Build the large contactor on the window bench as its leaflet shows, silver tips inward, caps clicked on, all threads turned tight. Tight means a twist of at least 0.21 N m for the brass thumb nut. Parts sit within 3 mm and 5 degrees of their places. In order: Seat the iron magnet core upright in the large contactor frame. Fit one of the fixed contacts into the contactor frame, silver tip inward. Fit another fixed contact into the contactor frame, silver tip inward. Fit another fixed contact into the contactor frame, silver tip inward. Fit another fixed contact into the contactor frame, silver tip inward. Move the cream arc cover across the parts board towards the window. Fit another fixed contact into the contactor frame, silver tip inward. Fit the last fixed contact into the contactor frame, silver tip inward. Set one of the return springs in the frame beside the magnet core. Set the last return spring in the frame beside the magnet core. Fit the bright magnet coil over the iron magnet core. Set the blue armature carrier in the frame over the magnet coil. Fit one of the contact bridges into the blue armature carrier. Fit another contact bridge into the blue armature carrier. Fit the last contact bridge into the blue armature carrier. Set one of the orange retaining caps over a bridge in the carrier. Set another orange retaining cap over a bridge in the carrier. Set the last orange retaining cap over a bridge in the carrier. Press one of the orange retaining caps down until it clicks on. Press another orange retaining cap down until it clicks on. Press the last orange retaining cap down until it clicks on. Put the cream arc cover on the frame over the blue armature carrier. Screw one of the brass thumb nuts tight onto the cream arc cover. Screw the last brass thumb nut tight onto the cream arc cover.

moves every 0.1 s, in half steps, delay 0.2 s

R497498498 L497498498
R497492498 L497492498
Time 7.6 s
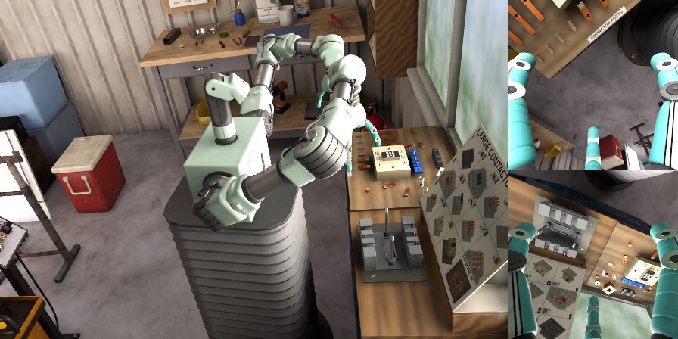C535 R540688525500600500526500597142t500418647i571541647m429541647e513643462 L544711630500600500474500403142t500582647i571459647m429459647e491662676

R497478498e502482504 L497478498e503480500
R497458498e500462503 L496458499e501460498
R496440499e500444503 L496438499e501442498
R496432499e499438504 L496430499e501436498
R496434499e499440504 L497434498e504438498
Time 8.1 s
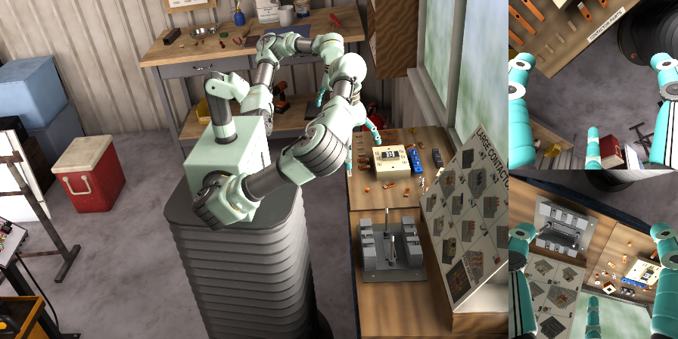C535 R541684525500600500526500597142t500418647i571541647m429541647e513639462 L544708630500600500474500403142t500582647i571459647m429459647e491657676

R497446498e503448502 L498446499e504446501
R497466498e507464500 L498464499e506464502
hold
hold
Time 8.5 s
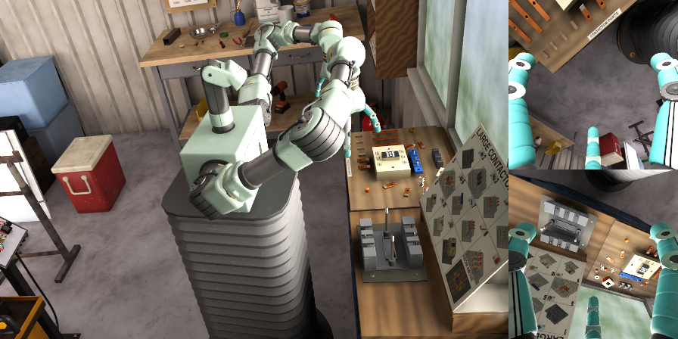C535 R540673525500600500526500597142t500418647i571541647m429541647e513629462 L544697630500600500474500403142t500582647i571459647m429459647e491648676

hold
hold
hold
hold
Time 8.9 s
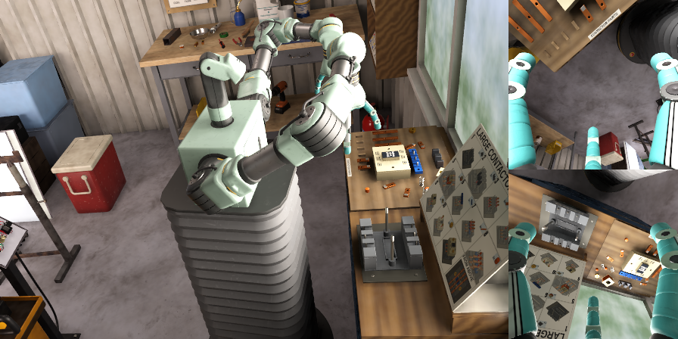C535 R540673525500600500526500597142t500418647i571541647m429541647e514629462 L544697630500600500474500403142t500582647i571459647m429459647e491647676

B500501497
B502507485
B506516466
B509524448
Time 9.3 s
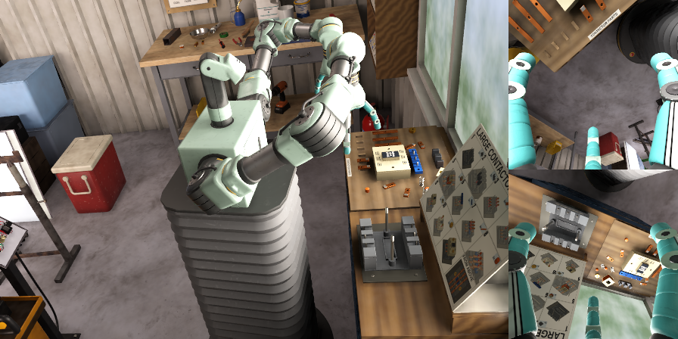C535 R540673525500600500527500596142t500418647i571541647m429541647e513629462 L545696629500600500473500404142t500582647i571459647m429459647e493647676

B510527440
L504502505 B510526442
B508521453
B505513471
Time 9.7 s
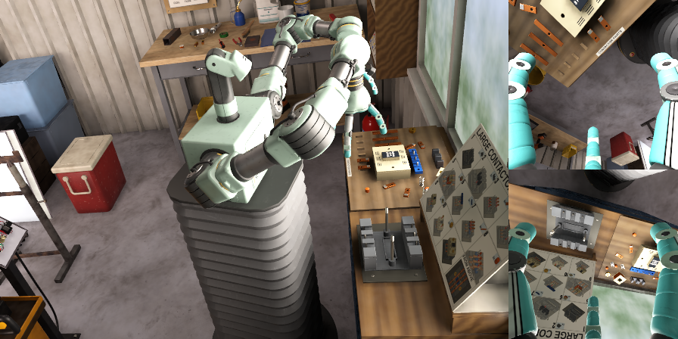C535 R544673520500600500541500591142t500418647i571541647m429541647e506629461 L564697622499600499459499409142t500582647i571459647m429459647e519647676

hold
R486494492
hold
hold
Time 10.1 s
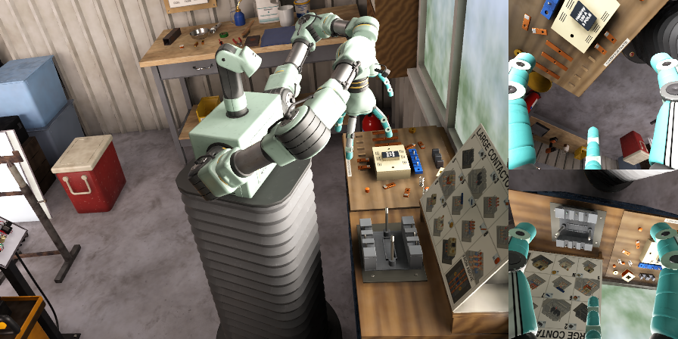C535 R543673517500600500546500589142t500418647i571541647m429541647e503629460 L569696618500600500454500411142t500582647i571459647m429459647e528647675

hold
hold
hold
hold
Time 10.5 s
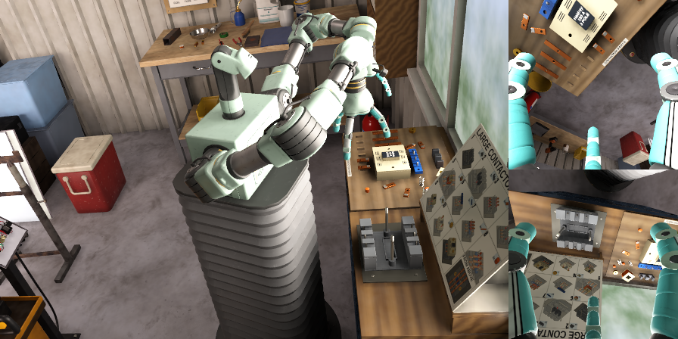C535 R544673517500600500546500589142t500418647i571541647m429541647e504629461 L569697619500600500454499411142t500582647i571459647m429459647e528647675

hold
L494496498t500499499i499501499m501501499
R496498499 Lt500493502i492505503m508505503
Lt500477507i484509505m516509505
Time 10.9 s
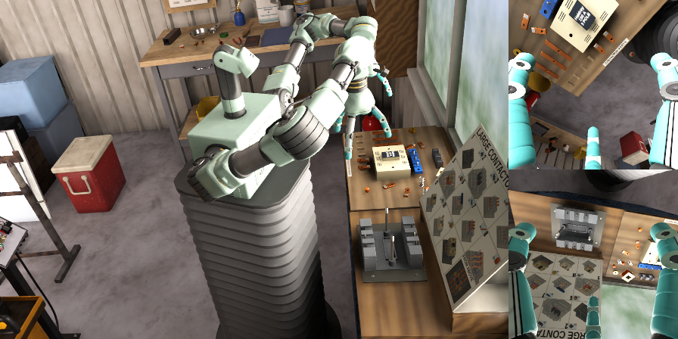C535 R544673517500600500546500589142t500418647i571541647m429541647e504629461 L569697619500600500454500411142t500582646i571459647m429459647e528647675

Lt500477506i484509504m516509504
Lt500477504i484509503m516509503
Lt500480502i484509502m516509502
Lt500483501i484509501m516509501
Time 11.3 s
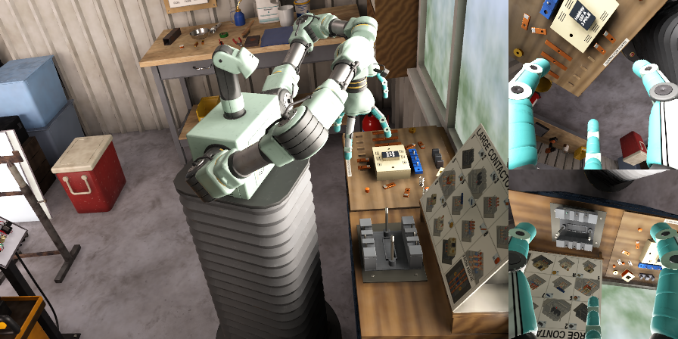C535 R544673517500600500546500589142t500418647i571541647m429541647e504629461 L570697619500600500454499411105t500557653i554469651m446469651e528647675

Lt500487499i484509500m516509500
Lt500492499i484509499m516509499
Lt500492497i487508498m513508498
Lt500491496i490506497m510506497
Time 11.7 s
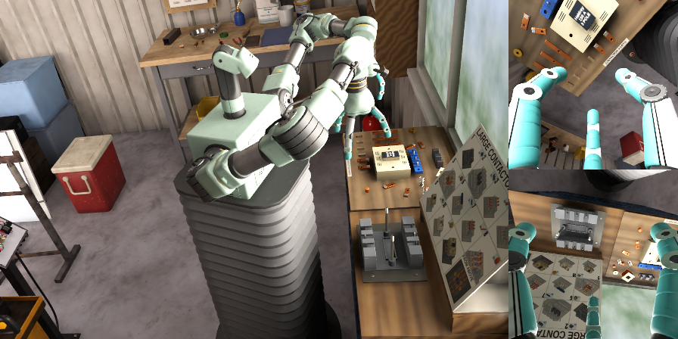C535 R544673517500600500546500589142t500418647i571541647m429541647e504629461 L569697619500600500454500411063t500539653i535480652m465480652e528647675

Lt500491496i493504497m507504497
Lt500492496i495503497m505503497
Li496502497m504502497
hold
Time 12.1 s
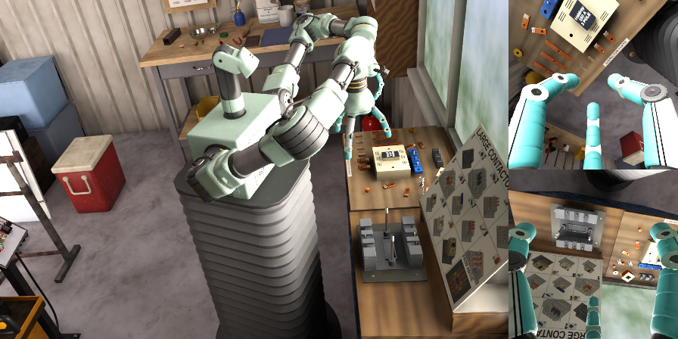C535 R544673517500600500546500589142t500418647i571541647m429541647e504629461 L569697619500600500454500411039t500528648i524486648m476486648e528647675

L496496499
L494494498
L491494499
hold
hold
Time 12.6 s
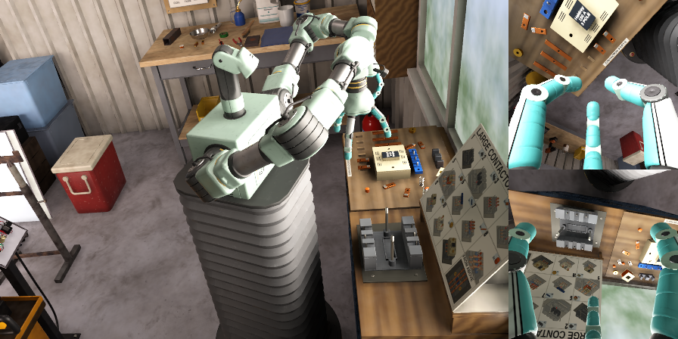C535 R544673517500600500546500589142t500418647i571541647m429541647e504629461 L569697619500600500454500411034t500525647i521488646m479488646e528647675

hold
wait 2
L500498500500498500500
L502500501497494500500
L507504505496486499500
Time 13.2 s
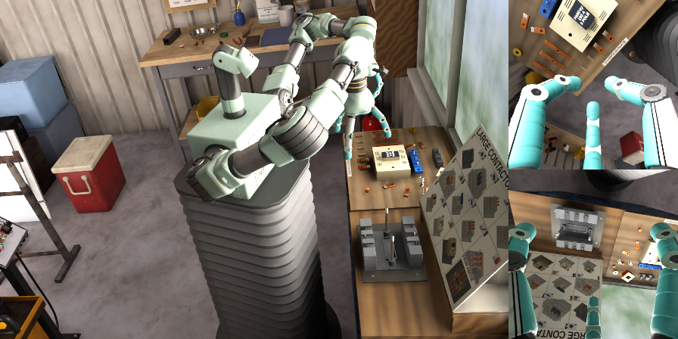C535 R544673517500600500546500589142t500418647i571541647m429541647e504629461 L569696619500600500454500411034t500525647i521488646m479488646e527647675

L509510509493480500500
L515514513491472499500e499528512
L520520514488466499500e499534512
L526526516487458501500
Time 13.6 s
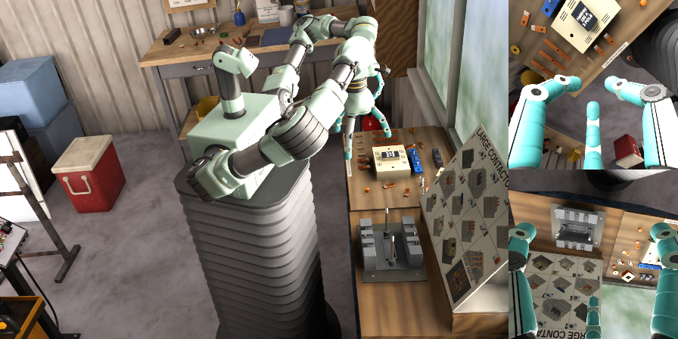C535 R544673517500600500546500589142t500418647i571541647m429541647e504629461 L571698620500600496463496407034t500525647i521488646m479488646e527650676

L529532515485452504500
L534538514484448506500
L539544510483444507500e512560511
L543552505483440507500e521568505
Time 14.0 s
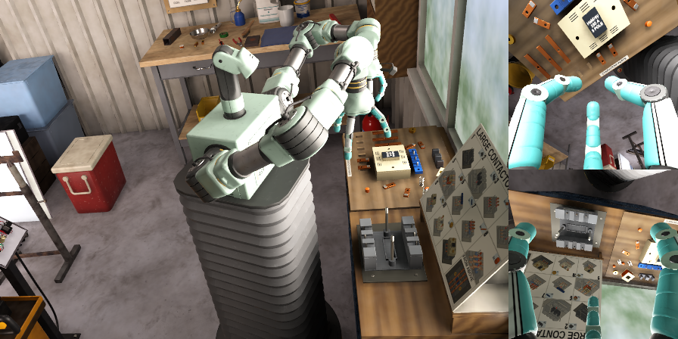C535 R544673517500600500546500589142t500418647i571541647m429541647e504629461 L576703622500599488487488402034t500525647i521488646m479488646e527657678

L546556498483438510500e525574503
L549562493485438511500e536576494
L553564483485438514500e541574490
L556564476490438515500e548570480
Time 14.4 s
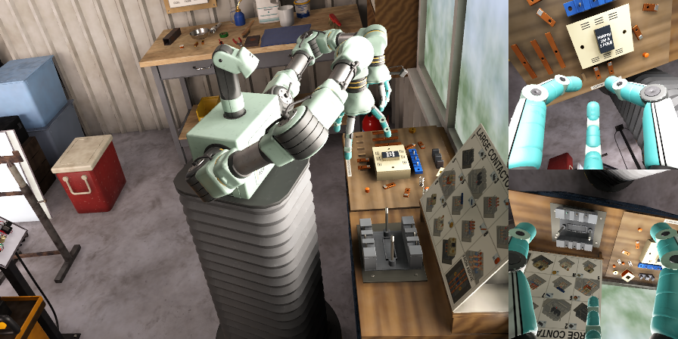C535 R544673517500600500546500589142t500418647i571541647m429541647e504629461 L584713622500597477525478406034t500525647i521488646m479488646e530668679

L557564467491440516500e554564472
Re502500504 L560560459494440515500e560556464
L559558454497442515500e565548460
L563550449501444513500e568536452
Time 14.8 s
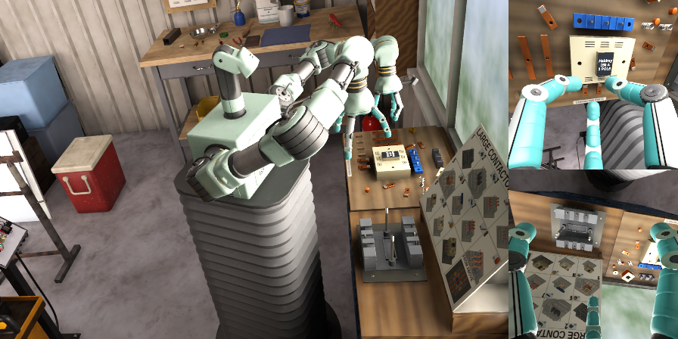C535 R544673517500600500546500589142t500418647i571541647m429541647e504629461 L593723618499596473553477418034t500525647i521488646m479488646e538678676

L565544445504446512500e570524449
L564534447506448509500e568512445
L564526450511450505500e566502444
L561516455513452502500e562492443
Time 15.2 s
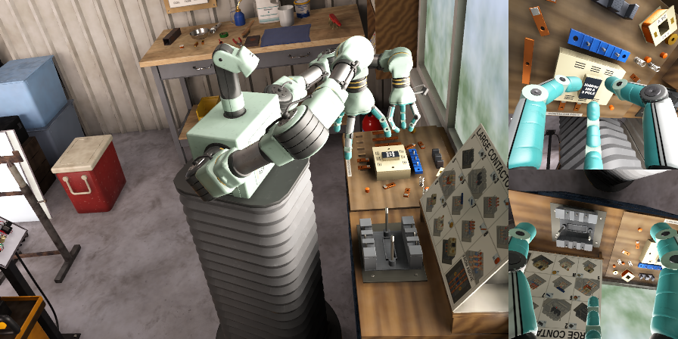C535 R544673517500600500546500589142t500418647i571541647m429541647e504628461 L604731610500596473577483438034t500525647i521488646m479488646e548683668

L560506459514454500500e559482444
Re500500503 L558498465515456496500e551474445
Re500500503 L557492471515458493500e547468447
L554486479514460490500e539466451
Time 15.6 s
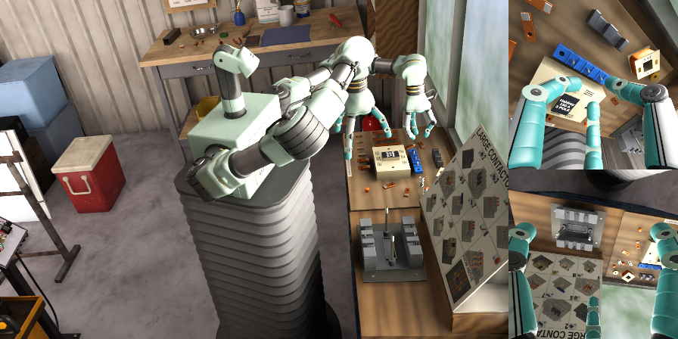C535 R544673517500600500546500589142t500418647i571541647m429541647e504629461 L614733603505598481590488459034t500525647i521488646m479488646e557681660

L549480486514464490500e534466455
L545476492512468489500e528464461
L538476495511472491500e526470462
L534476497510476490500e519472469
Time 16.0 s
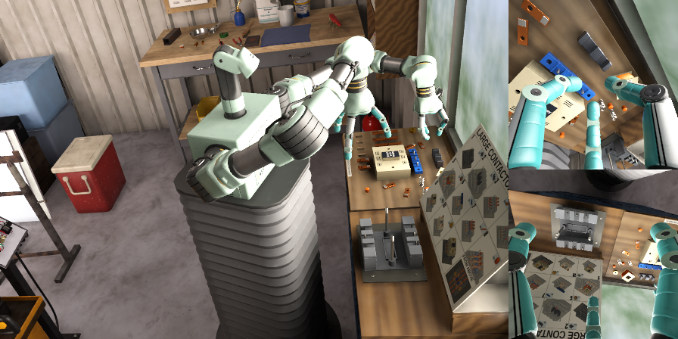C535 R544673517500600500546500589142t500418647i571541647m429541647e504628461 L623731600512599491596486478034t500525647i521488646m479488646e563675653

L526478498509482491500e517476473
L518482498506486492500e512480479
L510486500
L503490500
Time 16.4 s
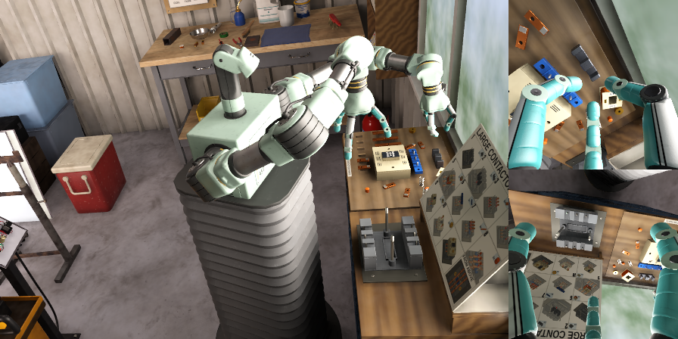C535 R544673517500600500546500589142t500418647i571541647m429541647e504628461 L629729600518598497598482488034t500525647i521488646m479488646e565671649

hold
hold
R462498471500494500500 L496532499
R427498444500490500500 L494570498501498498500
R398498419500486500500 L491602499
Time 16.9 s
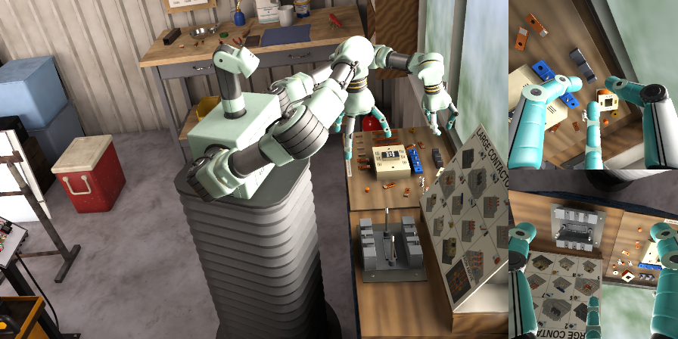C535 R543673517500600500545500589142t500418647i571541647m429541647e503628460 L630728601519598498598481490034t500525647i521488646m479488646e565670649

R387498411500484500500 L490610498501496498500
R383498409500482500500 L493604500
R384498411500482500500 L494596501
R385498413500482500500 L499578502
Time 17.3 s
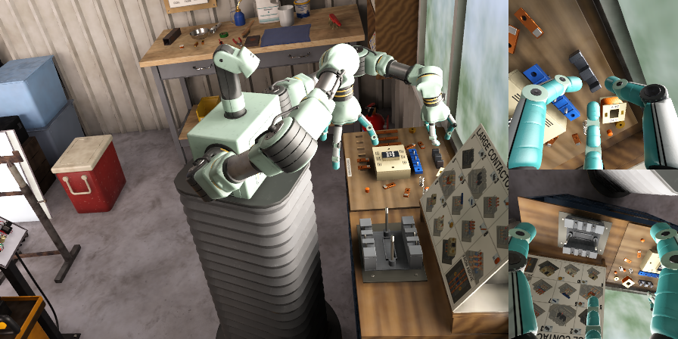C535 R529673505500600500539500592142t500418647i571541647m429541647e491629445 L629743600519598499598481491034t500525647i521488646m479488646e566677649

R392498417499484502500 L497560500
R420498439499488502500 L497536500500500500500
R454498465 Lm500500501
Li500500501m499501501
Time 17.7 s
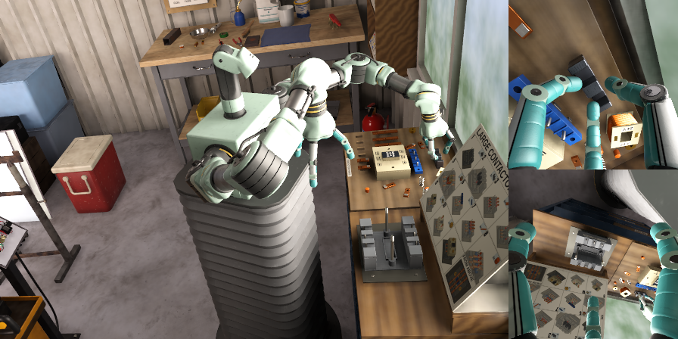C535 R512673492501600500530500595142t500418647i571541647m429541647e475632432 L629756601519598499598481492033t500525647i521487646m480487646e566682648

hold
hold
hold
L497496498
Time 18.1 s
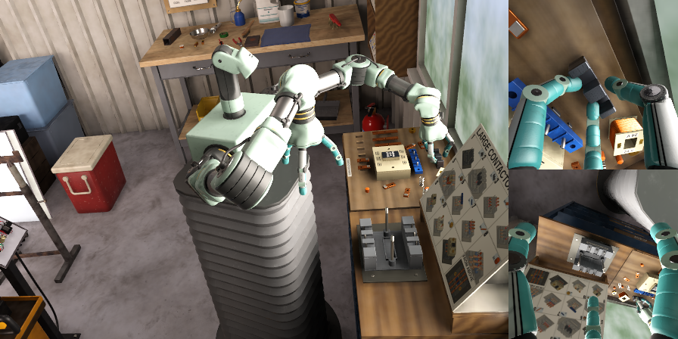C535 R509673489500600500528500596142t500418647i571541647m429541647e473632431 L629758601519598499598481492034t500525647i521487647m479487647e566683648

Li501501499m499502499
R492496497
Li500501500
L498496499m499500500
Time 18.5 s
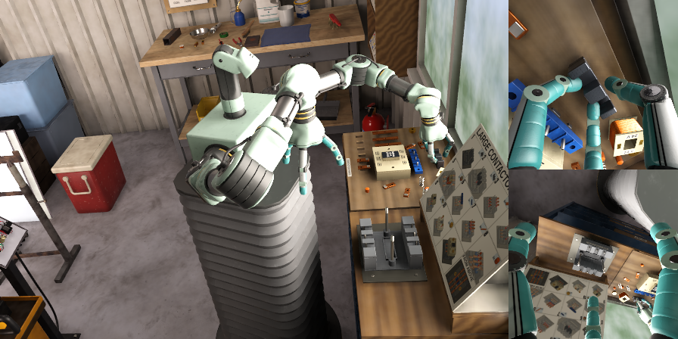C535 R508673489500600500528500596142t500418647i571541647m429541647e473632431 L629758601519598499598481492033t500525647i521487647m479488646e566683647

Lm498499501
R496498499 Li501501501m499498502
Li501501500m499497502
Li502501500
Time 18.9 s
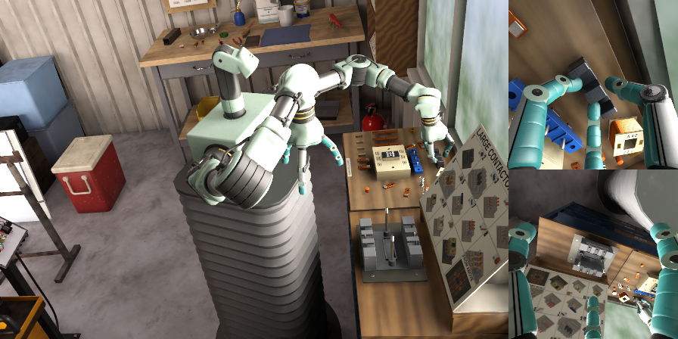C535 R508673489500600500528500596142t500418647i571541647m429541647e473632431 L629758601519598499598481492034t500525647i521488647m478488646e566683647

R486498492 L497496498t500494500i494503500m506504499
R462498474500496500500 Li495503500
R437498454500492500500 L497494498t500494500i494503500m506505499
R419500438500488500500 L496486499t500499499i494503499m505504499
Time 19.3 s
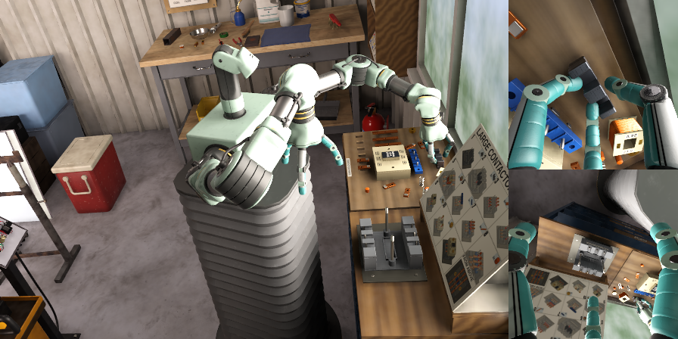C535 R507673488500600500528500596142t500418647i571541647m429541647e471632430 L629758600519598499598481492029t500522647i519489647m480487647e566683647

R413500432500486500500 L496478499t500498499i498501499m501501499
R413498432500486500500 L496470499t500493497i492505496m507504496
R413498432500488500500 L498466499t500487495i486508492m514508493
R414498435500488500500 L497468500t500485493i480511488m519511489
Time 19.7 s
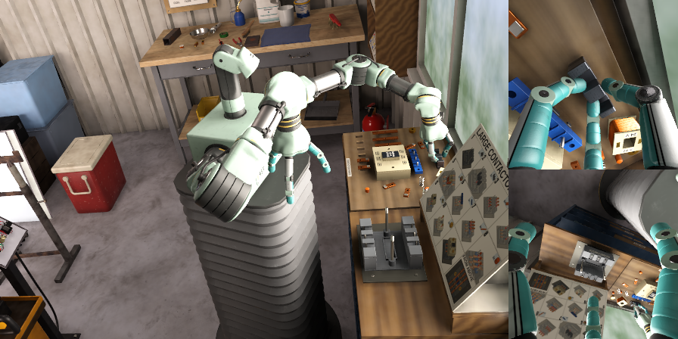C535 R496673479500600500522500598142t500418647i571541647m429541647e456636423 L629756600519598499598481492023t500520647i517491647m483490647e566682648

R424500442500488500500 L497472500t500491496i484508491m515508492
R447500461 Lt500496498i483505491m516506491
Lt500497499i486504493m513504493
hold
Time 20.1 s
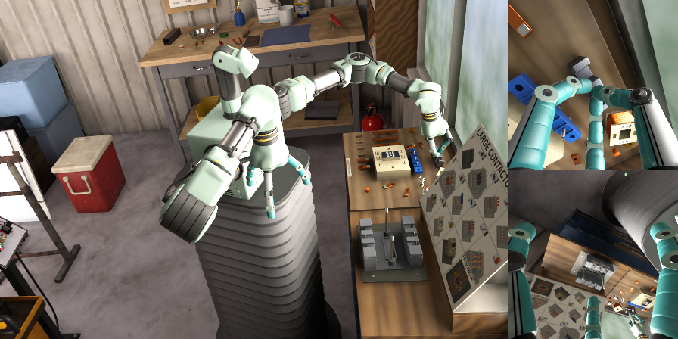C535 R483673469500600500515500599142t500418647i571541647m429541647e440641419 L629752600519598499598481492000t500506641i508498643m492497642e566680648

L500498500t500506506i501497504m498497504
hold
Lt500504505i499498502m500498503
Lt500498501i497501500m502501501
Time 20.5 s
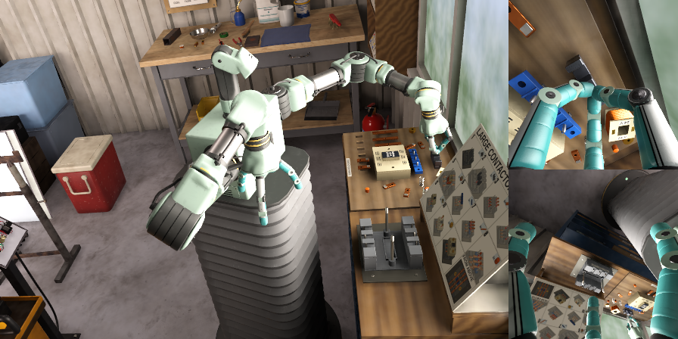C535 R481673467500600500514500599142t500418647i571541647m429541647e439641418 L629751600519598499598481492002t500508644i509497645m491496645e566680648

R494498501 Lt500496500i496502500m503502500
L496496502t500495500i496502500m504502500
Lt500495500m504502500
Lt500497499i496502498m504502498
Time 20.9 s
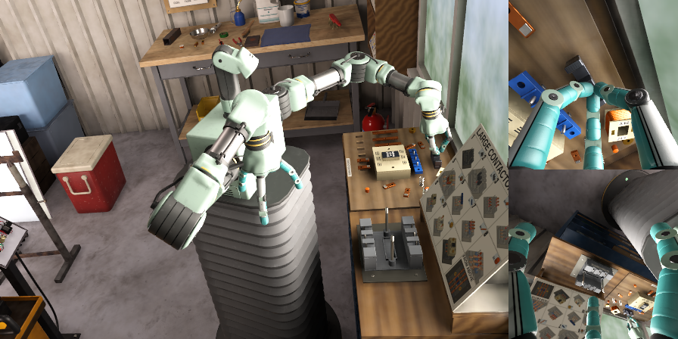C535 R481673467500600500514500599142t500418647i571541647m429541647e439641418 L629751600519598499598481492001t500508647i507496647m492495647e566680648

Lt500495498i493504497m506504497
Lt500495497
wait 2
L497492500t500499498i497502497m502502497
L497484500t500508500i506497499m494497499
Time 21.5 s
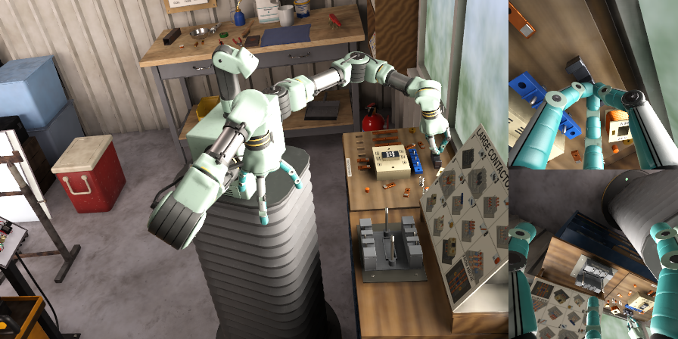C535 R481673467500600500514500599142t500418647i571541647m429541647e439641419 L629751601519598499598481492000t500507647i506496648m493496647e566680648

L498478499t500513499i513493499m488493499
L498474499t500514500i514492500m487492500
L498478499t500510500
L497482500
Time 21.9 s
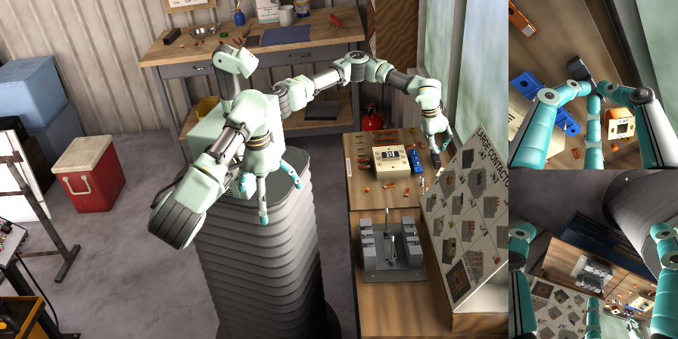C535 R481673467500600500514500599142t500418647i571541647m429541647e439641419 L629749601519598499598481492021t500519646i515491646m484491646e566679648

L497492500
L497500500
L497504500
L497506500
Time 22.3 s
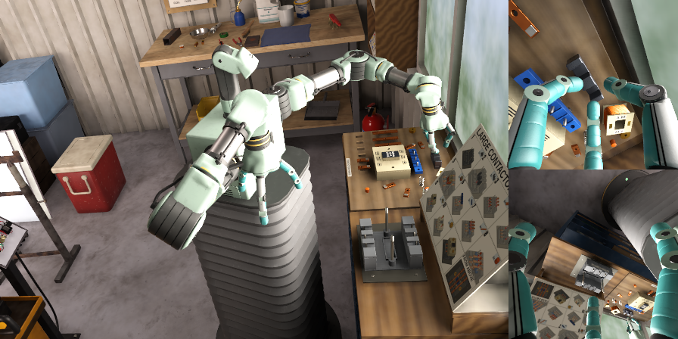C535 R481673467500600500514500599142t500418647i571541647m429541647e439641419 L629747601519598499598481492032t500524647i520488647m479488646e566679649

L497504500
hold
hold
hold
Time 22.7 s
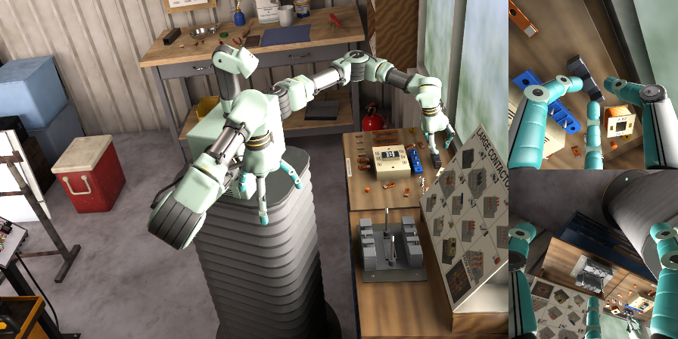C535 R481673467500600500514500599142t500418647i571541647m429541647e439641418 L629748601519598499598481492032t500524647i521488647m479488646e566679648

L493514500500502500500
L488528499500504500500
L488540499
L491540499
L494534501500502500500
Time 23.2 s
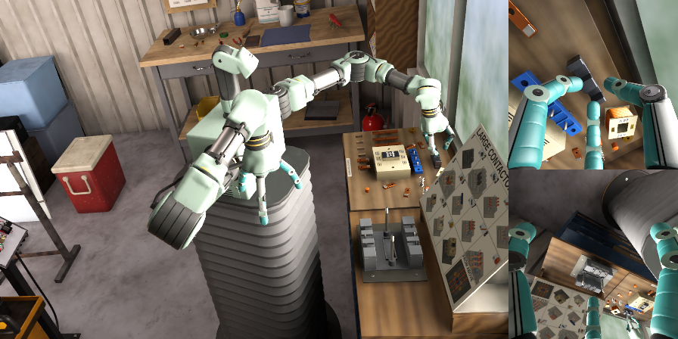C535 R481673467500600500514500599142t500418647i571541647m429541647e439641418 L628752601519598499598481490032t500524647i521488647m479488646e566681649

L497526500
hold
L498506499
Lm499501501
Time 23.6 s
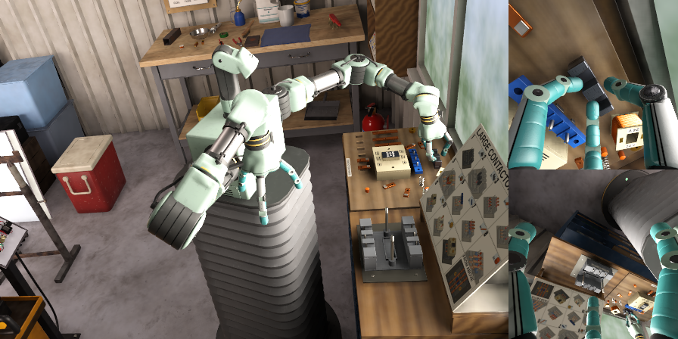C535 R481673467500600500514500599142t500418647i571541647m429541647e439641418 L627757601519598498598481490031t500524647i520488647m480488646e566683648

hold
Lm498501501
hold
Li501501500
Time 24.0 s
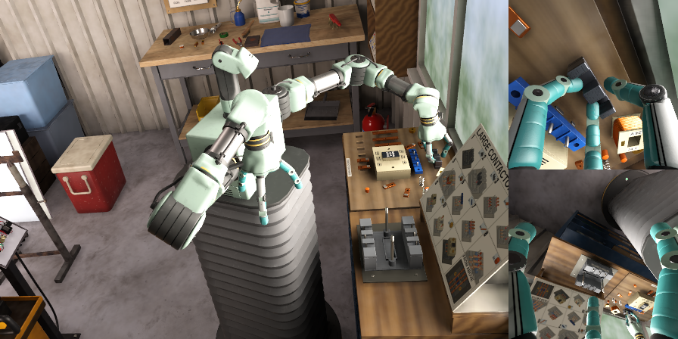C535 R481673467500600500514500599142t500418647i571541647m429541647e439641418 L627758601519598498598481490031t500524647i520488647m480488647e566683648

hold
L500498500
hold
hold
Li502500500
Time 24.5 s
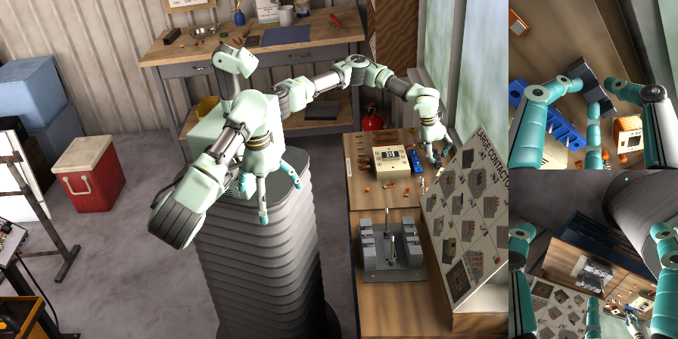C535 R481673467500600500514500599142t500418647i571541647m429541647e439641419 L628758601519598498598481490031t500524647i520488647m479488647e566683648

L497498500
hold
L497498500
Lt500495500i496502500m505503500
hold
Lt500495500i496502500m505503500
Lt500501500i496502500m506503500
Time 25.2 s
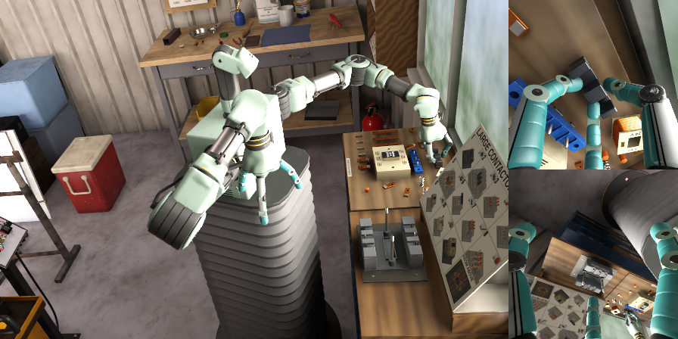C535 R481673467500600500514500599142t500418647i571541647m429541647e439641419 L628758601519598498598481490026t500521647i519489647m482490647e566683648

Li496502500m501500499
Lt500497499i499501500m503501499
Lt500488495i489506494m512507493
Lt500481491i480511487m522512486
Lt500477488i474514482m528515481
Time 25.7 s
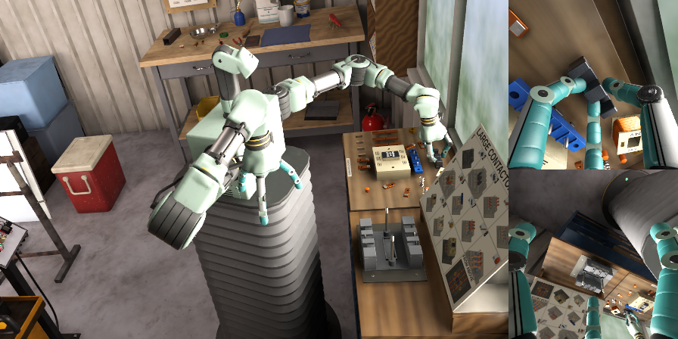C535 R481673467500600500514500599142t500418647i571541647m429541647e439641419 L628758601519598498598481490022t500520647i516491647m484491647e566683648

Lt500479489
L497492500
L497486500
L497478500i475513484
L498468499
L497464498
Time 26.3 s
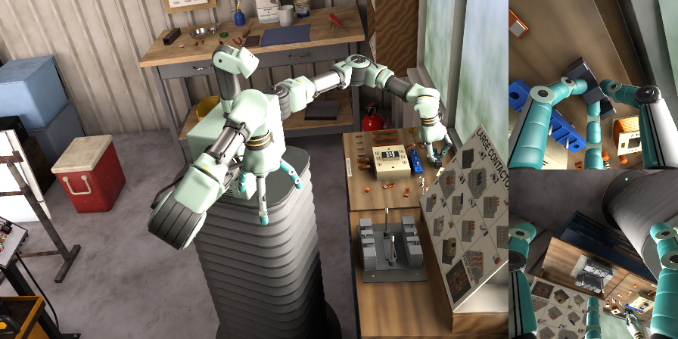C535 R481673468500600500514500599142t500418647i571541647m429541647e439641419 L628758601519598498598481490019t500518646i515492646m486492646e566683648

L497460498
L496466499
L497476500
Li475512484m526512483
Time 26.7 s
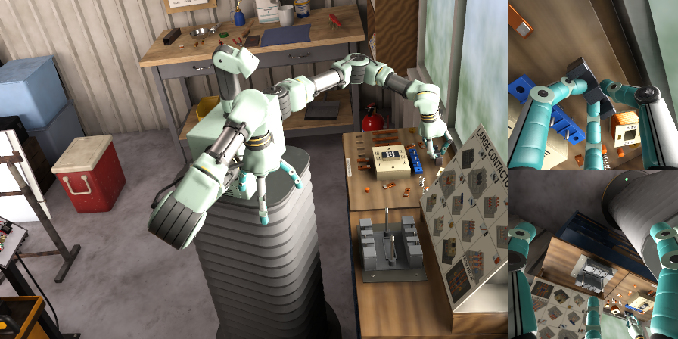C535 R481673468500600500514500599142t500418647i571541647m429541647e439641419 L628753601519598498598481489018t500517646i515492646m486493646e565681649

hold
Lt500486492i473512482m527511482
Lt500489495i472511482m528510482
L495492497
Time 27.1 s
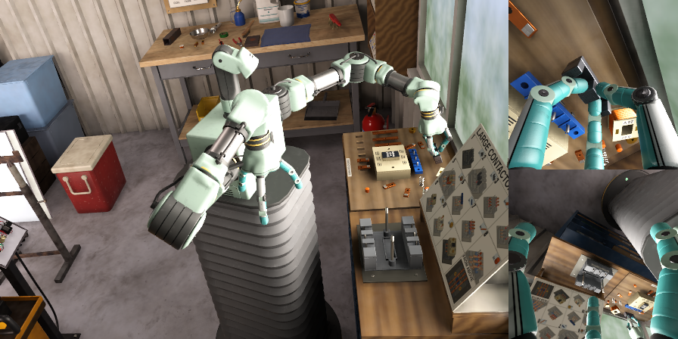C535 R481673468500600500514500599142t500418647i571541647m429541647e439641419 L628751601519598498598481490012t500510643i516493646m486495645e565681649

Re503502500 L489480488t500490495i471510482m529509482e505488493
L479464471e508482489
L460454442i471509481m529508481e513478482
L440450414t500491495m530508481e518478471
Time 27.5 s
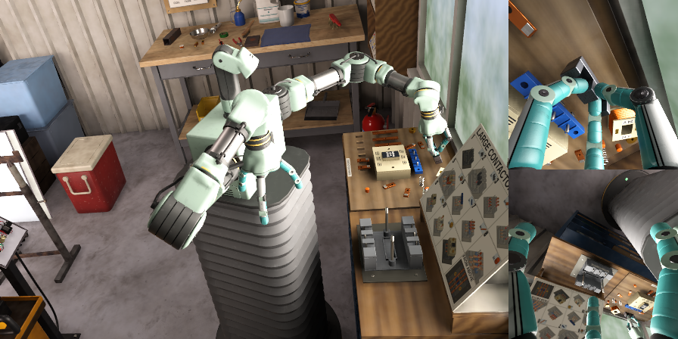C535 R481673468500600500514500599142t500418647i571541647m429541647e439641419 L627751600519598498598481490012t500510643i516493646m486494646e566679649

L424450386500500503500i471509482e525476457
L412450370t500492495i471508482m529507481e533478442
L407452361e538478429
L406450359500500503500t500493496m529507482e541476414
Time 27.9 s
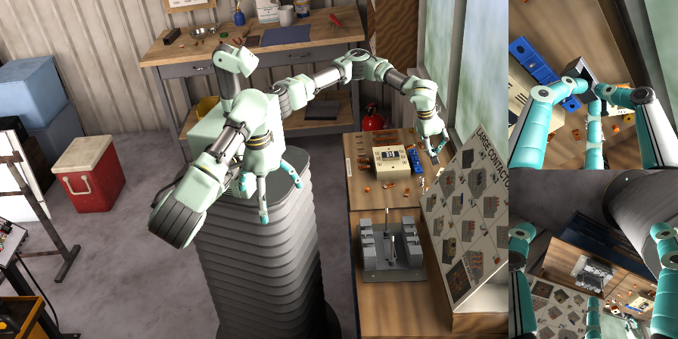C535 R481673468500600500514500599142t500418647i571541647m429541647e439641418 L617743584518598499598482490012t500510643i516493646m486494646e569676644

L405454360m529506482e540472404
L405454360499502504500e540474391
L405452360t500494497m530506482e535470383
L405452360499502504500i471507482
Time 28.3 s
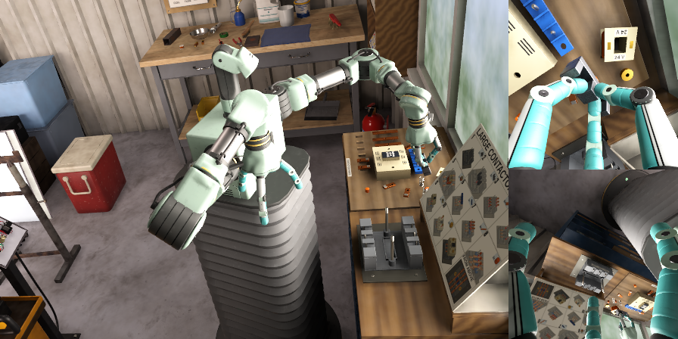C535 R481673467500600500514500599142t500418647i571541647m429541647e439641419 L604737564517598499598483490012t500510643i516492646m486494646e575672630

L405452360t500495497
L405454360499500504500m530505481
L405452360
L407454361t500496498m531505481
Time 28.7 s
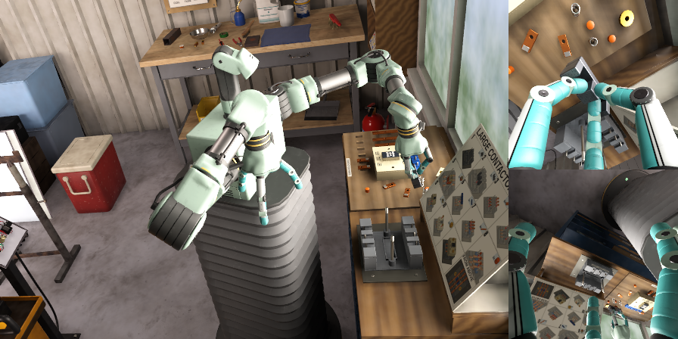C535 R481673467500600500514500599142t500418647i571541647m429541647e439641419 L589730542515599499598485489013t500510643i516492646m486494646e579667610

L407454361500500503500i470506482
L405456363
L409462368499502504500
L417474381t500497499
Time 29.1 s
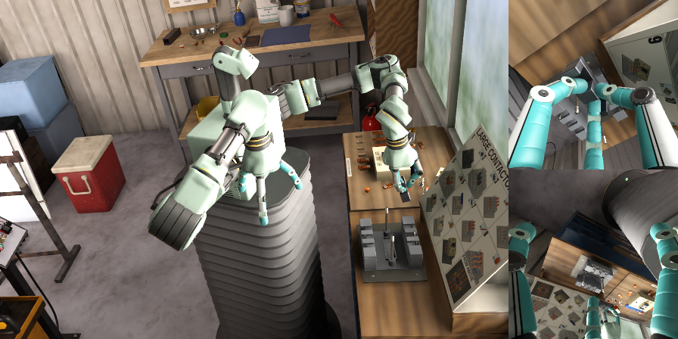C535 R481673467500600500514500599142t500418647i571541647m429541647e439641419 L575723519514599499598486489013t500510643i516492646m486494646e578663586

L440502414
L464528450i469505481
L485532482
hold
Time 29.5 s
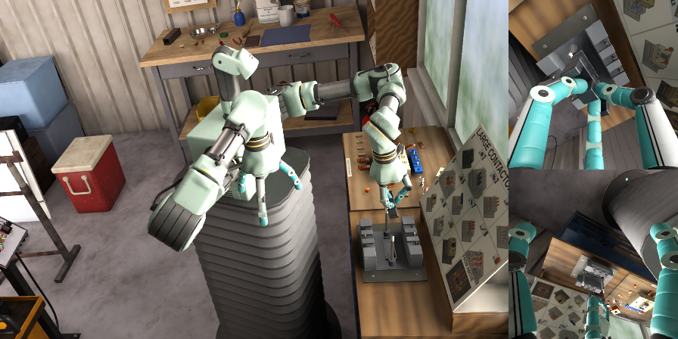C535 R481673467500600500514500599142t500418647i571541647m429541647e439641419 L562721500512599499598488488013t500511644i516492646m486494646e574662568

L499504504
hold
Lt500498499
hold
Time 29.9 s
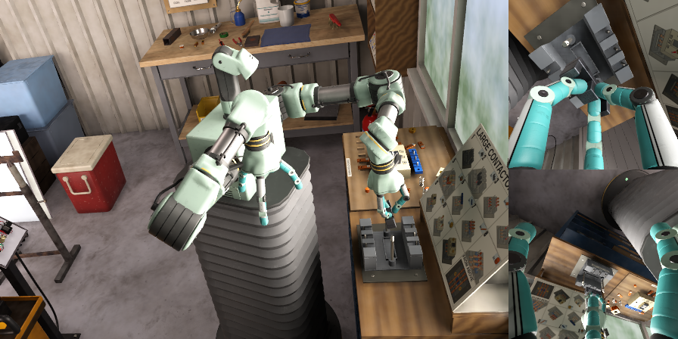C535 R481673467500600500514500599142t500418647i571541647m429541647e439641419 L561725499512599499599488488013t500510644i515492646m486494646e574664567

hold
hold
L501496506
L500496507
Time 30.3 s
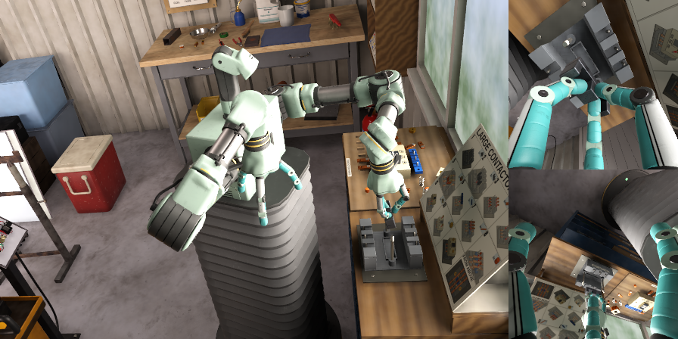C535 R481673467500600500514500599142t500418647i571541647m429541647e439641419 L561725499512599499598488488013t500511644i515492646m486494646e574664567

hold
hold
hold
L498532503
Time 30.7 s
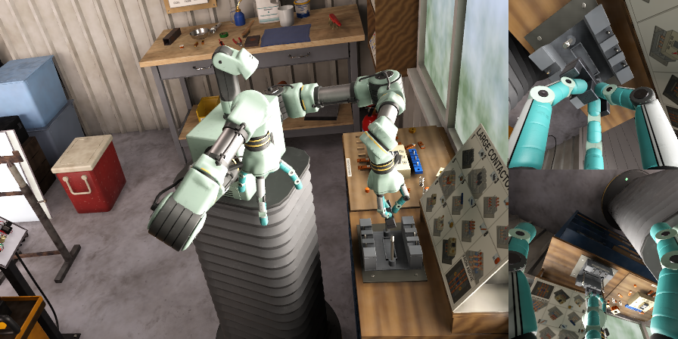C535 R481673467500600500514500599142t500418647i571541647m429541647e439641419 L561725499512599499599488488013t500511644i515492646m486494646e574664567

L498570503
L499606504m531505480
L499616504498502499500
L499618504
L497612505500502497500t501499499
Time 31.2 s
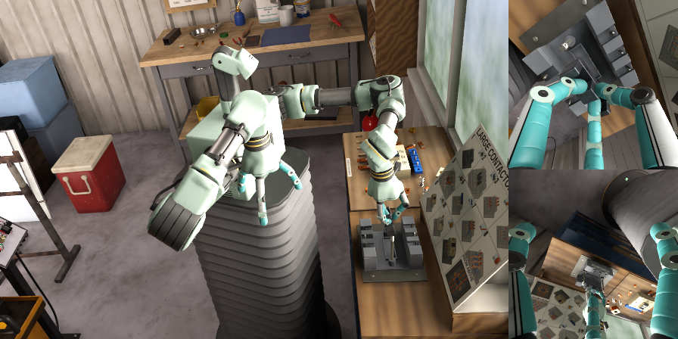C535 R481673467500600500514500599142t500418647i571541647m429541647e439641419 L562736499512599499599488488013t500511644i515492646m486494646e575674567

L497588505
L498558503
L498526503i469506480
hold
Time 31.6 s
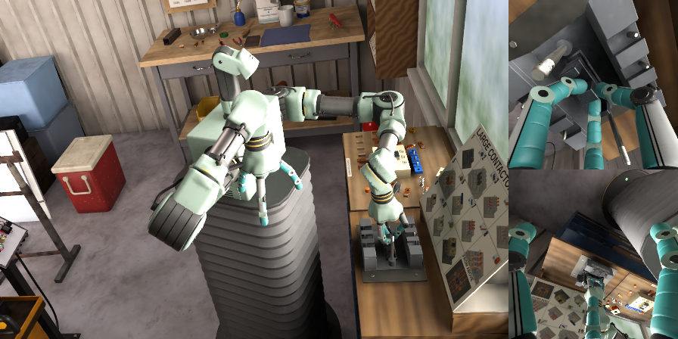C535 R481673467500600500514500599142t500418647i571541647m429541647e439641419 L561754499513599499598487487013t500511644i515492646m486494646e575685566

L498500503t501498500
hold
hold
hold
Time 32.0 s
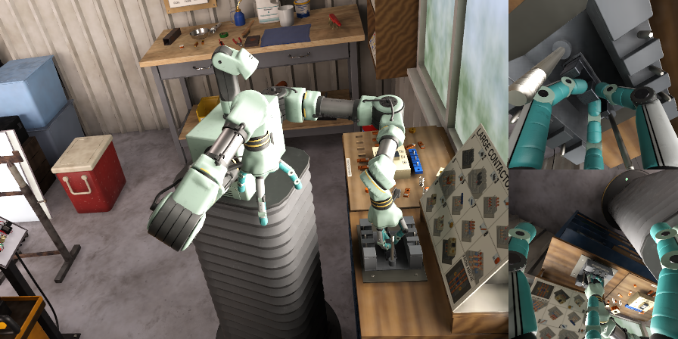C535 R481673467500600500514500599142t500418647i571541647m429541647e439641419 L561756499513599498598486487013t500511644i515492645m486494645e575685566

Lt500507500i506496500m495497499
Lt500509499i505497499
Li506497499m494497499
Lt500501500i507497500m493497500
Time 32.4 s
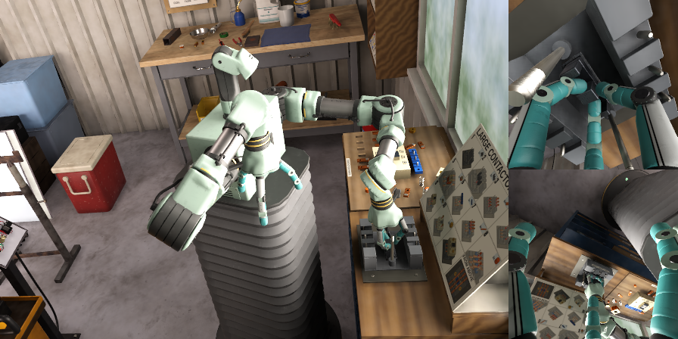C535 R481673467500600500514500599142t500418647i571541647m429541647e439641419 L561756499513599499598487487019t500516644i517490645m485493644e575685566

Lt500497501i509496502m491496502
Lt500496501i511497504m487496504
hold
hold
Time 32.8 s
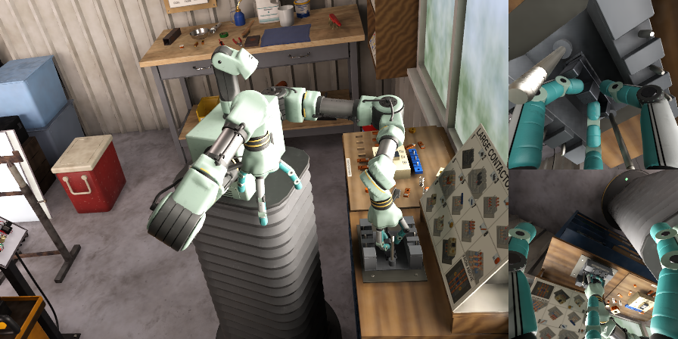C535 R481673467500600500514500599142t500418647i571541647m429541647e439641419 L561756499513599499598487487024t500516644i519488644m482490644e575685566

Li500503502m497501503
Li500504502m498503502
Li499506502m498505502
Li501505501m496504502
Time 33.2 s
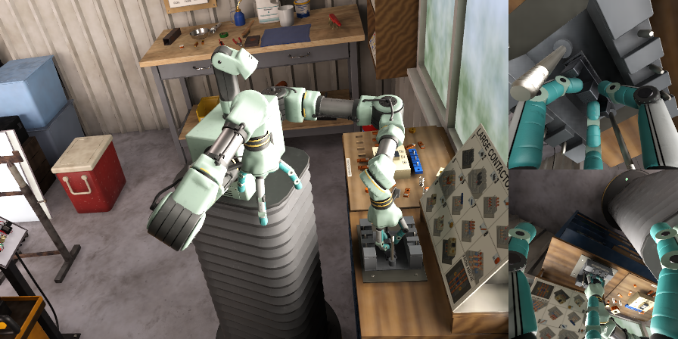C535 R481673467500600500514500599142t500418647i571541647m429541647e439641419 L561755499513599499598487487023t500515645i519489646m482490645e575685566

Li503504500m494503502
Li505501498m491501501
L503494502
L503480502
L503462502
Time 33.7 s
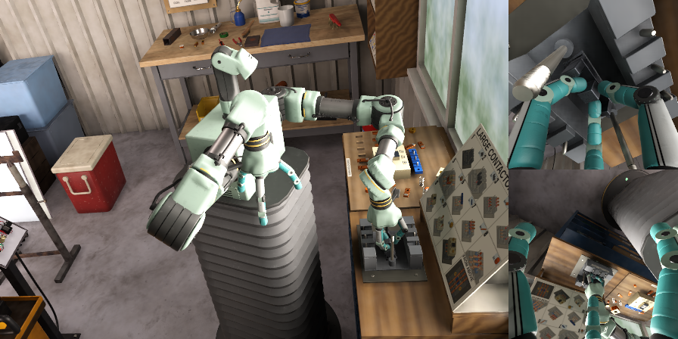C535 R481673467500600500514500599142t500418647i571541647m429541647e439641419 L561756499513599498598487487020t500515645i518492645m482492646e575685566

L502448501i501496502m500498500
L499450502m504496499
Lt500501500i498497501m505496499
L498482503t500502501m502499500
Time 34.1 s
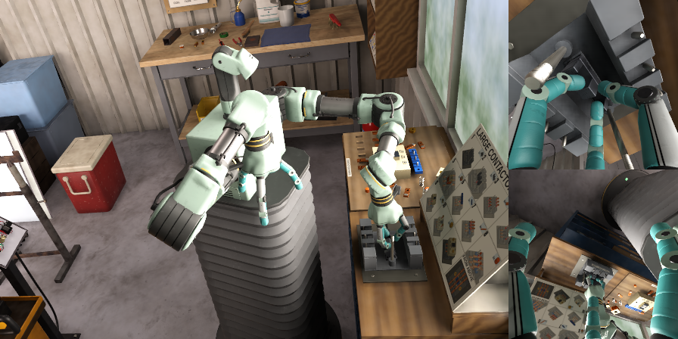C535 R481673467500600500514500599142t500418647i571541647m429541647e439641419 L562751499513599499598487487026t500515645i522490645m478491646e575681566

Lt500503502m500500501
hold
Lt500502501i500500501
L498494503t500497500i498501500m503502500
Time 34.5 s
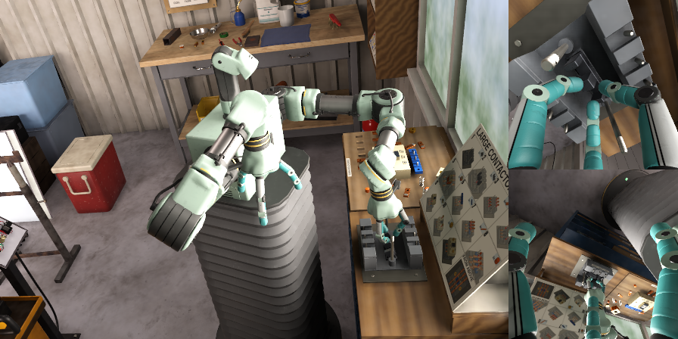C535 R481673467500600500514500599142t500418647i571541647m429541647e439641419 L561748499513599499598487487026t500518646i520489646m480489646e575680567

L498476503t500495500i496502500m504502500
L499452504i496502500m504502500
L505418511t500495500i496502500m504502500
L512398525t500495500i496502500m504502500
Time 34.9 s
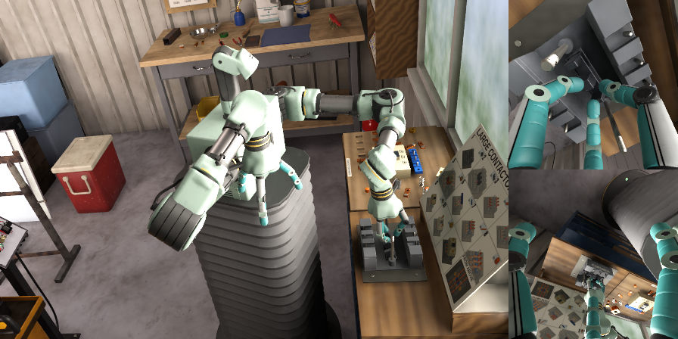C535 R481673467500600500514500599142t500418647i571541647m429541647e439641419 L561746499513599499598487487021t500515646i518490646m483490647e575678567

L526400560500502503500t500495500i496502500m504503500
L543418596t500495500i496502500m504503500
L559454629501502506500t500495500i496502500m504503500
L567484645t500496500i496502500m505502500
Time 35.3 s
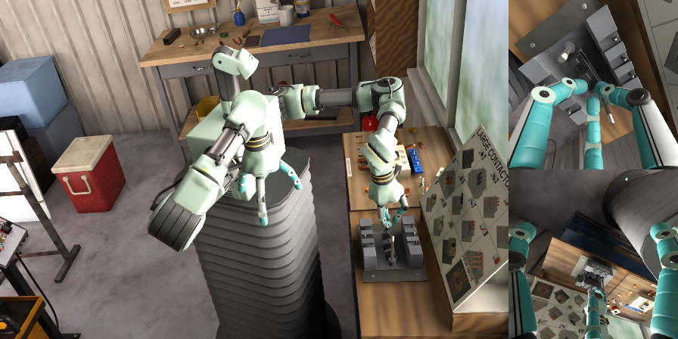C535 R481673467500600500514500599142t500418647i571541647m429541647e439641419 L564732504513599499598487487010t500509647i514492646m487493647e577668575

L571506653501500506500i496503500m505502500
L570516654i496503500m505503500
L569518653502500504500i496503500m505503499
L569520653502500504500i495503500m505503499
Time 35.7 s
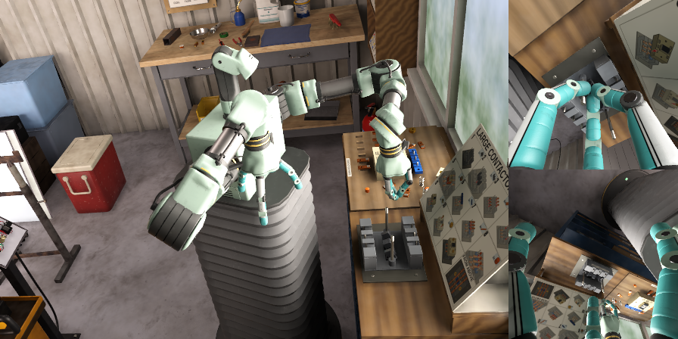C535 R481673467500600500514500599142t500418647i571541647m429541647e439641419 L575729526510599498598489486002t500505647i510494647m491495647e580667600

L570520651501502506500t500497499i497502499m504503498
L571520653t500494497i494503496m507504496
L571520653t500494497
L570518651502500504500m507504496
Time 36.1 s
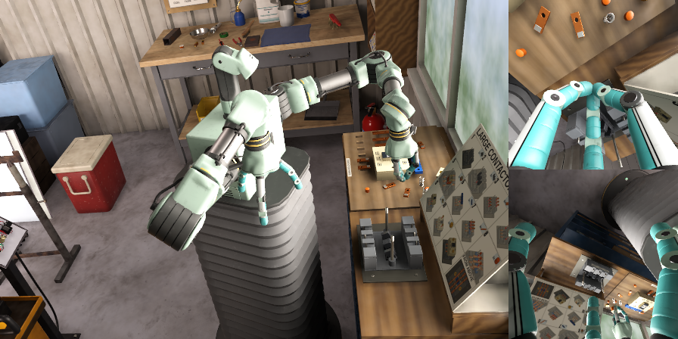C535 R481673467500600500514500599142t500418647i571541647m429541647e439642419 L586732550508600499599492485000t500506648i508496648m493496648e576670624

L570518651502500504500
L570518651502500504500
L570518651502500504500t500496497
L570518651m506504496
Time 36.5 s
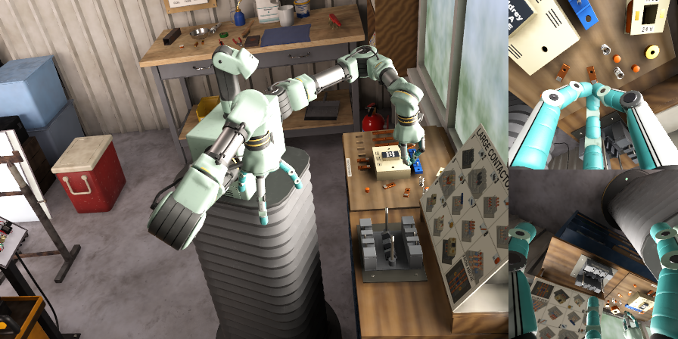C535 R481673467500600500514500599142t500418647i571541647m429541647e439642419 L597736574505600499599495485000t500505647i507495647m493496648e569672643

L568518650502502504500t500496498
L568520650m506503497
L569520649502502504500
L569520649t500496498
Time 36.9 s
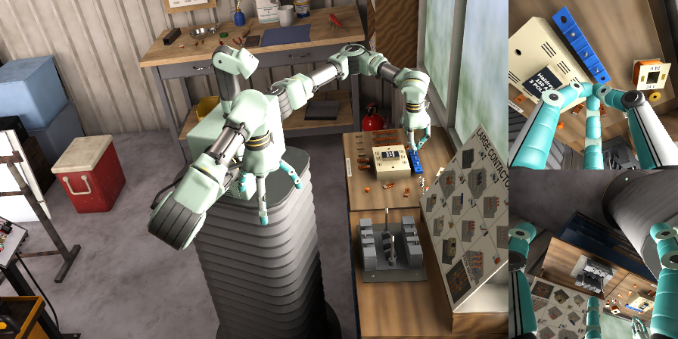C535 R481673467500600500514500599142t500418647i571541647m429541647e439642419 L609739599503600499599497485000t500506647i507496647m493496647e562674654

L565524641502500504500m506503497
L557532625
L539544588
L522550549
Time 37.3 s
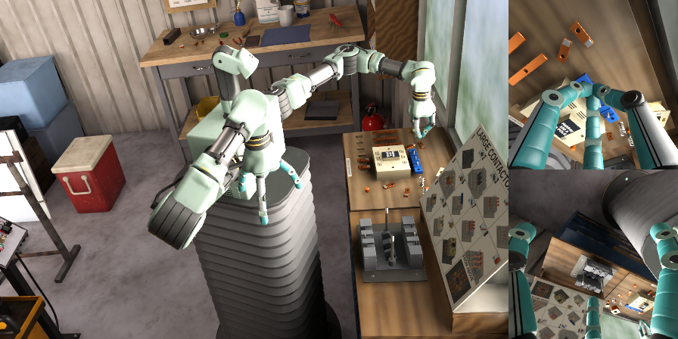C535 R481673468500600500514500599142t500418647i571541647m429541647e439642419 L620743622501600500599499484000t500506647i507495647m493495648e559677657

L506540519m505503497
Lt500497498i496502498
hold
L496498499500500500500m505502497
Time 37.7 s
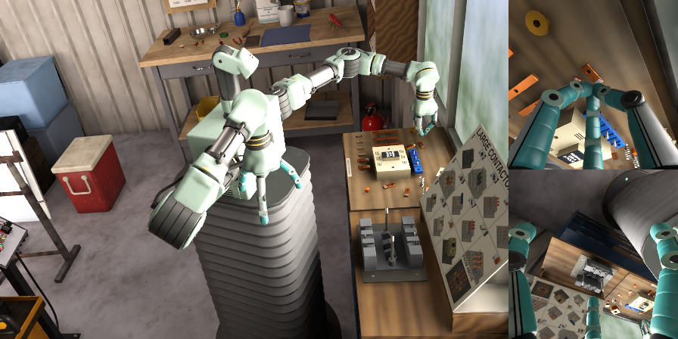C535 R481673468500600500514500599142t500418647i571541647m429541647e439642419 L624751631500600500599500484000t500506647i507495647m493495648e560679657

hold
hold
Lt500497498
hold
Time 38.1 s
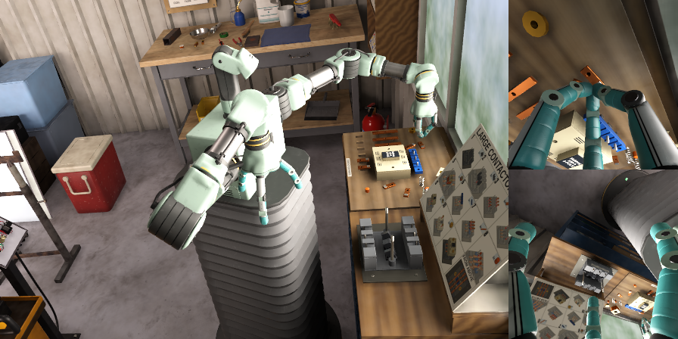C535 R481673468500600500514500599142t500418647i571541647m429541647e439642419 L624751631500600500599500484000t500506646i507495647m493495647e560679657

L497496498
L496496495
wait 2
L497496498
hold
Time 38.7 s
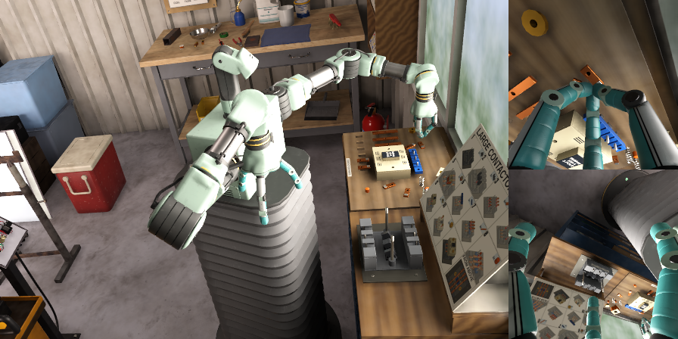C535 R481673468500600500514500599142t500418647i571541647m429541647e439642419 L624751630500600500599500484000t500506646i507495647m493495647e560679657

hold
L493516500
L490536500500498500500
L488548499
L493542500e505508493
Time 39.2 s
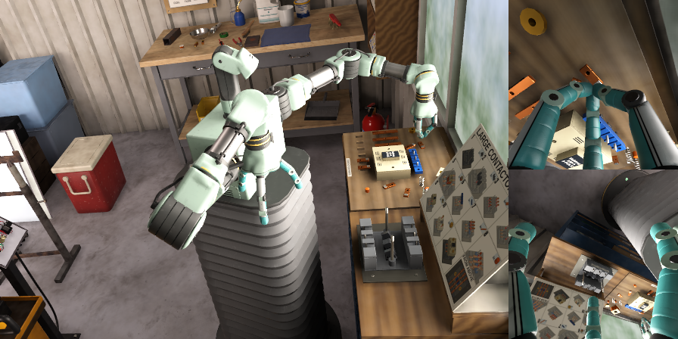C535 R481673468500600500514500599142t500418647i571541647m429541647e439641419 L624753630500600500599500484000t500506646i507495647m493495647e560680657

L496530499
L497520500
L503510500
L508504499
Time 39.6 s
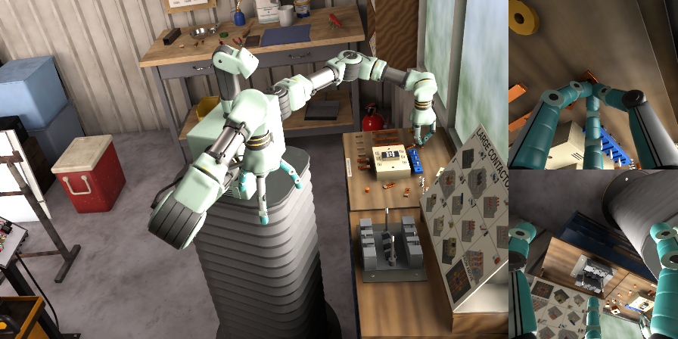C535 R481673468500600500514500599142t500418647i571541647m429541647e439641419 L623760630500600500599500485000t500506646i507495647m493495647e560681656

L517502500t500497498m504502498
L522502500m504502498
L522502500
L519500501t500498499
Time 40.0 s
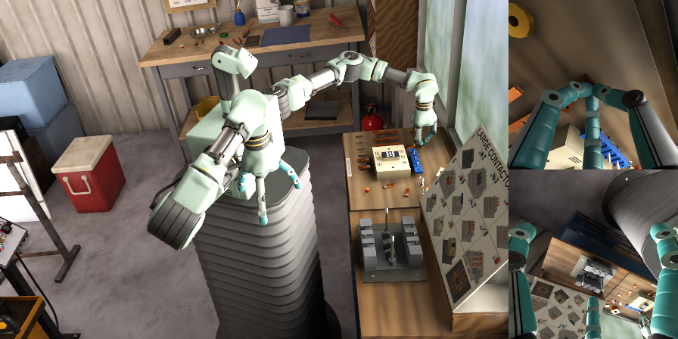C535 R481673467500600500514500599142t500418647i571541647m429541647e439641418 L626760630500600500599500485000t500506646i507495647m494495647e562682654

L512492501
L506480502
L502460501
L497444500
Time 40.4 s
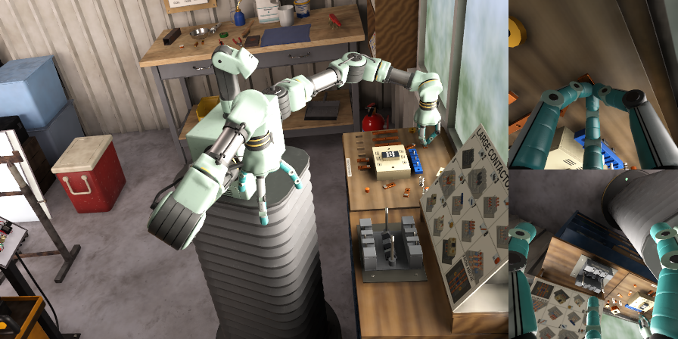C535 R481673467500600500514500599142t500418647i571541647m429541647e439641419 L628760630500600500599500485000t500506646i507495647m493495647e563682652

L496452499
hold
hold
L498494499
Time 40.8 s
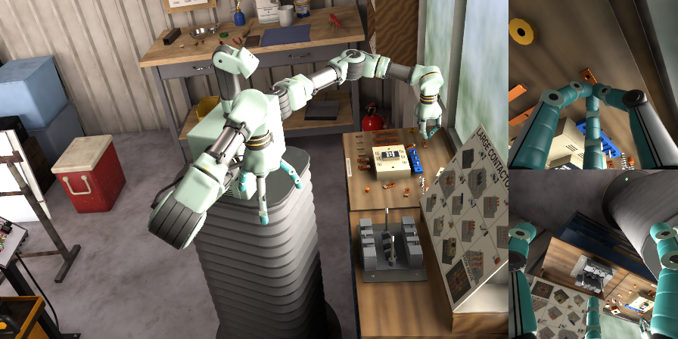C535 R481673468500600500514500599142t500418647i571541647m429541647e439641419 L628753631500600500599500485000t500506646i507495647m493495647e562679653

hold
hold
L480486501500524500500
L461476500500548500500
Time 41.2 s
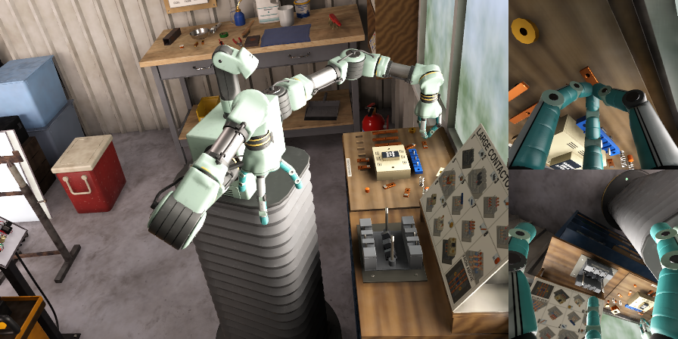C535 R481673468500600500514500599142t500418647i571541647m429541647e439641419 L628753630500600500599500485000t500506646i507495647m493495647e563679653

L446466501500572500500
L437464502500584500500
L434468500500588500500
L436480501500586500500
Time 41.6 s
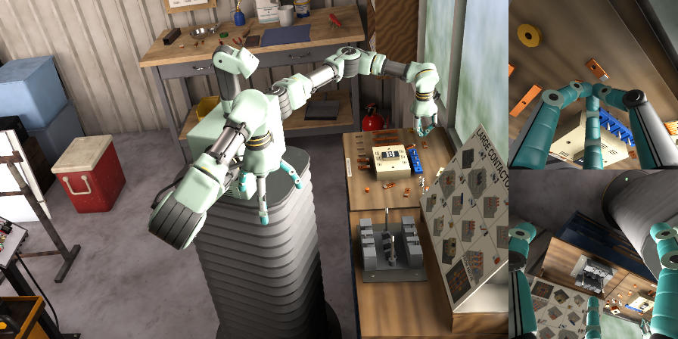C535 R481673468500600500514500599142t500418647i571541647m429541647e439641419 L622749631500600500589500455000t500506646i507495647m493495647e558677659

L451504500500572500500
L468526500500552500500
L484530499500530503500
hold
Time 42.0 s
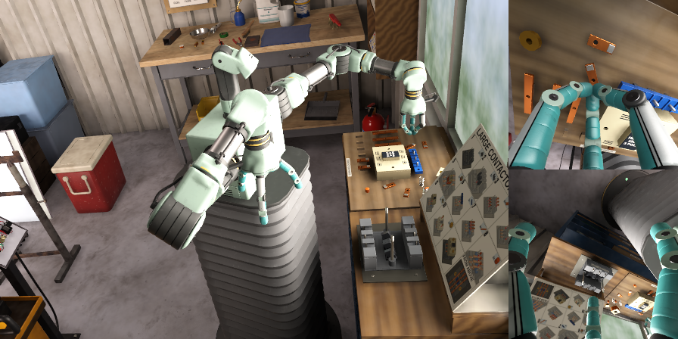C535 R481673468500600500514500599142t500418647i571541647m429541647e439641419 L613748631501600500563500422000t500506646i507495647m493495647e552677665

L496506499
hold
hold
hold
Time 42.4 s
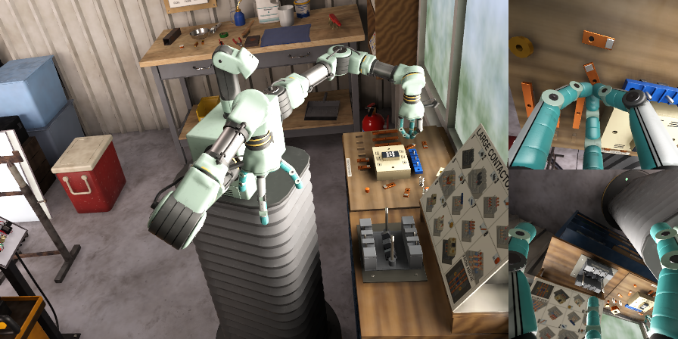C535 R481673467500600500514500599142t500418647i571541647m429541647e439641419 L613751631499600500558501419000t500506646i507495647m493495647e552678664

L496518502
L497538505
L497548505
L498542503
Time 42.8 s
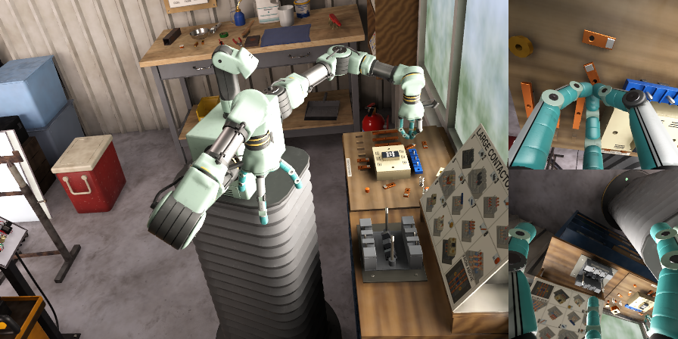C535 R481673468500600500514500599142t500418647i571541647m429541647e439641419 L613753631499600500558501419000t500506646i507495647m493495647e553679664

L497530500
L498520499500500497500
L501510491
L504502483
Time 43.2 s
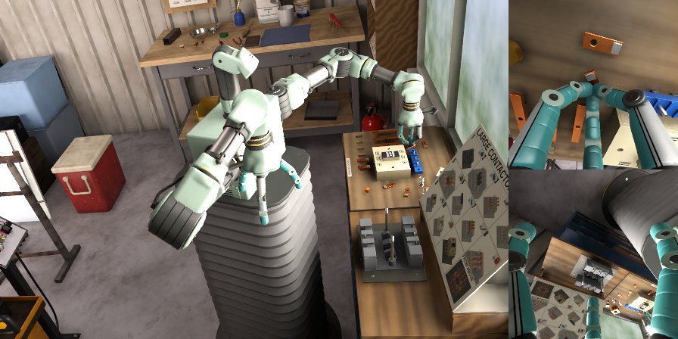C535 R481673468500600500514500599142t500418647i571541647m429541647e439641419 L613760632499600500558501419000t500506646i507495647m493495647e553680664

L508502474t500496499
L512502469
L513502470t500497498
L511500474t500497498
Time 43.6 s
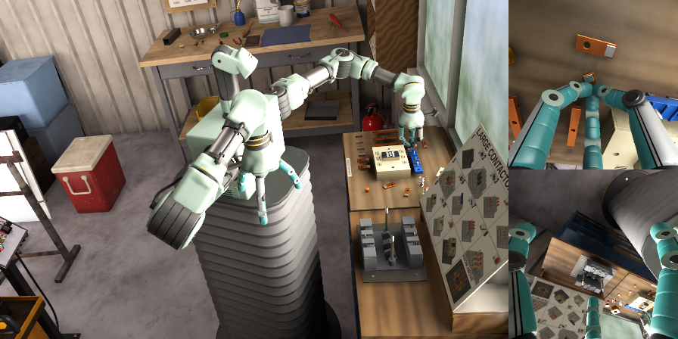C535 R481673467500600500514500599142t500418647i571541647m429541647e439641419 L614760629501600500558500419000t500506646i507495647m494494647e555681662

L505492482
L501480491t500498499
L498460496
L498446499
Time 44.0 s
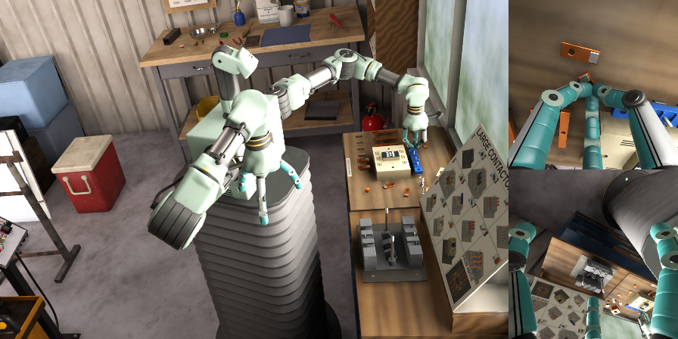C535 R481673467500600500514500599142t500418647i571541647m429541647e439641419 L616760625500600500558500419000t500506646i507495647m493495647e557680660

L496452499
hold
hold
hold
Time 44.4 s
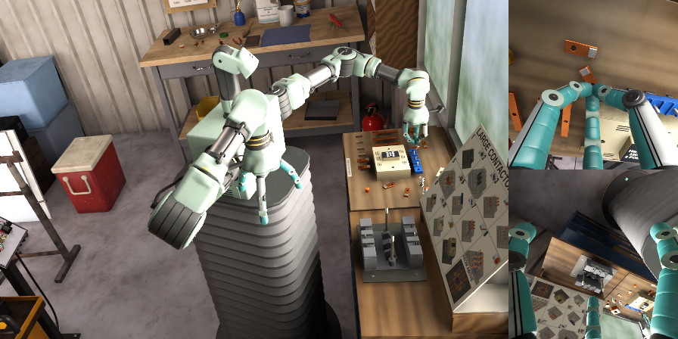C535 R481673468500600500514500599142t500418647i571541647m429541647e439641419 L616753625501600500558500419000t500506646i507495647m493495647e556679661

hold
hold
L492480487500498500500
L483466469498494499500t500502500i499501499m500500499
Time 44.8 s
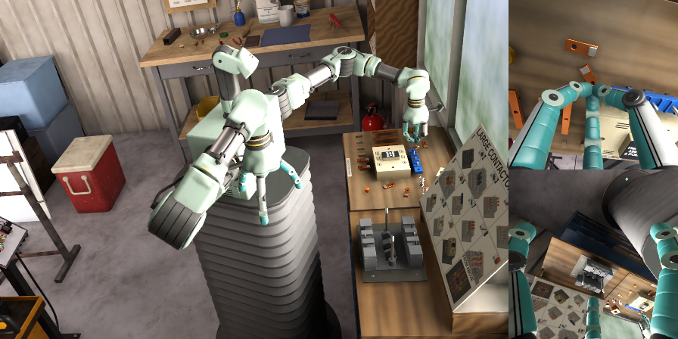C535 R481673467500600500514500599142t500418647i571541647m429541647e439641419 L616753625500600500558500419000t500506646i507495647m493495647e556678661

L468456434498488499500t500511500i506496500m492495500e507480490
L454456405497482498500t500517500i511494500m487492500
L442460374497476498500i511494500
L434460356495472497500t500507500m493496500
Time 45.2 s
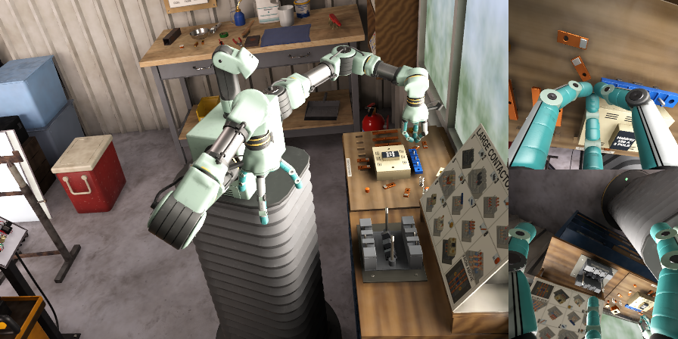C535 R481673468500600500514500599142t500418647i571541647m429541647e439641419 L612748617501600499562499422014t500516646i512493646m488491646e556676660

L429462347495470497500m497499500
L428462345496470495500
L425462345496470495500m500501500
L426462344496470495500t500499500
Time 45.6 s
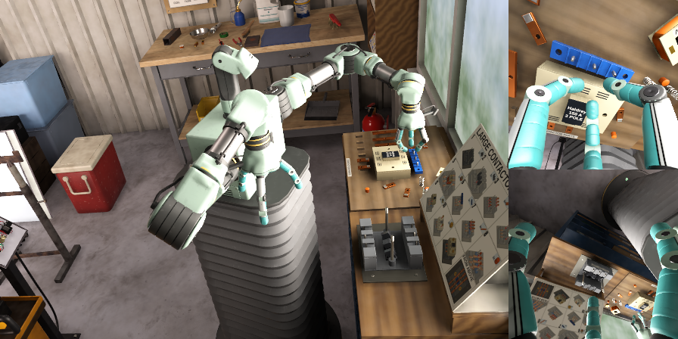C535 R481673467500600500514500599142t500418647i571541647m429541647e439641419 L602742594504600498574496432029t500523646i519489646m481488647e562674654

L428462345493470495500e557478401
L428462345493468495500m501501500
L427462346495468494500
L425462345496468495500
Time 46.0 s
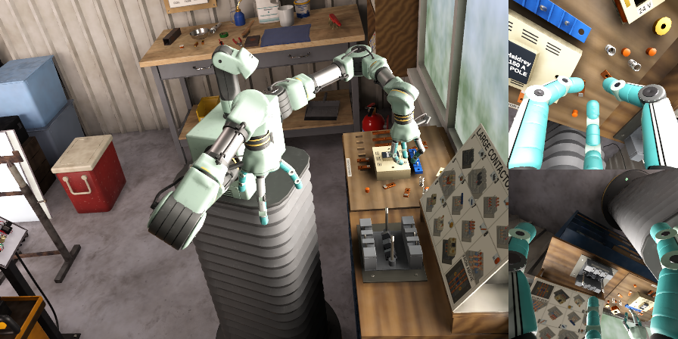C535 R481673467500600500514500599142t500418647i571541647m429541647e439641419 L591736569507600496583492446028t500522646i519489646m481488647e571671639

L426462344496470495500
L426462344496470495500
L428462345496470495500
L427464346496468495500
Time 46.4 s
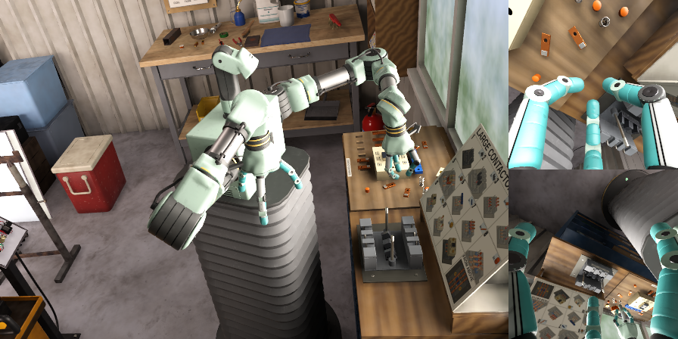C535 R481673467500600500514500599142t500418647i571541647m429541647e439641419 L580730544511599496591489461028t500522646i519489646m482489647e578668616

L427464346496468495500
L427470346497470493500
L430496353497472493500
L438532366497474493500
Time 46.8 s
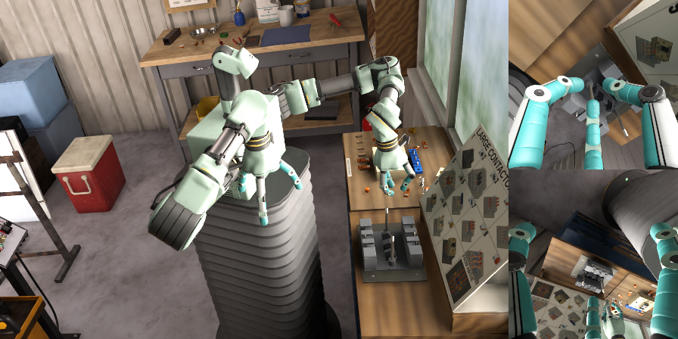C535 R481673467500600500514500599142t500418647i571541647m429541647e439641419 L569725519514599497596486477028t500522646i519489646m482489647e579665588

L453576403498480496500
L471608443
L489610478498494499500
L496596495
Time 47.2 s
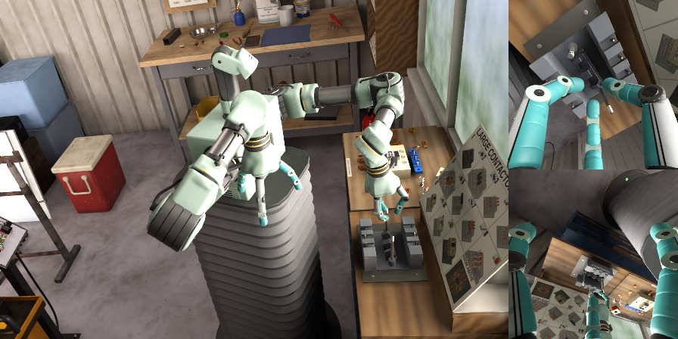C535 R481673467500600500514500599142t500418647i571541647m429541647e439641419 L560734500517599499598483489028t500522646i519489646m482489647e575670567

L499560502
hold
hold
hold
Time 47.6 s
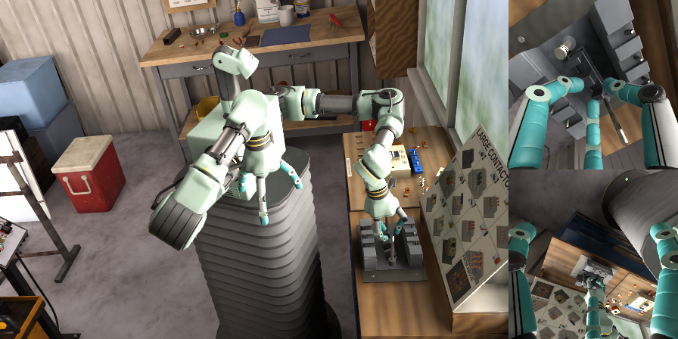C535 R481673467500600500514500599142t500418647i571541647m429541647e439641419 L560747499517598499598483490028t500522646i519489646m482489647e575679565

hold
L499498504
hold
hold
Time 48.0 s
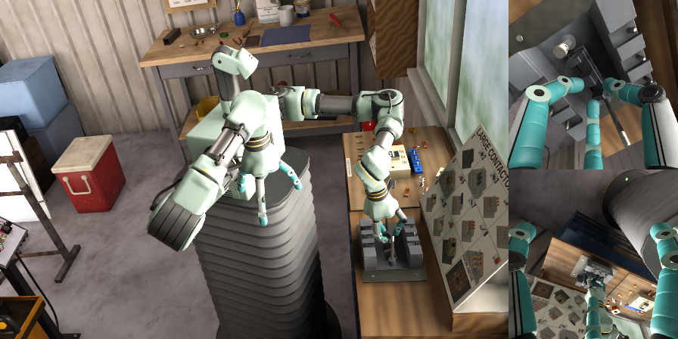C535 R481673467500600500514500599142t500418647i571541647m429541647e439641419 L560747499518598499598482490028t500522646i519489646m482489647e575679565

L500498507
L501498508
hold
hold
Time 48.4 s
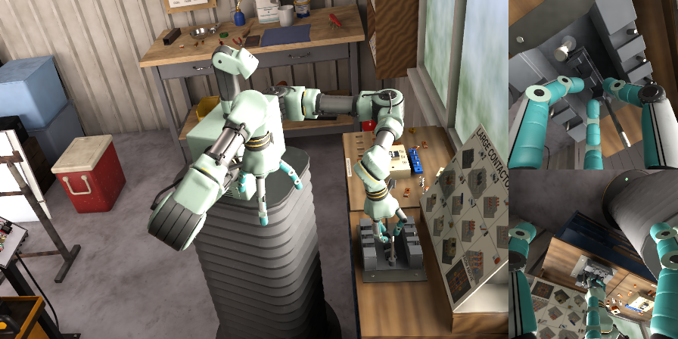C535 R481673467500600500514500599142t500418647i571541647m429541647e439641419 L560747500518598499598482490028t500522646i519489646m482489647e575680565

hold
hold
L498512503
L496526502
L496538502
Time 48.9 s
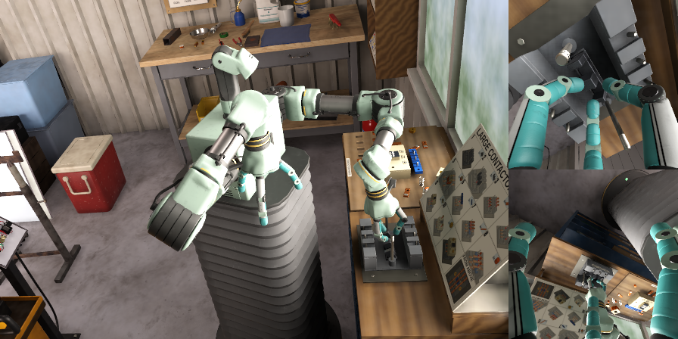C535 R481673467500600500514500599142t500418647i571541647m429541647e439641419 L560747500518598499598482490028t500522646i519489646m482489647e575680566

L496538502
L498532503
L498526503
L500516503
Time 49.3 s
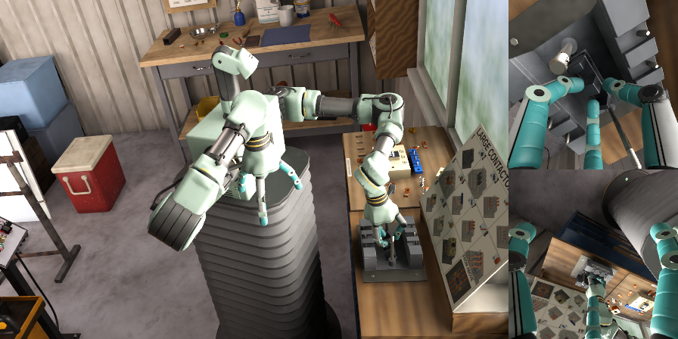C535 R481673467500600500514500599142t500418647i571541647m429541647e439641419 L560753500517598499598483490028t500522646i519489646m482489647e575684565

hold
hold
hold
L498498503m506504501
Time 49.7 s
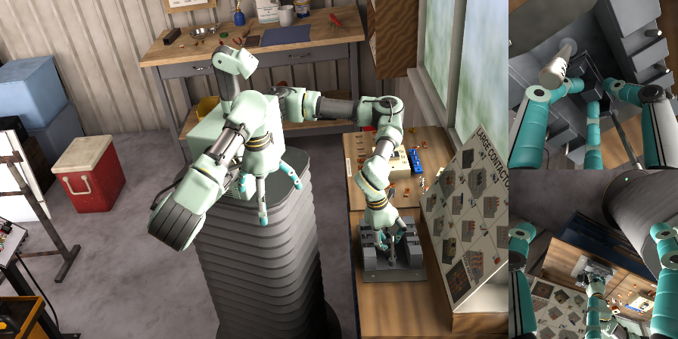C535 R481673467500600500514500599142t500418647i571541647m429541647e439641419 L560756500518598499598482490027t500522646i519489646m482489647e575686565

Li494504501
hold
Li495503500m506503500
Lm506502500
Lm507501500
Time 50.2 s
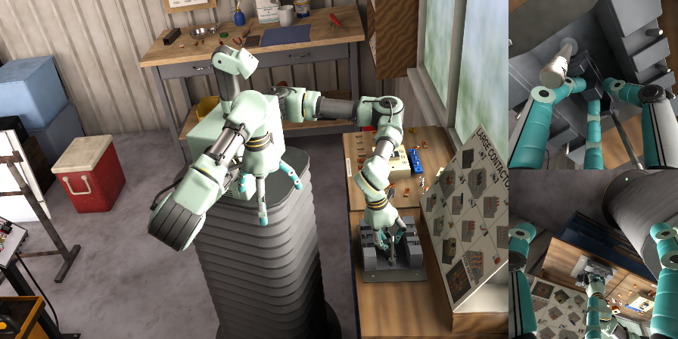C535 R481673467500600500514500599142t500418647i571541647m429541647e439641419 L560756500517598499598482490023t500522646i517491648m484492649e575686565

Lm509501499
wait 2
L498496503500500503500
L498496503501500506500
L498494503502500511500
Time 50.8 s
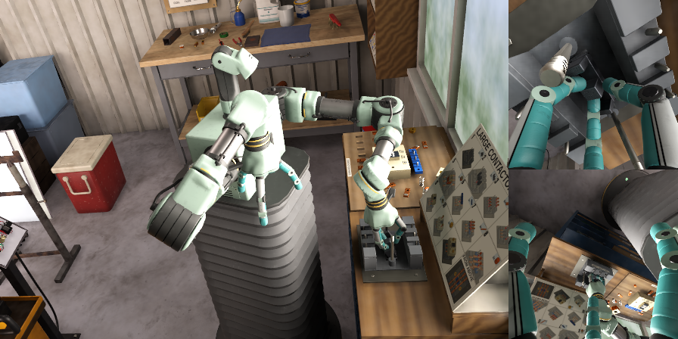C535 R481673467500600500514500599142t500418647i571541647m429541647e439641419 L560755500518598498598482490023t500522646i518491648m486493651e575686565

L499496502502500518500
L502496501503500524500
L503496502502500526500
L505498503501500520500
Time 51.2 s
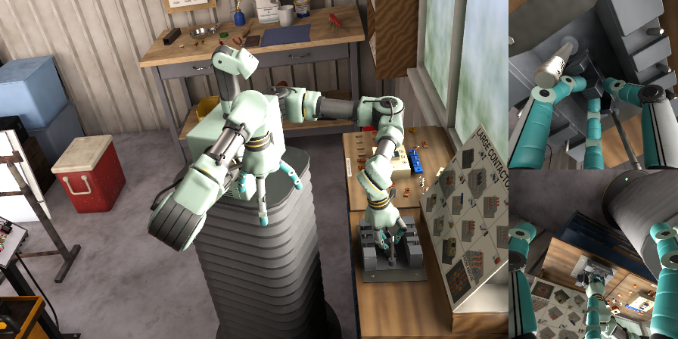C535 R481673467500600500514500599142t500418647i571541647m429541647e439641419 L559755500511599500599489490022t500522646i518492648m486493651e575687566

L503500502
hold
hold
L498500503
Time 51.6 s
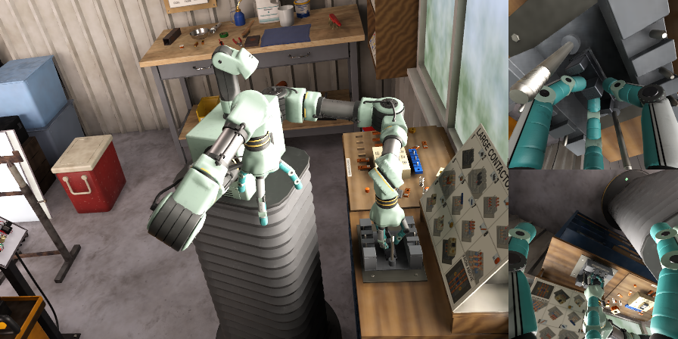C535 R481673467500600500514500599142t500418647i571541647m429541647e439641419 L560755500500600500600500490022t500522646i518492648m486493651e575688568

hold
hold
L500500503499500494500
L500500503498500489500
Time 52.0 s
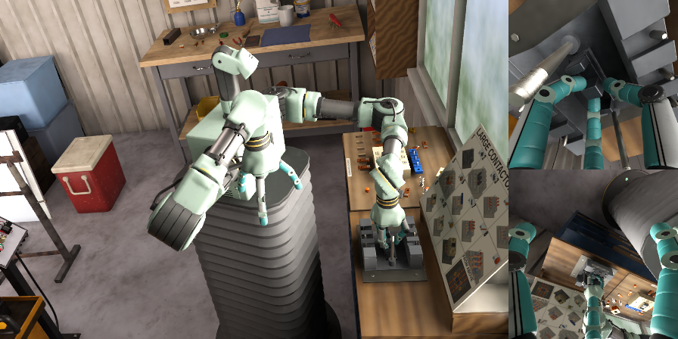C535 R481673467500600500514500599142t500418647i571541647m429541647e439641419 L560755500500600500600500490022t500522646i518492648m486493651e575688568

L500500503499500484500
L502500501498500482500
L502500501499500480500
L503498502498500479500
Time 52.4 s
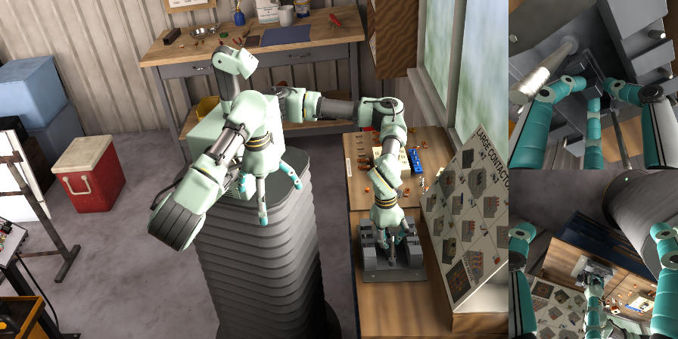C535 R481673467500600500514500599142t500418647i571541647m429541647e439641419 L560755499505600499599495490022t500522646i518492648m487493651e575687567

hold
L500498503
hold
hold
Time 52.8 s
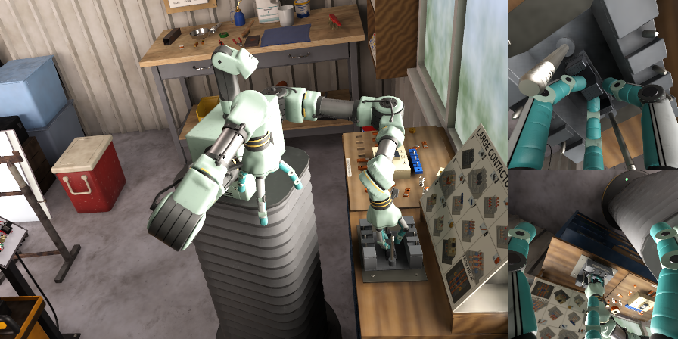C535 R481673467500600500514500599142t500418647i571541647m429541647e439641419 L561756499515599499598485490022t500522646i519492648m487493651e575686566

Li496500499m505501498
Li499500500m502500500
Lt500501500i501499500m499499500
Lt500503500i502498500m498498500
Lt500504500i503498500m497498500
Li503498500m496497500
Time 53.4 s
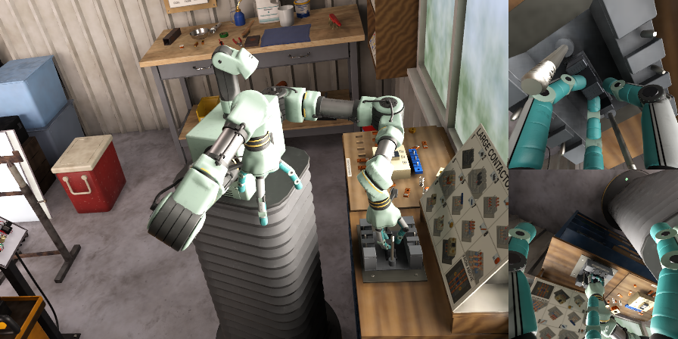C535 R481673467500600500514500599142t500418647i571541647m429541647e439641419 L561756499516599499598484490024t500523646i520492648m486493651e575686566

Lt500499500i504498500
Lt500497500i504498500m495497500
Lt500496500i504498500
L499488502t500497500i504499501m494497501
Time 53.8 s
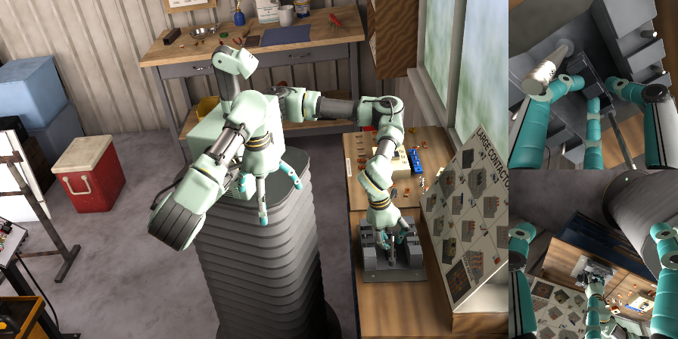C535 R481673467500600500514500599142t500418647i571541647m429541647e439641419 L561755499516599499598484490027t500524646i521490648m485491650e575686566

L499478502i504499501
L499464502m494499501
L500460503i502500500m496500501
L499468504i499500499m499500499
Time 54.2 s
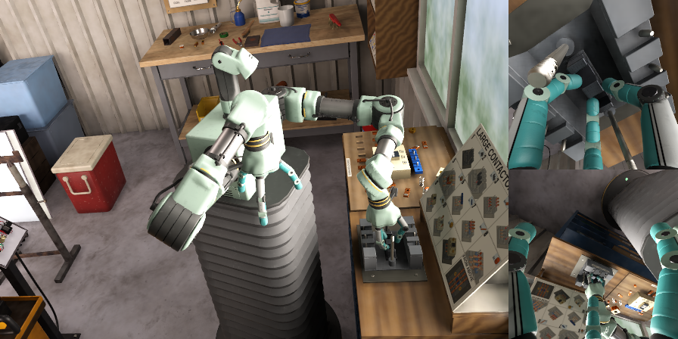C535 R481673467500600500514500599142t500418647i571541647m429541647e439641419 L561753499516599499598484490031t500521646i525489648m481489650e575684566

Li496500499m498498498
L498492503t500501500i495500499m500499497
Lm501500498
Li497500499
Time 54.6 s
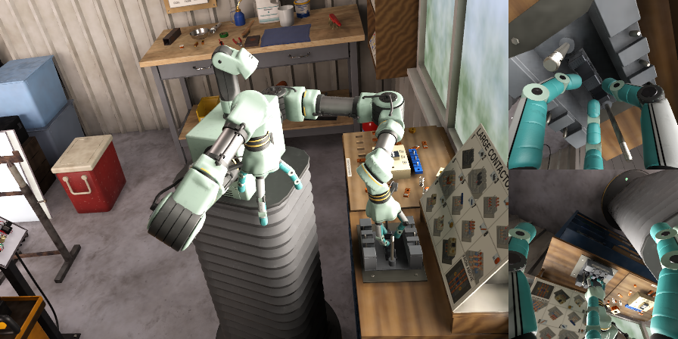C535 R481673467500600500514500599142t500418647i571541647m429541647e439641419 L561750499516599499598484490031t500521646i522489648m479488648e575682566

Lm501501499
hold
Lm501500499
L499496502
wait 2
L499474502t500496500i496503500m504502500
L499450504
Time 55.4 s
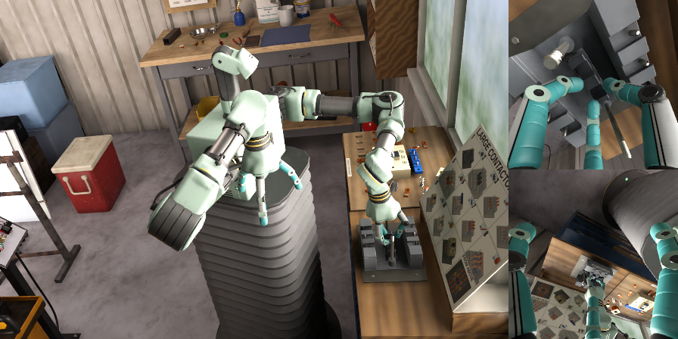C535 R481673467500600500514500599142t500418647i571541647m429541647e439641419 L561749499516599499598484490029t500522646i520489647m481489646e575681566

L505412513500498500500t500496500i496503500m504502500
L514394529502496501500t500496500i495502500m504503500
L535398566499490504500t500496500i495502500m504503500
L555424602500484507500t500496500i495502500m504503500
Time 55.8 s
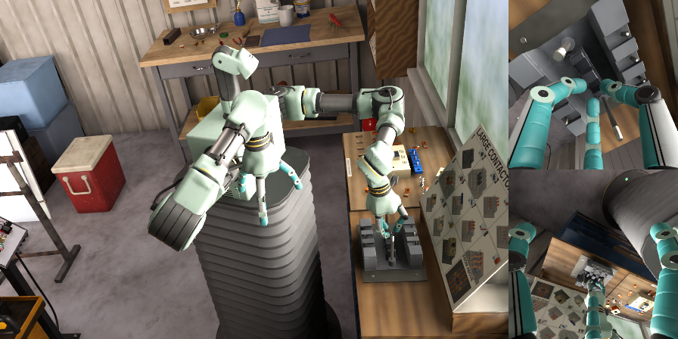C535 R481673467500600500514500599142t500418647i571541647m429541647e439641419 L561739500516599499598484491018t500517646i515492647m485491646e575674567

L572462634500478510500t500496500i495503500m504502500
L578494650500476510500t500496500i495503500m504502500
L572514658500474510500t500496500i495503500m504502500
L559522663500474510500t500496500i495503499m504503500
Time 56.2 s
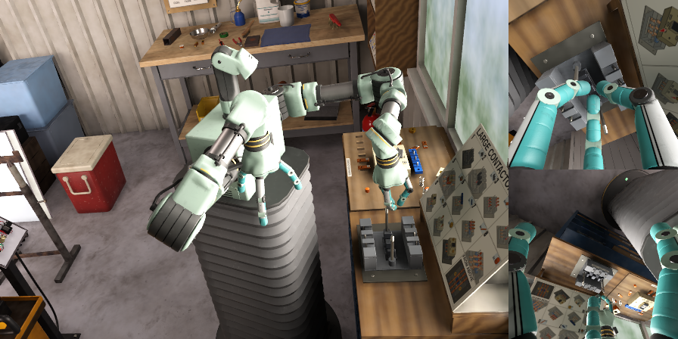C535 R481673467500600500514500599142t500418647i571541647m429541647e439641419 L571730518511599500599489501007t500512646i509494647m490494647e579669587

L542524666500474510500t500496500i496503499m505503500
L526524669499474509500t500496501m505503500
L509528672499476509500t500495500
L498532670499476509500t500496498i493504497m507503496
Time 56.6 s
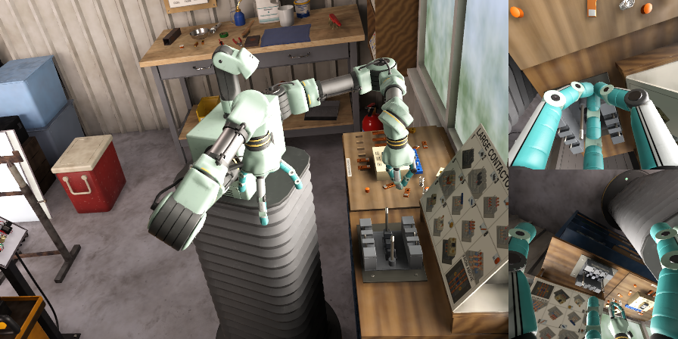C535 R481673467500600500514500599142t500418647i571541647m429541647e439641419 L580734544506600501599494515000t500509647i507496647m493496648e579673614

L493548654500478507500t500495497m508504495
L494564627500482507500t500495497m507504496
L495576584499488504500i493504496m507504496
L497572542500494503500
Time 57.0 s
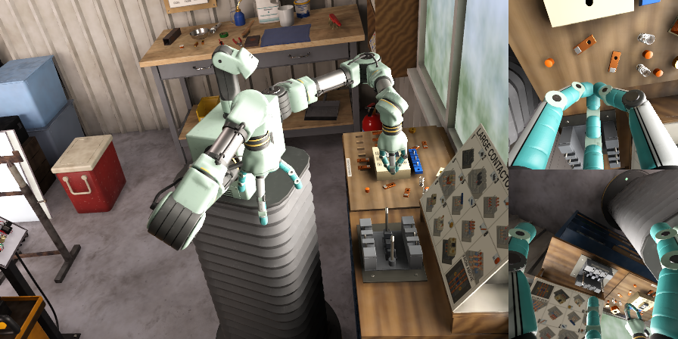C535 R481673468500600500514500599142t500418647i571541647m429541647e439641419 L579743571501600500596499528000t500508647i506496648m494497648e571678639

L497552515
hold
L498508499
hold
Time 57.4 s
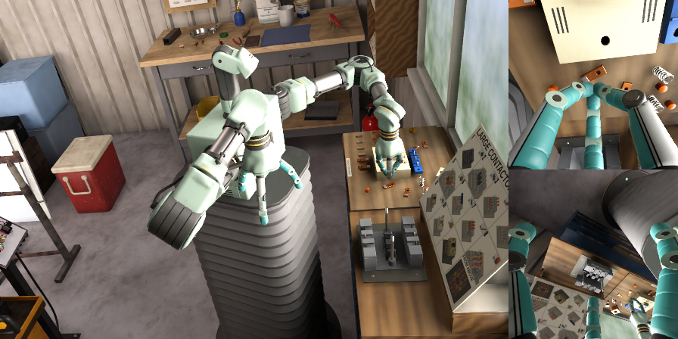C535 R481673467500600500514500599142t500418647i571541647m429541647e439641419 L579751575500600500595500530000t500508647i506497648m493497648e569683644

hold
hold
Li494504496m507504496
hold
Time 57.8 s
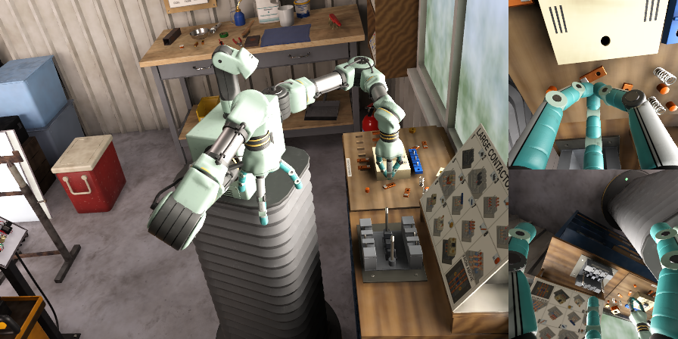C535 R481673467500600500514500599142t500418647i571541647m429541647e439641419 L579751575500600500595500530000t500508647i506497647m493497648e569683643

L498496499
L497496498
Lm506504496
hold
Lt500496498
hold
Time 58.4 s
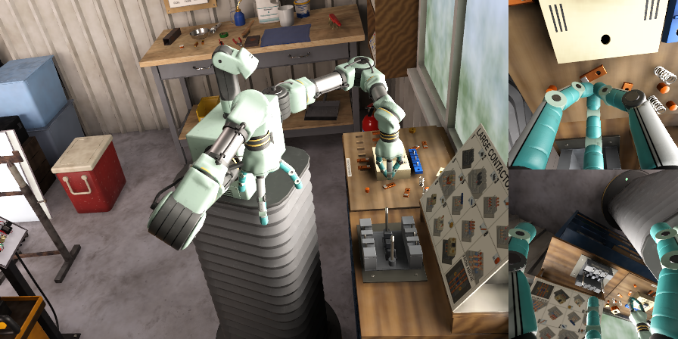C535 R481673467500600500514500599142t500418647i571541647m429541647e439641419 L579751574500600500595500530000t500508647i506497647m493497647e569683643

hold
L498520506
L497540508
L497550508
L498542506i495503497
L499530502
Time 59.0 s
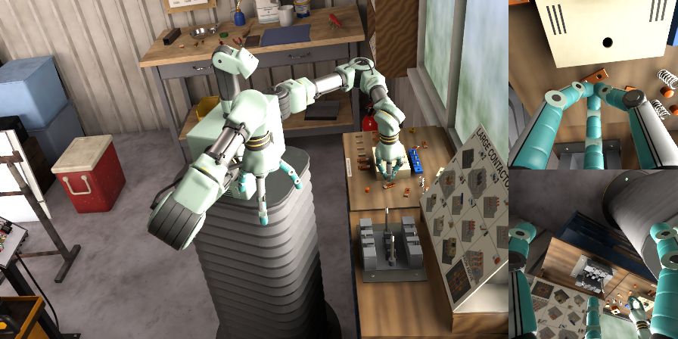C535 R481673467500600500514500599142t500418647i571541647m429541647e439641419 L579756575500600501595500530000t500508647i506497647m493497647e569686643

L498522499
L499512492
L498506482
L499506467t500494496i491505495m508505495
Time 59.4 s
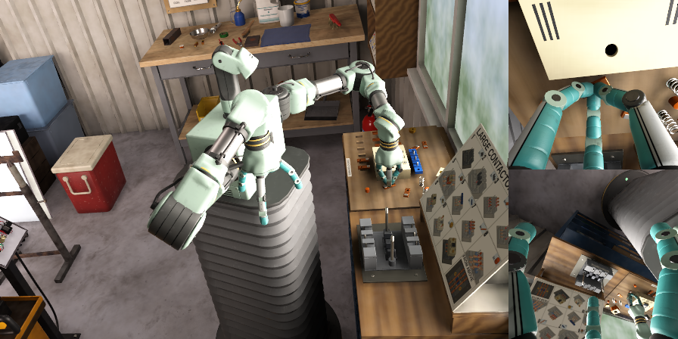C535 R481673467500600500514500599142t500418647i571541647m429541647e439641419 L579760575500600500595500530000t500508647i506497647m494497647e569688643

L501506457t500493496i490505495m509505495
L503504451
L503504451
L499504456
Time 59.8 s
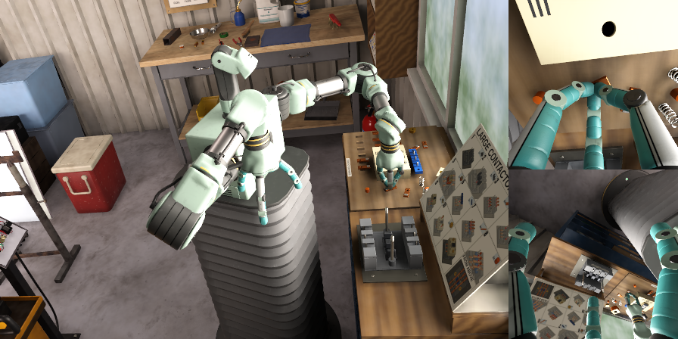C535 R481673467500600500514500599142t500418647i571541647m429541647e439641419 L579760569500600500595500530000t500508647i506498647m494498647e571688638

L500504466i490505495
L498494479t500492497i489505495m510505495
L497482490
L498464496
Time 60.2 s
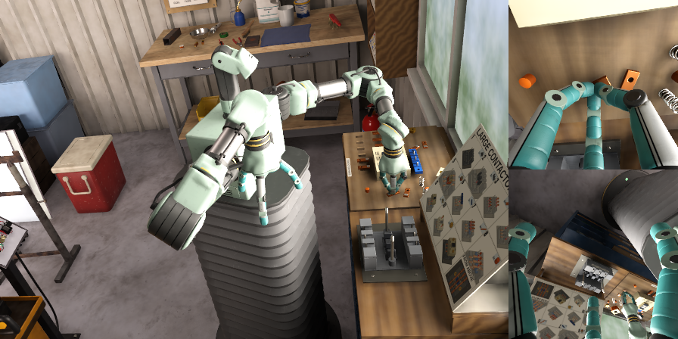C535 R481673467500600500514500599142t500418647i571541647m429541647e439641419 L580760563500600501595500530000t500508647i506498647m494498647e574689632

L497448500i490505495
L497454500
L496470502
hold
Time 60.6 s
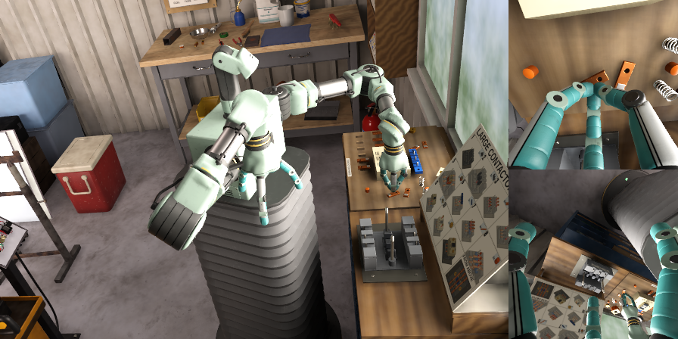C535 R481673467500600500514500599142t500418647i571541647m429541647e439641419 L580754563500600500595500530000t500508647i506497648m494497648e574686632

hold
Lt500495497i493504496m507504496
hold
L507494500i494504496
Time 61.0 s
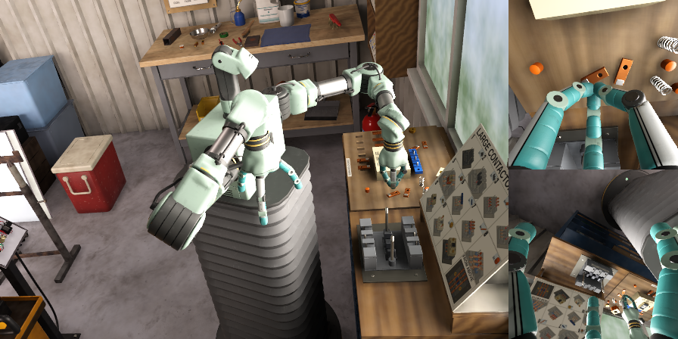C535 R481673467500600500514500599142t500418647i571541647m429541647e439641419 L579753563500600500595500530000t500508647i506497648m494497648e574685632

L521488498
L539480496m507503496
L558472494500502500500
L559478495t500495497m506503496
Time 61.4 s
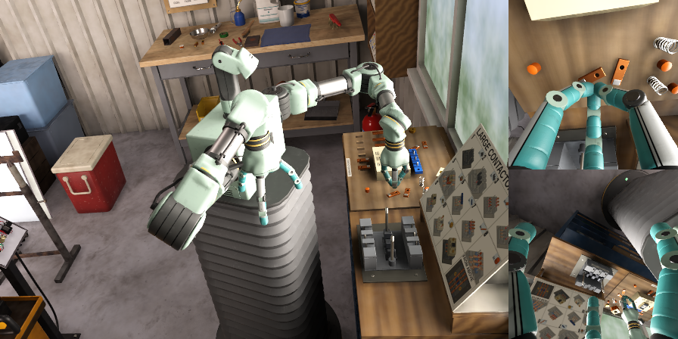C535 R481673467500600500514500599142t500418647i571541647m429541647e439641419 L583751562500600500595500530000t500508647i506497648m494497648e574684632

L549496496e507490483
L528512498t500495498
hold
Lt500496498i495503497
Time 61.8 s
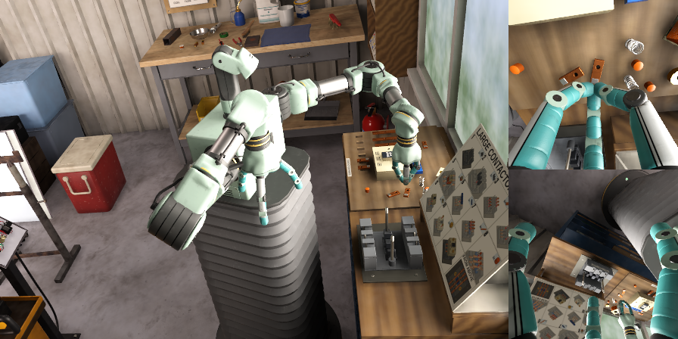C535 R481673467500600500514500599142t500418647i571541647m429541647e439641419 L591750561500600500596500529000t500508647i506497648m493497647e575683630

L499500502
hold
hold
L498518503500502500500
L497538505500504500500
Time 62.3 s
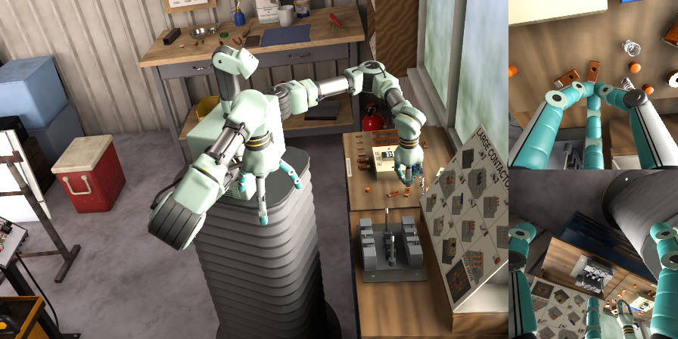C535 R481673467500600500514500599142t500418647i571541647m429541647e439641419 L591751561500600500596500529000t500508647i506497647m493497647e575683629

L497548505
L498544503
L499530502498502499500
L498522503m505504497
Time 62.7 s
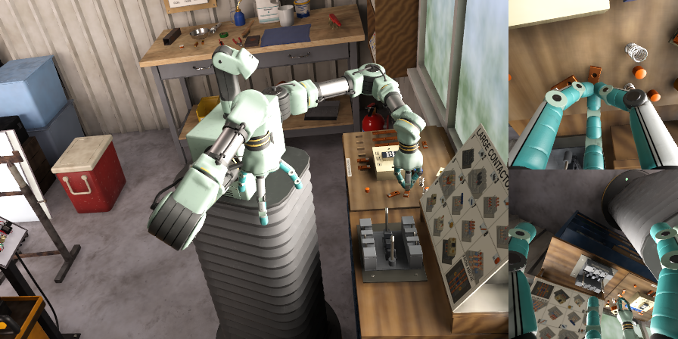C535 R481673467500600500514500599142t500418647i571541647m429541647e439641419 L591758562500600501596500527000t500508647i506497647m493497647e575686629

L497512508
L496506517i495503497m505503497
L494506525
L494504537t500493496i492505495m509505495
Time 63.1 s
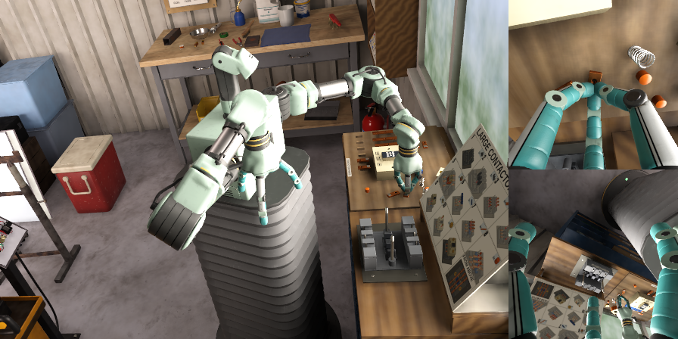C535 R481673467500600500514500599142t500418647i571541647m429541647e439641419 L591760562500600500596500527000t500508647i506497647m493498647e575688630

L493504541
L492504543
L494504537t500493497m510504495
L494502530i492505495
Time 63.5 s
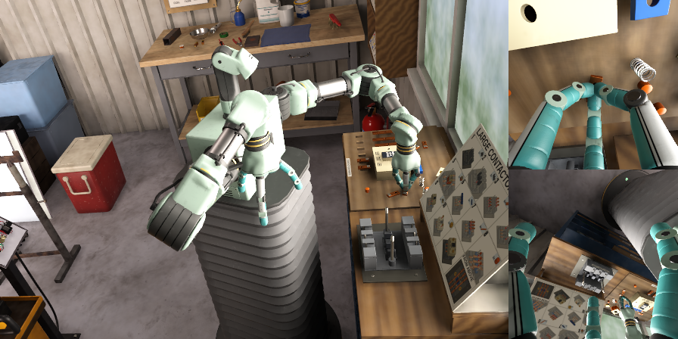C535 R481673467500600500514500599142t500418647i571541647m429541647e439642419 L591760568501600499596500527000t500508647i505497647m493498647e573687635

L495494521
L496482512t500492497i491505495
L497462505m510505495
L497448500
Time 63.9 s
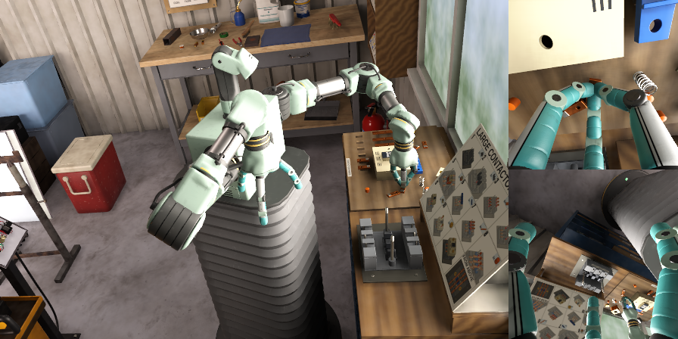C535 R481673467500600500514500599142t500418647i571541647m429541647e439642419 L590760571500600500596500527000t500508647i506497647m494497647e571687638

L497454500
hold
hold
L497494500
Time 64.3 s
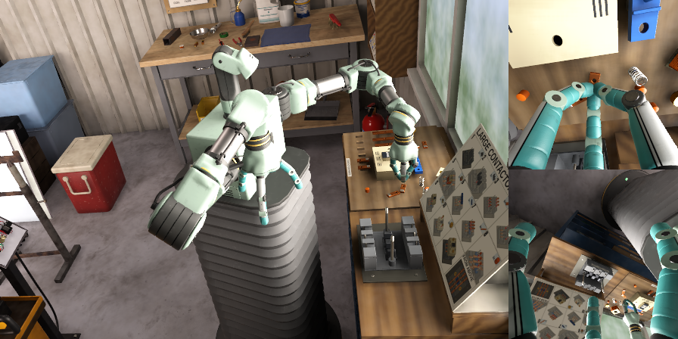C535 R481673467500600500514500599142t500418647i571541647m429541647e439641419 L590753571500600500596500527000t500507647i506497647m494497647e571684639

Lt500495498i493504497m507504497
hold
L497488500
L497468500t500495497m507503496
L499460502i494503496
hold
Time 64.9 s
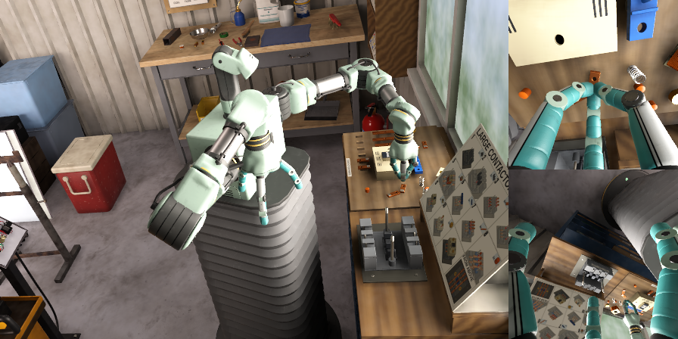C535 R481673467500600500514500599142t500418647i571541647m429541647e439641419 L590752571500600500596500527000t500508648i506497648m493497648e571683639

L499484502
hold
Lt500496498
hold
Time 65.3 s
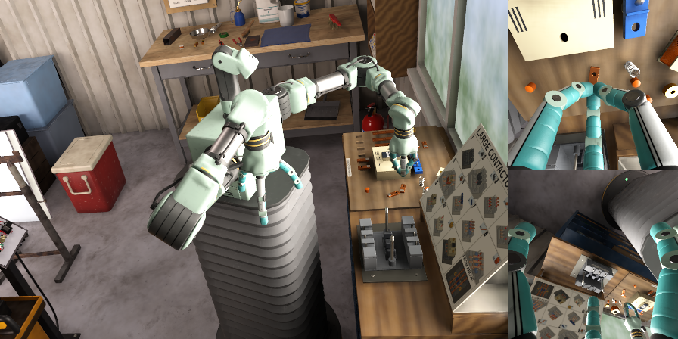C535 R481673467500600500514500599142t500418647i571541647m429541647e439641419 L590748571500600500596500527000t500508647i506496647m494497648e571681639

Li495503497m506503497
Lt500507502i504498501m496498501
Lt500532508i522488507m472484507
Lt500552505i547473505m457475505
Lt500561497i558467498m446468498
Li544474494m460477495
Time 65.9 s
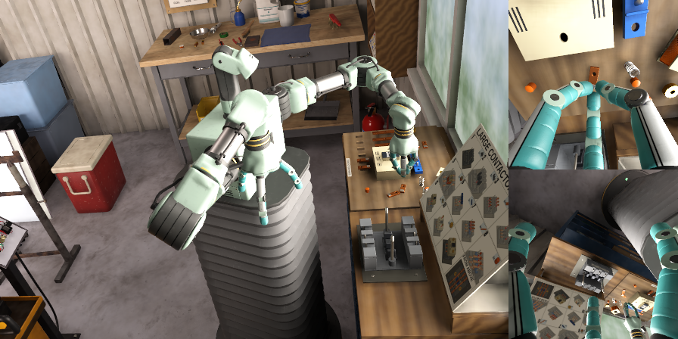C535 R481673467500600500514500599142t500418647i571541647m429541647e439641419 L590748571500600500596500527031t500527653i518490652m480489652e571681639

Lt500524494i526485493m473484493
Li510494495m488493495
Lt500505498
Lt500503499i501499499
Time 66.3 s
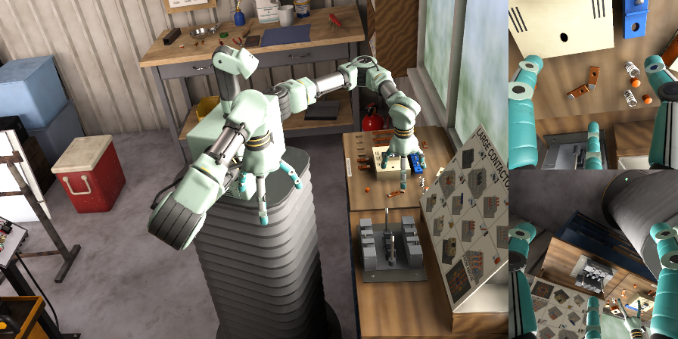C535 R481673467500600500514500599142t500418647i571541647m429541647e439641419 L590748571500600500596500527142t500580648i569460648m432461649e571681639

Lt500495499i497501499m503501499
L500492507500504500500t500487500i490506500m510506500
L502488511500508500500i490506500m510506500
L505484518500510500500t500490500i490506500m510506500
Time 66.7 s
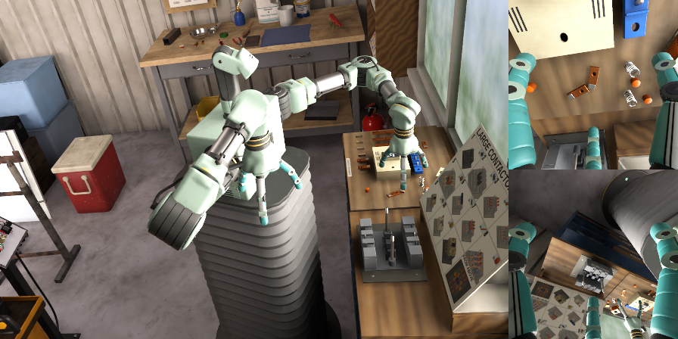C535 R481673467500600500514500599142t500418647i571541647m429541647e439641419 L590748571500600500596500527142t500579647i569460647m432461647e571681639

L506484519500512500500t500494500i490505500m510505500
L507484522500512500500t500495500i490505500m510505500
L507486525500516500500t500495500i490506500m510506500
L511488532500520500500t500494500i490506500m510506500
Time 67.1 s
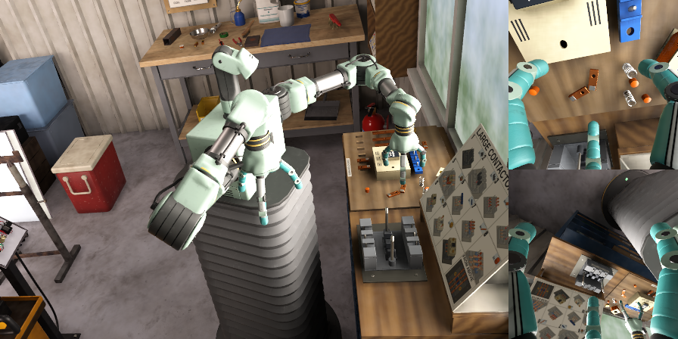C535 R481673467500600500514500599142t500418647i571541647m429541647e439641419 L591746574500600500598500521113t500566647i555468647m445468647e570680641

L516490540500524500500t500492500i490506500m510506500
L518492544500528500500t500492500i490506499m510506499
L518494547500530500500t500491500i490506495m510506495
L517494549501532498500t500491500i490506491m510506491
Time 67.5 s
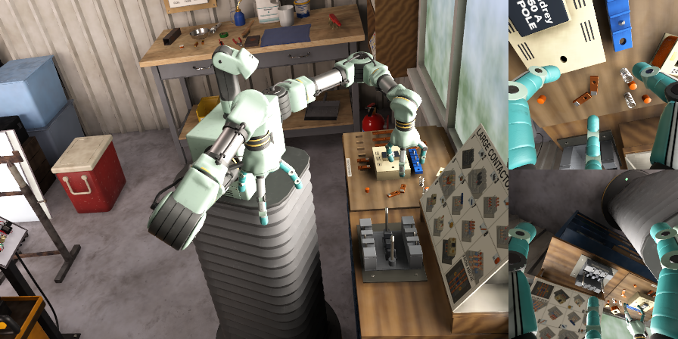C535 R481673467500600500514500599142t500418647i571541647m429541647e439641419 L593744579500600500599500510089t500558647i543475647m457475647e568679645

L519494550501532498500t500491499i489507487m511507487
L520496551501532498500t500489495i490506490m510506490
L520496551500532500500t500488491i490505495m509505495
L519498553502534501500t500488489i497501499m503501499
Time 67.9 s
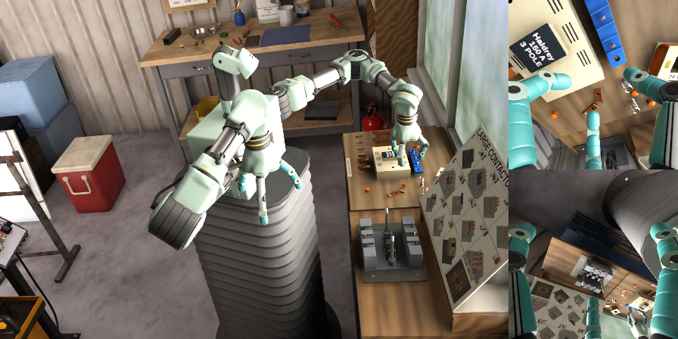C535 R481673467500600500514500599142t500418647i571541647m429541647e439642419 L597744586500600500600500493059t500547646i529484636m471484636e565678650

L519496553500534500500t500488491i496502500m504502500
L521496554500534500500t500491494
L522496552500534500500t500493498
L521496554500534500500t500495499
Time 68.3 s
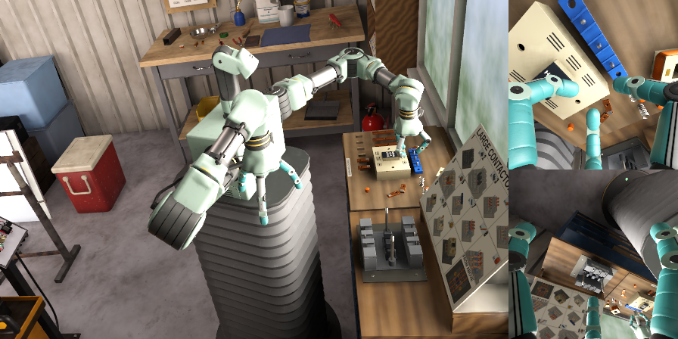C535 R481673467500600500514500599142t500418647i571541647m429541647e439642419 L600744595500600500597500474040t500531634i523487633m477487633e562677654

L520498551500534500500t500505502i496502498m504502498
L519496553500534500500t500506501i499501500m501500500
L520496551501534498500t500498499e490492510
L521496554501534498500
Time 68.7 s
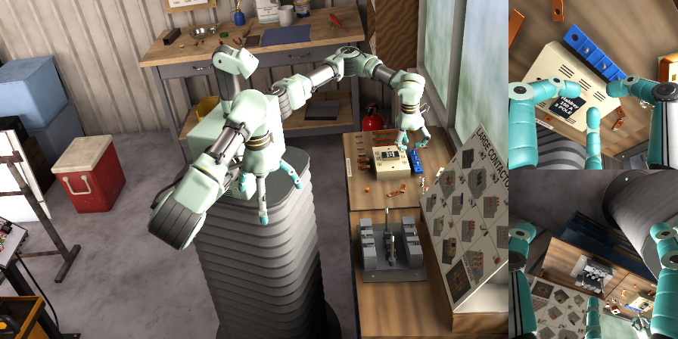C535 R481673467500600500514500599142t500418647i571541647m429541647e439642419 L604744603500600500590500457034t500529634i520488632m480488632e559677658

L521498554501534498500t500494499m499500500
L521500554500534500500
L520500551500534500500t500499500
L519502550500534500500
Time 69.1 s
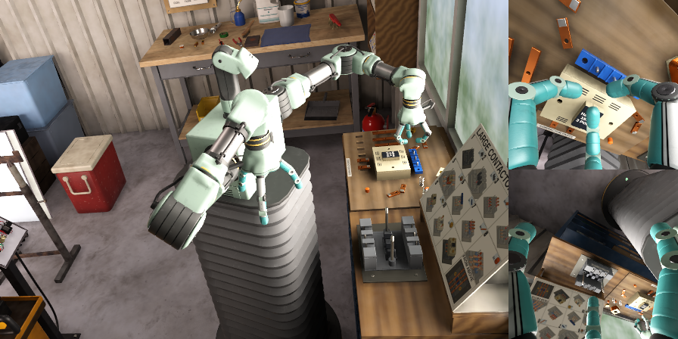C535 R481673467500600500514500599142t500418647i571541647m429541647e439641419 L608744612500600500580500440032t500524633i520488633m480488633e556676660

L518506547500532500500
L516512543500528500500
L516518540502526501500
L512520538503524500500
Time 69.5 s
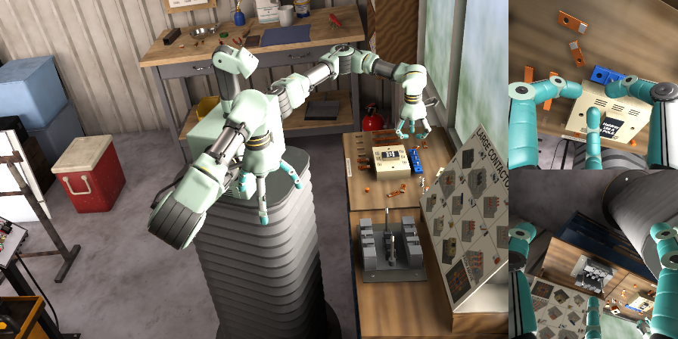C535 R481673468500600500514500599142t500418647i571541647m429541647e439641418 L611745620500600500568500427031t500524633i520488633m479488633e555677662

L514522536501524498500
L509522529501520498500
L505524521500514500500
L502524511
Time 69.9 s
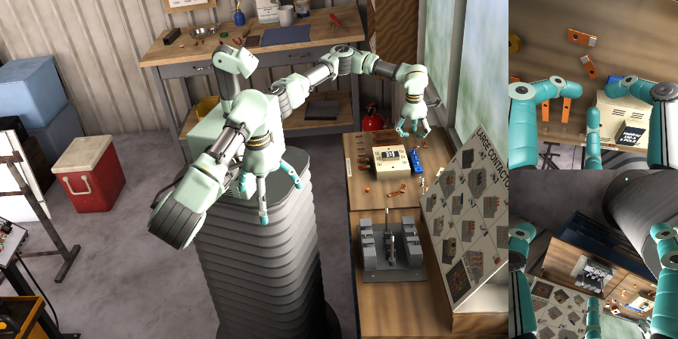C535 R481673467500600500514500599142t500418647i571541647m429541647e439641418 L614748626500600500557500418031t500524633i520488633m479488633e554678662

L499526504
L499526502
L497524500
L497516500
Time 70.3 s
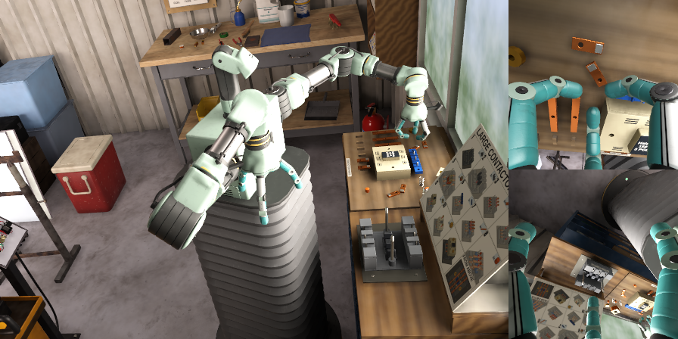C535 R481673468500600500514500599142t500418647i571541647m429541647e439641418 L615753628500600500554500416031t500524633i520488633m479488633e555679662

hold
hold
hold
hold
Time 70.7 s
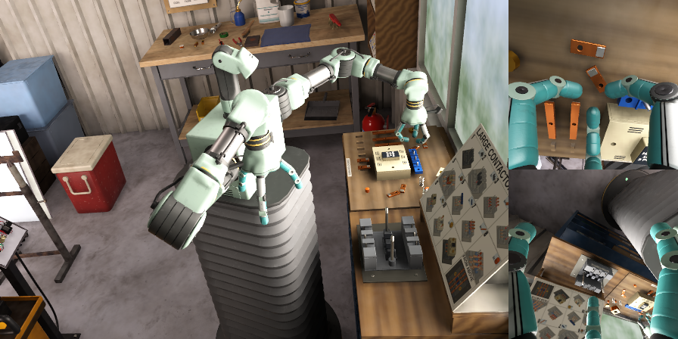C535 R481673468500600500514500599142t500418647i571541647m429541647e439641419 L615756628500600500554500416031t500524633i520488633m479488633e555680662

hold
L497496498
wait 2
L497512498500502500500
L494526498
L494538498
L496538499
L497532500
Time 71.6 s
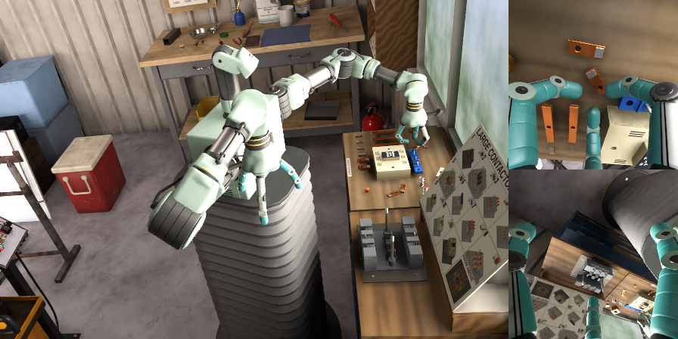C535 R481673468500600500514500599142t500418647i571541647m429541647e439641419 L614759628500600500553501415031t500524633i520488633m479488633e556681661

L497524500
L497514500
hold
hold
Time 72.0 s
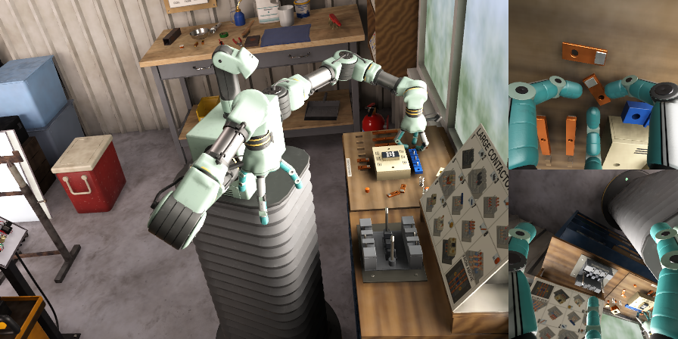C535 R481673468500600500514500599142t500418647i571541647m429541647e439641419 L614764628500600500553501415031t500524633i520488633m479488633e556682660

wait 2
Lt500495500i495503500m504502500
hold
Lm504503500
Lt500496500i495503500m504503500
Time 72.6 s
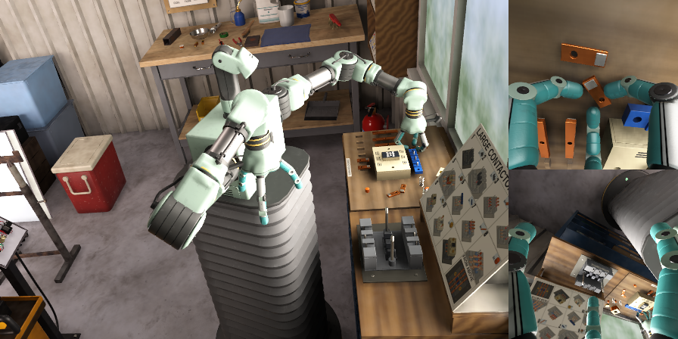C535 R481673468500600500514500599142t500418647i571541647m429541647e439641419 L614765628500600500553501415025t500520633i517490633m482489633e556683660

Lt500501500i495503500m504503500
Li500500499m505503500
Li501500499m505503499
Lm505503499
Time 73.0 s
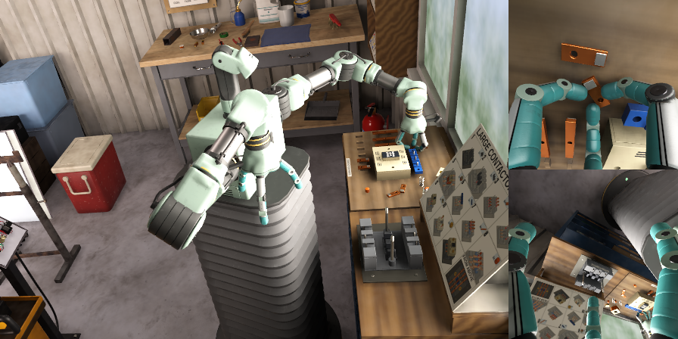C535 R481673468500600500514500599142t500418647i571541647m429541647e439641419 L614765628500600500553500415019t500521633i513492633m487492633e556683660

Lt500498499i497502499m501501499
Lt500495498i494504497m503502497
L498494499m502502497
L498488499m502503498
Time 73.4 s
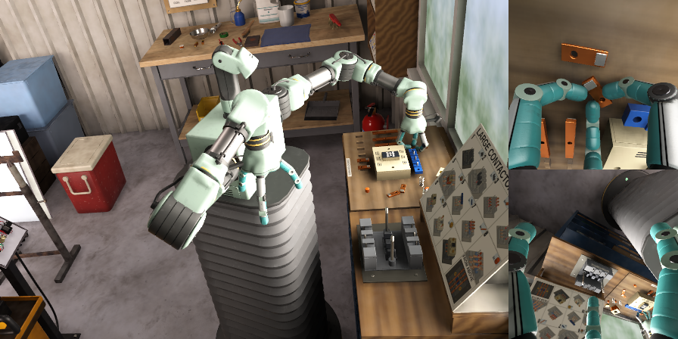C535 R481673468500600500514500599142t500418647i571541647m429541647e439641419 L614765628500600500553501415016t500520633i512492632m489493632e556683660

L498482499
L497474500i499503499m501504499
L497470500i498503499m502503498
L497468500
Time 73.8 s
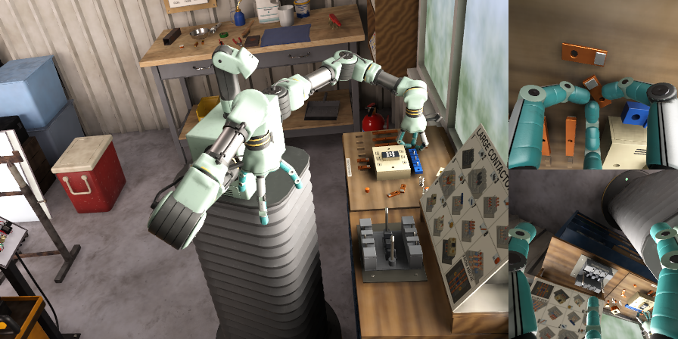C535 R481673468500600500514500599142t500418647i571541647m429541647e439641419 L614763628500600500553501415014t500520633i510493631m490493632e556682661

L497472498
hold
hold
hold
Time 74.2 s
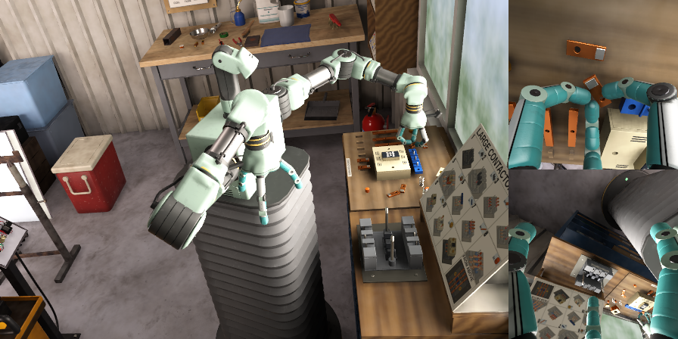C535 R481673468500600500514500599142t500418647i571541647m429541647e439641419 L614759628500600500553500415013t500520633i509493631m491493631e555681661

hold
L495476497
L491458489500502500500
L476440464498506499500
L460440435500512500500
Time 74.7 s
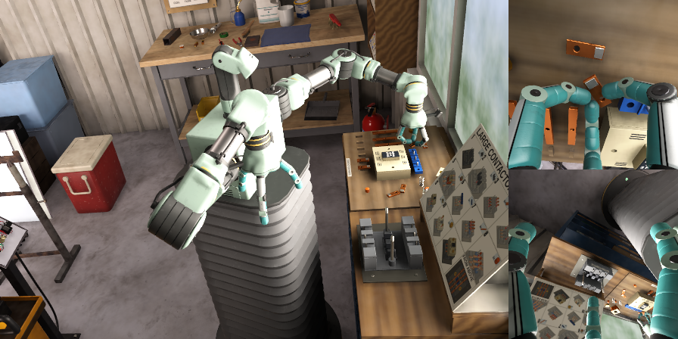C535 R481673468500600500514500599142t500418647i571541647m429541647e439641419 L614758628500600500553501415012t500520633i509493631m491493631e555680662

L441448403500516500500e508478489
L428458379500520500500
L420468366500522500500
L417472361500522500500
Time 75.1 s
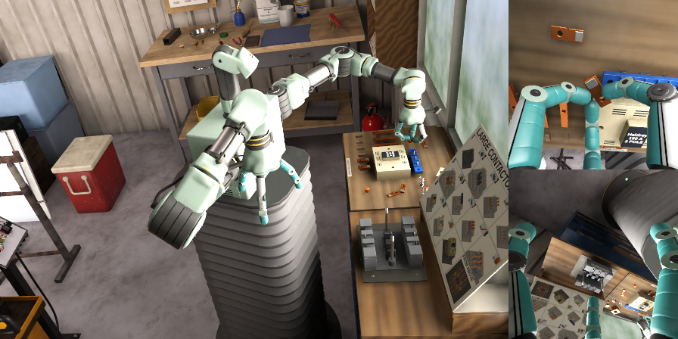C535 R481673468500600500514500599142t500418647i571541647m429541647e439641419 L608749617500600500548500412012t500520633i509493631m491493631e555677661

L415476360500522500500
L415476360500522500500
L415476360499522502500
L417476361499522502500e559480409
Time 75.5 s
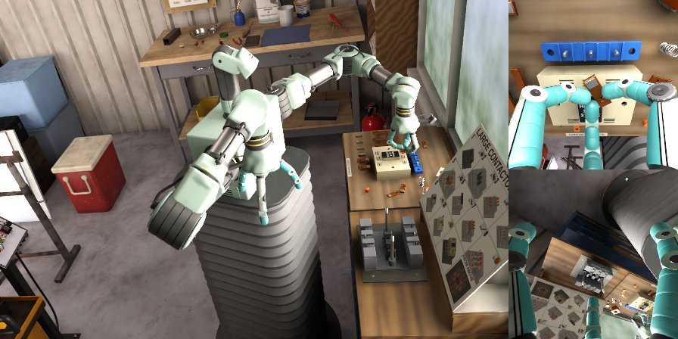C535 R481673467500600500514500599142t500418647i571541647m429541647e439641419 L596745595501600501536500407012t500520633i509493631m491493631e562675654

L417474361499522502500
L417474361500524500500
L417474361500522500500
L417476361500522500500
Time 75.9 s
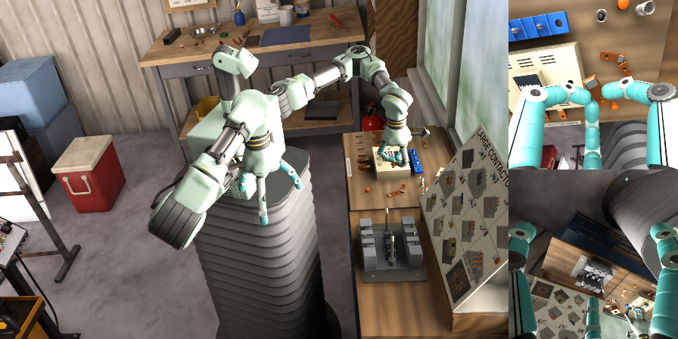C535 R481673467500600500514500599142t500418647i571541647m429541647e439641419 L583742573500600501525501403012t500520633i509493631m491493631e571672639

L417476361499522502500
L415476363499524502500
L415476363497524500500
L415476363497522500500
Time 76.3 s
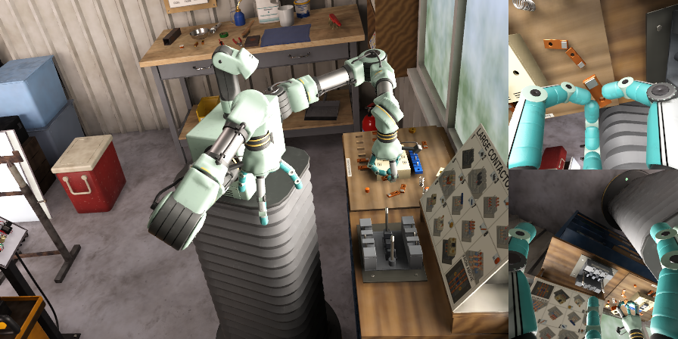C535 R481673467500600500514500599142t500418647i571541647m429541647e439641419 L570738550500600501512501401012t500520633i509493631m491493631e579670616

L417480361498522499500
L417486364500522500500
L426508380500520500500
L440532402499516502500
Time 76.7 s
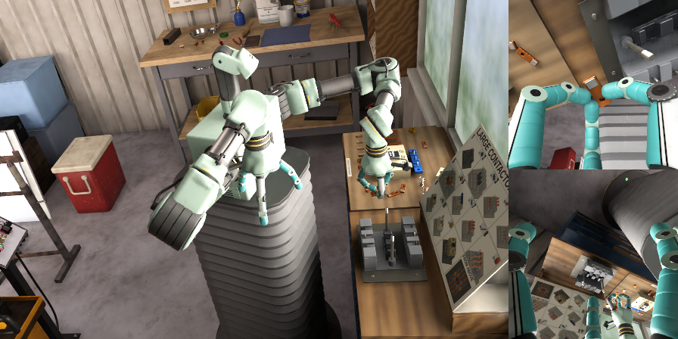C535 R481673467500600500514500599142t500418647i571541647m429541647e439641419 L557735528500600501500501400012t500520633i509493631m491493631e580668590

L460552438497510500500
L479560471
L492544494
L498524503
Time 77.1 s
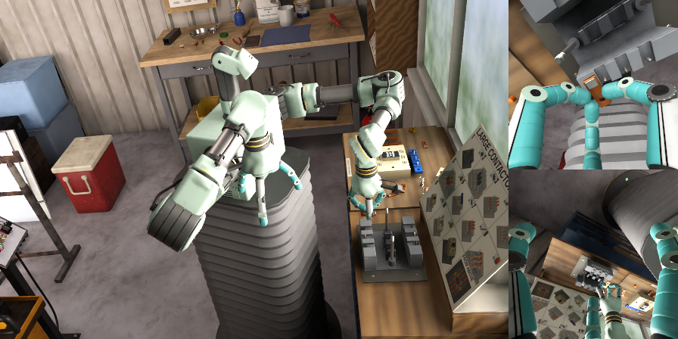C535 R481673467500600500514500599142t500418647i571541647m429541647e439641419 L547740512500600501491501400012t500520633i509493631m491493631e577673574

hold
L499500502
hold
hold
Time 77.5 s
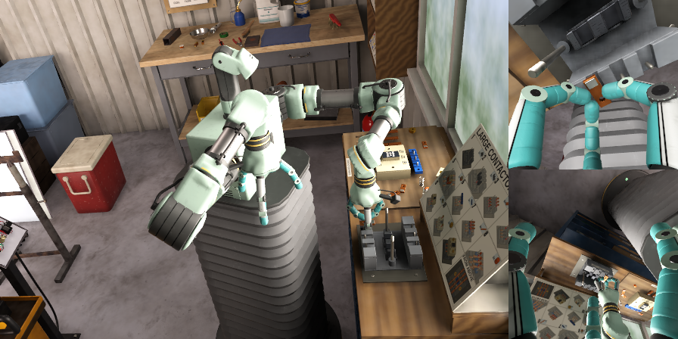C535 R481673467500600500514500599142t500418647i571541647m429541647e439641419 L547744512500600500491500400012t500520633i509493631m491493631e577675574

L499506504
L498514506
L498522506
L499524504
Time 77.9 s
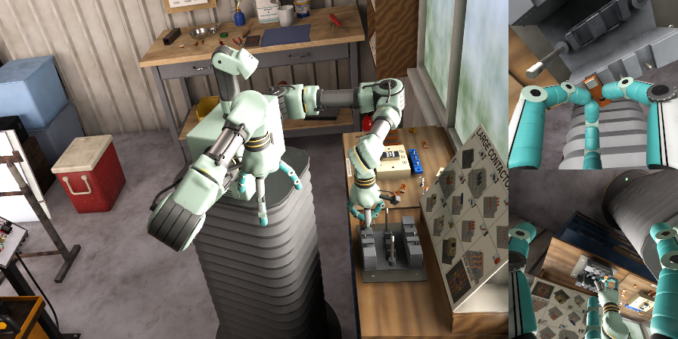C535 R481673467500600500514500599142t500418647i571541647m429541647e439641419 L547745511500600500491500400012t500520633i509493631m491493631e577676574

L499522502
L499518502
hold
hold
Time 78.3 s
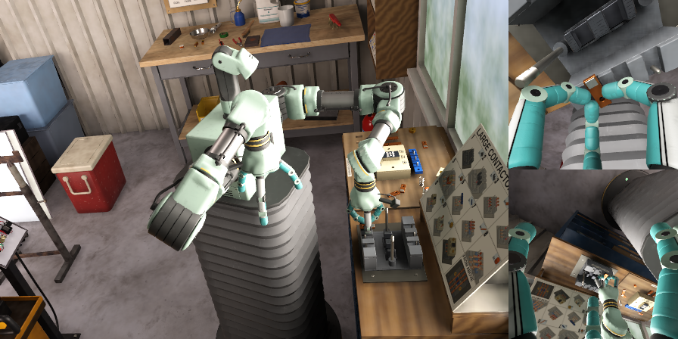C535 R481673467500600500514500599142t500418647i571541647m429541647e439641419 L547749512500600500491500400012t500520633i509493631m492493630e578678574

hold
hold
Lt500498499i500502499m500502500
Lt500500501i500501500m500501500
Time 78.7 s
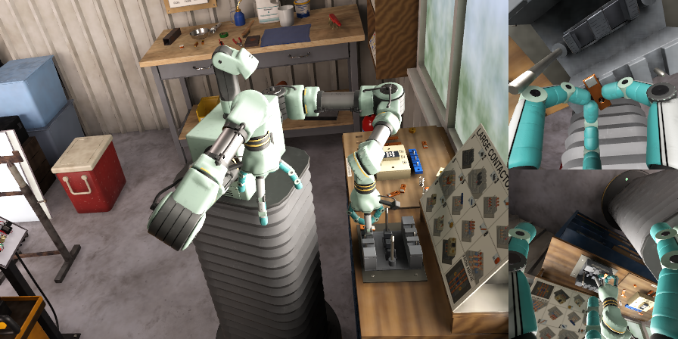C535 R481673467500600500514500599142t500418647i571541647m429541647e439641419 L547750512500600500491500400012t500520633i508492631m492492630e578679574

Lt500502500i501499500m499499500
Lt500503500i503499500m497499500
Lt500505500i504498500m496498500
Lt500508500i509496501m491496501
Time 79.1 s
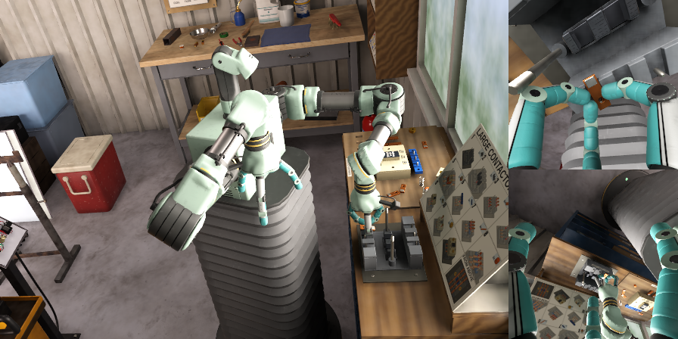C535 R481673467500600500514500599142t500418647i571541647m429541647e439641419 L547750512500600500491500400013t500520633i509492631m492491630e578679574

Li509496501m491497501
Lt500505500m492498501
Lt500503501i504499501m495499501
Lt500500501
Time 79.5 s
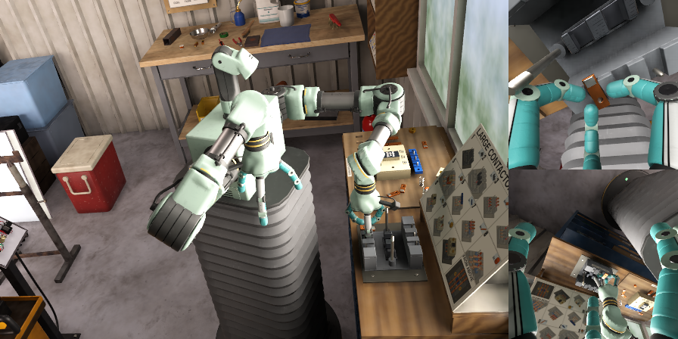C535 R481673467500600500514500599142t500418647i571541647m429541647e439641419 L547750512500600500491500400030t500528632i517488632m483488631e577679574

Lt500499500
Lt500498500i501500500m499500501
Lt500498500
Lt500498500
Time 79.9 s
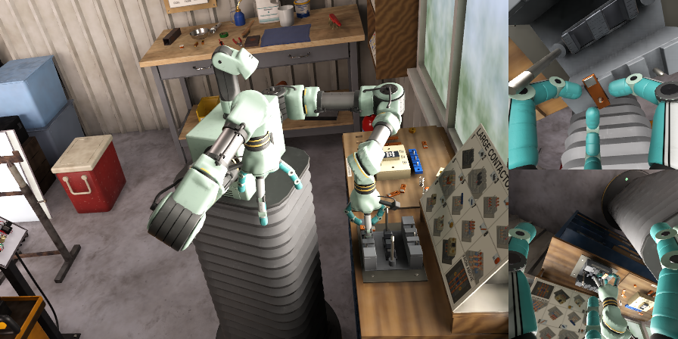C535 R481673467500600500514500599142t500418647i571541647m429541647e439641419 L547750512500600500491500400034t500528633i520488633m480488632e578679574

L500488507t500497500
L501472513t500497499i497502499m503502499
L505462535500494500500t500496498i495503497m505503497
L510468570500488500500t500499500i501500500m499500500
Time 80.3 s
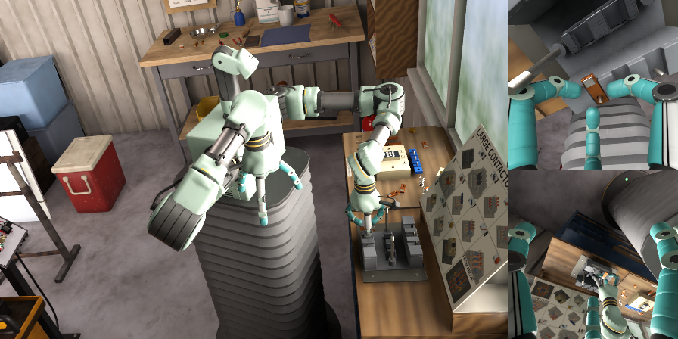C535 R481673467500600500514500599142t500418647i571541647m429541647e439641419 L547750512500600500491500400033t500525632i520488633m479488633e578678574

L521482610500482500500m498499501
L532496639500478500500
L549504649500474500500t500501501
L567510649500472500500
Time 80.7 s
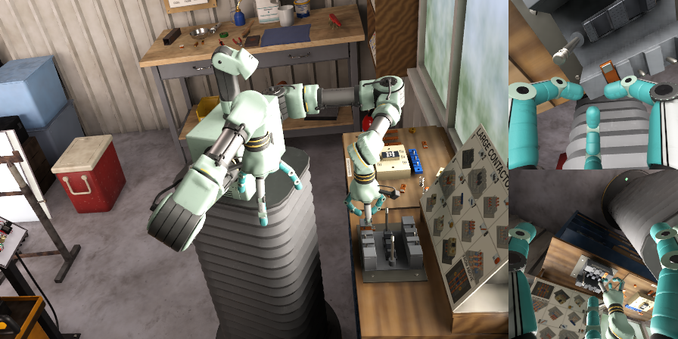C535 R481673467500600500514500599142t500418647i571541647m429541647e439641419 L550745526500600500498500400031t500523632i520488632m480488632e580676588

L586510638500472500500
L602510630502472501500
L607514619502474501500
L604520607503476500500
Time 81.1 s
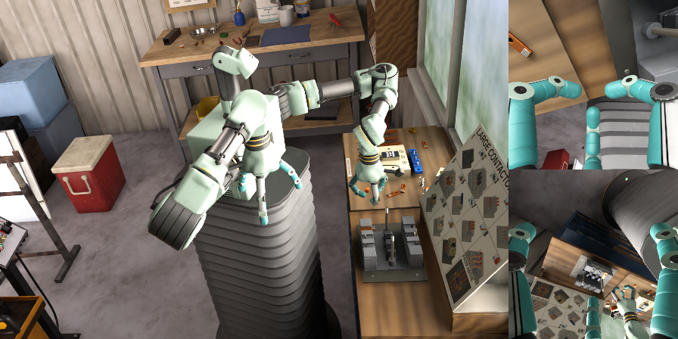C535 R481673467500600500514500599142t500418647i571541647m429541647e439642419 L560747546500600499512499401031t500524633i521488632m480488632e579676615

L584532583501480498500
L553546554
L525546527
L508532510
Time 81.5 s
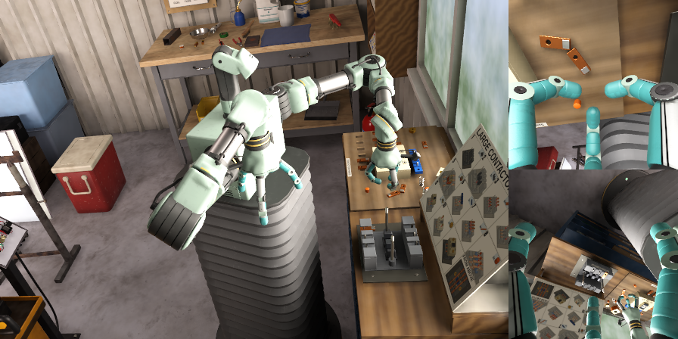C535 R481673467500600500514500599142t500418647i571541647m429541647e439642419 L576751562500600500525500403032t500524633i521488632m480488632e575678631

hold
hold
hold
hold
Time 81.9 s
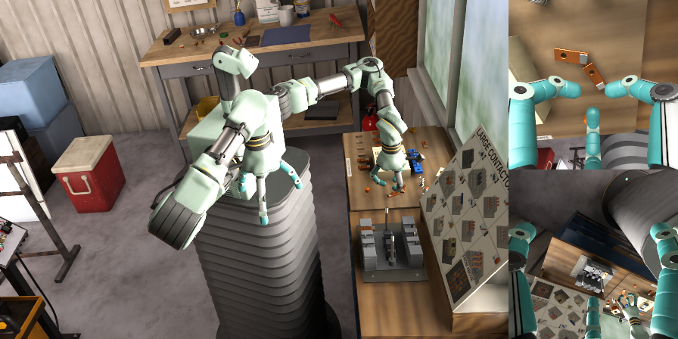C535 R481673467500600500514500599142t500418647i571541647m429541647e439641419 L578756564500600500526500404032t500524633i521488632m480488632e574680632

L497512500500498500500
L497526500500496500500
L497538500
L497540500
L499534502
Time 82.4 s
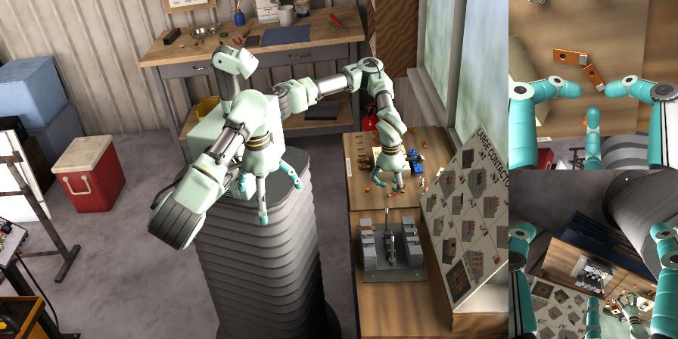C535 R481673467500600500514500599142t500418647i571541647m429541647e439641419 L578759564500600500527500404032t500524633i521488632m480488632e574682632

L499526502
L499514502
L497506500
hold
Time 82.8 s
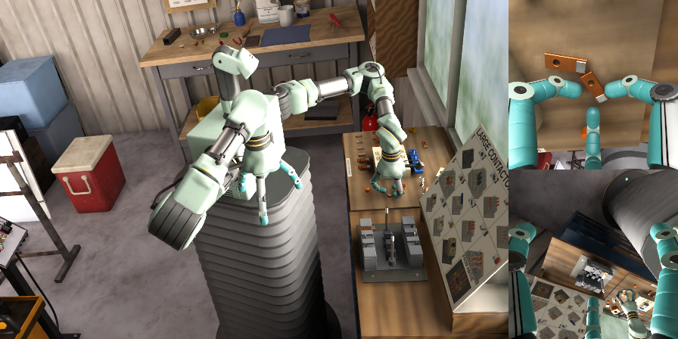C535 R481673467500600500514500599142t500418647i571541647m429541647e439641419 L578764564500600501528500404032t500524633i521488632m480488632e574685631

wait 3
L499498502
hold
hold
Lt500494500i496502500m504502500
L499498502
Li496502500m504503500
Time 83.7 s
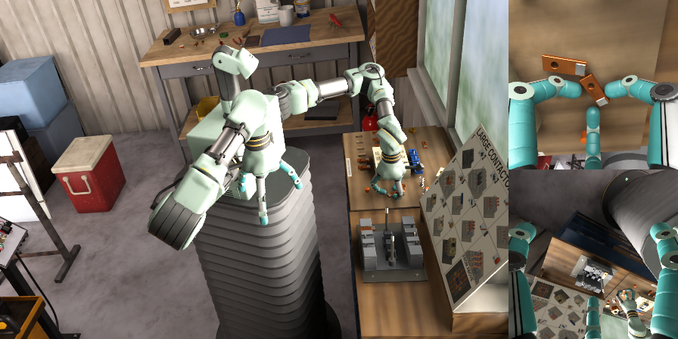C535 R481673467500600500514500599142t500418647i571541647m429541647e439641419 L578765564500600500528500404031t500524633i521488632m480488632e574686631

Lt500496500i496502500m504503500
Lt500502500i496503500m499500500
Li496503500m499500500
Li496503500
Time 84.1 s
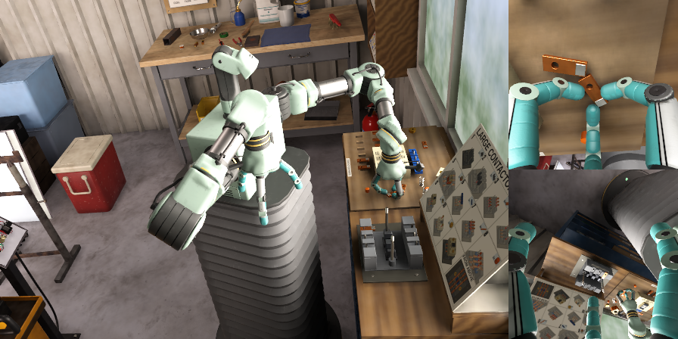C535 R481673467500600500514500599142t500418647i571541647m429541647e439641419 L578765564500600500528500404022t500518633i516490633m484490633e574686631

Li496503500
Li496503500
Li495503500
Lt500497499i498502498m503502499
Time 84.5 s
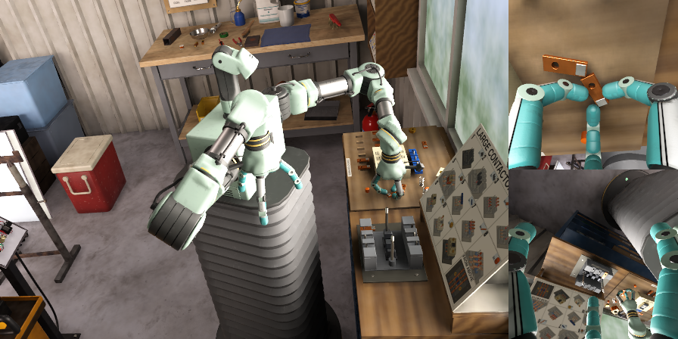C535 R481673467500600500514500599142t500418647i571541647m429541647e439641419 L578765564500600500528500404021t500521633i512493633m483490633e574686631

Lt500495497i497502496m505503497
L499496502
L499490502t500495498i497504497
L499482502i498505498m501502499
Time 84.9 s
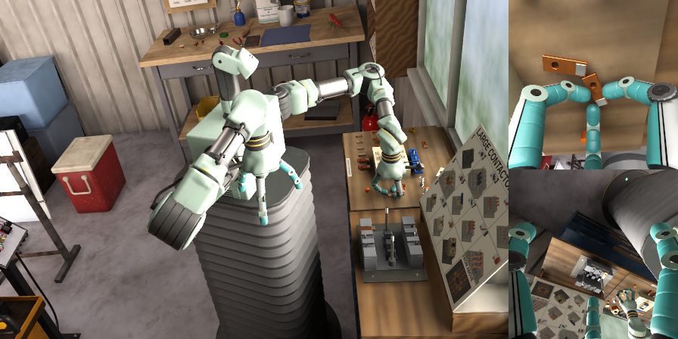C535 R481673467500600500514500599142t500418647i571541647m429541647e439641419 L578765564500600500528500404017t500520632i509493632m486491632e574686631

L497474500i499505498m501502500
L497470500
L497468500
L499474502
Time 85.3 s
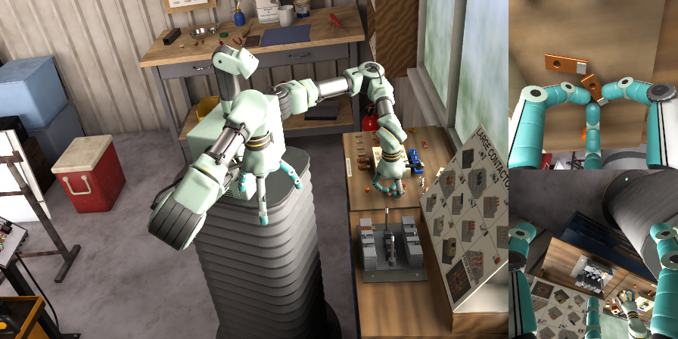C535 R481673467500600500514500599142t500418647i571541647m429541647e439641419 L578763564500600500528500404015t500520633i509493632m487492631e574684632

L499482502t500495497i500506498m500501500
hold
hold
hold
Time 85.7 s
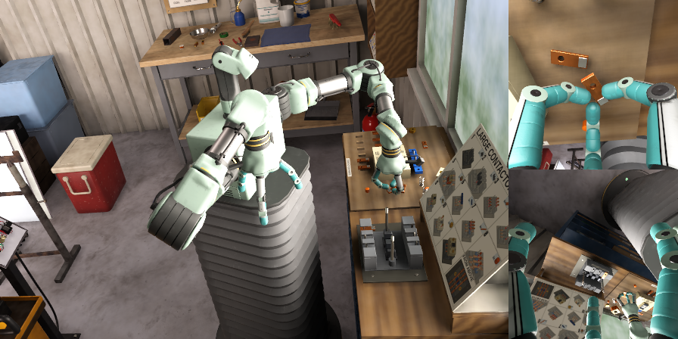C535 R481673467500600500514500599142t500418647i571541647m429541647e439641419 L578759564500600500528500404015t500520633i509493632m487492631e574682632

L497482490
L497468476500502500500
L495452448500508500500m499501500
L495446421500512500500
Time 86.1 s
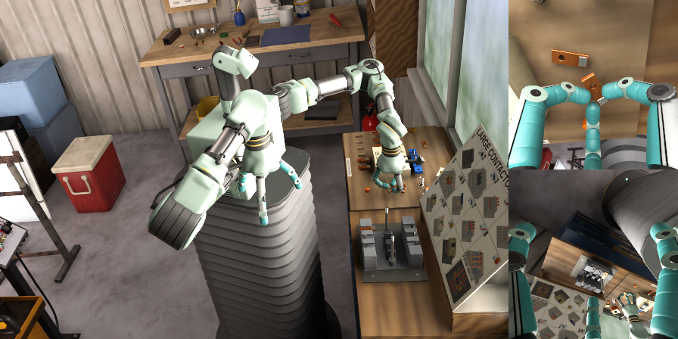C535 R481673467500600500514500599142t500418647i571541647m429541647e439641419 L578757563500600500528500404015t500520633i509493632m487492631e575682631

L491444391500516500500
L491440369500518500500
L491440359500520500500
L490438357500520500500
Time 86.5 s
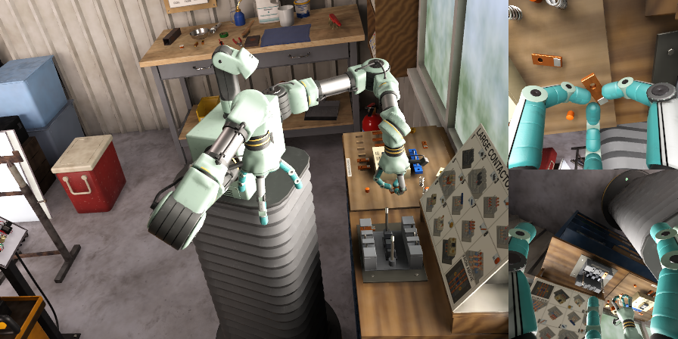C535 R481673467500600500514500599142t500418647i571541647m429541647e439641419 L577749548500600501520501402015t500520633i509493632m487492631e579677617

L489440355498522499500
L488440357498522499500
L488440357498522499500t500494496i500505499m498501501
L490442357500520500500
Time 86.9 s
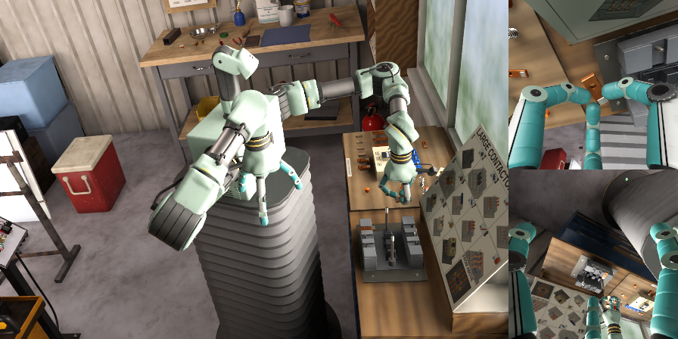C535 R481673467500600500514500599142t500418647i571541647m429541647e439641419 L576740525500600501509501400015t500520633i509493632m487492631e580671594

L490452354498520499500
L491470359500520500500
L491512387498516499500
L495554423498512499500
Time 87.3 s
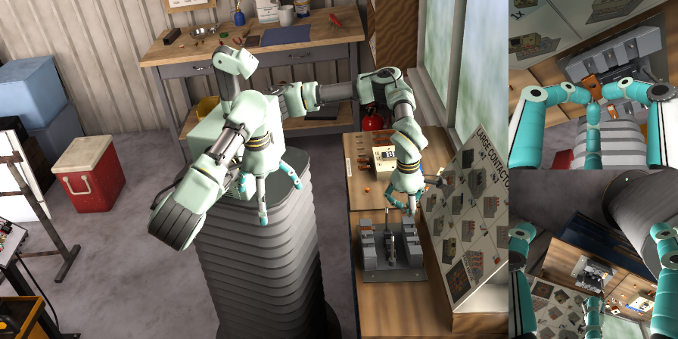C535 R481673467500600500514500599142t500418647i571541647m429541647e439641419 L575732501500600501497501400016t500520633i509493632m486492632e576666571

L496578463
L499574487
L500548500
L498524503
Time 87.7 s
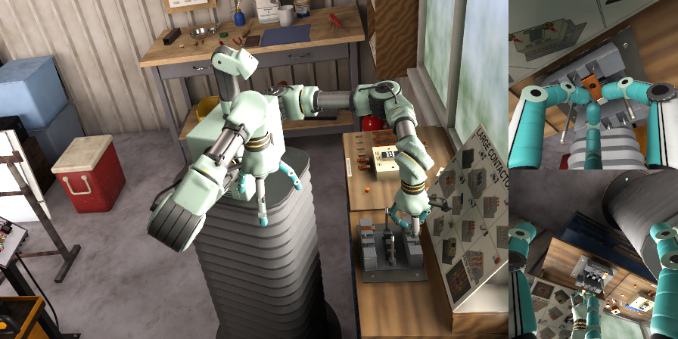C535 R481673467500600500514500599142t500418647i571541647m429541647e439641419 L574742491500600501492501400016t500520633i509493632m486492632e573673561

hold
hold
hold
hold
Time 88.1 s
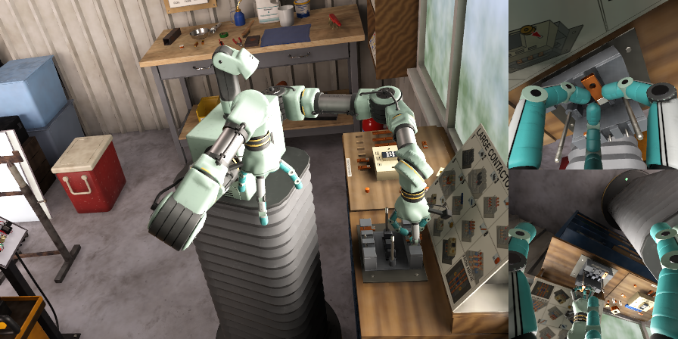C535 R481673467500600500514500599142t500418647i571541647m429541647e439641419 L574745491500600500492500400016t500520633i509493632m486492632e573675561

hold
L501498506
L501498506
L501498506
hold
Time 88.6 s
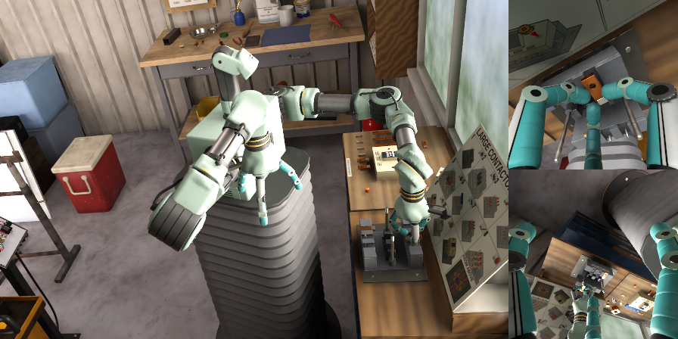C535 R481673467500600500514500599142t500418647i571541647m429541647e439641419 L574745491500600500492500400016t500520633i509493632m486492632e573675561

L499496504
Lm500502499
L499496504
hold
L498500503
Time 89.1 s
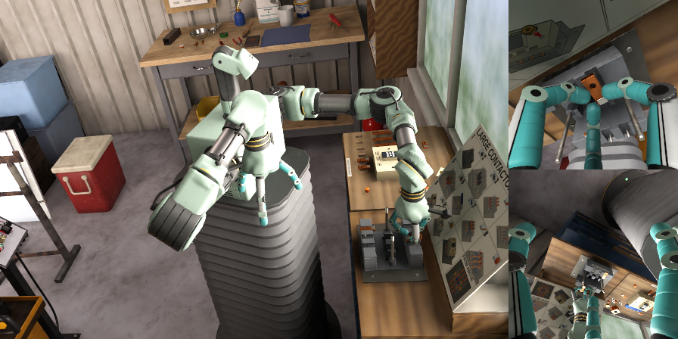C535 R481673467500600500514500599142t500418647i571541647m429541647e439641419 L575745491500600500492500400016t500520633i509493632m486492632e573675561

L496508502
L494514501
L496520502
L496520502
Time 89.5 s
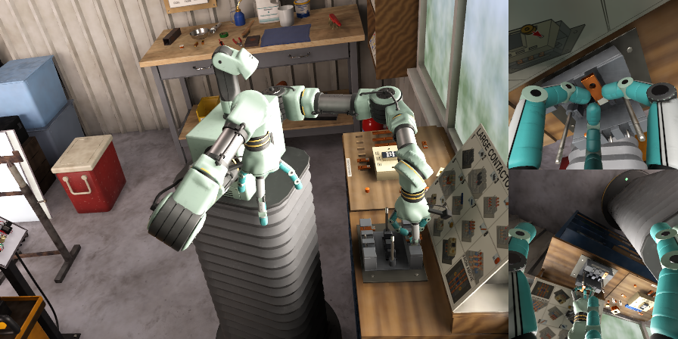C535 R481673467500600500514500599142t500418647i571541647m429541647e439641419 L574746491500600500492500400016t500520633i509493632m485492632e573676561

L498520503
L498514503
hold
hold
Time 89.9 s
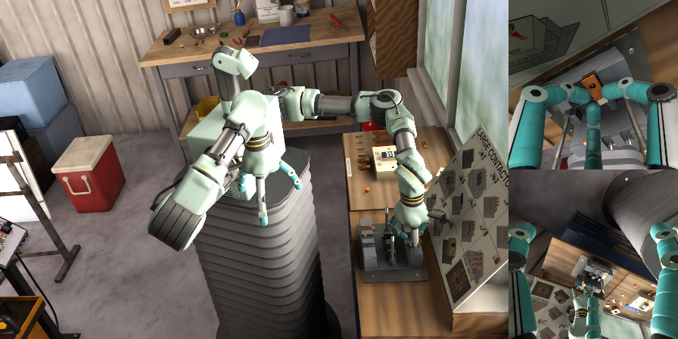C535 R481673467500600500514500599142t500418647i571541647m429541647e439641419 L574750491501600500492500400016t500520633i509493632m486492632e573678561

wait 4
L498498503
hold
hold
Lt500497498i500503499m500501500
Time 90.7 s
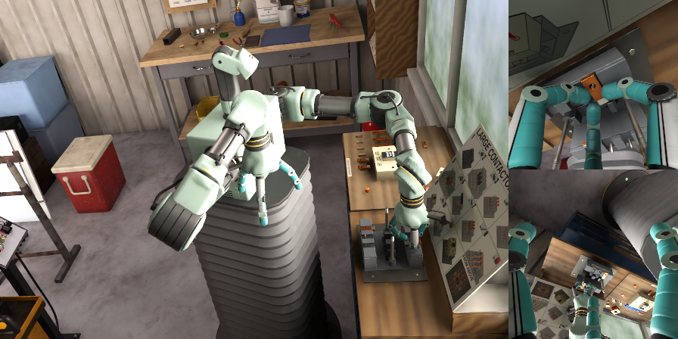C535 R481673467500600500514500599142t500418647i571541647m429541647e439641419 L574750491500600500492500400016t500520633i509492632m485492632e573678561

Lt500500501i500501500m501500500
Lt500502500i501499500m499499500
Lt500503500i503498500m497498500
Lt500505500i504498500m496498500
Lt500506500i510495500m495497500
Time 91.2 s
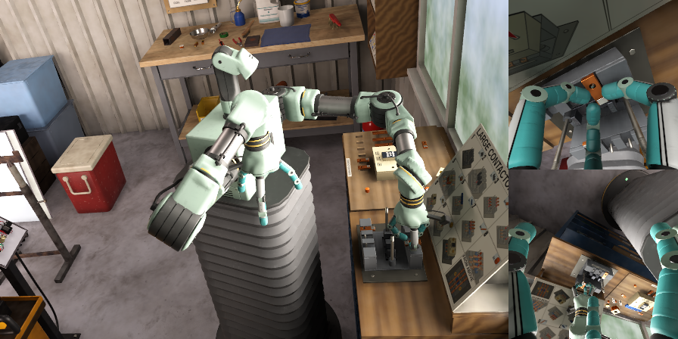C535 R481673467500600500514500599142t500418647i571541647m429541647e439641419 L574750491500600500492500400017t500520633i509492632m485492632e573678561

Lt500506500i509496500
Li507498500
hold
hold
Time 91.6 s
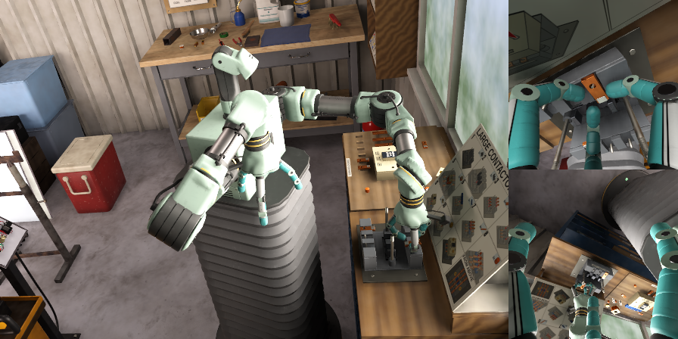C535 R481673467500600500514500599142t500418647i571541647m429541647e439641419 L574750491500600500492500400031t500527632i518488632m480489632e573678561

hold
Lt500499500i501500500
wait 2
L499486502t500499500
L498464503t500499500
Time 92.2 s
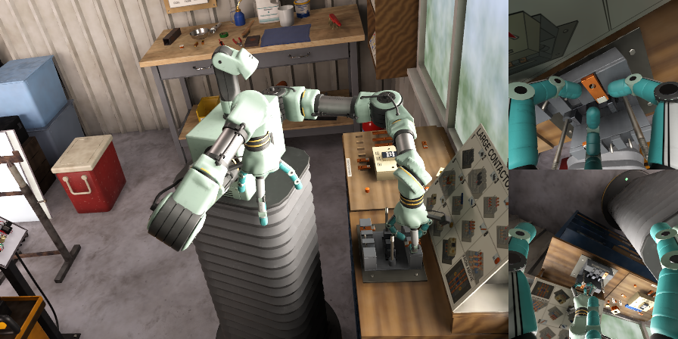C535 R481673467500600500514500599142t500418647i571541647m429541647e439641419 L574750491500600500492500400034t500527632i521488632m480488632e573678561

L498436513500498500500t500498500
L499412533500492500500t500497500
L503414568500482500500
L504436613500468500500
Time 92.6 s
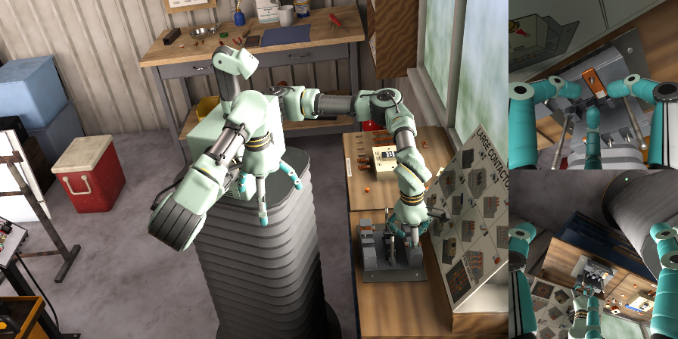C535 R481673467500600500514500599142t500418647i571541647m429541647e439641419 L574745492500600500493500400033t500526632i521488632m480488632e573673562

L506468648500458500500
L507494668499454502500
L506508673499452502500
L506514673502452501500
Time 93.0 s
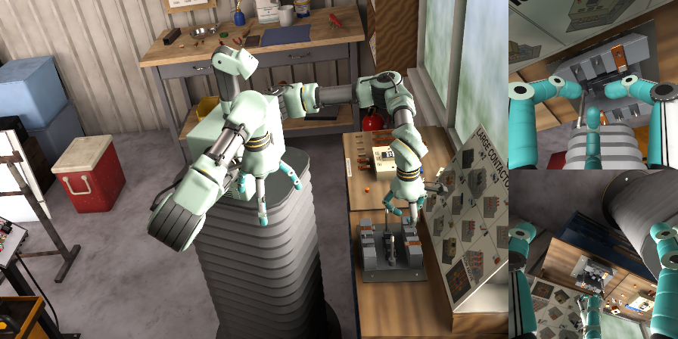C535 R481673467500600500514500599142t500418647i571541647m429541647e439641419 L575735508501600500509500400031t500524632i521488632m480488632e579668582

L504516672502452501500
L507516671502452501500
L513518670500452500500
L523518670500452500500
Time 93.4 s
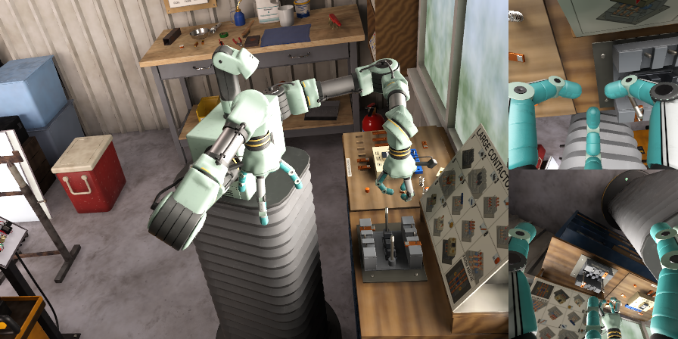C535 R481673467500600500514500599142t500418647i571541647m429541647e439642419 L576738536500600500535500406031t500524632i521488632m480488632e580670609

L538518666502452501500
L554516660502452501500
L571516653502452501500
L583514646500452500500
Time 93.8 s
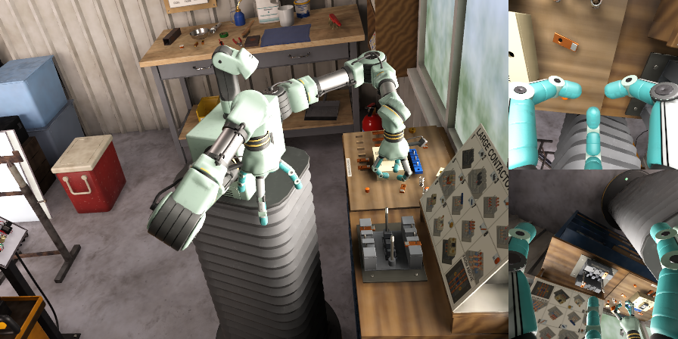C535 R481673467500600500514500599142t500418647i571541647m429541647e439642419 L580741562500600500559500419031t500524632i521488632m480488632e573674635

L591514642501452498500
L595514640501452498500
L597514641501452498500
L598514639501452498500
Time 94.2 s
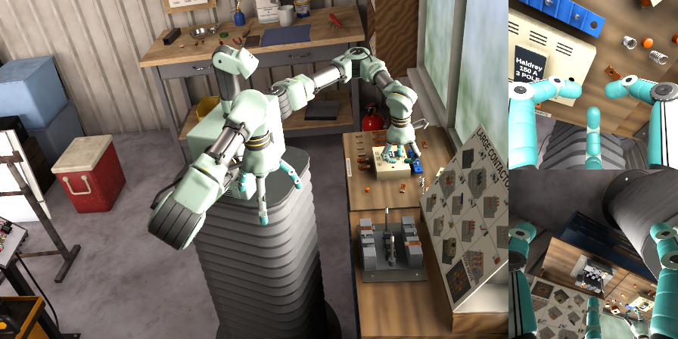C535 R481673467500600500514500599142t500418647i571541647m429541647e439642419 L594743586500600500578500438031t500524632i521488632m480488632e564676651

L598512639501452498500
L596514638501452498500
L591516635501452498500
L585522626501456498500
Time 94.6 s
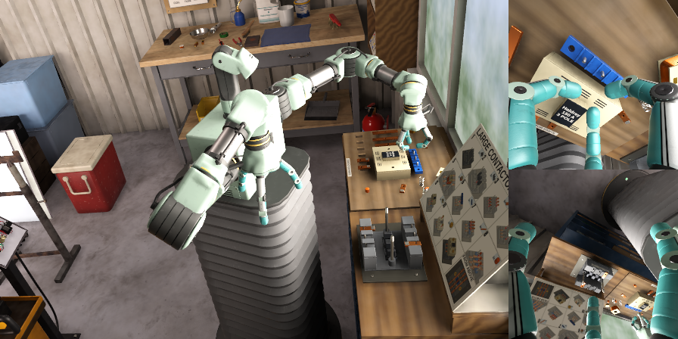C535 R481673468500600500514500599142t500418647i571541647m429541647e439642419 L612746611500600500593500464031t500524632i521488632m480488632e559678657

L568532601501464498500
L545548565501478498500
L521546532
L505532511501496498500
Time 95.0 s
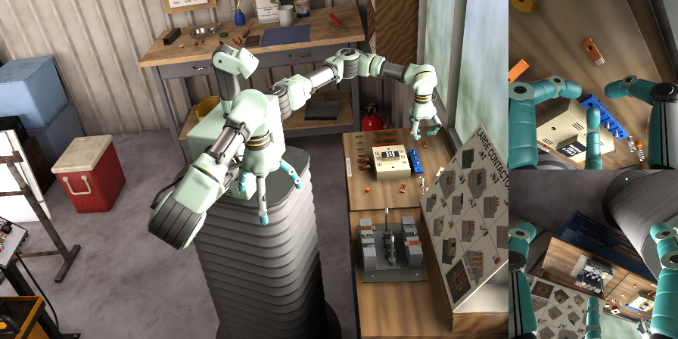C535 R481673468500600500514500599142t500418647i571541647m429541647e439641419 L623750628500600500599500483031t500524632i521488632m480488632e560681656

L499512502
hold
hold
hold
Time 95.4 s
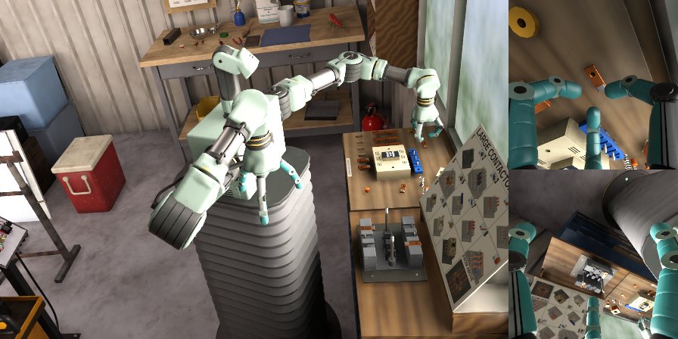C535 R481673468500600500514500599142t500418647i571541647m429541647e439641419 L625756630500600500599500486031t500524632i521488632m480488632e561682656

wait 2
L497496498
L496496495
L496494495
hold
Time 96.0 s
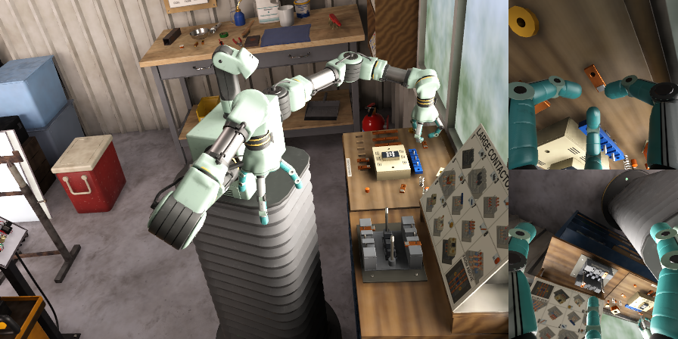C535 R481673468500600500514500599142t500418647i571541647m429541647e439641419 L625756630500600500599500486031t500524632i521488632m480488632e561682656

hold
hold
L496514499
L494528498
L494540498
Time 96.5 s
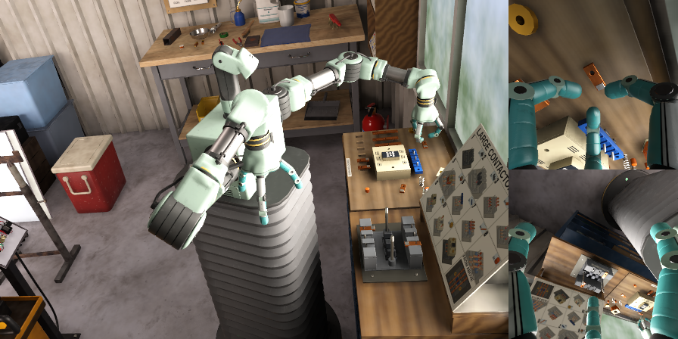C535 R481673468500600500514500599142t500418647i571541647m429541647e439641419 L625756630500600500599500486031t500524632i521488632m480488632e561682655

L496538499
L498532499
L497526500
hold
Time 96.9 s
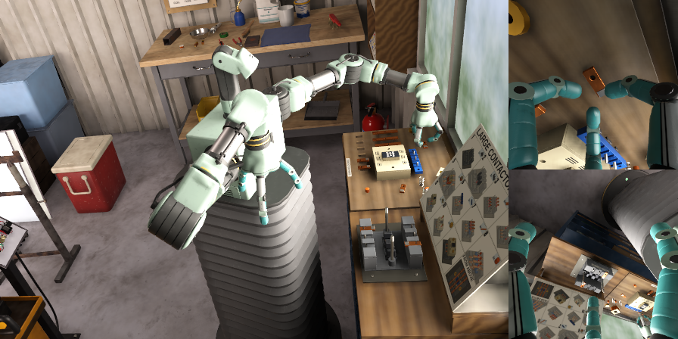C535 R481673468500600500514500599142t500418647i571541647m429541647e439641419 L625762629500600500599500486031t500524632i521488632m480488632e561685655

L496506499
hold
hold
hold
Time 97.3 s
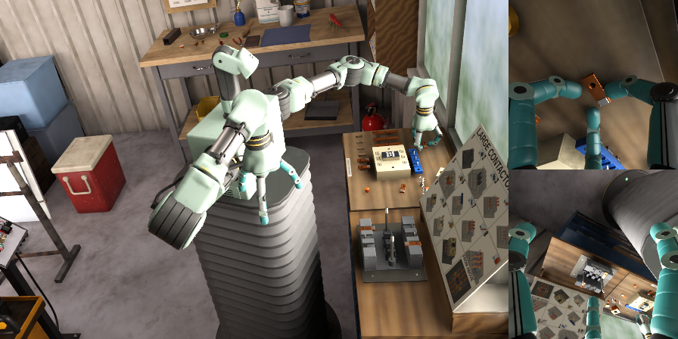C535 R481673468500600500514500599142t500418647i571541647m429541647e439641419 L625765629500600500599500486031t500524632i521488632m480488632e561686654

Lt500497500i497502500m503502500
Lt500496500i496502500m504502500
Lt500496500
Lt500496500i496502500m504502500
Li496502500m504502500
Lt500502500i496502500
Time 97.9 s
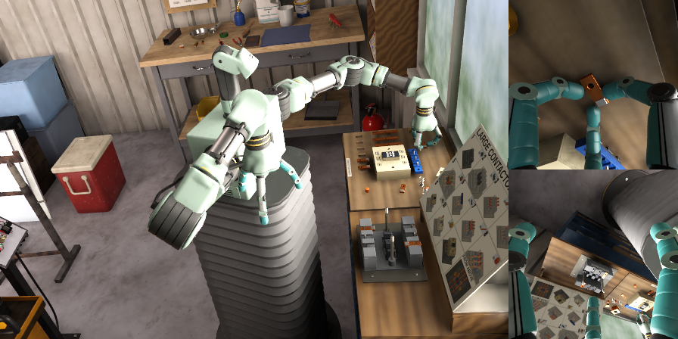C535 R481673468500600500514500599142t500418647i571541647m429541647e439641419 L625765629500600500599500486024t500520632i517490632m483490632e561686654

Li496503500m499500500
Li496503500
Li496503500
Li496503500
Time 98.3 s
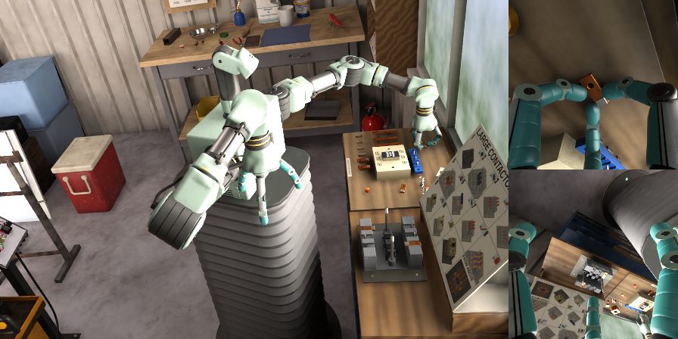C535 R481673468500600500514500599142t500418647i571541647m429541647e439641419 L625765629500600500599500486020t500521632i513492633m485491632e561686654

Lt500499500i500501499m500501500
Lt500496499i498502498m503502498
Lt500495498i497503496m505503497
L498490499
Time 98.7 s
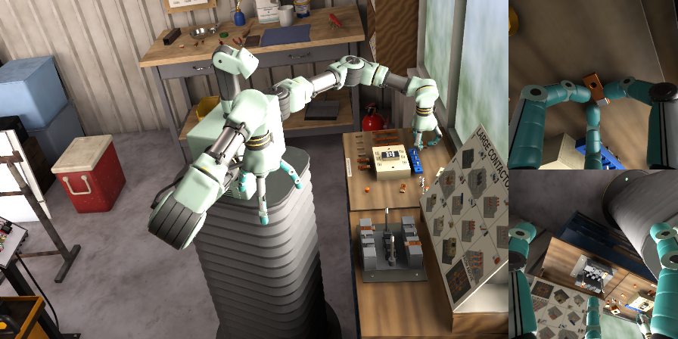C535 R481673468500600500514500599142t500418647i571541647m429541647e439641419 L625765629500600500599500486019t500521632i511493633m484491633e561686654

L498484499i496504497m503503499
L498476499t500496498i497504498m501502500
L497472500
L496470499t500496498m501501499
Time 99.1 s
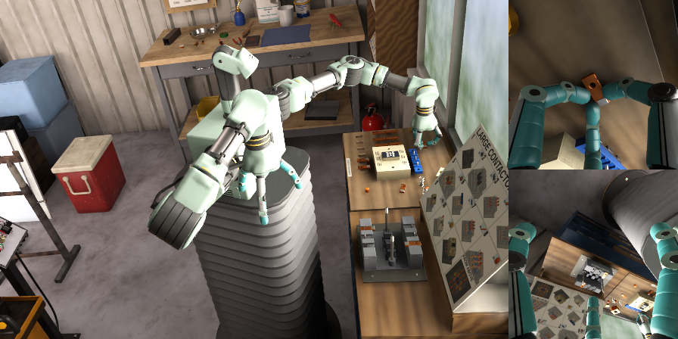C535 R481673468500600500514500599142t500418647i571541647m429541647e439641419 L625764629500600500599500486015t500520633i509493632m488493631e561685654

L496470499e504484498
L498476499
hold
hold
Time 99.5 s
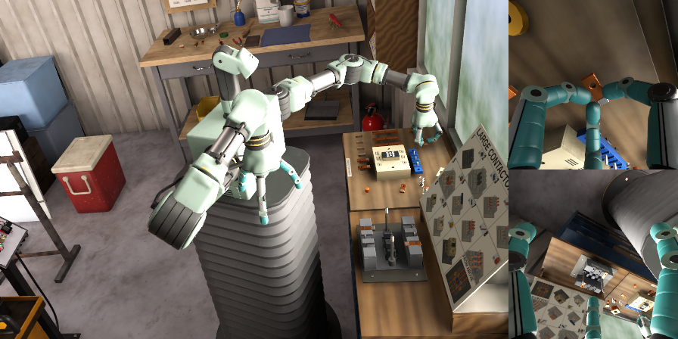C535 R481673468500600500514500599142t500418647i571541647m429541647e439641419 L625760629500600500599500486014t500520633i508493632m488493631e561683655

L496496499
hold
hold
hold
L490482486500506500500
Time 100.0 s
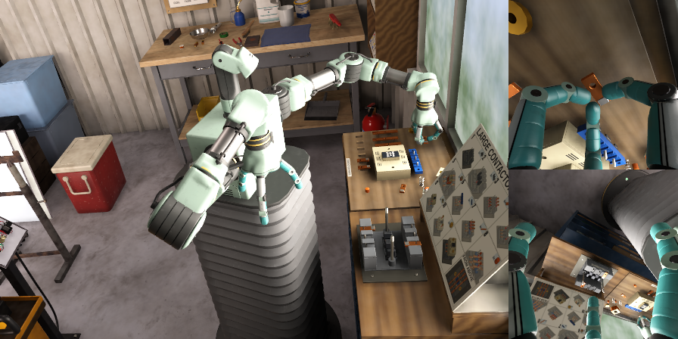C535 R481673468500600500514500599142t500418647i571541647m429541647e439641418 L625759629500600500599500486014t500520633i508493632m488493631e561683655

L480468469500512500500
L465458439500522500500
L449458413500532500500
L432460384500540500500
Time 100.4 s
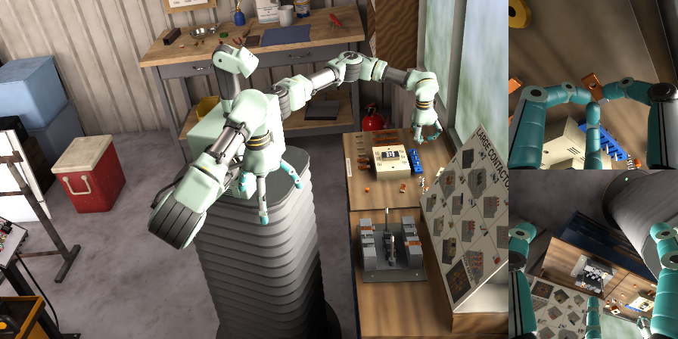C535 R481673468500600500514500599142t500418647i571541647m429541647e439641418 L623756626500600500598500481014t500520633i508493632m488493631e560681656

L422462367500548500500
L417462357500552500500
L415462353500552500500
L415464353500552500500e539480444
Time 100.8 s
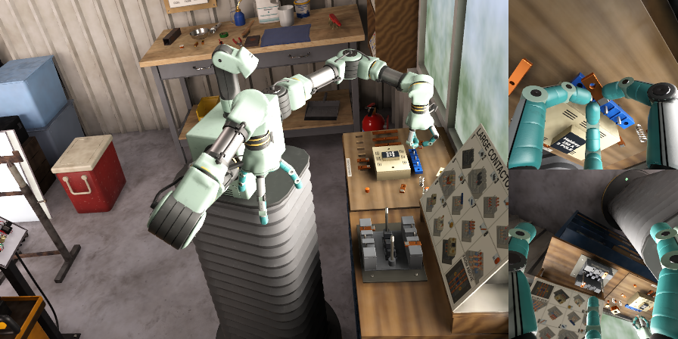C535 R481673468500600500514500599142t500418647i571541647m429541647e439641418 L612750606500600500591500458014t500520633i508493632m488493631e561679655

L414464354499552502500
L417464354499554502500
L420464353499554502500
L427462349500552500500
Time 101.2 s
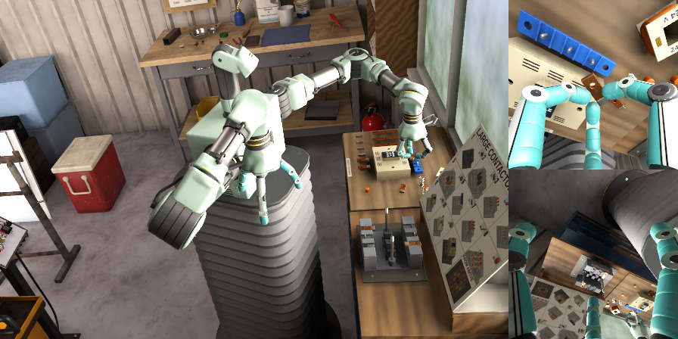C535 R481673467500600500514500599142t500418647i571541647m429541647e439641418 L599745583501600500575500434014t500520633i508493632m488493630e568676645

L434462346500552500500
L445462342500552500500
L451462339499552502500
L459462339499552502500
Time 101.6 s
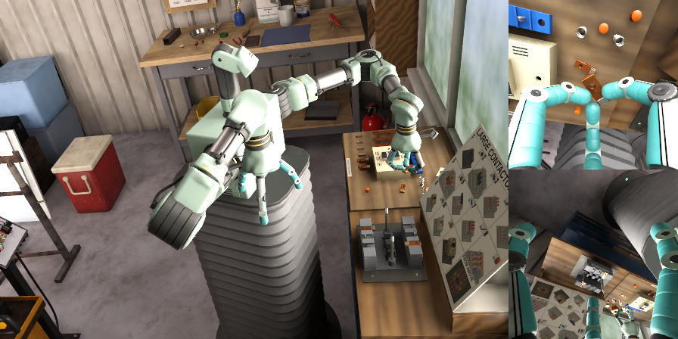C535 R481673467500600500514500599142t500418647i571541647m429541647e439641418 L588739558501600501553500415014t500520633i508493632m488493630e576673627

L461462339499552502500
L461462339500554500500
L463462337500554500500
L463470337500554500500
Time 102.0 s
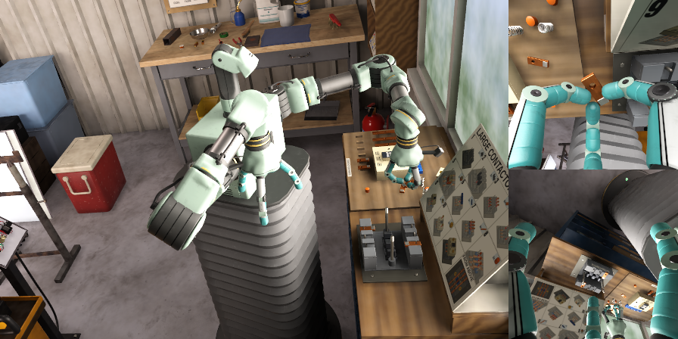C535 R481673467500600500514500599142t500418647i571541647m429541647e439641418 L582734532500600501526501403014t500520633i508493632m488493630e580668602

L465484344498550499500
L470524372498542499500
L478564406498530499500
L487586449499518502500
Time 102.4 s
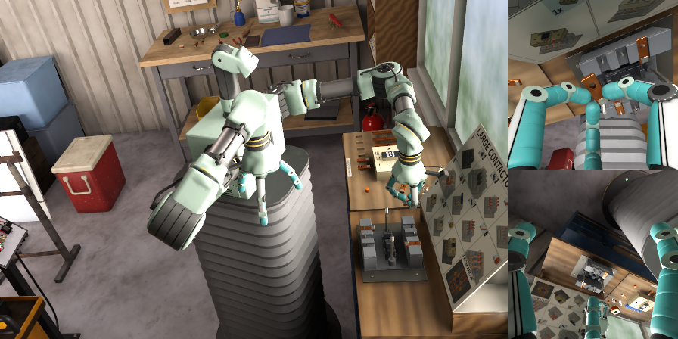C535 R481673467500600500514500599142t500418647i571541647m429541647e439641418 L576731506500600501498501400014t500520633i508493632m488493630e577665576

L495582479
L500554497
L499528504498500499500
hold
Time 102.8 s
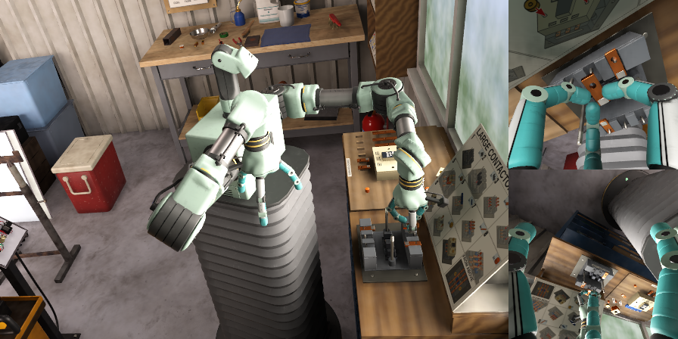C535 R481673467500600500514500599142t500418647i571541647m429541647e439641418 L575744500499600501490501401014t500520633i508493632m488493630e576674569

hold
hold
hold
hold
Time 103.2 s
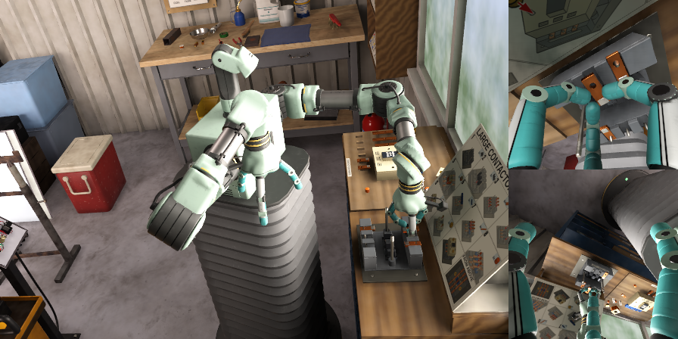C535 R481673467500600500514500599142t500418647i571541647m429541647e439641418 L575745500500600501490501401014t500520633i508493632m488493630e576675569

hold
L501498506
L500498507
hold
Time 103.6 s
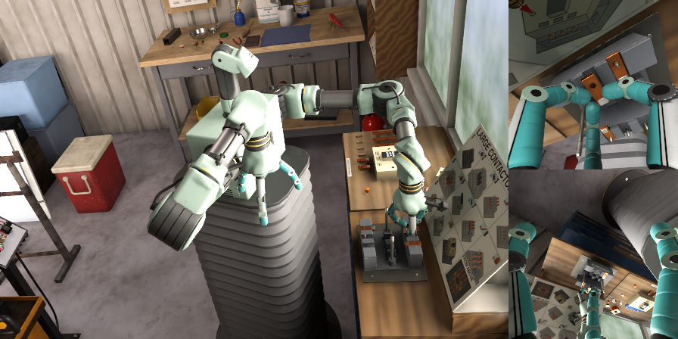C535 R481673467500600500514500599142t500418647i571541647m429541647e439641418 L575745500500600501490501401014t500520633i508493632m488493630e576675569

hold
L499496504
L500496503
hold
L499498502
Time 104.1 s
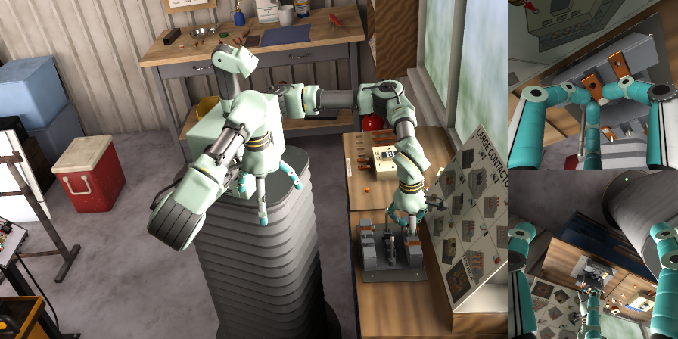C535 R481673467500600500514500599142t500418647i571541647m429541647e439641418 L575745500500600501490501401014t500520633i508493632m488493630e576675570

L498504503
L496510502
L498516503
L498520503
L498520503
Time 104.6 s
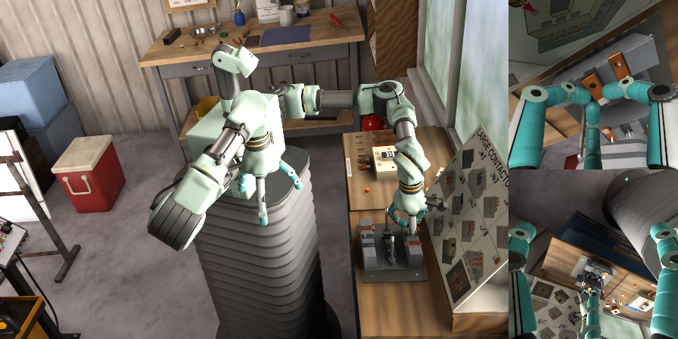C535 R481673467500600500514500599142t500418647i571541647m429541647e439641418 L575746500500600501490501401014t500520633i508493632m488493630e576676570

L498516503
hold
hold
hold
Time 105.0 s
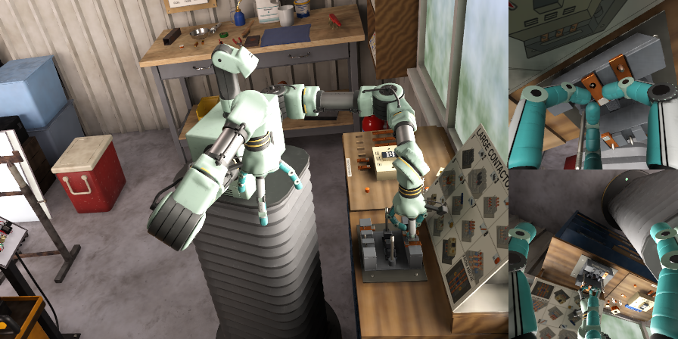C535 R481673467500600500514500599142t500418647i571541647m429541647e439641418 L575750500500600501490501401014t500520633i508493632m488493630e576678569

hold
hold
hold
L499498502
hold
hold
L498498503
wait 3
Lt500497498i499503498m500501500
Lt500499499i504500500m497499501
Lt500501500i509497501m494497502
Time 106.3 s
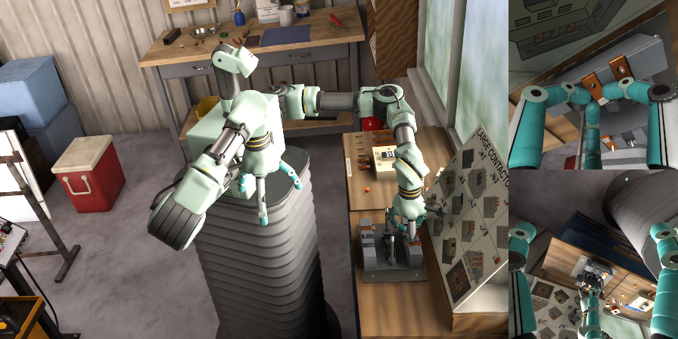C535 R481673467500600500514500599142t500418647i571541647m429541647e439641418 L575750500500600501490500401014t500520633i508493632m488493630e576678569

Lt500502500i510496501m493496502
Li509496501
Li504498500
hold
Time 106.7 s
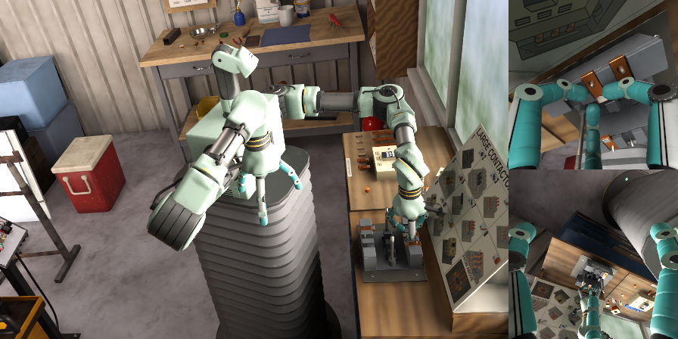C535 R481673467500600500514500599142t500418647i571541647m429541647e439641418 L575750500500600501490501401024t500521633i516490632m483490632e576678569

hold
L498484503
L498464503
L502436511500508500500
L504414525500518500500
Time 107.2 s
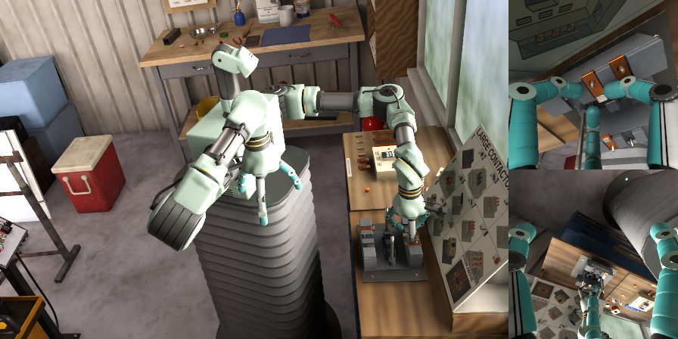C535 R481673467500600500514500599142t500418647i571541647m429541647e439641418 L575749500500600501490500401028t500522633i519489632m481489633e576677569

L510414551500538500500
L515430579500558500500
L522458601500576500500
L525480610500584500500
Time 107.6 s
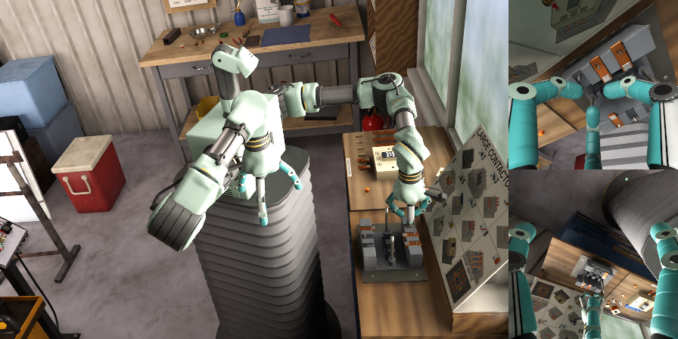C535 R481673467500600500514500599142t500418647i571541647m429541647e439641418 L576736506500600500474500403028t500522633i519489632m481489633e577667576

L527496612502586501500
L524502612502586501500
L524506609502588501500
L522506611502588501500
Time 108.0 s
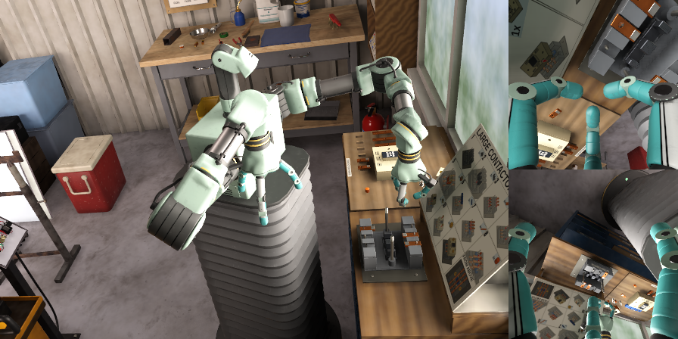C535 R481673467500600500514500599142t500418647i571541647m429541647e439641418 L581734525500600500429501430028t500522633i519489632m481489633e579663592

L524504612500588500500
L524506612502588501500
L526506613500588500500
L524508612502588501500
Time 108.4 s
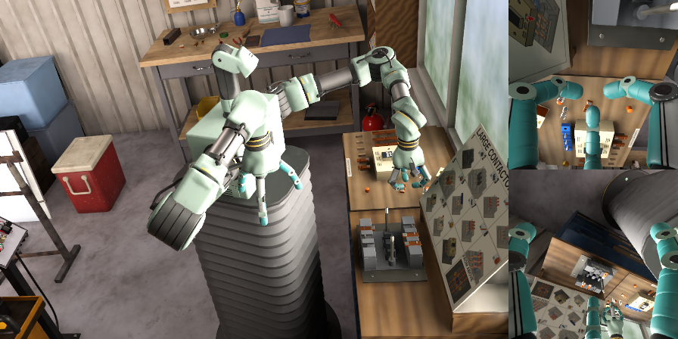C535 R481673467500600500514500599142t500418647i571541647m429541647e439641418 L585735541501600500406501465028t500522633i519489632m481489633e578661609

L524516612502588501500
L524528609502588501500
L520552597502576501500
L516580575500560500500
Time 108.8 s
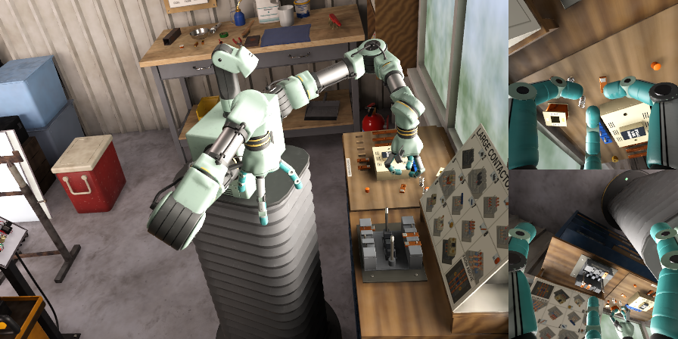C535 R481673467500600500514500599142t500418647i571541647m429541647e439641418 L589738558500600500401500513028t500522633i519489632m481489633e575661625

L508592547500538500500
L503590524
L499564509
L499536502
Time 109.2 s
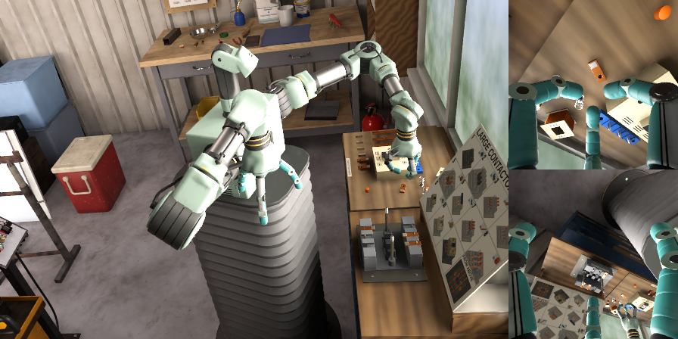C535 R481673467500600500514500599142t500418647i571541647m429541647e439641418 L591751568500600500408500539028t500522633i519489632m481489633e574668632

hold
hold
hold
hold
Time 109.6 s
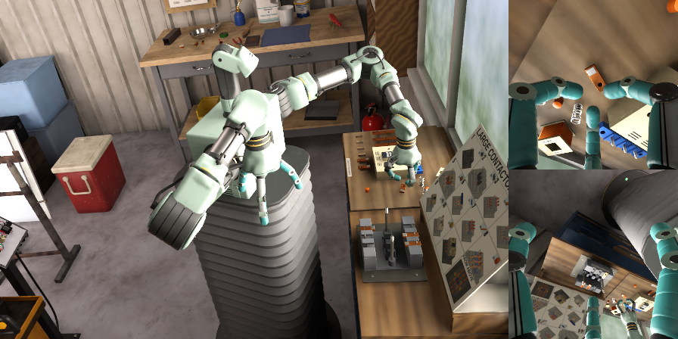C535 R481673467500600500514500599142t500418647i571541647m429541647e439641418 L591756568500600500408500540028t500522633i519489632m481489633e574670631

hold
hold
L498498499
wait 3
L497500500
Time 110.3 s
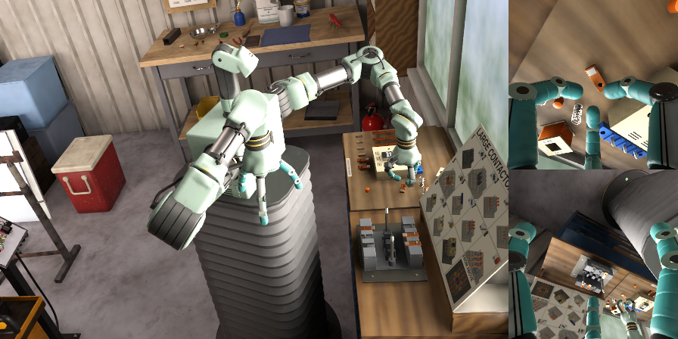C535 R481673467500600500514500599142t500418647i571541647m429541647e439641418 L591756568500600500408500540028t500522633i519489632m481489633e574671631

L497512500500498500500t500502500i502499500m498499500
L494526501
L496536502500496500500
L496538502
L497534500
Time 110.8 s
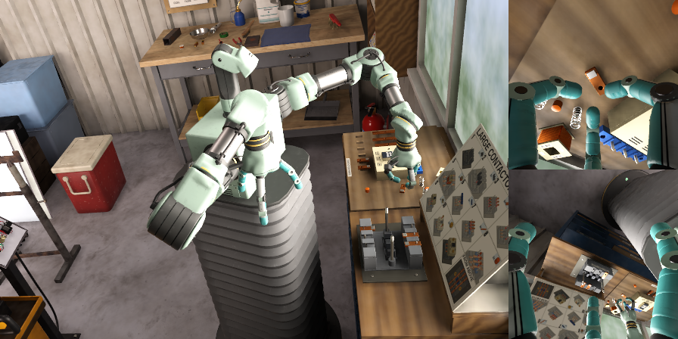C535 R481673467500600500514500599142t500418647i571541647m429541647e439641418 L591759568500600500408500539032t500524633i521488632m480488633e575672631

L497526500
L497516500
hold
hold
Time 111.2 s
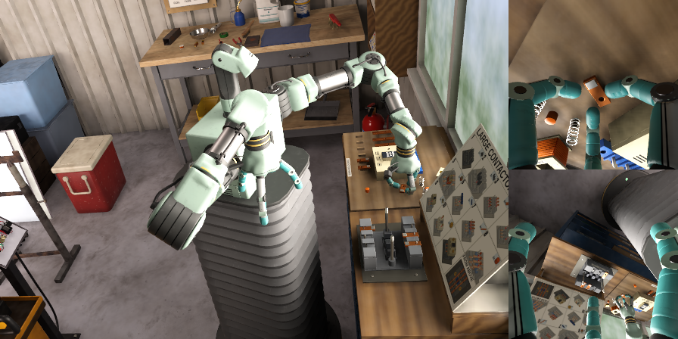C535 R481673467500600500514500599142t500418647i571541647m429541647e439641418 L591765568500600500408500538032t500524633i521488632m479488633e575675630

hold
Lt500495500i497502500m504502500
Lt500494500i496502500m504503500
Li496502500m504503500
Lt500496500i496502500m504503500
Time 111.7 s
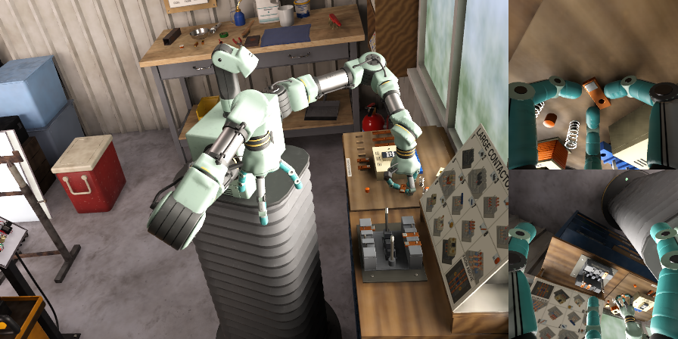C535 R481673467500600500514500599142t500418647i571541647m429541647e439641418 L591765568500600500408500538026t500520633i519489632m482489633e575676630

Lt500502500i496503500m505503500
Li496503500
Li496503500m500500499
Li496503500
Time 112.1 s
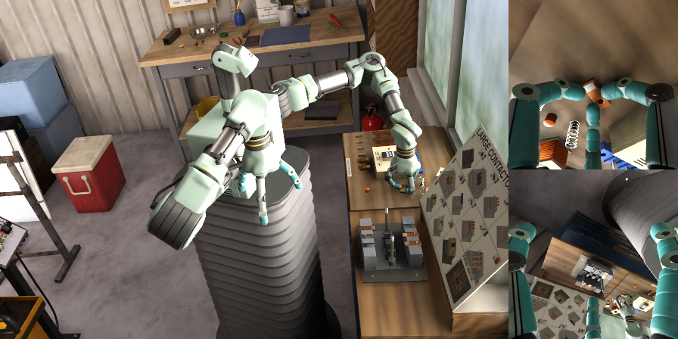C535 R481673467500600500514500599142t500418647i571541647m429541647e439641418 L591765568500600500408500538020t500521633i515491633m486492633e575676630

Li496503500
Li495503500
Lt500498499i499501499m501501500
Lt500496498i497502497m504502498
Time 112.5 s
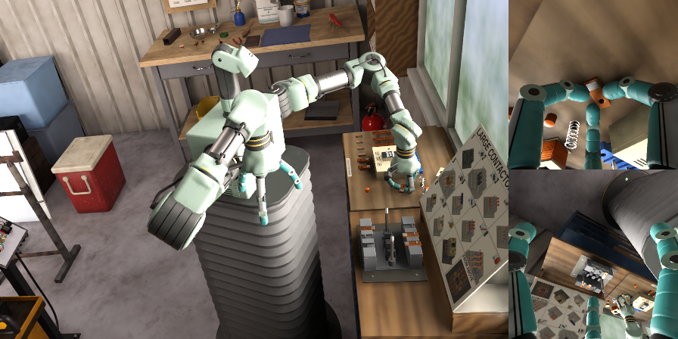C535 R481673467500600500514500599142t500418647i571541647m429541647e439641418 L591765568500600500408500538019t500521633i511494633m485491632e575676630

Lt500495498i497503496m505503497
L499492502t500495498m504503498
L499486502i497504497m502503499
L499476502
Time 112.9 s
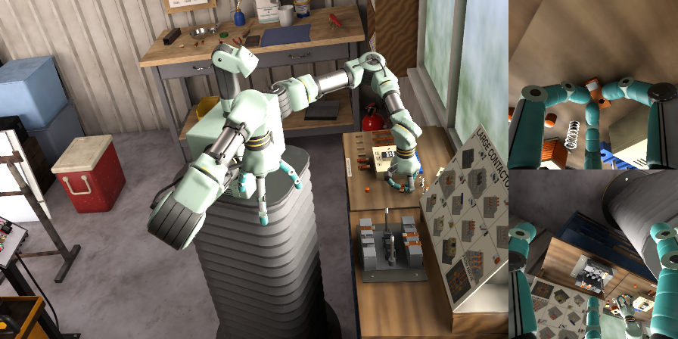C535 R481673467500600500514500599142t500418647i571541647m429541647e439641418 L591765568500600500408500538015t500520632i509493632m488492631e575676630

L497472500i498505498m500502500
L497468500i498504498m501502499
L497472500
L497478500
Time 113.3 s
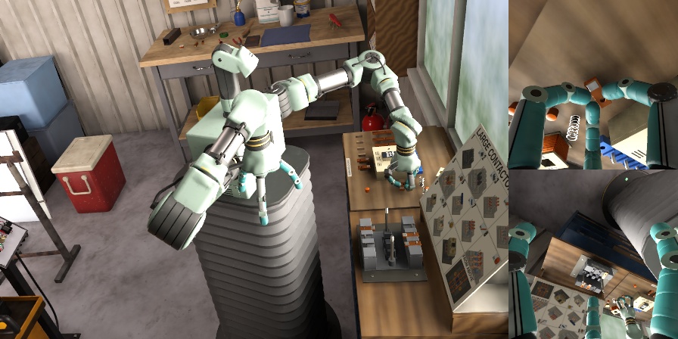C535 R481673467500600500514500599142t500418647i571541647m429541647e439641418 L591761568500600500407500538014t500520633i508493632m489493631e575674630

hold
hold
hold
hold
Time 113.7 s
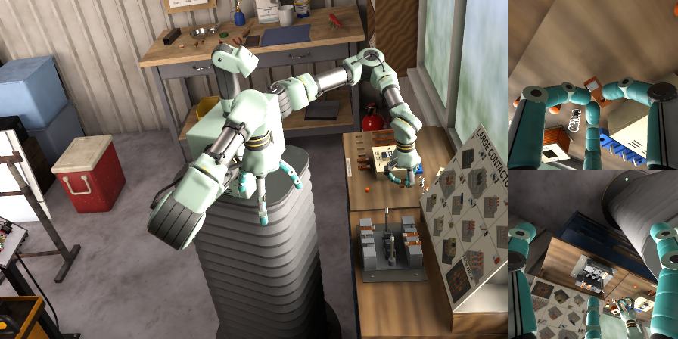C535 R481673467500600500514500599142t500418647i571541647m429541647e439641418 L591759568500600500408500538014t500520633i508493632m489493631e575672631

L484492489500490500500
L466488476500476500500
L439480455500460500500
L420476439500444500500
L402468427500432500500
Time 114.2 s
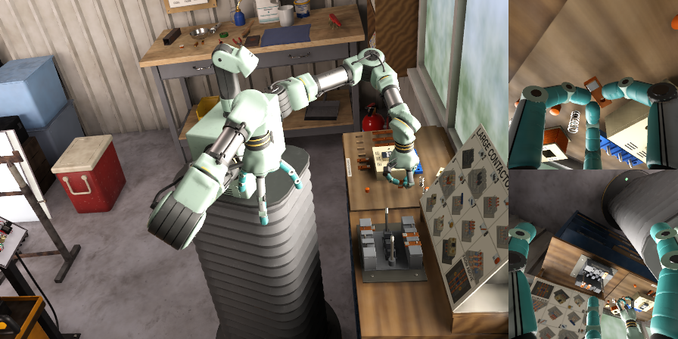C535 R481673467500600500514500599142t500418647i571541647m429541647e439641418 L587758565500600500404500529014t500520633i508493632m489493631e575672629

L390464416500422500500
L384462411500418500500
L381462409500414500500
L383462406498414499500
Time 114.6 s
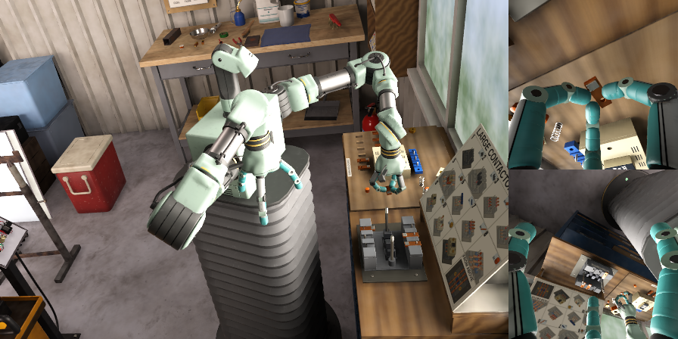C535 R481673467500600500514500599142t500418647i571541647m429541647e439641418 L571753552500600501401500490014t500520633i508493632m489493631e578672619

L389460400498412499500
L403456391498414499500
L421454379499412502500
L445450369499414502500
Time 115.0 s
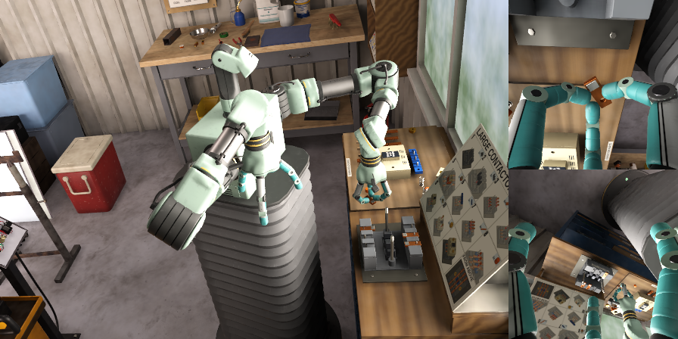C535 R481673467500600500514500599142t500418647i571541647m429541647e439641418 L553747536501600501416501446014t500520633i508493632m489493631e581674599

L465450361499414502500
L482450355498414499500
L490456357498416499500
L495480372498424499500
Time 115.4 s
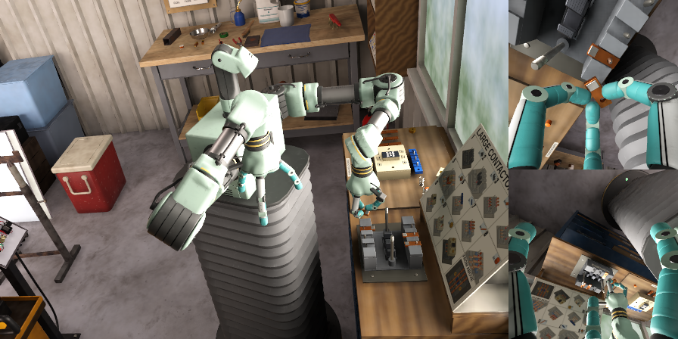C535 R481673467500600500514500599142t500418647i571541647m429541647e439641418 L546739514500600501450501413014t500520633i508493632m489493631e578674576

L497510393498436499500
L498538433498458499500
L500552466
L500542493
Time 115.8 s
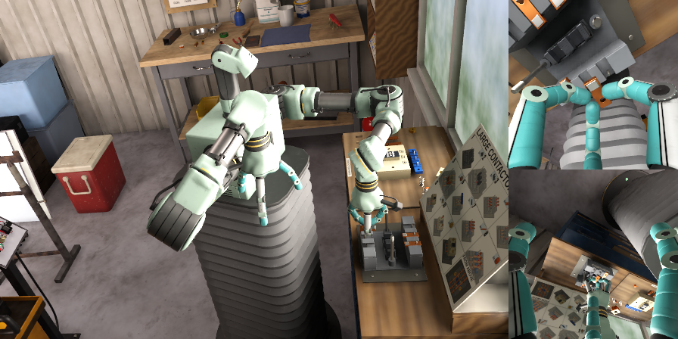C535 R481673467500600500514500599142t500418647i571541647m429541647e439641418 L546739495500600501486501401014t500520633i508493632m489493631e572676560

hold
hold
hold
L499498502
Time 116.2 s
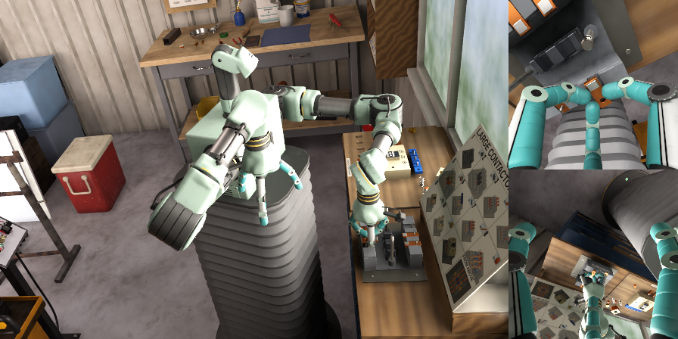C535 R481673467500600500514500599142t500418647i571541647m429541647e439641418 L546745494500600500489500401014t500520633i508493632m489493631e572680559

hold
L499502502
L497510505
L497516505
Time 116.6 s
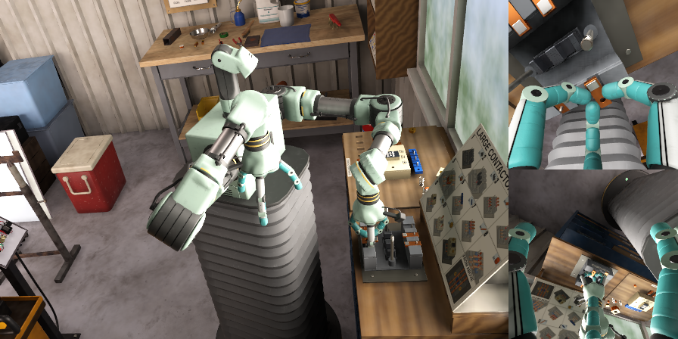C535 R481673467500600500514500599142t500418647i571541647m429541647e439641418 L546745494500600500489500401014t500520633i508493632m489493631e572680559

L497522505
L498522503
L498520503
L498514503
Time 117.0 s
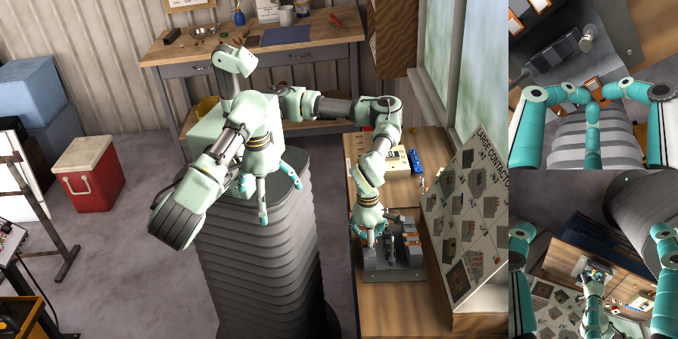C535 R481673467500600500514500599142t500418647i571541647m429541647e439641418 L545748494500600500489500401014t500520633i508493632m489493631e572682559

hold
hold
hold
hold
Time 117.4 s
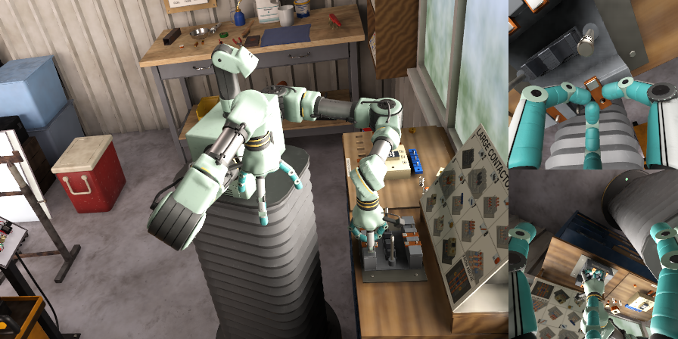C535 R481673467500600500514500599142t500418647i571541647m429541647e439641418 L545750494500600500489500401013t500520633i508493632m489492631e572683559

Lt500498499i499502499m500501500
Lt500501500i499500500m500501500
Lt500502500i501499500m499499500
Lt500503500i503499500m497499500
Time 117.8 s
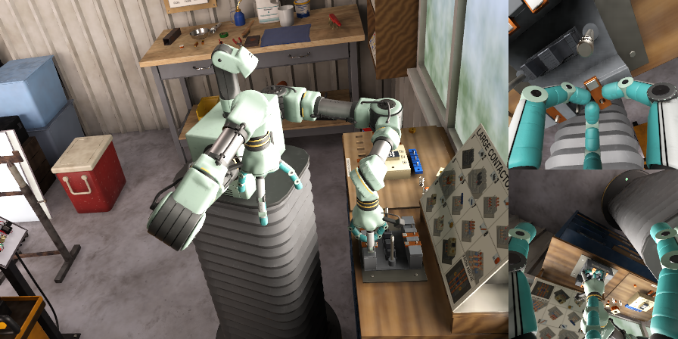C535 R481673467500600500514500599142t500418647i571541647m429541647e439641418 L545750494500600500489500401014t500520633i508492632m489492631e572683559

Lt500505500i504498500m496498500
Lt500507500i510495500m493497500
Li510496500m493497501
Lt500504501i508498501
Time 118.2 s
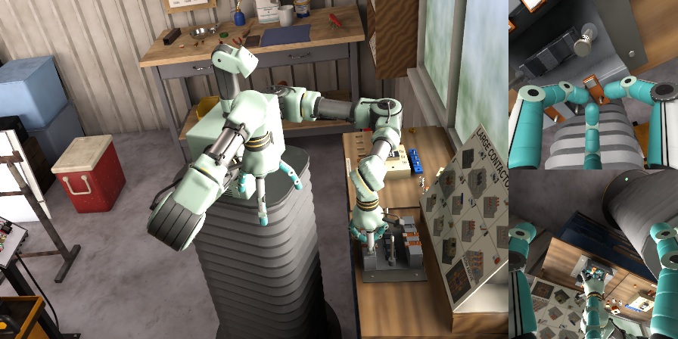C535 R481673467500600500514500599142t500418647i571541647m429541647e439641418 L545750494500600500489500401026t500526632i514489632m484490631e572683558

Lm497499502
Lm498499501
Lt500500501
hold
Lt500499500
hold
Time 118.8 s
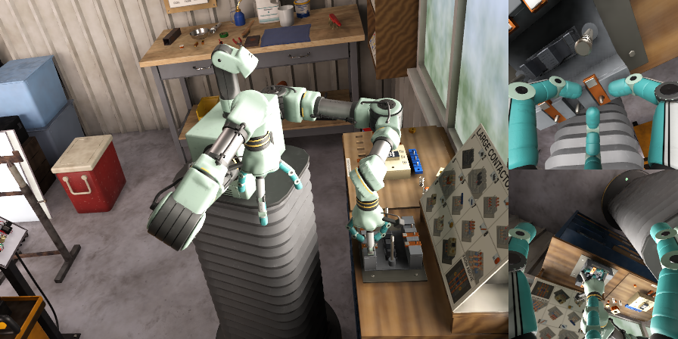C535 R481673467500600500514500599142t500418647i571541647m429541647e439641418 L545750494500600500489500401034t500528633i520488633m480488632e572683559

L500492503
L500480503t500499500
L500466503
L498454503t500497500
L498456503
hold
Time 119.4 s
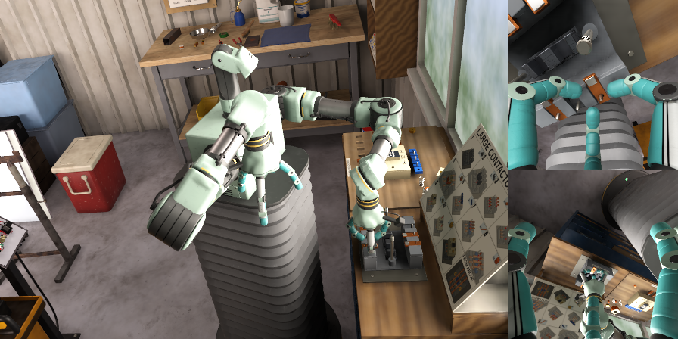C535 R481673467500600500514500599142t500418647i571541647m429541647e439641418 L545747494500600500489500401033t500527633i520488633m480488632e572681559

hold
hold
L500496503
hold
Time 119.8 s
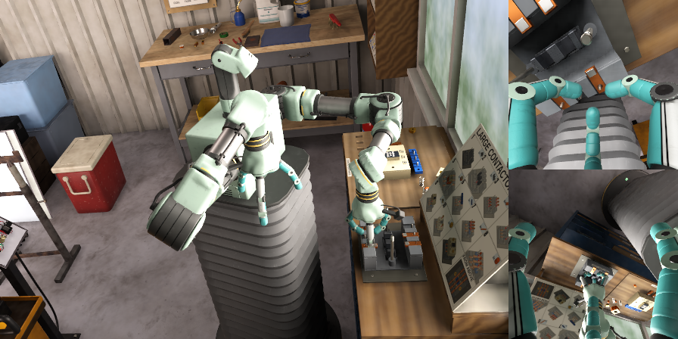C535 R481673467500600500514500599142t500418647i571541647m429541647e439641418 L545743494500600500489500401032t500524633i520488633m480488632e572678559

hold
hold
L499498504
L498498506
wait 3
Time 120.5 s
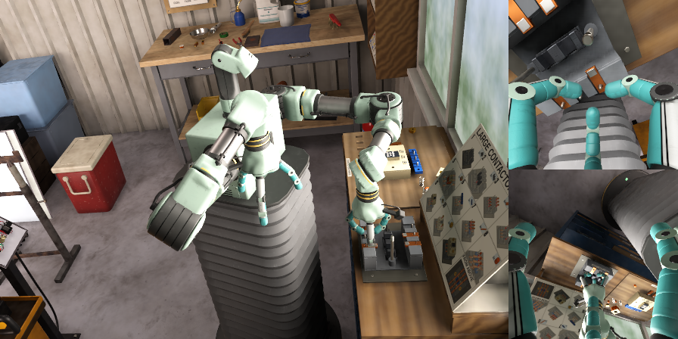C535 R481673467500600500514500599142t500418647i571541647m429541647e439641418 L545743494500600500489500401032t500524633i520488633m480488632e572678559

Li501500500
Lt500507506i507496506m494497506
Lt500522513i522487514m478488514
Lt500542515i534480515m466481515
Lt500543508i539478508m461478508
Lt500530501i527484501
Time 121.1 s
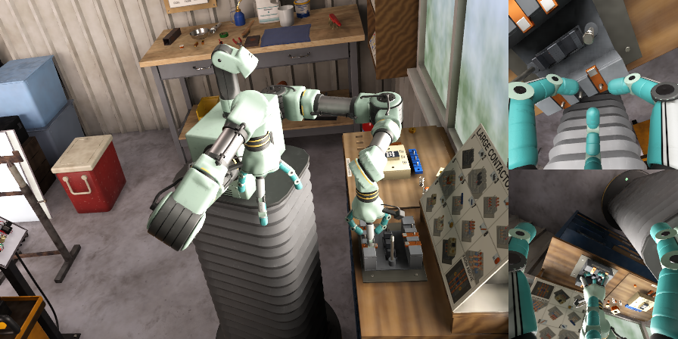C535 R481673467500600500514500599142t500418647i571541647m429541647e439641418 L545743494500600500489500401061t500539643i534481643m467481643e572678559

Lt500519498i518490498m482489498
Lt500510498
Lm495497499
hold
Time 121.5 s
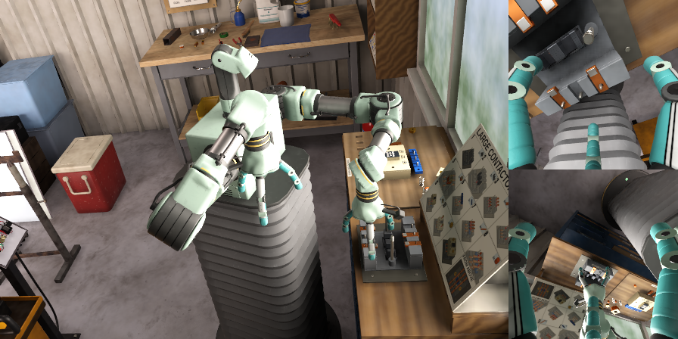C535 R481673467500600500514500599142t500418647i571541647m429541647e439641418 L545743494500600500489500401142t500579648i569460647m432461647e572678559

L500494503t500495500i497502500m503502500
L500478503t500485500i490506500m510506500
L500458507500498500500t500487500m510506500
L507438522500490500500t500491499i491505499m509505499
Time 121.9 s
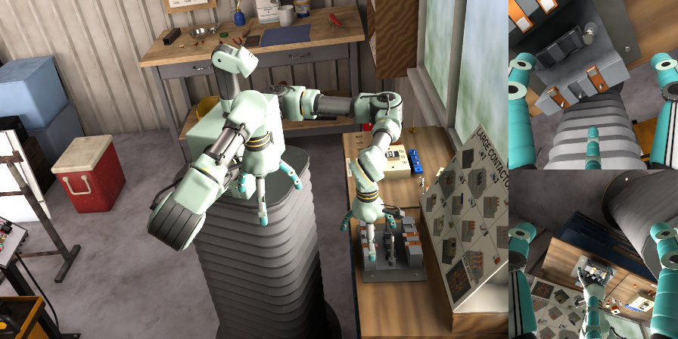C535 R481673467500600500514500599142t500418647i571541647m429541647e439641418 L545743494500600500489500401142t500579647i569461647m431460647e572678559

L515430545500482500500t500495499i491505499m509505499
L527436573500470500500t500496500i491505500m510506500
L537450597500462500500t500495500i490506500m510506500
L544472619500454500500t500494500i490506500m511506500e535500615
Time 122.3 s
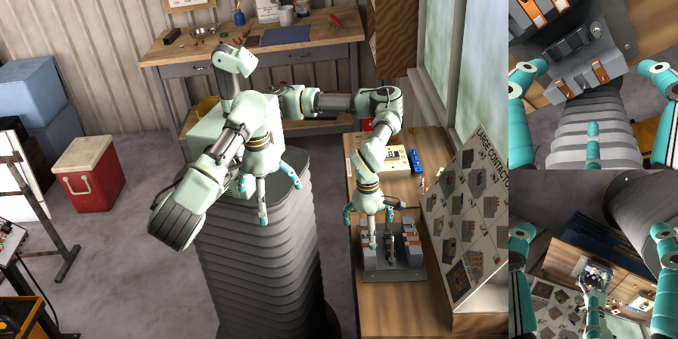C535 R481673467500600500514500599142t500418647i571541647m429541647e439641418 L547733499500600500497500400111t500565646i554469647m446469646e574671564

L549486629500448500500t500492500i490506500m510506500
L551498636500444500500t500492500i490506500m510506500
L552502639500444500500t500492500i490506500m510506500
L552504639500444500500t500492500i496502500m504503500
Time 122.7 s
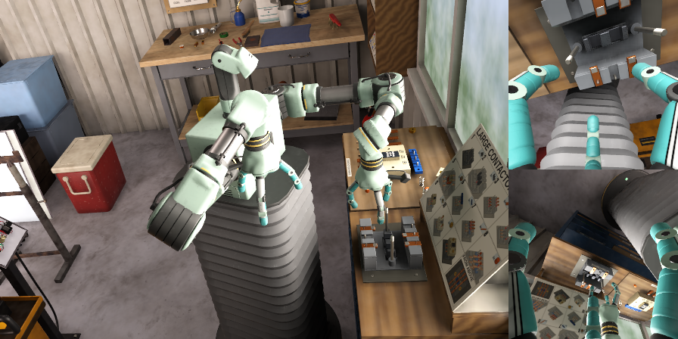C535 R481673467500600500514500599142t500418647i571541647m429541647e439641419 L554729516500600500520500402090t500558646i544475647m457475646e579672584

L552506639502444501500t500492500i495502500m504503500
L552508639502444501500t500489500
L553508640502444501500t500495500i491505499m509505499
L553508640500444500500i498501500m501500500
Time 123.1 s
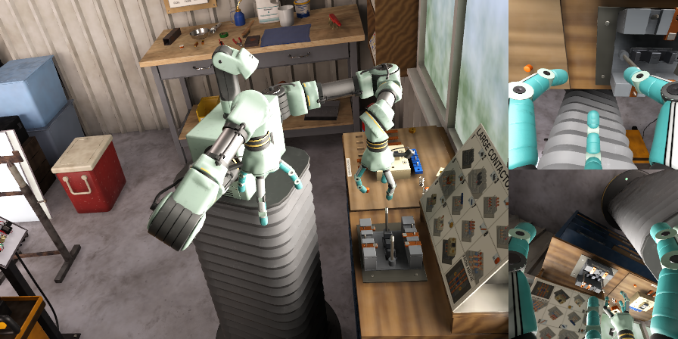C535 R481673467500600500514500599142t500418647i571541647m429541647e439641419 L563730537500600500549500413072t500547646i537479647m464479647e580674608

L553506640500444500500t500496500i496503499m504502499
L552506639501442498500t500497500i503499500m497498500
L552506639501442498500
L551506636501444498500
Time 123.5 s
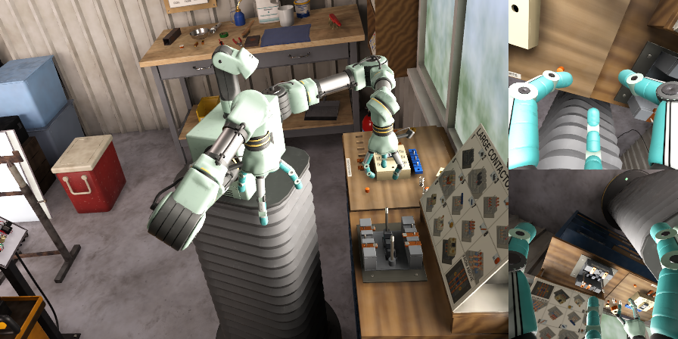C535 R481673467500600500514500599142t500418647i571541647m429541647e439641419 L571732559500600500574500433061t500541646i532482646m468482646e574676633

L551506636500444500500
L551508633500446500500
L550512630500446500500
L546518620501452498500
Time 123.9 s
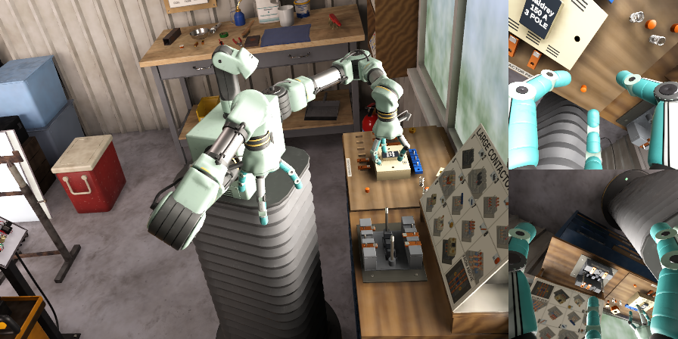C535 R481673467500600500514500599142t500418647i571541647m429541647e439641419 L580733581500600500591500459064t500540646i535480646m465480646e563678652

L538524602503458500500
L526536572503470500500
L515542542
L505534518500492500500
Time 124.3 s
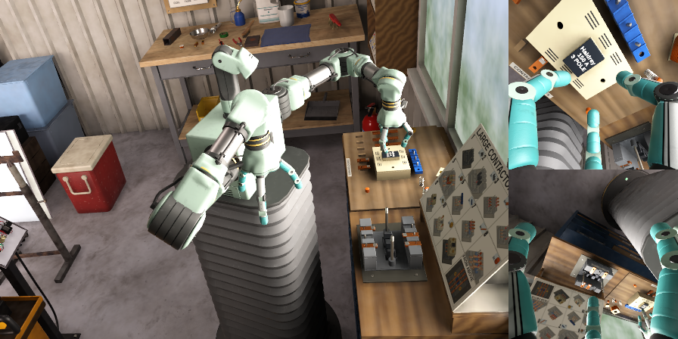C535 R481673468500600500514500599142t500418647i571541647m429541647e439641419 L588737601500600500599500486064t500540646i535480646m465480646e554680663

hold
L497506500
hold
hold
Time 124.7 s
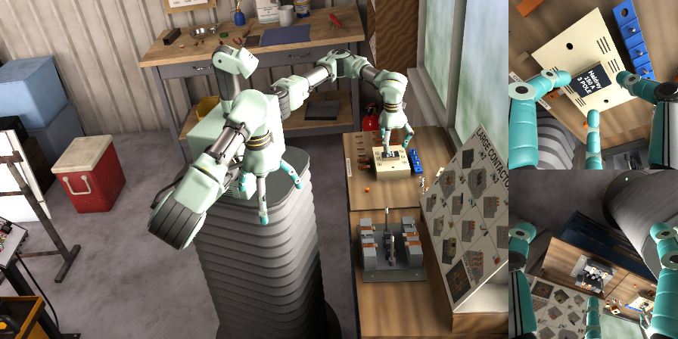C535 R481673467500600500514500599142t500418647i571541647m429541647e439641419 L589742604500600500599500490064t500540646i535480646m465480646e553681664

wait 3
L497496498
hold
hold
L497498498
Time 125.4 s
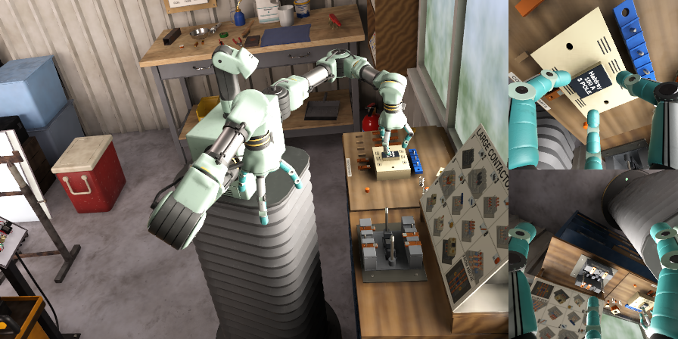C535 R481673467500600500514500599142t500418647i571541647m429541647e439641419 L589742604500600500599500490064t500540646i535480646m465480646e553681664

hold
L498498499
hold
L498504499
L496520499
L496532499
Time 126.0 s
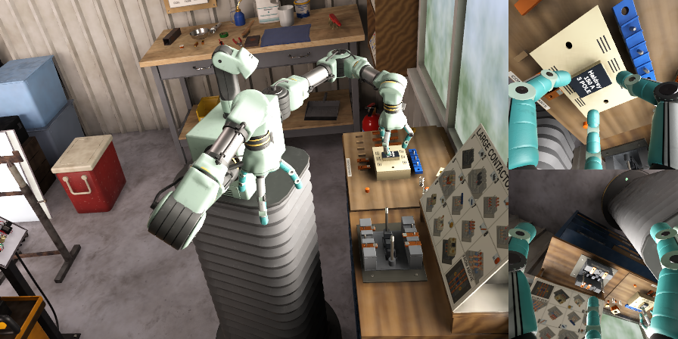C535 R481673467500600500514500599142t500418647i571541647m429541647e439641419 L589742603500600500599500490064t500540646i535480646m465480646e553681664

L497538500
L497536500
L498530499
L498522499
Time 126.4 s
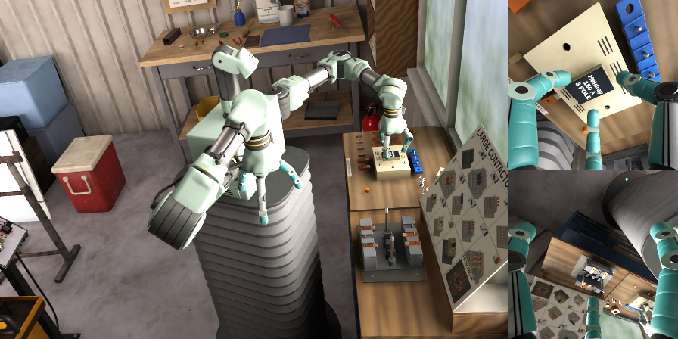C535 R481673467500600500514500599142t500418647i571541647m429541647e439641419 L589748603500600500599500490064t500540646i535480646m465480646e553683664

hold
hold
L497498500
hold
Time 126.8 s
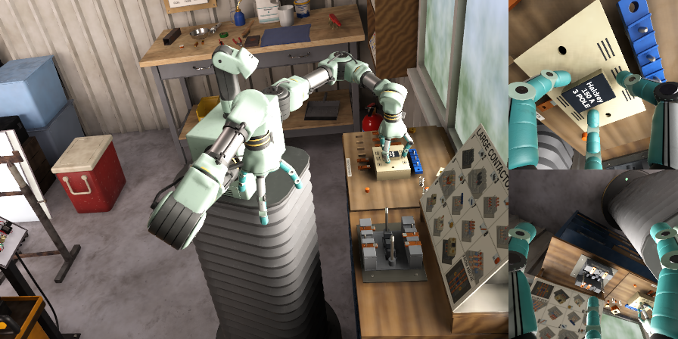C535 R481673467500600500514500599142t500418647i571541647m429541647e439641419 L589751603500600500599500490064t500540646i535480646m465480646e553684663

hold
Lt500495500i496502500m504502500
hold
Lt500495500i496502500
Lt500495500i496502500m504502500
Lt500495500i496502500
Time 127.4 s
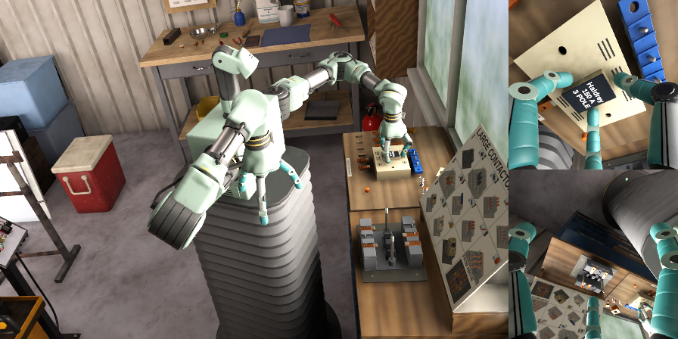C535 R481673467500600500514500599142t500418647i571541647m429541647e439641419 L589751603500600500599500490056t500536646i531482646m469482646e553684663

Lt500496500i496502500m503502500
Lt500496500i496502500m503502500
Lt500501500i496502500m503502500
Lt500501500i501500500m503502500
Lt500499500i499500500m499500500
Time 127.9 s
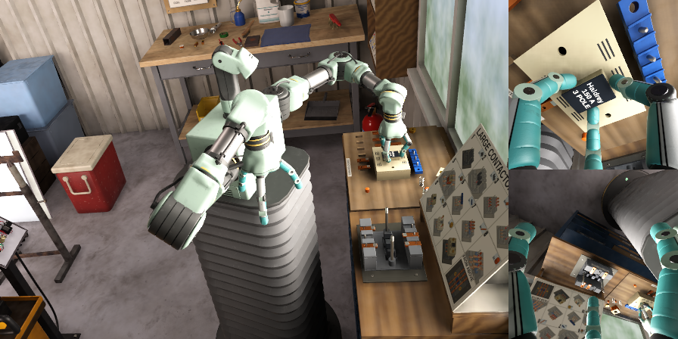C535 R481673467500600500514500599142t500418647i571541647m429541647e439641419 L589751603500600500599500490047t500532647i528484647m473485646e553684663

Lt500489497i488507495m511506496
Lt500480493i476514489m522512490
Lt500475489i469518483m530517484
hold
L497492500i471516484
L497486500
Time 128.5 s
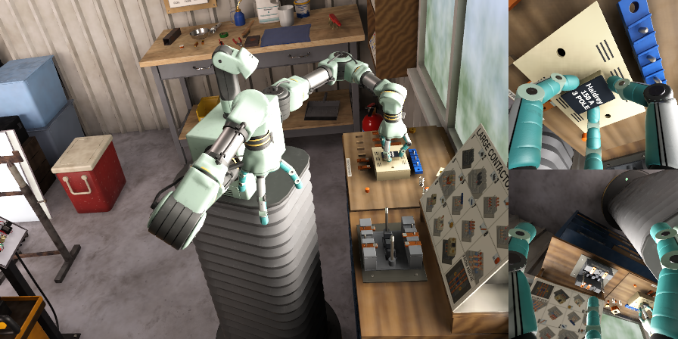C535 R481673467500600500514500599142t500418647i571541647m429541647e439641419 L589751603500600500599500490040t500527646i525486646m475487645e553684663

L497478500m529515484
L498472499
L497468498
L497464498
L497468500
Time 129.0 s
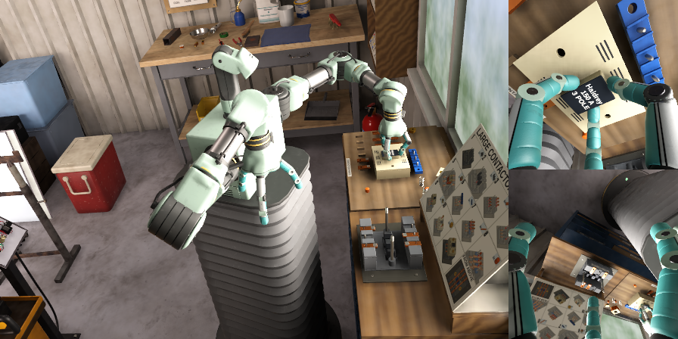C535 R481673468500600500514500599142t500418647i571541647m429541647e439641419 L589749603500600500599500490040t500527646i525486646m475486645e553683664

L497478500
hold
hold
hold
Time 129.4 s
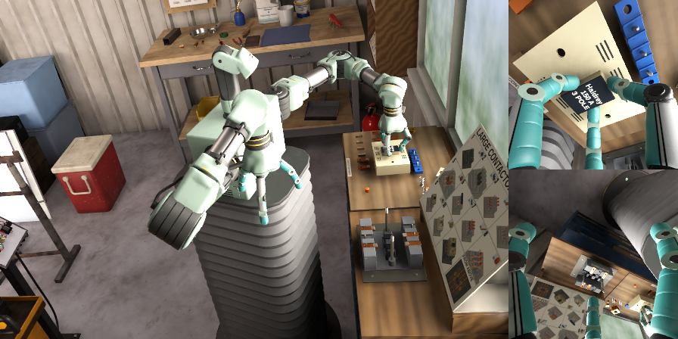C535 R481673467500600500514500599142t500418647i571541647m429541647e439641419 L589745603500600500599500490040t500527646i525486646m475486645e553682664

L502476501
L510458507
L537446524
L566450541t500478490i470515484m529515484
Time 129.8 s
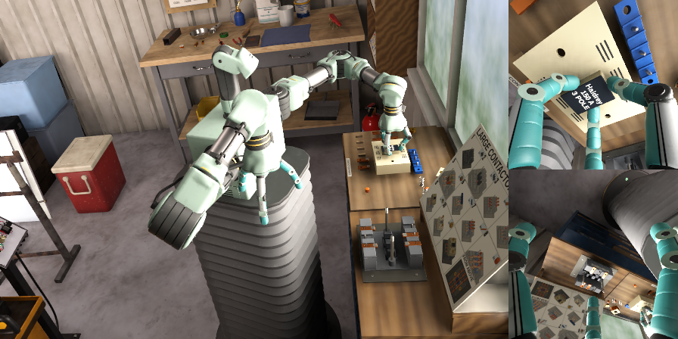C535 R481673467500600500514500599142t500418647i571541647m429541647e439641419 L589742603500600500599500490040t500527646i525486646m475486645e553681664

L600464560500498500500
L620478572
L632490580503498500500
L634496581503498500500
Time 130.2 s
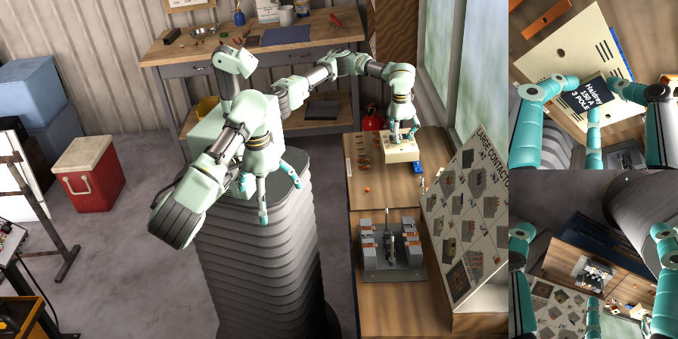C535 R481673467500600500514500599142t500418647i571541647m429541647e439641419 L603736611499600500600501491040t500527646i525486646m475486645e554679662

L627502577
L614510570
L590528556501498498500
L568546543
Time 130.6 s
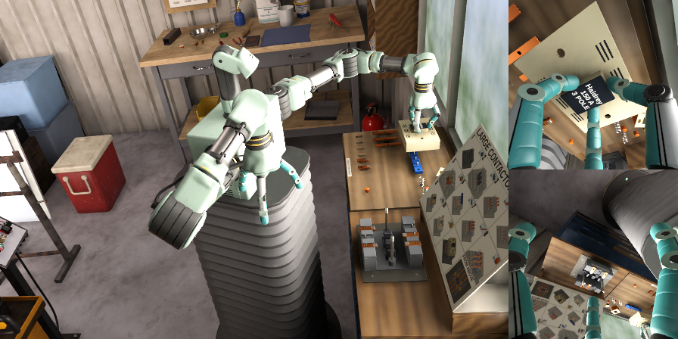C535 R481673468500600500514500599142t500418647i571541647m429541647e439641419 L624737624499600500600501491040t500527646i525486646m475486645e561679655

R496498499 L539558525
L518560513
L502550504
L497538500
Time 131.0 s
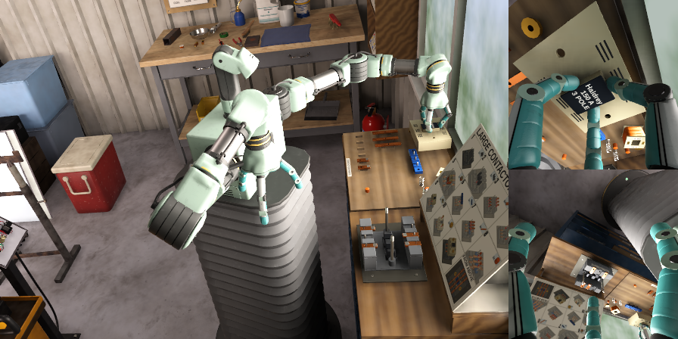C535 R481673468500600500514500599142t500418647i571541647m429541647e439641419 L633747629499600500600501492040t500527646i525486646m475486646e565682649

L496522499
Li470515484m530514484
hold
hold
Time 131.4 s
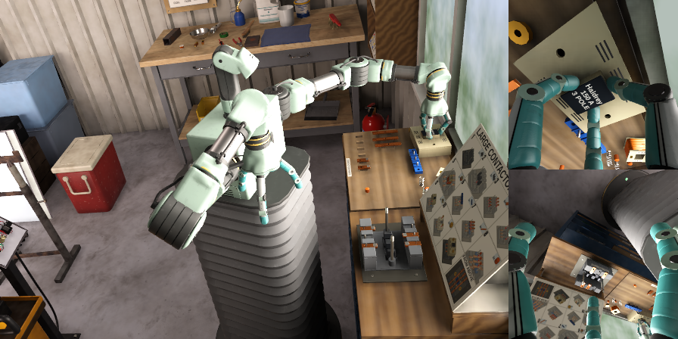C535 R481673468500600500514500599142t500418647i571541647m429541647e439641419 L633751630499600501600501492040t500527646i525486646m475486645e565685649

Lt500484493i476511489m523511489
Lt500494498i491504497m508504497
Lt500501500i501500500m499500500
Lt500502500i502499500m499499500
L497498498t500503500i502499500m498499500
Lt500504500i503498500m497498500
Lt500510500i508495500m491494500
Lt500510500m493495500
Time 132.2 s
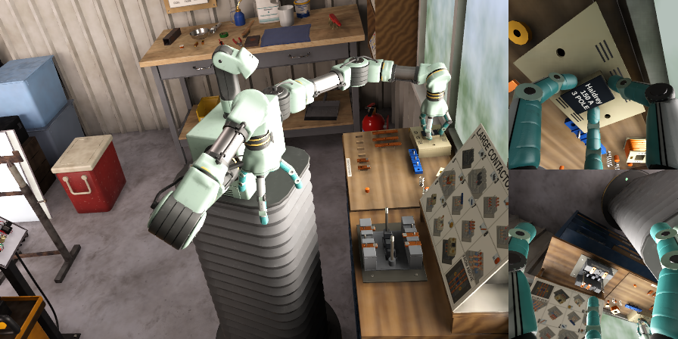C535 R481673468500600500514500599142t500418647i571541647m429541647e439641419 L633751629500600501600501492046t500530646i528484646m472485646e565685649

L497496500
Lm498499500
L497494500
L497486500
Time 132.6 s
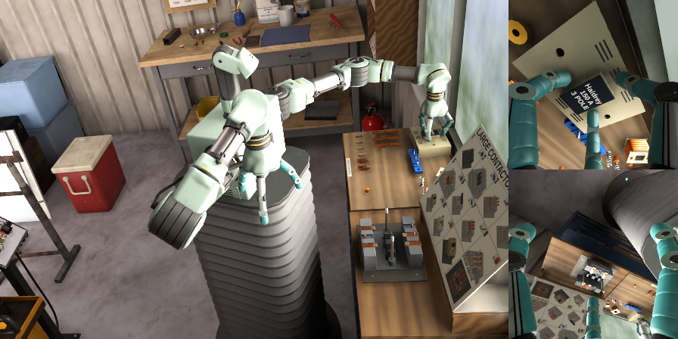C535 R481673468500600500514500599142t500418647i571541647m429541647e439641419 L633751629500600501600501492065t500541646i535480646m465480646e566685648

L497476500
L496464499t500500501m500500501
L496460499
L497466498
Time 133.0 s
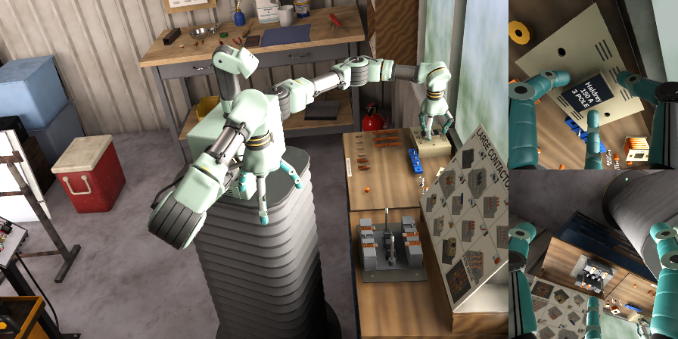C535 R481673468500600500514500599142t500418647i571541647m429541647e439641419 L633749630500600501600500492066t500541646i535480646m465480646e565684649

hold
hold
L497496500
hold
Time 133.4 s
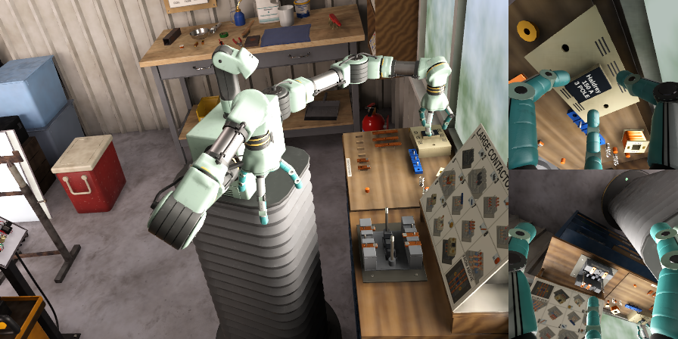C535 R481673468500600500514500599142t500418647i571541647m429541647e439641419 L633745629500600501600500492066t500541647i535480646m465480647e565682649

hold
hold
hold
L496496499
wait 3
Lt500502501i502499501m498499501
Lt500512503i510494503m490494503
Lt500526503i523487503m477487503
Lt500532500i530483500m471483500
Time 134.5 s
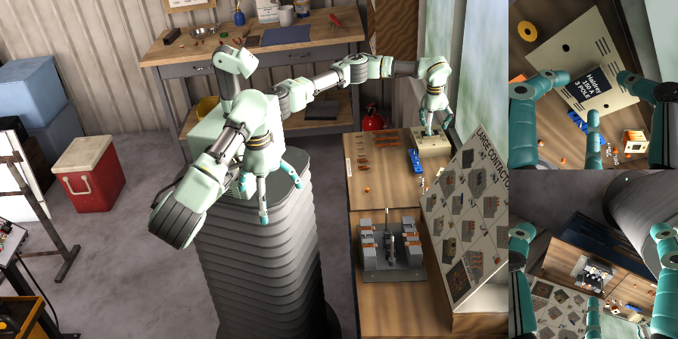C535 R481673468500600500514500599142t500418647i571541647m429541647e439641419 L633745629500600501600501492068t500542648i537479647m464479648e565682649

Lt500526497i525485497m475485496
Lt500515497m485491496
Lt500510498
hold
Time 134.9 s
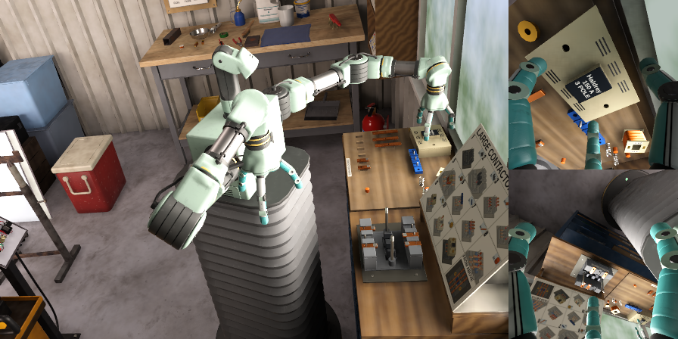C535 R481673468500600500514500599142t500418647i571541647m429541647e439641419 L633745629500600501600501492138t500576648i567461648m434461648e565682649

hold
L488496496500506500500t500487500i493504500m507504500
L479496492500512500500i490506500m510506500
L470496491500518500500i491506500m510506500
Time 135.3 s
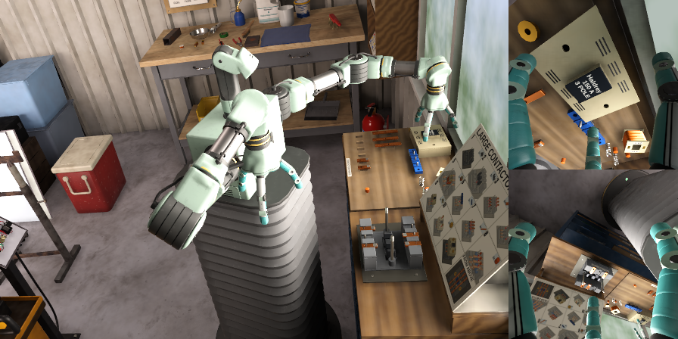C535 R481673468500600500514500599142t500418647i571541647m429541647e439641419 L633745629500600501600501492142t500583647i570459647m430459647e565682649

L468496490500520500500t500493499i491505499m509505499
L464498489500522500500t500494500i491506500m509506500
L459498489500524500500t500494500i491506500m509506500
L454498485500528500500t500494500i490506500m510506500
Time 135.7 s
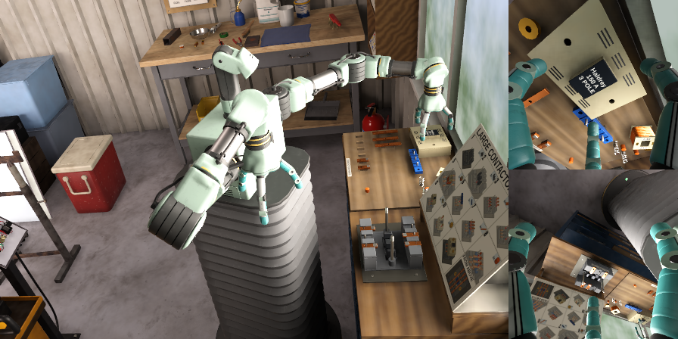C535 R481673468500600500514500599142t500418647i571541647m429541647e439641419 L629745628500600501599500483117t500568647i557467647m443467647e563682653

L450498484500532500500t500493500i490505500m510506500
L447498482500534500500t500493500i490505500m510505500
L444498483500536500500t500492500i490506498m510506498
L442498481499536502500t500492500i490506494m510506494
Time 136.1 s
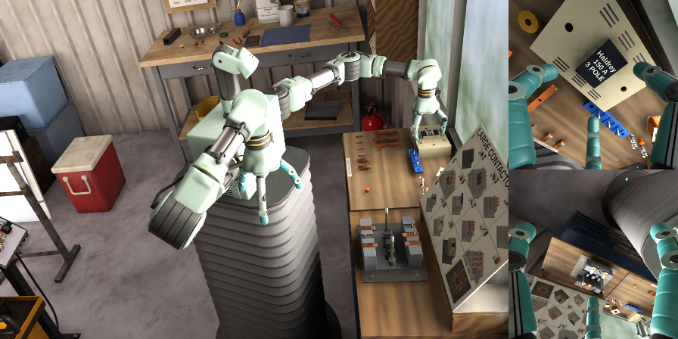C535 R481673468500600500514500599142t500418647i571541647m429541647e439641419 L622745626500600501595500468094t500559647i545474647m455474647e559682658

L442498481499536502500t500491499i490506490m510506490
L441498480499538502500t500492499i489506488m511506488
L441498480500538500500t500489494i490506491m510506491
L441498480500538500500t500488491i490506496m510505496
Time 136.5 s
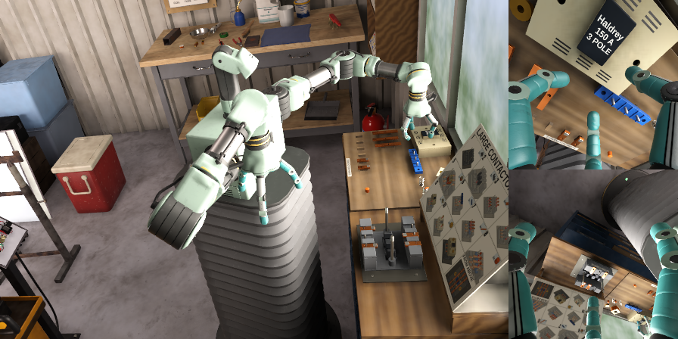C535 R481673468500600500514500599142t500418647i571541647m429541647e439641419 L614745623500600501586501450066t500549647i532481639m468482639e554682662

L442498481500538500500t500488489i497502499m503501499
L442498481500538500500t500488491i496502500m504502500
L442498481499538502500t500491495
L441498480499538502500t500493498
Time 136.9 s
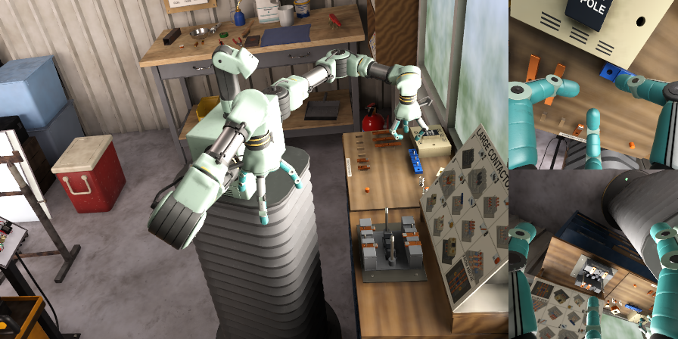C535 R481673468500600500514500599142t500418647i571541647m429541647e439641419 L605745620500600501574500432042t500534636i523487633m477486633e551681666

L441498480499536502500t500499501i499501499m501501499
L441498480500538500500t500504502i496502498m504503498
L441498480500538500500t500497500i500500499m500501500
L439498482500538500500i501500500m499500500
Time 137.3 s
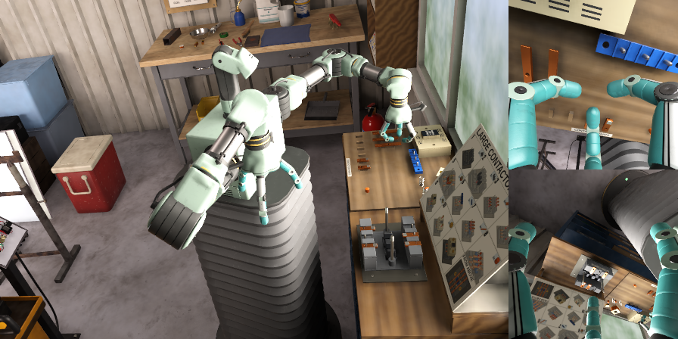C535 R481673468500600500514500599142t500418647i571541647m429541647e439641419 L596746617500600501558500419034t500527634i521488633m479488632e547681669

L441498480499538502500m498499501
L441498483499536502500t500499499
L442498481499538502500
L442498481500538500500
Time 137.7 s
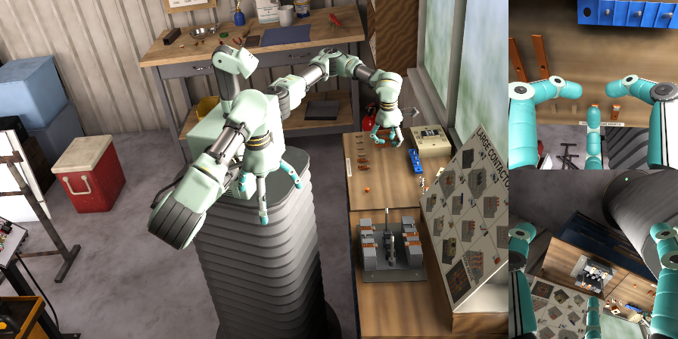C535 R481673467500600500514500599142t500418647i571541647m429541647e439641419 L586746614500600501540500408031t500524633i521488632m479489632e545681671

L442500481500538500500
L442502481500536500500
L444504483500536500500
L444506483500534500500
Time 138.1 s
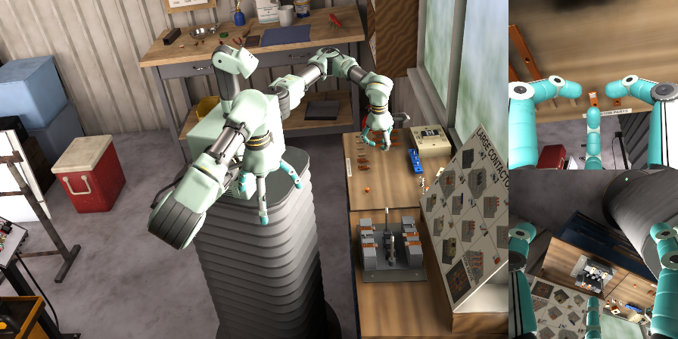C535 R481673467500600500514500599142t500418647i571541647m429541647e439641419 L577746611500600501519500402032t500524633i521488632m479489633e543681672

L447506482500534500500
L453510484499530502500
L460512487499526502500
L471518492499518502500
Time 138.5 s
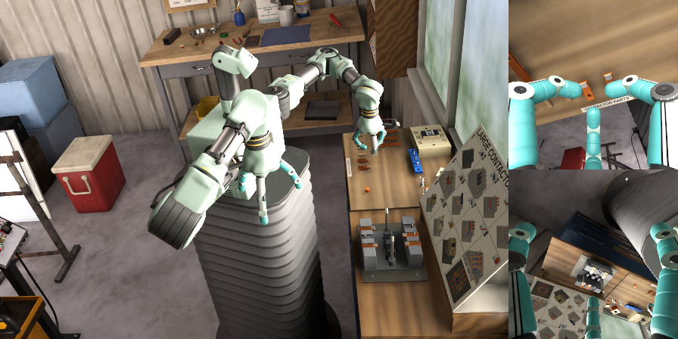C535 R481673467500600500514500599142t500418647i571541647m429541647e439641419 L569747608501600501500501400032t500524633i521488632m479489633e542681673

L481522496
L490526498500506500500
L492524497
L494518498
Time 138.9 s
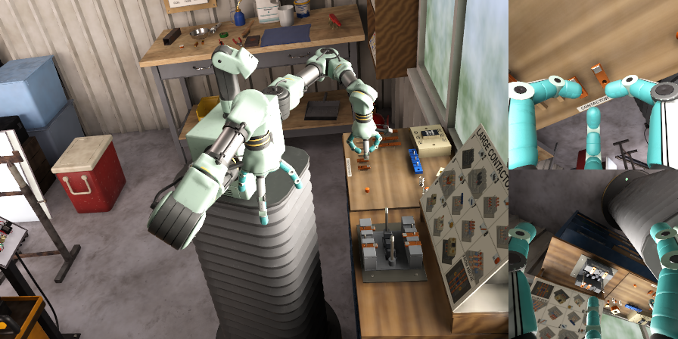C535 R481673467500600500514500599142t500418647i571541647m429541647e439641419 L565751607500600500490500400032t500524633i521488632m479489633e542682673

hold
hold
hold
hold
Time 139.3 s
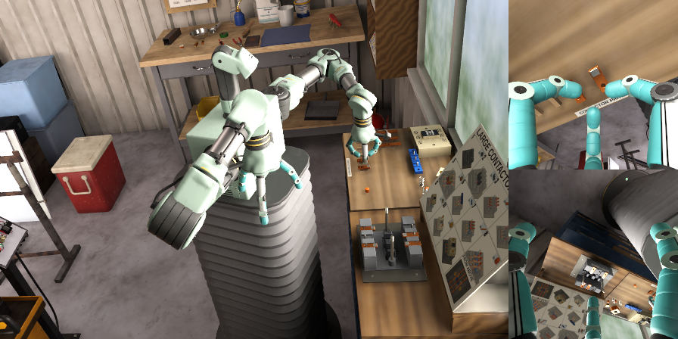C535 R481673467500600500514500599142t500418647i571541647m429541647e439641419 L564754607500600500489500401032t500524633i521488632m479489633e543683672

hold
hold
L500498500
hold
L500498500
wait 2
L493512495
L490526493500498500500
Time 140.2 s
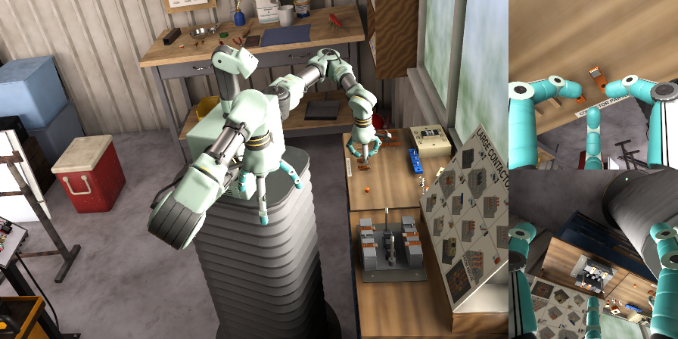C535 R481673467500600500514500599142t500418647i571541647m429541647e439641419 L564754607500600500489500401032t500524633i521488632m479489633e543683672

L490538493
L492540497
L496534499e512504494
L496526499e510500492
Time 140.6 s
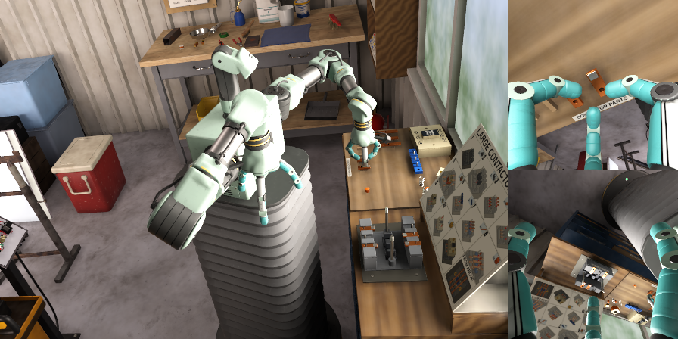C535 R481673467500600500514500599142t500418647i571541647m429541647e439641419 L563758606500600500490500400032t500524633i521488632m479489633e544684671

L498514499
hold
hold
L497498500
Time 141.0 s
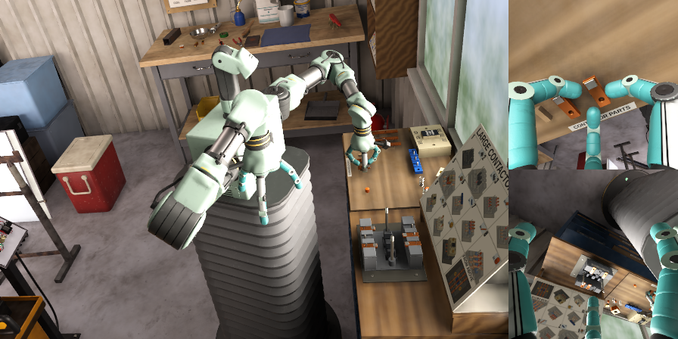C535 R481673467500600500514500599142t500418647i571541647m429541647e439641419 L563762606500600500490500400032t500524633i521488632m479489633e545684671

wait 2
Lt500495500i496502501m505502500
hold
Lt500495500i496502500m505502500
Lt500496500i495502500m505503500
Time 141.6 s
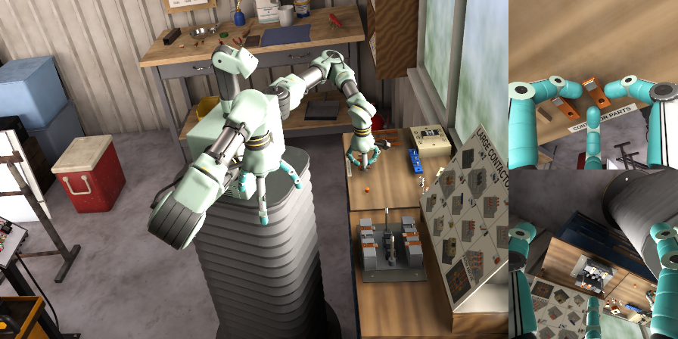C535 R481673467500600500514500599142t500418647i571541647m429541647e439641419 L563763606500600500490500400026t500521633i519490633m482490633e545684671

Lt500499500i495502500m504503500
Lt500502500i496503500m502502500
Li495503499m500501499
Li495504499m499500499
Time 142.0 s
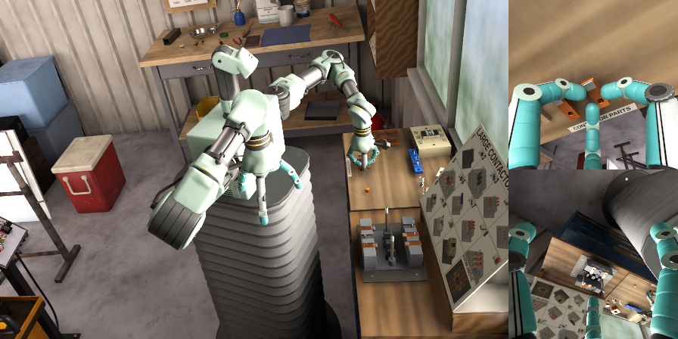C535 R481673467500600500514500599142t500418647i571541647m429541647e439641419 L563763606500600500490500400019t500520633i514491633m486491633e545684671

hold
Lt500497499i499501499m502502499
Lt500495497i498502497m506503497
hold
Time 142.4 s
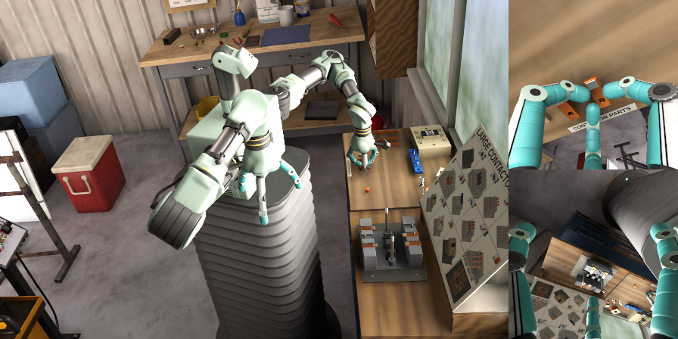C535 R481673467500600500514500599142t500418647i571541647m429541647e439641419 L563763606500600500490500400017t500521633i510493633m486492632e545684671

L497494500t500495498i497504497m504503498
L497490500m501503499
L497482500
L498474499i498503498m502503499
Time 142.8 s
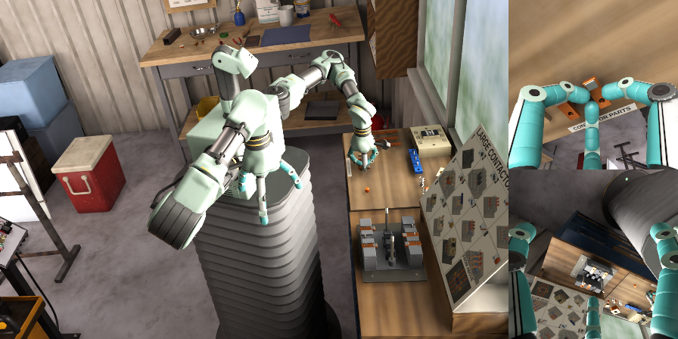C535 R481673467500600500514500599142t500418647i571541647m429541647e439641419 L563762606500600500490500400014t500520633i510493632m490492631e545684671

L498470499
L498470499
L497474500
hold
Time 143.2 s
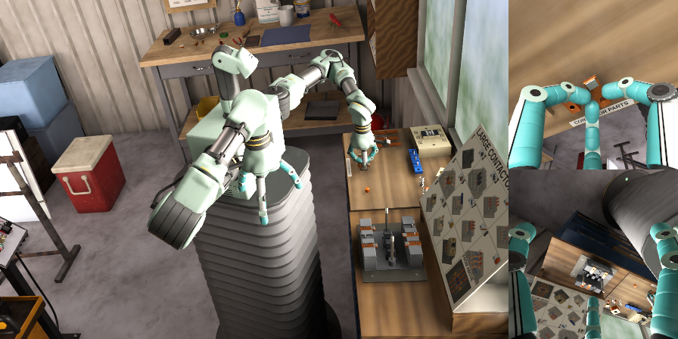C535 R481673467500600500514500599142t500418647i571541647m429541647e439641419 L563759606500600500490500400013t500520633i509493631m490493631e544683671

hold
hold
hold
L495494479
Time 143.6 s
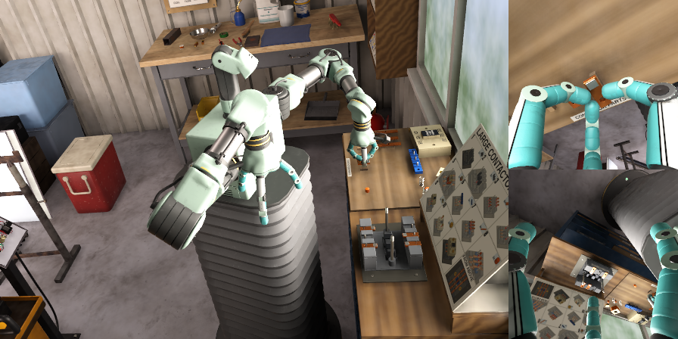C535 R481673467500600500514500599142t500418647i571541647m429541647e439641419 L563757606500600500490500400013t500520633i509493631m490493631e544683672

L491490457
L486482422
L482478397
L479472370
L474470355
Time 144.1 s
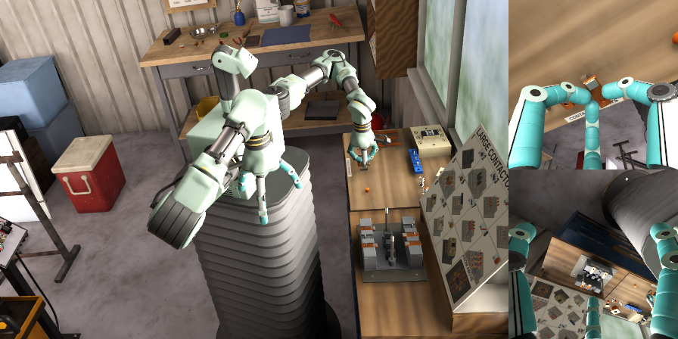C535 R481673468500600500514500599142t500418647i571541647m429541647e439641419 L562755599500600500490500400013t500520633i509493631m490493631e552684665

L471468346
L471468343e600500329
L470468340
L469466342
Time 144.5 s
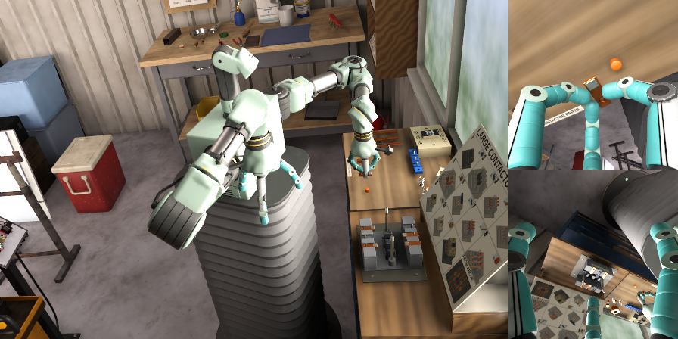C535 R481673467500600500514500599142t500418647i571541647m429541647e439641419 L558751576500600501490501400013t500520633i509493631m491493631e570685641

L469466342
L471466343
L472468341
L471468343
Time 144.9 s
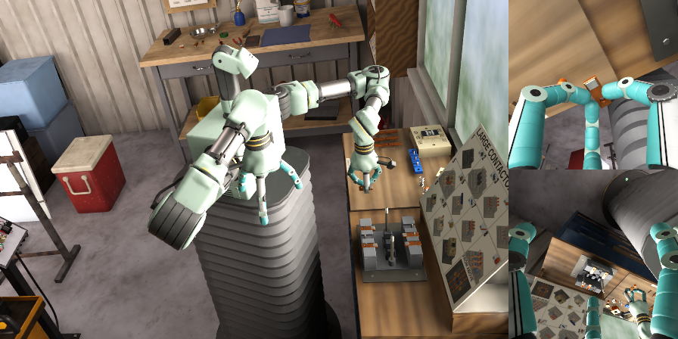C535 R481673467500600500514500599142t500418647i571541647m429541647e439641419 L554746550500600501490501400013t500520633i509493631m491493631e580684612

L471468343
L472470344
L474478352
L477490369
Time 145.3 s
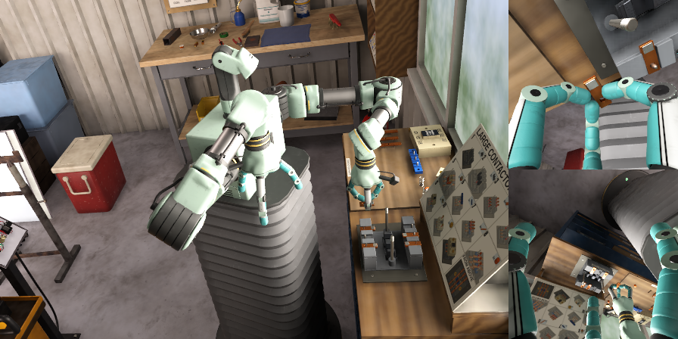C535 R481673467500600500514500599142t500418647i571541647m429541647e439641419 L550741525500600501490501400013t500520633i509493631m491493631e580681584

L483514410
L490534449
L495534482
L498522499
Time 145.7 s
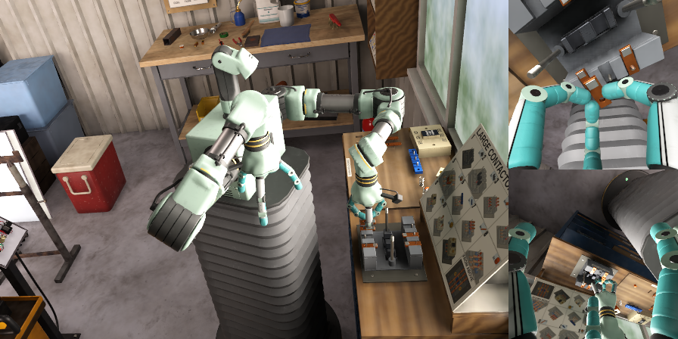C535 R481673467500600500514500599142t500418647i571541647m429541647e439641419 L546741504500600501490501400013t500520633i509493631m491493631e575681567

hold
L499500504498500499500
hold
hold
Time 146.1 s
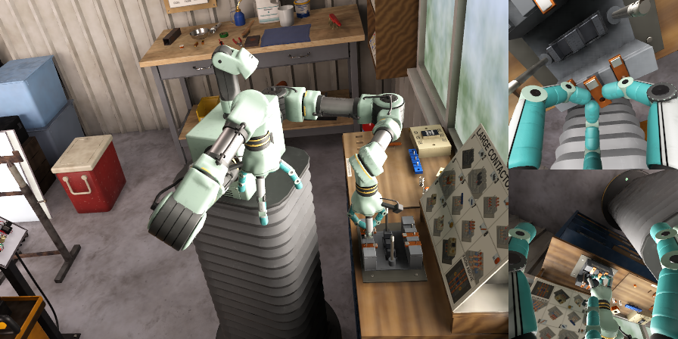C535 R481673467500600500514500599142t500418647i571541647m429541647e439641419 L546745503500600501490501400013t500520633i509493631m491493631e575684567

L498504503
L498512503
L498518503
L498522503
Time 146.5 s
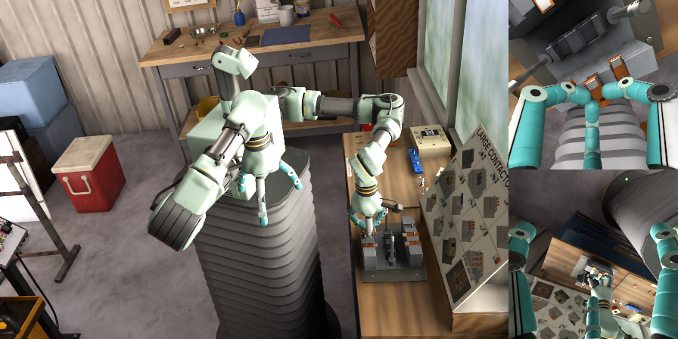C535 R481673467500600500514500599142t500418647i571541647m429541647e439641419 L546745503500600500490500400013t500520633i509493631m491493631e575684567

L498520503
L498518503
hold
L499504502
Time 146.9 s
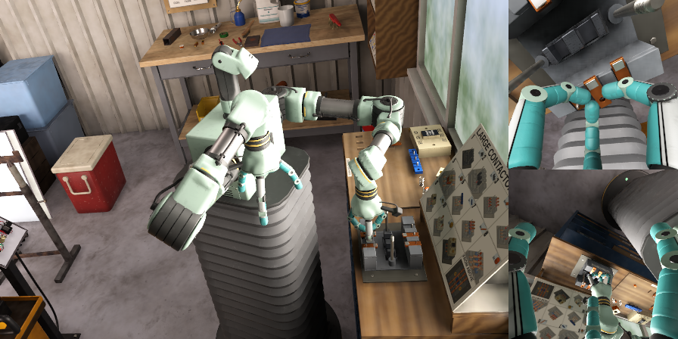C535 R481673467500600500514500599142t500418647i571541647m429541647e439641419 L546749503500600500490500400013t500520633i509493631m491493631e575686567

L499500502
hold
hold
Lt500498499i499502499m500501499
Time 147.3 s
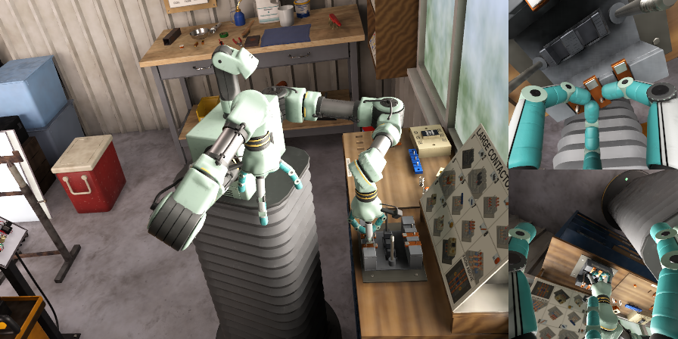C535 R481673467500600500514500599142t500418647i571541647m429541647e439641419 L546750503500600500490500400013t500520633i509493631m491492631e575687567

Lt500501500i500501500m500501500
Lt500502500i501499500m499499500
Lt500503500i503499500m497499500
Lt500505500i504498500m496498500
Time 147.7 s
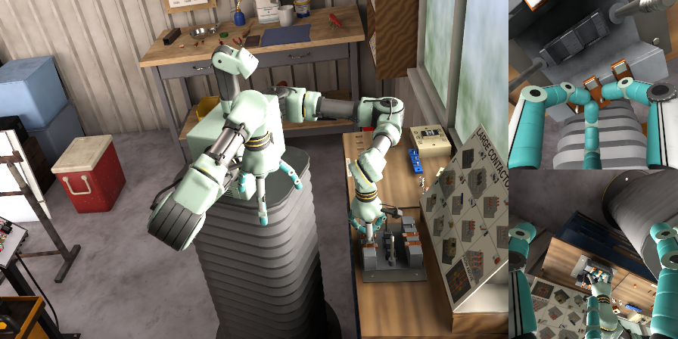C535 R481673467500600500514500599142t500418647i571541647m429541647e439641419 L546750503500600500490500400013t500520633i509492631m491492631e575687567

Lt500507500i509495500m491496500
Lt500506500i509496501m492496501
Lt500505500m493498501
Lt500503501i504499501m496499501
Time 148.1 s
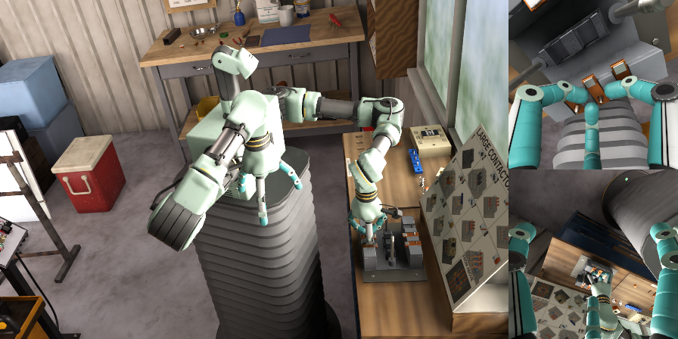C535 R481673467500600500514500599142t500418647i571541647m429541647e439641419 L546750503500600500490500400026t500526633i515489631m485489631e575687567

Lt500499500m498500501
hold
Lt500498500
Lt500497500
Lt500497500
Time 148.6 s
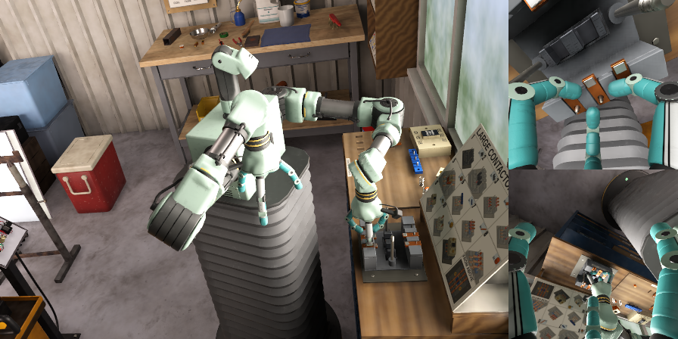C535 R481673467500600500514500599142t500418647i571541647m429541647e439641419 L546750503500600500490500400034t500527633i520488632m480488632e575687567

L498486503t500497500e500502500
L498468503
L500442510
L503418524
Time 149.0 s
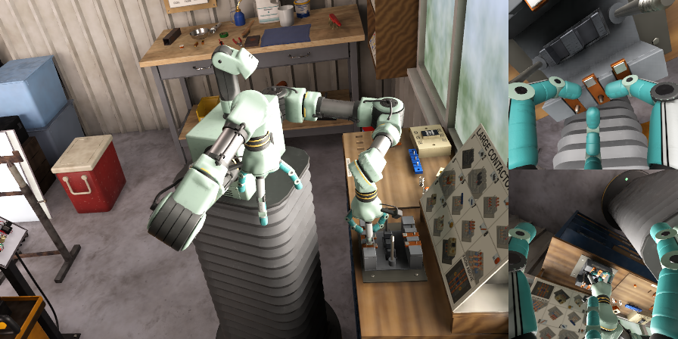C535 R481673467500600500514500599142t500418647i571541647m429541647e439641419 L546749503500600500490500400031t500524633i520488632m480488633e575687567

L508414555500502500500
L516432596
L520462631
L524488654
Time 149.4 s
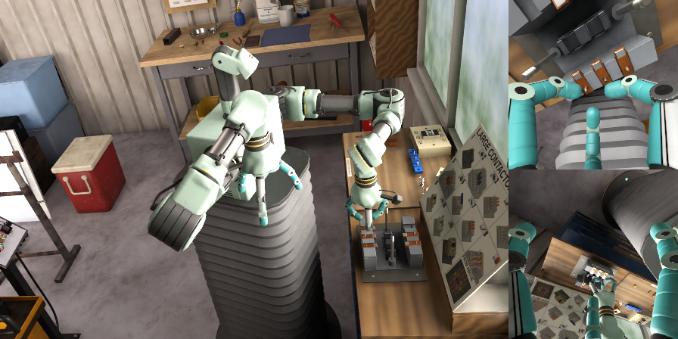C535 R481673467500600500514500599142t500418647i571541647m429541647e439641419 L547737509500600500490500401031t500524633i520488632m480488633e577679573

L525506659
L527514660
L525516659
L525516659
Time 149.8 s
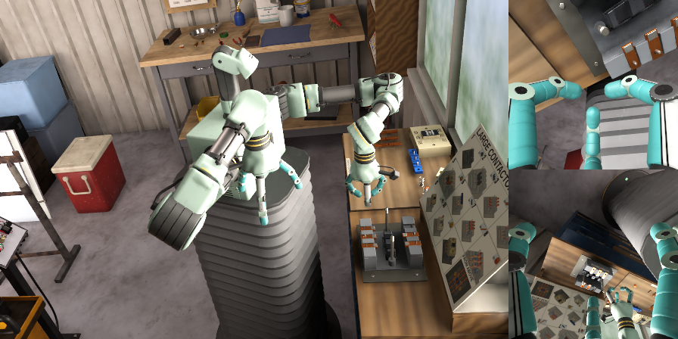C535 R481673467500600500514500599142t500418647i571541647m429541647e439641419 L552736534500600500489500401031t500524633i520488632m480488633e581678597

L524516658
L525518659
L525518659
L525518659
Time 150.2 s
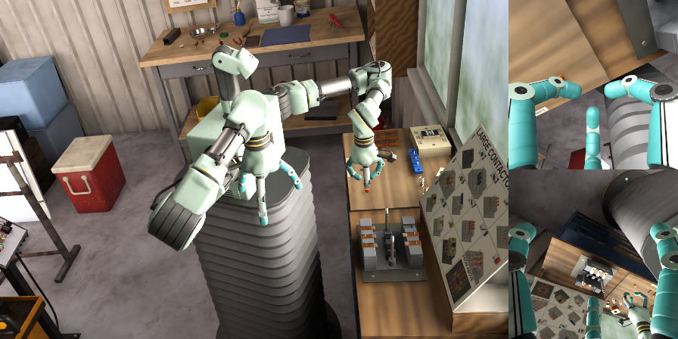C535 R481673467500600500514500599142t500418647i571541647m429541647e439641419 L556739559500600500489500401031t500524633i520488632m480488633e577679626

L524516661
L524516658
L524516658
L524518658
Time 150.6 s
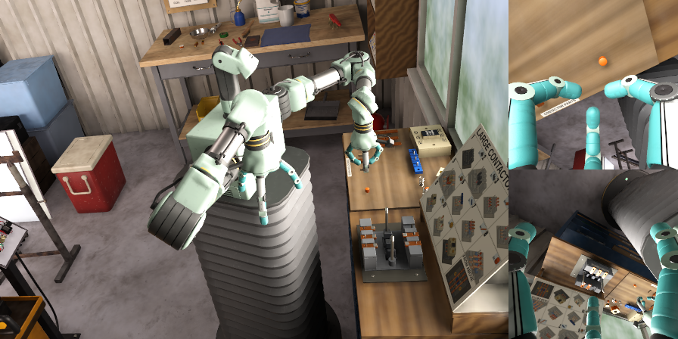C535 R481673467500600500514500599142t500418647i571541647m429541647e439641419 L560742584500600500489500401031t500524633i520488632m480488633e561679654

L524520651
L522526640
L516536609
L510548570
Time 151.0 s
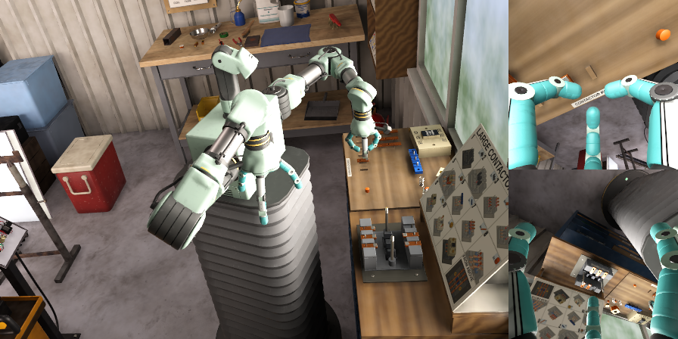C535 R481673468500600500514500599142t500418647i571541647m429541647e439641419 L564746609500600500489500401031t500524633i520488632m480488633e540680674

L504546532
L500532510
hold
hold
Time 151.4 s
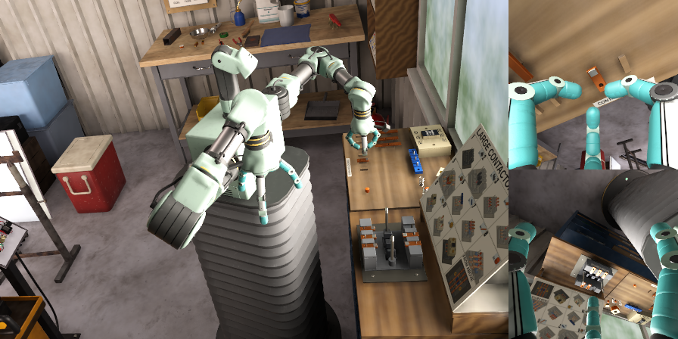C535 R481673468500600500514500599142t500418647i571541647m429541647e439641419 L566753617500600500489500401031t500524633i520488632m480488633e533681678

L496498499500502500500
hold
hold
hold
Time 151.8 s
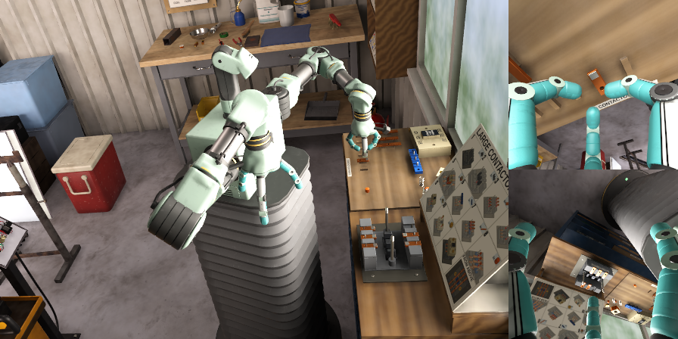C535 R481673467500600500514500599142t500418647i571541647m429541647e439641419 L566754617500600500489500401031t500524633i520488632m480488633e533681678

L497512500500498500500
L496528499
L496538499
L497538500
L497532500
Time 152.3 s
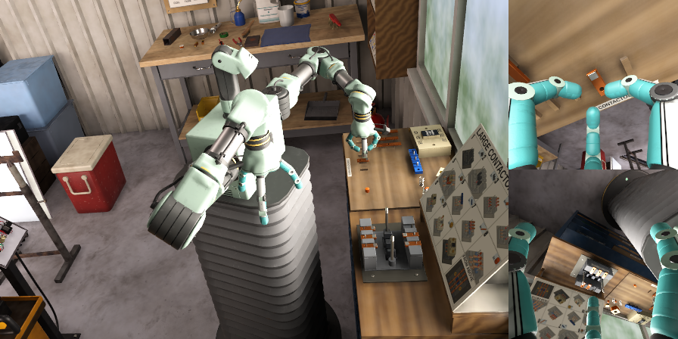C535 R481673467500600500514500599142t500418647i571541647m429541647e439641419 L566756617500600500489500401031t500524633i520488632m480488633e534681678

L497526500
L498516499
hold
hold
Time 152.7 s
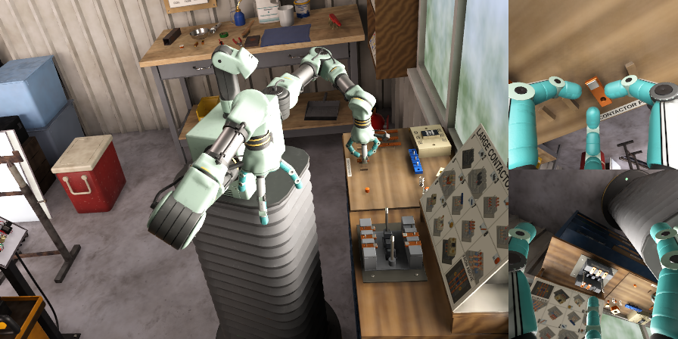C535 R481673467500600500514500599142t500418647i571541647m429541647e439641419 L565762617500600500489500401031t500524633i520488632m480488633e535682677

hold
hold
Lt500496500i496503500m504503500
hold
Lt500496500m504503500
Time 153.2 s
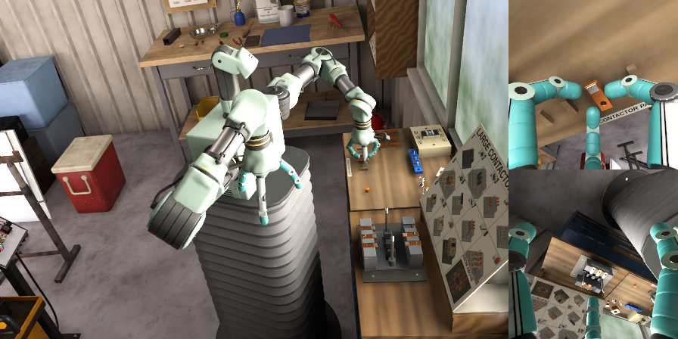C535 R481673467500600500514500599142t500418647i571541647m429541647e439641419 L566763617500600500489500401030t500523633i519488632m480488633e535682677

Lt500496500i496503500m504502500
Li496503500m504502500
Lt500502500i496503500m505503500
L497498500i496503500m500501500
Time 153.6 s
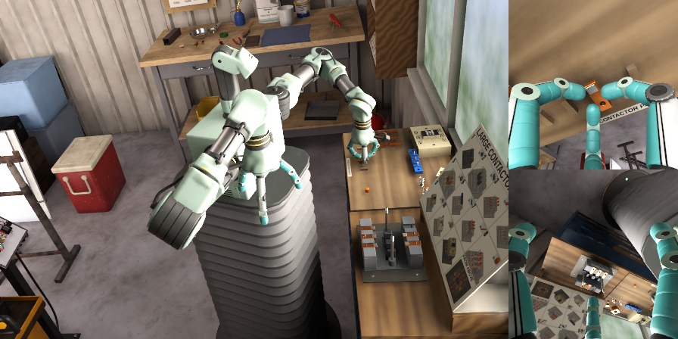C535 R481673467500600500514500599142t500418647i571541647m429541647e439641419 L566763617500600500489500401020t500519633i515490633m485491633e535682677

Li495504499
Li495503500
Li495503500
Lt500496499i499501498m504502498
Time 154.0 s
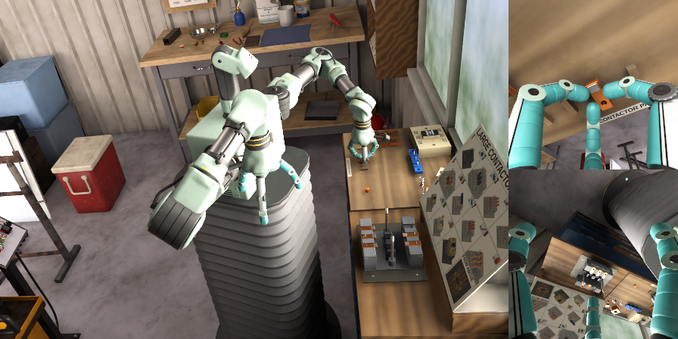C535 R481673467500600500514500599142t500418647i571541647m429541647e439641419 L566763617500600500489500401018t500522633i511493633m485492633e535682677

Lt500494497i498503496m506503496
L497494500
L497490500t500495498i497504497m503503498
L497482500
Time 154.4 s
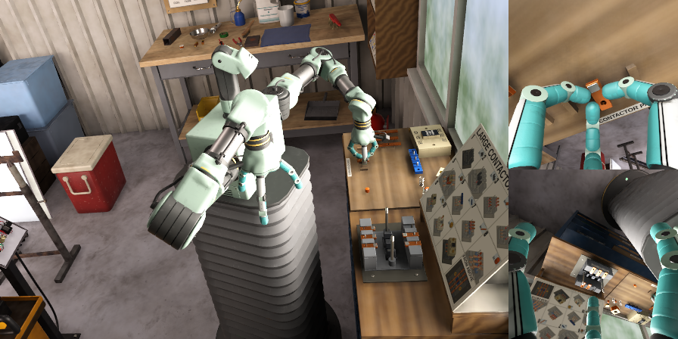C535 R481673467500600500514500599142t500418647i571541647m429541647e439641419 L565763617500600500489500401014t500520632i509493632m489492631e535682677

L498474499i498505498m500503500
L498470499i498504498m502502499
L498468499
L497474500
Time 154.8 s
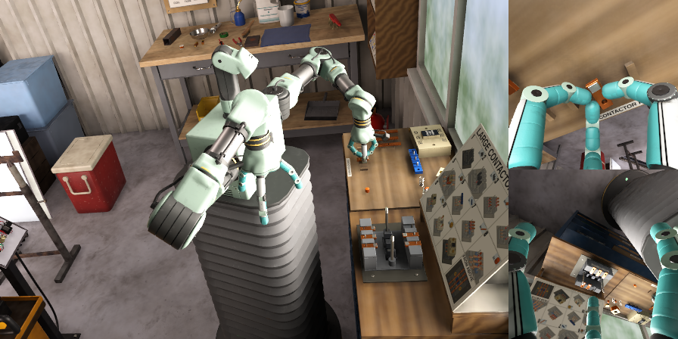C535 R481673468500600500514500599142t500418647i571541647m429541647e439641419 L565760617500600500489500401013t500520633i508493631m490493631e535682678

hold
hold
hold
hold
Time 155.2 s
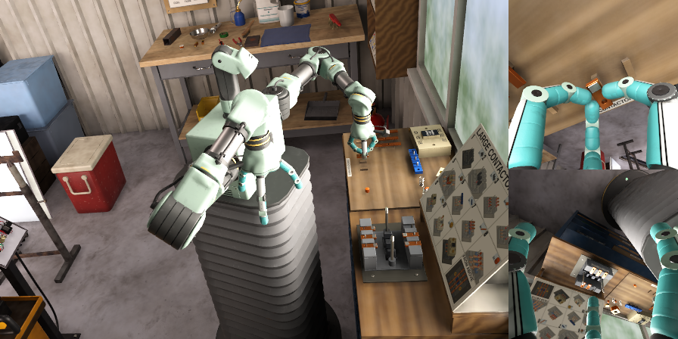C535 R481673467500600500514500599142t500418647i571541647m429541647e439641419 L565757617500600500489500401012t500520633i508493631m491493630e534681678

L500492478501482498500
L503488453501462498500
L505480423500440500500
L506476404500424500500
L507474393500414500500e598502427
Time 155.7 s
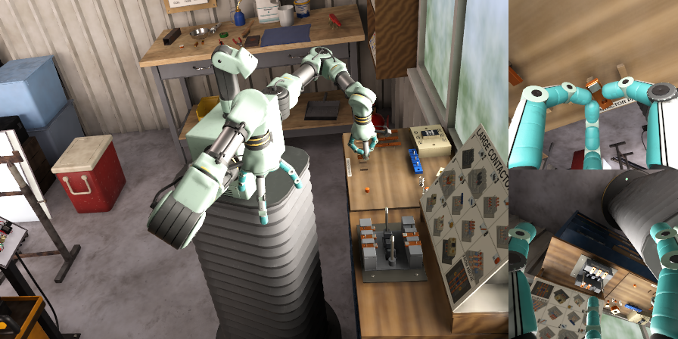C535 R481673468500600500514500599142t500418647i571541647m429541647e439641419 L566756612500600500505500400012t500520633i508493631m491493630e539682675

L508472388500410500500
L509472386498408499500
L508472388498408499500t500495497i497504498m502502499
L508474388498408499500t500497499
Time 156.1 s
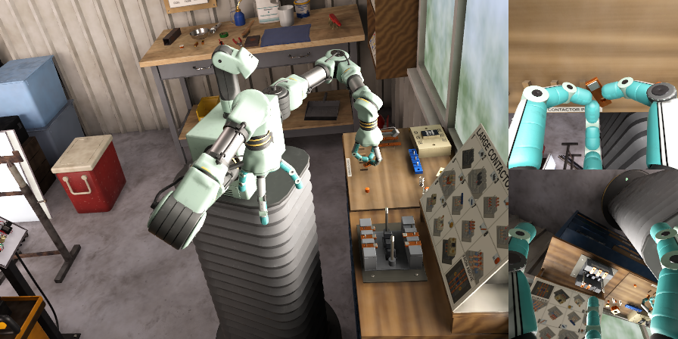C535 R481673467500600500514500599142t500418647i571541647m429541647e439641419 L568752595500600500550501414007t500517631i507496630m491494630e554682663

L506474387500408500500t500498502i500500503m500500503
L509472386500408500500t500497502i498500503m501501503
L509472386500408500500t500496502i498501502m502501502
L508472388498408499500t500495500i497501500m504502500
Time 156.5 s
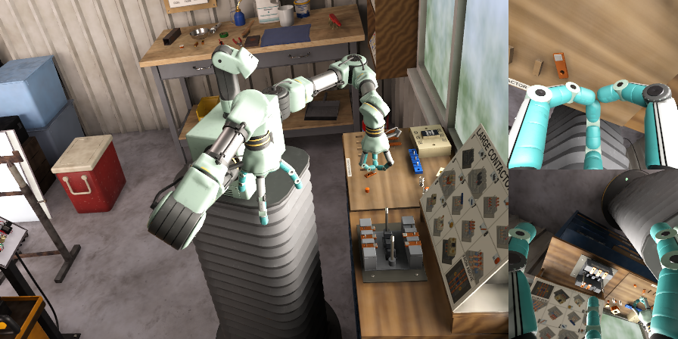C535 R481673467500600500514500599142t500418647i571541647m429541647e439641419 L569748577500600500586500449004t500514632i506497632m492495632e567684646

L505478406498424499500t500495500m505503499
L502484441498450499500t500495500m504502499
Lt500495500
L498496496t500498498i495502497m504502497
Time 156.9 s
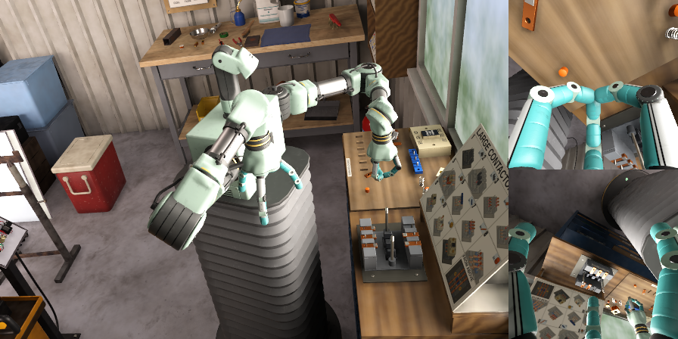C535 R481673467500600500514500599142t500418647i571541647m429541647e439641419 L571744561500600500599500490000t500509633i506497634m493496634e575686631

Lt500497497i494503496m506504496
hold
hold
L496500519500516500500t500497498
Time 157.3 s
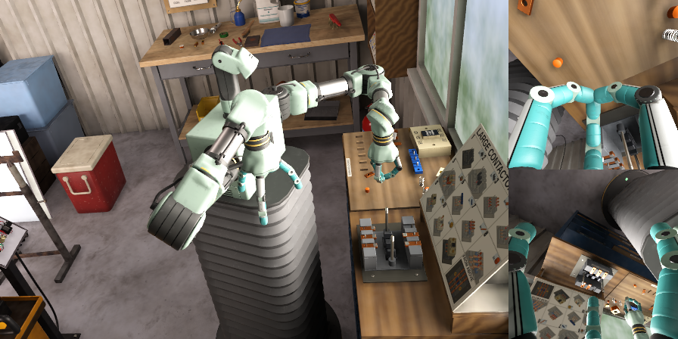C535 R481673467500600500514500599142t500418647i571541647m429541647e439641419 L571744560500600500600500494000t500508633i506497634m493496634e575686630

L496502541500532500500t500500499i498500497m502501497
L493506569500552500500t500508499i506496498m494496498
L492508587500566500500t500514501i513492499m487492499
L489510600500576500500t500514500i514492500m487492500
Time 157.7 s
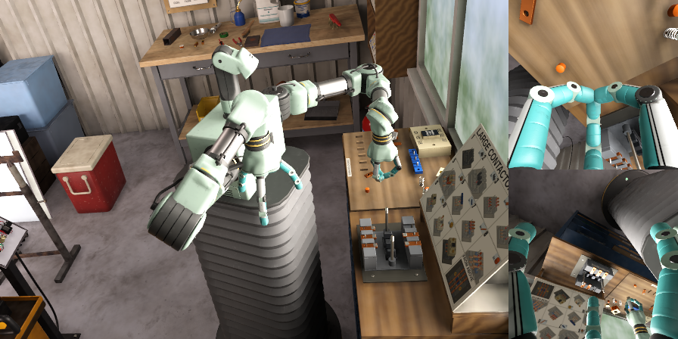C535 R481673467500600500514500599142t500418647i571541647m429541647e439641419 L570745564500600500598500480002t500510633i507496633m492496633e573685635

L489510602500582500500
L488510604500584500500i505497500
L489512602500584500500
L491520601500582500500
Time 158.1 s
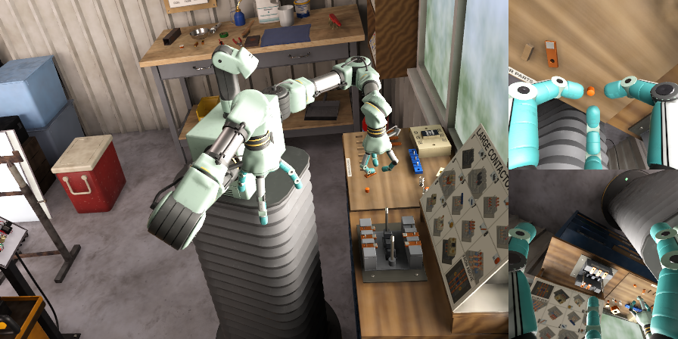C535 R481673467500600500514500599142t500418647i571541647m429541647e439641419 L569747580500600500581500441031t500524633i520489633m480488633e564683650

L491528594502576501500
L492540568500554500500
L494548540501532498500
L496538517
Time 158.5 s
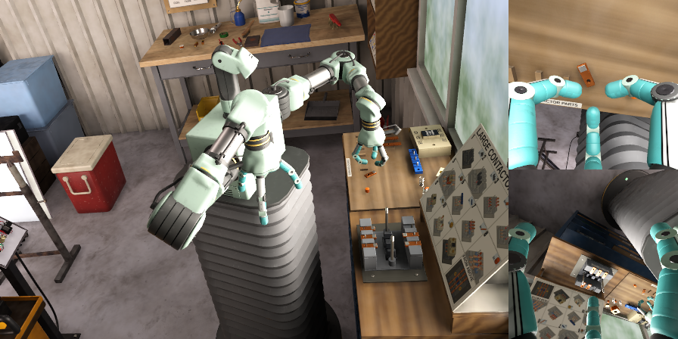C535 R481673467500600500514500599142t500418647i571541647m429541647e439641418 L568751595500600500550500413032t500524633i521488633m480488633e553682664

L498522503
hold
L498500499500500500500
hold
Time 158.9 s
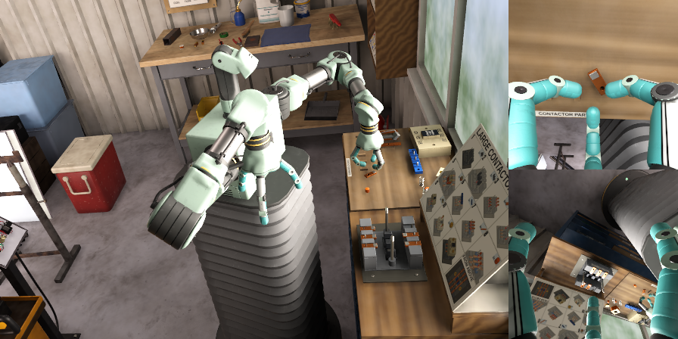C535 R481673467500600500514500599142t500418647i571541647m429541647e439641418 L568756597500600500545500411032t500524633i521488633m479488633e552684665

hold
hold
L496512499500502500500
L494526498
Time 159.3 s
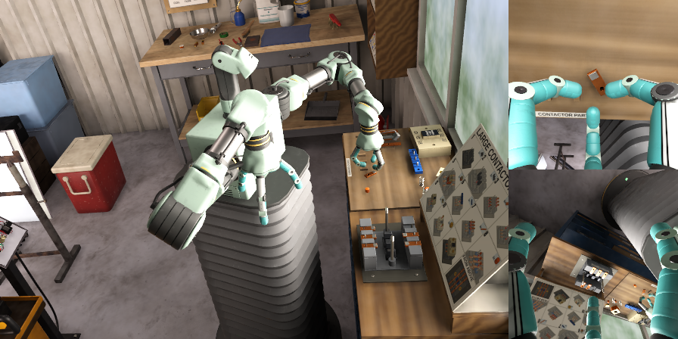C535 R481673467500600500514500599142t500418647i571541647m429541647e439641418 L568756597500600500545500411032t500524633i521488633m479488633e552684665

L494538498
L496538499500502500500
L497532500
L497526500
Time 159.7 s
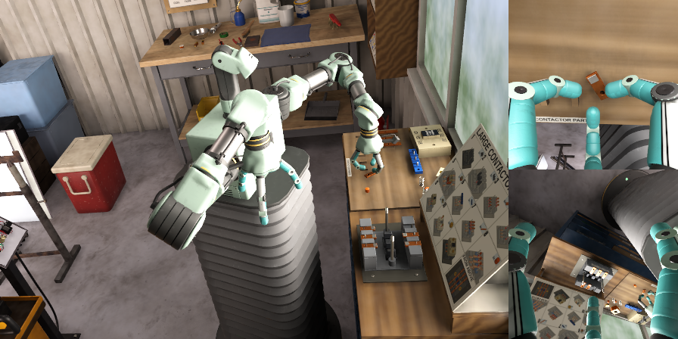C535 R481673467500600500514500599142t500418647i571541647m429541647e439641418 L567761597500600500544500410032t500524633i521488633m479488633e553685664

hold
hold
hold
hold
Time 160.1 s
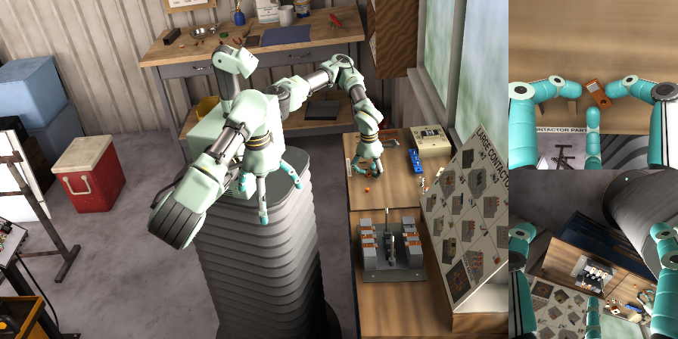C535 R481673467500600500514500599142t500418647i571541647m429541647e439641418 L567765597500600500543500410032t500524633i521488633m479488633e553687663

L497498500t500495500i496502500m504502500
Lt500494500m505503500
Li496502500
Lt500496500i496502500m505503500
Lt500502500i496502500m505503500
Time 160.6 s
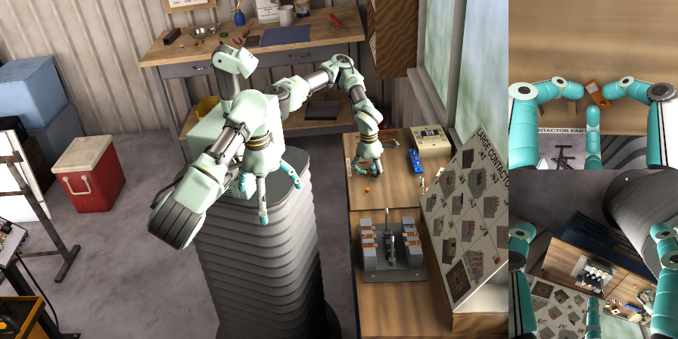C535 R481673467500600500514500599142t500418647i571541647m429541647e439641418 L567765597500600500543500410023t500519633i517490633m483490633e553687663

Li496503500m502502500
Li495503500m499501499
Li496503500
Li495503500
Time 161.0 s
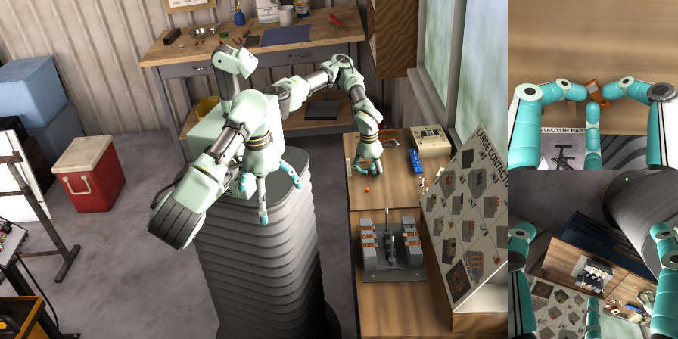C535 R481673467500600500514500599142t500418647i571541647m429541647e439641418 L567765597500600500543500410019t500521633i513492633m486492633e553687663

Li495503499
Lt500498499i499501498m502501499
Lt500495498i497503496m505502497
hold
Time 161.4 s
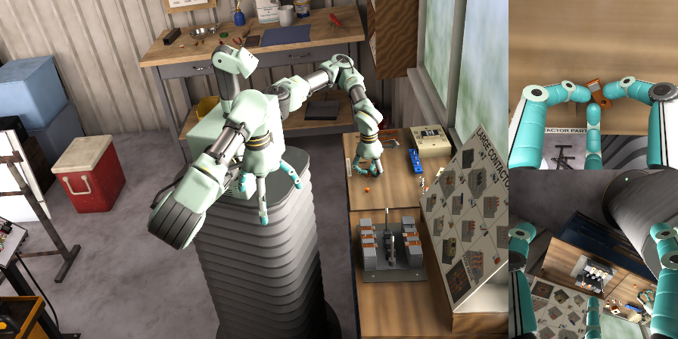C535 R481673467500600500514500599142t500418647i571541647m429541647e439641418 L567765597500600500543500410017t500521633i509494633m485492632e553687663

L498492499t500495498m504503498
L498486499m501503499
L498478499i498505498m500503500
L499472502
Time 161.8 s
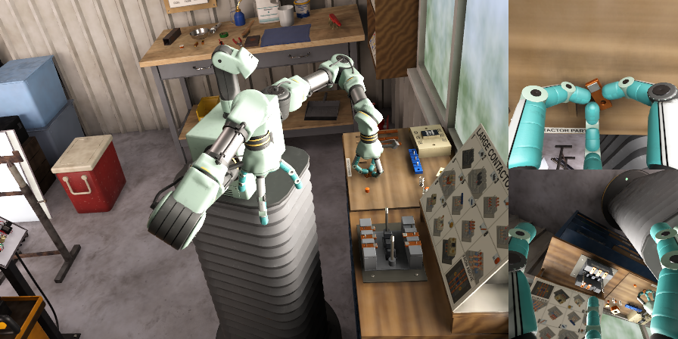C535 R481673467500600500514500599142t500418647i571541647m429541647e439641418 L567764597500600500543500410014t500520633i508493631m489493631e553687663

L499470502i498504498m502502499
L497470500
L497478500
hold
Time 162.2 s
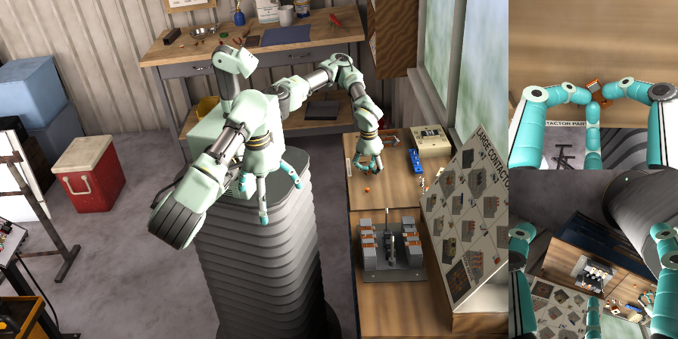C535 R481673467500600500514500599142t500418647i571541647m429541647e439641418 L567760597500600500543500410013t500520633i508493632m489493631e552685664

hold
hold
L500492478500482500500
L502484455500464500500
L506476426500442500500e559502436
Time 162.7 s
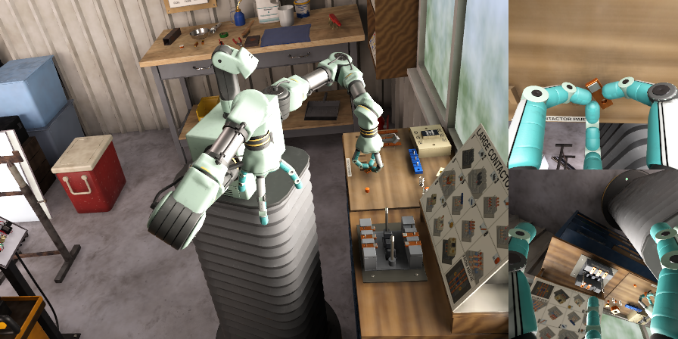C535 R481673467500600500514500599142t500418647i571541647m429541647e439641418 L567759597500600500543500410013t500521633i508493632m490493631e553685664

L507470407500426500500
L507466395500416500500
L508464391500412500500
L506464390500410500500
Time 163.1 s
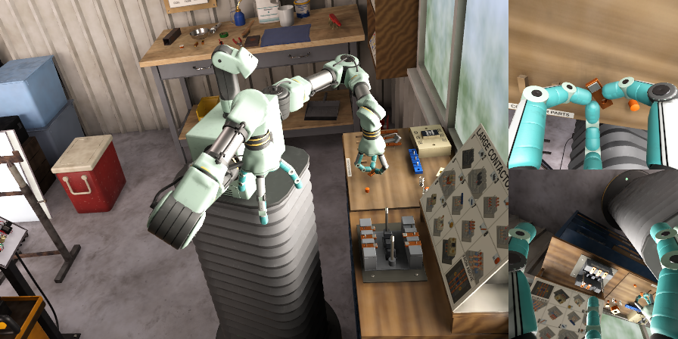C535 R481673467500600500514500599142t500418647i571541647m429541647e439641418 L569755584500600500573500432013t500521633i508493632m490493631e562686653

L506464390500410500500
L506466390498410499500
L508466391498410499500
L508466391498410499500
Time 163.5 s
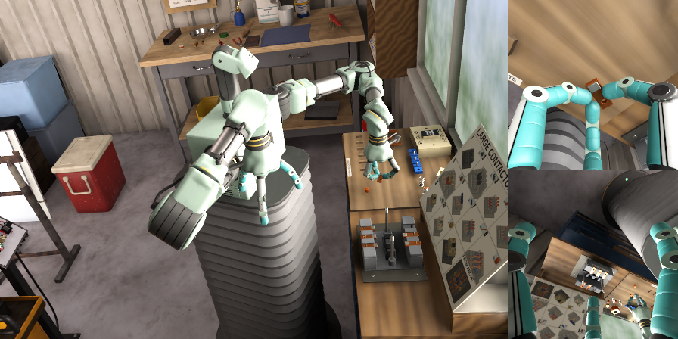C535 R481673467500600500514500599142t500418647i571541647m429541647e439641418 L570750568500600500595500469013t500521633i508493632m490493631e572688636

L508464391500410500500
L508464391500410500500
L508464391500410500500
L508464391498410499500
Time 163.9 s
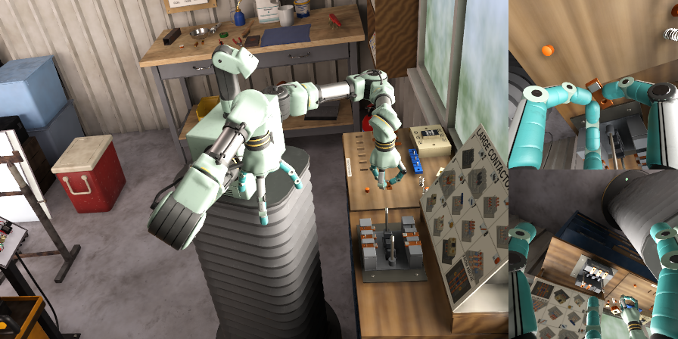C535 R481673467500600500514500599142t500418647i571541647m429541647e439641418 L572745551500600500598500518013t500521633i508493632m490493631e578690618

L508464391498410499500
L507464393498410499500
L507466393498410499500
L507468393498410499500
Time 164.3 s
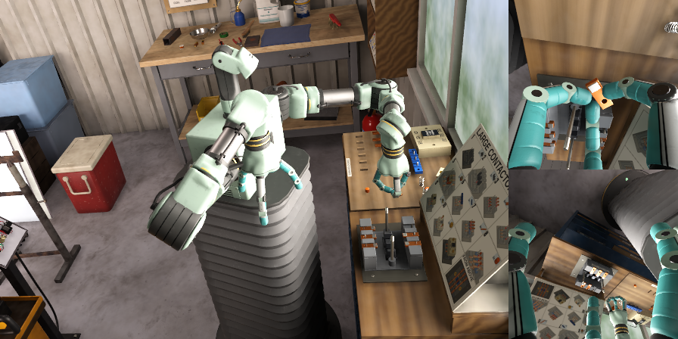C535 R481673467500600500514500599142t500418647i571541647m429541647e439641419 L573740533500600500578500563013t500520633i508493632m490493631e580690600

L507474393498410499500
L507494400500416500500e485496396
L506518411500424500500e481508411
L505544440498448499500
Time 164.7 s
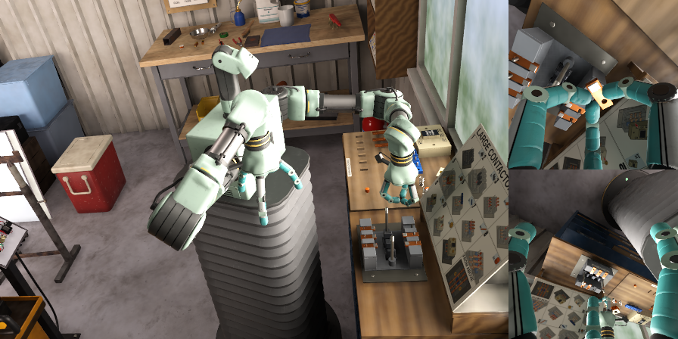C535 R481673467500600500514500599142t500418647i571541647m429541647e439641419 L575735515500600500538500592013t500520633i508493632m490493631e579690582

L502554470
L500544493498490499500
L500524503
hold
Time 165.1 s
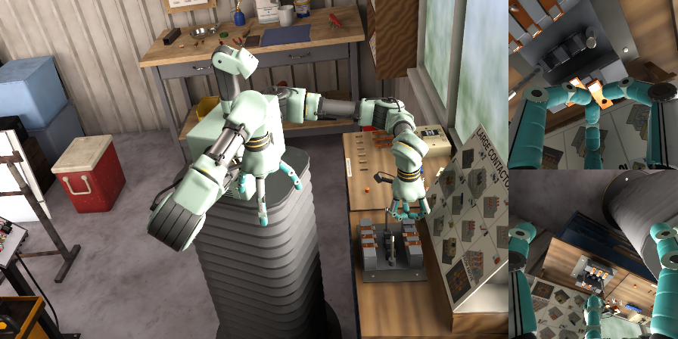C535 R481673467500600500514500599142t500418647i571541647m429541647e439641419 L575742505500600500511500599013t500520633i508493632m490493631e577694575

hold
L499498502
hold
L499502502
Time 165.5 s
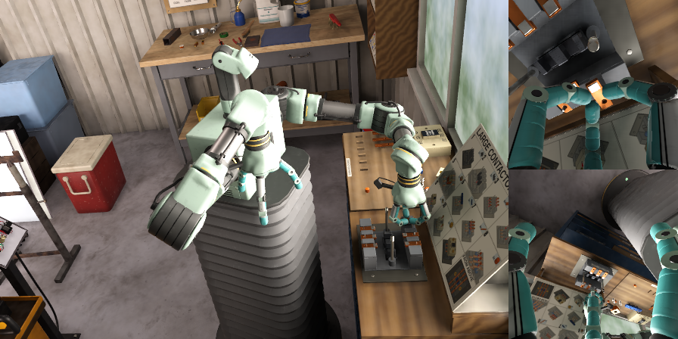C535 R481673467500600500514500599142t500418647i571541647m429541647e439641419 L576744505500600500510500599013t500520633i508493632m490493631e576695575

L499512504
L499520504
L499524504
L499524502
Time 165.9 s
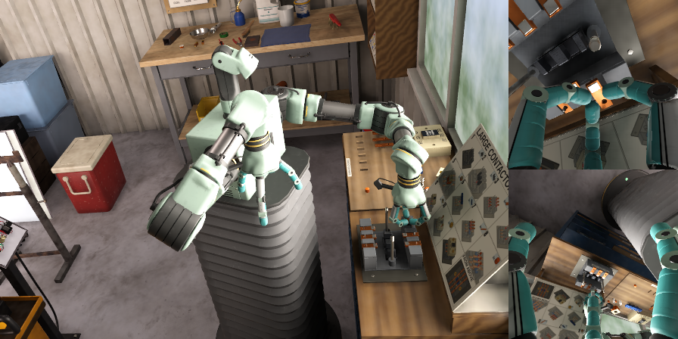C535 R481673467500600500514500599142t500418647i571541647m429541647e439641419 L576745505500600500511500599013t500520633i508493632m490493631e576696575

L499520502
L499514502
hold
hold
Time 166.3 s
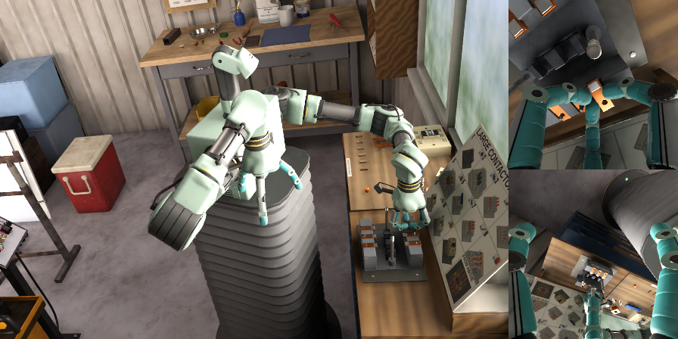C535 R481673467500600500514500599142t500418647i571541647m429541647e439641419 L576749505500600500510500599012t500521633i507494631m491493630e576698575

hold
hold
Lm500501500
Lt500497498i503501501m497499501
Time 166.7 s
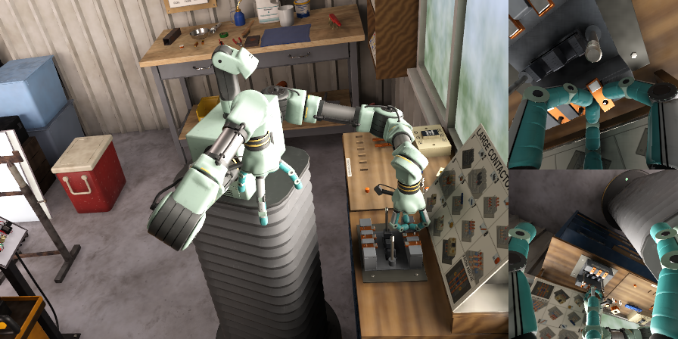C535 R481673467500600500514500599142t500418647i571541647m429541647e439641419 L576750505500600500510500599011t500521633i506494630m491494630e576699575

Lt500501499i510497502m492496502
Lt500503500i514494502m489495502
Lt500503500i513494502m491495502
L498498503t500502500i507496501m495497501
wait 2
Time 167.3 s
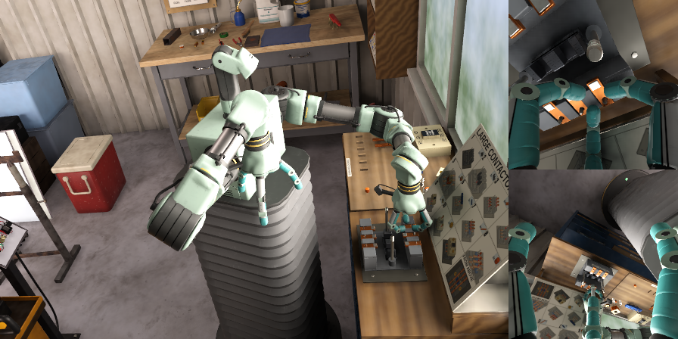C535 R481673467500600500514500599142t500418647i571541647m429541647e439641418 L576750505500600500511500599030t500524633i519489632m480489632e576699575

L499494504
L499476504
L499452502
L499420502
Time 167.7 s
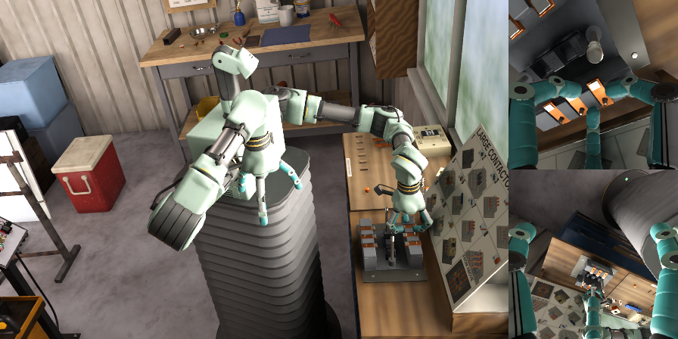C535 R481673467500600500514500599142t500418647i571541647m429541647e439641419 L576750505500600500511500599032t500524633i521488633m479488633e576698575

L499398502
L499392502
L498402503
L498432503
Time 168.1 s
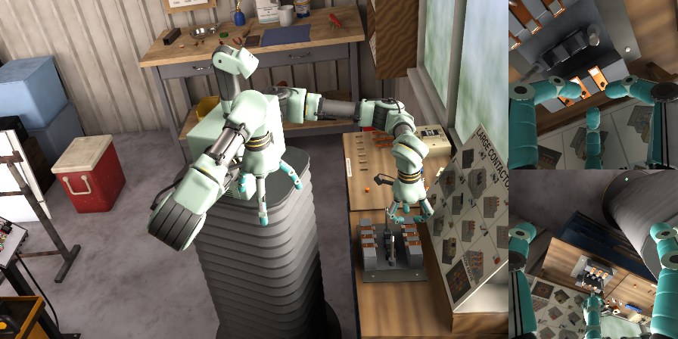C535 R481673467500600500514500599142t500418647i571541647m429541647e439641419 L576736505500600500511500599032t500524633i521488633m479488633e577689575

L499462504
hold
hold
hold
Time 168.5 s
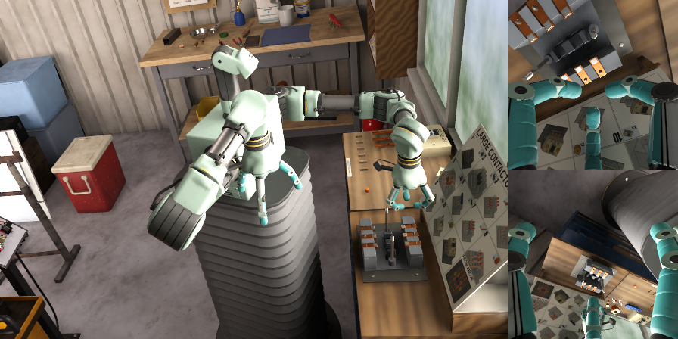C535 R481673467500600500514500599142t500418647i571541647m429541647e439641419 L576728505500600500511500599032t500524633i521488633m479488633e578683574

hold
hold
hold
L498498506
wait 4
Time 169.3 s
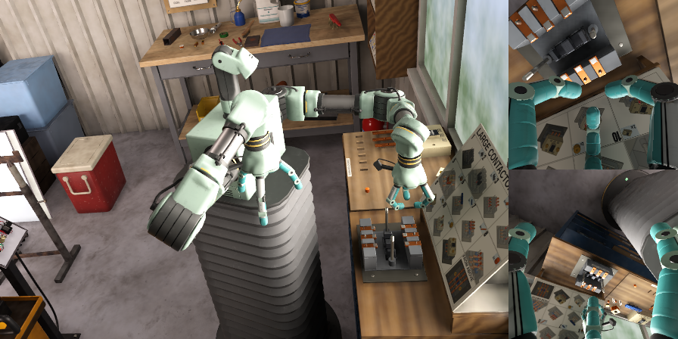C535 R481673467500600500514500599142t500418647i571541647m429541647e439641419 L576728505500600500511500599032t500524633i521488633m479488633e578683574

Lt500502502i502499502m498499502
Lt500514510i513493510m487493510
Lt500533516i531482516m469482516
Lt500547512i541477512m459476512
Lt500542503i536479504m464479504
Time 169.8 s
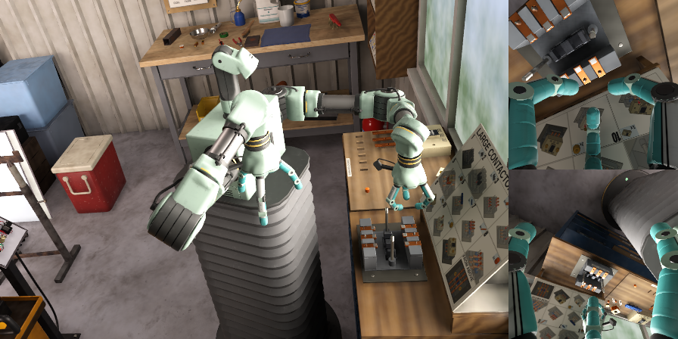C535 R481673467500600500514500599142t500418647i571541647m429541647e439641419 L576728505500600500511500599062t500539644i534481643m467481643e578683575

Lt500526498i522487498m477487498
hold
hold
Lt500501499i502499499
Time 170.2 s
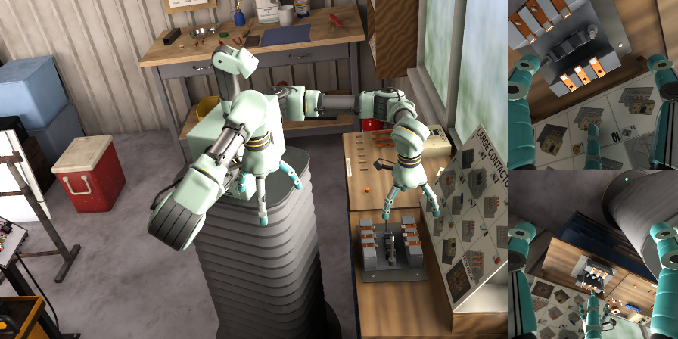C535 R481673467500600500514500599142t500418647i571541647m429541647e439641419 L576728505500600500511500599142t500581647i569460647m430460647e578683575

L499496504t500491500i494504500m507504500
L502492511500504500500t500488500i490506500m510506500
L503488517500506500500t500489500i490506500m509505500
L504486522500508500500t500492499i491505499m508505499
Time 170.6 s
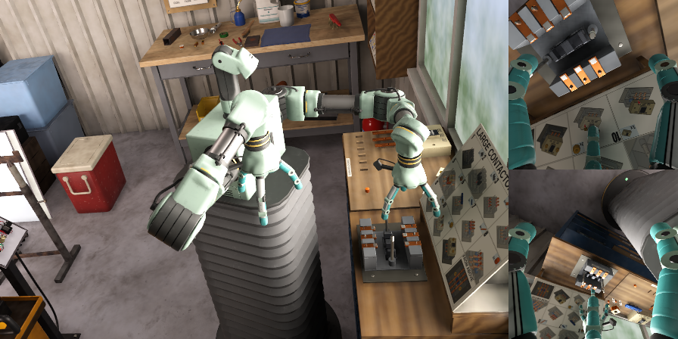C535 R481673467500600500514500599142t500418647i571541647m429541647e439641419 L576727506500600500511500599132t500574647i564463647m436463648e578683575

L504486525500510500500t500494499i491505499m509505499
L504488529500512500500t500495500i491505500m509505500
L508490535500516500500t500494500i490506500m510505500
L510494541500518500500t500493500i489506500m510506500
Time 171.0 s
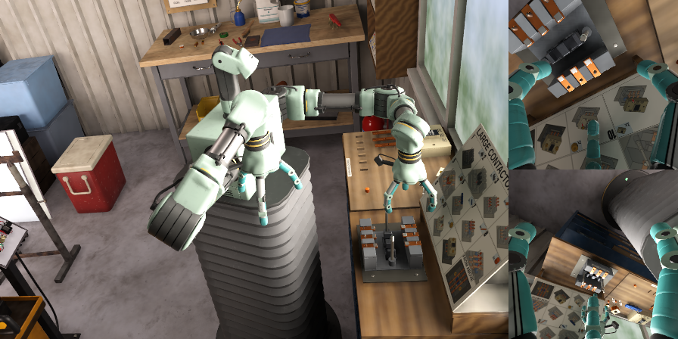C535 R481673467500600500514500599142t500418647i571541647m429541647e439641419 L577726509500600500516500599109t500565647i553469646m446469647e579681578

L511496547500522500500t500492500i490506500m510506500
L512498550500522500500t500492500i490506500m510506500
L512500552500524500500t500492500i490506500m510506500
L511502557500526500500t500492500i490506500m510506500
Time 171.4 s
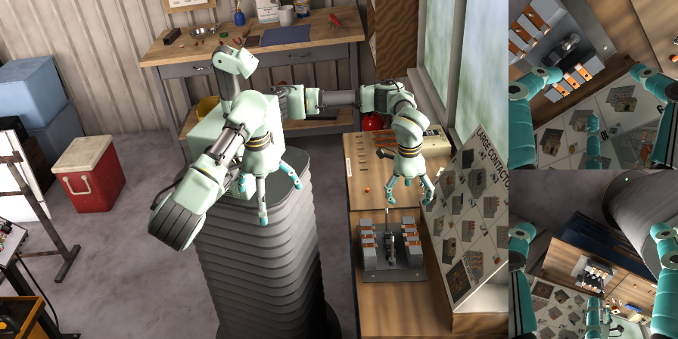C535 R481673467500600500514500599142t500418647i571541647m429541647e439641419 L578725515500600500527500596085t500556647i541476647m458476647e580680584

L514502561500528500500t500492500i489506500m511506500
L514504564500530500500t500489500i489506500m511506500
L516504565500530500500t500488500i489506500m511506500
L516504565500530500500t500488500i490506500m511506500
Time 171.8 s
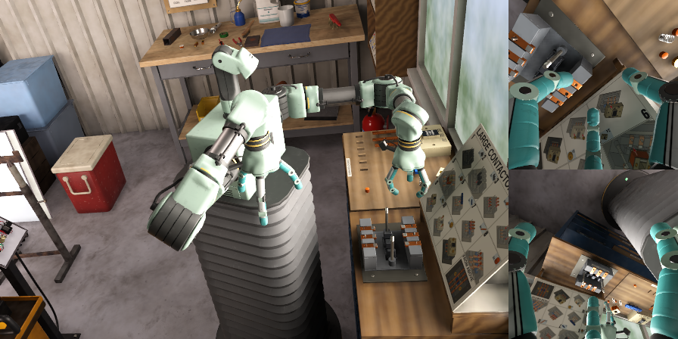C535 R481673467500600500514500599142t500418647i571541647m429541647e439641418 L581726524500600500541500591059t500545647i529483647m471483647e581680594

L516504565500528500500t500488500i495503500m505503500
L514504564500528500500t500488500i496503500m505503500
L514504564502528501500t500488500
L514504564502530501500t500498499i494503498m506504498
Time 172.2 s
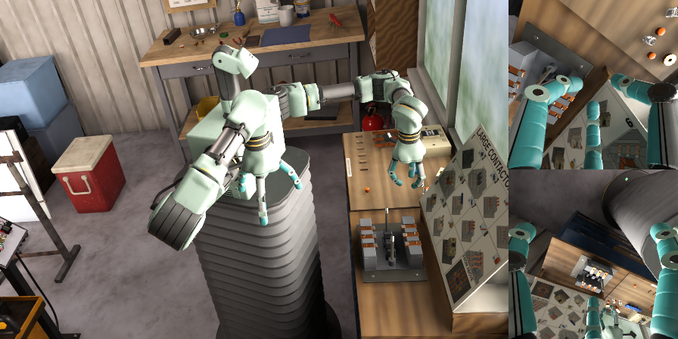C535 R481673467500600500514500599142t500418647i571541647m429541647e439641418 L583727534500600500555500584035t500529647i520488647m479488647e581679604

L517502563500530500500t500497500i499500500m501501500
L521502561500530500500t500497499i497501499m503502499
L525502559500530500500t500493498i494503497m506503497
L528504558500530500500t500499500i501500500m500500499
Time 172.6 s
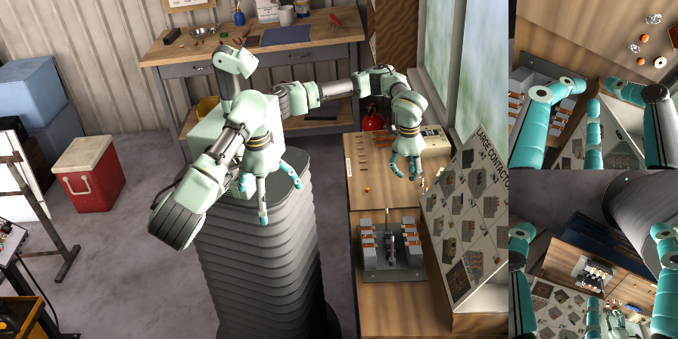C535 R481673467500600500514500599142t500418647i571541647m429541647e439641418 L586728544500600500568500573026t500523646i517490646m483490646e579678614

L531506553500530500500t500500501i503498501m497498501
L534508546500528500500
L539510535500528500500
L544512524500526500500
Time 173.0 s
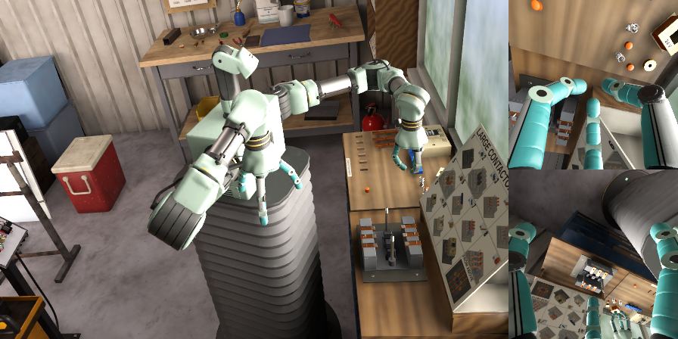C535 R481673467500600500514500599142t500418647i571541647m429541647e439641418 L591729553500600500579500561025t500521646i517490646m483490646e578678621

L550512516500528500500
L554514511501526498500
L546520508501524498500
L531530505501516498500
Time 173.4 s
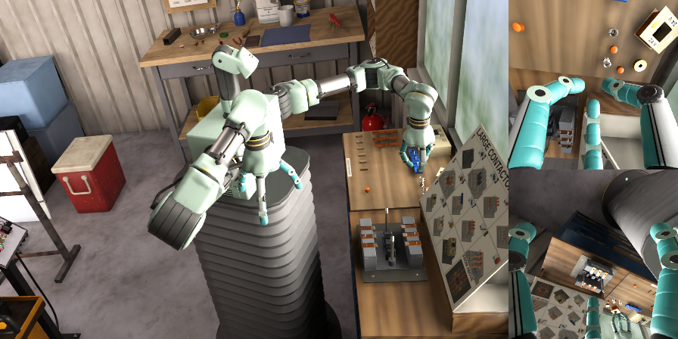C535 R481673467500600500514500599142t500418647i571541647m429541647e439641418 L600732556500600500588500547026t500521647i518489646m482490646e577677623

L516540501500510500500
L507544500
L504544501500504500500
L504542501
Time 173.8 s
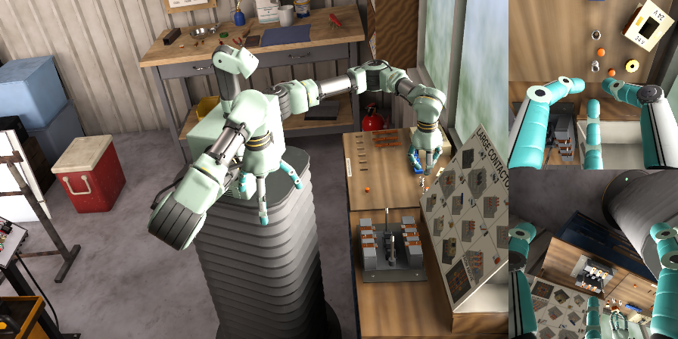C535 R481673467500600500514500599142t500418647i571541647m429541647e439641419 L604738556499600500591500541026t500521647i518489646m482490646e578680622

L502538501
L500532500
L499528502
L499524502
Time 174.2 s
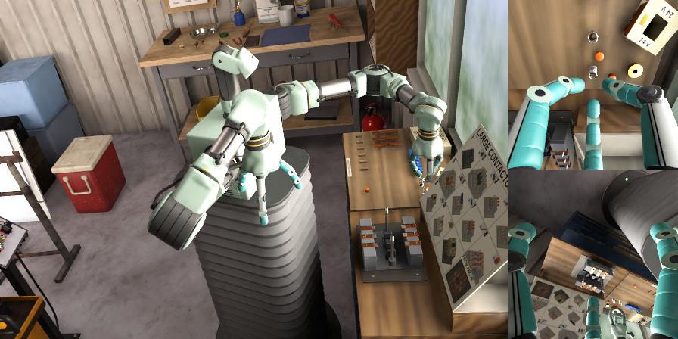C535 R481673467500600500514500599142t500418647i571541647m429541647e439641419 L604744556500600500591500540026t500521647i518489646m482490646e578684621

L499520502
hold
hold
hold
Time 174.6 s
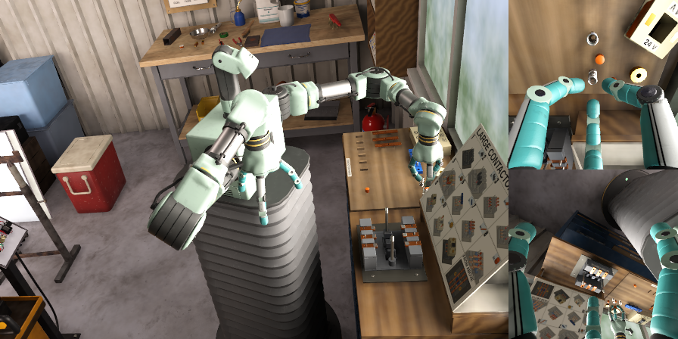C535 R481673467500600500514500599142t500418647i571541647m429541647e439641419 L604748556500600500591500540026t500521647i518489646m482490646e578686621

hold
hold
hold
L498496499
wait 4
L496514502
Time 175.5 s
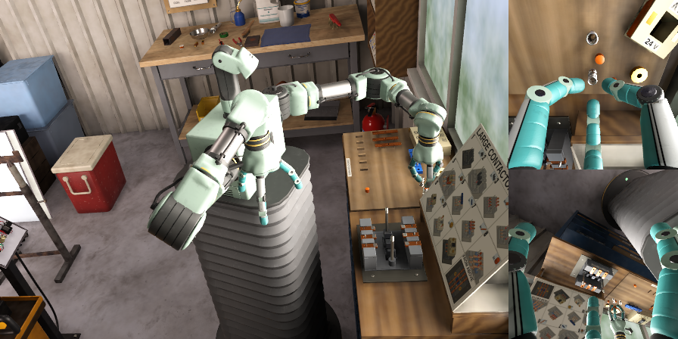C535 R481673467500600500514500599142t500418647i571541647m429541647e439641419 L605748556500600500591500540026t500521647i518489646m482490646e578686621

L494528501
L494540501
L497540500
L497534500
L499526502
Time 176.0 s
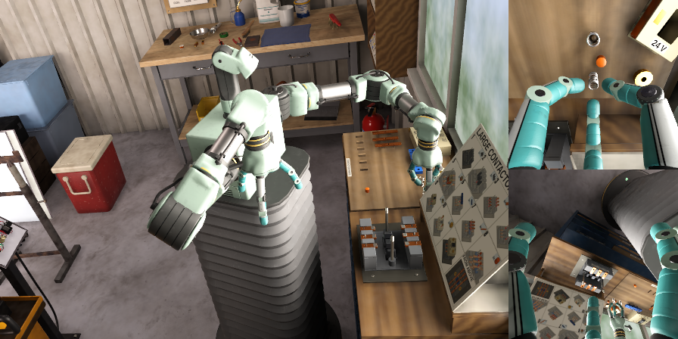C535 R481673467500600500514500599142t500418647i571541647m429541647e439641419 L604753556500600500591500540026t500521647i518489646m482490646e577689621

L497516500
hold
hold
hold
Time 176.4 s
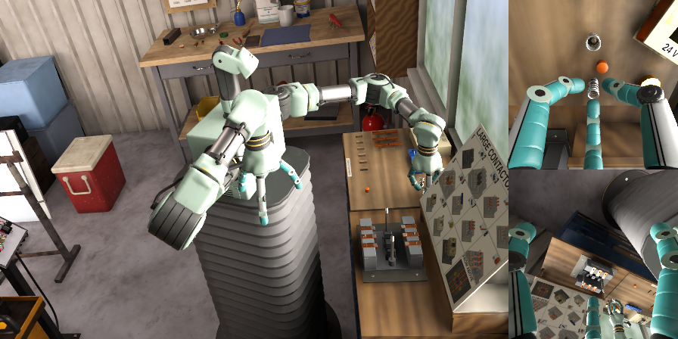C535 R481673467500600500514500599142t500418647i571541647m429541647e439641419 L604757556500600500591500541026t500521647i518489646m482490646e577691620

Lt500496500i497502500m503502500
Lt500495500m504502500
Lt500495500i496503500m504503500
Lt500495500i496503500m504503500
Lt500495500i496502500m504503500
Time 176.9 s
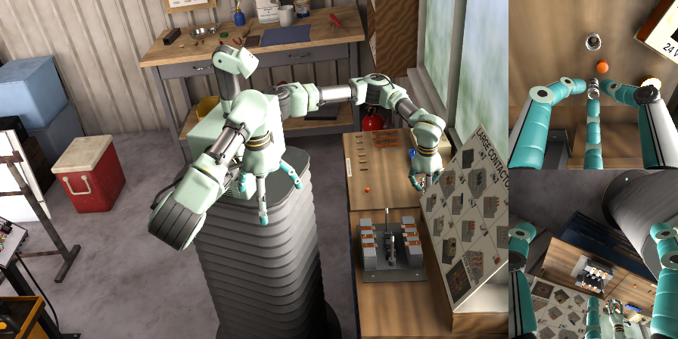C535 R481673467500600500514500599142t500418647i571541647m429541647e439641419 L604757556500600500591500541017t500516647i515491646m486492647e577691620

Lt500495500i496502500m505502500
Lt500499499i499501499m502500499
Lt500496498i495503497m505503497
Lt500493496i491506494m509505494
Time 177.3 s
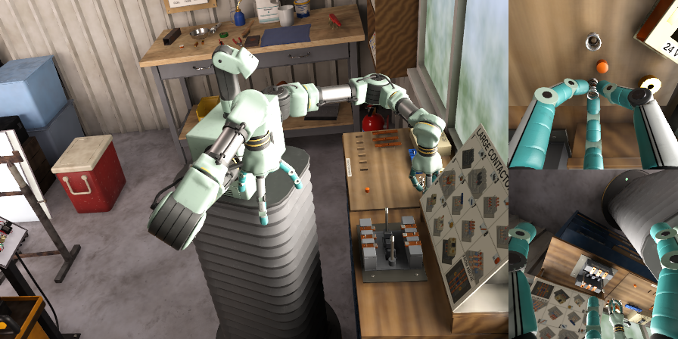C535 R481673467500600500514500599142t500418647i571541647m429541647e439641419 L604757556500600500591500540012t500513647i513492647m488493647e577691620

Lt500491496i489506494m511507494
Lt500492496m511506494
L499490502
L499484502
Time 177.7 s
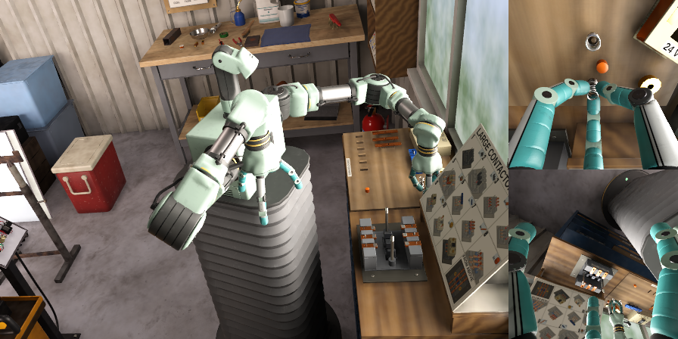C535 R481673467500600500514500599142t500418647i571541647m429541647e439641419 L604757556500600500591500540010t500512646i512493646m488494646e577691620

L499474502
L496470502
L496468502
L496470502
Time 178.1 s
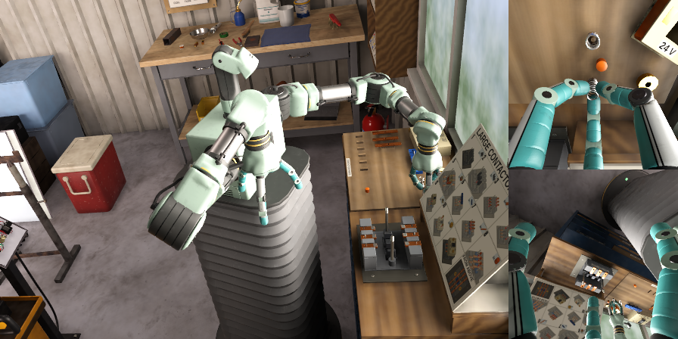C535 R481673467500600500514500599142t500418647i571541647m429541647e439641419 L604754556500600500591500540010t500512646i512493646m488494646e577689621

L499478502
hold
hold
hold
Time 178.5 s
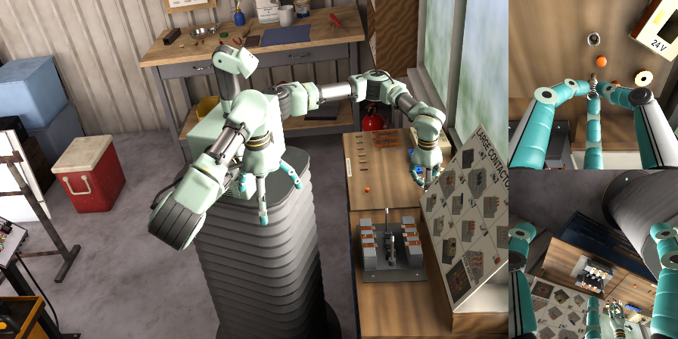C535 R481673467500600500514500599142t500418647i571541647m429541647e439641419 L604751556500600500591500540010t500512646i512493646m488494646e578687621

L486486488
L470474474
L448458452498500499500
L433446436m511504494
L417432420
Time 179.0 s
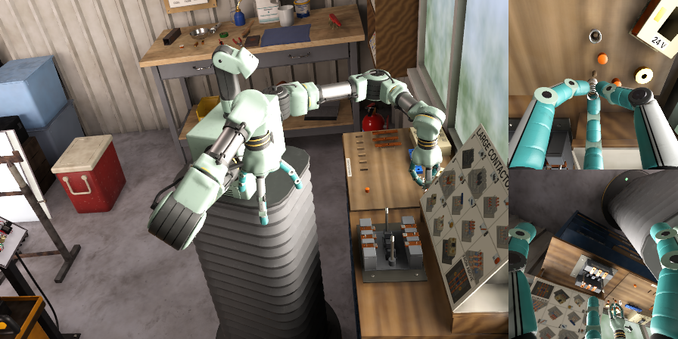C535 R481673467500600500514500599142t500418647i571541647m429541647e439641419 L602749553500600500591500541010t500512646i512493646m489494646e578686619

L407424410499500502500
L400420403
L398418402
L398416402499500502500
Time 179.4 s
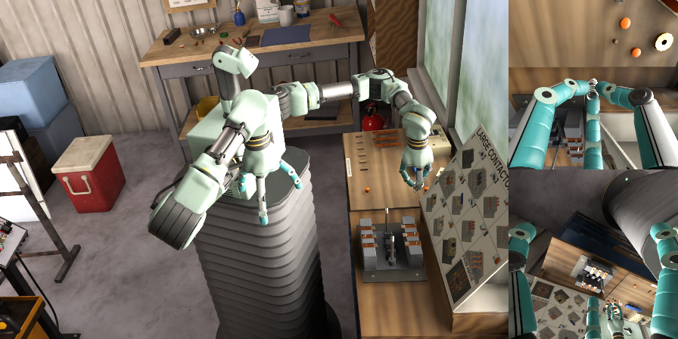C535 R481673467500600500514500599142t500418647i571541647m429541647e439641419 L589738541500600500591500541010t500512646i512493646m489493646e580682609

L398420404
L402428407497500500500m509505495
L409446417
L435482440
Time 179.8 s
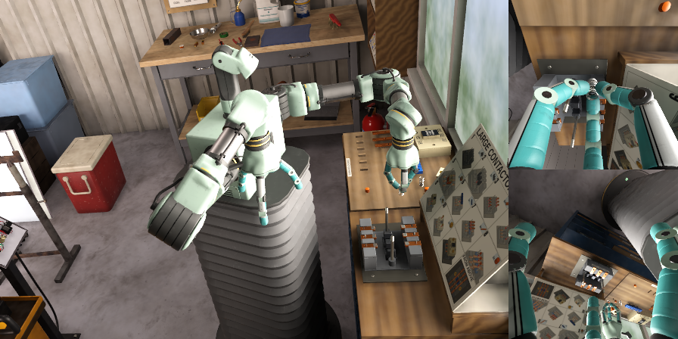C535 R481673467500600500514500599142t500418647i571541647m429541647e439641419 L573726525499600499591501541010t500512646i512493646m489493646e581675592

L461516465499500502500
L484528489e498532482
hold
hold
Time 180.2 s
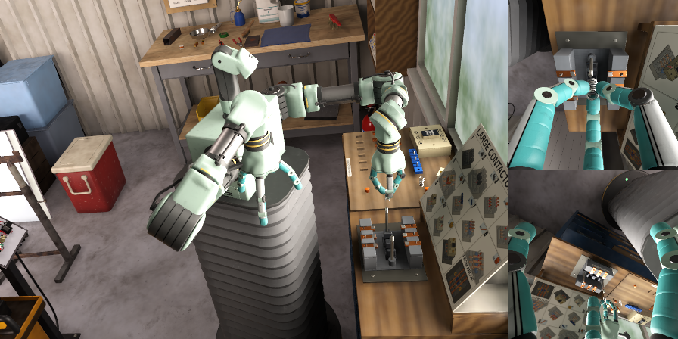C535 R481673467500600500514500599142t500418647i571541647m429541647e439641419 L563723515499600499591501541010t500512646i512493646m489494646e579675583

hold
hold
hold
L499506502
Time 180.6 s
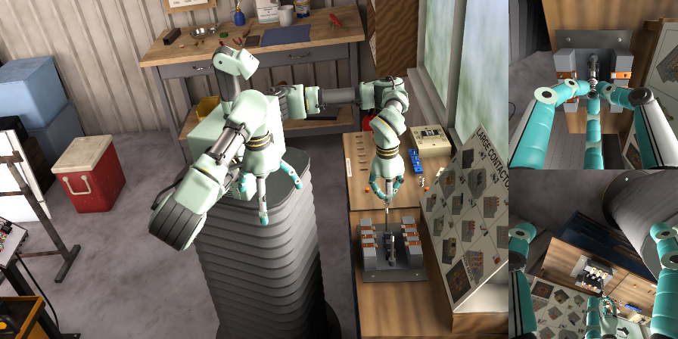C535 R481673467500600500514500599142t500418647i571541647m429541647e439642419 L563725515499600499591502541010t500512646i512493646m489494646e580677583

L500520503
L500546503
L500570503
L499586504
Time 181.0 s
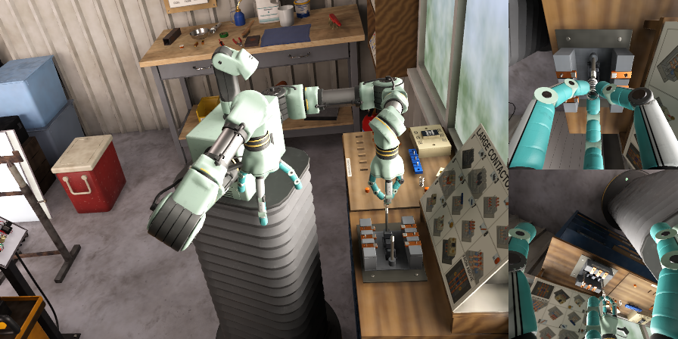C535 R481673467500600500514500599142t500418647i571541647m429541647e439642419 L563727514499600499591502541010t500512646i512493646m489494646e580679583

L498590503
L498584503
L498574503
L499562502
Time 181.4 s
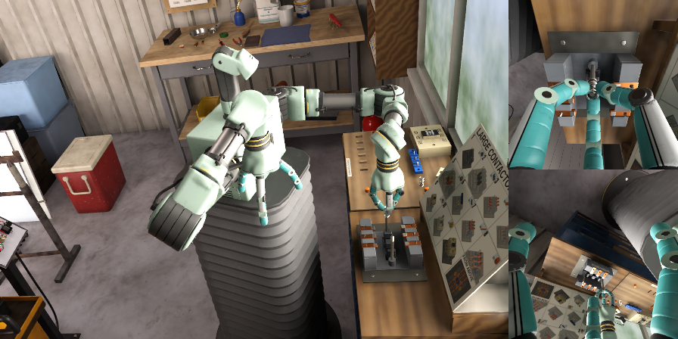C535 R481673467500600500514500599142t500418647i571541647m429541647e439642419 L563740514499600499591502541010t500512646i512493646m489494646e579688584

L500548503
L499532502
hold
hold
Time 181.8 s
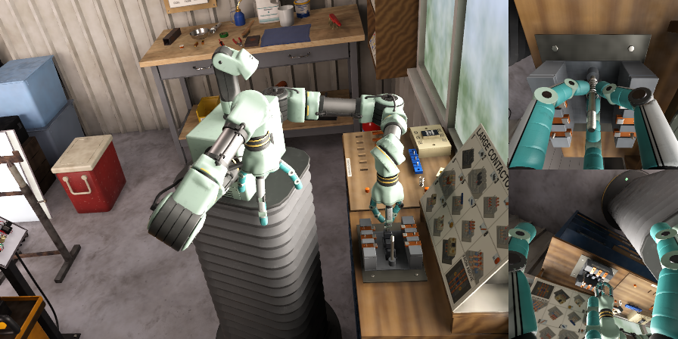C535 R481673467500600500514500599142t500418647i571541647m429541647e439642419 L563750514499600499591502541010t500512646i512493646m489494646e579694584

hold
Lt500494497i492505496m507503497
Lt500498499i497502499m502501499
Lt500501500i501500500m499500500
Lt500502500i502499500m498499500
Lt500503500i503498500m497498500
L499498504t500504500i504498500m497498500
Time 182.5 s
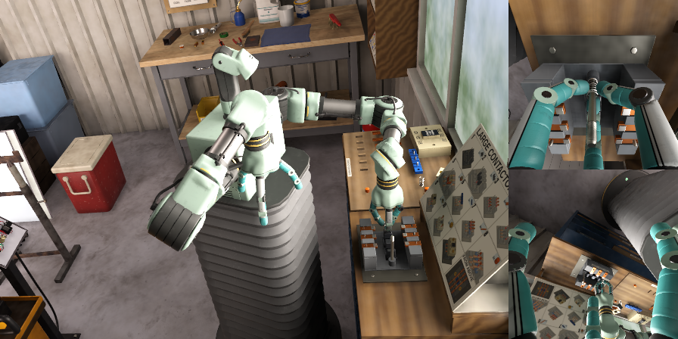C535 R481673467500600500514500599142t500418647i571541647m429541647e439642419 L563752514499600499591502541013t500514646i514493646m487493646e578695584

Lt500507500i505497500m495497500
Li503498500
hold
hold
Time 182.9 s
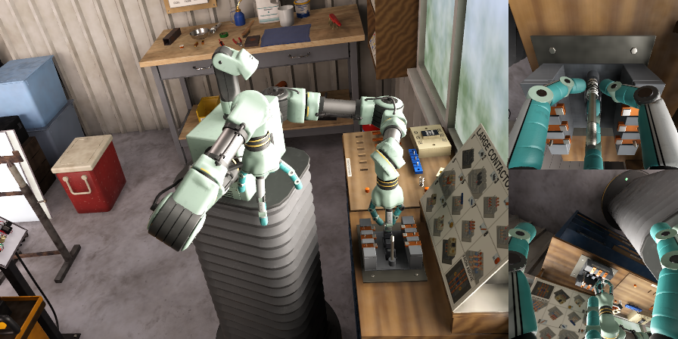C535 R481673467500600500514500599142t500418647i571541647m429541647e439642419 L563752515499600499591502541026t500521646i518490646m482490646e579695584

L499494502t500501500
L499474502m499499500
L499448502
L499412502
L501384506
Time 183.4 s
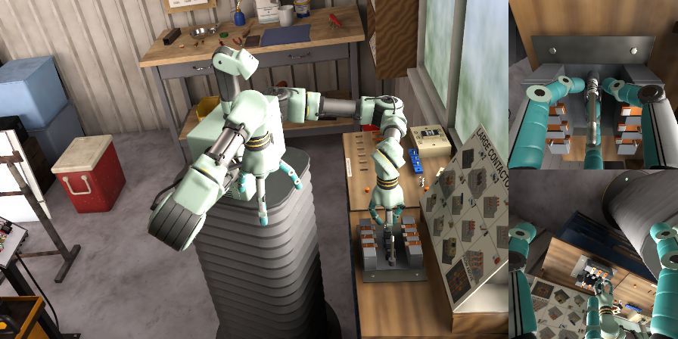C535 R481673467500600500514500599142t500418647i571541647m429541647e439642419 L563750514499600499591502541027t500522646i518490646m481489646e579693584

L514364522498508499500
L529364545500518500500
L556404581500534500500
L576454607502546501500
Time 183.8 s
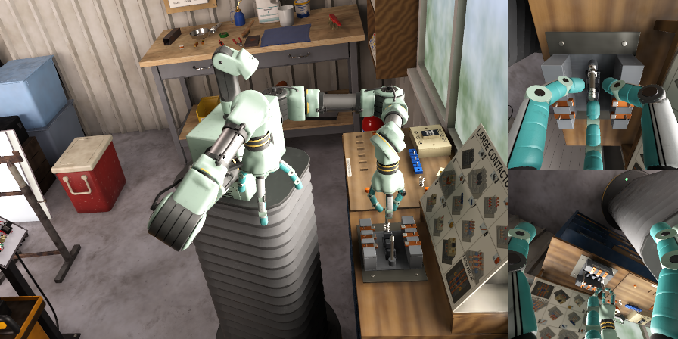C535 R481673467500600500514500599142t500418647i571541647m429541647e439642419 L564733516499600498592501539027t500522646i518490646m481489646e580680586

L593504629503554500500
L598532635501558498500
L598546635501560498500
L598550635501560498500
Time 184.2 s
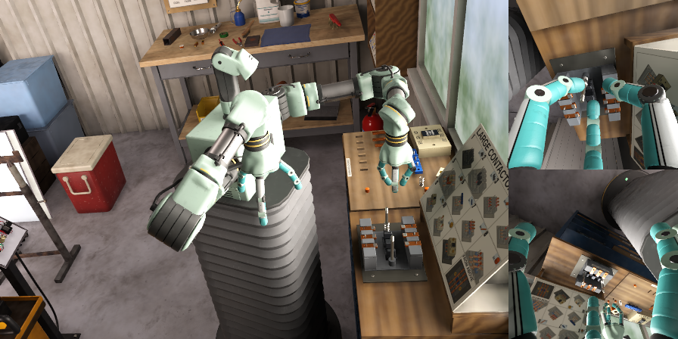C535 R481673467500600500514500599142t500418647i571541647m429541647e439642419 L576725532499600499599501516028t500522646i518490646m481489646e580674605

L597552634501560498500
L595552633501558498500
L591554625501556498500
L580558612501550498500
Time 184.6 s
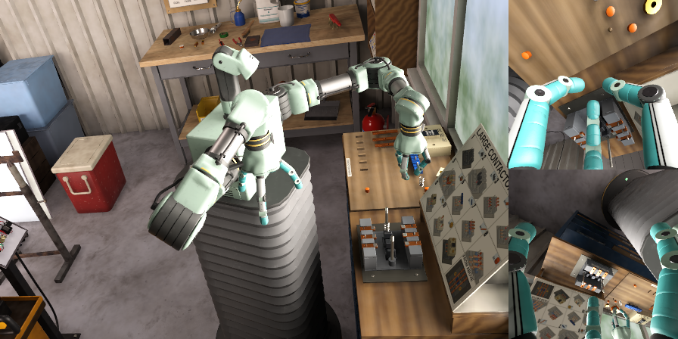C535 R481673467500600500514500599142t500418647i571541647m429541647e439642419 L592733553499600499599501483028t500522646i518490646m481489646e577675624

L557562579501536498500
L533564547501522498500
L512546518
L501526506
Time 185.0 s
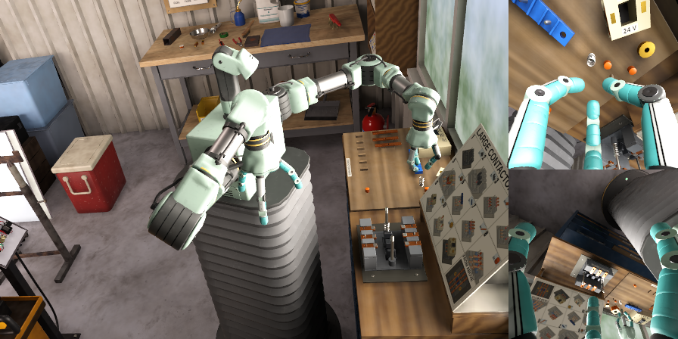C535 R481673467500600500514500599142t500418647i571541647m429541647e439642419 L605743570499600500591501459028t500522646i518490646m481489646e574679633

hold
hold
hold
hold
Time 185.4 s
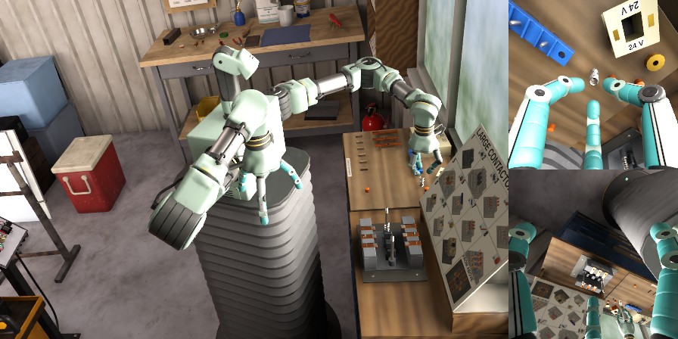C535 R481673467500600500514500599142t500418647i571541647m429541647e439642419 L606748571500600500590500456028t500522646i518490646m481489646e574681633

L498512499t500499500i498501500m502501500
L500526497t500495499i494503498m506503498
L500538497t500499500i499501500m501501500
L498538499i502499501m499500501
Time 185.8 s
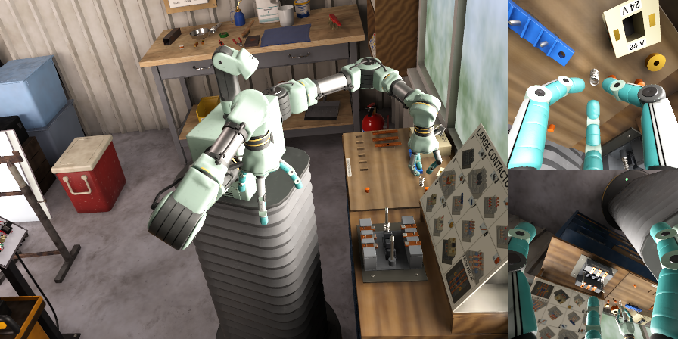C535 R481673467500600500514500599142t500418647i571541647m429541647e439642419 L606750571500600500590500456024t500520646i517491646m483490646e574682633

L497532500t500502501i503498501
L497526500
hold
hold
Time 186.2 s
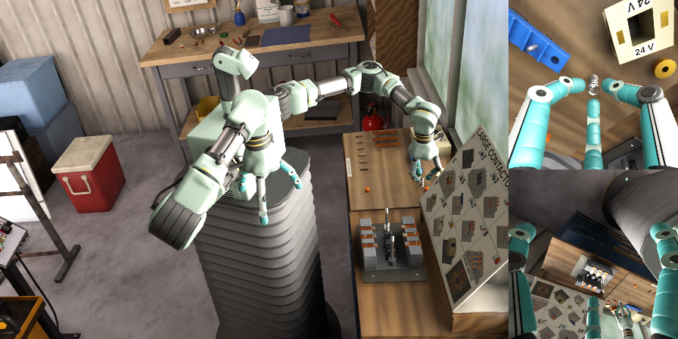C535 R481673467500600500514500599142t500418647i571541647m429541647e439642419 L606756571500600500590500456025t500521647i518490646m482490647e574685633

hold
hold
Lt500495500i496502500m505502500
hold
Lt500495500i496502500m505503500
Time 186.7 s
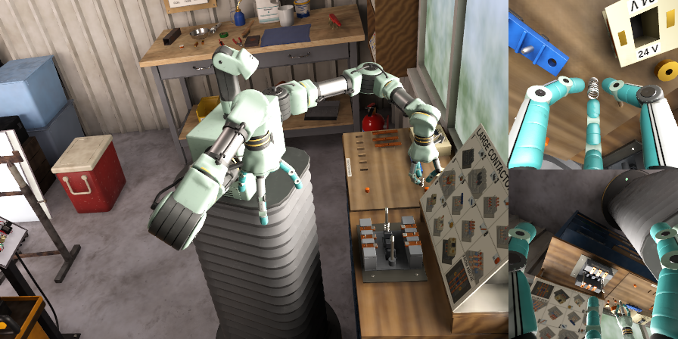C535 R481673467500600500514500599142t500418647i571541647m429541647e439642419 L606757571500600500590500456024t500520647i518490646m483490647e574685632

Lt500495500i496503500m505503500
Lt500495500i496503500m505503500
Lt500495500i496503500m505503500
Lt500498499i497501499m503502498
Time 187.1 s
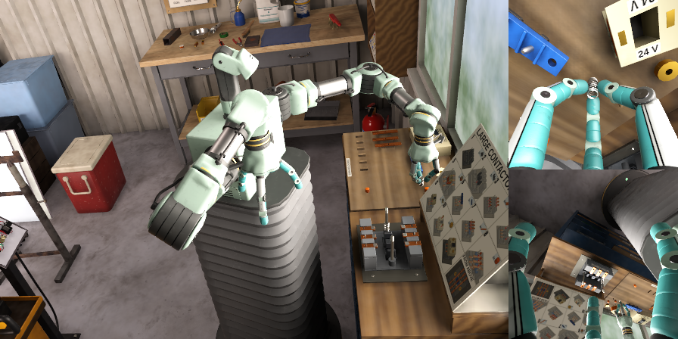C535 R481673467500600500514500599142t500418647i571541647m429541647e439642419 L606757571500600500590500456013t500514647i513492647m488493647e574685632

Lt500495497i493504496m507505495
Lt500492495i489506493m511507492
Lt500491495i489506493
L499494502
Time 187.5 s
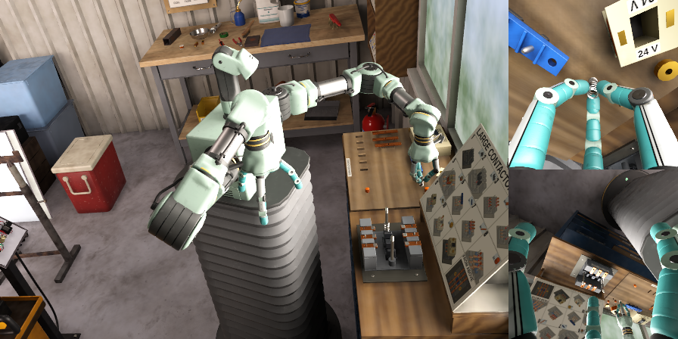C535 R481673467500600500514500599142t500418647i571541647m429541647e439642419 L606757571500600500590500456010t500513647i512493647m489494647e574685632

L497488500
L497480500
L497472500
L497468500
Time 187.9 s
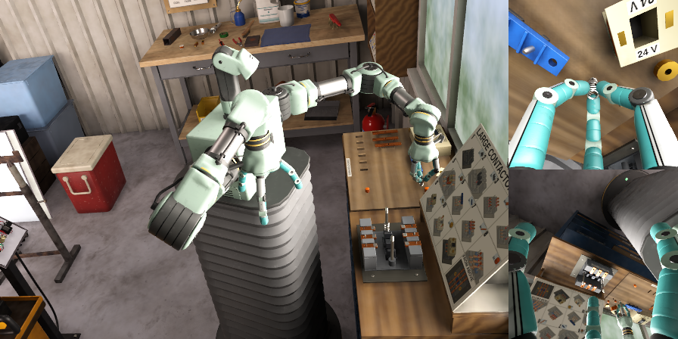C535 R481673467500600500514500599142t500418647i571541647m429541647e439642419 L606756571500600500590500456010t500513646i512493646m489494646e574685633

L499468502
L497474500
L499482502
hold
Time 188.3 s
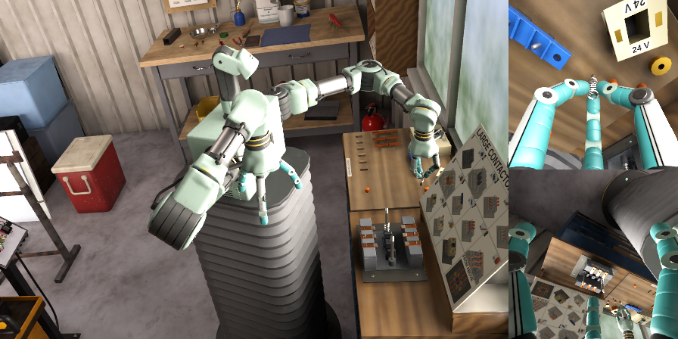C535 R481673467500600500514500599142t500418647i571541647m429541647e439642419 L606751571500600500590500456010t500513646i512493646m489494646e574682633

hold
hold
L495478497
L491456489
L478438465500502500500
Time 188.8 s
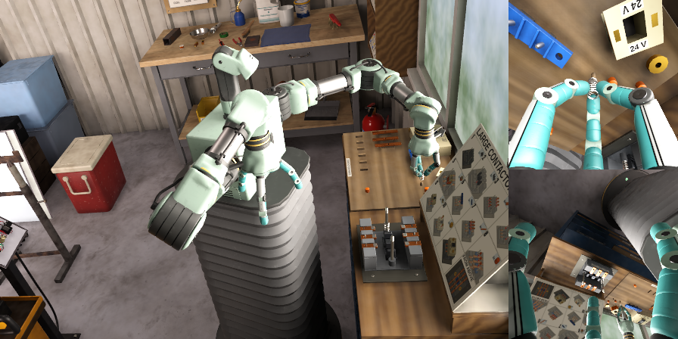C535 R481673467500600500514500599142t500418647i571541647m429541647e439642419 L606750571500600500590500456010t500513646i512493646m489494646e574682633

L463432435500504500500
L446436403500506500500
L433442380500508500500
L426450365500508500500
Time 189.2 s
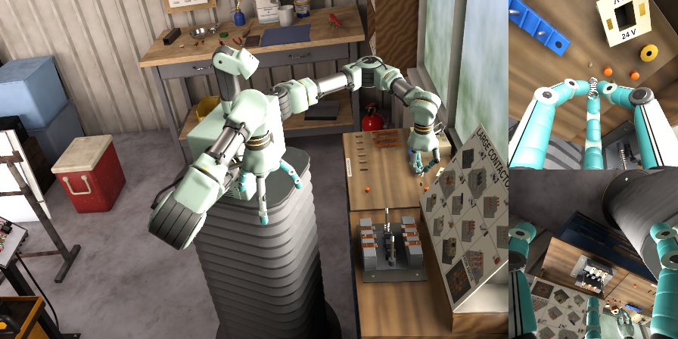C535 R481673468500600500514500599142t500418647i571541647m429541647e439642419 L603742565500600500589500455010t500513646i512493646m489494646e576677628

L422456360499508502500
L422458360499508502500
L421458362499508502500
L421456362498508499500
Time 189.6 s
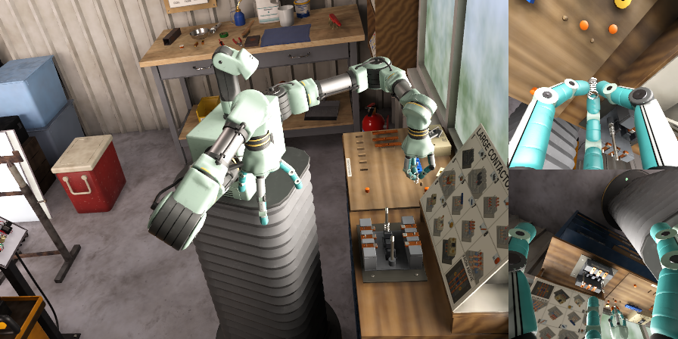C535 R481673467500600500514500599142t500418647i571541647m429541647e439642419 L591734543500600500587500451010t500513646i512493646m489494646e580674610

L421456362497508500500i490506495m511505495
L421458362499508502500
L422458360499508502500
L422458360500508500500
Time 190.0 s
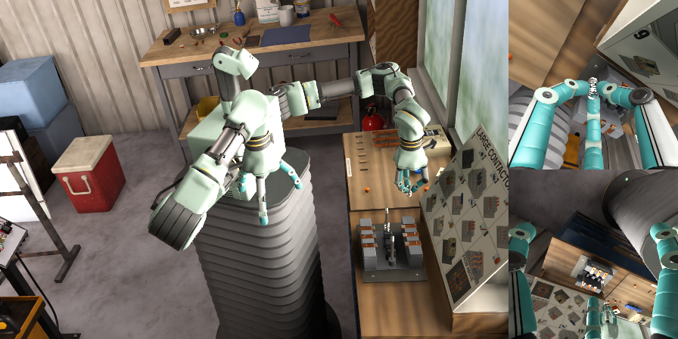C535 R481673467500600500514500599142t500418647i571541647m429541647e439642419 L579727521499600500585500447010t500513646i512493646m489494647e580670589

L423460363498508499500
L425468370497508500500
L434480385497508500500e452498381
L452508418
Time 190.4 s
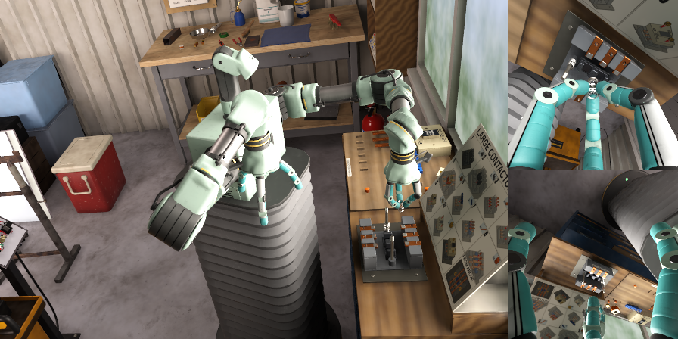C535 R481673467500600500514500599142t500418647i571541647m429541647e439642419 L565721495499600500582501443010t500512646i512493646m490493647e574665566

L473530454
L489534485
hold
L498506503i489506494m510507494
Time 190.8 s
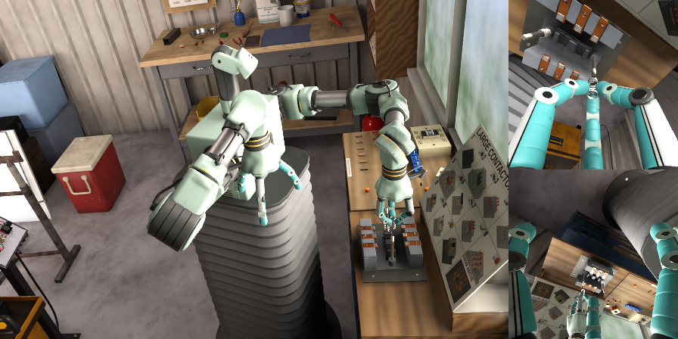C535 R481673467500600500514500599142t500418647i571541647m429541647e439641419 L559723484499600499581501441010t500512646i512493646m490493647e569668555

hold
hold
L496508502
L498522503
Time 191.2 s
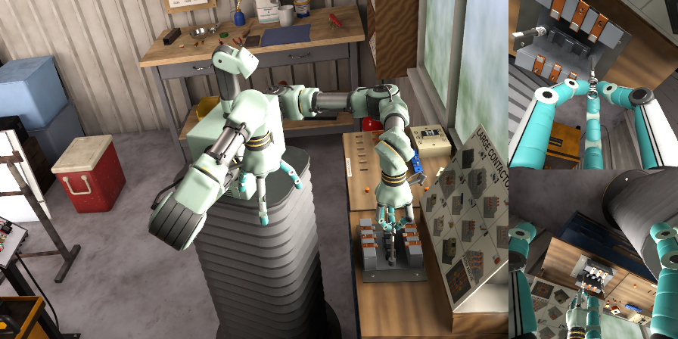C535 R481673467500600500514500599142t500418647i571541647m429541647e439641418 L559725484499600499581501441010t500512646i512493646m489494647e569669555

L498548503
L499570504
L499584504
L498590503
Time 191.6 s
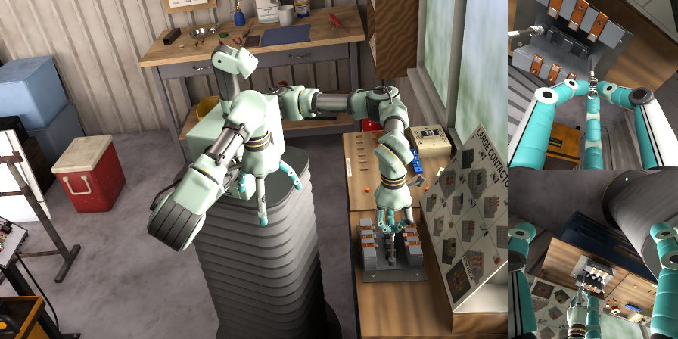C535 R481673467500600500514500599142t500418647i571541647m429541647e439641419 L559729484499600499581501441010t500512646i512493646m489494647e570673555

L498584503
L496574502
L498560503
L498548503
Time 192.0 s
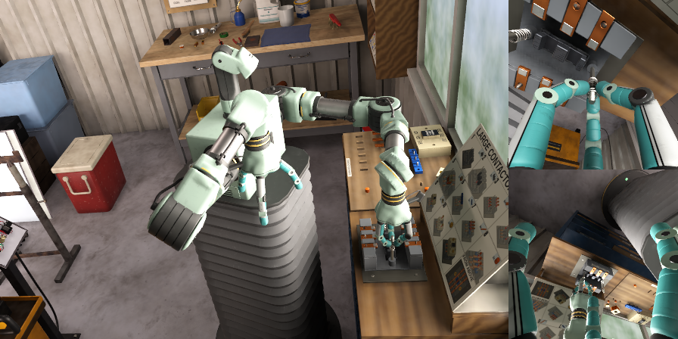C535 R481673467500600500514500599142t500418647i571541647m429541647e439641418 L559743484498600499581501441010t500512646i512493646m490494647e570682555

L499530502
hold
L499502502
hold
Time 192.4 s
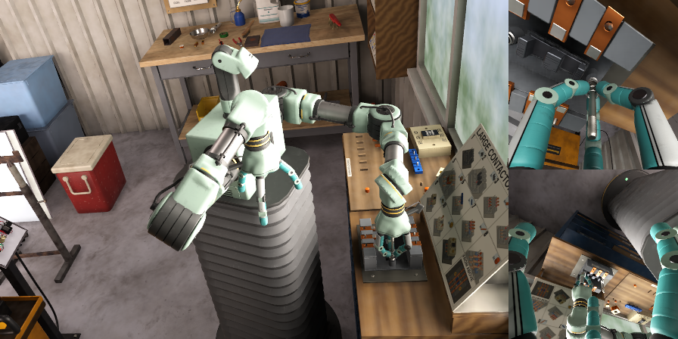C535 R481673467500600500514500599142t500418647i571541647m429541647e439641418 L559751484499600499581501441010t500513646i512493646m490494647e569687555

hold
Lt500496498i495503497m505503497
Lt500499500i499500500m501500500
Lt500501500i501499500m499499500
Lt500503500i502499500m497499500
Lt500504500i503498500m496498500
Lt500507500i506497500m493496500
Li505497500
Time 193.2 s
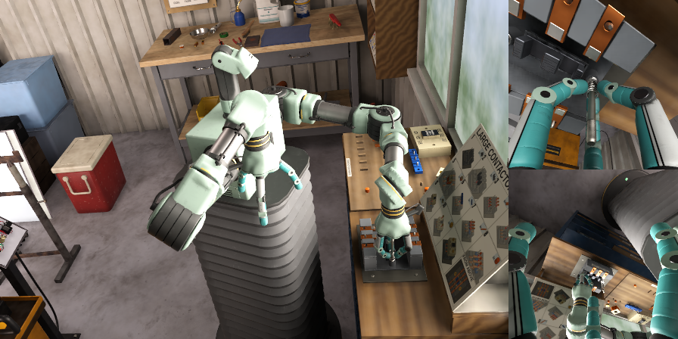C535 R481673467500600500514500599142t500418647i571541647m429541647e439641418 L559751484499600499581501441016t500516646i515491646m487492647e569687555

Lt500504500i503498500
Lm498499500
hold
L498486503
L498468503
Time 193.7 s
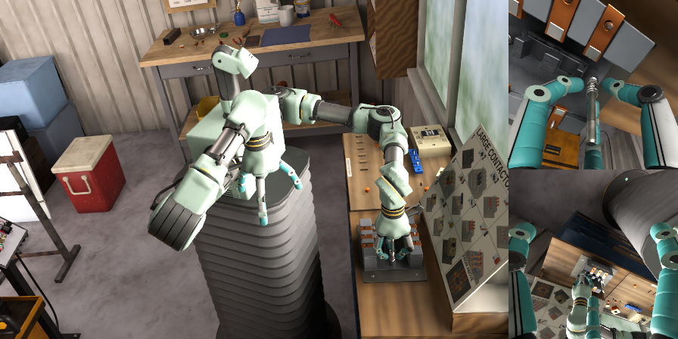C535 R481673467500600500514500599142t500418647i571541647m429541647e439641418 L559751484499600499581501441028t500522647i519489647m481489647e569687555

L499438504
L501408508
L509392529
L524390560
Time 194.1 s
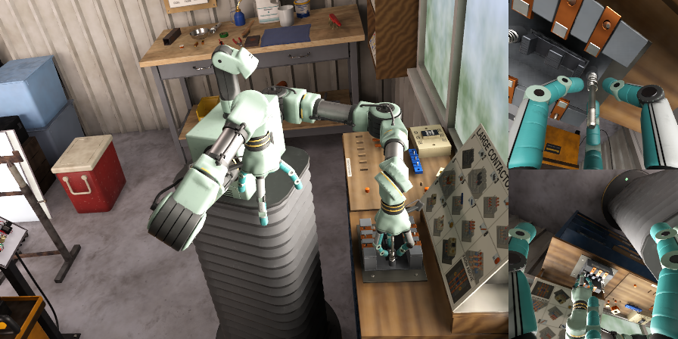C535 R481673467500600500514500599142t500418647i571541647m429541647e439641419 L559744484499600499581501441028t500522647i519489647m481489647e570682555

L539414598500498500500e537450587
L551448626e543474616
L558484643e542494632
L561506650502498501500e536508640
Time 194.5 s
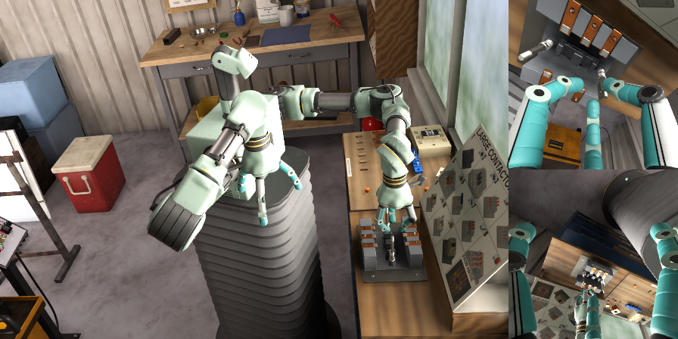C535 R481673467500600500514500599142t500418647i571541647m429541647e439641419 L564730496499600499581500442028t500522647i519489647m481489647e575672567

L564514650
L568516647503498500500
L574516642
L583518639
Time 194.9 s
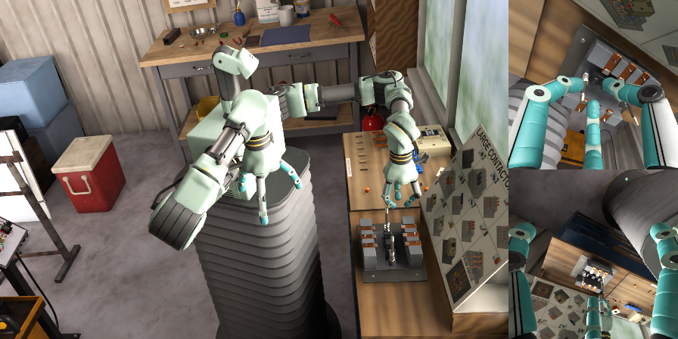C535 R481673467500600500514500599142t500418647i571541647m429541647e439641419 L575731520499600499582500442028t500522647i519489647m481489647e580673590

L592516633
L599516628501498498500
L604516624
L608514622
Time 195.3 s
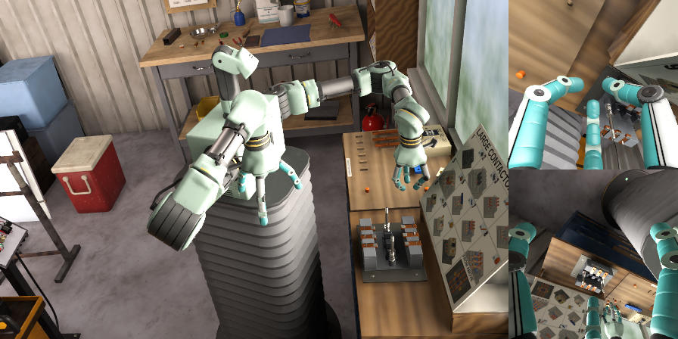C535 R481673467500600500514500599142t500418647i571541647m429541647e439641418 L589734541499600499582501443028t500522647i519489647m481489647e580674611

L609514620
L610514618
L603518614501498498500
L595524605
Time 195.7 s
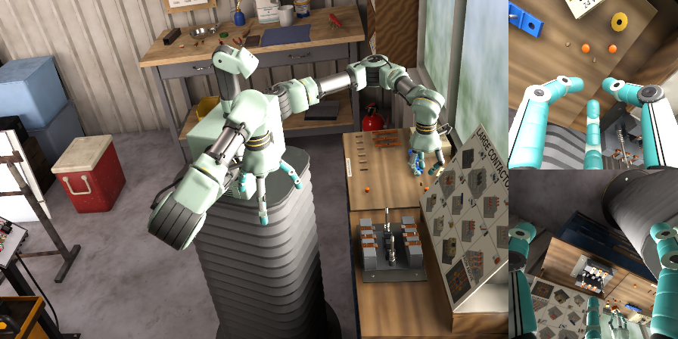C535 R481673467500600500514500599142t500418647i571541647m429541647e439641418 L606737560499600500582500443028t500522647i519489647m481489647e577674624

L574536583
L545548554
L522546525
L506530509
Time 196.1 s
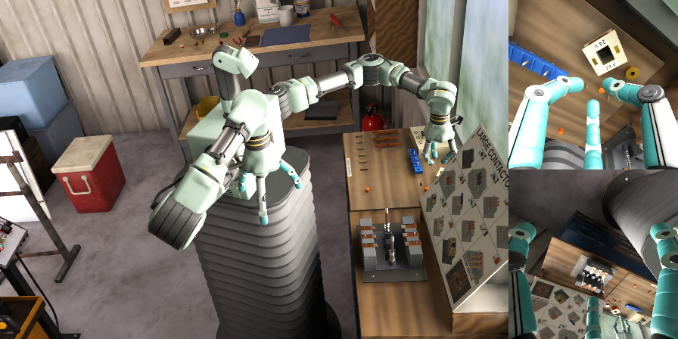C535 R481673467500600500514500599142t500418647i571541647m429541647e439641418 L620742574500600500583500444028t500522647i519489647m481489647e575677629

hold
hold
hold
Lt500504499i497502500m502501500
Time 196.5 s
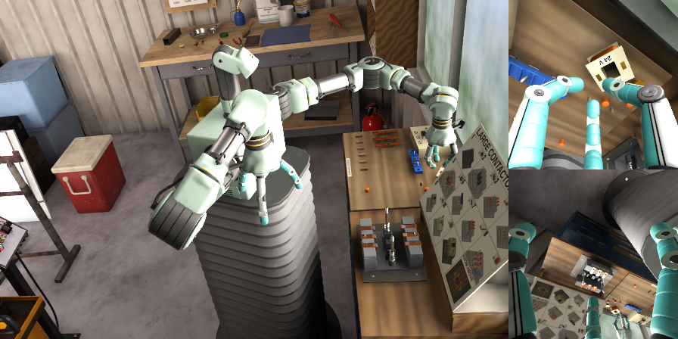C535 R481673467500600500514500599142t500418647i571541647m429541647e439641419 L621747576500600500583500444028t500522647i519489647m481489647e575679629

L497498500t500507501
Lt500508502
Lt500508502m501501500
Lt500508502
Lt500509501
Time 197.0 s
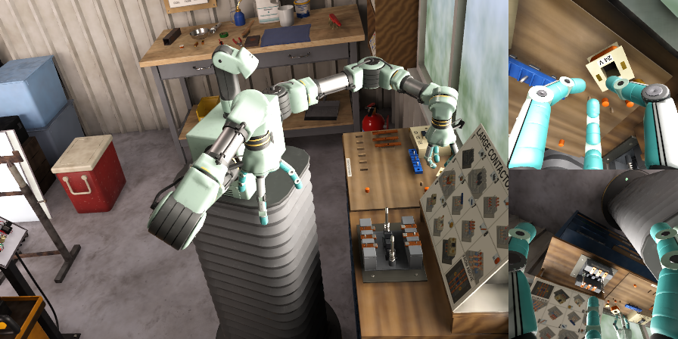C535 R481673467500600500514500599142t500418647i571541647m429541647e439641419 L621747576500600500583500444029t500529648i517490647m483490647e575679629

Lt500509501
Lt500509501
Lt500509501
Lt500509500
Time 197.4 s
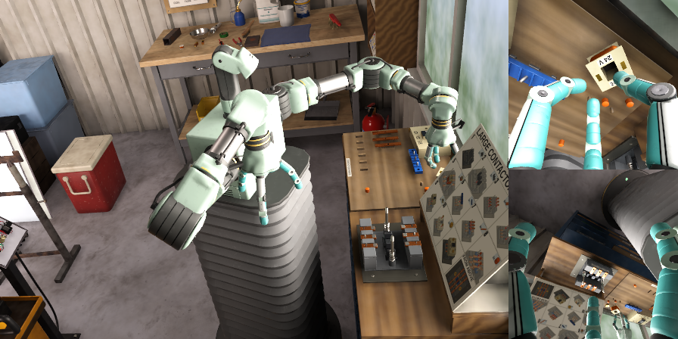C535 R481673467500600500514500599142t500418647i571541647m429541647e439641419 L621747576500600500583500444036t500540649i516491646m483490647e575679629

Lt500509500
Lt500509500
Lt500509499
Lt500509499
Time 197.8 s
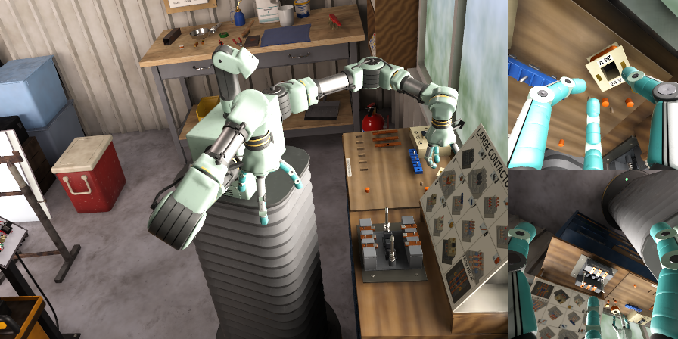C535 R481673467500600500514500599142t500418647i571541647m429541647e439641419 L621747576500600500583500444043t500551650i516491646m483490647e575679629

L497504500t500516497
L498520499
L498532499t500509498
L498540499
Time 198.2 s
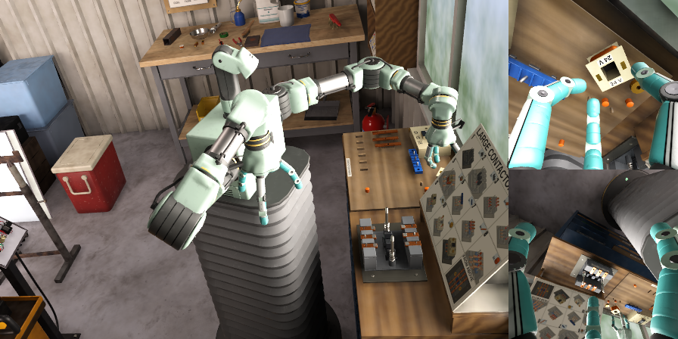C535 R481673467500600500514500599142t500418647i571541647m429541647e439641419 L621747576500600500583500444053t500566648i516491646m483490647e575679629

L497536500
L497530500
L496520502
L497510500
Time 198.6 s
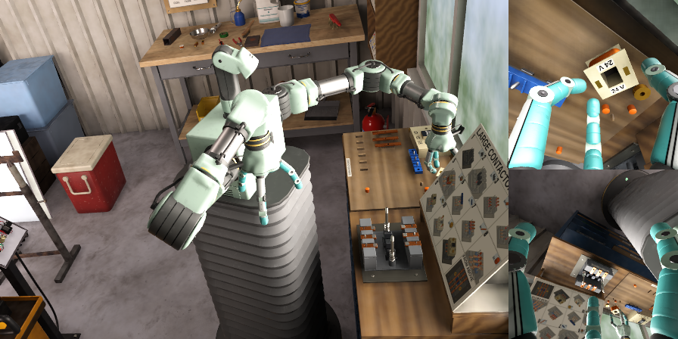C535 R481673467500600500514500599142t500418647i571541647m429541647e439641419 L621753575500600500583500444057t500571647i516491646m483490647e576683628

hold
hold
hold
Lt500489501i495503501m505503501
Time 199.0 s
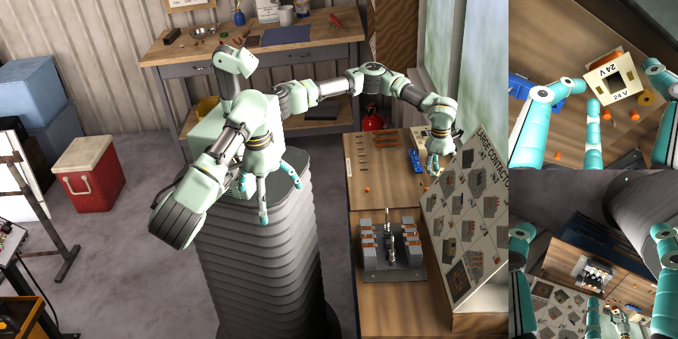C535 R481673467500600500514500599142t500418647i571541647m429541647e439641419 L621755575500600500583500444057t500571647i516491646m483490647e576684628

hold
Lt500490500m505503500
Lt500491499i493504498m507504498
Lt500490499i493504498m507504498
Lt500488499i493505498m507505498
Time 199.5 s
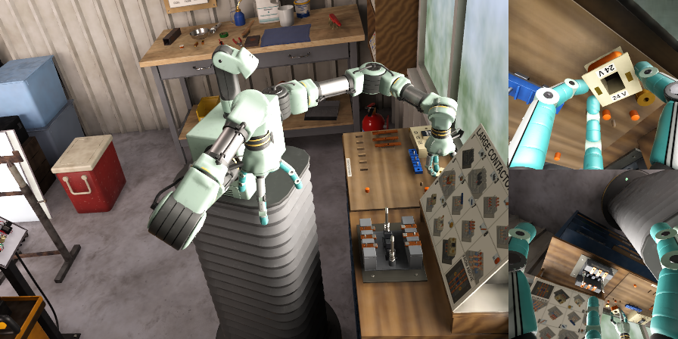C535 R481673467500600500514500599142t500418647i571541647m429541647e439641419 L621756575500600500583500444045t500562647i512493648m488492648e576684628

Lt500485498i496505498m504505498
Lt500483498i498505498m502505498
Lt500481499i499506499m501505499
Lt500484500i500506499m500506499
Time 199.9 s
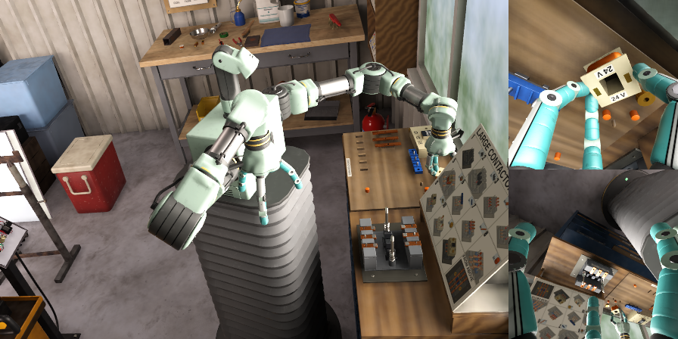C535 R481673467500600500514500599142t500418647i571541647m429541647e439641419 L621756575500600500583500444040t500559646i509491648m491491648e576684628

hold
hold
L497492500
L496486502
L499476502
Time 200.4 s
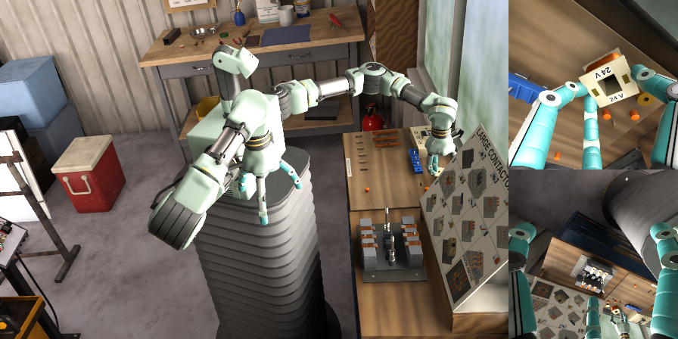C535 R481673467500600500514500599142t500418647i571541647m429541647e439641419 L621755575500600500583500444041t500557646i510490649m490490649e576684628

L499468502
L499464502
L497464500
L497472500
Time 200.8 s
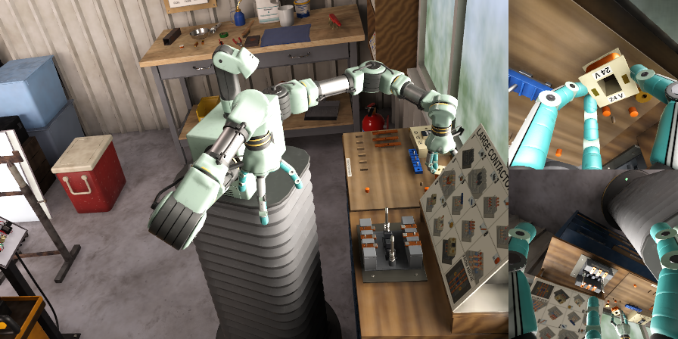C535 R481673467500600500514500599142t500418647i571541647m429541647e439641419 L621752575500600500583500444041t500556646i510490649m490490649e576682629

hold
hold
hold
L497496500
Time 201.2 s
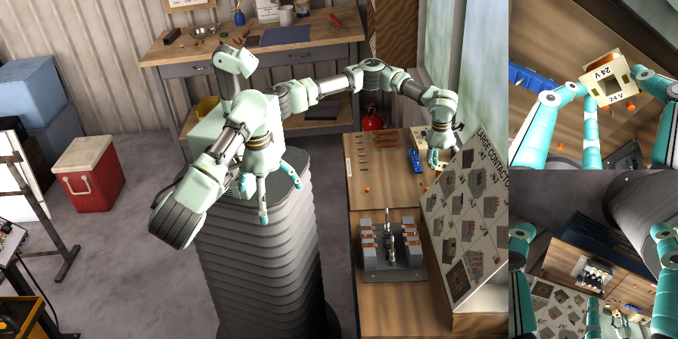C535 R481673467500600500514500599142t500418647i571541647m429541647e439641419 L621749575500600500583500444041t500556646i510490649m490490649e576680629

hold
L496486499500502500500
L492466497
L480446486500508500500
L457436467500518500500
L430436443500530500500
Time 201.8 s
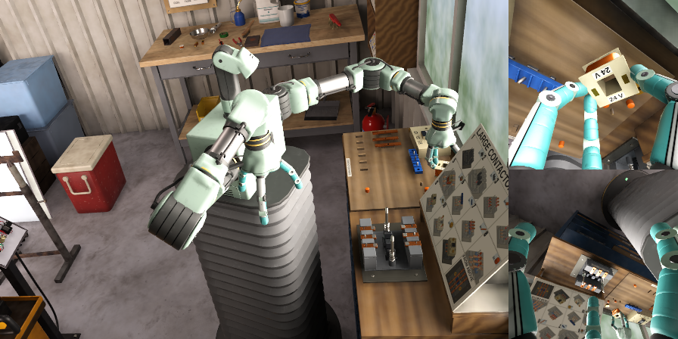C535 R481673467500600500514500599142t500418647i571541647m429541647e439641419 L620746575500600500582500443041t500556646i510490649m490490649e575678629

L405442423500540500500
L389450410500546500500
L382456403502550501500
L379460401502552501500
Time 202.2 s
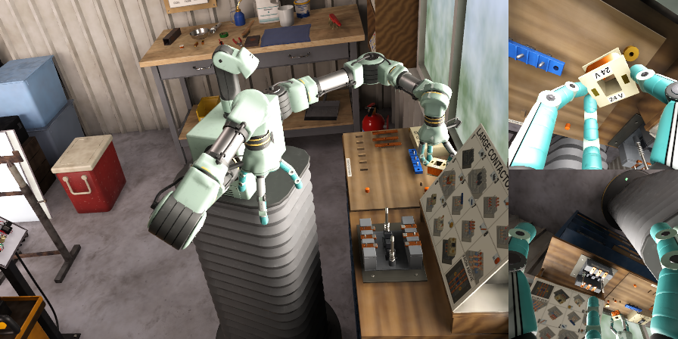C535 R481673467500600500514500599142t500418647i571541647m429541647e439641419 L608737565500600500570500429041t500556646i510490649m490490649e576673627

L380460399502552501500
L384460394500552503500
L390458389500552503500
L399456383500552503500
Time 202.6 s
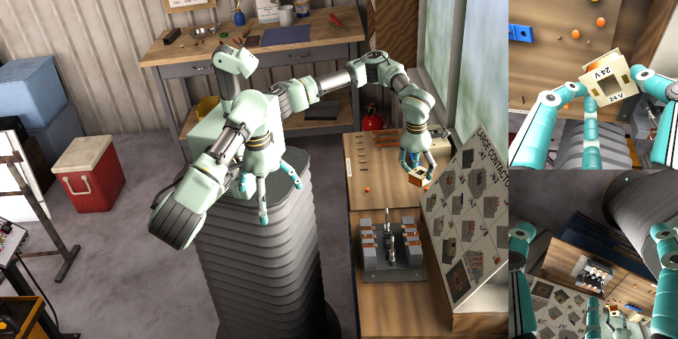C535 R481673467500600500514500599142t500418647i571541647m429541647e439641419 L589731548500600502547502412041t500556646i510490649m490490649e578669617

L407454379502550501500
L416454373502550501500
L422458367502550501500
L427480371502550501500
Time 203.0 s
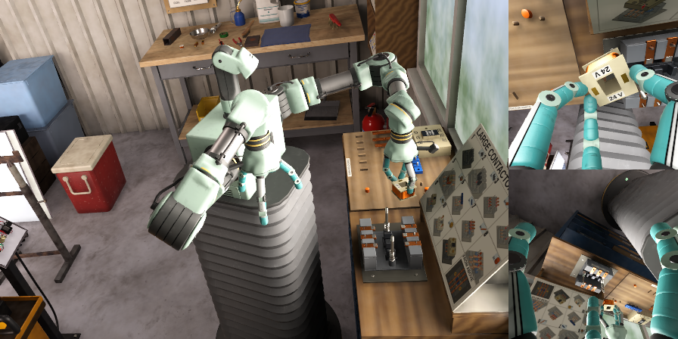C535 R481673467500600500514500599142t500418647i571541647m429541647e439641419 L574724529500600503520503402038t500553646i510491649m490491649e579664597

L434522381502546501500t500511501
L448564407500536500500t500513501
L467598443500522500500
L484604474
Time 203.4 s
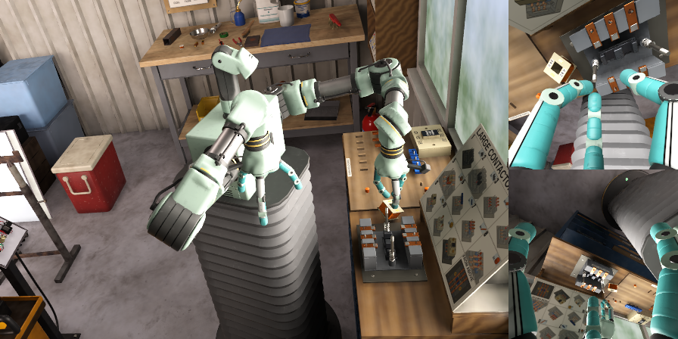C535 R481673467500600500514500599142t500418647i571541647m429541647e439641419 L563725509500600505494505400032t500552647i509497647m490497647e576662575

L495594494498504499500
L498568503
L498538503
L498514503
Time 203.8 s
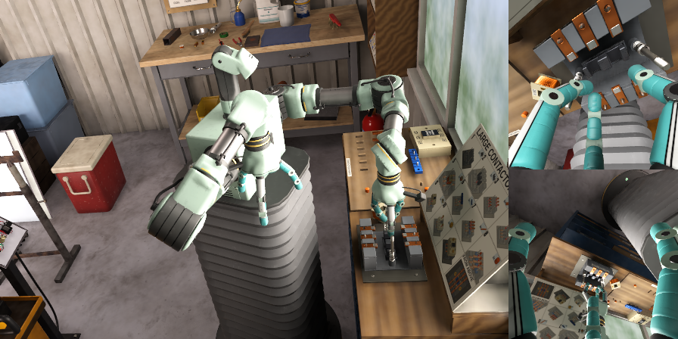C535 R481673467500600500514500599142t500418647i571541647m429541647e439641419 L562741505500600505489505401034t500556647i509497647m490497647e576672571

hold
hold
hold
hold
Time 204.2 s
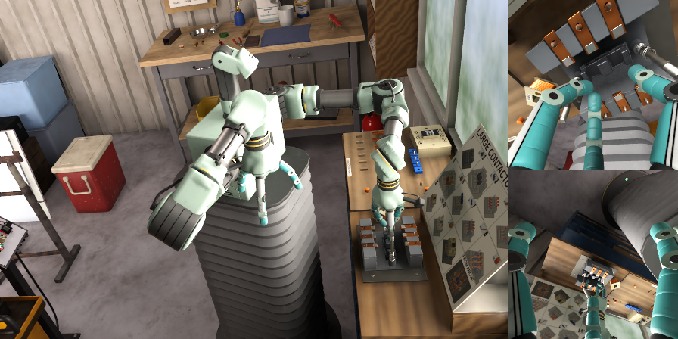C535 R481673467500600500514500599142t500418647i571541647m429541647e439641419 L561743505501600504489504401034t500556647i509497647m490497647e576674571

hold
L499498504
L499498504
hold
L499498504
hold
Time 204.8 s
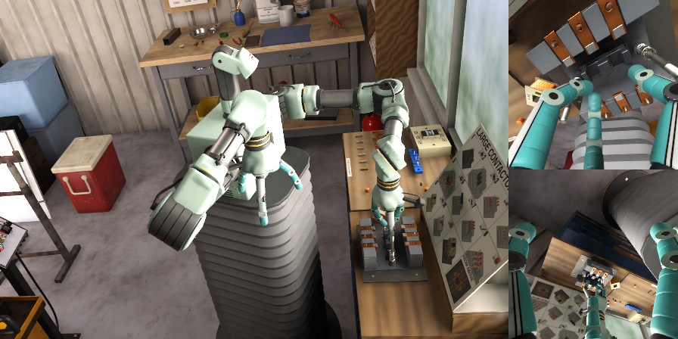C535 R481673467500600500514500599142t500418647i571541647m429541647e439641419 L562743505501600504489504401034t500556647i509497647m490497647e577674571

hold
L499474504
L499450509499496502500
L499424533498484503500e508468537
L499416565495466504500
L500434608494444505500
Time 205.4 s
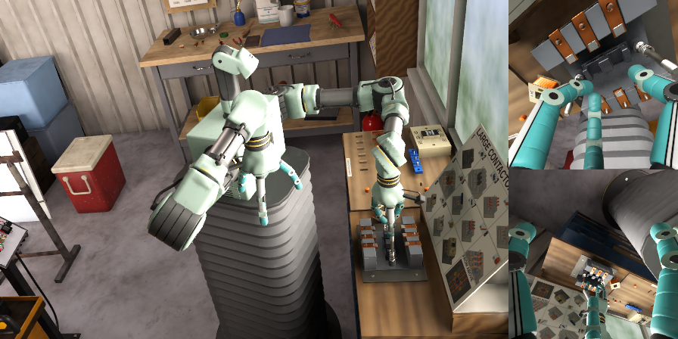C535 R481673467500600500514500599142t500418647i571541647m429541647e439641419 L562737506500600504491504400034t500556647i509497647m490497647e577671573

L502460640491426506500
L501494662488414506500
L500522664488414506500
L499560634489428505500
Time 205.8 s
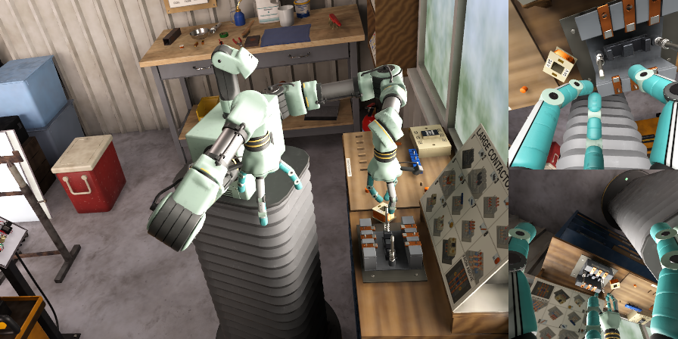C535 R481673467500600500514500599142t500418647i571541647m429541647e439641418 L562729525497600499526499403034t500556647i509497647m490497647e580670595

L497588595492448504500
L497598554496470502500
L497588525
L497558508
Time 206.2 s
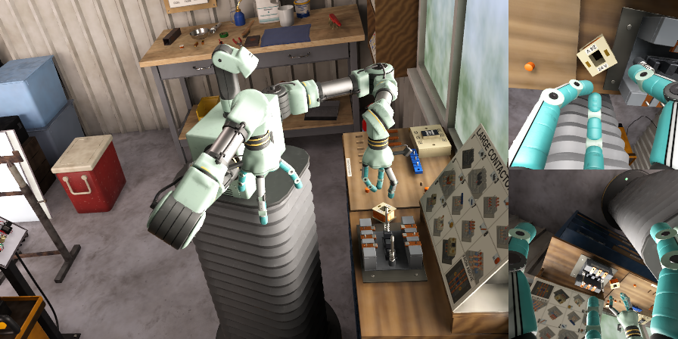C535 R481673468500600500514500599142t500418647i571541647m429541647e439641418 L562741543496600492557496418034t500556647i509497647m490497647e579682616

hold
hold
hold
hold
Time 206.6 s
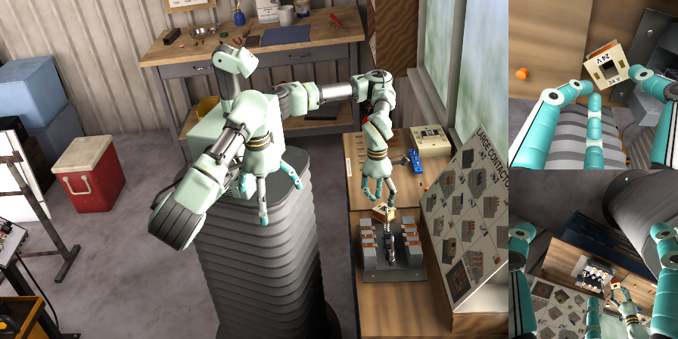C535 R481673467500600500514500599142t500418647i571541647m429541647e439641418 L562749544496600492559496419034t500556647i509497647m490497647e578687618

hold
hold
L498498499
hold
L498498499
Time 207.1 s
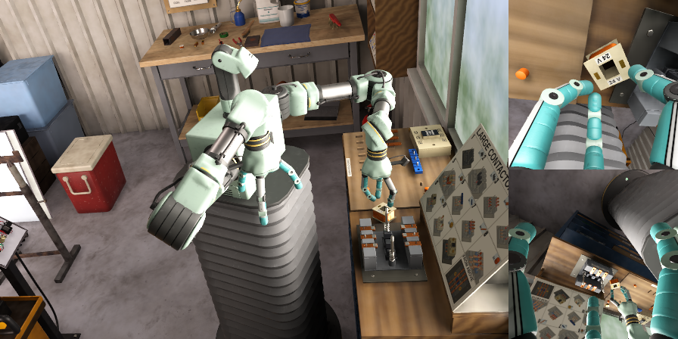C535 R481673467500600500514500599142t500418647i571541647m429541647e439641418 L562749544496600492559496419034t500556647i509497647m490497647e578687617

hold
hold
Lt500508500i504496500m496496500
hold
Lt500508500i504496500m496496500
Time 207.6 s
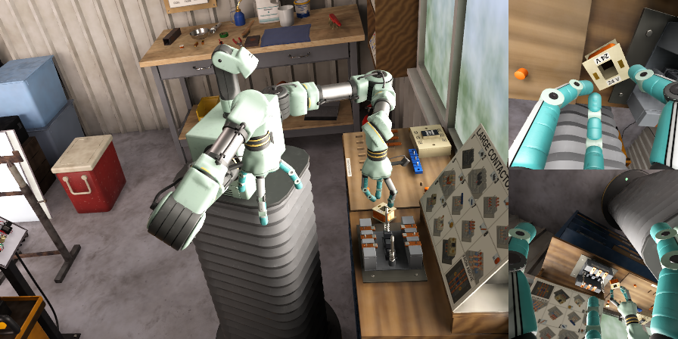C535 R481673467500600500514500599142t500418647i571541647m429541647e439641418 L562749544496600492559496419040t500560647i511495647m489495647e578687617

Lt500506500i504497500m496496500
Lt500505500i504497499m496497499
Lt500505500m497498500
Lt500505500
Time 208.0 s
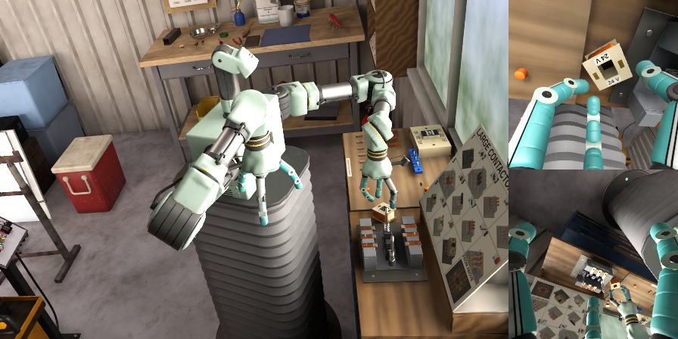C535 R481673467500600500514500599142t500418647i571541647m429541647e439641418 L562749544496600492559496419051t500567647i515492647m485491647e578687617

hold
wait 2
L500512503
L500526503
L500538503500502500500
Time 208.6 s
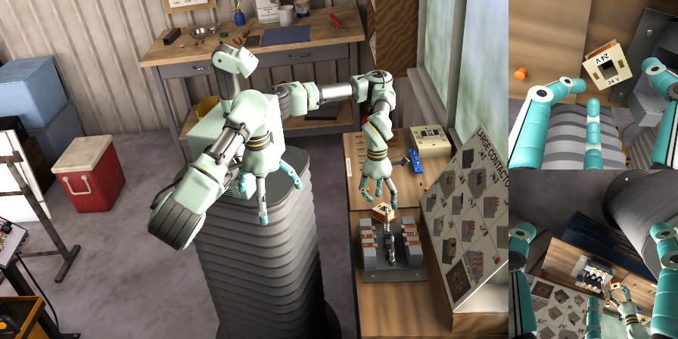C535 R481673467500600500514500599142t500418647i571541647m429541647e439641418 L562749544496600492559496419057t500572647i517491646m484491647e578687617

L499540502
L499534502
L499528502
L499516502
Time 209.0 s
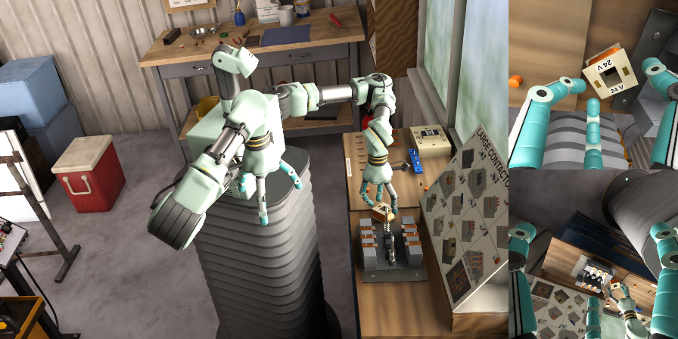C535 R481673467500600500514500599142t500418647i571541647m429541647e439641418 L562755544496600492558496419057t500572647i517491646m484491647e578691617

hold
hold
hold
Lt500489501i495503501m505503501
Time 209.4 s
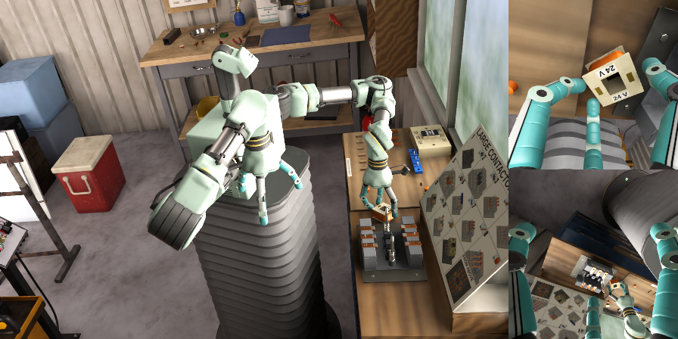C535 R481673467500600500514500599142t500418647i571541647m429541647e439641418 L562758544496600492558496419057t500572647i517491646m484491647e578692617

hold
Lt500490500m505503500
Lt500491499i494503499m507504498
Lt500490499i494503499m508505497
Lt500488499i495504499
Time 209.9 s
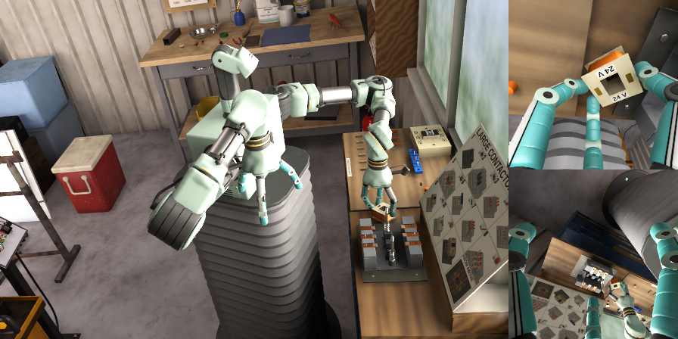C535 R481673467500600500514500599142t500418647i571541647m429541647e439641418 L562758544496600492558496419044t500561647i512492648m488493648e578692617

Lt500485499i495506499
Lt500483499i495507498
Lt500481499
Li496507497
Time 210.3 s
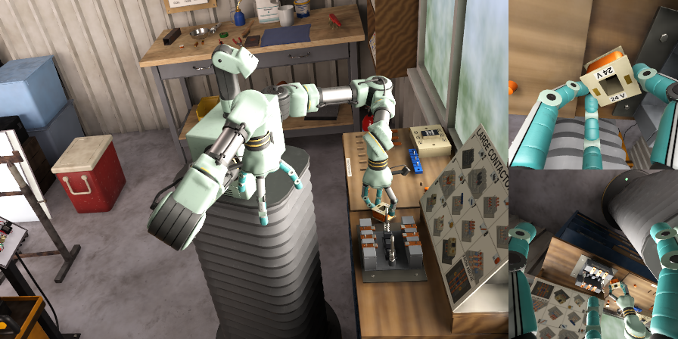C535 R481673467500600500514500599142t500418647i571541647m429541647e439641418 L562758544496600492558496419040t500558646i509491649m491491648e578692617

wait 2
L498492503
L498484503
L498476503
L499468502
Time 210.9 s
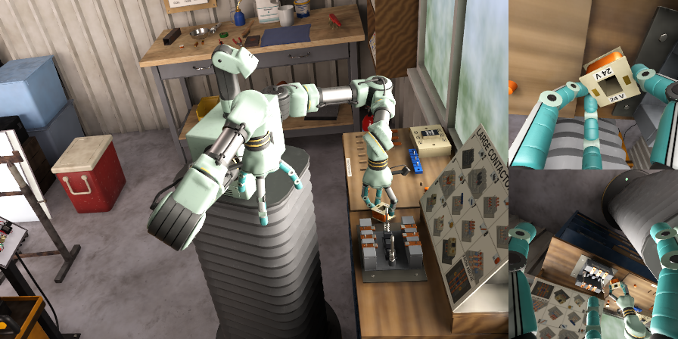C535 R481673467500600500514500599142t500418647i571541647m429541647e439641418 L562757544496600492558496418040t500557646i509491649m491490648e578692617

L499466502
L499466502
L499474502
L499484502
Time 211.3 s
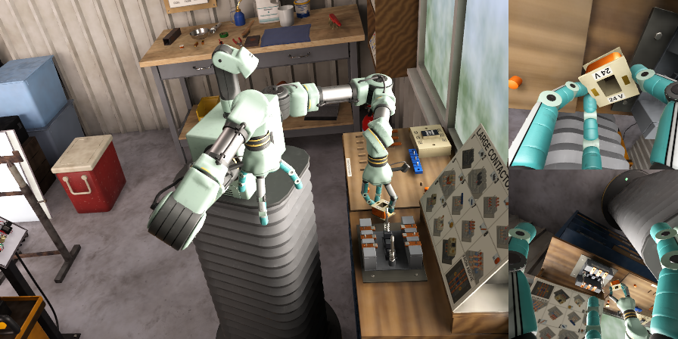C535 R481673467500600500514500599142t500418647i571541647m429541647e439641418 L562753544496600492558496419040t500557646i510490649m491490648e578689617

hold
hold
hold
L499474502
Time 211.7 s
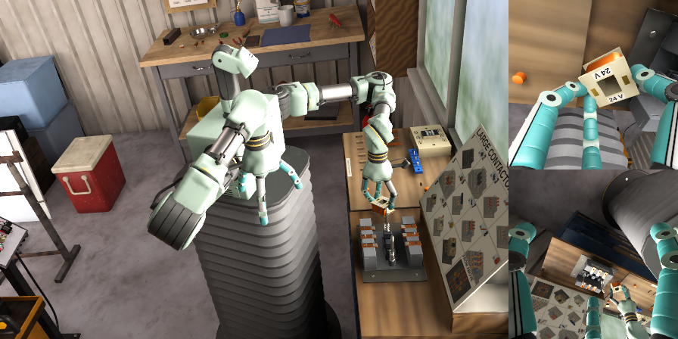C535 R481673467500600500514500599142t500418647i571541647m429541647e439641418 L562751544496600492558496419040t500557646i510490649m491490648e578688617

L498448499
L499410492500504500500
L498386479503512500500
L498376447506528499500
L497378410510546500500
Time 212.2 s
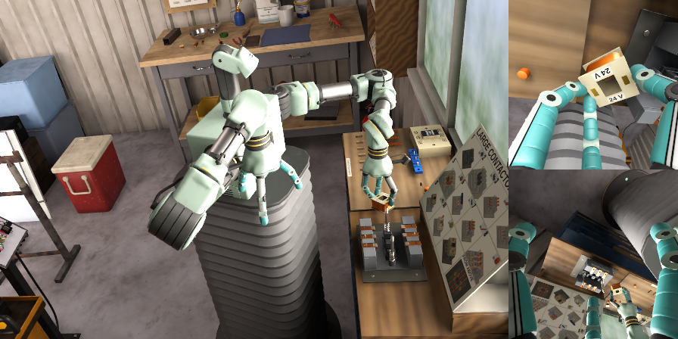C535 R481673467500600500514500599142t500418647i571541647m429541647e439641418 L562743543496600492557496418040t500557646i510490649m491490648e579682616

L497398376513566499500
L496424353517578497500
L496470346516582494500
L494514355515578493500
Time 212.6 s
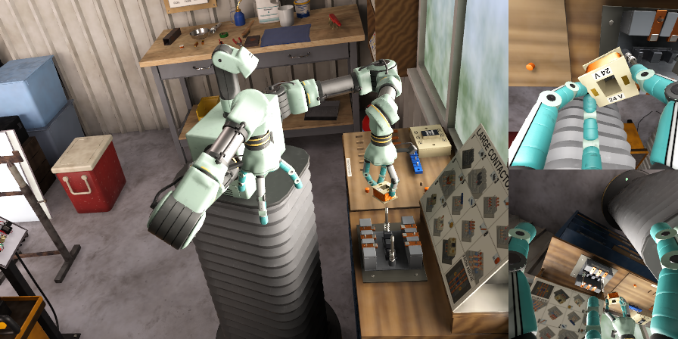C535 R481673467500600500514500599142t500418647i571541647m429541647e439641418 L562725529495600499534501406040t500557646i510490649m491489648e580667595

L495564392509558494500
L496598436505536496500
L499608477501516498500
L501594496
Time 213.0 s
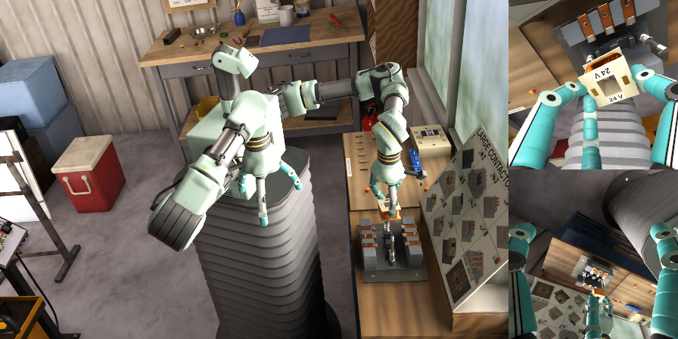C535 R481673466500600500514500599142t500418647i571541647m429541647e439641418 L561728507499600509495509400040t500557646i510490649m491489648e575665570

L500560503
hold
L498508503498500499500
hold
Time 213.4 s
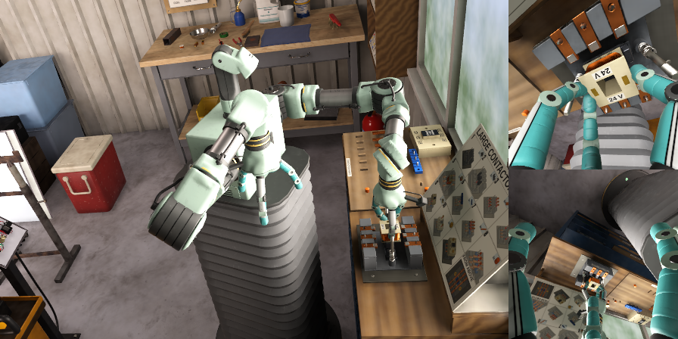C535 R481673467500600500514500599142t500418647i571541647m429541647e439641418 L562742505499600509491509401040t500557646i510490649m491489648e576673568

L498496503
hold
hold
hold
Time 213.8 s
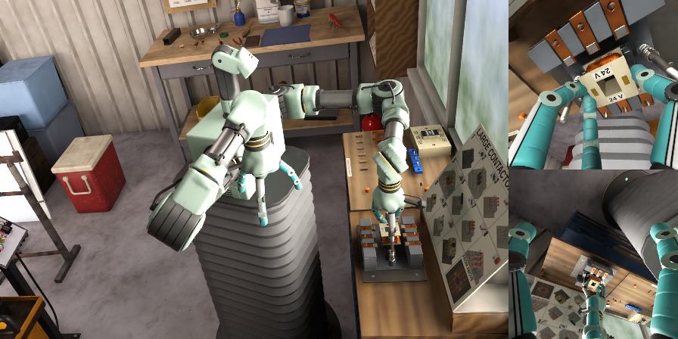C535 R481673467500600500514500599142t500418647i571541647m429541647e439641418 L562743505500600509491509401040t500557646i510490649m491489648e576673568

L499496504
L499496504
hold
hold
L498506503
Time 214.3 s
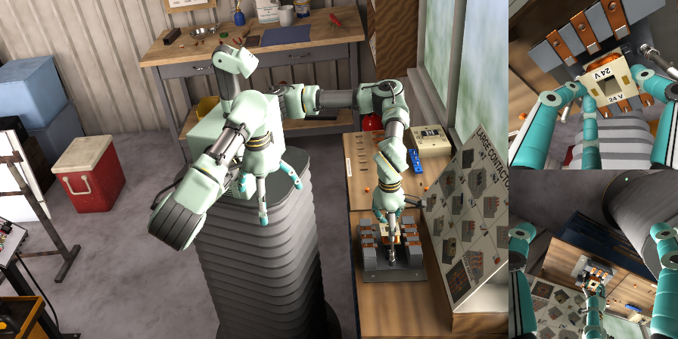C535 R481673467500600500514500599142t500418647i571541647m429541647e439641418 L562743505500600509491509401040t500557646i510490649m491489648e576673569

L497516505
L497530505
L498536503
L498536503
L497532500t500500501
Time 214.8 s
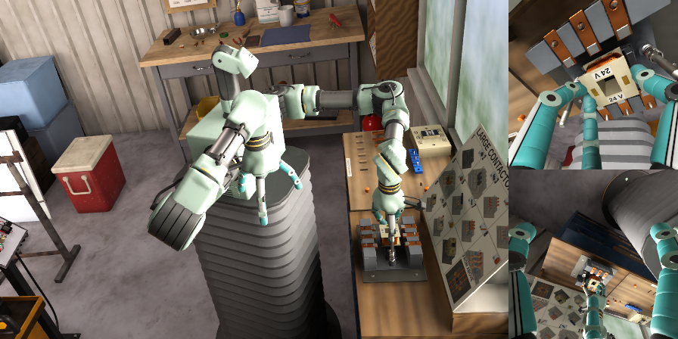C535 R481673467500600500514500599142t500418647i571541647m429541647e439641418 L562746506500600509491509401040t500556646i510490649m491489648e576676569

L498520503
L499508504t500498501
Lt500493500
L498496506t500489500m503505498
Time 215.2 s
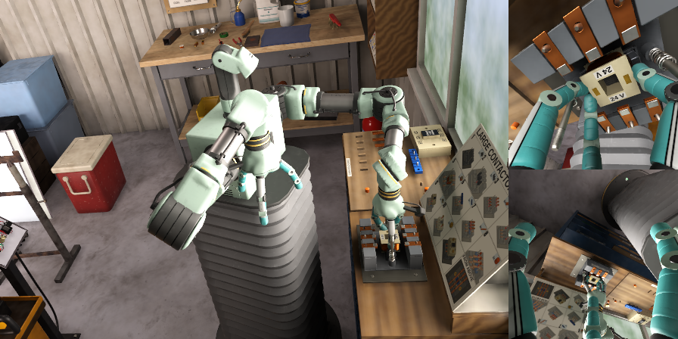C535 R481673467500600500514500599142t500418647i571541647m429541647e439641418 L562751506500600508491508401040t500561647i509493648m492492648e576679569

Lt500485499i497505498m502505498
hold
hold
hold
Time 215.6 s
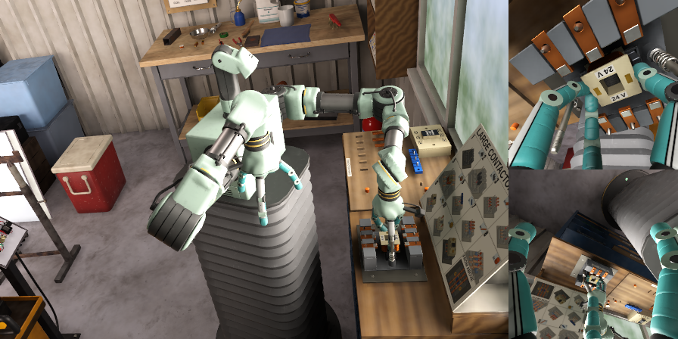C535 R481673467500600500514500599142t500418647i571541647m429541647e439641418 L562751506500600508491508401039t500559647i509492648m492492648e576679569

Lt500510499i503499500m495497500
Lt500513498i504498500
Lt500516497i505498500
L499498502t500514496i502499500
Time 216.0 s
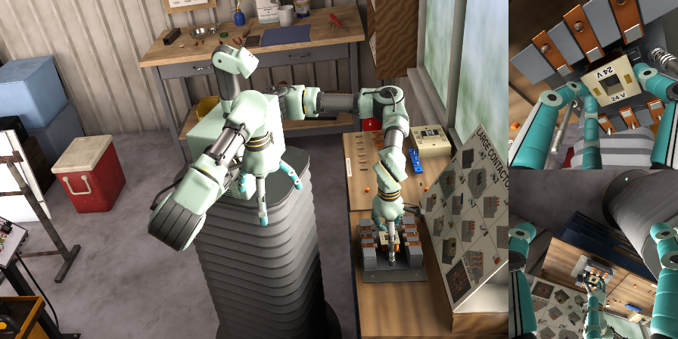C535 R481673467500600500514500599142t500418647i571541647m429541647e439641418 L562751506500600509491509401047t500565646i511491648m489490647e576679569

Lt500510497i499500500m500500501
Lt500505500i498501500m501501500
Lt500497503
Lt500493504
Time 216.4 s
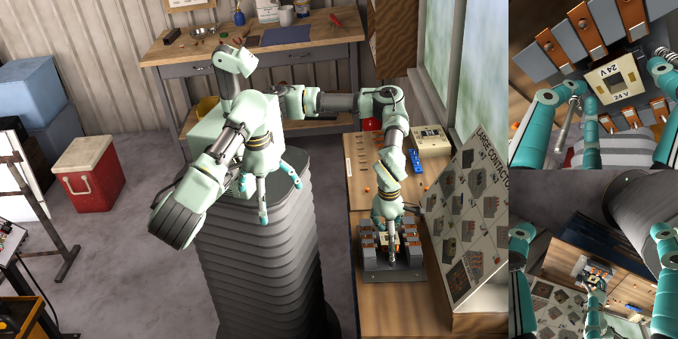C535 R481673467500600500514500599142t500418647i571541647m429541647e439641418 L562751507500600509491509401057t500577644i512490649m487489648e576679569

Lt500493504
Lt500496502i501500500m500501500
Lt500499499i502500499m499501499
Lt500502497
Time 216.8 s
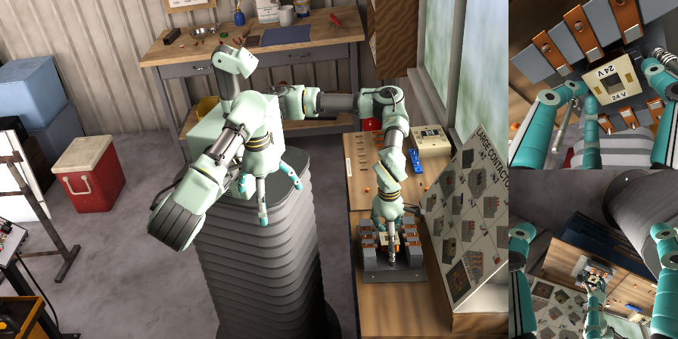C535 R481673467500600500514500599142t500418647i571541647m429541647e439641418 L562751506500600509491509401051t500571648i511491648m488490648e576679569

Lt500504497
Lt500502499i501500500m499500500
Lt500500501
Lt500499502
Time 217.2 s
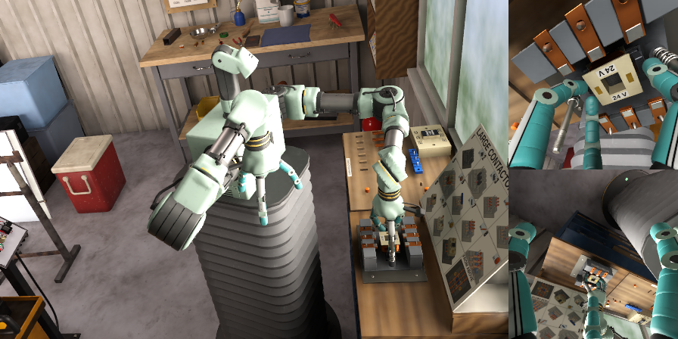C535 R481673467500600500514500599142t500418647i571541647m429541647e439641418 L562751506500600509491509401054t500573645i513491648m487491647e576679569

L497498500t500498502m499500500
Lt500498501i501500500
Lt500498500
Lt500499499
Lt500501498
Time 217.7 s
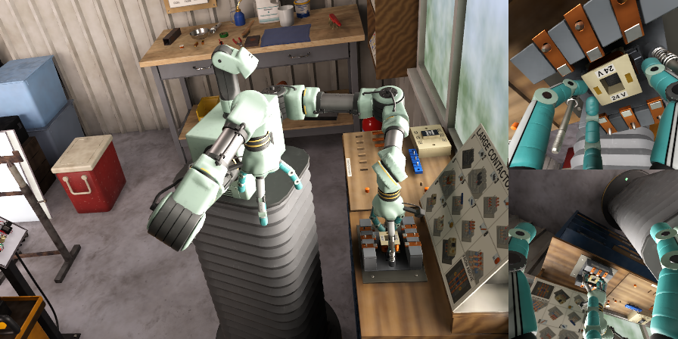C535 R481673467500600500514500599142t500418647i571541647m429541647e439641418 L561751506500600509491509401053t500571647i513491648m486491647e576679569

Lt500502498
Lt500503499
Lt500504500
L498496503t500501501
L498494506t500498502
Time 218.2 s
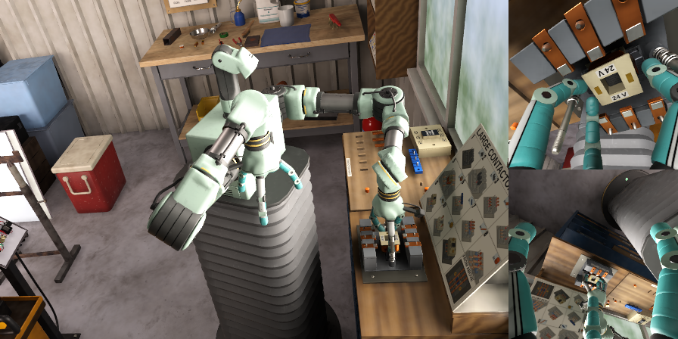C535 R481673467500600500514500599142t500418647i571541647m429541647e439641418 L561752506500600509491509401054t500572645i514491648m486491647e576679569

L499478509t500497503
L500458507t500497501i501500499
L501430506
L499410504t500499499m499501500
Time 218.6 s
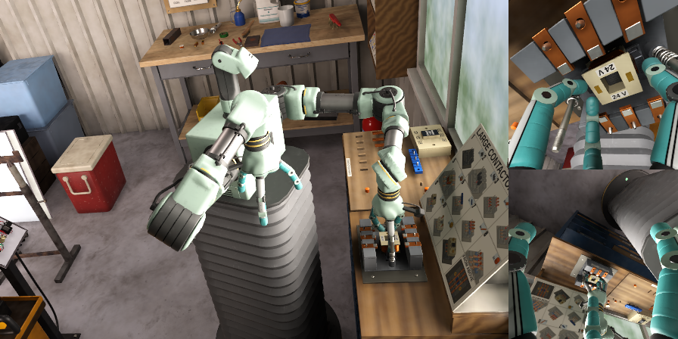C535 R481673467500600500514500599142t500418647i571541647m429541647e439641418 L561750507500600509491509401054t500571648i514491648m486491647e576677569

L498402503e497444505
L498406503t500500499
L498430503
L500456503
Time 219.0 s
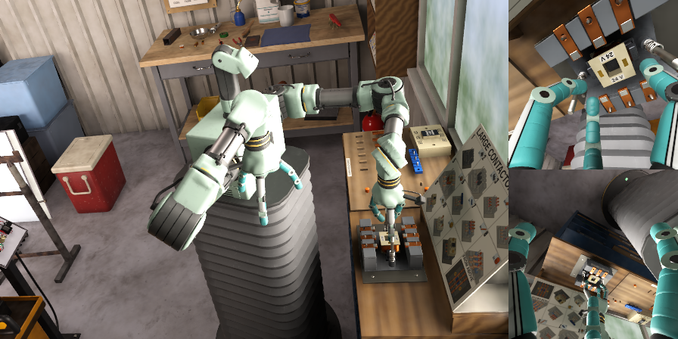C535 R481673467500600500514500599142t500418647i571541647m429541647e439641418 L561737507500600508491508401053t500570647i515491647m485492647e576668570

hold
hold
hold
hold
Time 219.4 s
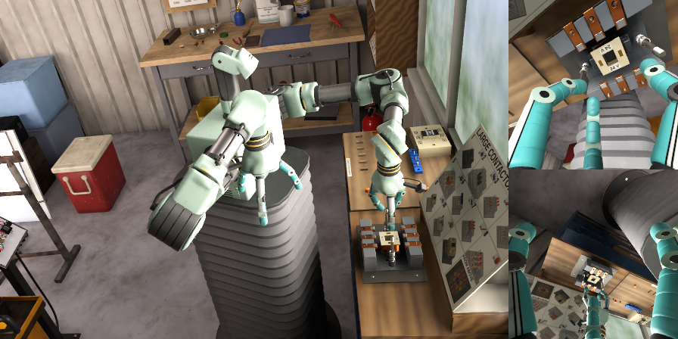C535 R481673467500600500514500599142t500418647i571541647m429541647e439641419 L562730507500600509491509401053t500570647i515491647m485492647e575665571

L504490515500494500500t500485500i514493500m486492500
L511484530500488500500t500479500
L522484552497476500500t500481500
L533492572497468500500t500487500i505497500
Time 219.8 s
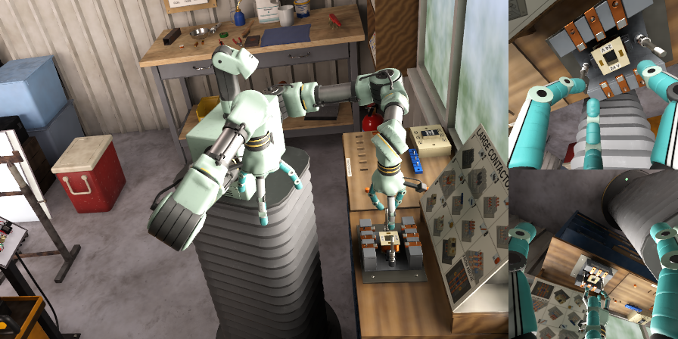C535 R481673467500600500514500599142t500418647i571541647m429541647e439641419 L562729508500600509493509401058t500557647i523487647m477487647e576665572

L542500593497458500500t500488500
L550508606498452499500t500488500
L553514616497446498500t500495500m501500500
L554518621497444498500t500497499i495503498m506503498
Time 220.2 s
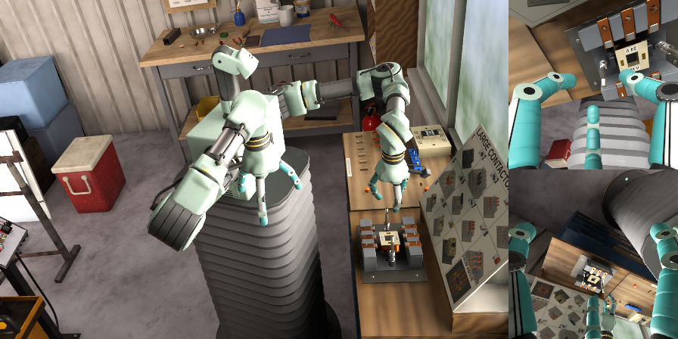C535 R481673467500600500514500599142t500418647i571541647m429541647e439641419 L568729521498600507513507401054t500540647i528484647m472484647e579666586

L557518625497442498500t500496500i501500500m500500499
L558518626498442499500t500496499i497502499m503502499
L558518626498442499500t500492499i493504498m506504498
L557520625498442499500t500499500i500499500m499500500
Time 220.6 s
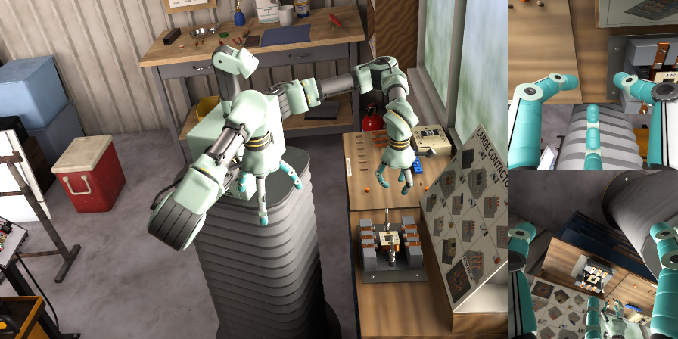C535 R481673467500600500514500599142t500418647i571541647m429541647e439641419 L579732542497600504547505412047t500534646i526485646m474485646e580669608

L557520625497442498500t500500501i504497501m496498501
L557518625498442496500
L557518625500442497500
L558518623500442497500
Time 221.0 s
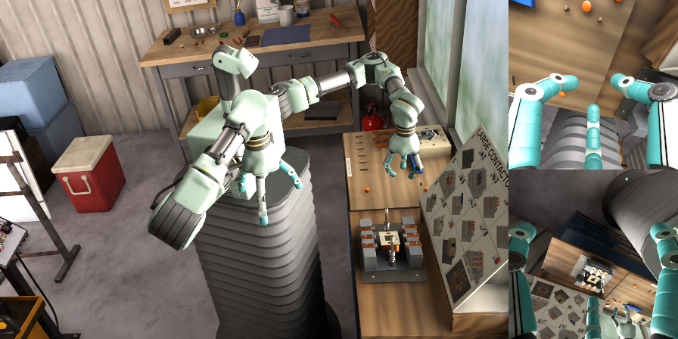C535 R481673467500600500514500599142t500418647i571541647m429541647e439641419 L587735559497600502570503429048t500533647i527484646m473485646e576673628

L558520623500440497500m499499500
L558520623500440497500
L556520619501442496500
L553522616501446496500
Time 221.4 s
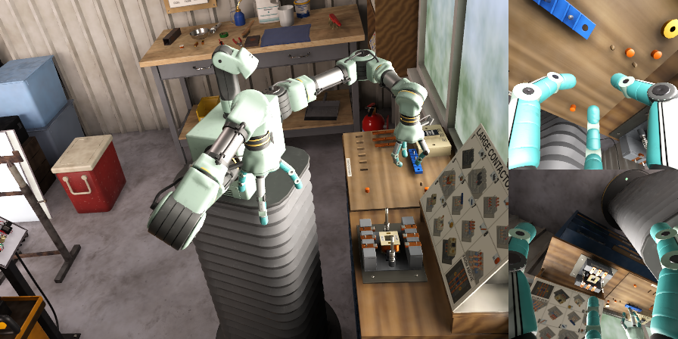C535 R481673467500600500514500599142t500418647i571541647m429541647e439641419 L597739579498600500589502455050t500533647i528483646m472484646e569676643

L545528603501452496500
L539534588500460497500
L525542559500472497500
L513544534
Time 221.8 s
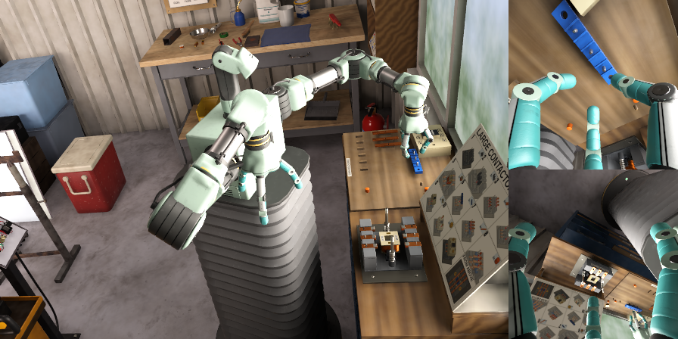C535 R481673468500600500514500599142t500418647i571541647m429541647e439641419 L606744598499600500599501484050t500533647i528483646m471483646e563679653

L504534512
hold
hold
hold
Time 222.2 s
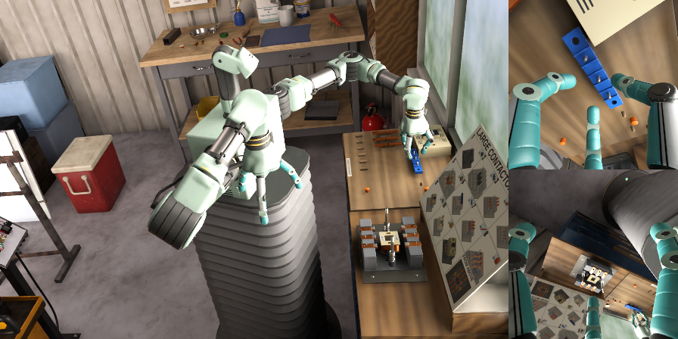C535 R481673467500600500514500599142t500418647i571541647m429541647e439641419 L607750601500600500599500489050t500533647i528483646m471483646e562682654

hold
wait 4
L498512499500498500500
L498526499
L498538499
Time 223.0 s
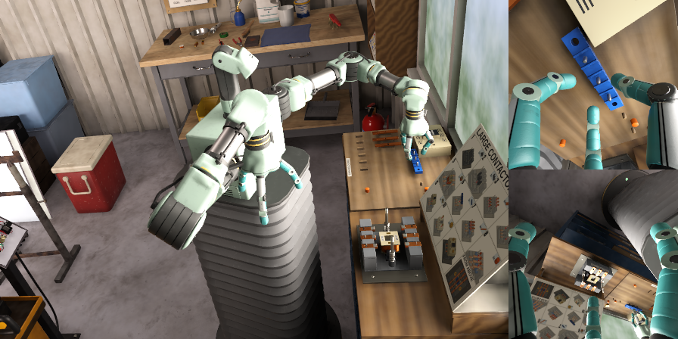C535 R481673467500600500514500599142t500418647i571541647m429541647e439641419 L607750600500600500599500489050t500533647i528483646m471483646e562682654

L497538500
L497532500
L497526500
L497516500
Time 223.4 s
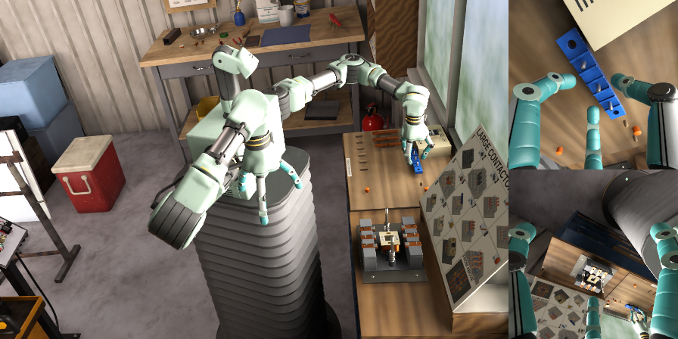C535 R481673467500600500514500599142t500418647i571541647m429541647e439641419 L607756600500600500599500490050t500533647i528483646m471483646e562684653

hold
hold
hold
hold
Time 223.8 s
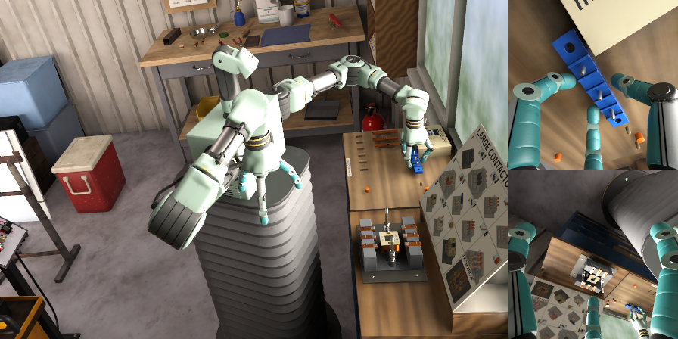C535 R481673467500600500514500599142t500418647i571541647m429541647e439641419 L607759601500600500599500490050t500533647i528483646m471483646e562685653

Lt500494500i496502500m504502500
hold
Lt500494500i496502500m504502500
Lt500494500i496503500m504502500
Lt500500499m504502500
Li496503500m504503500
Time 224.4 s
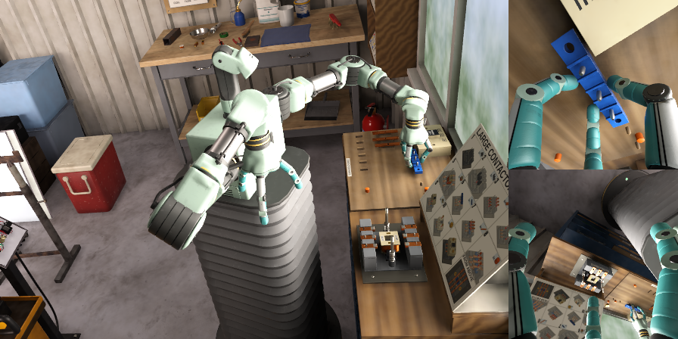C535 R481673467500600500514500599142t500418647i571541647m429541647e439641419 L607759601500600500599500490041t500527647i525485646m475485646e562685653

Li501500500m504503500
Lm504503500
Lt500501500m504503500
Lt500499500i498501499m501501499
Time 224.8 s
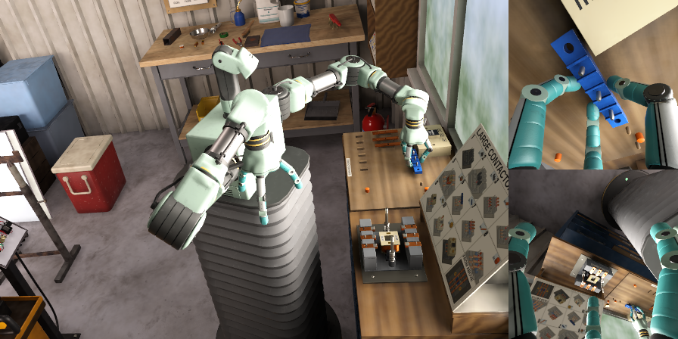C535 R481673467500600500514500599142t500418647i571541647m429541647e439641419 L607759601500600500599500490037t500528646i523487647m479488647e562685653

Lt500495498i492505497m507504496
Lt500489496i486508494m512507493
Lt500487495i484509493m515509492
Li489507495m510509495
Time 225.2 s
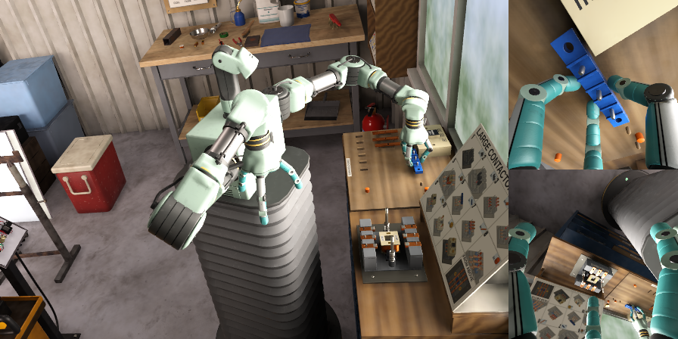C535 R481673467500600500514500599142t500418647i571541647m429541647e439641419 L607759601500600500599500490031t500528646i520488645m483489645e562685653

L497492498t500486495i495506497
L497486498i498507498m504509497
L498478499m503510497
L497470500i498508498
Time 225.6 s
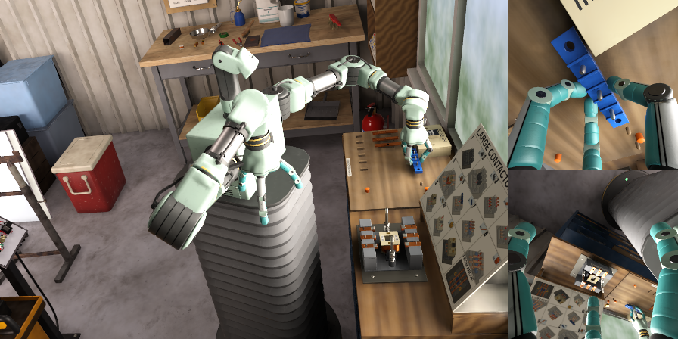C535 R481673467500600500514500599142t500418647i571541647m429541647e439641419 L607759601500600500599500490022t500527646i512490643m489490643e562685653

L497466500
L497464500i498508498m503511497
L498470499
L497480500t500486495i499508498m502512497
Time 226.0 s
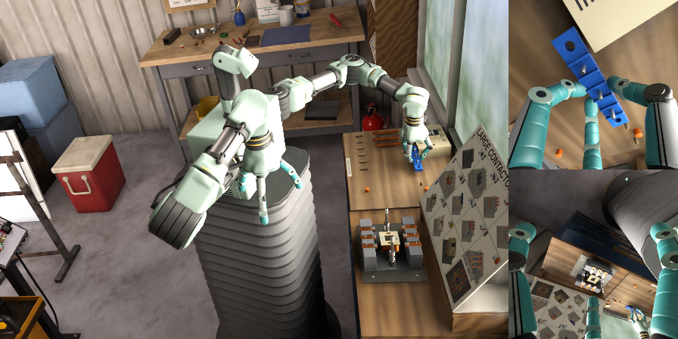C535 R481673467500600500514500599142t500418647i571541647m429541647e439641419 L607755600500600500599500490023t500527646i513490643m489490644e562683654

hold
hold
Lt500486495i493506496m508507494
hold
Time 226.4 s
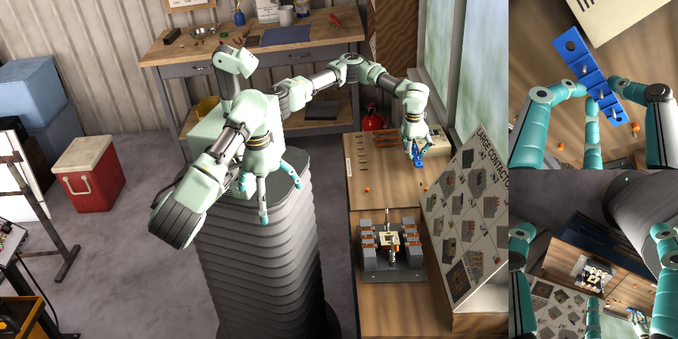C535 R481673467500600500514500599142t500418647i571541647m429541647e439641419 L607752600500600500599500490023t500528646i513491643m488491644e562683654

L497494498
L490490483
L480484462
L467476433m505509496
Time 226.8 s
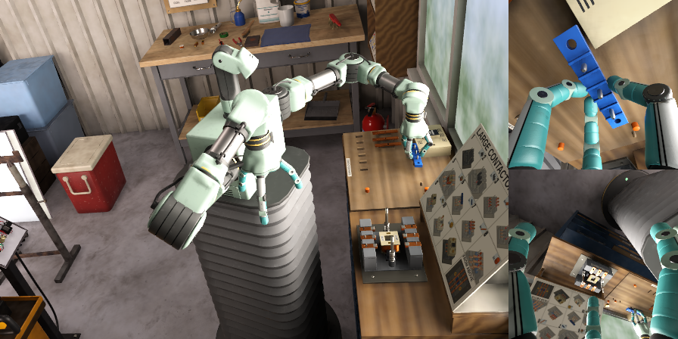C535 R481673467500600500514500599142t500418647i571541647m429541647e439641419 L607752600500600500599500490021t500528646i511491643m490490643e562683654

L454468409
L443462387500500497500
L436456372
L431454364
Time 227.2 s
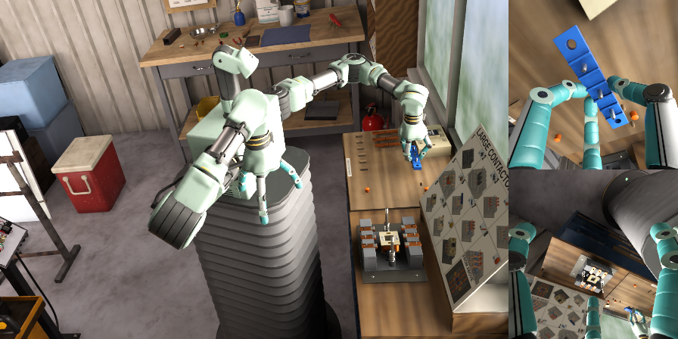C535 R481673468500600500514500599142t500418647i571541647m429541647e439641419 L602749590500600500599500490021t500528646i511491643m490490643e566682649

L429452360e553482400
L429452360498500499500
L429454360i496507496m504510496
L429454360500500497500
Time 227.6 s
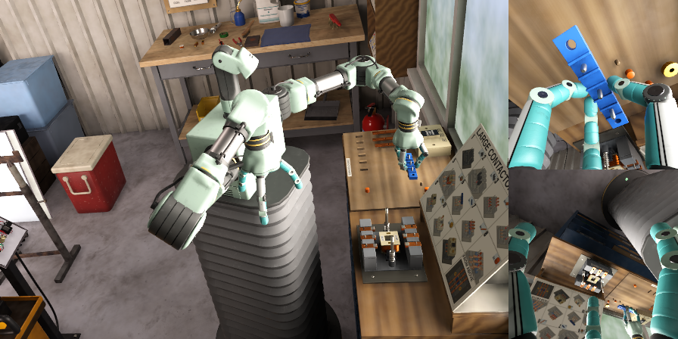C535 R481673467500600500514500599142t500418647i571541647m429541647e439641419 L592742569501600500599499490021t500528646i511491643m490491643e573680634

L429454360500500497500
L429452360
L431452361
L430454363498500499500
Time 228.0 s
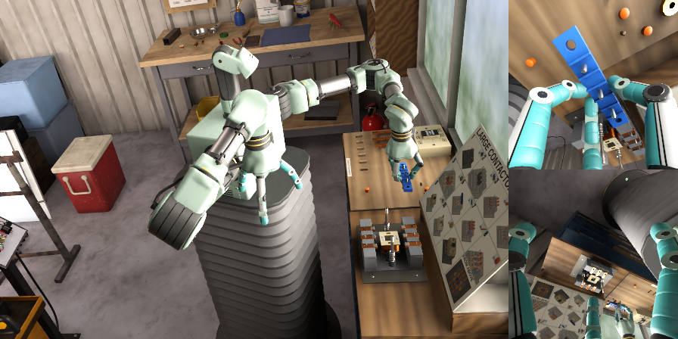C535 R481673467500600500514500599142t500418647i571541647m429541647e439641419 L581736546503600500599497490021t500528646i511491642m490491643e579677614

L430454363
L430454363497500498500
L430456363
L434464371498502496500
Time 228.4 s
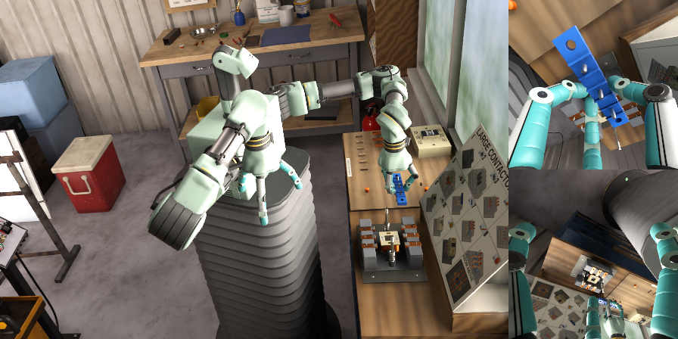C535 R481673467500600500514500599142t500418647i571541647m429541647e439641419 L569728521503600499599497490021t500528646i511491642m490491643e580673590

L441478385i497508497m503510496
L459504420
L475530456
L490532486
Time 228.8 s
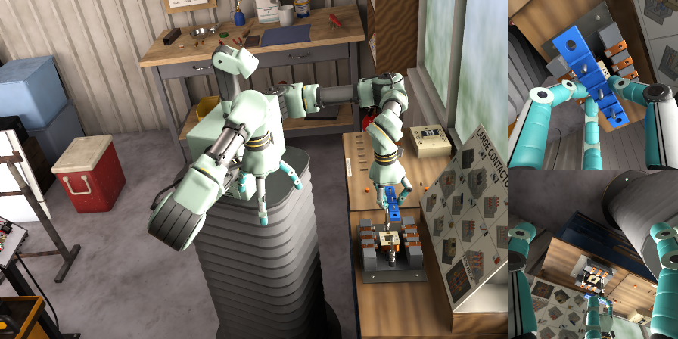C535 R481673467500600500514500599142t500418647i571541647m429541647e439641419 L560724503505600499599495489021t500528647i511491642m490491643e576670569

L497520500
hold
hold
hold
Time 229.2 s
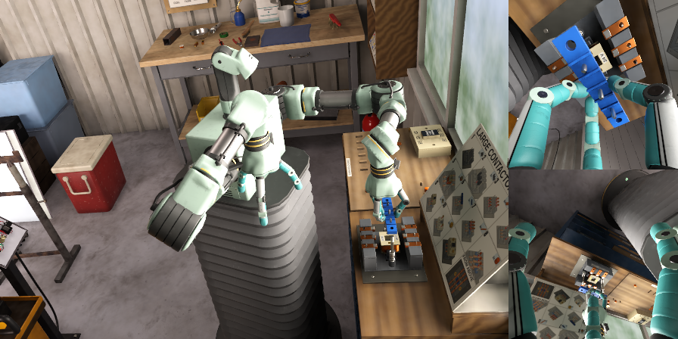C535 R481673467500600500514500599142t500418647i571541647m429541647e439641419 L558728499505600499599495489021t500528647i511491642m490491643e575673567

hold
hold
hold
L501498506
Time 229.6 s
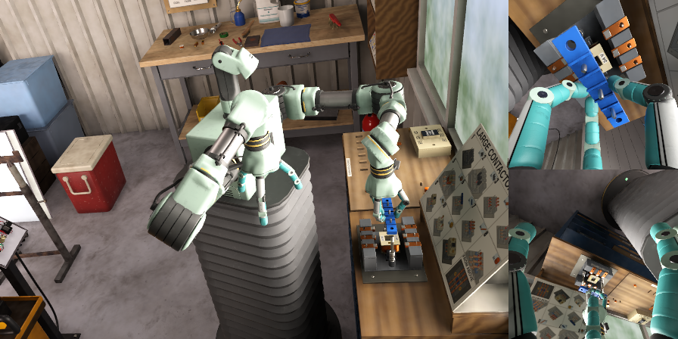C535 R481673467500600500514500599142t500418647i571541647m429541647e439641419 L558729499505600499599495489021t500528647i511491642m490491643e575673567

Li498508498m502510497
hold
L499496504
hold
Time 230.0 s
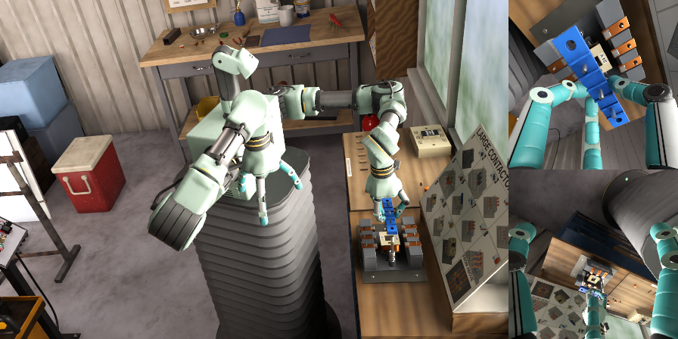C535 R481673467500600500514500599142t500418647i571541647m429541647e439641419 L558729499505600499599495489021t500528647i511491643m489491643e575673567

hold
L499508504502498501500
L499524504503498502500
L499550504
L498568503
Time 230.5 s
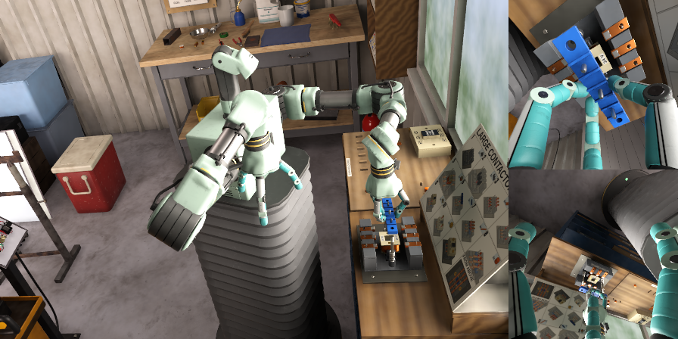C535 R481673467500600500514500599142t500418647i571541647m429541647e439641419 L558729499505600499599495489021t500528647i511491643m489492643e575674567

L498576503
L498572503
L498558503
L498544503
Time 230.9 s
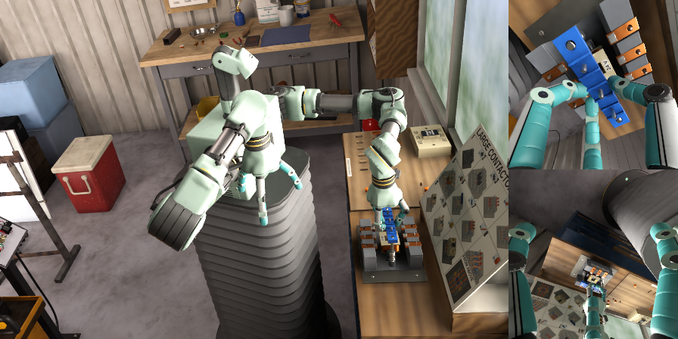C535 R481673467500600500514500599142t500418647i571541647m429541647e439641419 L558740499504600500599496490021t500528647i511491643m489492643e575682567

L498526503t500485494i499508497
hold
hold
hold
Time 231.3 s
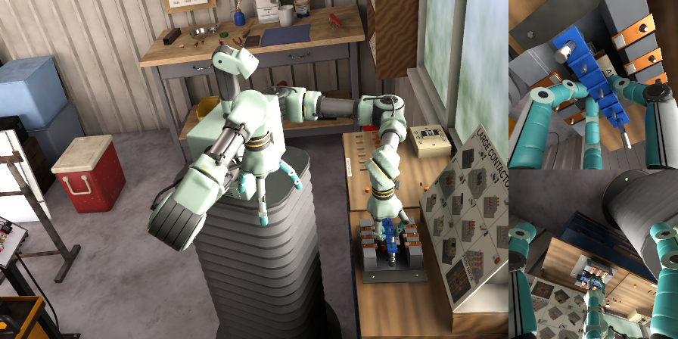C535 R481673467500600500514500599142t500418647i571541647m429541647e439641419 L558748499504600500599496490021t500528647i511491643m489492643e575686567

hold
Lt500492497i499504499m501504499
Lt500499500i499500500m501500500
Lt500501500i501499500m499499500
Lt500502500i503499500m497499500
Lt500503500i504499500m496499500
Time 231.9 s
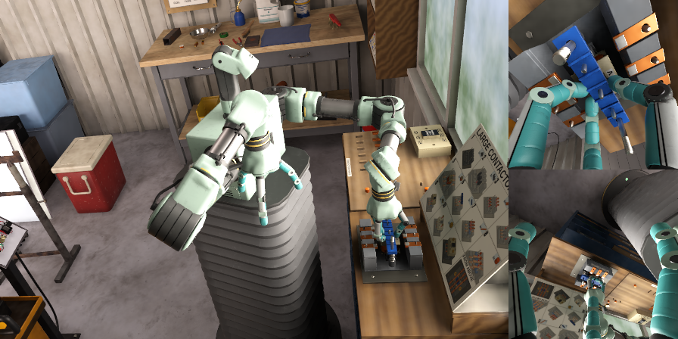C535 R481673467500600500514500599142t500418647i571541647m429541647e439641419 L558748499504600500599496490023t500529647i511491643m489490644e575686567

L500498503t500508499i512495501m487494501
Li513494503m486494502
Lt500502500i512495503m488495502
Lt500497500m493497501
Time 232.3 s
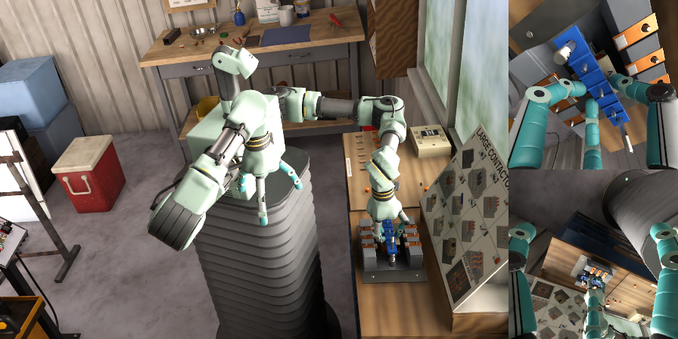C535 R481673467500600500514500599142t500418647i571541647m429541647e439641419 L558748499504600500599496490038t500535647i519488644m481487644e575686567

Li504498501m496499501
L498486503
L498466503i502499500
L500438510500502500500
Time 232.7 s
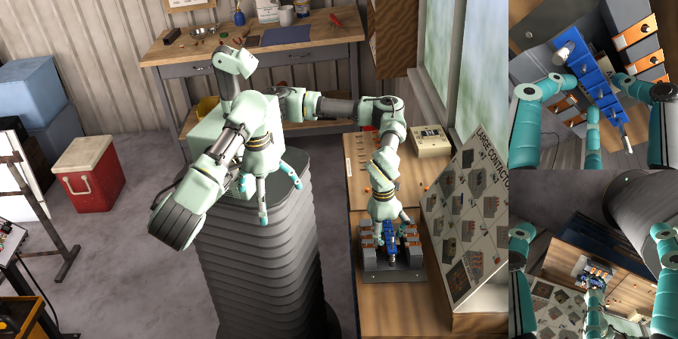C535 R481673467500600500514500599142t500418647i571541647m429541647e439641419 L558748499504600500599496490050t500534646i528484646m472484646e575686567

L503412519500506500500m499499500
L512408550500514500500
L520424590500528503500
L530456628500540503500
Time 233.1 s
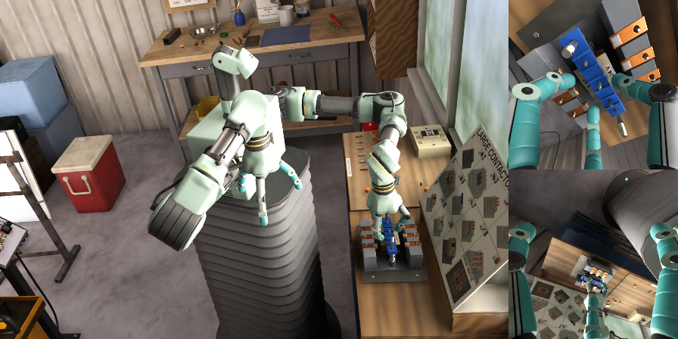C535 R481673467500600500514500599142t500418647i571541647m429541647e439641419 L559739501504600500599496488052t500534646i529483646m471483646e576678569

L535484652500548503500e527488650
L539502661502550501500e518502659
L539512661502552501500e506502665
L537514660502552501500e494500669
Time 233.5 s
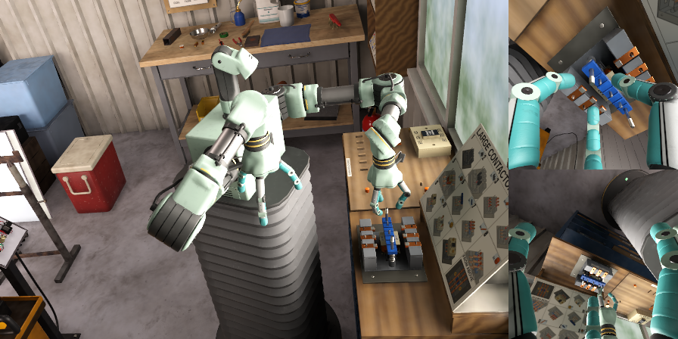C535 R481673467500600500514500599142t500418647i571541647m429541647e439641419 L564732519503600499595497468052t500534646i529483646m470483646e580674591

L538514658502552501500
L537514660502552501500
L538514658502552501500
L537516660502552501500
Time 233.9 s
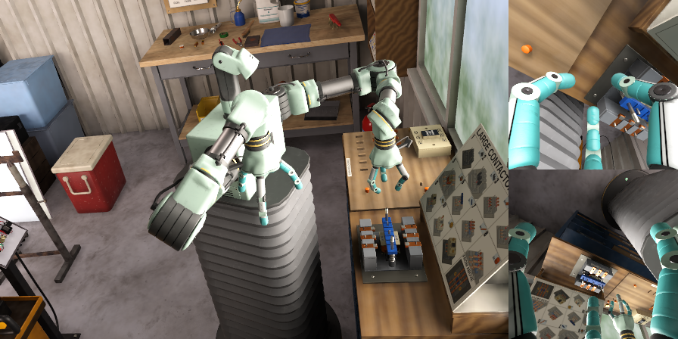C535 R481673467500600500514500599142t500418647i571541647m429541647e439642419 L570734545502600499581497442052t500534646i529483646m470483646e578673618

L537516660502552501500
L538516658502552501500
L538514658502552501500
L536514657502552501500
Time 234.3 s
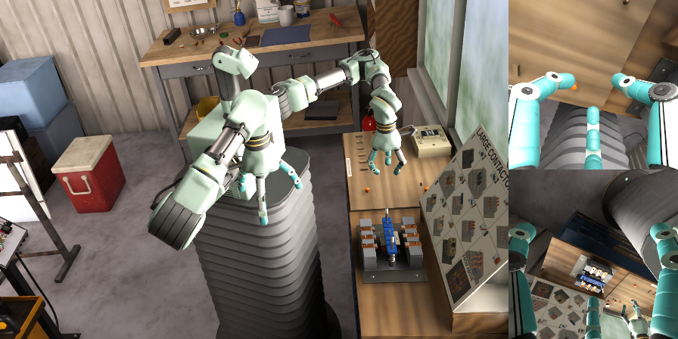C535 R481673467500600500514500599142t500418647i571541647m429541647e439642419 L576737570501600499562498421052t500534646i529483646m470483646e568674644

L536514657502552501500
L536516657503552500500
L538514658503552500500
L538514658503552500500
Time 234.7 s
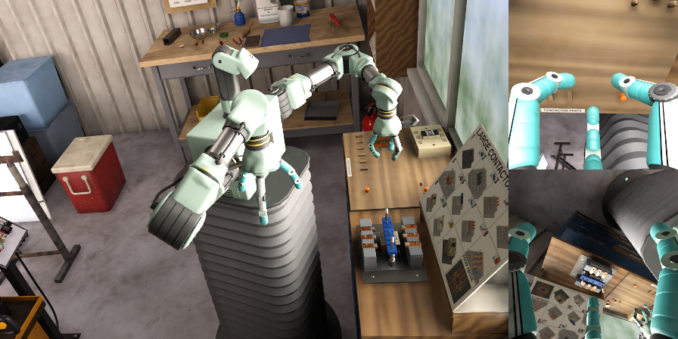C535 R481673467500600500514500599142t500418647i571541647m429541647e439642419 L583740595500600498537499407052t500534646i529483646m471483646e554676663

L536514657503552500500
L534520651503550500500
L532526639503548500500
L524536609502538501500
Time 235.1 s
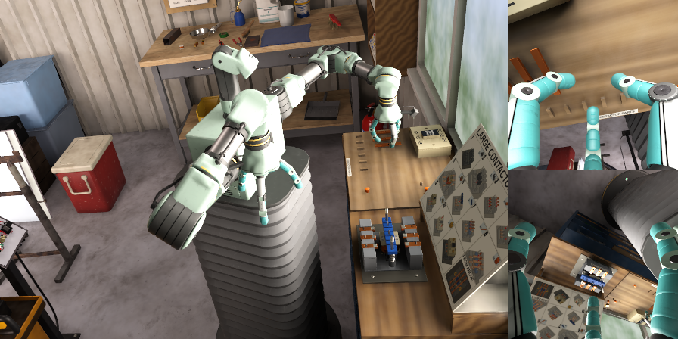C535 R481673468500600500514500599142t500418647i571541647m429541647e439642419 L589742621500600499510499401052t500534646i529483646m471483646e540679674

L515548569
L506546533501512498500
hold
hold
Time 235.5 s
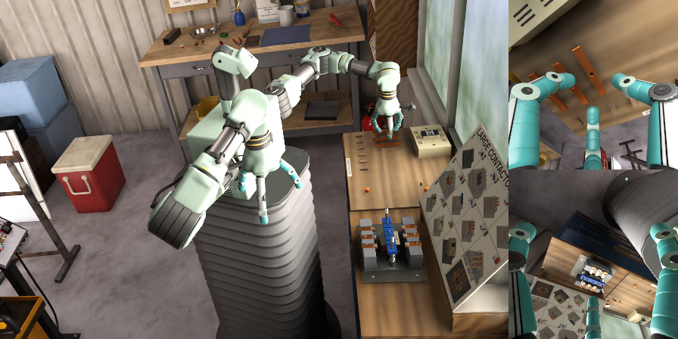C535 R481673468500600500514500599142t500418647i571541647m429541647e439642419 L593749638499600499491499400052t500534646i529483646m470483646e536681677

L497500498
L497498498500500500500
hold
hold
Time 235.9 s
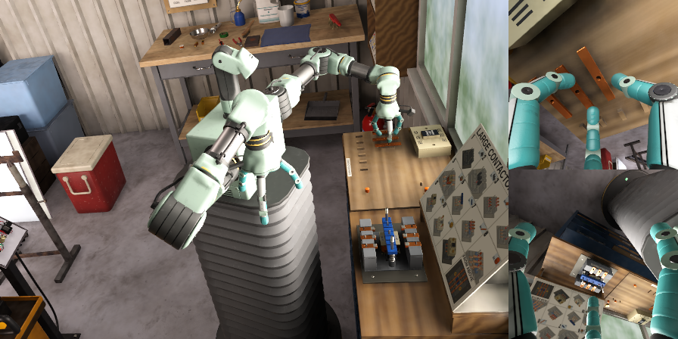C535 R481673467500600500514500599142t500418647i571541647m429541647e439641419 L593752638500600500489500401052t500534646i529483646m470483646e535681677

L496508499t500496500i497502500m503502500
L496518499t500492500i494504500m506504500
L496528499t500497499i496503499m505503499
L496528499t500498500i498501500m502501500
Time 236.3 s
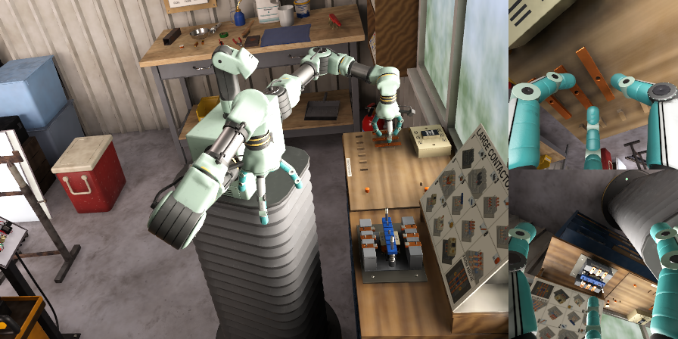C535 R481673468500600500514500599142t500418647i571541647m429541647e439641419 L593753638500600500489500401046t500530646i527484646m473484646e536681677

L497526500t500496500i497502500m504502500
L497524500t500497501
L498520499t500496500i497502500
L497518498
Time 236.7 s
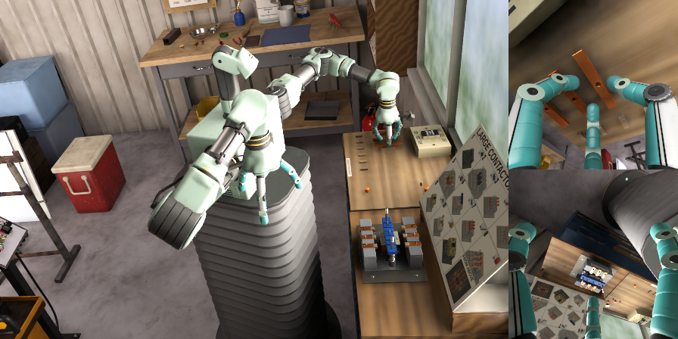C535 R481673468500600500514500599142t500418647i571541647m429541647e439641419 L593758638500600500489500401037t500526646i523487646m477487646e536682677

Lt500495498i494503498m506504498
Lt500499500i499500500m501501500
L497498500t500497499i496502499m504503499
Lt500502501i502499501m498499501
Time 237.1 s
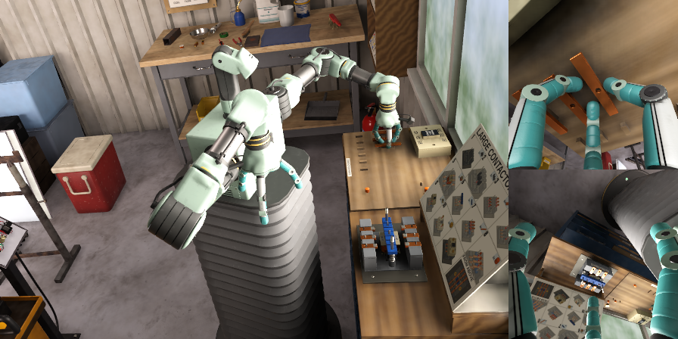C535 R481673468500600500514500599142t500418647i571541647m429541647e439641419 L593761638500600500489500401027t500522646i519489645m482490645e537682676

hold
Li502499501
hold
hold
L496496495
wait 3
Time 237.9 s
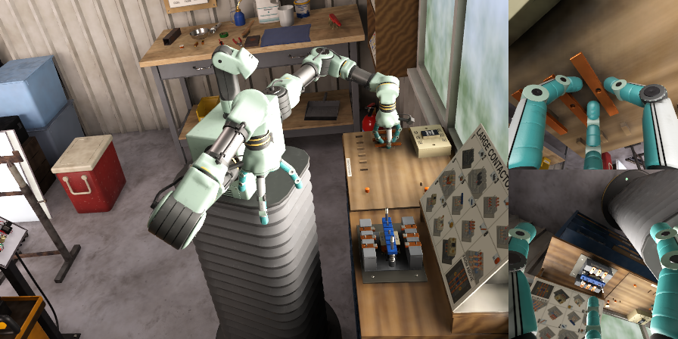C535 R481673468500600500514500599142t500418647i571541647m429541647e439641419 L593761638500600500489500401032t500524646i521488646m480488646e537682676

hold
Lt500495500i496502500m504502500
hold
Lt500495500i496502500m504502500
Lt500495500i496502500m504502500
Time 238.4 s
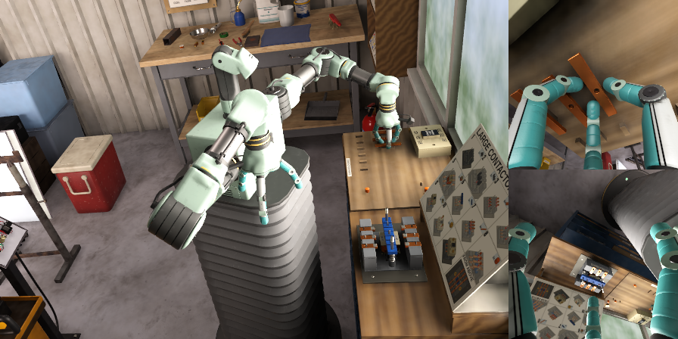C535 R481673468500600500514500599142t500418647i571541647m429541647e439641419 L593761638500600500489500401026t500520646i518489646m482490646e537682676

Lt500495500i496502500m504502500
Lt500501500i496503500m500501500
Li496503500m499500500
Li495504500
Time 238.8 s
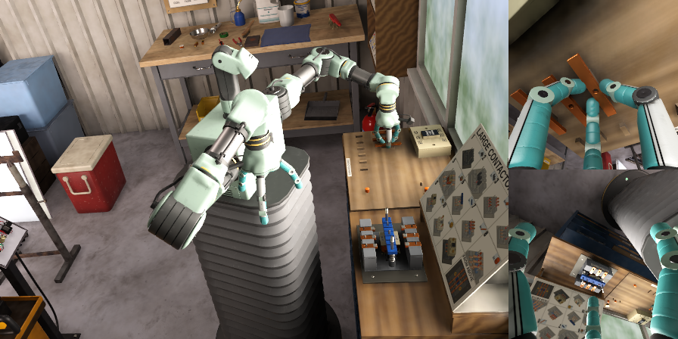C535 R481673468500600500514500599142t500418647i571541647m429541647e439641419 L593761638500600500489500401020t500518647i515490647m485490647e537682676

Lt500497499i499502499m502501499
Lt500493497i496503497m506504497
Lt500490496i493505495m510506495
Lt500490496i491506494m510507495
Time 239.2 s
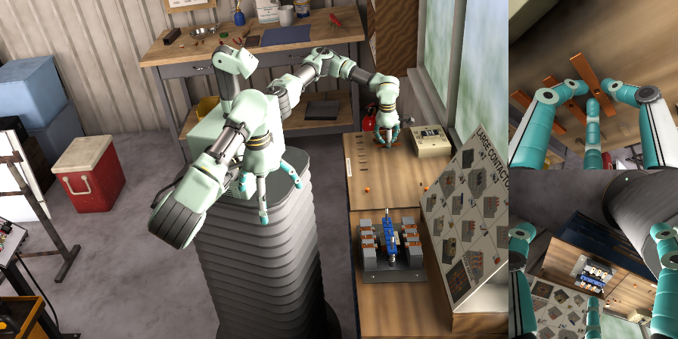C535 R481673468500600500514500599142t500418647i571541647m429541647e439641419 L593761638500600500489500401018t500519647i512492647m485491646e537682676

L497494500t500490496i492507495m506506497
L497488500t500491496m505506497
L497480500m505505497
L498472499i495506497
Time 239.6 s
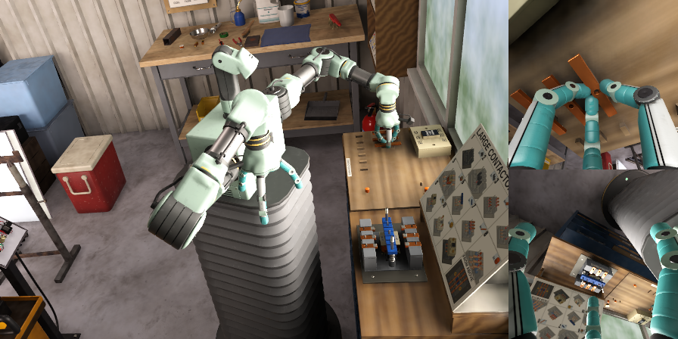C535 R481673468500600500514500599142t500418647i571541647m429541647e439641419 L593760638500600500489500401011t500518646i508492644m491492644e537682676

L498468499
L497468498
L496474499
L496482499
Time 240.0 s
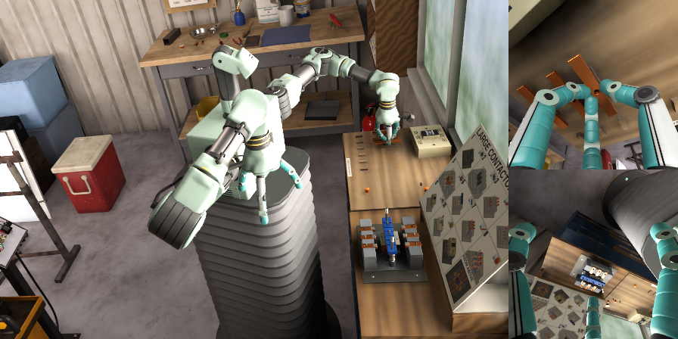C535 R481673468500600500514500599142t500418647i571541647m429541647e439641419 L593756638500600500489500401010t500518646i507492644m492492644e536681677

L497490500
hold
hold
hold
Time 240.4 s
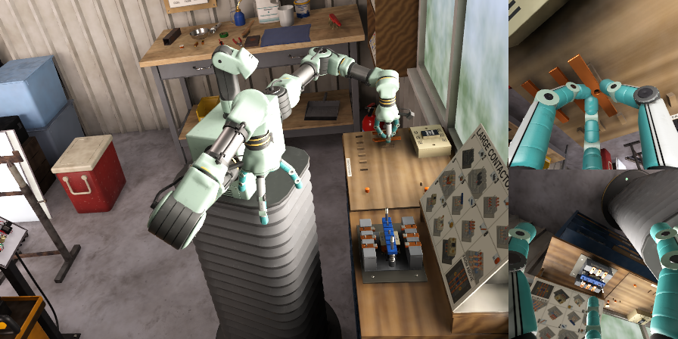C535 R481673468500600500514500599142t500418647i571541647m429541647e439641419 L593755638500600500489500401010t500518646i507492644m492492644e536681677

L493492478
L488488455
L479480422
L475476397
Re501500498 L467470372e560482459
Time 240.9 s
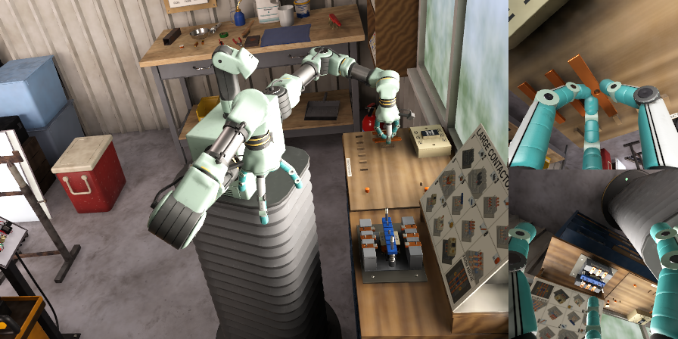C535 R481673468500600500514500599142t500418647i571541647m429541647e439641419 L591753631500600500489500401010t500518646i507492644m492492644e538681676

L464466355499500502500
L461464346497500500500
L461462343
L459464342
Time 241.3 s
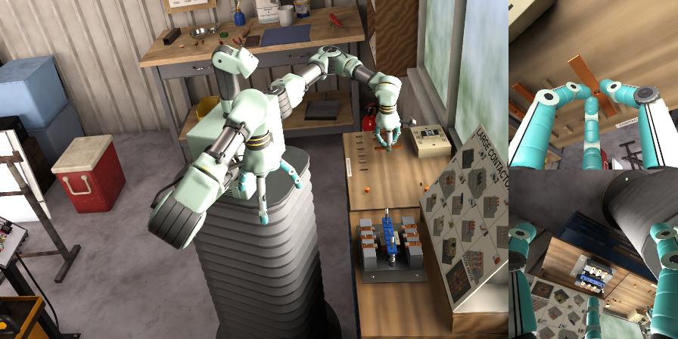C535 R481673468500600500514500599142t500418647i571541647m429541647e439641419 L587749611500600500489500401010t500518646i507492644m492492644e548678669

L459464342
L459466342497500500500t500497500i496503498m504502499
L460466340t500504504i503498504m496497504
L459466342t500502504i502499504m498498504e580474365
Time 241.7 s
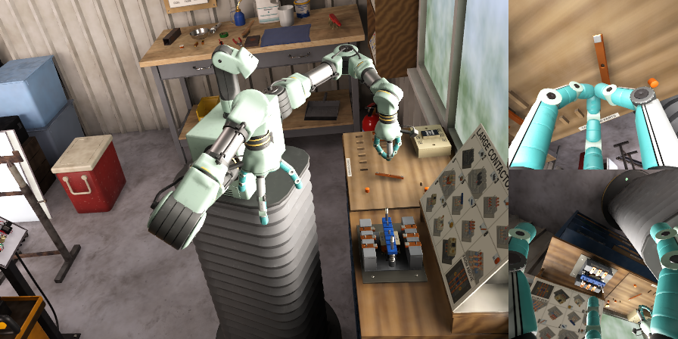C535 R481673467500600500514500599142t500418647i571541647m429541647e439641419 L581744586500600499489499401000t500510643i506497643m493497643e562675653

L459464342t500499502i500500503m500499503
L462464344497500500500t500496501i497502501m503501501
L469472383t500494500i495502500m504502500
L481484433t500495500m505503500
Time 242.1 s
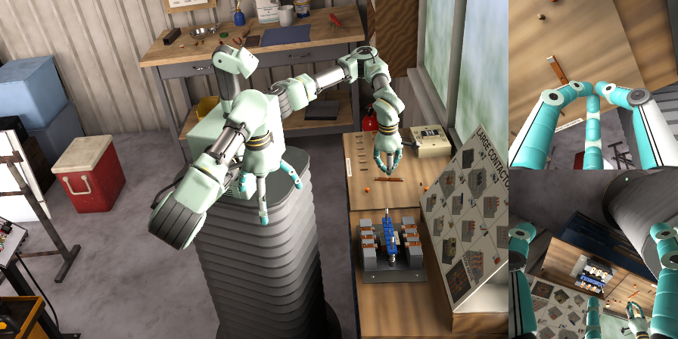C535 R481673467500600500514500599142t500418647i571541647m429541647e439641419 L575738560500600499489499401003t500510647i507496647m491495647e574671631

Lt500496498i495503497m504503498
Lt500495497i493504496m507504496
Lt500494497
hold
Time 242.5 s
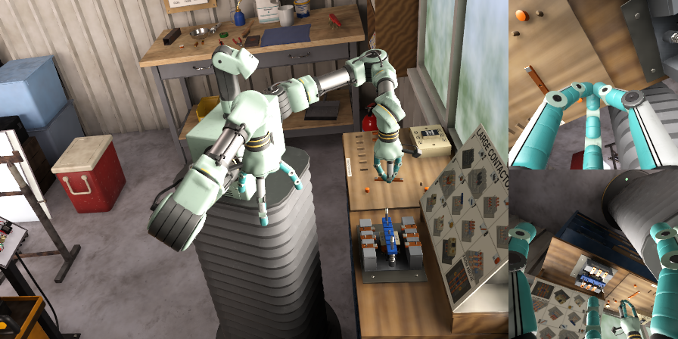C535 R481673467500600500514500599142t500418647i571541647m429541647e439641418 L573737552499600498489498401000t500508647i506497648m493496647e577670623

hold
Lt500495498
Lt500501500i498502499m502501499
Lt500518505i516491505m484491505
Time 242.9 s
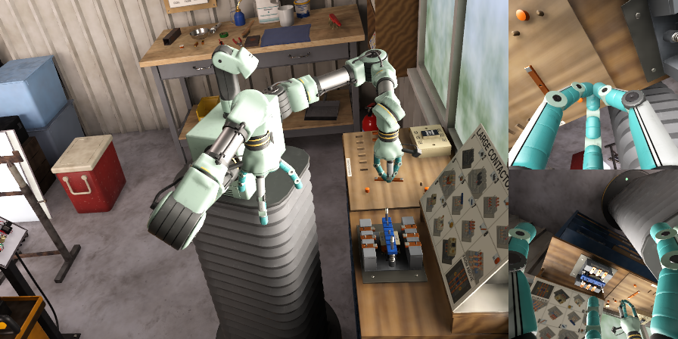C535 R481673467500600500514500599142t500418647i571541647m429541647e439641419 L573737552499600498489498401000t500507647i506496648m493496647e577670623

Lt500549507i535480507m463479507
Lt500564501i559466500m449470503
Lt500547496m452472495
Lt500527493m469482493
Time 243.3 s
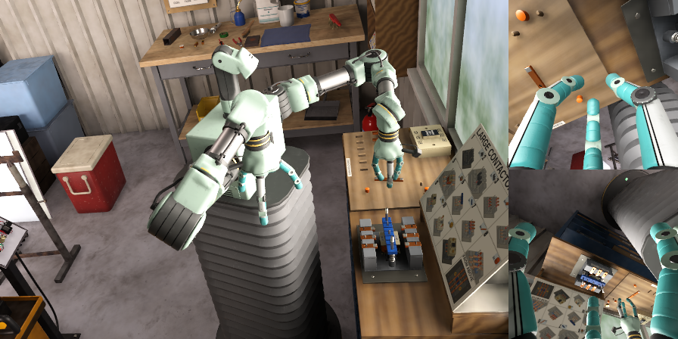C535 R481673467500600500514500599142t500418647i571541647m429541647e439641418 L573737552499600498489498401077t500552655i538479655m462478655e577670623

Lt500514495i515491494m482490494
hold
hold
Li501499499m500500499
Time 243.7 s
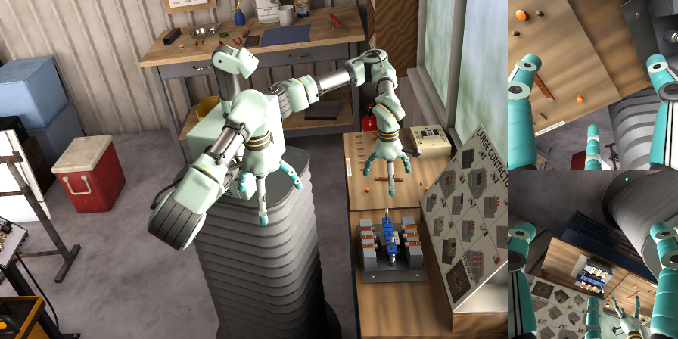C535 R481673467500600500514500599142t500418647i571541647m429541647e439641418 L573737552499600498489498401142t500581647i569460648m430460647e577670623

L498500506t500487500i493504500m508504500
L499500512500502500500t500487500i490506500m510506500
L501502516t500489499i491505499m509505499
L502502518t500494499i491505499m508505499
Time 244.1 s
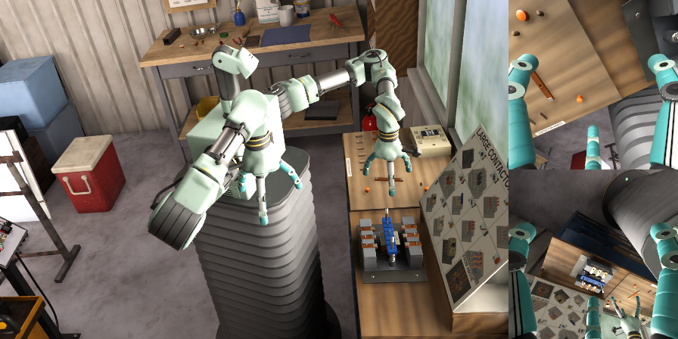C535 R481673467500600500514500599142t500418647i571541647m429541647e439641418 L573737552499600498489498401130t500572647i564463647m436463647e577670624

L502504518500502500500t500495500i491505500m509505500
L502504518t500495500i490506500m510506500
L503504519500504500500t500494500i490506500m510506500
L504504522t500493500i490506500m510506500
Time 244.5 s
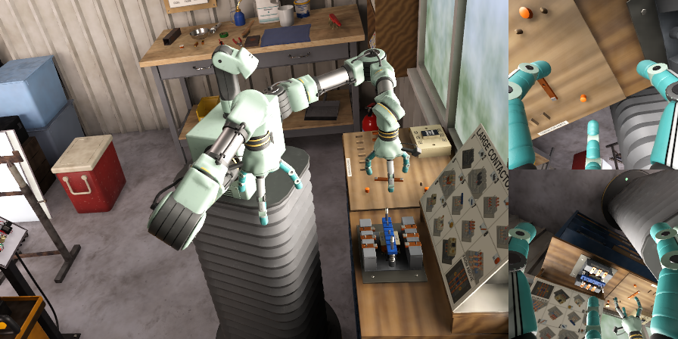C535 R481673467500600500514500599142t500418647i571541647m429541647e439641418 L574738555499600498488498401108t500564647i553470647m447470647e576671626

L504506525501504498500t500492500i490506500m510506500
L505506528501504498500t500492500i490506498m510506498
L505508531501504498500t500492500i490506494m510506494
L505508531500504500500t500492500i490506490m510506490
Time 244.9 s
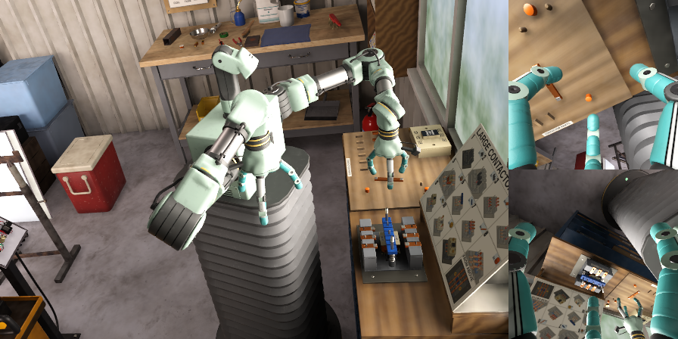C535 R481673467500600500514500599142t500418647i571541647m429541647e439641418 L574739558499600498486498401083t500555647i541477646m459477646e575671629

L505508531500506500500t500492500i489506488m511506488
L504508532t500488494i490506492m510505492
L506508533500506500500t500488490i491505496m509505496
L506510536t500488488i493504499m507504499
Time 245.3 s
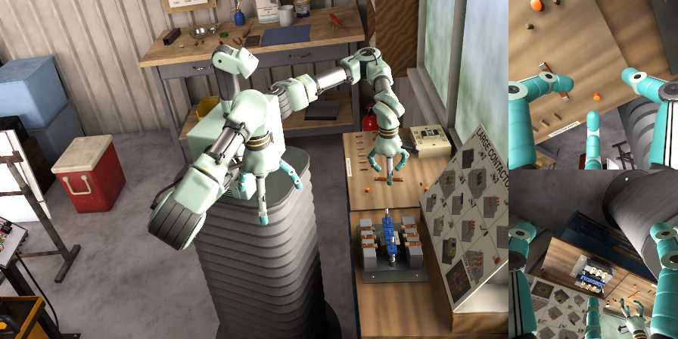C535 R481673467500600500514500599142t500418647i571541647m429541647e439641418 L576741563499600498483498401055t500544646i527485634m473484634e573672634

L507510539503506500500t500489491
L507510542503506500500t500491495
L507510542503506500500t500493498
L509512540500506500500t500495500
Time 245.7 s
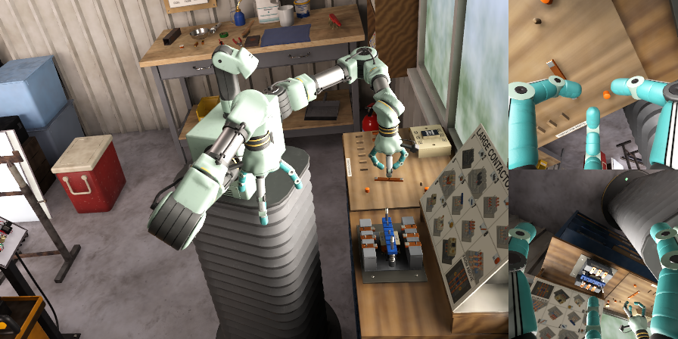C535 R481673467500600500514500599142t500418647i571541647m429541647e439641418 L577743569499600499480499402034t500529633i520488633m480488633e571673639

L507512539500506500500t500506503i498501499m502501499
L507512539500506500500t500498500i500500499m500500499
L506512536
L506514533501504498500i501499500m499500500
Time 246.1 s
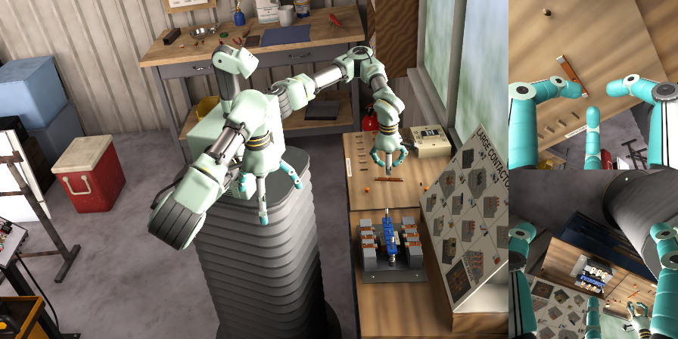C535 R481673467500600500514500599142t500418647i571541647m429541647e439641418 L579745575499600499477499403033t500528634i519489632m481489632e568674644

L505514531501504498500
L505514528501504498500
L505514528500504500500
L505514528500504500500
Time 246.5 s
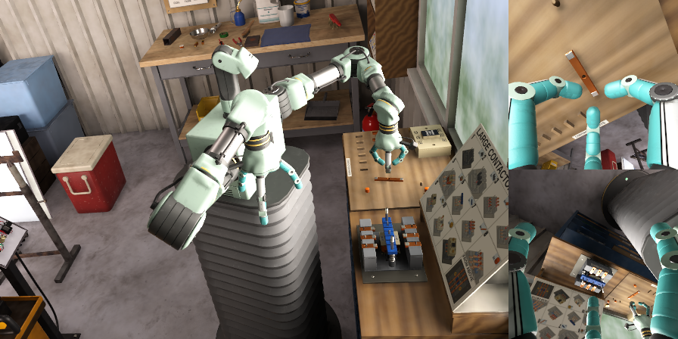C535 R481673467500600500514500599142t500418647i571541647m429541647e439641418 L580747581500600500475500403030t500523633i520488632m480489632e566675649

L503514524500504500500
L502514518
L499516512
L500516507
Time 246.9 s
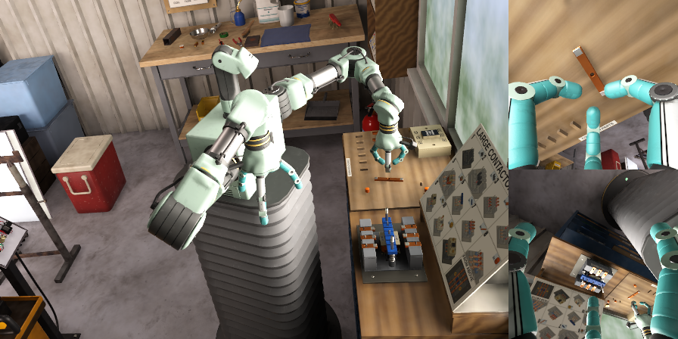C535 R481673467500600500514500599142t500418647i571541647m429541647e439641418 L581750584500600500473499404030t500523633i520488632m480489632e564676651

L498516503
L499516502
L499516502
L499514502
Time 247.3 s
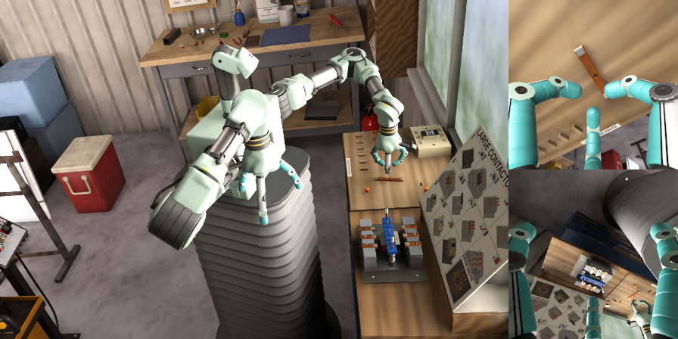C535 R481673467500600500514500599142t500418647i571541647m429541647e439641418 L581753585500600500473500404030t500523633i520488632m480489632e563678652

L499510502
L497504500
hold
hold
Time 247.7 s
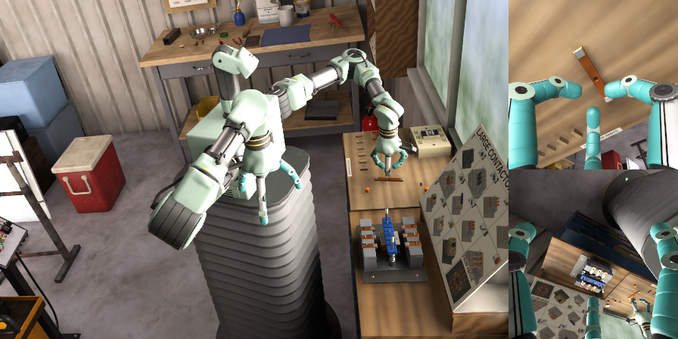C535 R481673467500600500514500599142t500418647i571541647m429541647e439641418 L581755585500600500473500404030t500523633i520488632m480489632e564679652

hold
L500516500
L500534500
L499546502
L497544500
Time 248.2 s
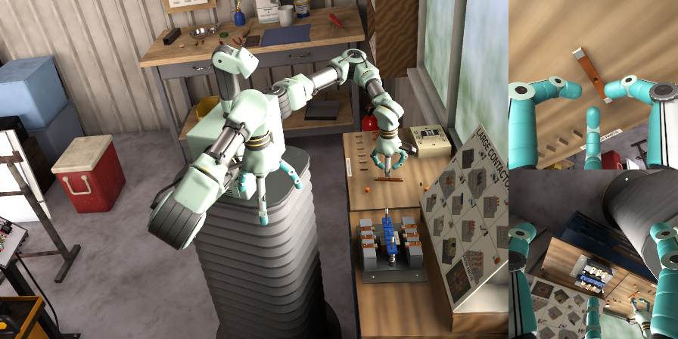C535 R481673467500600500514500599142t500418647i571541647m429541647e439641418 L581757585500600500473500404030t500523633i520488632m480489632e564680651

L497534500500502500500
L497526500
hold
L497506500
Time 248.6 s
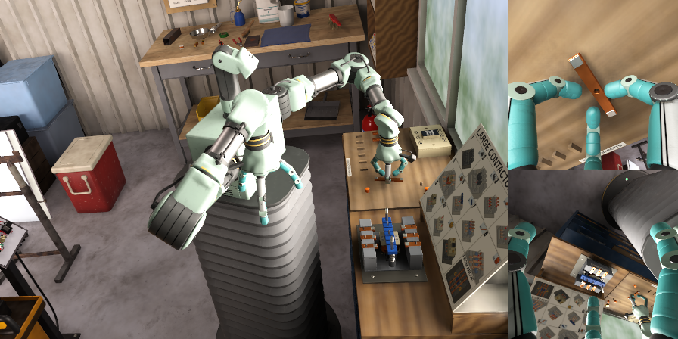C535 R481673467500600500514500599142t500418647i571541647m429541647e439641418 L581764585500600500472500404030t500523633i520488632m480489632e565682650

hold
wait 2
Lt500495500i496502501m504502501
hold
Li496503500m504502500
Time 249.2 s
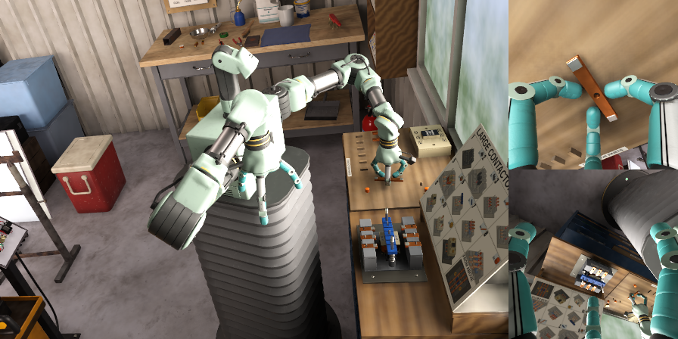C535 R481673467500600500514500599142t500418647i571541647m429541647e439641418 L581765585500600500472500404030t500523633i520488632m480489632e565683650

Lt500496500i495503500m505503500
L499498502i495503500m505503500
Lt500501500i495503500m505503500
Li495503499m505503499
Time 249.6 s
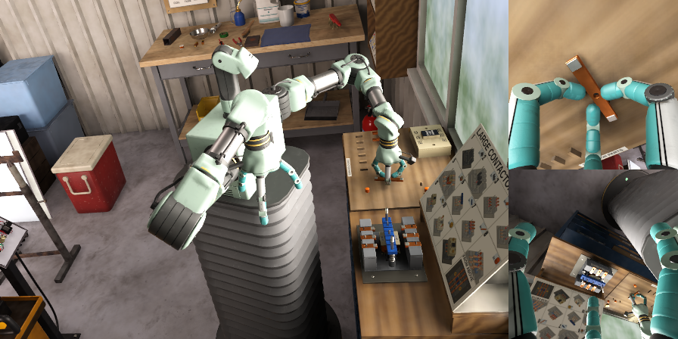C535 R481673467500600500514500599142t500418647i571541647m429541647e439641418 L581765585500600500472500404019t500518633i515491633m485491633e565683650

Li495504499m500501499
Li495504499
Li495503499
Lt500497498i498502498m503502498
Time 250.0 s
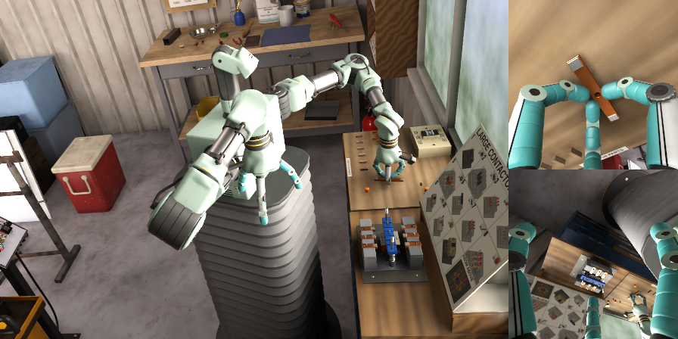C535 R481673467500600500514500599142t500418647i571541647m429541647e439641418 L581765585500600500472500404014t500520633i510493633m488493633e565683650

Lt500493497i496504495m507504496
Lt500491495i492506492m511506493
Lt500490495i492507492m509506493
L497494500m506507495
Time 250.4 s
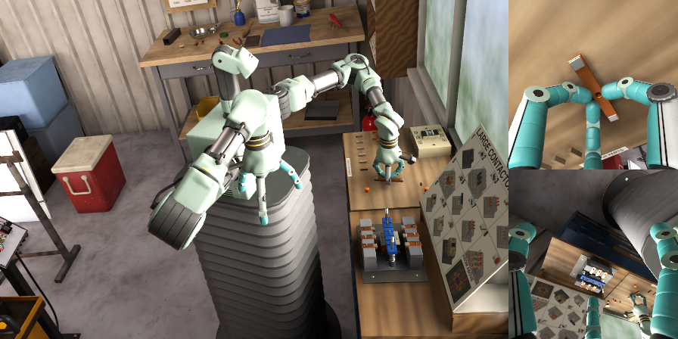C535 R481673467500600500514500599142t500418647i571541647m429541647e439641418 L581765585500600500472500404011t500519633i507494632m491493631e565683650

L497490500i495508494m504507496
L497482500t500491495
L498474499
L498468499i493506494m506505495
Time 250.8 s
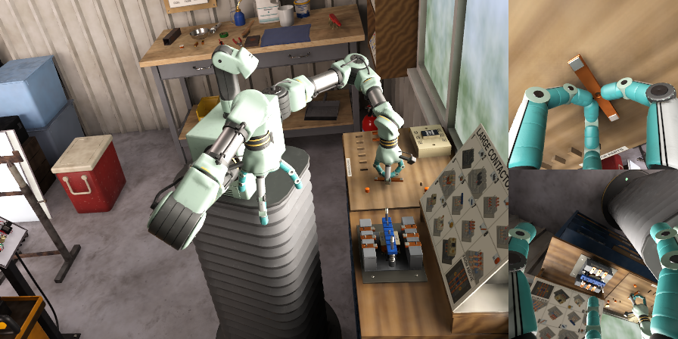C535 R481673467500600500514500599142t500418647i571541647m429541647e439641418 L581765585500600500472500404008t500519633i506494631m493494630e564683650

L498462499
L497466500
hold
hold
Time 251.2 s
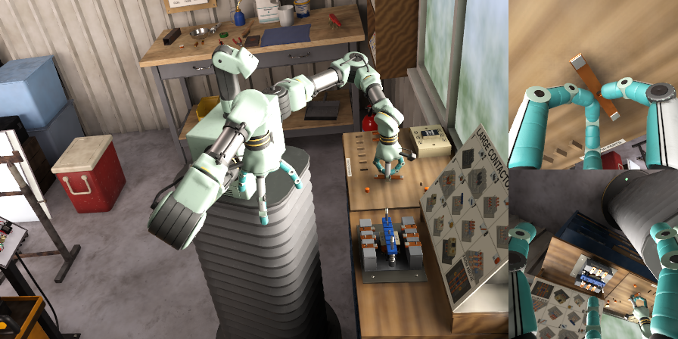C535 R481673467500600500514500599142t500418647i571541647m429541647e439641418 L581760585500600500472500404008t500519634i506495630m493495630e564681651

hold
hold
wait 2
L494494505501472498500
L489490509501444498500e497500505
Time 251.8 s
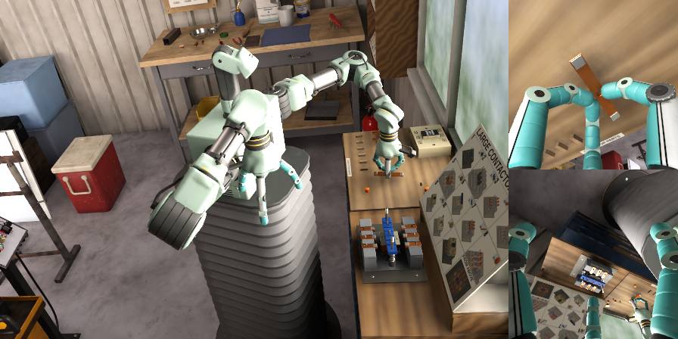C535 R481673467500600500514500599142t500418647i571541647m429541647e439641418 L581758585500600500472500404008t500519634i506495630m493495630e564680651

L482488515500420500500e491498513
L481488516500412500500
L479490517500410500500
L480490515500410500500
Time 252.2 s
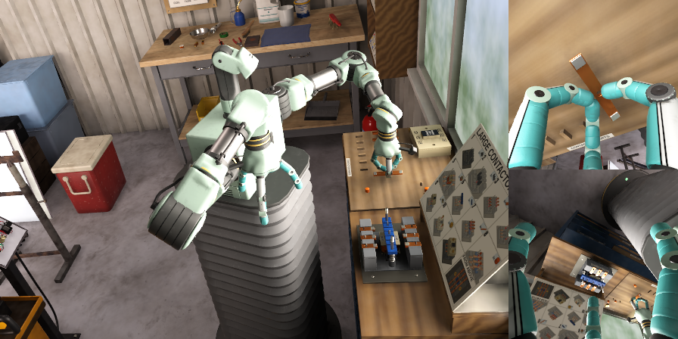C535 R481673467500600500514500599142t500418647i571541647m429541647e439641418 L580757587500600500500500400008t500519634i506495630m493495630e562680653

L480490515500410500500
L481488516500410500500
L480488515500410500500
L480488518500410500500
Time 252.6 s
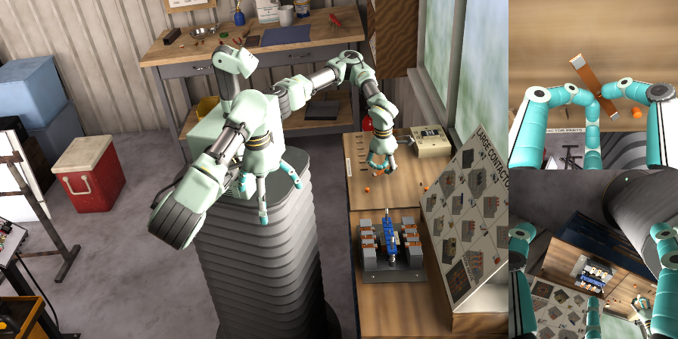C535 R481673467500600500514500599142t500418647i571541647m429541647e439641418 L577756589500600500548500412008t500519634i506495630m493495630e560681656

L480488515500410500500
L479490517500410500500
L480488515500410500500
L480490515500410500500
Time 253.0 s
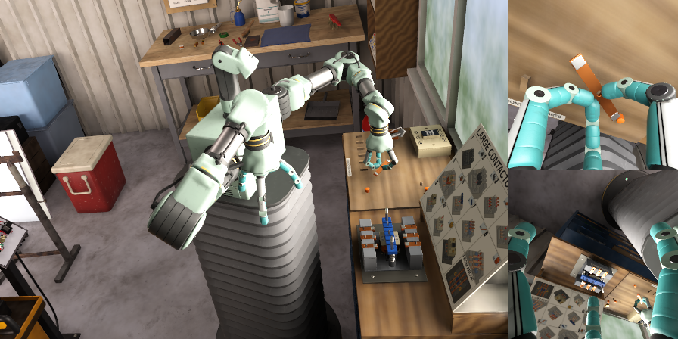C535 R481673467500600500514500599142t500418647i571541647m429541647e439641418 L574755592500600500584500446008t500519634i506495630m493495630e557682659

L481488516500410500500
L481490516500410500500
L480490515500410500500
L480490515500410500500e488498511
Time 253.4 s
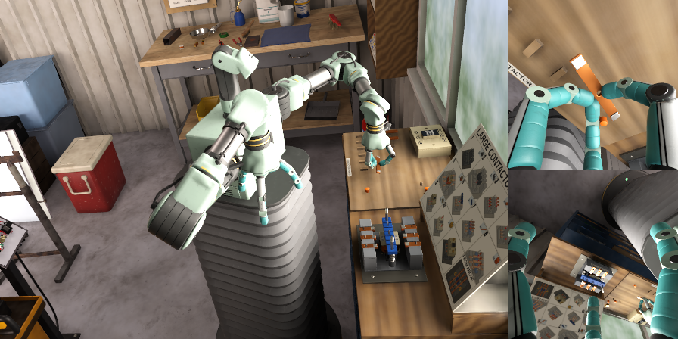C535 R481673467500600500514500599142t500418647i571541647m429541647e439641418 L571753594500600500600500493008t500519634i506495630m493495630e554683662

L479490517500410500500e486494512
L479490517500410500500
L479492517500410500500
L479492517500410500500
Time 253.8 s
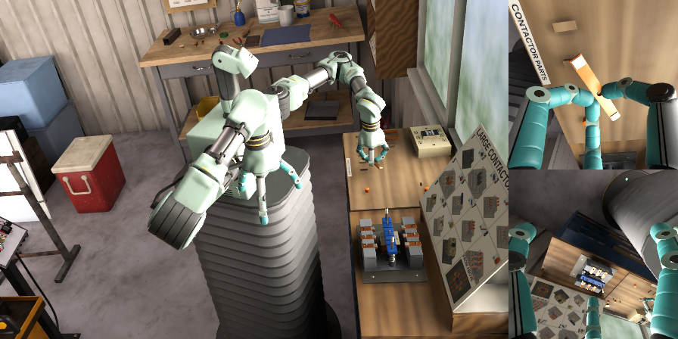C535 R481673467500600500514500599142t500418647i571541647m429541647e439641418 L568752597500600500588500547008t500519634i506495630m493495630e552683665

L480494515500410500500
L480494515500410500500
L482500515500410500500
L485508511500412500500
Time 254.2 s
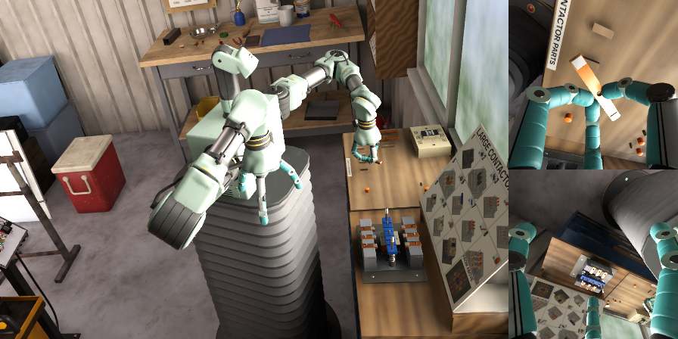C535 R481673467500600500514500599142t500418647i571541647m429541647e439641418 L565752599500600500560500580008t500519634i506495630m493495630e549683668

L490522508500428500500
L492534504500448500500
L496530502
L497518500500488500500
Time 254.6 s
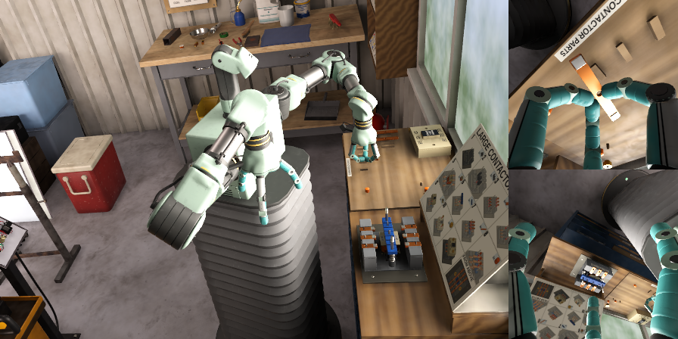C535 R481673467500600500514500599142t500418647i571541647m429541647e439641418 L563754601500600500519500598008t500519634i506495630m493495630e547684669

hold
hold
hold
L497510498
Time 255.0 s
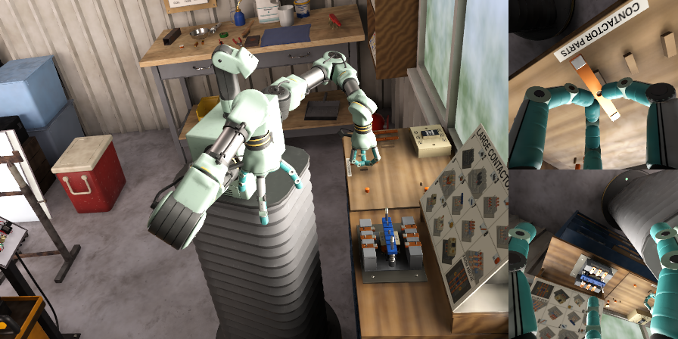C535 R481673467500600500514500599142t500418647i571541647m429541647e439641418 L563757601500600500511500599008t500519634i506495630m493495630e547685669

L495522497
L495532497
L496530499
L497520500
hold
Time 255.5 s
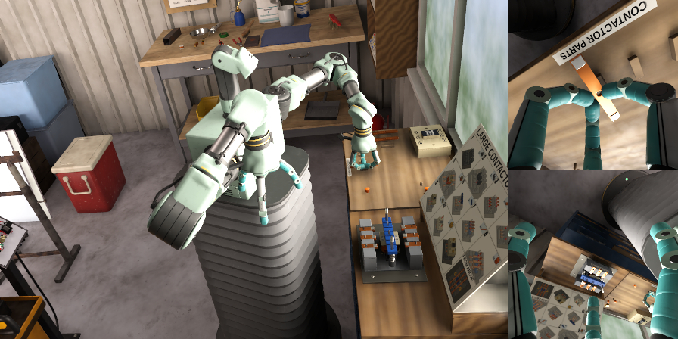C535 R481673467500600500514500599142t500418647i571541647m429541647e439641418 L563761601500600500511500599008t500519634i506495630m493495630e548686668

hold
L497502500
hold
hold
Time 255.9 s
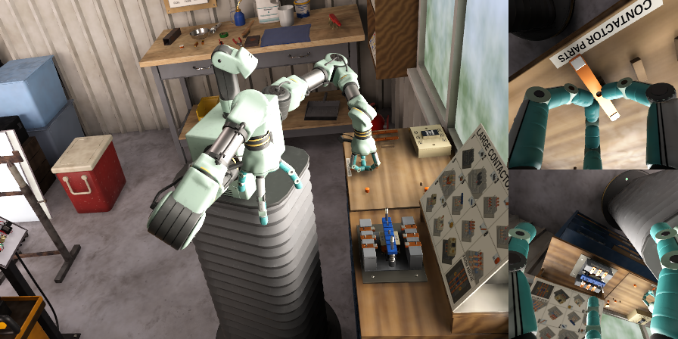C535 R481673467500600500514500599142t500418647i571541647m429541647e439641418 L563762601500600500511500599008t500519634i505494630m493494630e548686668

L497502500t500492495i495505496m504504497
Lt500497497i503501499m497500499
Lt500503500i512496502m489495502
Lt500505501i515494503m486494503
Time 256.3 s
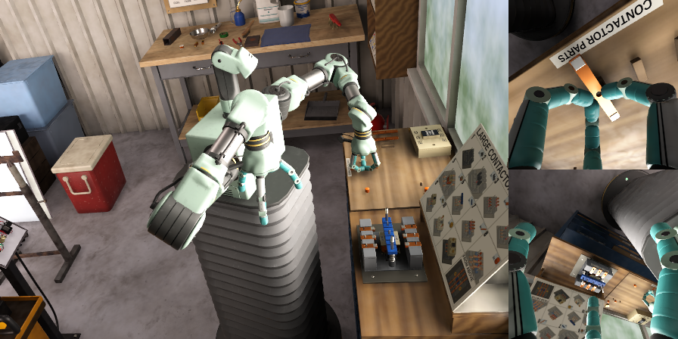C535 R481673467500600500514500599142t500418647i571541647m429541647e439641418 L563762601500600500511500599008t500519633i506494630m493494630e548686668

Lt500506501i515494502m487494503
Lt500503500i508496501m494497502
Lt500502500i503499500m498499500
hold
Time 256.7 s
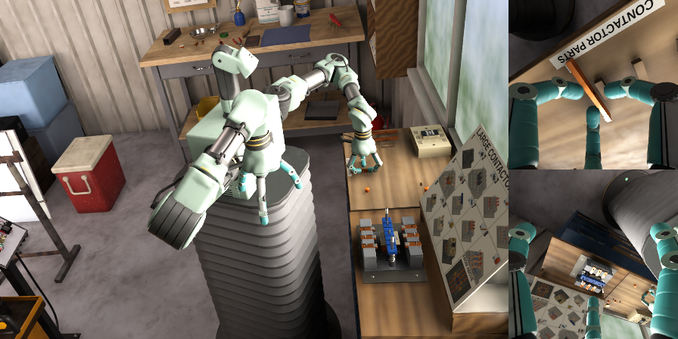C535 R481673467500600500514500599142t500418647i571541647m429541647e439641418 L562763601500600500511500599032t500524633i521488632m479488633e548687668

Li499500500
Lt500499499
L498494499
L498488499t500499500
L498478496
L496466488
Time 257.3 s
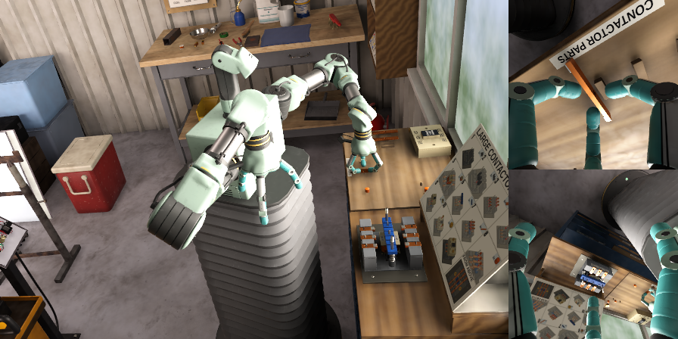C535 R481673467500600500514500599142t500418647i571541647m429541647e439641418 L563763601500600500511500599032t500524632i521488632m479488632e548687668

L495464487
L496472488
hold
L498494499
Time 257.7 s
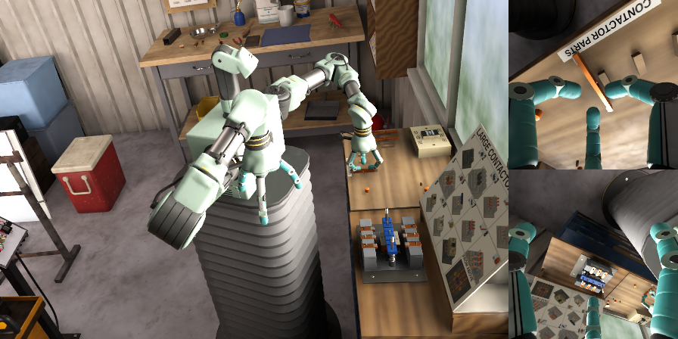C535 R481673467500600500514500599142t500418647i571541647m429541647e439641418 L562758599500600500511500599032t500524633i521488632m479488632e549686667

hold
hold
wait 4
L524508500
L546516498500502500500
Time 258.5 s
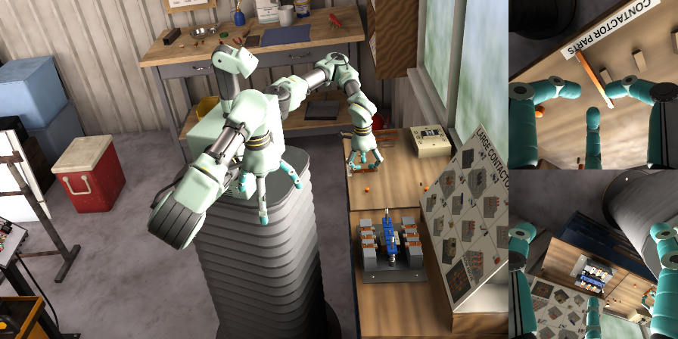C535 R481673467500600500514500599142t500418647i571541647m429541647e439641418 L562757599500600500511500599032t500524633i521488632m479488632e549686667

L548526497e521502481
L529530496e517506483
L510530500
L500524500
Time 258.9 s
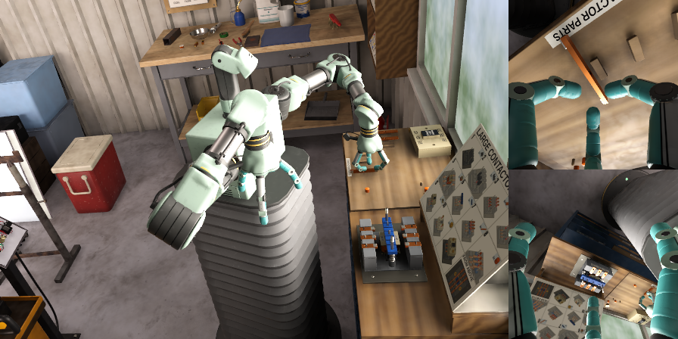C535 R481673467500600500514500599142t500418647i571541647m429541647e439641418 L569761598499600500512500599032t500524633i521488632m479488632e552686665

L497516500
hold
hold
hold
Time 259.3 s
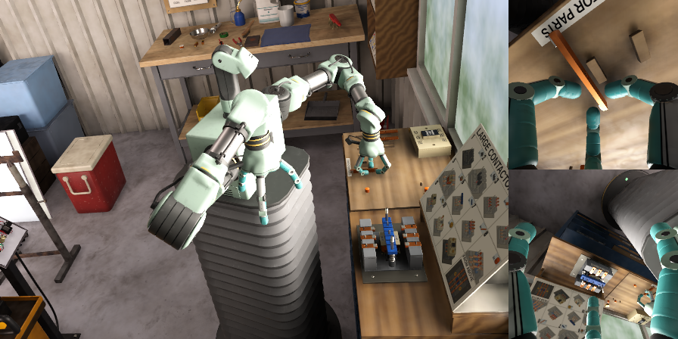C535 R481673467500600500514500599142t500418647i571541647m429541647e439641418 L569765599500600500512500599032t500524633i521488632m479488632e552687664

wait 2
Lt500496500i497502500m503502500
Lt500495500i496503500m504502500
Li496503500m504502500
Lt500496500i496502500m504502500
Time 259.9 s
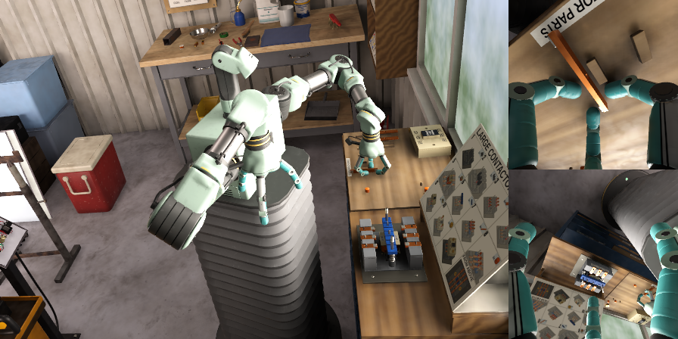C535 R481673467500600500514500599142t500418647i571541647m429541647e439641418 L569765598500600500512500599029t500522633i520489633m481489632e552687664

Lt500497500i496502500m504502500
Lt500497500i496502500m504502500
Lt500496500i496502500m504503500
Lt500496500i496503500m504503500
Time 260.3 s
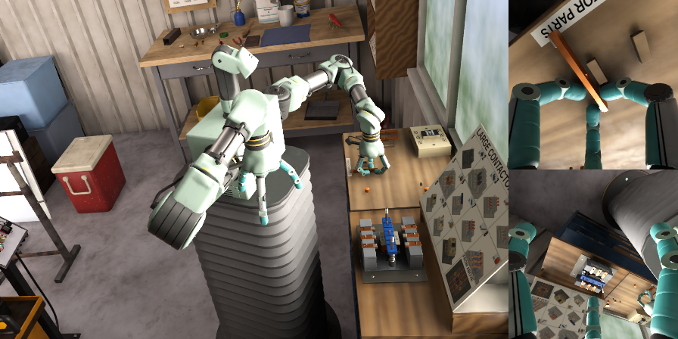C535 R481673467500600500514500599142t500418647i571541647m429541647e439641418 L569765598500600500512500599017t500517633i514492633m486491632e552687664

Lt500496500i496503500m504503500
Lt500501500i496503500m504503500
Li495502500m500501500
Li495503499
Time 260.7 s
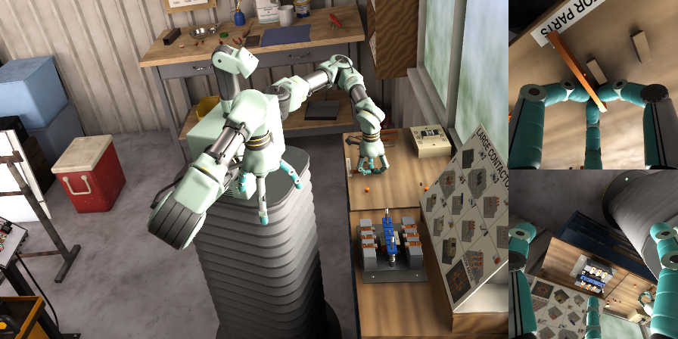C535 R481673467500600500514500599142t500418647i571541647m429541647e439641418 L569765598500600500512500599010t500514634i510494633m489493633e552687664

Lt500500499i495503499m499500499
Lt500496498i497502497m505503497
Lt500491495i492505493m511506493
Lt500487492i488508488m515509488
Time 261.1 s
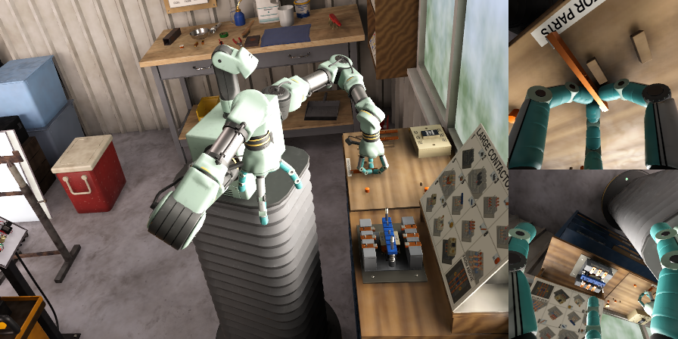C535 R481673467500600500514500599142t500418647i571541647m429541647e439641418 L569765598500600500512500599008t500516633i506496633m489494633e552687664

L497496500t500488492i487509487m514508488
L497490500t500488492i486509487m513508489
L497484500
L497476500
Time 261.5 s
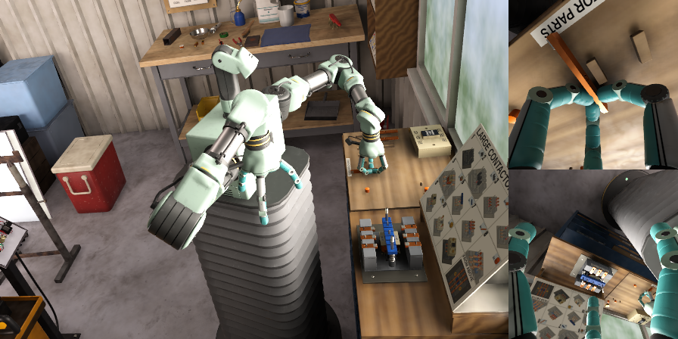C535 R481673467500600500514500599142t500418647i571541647m429541647e439641418 L569765598500600500512500599003t500513632i505496632m493495631e552687664

L497472500
L497466500
L497464500
L499472502
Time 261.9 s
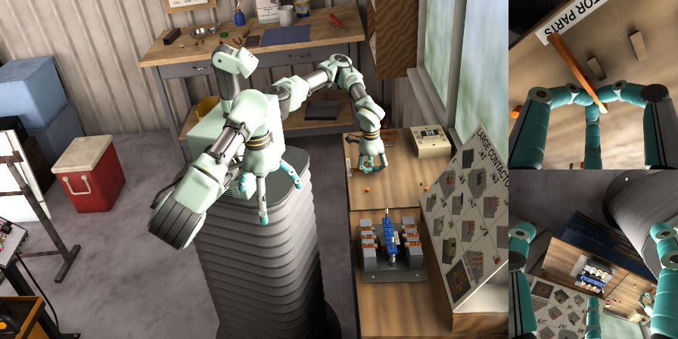C535 R481673467500600500514500599142t500418647i571541647m429541647e439641418 L569762598500600500512500599003t500513632i505495632m494495631e551686665

L497482500
hold
hold
hold
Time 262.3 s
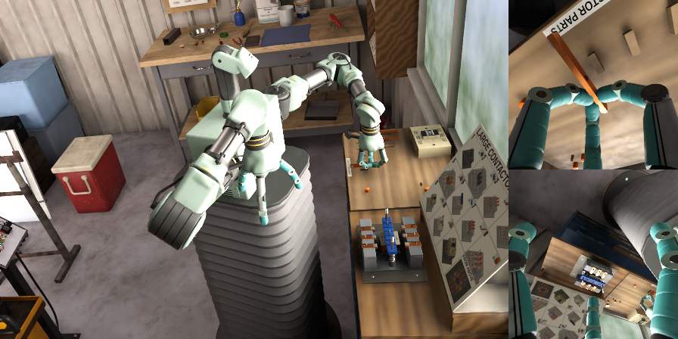C535 R481673467500600500514500599142t500418647i571541647m429541647e439641418 L569758599500600500512500599003t500513632i505495632m494495631e551685665

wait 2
L514494490
L533492481
L552494468
L558502465
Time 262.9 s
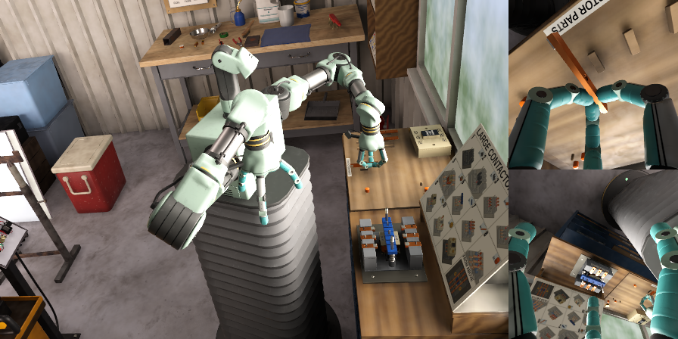C535 R481673468500600500514500599142t500418647i571541647m429541647e439641418 L571757598500600500512500599003t500513632i505495632m494495631e552685664

L545520471
L526534484
L507540493
L500534500
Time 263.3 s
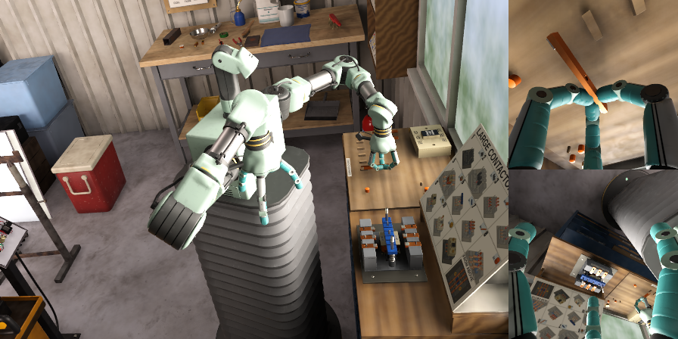C535 R481673467500600500514500599142t500418647i571541647m429541647e439641418 L579760593499600500512500599003t500513632i505495632m494495631e558687659

L497522500
hold
hold
hold
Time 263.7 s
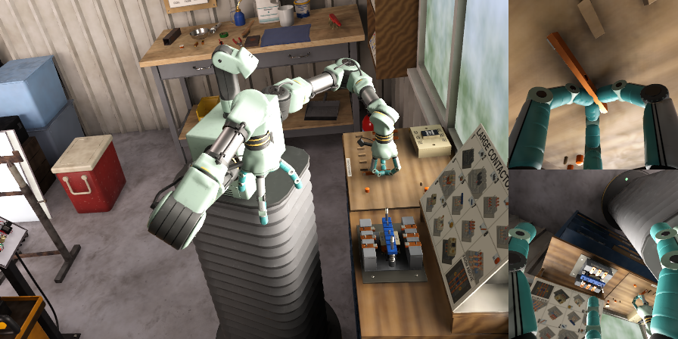C535 R481673468500600500514500599142t500418647i571541647m429541647e439641418 L579765593500600500512500599003t500513632i505495632m494495631e558689658

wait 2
Lt500494496i493505494m507505494
Lt500500499i499500500m501500500
Lt500502500i501499500m499499500
Lt500503500i502499500m498499500
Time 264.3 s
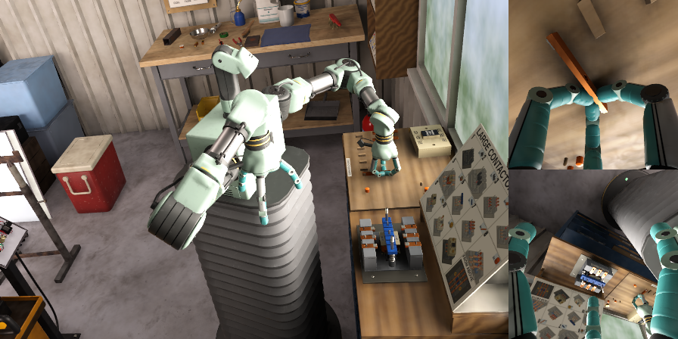C535 R481673467500600500514500599142t500418647i571541647m429541647e439641418 L579765592500600500512500599003t500514632i505495632m493495631e558689658

Lt500503500i503498500m497498500
Lt500508501i510495500m492496500
Lt500509500i512494500m489495500
Lt500504500m491496501
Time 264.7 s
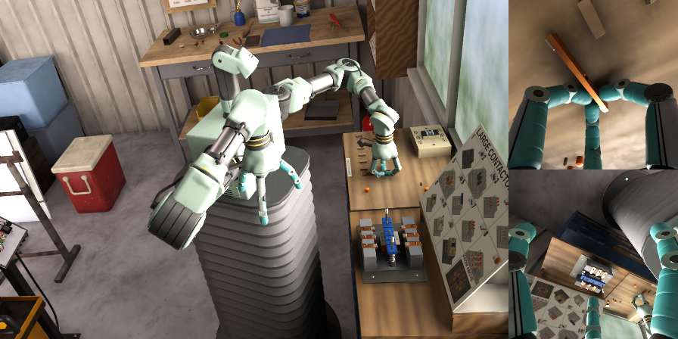C535 R481673467500600500514500599142t500418647i571541647m429541647e439641418 L579765592500600500512500599017t500521633i512492632m488492632e558689658

hold
Lt500499500i503499501
hold
Li501500500m499500500
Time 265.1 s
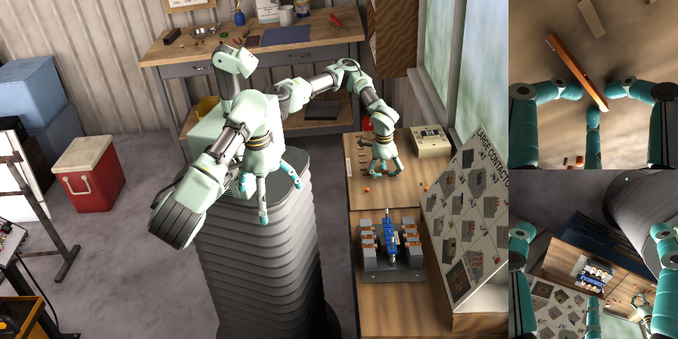C535 R481673467500600500514500599142t500418647i571541647m429541647e439641418 L579765593500600500512500599029t500523633i520488633m481489632e558689658

L497496498
L497494490
L495494482
L496494478
L496494478
L497494481
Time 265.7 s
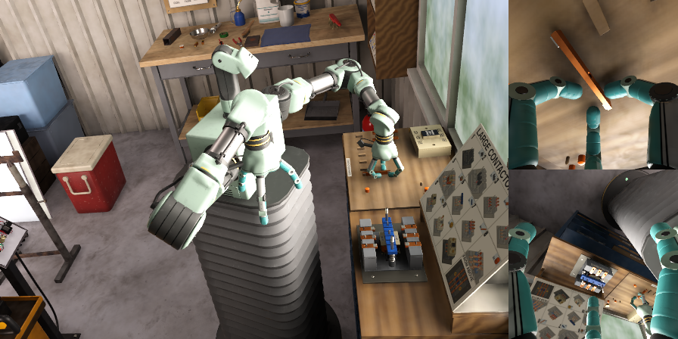C535 R481673467500600500514500599142t500418647i571541647m429541647e439641418 L579764590500600500512500599030t500523633i520488632m480489632e559690656

L495494482e514496483
L496494485
L496488488
L497478490
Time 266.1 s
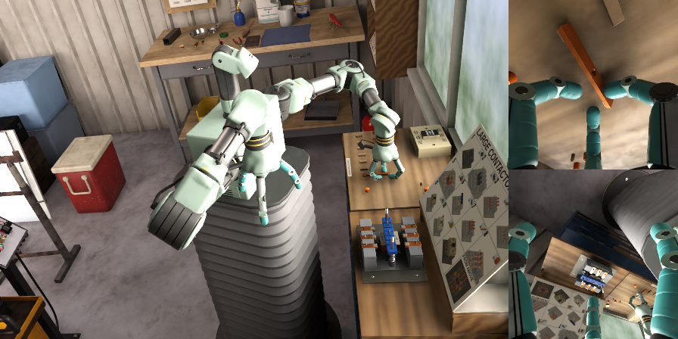C535 R481673467500600500514500599142t500418647i571541647m429541647e439641418 L578764587500600500512500599030t500523633i520488632m480489632e561689654

L498462503
L501446520
L501446530
L500462524
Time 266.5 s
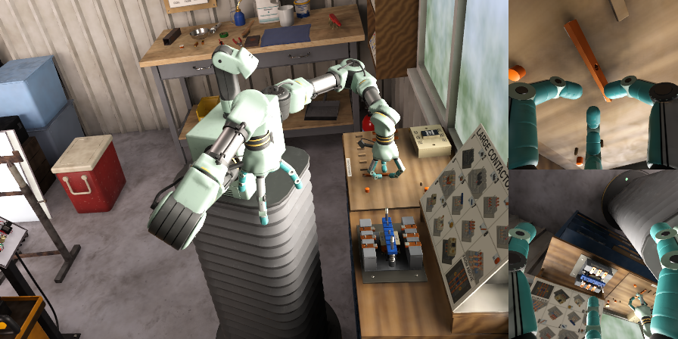C535 R481673467500600500514500599142t500418647i571541647m429541647e439641418 L579759587500600500512500599030t500523633i520488632m480489632e561687654

hold
L498492503
hold
hold
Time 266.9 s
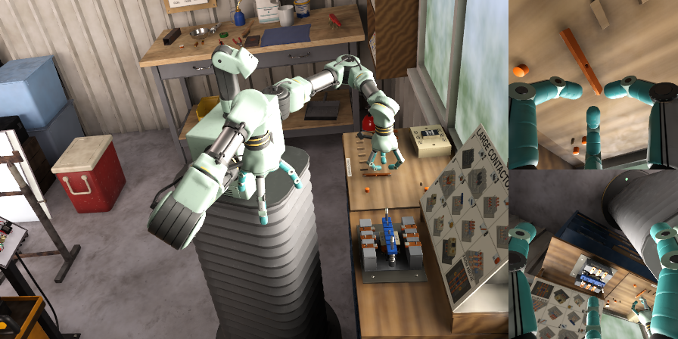C535 R481673468500600500514500599142t500418647i571541647m429541647e439641418 L579755590500600500512501599030t500523633i520488632m480489632e559685657

hold
L497498500
L490504500501502498500
L477514498501504498500
L462526495500508500500
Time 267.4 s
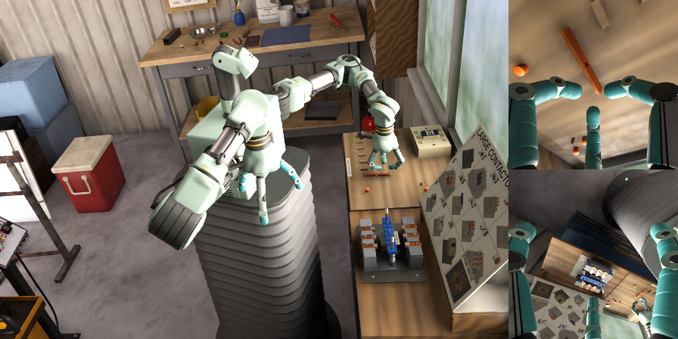C535 R481673467500600500514500599142t500418647i571541647m429541647e439641418 L579755590500600500512500599030t500523633i520488632m480489632e559685657

L454532492500510500500
L460532494
L473528496
L485522497500502500500
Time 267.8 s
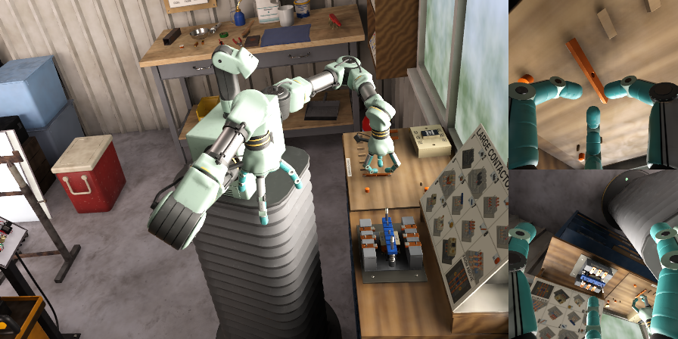C535 R481673467500600500514500599142t500418647i571541647m429541647e439641418 L574759589500600500516500599030t500523633i520488632m480489632e559688657

L493514495
L496508492
L497502490
L496498488
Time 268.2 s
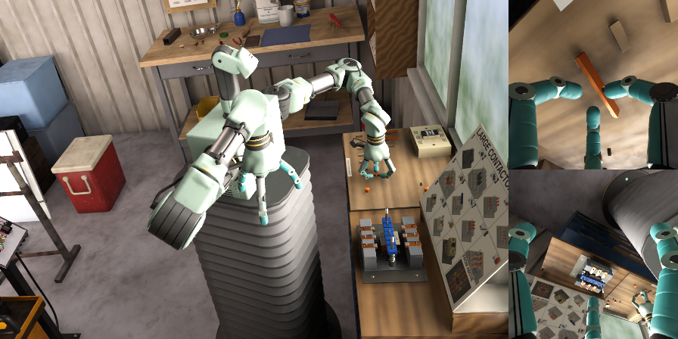C535 R481673467500600500514500599142t500418647i571541647m429541647e439641418 L571763588500600500517500599030t500523633i520488632m480489632e559689656

L496496488
L496498488
L497498490
L497492493
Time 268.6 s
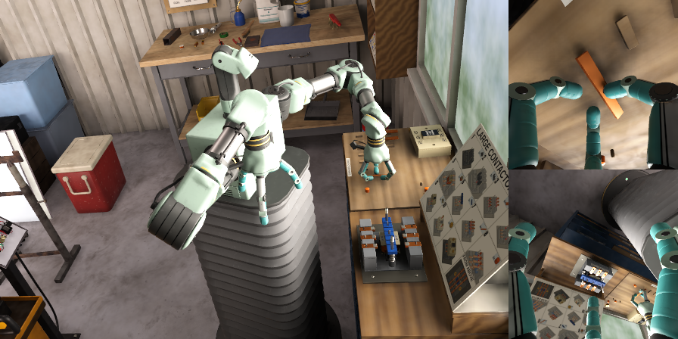C535 R481673467500600500514500599142t500418647i571541647m429541647e439641418 L571763587500600500517500599030t500523633i520488632m480489632e561690654

L497480498
L499466504
L500456514
L500458517
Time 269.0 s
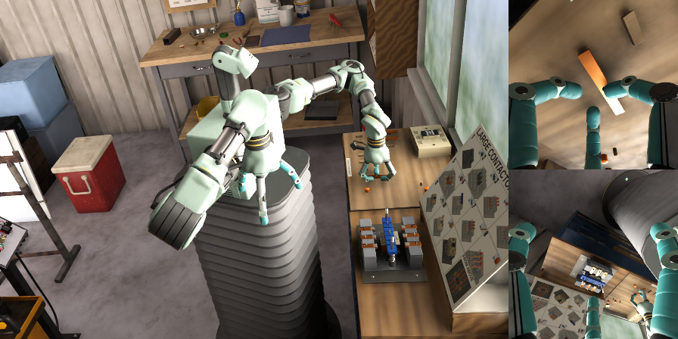C535 R481673467500600500514500599142t500418647i571541647m429541647e439641418 L571762586500600500517500599030t500523633i520488632m480489632e561689654

L500472514
hold
hold
hold
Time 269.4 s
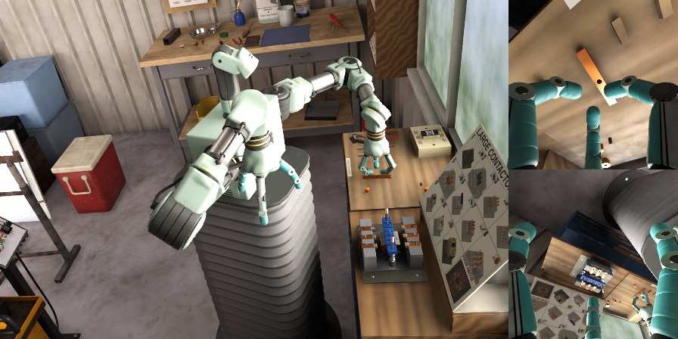C535 R481673467500600500514500599142t500418647i571541647m429541647e439641418 L571756588500600500517500599030t500523633i520488632m480489632e559687656

hold
L499510502t500501500i501500500m499499500
L499522502
L499534502
L497538500
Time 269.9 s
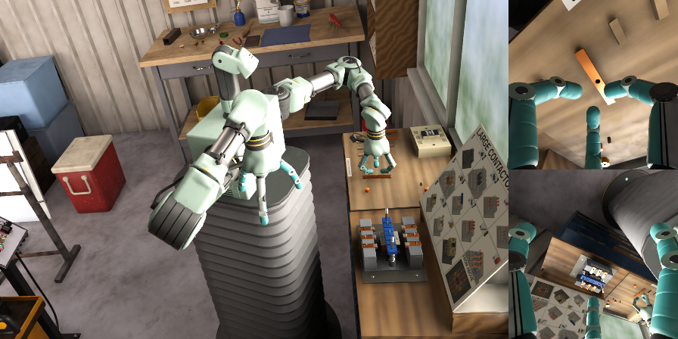C535 R481673467500600500514500599142t500418647i571541647m429541647e439641418 L571757588500600500517500599031t500523633i520488632m480488632e559687656

L497534500
L497526500
L499514502
L497506500
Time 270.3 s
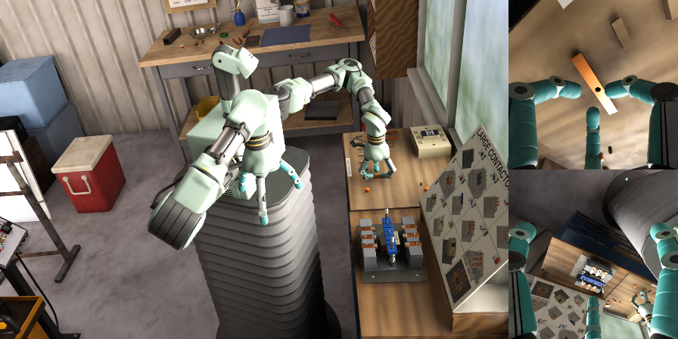C535 R481673467500600500514500599142t500418647i571541647m429541647e439641418 L571763588500600500517500599032t500524633i520488632m479488633e560690656

hold
hold
hold
Lt500495500i497502500m504502500
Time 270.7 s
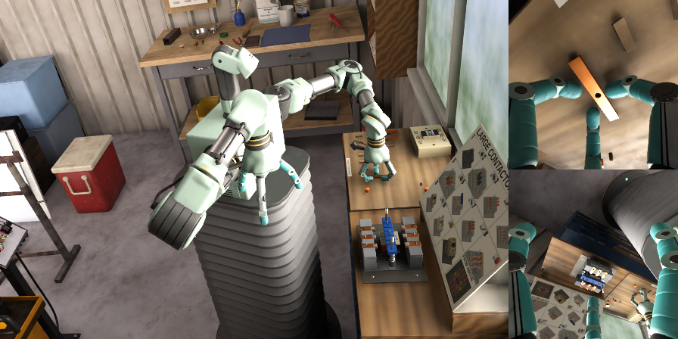C535 R481673467500600500514500599142t500418647i571541647m429541647e439641418 L571764588500600500517500599032t500524633i521488632m479488633e560690656

Li496502500
Lt500495500i496502500m504503500
Lt500496500i496502500m504503500
Li496502500m504503500
Lt500499500i496502500m504502500
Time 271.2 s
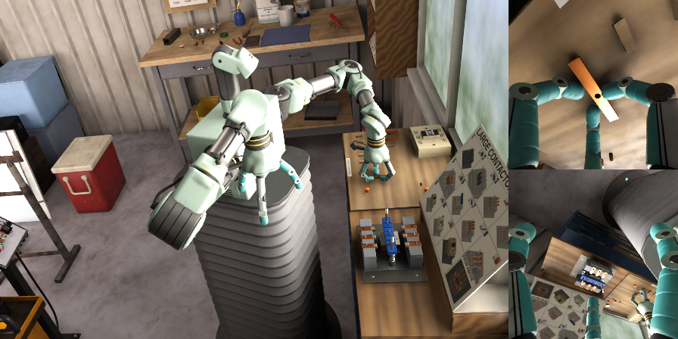C535 R481673467500600500514500599142t500418647i571541647m429541647e439641418 L571764588500600500517500599022t500519633i517490632m483490633e560690656

Lt500502500i496503500m501500500
Li496503500m499500500
Li496503500
Li495503500
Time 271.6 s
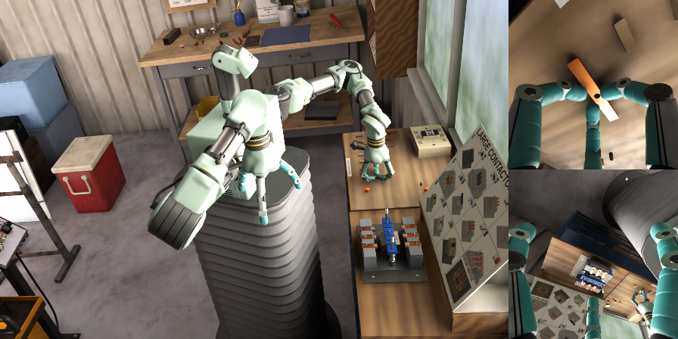C535 R481673467500600500514500599142t500418647i571541647m429541647e439641418 L571764588500600500517500599018t500519633i513492633m486492633e560690656

Li495503499
Lt500497498i498502498m503501498
Lt500494497i497503496m506503496
Lt500493496i496504495m508504495
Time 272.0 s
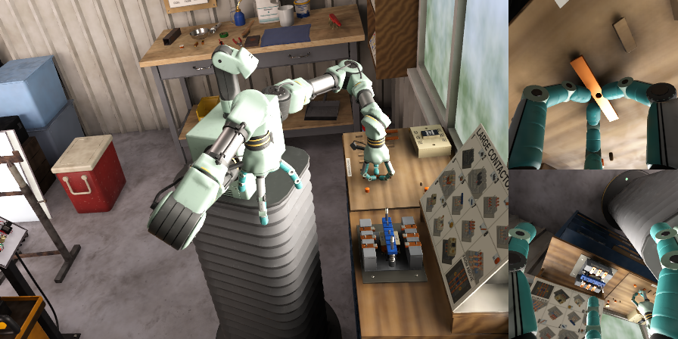C535 R481673467500600500514500599142t500418647i571541647m429541647e439641418 L571764588500600500517500599016t500520633i508494633m485491633e560690656

Li495505495
L500492500t500493497i495506495m504504498
L500486500i496507496m501504499
L500478500t500494497i497507496e503486500
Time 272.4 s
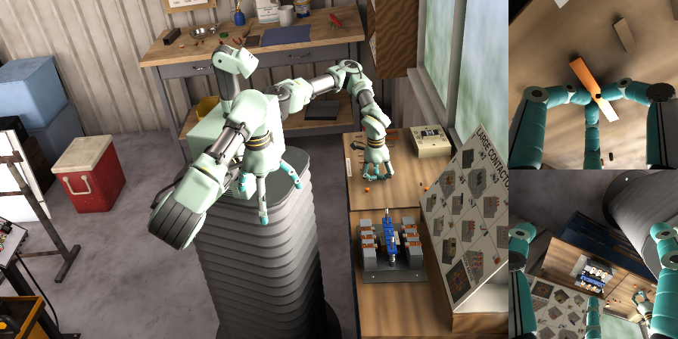C535 R481673467500600500514500599142t500418647i571541647m429541647e439641418 L571764588500600500517500599011t500518632i507493632m491493630e560690656

L497472500i497505496m502503498
L497468500
L497470500
L497478500
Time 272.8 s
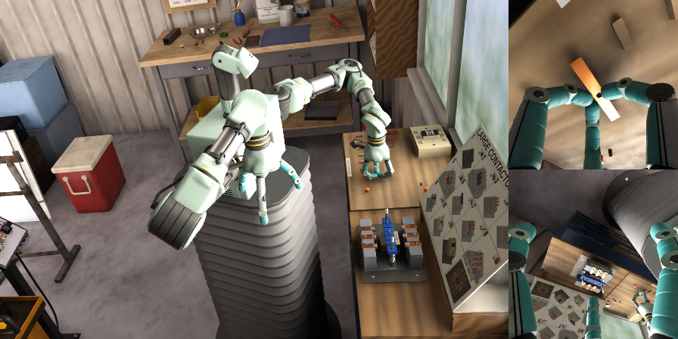C535 R481673467500600500514500599142t500418647i571541647m429541647e439641418 L571761588500600500517500599009t500519634i505494630m492494629e560688656

hold
hold
hold
hold
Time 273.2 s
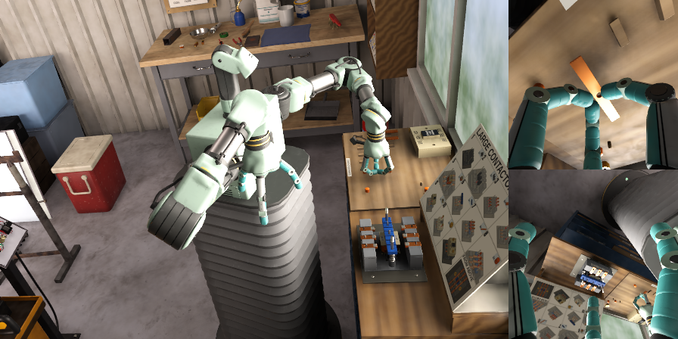C535 R481673467500600500514500599142t500418647i571541647m429541647e439641418 L571758588500600500517500599009t500519634i505494630m492494629e560687656

L497478498
L497458490
L495438462503500500500
L490434430506498499500
L484438394507498500500
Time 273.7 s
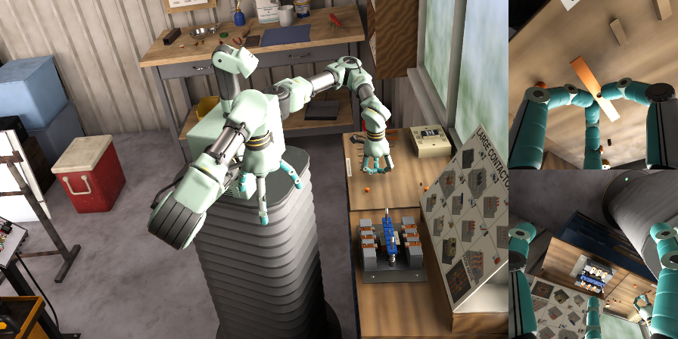C535 R481673467500600500514500599142t500418647i571541647m429541647e439641418 L571755587500600500517500599009t500519634i505494630m492494629e560686655

L482446368508498499500e585480354
L480452351508498499500
L479458346511498498500
L477458345511496498500
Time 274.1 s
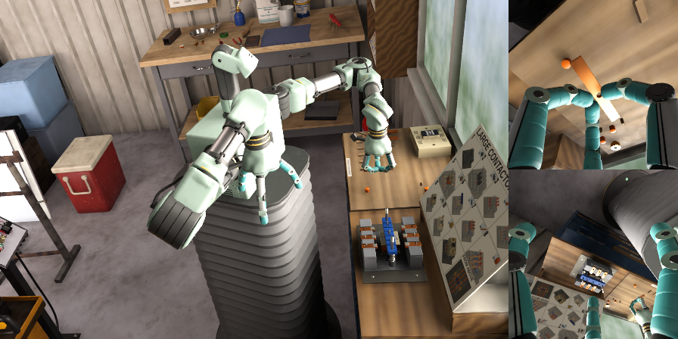C535 R481673467500600500514500599142t500418647i571541647m429541647e439641418 L569746571500600504516496599009t500519634i505494630m492494629e573683635

L477460345510496500500
L477460345508496499500
L479460346508496499500
L479460346508498499500
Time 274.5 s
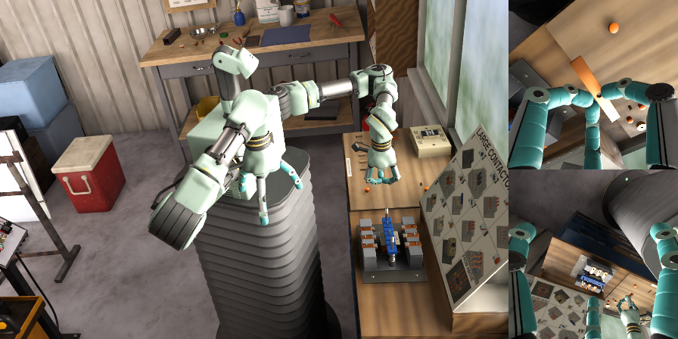C535 R481673467500600500514500599142t500418647i571541647m429541647e439641419 L566740546501599510514490598009t500519634i505494630m492494629e581680606

L477462347508498499500
L477464347508498499500
L478472350508496499500
L481494367508496499500
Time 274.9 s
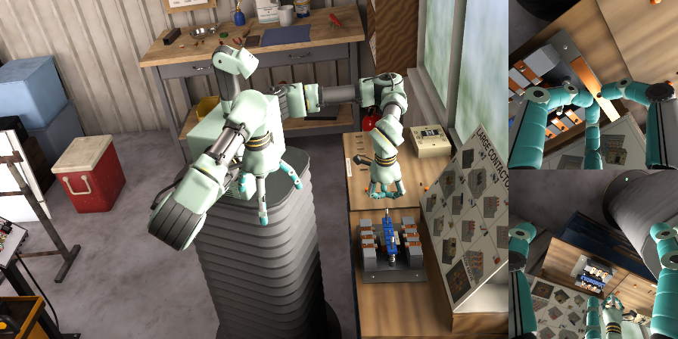C535 R481673467500600500514500599142t500418647i571541647m429541647e439641419 L563734521501599516513484598009t500519634i505494630m492494629e578674577

L484520391507498497500
L489546432
L497556466501500498500
L499544492
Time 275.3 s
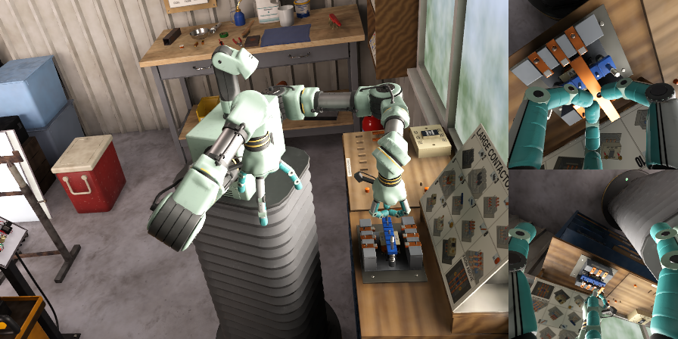C535 R481673467500600500514500599142t500418647i571541647m429541647e439641419 L560734500501598521511479597009t500519634i505494630m492494629e570673556

L500524503
hold
hold
hold
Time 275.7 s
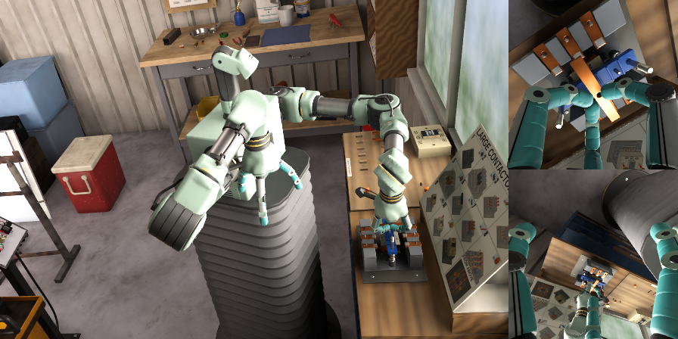C535 R481673467500600500514500599142t500418647i571541647m429541647e439641419 L560741497501598521511479597009t500519634i505494630m492494629e570678555

hold
hold
hold
L501496506
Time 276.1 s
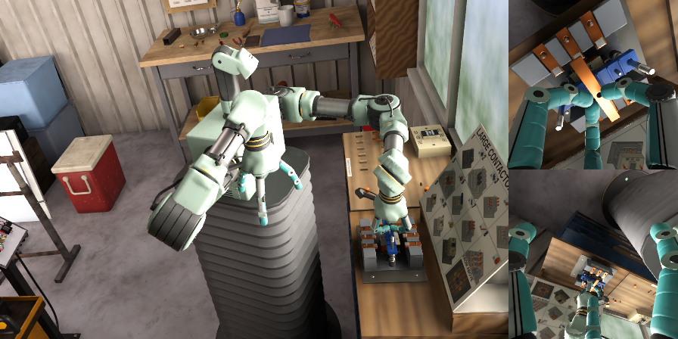C535 R481673467500600500514500599142t500418647i571541647m429541647e439641419 L560741497502598521511479597009t500519634i505494630m492494629e570678555

hold
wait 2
L499506504
L499516504
L499526504
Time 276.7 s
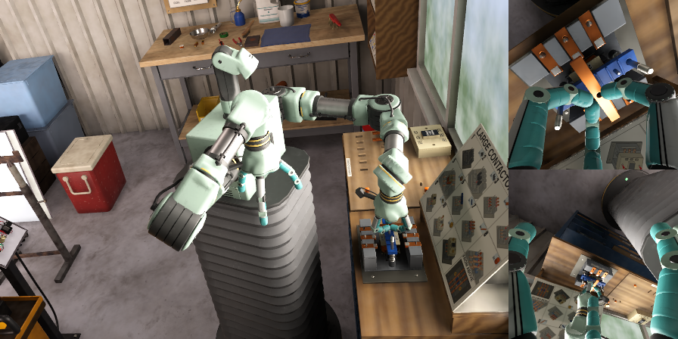C535 R481673467500600500514500599142t500418647i571541647m429541647e439641419 L560741498501598521511479597009t500519634i505494630m492494629e570678555

L498528503
L498522503
hold
hold
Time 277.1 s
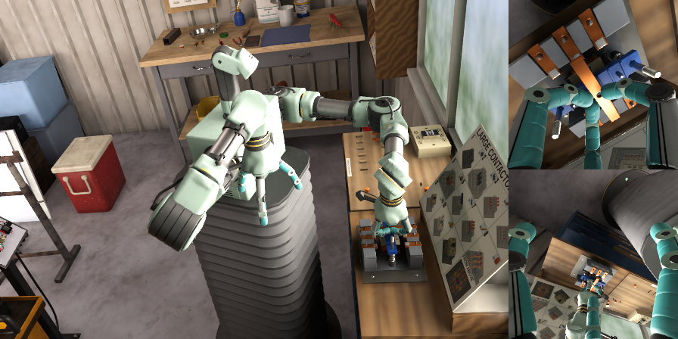C535 R481673467500600500514500599142t500418647i571541647m429541647e439641419 L560745498501598521511479597009t500519634i505494630m492494629e570681555

hold
hold
Lt500494496i499504499m500501500
Lt500499498i506500501m495499502
Lt500503499i513496503m489495503
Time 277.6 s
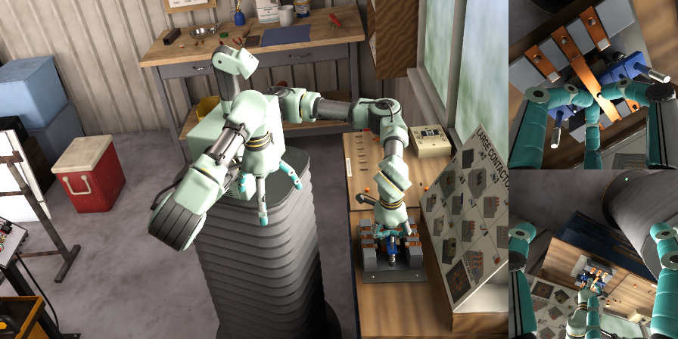C535 R481673467500600500514500599142t500418647i571541647m429541647e439641419 L560746498502598521511479597009t500519634i505494630m492494629e570681555

Lt500505499i515494502m488494503
Lt500505500i512494502
Li506497501
hold
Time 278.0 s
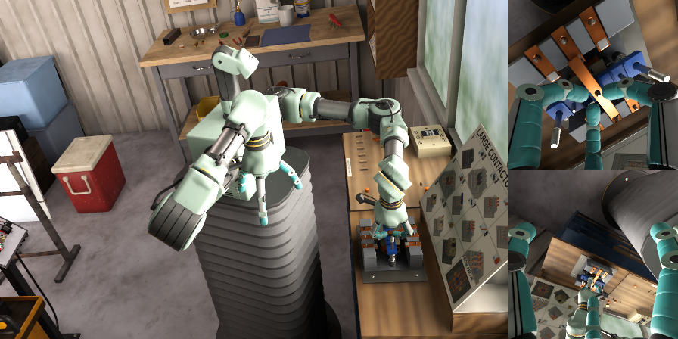C535 R481673467500600500514500599142t500418647i571541647m429541647e439641419 L560746498501598521511479597026t500522633i517490632m482489632e570681555

hold
L499490504
L499478504
L499460504
L499444502
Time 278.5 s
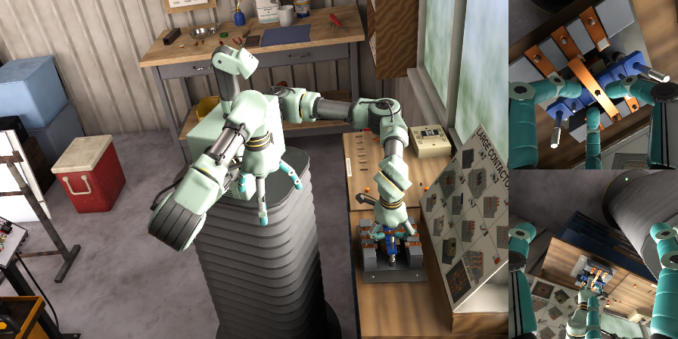C535 R481673467500600500514500599142t500418647i571541647m429541647e439641419 L560745498502598521511479597032t500524633i521488633m479488632e570681555

L499436502
L498434503
L498446503
hold
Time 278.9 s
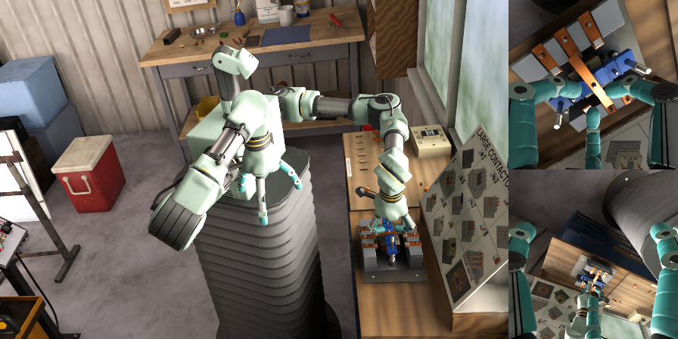C535 R481673467500600500514500599142t500418647i571541647m429541647e439641419 L560737498502598521511479597032t500524633i521488633m479488632e570674555

hold
L500494503
hold
hold
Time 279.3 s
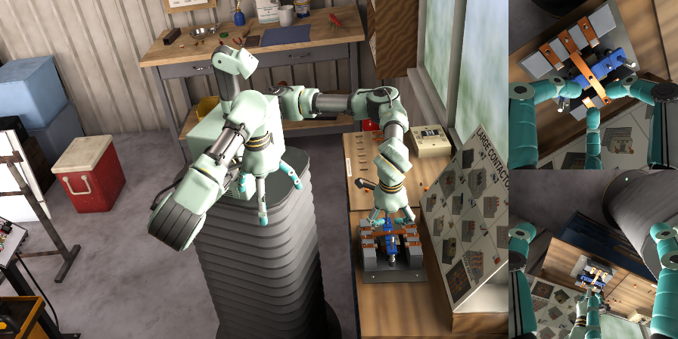C535 R481673467500600500514500599142t500418647i571541647m429541647e439641419 L560732498501598521511479597032t500524633i521488633m479488632e570671555

hold
Lt500507506i506496506m494497506
Lt500523514i521488514m479488514
Lt500543515i534480515m466480515
Lt500546508i539477508m461477508
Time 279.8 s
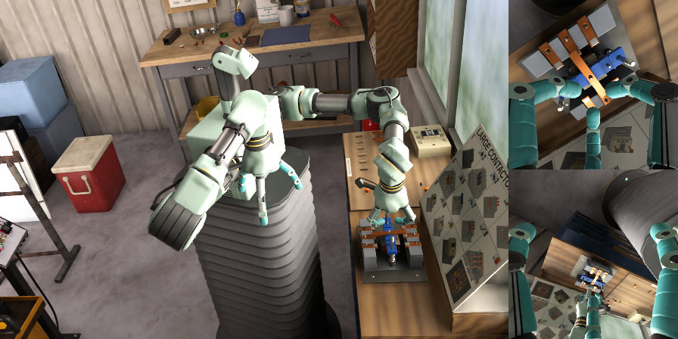C535 R481673467500600500514500599142t500418647i571541647m429541647e439641419 L560732498501598521511479597040t500528636i524486636m476486636e570671555

Li527484501
Lt500517497i518490497m482490497
Lm491495498
hold
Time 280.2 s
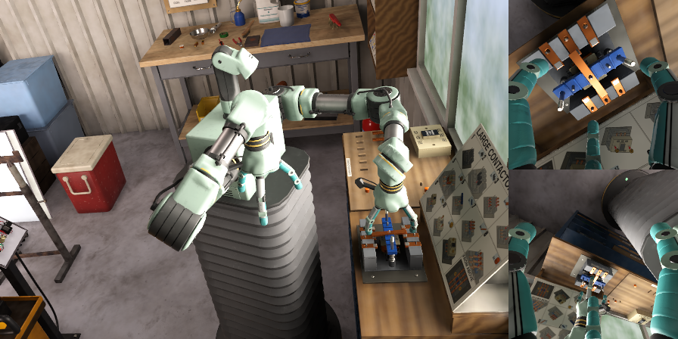C535 R481673467500600500514500599142t500418647i571541647m429541647e439641419 L560732498502598521511479597135t500577648i565463648m436463648e570671555

hold
hold
L501490516t500495500i496502500m504502500
L505482531t500487500i489506500m511506500
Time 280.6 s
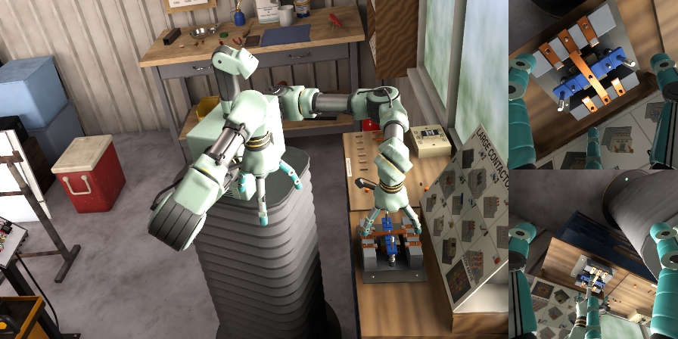C535 R481673467500600500514500599142t500418647i571541647m429541647e439641419 L560732498502598521511479597142t500582646i571459646m429459646e570671555

L509480553497500500500t500488500m510506500
L512484570t500491500i490505500m510506500
L517490587494500501500t500494500i490506500m510506500
L519494601t500495500i490506500m510506500
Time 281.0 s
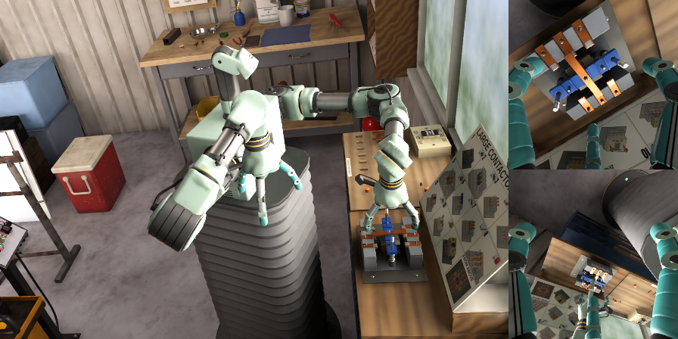C535 R481673467500600500514500599142t500418647i571541647m429541647e439641419 L562730504502598520511480597121t500568647i559466647m440465647e573670562

L523500614t500495500i490506500m510506500
L524504622497500500500t500494500i490506500m510506500
L527506626497500500500t500493500i490506500m510506500
L525506628494500501500t500492500i490506500m510506500
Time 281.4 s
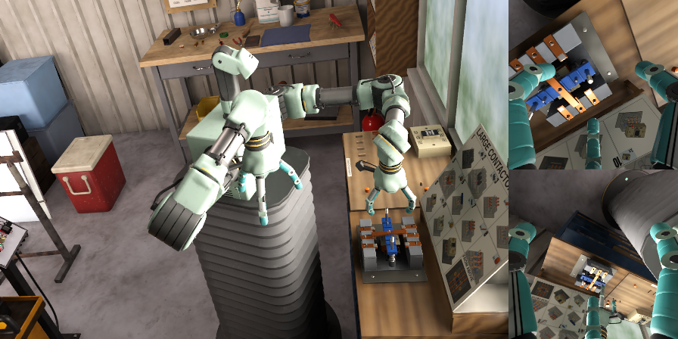C535 R481673467500600500514500599142t500418647i571541647m429541647e439641419 L565730518501598518511482598101t500563647i549472647m451472647e578671579

L525506628t500491500i490506500m510506500
L524506629494500501500t500491500i490506500m510506500
L525506628t500491500i489506500m511506500
L526506630497500500500t500489500i489506500m511506500
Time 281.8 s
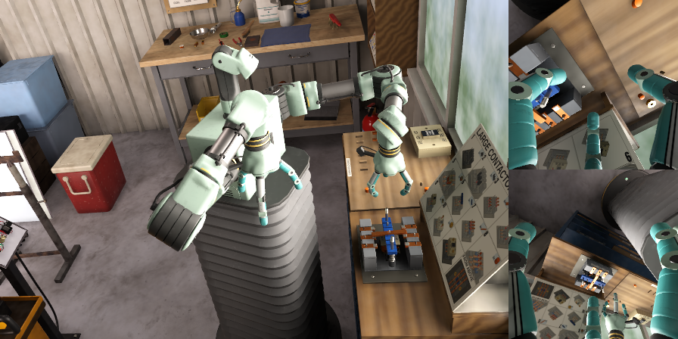C535 R481673467500600500514500599142t500418647i571541647m429541647e439641419 L569731538501599515511485598076t500552647i537479647m463479647e580672601

L525506628497500500500t500488500i489506500m511506500
L525506628496500499500t500488500i495503500m505503500
L527506626494500501500t500487500i495503500m505503500
L525506628t500487500
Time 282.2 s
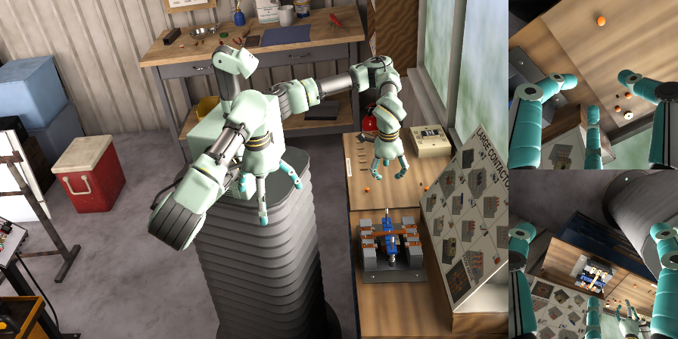C535 R481673467500600500514500599142t500418647i571541647m429541647e439641419 L574732558501599513511487599048t500539647i524486647m475486647e577673623

L525506628497500500500t500497499i494503498m506504498
L525506628497500500500t500497500i499501500m501501500
L525506625496500499500t500497500
L527506626
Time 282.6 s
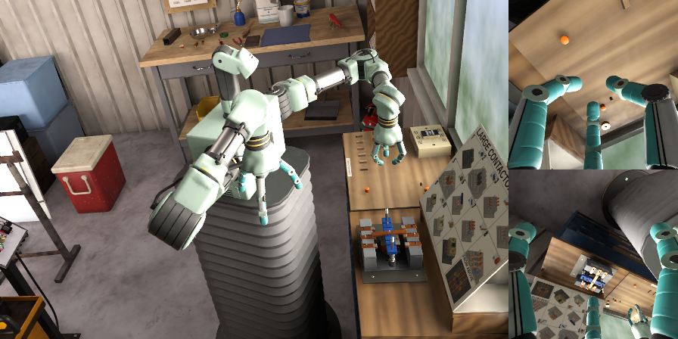C535 R481673467500600500514500599142t500418647i571541647m429541647e439641419 L578734578501599510511490599033t500528647i520489646m480489646e568675644

L525506625496500499500
L525506628
L524506626496498499500
L524506626497498500500
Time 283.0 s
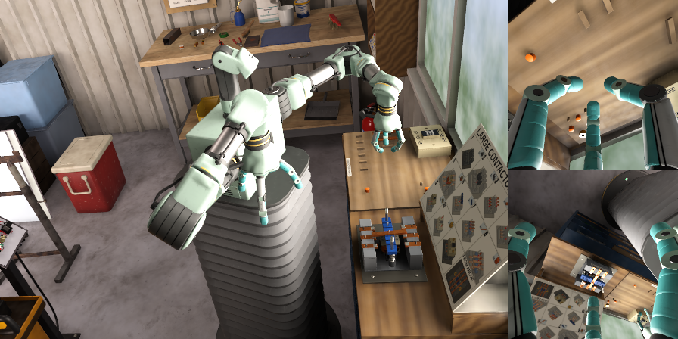C535 R481673467500600500514500599142t500418647i571541647m429541647e439641418 L583735598501600508511492599032t500524647i521488647m479488647e556676661

L525506625496500499500
L525506625497500500500
L525506625496500499500
L525506625
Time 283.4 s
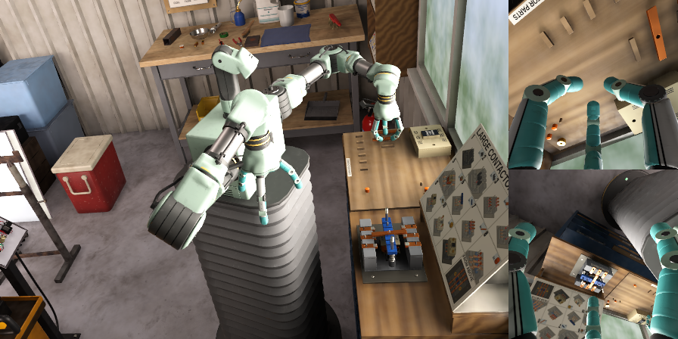C535 R481673468500600500514500599142t500418647i571541647m429541647e439641418 L587737618500600505511495599032t500524647i521488647m479488647e543679672

L525506625496500499500
L523510624
L522518615497500500500
L518530603497500500500
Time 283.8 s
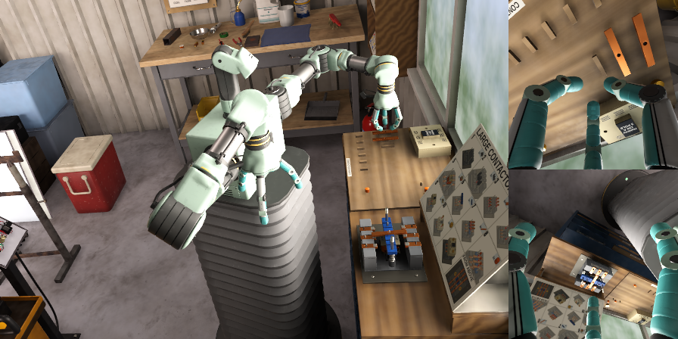C535 R481673468500600500514500599142t500418647i571541647m429541647e439641419 L591738638500600502511498599032t500524647i521488647m479488647e533680679

L516542585
L513550565498500499500
L506552541
L501550520
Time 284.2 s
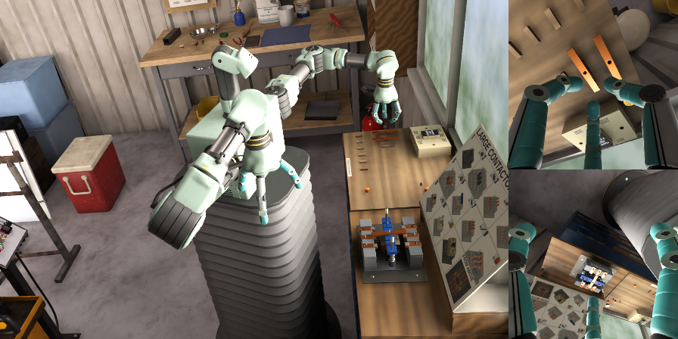C535 R481673468500600500514500599142t500418647i571541647m429541647e439641419 L595743654500600500511500599032t500524647i521488647m479488647e529680680

L498534506
L497518500500500500500
hold
hold
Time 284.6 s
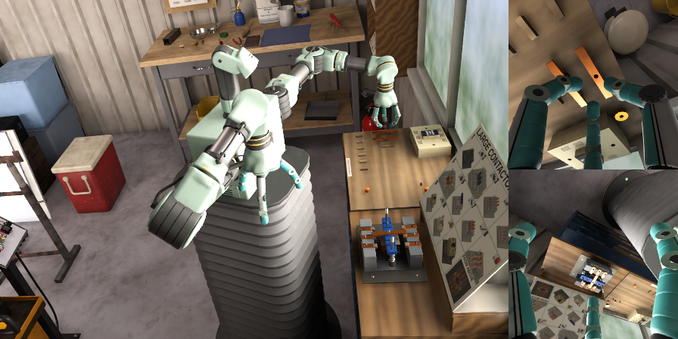C535 R481673468500600500514500599142t500418647i571541647m429541647e439641418 L596751658500600500511500599032t500524647i521488647m479488647e530681680

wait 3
L498496496
L496496495
hold
hold
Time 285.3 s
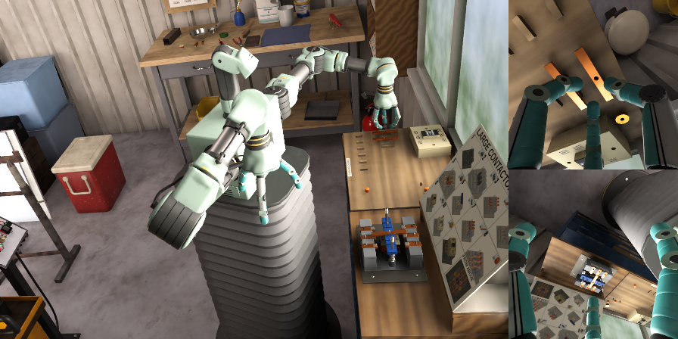C535 R481673468500600500514500599142t500418647i571541647m429541647e439641419 L596752658500600500511500599032t500524647i521488647m479488647e530681680

L497496498
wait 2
L498512499
L497526500
L497538500
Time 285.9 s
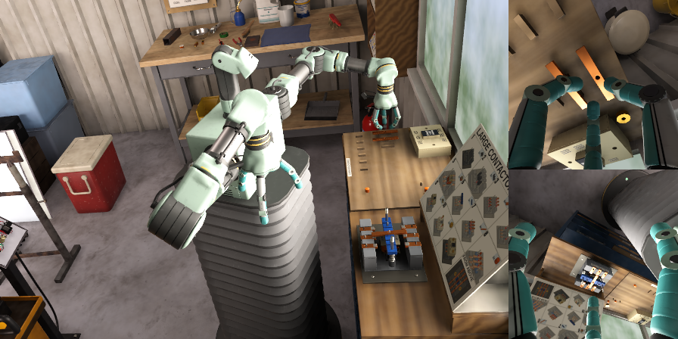C535 R481673468500600500514500599142t500418647i571541647m429541647e439641419 L595752658500600500511500599032t500524647i521488647m479488647e530681680

L497538500
L497532500
L497524500
L497514498
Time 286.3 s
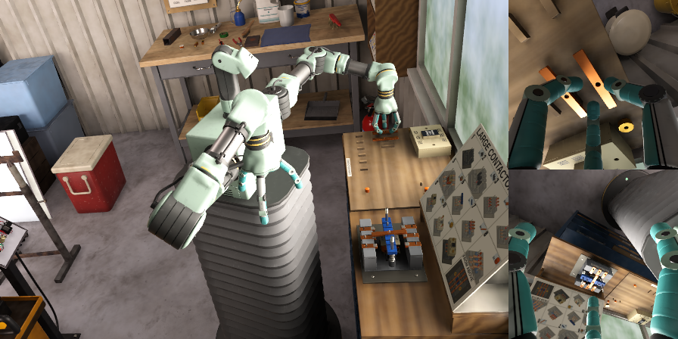C535 R481673468500600500514500599142t500418647i571541647m429541647e439641419 L596758658500600500511500599032t500524647i521488647m479488647e531681680

L497506498
hold
hold
hold
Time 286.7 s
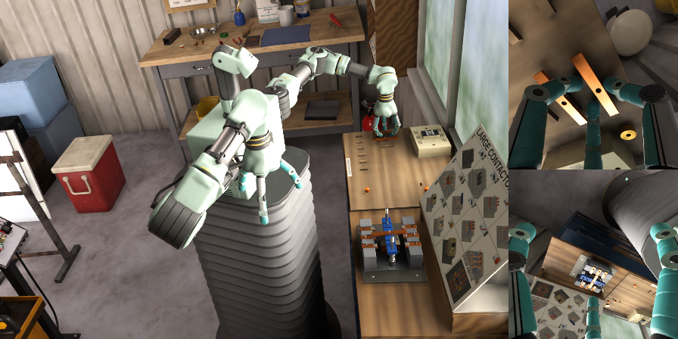C535 R481673468500600500514500599142t500418647i571541647m429541647e439641419 L595761658500600500511500599032t500524647i521488647m479488647e532681679

Lt500495500i495503500m505503500
hold
Lt500494500i495503500m505503500
Lt500494500i495503500m505503500
Lt500499500i495503500m505503500
Lt500500499i499500499m506503499
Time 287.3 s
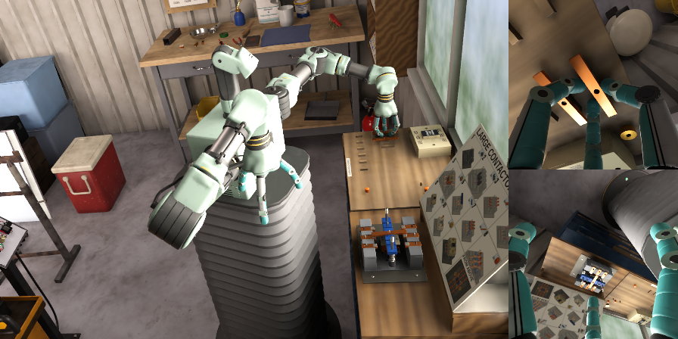C535 R481673468500600500514500599142t500418647i571541647m429541647e439641419 L596761658500600500511500599022t500519647i516491647m484491647e532681679

Lm506504499
Lm504503499
Lt500494498i494504498m504503498
Lt500490496i490507496m507505495
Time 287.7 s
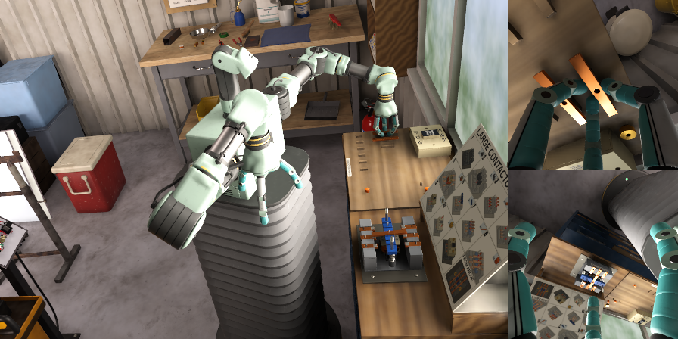C535 R481673468500600500514500599142t500418647i571541647m429541647e439641419 L596761658500600500511500599017t500520647i514491646m489493647e532681679

Lt500488495i488508494m509507493
Li492506495m508508494
L497492500i495506497m505508496
L497488500i494506496m506506496
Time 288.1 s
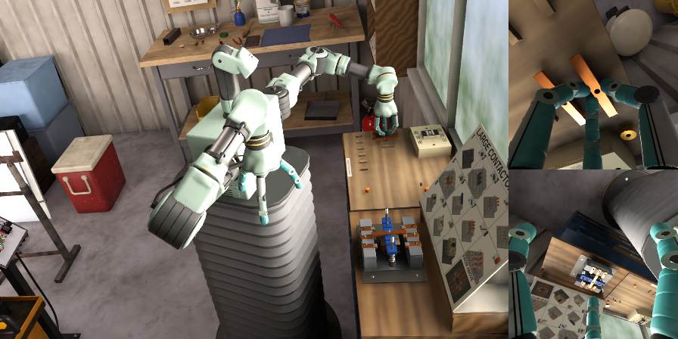C535 R481673468500600500514500599142t500418647i571541647m429541647e439641419 L596761658500600500511500599010t500519647i508493645m493493645e532681679

L497480500
L497474498
L497470498
L497468498
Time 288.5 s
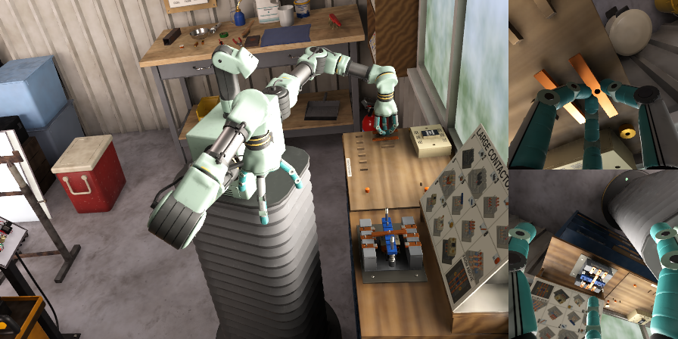C535 R481673468500600500514500599142t500418647i571541647m429541647e439641419 L596759658500600500511500599009t500518647i507493644m493493645e531681680

L497472500
hold
hold
L498494499
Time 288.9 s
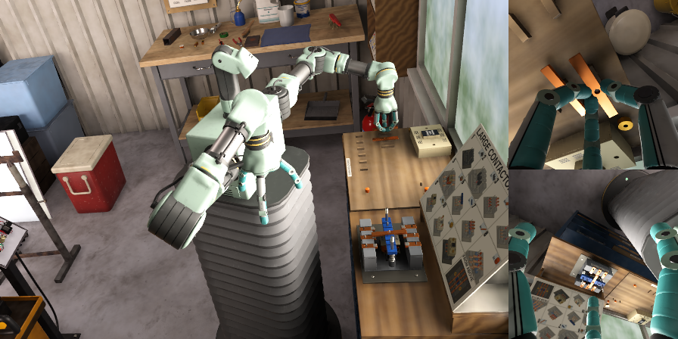C535 R481673468500600500514500599142t500418647i571541647m429541647e439641418 L595755658500600500511500599009t500518647i507493644m493493645e530681680

hold
hold
L493492478500512500500
L488488455500526500500
L481482423500546500500
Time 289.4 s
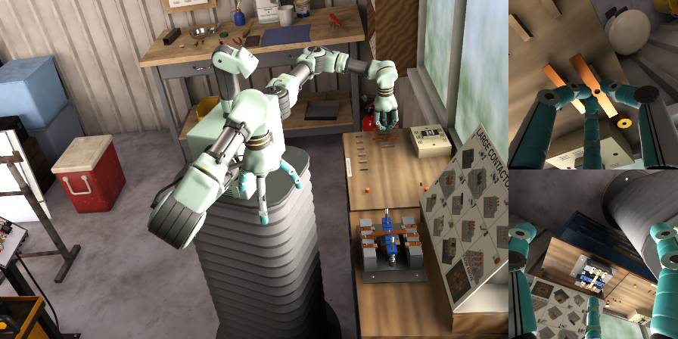C535 R481673468500600500514500599142t500418647i571541647m429541647e439641419 L595755658500600500511500599009t500518647i507493644m493493645e530681680

L473478398500560500500
L470472379503572500500
L466470367502580501500
L467470359503586500500
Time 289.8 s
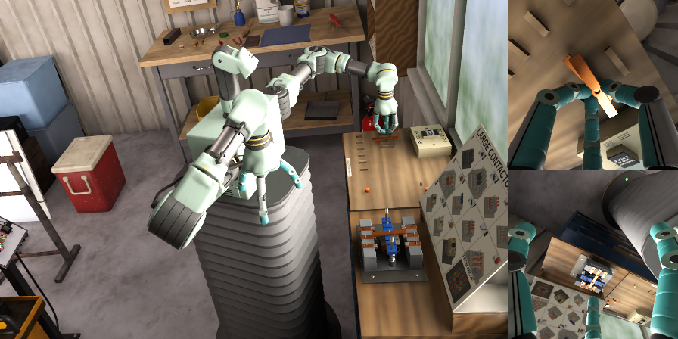C535 R481673468500600500514500599142t500418647i571541647m429541647e439641418 L592752644500600500539500592009t500518647i507493644m493493645e533680679

L465470358500588500500
L464470355500588500500
L464468355500588500500
Re503502500 L464468355500586500500e584492432
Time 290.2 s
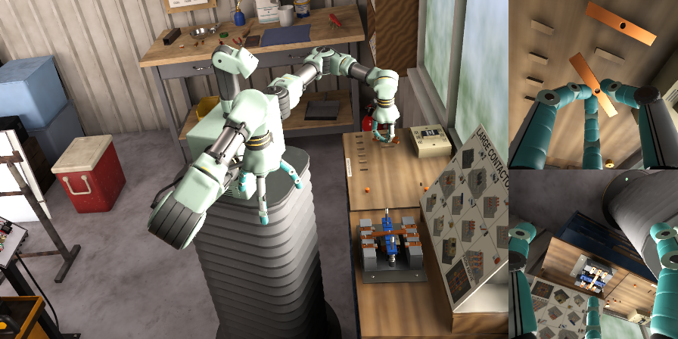C535 R481673468500600500514500599142t500418647i571541647m429541647e439641419 L587747618500600502581499559009t500518647i506493644m494493644e541681673

L466468357500586500500e587486422
L465470358500586500500
L465468358501588498500
L463470357501588498500
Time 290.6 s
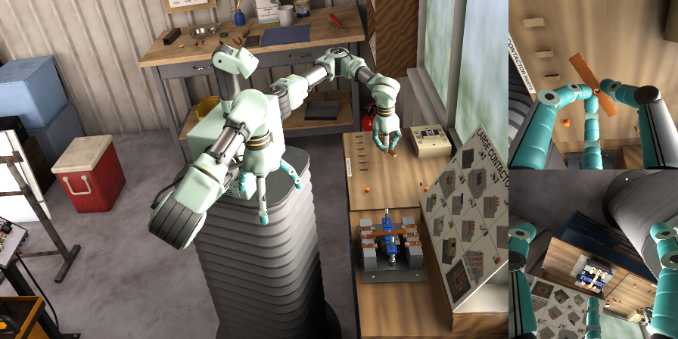C535 R481673467500600500514500599142t500418647i571541647m429541647e439642418 L582743598501600502598499520009t500518647i506493644m494493644e555679662

L463470357501588498500
L465470358500586500500
L465470358500586500500
L465470358498586499500
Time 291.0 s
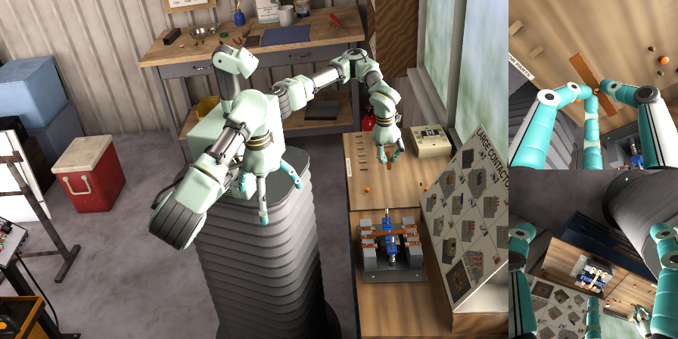C535 R481673467500600500514500599142t500418647i571541647m429541647e439641418 L577739575503600502596498472009t500518647i506493644m494493644e568676644

L465468358498586499500
L465468358498586499500e540466355
L465468358498588499500e530462355
L465470358498588499500
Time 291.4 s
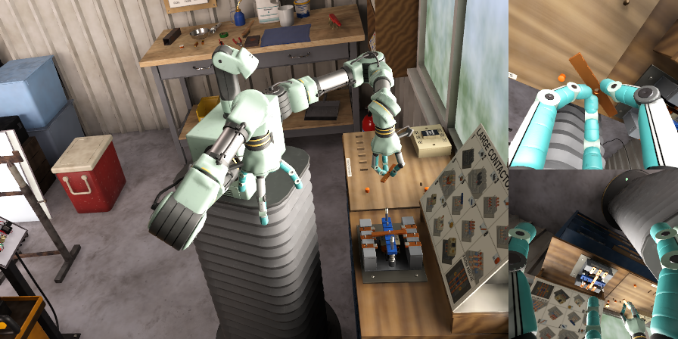C535 R481673467500600500514500599142t500418647i571541647m429541647e439641418 L572734552503600500572498431009t500518647i506493644m494493644e577672622

L465472358498588499500
L465474361498586499500
L467480362498584499500
L470500376498578499500
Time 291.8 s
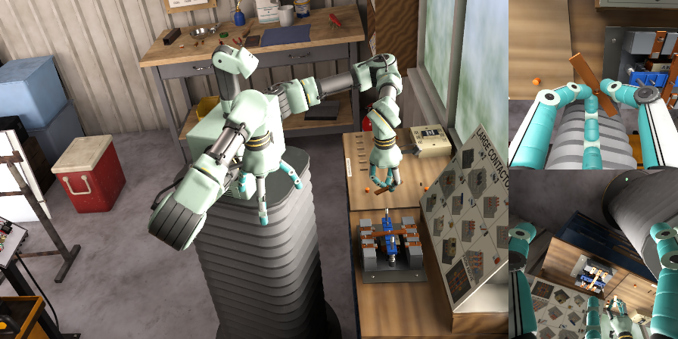C535 R481673467500600500514500599142t500418647i571541647m429541647e439641418 L567730529503600498531497405009t500518647i506493644m494493644e580666599

L474524394498566499500
L482548431498546499500
L490558466
L496546492
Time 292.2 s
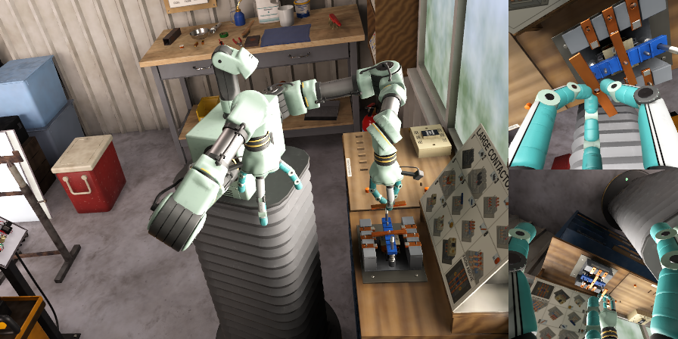C535 R481673467500600500514500599142t500418647i571541647m429541647e439641418 L562732511503600497492497400009t500518647i506493644m494493644e578666580

L499524502497502500500
hold
hold
hold
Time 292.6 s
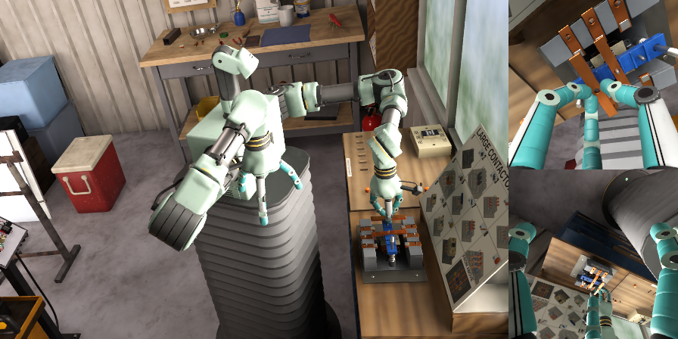C535 R481673467500600500514500599142t500418647i571541647m429541647e439641418 L562739509502600496488496401009t500518647i506493644m494493644e578670579

hold
hold
L501498506
L500498507
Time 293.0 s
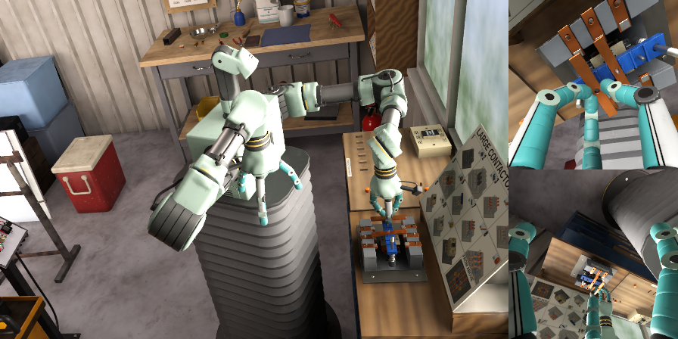C535 R481673467500600500514500599142t500418647i571541647m429541647e439641418 L562739509502600496488496401009t500518647i506493644m494493644e578670579

L500498507
hold
hold
hold
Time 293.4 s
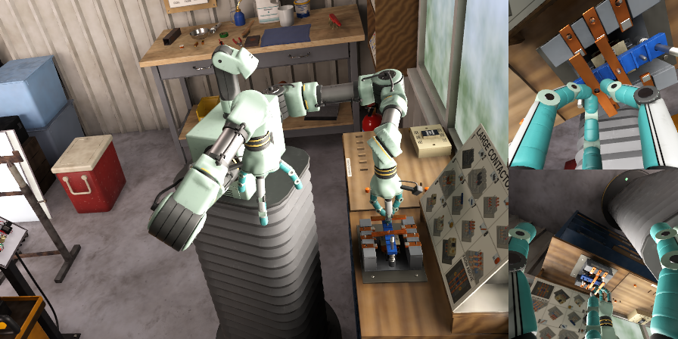C535 R481673467500600500514500599142t500418647i571541647m429541647e439641418 L562739510502600496489496401009t500518647i506493644m494493644e578670580

L498506503
L496516502500498503500
L495526504
L496530502
L498522503
hold
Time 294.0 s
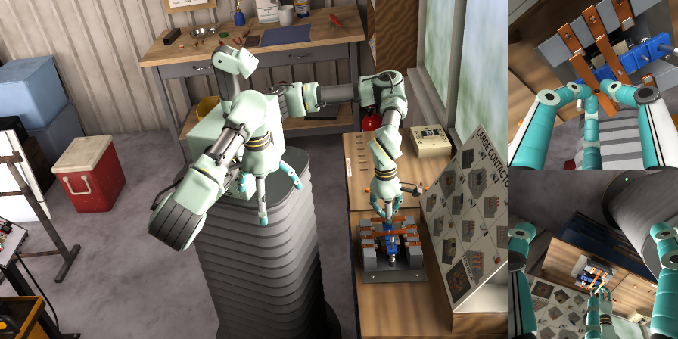C535 R481673467500600500514500599142t500418647i571541647m429541647e439641418 L562741510501600496489496401009t500518647i506493644m494493644e579672579

hold
hold
Lt500490496
Lt500493497i499504498m501504498
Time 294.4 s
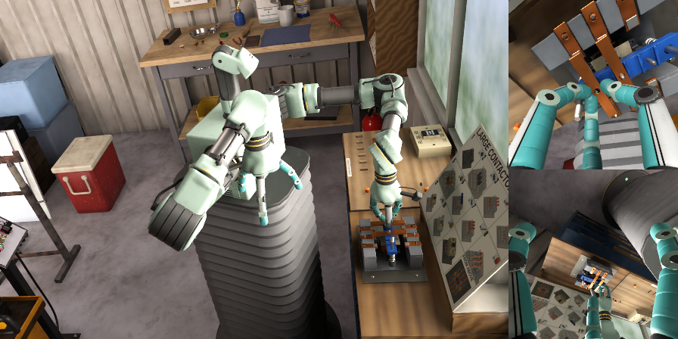C535 R481673467500600500514500599142t500418647i571541647m429541647e439641418 L562744510501600496490496401009t500518647i506493644m494493644e579674579

Lt500499499i507499501m493499501
Lt500503499i512496502m488496502
L498498503t500503500i513496503m487496503
Lt500503500i511496503m488496503
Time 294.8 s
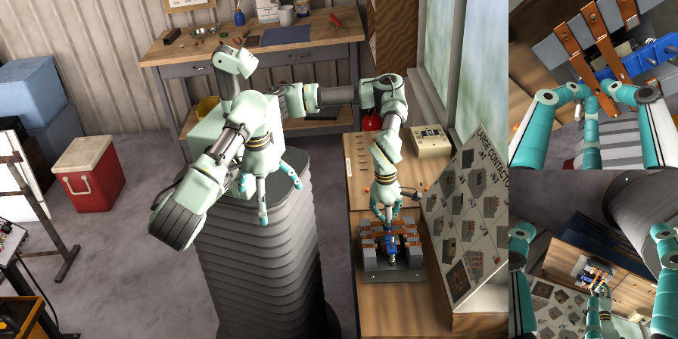C535 R481673467500600500514500599142t500418647i571541647m429541647e439641418 L562744510501600496489496401015t500520647i511492645m490492644e579674579

L498496503t500501500i505498501m494498501
L500478503i501500500m499499500
L499454504i499501500m501500500
L502424514
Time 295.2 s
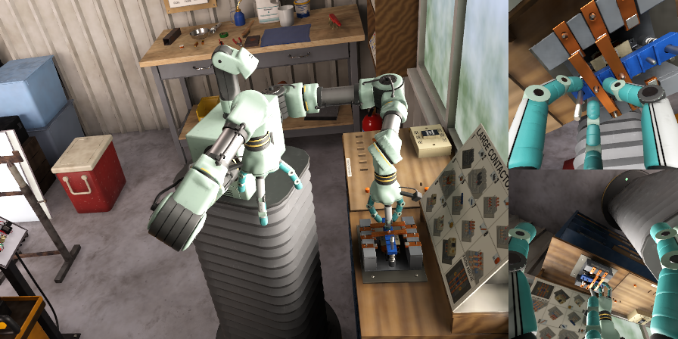C535 R481673467500600500514500599142t500418647i571541647m429541647e439641418 L562743510501600496489496401030t500522646i520489647m480489647e579673579

L504406532i499500500
L514416571
L524440612502500501500
L531476644
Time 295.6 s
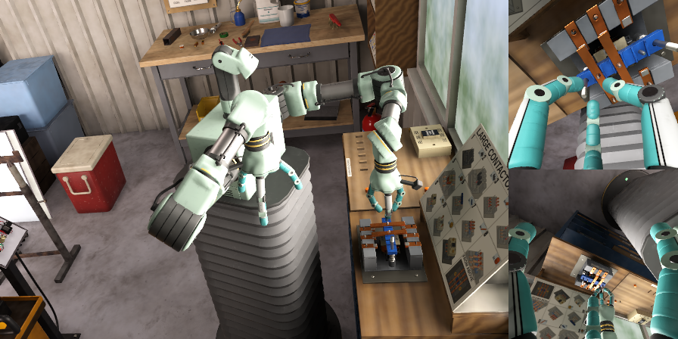C535 R481673467500600500514500599142t500418647i571541647m429541647e439641418 L562731513501600496489496401029t500522646i519489647m481489647e579665584

L535500659
L536514662
L534518661
L532518659503500500500
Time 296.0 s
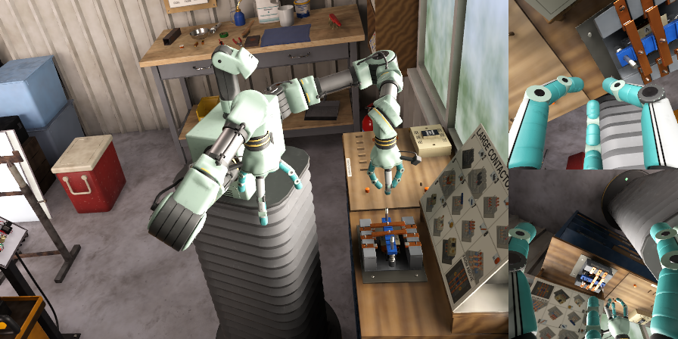C535 R481673467500600500514500599142t500418647i571541647m429541647e439641418 L568729536501600496489496401028t500522646i519489647m481489647e579663608

L532518659
L534520658
L534520658502500501500
L534520658503500502500
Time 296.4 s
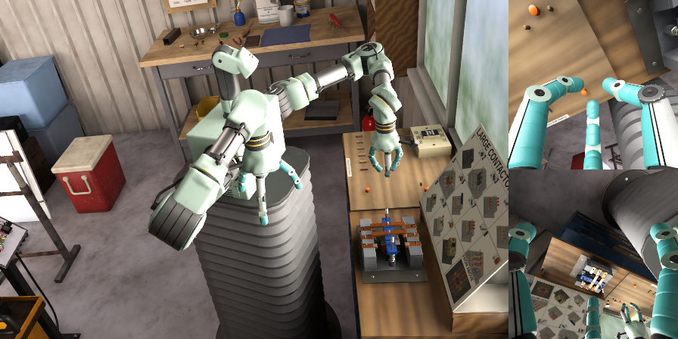C535 R481673467500600500514500599142t500418647i571541647m429541647e439641418 L574732562501600497489497401028t500522646i519489647m481489647e573666634

L534520661
L534518658
L534518658503500500500
L534520658
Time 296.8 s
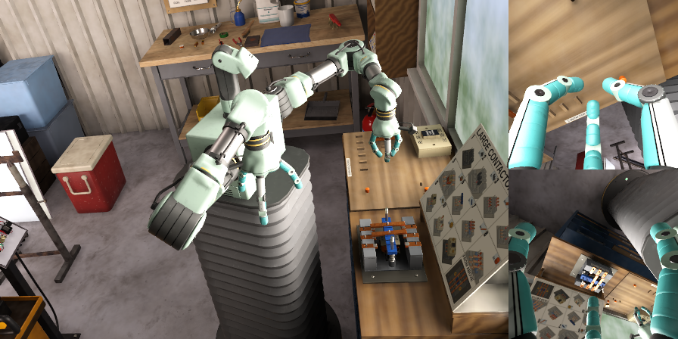C535 R481673467500600500514500599142t500418647i571541647m429541647e439641418 L580736587500600498489498401028t500522646i519489647m481489647e560671656

L534520658
L532520659503500500500
L532518657
L532520657
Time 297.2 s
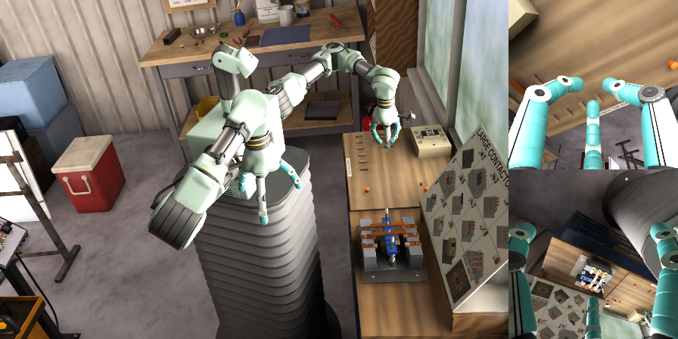C535 R481673467500600500514500599142t500418647i571541647m429541647e439641418 L585739612500600498489498401028t500522646i519489647m481489647e545677671

L533520655503500500500
L530526645
L527532629e463518518
L517544590e480514508
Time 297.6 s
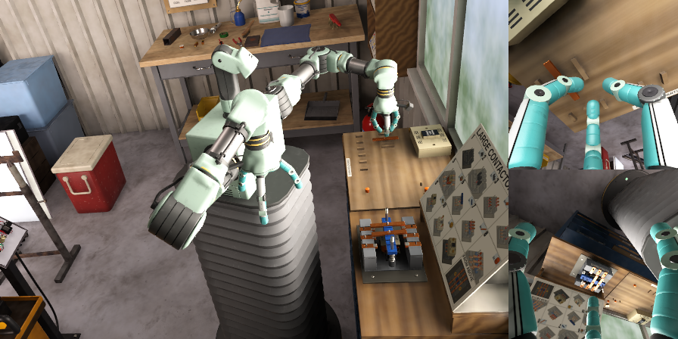C535 R481673468500600500514500599142t500418647i571541647m429541647e439641418 L591743637500600499490499401028t500522646i519489647m481489647e533681678

L509550550503502500500e493512503
L501540520
hold
hold
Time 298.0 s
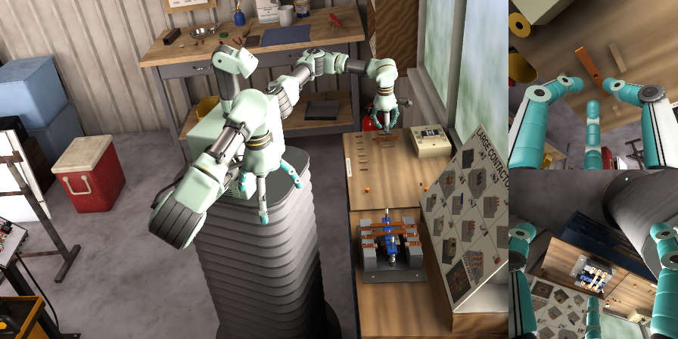C535 R481673468500600500514500599142t500418647i571541647m429541647e439642418 L593751649500600500489499401028t500522646i519489647m481489647e531683680

L497498498
hold
hold
hold
hold
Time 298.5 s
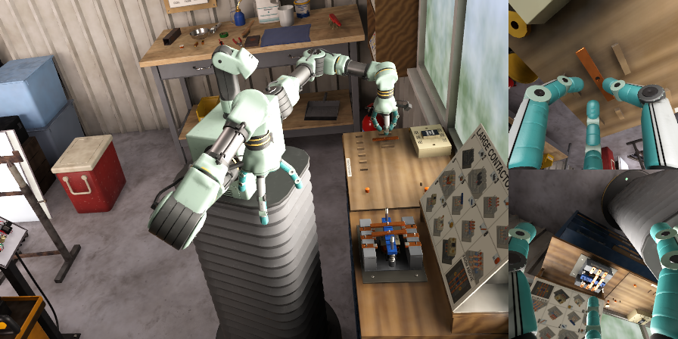C535 R481673468500600500514500599142t500418647i571541647m429541647e439642419 L593752649500600500489500401028t500522646i519489647m481489647e531683680

L496496495
hold
hold
hold
hold
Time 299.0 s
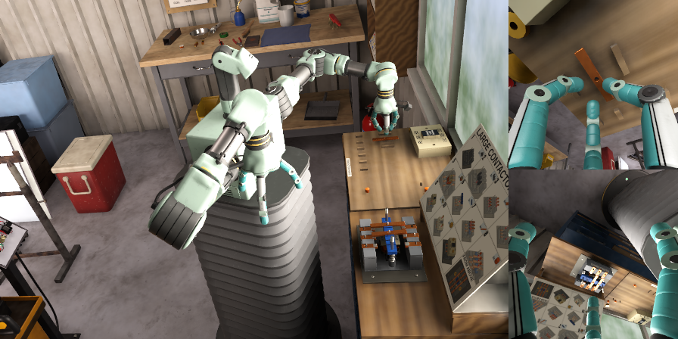C535 R481673468500600500514500599142t500418647i571541647m429541647e439642419 L593752649500600500489500401028t500522646i519489647m481489647e531683680

L497510500t500502500i501499500m499499500
L496526502
L496536502
L496538502i501500500m499500500
L496532499
L496526499
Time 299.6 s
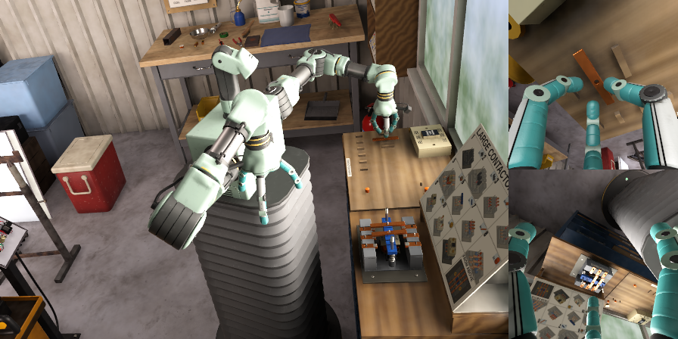C535 R481673468500600500514500599142t500418647i571541647m429541647e439642419 L593756649500600500489500401031t500524646i520488647m480488647e531683679

hold
hold
hold
hold
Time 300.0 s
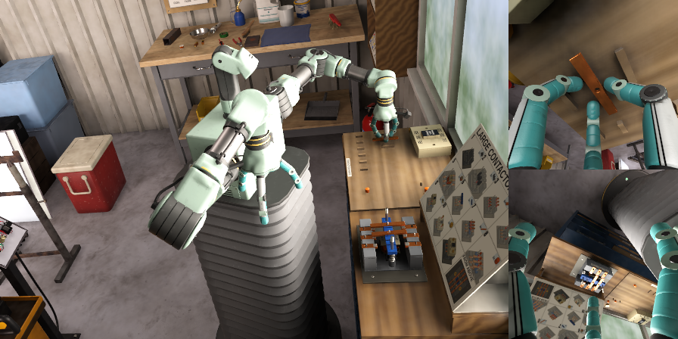C535 R481673468500600500514500599142t500418647i571541647m429541647e439642419 L593760649500600500489500401032t500524646i521488647m479488647e532683679

Lt500496500i496502500m504502500
Li495503500m505503500
Lt500496501i495503500m505503500
Lt500496501i495503500m505503500
Lt500495500i495503500m505503500
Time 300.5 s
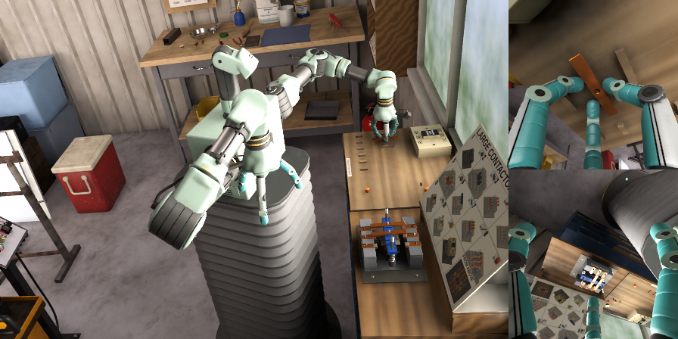C535 R481673468500600500514500599142t500418647i571541647m429541647e439642419 L593760649500600500489500401024t500521646i517490647m483490647e532683679

Lt500499499i495503499m505503499
Lt500497499i498502499m502502499
Lt500493497i495504497m505504497
Lt500489496i492506495m508506495
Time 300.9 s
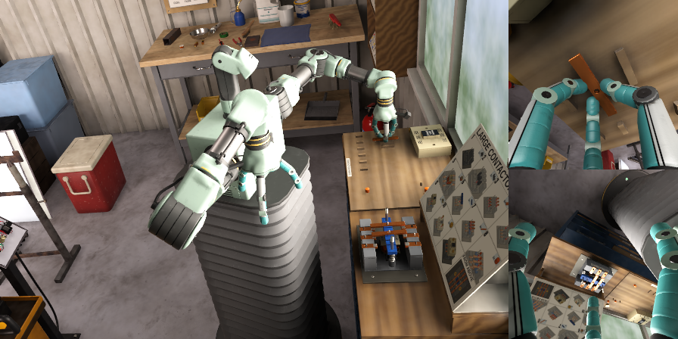C535 R481673468500600500514500599142t500418647i571541647m429541647e439642419 L593760649500600500489500401018t500519647i513492647m487492647e532683679

Lt500488495i489507493m511507493
Li491507494m509507494
L498492499
L498484499m505506497
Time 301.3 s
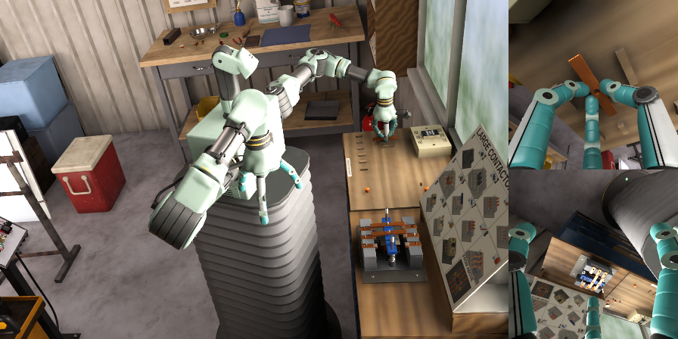C535 R481673468500600500514500599142t500418647i571541647m429541647e439642419 L593761649500600500489500401010t500518647i508492645m492492644e532683679

L498476499
L497470500
L496468499
L497470500
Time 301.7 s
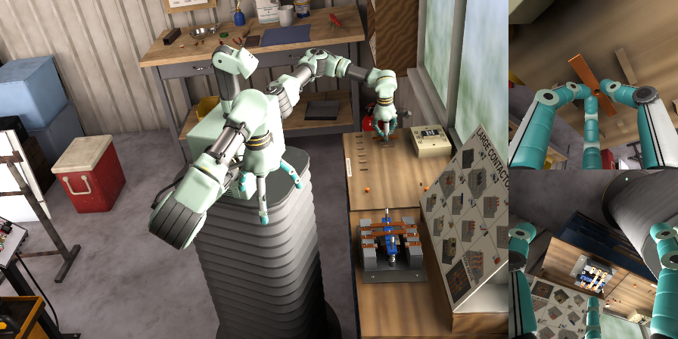C535 R481673468500600500514500599142t500418647i571541647m429541647e439642419 L593759649500600500489500401010t500518647i507493644m493492644e531683679

L496478499
L498486499
hold
hold
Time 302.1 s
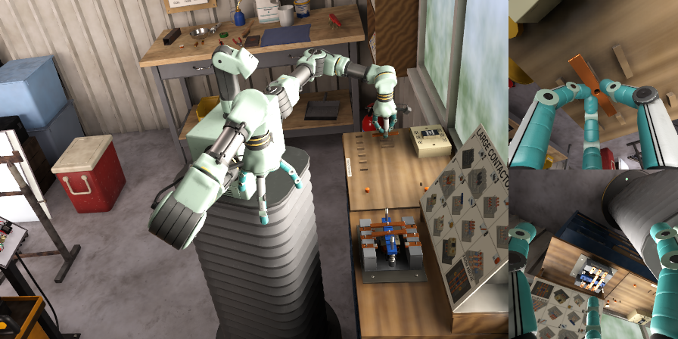C535 R481673468500600500514500599142t500418647i571541647m429541647e439642419 L593755649500600500489500401010t500518647i507493644m493492644e531683680

hold
hold
L496482485500492500500
L494470467500482500500
L494460432500464500500
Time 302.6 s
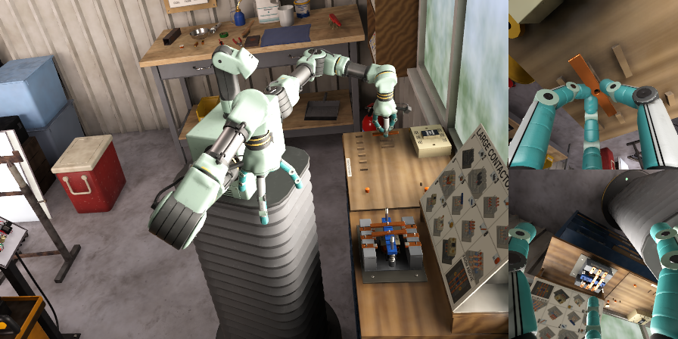C535 R481673468500600500514500599142t500418647i571541647m429541647e439642419 L593755649500600500489500401010t500518647i507493644m493492644e531683680

L491462401500446500500
L490466371500430500500
L488470353498420499500
L486470342498414499500e583466441
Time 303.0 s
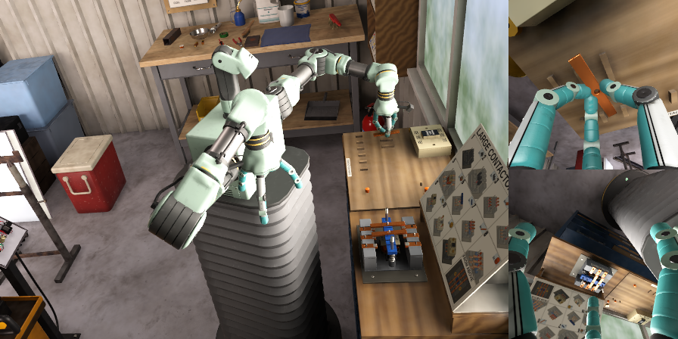C535 R481673468500600500514500599142t500418647i571541647m429541647e439642418 L592749636500600500514500401010t500518647i507493644m493492644e536681677

L486472339498410499500e591464429
L484472338497410500500e593458419
L484472338497408500500
L486472339498408499500
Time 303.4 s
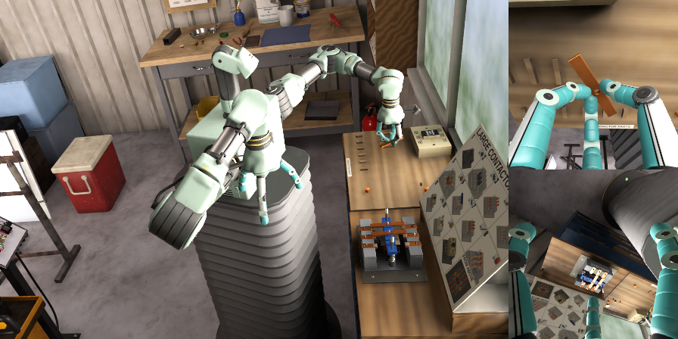C535 R481673468500600500514500599142t500418647i571541647m429541647e439641418 L591745614500600500553500415009t500518647i507493644m493492644e550676667

L486470339498408499500
L481472338497410498500
L476472339497410498500
L470472340497410498500
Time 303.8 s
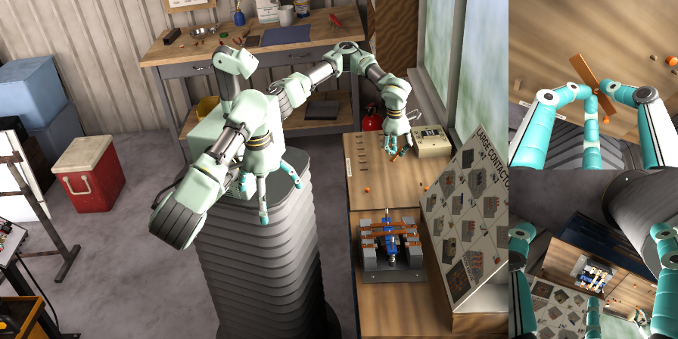C535 R481673467500600500514500599142t500418647i571541647m429541647e439642419 L589741588501600499587499451009t500518647i507493644m494493644e564671650

L465472341498410499500
L458474344498410499500
L451474346498408499500
L446474347498408499500
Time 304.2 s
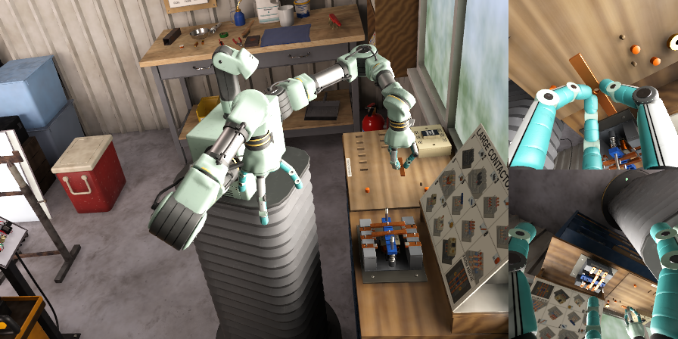C535 R481673467500600500514500599142t500418647i571541647m429541647e439642419 L585737562502600499600498498009t500518647i507493644m494493644e575670629

L444472346498408499500
L443472348498410499500
L443472348500410497500
L445474349500410497500
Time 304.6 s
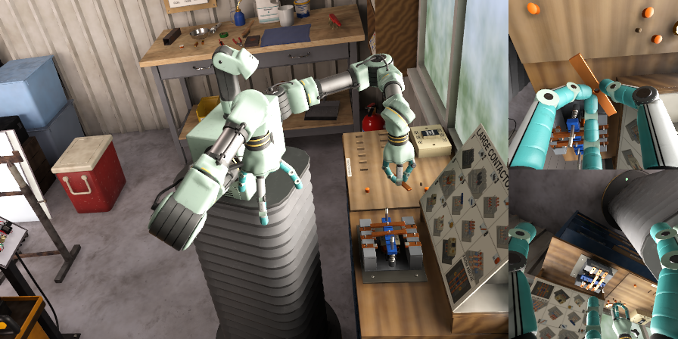C535 R481673467500600500514500599142t500418647i571541647m429541647e439642419 L577734537503600501589497546009t500518647i507493644m494493644e580671604

L445474349500410497500
L443476351498410499500
L444482353498412499500
L449504367500420500500
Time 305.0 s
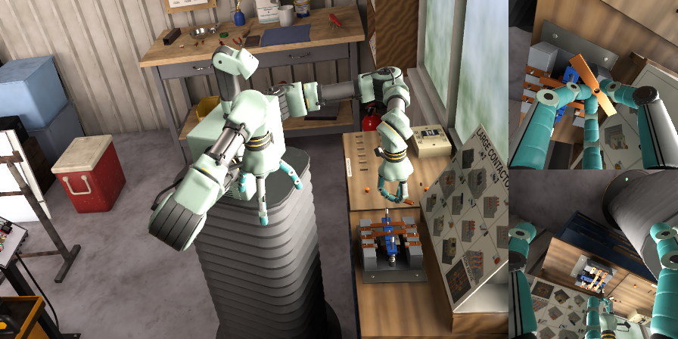C535 R481673467500600500514500599142t500418647i571541647m429541647e439642419 L569730513503600503556496583009t500518647i507493644m494493644e578671577

L458528390500434500500
L472552429500456500500
L485560465498476499500
L496546492
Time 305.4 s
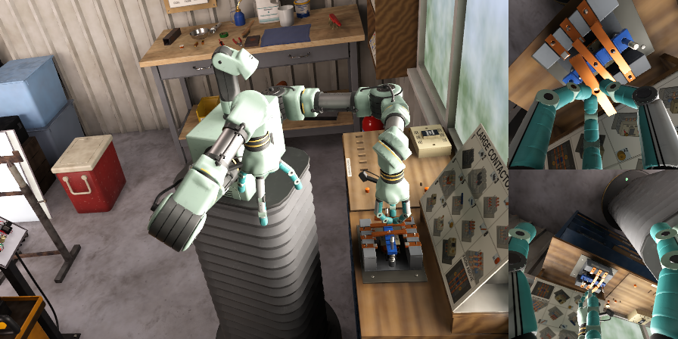C535 R481673467500600500514500599142t500418647i571541647m429541647e439642419 L561731491502600505517495598009t500518647i507493644m494493644e571676557

hold
hold
hold
hold
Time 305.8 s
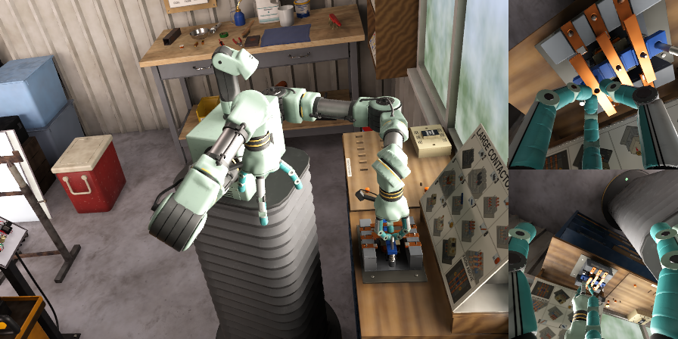C535 R481673467500600500514500599142t500418647i571541647m429541647e439641419 L560738489502600504510496599008t500518647i506493643m494493644e570680556

hold
hold
hold
L500496507
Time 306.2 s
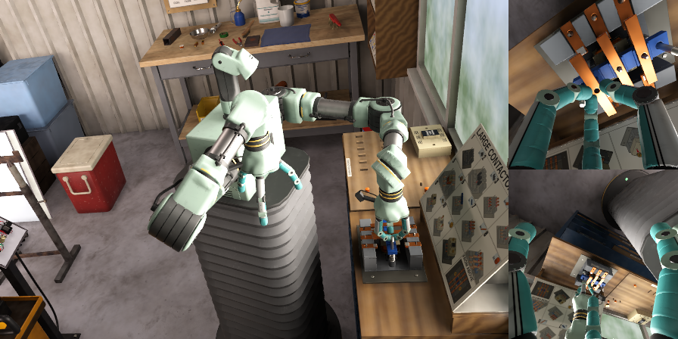C535 R481673467500600500514500599142t500418647i571541647m429541647e439642419 L560739488502600504510496599008t500518647i506493643m494493644e570680556

hold
hold
hold
L499508504
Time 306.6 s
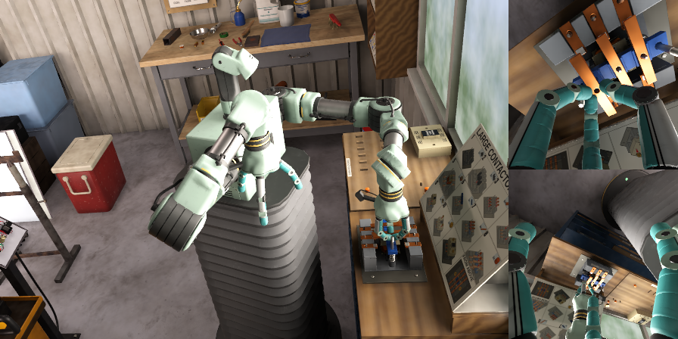C535 R481673467500600500514500599142t500418647i571541647m429541647e439642419 L560738489502600504510496599008t500518647i506493643m494493644e571680556

L499518504500498497500
L499528504
L499528504
L498520503500500500500
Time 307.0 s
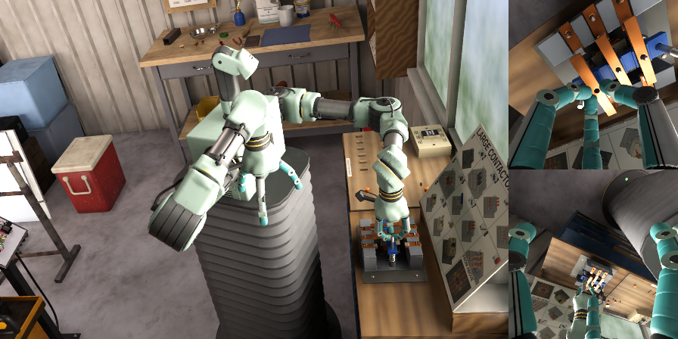C535 R481673467500600500514500599142t500418647i571541647m429541647e439642419 L560740489502600504510496599009t500518647i506493643m494493644e571682556

L498510503
hold
hold
hold
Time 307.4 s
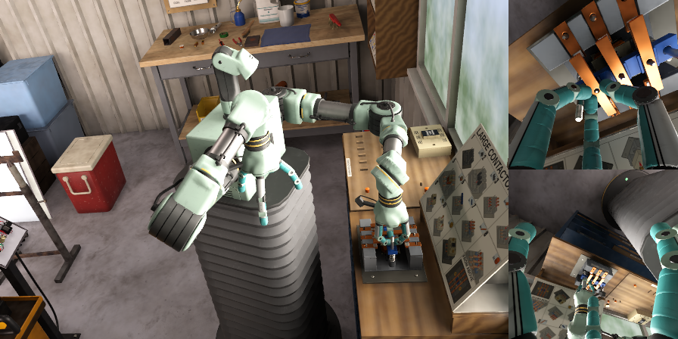C535 R481673467500600500514500599142t500418647i571541647m429541647e439642419 L560744489503600504509496599009t500518647i506493643m494493644e571684556

Lt500491496i497505498m503505497
Lt500496498i503501501m497502500
Lt500502499i510498503m490498502
Lt500504500i512496503m488497503
Lt500505500i512496502m488496502
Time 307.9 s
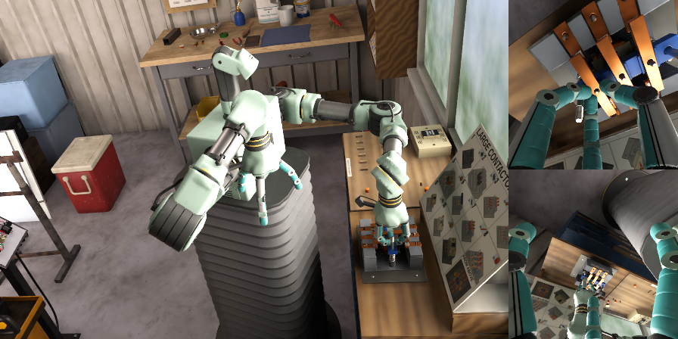C535 R481673467500600500514500599142t500418647i571541647m429541647e439642419 L560744489503600504509496599010t500518647i508493644m492493644e571684556

Lt500503500i510496502m494497501
Li505498501m498499500
Li500499500
L499488504i498500500
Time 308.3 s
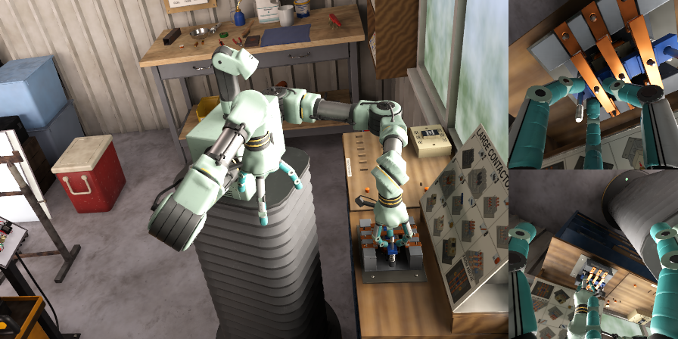C535 R481673467500600500514500599142t500418647i571541647m429541647e439642419 L560744489503600504509496599029t500522647i520489647m480489647e571684556

L501466506
L513450524500502500500
L531444556499504502500
L553452591499506502500
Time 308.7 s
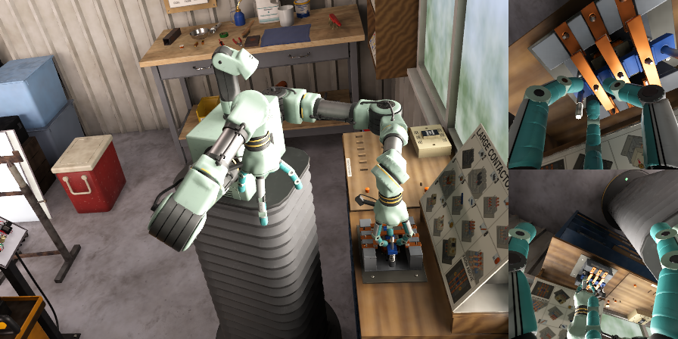C535 R481673467500600500514500599142t500418647i571541647m429541647e439642419 L560740489503600504509496599029t500522646i519489647m480489647e571681557

L572460621497508500500
L582468638497510500500
L586472646499510502500
L586474646498512503500
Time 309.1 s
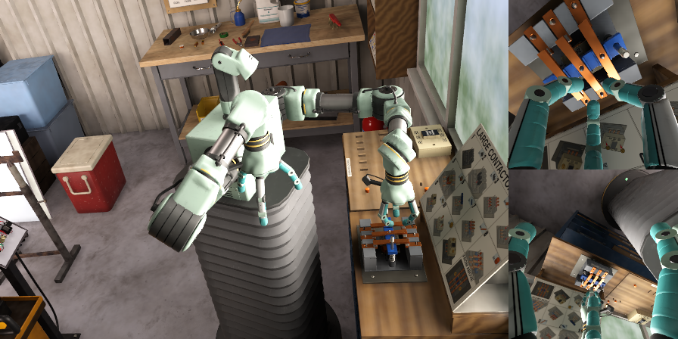C535 R481673467500600500514500599142t500418647i571541647m429541647e439641419 L570734505503600503513497599028t500522646i519489647m480489647e578676574

L586476646499512502500
L587474644499510502500
L588474642499510502500
L597476634499510502500
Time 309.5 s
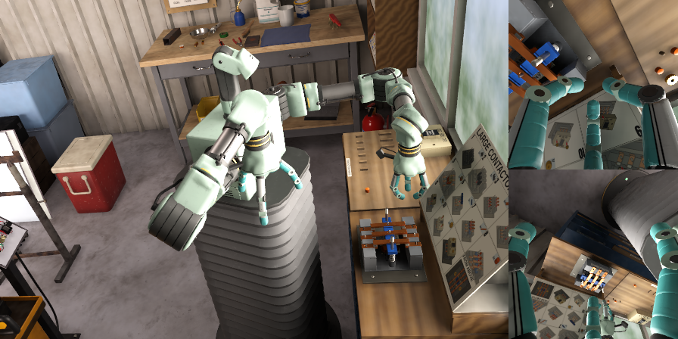C535 R481673467500600500514500599142t500418647i571541647m429541647e439642419 L584730528502600501520499598028t500522646i519489647m480489647e581673598

L612478620499510502500
L619502588499510502500
L614540550499508502500
L589584519500508500500
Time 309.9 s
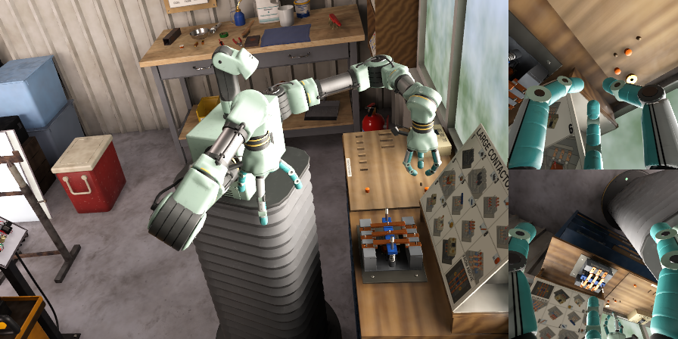C535 R481673467500600500514500599142t500418647i571541647m429541647e439642419 L601727548500600500525500597028t500522646i519489647m480489647e579671615

L557616503
L526620498
L507606500
L499574502
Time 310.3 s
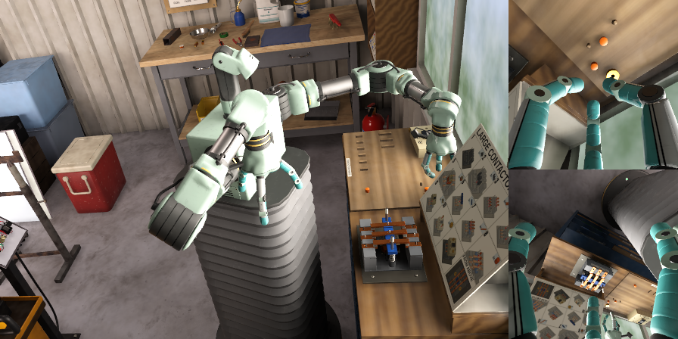C535 R481673467500600500514500599142t500418647i571541647m429541647e439642419 L613742550500600500528500596028t500522646i519489647m480489647e580679612

L496542502
hold
L497502500500500500500
hold
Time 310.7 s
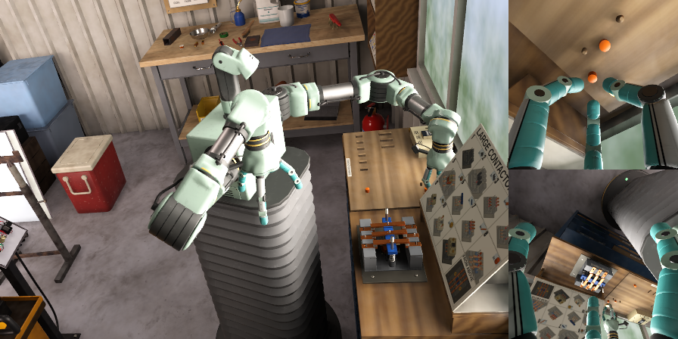C535 R481673467500600500514500599142t500418647i571541647m429541647e439642419 L614752550500600500528500596028t500522646i519489647m480489647e580685612

hold
L499512502
L498528503
L496538502
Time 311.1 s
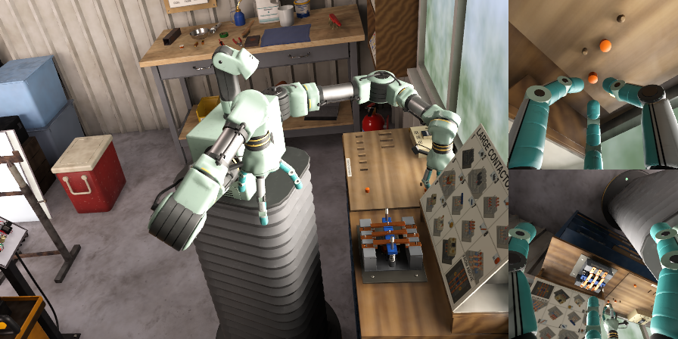C535 R481673467500600500514500599142t500418647i571541647m429541647e439642419 L614752550500600500528500596028t500522646i519489647m480489647e580685612

L496538502
L497532500
L499526502
L497516500
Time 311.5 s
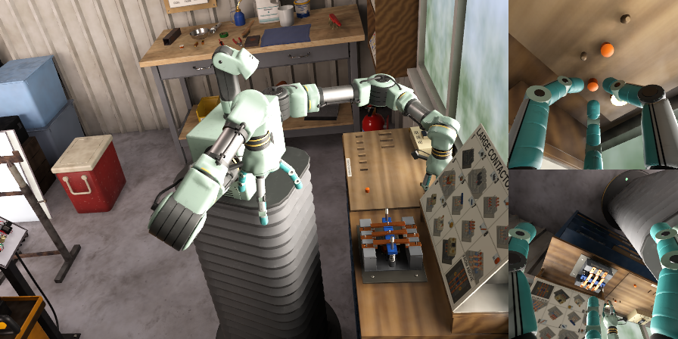C535 R481673467500600500514500599142t500418647i571541647m429541647e439642419 L613759550500600500528500596028t500522646i519489647m480489647e579689611

hold
L497500500
hold
hold
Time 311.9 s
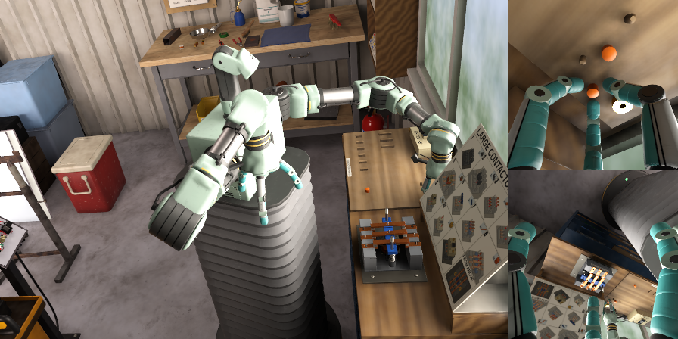C535 R481673467500600500514500599142t500418647i571541647m429541647e439642419 L613761550500600500528500596028t500522646i519489647m480489647e579690611

hold
hold
L497498500
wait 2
Lt500495500i496503500m504502500
hold
L497496500t500495500i495503500m504502500
Lt500495500i495503500m505502500
Lt500495500i495503500m504502500
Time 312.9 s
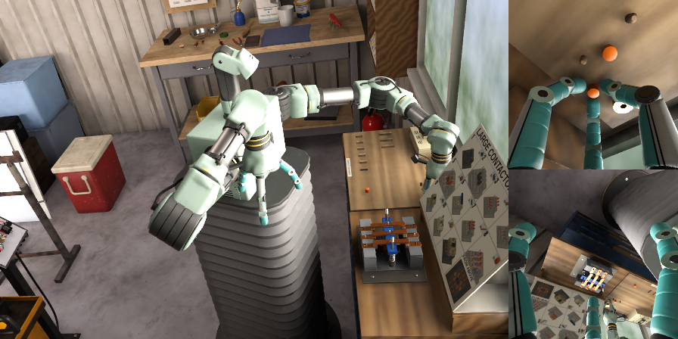C535 R481673467500600500514500599142t500418647i571541647m429541647e439642419 L613761550500600500528500596020t500517646i515491647m484491647e579690611

Lt500495500i495503500m505503500
Lt500495500i495503500m505503500
Lt500497498i495503497m504503497
Lt500494496i490506494m509505494
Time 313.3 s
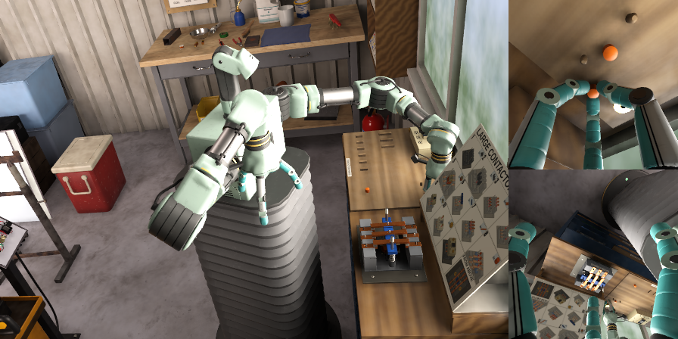C535 R481673467500600500514500599142t500418647i571541647m429541647e439642419 L613761550500600500528500596012t500513647i512493648m487492648e579690611

Lt500490494i486508490m514508491
L499496502
L499490502i487507492
L497482500i488507493
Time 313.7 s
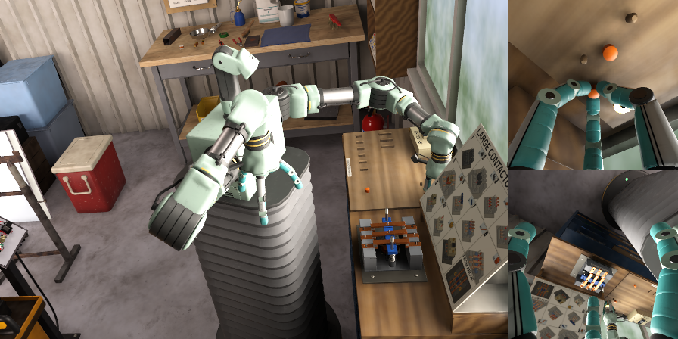C535 R481673467500600500514500599142t500418647i571541647m429541647e439642419 L613761550500600500528500596010t500513646i510494646m488493646e579690611

L497474500
L497470500
L499470502
L499474502
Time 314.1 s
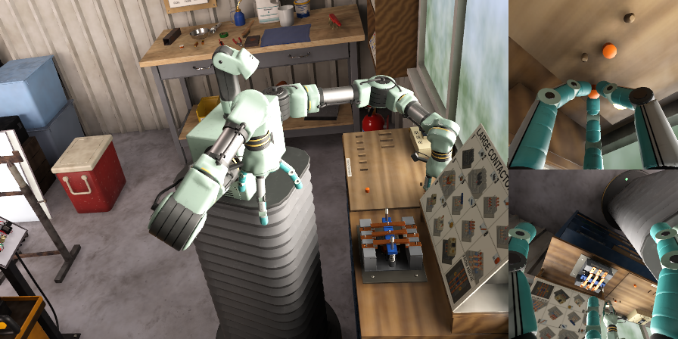C535 R481673467500600500514500599142t500418647i571541647m429541647e439642419 L613758550500600500528500596010t500513646i510494646m488493646e579689611

hold
hold
hold
hold
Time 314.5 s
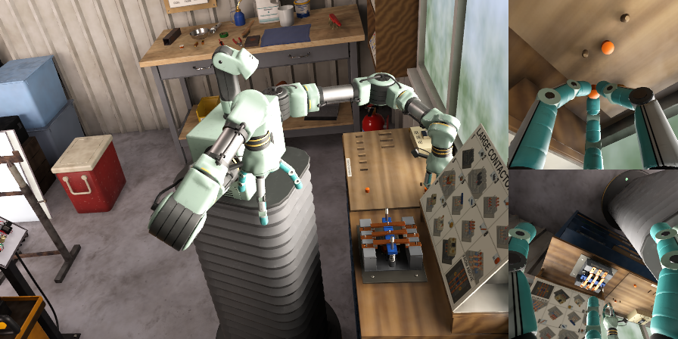C535 R481673467500600500514500599142t500418647i571541647m429541647e439642419 L613755550500600500528500596010t500513646i510494646m488493646e580687611

L498476503
L498454503
L494420501
L486398502
L457390502500502500500
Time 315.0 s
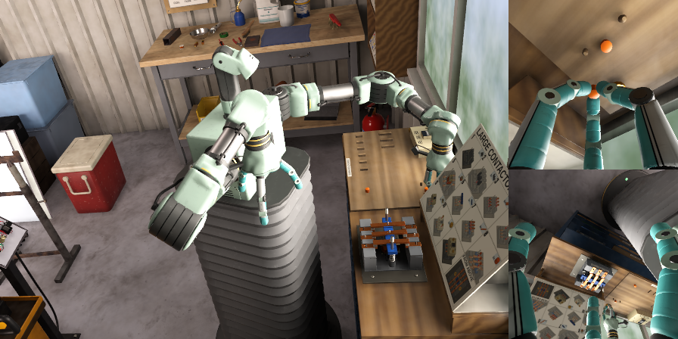C535 R481673467500600500514500599142t500418647i571541647m429541647e439642419 L613750550500600500528500596010t500513646i510494646m488493646e580684612

L426398502500504500500
L395430475500506500500e497458508
L381458443500508500500
L384482407502510501500
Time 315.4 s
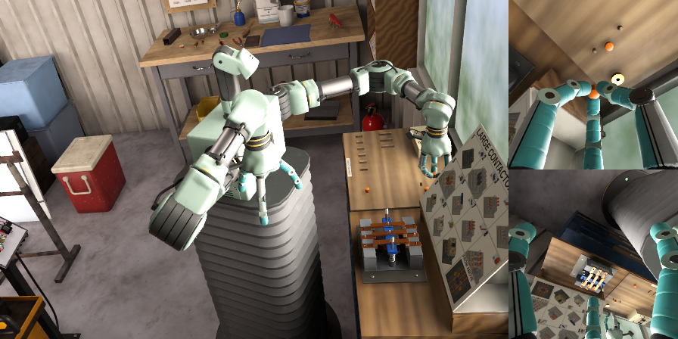C535 R481673467500600500514500599142t500418647i571541647m429541647e439642419 L604734549500600500530500595010t500513646i510494646m488493646e579675616

L393490384500510503500
L404492369500510503500
L409492365499508502500
L409490365500510500500t500489494i489507493m513508492
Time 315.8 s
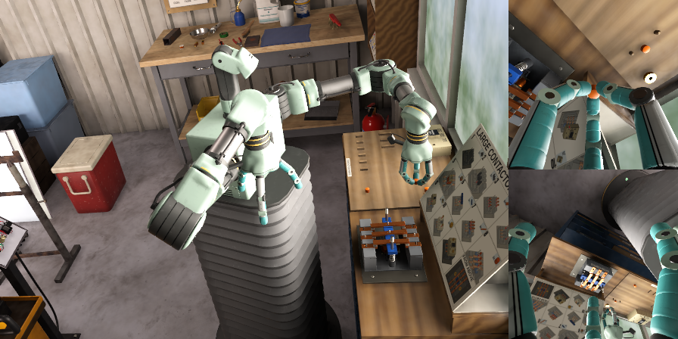C535 R481673467500600500514500599142t500418647i571541647m429541647e439642418 L587732533500600500535500594010t500513646i510494646m488493646e580673603

L410490366498508499500
L410490366498510499500
L414494369497508500500
L418502377499510502500
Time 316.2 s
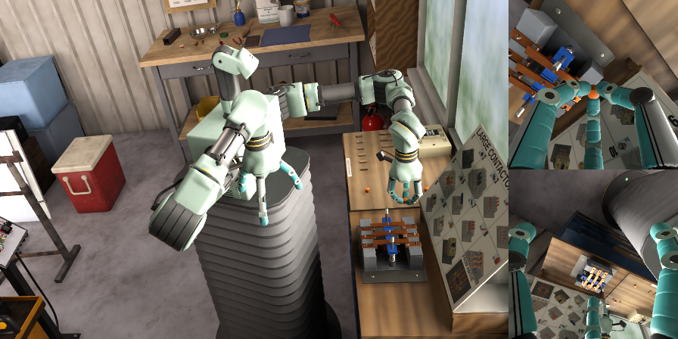C535 R481673467500600500514500599142t500418647i571541647m429541647e439641418 L573731511500600501539499592009t500512646i510494646m488493646e579673581

L428512391
L448528424500506500500
L470542459
L489536488
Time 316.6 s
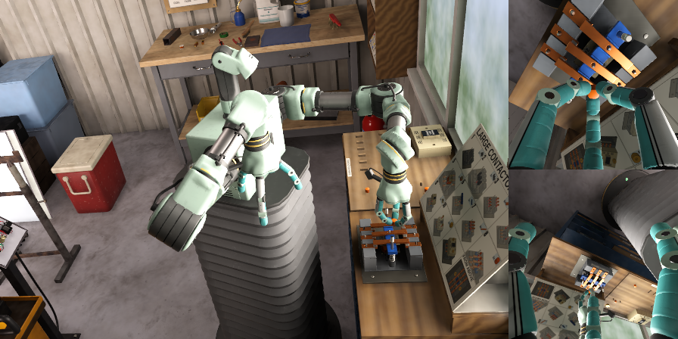C535 R481673467500600500514500599142t500418647i571541647m429541647e439641418 L561732492499600501543500590009t500512646i511494646m488493646e573674561

hold
hold
hold
hold
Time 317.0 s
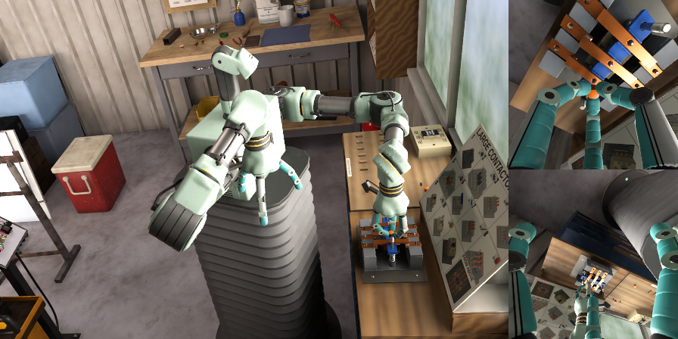C535 R481673467500600500514500599142t500418647i571541647m429541647e439641419 L560737490500600501544500590009t500512646i511494646m488493646e572677559

L496508502
L496518502
L497528505
L498530503
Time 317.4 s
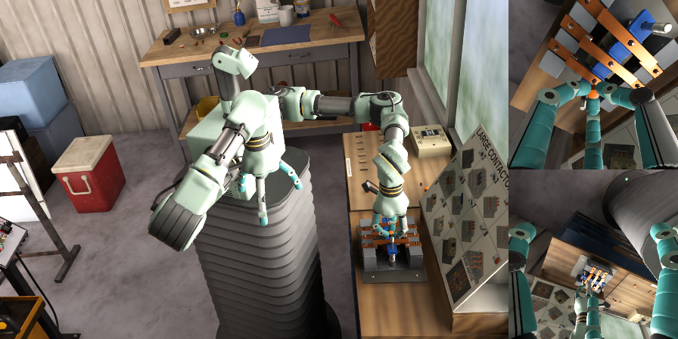C535 R481673467500600500514500599142t500418647i571541647m429541647e439641418 L559738490500600501544500590009t500512646i511494646m488493646e572678559

L499522504
hold
hold
hold
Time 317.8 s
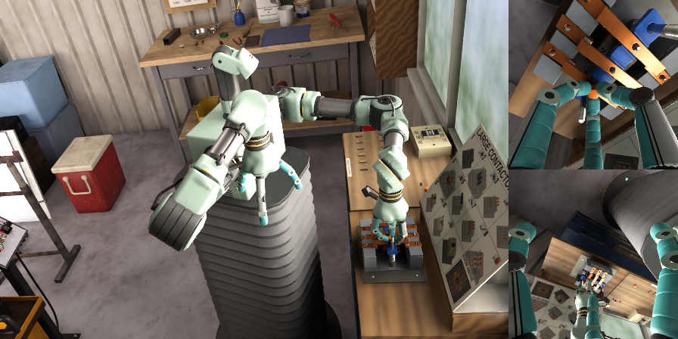C535 R481673467500600500514500599142t500418647i571541647m429541647e439641419 L560743490500600501544500590009t500513646i510494646m488493646e572681559

Lt500492497i491505495m509507495
Lt500497499i497502499m503502499
Lt500501500i501500500m499500500
Lt500502500i502499500m498499500
Lt500503499i503498499m498498499
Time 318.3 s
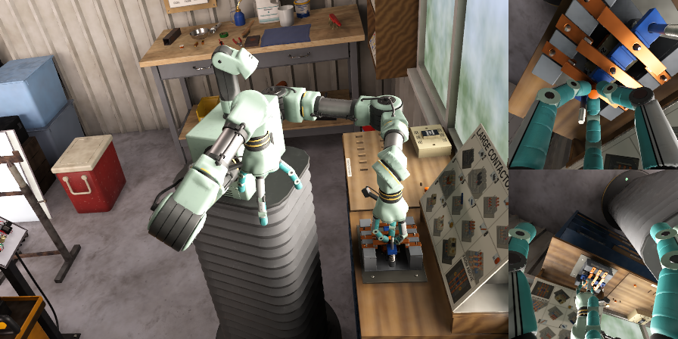C535 R481673467500600500514500599142t500418647i571541647m429541647e439641418 L559742490500600500544500590011t500514647i511494647m487493647e572681559

Lt500504500i504498500m497498500
Lt500506500i506496500m495496500
Lm496498501
Li504497500
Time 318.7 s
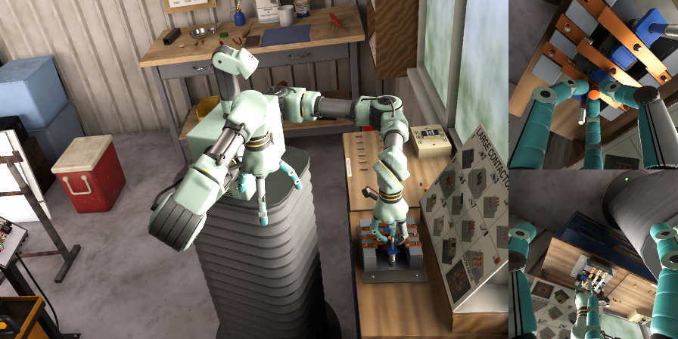C535 R481673467500600500514500599142t500418647i571541647m429541647e439641418 L559743490500600501544500590020t500519646i515492646m484491646e572681559

hold
L498494503
L499476502
L499452504
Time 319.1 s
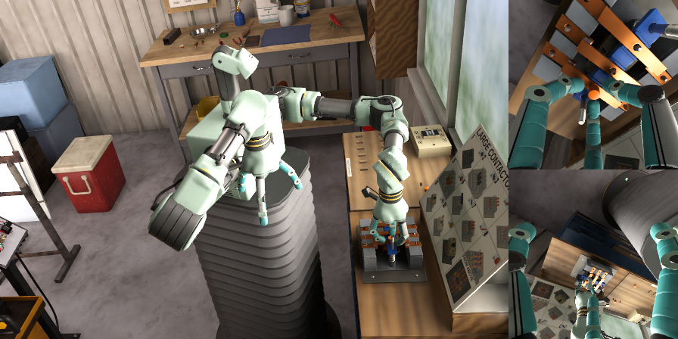C535 R481673467500600500514500599142t500418647i571541647m429541647e439641419 L559743490500600501544500590027t500521646i519489646m481489647e572681559

L501420508
L506402523
L520418563498504499500
L536452606500506500500t500501500
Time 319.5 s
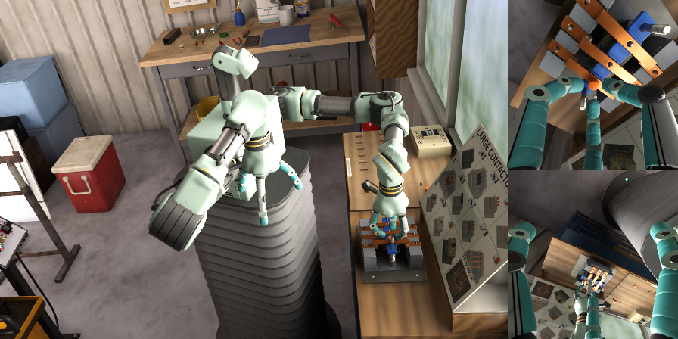C535 R481673467500600500514500599142t500418647i571541647m429541647e439641419 L560733491500600500544500590027t500521646i519489646m481489647e572675560

L549490642500508500500
L558512655500510500500
L565524655500510500500
L571530650502510501500
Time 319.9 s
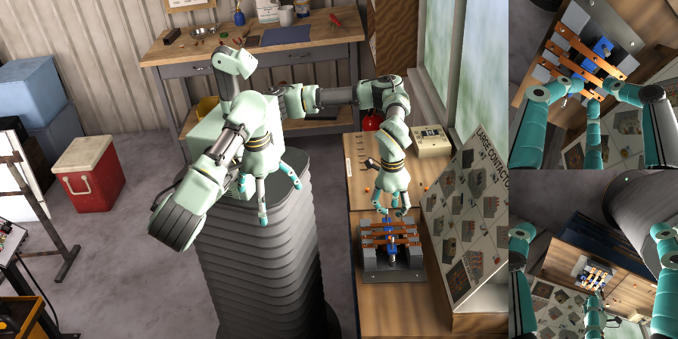C535 R481673467500600500514500599142t500418647i571541647m429541647e439641419 L566728509500600500547500588028t500522646i519489646m481489647e578671579

L582530641502510501500
L591528635502510501500
L601526627500510500500
L609526623500510500500
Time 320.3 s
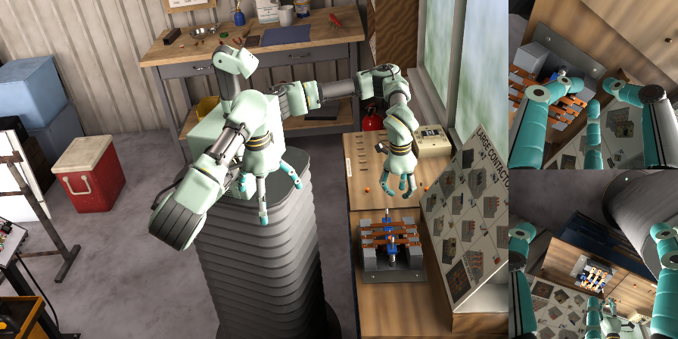C535 R481673467500600500514500599142t500418647i571541647m429541647e439642418 L579733532500600500552500585028t500522646i519489646m481489647e581673603

L614528619500510500500
L612532615501508498500
L600548602501508498500
L579564582501506498500
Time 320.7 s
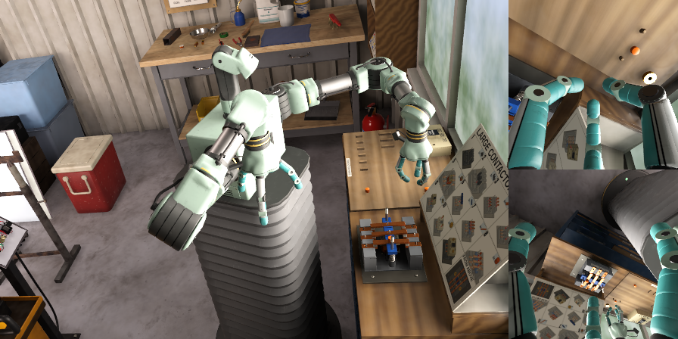C535 R481673467500600500514500599142t500418647i571541647m429541647e439642418 L597738551499600500557501582028t500522646i519489646m481489647e578675619

L549574552
L525570527
L508550510
L499526502
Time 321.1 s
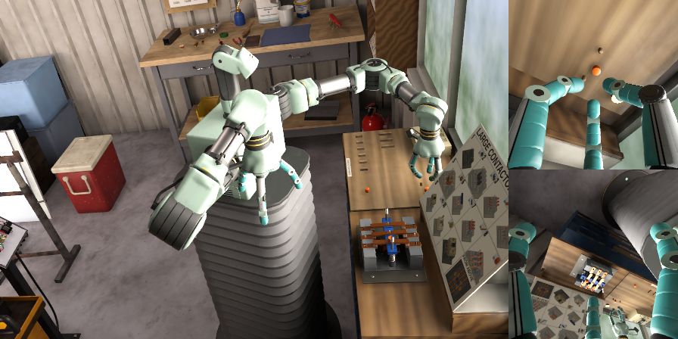C535 R481673467500600500514500599142t500418647i571541647m429541647e439642418 L608749562499600500559500581028t500522646i519489646m481489647e577680624

hold
hold
L497498500
hold
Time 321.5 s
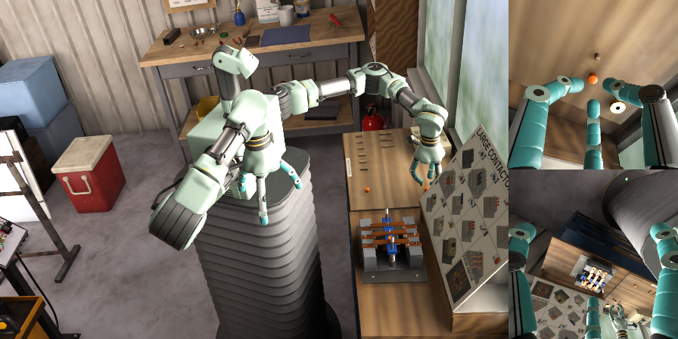C535 R481673467500600500514500599142t500418647i571541647m429541647e439642418 L608752562500600500559500581028t500522646i519489646m481489647e577682624

L499506502
L497520500
L497532500
L497538500
L497536500
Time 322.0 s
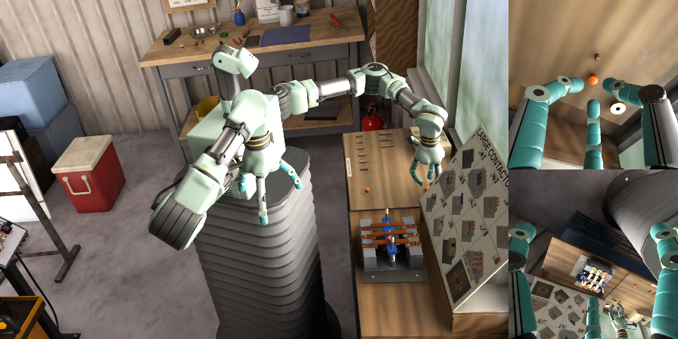C535 R481673467500600500514500599142t500418647i571541647m429541647e439642418 L608754562500600500559500581028t500522646i519489646m481489647e577684624

L497530500
L497520500
hold
L499502502
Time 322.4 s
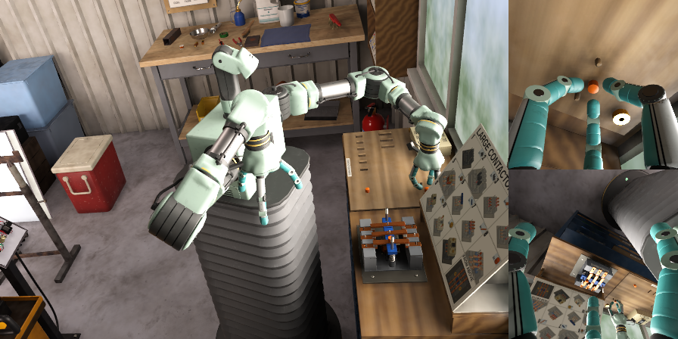C535 R481673467500600500514500599142t500418647i571541647m429541647e439642418 L608760562500600500559500581028t500522646i519489646m481489647e577687624

hold
hold
Lt500496500i496502500m505503499
Lm505503499
Lt500496500m505502500
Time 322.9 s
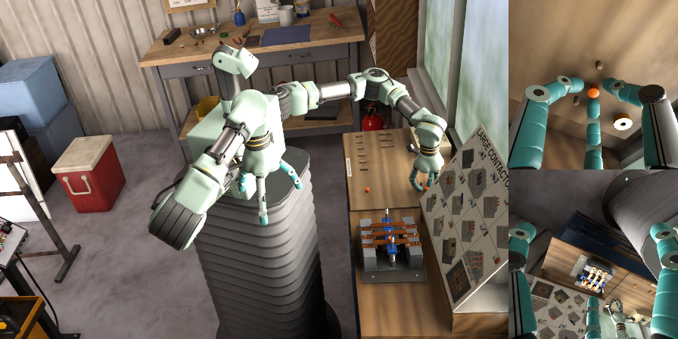C535 R481673467500600500514500599142t500418647i571541647m429541647e439642418 L608761562500600500559500581026t500521646i519489646m482490647e577687624

Lt500496500i496502500m504502500
Lt500496500i496502500m504502500
Lt500496500i496502500m504503500
Lt500496500i496503500m504502500
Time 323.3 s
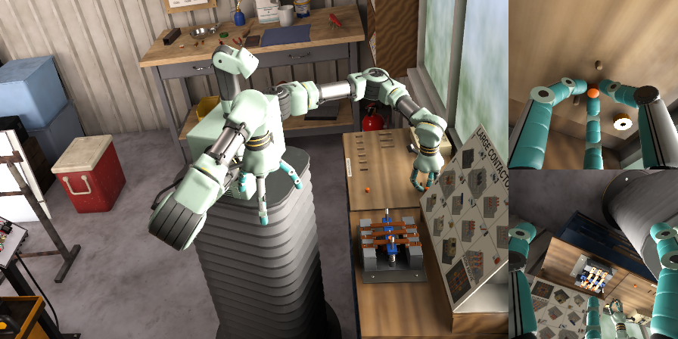C535 R481673467500600500514500599142t500418647i571541647m429541647e439642418 L608761562500600500559500581015t500516646i514492646m488493646e577687624

Lt500499500i499501500m501501500
Lt500496497i494504496m506503496
Lt500492495i489507493m511506493
Lt500490495i487508492m513508492
Lm512507493
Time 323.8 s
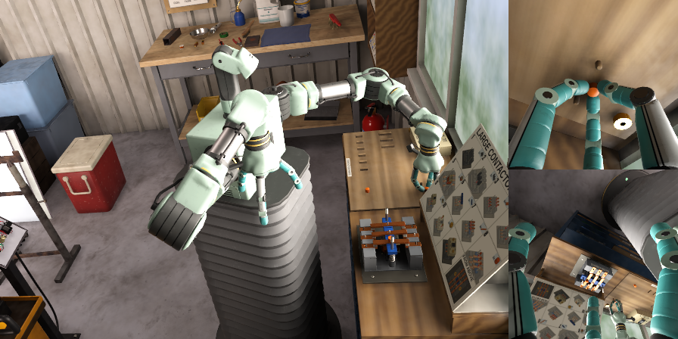C535 R481673467500600500514500599142t500418647i571541647m429541647e439642418 L608761562500600500559500581011t500514646i512493646m490494646e577687624

L497494500i488507493
L497488500
L497482500
L497474500
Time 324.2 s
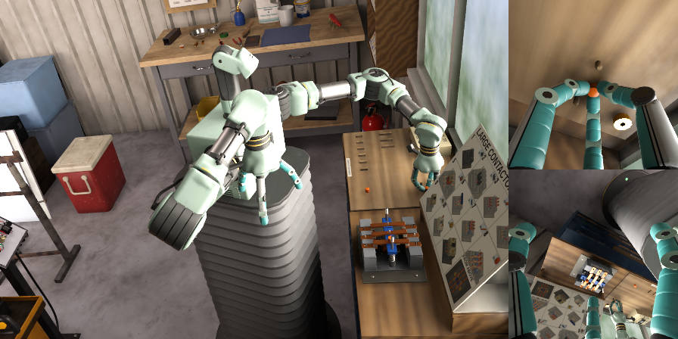C535 R481673467500600500514500599142t500418647i571541647m429541647e439642418 L608761562500600500559500581010t500514646i512493646m490495646e577687624

L497470500
L499470502
L499476502
L499484502
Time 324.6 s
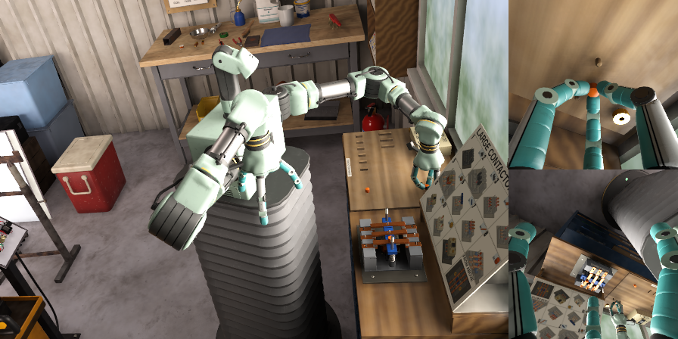C535 R481673467500600500514500599142t500418647i571541647m429541647e439642418 L608758562500600500559500581010t500514646i512493646m490495646e577685624

hold
hold
hold
L481490489500502500500
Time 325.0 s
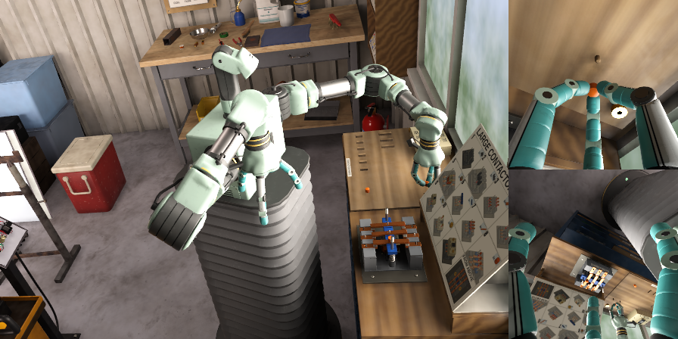C535 R481673467500600500514500599142t500418647i571541647m429541647e439642418 L608755562500600500559500581010t500514646i512493646m490495646e577684624

L464482475500504500500
L437470454500506500500
L416460439500508500500
L397452423500508500500
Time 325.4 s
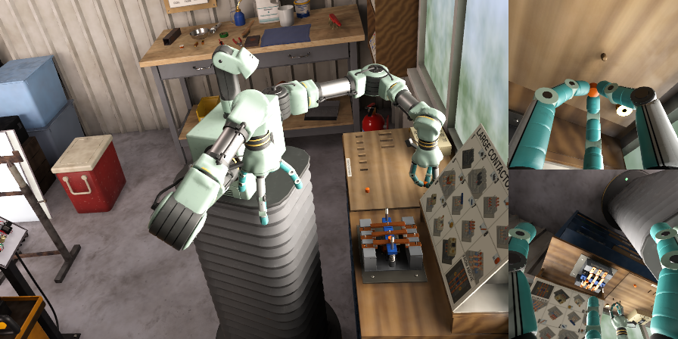C535 R481673467500600500514500599142t500418647i571541647m429541647e439642418 L604754559500600500560500580010t500514646i512493646m490495646e577683623

L387444414500510500500
L381442405500510500500
L383438399500510500500
L393434391499510502500
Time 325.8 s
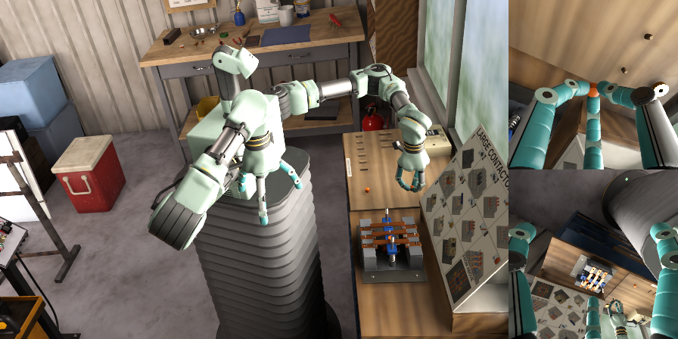C535 R481673467500600500514500599142t500418647i571541647m429541647e439641418 L585745544500600500565499576010t500514646i512493646m490495646e579680615

L403432384499510502500e506462373
L418430377499510502500
L429434372500510500500
L438458379500508500500
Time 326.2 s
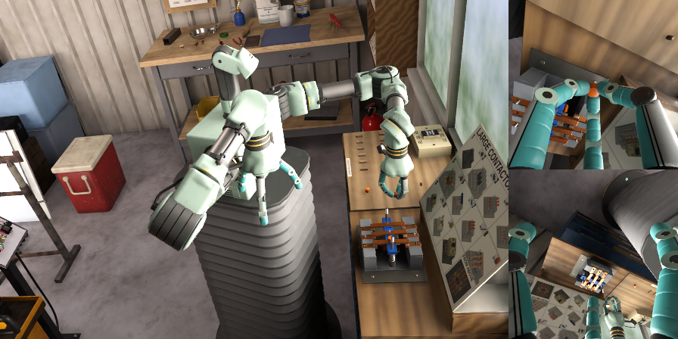C535 R481673467500600500514500599142t500418647i571541647m429541647e439641418 L571736527500600500568500573010t500514646i512493646m490495646e581675597

L450488394500508500500
L466524430
L482546463
L494542491
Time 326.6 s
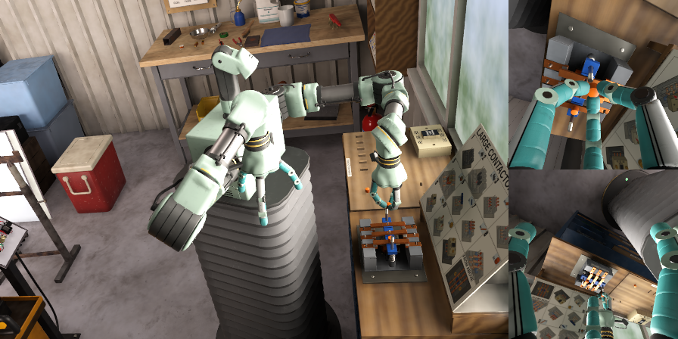C535 R481673467500600500514500599142t500418647i571541647m429541647e439641418 L563732509500600501572499570010t500514646i512493646m490495646e578672577

hold
hold
hold
hold
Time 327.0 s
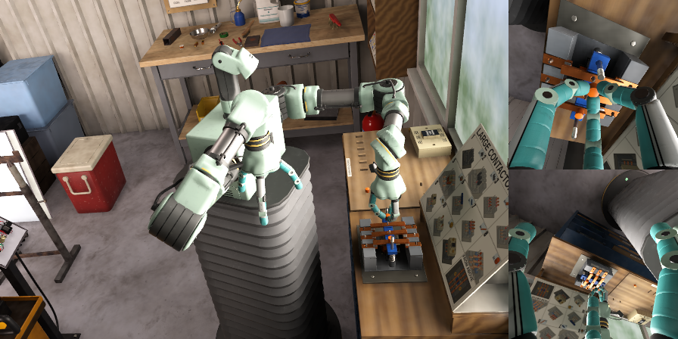C535 R481673467500600500514500599142t500418647i571541647m429541647e439641419 L562737508500600500572500570010t500514646i512493646m490495646e578676576

L498508503i489508493
L498518503
L499530504
L499530504
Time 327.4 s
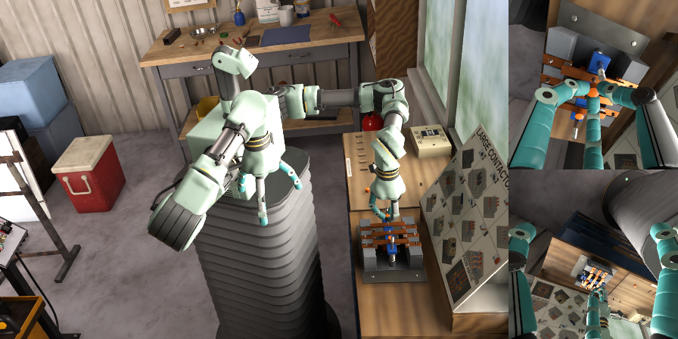C535 R481673467500600500514500599142t500418647i571541647m429541647e439641418 L562738507500600500572500570010t500514646i512493646m490495646e578677576

L499522504
L498510503
hold
hold
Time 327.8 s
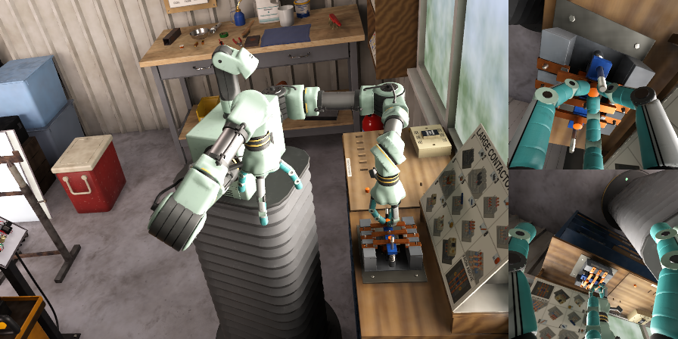C535 R481673467500600500514500599142t500418647i571541647m429541647e439641418 L562743508500600500572500570009t500514646i512494646m491495646e578679576

Lt500493496i491506495m508505495
Lt500497499i497502499m503502499
Lt500501500i501500500m499500500
Lt500502500i502499500m498499500
Lt500503500i503498500m497498500
Lt500504500i504498500m497498500
Lt500506500i505497500m493496500
Lt500504500
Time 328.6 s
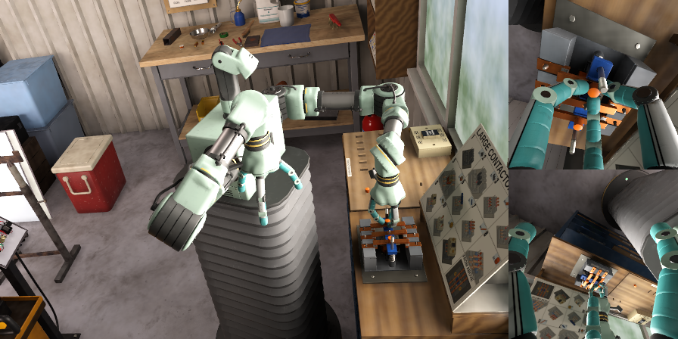C535 R481673467500600500514500599142t500418647i571541647m429541647e439641418 L562743508500600500572500570017t500518646i515492646m487493646e578680576

hold
Lm498498501
L499494502
L499476502
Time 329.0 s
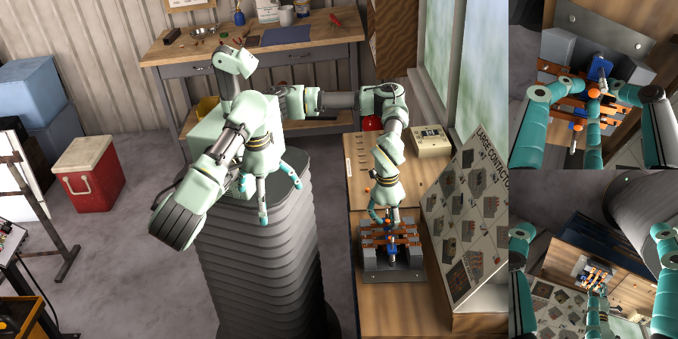C535 R481673467500600500514500599142t500418647i571541647m429541647e439641418 L562743508500600500572500570026t500522646i518490646m482490646e578680576

L499454504
L499426516
L498412538500498500500
L497430578500494500500
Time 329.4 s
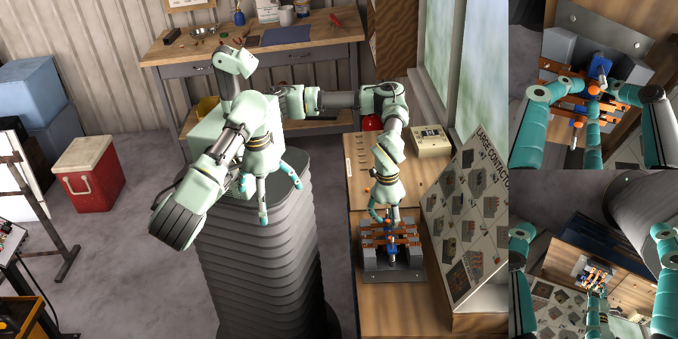C535 R481673467500600500514500599142t500418647i571541647m429541647e439641418 L562737508500600500572500570027t500522646i519490646m481489647e578676576

L495464619500490500500
L494506647500488500500
L494530659499488502500
L494544662499488502500
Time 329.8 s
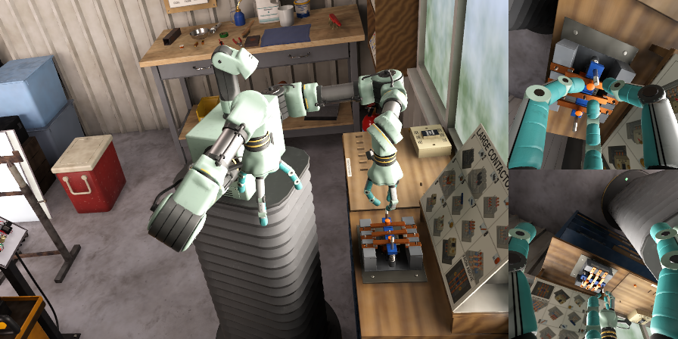C535 R481673467500600500514500599142t500418647i571541647m429541647e439641418 L561729519500600500570500572027t500522646i519490646m481489647e580671590

L492548661500488500500
L491550660502488501500
L491550655502490501500
L491554645502490501500
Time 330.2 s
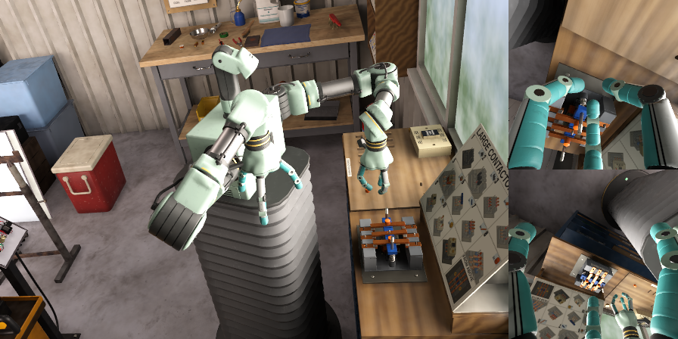C535 R481673467500600500514500599142t500418647i571541647m429541647e439642418 L561736545500600499565500576027t500522646i519490646m481489647e579677616

L492556626500490500500
L493562590
L496560551
L498544520
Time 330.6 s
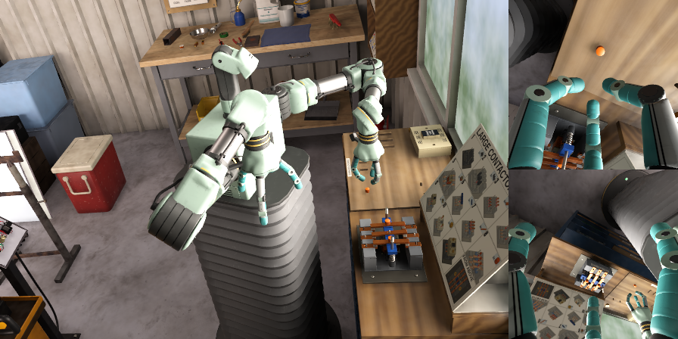C535 R481673467500600500514500599142t500418647i571541647m429541647e439642418 L560745567500600499560501580027t500522646i519490646m481489647e571683639

L499524504
hold
hold
hold
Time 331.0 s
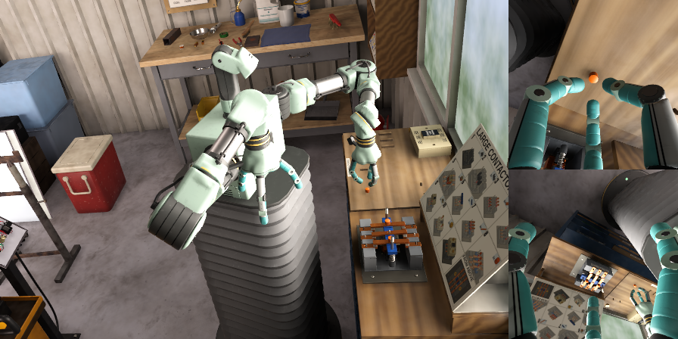C535 R481673467500600500514500599142t500418647i571541647m429541647e439642418 L560752572500600499559501581027t500522646i519490646m481489647e570686641

hold
L496512502
L496528502
L496540502
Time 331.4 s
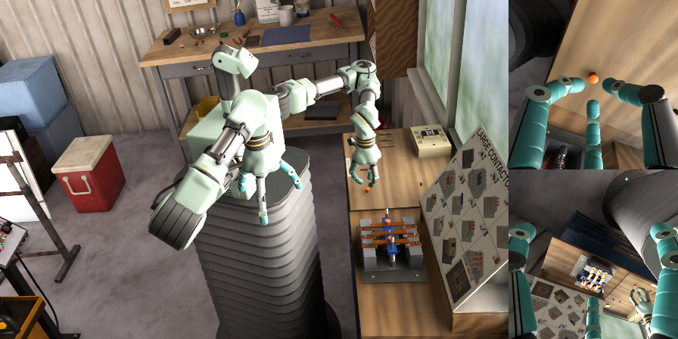C535 R481673467500600500514500599142t500418647i571541647m429541647e439641418 L559752572500600500559500581027t500522646i519490646m481489647e570686641

L499540502e501514491
L499534502e501512491
L499526502
hold
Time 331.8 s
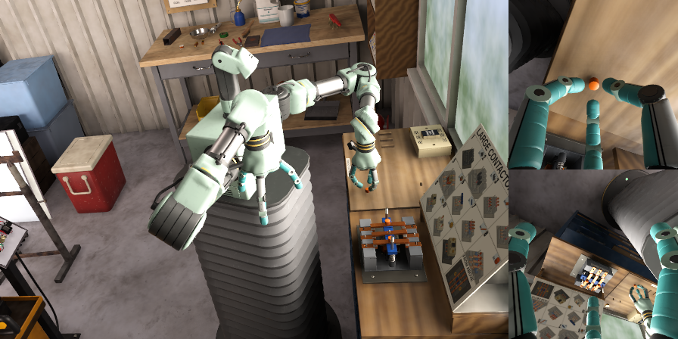C535 R481673467500600500514500599142t500418647i571541647m429541647e439642418 L559758572500600500559500581027t500522646i519490646m481489647e570689641

hold
hold
hold
Lt500496501i497502501m505503500
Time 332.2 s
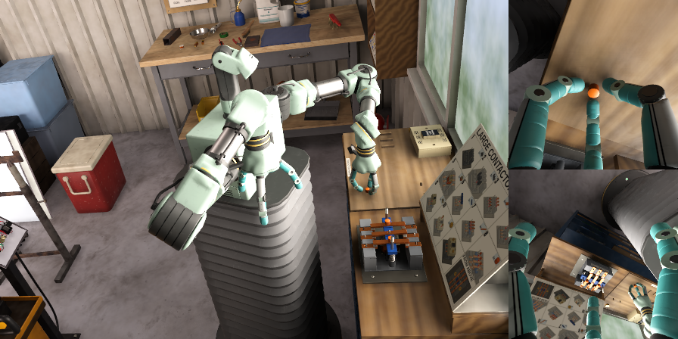C535 R481673467500600500514500599142t500418647i571541647m429541647e439642418 L559761572500600500559500581027t500522646i519490646m481489647e570690640

hold
Lt500495500i496502500m505503499
Lt500494500i495503500m505503500
Lt500494500i495503500m505503500
Lt500495500i495502500
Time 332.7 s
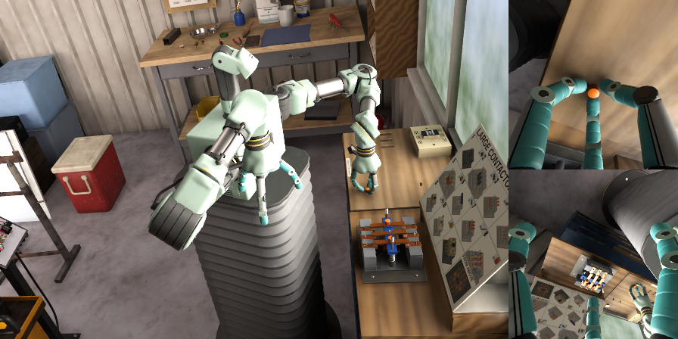C535 R481673467500600500514500599142t500418647i571541647m429541647e439642418 L559761572500600500559500581016t500516647i515492647m487492647e570690641

Lt500499499i498501499m501501499
Lt500495497i494504496m506504496
Lt500491495i489507493m512507493
Lt500488494i486508491m515508491
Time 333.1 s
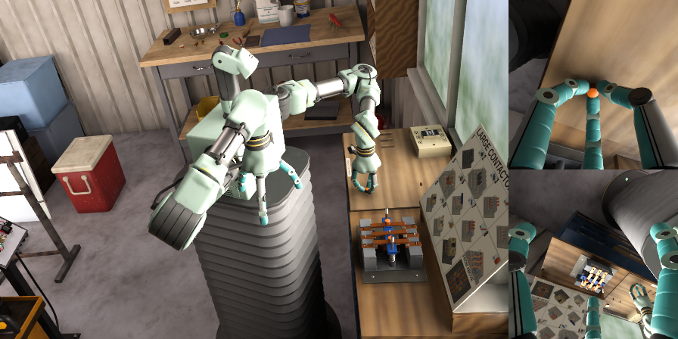C535 R481673467500600500514500599142t500418647i571541647m429541647e439642418 L559761572500600500559500581012t500514647i513493647m488493647e570690641

L497496500
L497490500i487507493
L498482499
L500474500
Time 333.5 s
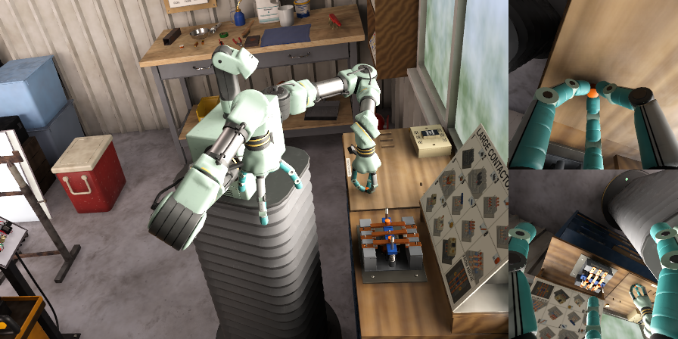C535 R481673467500600500514500599142t500418647i571541647m429541647e439642418 L559761572500600500559500581010t500512646i512494646m489494646e570690641

L500470500
L499470502
L496476502
L497484500
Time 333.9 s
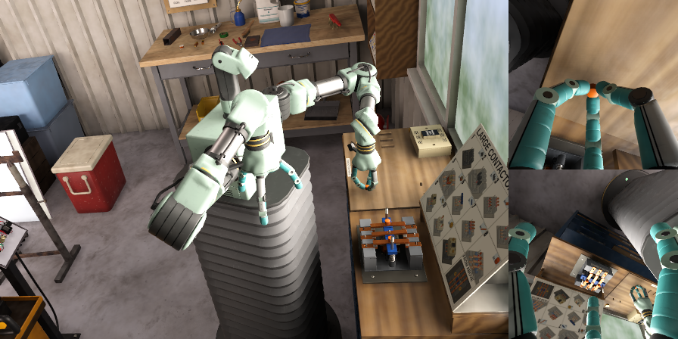C535 R481673467500600500514500599142t500418647i571541647m429541647e439642418 L559757572500600500559500581010t500512646i512494646m489494646e570688641

hold
hold
hold
L493490483
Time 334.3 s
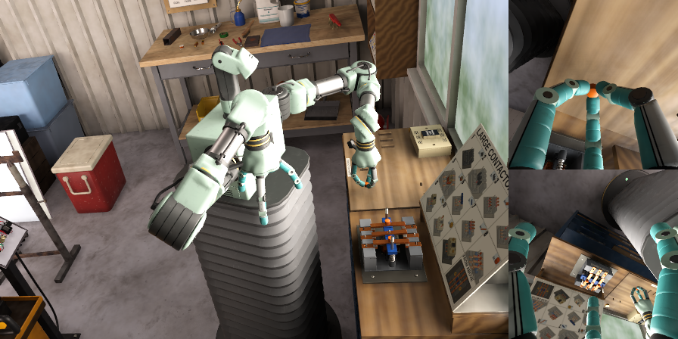C535 R481673467500600500514500599142t500418647i571541647m429541647e439642418 L559755572500600500559500581010t500512646i512494646m489494646e570687641

L486480461
L476466427
L470454401
L465444375
L465436361
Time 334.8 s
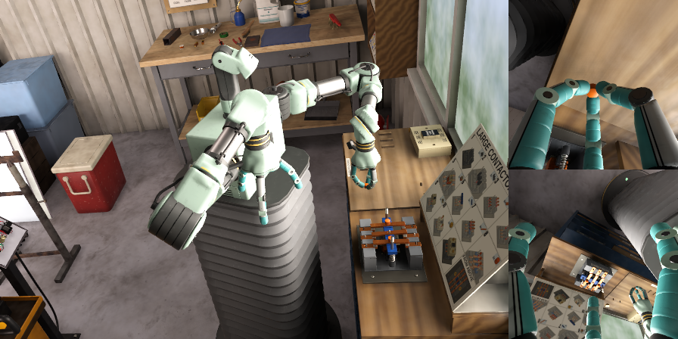C535 R481673468500600500514500599142t500418647i571541647m429541647e439642418 L557752565500600500559500581010t500512646i512494646m489494646e575686630

L471434350
L482432348e519456330
L500432346500500500500e505450343
L516432348
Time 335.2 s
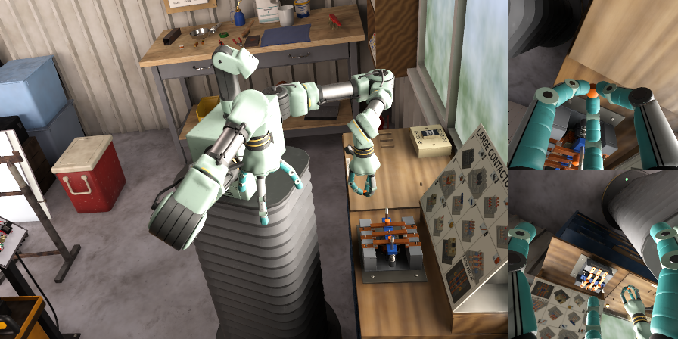C535 R481673467500600500514500599142t500418647i571541647m429541647e439642418 L553743543500600500559500581010t500512646i512494646m489494646e581682604

L531436348
L540442352
L541466365
L537496384
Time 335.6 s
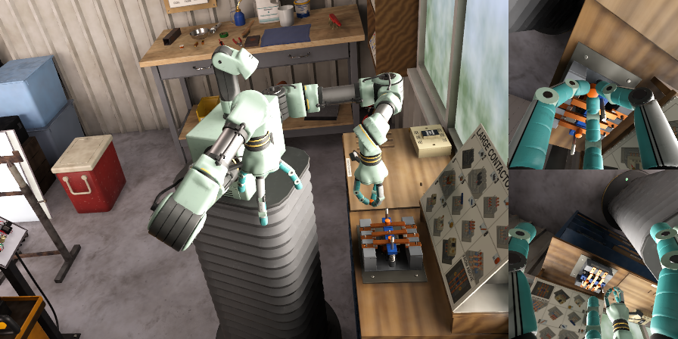C535 R481673467500600500514500599142t500418647i571541647m429541647e439642419 L555733518500600501559500581010t500512646i512494646m490494646e579674581

L525532422
L513550460
L505544489
L500526503
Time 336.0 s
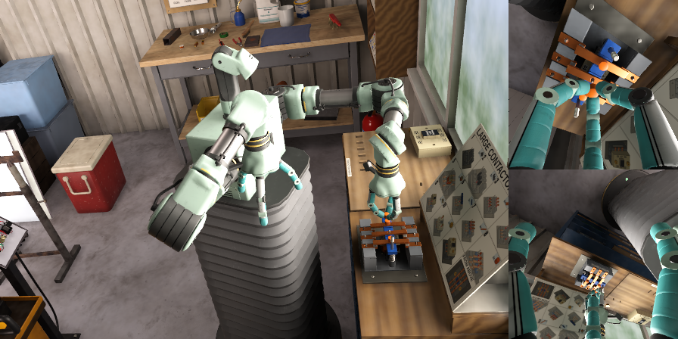C535 R481673467500600500514500599142t500418647i571541647m429541647e439642419 L561734499499600501559500581010t500512646i512494646m489494646e576674568

hold
hold
hold
Lt500490495i486507492m513508492
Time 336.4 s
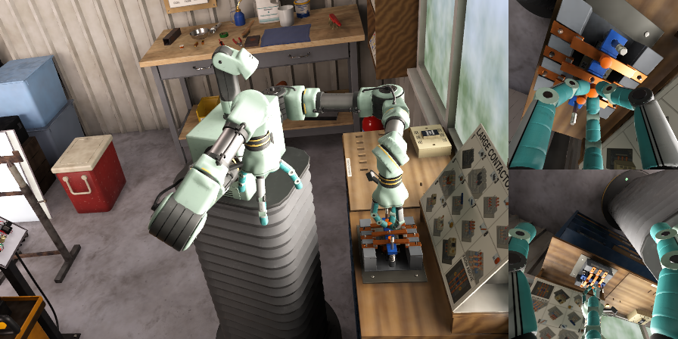C535 R481673467500600500514500599142t500418647i571541647m429541647e439642419 L561737499500600500559500581010t500512646i512494646m490494646e576677568

L498502503
L498510503
L498520503
L498528503
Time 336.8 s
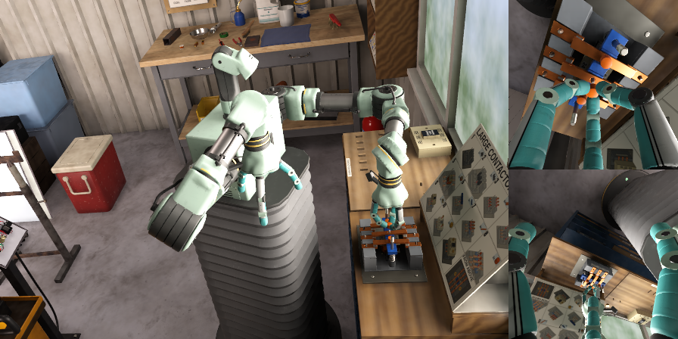C535 R481673467500600500514500599142t500418647i571541647m429541647e439642419 L561737499500600500559500581010t500512646i512493646m489494646e576677568

L498526503
L498518503
hold
hold
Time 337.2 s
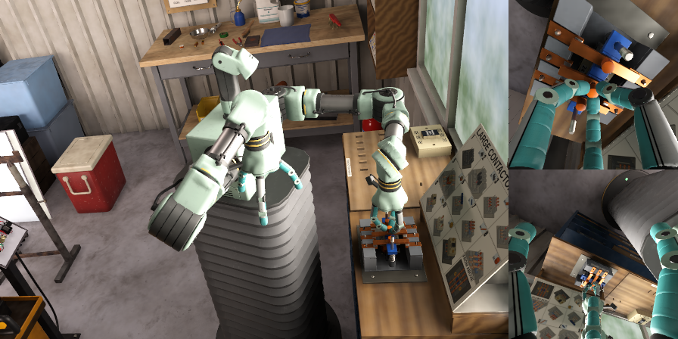C535 R481673467500600500514500599142t500418647i571541647m429541647e439642419 L561742499500600500559500581010t500512646i512493646m489494646e576680568

hold
Lt500492496i490506494m510505494
Lt500497499i496502498m504502498
Lt500501500i501500500m499500500
Lt500502500i502499500m498499500
Lt500503500i503498500m497498500
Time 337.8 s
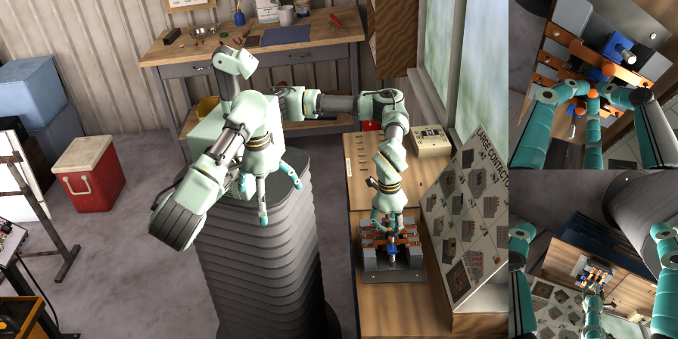C535 R481673467500600500514500599142t500418647i571541647m429541647e439642419 L561742499500600500559500581012t500514647i513493646m488493646e576680568

Lt500504500i503498500m497498500
Lt500507500i505497500m494496500
Lm495497500
hold
hold
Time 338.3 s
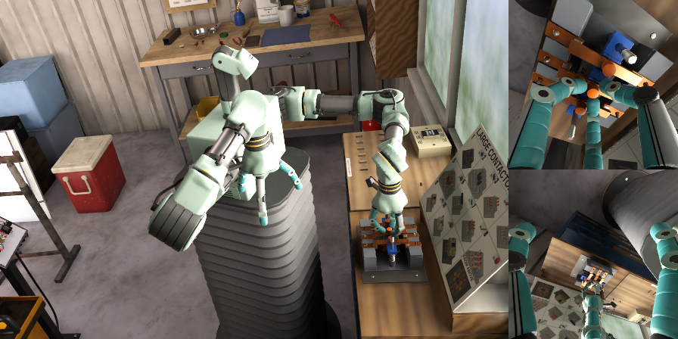C535 R481673467500600500514500599142t500418647i571541647m429541647e439642419 L561743499500600500559500581023t500520647i517491646m484491646e576680568

hold
L500490503
L500480503
L500468503
L498462503
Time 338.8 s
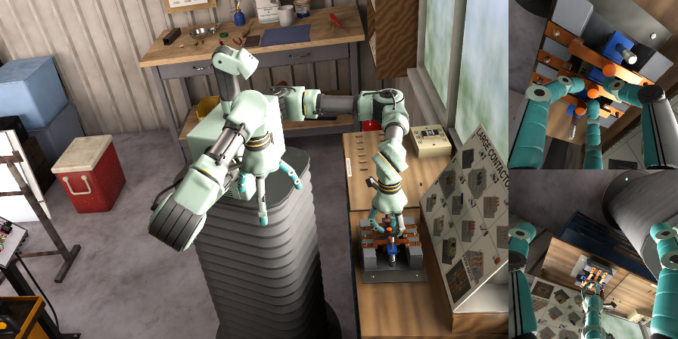C535 R481673467500600500514500599142t500418647i571541647m429541647e439642419 L561742499500600500559500581028t500522647i519489646m481489646e576680568

L498470503
hold
hold
hold
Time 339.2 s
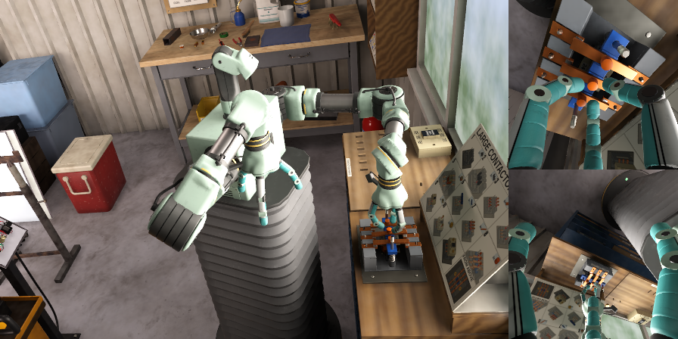C535 R481673467500600500514500599142t500418647i571541647m429541647e439642419 L561737499500600500559500581028t500522647i519489646m481489646e576677568

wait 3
L499498504
hold
hold
L498498496500490500500t500495500i496502500m504502500
L496498485500482500500
L494496477500476500500t500495500i496502500m504502500
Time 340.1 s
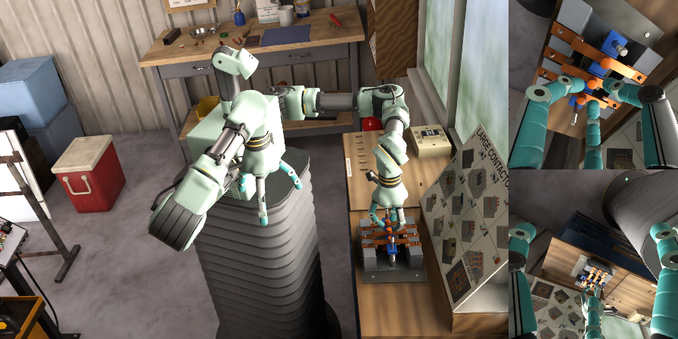C535 R481673467500600500514500599142t500418647i571541647m429541647e439642419 L561737499500600500559500581027t500522647i519489646m481489646e576677568

L494496474500476500500t500495500i496502500m504502500
L496496475500474500500t500495500i496502500m504502500
L494498477500474500500t500495500i496502500m504503500
L496498478498474499500t500495500i496502500m504503500
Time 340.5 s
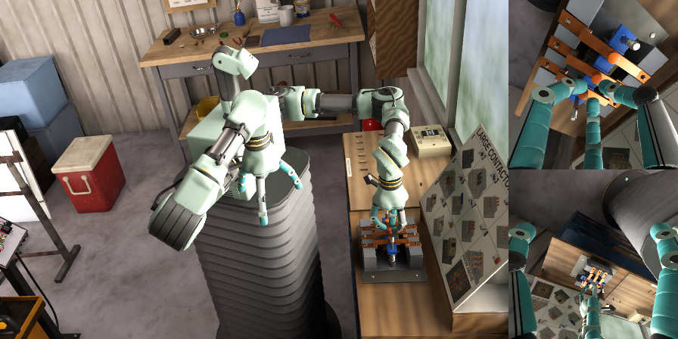C535 R481673467500600500514500599142t500418647i571541647m429541647e439642419 L561737495500600500549500587016t500515647i514492646m486492647e574677564

L496498478498476499500t500495500i496502500m504503500
L497504483498482499500t500495500i496503500m504502500
L499512492500490500500t500495500i496503500m505502500
L498520499t500496500i496503500m505503500
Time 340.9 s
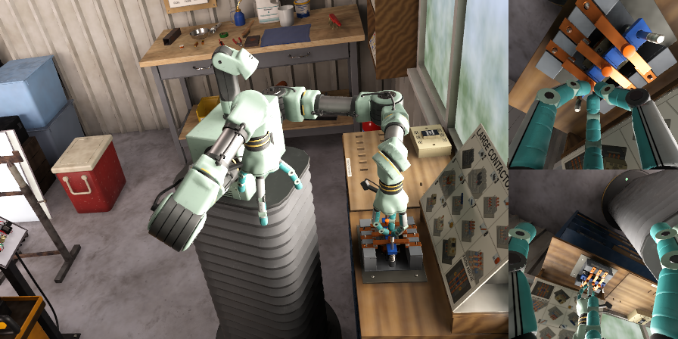C535 R481673467500600500514500599142t500418647i571541647m429541647e439642419 L560737491500600500536500593004t500509647i510494647m491495647e573678560

L498524503t500498499m503502499
L498524503t500495498i494503497m506504497
L498524503t500493496i492505495m508505495
L499530504t500492497i491505495m509505495
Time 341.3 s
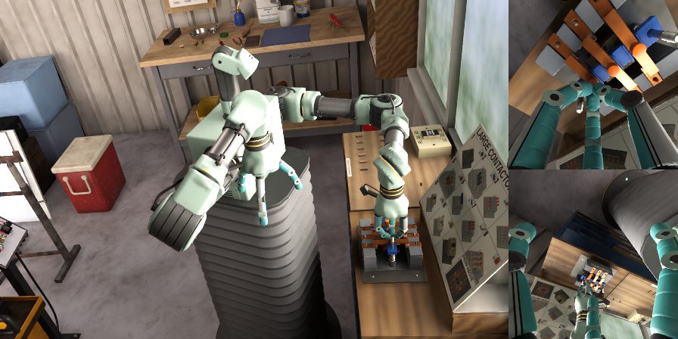C535 R481673467500600500514500599142t500418647i571541647m429541647e439641419 L560740490500600500533500594000t500507647i508496648m493495648e572680560

L499534504t500492496m509506494
Lt500491496i489507494m510507494
L500528503i488507493m511507493
L500506503t500490495i487508492m512508492
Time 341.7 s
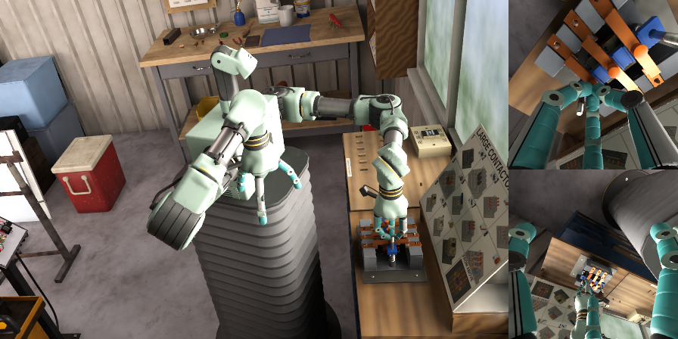C535 R481673467500600500514500599142t500418647i571541647m429541647e439642419 L560740490500600499533501594000t500506647i508495647m493495647e572681560

L500486507502502501500t500489494i486509491m514509491
L503478531502516501500
L504474554500532500500t500487494i484510490m516510490
L502484563500546500500
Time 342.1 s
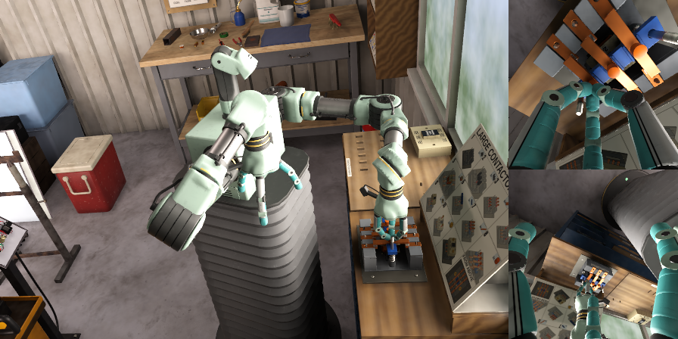C535 R481674466500600500514500599142t500418647i571541647m429541647e439642419 L560739491500600500537500593000t500504646i507494648m492494648e573680560

L502500560500548500500t500491495
L500514539500536500500
L500520517t500490494
L500524503
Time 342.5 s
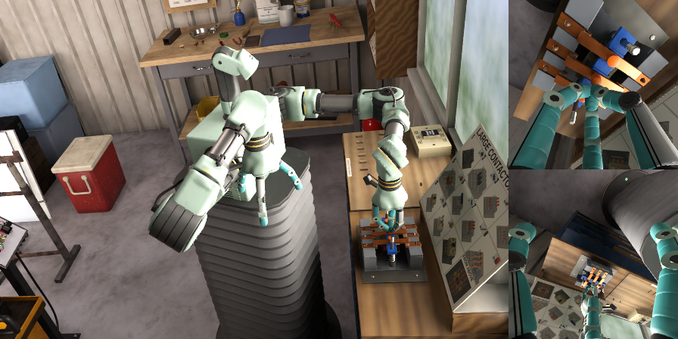C535 R481673468500600500514500599142t500418647i571541647m429541647e440641419 L561739499500600500556500583000t500503646i506494647m494494648e576678568

L498528499t500493496i490508493m511509492
L499534502t500495497i492507495m509507494
L500538503t500495498
L500536503
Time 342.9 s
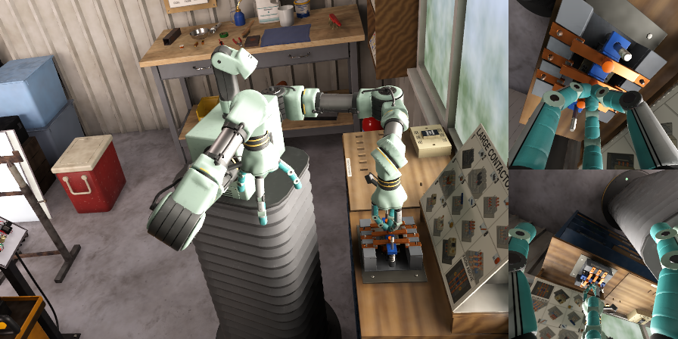C535 R480673467500600500514500599142t500418647i571541647m429541647e439642419 L561740499500600500559500581000t500504646i506494647m493494648e576679568

L500532503
L499512502
L501490506502504501500
L502482528500516500500
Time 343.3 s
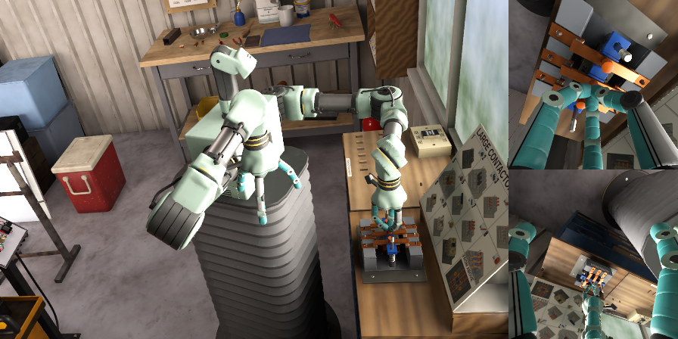C535 R481673467500600500514500599142t500418647i571541647m429541647e439642418 L561740499500600500559500581000t500503646i506494647m493494648e576679568

L504480554500532500500
L502486563498544499500
L500500552500548500500t500494497
L498514530500536500500t500493496i490508494m511508493
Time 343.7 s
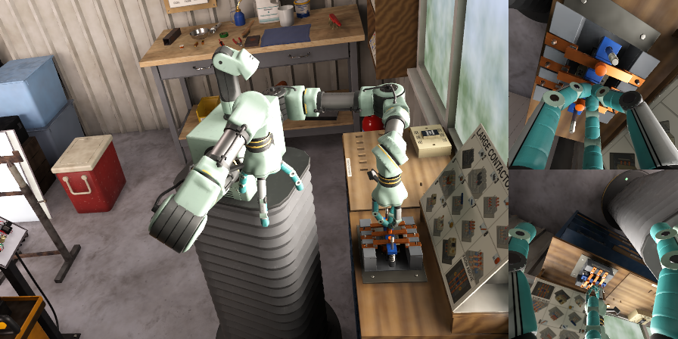C535 R481673466500600500514500599142t500418647i571541647m429541647e439642419 L562738505500600500569500572000t500504646i506494647m493494648e577676574

L499522512t500492496i489508493
L500524503t500491495i488509492m513509491
L499528502t500493497i490508494m511508494
L499534502t500494497i492507495m509507494
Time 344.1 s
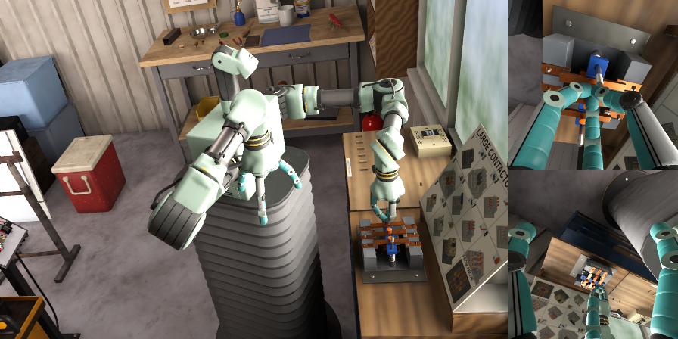C535 R481673467500600500514500599142t500418647i571541647m429541647e439642419 L562739508500600500580500561000t500504646i506494647m493494648e578676576

L500536503
L499536502m509507494
L499532502
L499512502
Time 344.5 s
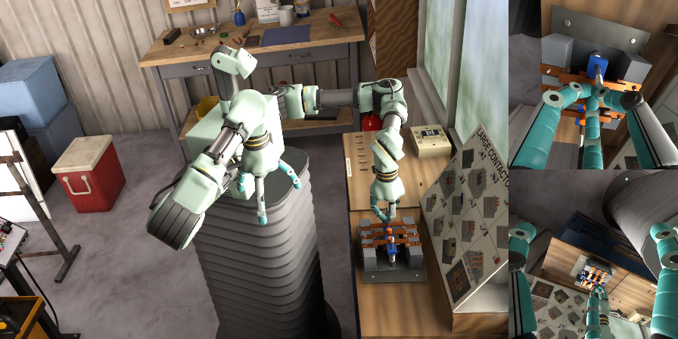C535 R480673468500600500514500599142t500418647i571541647m429541647e439642418 L562740508501600499580500561000t500504646i506494647m493494648e578677576

L499490502
L499486502
hold
hold
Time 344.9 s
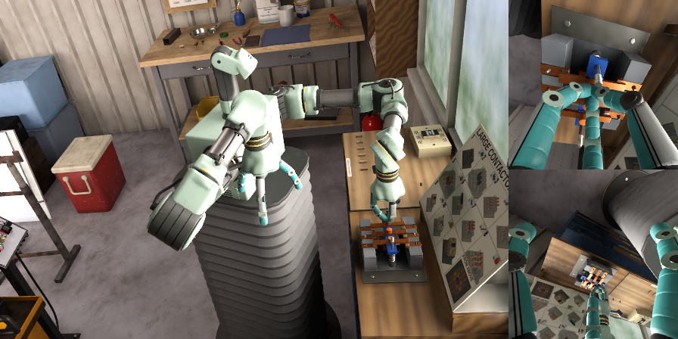C535 R481673467500600500514500599142t500418647i571541647m429541647e439642419 L562739508500600501580500561000t500504646i507494647m493494648e578676576

Lt500493497i491507494m510507494
Lt500492496i489508493m511508493
Li488508493m512509492
L502490501t500494496i491507493m510507493
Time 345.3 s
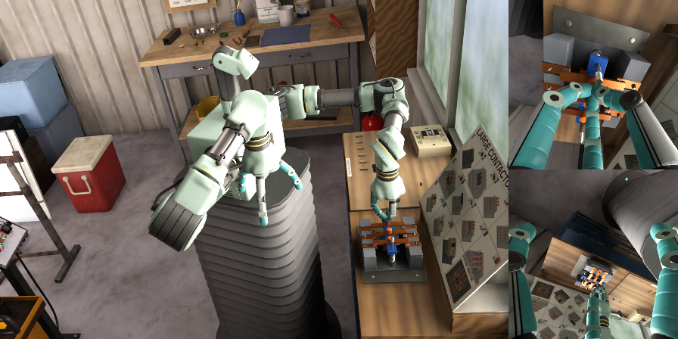C535 R481673467500600500514500599142t500418647i571541647m429541647e439642419 L562738508500600500580500561000t500504646i506495647m493494648e578675576

L502476501t500504499i500502497m500502497
L496462509t500516501i511496499m490496499
L487454522t500513500i514493500m486493500
L474458540500502500500t500515501
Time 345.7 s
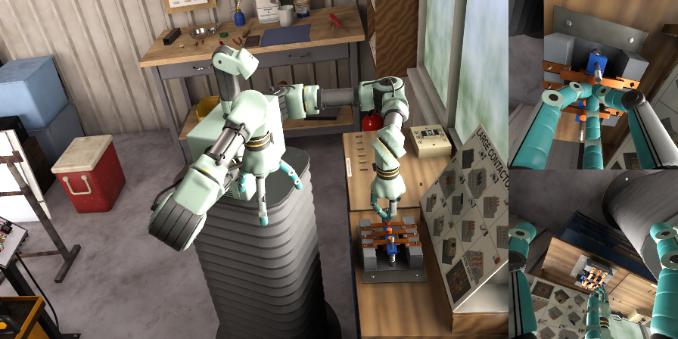C535 R481673467500600500514500599142t500418647i571541647m429541647e439642419 L562736508500600500579500561003t500509646i508495646m491495646e578674577

L466466559500504500500t500508500m493496500
L457480575500506500500
L449494587
L448504588499506502500
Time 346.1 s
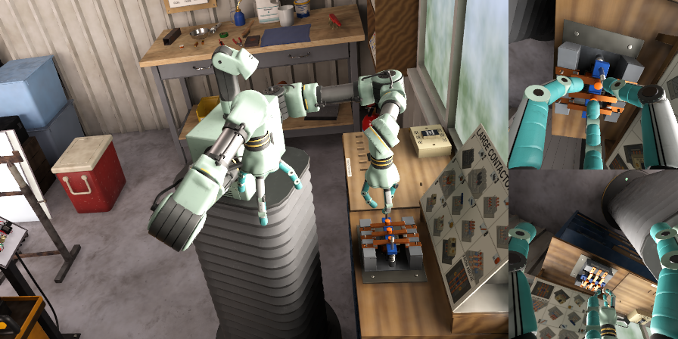C535 R481673467500600500514500599142t500418647i571541647m429541647e439642419 L557730516500600500580500559031t500523647i520488647m480488646e579670582

L449512584
L454514576500506500500
L461512566
L471508548502504501500
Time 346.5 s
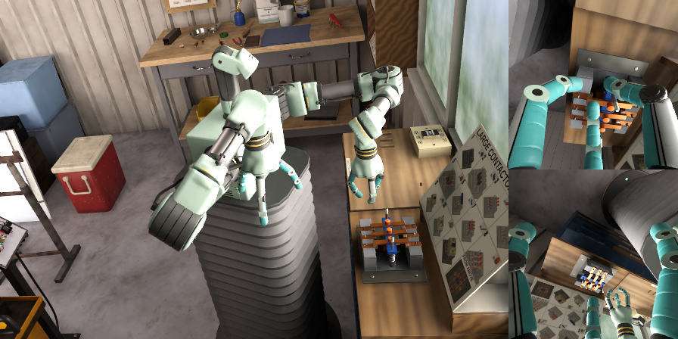C535 R481673467500600500514500599142t500418647i571541647m429541647e439642419 L550731529500600499582500557032t500524647i521488647m480488646e580672592

L482504529
hold
hold
hold
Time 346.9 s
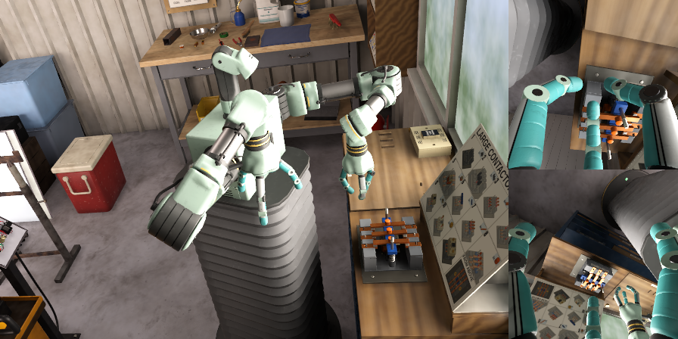C535 R481673467500600500514500599142t500418647i571541647m429541647e439642419 L546733535500600500583500556032t500524647i521488647m480488646e581673595

L512498518500502500500t500504500i504498500m496498500
L528498537500506500500t500513500i511494500m489494500
L551498560500512500500t500515500i513492500m486492500
L569500580500516500500
L585500598500518500500
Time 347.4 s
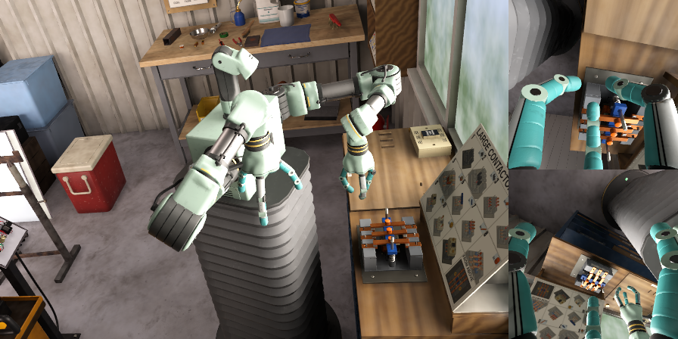C535 R481673467500600500514500599142t500418647i571541647m429541647e439642419 L548733537500600500584500554046t500532647i527485647m474485646e581673601

L598500610500520500500m498499500
L606500618500522500500i501500500
L606500621500524497500
L606500621501524498500
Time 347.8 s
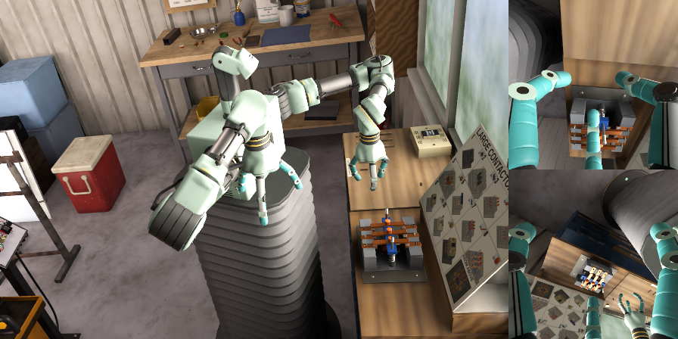C535 R481673467500600500514500599142t500418647i571541647m429541647e439642419 L562733552499600500589501546063t500540647i534480647m465480646e577672624

L606500621501524498500
L607500619501524498500
L606500621500524500500
L606500621501526498500
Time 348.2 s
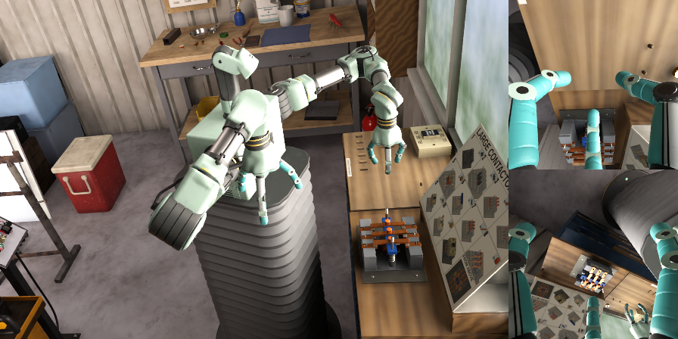C535 R481673467500600500514500599142t500418647i571541647m429541647e439642419 L579734571499600500594501534063t500540647i534480647m465480646e569671643

L608500622501524498500
L606500621501524498500
L606500621501524498500e479494527
L606500621501526498500
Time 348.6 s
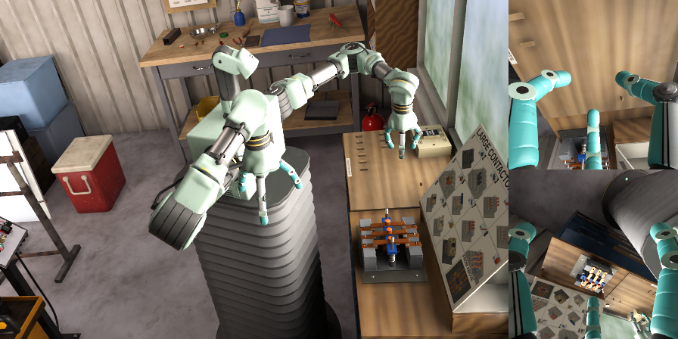C535 R481673467500600500514500599142t500418647i571541647m429541647e439642419 L597734590500600500598500521063t500540647i534480647m465480646e562672653

L607498619501526498500
L607500619501524498500
L604502617501524498500
L597508609501522498500
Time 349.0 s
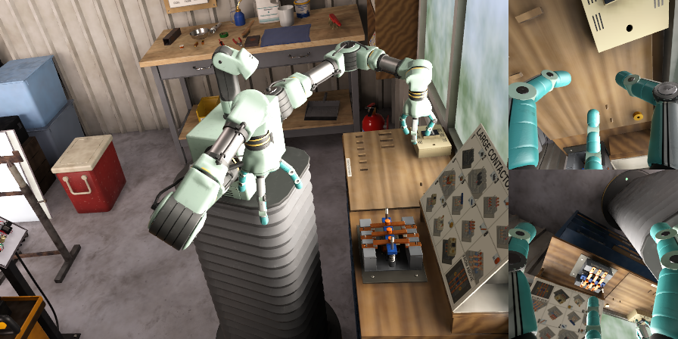C535 R481673467500600500514500599142t500418647i571541647m429541647e439642419 L615734610499600500600501508063t500540647i534480647m465480646e561671655

L585516598501520498500
L558532567501514498500
L531544539
L510538514501504498500
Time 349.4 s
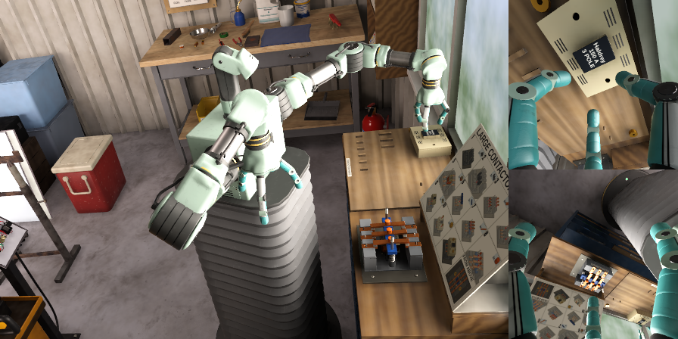C535 R481673468500600500514500599142t500418647i571541647m429541647e439642419 L630736627499600499600501496063t500540647i534480647m465480646e564672650

hold
hold
hold
L497496498
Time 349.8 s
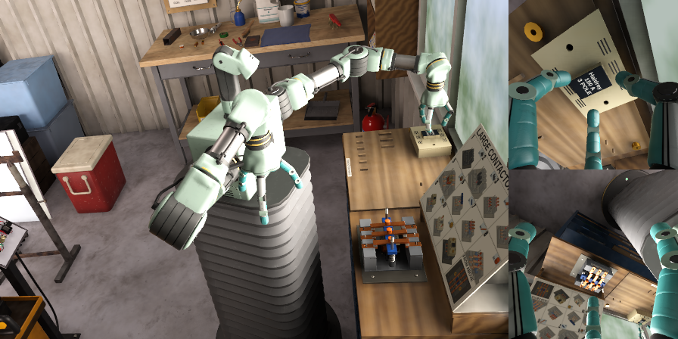C535 R481673468500600500514500599142t500418647i571541647m429541647e439642419 L633742630500600500600500493063t500540647i534480647m465480646e565675649

hold
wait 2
L496496495
hold
hold
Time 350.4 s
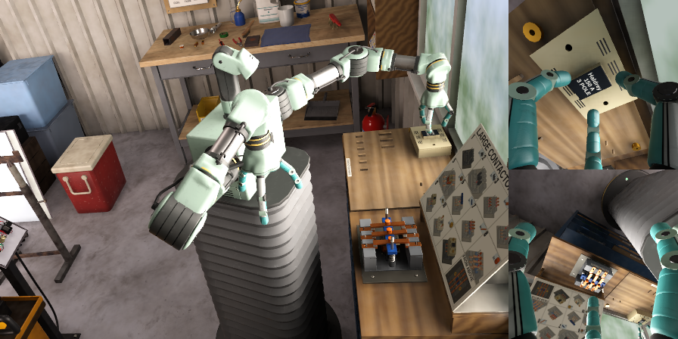C535 R481673468500600500514500599142t500418647i571541647m429541647e439642419 L633742630500600500600500493063t500540647i534480647m465480646e565675649

hold
hold
L495510497
L495524497500502500500
L495536497
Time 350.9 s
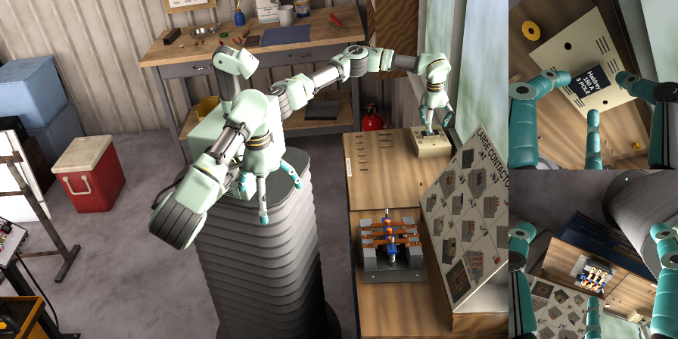C535 R481673468500600500514500599142t500418647i571541647m429541647e439642419 L633743629500600500600500493063t500540647i534480647m465480646e565675649

L496538499
L496532499
L496526499
hold
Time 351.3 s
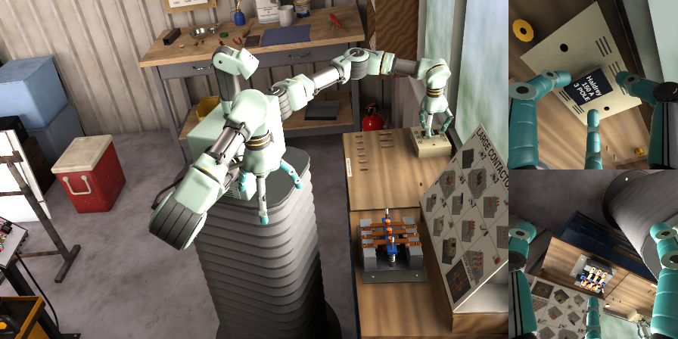C535 R481673468500600500514500599142t500418647i571541647m429541647e439642419 L633749629500600500600500493063t500540647i534480647m465480646e566678648

hold
hold
hold
Lt500495500i496502500m504502500
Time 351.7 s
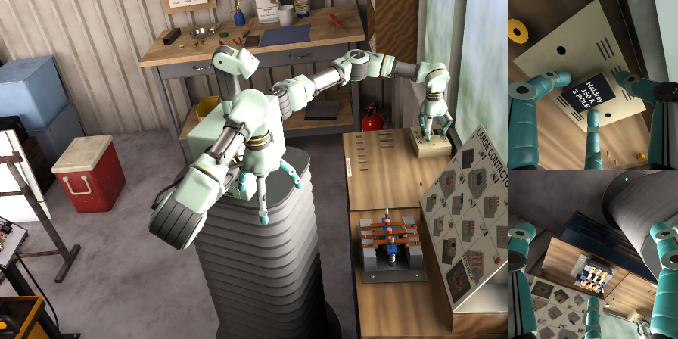C535 R481673468500600500514500599142t500418647i571541647m429541647e439642419 L633751629500600500600500493063t500540647i534480647m465480646e566679648

hold
Lt500495500i496503500m504502500
Lt500495500i496503500m504502500
Lt500495500i496503500m504502500
Lt500495500i495502500m504502500
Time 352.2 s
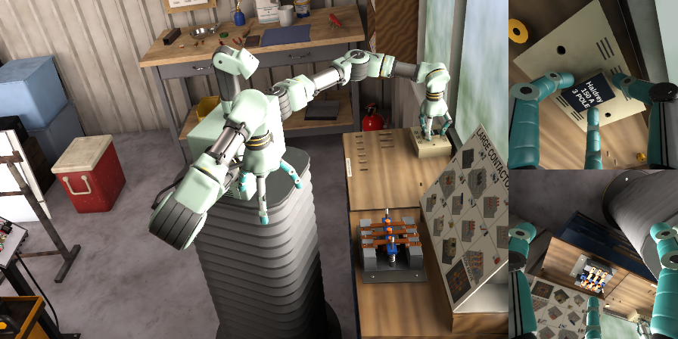C535 R481673468500600500514500599142t500418647i571541647m429541647e439642419 L633751629500600500600500493051t500532647i529484647m470483646e566679648

Lt500495500i499500500m504502500
Lt500501500m504502500
Lt500501500m504502501
Lt500495498i493504498m505503498
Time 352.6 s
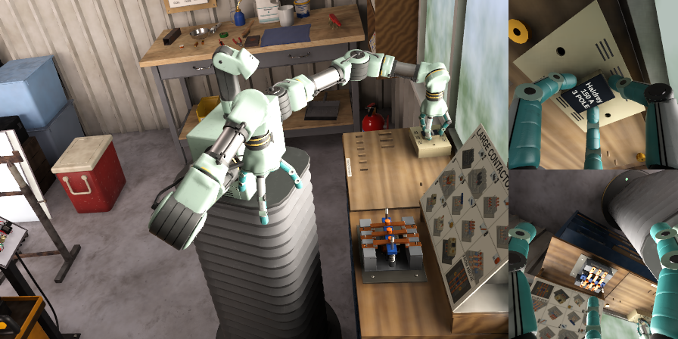C535 R481673468500600500514500599142t500418647i571541647m429541647e439642419 L633751629500600500600500493046t500530647i529484647m474485647e566678648

Lt500484495i481511493m516510493
Lt500476490i471516485m526515485
L497494500t500475488i469518482m529516482
L497486500t500476489m529516483
L496478499
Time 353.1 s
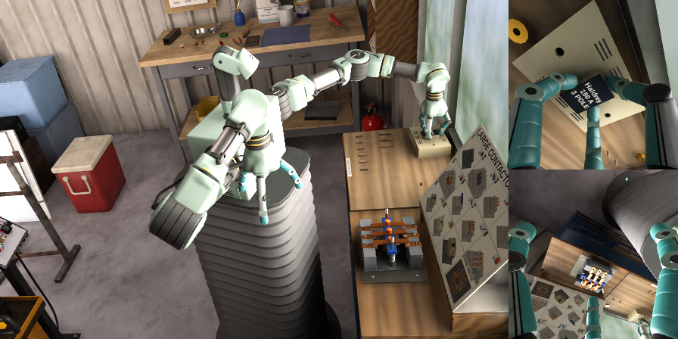C535 R481673468500600500514500599142t500418647i571541647m429541647e439642419 L633751629500600500600500493040t500526646i526485646m476487646e566679648

L497468498
L497466498
L497464498
L497468500
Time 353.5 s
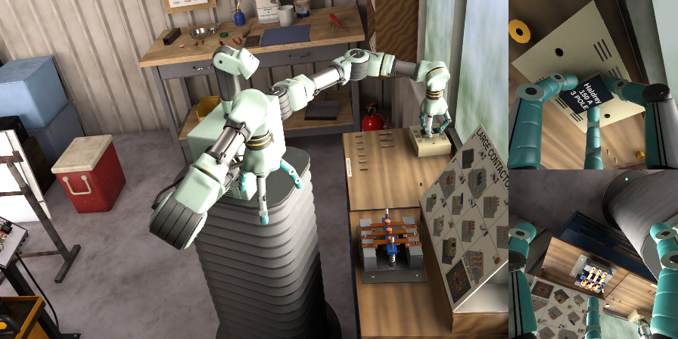C535 R481673468500600500514500599142t500418647i571541647m429541647e439642419 L633748629500600500600500493039t500526646i526485646m476487646e565677649

hold
hold
hold
Li469517483m529515484
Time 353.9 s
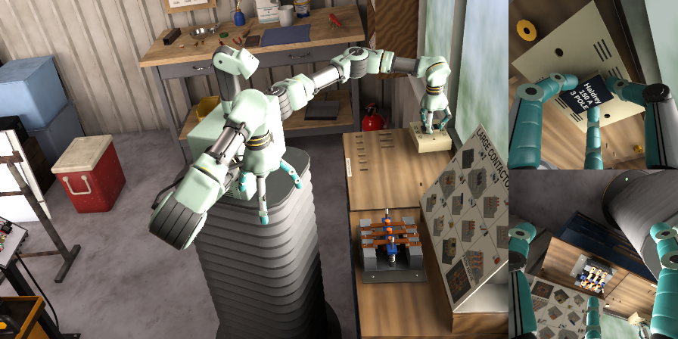C535 R481673468500600500514500599142t500418647i571541647m429541647e439642419 L633745629500600500600500493039t500526646i526485646m476487646e565676649

hold
L493494495
L484490481
L472484463
L453476438
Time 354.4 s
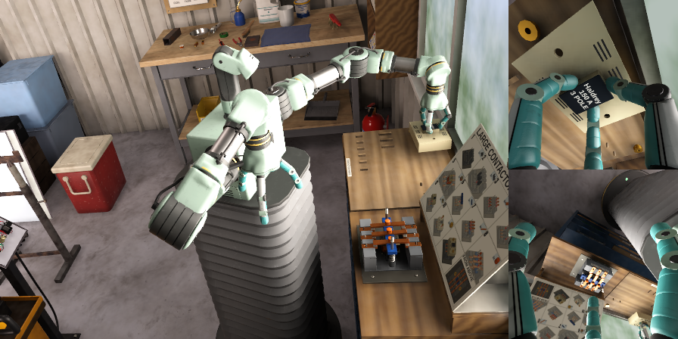C535 R481673468500600500514500599142t500418647i571541647m429541647e439642419 L632744629500600500600500493039t500526646i526485646m476486646e565676649

L438470418m530514483
L424464396500502500500
L413460383
L407458374e504476491
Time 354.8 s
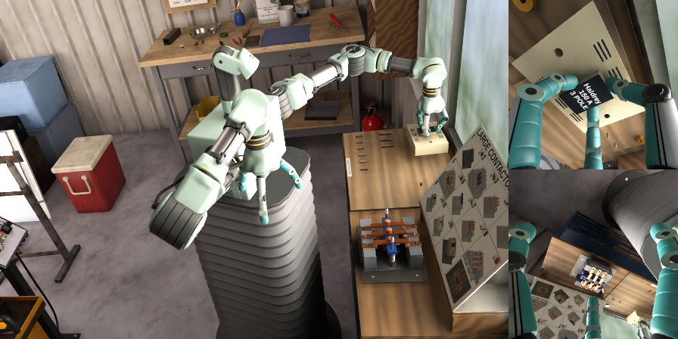C535 R481673468500600500514500599142t500418647i571541647m429541647e439642419 L624741618500600500600500492039t500525646i526485646m477486646e563674652

L404458372
L404458369
L405458370500502503500t500478490i468516482
L405458370
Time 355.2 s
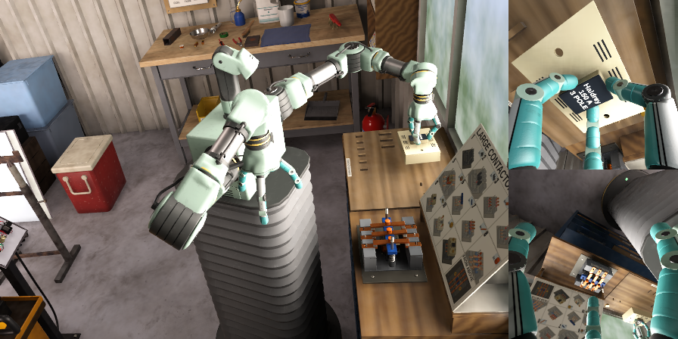C535 R481673467500600500514500599142t500418647i571541647m429541647e439642419 L610735597500600500600500492039t500525646i526485646m477486646e564671651

L407458371
L408458370499502502500
L412458368
L417458364500502500500
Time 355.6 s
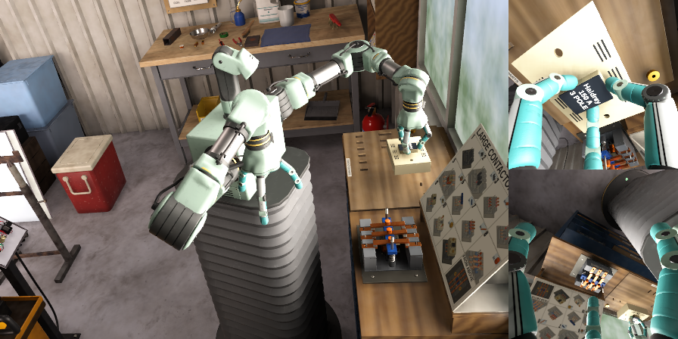C535 R481673467500600500514500599142t500418647i571541647m429541647e439642419 L596729577500600501600500491039t500525646i526484646m477486646e569667641

L425456360500502500500
L433456355
L438454354499502502500t500479490m530513484
L444454353
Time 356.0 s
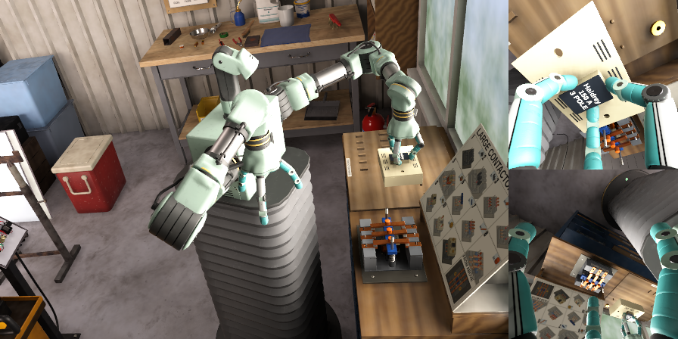C535 R481673467500600500514500599142t500418647i571541647m429541647e439642419 L583723554500600501599500490039t500525646i526484646m477486646e576663624

L444454353500502500500
L444454353500502500500
L444456353
L444456353
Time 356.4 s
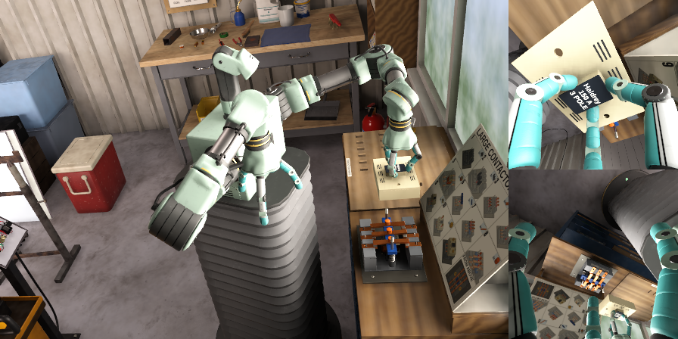C535 R481673467500600500514500599142t500418647i571541647m429541647e439642419 L575716531499600502599501489039t500525645i526484646m477486646e578659600

L446464357497502500500
L450488372
L460516394
L472542432500502500500
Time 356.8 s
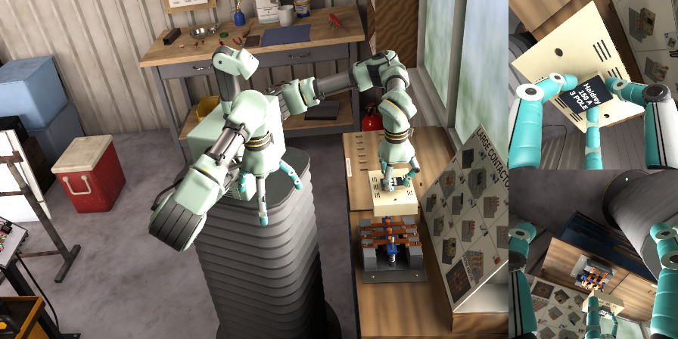C535 R481673467500600500514500599142t500418647i571541647m429541647e439642419 L565711505499600501599501488039t500525645i526484646m477486646e575655576

L487554466
L496542492
L498524503i467516481
hold
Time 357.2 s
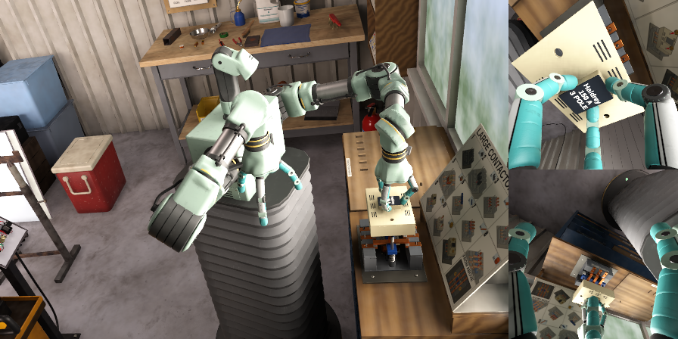C535 R481673467500600500514500599142t500418647i571541647m429541647e439642419 L563718498499600502599501487039t500525645i526484646m477486646e573660567

hold
hold
L499496502m531512483
L500506503
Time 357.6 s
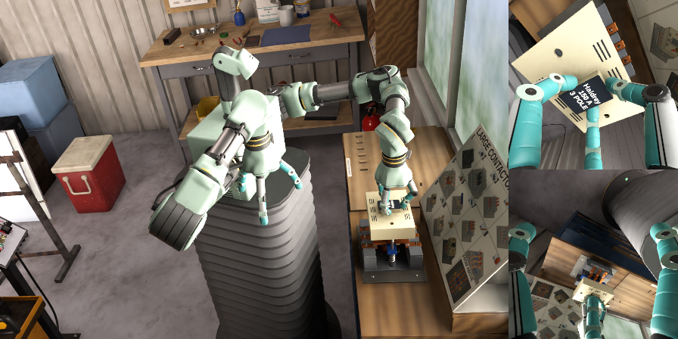C535 R481673467500600500514500599142t500418647i571541647m429541647e439642419 L563719498499600502599501487039t500525645i526484646m476486646e573660567

L500524503
L499540504
L499550504
L499554504
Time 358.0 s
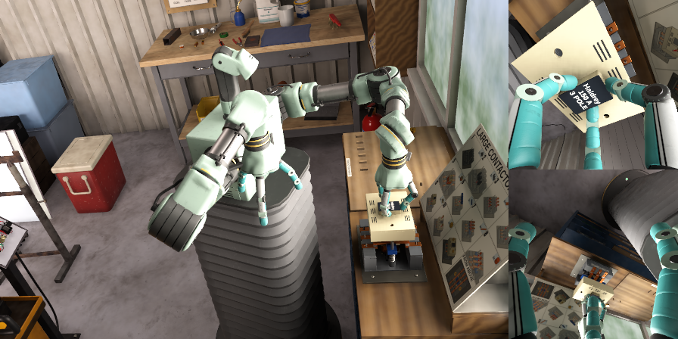C535 R481673467500600500514500599142t500418647i571541647m429541647e439642419 L563723498499600502599501487039t500525645i526484646m477485646e574662567

L498554503
L498550503
L498540503
L498532503
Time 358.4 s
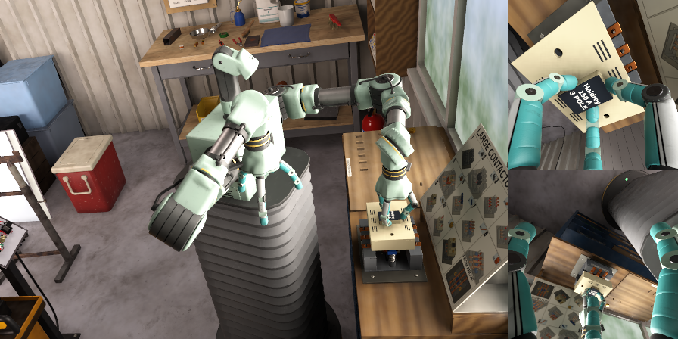C535 R481673467500600500514500599142t500418647i571541647m429541647e439642419 L563731498499600501599501487039t500525645i526484646m477485645e574668567

Li470518483m527517484
L498530503502500501500
hold
hold
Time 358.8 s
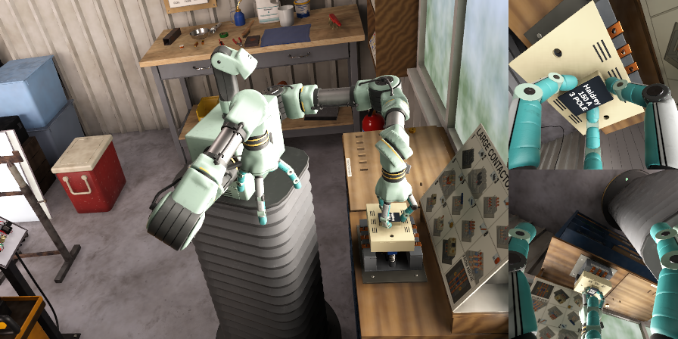C535 R481673467500600500514500599142t500418647i571541647m429541647e439642419 L563732498499600501599501487039t500525645i526485645m477487644e575669567

hold
L499512504
L499494504
L499468504
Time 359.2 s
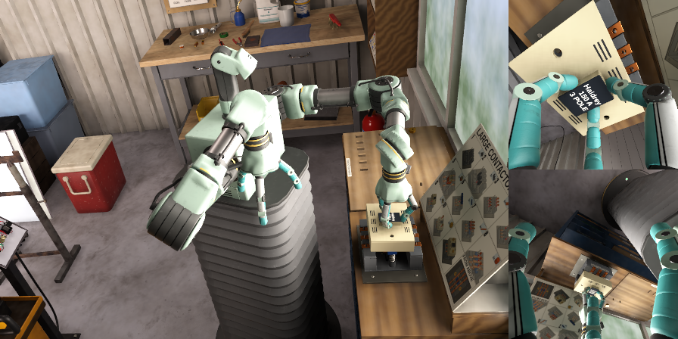C535 R481673467500600500514500599142t500418647i571541647m429541647e439642419 L563732498499600501599501487039t500525645i526485644m477487644e574669566

L498440503
L497422505
L494420505
L495444507
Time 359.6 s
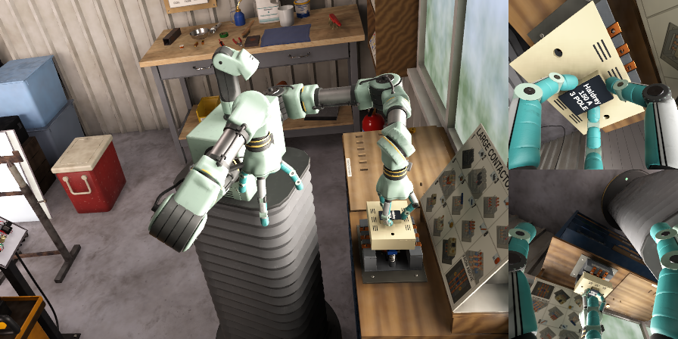C535 R482673467500600500514500599142t500418647i571541647m429541647e439642419 L563726498499600502599501487039t500525645i526485645m477487645e574664567

hold
hold
hold
hold
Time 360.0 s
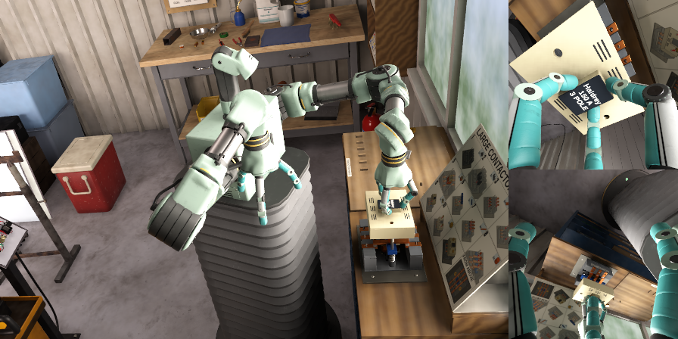C535 R481673467500600500514500599142t500418647i571541647m429541647e439642419 L563719498499600501599501487039t500525645i526485645m477487645e573660567

hold
hold
hold
L498496506
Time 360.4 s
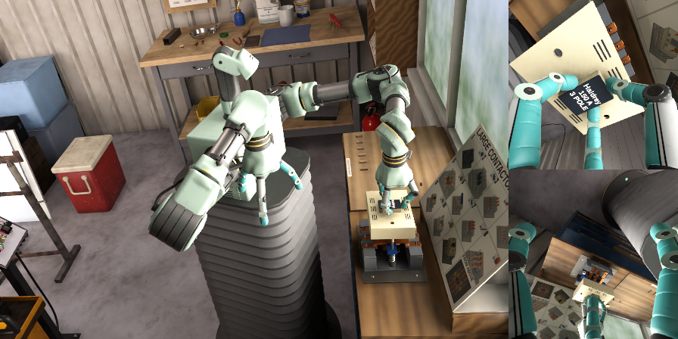C535 R481673467500600500514500599142t500418647i571541647m429541647e439642419 L563719498499600501599501487039t500525645i526485645m477487645e573660567

L500498507
L500498507
hold
hold
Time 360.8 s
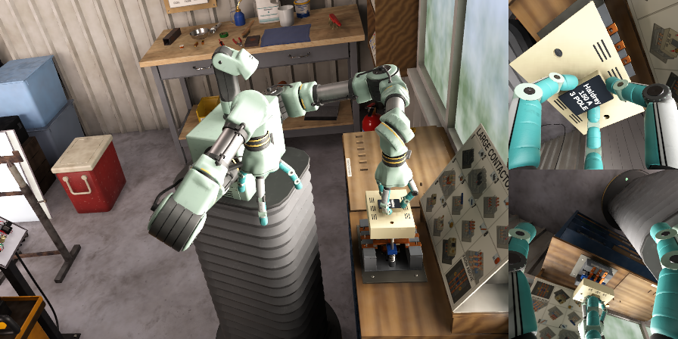C535 R481673467500600500514500599142t500418647i571541647m429541647e439642419 L563719498499600501599501487039t500525645i526485645m477487645e573660568

hold
L498514503500500497500
L498534503
L498552503499498494500
L498558503499498494500
L498556503
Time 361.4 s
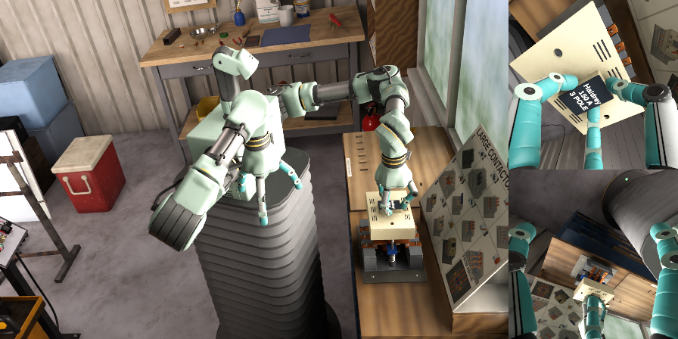C535 R481673467500600500514500599142t500418647i571541647m429541647e439642419 L563723499500600501599500487039t500525645i526485645m477487645e574663567

L498554503
L498546503
L498536503
L498520503
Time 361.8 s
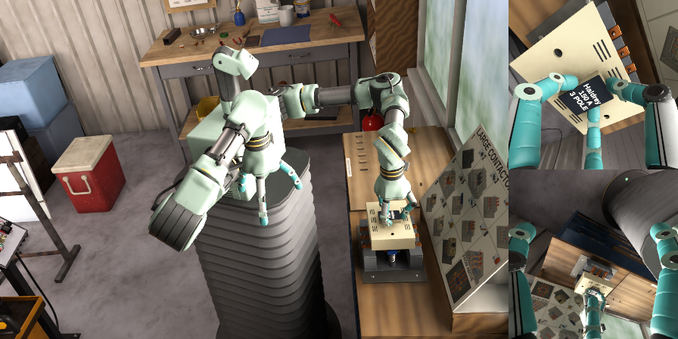C535 R481673467500600500514500599142t500418647i571541647m429541647e439642419 L563732498502600501599498488039t500525645i526485645m477487645e575669567

L498508503
hold
hold
L498500503t500489496i484509494m515508494
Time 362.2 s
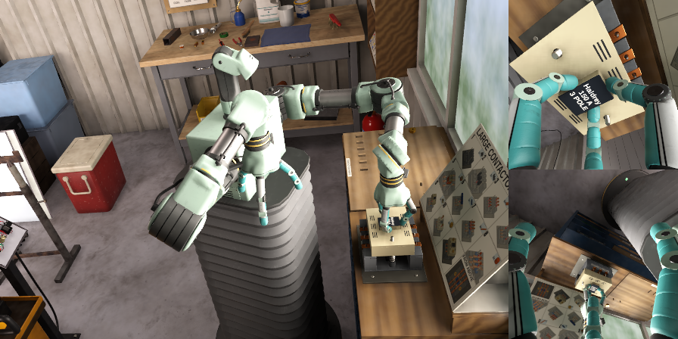C535 R481673467500600500514500599142t500418647i571541647m429541647e439642419 L563736499502600501599498488039t500525645i526485645m477487645e575671567

Lt500499500i499500500m501500500
Lt500501500i501499500m499499500
Lt500502500i502499500m498499500
Lt500503500i502499500m498499500
Lt500510500i507496500m493496500
Lt500512500i510494500m489493501
Li511493501m488492502
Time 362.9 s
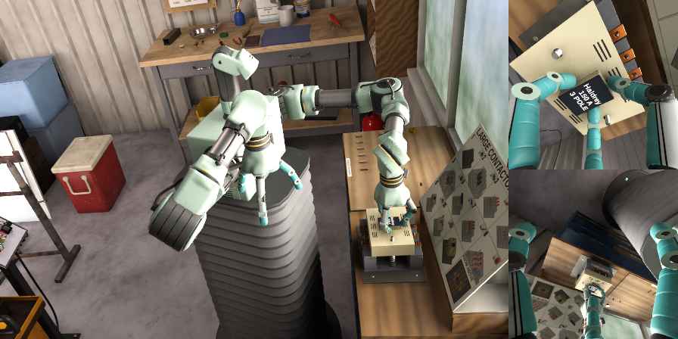C535 R481673467500600500514500599142t500418647i571541647m429541647e439642419 L563736499502600501599498488052t500534646i532482645m472485645e575671567

Lt500505501i509494501m489492502
Li504497501m490493502
L500490503
L500470503m493495501
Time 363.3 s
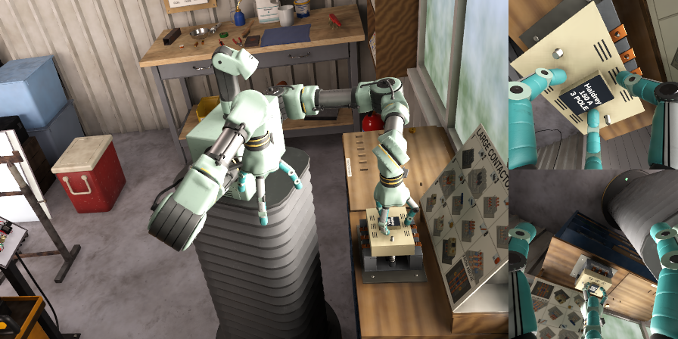C535 R481673467500600500514500599142t500418647i571541647m429541647e439642419 L563736499502600501599498488070t500541647i541476646m465479646e575671567

L510454517501494498500i497502500
L523444543498482499500i495503500m502501500
L543458579500466500500i495503500m505504500
L560484610499452502500m506504500
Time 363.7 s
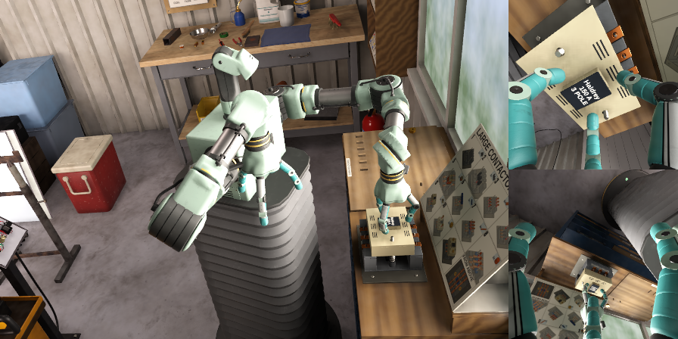C535 R481673467500600500514500599142t500418647i571541647m429541647e439642419 L564731500503600501600497491073t500541647i539478647m459475647e575667569

L573508629499444502500
L576524639499440502500
L578530640500440500500
L576530639500440500500
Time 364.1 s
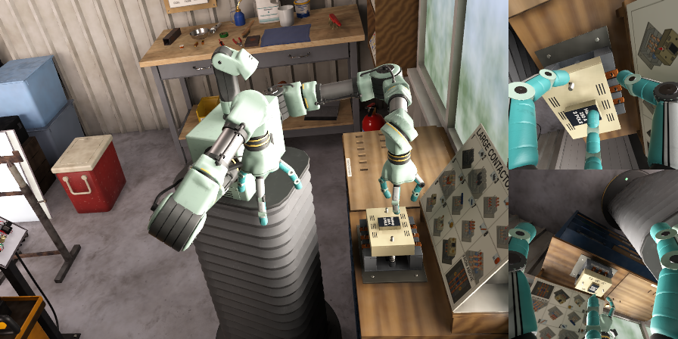C535 R481673467500600500514500599142t500418647i571541647m429541647e439642419 L575730518502600501598498519067t500541647i536479647m464479647e579668588

L578532635500438500500
L581530635499438502500
L594528624499438502500
L611524607499438502500
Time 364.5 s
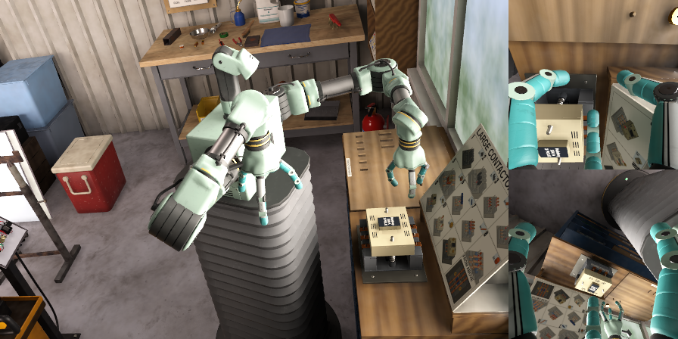C535 R481673467500600500514500599142t500418647i571541647m429541647e439642419 L588735540501600501586499551067t500541647i536479647m464479647e580673610

L629520578500438500500
L644516542500438500500
L639522514500444500500
L620540496500452500500
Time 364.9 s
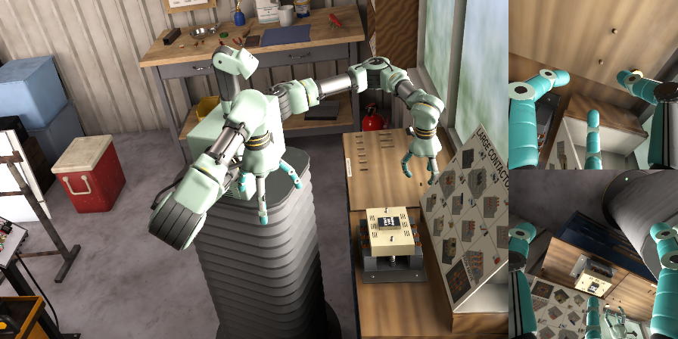C535 R481673468500600500514500599142t500418647i571541647m429541647e439642419 L607739554499600500564500577067t500541647i536479647m464479647e578676618

L585558494500466497500
L548568494
L518556498
L503534500
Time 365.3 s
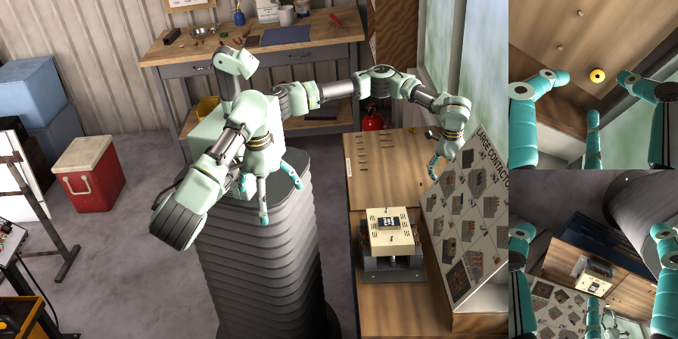C535 R481673467500600500514500599142t500418647i571541647m429541647e439642419 L624747554499600500545500589067t500541647i536479647m464479647e580681609

hold
L497502500
L497498500500500500500
L497498500
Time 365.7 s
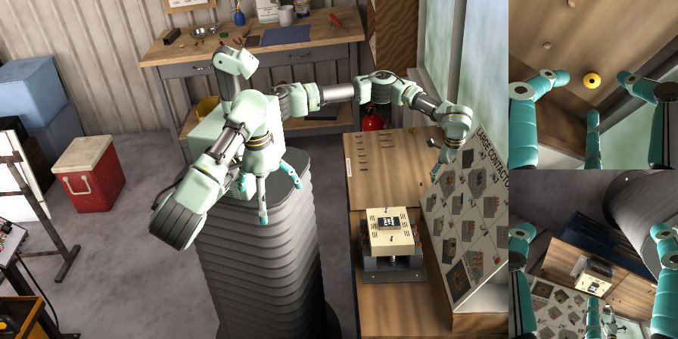C535 R481673467500600500514500599142t500418647i571541647m429541647e439642419 L624752554500600500545500590067t500541647i536479647m464479647e580684609

hold
L497498500t500495500i496502500m504503500
L497504500t500487500i490506500m511506500
L497512500i490506500m511506500
L497518500t500497499i496502499m504502499
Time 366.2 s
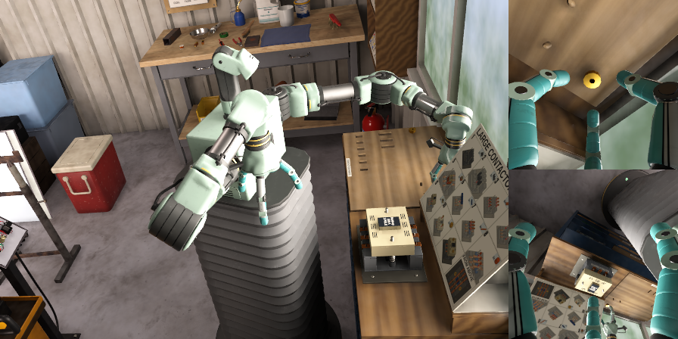C535 R481673467500600500514500599142t500418647i571541647m429541647e439642419 L624752554500600500544500590062t500538647i534480647m466480647e580684609

L497522500t500493498i490506497m509506497
L497520500t500498499i498501499m502502499
L497518500t500493498i493504498m508505498
L497516500t500501501i501499501m498499501
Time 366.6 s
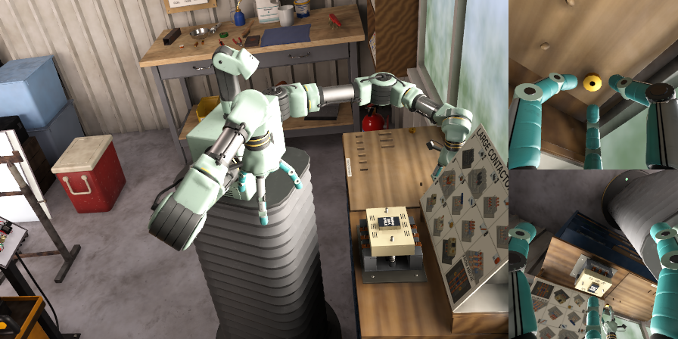C535 R481673467500600500514500599142t500418647i571541647m429541647e439642419 L624755554500600500544500590039t500528646i524486645m477486645e580686608

L497516500t500498500i497502500m503501500
L497516500t500503502i503499502m496498502
L497512500t500502501i502499501
L497510500
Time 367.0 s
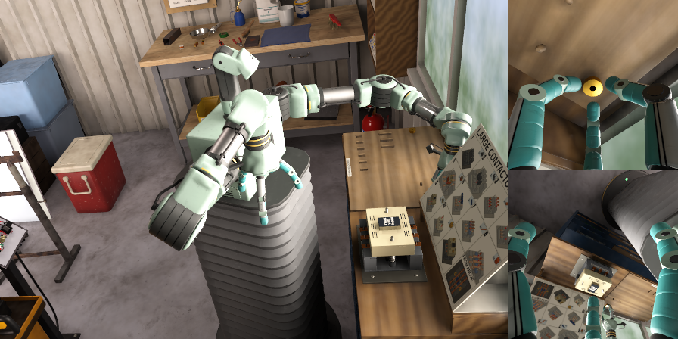C535 R481673467500600500514500599142t500418647i571541647m429541647e439642419 L624758554500600500544500590034t500526646i522487645m479488646e580688608

L499508502m499499500
hold
L498502503
hold
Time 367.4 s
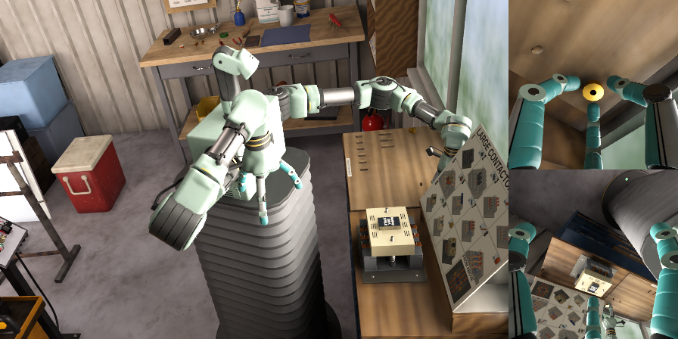C535 R481673467500600500514500599142t500418647i571541647m429541647e439642419 L624761553500600500544500590039t500528647i524486646m476486647e580689607

L496498502
hold
hold
hold
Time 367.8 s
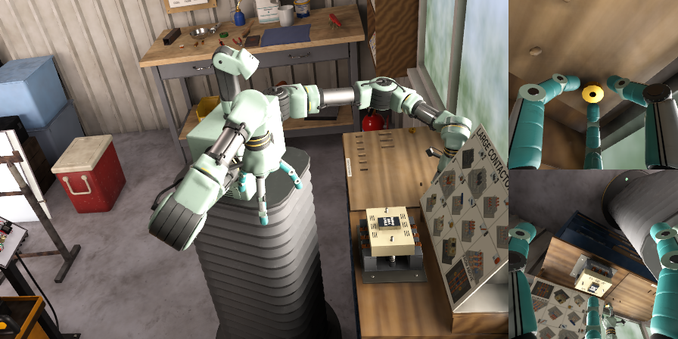C535 R481673467500600500514500599142t500418647i571541647m429541647e439642419 L624761554500600500544500590040t500528647i524486646m476486647e580689608

hold
L498498499
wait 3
L497496500
hold
hold
Lt500495500i496502500m504502500
hold
Lt500494500m504503500
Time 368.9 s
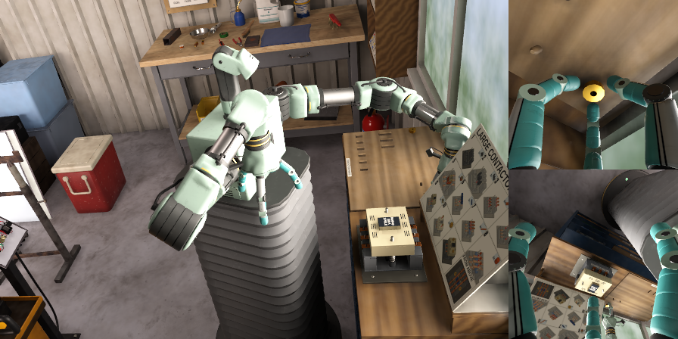C535 R481673467500600500514500599142t500418647i571541647m429541647e439642419 L624761553500600500544500590038t500527647i523487646m477486647e580689607

Lt500494500i496502500m504503500
Lt500495500i496502500m504503500
Lt500494500i496502500m504502500
Lt500499500i496502500m505502500
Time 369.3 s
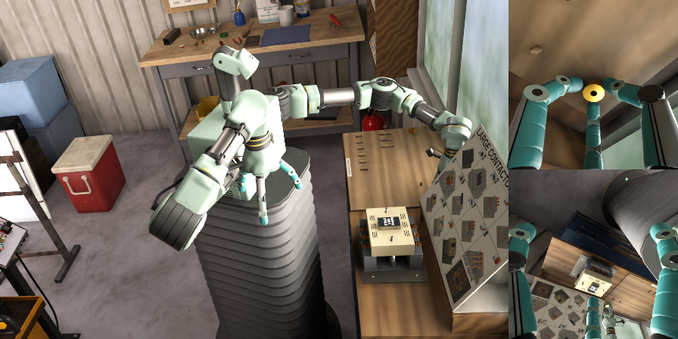C535 R481673467500600500514500599142t500418647i571541647m429541647e439642419 L624761553500600500544500590027t500520647i519489646m481489647e580689607

Lt500495497i495503497m506503497
Lt500491495i489507494m512507493
Lt500486493i484509491m516510490
L499494502
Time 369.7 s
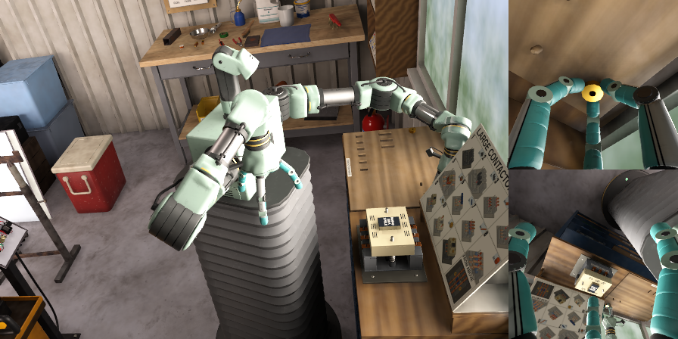C535 R481673467500600500514500599142t500418647i571541647m429541647e439642419 L624761553500600500544500590023t500518647i518490647m483490647e580689607

L497488500m514509492
L497480500
L496474502i485509492
L498470503
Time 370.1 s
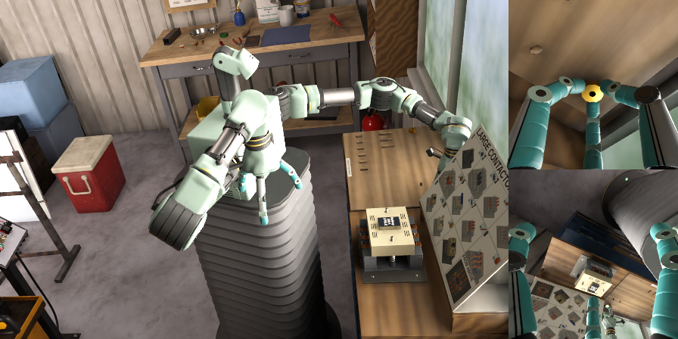C535 R481673467500600500514500599142t500418647i571541647m429541647e439642419 L624760553500600500544500590021t500518646i517490646m484491646e580689607

L498468503
L499474502
hold
hold
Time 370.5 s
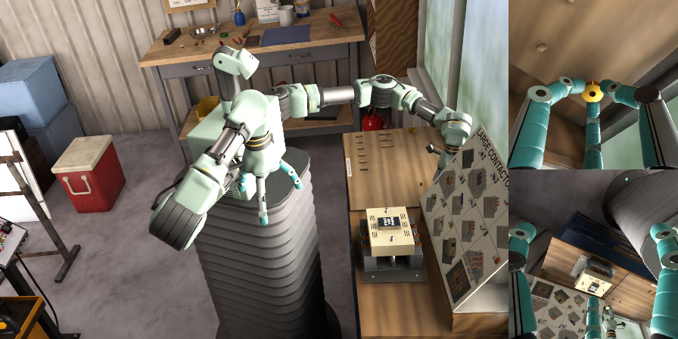C535 R481673467500600500514500599142t500418647i571541647m429541647e439642419 L624756553500600500544500590021t500518646i517490646m484491646e580686608

hold
L497496500
hold
L493496503
L478496504500498500500
L457496506
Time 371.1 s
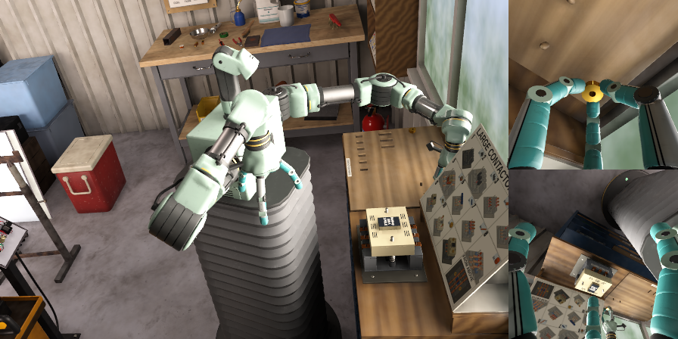C535 R481673467500600500514500599142t500418647i571541647m429541647e439642419 L624755553500600500544500590021t500518646i517490646m484491646e580686608

L424496508500494500500
L399494508500494500500
L376484499500492500500
L364472485500492500500
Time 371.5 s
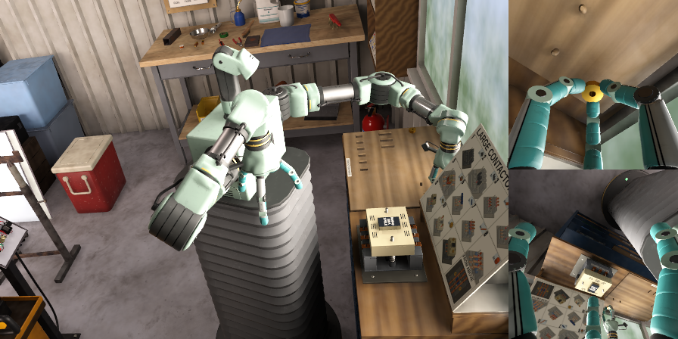C535 R481673467500600500514500599142t500418647i571541647m429541647e439642419 L617755554500600500543500590021t500518646i517490646m484491646e579686614

L364454461500490500500
L373438441499490502500
L389424418499490502500
L403416408499492502500
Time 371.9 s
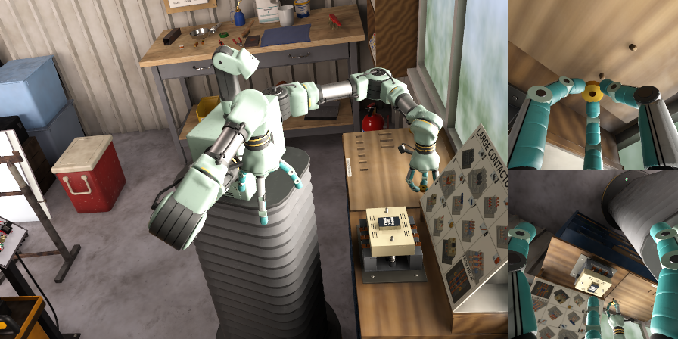C535 R481673467500600500514500599142t500418647i571541647m429541647e439642419 L596751551501600500538500592021t500518646i517490646m484491646e579684618

L411410401500492500500m513510492
L413408400500492500500
L413408400500492500500
L415412402499492502500
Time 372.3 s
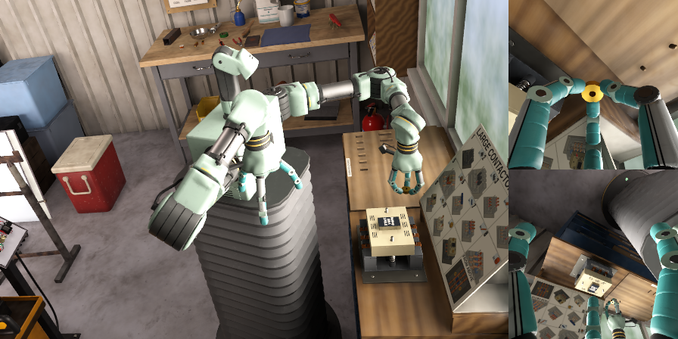C535 R481673467500600500514500599142t500418647i571541647m429541647e439642419 L581738536500600500534500594021t500518646i517490646m484491646e581678605

L420422405499492502500
L429438413499492502500
L448478439
L470512467500496500500
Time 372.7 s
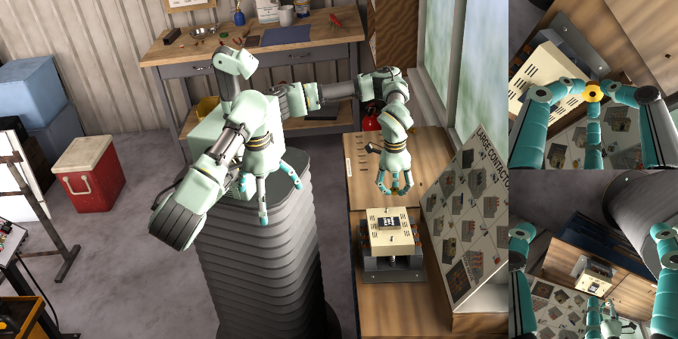C535 R481673467500600500514500599142t500418647i571541647m429541647e439642419 L568724520500600500530500596021t500518646i517490646m484491646e580671587

L488526489
hold
hold
L498500503
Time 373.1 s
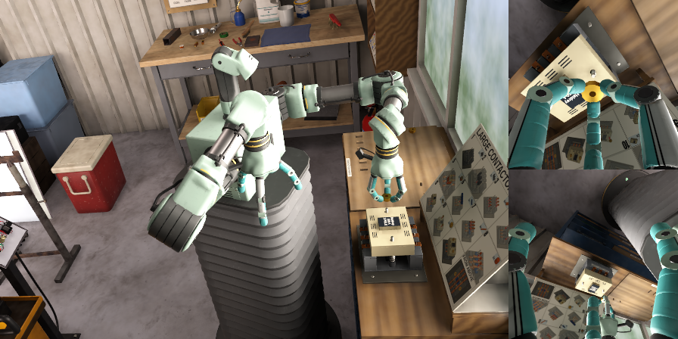C535 R481673467500600500514500599142t500418647i571541647m429541647e439642419 L563725514500600500527500596021t500518646i517490646m484491646e579673582

hold
Li485510491
L498510503
L498532506
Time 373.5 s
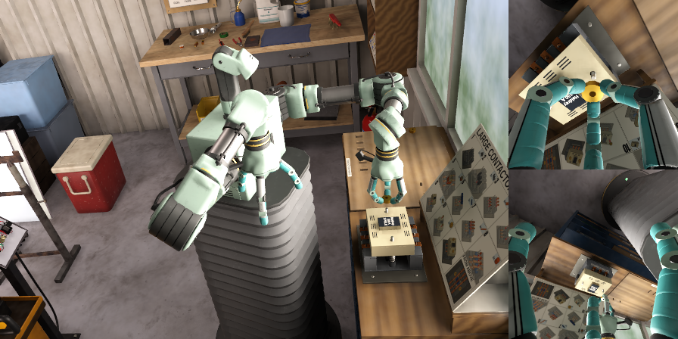C535 R481673467500600500514500599142t500418647i571541647m429541647e439642419 L563726514500600500527500596021t500518646i517490646m484491646e579673582

L498546506
L498546506
L499534504
L498524503
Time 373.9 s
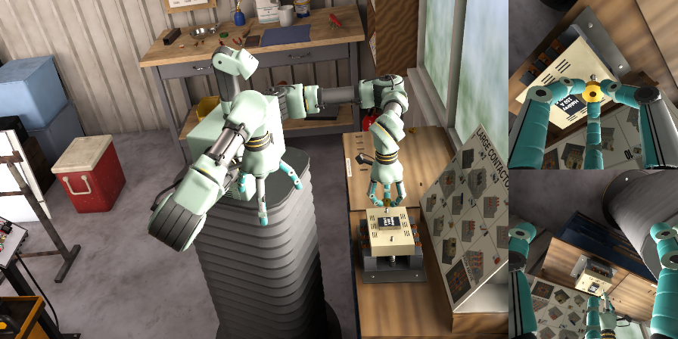C535 R481673467500600500514500599142t500418647i571541647m429541647e439642419 L563731514500600500527500596021t500518646i517490646m483491646e579677582

L498516503
hold
L498502503500502500500i487510492m515508492
hold
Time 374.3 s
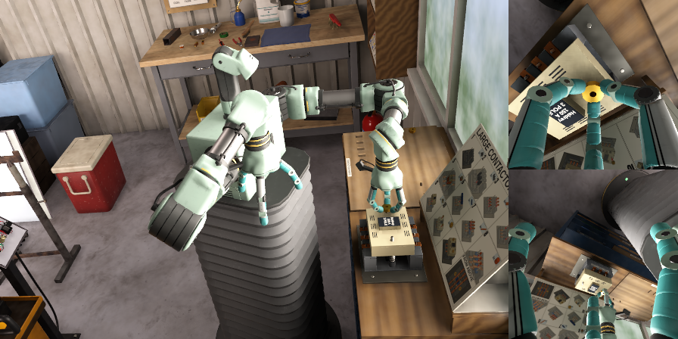C535 R481673467500600500514500599142t500418647i571541647m429541647e439642419 L563735514500600500527500596021t500518646i516490645m483492646e579679582

hold
hold
L496502502500546500500
L496502502500592500500
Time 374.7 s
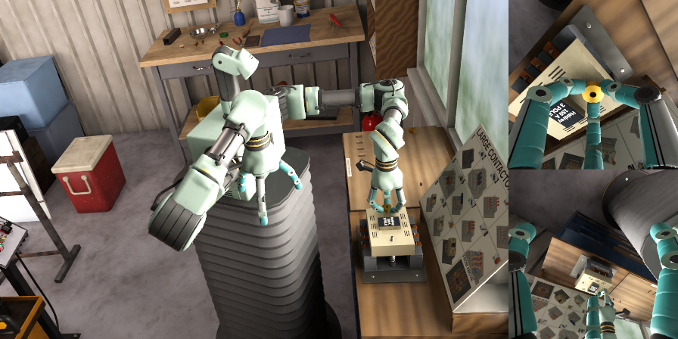C535 R481673467500600500514500599142t500418647i571541647m429541647e439642419 L563735514500600500528500596021t500518646i516490645m483491646e579679582

L496502502500632500500
L496500502500646500500
L496500502502650501500
L496500502502652501500
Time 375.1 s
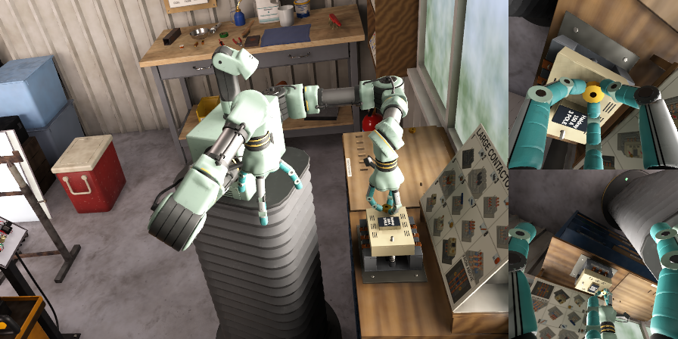C535 R481673467500600500514500599142t500418647i571541647m429541647e439642419 L563735514500600500575500566021t500518646i516490645m483491646e579675582

L496500502502652501500
L496500502500652500500
L498500503500652500500
L498500503500652500500
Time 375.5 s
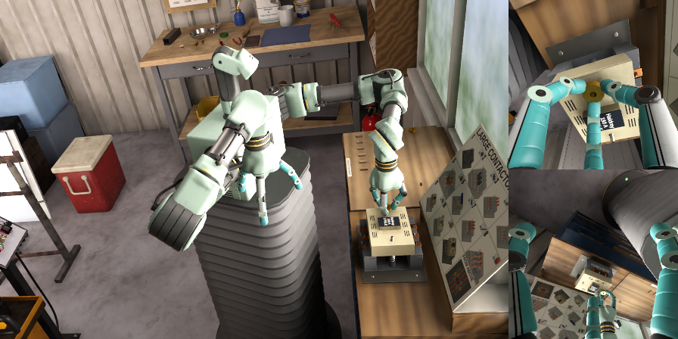C535 R481673467500600500514500599142t500418647i571541647m429541647e439642419 L563735514500600500600500490021t500518646i517491645m484491646e579669582

L498500503502652501500
L498500503502652501500
L498500503502652501500i487510493m513509493
L499500502500652500500
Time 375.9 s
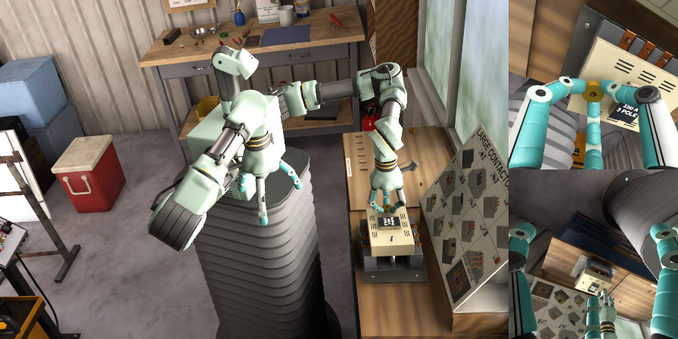C535 R481673467500600500514500599142t500418647i571541647m429541647e439642419 L562735514500600500560500420021t500518646i517491645m484491646e578664582

L499500502500652500500
L499500502500652500500
L499500502500652500500
L499500502502652501500
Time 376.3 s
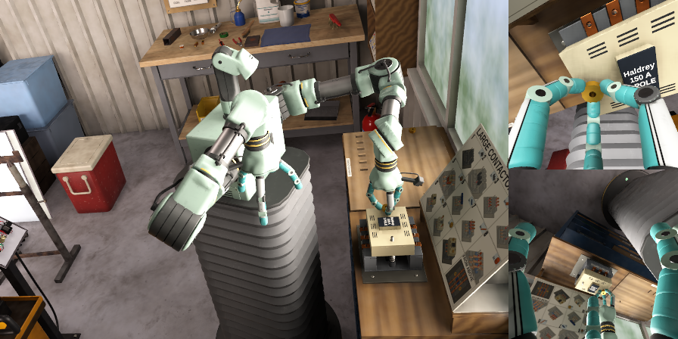C535 R481673467500600500514500599142t500418647i571541647m429541647e439642419 L562735514500600500481500402021t500518646i517490645m484491646e577660581

L499500502502652501500
L499500502500652500500
L499500502500650500500
L499500502500650500500
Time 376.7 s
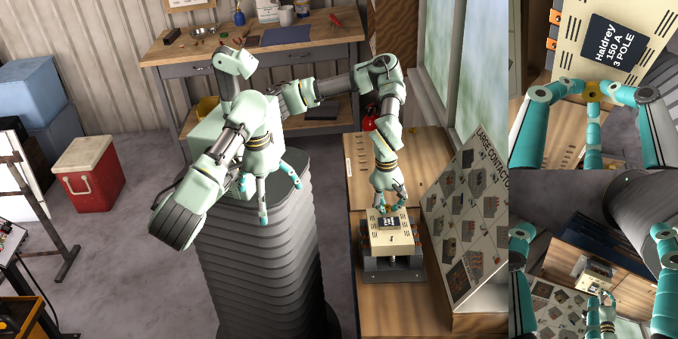C535 R481673467500600500514500599142t500418647i571541647m429541647e439642419 L562735514500600500415500447021t500518646i517490645m483491646e576657580

L497500500500652500500
L497500500500652500500
L497500500500652500500
L497500500500644500500i488512492m515508492
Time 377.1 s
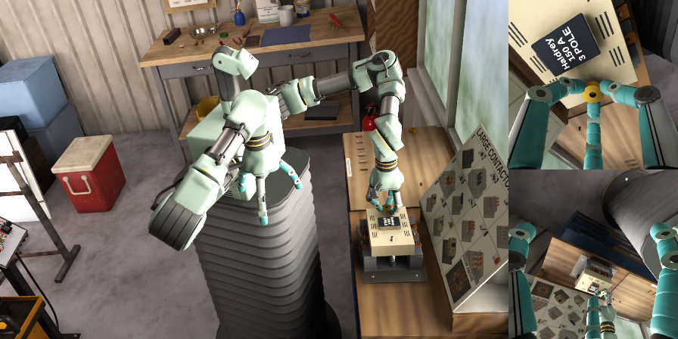C535 R481673467500600500514500599142t500418647i571541647m429541647e439642419 L562735514500600500404500527021t500518646i516490645m483491646e575654580

L497500500500606500500
hold
L497500500500524500500
hold
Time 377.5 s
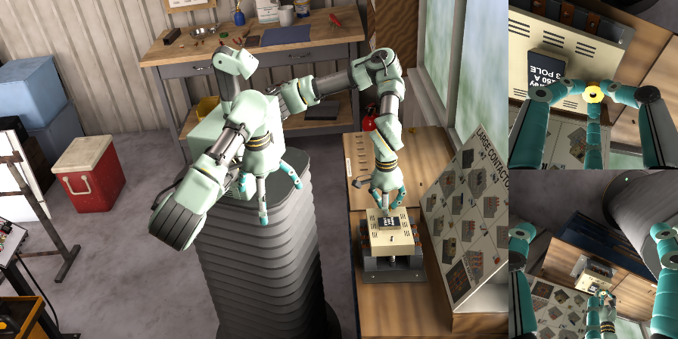C535 R481673467500600500514500599142t500418647i571541647m429541647e439642419 L563735514500600500440500580021t500518646i516490645m483491646e575653579

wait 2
Lt500493498i494506497m508504497
Lt500501500i499500500m501500500
Lt500501500i501499500m499499500
Lt500502500i502499500m498499500
Lt500503500i503499500m498498500
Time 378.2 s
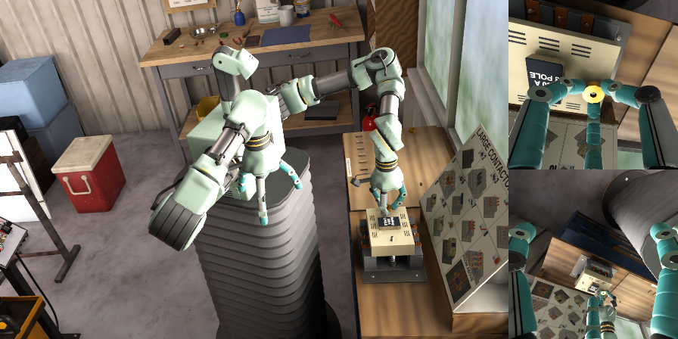C535 R481673467500600500514500599142t500418647i571541647m429541647e439642419 L562735514500600500441500581024t500520647i517489646m482490646e575652579

Li503499500
Li501500500m499499500
Lt500502500
L499492504500476500500i501499501
L499486504500430500500t500502500i502499501m499499500
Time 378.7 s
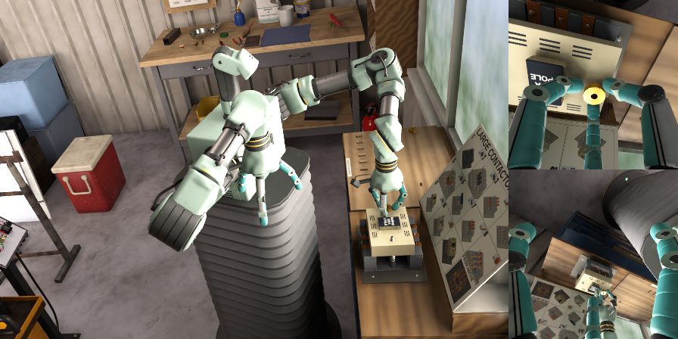C535 R481673467500600500514500599142t500418647i571541647m429541647e439642419 L562735514500600500441500581030t500523647i519489645m480489646e575653579

L499482504500388500500
L500482503500360500500
L500486503498352499500
L499490502498348499500
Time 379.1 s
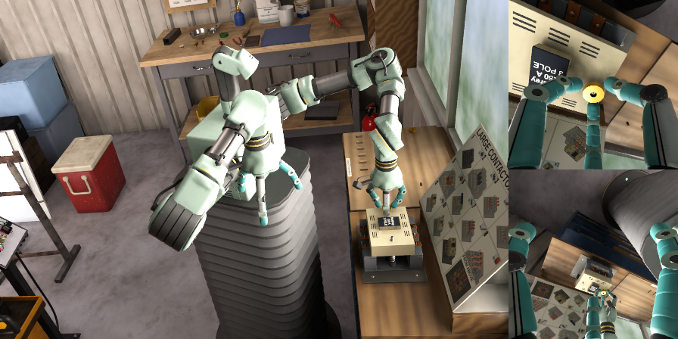C535 R481673467500600500514500599142t500418647i571541647m429541647e439642419 L562734514500600500416500554033t500525647i521488646m479488646e575653580

L498494503498348499500
L498496503500348500500
L499498504500348500500
L499498504500348500500
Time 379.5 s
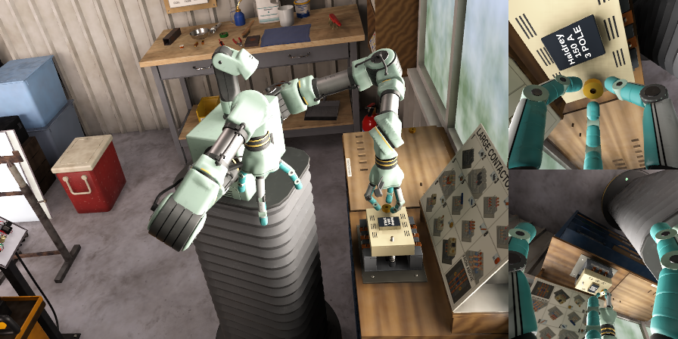C535 R481673467500600500514500599142t500418647i571541647m429541647e439642419 L562732514500600500403500474033t500525647i521488646m479488646e575654580

L498498503498348499500
L499498502498350499500
L498498503498350499500
L499498502500350500500
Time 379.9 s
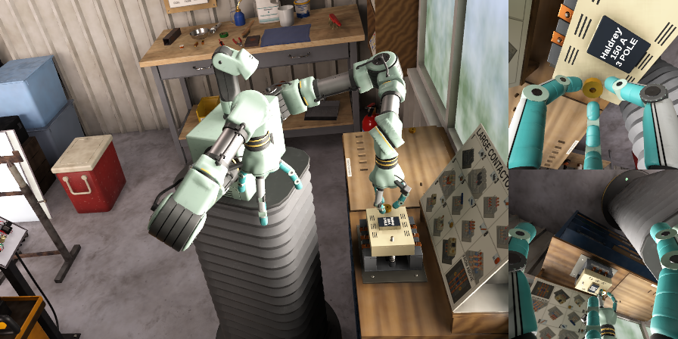C535 R481673467500600500514500599142t500418647i571541647m429541647e439642419 L562732514500600500454500411033t500525647i521488646m479488646e576657581

L498498503500348500500
L499498502500348500500
L499498504500348500500
L500498503498348499500
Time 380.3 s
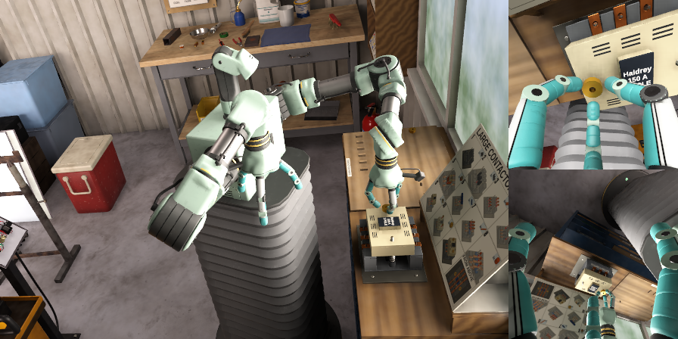C535 R481673467500600500514500599142t500418647i571541647m429541647e439642419 L562732514500600500544500410033t500525647i521488646m479488646e577661581

L499498504498348499500
L498498503498348499500
L498498503500348500500
L498498503500348500500
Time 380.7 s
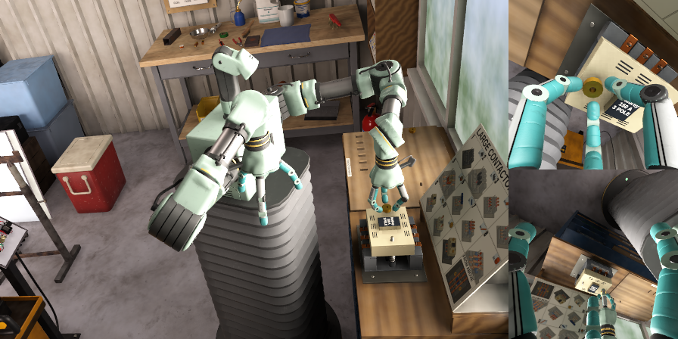C535 R481673467500600500514500599142t500418647i571541647m429541647e439642419 L562732514500600500593500463033t500525647i521488646m479488646e578665582

L499500502500348500500
L499504502500348500500
L499508502500348500500
L498514503498348499500
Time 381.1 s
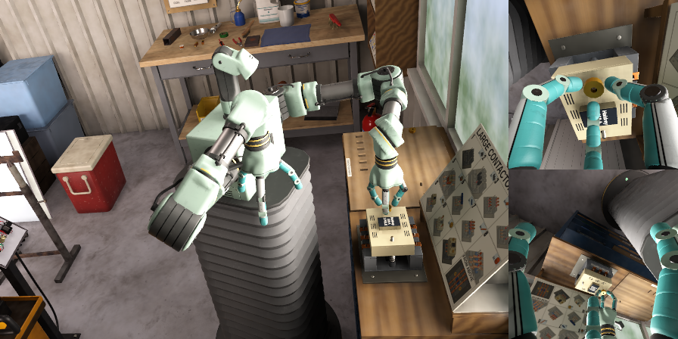C535 R481673467500600500514500599142t500418647i571541647m429541647e439642419 L562732514500600500590500544033t500525647i521488646m479488646e579670582

L498514503498374499500
L499510504500418500500
hold
hold
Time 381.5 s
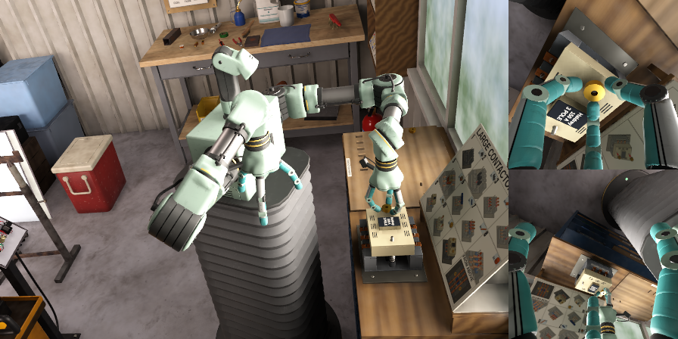C535 R481673467500600500514500599142t500418647i571541647m429541647e439642419 L562735514500600500533500594033t500525647i521488646m479488646e579676582

hold
hold
Lt500496500i497502500m503502500
Lt500495500i496502500m504502500
Lt500495500i496502500m504502500
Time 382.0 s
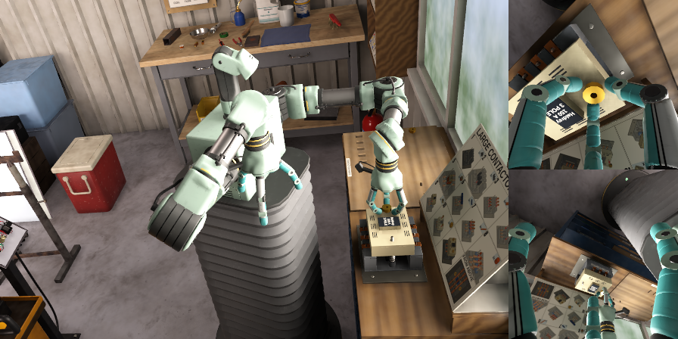C535 R481673467500600500514500599142t500418647i571541647m429541647e439642419 L562735514500600500523500597033t500525647i521488646m479488646e579677582

Lt500495500i496502500m504502500
Lt500499500i496502500m504502500
Lt500498499i499501499m501501499
Lt500493497i493504496m507504496
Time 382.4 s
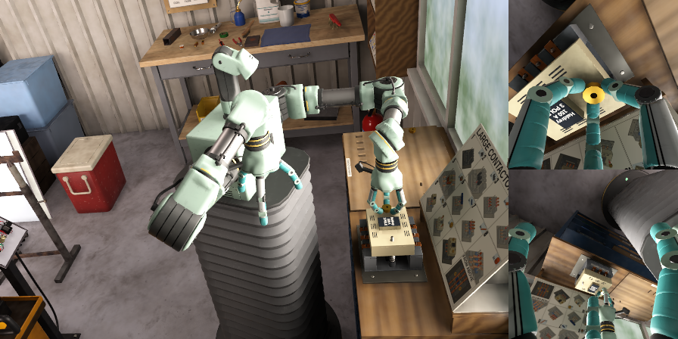C535 R481673467500600500514500599142t500418647i571541647m429541647e439642419 L562735514500600501523500597023t500520647i517490646m483490646e579677582

Lt500488495i487508493m513508493
L498496503498508499500t500486493i484510491m516509491
L498496503498548499500
L498496503500594500500t500487494m515509492
L499496502500634500500i486510492
L499496502500650500500
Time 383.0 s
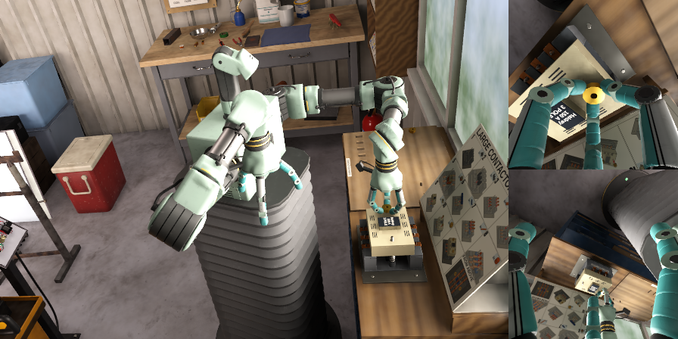C535 R481673467500600500514500599142t500418647i571541647m429541647e439642419 L562735514500600500550500587021t500519646i515490646m484490646e579676582

L499496502500656500500
L499496502500658500500
L499496502500658500500
L499496502500658500500
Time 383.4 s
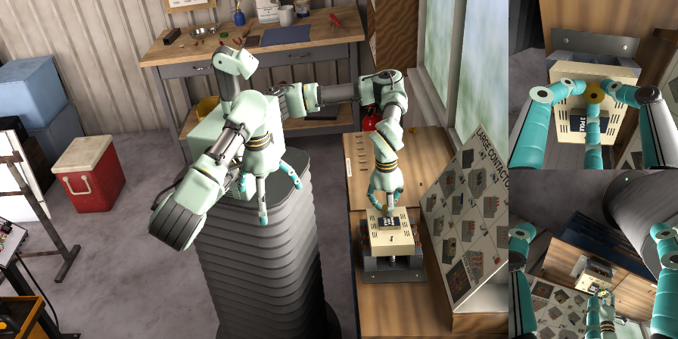C535 R481673467500600500514500599142t500418647i571541647m429541647e439642419 L562735514500600500595500530021t500519646i515490646m484491646e579670582

L499496502500658500500
L499496502500658500500
L497496500500658500500
L497496500500658500500
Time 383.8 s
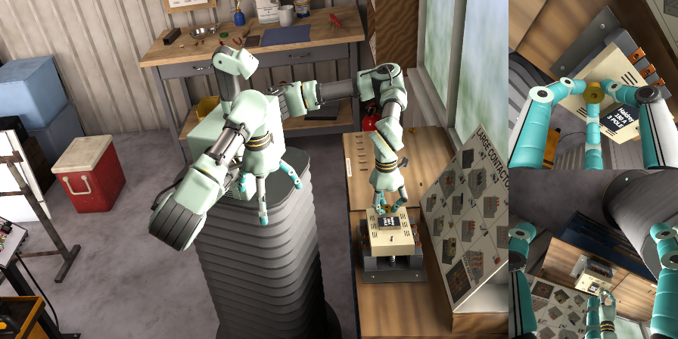C535 R481673467500600500514500599142t500418647i571541647m429541647e439642419 L562735514500600500585500447021t500519646i516490646m484490646e578665582

L497496500500658500500
L497496500500658500500
L497496500500658500500i486511491m513510492
L497496500500658500500
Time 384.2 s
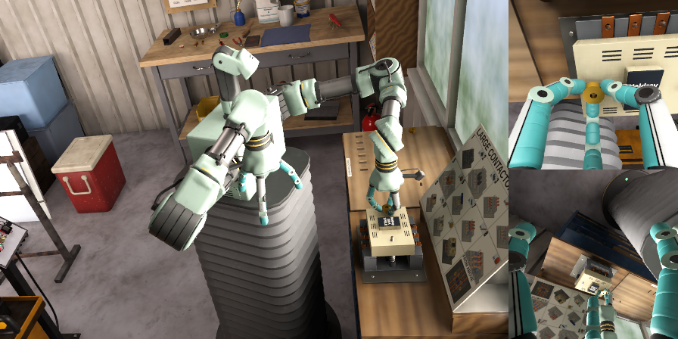C535 R481673467500600500514500599142t500418647i571541647m429541647e439642419 L563735514500600500514500401021t500518646i516490646m485490646e577661581

L496496502500658500500
L496496502502658501500
L496496502502658501500
L496496502502658501500
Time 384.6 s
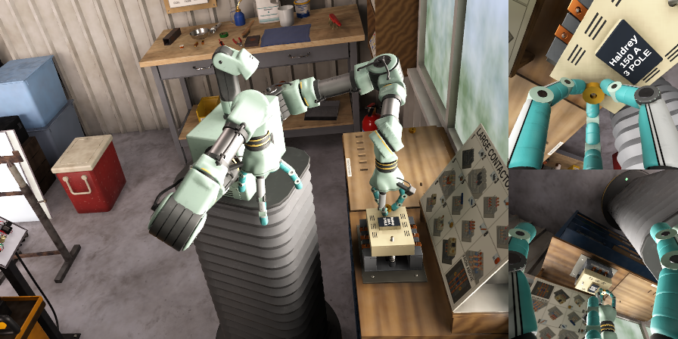C535 R481673467500600500514500599142t500418647i571541647m429541647e439642419 L563736514500600500434500425021t500518646i516490646m484490646e576657580

L496496502500658500500
L496496502500658500500
L496496502500658500500
L496496502500658500500
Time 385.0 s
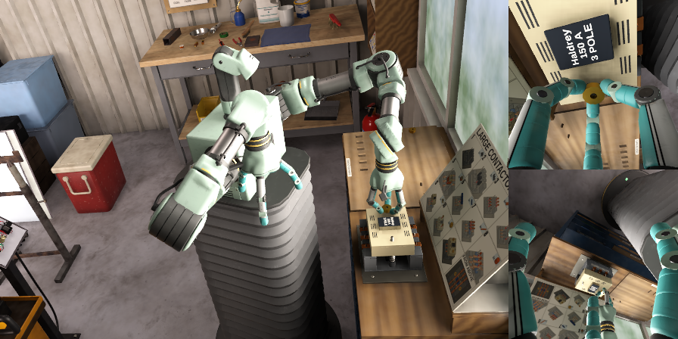C535 R481673467500600500514500599142t500418647i571541647m429541647e439642419 L563736514500600500400500502021t500518646i515490646m484490646e575654580

L498496503502658501500
L498496503502650501500
L498496503500610500500
L498496503500564500500
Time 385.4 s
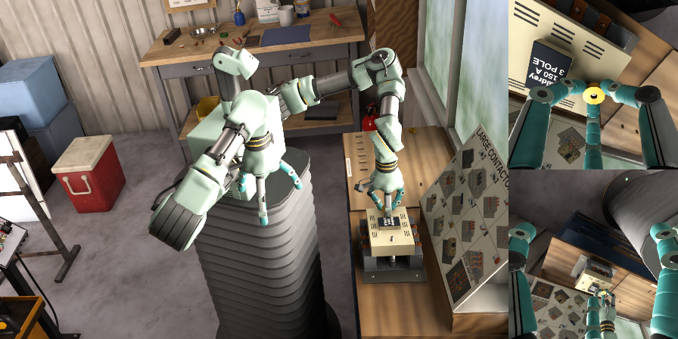C535 R481673467500600500514500599142t500418647i571541647m429541647e439642419 L562736514500600500437500577021t500519646i515490646m484491646e574652579

Li488512492
hold
hold
hold
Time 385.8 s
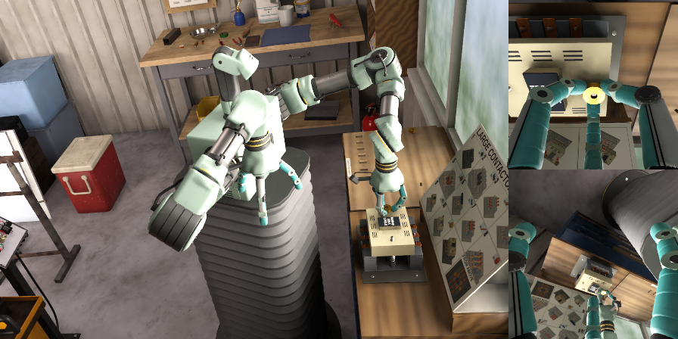C535 R481673467500600500514500599142t500418647i571541647m429541647e439642419 L562736514500600500461500592021t500519646i515491646m484491646e574652579

Lt500493497i493506496m508505496
Lt500499500i499500500m501500500
Lt500501500i501499500m499499500
Lt500503500i502499500m498499500
Lt500504499i503499499m497499499
Li503499500
Lt500502500i502499500m498499500
Lt500501500i502499500
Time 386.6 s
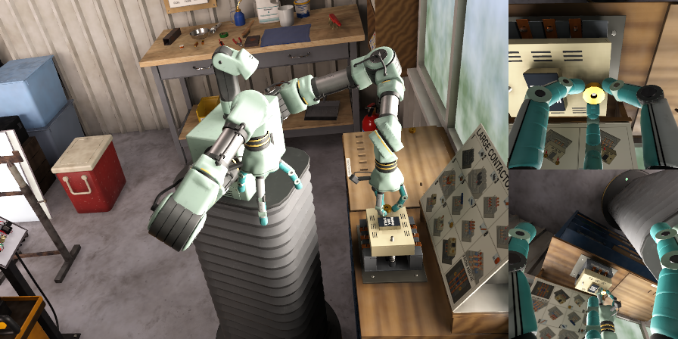C535 R481673467500600500514500599142t500418647i571541647m429541647e439642419 L562735514500600500460500592028t500523646i518489646m481489646e574651579

L499494504500474500500i502499501
L499488504500428500500t500501500
L499482504500382500500
L499482504498356499500m499499500
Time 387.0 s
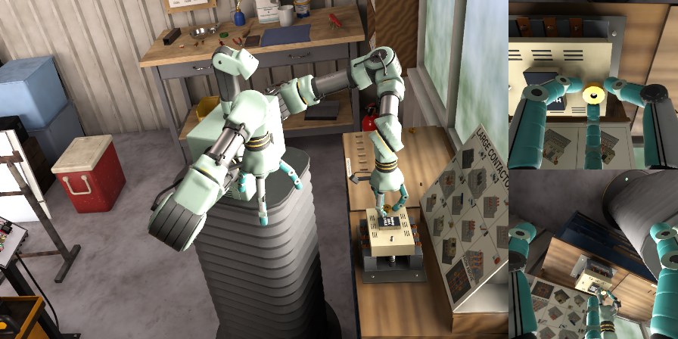C535 R481673467500600500514500599142t500418647i571541647m429541647e439642419 L562735514500600500450500587032t500524646i521487646m479488646e574651579

L498486503498346499500
L498492503498344499500
L498494503500344500500
L500496503500344500500
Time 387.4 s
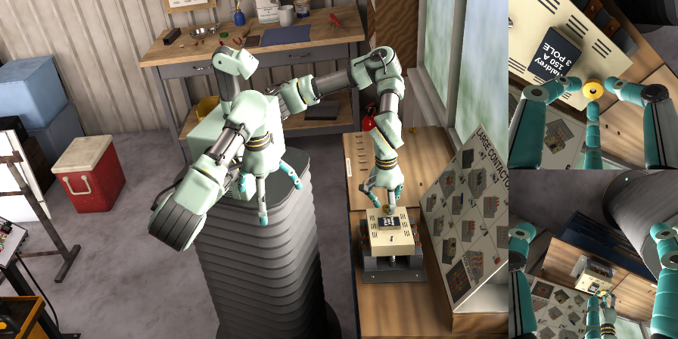C535 R481673467500600500514500599142t500418647i571541647m429541647e439642419 L562733514500600500403500524034t500525646i521487647m478488646e575652580

L500498503500342500500
L500498503498342499500
L498498503498342499500
L498498503498344499500
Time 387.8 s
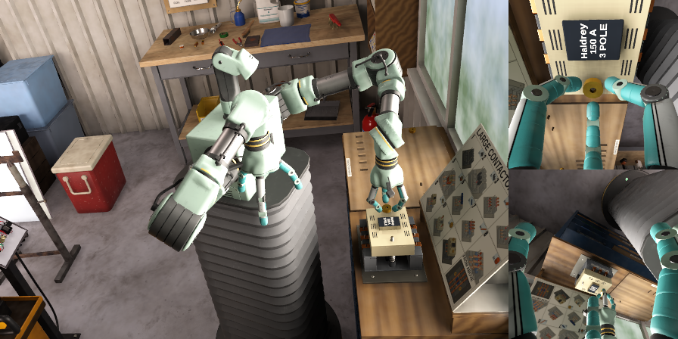C535 R481673467500600500514500599142t500418647i571541647m429541647e439642419 L563733514500600500426500433034t500525646i521487647m478487646e575654580

L498498503498344499500
L499496502500344500500
L498498503500342500500
L499498502500342500500
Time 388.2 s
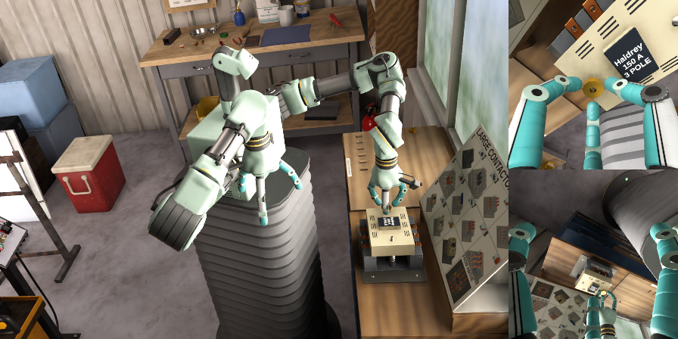C535 R481673467500600500514500599142t500418647i571541647m429541647e439642419 L562733514500600500491500400034t500525646i521487647m478487646e576657581

L499498504498342499500
L498498503498344499500
L499498504498344499500
L499498502500344500500
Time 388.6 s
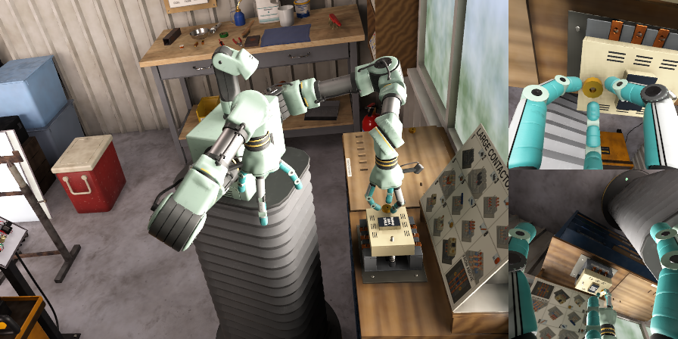C535 R481673467500600500514500599142t500418647i571541647m429541647e439642419 L562733514500600500570500429034t500525646i521487647m478487646e577661582

L498498503500342500500
L499498502500342500500
L499500502500342500500
L500502503500344500500
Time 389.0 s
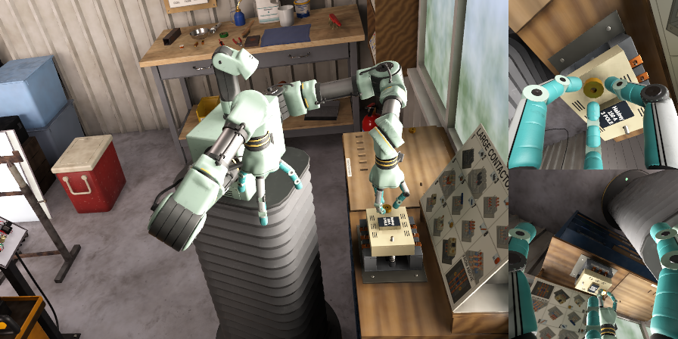C535 R481673467500600500514500599142t500418647i571541647m429541647e439642419 L562733514500600500600500507034t500525646i521487647m478487646e578666582

L499508504500344500500
L499512504498344499500
L498514503498368499500
L498510503498414499500
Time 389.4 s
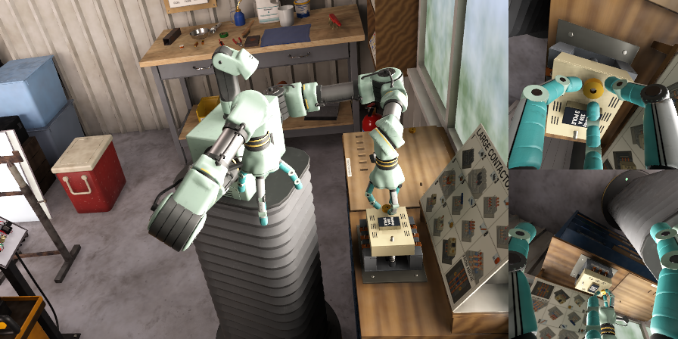C535 R481673467500600500514500599142t500418647i571541647m429541647e439642419 L563734514500600500560500580034t500525646i521487647m478487646e579672582

hold
hold
hold
hold
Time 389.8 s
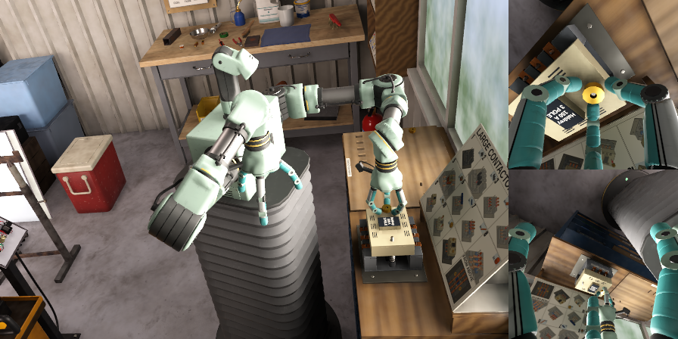C535 R481673467500600500514500599142t500418647i571541647m429541647e439642419 L562735514500600500526500597034t500525646i521487647m478487646e579675582

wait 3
L500498503
hold
hold
Lt500496500i496503500m503502500
hold
Lt500496501i495503500m503502501
Lt500496500i495503499m504502500
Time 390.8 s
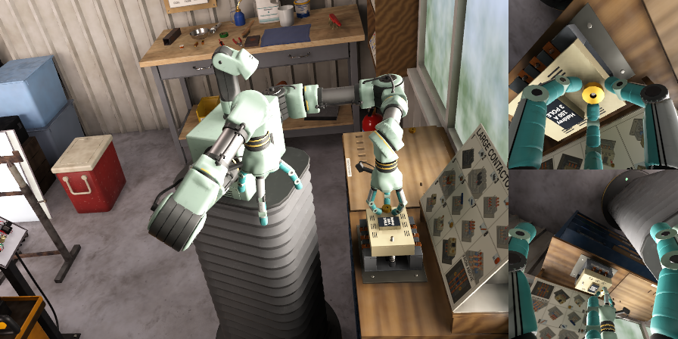C535 R481673467500600500514500599142t500418647i571541647m429541647e439642419 L563736514500600500526500597030t500523646i520488647m479488646e579675582

Lt500495500i499501500m504502500
L499496504t500497500m502501500
Lt500495498i493504497m506504497
Lt500491495i487508493m511507494
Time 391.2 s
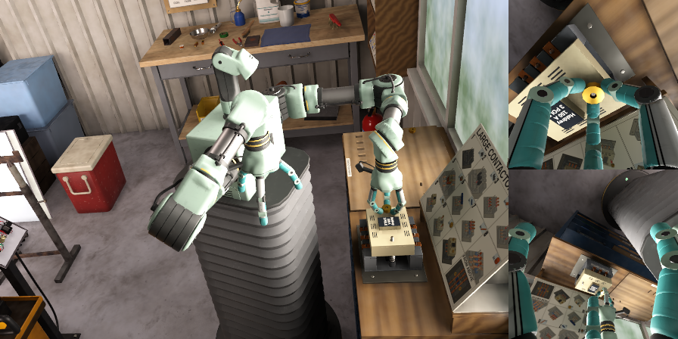C535 R481673467500600500514500599142t500418647i571541647m429541647e439642419 L563735514500600500526500597024t500519647i517490647m482489647e579675583

L498498503500526500500i486508492m512507493
L498498503500570500500i487508493
L499496504500616500500i488508494
L499496504500644500500m511506495
L499496504500654500500
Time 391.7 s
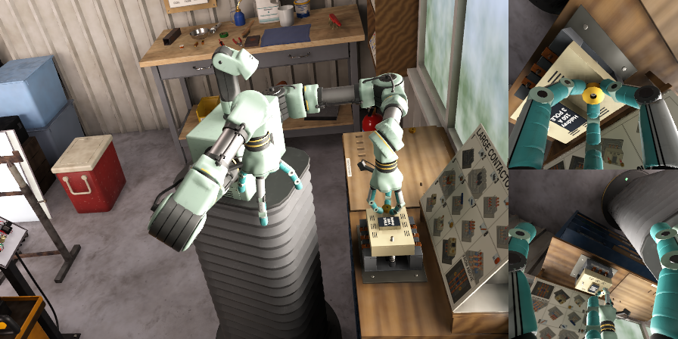C535 R481673467500600500514500599142t500418647i571541647m429541647e439642419 L563736514500600500552500585022t500518646i515490646m483491646e579673583

L500496503500656500500t500491496i488509494m512506494
L500496503500656500500t500490496i487510493m515507493
L500496503500656500500t500488495i486511492m516508492
L499496502500658500500t500488494i485512491m517508491
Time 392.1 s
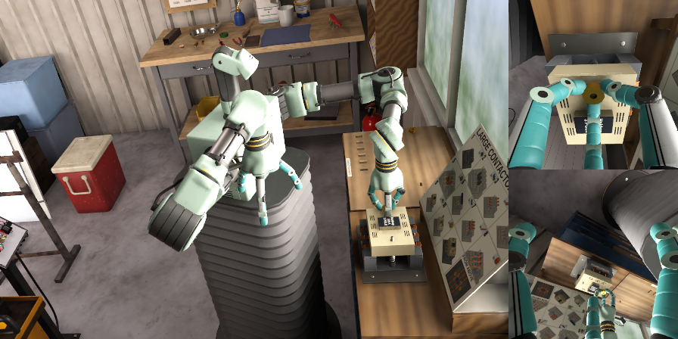C535 R481673467500600500514500599142t500418647i571541647m429541647e439642419 L563736514500600500598500517022t500518646i515490646m483491646e579668582

L498496503500658500500
L498496503500658500500
L498496503500658500500
L498496503500658500500
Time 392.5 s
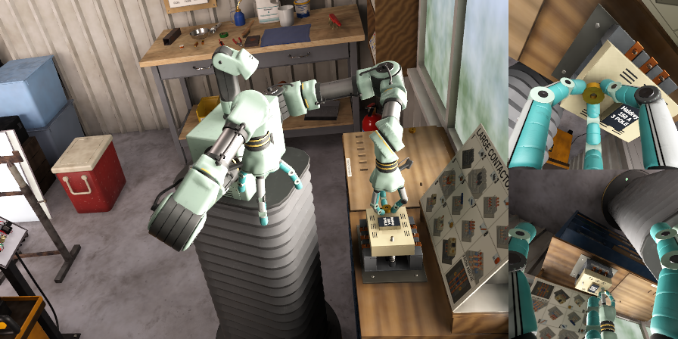C535 R481673467500600500514500599142t500418647i571541647m429541647e439642419 L563736514500600500577500436021t500518646i515490646m483491646e578663582

L499496504500656500500
L498496503500656500500
L499496504500656500500
L498496503500658500500
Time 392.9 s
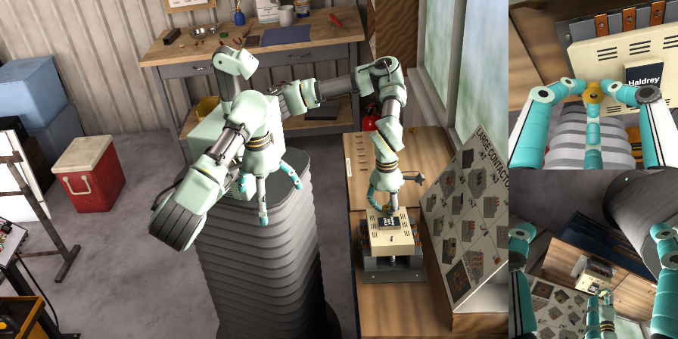C535 R481673467500600500514500599142t500418647i571541647m429541647e439642419 L563736514500600500502500400021t500519646i515491646m484491646e577659581

L498496503500658500500
L498496503500658500500t500487494m515507492
L498496503500658500500
L498496503500658500500
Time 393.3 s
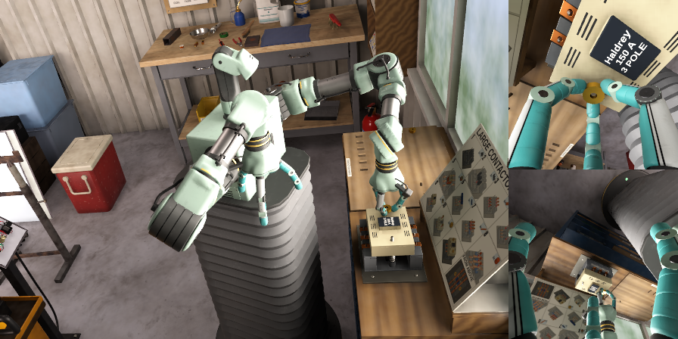C535 R481673467500600500514500599142t500418647i571541647m429541647e439642419 L563736514500600500425500434021t500519646i516491646m484491646e576656580

L499496504500656500500
L499496504502656501500
L499496504502656501500
L499496504502658501500t500489495i486510492m513507493
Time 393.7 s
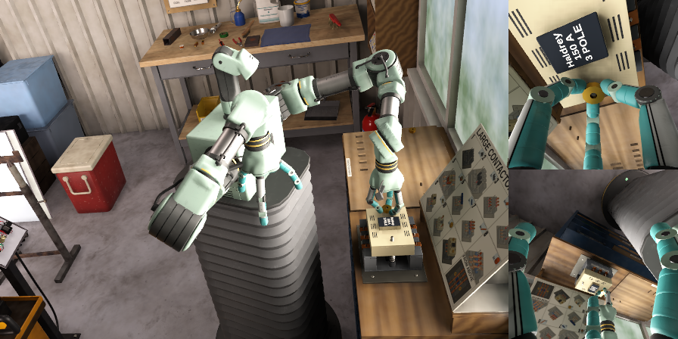C535 R481673467500600500514500599142t500418647i571541647m429541647e439642419 L563736514500600500401500514021t500519646i516491646m484490646e575654580

L499496504500658500500t500487494i485511490m515508492
L498496506500632500500
L498496506500586500500
Li484512491
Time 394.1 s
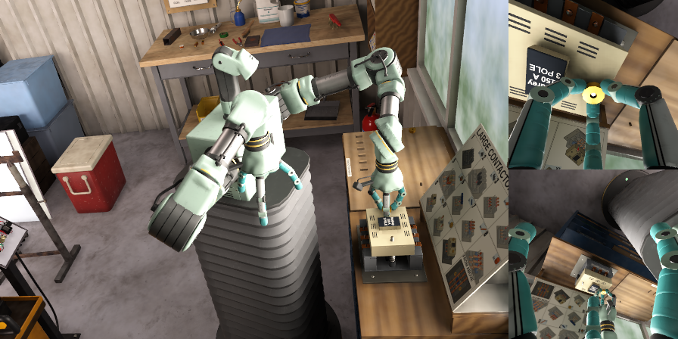C535 R481673467500600500514500599142t500418647i571541647m429541647e439642419 L563736514500600500445500583021t500518646i516491646m484490646e574652579

hold
hold
Lm514510492
Lt500491496i487509493m511507494
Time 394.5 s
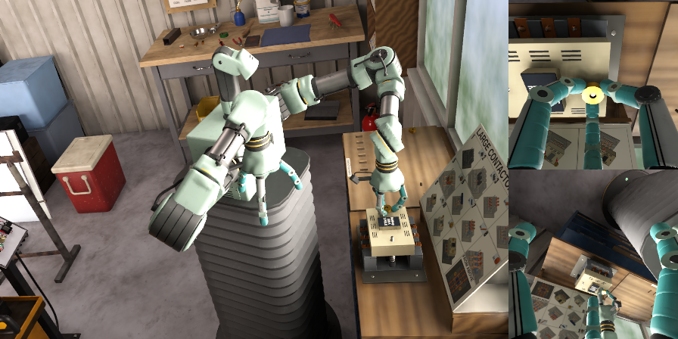C535 R481673467500600500514500599142t500418647i571541647m429541647e439642419 L563736514500600500461500592022t500518646i517490647m484489646e574651579

Lt500497499i496503498m504503498
Lt500501500i501500500m499500500
Lt500502500i502499500m498499500
Lt500503500i503499500m498499500
Lt500504500i503499500m498498500
L499498502m498499500
hold
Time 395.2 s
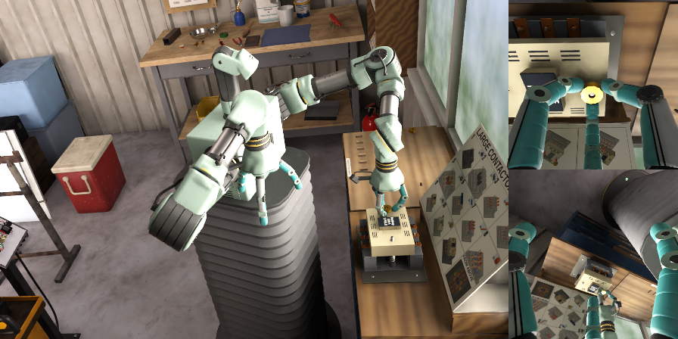C535 R481673467500600500514500599142t500418647i571541647m429541647e439642419 L563736514500600500460500592029t500522646i520488647m481488646e574651579

L499496502500492500500t500501500
L499490502500452500500t500501500m499500500
L499484502498406499500t500501500m499500500
L499482502498368499500m499500500
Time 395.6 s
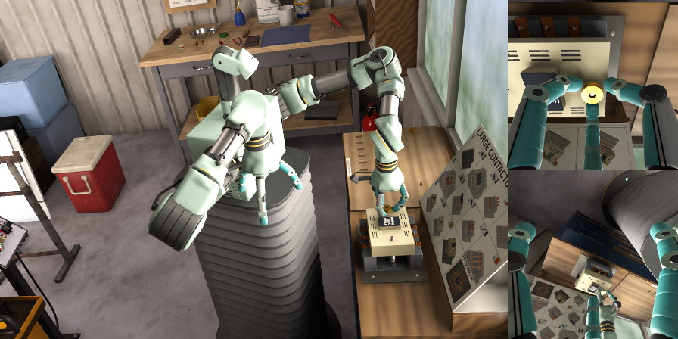C535 R481673467500600500514500599142t500418647i571541647m429541647e439642419 L563735514500600501455499590032t500524646i521488647m480487646e574651579

L499484504498352499500t500501500
L499488504500346500500
L499492504500346500500
L498496503500344500500e504508501
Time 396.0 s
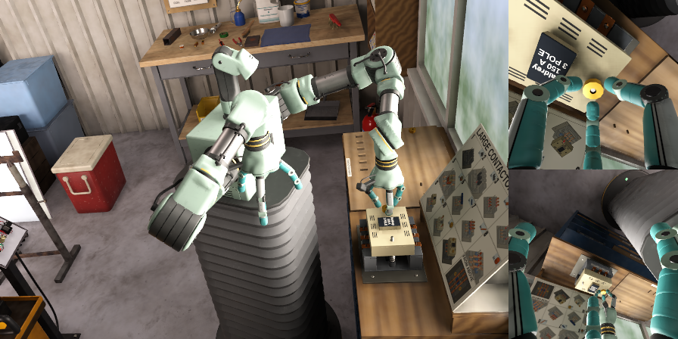C535 R481673467500600500514500599142t500418647i571541647m429541647e439642419 L563733514500600500406500535033t500525646i521488647m479487646e574652580

L499498502498346499500
L499498502498344499500
L499498504498344499500
L498498503500344500500
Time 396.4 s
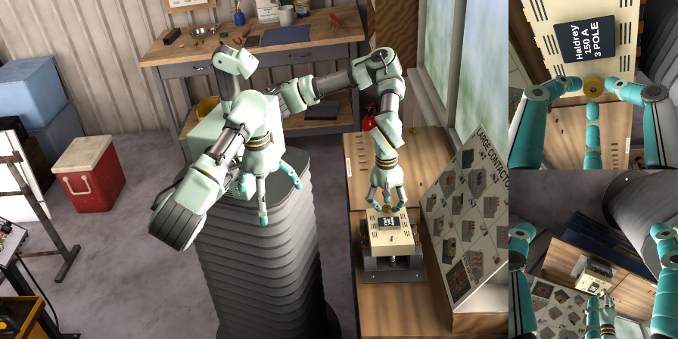C535 R481673467500600500514500599142t500418647i571541647m429541647e439641418 L563733514500600500412500453033t500525646i521488647m479487646e575653580

L498498503500344500500
L498498503500346500500
L499498502498344499500
L500498503498346499500
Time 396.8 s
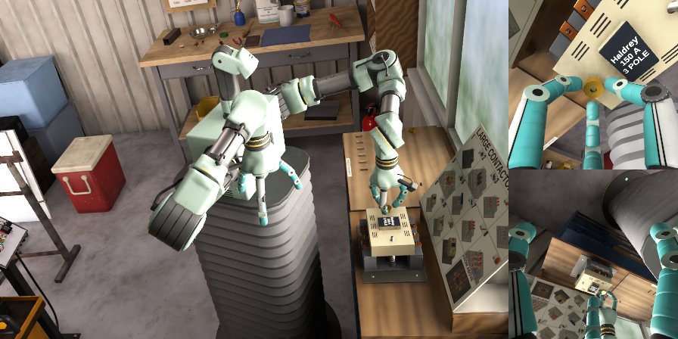C535 R481673467500600500514500599142t500418647i571541647m429541647e439641418 L563733514500600501478500402033t500525646i521488647m479487646e576656581

L498498503498344499500
L499498504500344500500
L498498503500344500500
L499498502500344500500
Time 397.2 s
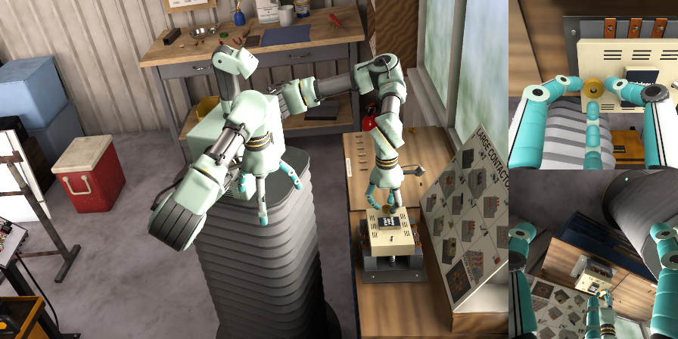C535 R481673467500600500514500599142t500418647i571541647m429541647e439641418 L563733514500600500559500419033t500525646i521488647m479487646e577659582

L499498502500346500500
L499496502498346499500
L499498504500344500500e504524501
L499500504498344499500
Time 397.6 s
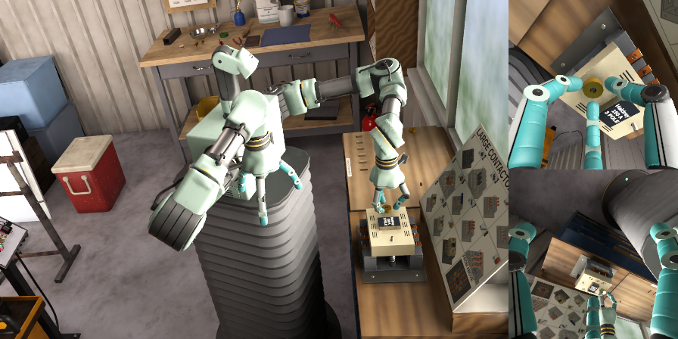C535 R481673467500600500514500599142t500418647i571541647m429541647e439641418 L563733514500600500600500492033t500525646i521488647m479487646e578663582

L498506503500344500500
L499512502500346500500
L499516502500352500500
L499512502500392500500
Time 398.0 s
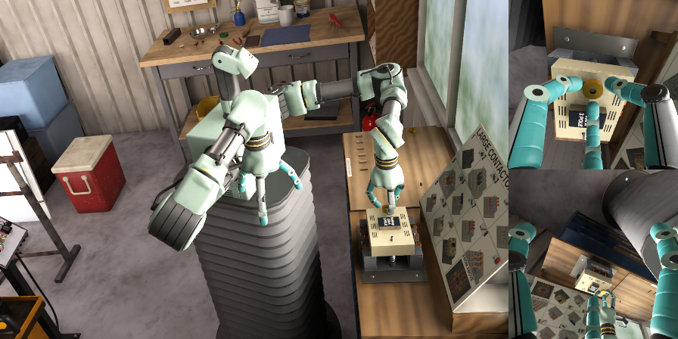C535 R481673467500600500514500599142t500418647i571541647m429541647e439641418 L563734514500600500572500570033t500525646i521488647m479487646e579668582

L498506503500438500500
hold
hold
hold
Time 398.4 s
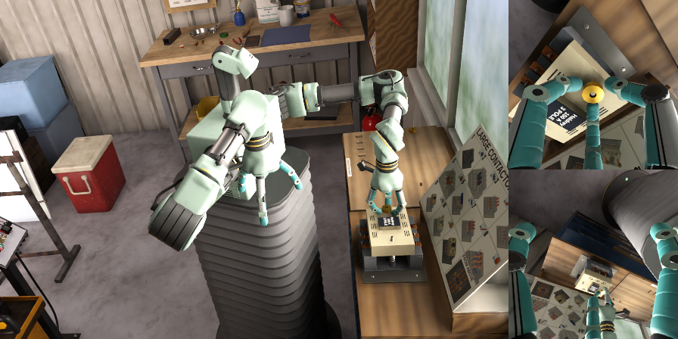C535 R481673467500600500514500599142t500418647i571541647m429541647e439641418 L563736514500600500532500595033t500525646i521488647m479487646e579672582

hold
Lt500496500i495503499m504503500
hold
Lt500496500
Lt500496500i496502500
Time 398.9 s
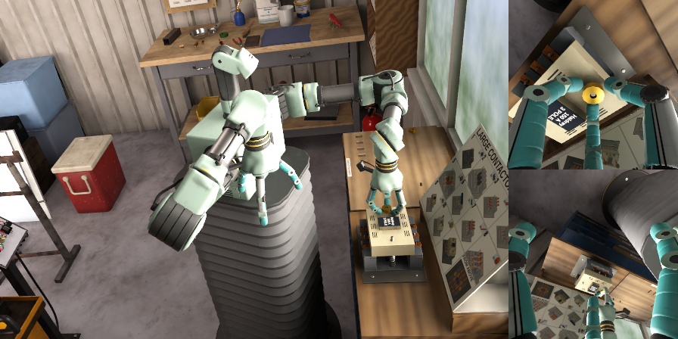C535 R481673467500600500514500599142t500418647i571541647m429541647e439641418 L563736514500600500532500595027t500522646i518490646m481489647e579672582

Lt500496500i501500500m499500500
Lt500500501i499500500m501501500
Lt500496498i493504497m507504497
Lt500491495i487508493m514508493
Lt500488494i483510491m518510491
Lm516509491
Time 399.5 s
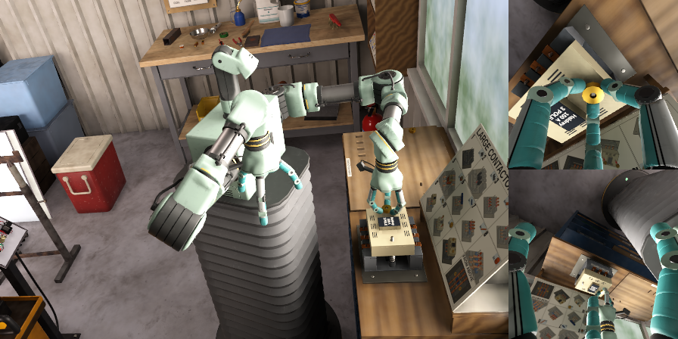C535 R481673467500600500514500599142t500418647i571541647m429541647e439641418 L563736514500600500532500595022t500519646i516491646m483490646e579672582

L499496504498526499500
L499496504498570499500m515509492
L499496504500614500500
L499498504500642500500i485510492
L500498503500652500500
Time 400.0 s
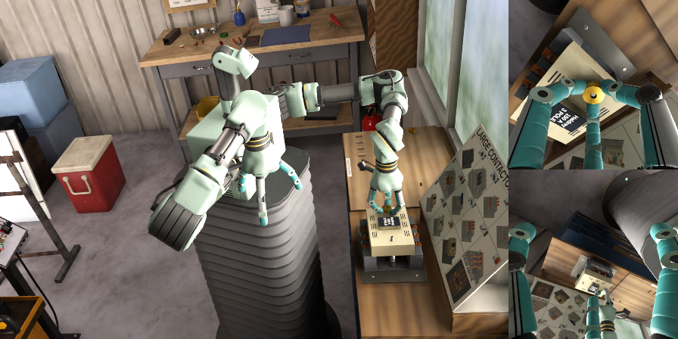C535 R481673467500600500514500599142t500418647i571541647m429541647e439641418 L562736514500600500557500582021t500518646i515490646m483490646e579670582

L500498503500656500500
L500496503500656500500
L500496503500656500500
L500496503500656500500
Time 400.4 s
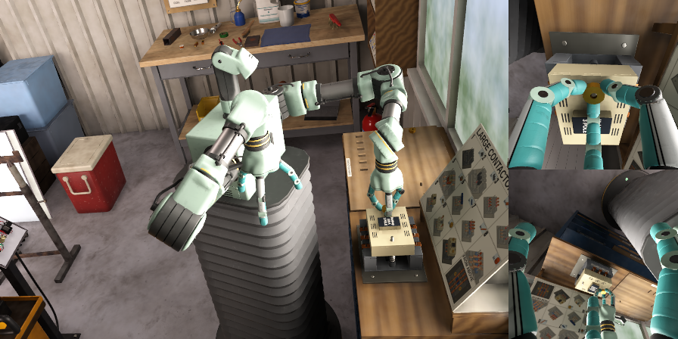C535 R481673467500600500514500599142t500418647i571541647m429541647e439641418 L562736514500600500597500523021t500519646i515490646m483491646e578665582

L500498503500654500500i486511492m516508492
L499496502500654500500
L499498502500654500500
L498498503500656500500
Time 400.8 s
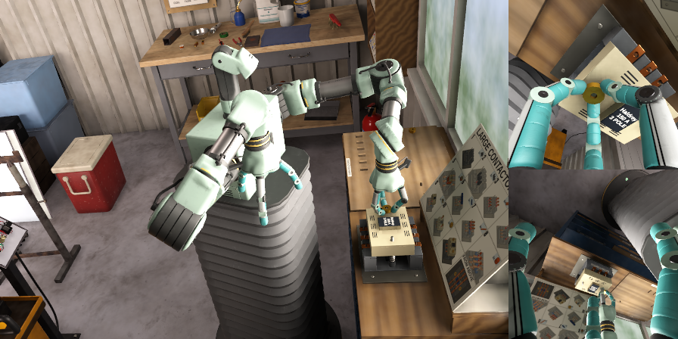C535 R481673467500600500514500599142t500418647i571541647m429541647e439641418 L563736514500600500581500442021t500519646i515490646m483490646e577661581

L498498503500656500500
L498498503500656500500
L498498503500656500500
L498496503500656500500
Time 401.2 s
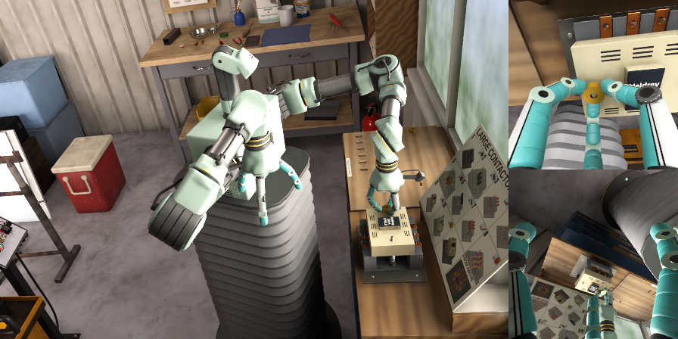C535 R481673467500600500514500599142t500418647i571541647m429541647e439641418 L563736514500600500510500400021t500519646i515491646m483490646e576658580

L498498503500656500500
L498498503500656500500
L498498503502656501500
L498496503502656501500
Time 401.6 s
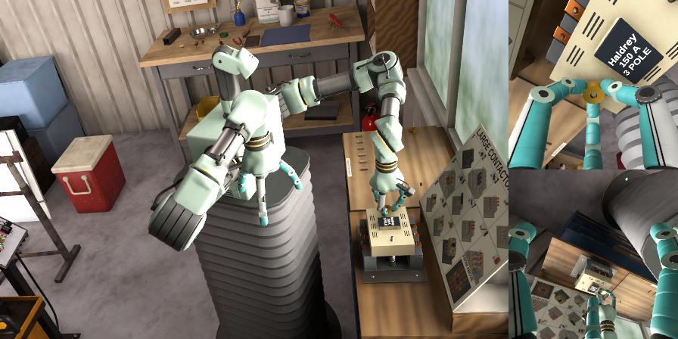C535 R481673467500600500514500599142t500418647i571541647m429541647e439641418 L563736514500600500424500435021t500519646i515491646m484490646e576655580

L499496504502656501500
L499498504500656500500
L499498504500656500500
L498498506500656500500
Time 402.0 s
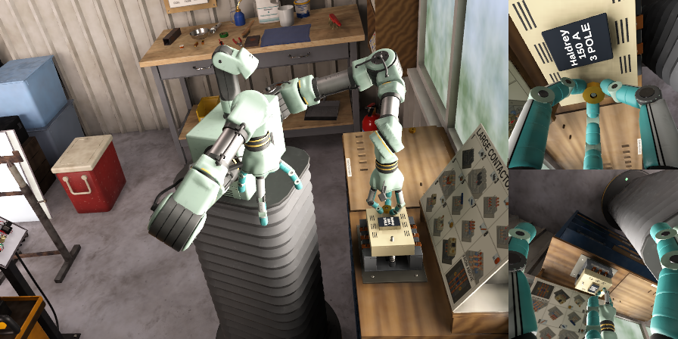C535 R481673467500600500514500599142t500418647i571541647m429541647e439641418 L563736514500600500401500515021t500519646i516491646m484490646e575652579

L499498504500654500500
L499498504500630500500
L499498504500584500500i486511491
hold
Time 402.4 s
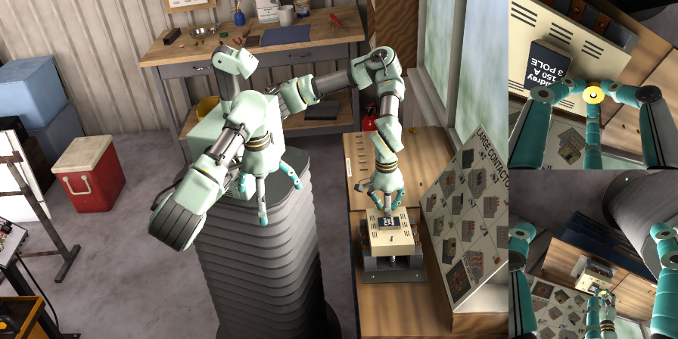C535 R481673467500600500514500599142t500418647i571541647m429541647e439641418 L563736514500600500438500578021t500519646i516491646m484490646e574651579

hold
hold
hold
Lt500491496i489508494m511507495
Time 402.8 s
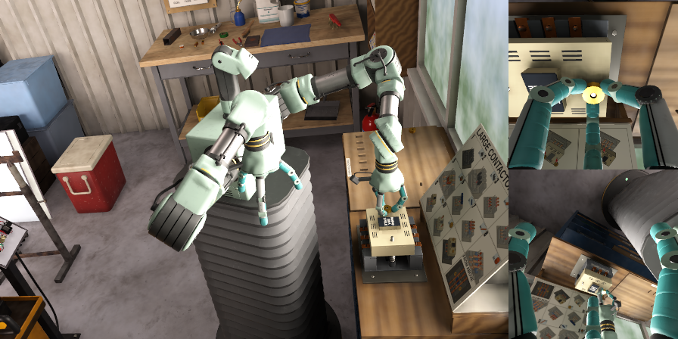C535 R481673467500600500514500599142t500418647i571541647m429541647e439641418 L563736514500600500460500592021t500519646i516491646m484490646e574651579

Lt500497499i496503498m504502498
Lt500501500i501500500m499500500
L499496504500500500500t500502500i502499500m498499500
Lt500503500i502499500m498499500
Lt500504500i502499500m497499500
Lt500502500m498499500
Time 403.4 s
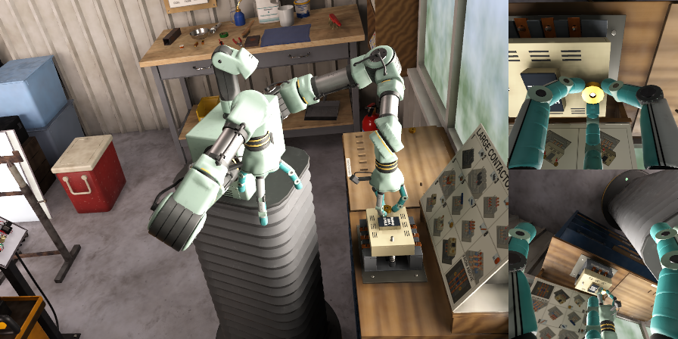C535 R481673467500600500514500599142t500418647i571541647m429541647e439641418 L563736514500600500460500592027t500521646i519489647m482489646e574650579

Lt500501500
L499496502500492500500i502499500
L498492503500454500500t500501500m499500500
L498484503500410500500
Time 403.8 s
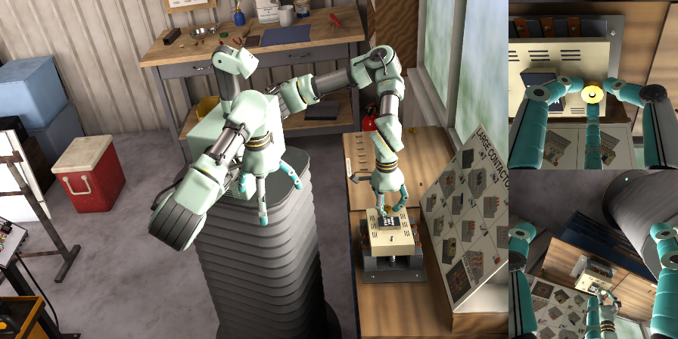C535 R481673467500600500514500599142t500418647i571541647m429541647e439641418 L563736514500600500460500592031t500523646i520489647m480488646e574650579

L498482503500372500500t500501500
L499482504500356500500t500501500
L500488503500352500500
L500494503498350499500
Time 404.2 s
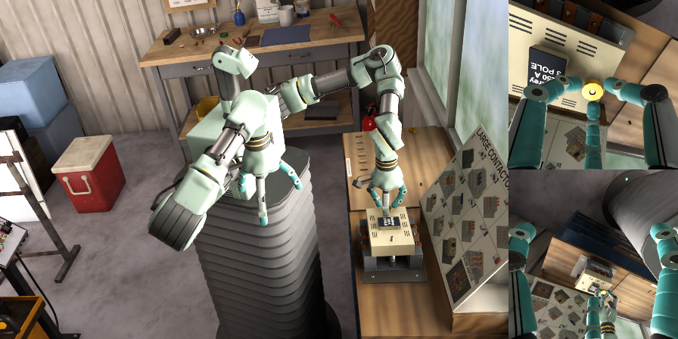C535 R481673467500600500514500599142t500418647i571541647m429541647e439641418 L563734514500600500417500556033t500524646i521488647m479488646e574650579

L499496502498350499500
L498498503498350499500e503510500
L498498503500350500500
L499498504500350500500
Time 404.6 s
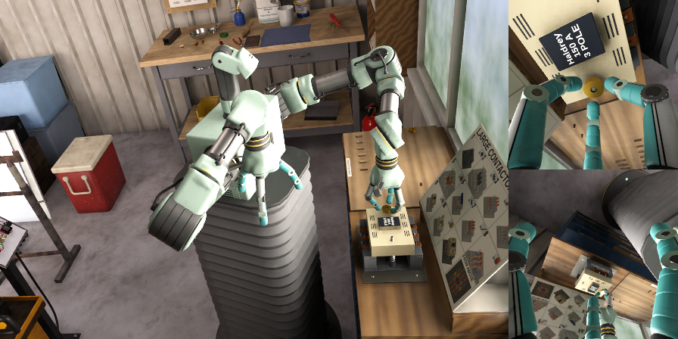C535 R481673467500600500514500599142t500418647i571541647m429541647e439641418 L563733514500600500406500467033t500525646i521488647m479488646e575652580

L499498504500350500500
L499498504498350499500
L498498503500350500500
L499498502500350500500
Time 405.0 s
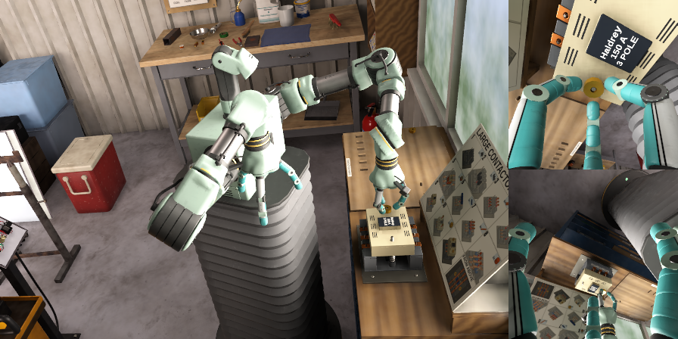C535 R481673467500600500514500599142t500418647i571541647m429541647e439641418 L563733514500600500451500413033t500525646i521488647m479488646e575653581

L499498502500350500500
L499498502500350500500
L498498503498350499500
L498498503498350499500
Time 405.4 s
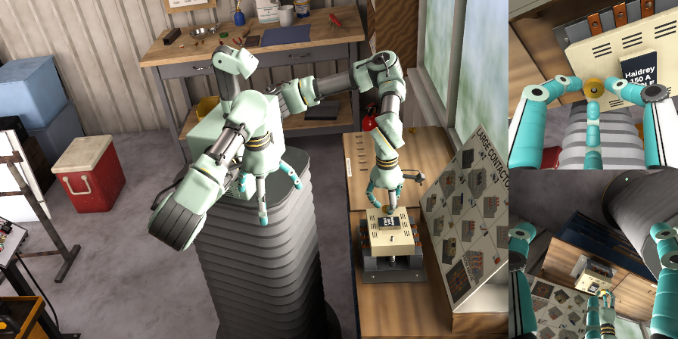C535 R481673467500600500514500599142t500418647i571541647m429541647e439641418 L563733514500600500531500405033t500525646i521488647m479488646e576656581

L498498503498350499500
L500498503500350500500e504518501
L499502504500350500500
L500506503500350500500
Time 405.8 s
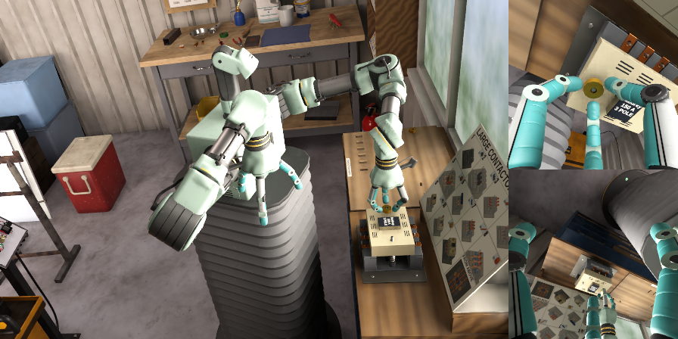C535 R481673467500600500514500599142t500418647i571541647m429541647e439641418 L563733514500600500591500458033t500525646i521488647m479488646e577660582

L498510503500350500500
L498514503500356500500
L498512503500394500500
hold
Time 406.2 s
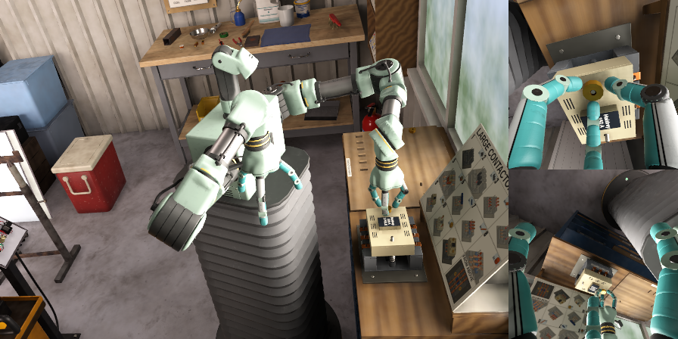C535 R481673467500600500514500599142t500418647i571541647m429541647e439641418 L563735514500600500593500538033t500525646i521488647m479488646e578664582

hold
hold
Lm499499501
Lm498499501
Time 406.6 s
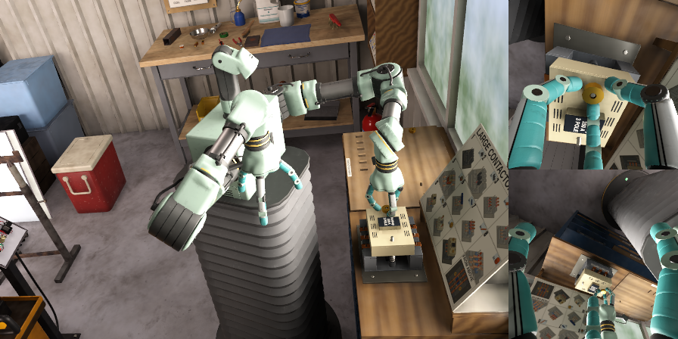C535 R481673467500600500514500599142t500418647i571541647m429541647e439641418 L563736514500600500580500560033t500525646i521488647m479488647e578666582

Lt500496500i495503500m504502500
hold
Lt500496501m505503500
Lt500496501i495503500m501500500
Lt500495500i498501500
Lt500495498i493504497m507504497
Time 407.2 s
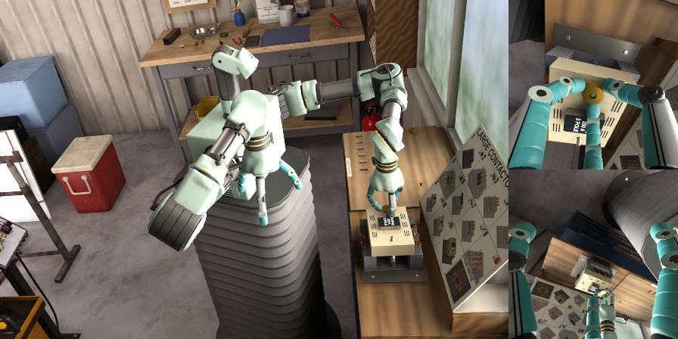C535 R481673467500600500514500599142t500418647i571541647m429541647e439642418 L563736514500600500580500560025t500521647i517490647m482490647e578666582

Lt500487493i483510490m519511490
Lt500480489i475515483m527516483
L499498502500526500500t500485492i479512487m522512487
L498496503500572500500
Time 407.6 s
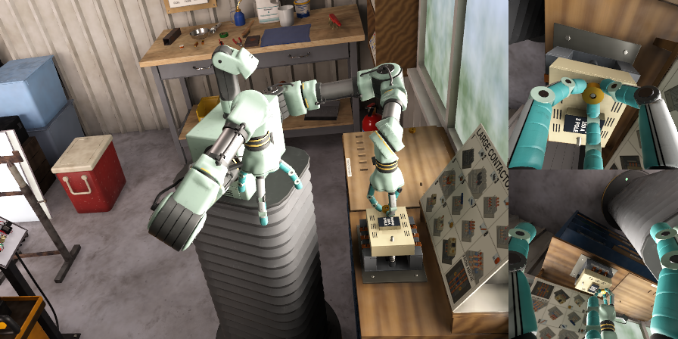C535 R481673467500600500514500599142t500418647i571541647m429541647e439641418 L563736514500600500580500560021t500518646i516491646m483491646e578666582

L498496503500618500500
L498496503500646500500t500485492
L498498503500658500500
L499496504500660500500t500483491i478514485m525510485
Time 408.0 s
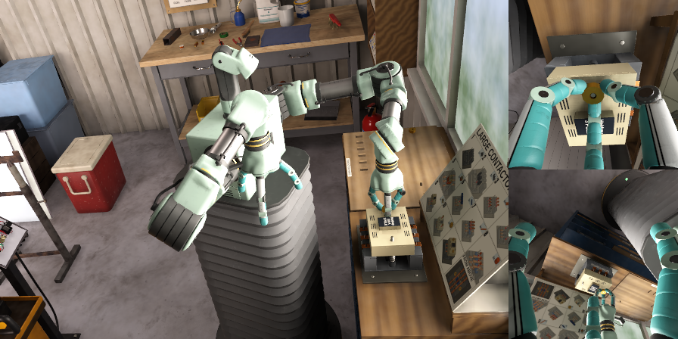C535 R481673467500600500514500599142t500418647i571541647m429541647e439641418 L563736514500600500599500515021t500518646i515491646m483492646e578663581

L499498504500662500500t500482491
L499496504500660500500i477515485m526510485
L499496504500662500500t500480489i475516482m528511482
L499496504500660500500t500478488i473517481m530512481
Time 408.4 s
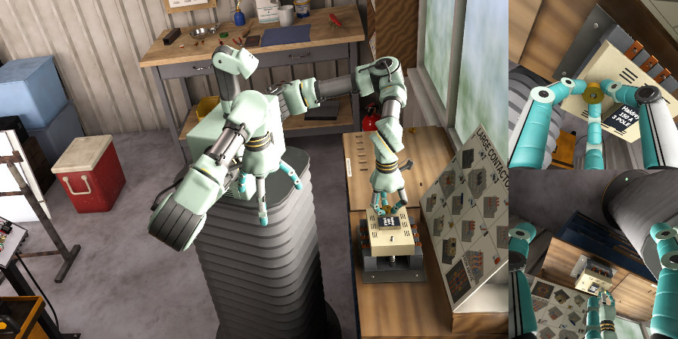C535 R481673467500600500514500599142t500418647i571541647m429541647e439641418 L563736514500600500574500433020t500518646i515491646m483492646e577660581

L499496504500662500500i473517480
L499496504500660500500
L499496504500662500500
L499496504500660500500
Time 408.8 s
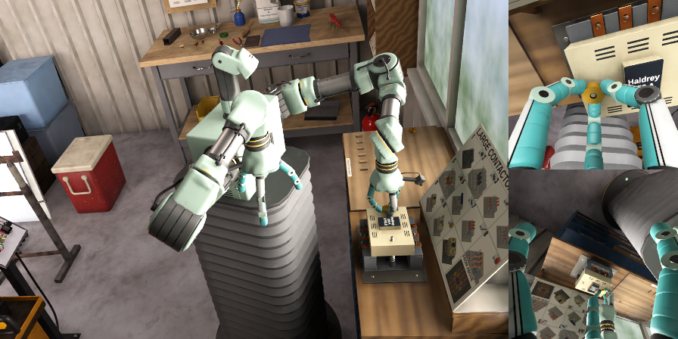C535 R481673467500600500514500599142t500418647i571541647m429541647e439641418 L563736514500600500495500400020t500518646i515491646m483492646e576656580

L499496504500662500500
L499496504500660500500
L499496504500638500500m530511481
L499496504500596500500
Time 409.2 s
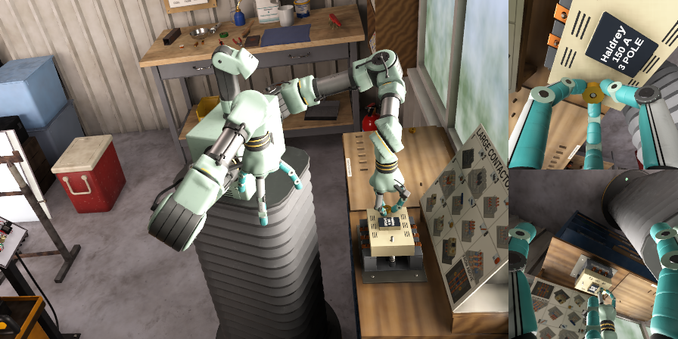C535 R481673467500600500514500599142t500418647i571541647m429541647e439641418 L563736514500600500420500440020t500518646i515491646m483493646e575654580

L499496504500558500500t500479488i475520480m531507481
L499496504500532500500i477522480m532506481
L499496504500524500500i477523480m533504481
L499496504500520500500
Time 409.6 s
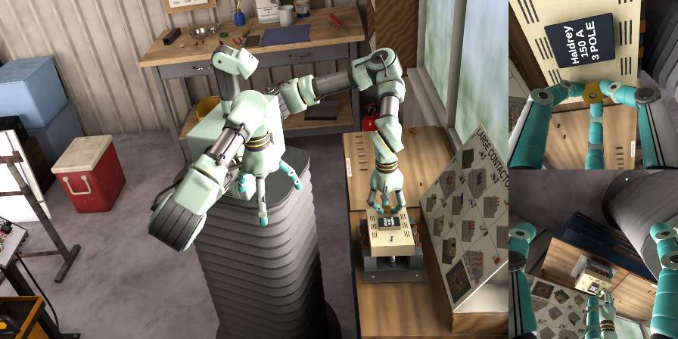C535 R481673467500600500514500599142t500418647i571541647m429541647e439641418 L562736514500600500402500480020t500517645i513488646m482496646e575653579

L499496504500520500500i478524481m533503481
L499496504500520500500
L499496504500520500500i478525481m534502481
L499496504500520500500i478526480
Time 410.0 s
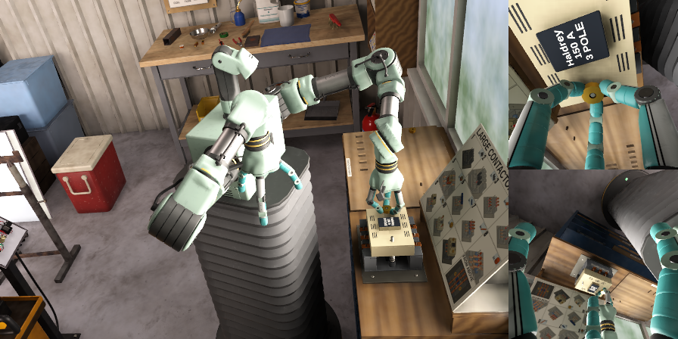C535 R481673467500600500514500599142t500418647i571541647m429541647e439641418 L562736514500600500400500491020t500517645i513488646m482495646e575653579

L499496504500520500500
L499496504500520500500t499480489i479527480m534501481
L499496504500520500500
L499496504500522500500t499480489m535500481
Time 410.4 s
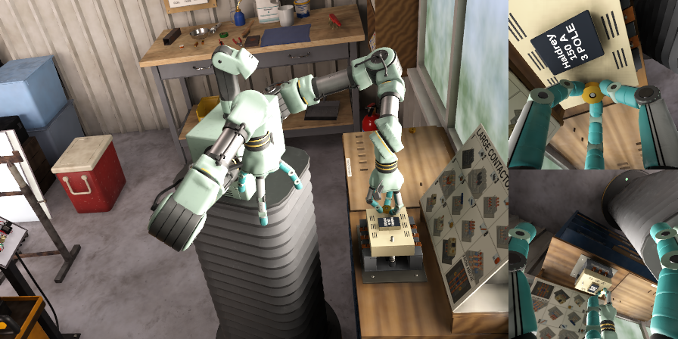C535 R481673467500600500514500599142t500418647i571541647m429541647e439641418 L562736514500600500400500501020t500517645i514488646m483495646e575652579

L499496504500522500500
L499496504500522500500t499480489i478528480m534500481
L500498503500522500500
L499498504500522500500
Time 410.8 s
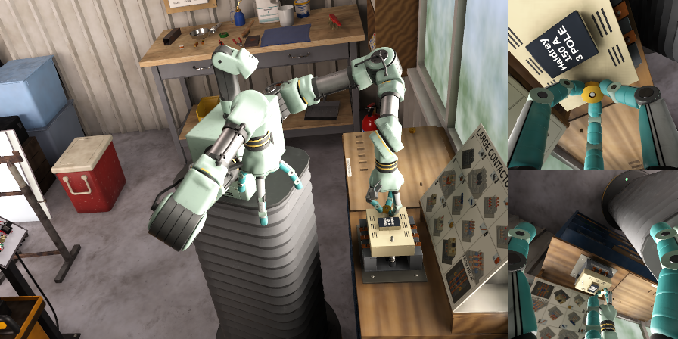C535 R481673467500600500514500599142t500418647i571541647m429541647e439641418 L563736514500600500401500512020t500517646i515488646m484493646e575652580

L498498506500522500500t499479488i478528479m525510484
L497496508503520500500t499478488i479527479m505515496
L498498510501520498500i478522481m501520495
L496498509502520501500
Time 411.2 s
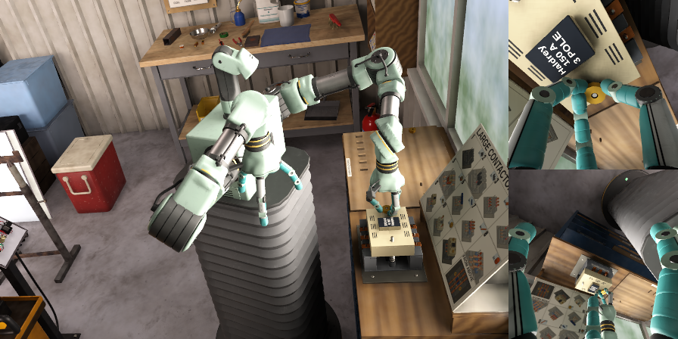C535 R481673467500600500514500599142t500418647i571541647m429541647e439641418 L563736514500600499403500523019t500519646i515493646m508485636e575652579

L496498509500516500500
hold
hold
L496498509502502501500
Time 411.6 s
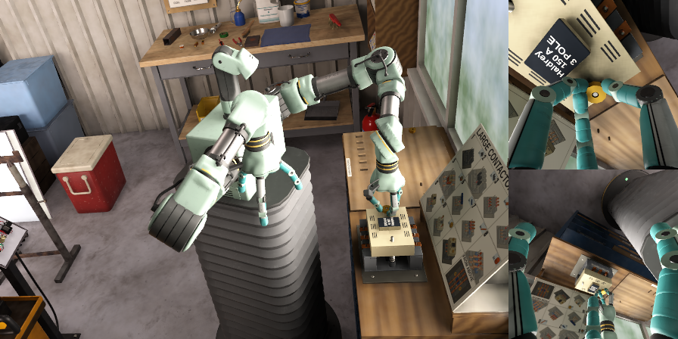C535 R481673467500600500514500599142t500418647i571541647m429541647e439641419 L563736514500600499405501532019t500520646i515493646m508486636e574651579

hold
hold
L499500512t499477487i477510485
L501498513t499481490i481505489m496514499
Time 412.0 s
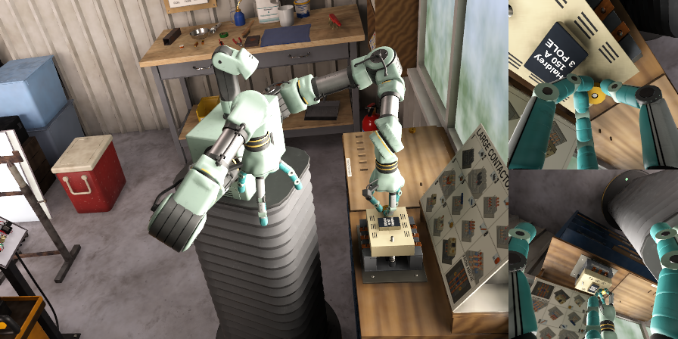C535 R481673467500600500514500599142t500418647i571541647m429541647e439641419 L562736513500600500406500533016t500518646i515503643m510489634e574651579

L501494513t499486493i486501494m490511503
L501490513t499490495i490498497m487509505
L501486513t499492497i493496499m484508507
L502480514t499494497i495495499m483507507
L502474514t499495498i496494500m483508507
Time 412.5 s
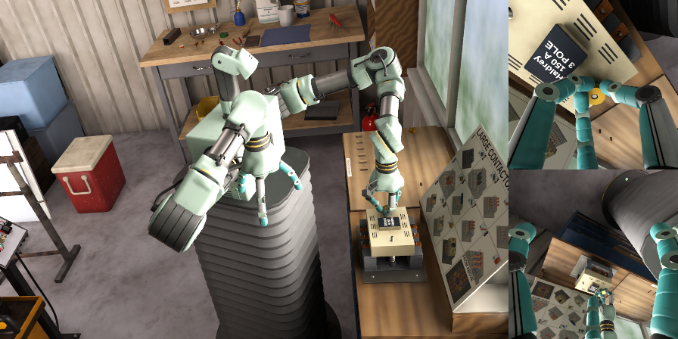C535 R481673467500600500514500599142t500418647i571541647m429541647e440641419 L562736513500600500406500534016t500518646i515501644m509489635e574651579

L502472514t499496498i497495500m485508505
L501480508m490500504
Lt500500501i492500497m496498502
Li494501498
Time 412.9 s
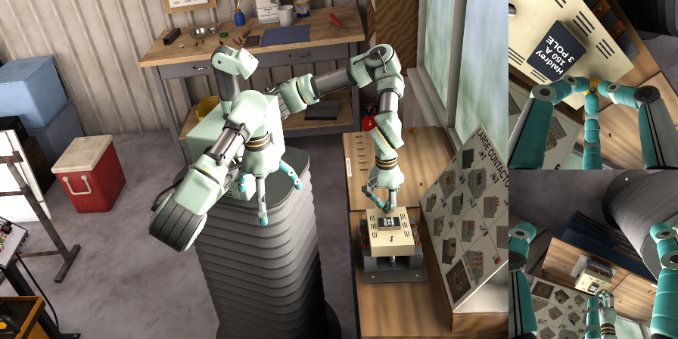C535 R481673467500600500514500599142t500418647i571541647m429541647e440641419 L563732515500600500406500534011t500514644i517494647m493496642e574649580

Li497501499m499500501
Lt500499502i500500502m499500503
Lt500498502i500500503
Lt500497501i499500502m501501502
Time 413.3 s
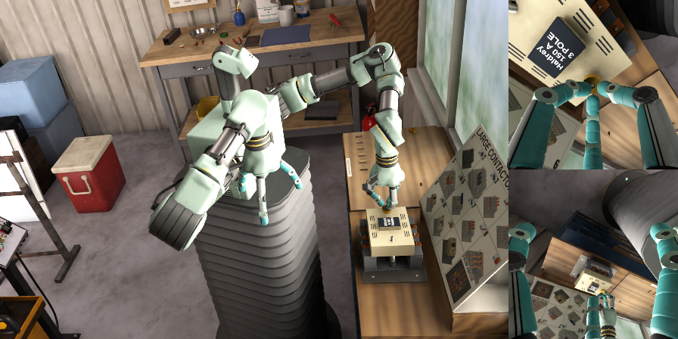C535 R481673467500600500514500599142t500418647i571541647m429541647e439642418 L563732514500600500406500533009t500515645i510495644m490494644e574649580

Lt500502500i504498501m497498501
L499494504t500512500i511493500m489494500
L500490503t500513500i512493500m488493500
L499488502
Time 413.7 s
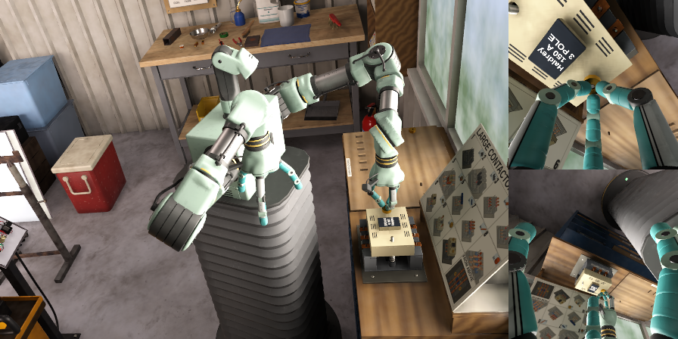C535 R481673467500600500514500599142t500418647i571541647m429541647e439641418 L563732515500600500406500533012t500514647i512493647m488493647e574649580

L499486502
L499486502
L499486502
L499486502
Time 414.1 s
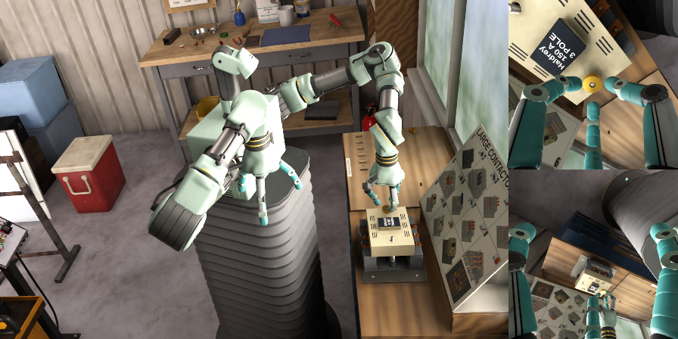C535 R481673467500600500514500599142t500418647i571541647m429541647e439641418 L563730514500600500406500533035t500526647i522487647m478487647e573648580

L499486502
L498486503
L498486503
L498490503
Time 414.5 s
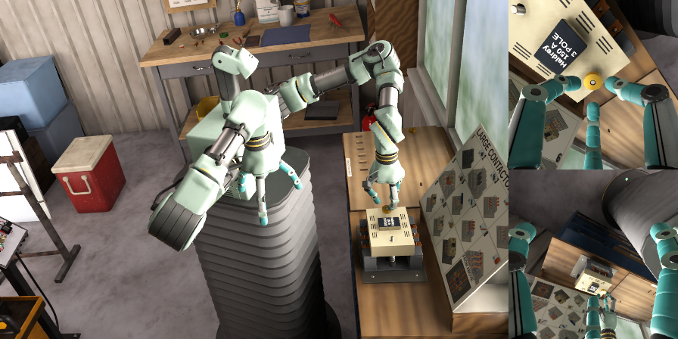C535 R481673467500600500514500599142t500418647i571541647m429541647e439641418 L563728514500600500406500533036t500526647i522487647m477487647e573647580

hold
hold
hold
L498500503500486500500
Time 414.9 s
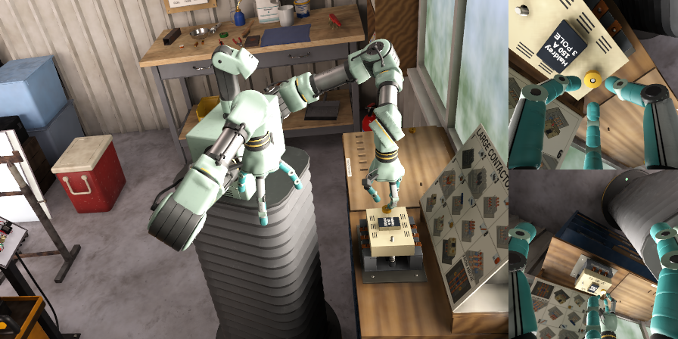C535 R481673467500600500514500599142t500418647i571541647m429541647e439641418 L563727514500600500406500533036t500526647i522487647m477487647e573646580

L499504502498470499500
L499506502498456499500
L499508502498454499500
L498520503500466500500
L498534503
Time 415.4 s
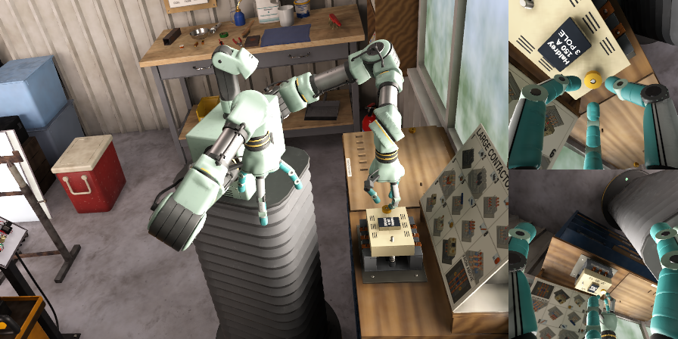C535 R481673467500600500514500599142t500418647i571541647m429541647e439641418 L563728514500600500402500518036t500526647i522487647m477487647e573647580

L498542503
L499540502
L499526502
hold
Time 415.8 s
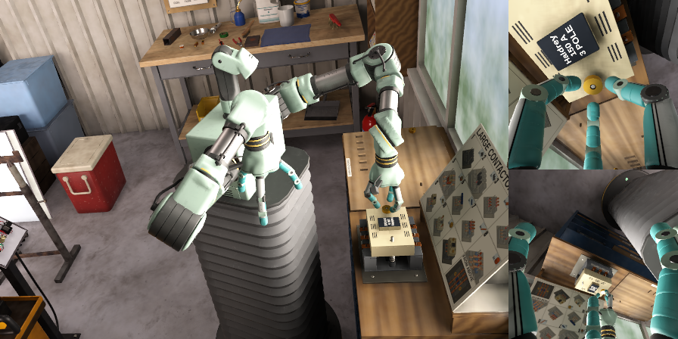C535 R481673467500600500514500599142t500418647i571541647m429541647e439641418 L562733514500600500400500506036t500526647i522487647m477487647e574651579

hold
hold
hold
Lt500495500i495503500m505503500
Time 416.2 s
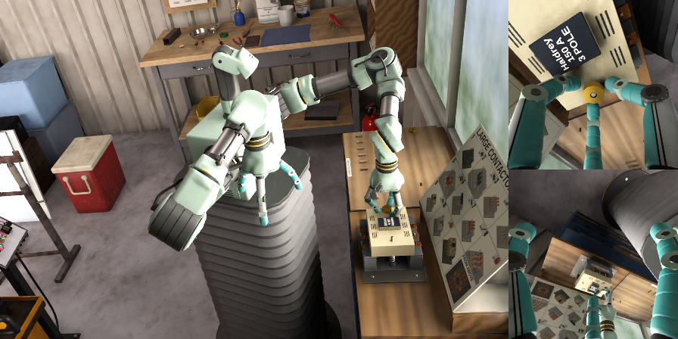C535 R481673467500600500514500599142t500418647i571541647m429541647e439641418 L562736514500600500400500507036t500526647i522487647m477487647e574652579

hold
Lt500495500i495503500m505503500
Lt500495500i495503500m505503500
Lt500495500i495503500m501500500
Lt500496498i494503497m506503497
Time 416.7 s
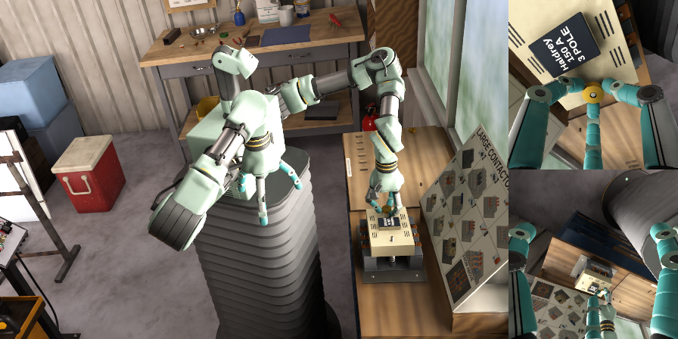C535 R481673467500600500514500599142t500418647i571541647m429541647e439641418 L563736514500600500400500507026t500520647i518490647m481490647e574652579

Lt500487493i483510490m518510490
Lt500483490i478513485m524514485
L499498504500502500500m523513486
L499496504500508500500t500484492i479512487m522512487
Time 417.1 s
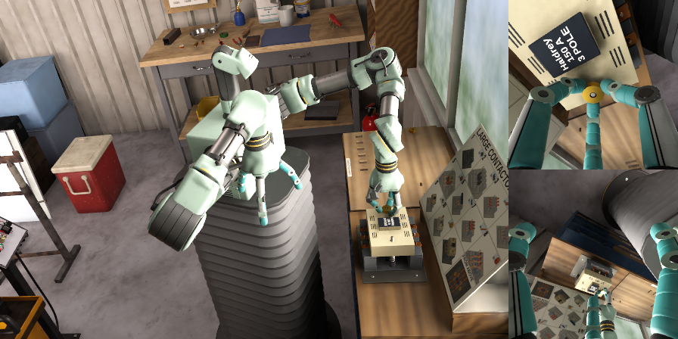C535 R481673467500600500514500599142t500418647i571541647m429541647e439641418 L563736514500600500400500507021t500518646i516491647m483490647e574652579

L498496503500514500500
L499496504500516500500
L499496504498518499500
L499496504498518499500t500483492i479514486m523512486
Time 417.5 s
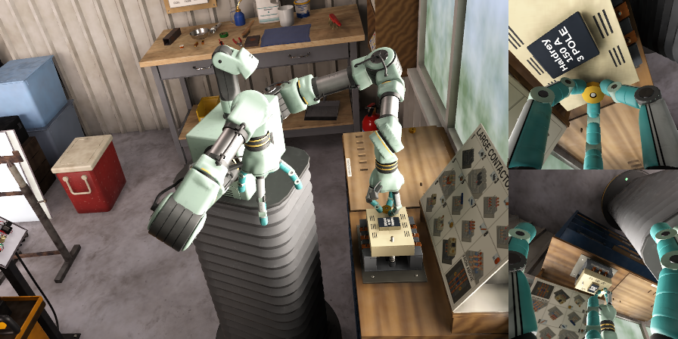C535 R481673467500600500514500599142t500418647i571541647m429541647e439641418 L563736514500600500401500511021t500518646i515490646m483491646e574652579

L499496504500518500500t500481490i476516483m526513483
L499496504500518500500t500478488i474518481m529514481
L498496506500518500500t500477487i473519479m530515479
L498496506500518500500
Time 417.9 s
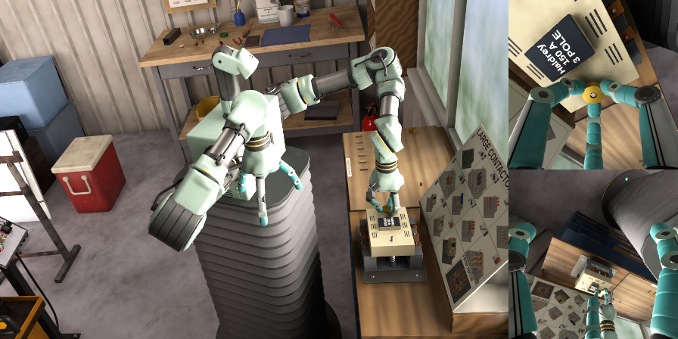C535 R481673467500600500514500599142t500418647i571541647m429541647e439641418 L563736514500600500402500522020t500518646i514490646m483492646e574652579

L498496506500516500500i475520480
hold
hold
hold
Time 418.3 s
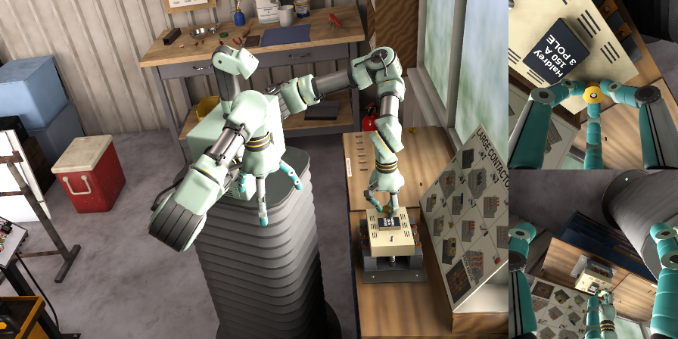C535 R481673467500600500514500599142t500418647i571541647m429541647e439641418 L563736514500600500404500529020t500518646i514489646m483492646e574652579

Li475521480m530514480
hold
hold
L498496506500506500500
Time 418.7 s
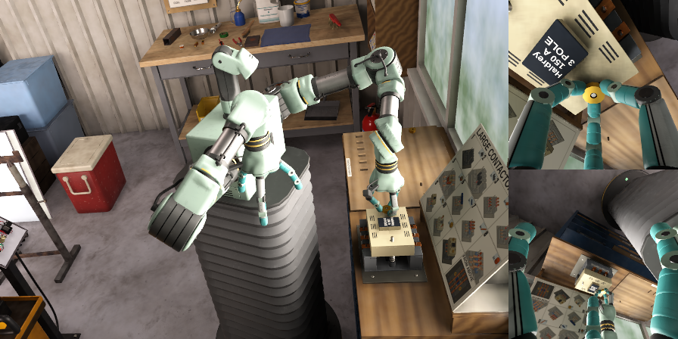C535 R481673467500600500514500599142t500418647i571541647m429541647e439641418 L563736514500600500405500531020t500518646i514490646m483492646e574652579

L498496506500512500500
L497496508500518500500i476522480m530513480
L499496509500520500500
L499496509500522500500
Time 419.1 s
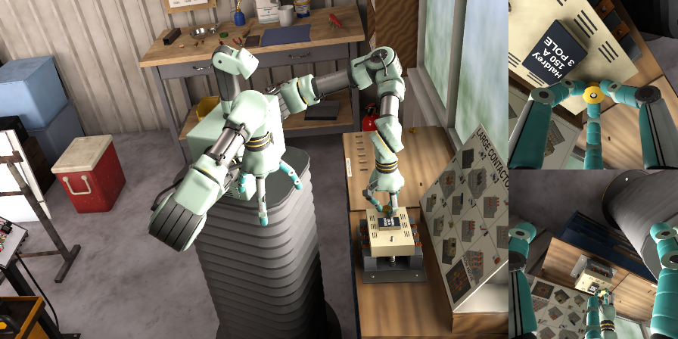C535 R481673467500600500514500599142t500418647i571541647m429541647e439641418 L563736514500600500406500534020t500518646i514490646m483492646e574651579

L499496509500522500500
L499496509500522500500
L499496509500522500500
Li476523479
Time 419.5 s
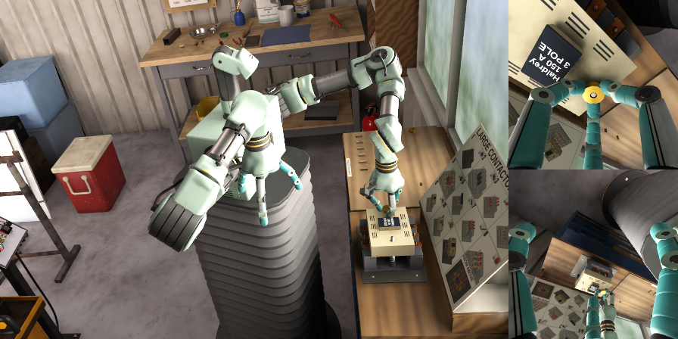C535 R481673467500600500514500599142t500418647i571541647m429541647e439641418 L563736514500600499411500545020t500518646i514490646m484491646e574651579

hold
hold
hold
Lt500482491i479515486m523510487
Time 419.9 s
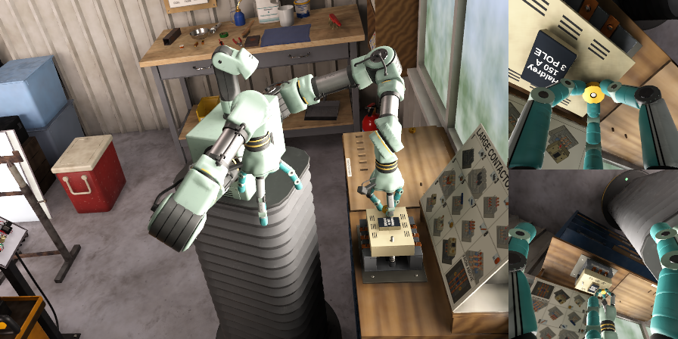C535 R481673467500600500514500599142t500418647i571541647m429541647e439641419 L563736514500600499414500551020t500518646i514490646m484491646e574651579

Lt500494497i493507496m508504496
Lt500501500i501500500m499500500
Lt500502500i502500500m498499500
Lt500503500i502500500m498499500
Lt500504500i502500499m497498500
Lt500503500
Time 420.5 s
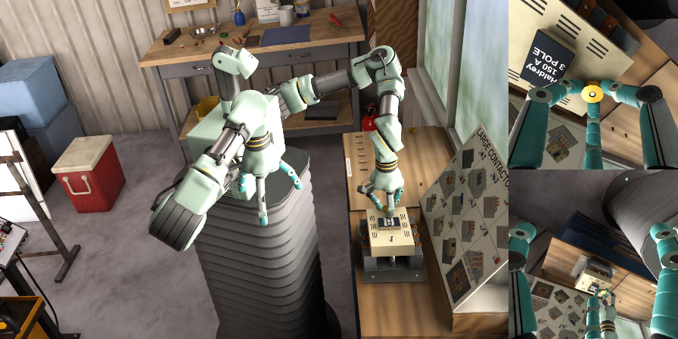C535 R481673467500600500514500599142t500418647i571541647m429541647e439641419 L563736515500600499414500551025t500520646i518487647m482490646e574651580

hold
L499498502500494500500i500501499
L497490500500456500500
L498484499500410500500e496494495
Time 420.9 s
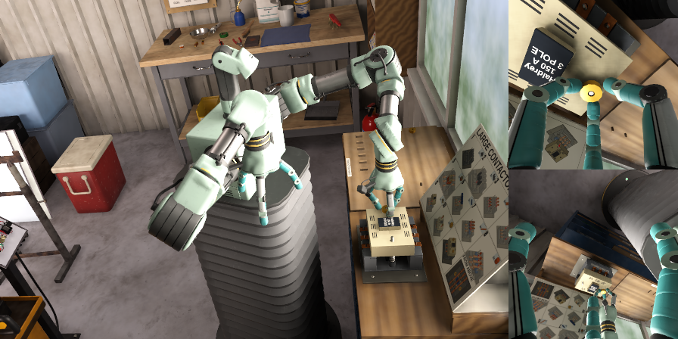C535 R481673467500600500514500599142t500418647i571541647m429541647e439641418 L563736515500600500414500551031t500523646i519486646m480489646e574651580

L498480499500372500500
L498482499500356500500i501500501
L499488502500352500500t500501500i502500501m499499500
L499494502498352499500
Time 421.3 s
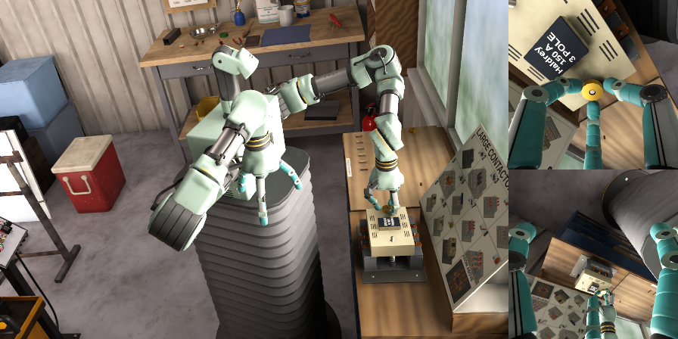C535 R481673467500600500514500599142t500418647i571541647m429541647e439642419 L563734514500600500400500507030t500523646i519487646m480489646e574650579

L500498503498350499500
L499498502498350499500i501500500
L498498503499350502500t500501501
L498498503499350502500
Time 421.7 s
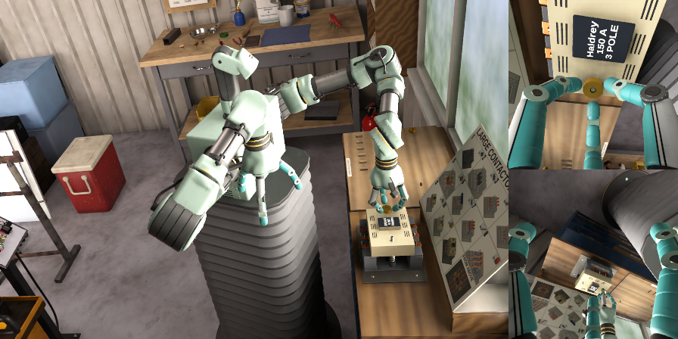C535 R481673467500600500514500599142t500418647i571541647m429541647e439642419 L563733514500600500427500432033t500524646i521487647m479488646e574652580

L499498504500350500500
L500496503500350500500
L499498504500350500500
L499498502498350499500
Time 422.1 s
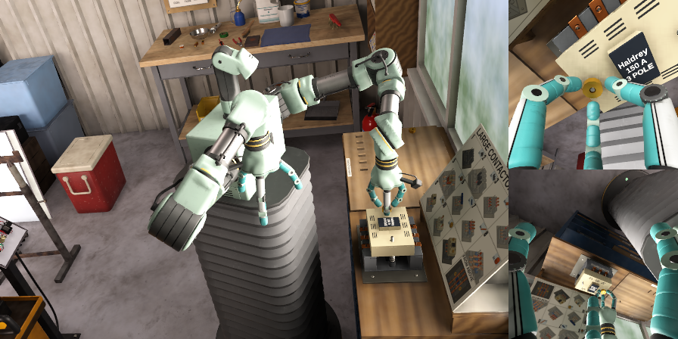C535 R481673467500600500514500599142t500418647i571541647m429541647e439642419 L563733514500600500500500400034t500525647i521487647m479488646e575654580

L498498503500350500500
L498496503498352499500e504516498
L498498503500352500500
L498498503500350500500
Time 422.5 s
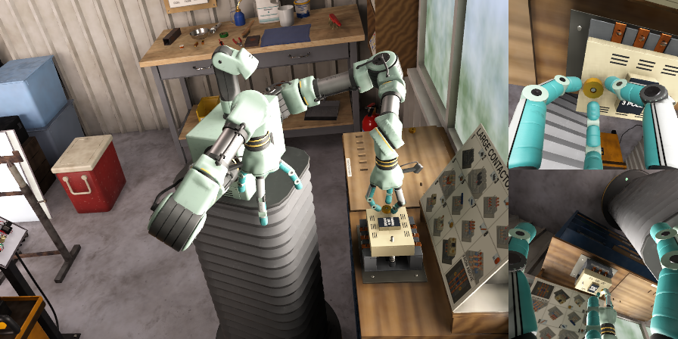C535 R481673467500600500514500599142t500418647i571541647m429541647e439642419 L563733514500600500573500432034t500525647i521487647m479488646e576657581

L499498502500350500500
L500498503500350500500
L500502503498350499500
L499506504498350499500e506526502
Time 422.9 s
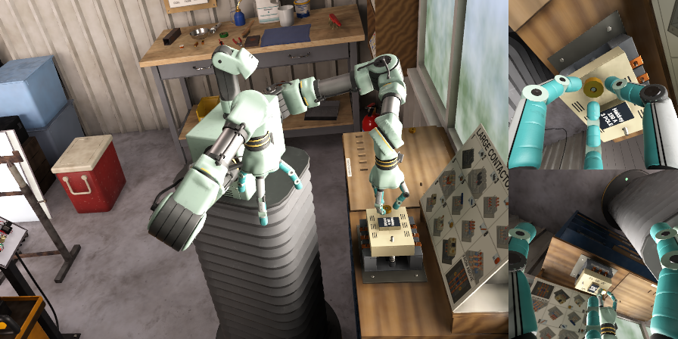C535 R481673467500600500514500599142t500418647i571541647m429541647e439642418 L562733514500600500600500507034t500525647i521487647m479488646e577660581

L498512503498350499500
L498514503499358502500
L499512502499396502500
hold
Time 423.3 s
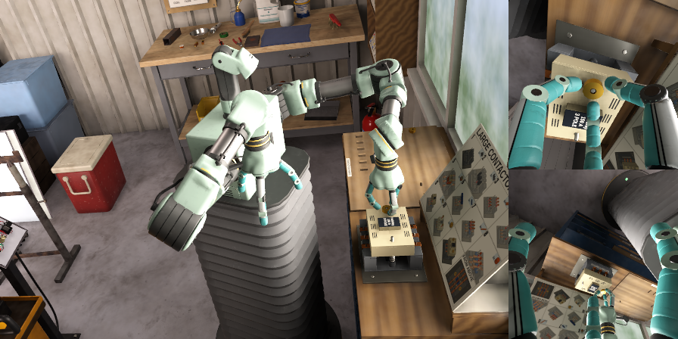C535 R481673467500600500514500599142t500418647i571541647m429541647e439641418 L563735514501600500562500578034t500525647i521487647m479488646e578664582

L499500502500478500500
L498498503
hold
hold
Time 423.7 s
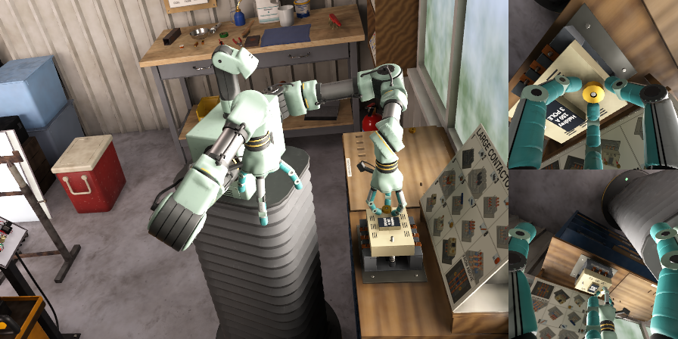C535 R481673467500600500514500599142t500418647i571541647m429541647e439641418 L563736514500600500531500595034t500525647i521487647m479488646e578667582

Lt500494500i496503500m504502500
hold
Lt500494500i496503500m504502500
Lt500499499i496503500m504502500
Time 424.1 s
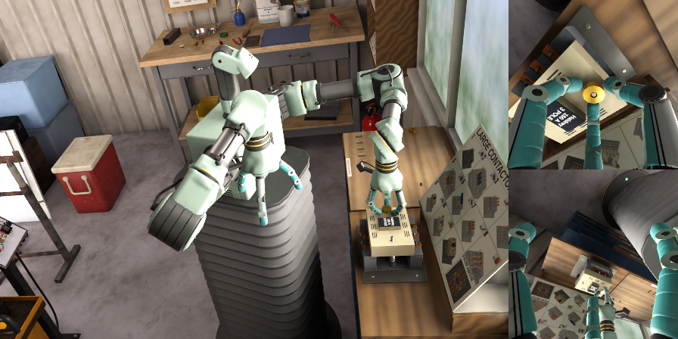C535 R481673467500600500514500599142t500418647i571541647m429541647e439641418 L562736514500600500531500595027t500521647i519489647m481489647e578667582

Li496503500m500501500
Lt500497499i499501499m501501499
Lt500488496i489506494m512507494
Lt500480491i479512487m522512487
hold
Lm520512488
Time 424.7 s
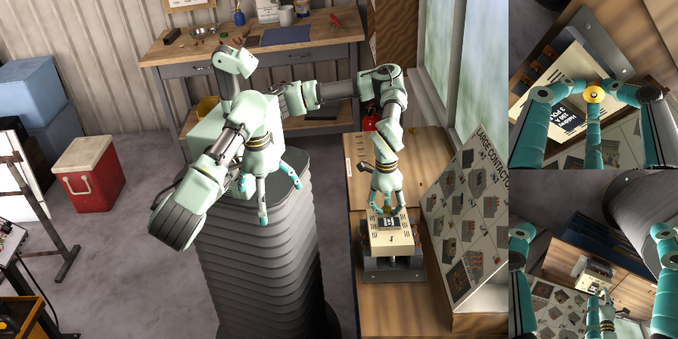C535 R481673467500600500514500599142t500418647i571541647m429541647e439641418 L563736514500600500531500595021t500518646i516491646m484490646e578667582

L498496503500504500500i480512487
L498496503500512500500t500482491i479513487m521513487
L499496502500518500500
L499496502498524499500t500481490i479514486m522513486
L499496502498520499500i479514486m523513486
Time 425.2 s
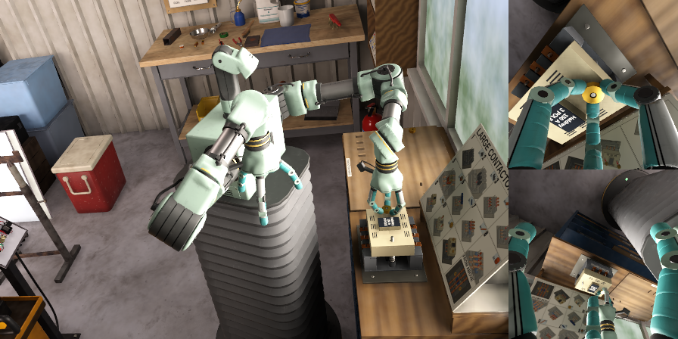C535 R481673467500600500514500599142t500418647i571541647m429541647e439641418 L563736514500600500537500593021t500518646i515490646m483491646e578666582

L499496502498514499500t500479489i478515484m524514484
Lt500477488i476517482m527515482
Lt500477487i476518481m528515481
L500496503i476518482
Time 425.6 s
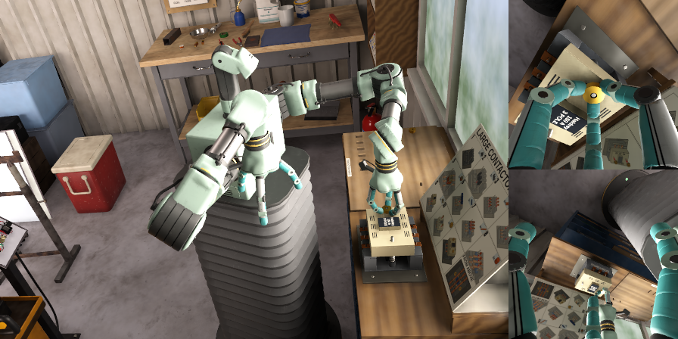C535 R481673467500600500514500599142t500418647i571541647m429541647e439641418 L562736514500600500544500590020t500518646i514490646m483491646e578666582

Li476519482
L500496503500502500500
L500496503500508500500
L500496503500516500500
L500496503500522500500
L500496503500526500500i477520482
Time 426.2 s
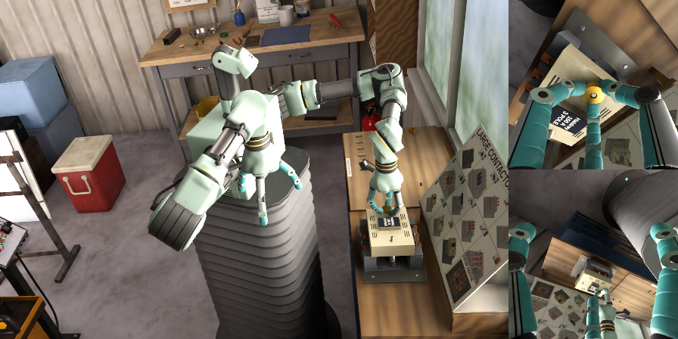C535 R481673467500600500514500599142t500418647i571541647m429541647e439641418 L562736514500600500547500588020t500518646i514489645m483491646e578666582

L500496503500528500500
L502496501498528499500i479522482m529513481
L502496501498528499500
L502496501498528499500i480523482m530511481
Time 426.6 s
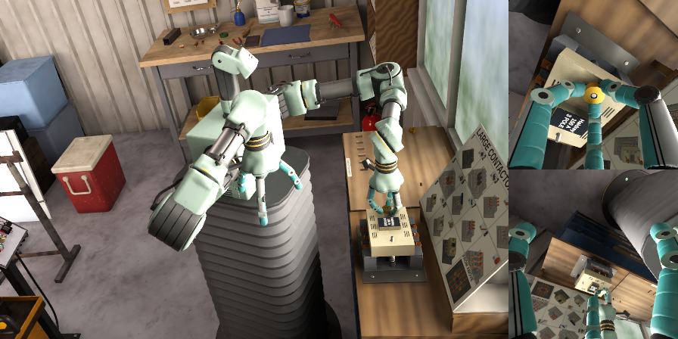C535 R481673467500600500514500599142t500418647i571541647m429541647e439641418 L562736514500600500558500581020t500518646i512488645m482493646e578665582

L502496501500528500500
L502496501500528500500i481525482m531509481
Lt499477487i482527482
hold
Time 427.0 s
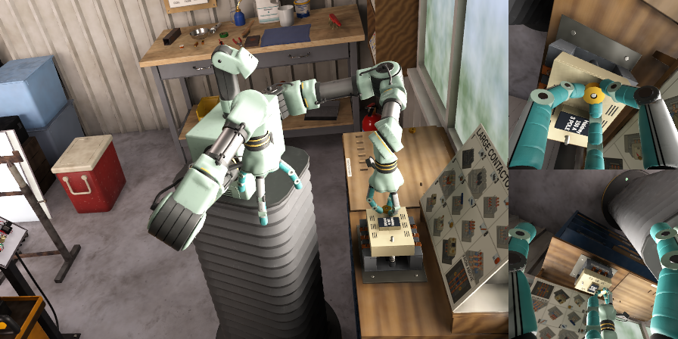C535 R481673467500600500514500599142t500418647i571541647m429541647e439641418 L562736514500600500569500572020t500518646i511487645m482494646e578664581

Lt499477487i483529482m532507481
hold
Lt499477487i484530481m532506481
hold
L502496501497508500500t499477487i484531481m532505481
L502496501497514500500
L503496502500520500500t499477487i485532481m532505482
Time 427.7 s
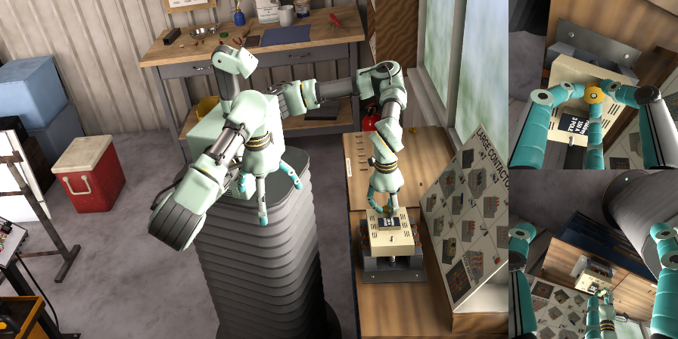C535 R481673467500600500514500599142t500418647i571541647m429541647e439641418 L562736514500600500572500569020t500518646i511487645m483493646e578664581

L503496502500524500500t499476487i485533480m532505482
L503496502500524500500t499476487
L504496501498524499500t498476487m532504482
L504496501498524499500t498476487m531505482
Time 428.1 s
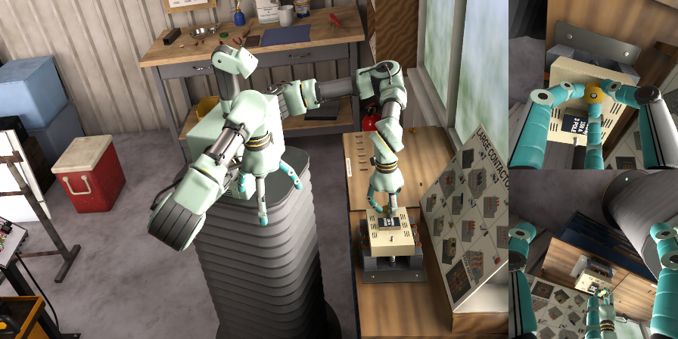C535 R481673467500600500514500599142t500418647i571541647m429541647e439641418 L562736514500600501578500562020t500518646i512487645m484492646e578664581

L504496501498526499500t498476487
L504496501498522499500t498476487
Lt498476487
Lt498476487
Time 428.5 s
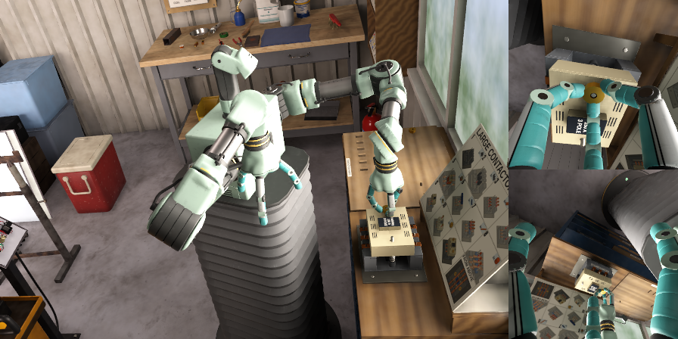C535 R481673467500600500514500599142t500418647i571541647m429541647e439641418 L563736514500600500585500553020t500518646i512486645m484491646e578663581

L503496502500506500500t498476487
L500496507t498476486i482534479m526505484
Lt498476487m524505486
Lt498476487m523505486
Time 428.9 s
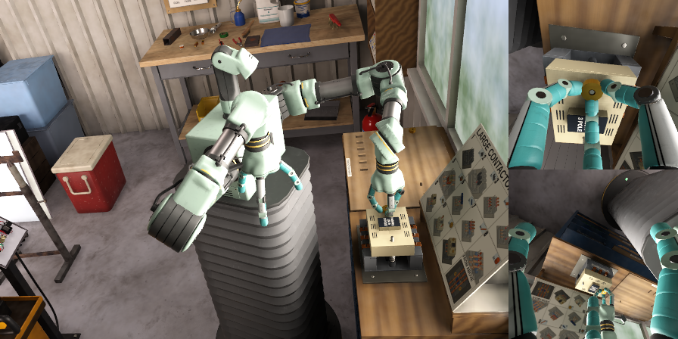C535 R481673466500600500514500599142t500418647i571541647m429541647e439641418 L563736513500600500586500550019t500518646i516487646m489491644e578663581

L500496510500508500500t498476486
L500496510500514500500t499476486
L500496510500520500500t499476486
L501496508500522500500t499476486m523505486
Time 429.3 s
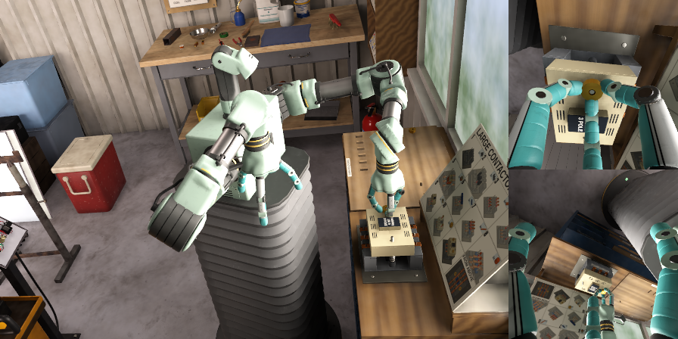C535 R481673467500600500514500599142t500418647i571541647m429541647e439641418 L563736513500600500588500547019t500518646i515486646m489491644e578663581

L501496508500522500500t499476486
L501496508500522500500t499476486
L501496508500524500500
L501496508500522500500
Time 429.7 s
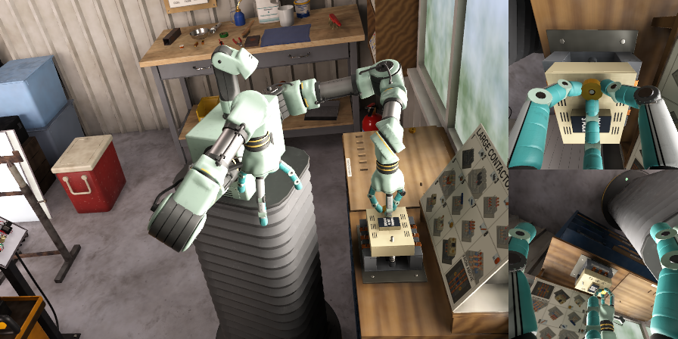C535 R481673467500600500514500599142t500418647i571541647m429541647e439641418 L563736513500600499592500538019t500518646i515485646m489492644e578663581

L501496508501518498500t499476486i481535478m523503486
hold
hold
Lt499476487m523502487
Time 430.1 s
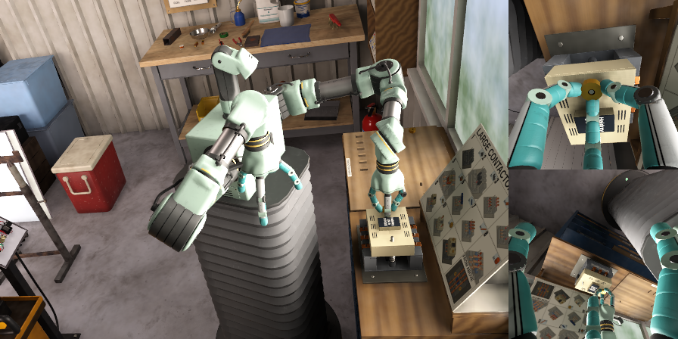C535 R481673467500600500514500599142t500418647i571541647m429541647e439641418 L563736513500600500595500530019t500517646i514485646m489492644e578662581

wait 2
L500496510500502500500t499488494i487519490m511503495
Lt500501500i500501500m500501500
Lt500502500i502500500m499499500
Lt500503500i503500500m499498499
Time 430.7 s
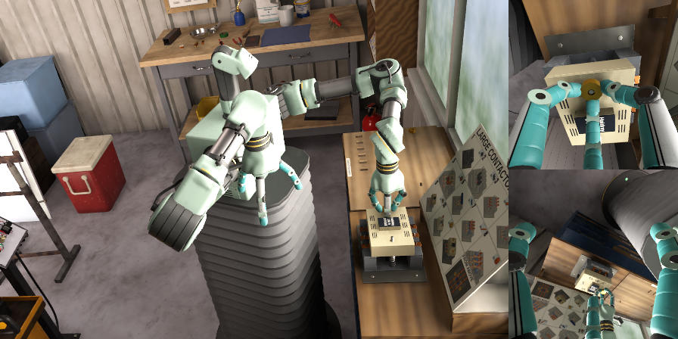C535 R481673467500600500514500599142t500418647i571541647m429541647e439641418 L563736513500600500596500529020t500518646i513483646m487493645e578662581

Lt500503500i504500500m499498499
Lt500508500i508499500m494495500
Lt500508500i510501500m491494500
Li507502500m491494501
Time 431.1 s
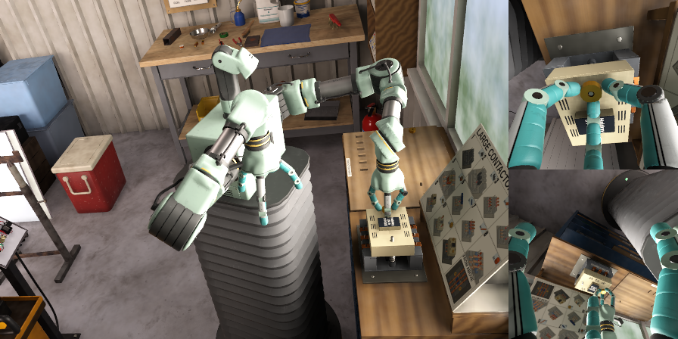C535 R481673467500600500514500599142t500418647i571541647m429541647e439641418 L563736514500600500596500529030t500523646i518482646m483490645e578662581

L499498502i503503500m494497501
Lm494497502
L500488500m494497502
L499466502i500501500m493497502
L506446516m492497502
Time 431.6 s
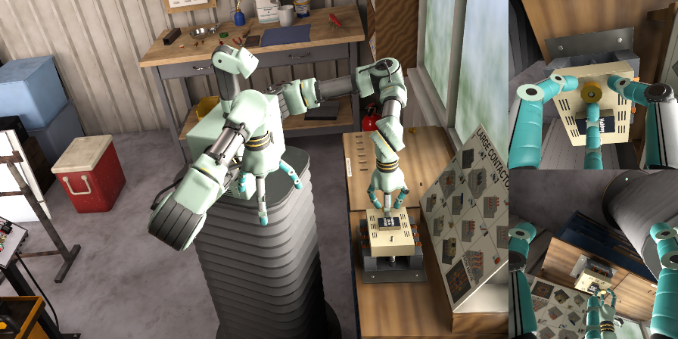C535 R481673467500600500514500599142t500418647i571541647m429541647e439641418 L563736514500600500596500529039t500529646i525485646m478487645e578662581

L517436546m497499501
L532446586500498500500m501501500
L546470623500496500500m503501499
L556494647
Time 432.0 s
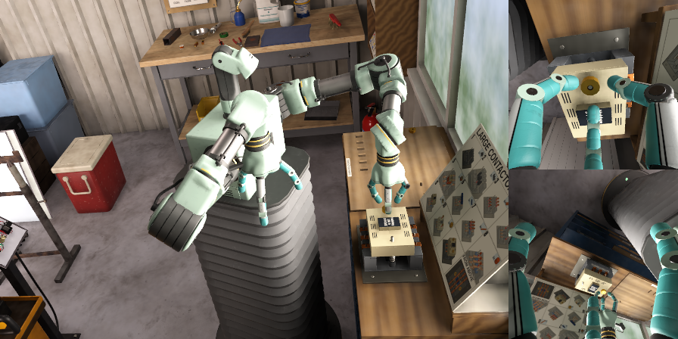C535 R481673467500600500514500599142t500418647i571541647m429541647e439641418 L565728517500600500596500529044t500529646i525485646m472484647e577656588

L561512657500496500500m502501500e494506652
L564520660500496500500
L564522657
L562520656502496501500
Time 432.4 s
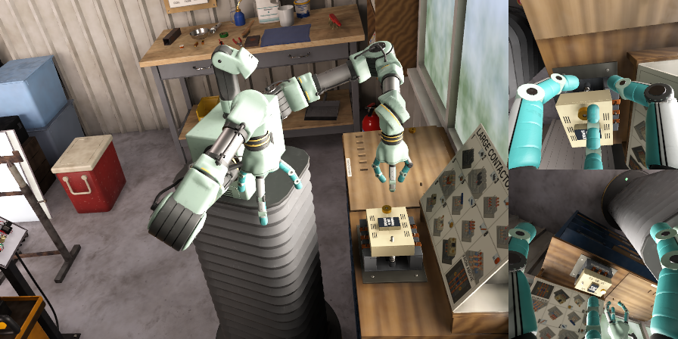C535 R481673467500600500514500599142t500418647i571541647m429541647e439641418 L574727539500600499595500531042t500529646i525485646m474485646e577656612

L561520657502496501500
L561520657
L562522658501496498500
L561522657501496498500
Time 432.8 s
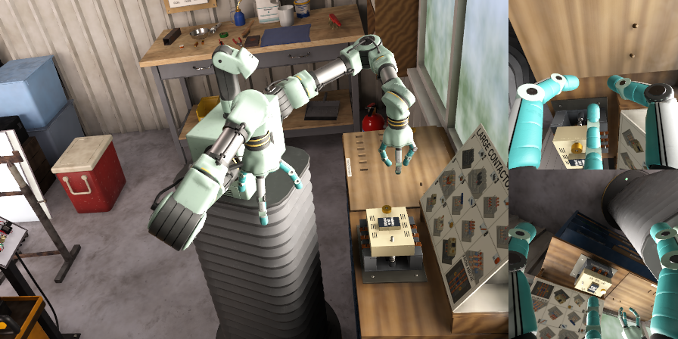C535 R481673467500600500514500599142t500418647i571541647m429541647e439642418 L584731564500600499595501533042t500529646i525485646m475486647e571660635

L562522658501494498500e441524598
L562520656e443524585
L562520656501496498500
L560520655502496501500
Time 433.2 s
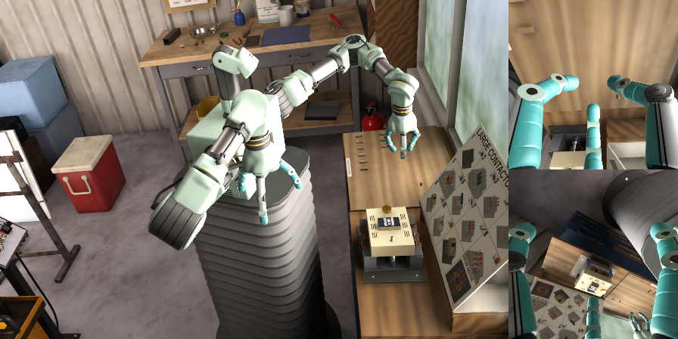C535 R481673467500600500514500599142t500418647i571541647m429541647e439642418 L594735589500600499594500535042t500529646i525485646m475486647e561665653

L562520656503496500500
L562520656502496501500
L562520656501496498500
L561520657501496498500
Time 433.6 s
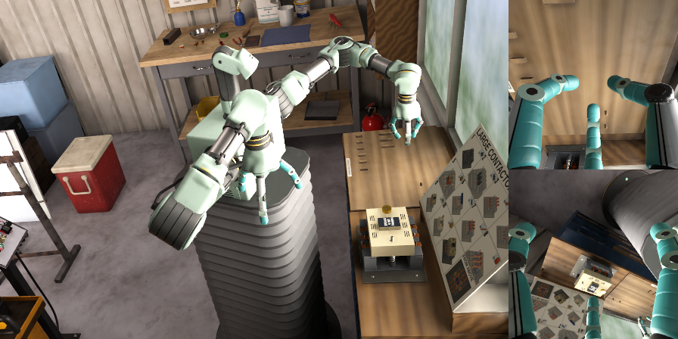C535 R481673468500600500514500599142t500418647i571541647m429541647e439642419 L605738614499600499593501537042t500529646i525485646m475486647e553670663

L561520657501496498500
L558524651
L555528638501496498500
L542538610
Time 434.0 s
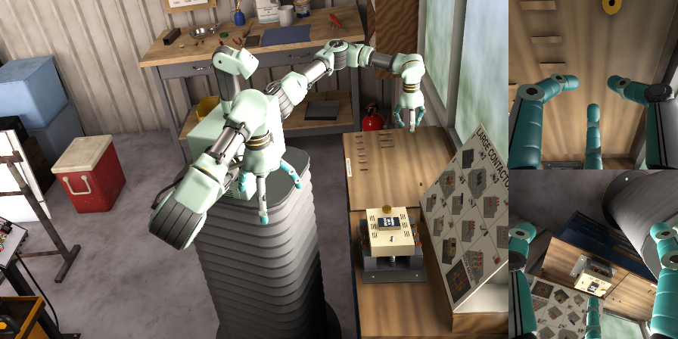C535 R481673468500600500514500599142t500418647i571541647m429541647e439642419 L615742639499600499592501539042t500529646i525485646m475486647e551674666

L527548570
L512548535
hold
hold
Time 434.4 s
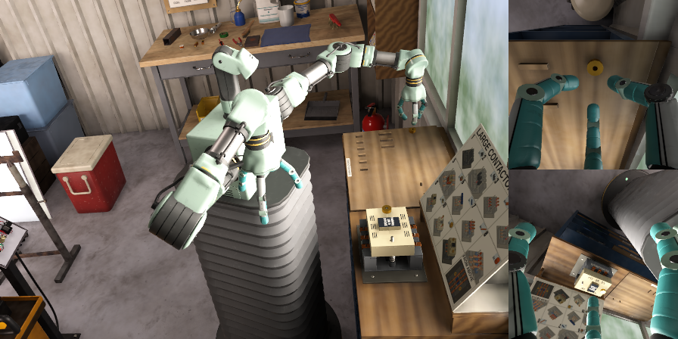C535 R481673468500600500514500599142t500418647i571541647m429541647e439642419 L622749656500600499591501540042t500529646i525485646m475486647e553676663

hold
hold
hold
hold
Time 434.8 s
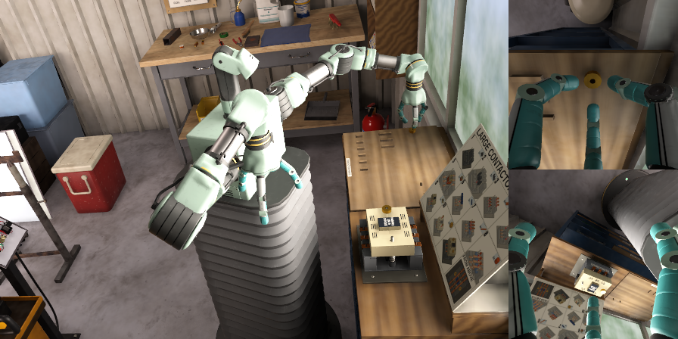C535 R481673468500600500514500599142t500418647i571541647m429541647e439642419 L623752657500600499591500540042t500529646i525485646m475486647e554677663

hold
L495496497
L495496494
hold
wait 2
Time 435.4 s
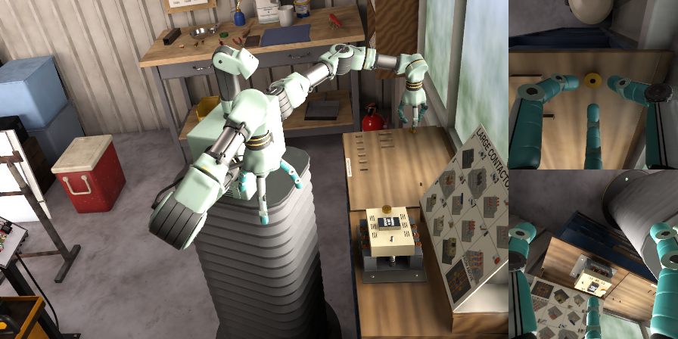C535 R481673468500600500514500599142t500418647i571541647m429541647e439642419 L622752657500600500591500541042t500529646i525485646m475486647e554677663

hold
L497510500
L497524500
L497534500
L498536499
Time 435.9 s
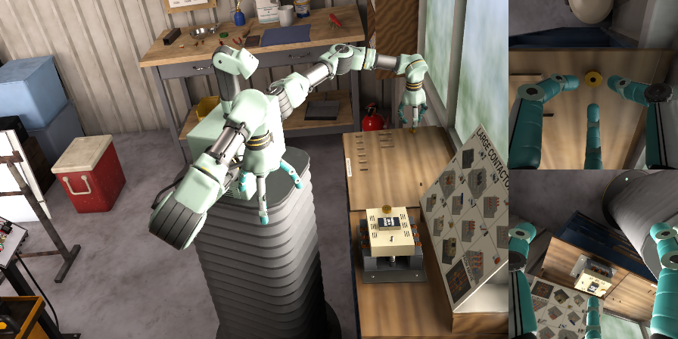C535 R481673468500600500514500599142t500418647i571541647m429541647e439642419 L622753656500600500591500541042t500529646i525485646m475486647e554677663

L498532499
L498524499
L497514498
L497504498500500500500
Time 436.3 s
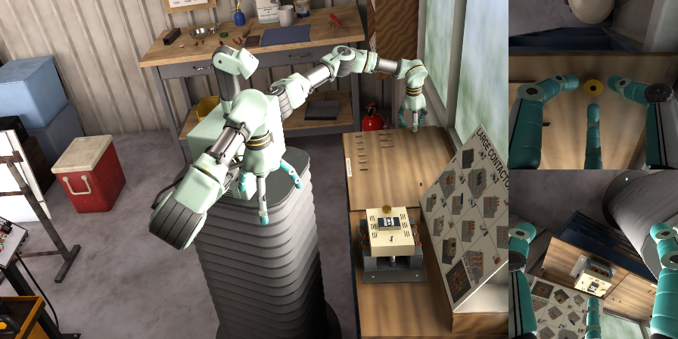C535 R481673468500600500514500599142t500418647i571541647m429541647e439642419 L623759657500600500591500541042t500529646i525485646m475486647e555679662

L496500499
hold
hold
hold
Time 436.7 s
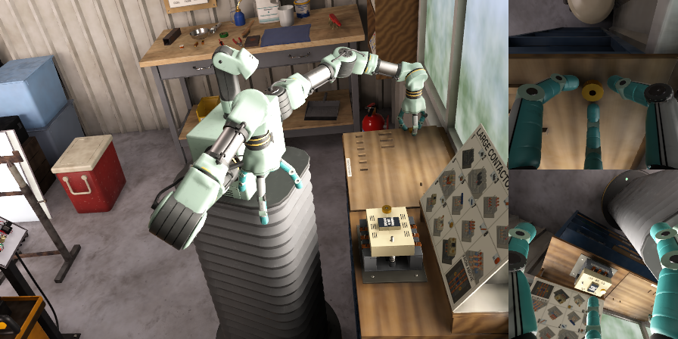C535 R481673468500600500514500599142t500418647i571541647m429541647e439642419 L622761657500600500591500541042t500529646i525485646m475486647e555679661

Lt500497500i497502500m504502500
Lt500496500m505502500
Li496502501m505503500
Lt500496501i496502501m505503500
Lt500496501i496503500m505503500
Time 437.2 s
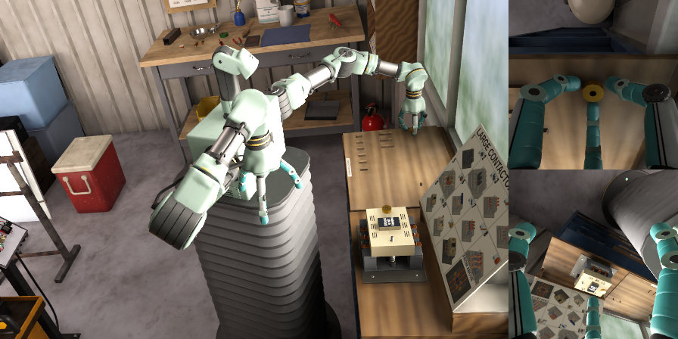C535 R481673468500600500514500599142t500418647i571541647m429541647e439642419 L622761657500600500591500541034t500525646i522487647m479488647e555679661

Lt500496501i495503500m505503500
Lt500494500i495503500m505503500
Lt500494500i495503500m505503500
Lt500496498i495503498m505503498
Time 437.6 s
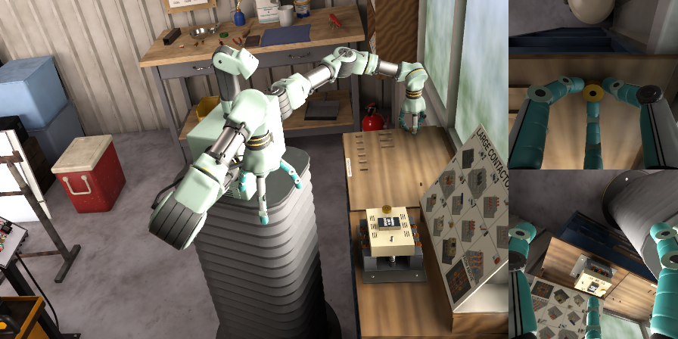C535 R481673468500600500514500599142t500418647i571541647m429541647e439642419 L622761657500600500591500541024t500521647i518490647m484490647e555679661

Lt500492496i489507494m511506494
Lt500487493i483510490m517510490
Lt500486493i483510489m517509489
L498494499i483510490m517508490
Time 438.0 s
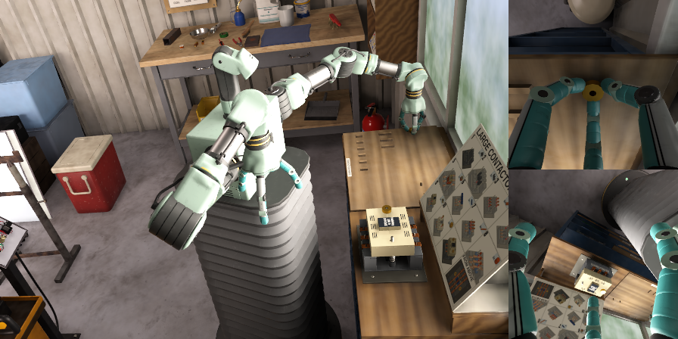C535 R481673468500600500514500599142t500418647i571541647m429541647e439642419 L622761657500600500591500541021t500519647i517490647m485492647e555679661

L497488498
L497482498t500488494i484510491
L497476498
L497472500
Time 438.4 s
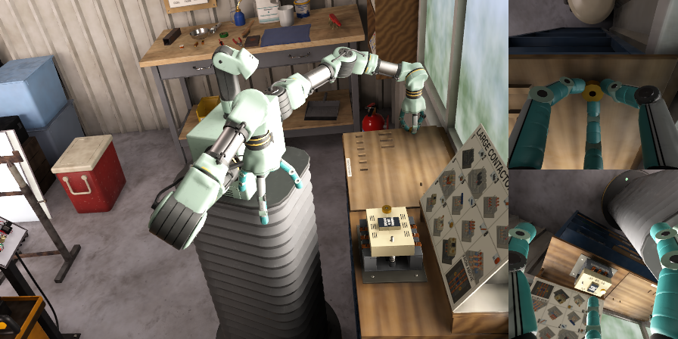C535 R481673468500600500514500599142t500418647i571541647m429541647e439642419 L622760656500600500591500541021t500519646i517490647m485492646e555679662

L497468500
L497470500
L497476498
L497486498
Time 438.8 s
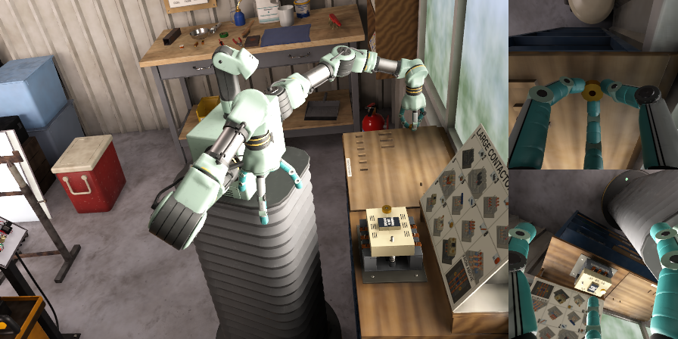C535 R481673468500600500514500599142t500418647i571541647m429541647e439642419 L622756657500600500591500541021t500518646i517490647m485492646e554678662

Lm516506492
hold
hold
L489490480500498500500
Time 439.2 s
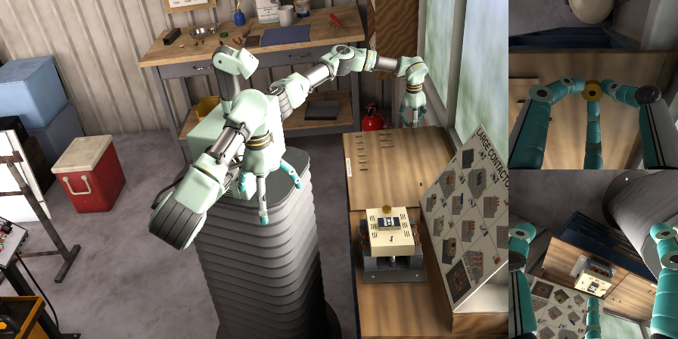C535 R481673468500600500514500599142t500418647i571541647m429541647e439642419 L622755657500600499591500541021t500518646i517490647m486492646e554678663

L481486457500494500500
L471478423500490500500
L461474399500484500500
L452470374500482500500
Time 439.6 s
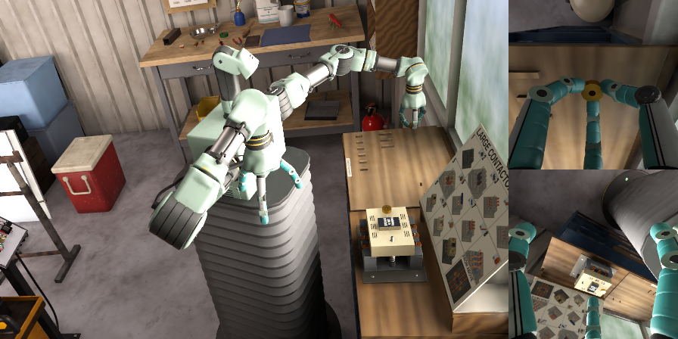C535 R481673468500600500514500599142t500418647i571541647m429541647e439642419 L621754652500600500590500543021t500518646i518490647m486492646e553677664

L445466359500480500500i482510490e503482495
L442464349500478500500e517480483
L441462347500478500500e527478472
L441464347500478500500e532476464
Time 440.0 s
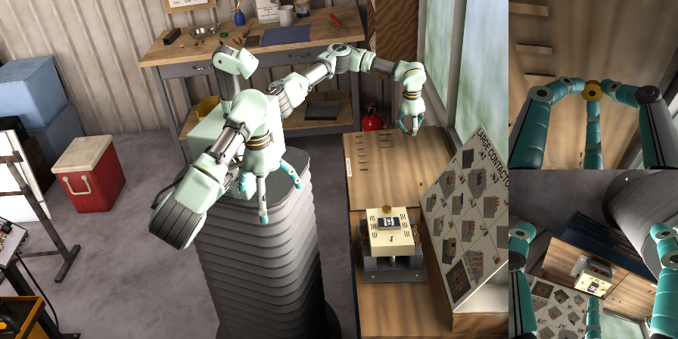C535 R481673468500600500514500599142t500418647i571541647m429541647e439642419 L613749631500600500586500552021t500518646i517490647m486492646e553675664

L441464347498478499500
L441464347498476499500
L440462345499476502500
L440462345499476502500t500489495m516505492
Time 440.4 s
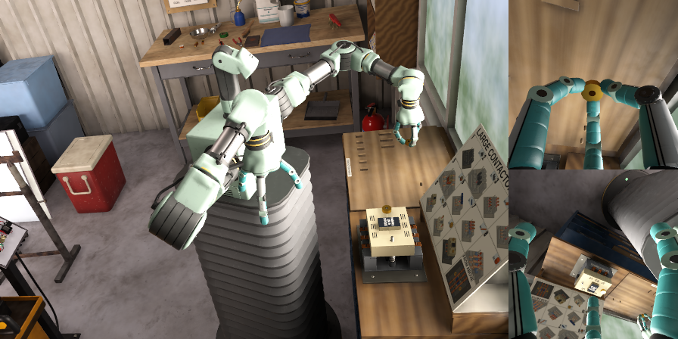C535 R481673467500600500514500599142t500418647i571541647m429541647e439642418 L604744606501600500579499562021t500518646i517490647m486492646e558671658

L441464347499478502500
L441464347499478502500e559472398
L440466348499478502500
L441464347498478499500
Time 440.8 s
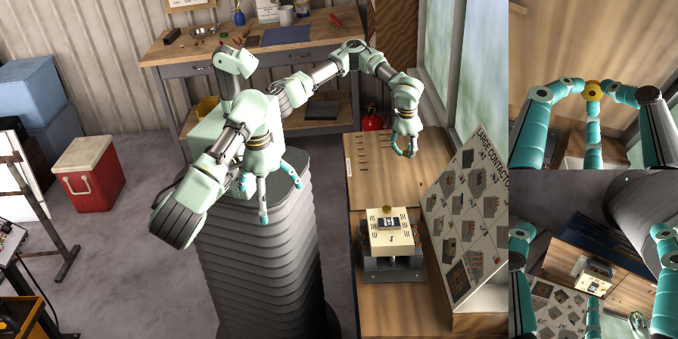C535 R481673467500600500514500599142t500418647i571541647m429541647e439642419 L594738578500600500569500572021t500518646i518490647m486491646e567668645

L440464348498478499500
L441464347498478499500
L440464348499476502500
L441464347499476502500i481509490m516505492e527480353
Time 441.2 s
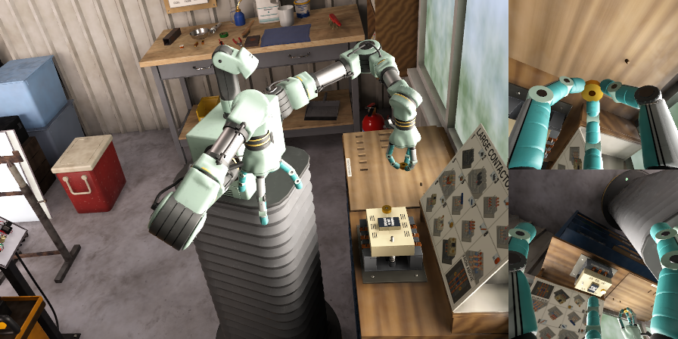C535 R481673467500600500514500599142t500418647i571541647m429541647e439641418 L586733557500600500561500579021t500518646i518490647m486491646e575664626

L442464349499476502500
L440464348498478499500
L442464349498478499500
L440464348498478499500
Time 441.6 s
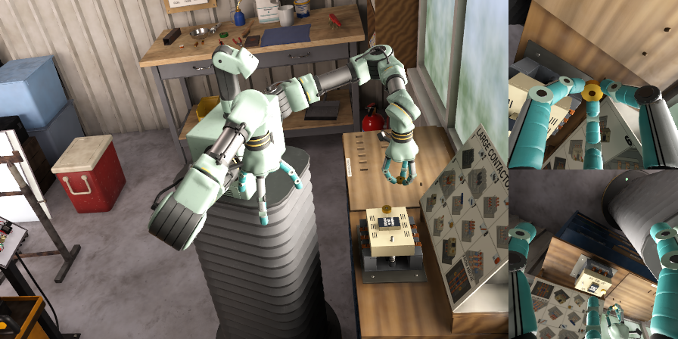C535 R481673467500600500514500599142t500418647i571541647m429541647e439641418 L577728532500600500550500587021t500518646i517490647m486491646e579660602

L442464349500478500500
L442466349500478500500
L443468351498478499500
L445474359497480500500
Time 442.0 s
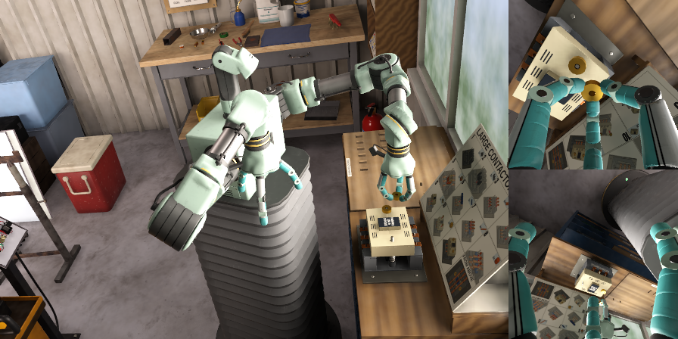C535 R481673467500600500514500599142t500418647i571541647m429541647e439641418 L568723508500600501539499592021t500518646i517490647m486491646e576658577

L451486375497482500500
L464510412497488500500
L480534449498492499500
L491534481
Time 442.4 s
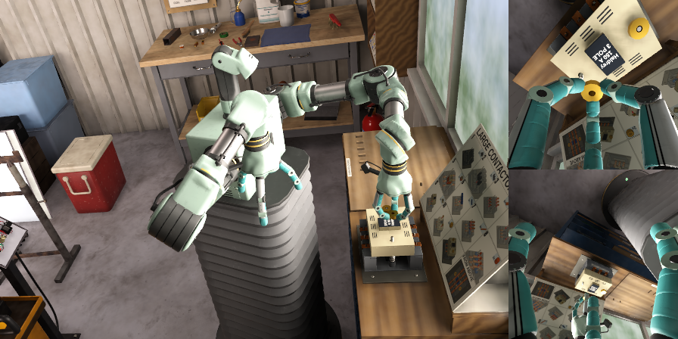C535 R481673467500600500514500599142t500418647i571541647m429541647e439641418 L560720486499600500529500596021t500518646i517490647m486491646e568658556

Lt501490496i481510489
L499506504
hold
hold
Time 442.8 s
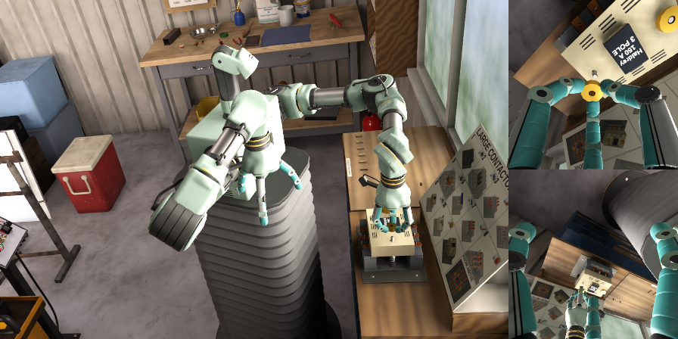C535 R481673467500600500514500599142t500418647i571541647m429541647e440641419 L559725483500600500528500596021t500518646i517490647m486491646e567661553

hold
hold
hold
L500498507
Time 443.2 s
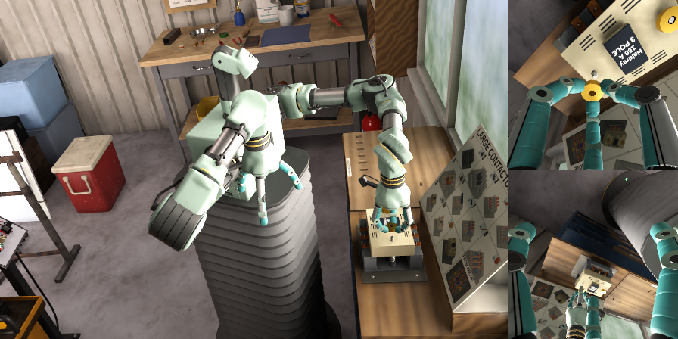C535 R481673467500600500514500599142t500418647i571541647m429541647e439641418 L559725483500600500528500596021t500518646i517490647m486491646e567661554

L501498508
hold
hold
hold
L498520503
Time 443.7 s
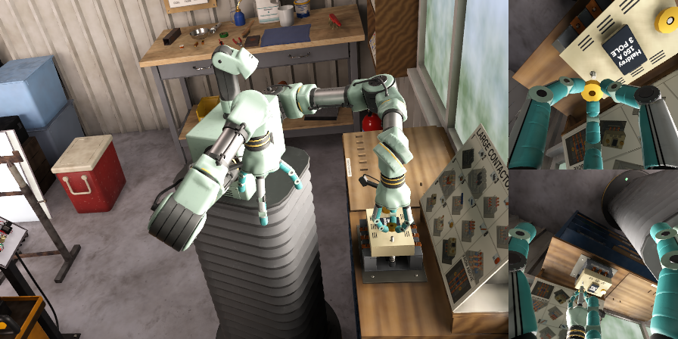C535 R481673467500600500514500599142t500418647i571541647m429541647e439641418 L559725484500600500528500596021t500518646i517490647m486491646e568661554

L499542504
L499552504
L499544504
L500528503
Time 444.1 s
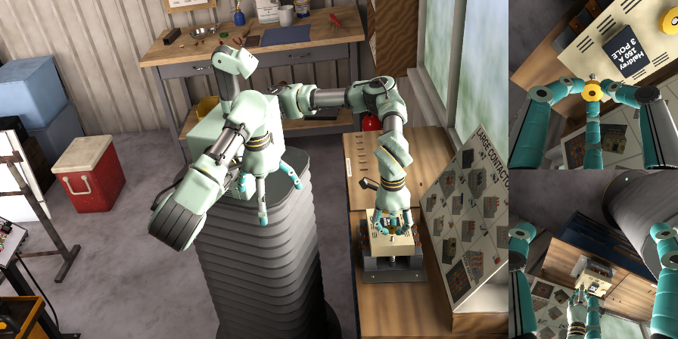C535 R481673467500600500514500599142t500418647i571541647m429541647e439641418 L559730484500600500528500596021t500518646i517490647m486491646e568664554

L498520503
L498510503t501490496i480509489
L498504503
hold
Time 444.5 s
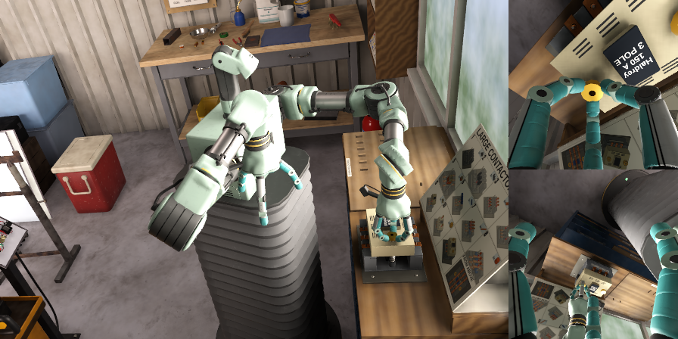C535 R481673467500600500514500599142t500418647i571541647m429541647e439641418 L560735484500600500528500596021t500519646i517490646m486492646e568667554

hold
L496500502500546500500
L495500504500592500500
L495500504500632500500
L495500504500648500500t501490496i481510489m517503492
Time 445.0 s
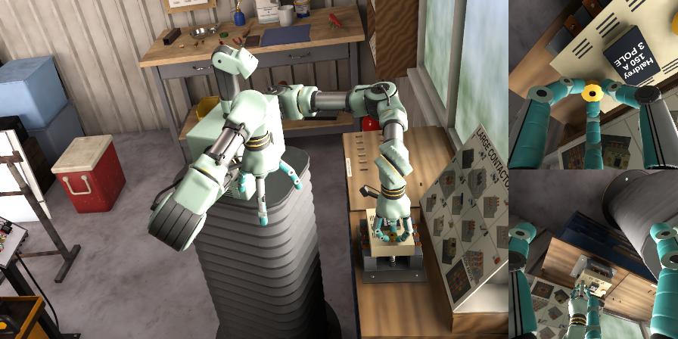C535 R481673467500600500514500599142t500418647i571541647m429541647e439641418 L560735484500600500537500593021t500519646i517490646m485492646e568667554

L495500504500652500500
L495500504501654498500
L497498505501652498500
L497498505501652498500
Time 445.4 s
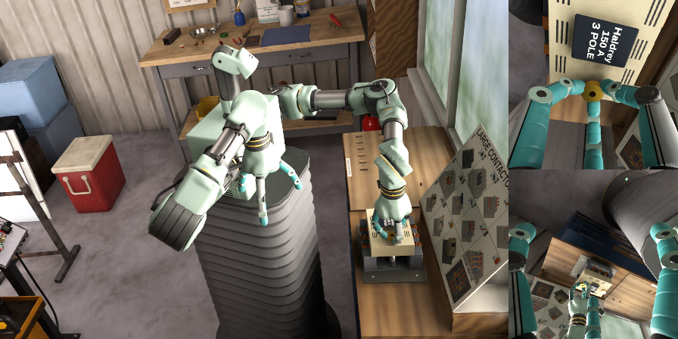C535 R481673467500600500514500599142t500418647i571541647m429541647e439641418 L559735484500600499592500540021t500518646i516489646m485492646e568664554

L497498505502652501500
L497498505502652501500
L498498506500652500500t501491496i482511489m518502492
L498498506500652500500
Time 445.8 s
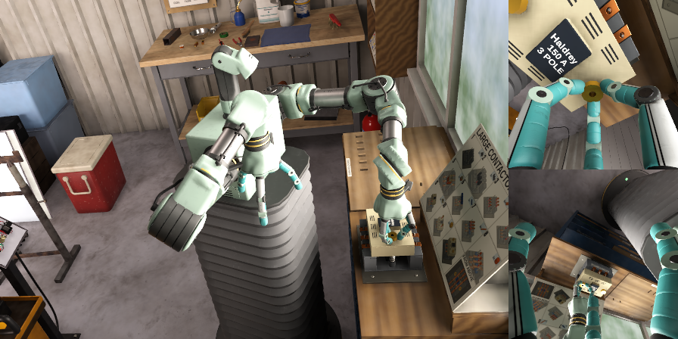C535 R481673467500600500514500599142t500418647i571541647m429541647e439641418 L559735484500600500591500459021t500518646i516489646m485492646e567661553

L499498504500650500500
L499498504501650498500
L499498504501650498500
L499498504500652500500
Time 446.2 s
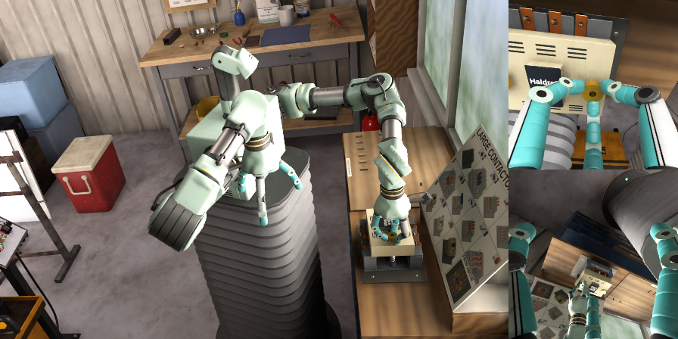C535 R481673467500600500514500599142t500418647i571541647m429541647e439641419 L559735484500600500531500405021t500518646i516489646m485491646e566659553

L500498503500652500500
L500498503500652500500
L500498503500650500500
L500498503500650500500
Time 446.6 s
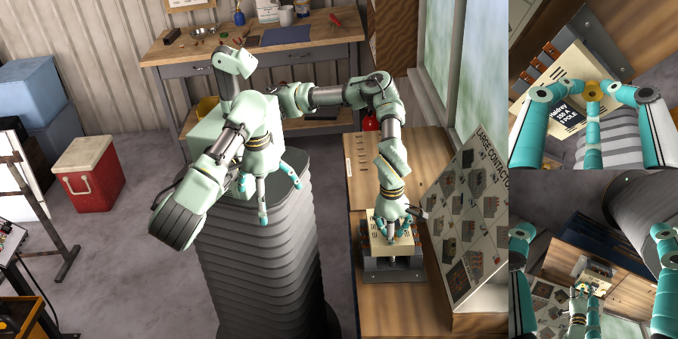C535 R481673467500600500514500599142t500418647i571541647m429541647e439641418 L559735484500600500451500413021t500518646i516489646m485491646e566658553

L499498502500650500500
L499498502500652500500
L499498502500652500500t501491496i482512489m518502492
L499498502500652500500
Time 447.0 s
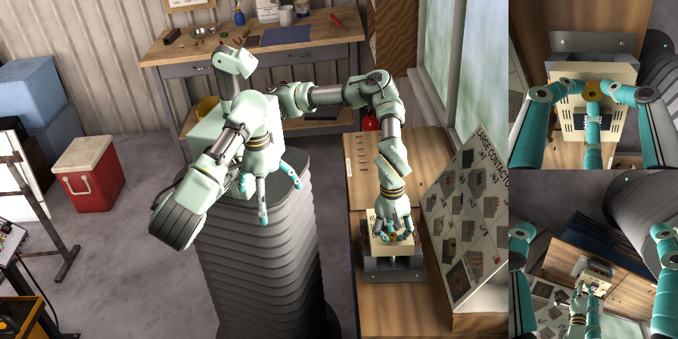C535 R481673467500600500514500599142t500418647i571541647m429541647e439641418 L559735485500600500401500487021t500518646i516489646m485491646e565657552

L497498500500652500500
L497498500500644500500
L497498500500606500500
hold
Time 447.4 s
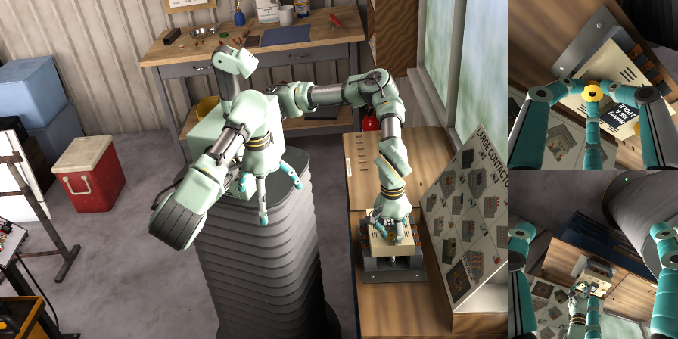C535 R481673467500600500514500599142t500418647i571541647m429541647e439641418 L559735485500600500417500556021t500518646i517490646m485491646e565656552

hold
hold
hold
hold
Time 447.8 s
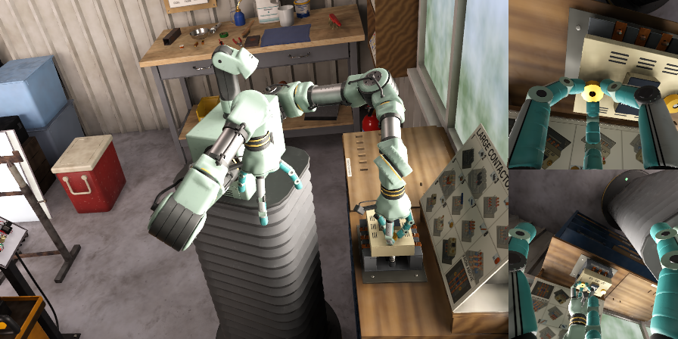C535 R481673467500600500514500599142t500418647i571541647m429541647e439641418 L560735484500600500442500582021t500518646i517490646m485491646e565656552

Lt500495498i490506495m509502496
Lt500499500i499500500m501500500
Lt500501500i501499500m499499500
Lt500503500i502499500m498498500
Lt500504500i503499500m497498500
Lt500504500i503498500m497498500
Li502499500m498498500
Lm498498500
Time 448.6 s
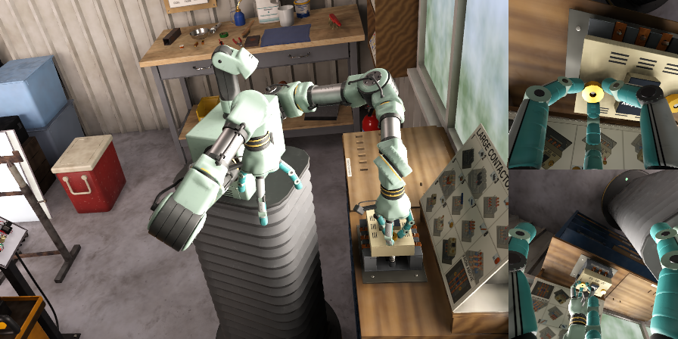C535 R481673467500600500514500599142t500418647i571541647m429541647e439641418 L559735484500600500443500582028t500522647i519488646m481490647e565656552

hold
hold
L498494503500476500500i501500500m499500500
L499488502498430499500
L499482502498386499500t500501500
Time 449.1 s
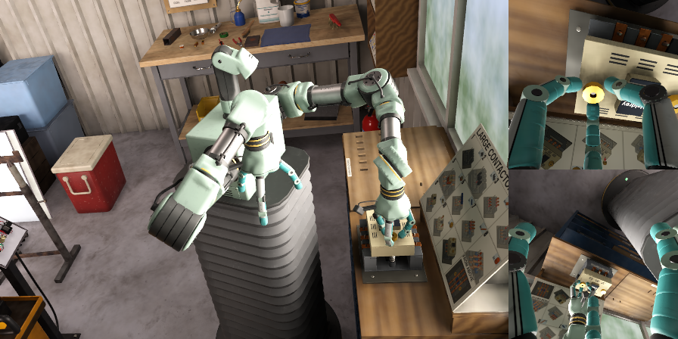C535 R481673467500600500514500599142t500418647i571541647m429541647e439641418 L559735484500600500441500581033t500524647i521488646m479487647e565656552

L499480502498358499500
L498484503499348502500
L498490503499344502500
L499494504500344500500
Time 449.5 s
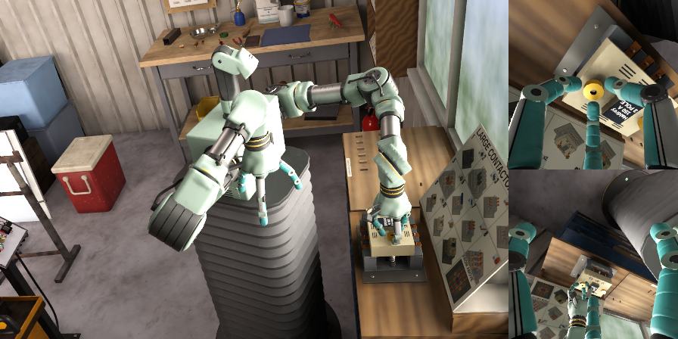C535 R481673467500600500514500599142t500418647i571541647m429541647e439641418 L559732484500600500404500526034t500525647i522487646m479488647e565655552

L499498504500344500500
L499498504498344499500
L498498503498344499500
L498498503498344499500
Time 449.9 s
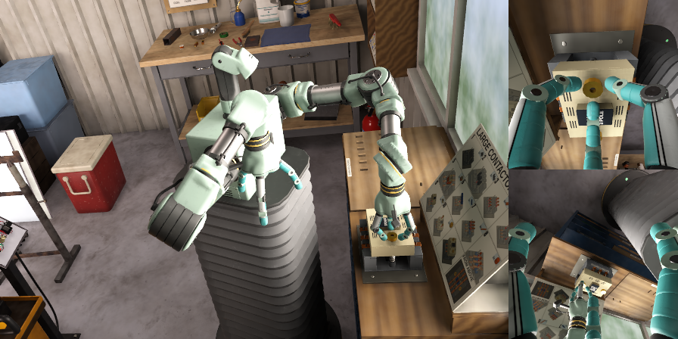C535 R481673467500600500514500599142t500418647i571541647m429541647e439641418 L559732484500600500417500444034t500525647i522487646m479488647e565655552

L498498503500344500500
L500498503500344500500
L500498503500344500500
L499498504498344499500
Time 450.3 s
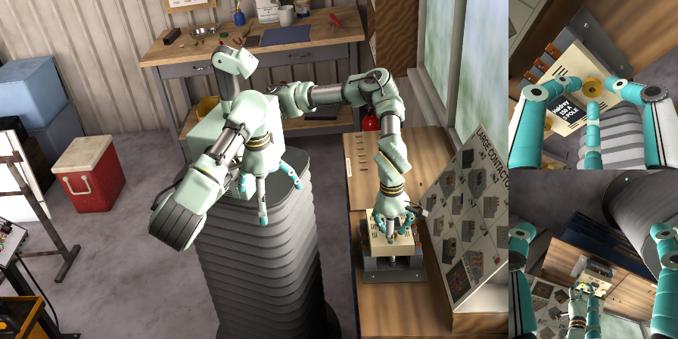C535 R481673467500600500514500599142t500418647i571541647m429541647e439641418 L559732484500600500488500401034t500525647i522487646m479488647e565656553

L498496503498344499500e504518501
L498496503498344499500
L498496503499344502500
L498498503499344502500
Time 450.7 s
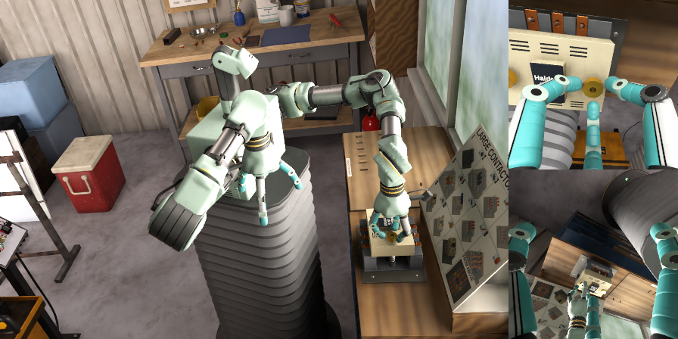C535 R481673467500600500514500599142t500418647i571541647m429541647e439641419 L559732484500600500567500426034t500525647i522487646m479488647e566658553

L498498503499344502500
L498498503500344500500
L500498503500344500500
L499498502500344500500
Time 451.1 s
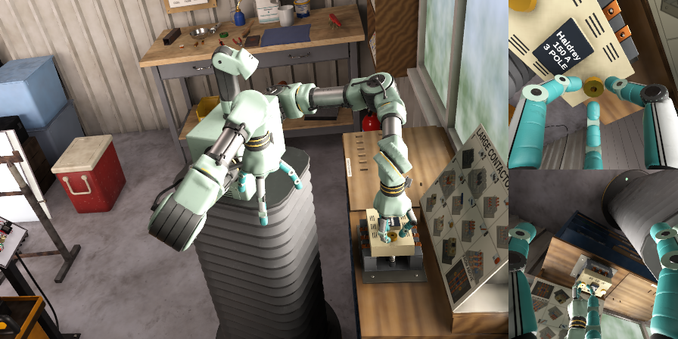C535 R481673467500600500514500599142t500418647i571541647m429541647e439641419 L559732484500600500600500502034t500525647i522487646m479488647e567660553

L499504504500344500500
L498508503500344500500
L498514503498344499500
L498514503498370499500
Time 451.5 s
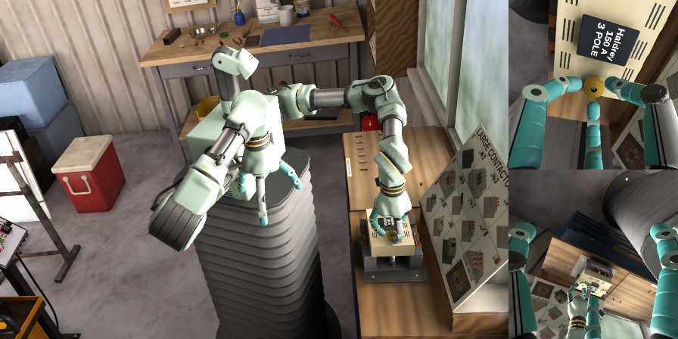C535 R481673467500600500514500599142t500418647i571541647m429541647e439641419 L559733484500600500564500577034t500525647i522487646m479488647e567663553

L499510504500416500500
L499502504500460500500
hold
hold
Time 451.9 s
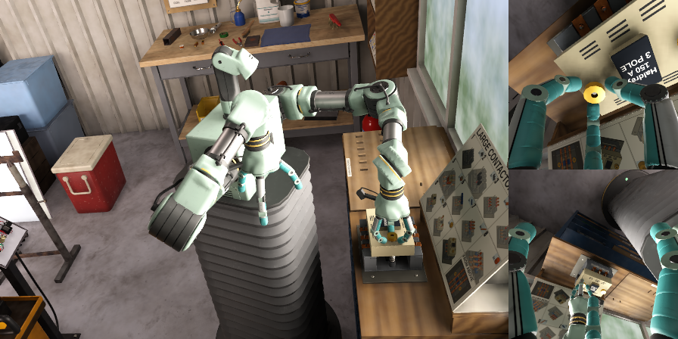C535 R481673467500600500514500599142t500418647i571541647m429541647e439641419 L559735484500600500511500599034t500525647i522487646m479488647e568666554

hold
Lt500495500i497502500m504502500
Li496502500
Lt500495500i496502500m505503500
Lt500494500i496502500m505503500
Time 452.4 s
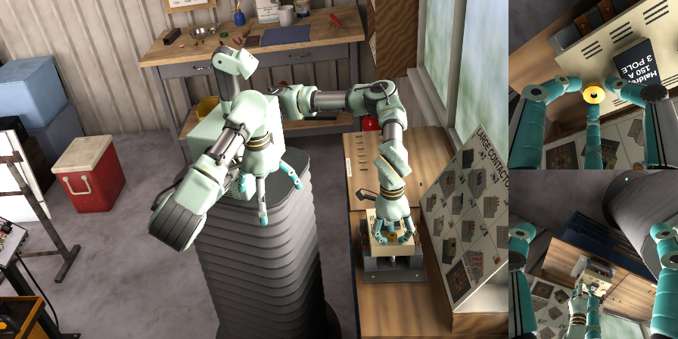C535 R481673467500600500514500599142t500418647i571541647m429541647e439641419 L559735484500600500510500599030t500523647i520488646m480488647e568666554

Lt500500499i496503500m501500500
Lt500500499i496503500
Lt500495498i497502499m505503498
L499498502t500489497i492504496m511507495
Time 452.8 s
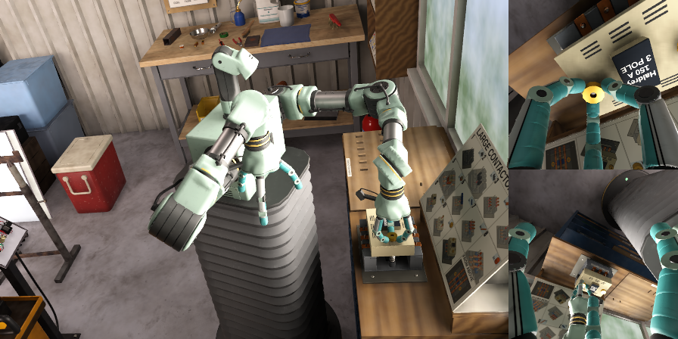C535 R481673467500600500514500599142t500418647i571541647m429541647e439641419 L559735484500600500510500599025t500521647i516491647m482489647e568666554

L499498502500508500500t500487496i489506494m514509493
L499498502500548500500
L499498502500596500500t500487494i488507493m515509492
L499498502500634500500t500486494i487508492m517509491
L499498502500650500500t500488494i489508493m515507492
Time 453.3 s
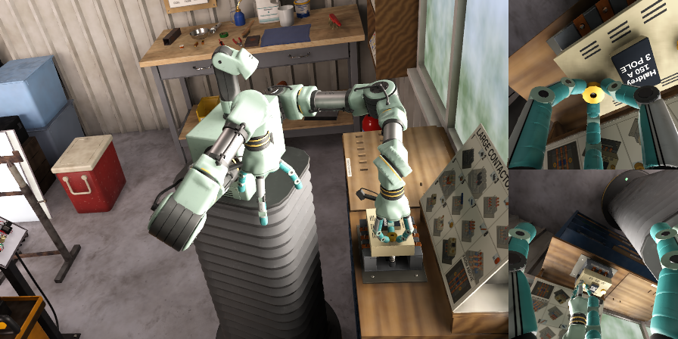C535 R481673467500600500514500599142t500418647i571541647m429541647e439642419 L559735484500600500522500598022t500519647i515490646m483491647e568665553

L499498502500656500500t500487494i487509493m517508492
L496496502500658500500t500485493i485510491m518509491
L496496502500658500500
L496496502500658500500
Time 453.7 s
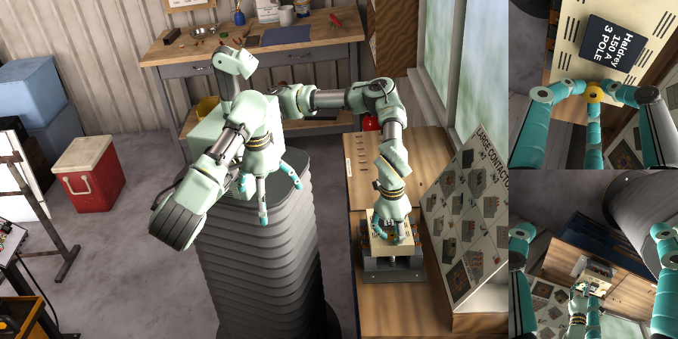C535 R481673467500600500514500599142t500418647i571541647m429541647e439642419 L559735484500600500585500552021t500519647i516490646m484491647e567663553

L496496502500658500500
L498496503500658500500
L498498503500658500500
L498496503500658500500
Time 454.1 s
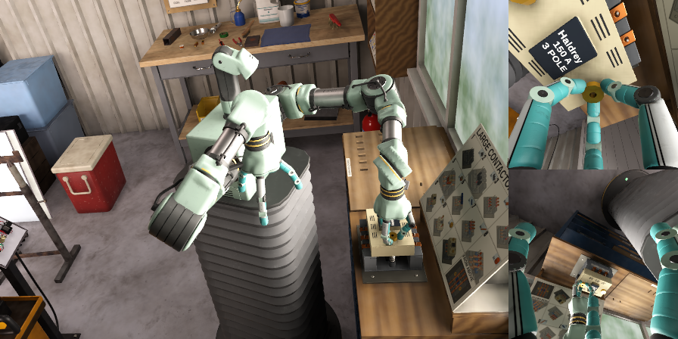C535 R481673467500600500514500599142t500418647i571541647m429541647e439642419 L559735484500600500595500468021t500519647i516491646m484491647e566660553

L498498503500658500500
L498496503500658500500
L498498503500658500500
L498496503500658500500
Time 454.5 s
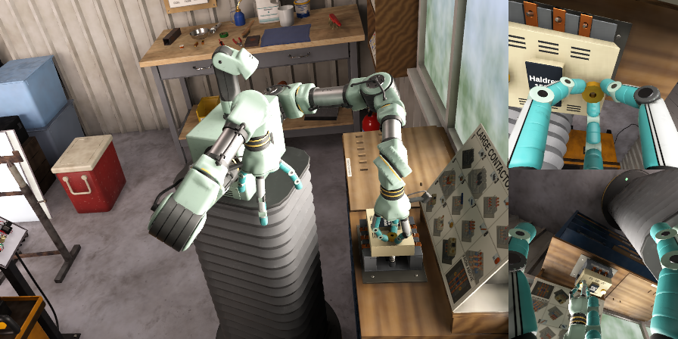C535 R481673467500600500514500599142t500418647i571541647m429541647e439642419 L559735484500600500537500407021t500518647i516490646m484491647e566659553

L498498503501658498500
L498496503501658498500
L498498503501658498500t500487494i484511491m517509491
L499496502500658500500
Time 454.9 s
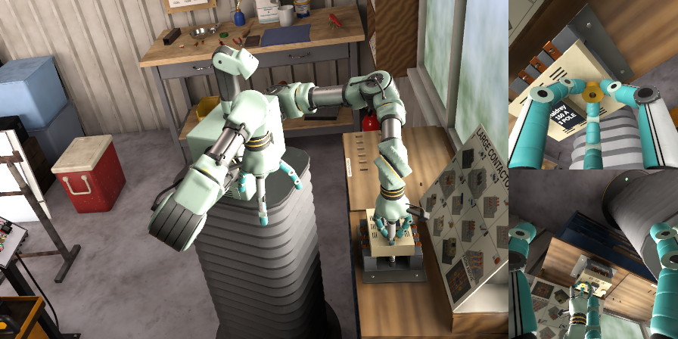C535 R481673467500600500514500599142t500418647i571541647m429541647e439642419 L559735484500600500453500412021t500518647i516490646m484491647e565657552

L499498502500658500500
L499496502500658500500
L499498502500658500500
L499498502500658500500
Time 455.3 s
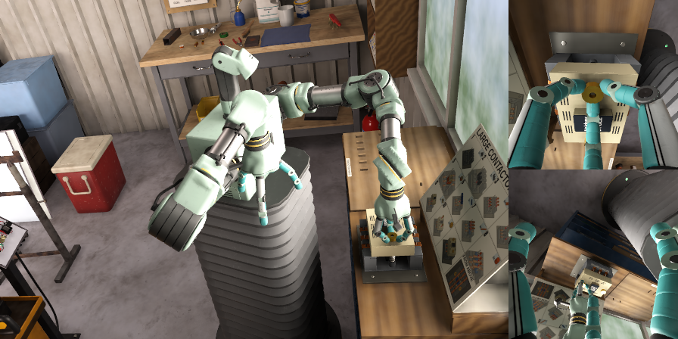C535 R481673467500600500514500599142t500418647i571541647m429541647e439642419 L559735484500600500401500489021t500518647i516490646m484491647e565656552

L499498502500658500500
L499496502500652500500
L499496502500612500500i485512491m518508491
hold
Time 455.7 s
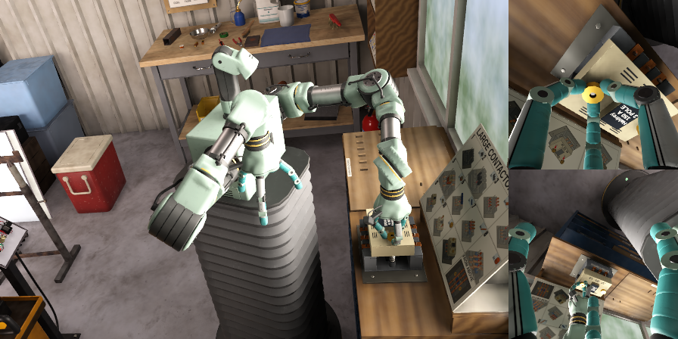C535 R481673467500600500514500599142t500418647i571541647m429541647e439642419 L559735484500600500420500560021t500518647i515490646m484491647e565656552

hold
hold
hold
hold
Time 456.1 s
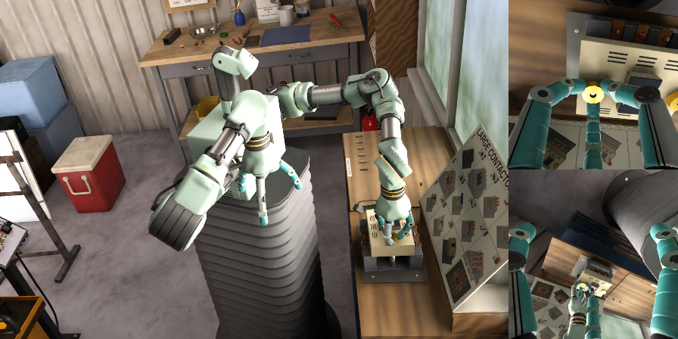C535 R481673467500600500514500599142t500418647i571541647m429541647e439642419 L559735484500600500449500586021t500519647i516491646m484491647e565656552

Lt500493497i492506496m509504496
Lt500499500i499500500m501500500
Lt500501500i501499500m499499500
Lt500502500i503499500m498499500
L498498503t500503499i503498499m497498499
Lt500504499i504498500m496497499
hold
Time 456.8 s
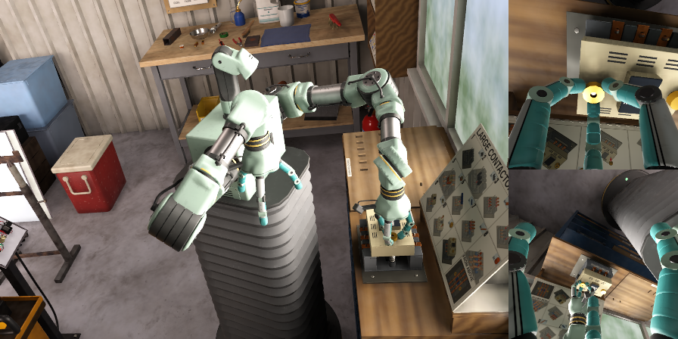C535 R481673467500600500514500599142t500418647i571541647m429541647e439642419 L559735484500600500448500586026t500522647i518490646m481490647e564656552

Lm498499500
L499494504500474500500
L499488504500428500500
L500482503500384500500
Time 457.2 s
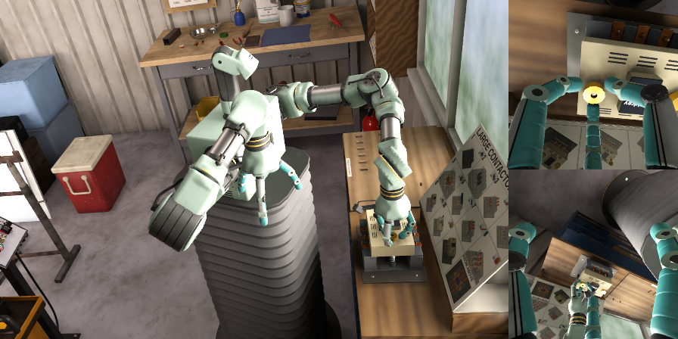C535 R481673467500600500514500599142t500418647i571541647m429541647e439641419 L559735484500600500448500586034t500525646i521488646m478487647e565656552

L499480502500356500500
L499484502498346499500
L498490503498344499500
L499494504498342499500
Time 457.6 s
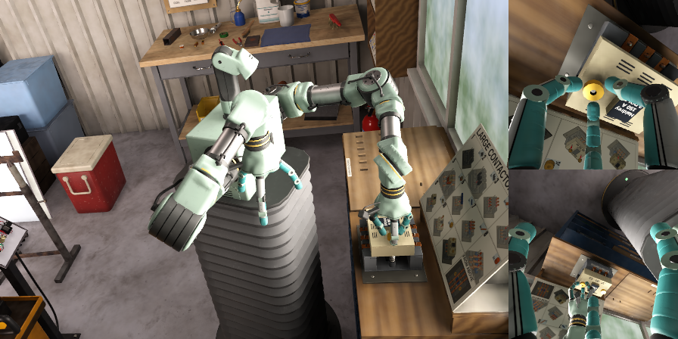C535 R481673467500600500514500599142t500418647i571541647m429541647e439641419 L559733484500600500409500542034t500525646i521488646m478487647e564655552

L499496504500342500500
L499498504500342500500
L498498503500342500500
L498498503498342499500
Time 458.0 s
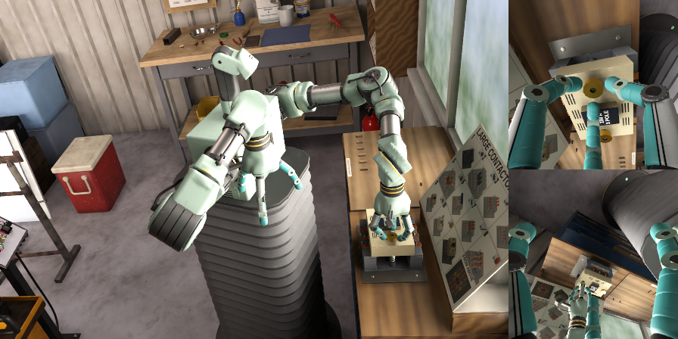C535 R481673467500600500514500599142t500418647i571541647m429541647e439641419 L559732484500600500409500458034t500525646i521488646m478487647e564655552

L498498503498342499500
L499498504498342499500
L498498503497342500500
L499498502499342502500
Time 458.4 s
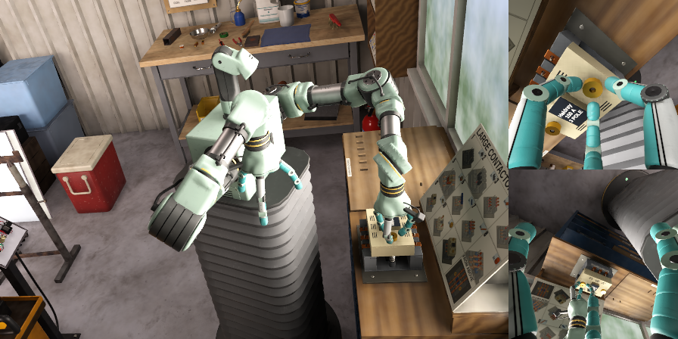C535 R481673467500600500514500599142t500418647i571541647m429541647e439641419 L559732484500600500474500404034t500525646i521488646m478487647e565656552

L499498502499342502500
L500498503500342500500
L499498504500342500500e504514501
L499496504500342500500
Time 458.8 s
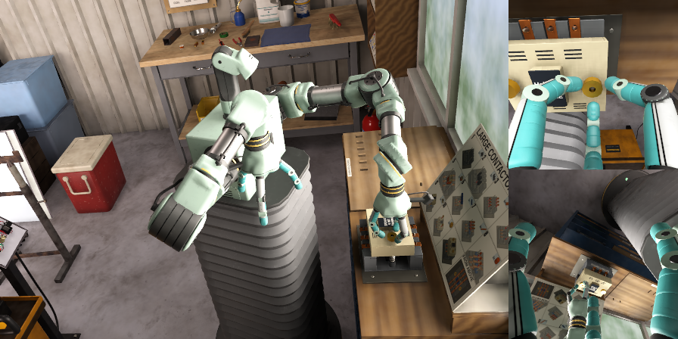C535 R481673467500600500514500599142t500418647i571541647m429541647e439641419 L559733484500600500557500418034t500525646i521488646m478487647e565657553

L498496503500342500500
L498496503500342500500
L498498503500342500500
L498500503498342499500
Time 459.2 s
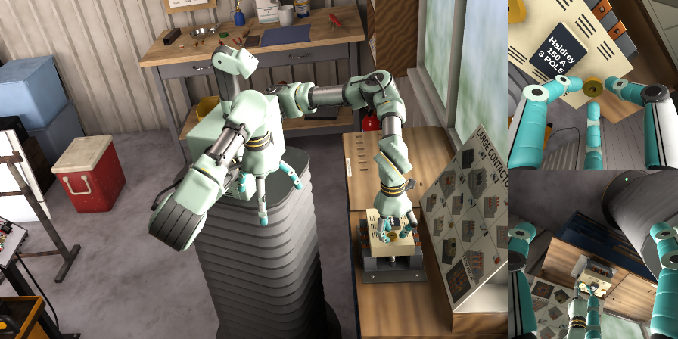C535 R481673467500600500514500599142t500418647i571541647m429541647e439641419 L559732484500600500599500490034t500525646i521488646m478487647e566658553

L499504504498342499500
L499508504500342500500
L500514503500344500500
L499514502499368502500
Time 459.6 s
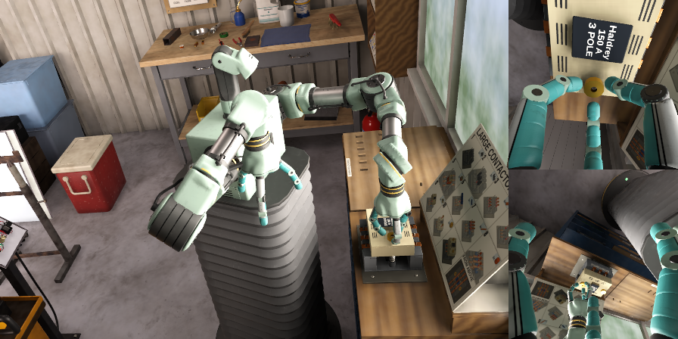C535 R481673467500600500514500599142t500418647i571541647m429541647e439641419 L559733484500600500564500577034t500525646i521488646m478487647e567661553

L499510502500414500500
L498502503
hold
hold
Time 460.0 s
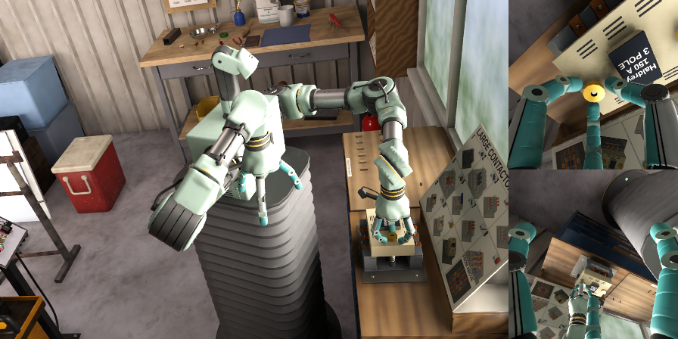C535 R481673467500600500514500599142t500418647i571541647m429541647e439641419 L559735484500600500513500599034t500525646i521488646m478487647e567664553

hold
Lt500496500i497502500m504502500
Li496502500
Lt500495500i496502500m505502500
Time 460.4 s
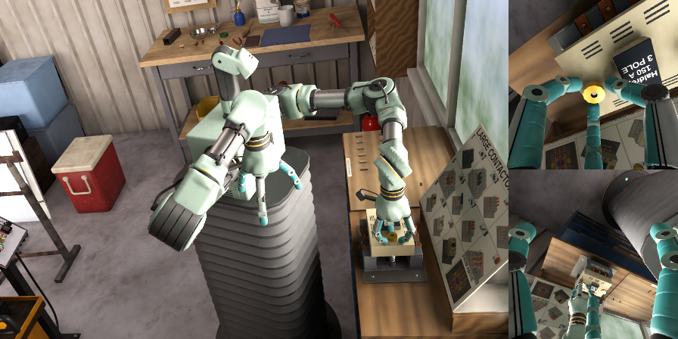C535 R481673467500600500514500599142t500418647i571541647m429541647e439641419 L559735484500600500510500599033t500524646i521488647m478488647e567664553

Lt500495500i496502500m505502500
Lt500501500i496502500m504503500
Lt500501500i498501500m500501500
Lt500494498i494504497m506504497
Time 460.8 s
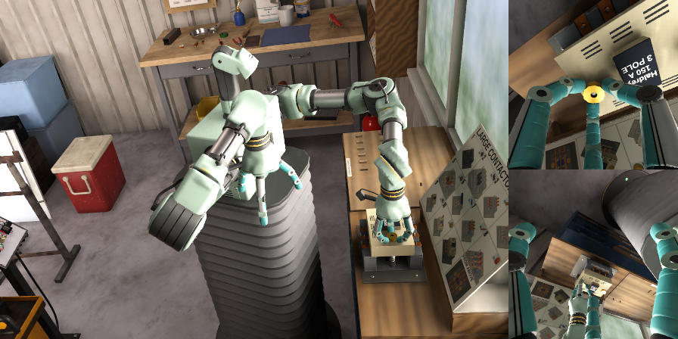C535 R481673467500600500514500599142t500418647i571541647m429541647e439641419 L559735484500600500510500599025t500522647i517490647m483490647e567663553

Lt500488495i488507493m513507493
L499498504498508499500t500485493i484509490m517510490
L499498504498548499500t500486494
L500496503498596499500i485508492
L500496503500634500500m516509491
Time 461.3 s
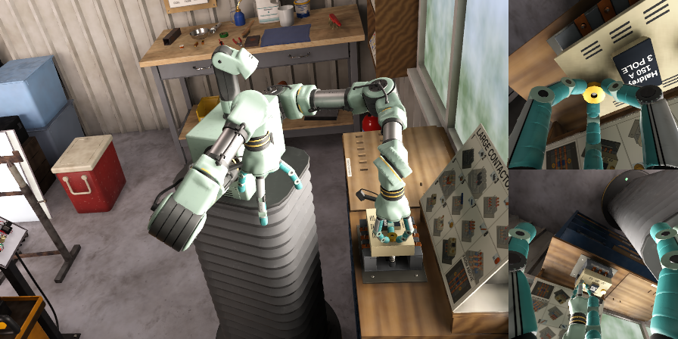C535 R481673467500600500514500599142t500418647i571541647m429541647e439641419 L559735484500600500516500599021t500520646i515491646m484491646e567663553

L499496502500650500500
L499496502500656500500
L499496502500658500500
L499496502500658500500
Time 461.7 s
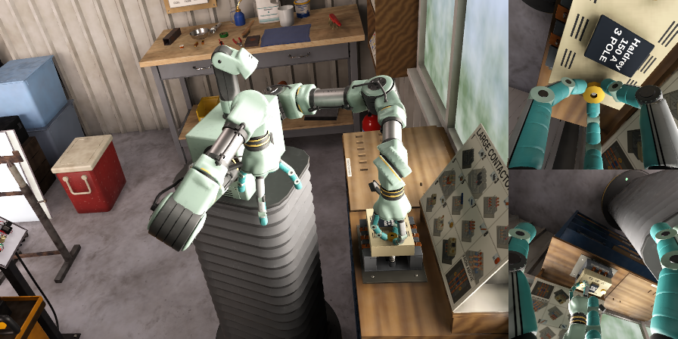C535 R481673467500600500514500599142t500418647i571541647m429541647e439641419 L559735484500600500579500561021t500520646i515491646m484491646e567661553

L499496502500658500500
L499496502500658500500
L499496502500658500500
L497496500500658500500
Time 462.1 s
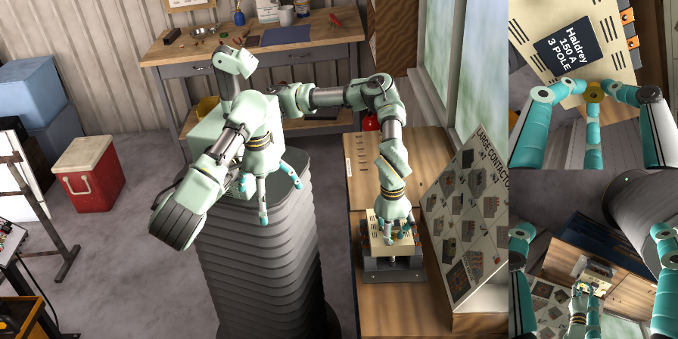C535 R481673467500600500514500599142t500418647i571541647m429541647e439641418 L559735484500600500598500479021t500519646i516491646m484490646e566660553

L497496500500658500500
L497496500500658500500i484508491
L497496500500658500500
L496496502500658500500
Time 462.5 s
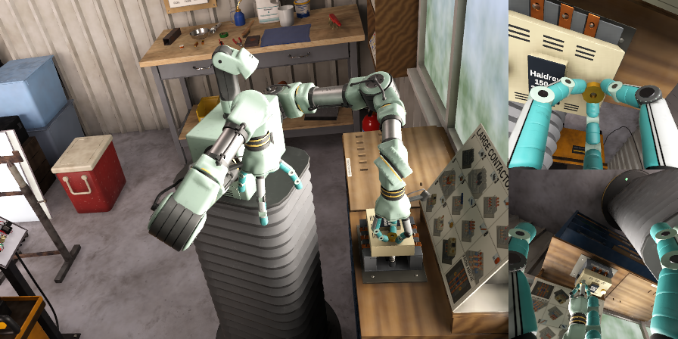C535 R481673467500600500514500599142t500418647i571541647m429541647e439641418 L559735484500600500547500412021t500519646i515491646m484490646e566658552

L496496502500658500500
L496496502500658500500
L498498503500658500500
L498498503500658500500
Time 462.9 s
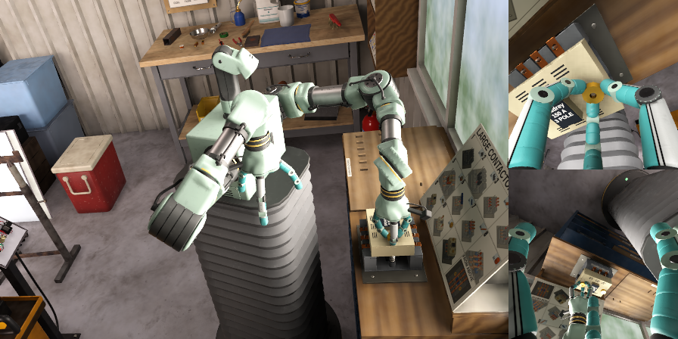C535 R481673467500600500514500599142t500418647i571541647m429541647e439641418 L559735484500600500454500411021t500519646i515490646m484490646e565657552

L498496503500658500500
L498496503500658500500
L498496503500658500500
L498496503500658500500
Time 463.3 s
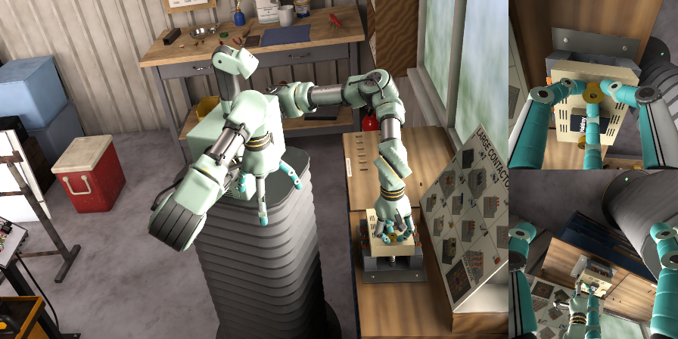C535 R481673467500600500514500599142t500418647i571541647m429541647e439641418 L559735484500600500405500468021t500519646i515490646m484490646e565656552

L498496503500658500500
L498496503500658500500
L499496504500650500500
L499496504500610500500
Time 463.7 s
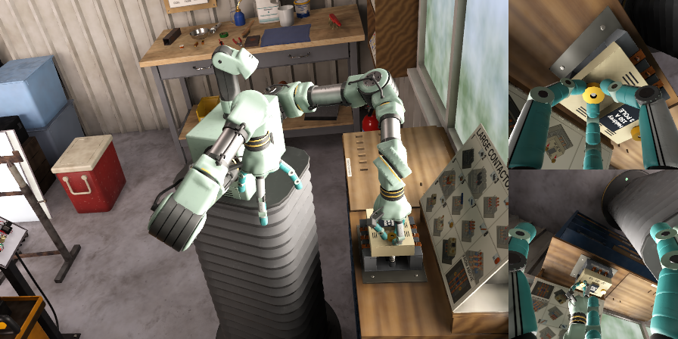C535 R481673467500600500514500599142t500418647i571541647m429541647e439641419 L559736484500600500414500551021t500519646i515490646m483490646e565656552

L500496503500564500500
hold
Li484507492m518509491
hold
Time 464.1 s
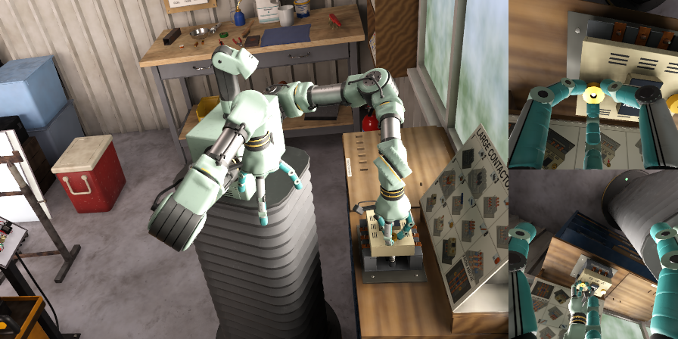C535 R481673467500600500514500599142t500418647i571541647m429541647e439641419 L559736484500600500448500586021t500519646i515491646m483490646e565655552

hold
Lt500494497i492504496m509505496
Lt500501500i500501500m500501500
Lt500501500i501499500m499499500
Lt500502500i502498500m498498500
L498498503t500503500i503498500m497498500
hold
Li502499500
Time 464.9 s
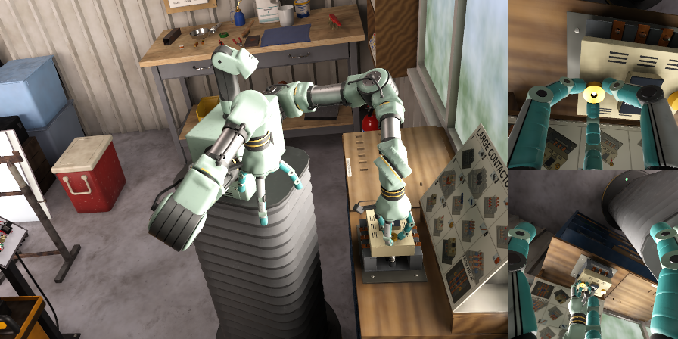C535 R481673467500600500514500599142t500418647i571541647m429541647e439641419 L559735484500600500449500586027t500522647i517489646m482489647e564655552

Li502499500m498499500
Lt500501500i502499500
hold
L499494504500474500500
L499486504500428500500i501500500
L501482506500384500500
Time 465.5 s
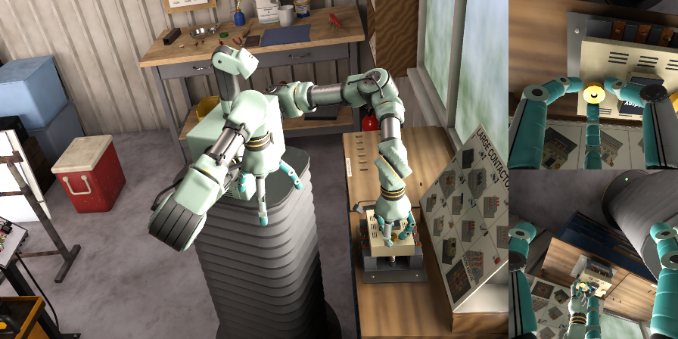C535 R481673467500600500514500599142t500418647i571541647m429541647e439641419 L559735484500600500448500586033t500525647i521487647m479487647e564655552

L499480504500358500500
L499486504500348500500
L500490503500346500500
L500494503498344499500
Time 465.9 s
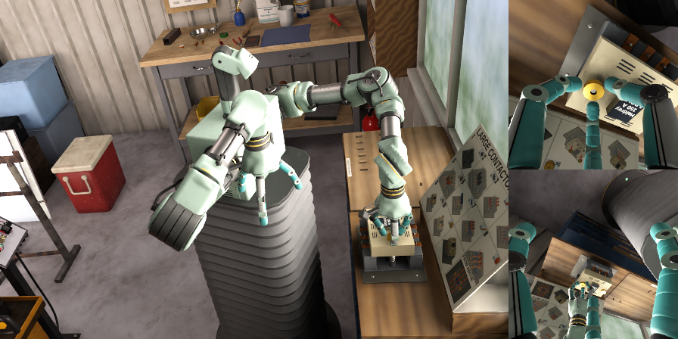C535 R481673467500600500514500599142t500418647i571541647m429541647e439641419 L559733484500600500409500542034t500525647i521487647m478487647e564654552

L499496502498346499500
L498498503498344499500
L498498503500344500500
L498498503500344500500
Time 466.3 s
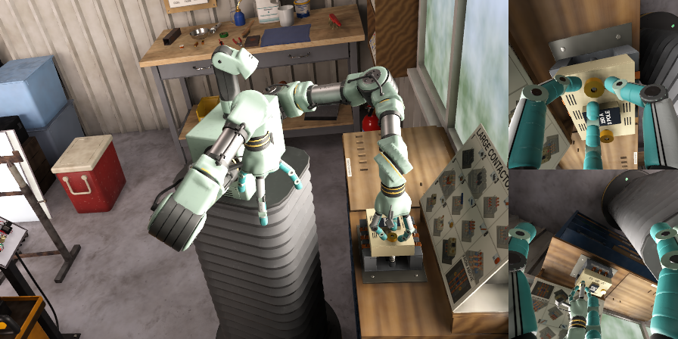C535 R481673467500600500514500599142t500418647i571541647m429541647e439641419 L559733484500600500408500460034t500525647i522487647m478487647e564654552

L499496504500344500500
L498498503498346499500
L499498504498346499500
L498498503498346499500
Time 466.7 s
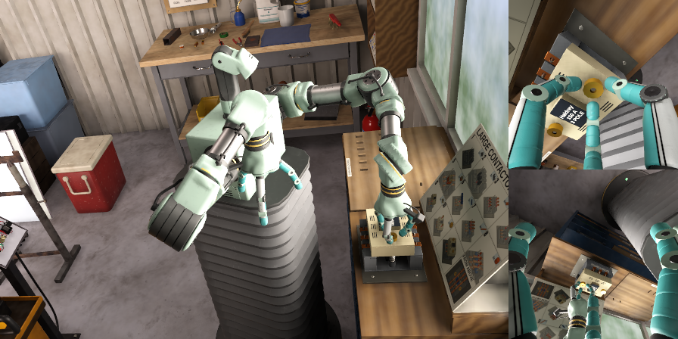C535 R481673467500600500514500599142t500418647i571541647m429541647e439641419 L559733484500600500471500404034t500525647i522487647m478487647e565655552

L499496504499344502500
L498496503499344502500
L499498504499344502500
L498498503500344500500
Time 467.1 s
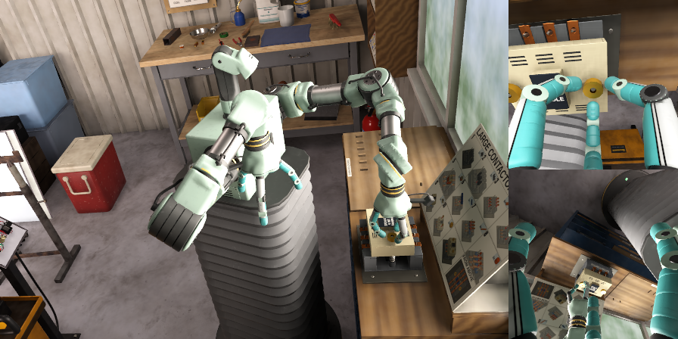C535 R481673467500600500514500599142t500418647i571541647m429541647e439641419 L559733484500600500552500415034t500525647i522487647m478487647e565656553

L499498504500344500500
L499498502500344500500
L499498502500344500500e504520498
L499500502498344499500
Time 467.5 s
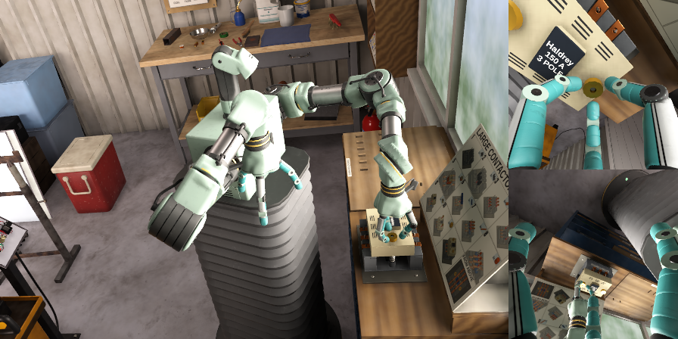C535 R481673467500600500514500599142t500418647i571541647m429541647e439641419 L559733484500600500599500484034t500525647i522487647m478487647e566657553

L499502504498346499500
L499508504500346500500
L498512503500346500500
L498514503500370500500
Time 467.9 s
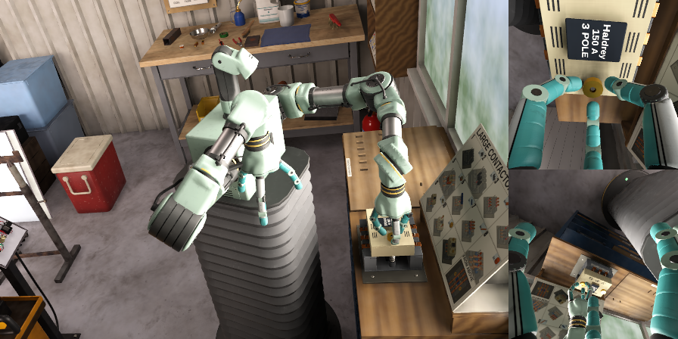C535 R481673467500600500514500599142t500418647i571541647m429541647e439641419 L559733484500600500577500564034t500525647i522487647m478487647e567660553

L498510503500414500500
hold
hold
hold
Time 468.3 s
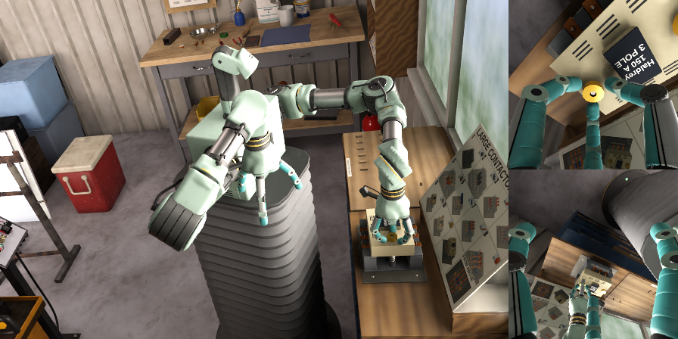C535 R481673467500600500514500599142t500418647i571541647m429541647e439641419 L559736484500600500521500598034t500525647i522487647m478487647e567663553

hold
Lt500495500i497502500m504503500
Li496503500m505503500
Lt500495500m505503500
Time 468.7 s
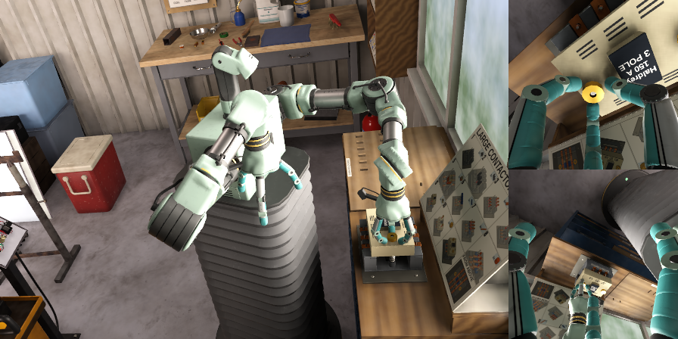C535 R481673467500600500514500599142t500418647i571541647m429541647e439641419 L559736484500600500518500598033t500524647i521488647m479488647e567663553

Lt500495500i496502500m505503500
Lt500500499i498501500m505503500
Lt500497498i496502498m504502498
Lt500492496i490506495m509506494
Lt500489496i488507494m512507493
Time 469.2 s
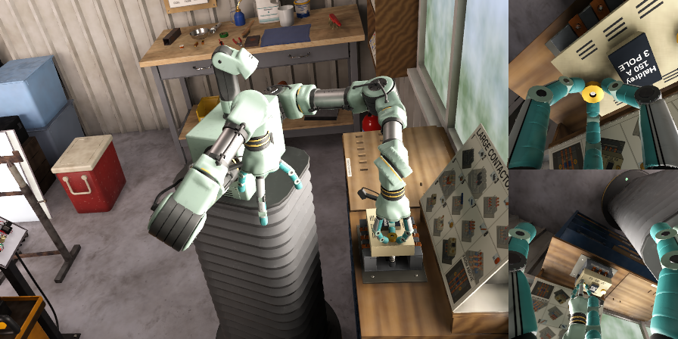C535 R481673467500600500514500599142t500418647i571541647m429541647e439641419 L559735484500600500519500598024t500521647i518490647m484491648e567663553

L498496503500508500500
L498496503500548500500
L498496503500594500500
L499496502500632500500
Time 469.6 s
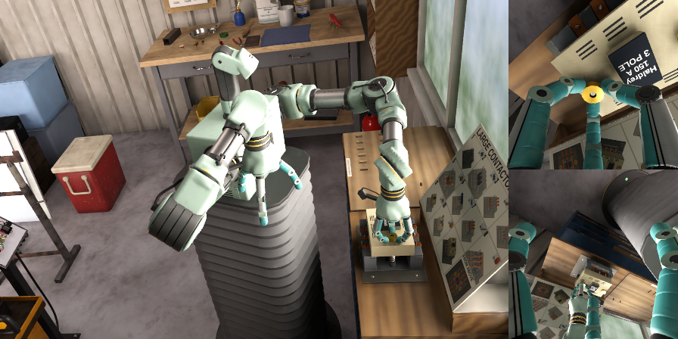C535 R481673467500600500514500599142t500418647i571541647m429541647e439641419 L559736484500600500524500597022t500519646i517490646m484491647e567663553

L498496503500648500500
L498496503500654500500
L498496503500656500500t500490496i489507494m512507494
L498496503500656500500
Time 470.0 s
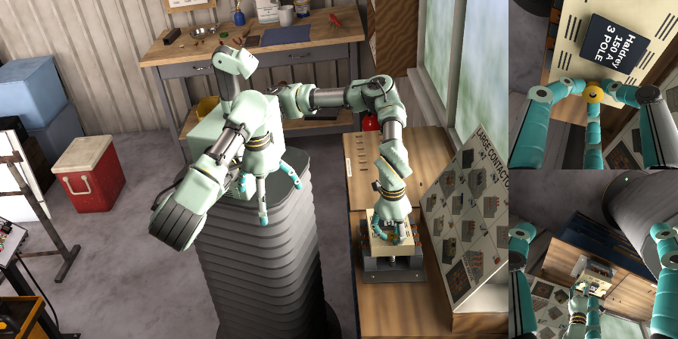C535 R481673467500600500514500599142t500418647i571541647m429541647e439641419 L559736484500600500584500555022t500519646i517490646m484491646e567661553

L499496504500656500500t500489495i487509493m514507492
L499496504500656500500t500487494i486509492m516508491
L499496504500656500500i485510492m517508491
L499496504500656500500
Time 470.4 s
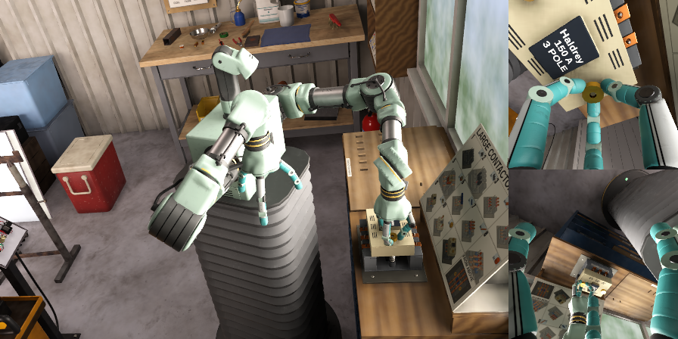C535 R481673467500600500514500599142t500418647i571541647m429541647e439641419 L559736484500600500596500473022t500519646i517490646m484491646e566659552

L499496504500656500500
L499496504500656500500
L500496503500654500500t500488495i487509493m515508492
L500496503500654500500i485509492m517509491
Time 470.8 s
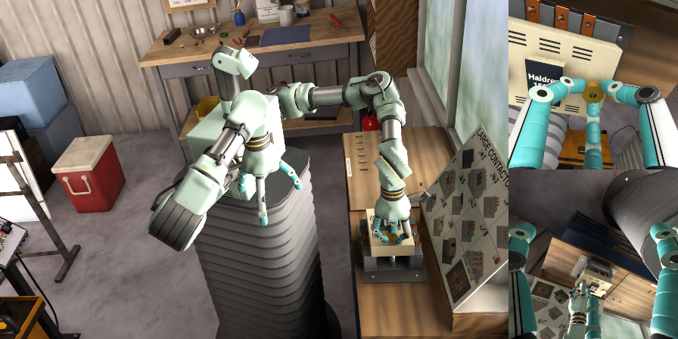C535 R481673467500600500514500599142t500418647i571541647m429541647e439641419 L559736484500600500542500409021t500519646i517491646m484491646e566658552

L500496503500656500500
L500496503500656500500t500487494
L500496503500656500500
L500496503500656500500
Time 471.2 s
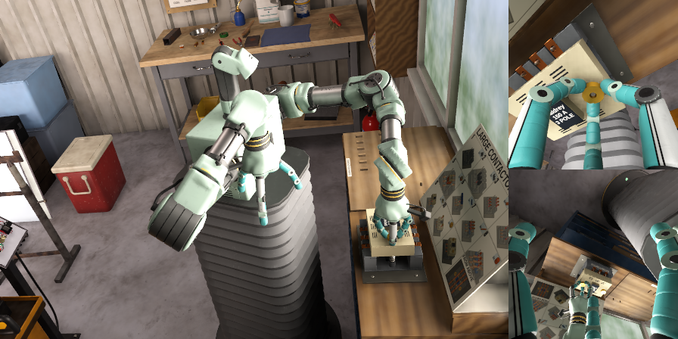C535 R481673467500600500514500599142t500418647i571541647m429541647e439641419 L559736484500600500460500408021t500519646i516491646m484491647e565657552

L500496503500656500500
L500496503498656499500
L500496503498656499500
L499496504500656500500
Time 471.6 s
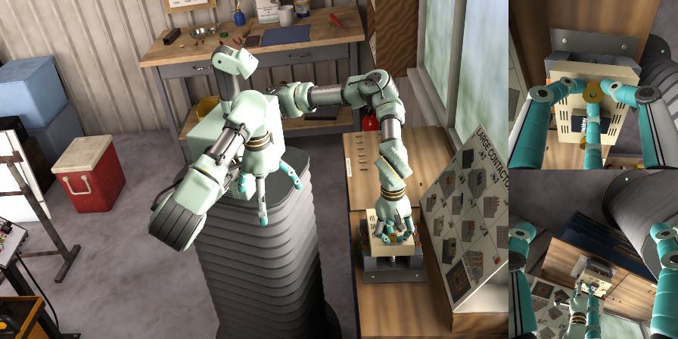C535 R481673467500600500514500599142t500418647i571541647m429541647e439641419 L559736484500600500405500470021t500519646i516491646m484491647e565656552

L500496503500656500500
L499496502501656498500
L499496502500648500500
L499496502500608500500
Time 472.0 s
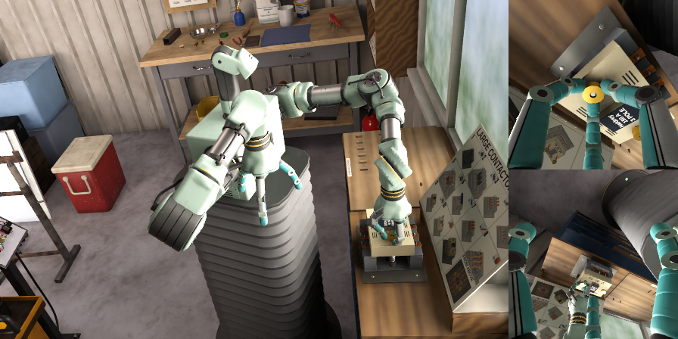C535 R481673467500600500514500599142t500418647i571541647m429541647e439641419 L559736484500600500415500553021t500519646i517491646m484491647e565656552

L500496503500562500500
hold
hold
hold
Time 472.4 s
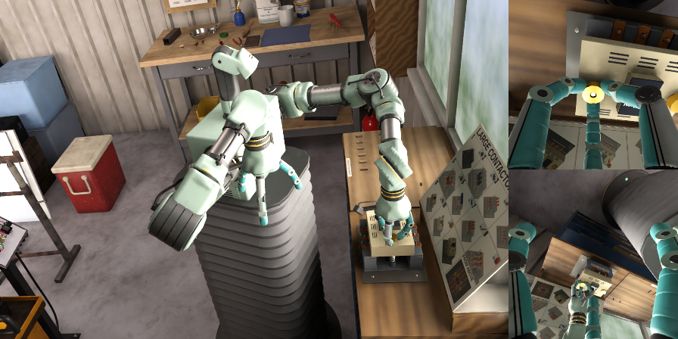C535 R481673467500600500514500599142t500418647i571541647m429541647e439641419 L559736484500600500448500586021t500519646i517491646m485491647e564656552

hold
Lt500493497i492504496m509505495
Lt500501500i499500500m501500500
Lt500501500i501499500m499499500
Lt500502500i502499500m498499500
L498498503t500503500i503498500m497498500
Lt500503500m497498500
Li502499500
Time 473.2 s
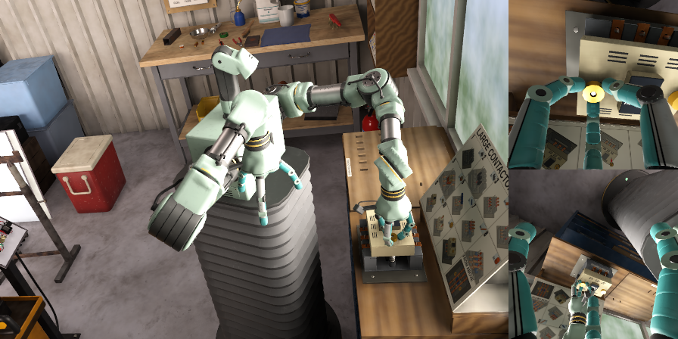C535 R481673467500600500514500599142t500418647i571541647m429541647e439641419 L559736484500600500449500586026t500522647i519490647m483490647e564655552

Li501499500m497498500
Lm498499500
hold
L498494503500476500500i500499500
L499486504500432500500
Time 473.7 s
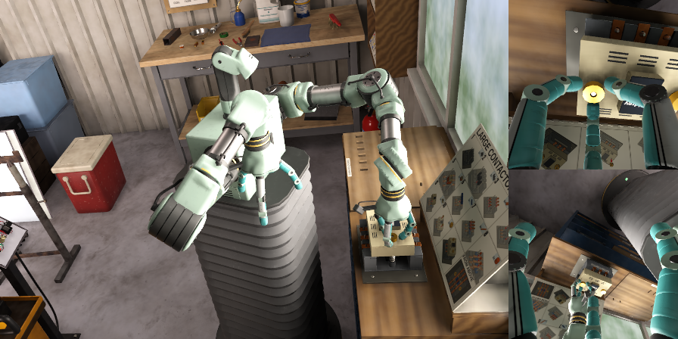C535 R481673467500600500514500599142t500418647i571541647m429541647e439641419 L559736484500600500449500586033t500525647i521488647m479488647e564655552

L500482503498388499500
L500480503498362499500
L498484503498352499500
L498490503499350502500
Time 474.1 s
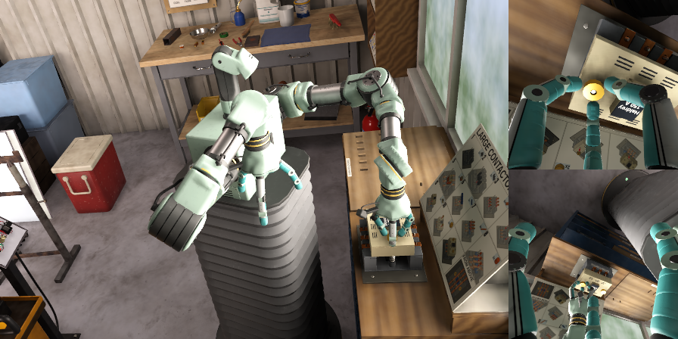C535 R481673467500600500514500599142t500418647i571541647m429541647e439641419 L560734484500600500415500553033t500525647i521488647m479488647e564655552

L498494503499350502500
L499498504499350502500
L499498504500350500500
L499498504500350500500
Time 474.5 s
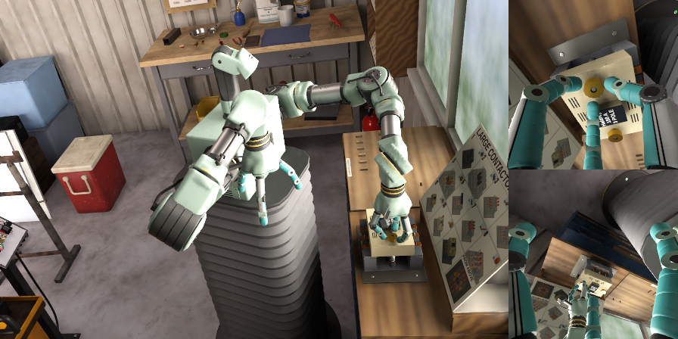C535 R481673467500600500514500599142t500418647i571541647m429541647e439641419 L559733484500600500403500474033t500525647i521488647m479488647e564655552

L498496503498350499500
L498496503498350499500
L498496503498350499500
L498498503500350500500
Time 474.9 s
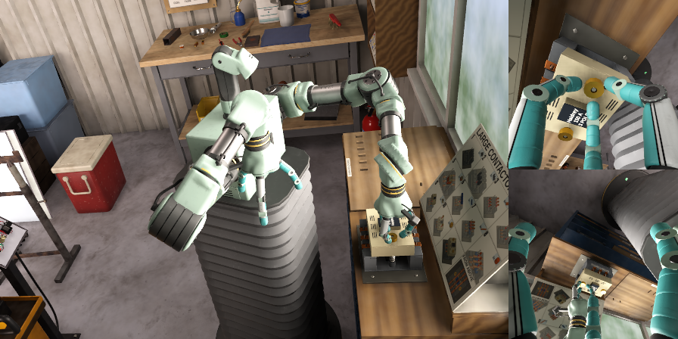C535 R481673467500600500514500599142t500418647i571541647m429541647e439641419 L559733484500600500453500411033t500525647i521488647m479488647e565655553

L499498502500350500500
L500498503500350500500
L498498503500350500500
L498498503500350500500
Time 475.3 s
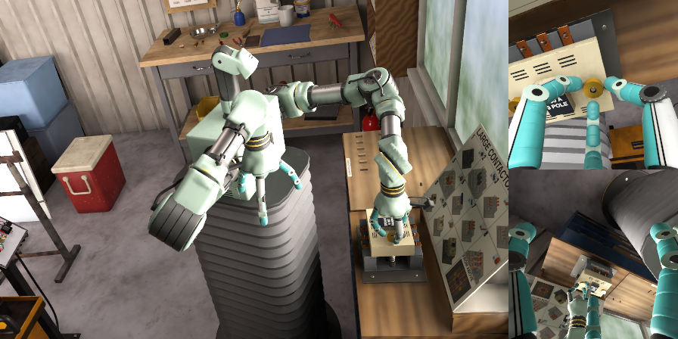C535 R481673467500600500514500599142t500418647i571541647m429541647e439641419 L559733484500600500533500406033t500525647i521488647m479488647e565656552

L498498503497350500500
L499498504498350499500
L499500504498350499500
L499502504500350500500
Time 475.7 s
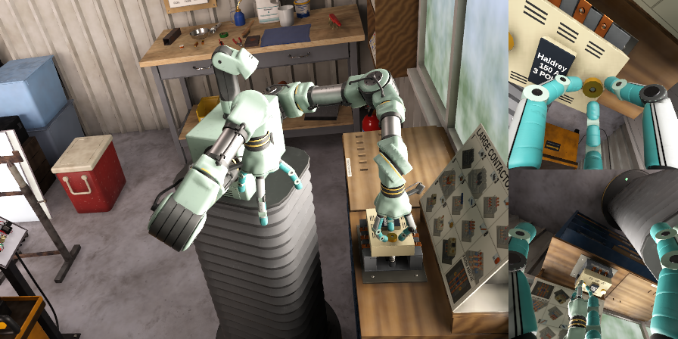C535 R481673467500600500514500599142t500418647i571541647m429541647e439641419 L559733484500600500595500470033t500525647i521488647m479488647e565657553

L498508503499350502500
L499512502499350502500
L499514502500374500500
L498510503500418500500
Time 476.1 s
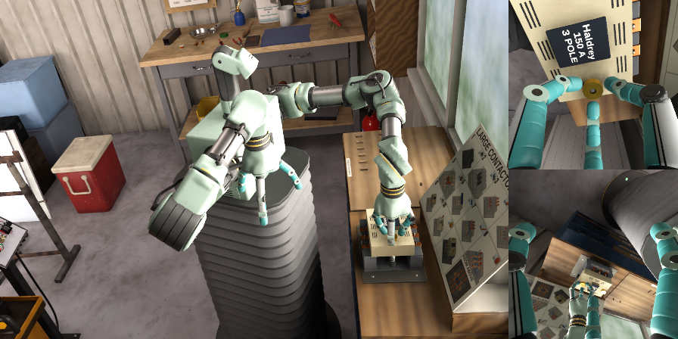C535 R481673467500600500514500599142t500418647i571541647m429541647e439641419 L559734484500600500591500541033t500525647i521488647m479488647e566659553

hold
L499498504
hold
hold
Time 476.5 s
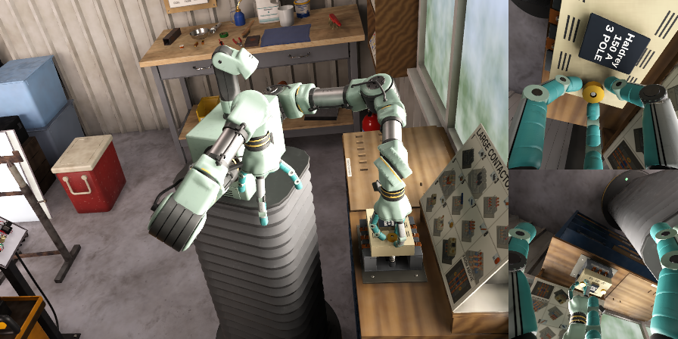C535 R481673467500600500514500599142t500418647i571541647m429541647e439641419 L559736484500600500571500570033t500525647i521488647m479488647e566660553

Lt500494500i495503500m505503500
hold
Lt500494500i495503500m505503500
Lt500494500i499500500m505503500
Lt500495498i493504497m507504497
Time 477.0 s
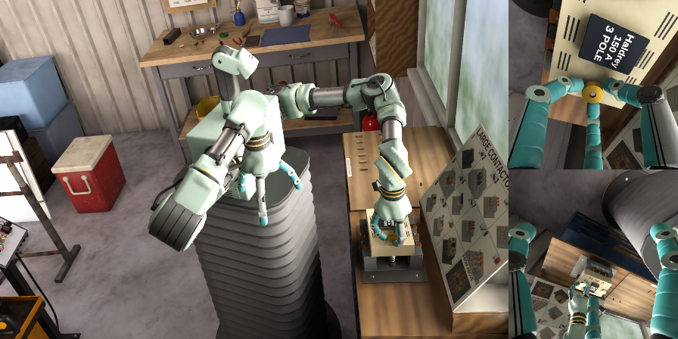C535 R481673467500600500514500599142t500418647i571541647m429541647e439641419 L559736484500600500571500570025t500520647i518489647m482490647e566660553

Lt500486493i482511490m518510490
Lt500483490i477514486m522513486
Lm521513487
L498496503500526500500i479513487m520512487
L498496503500572500500t500484492
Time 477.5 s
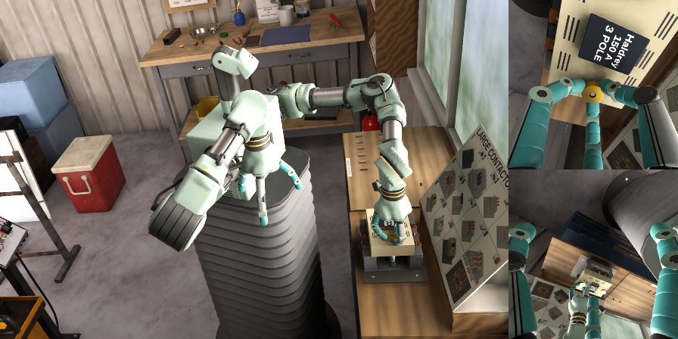C535 R481673467500600500514500599142t500418647i571541647m429541647e439641419 L559736484500600500571500570021t500517646i516490647m485490647e566660553

L499496502500618500500i480513488
L499496502500646500500
L498496503500656500500
L499496504500658500500t500483491i479514486m521513486
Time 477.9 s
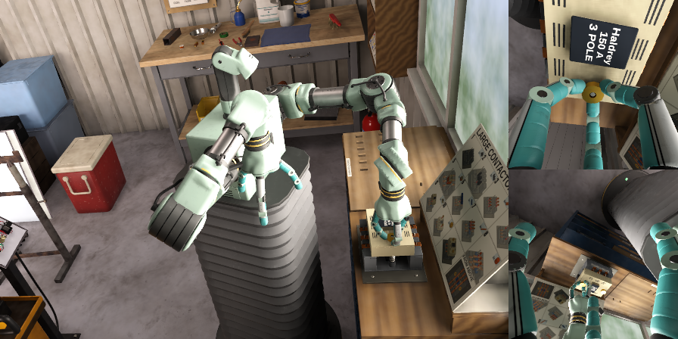C535 R481673467500600500514500599142t500418647i571541647m429541647e439641419 L559736484500600500593500538021t500518646i516490646m485491646e566659552

L499496504500660500500t500481489i476516484m523514484
L499496504500660500500t500479488i474517482m526516482
L499496504500660500500t500478487i473518480m527517480
L499496504500660500500t500480489i476517483m524515483
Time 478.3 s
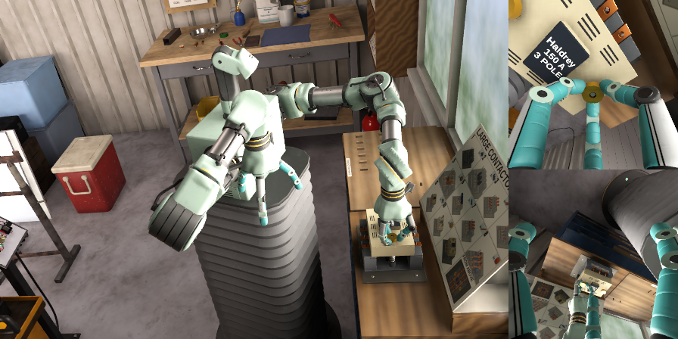C535 R481673467500600500514500599142t500418647i571541647m429541647e439641419 L559736484500600500589500454020t500517646i516490646m485491646e566658552

L500496503500660500500t500484492i481514488m520512488
L500496503500660500500t500482491i479515486m522513485
L500496503500660500500t500480489i476517484m525515483
L500496503498660499500t500477487i474518481m528516480
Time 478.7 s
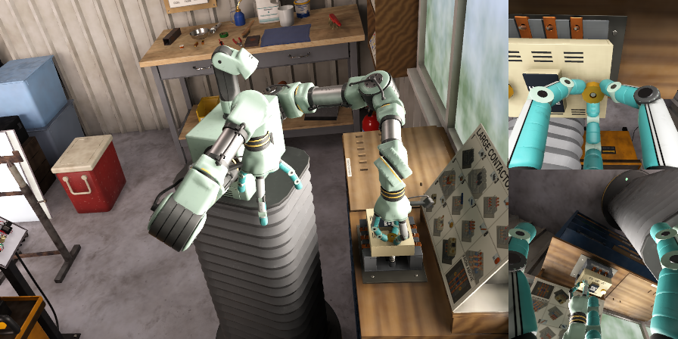C535 R481673467500600500514500599142t500418647i571541647m429541647e439641419 L559736484500600500521500402020t500518646i516490646m484491646e565657552

L500496503498662499500
L500496503500662500500
L500496503500638500500
L500496503500596500500
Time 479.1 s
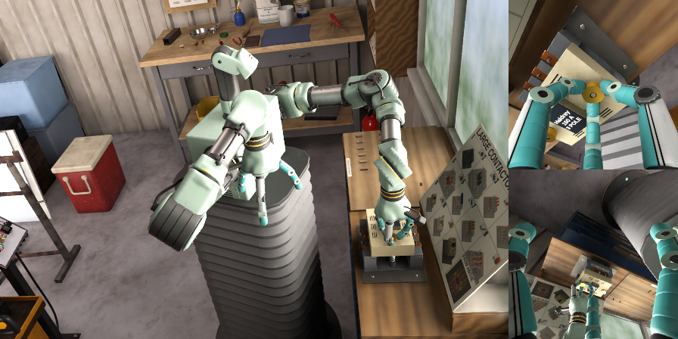C535 R481673467500600500514500599142t500418647i571541647m429541647e439641419 L559736484500600500438500422020t500518646i515490646m484491646e565656552

L500496503500556500500
L500496503500532500500i476520481
L499496504500522500500
L499496504498520499500i477521482m530513480
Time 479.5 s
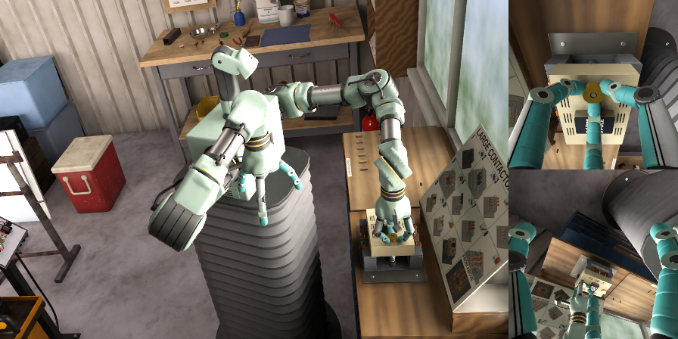C535 R481673467500600500514500599142t500418647i571541647m429541647e439641419 L559736484500600500407500464020t500518646i514489646m483493646e565656552

L499496504498520499500
L499496504498520499500
L499496504500520500500
L499496504500520500500t500477487i478522482m530512480
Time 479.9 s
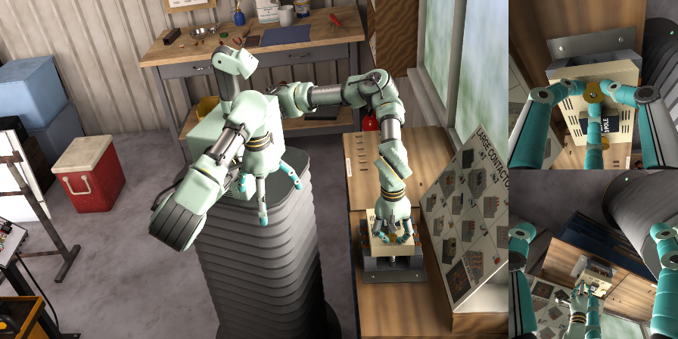C535 R481673467500600500514500599142t500418647i571541647m429541647e439641419 L559736484500600500403500475020t500518646i514489646m483493646e565656552

L499496504500520500500
L499496504500520500500
L499496504500520500500
L499496504500520500500
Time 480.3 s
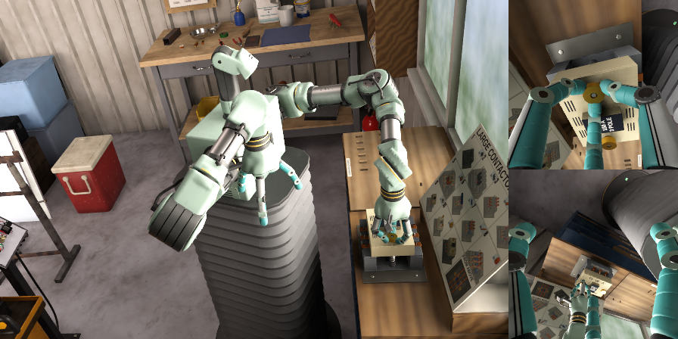C535 R481673467500600500514500599142t500418647i571541647m429541647e439641419 L559736484500600500401500485020t500518646i515490646m483493646e565656552

L499496504500522500500
L499496504500522500500m531511479
L501496506500522500500i476515483
L500496507500520500500
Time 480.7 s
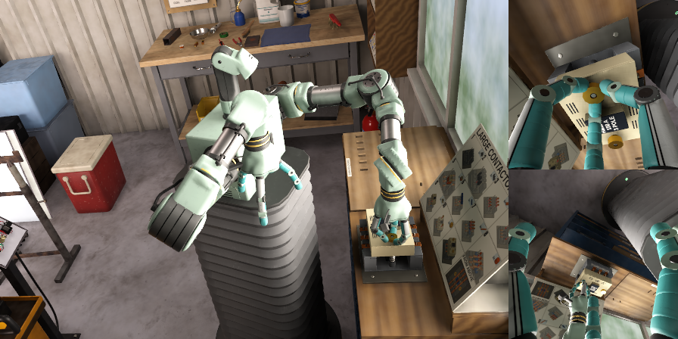C535 R481673467500600500514500599142t500418647i571541647m429541647e439641419 L559736484500600500400500496020t500518646i516495645m482493646e565656551

L500496507498520499500
L500496507498520499500i476514484
L501496508500520500500
L501496508500520500500m533510479
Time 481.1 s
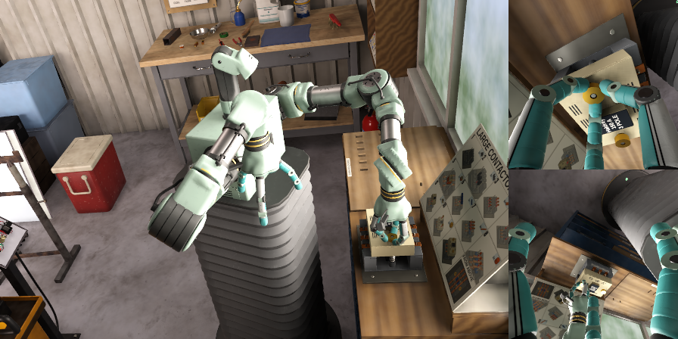C535 R481673467500600500514500599142t500418647i571541647m429541647e440641419 L559736484500600500400500507020t500518646i516495645m482493646e565656552

L501496508500518500500
hold
hold
hold
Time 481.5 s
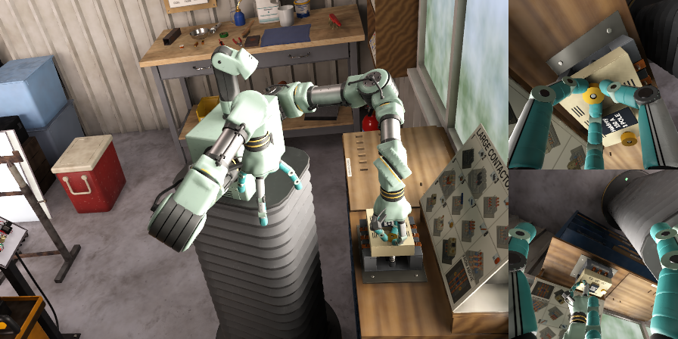C535 R481673467500600500514500599142t500418647i571541647m429541647e440641419 L559736484500600500401500517020t500517646i515493646m482493646e565656552

hold
L501496508500508500500t499478488i476515484m534508479
L501496508500514500500
L501496508500520500500
L503496510500522500500
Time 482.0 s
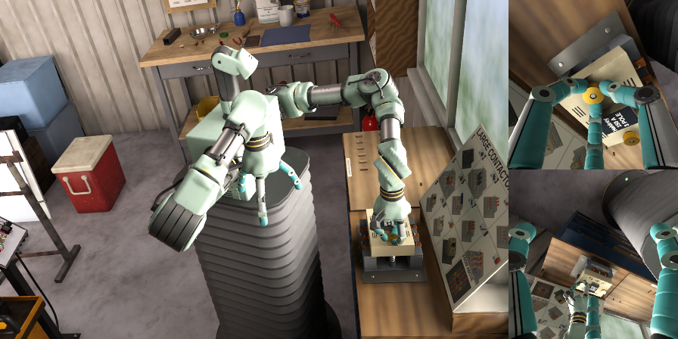C535 R481673467500600500514500599142t500418647i571541647m429541647e440641419 L559736484500600499402500521020t500517646i515493646m482493646e565656552

L503496510500522500500
L503496510501522498500
L504496508501522498500t499478488i476517483m535507479
L504496508501520498500
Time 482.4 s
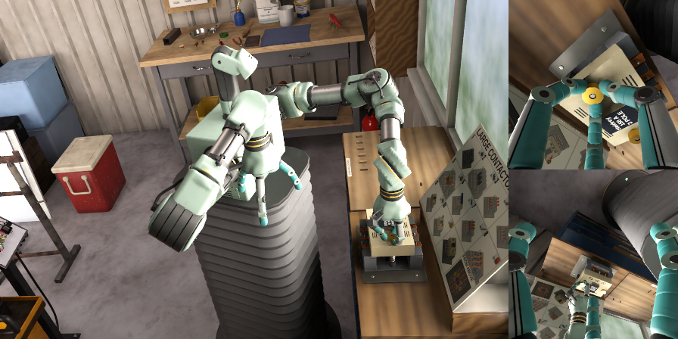C535 R481673467500600500514500599142t500418647i571541647m429541647e440641419 L559736484500600499405500530020t500517646i515492646m482493646e565656552

L504496508500516500500t499479488i474514482m534509478
hold
hold
hold
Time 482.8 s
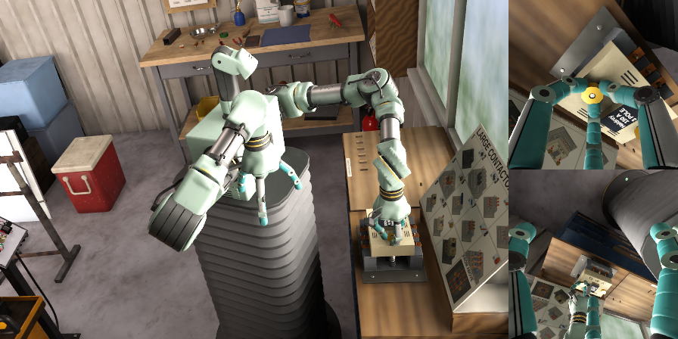C535 R481673467500600500514500599142t500418647i571541647m429541647e440641419 L559736484500600499408500540020t500517646i516493646m483492646e565656552

hold
L504496508501506498500
L504496508501512498500
L504496508501518498500t499479488i474514482
L505496506500522500500t499479488
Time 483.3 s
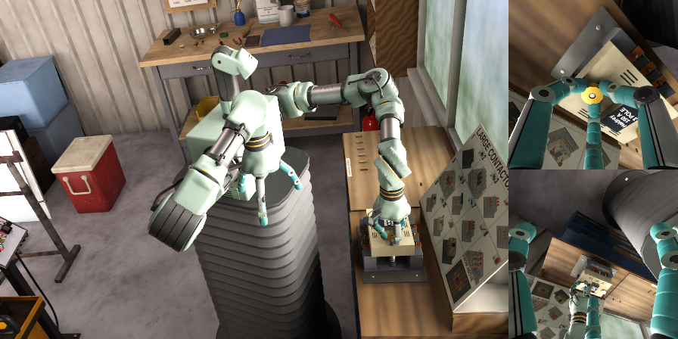C535 R481673467500600500514500599142t500418647i571541647m429541647e440641419 L559736484500600499409500542020t500517646i516492646m483492646e565656552

L507496507500522500500t499479489
L507496507500522500500t499480489
L507496507501522498500t499480489
L505496506501520498500t499480489i473517481
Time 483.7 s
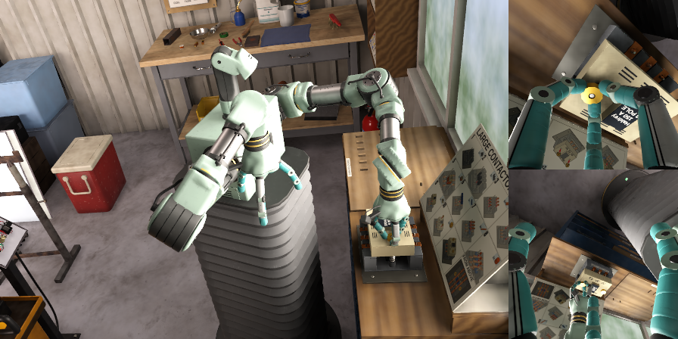C535 R481673467500600500514500599142t500418647i571541647m429541647e440641419 L559736484500600499414500551020t500516646i516491646m483492646e565656553

L505496503501514498500t499480489m532506479
Lt499481489
Lt499481489
L503496502500502500500t499481489m532505479
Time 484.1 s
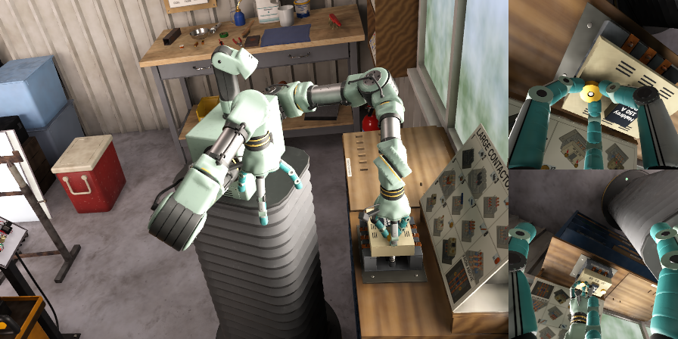C535 R481673467500600500514500599142t500418647i571541647m429541647e440641419 L559736485500600500420500560019t500516646i518490647m485494646e565655552

Lt499481489i472519480
Lt499481489m532504479
Lt499481489
L503496502501504498500t499481490m532504480
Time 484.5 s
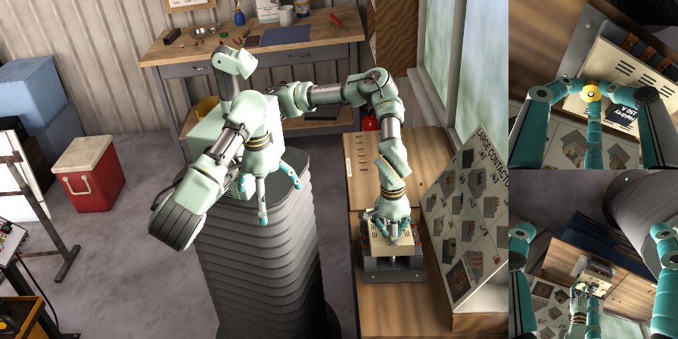C535 R481673467500600500514500599142t500418647i571541647m429541647e439641419 L559736485499600500420500560019t500516645i518490647m485494645e565656553

L503496502501510498500
L503496502501516498500
L503496502498520499500t499481490m533503480
L503496502498520499500
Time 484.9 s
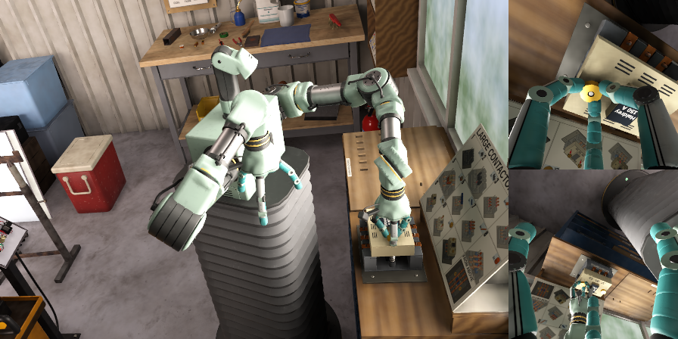C535 R481673467500600500514500599142t500418647i571541647m429541647e439641419 L559736485499600500423500564019t500516646i518489647m485494645e565656552

L503496502498522499500t499481490i473521480m533502480
L504498501501522498500
L504498501501522498500
L503498502501518498500t499482490i473522479m533500480
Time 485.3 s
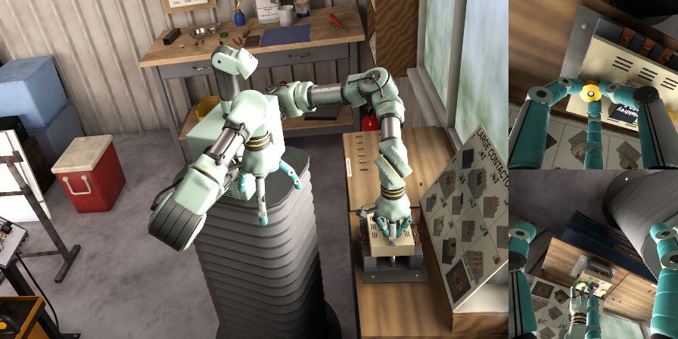C535 R481673467500600500514500599142t500418647i571541647m429541647e439641419 L559736485499600499430500571019t500516646i517488647m486494645e565656553

hold
hold
Lt499482490i473524479m533499481
hold
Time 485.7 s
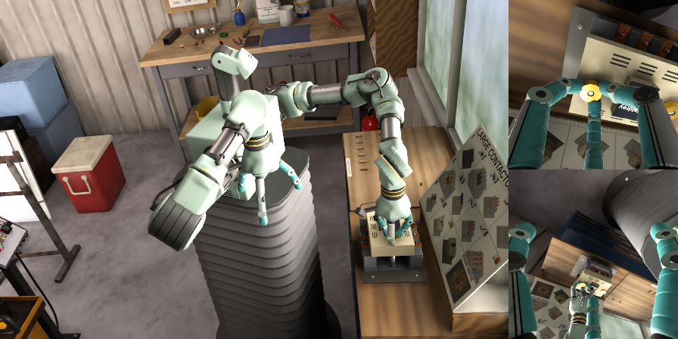C535 R481673467500600500514500599142t500418647i571541647m429541647e439641419 L560736485500600500435500576019t500516646i517488647m486494645e565655552

hold
Lt500490495i485512491m518500492
Lt500499500i499500500m500501500
Lt500501500i501499500m499499500
Lt500502500i502499500m498498500
Lt500503500i503499500m498497500
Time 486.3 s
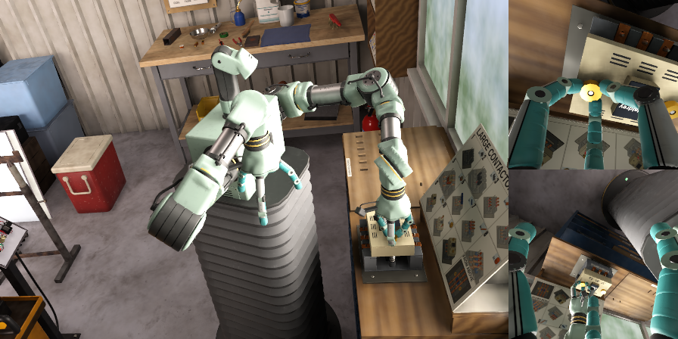C535 R481673467500600500514500599142t500418647i571541647m429541647e439641419 L560736485500600500436500577022t500518646i519487647m484495646e565655552

L500498503t500508499i506497499m493494500
Lt500513500i511495500m489492501
Li511496500m491493501
Lt500505501i504499500m494495501
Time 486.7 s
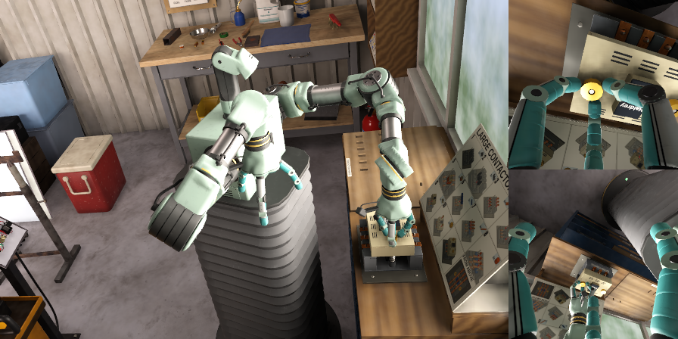C535 R481673467500600500514500599142t500418647i571541647m429541647e439641419 L560736485500600500436500577037t500527646i524484647m478489646e565655552

Lt500501500
L498486503i498501500
L498470503
L496446509500498500500
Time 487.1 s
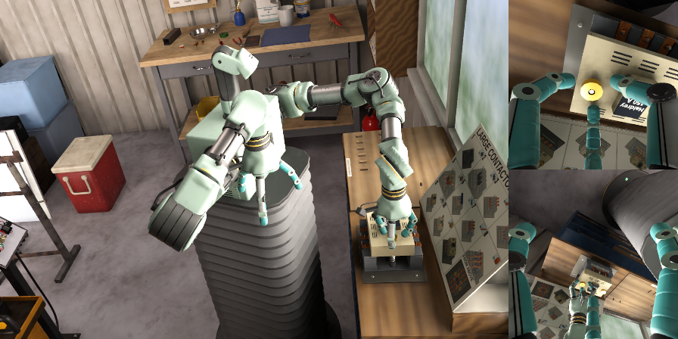C535 R481673467500600500514500599142t500418647i571541647m429541647e439641419 L560736485500600500436500577048t500532646i529483647m473485647e565655552

L493428524500494500500
L485420553500484500500
L475422588500470500500
L466430615499460502500
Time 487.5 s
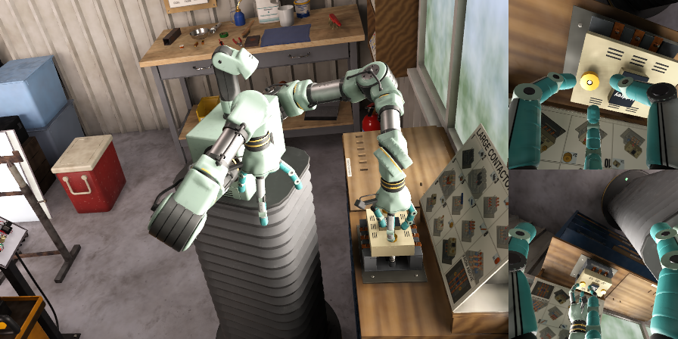C535 R481673467500600500514500599142t500418647i571541647m429541647e439641419 L559727487500600500434500575048t500532646i528484647m473484647e564649556

L462438632499454502500
L460442638499452502500
L458444637500450500500
L459446632502452501500
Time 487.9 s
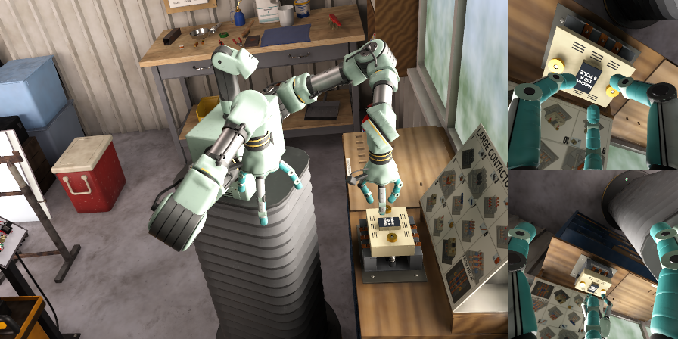C535 R481673467500600500514500599142t500418647i571541647m429541647e439641419 L554716506500600499418501558048t500532646i528484647m473484647e568639574

L461450622502456501500
L467456606502462501500
L474464587502470501500
L481474562500478500500
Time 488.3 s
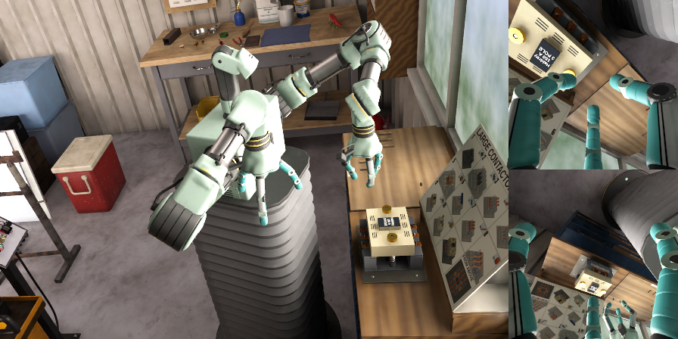C535 R481673467500600500514500599142t500418647i571541647m429541647e439642418 L548708526500600499407500536048t500532646i528484647m473484647e568633592

hold
hold
L498498506
hold
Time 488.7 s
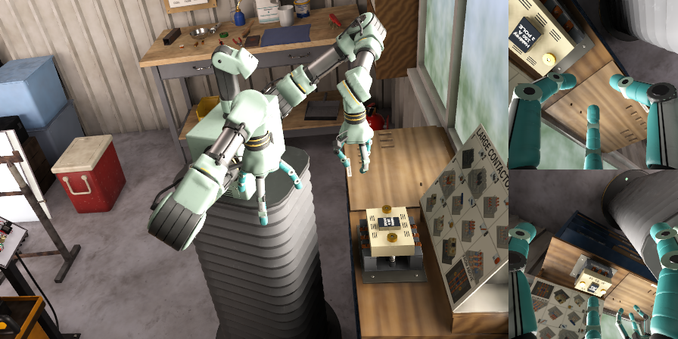C535 R481673467500600500514500599142t500418647i571541647m429541647e439642418 L546705533500600499404501526048t500532646i528484647m473484647e567631599

hold
hold
hold
hold
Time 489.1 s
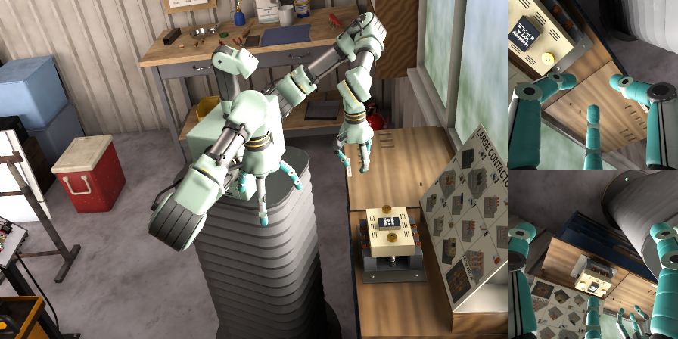C535 R481673467500600500514500599142t500418647i571541647m429541647e439642418 L546705533500600499404500526048t500532646i528484647m473484647e567631599

hold
hold
hold
hold
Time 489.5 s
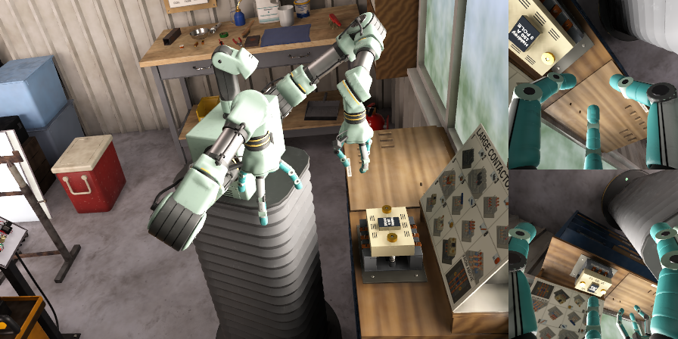C535 R481673467500600500514500599142t500418647i571541647m429541647e439642418 L546705534500600499404500526048t500532646i528484647m473484647e567631599

hold
hold
hold
hold
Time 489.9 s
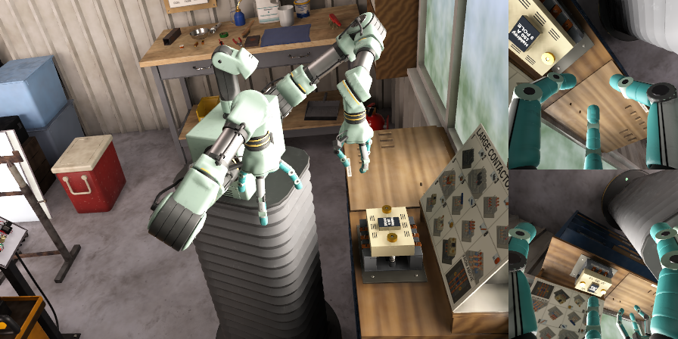C535 R481673467500600500514500599142t500418647i571541647m429541647e439642418 L546705533500600499404500526048t500532646i528484647m473484647e567631599

done
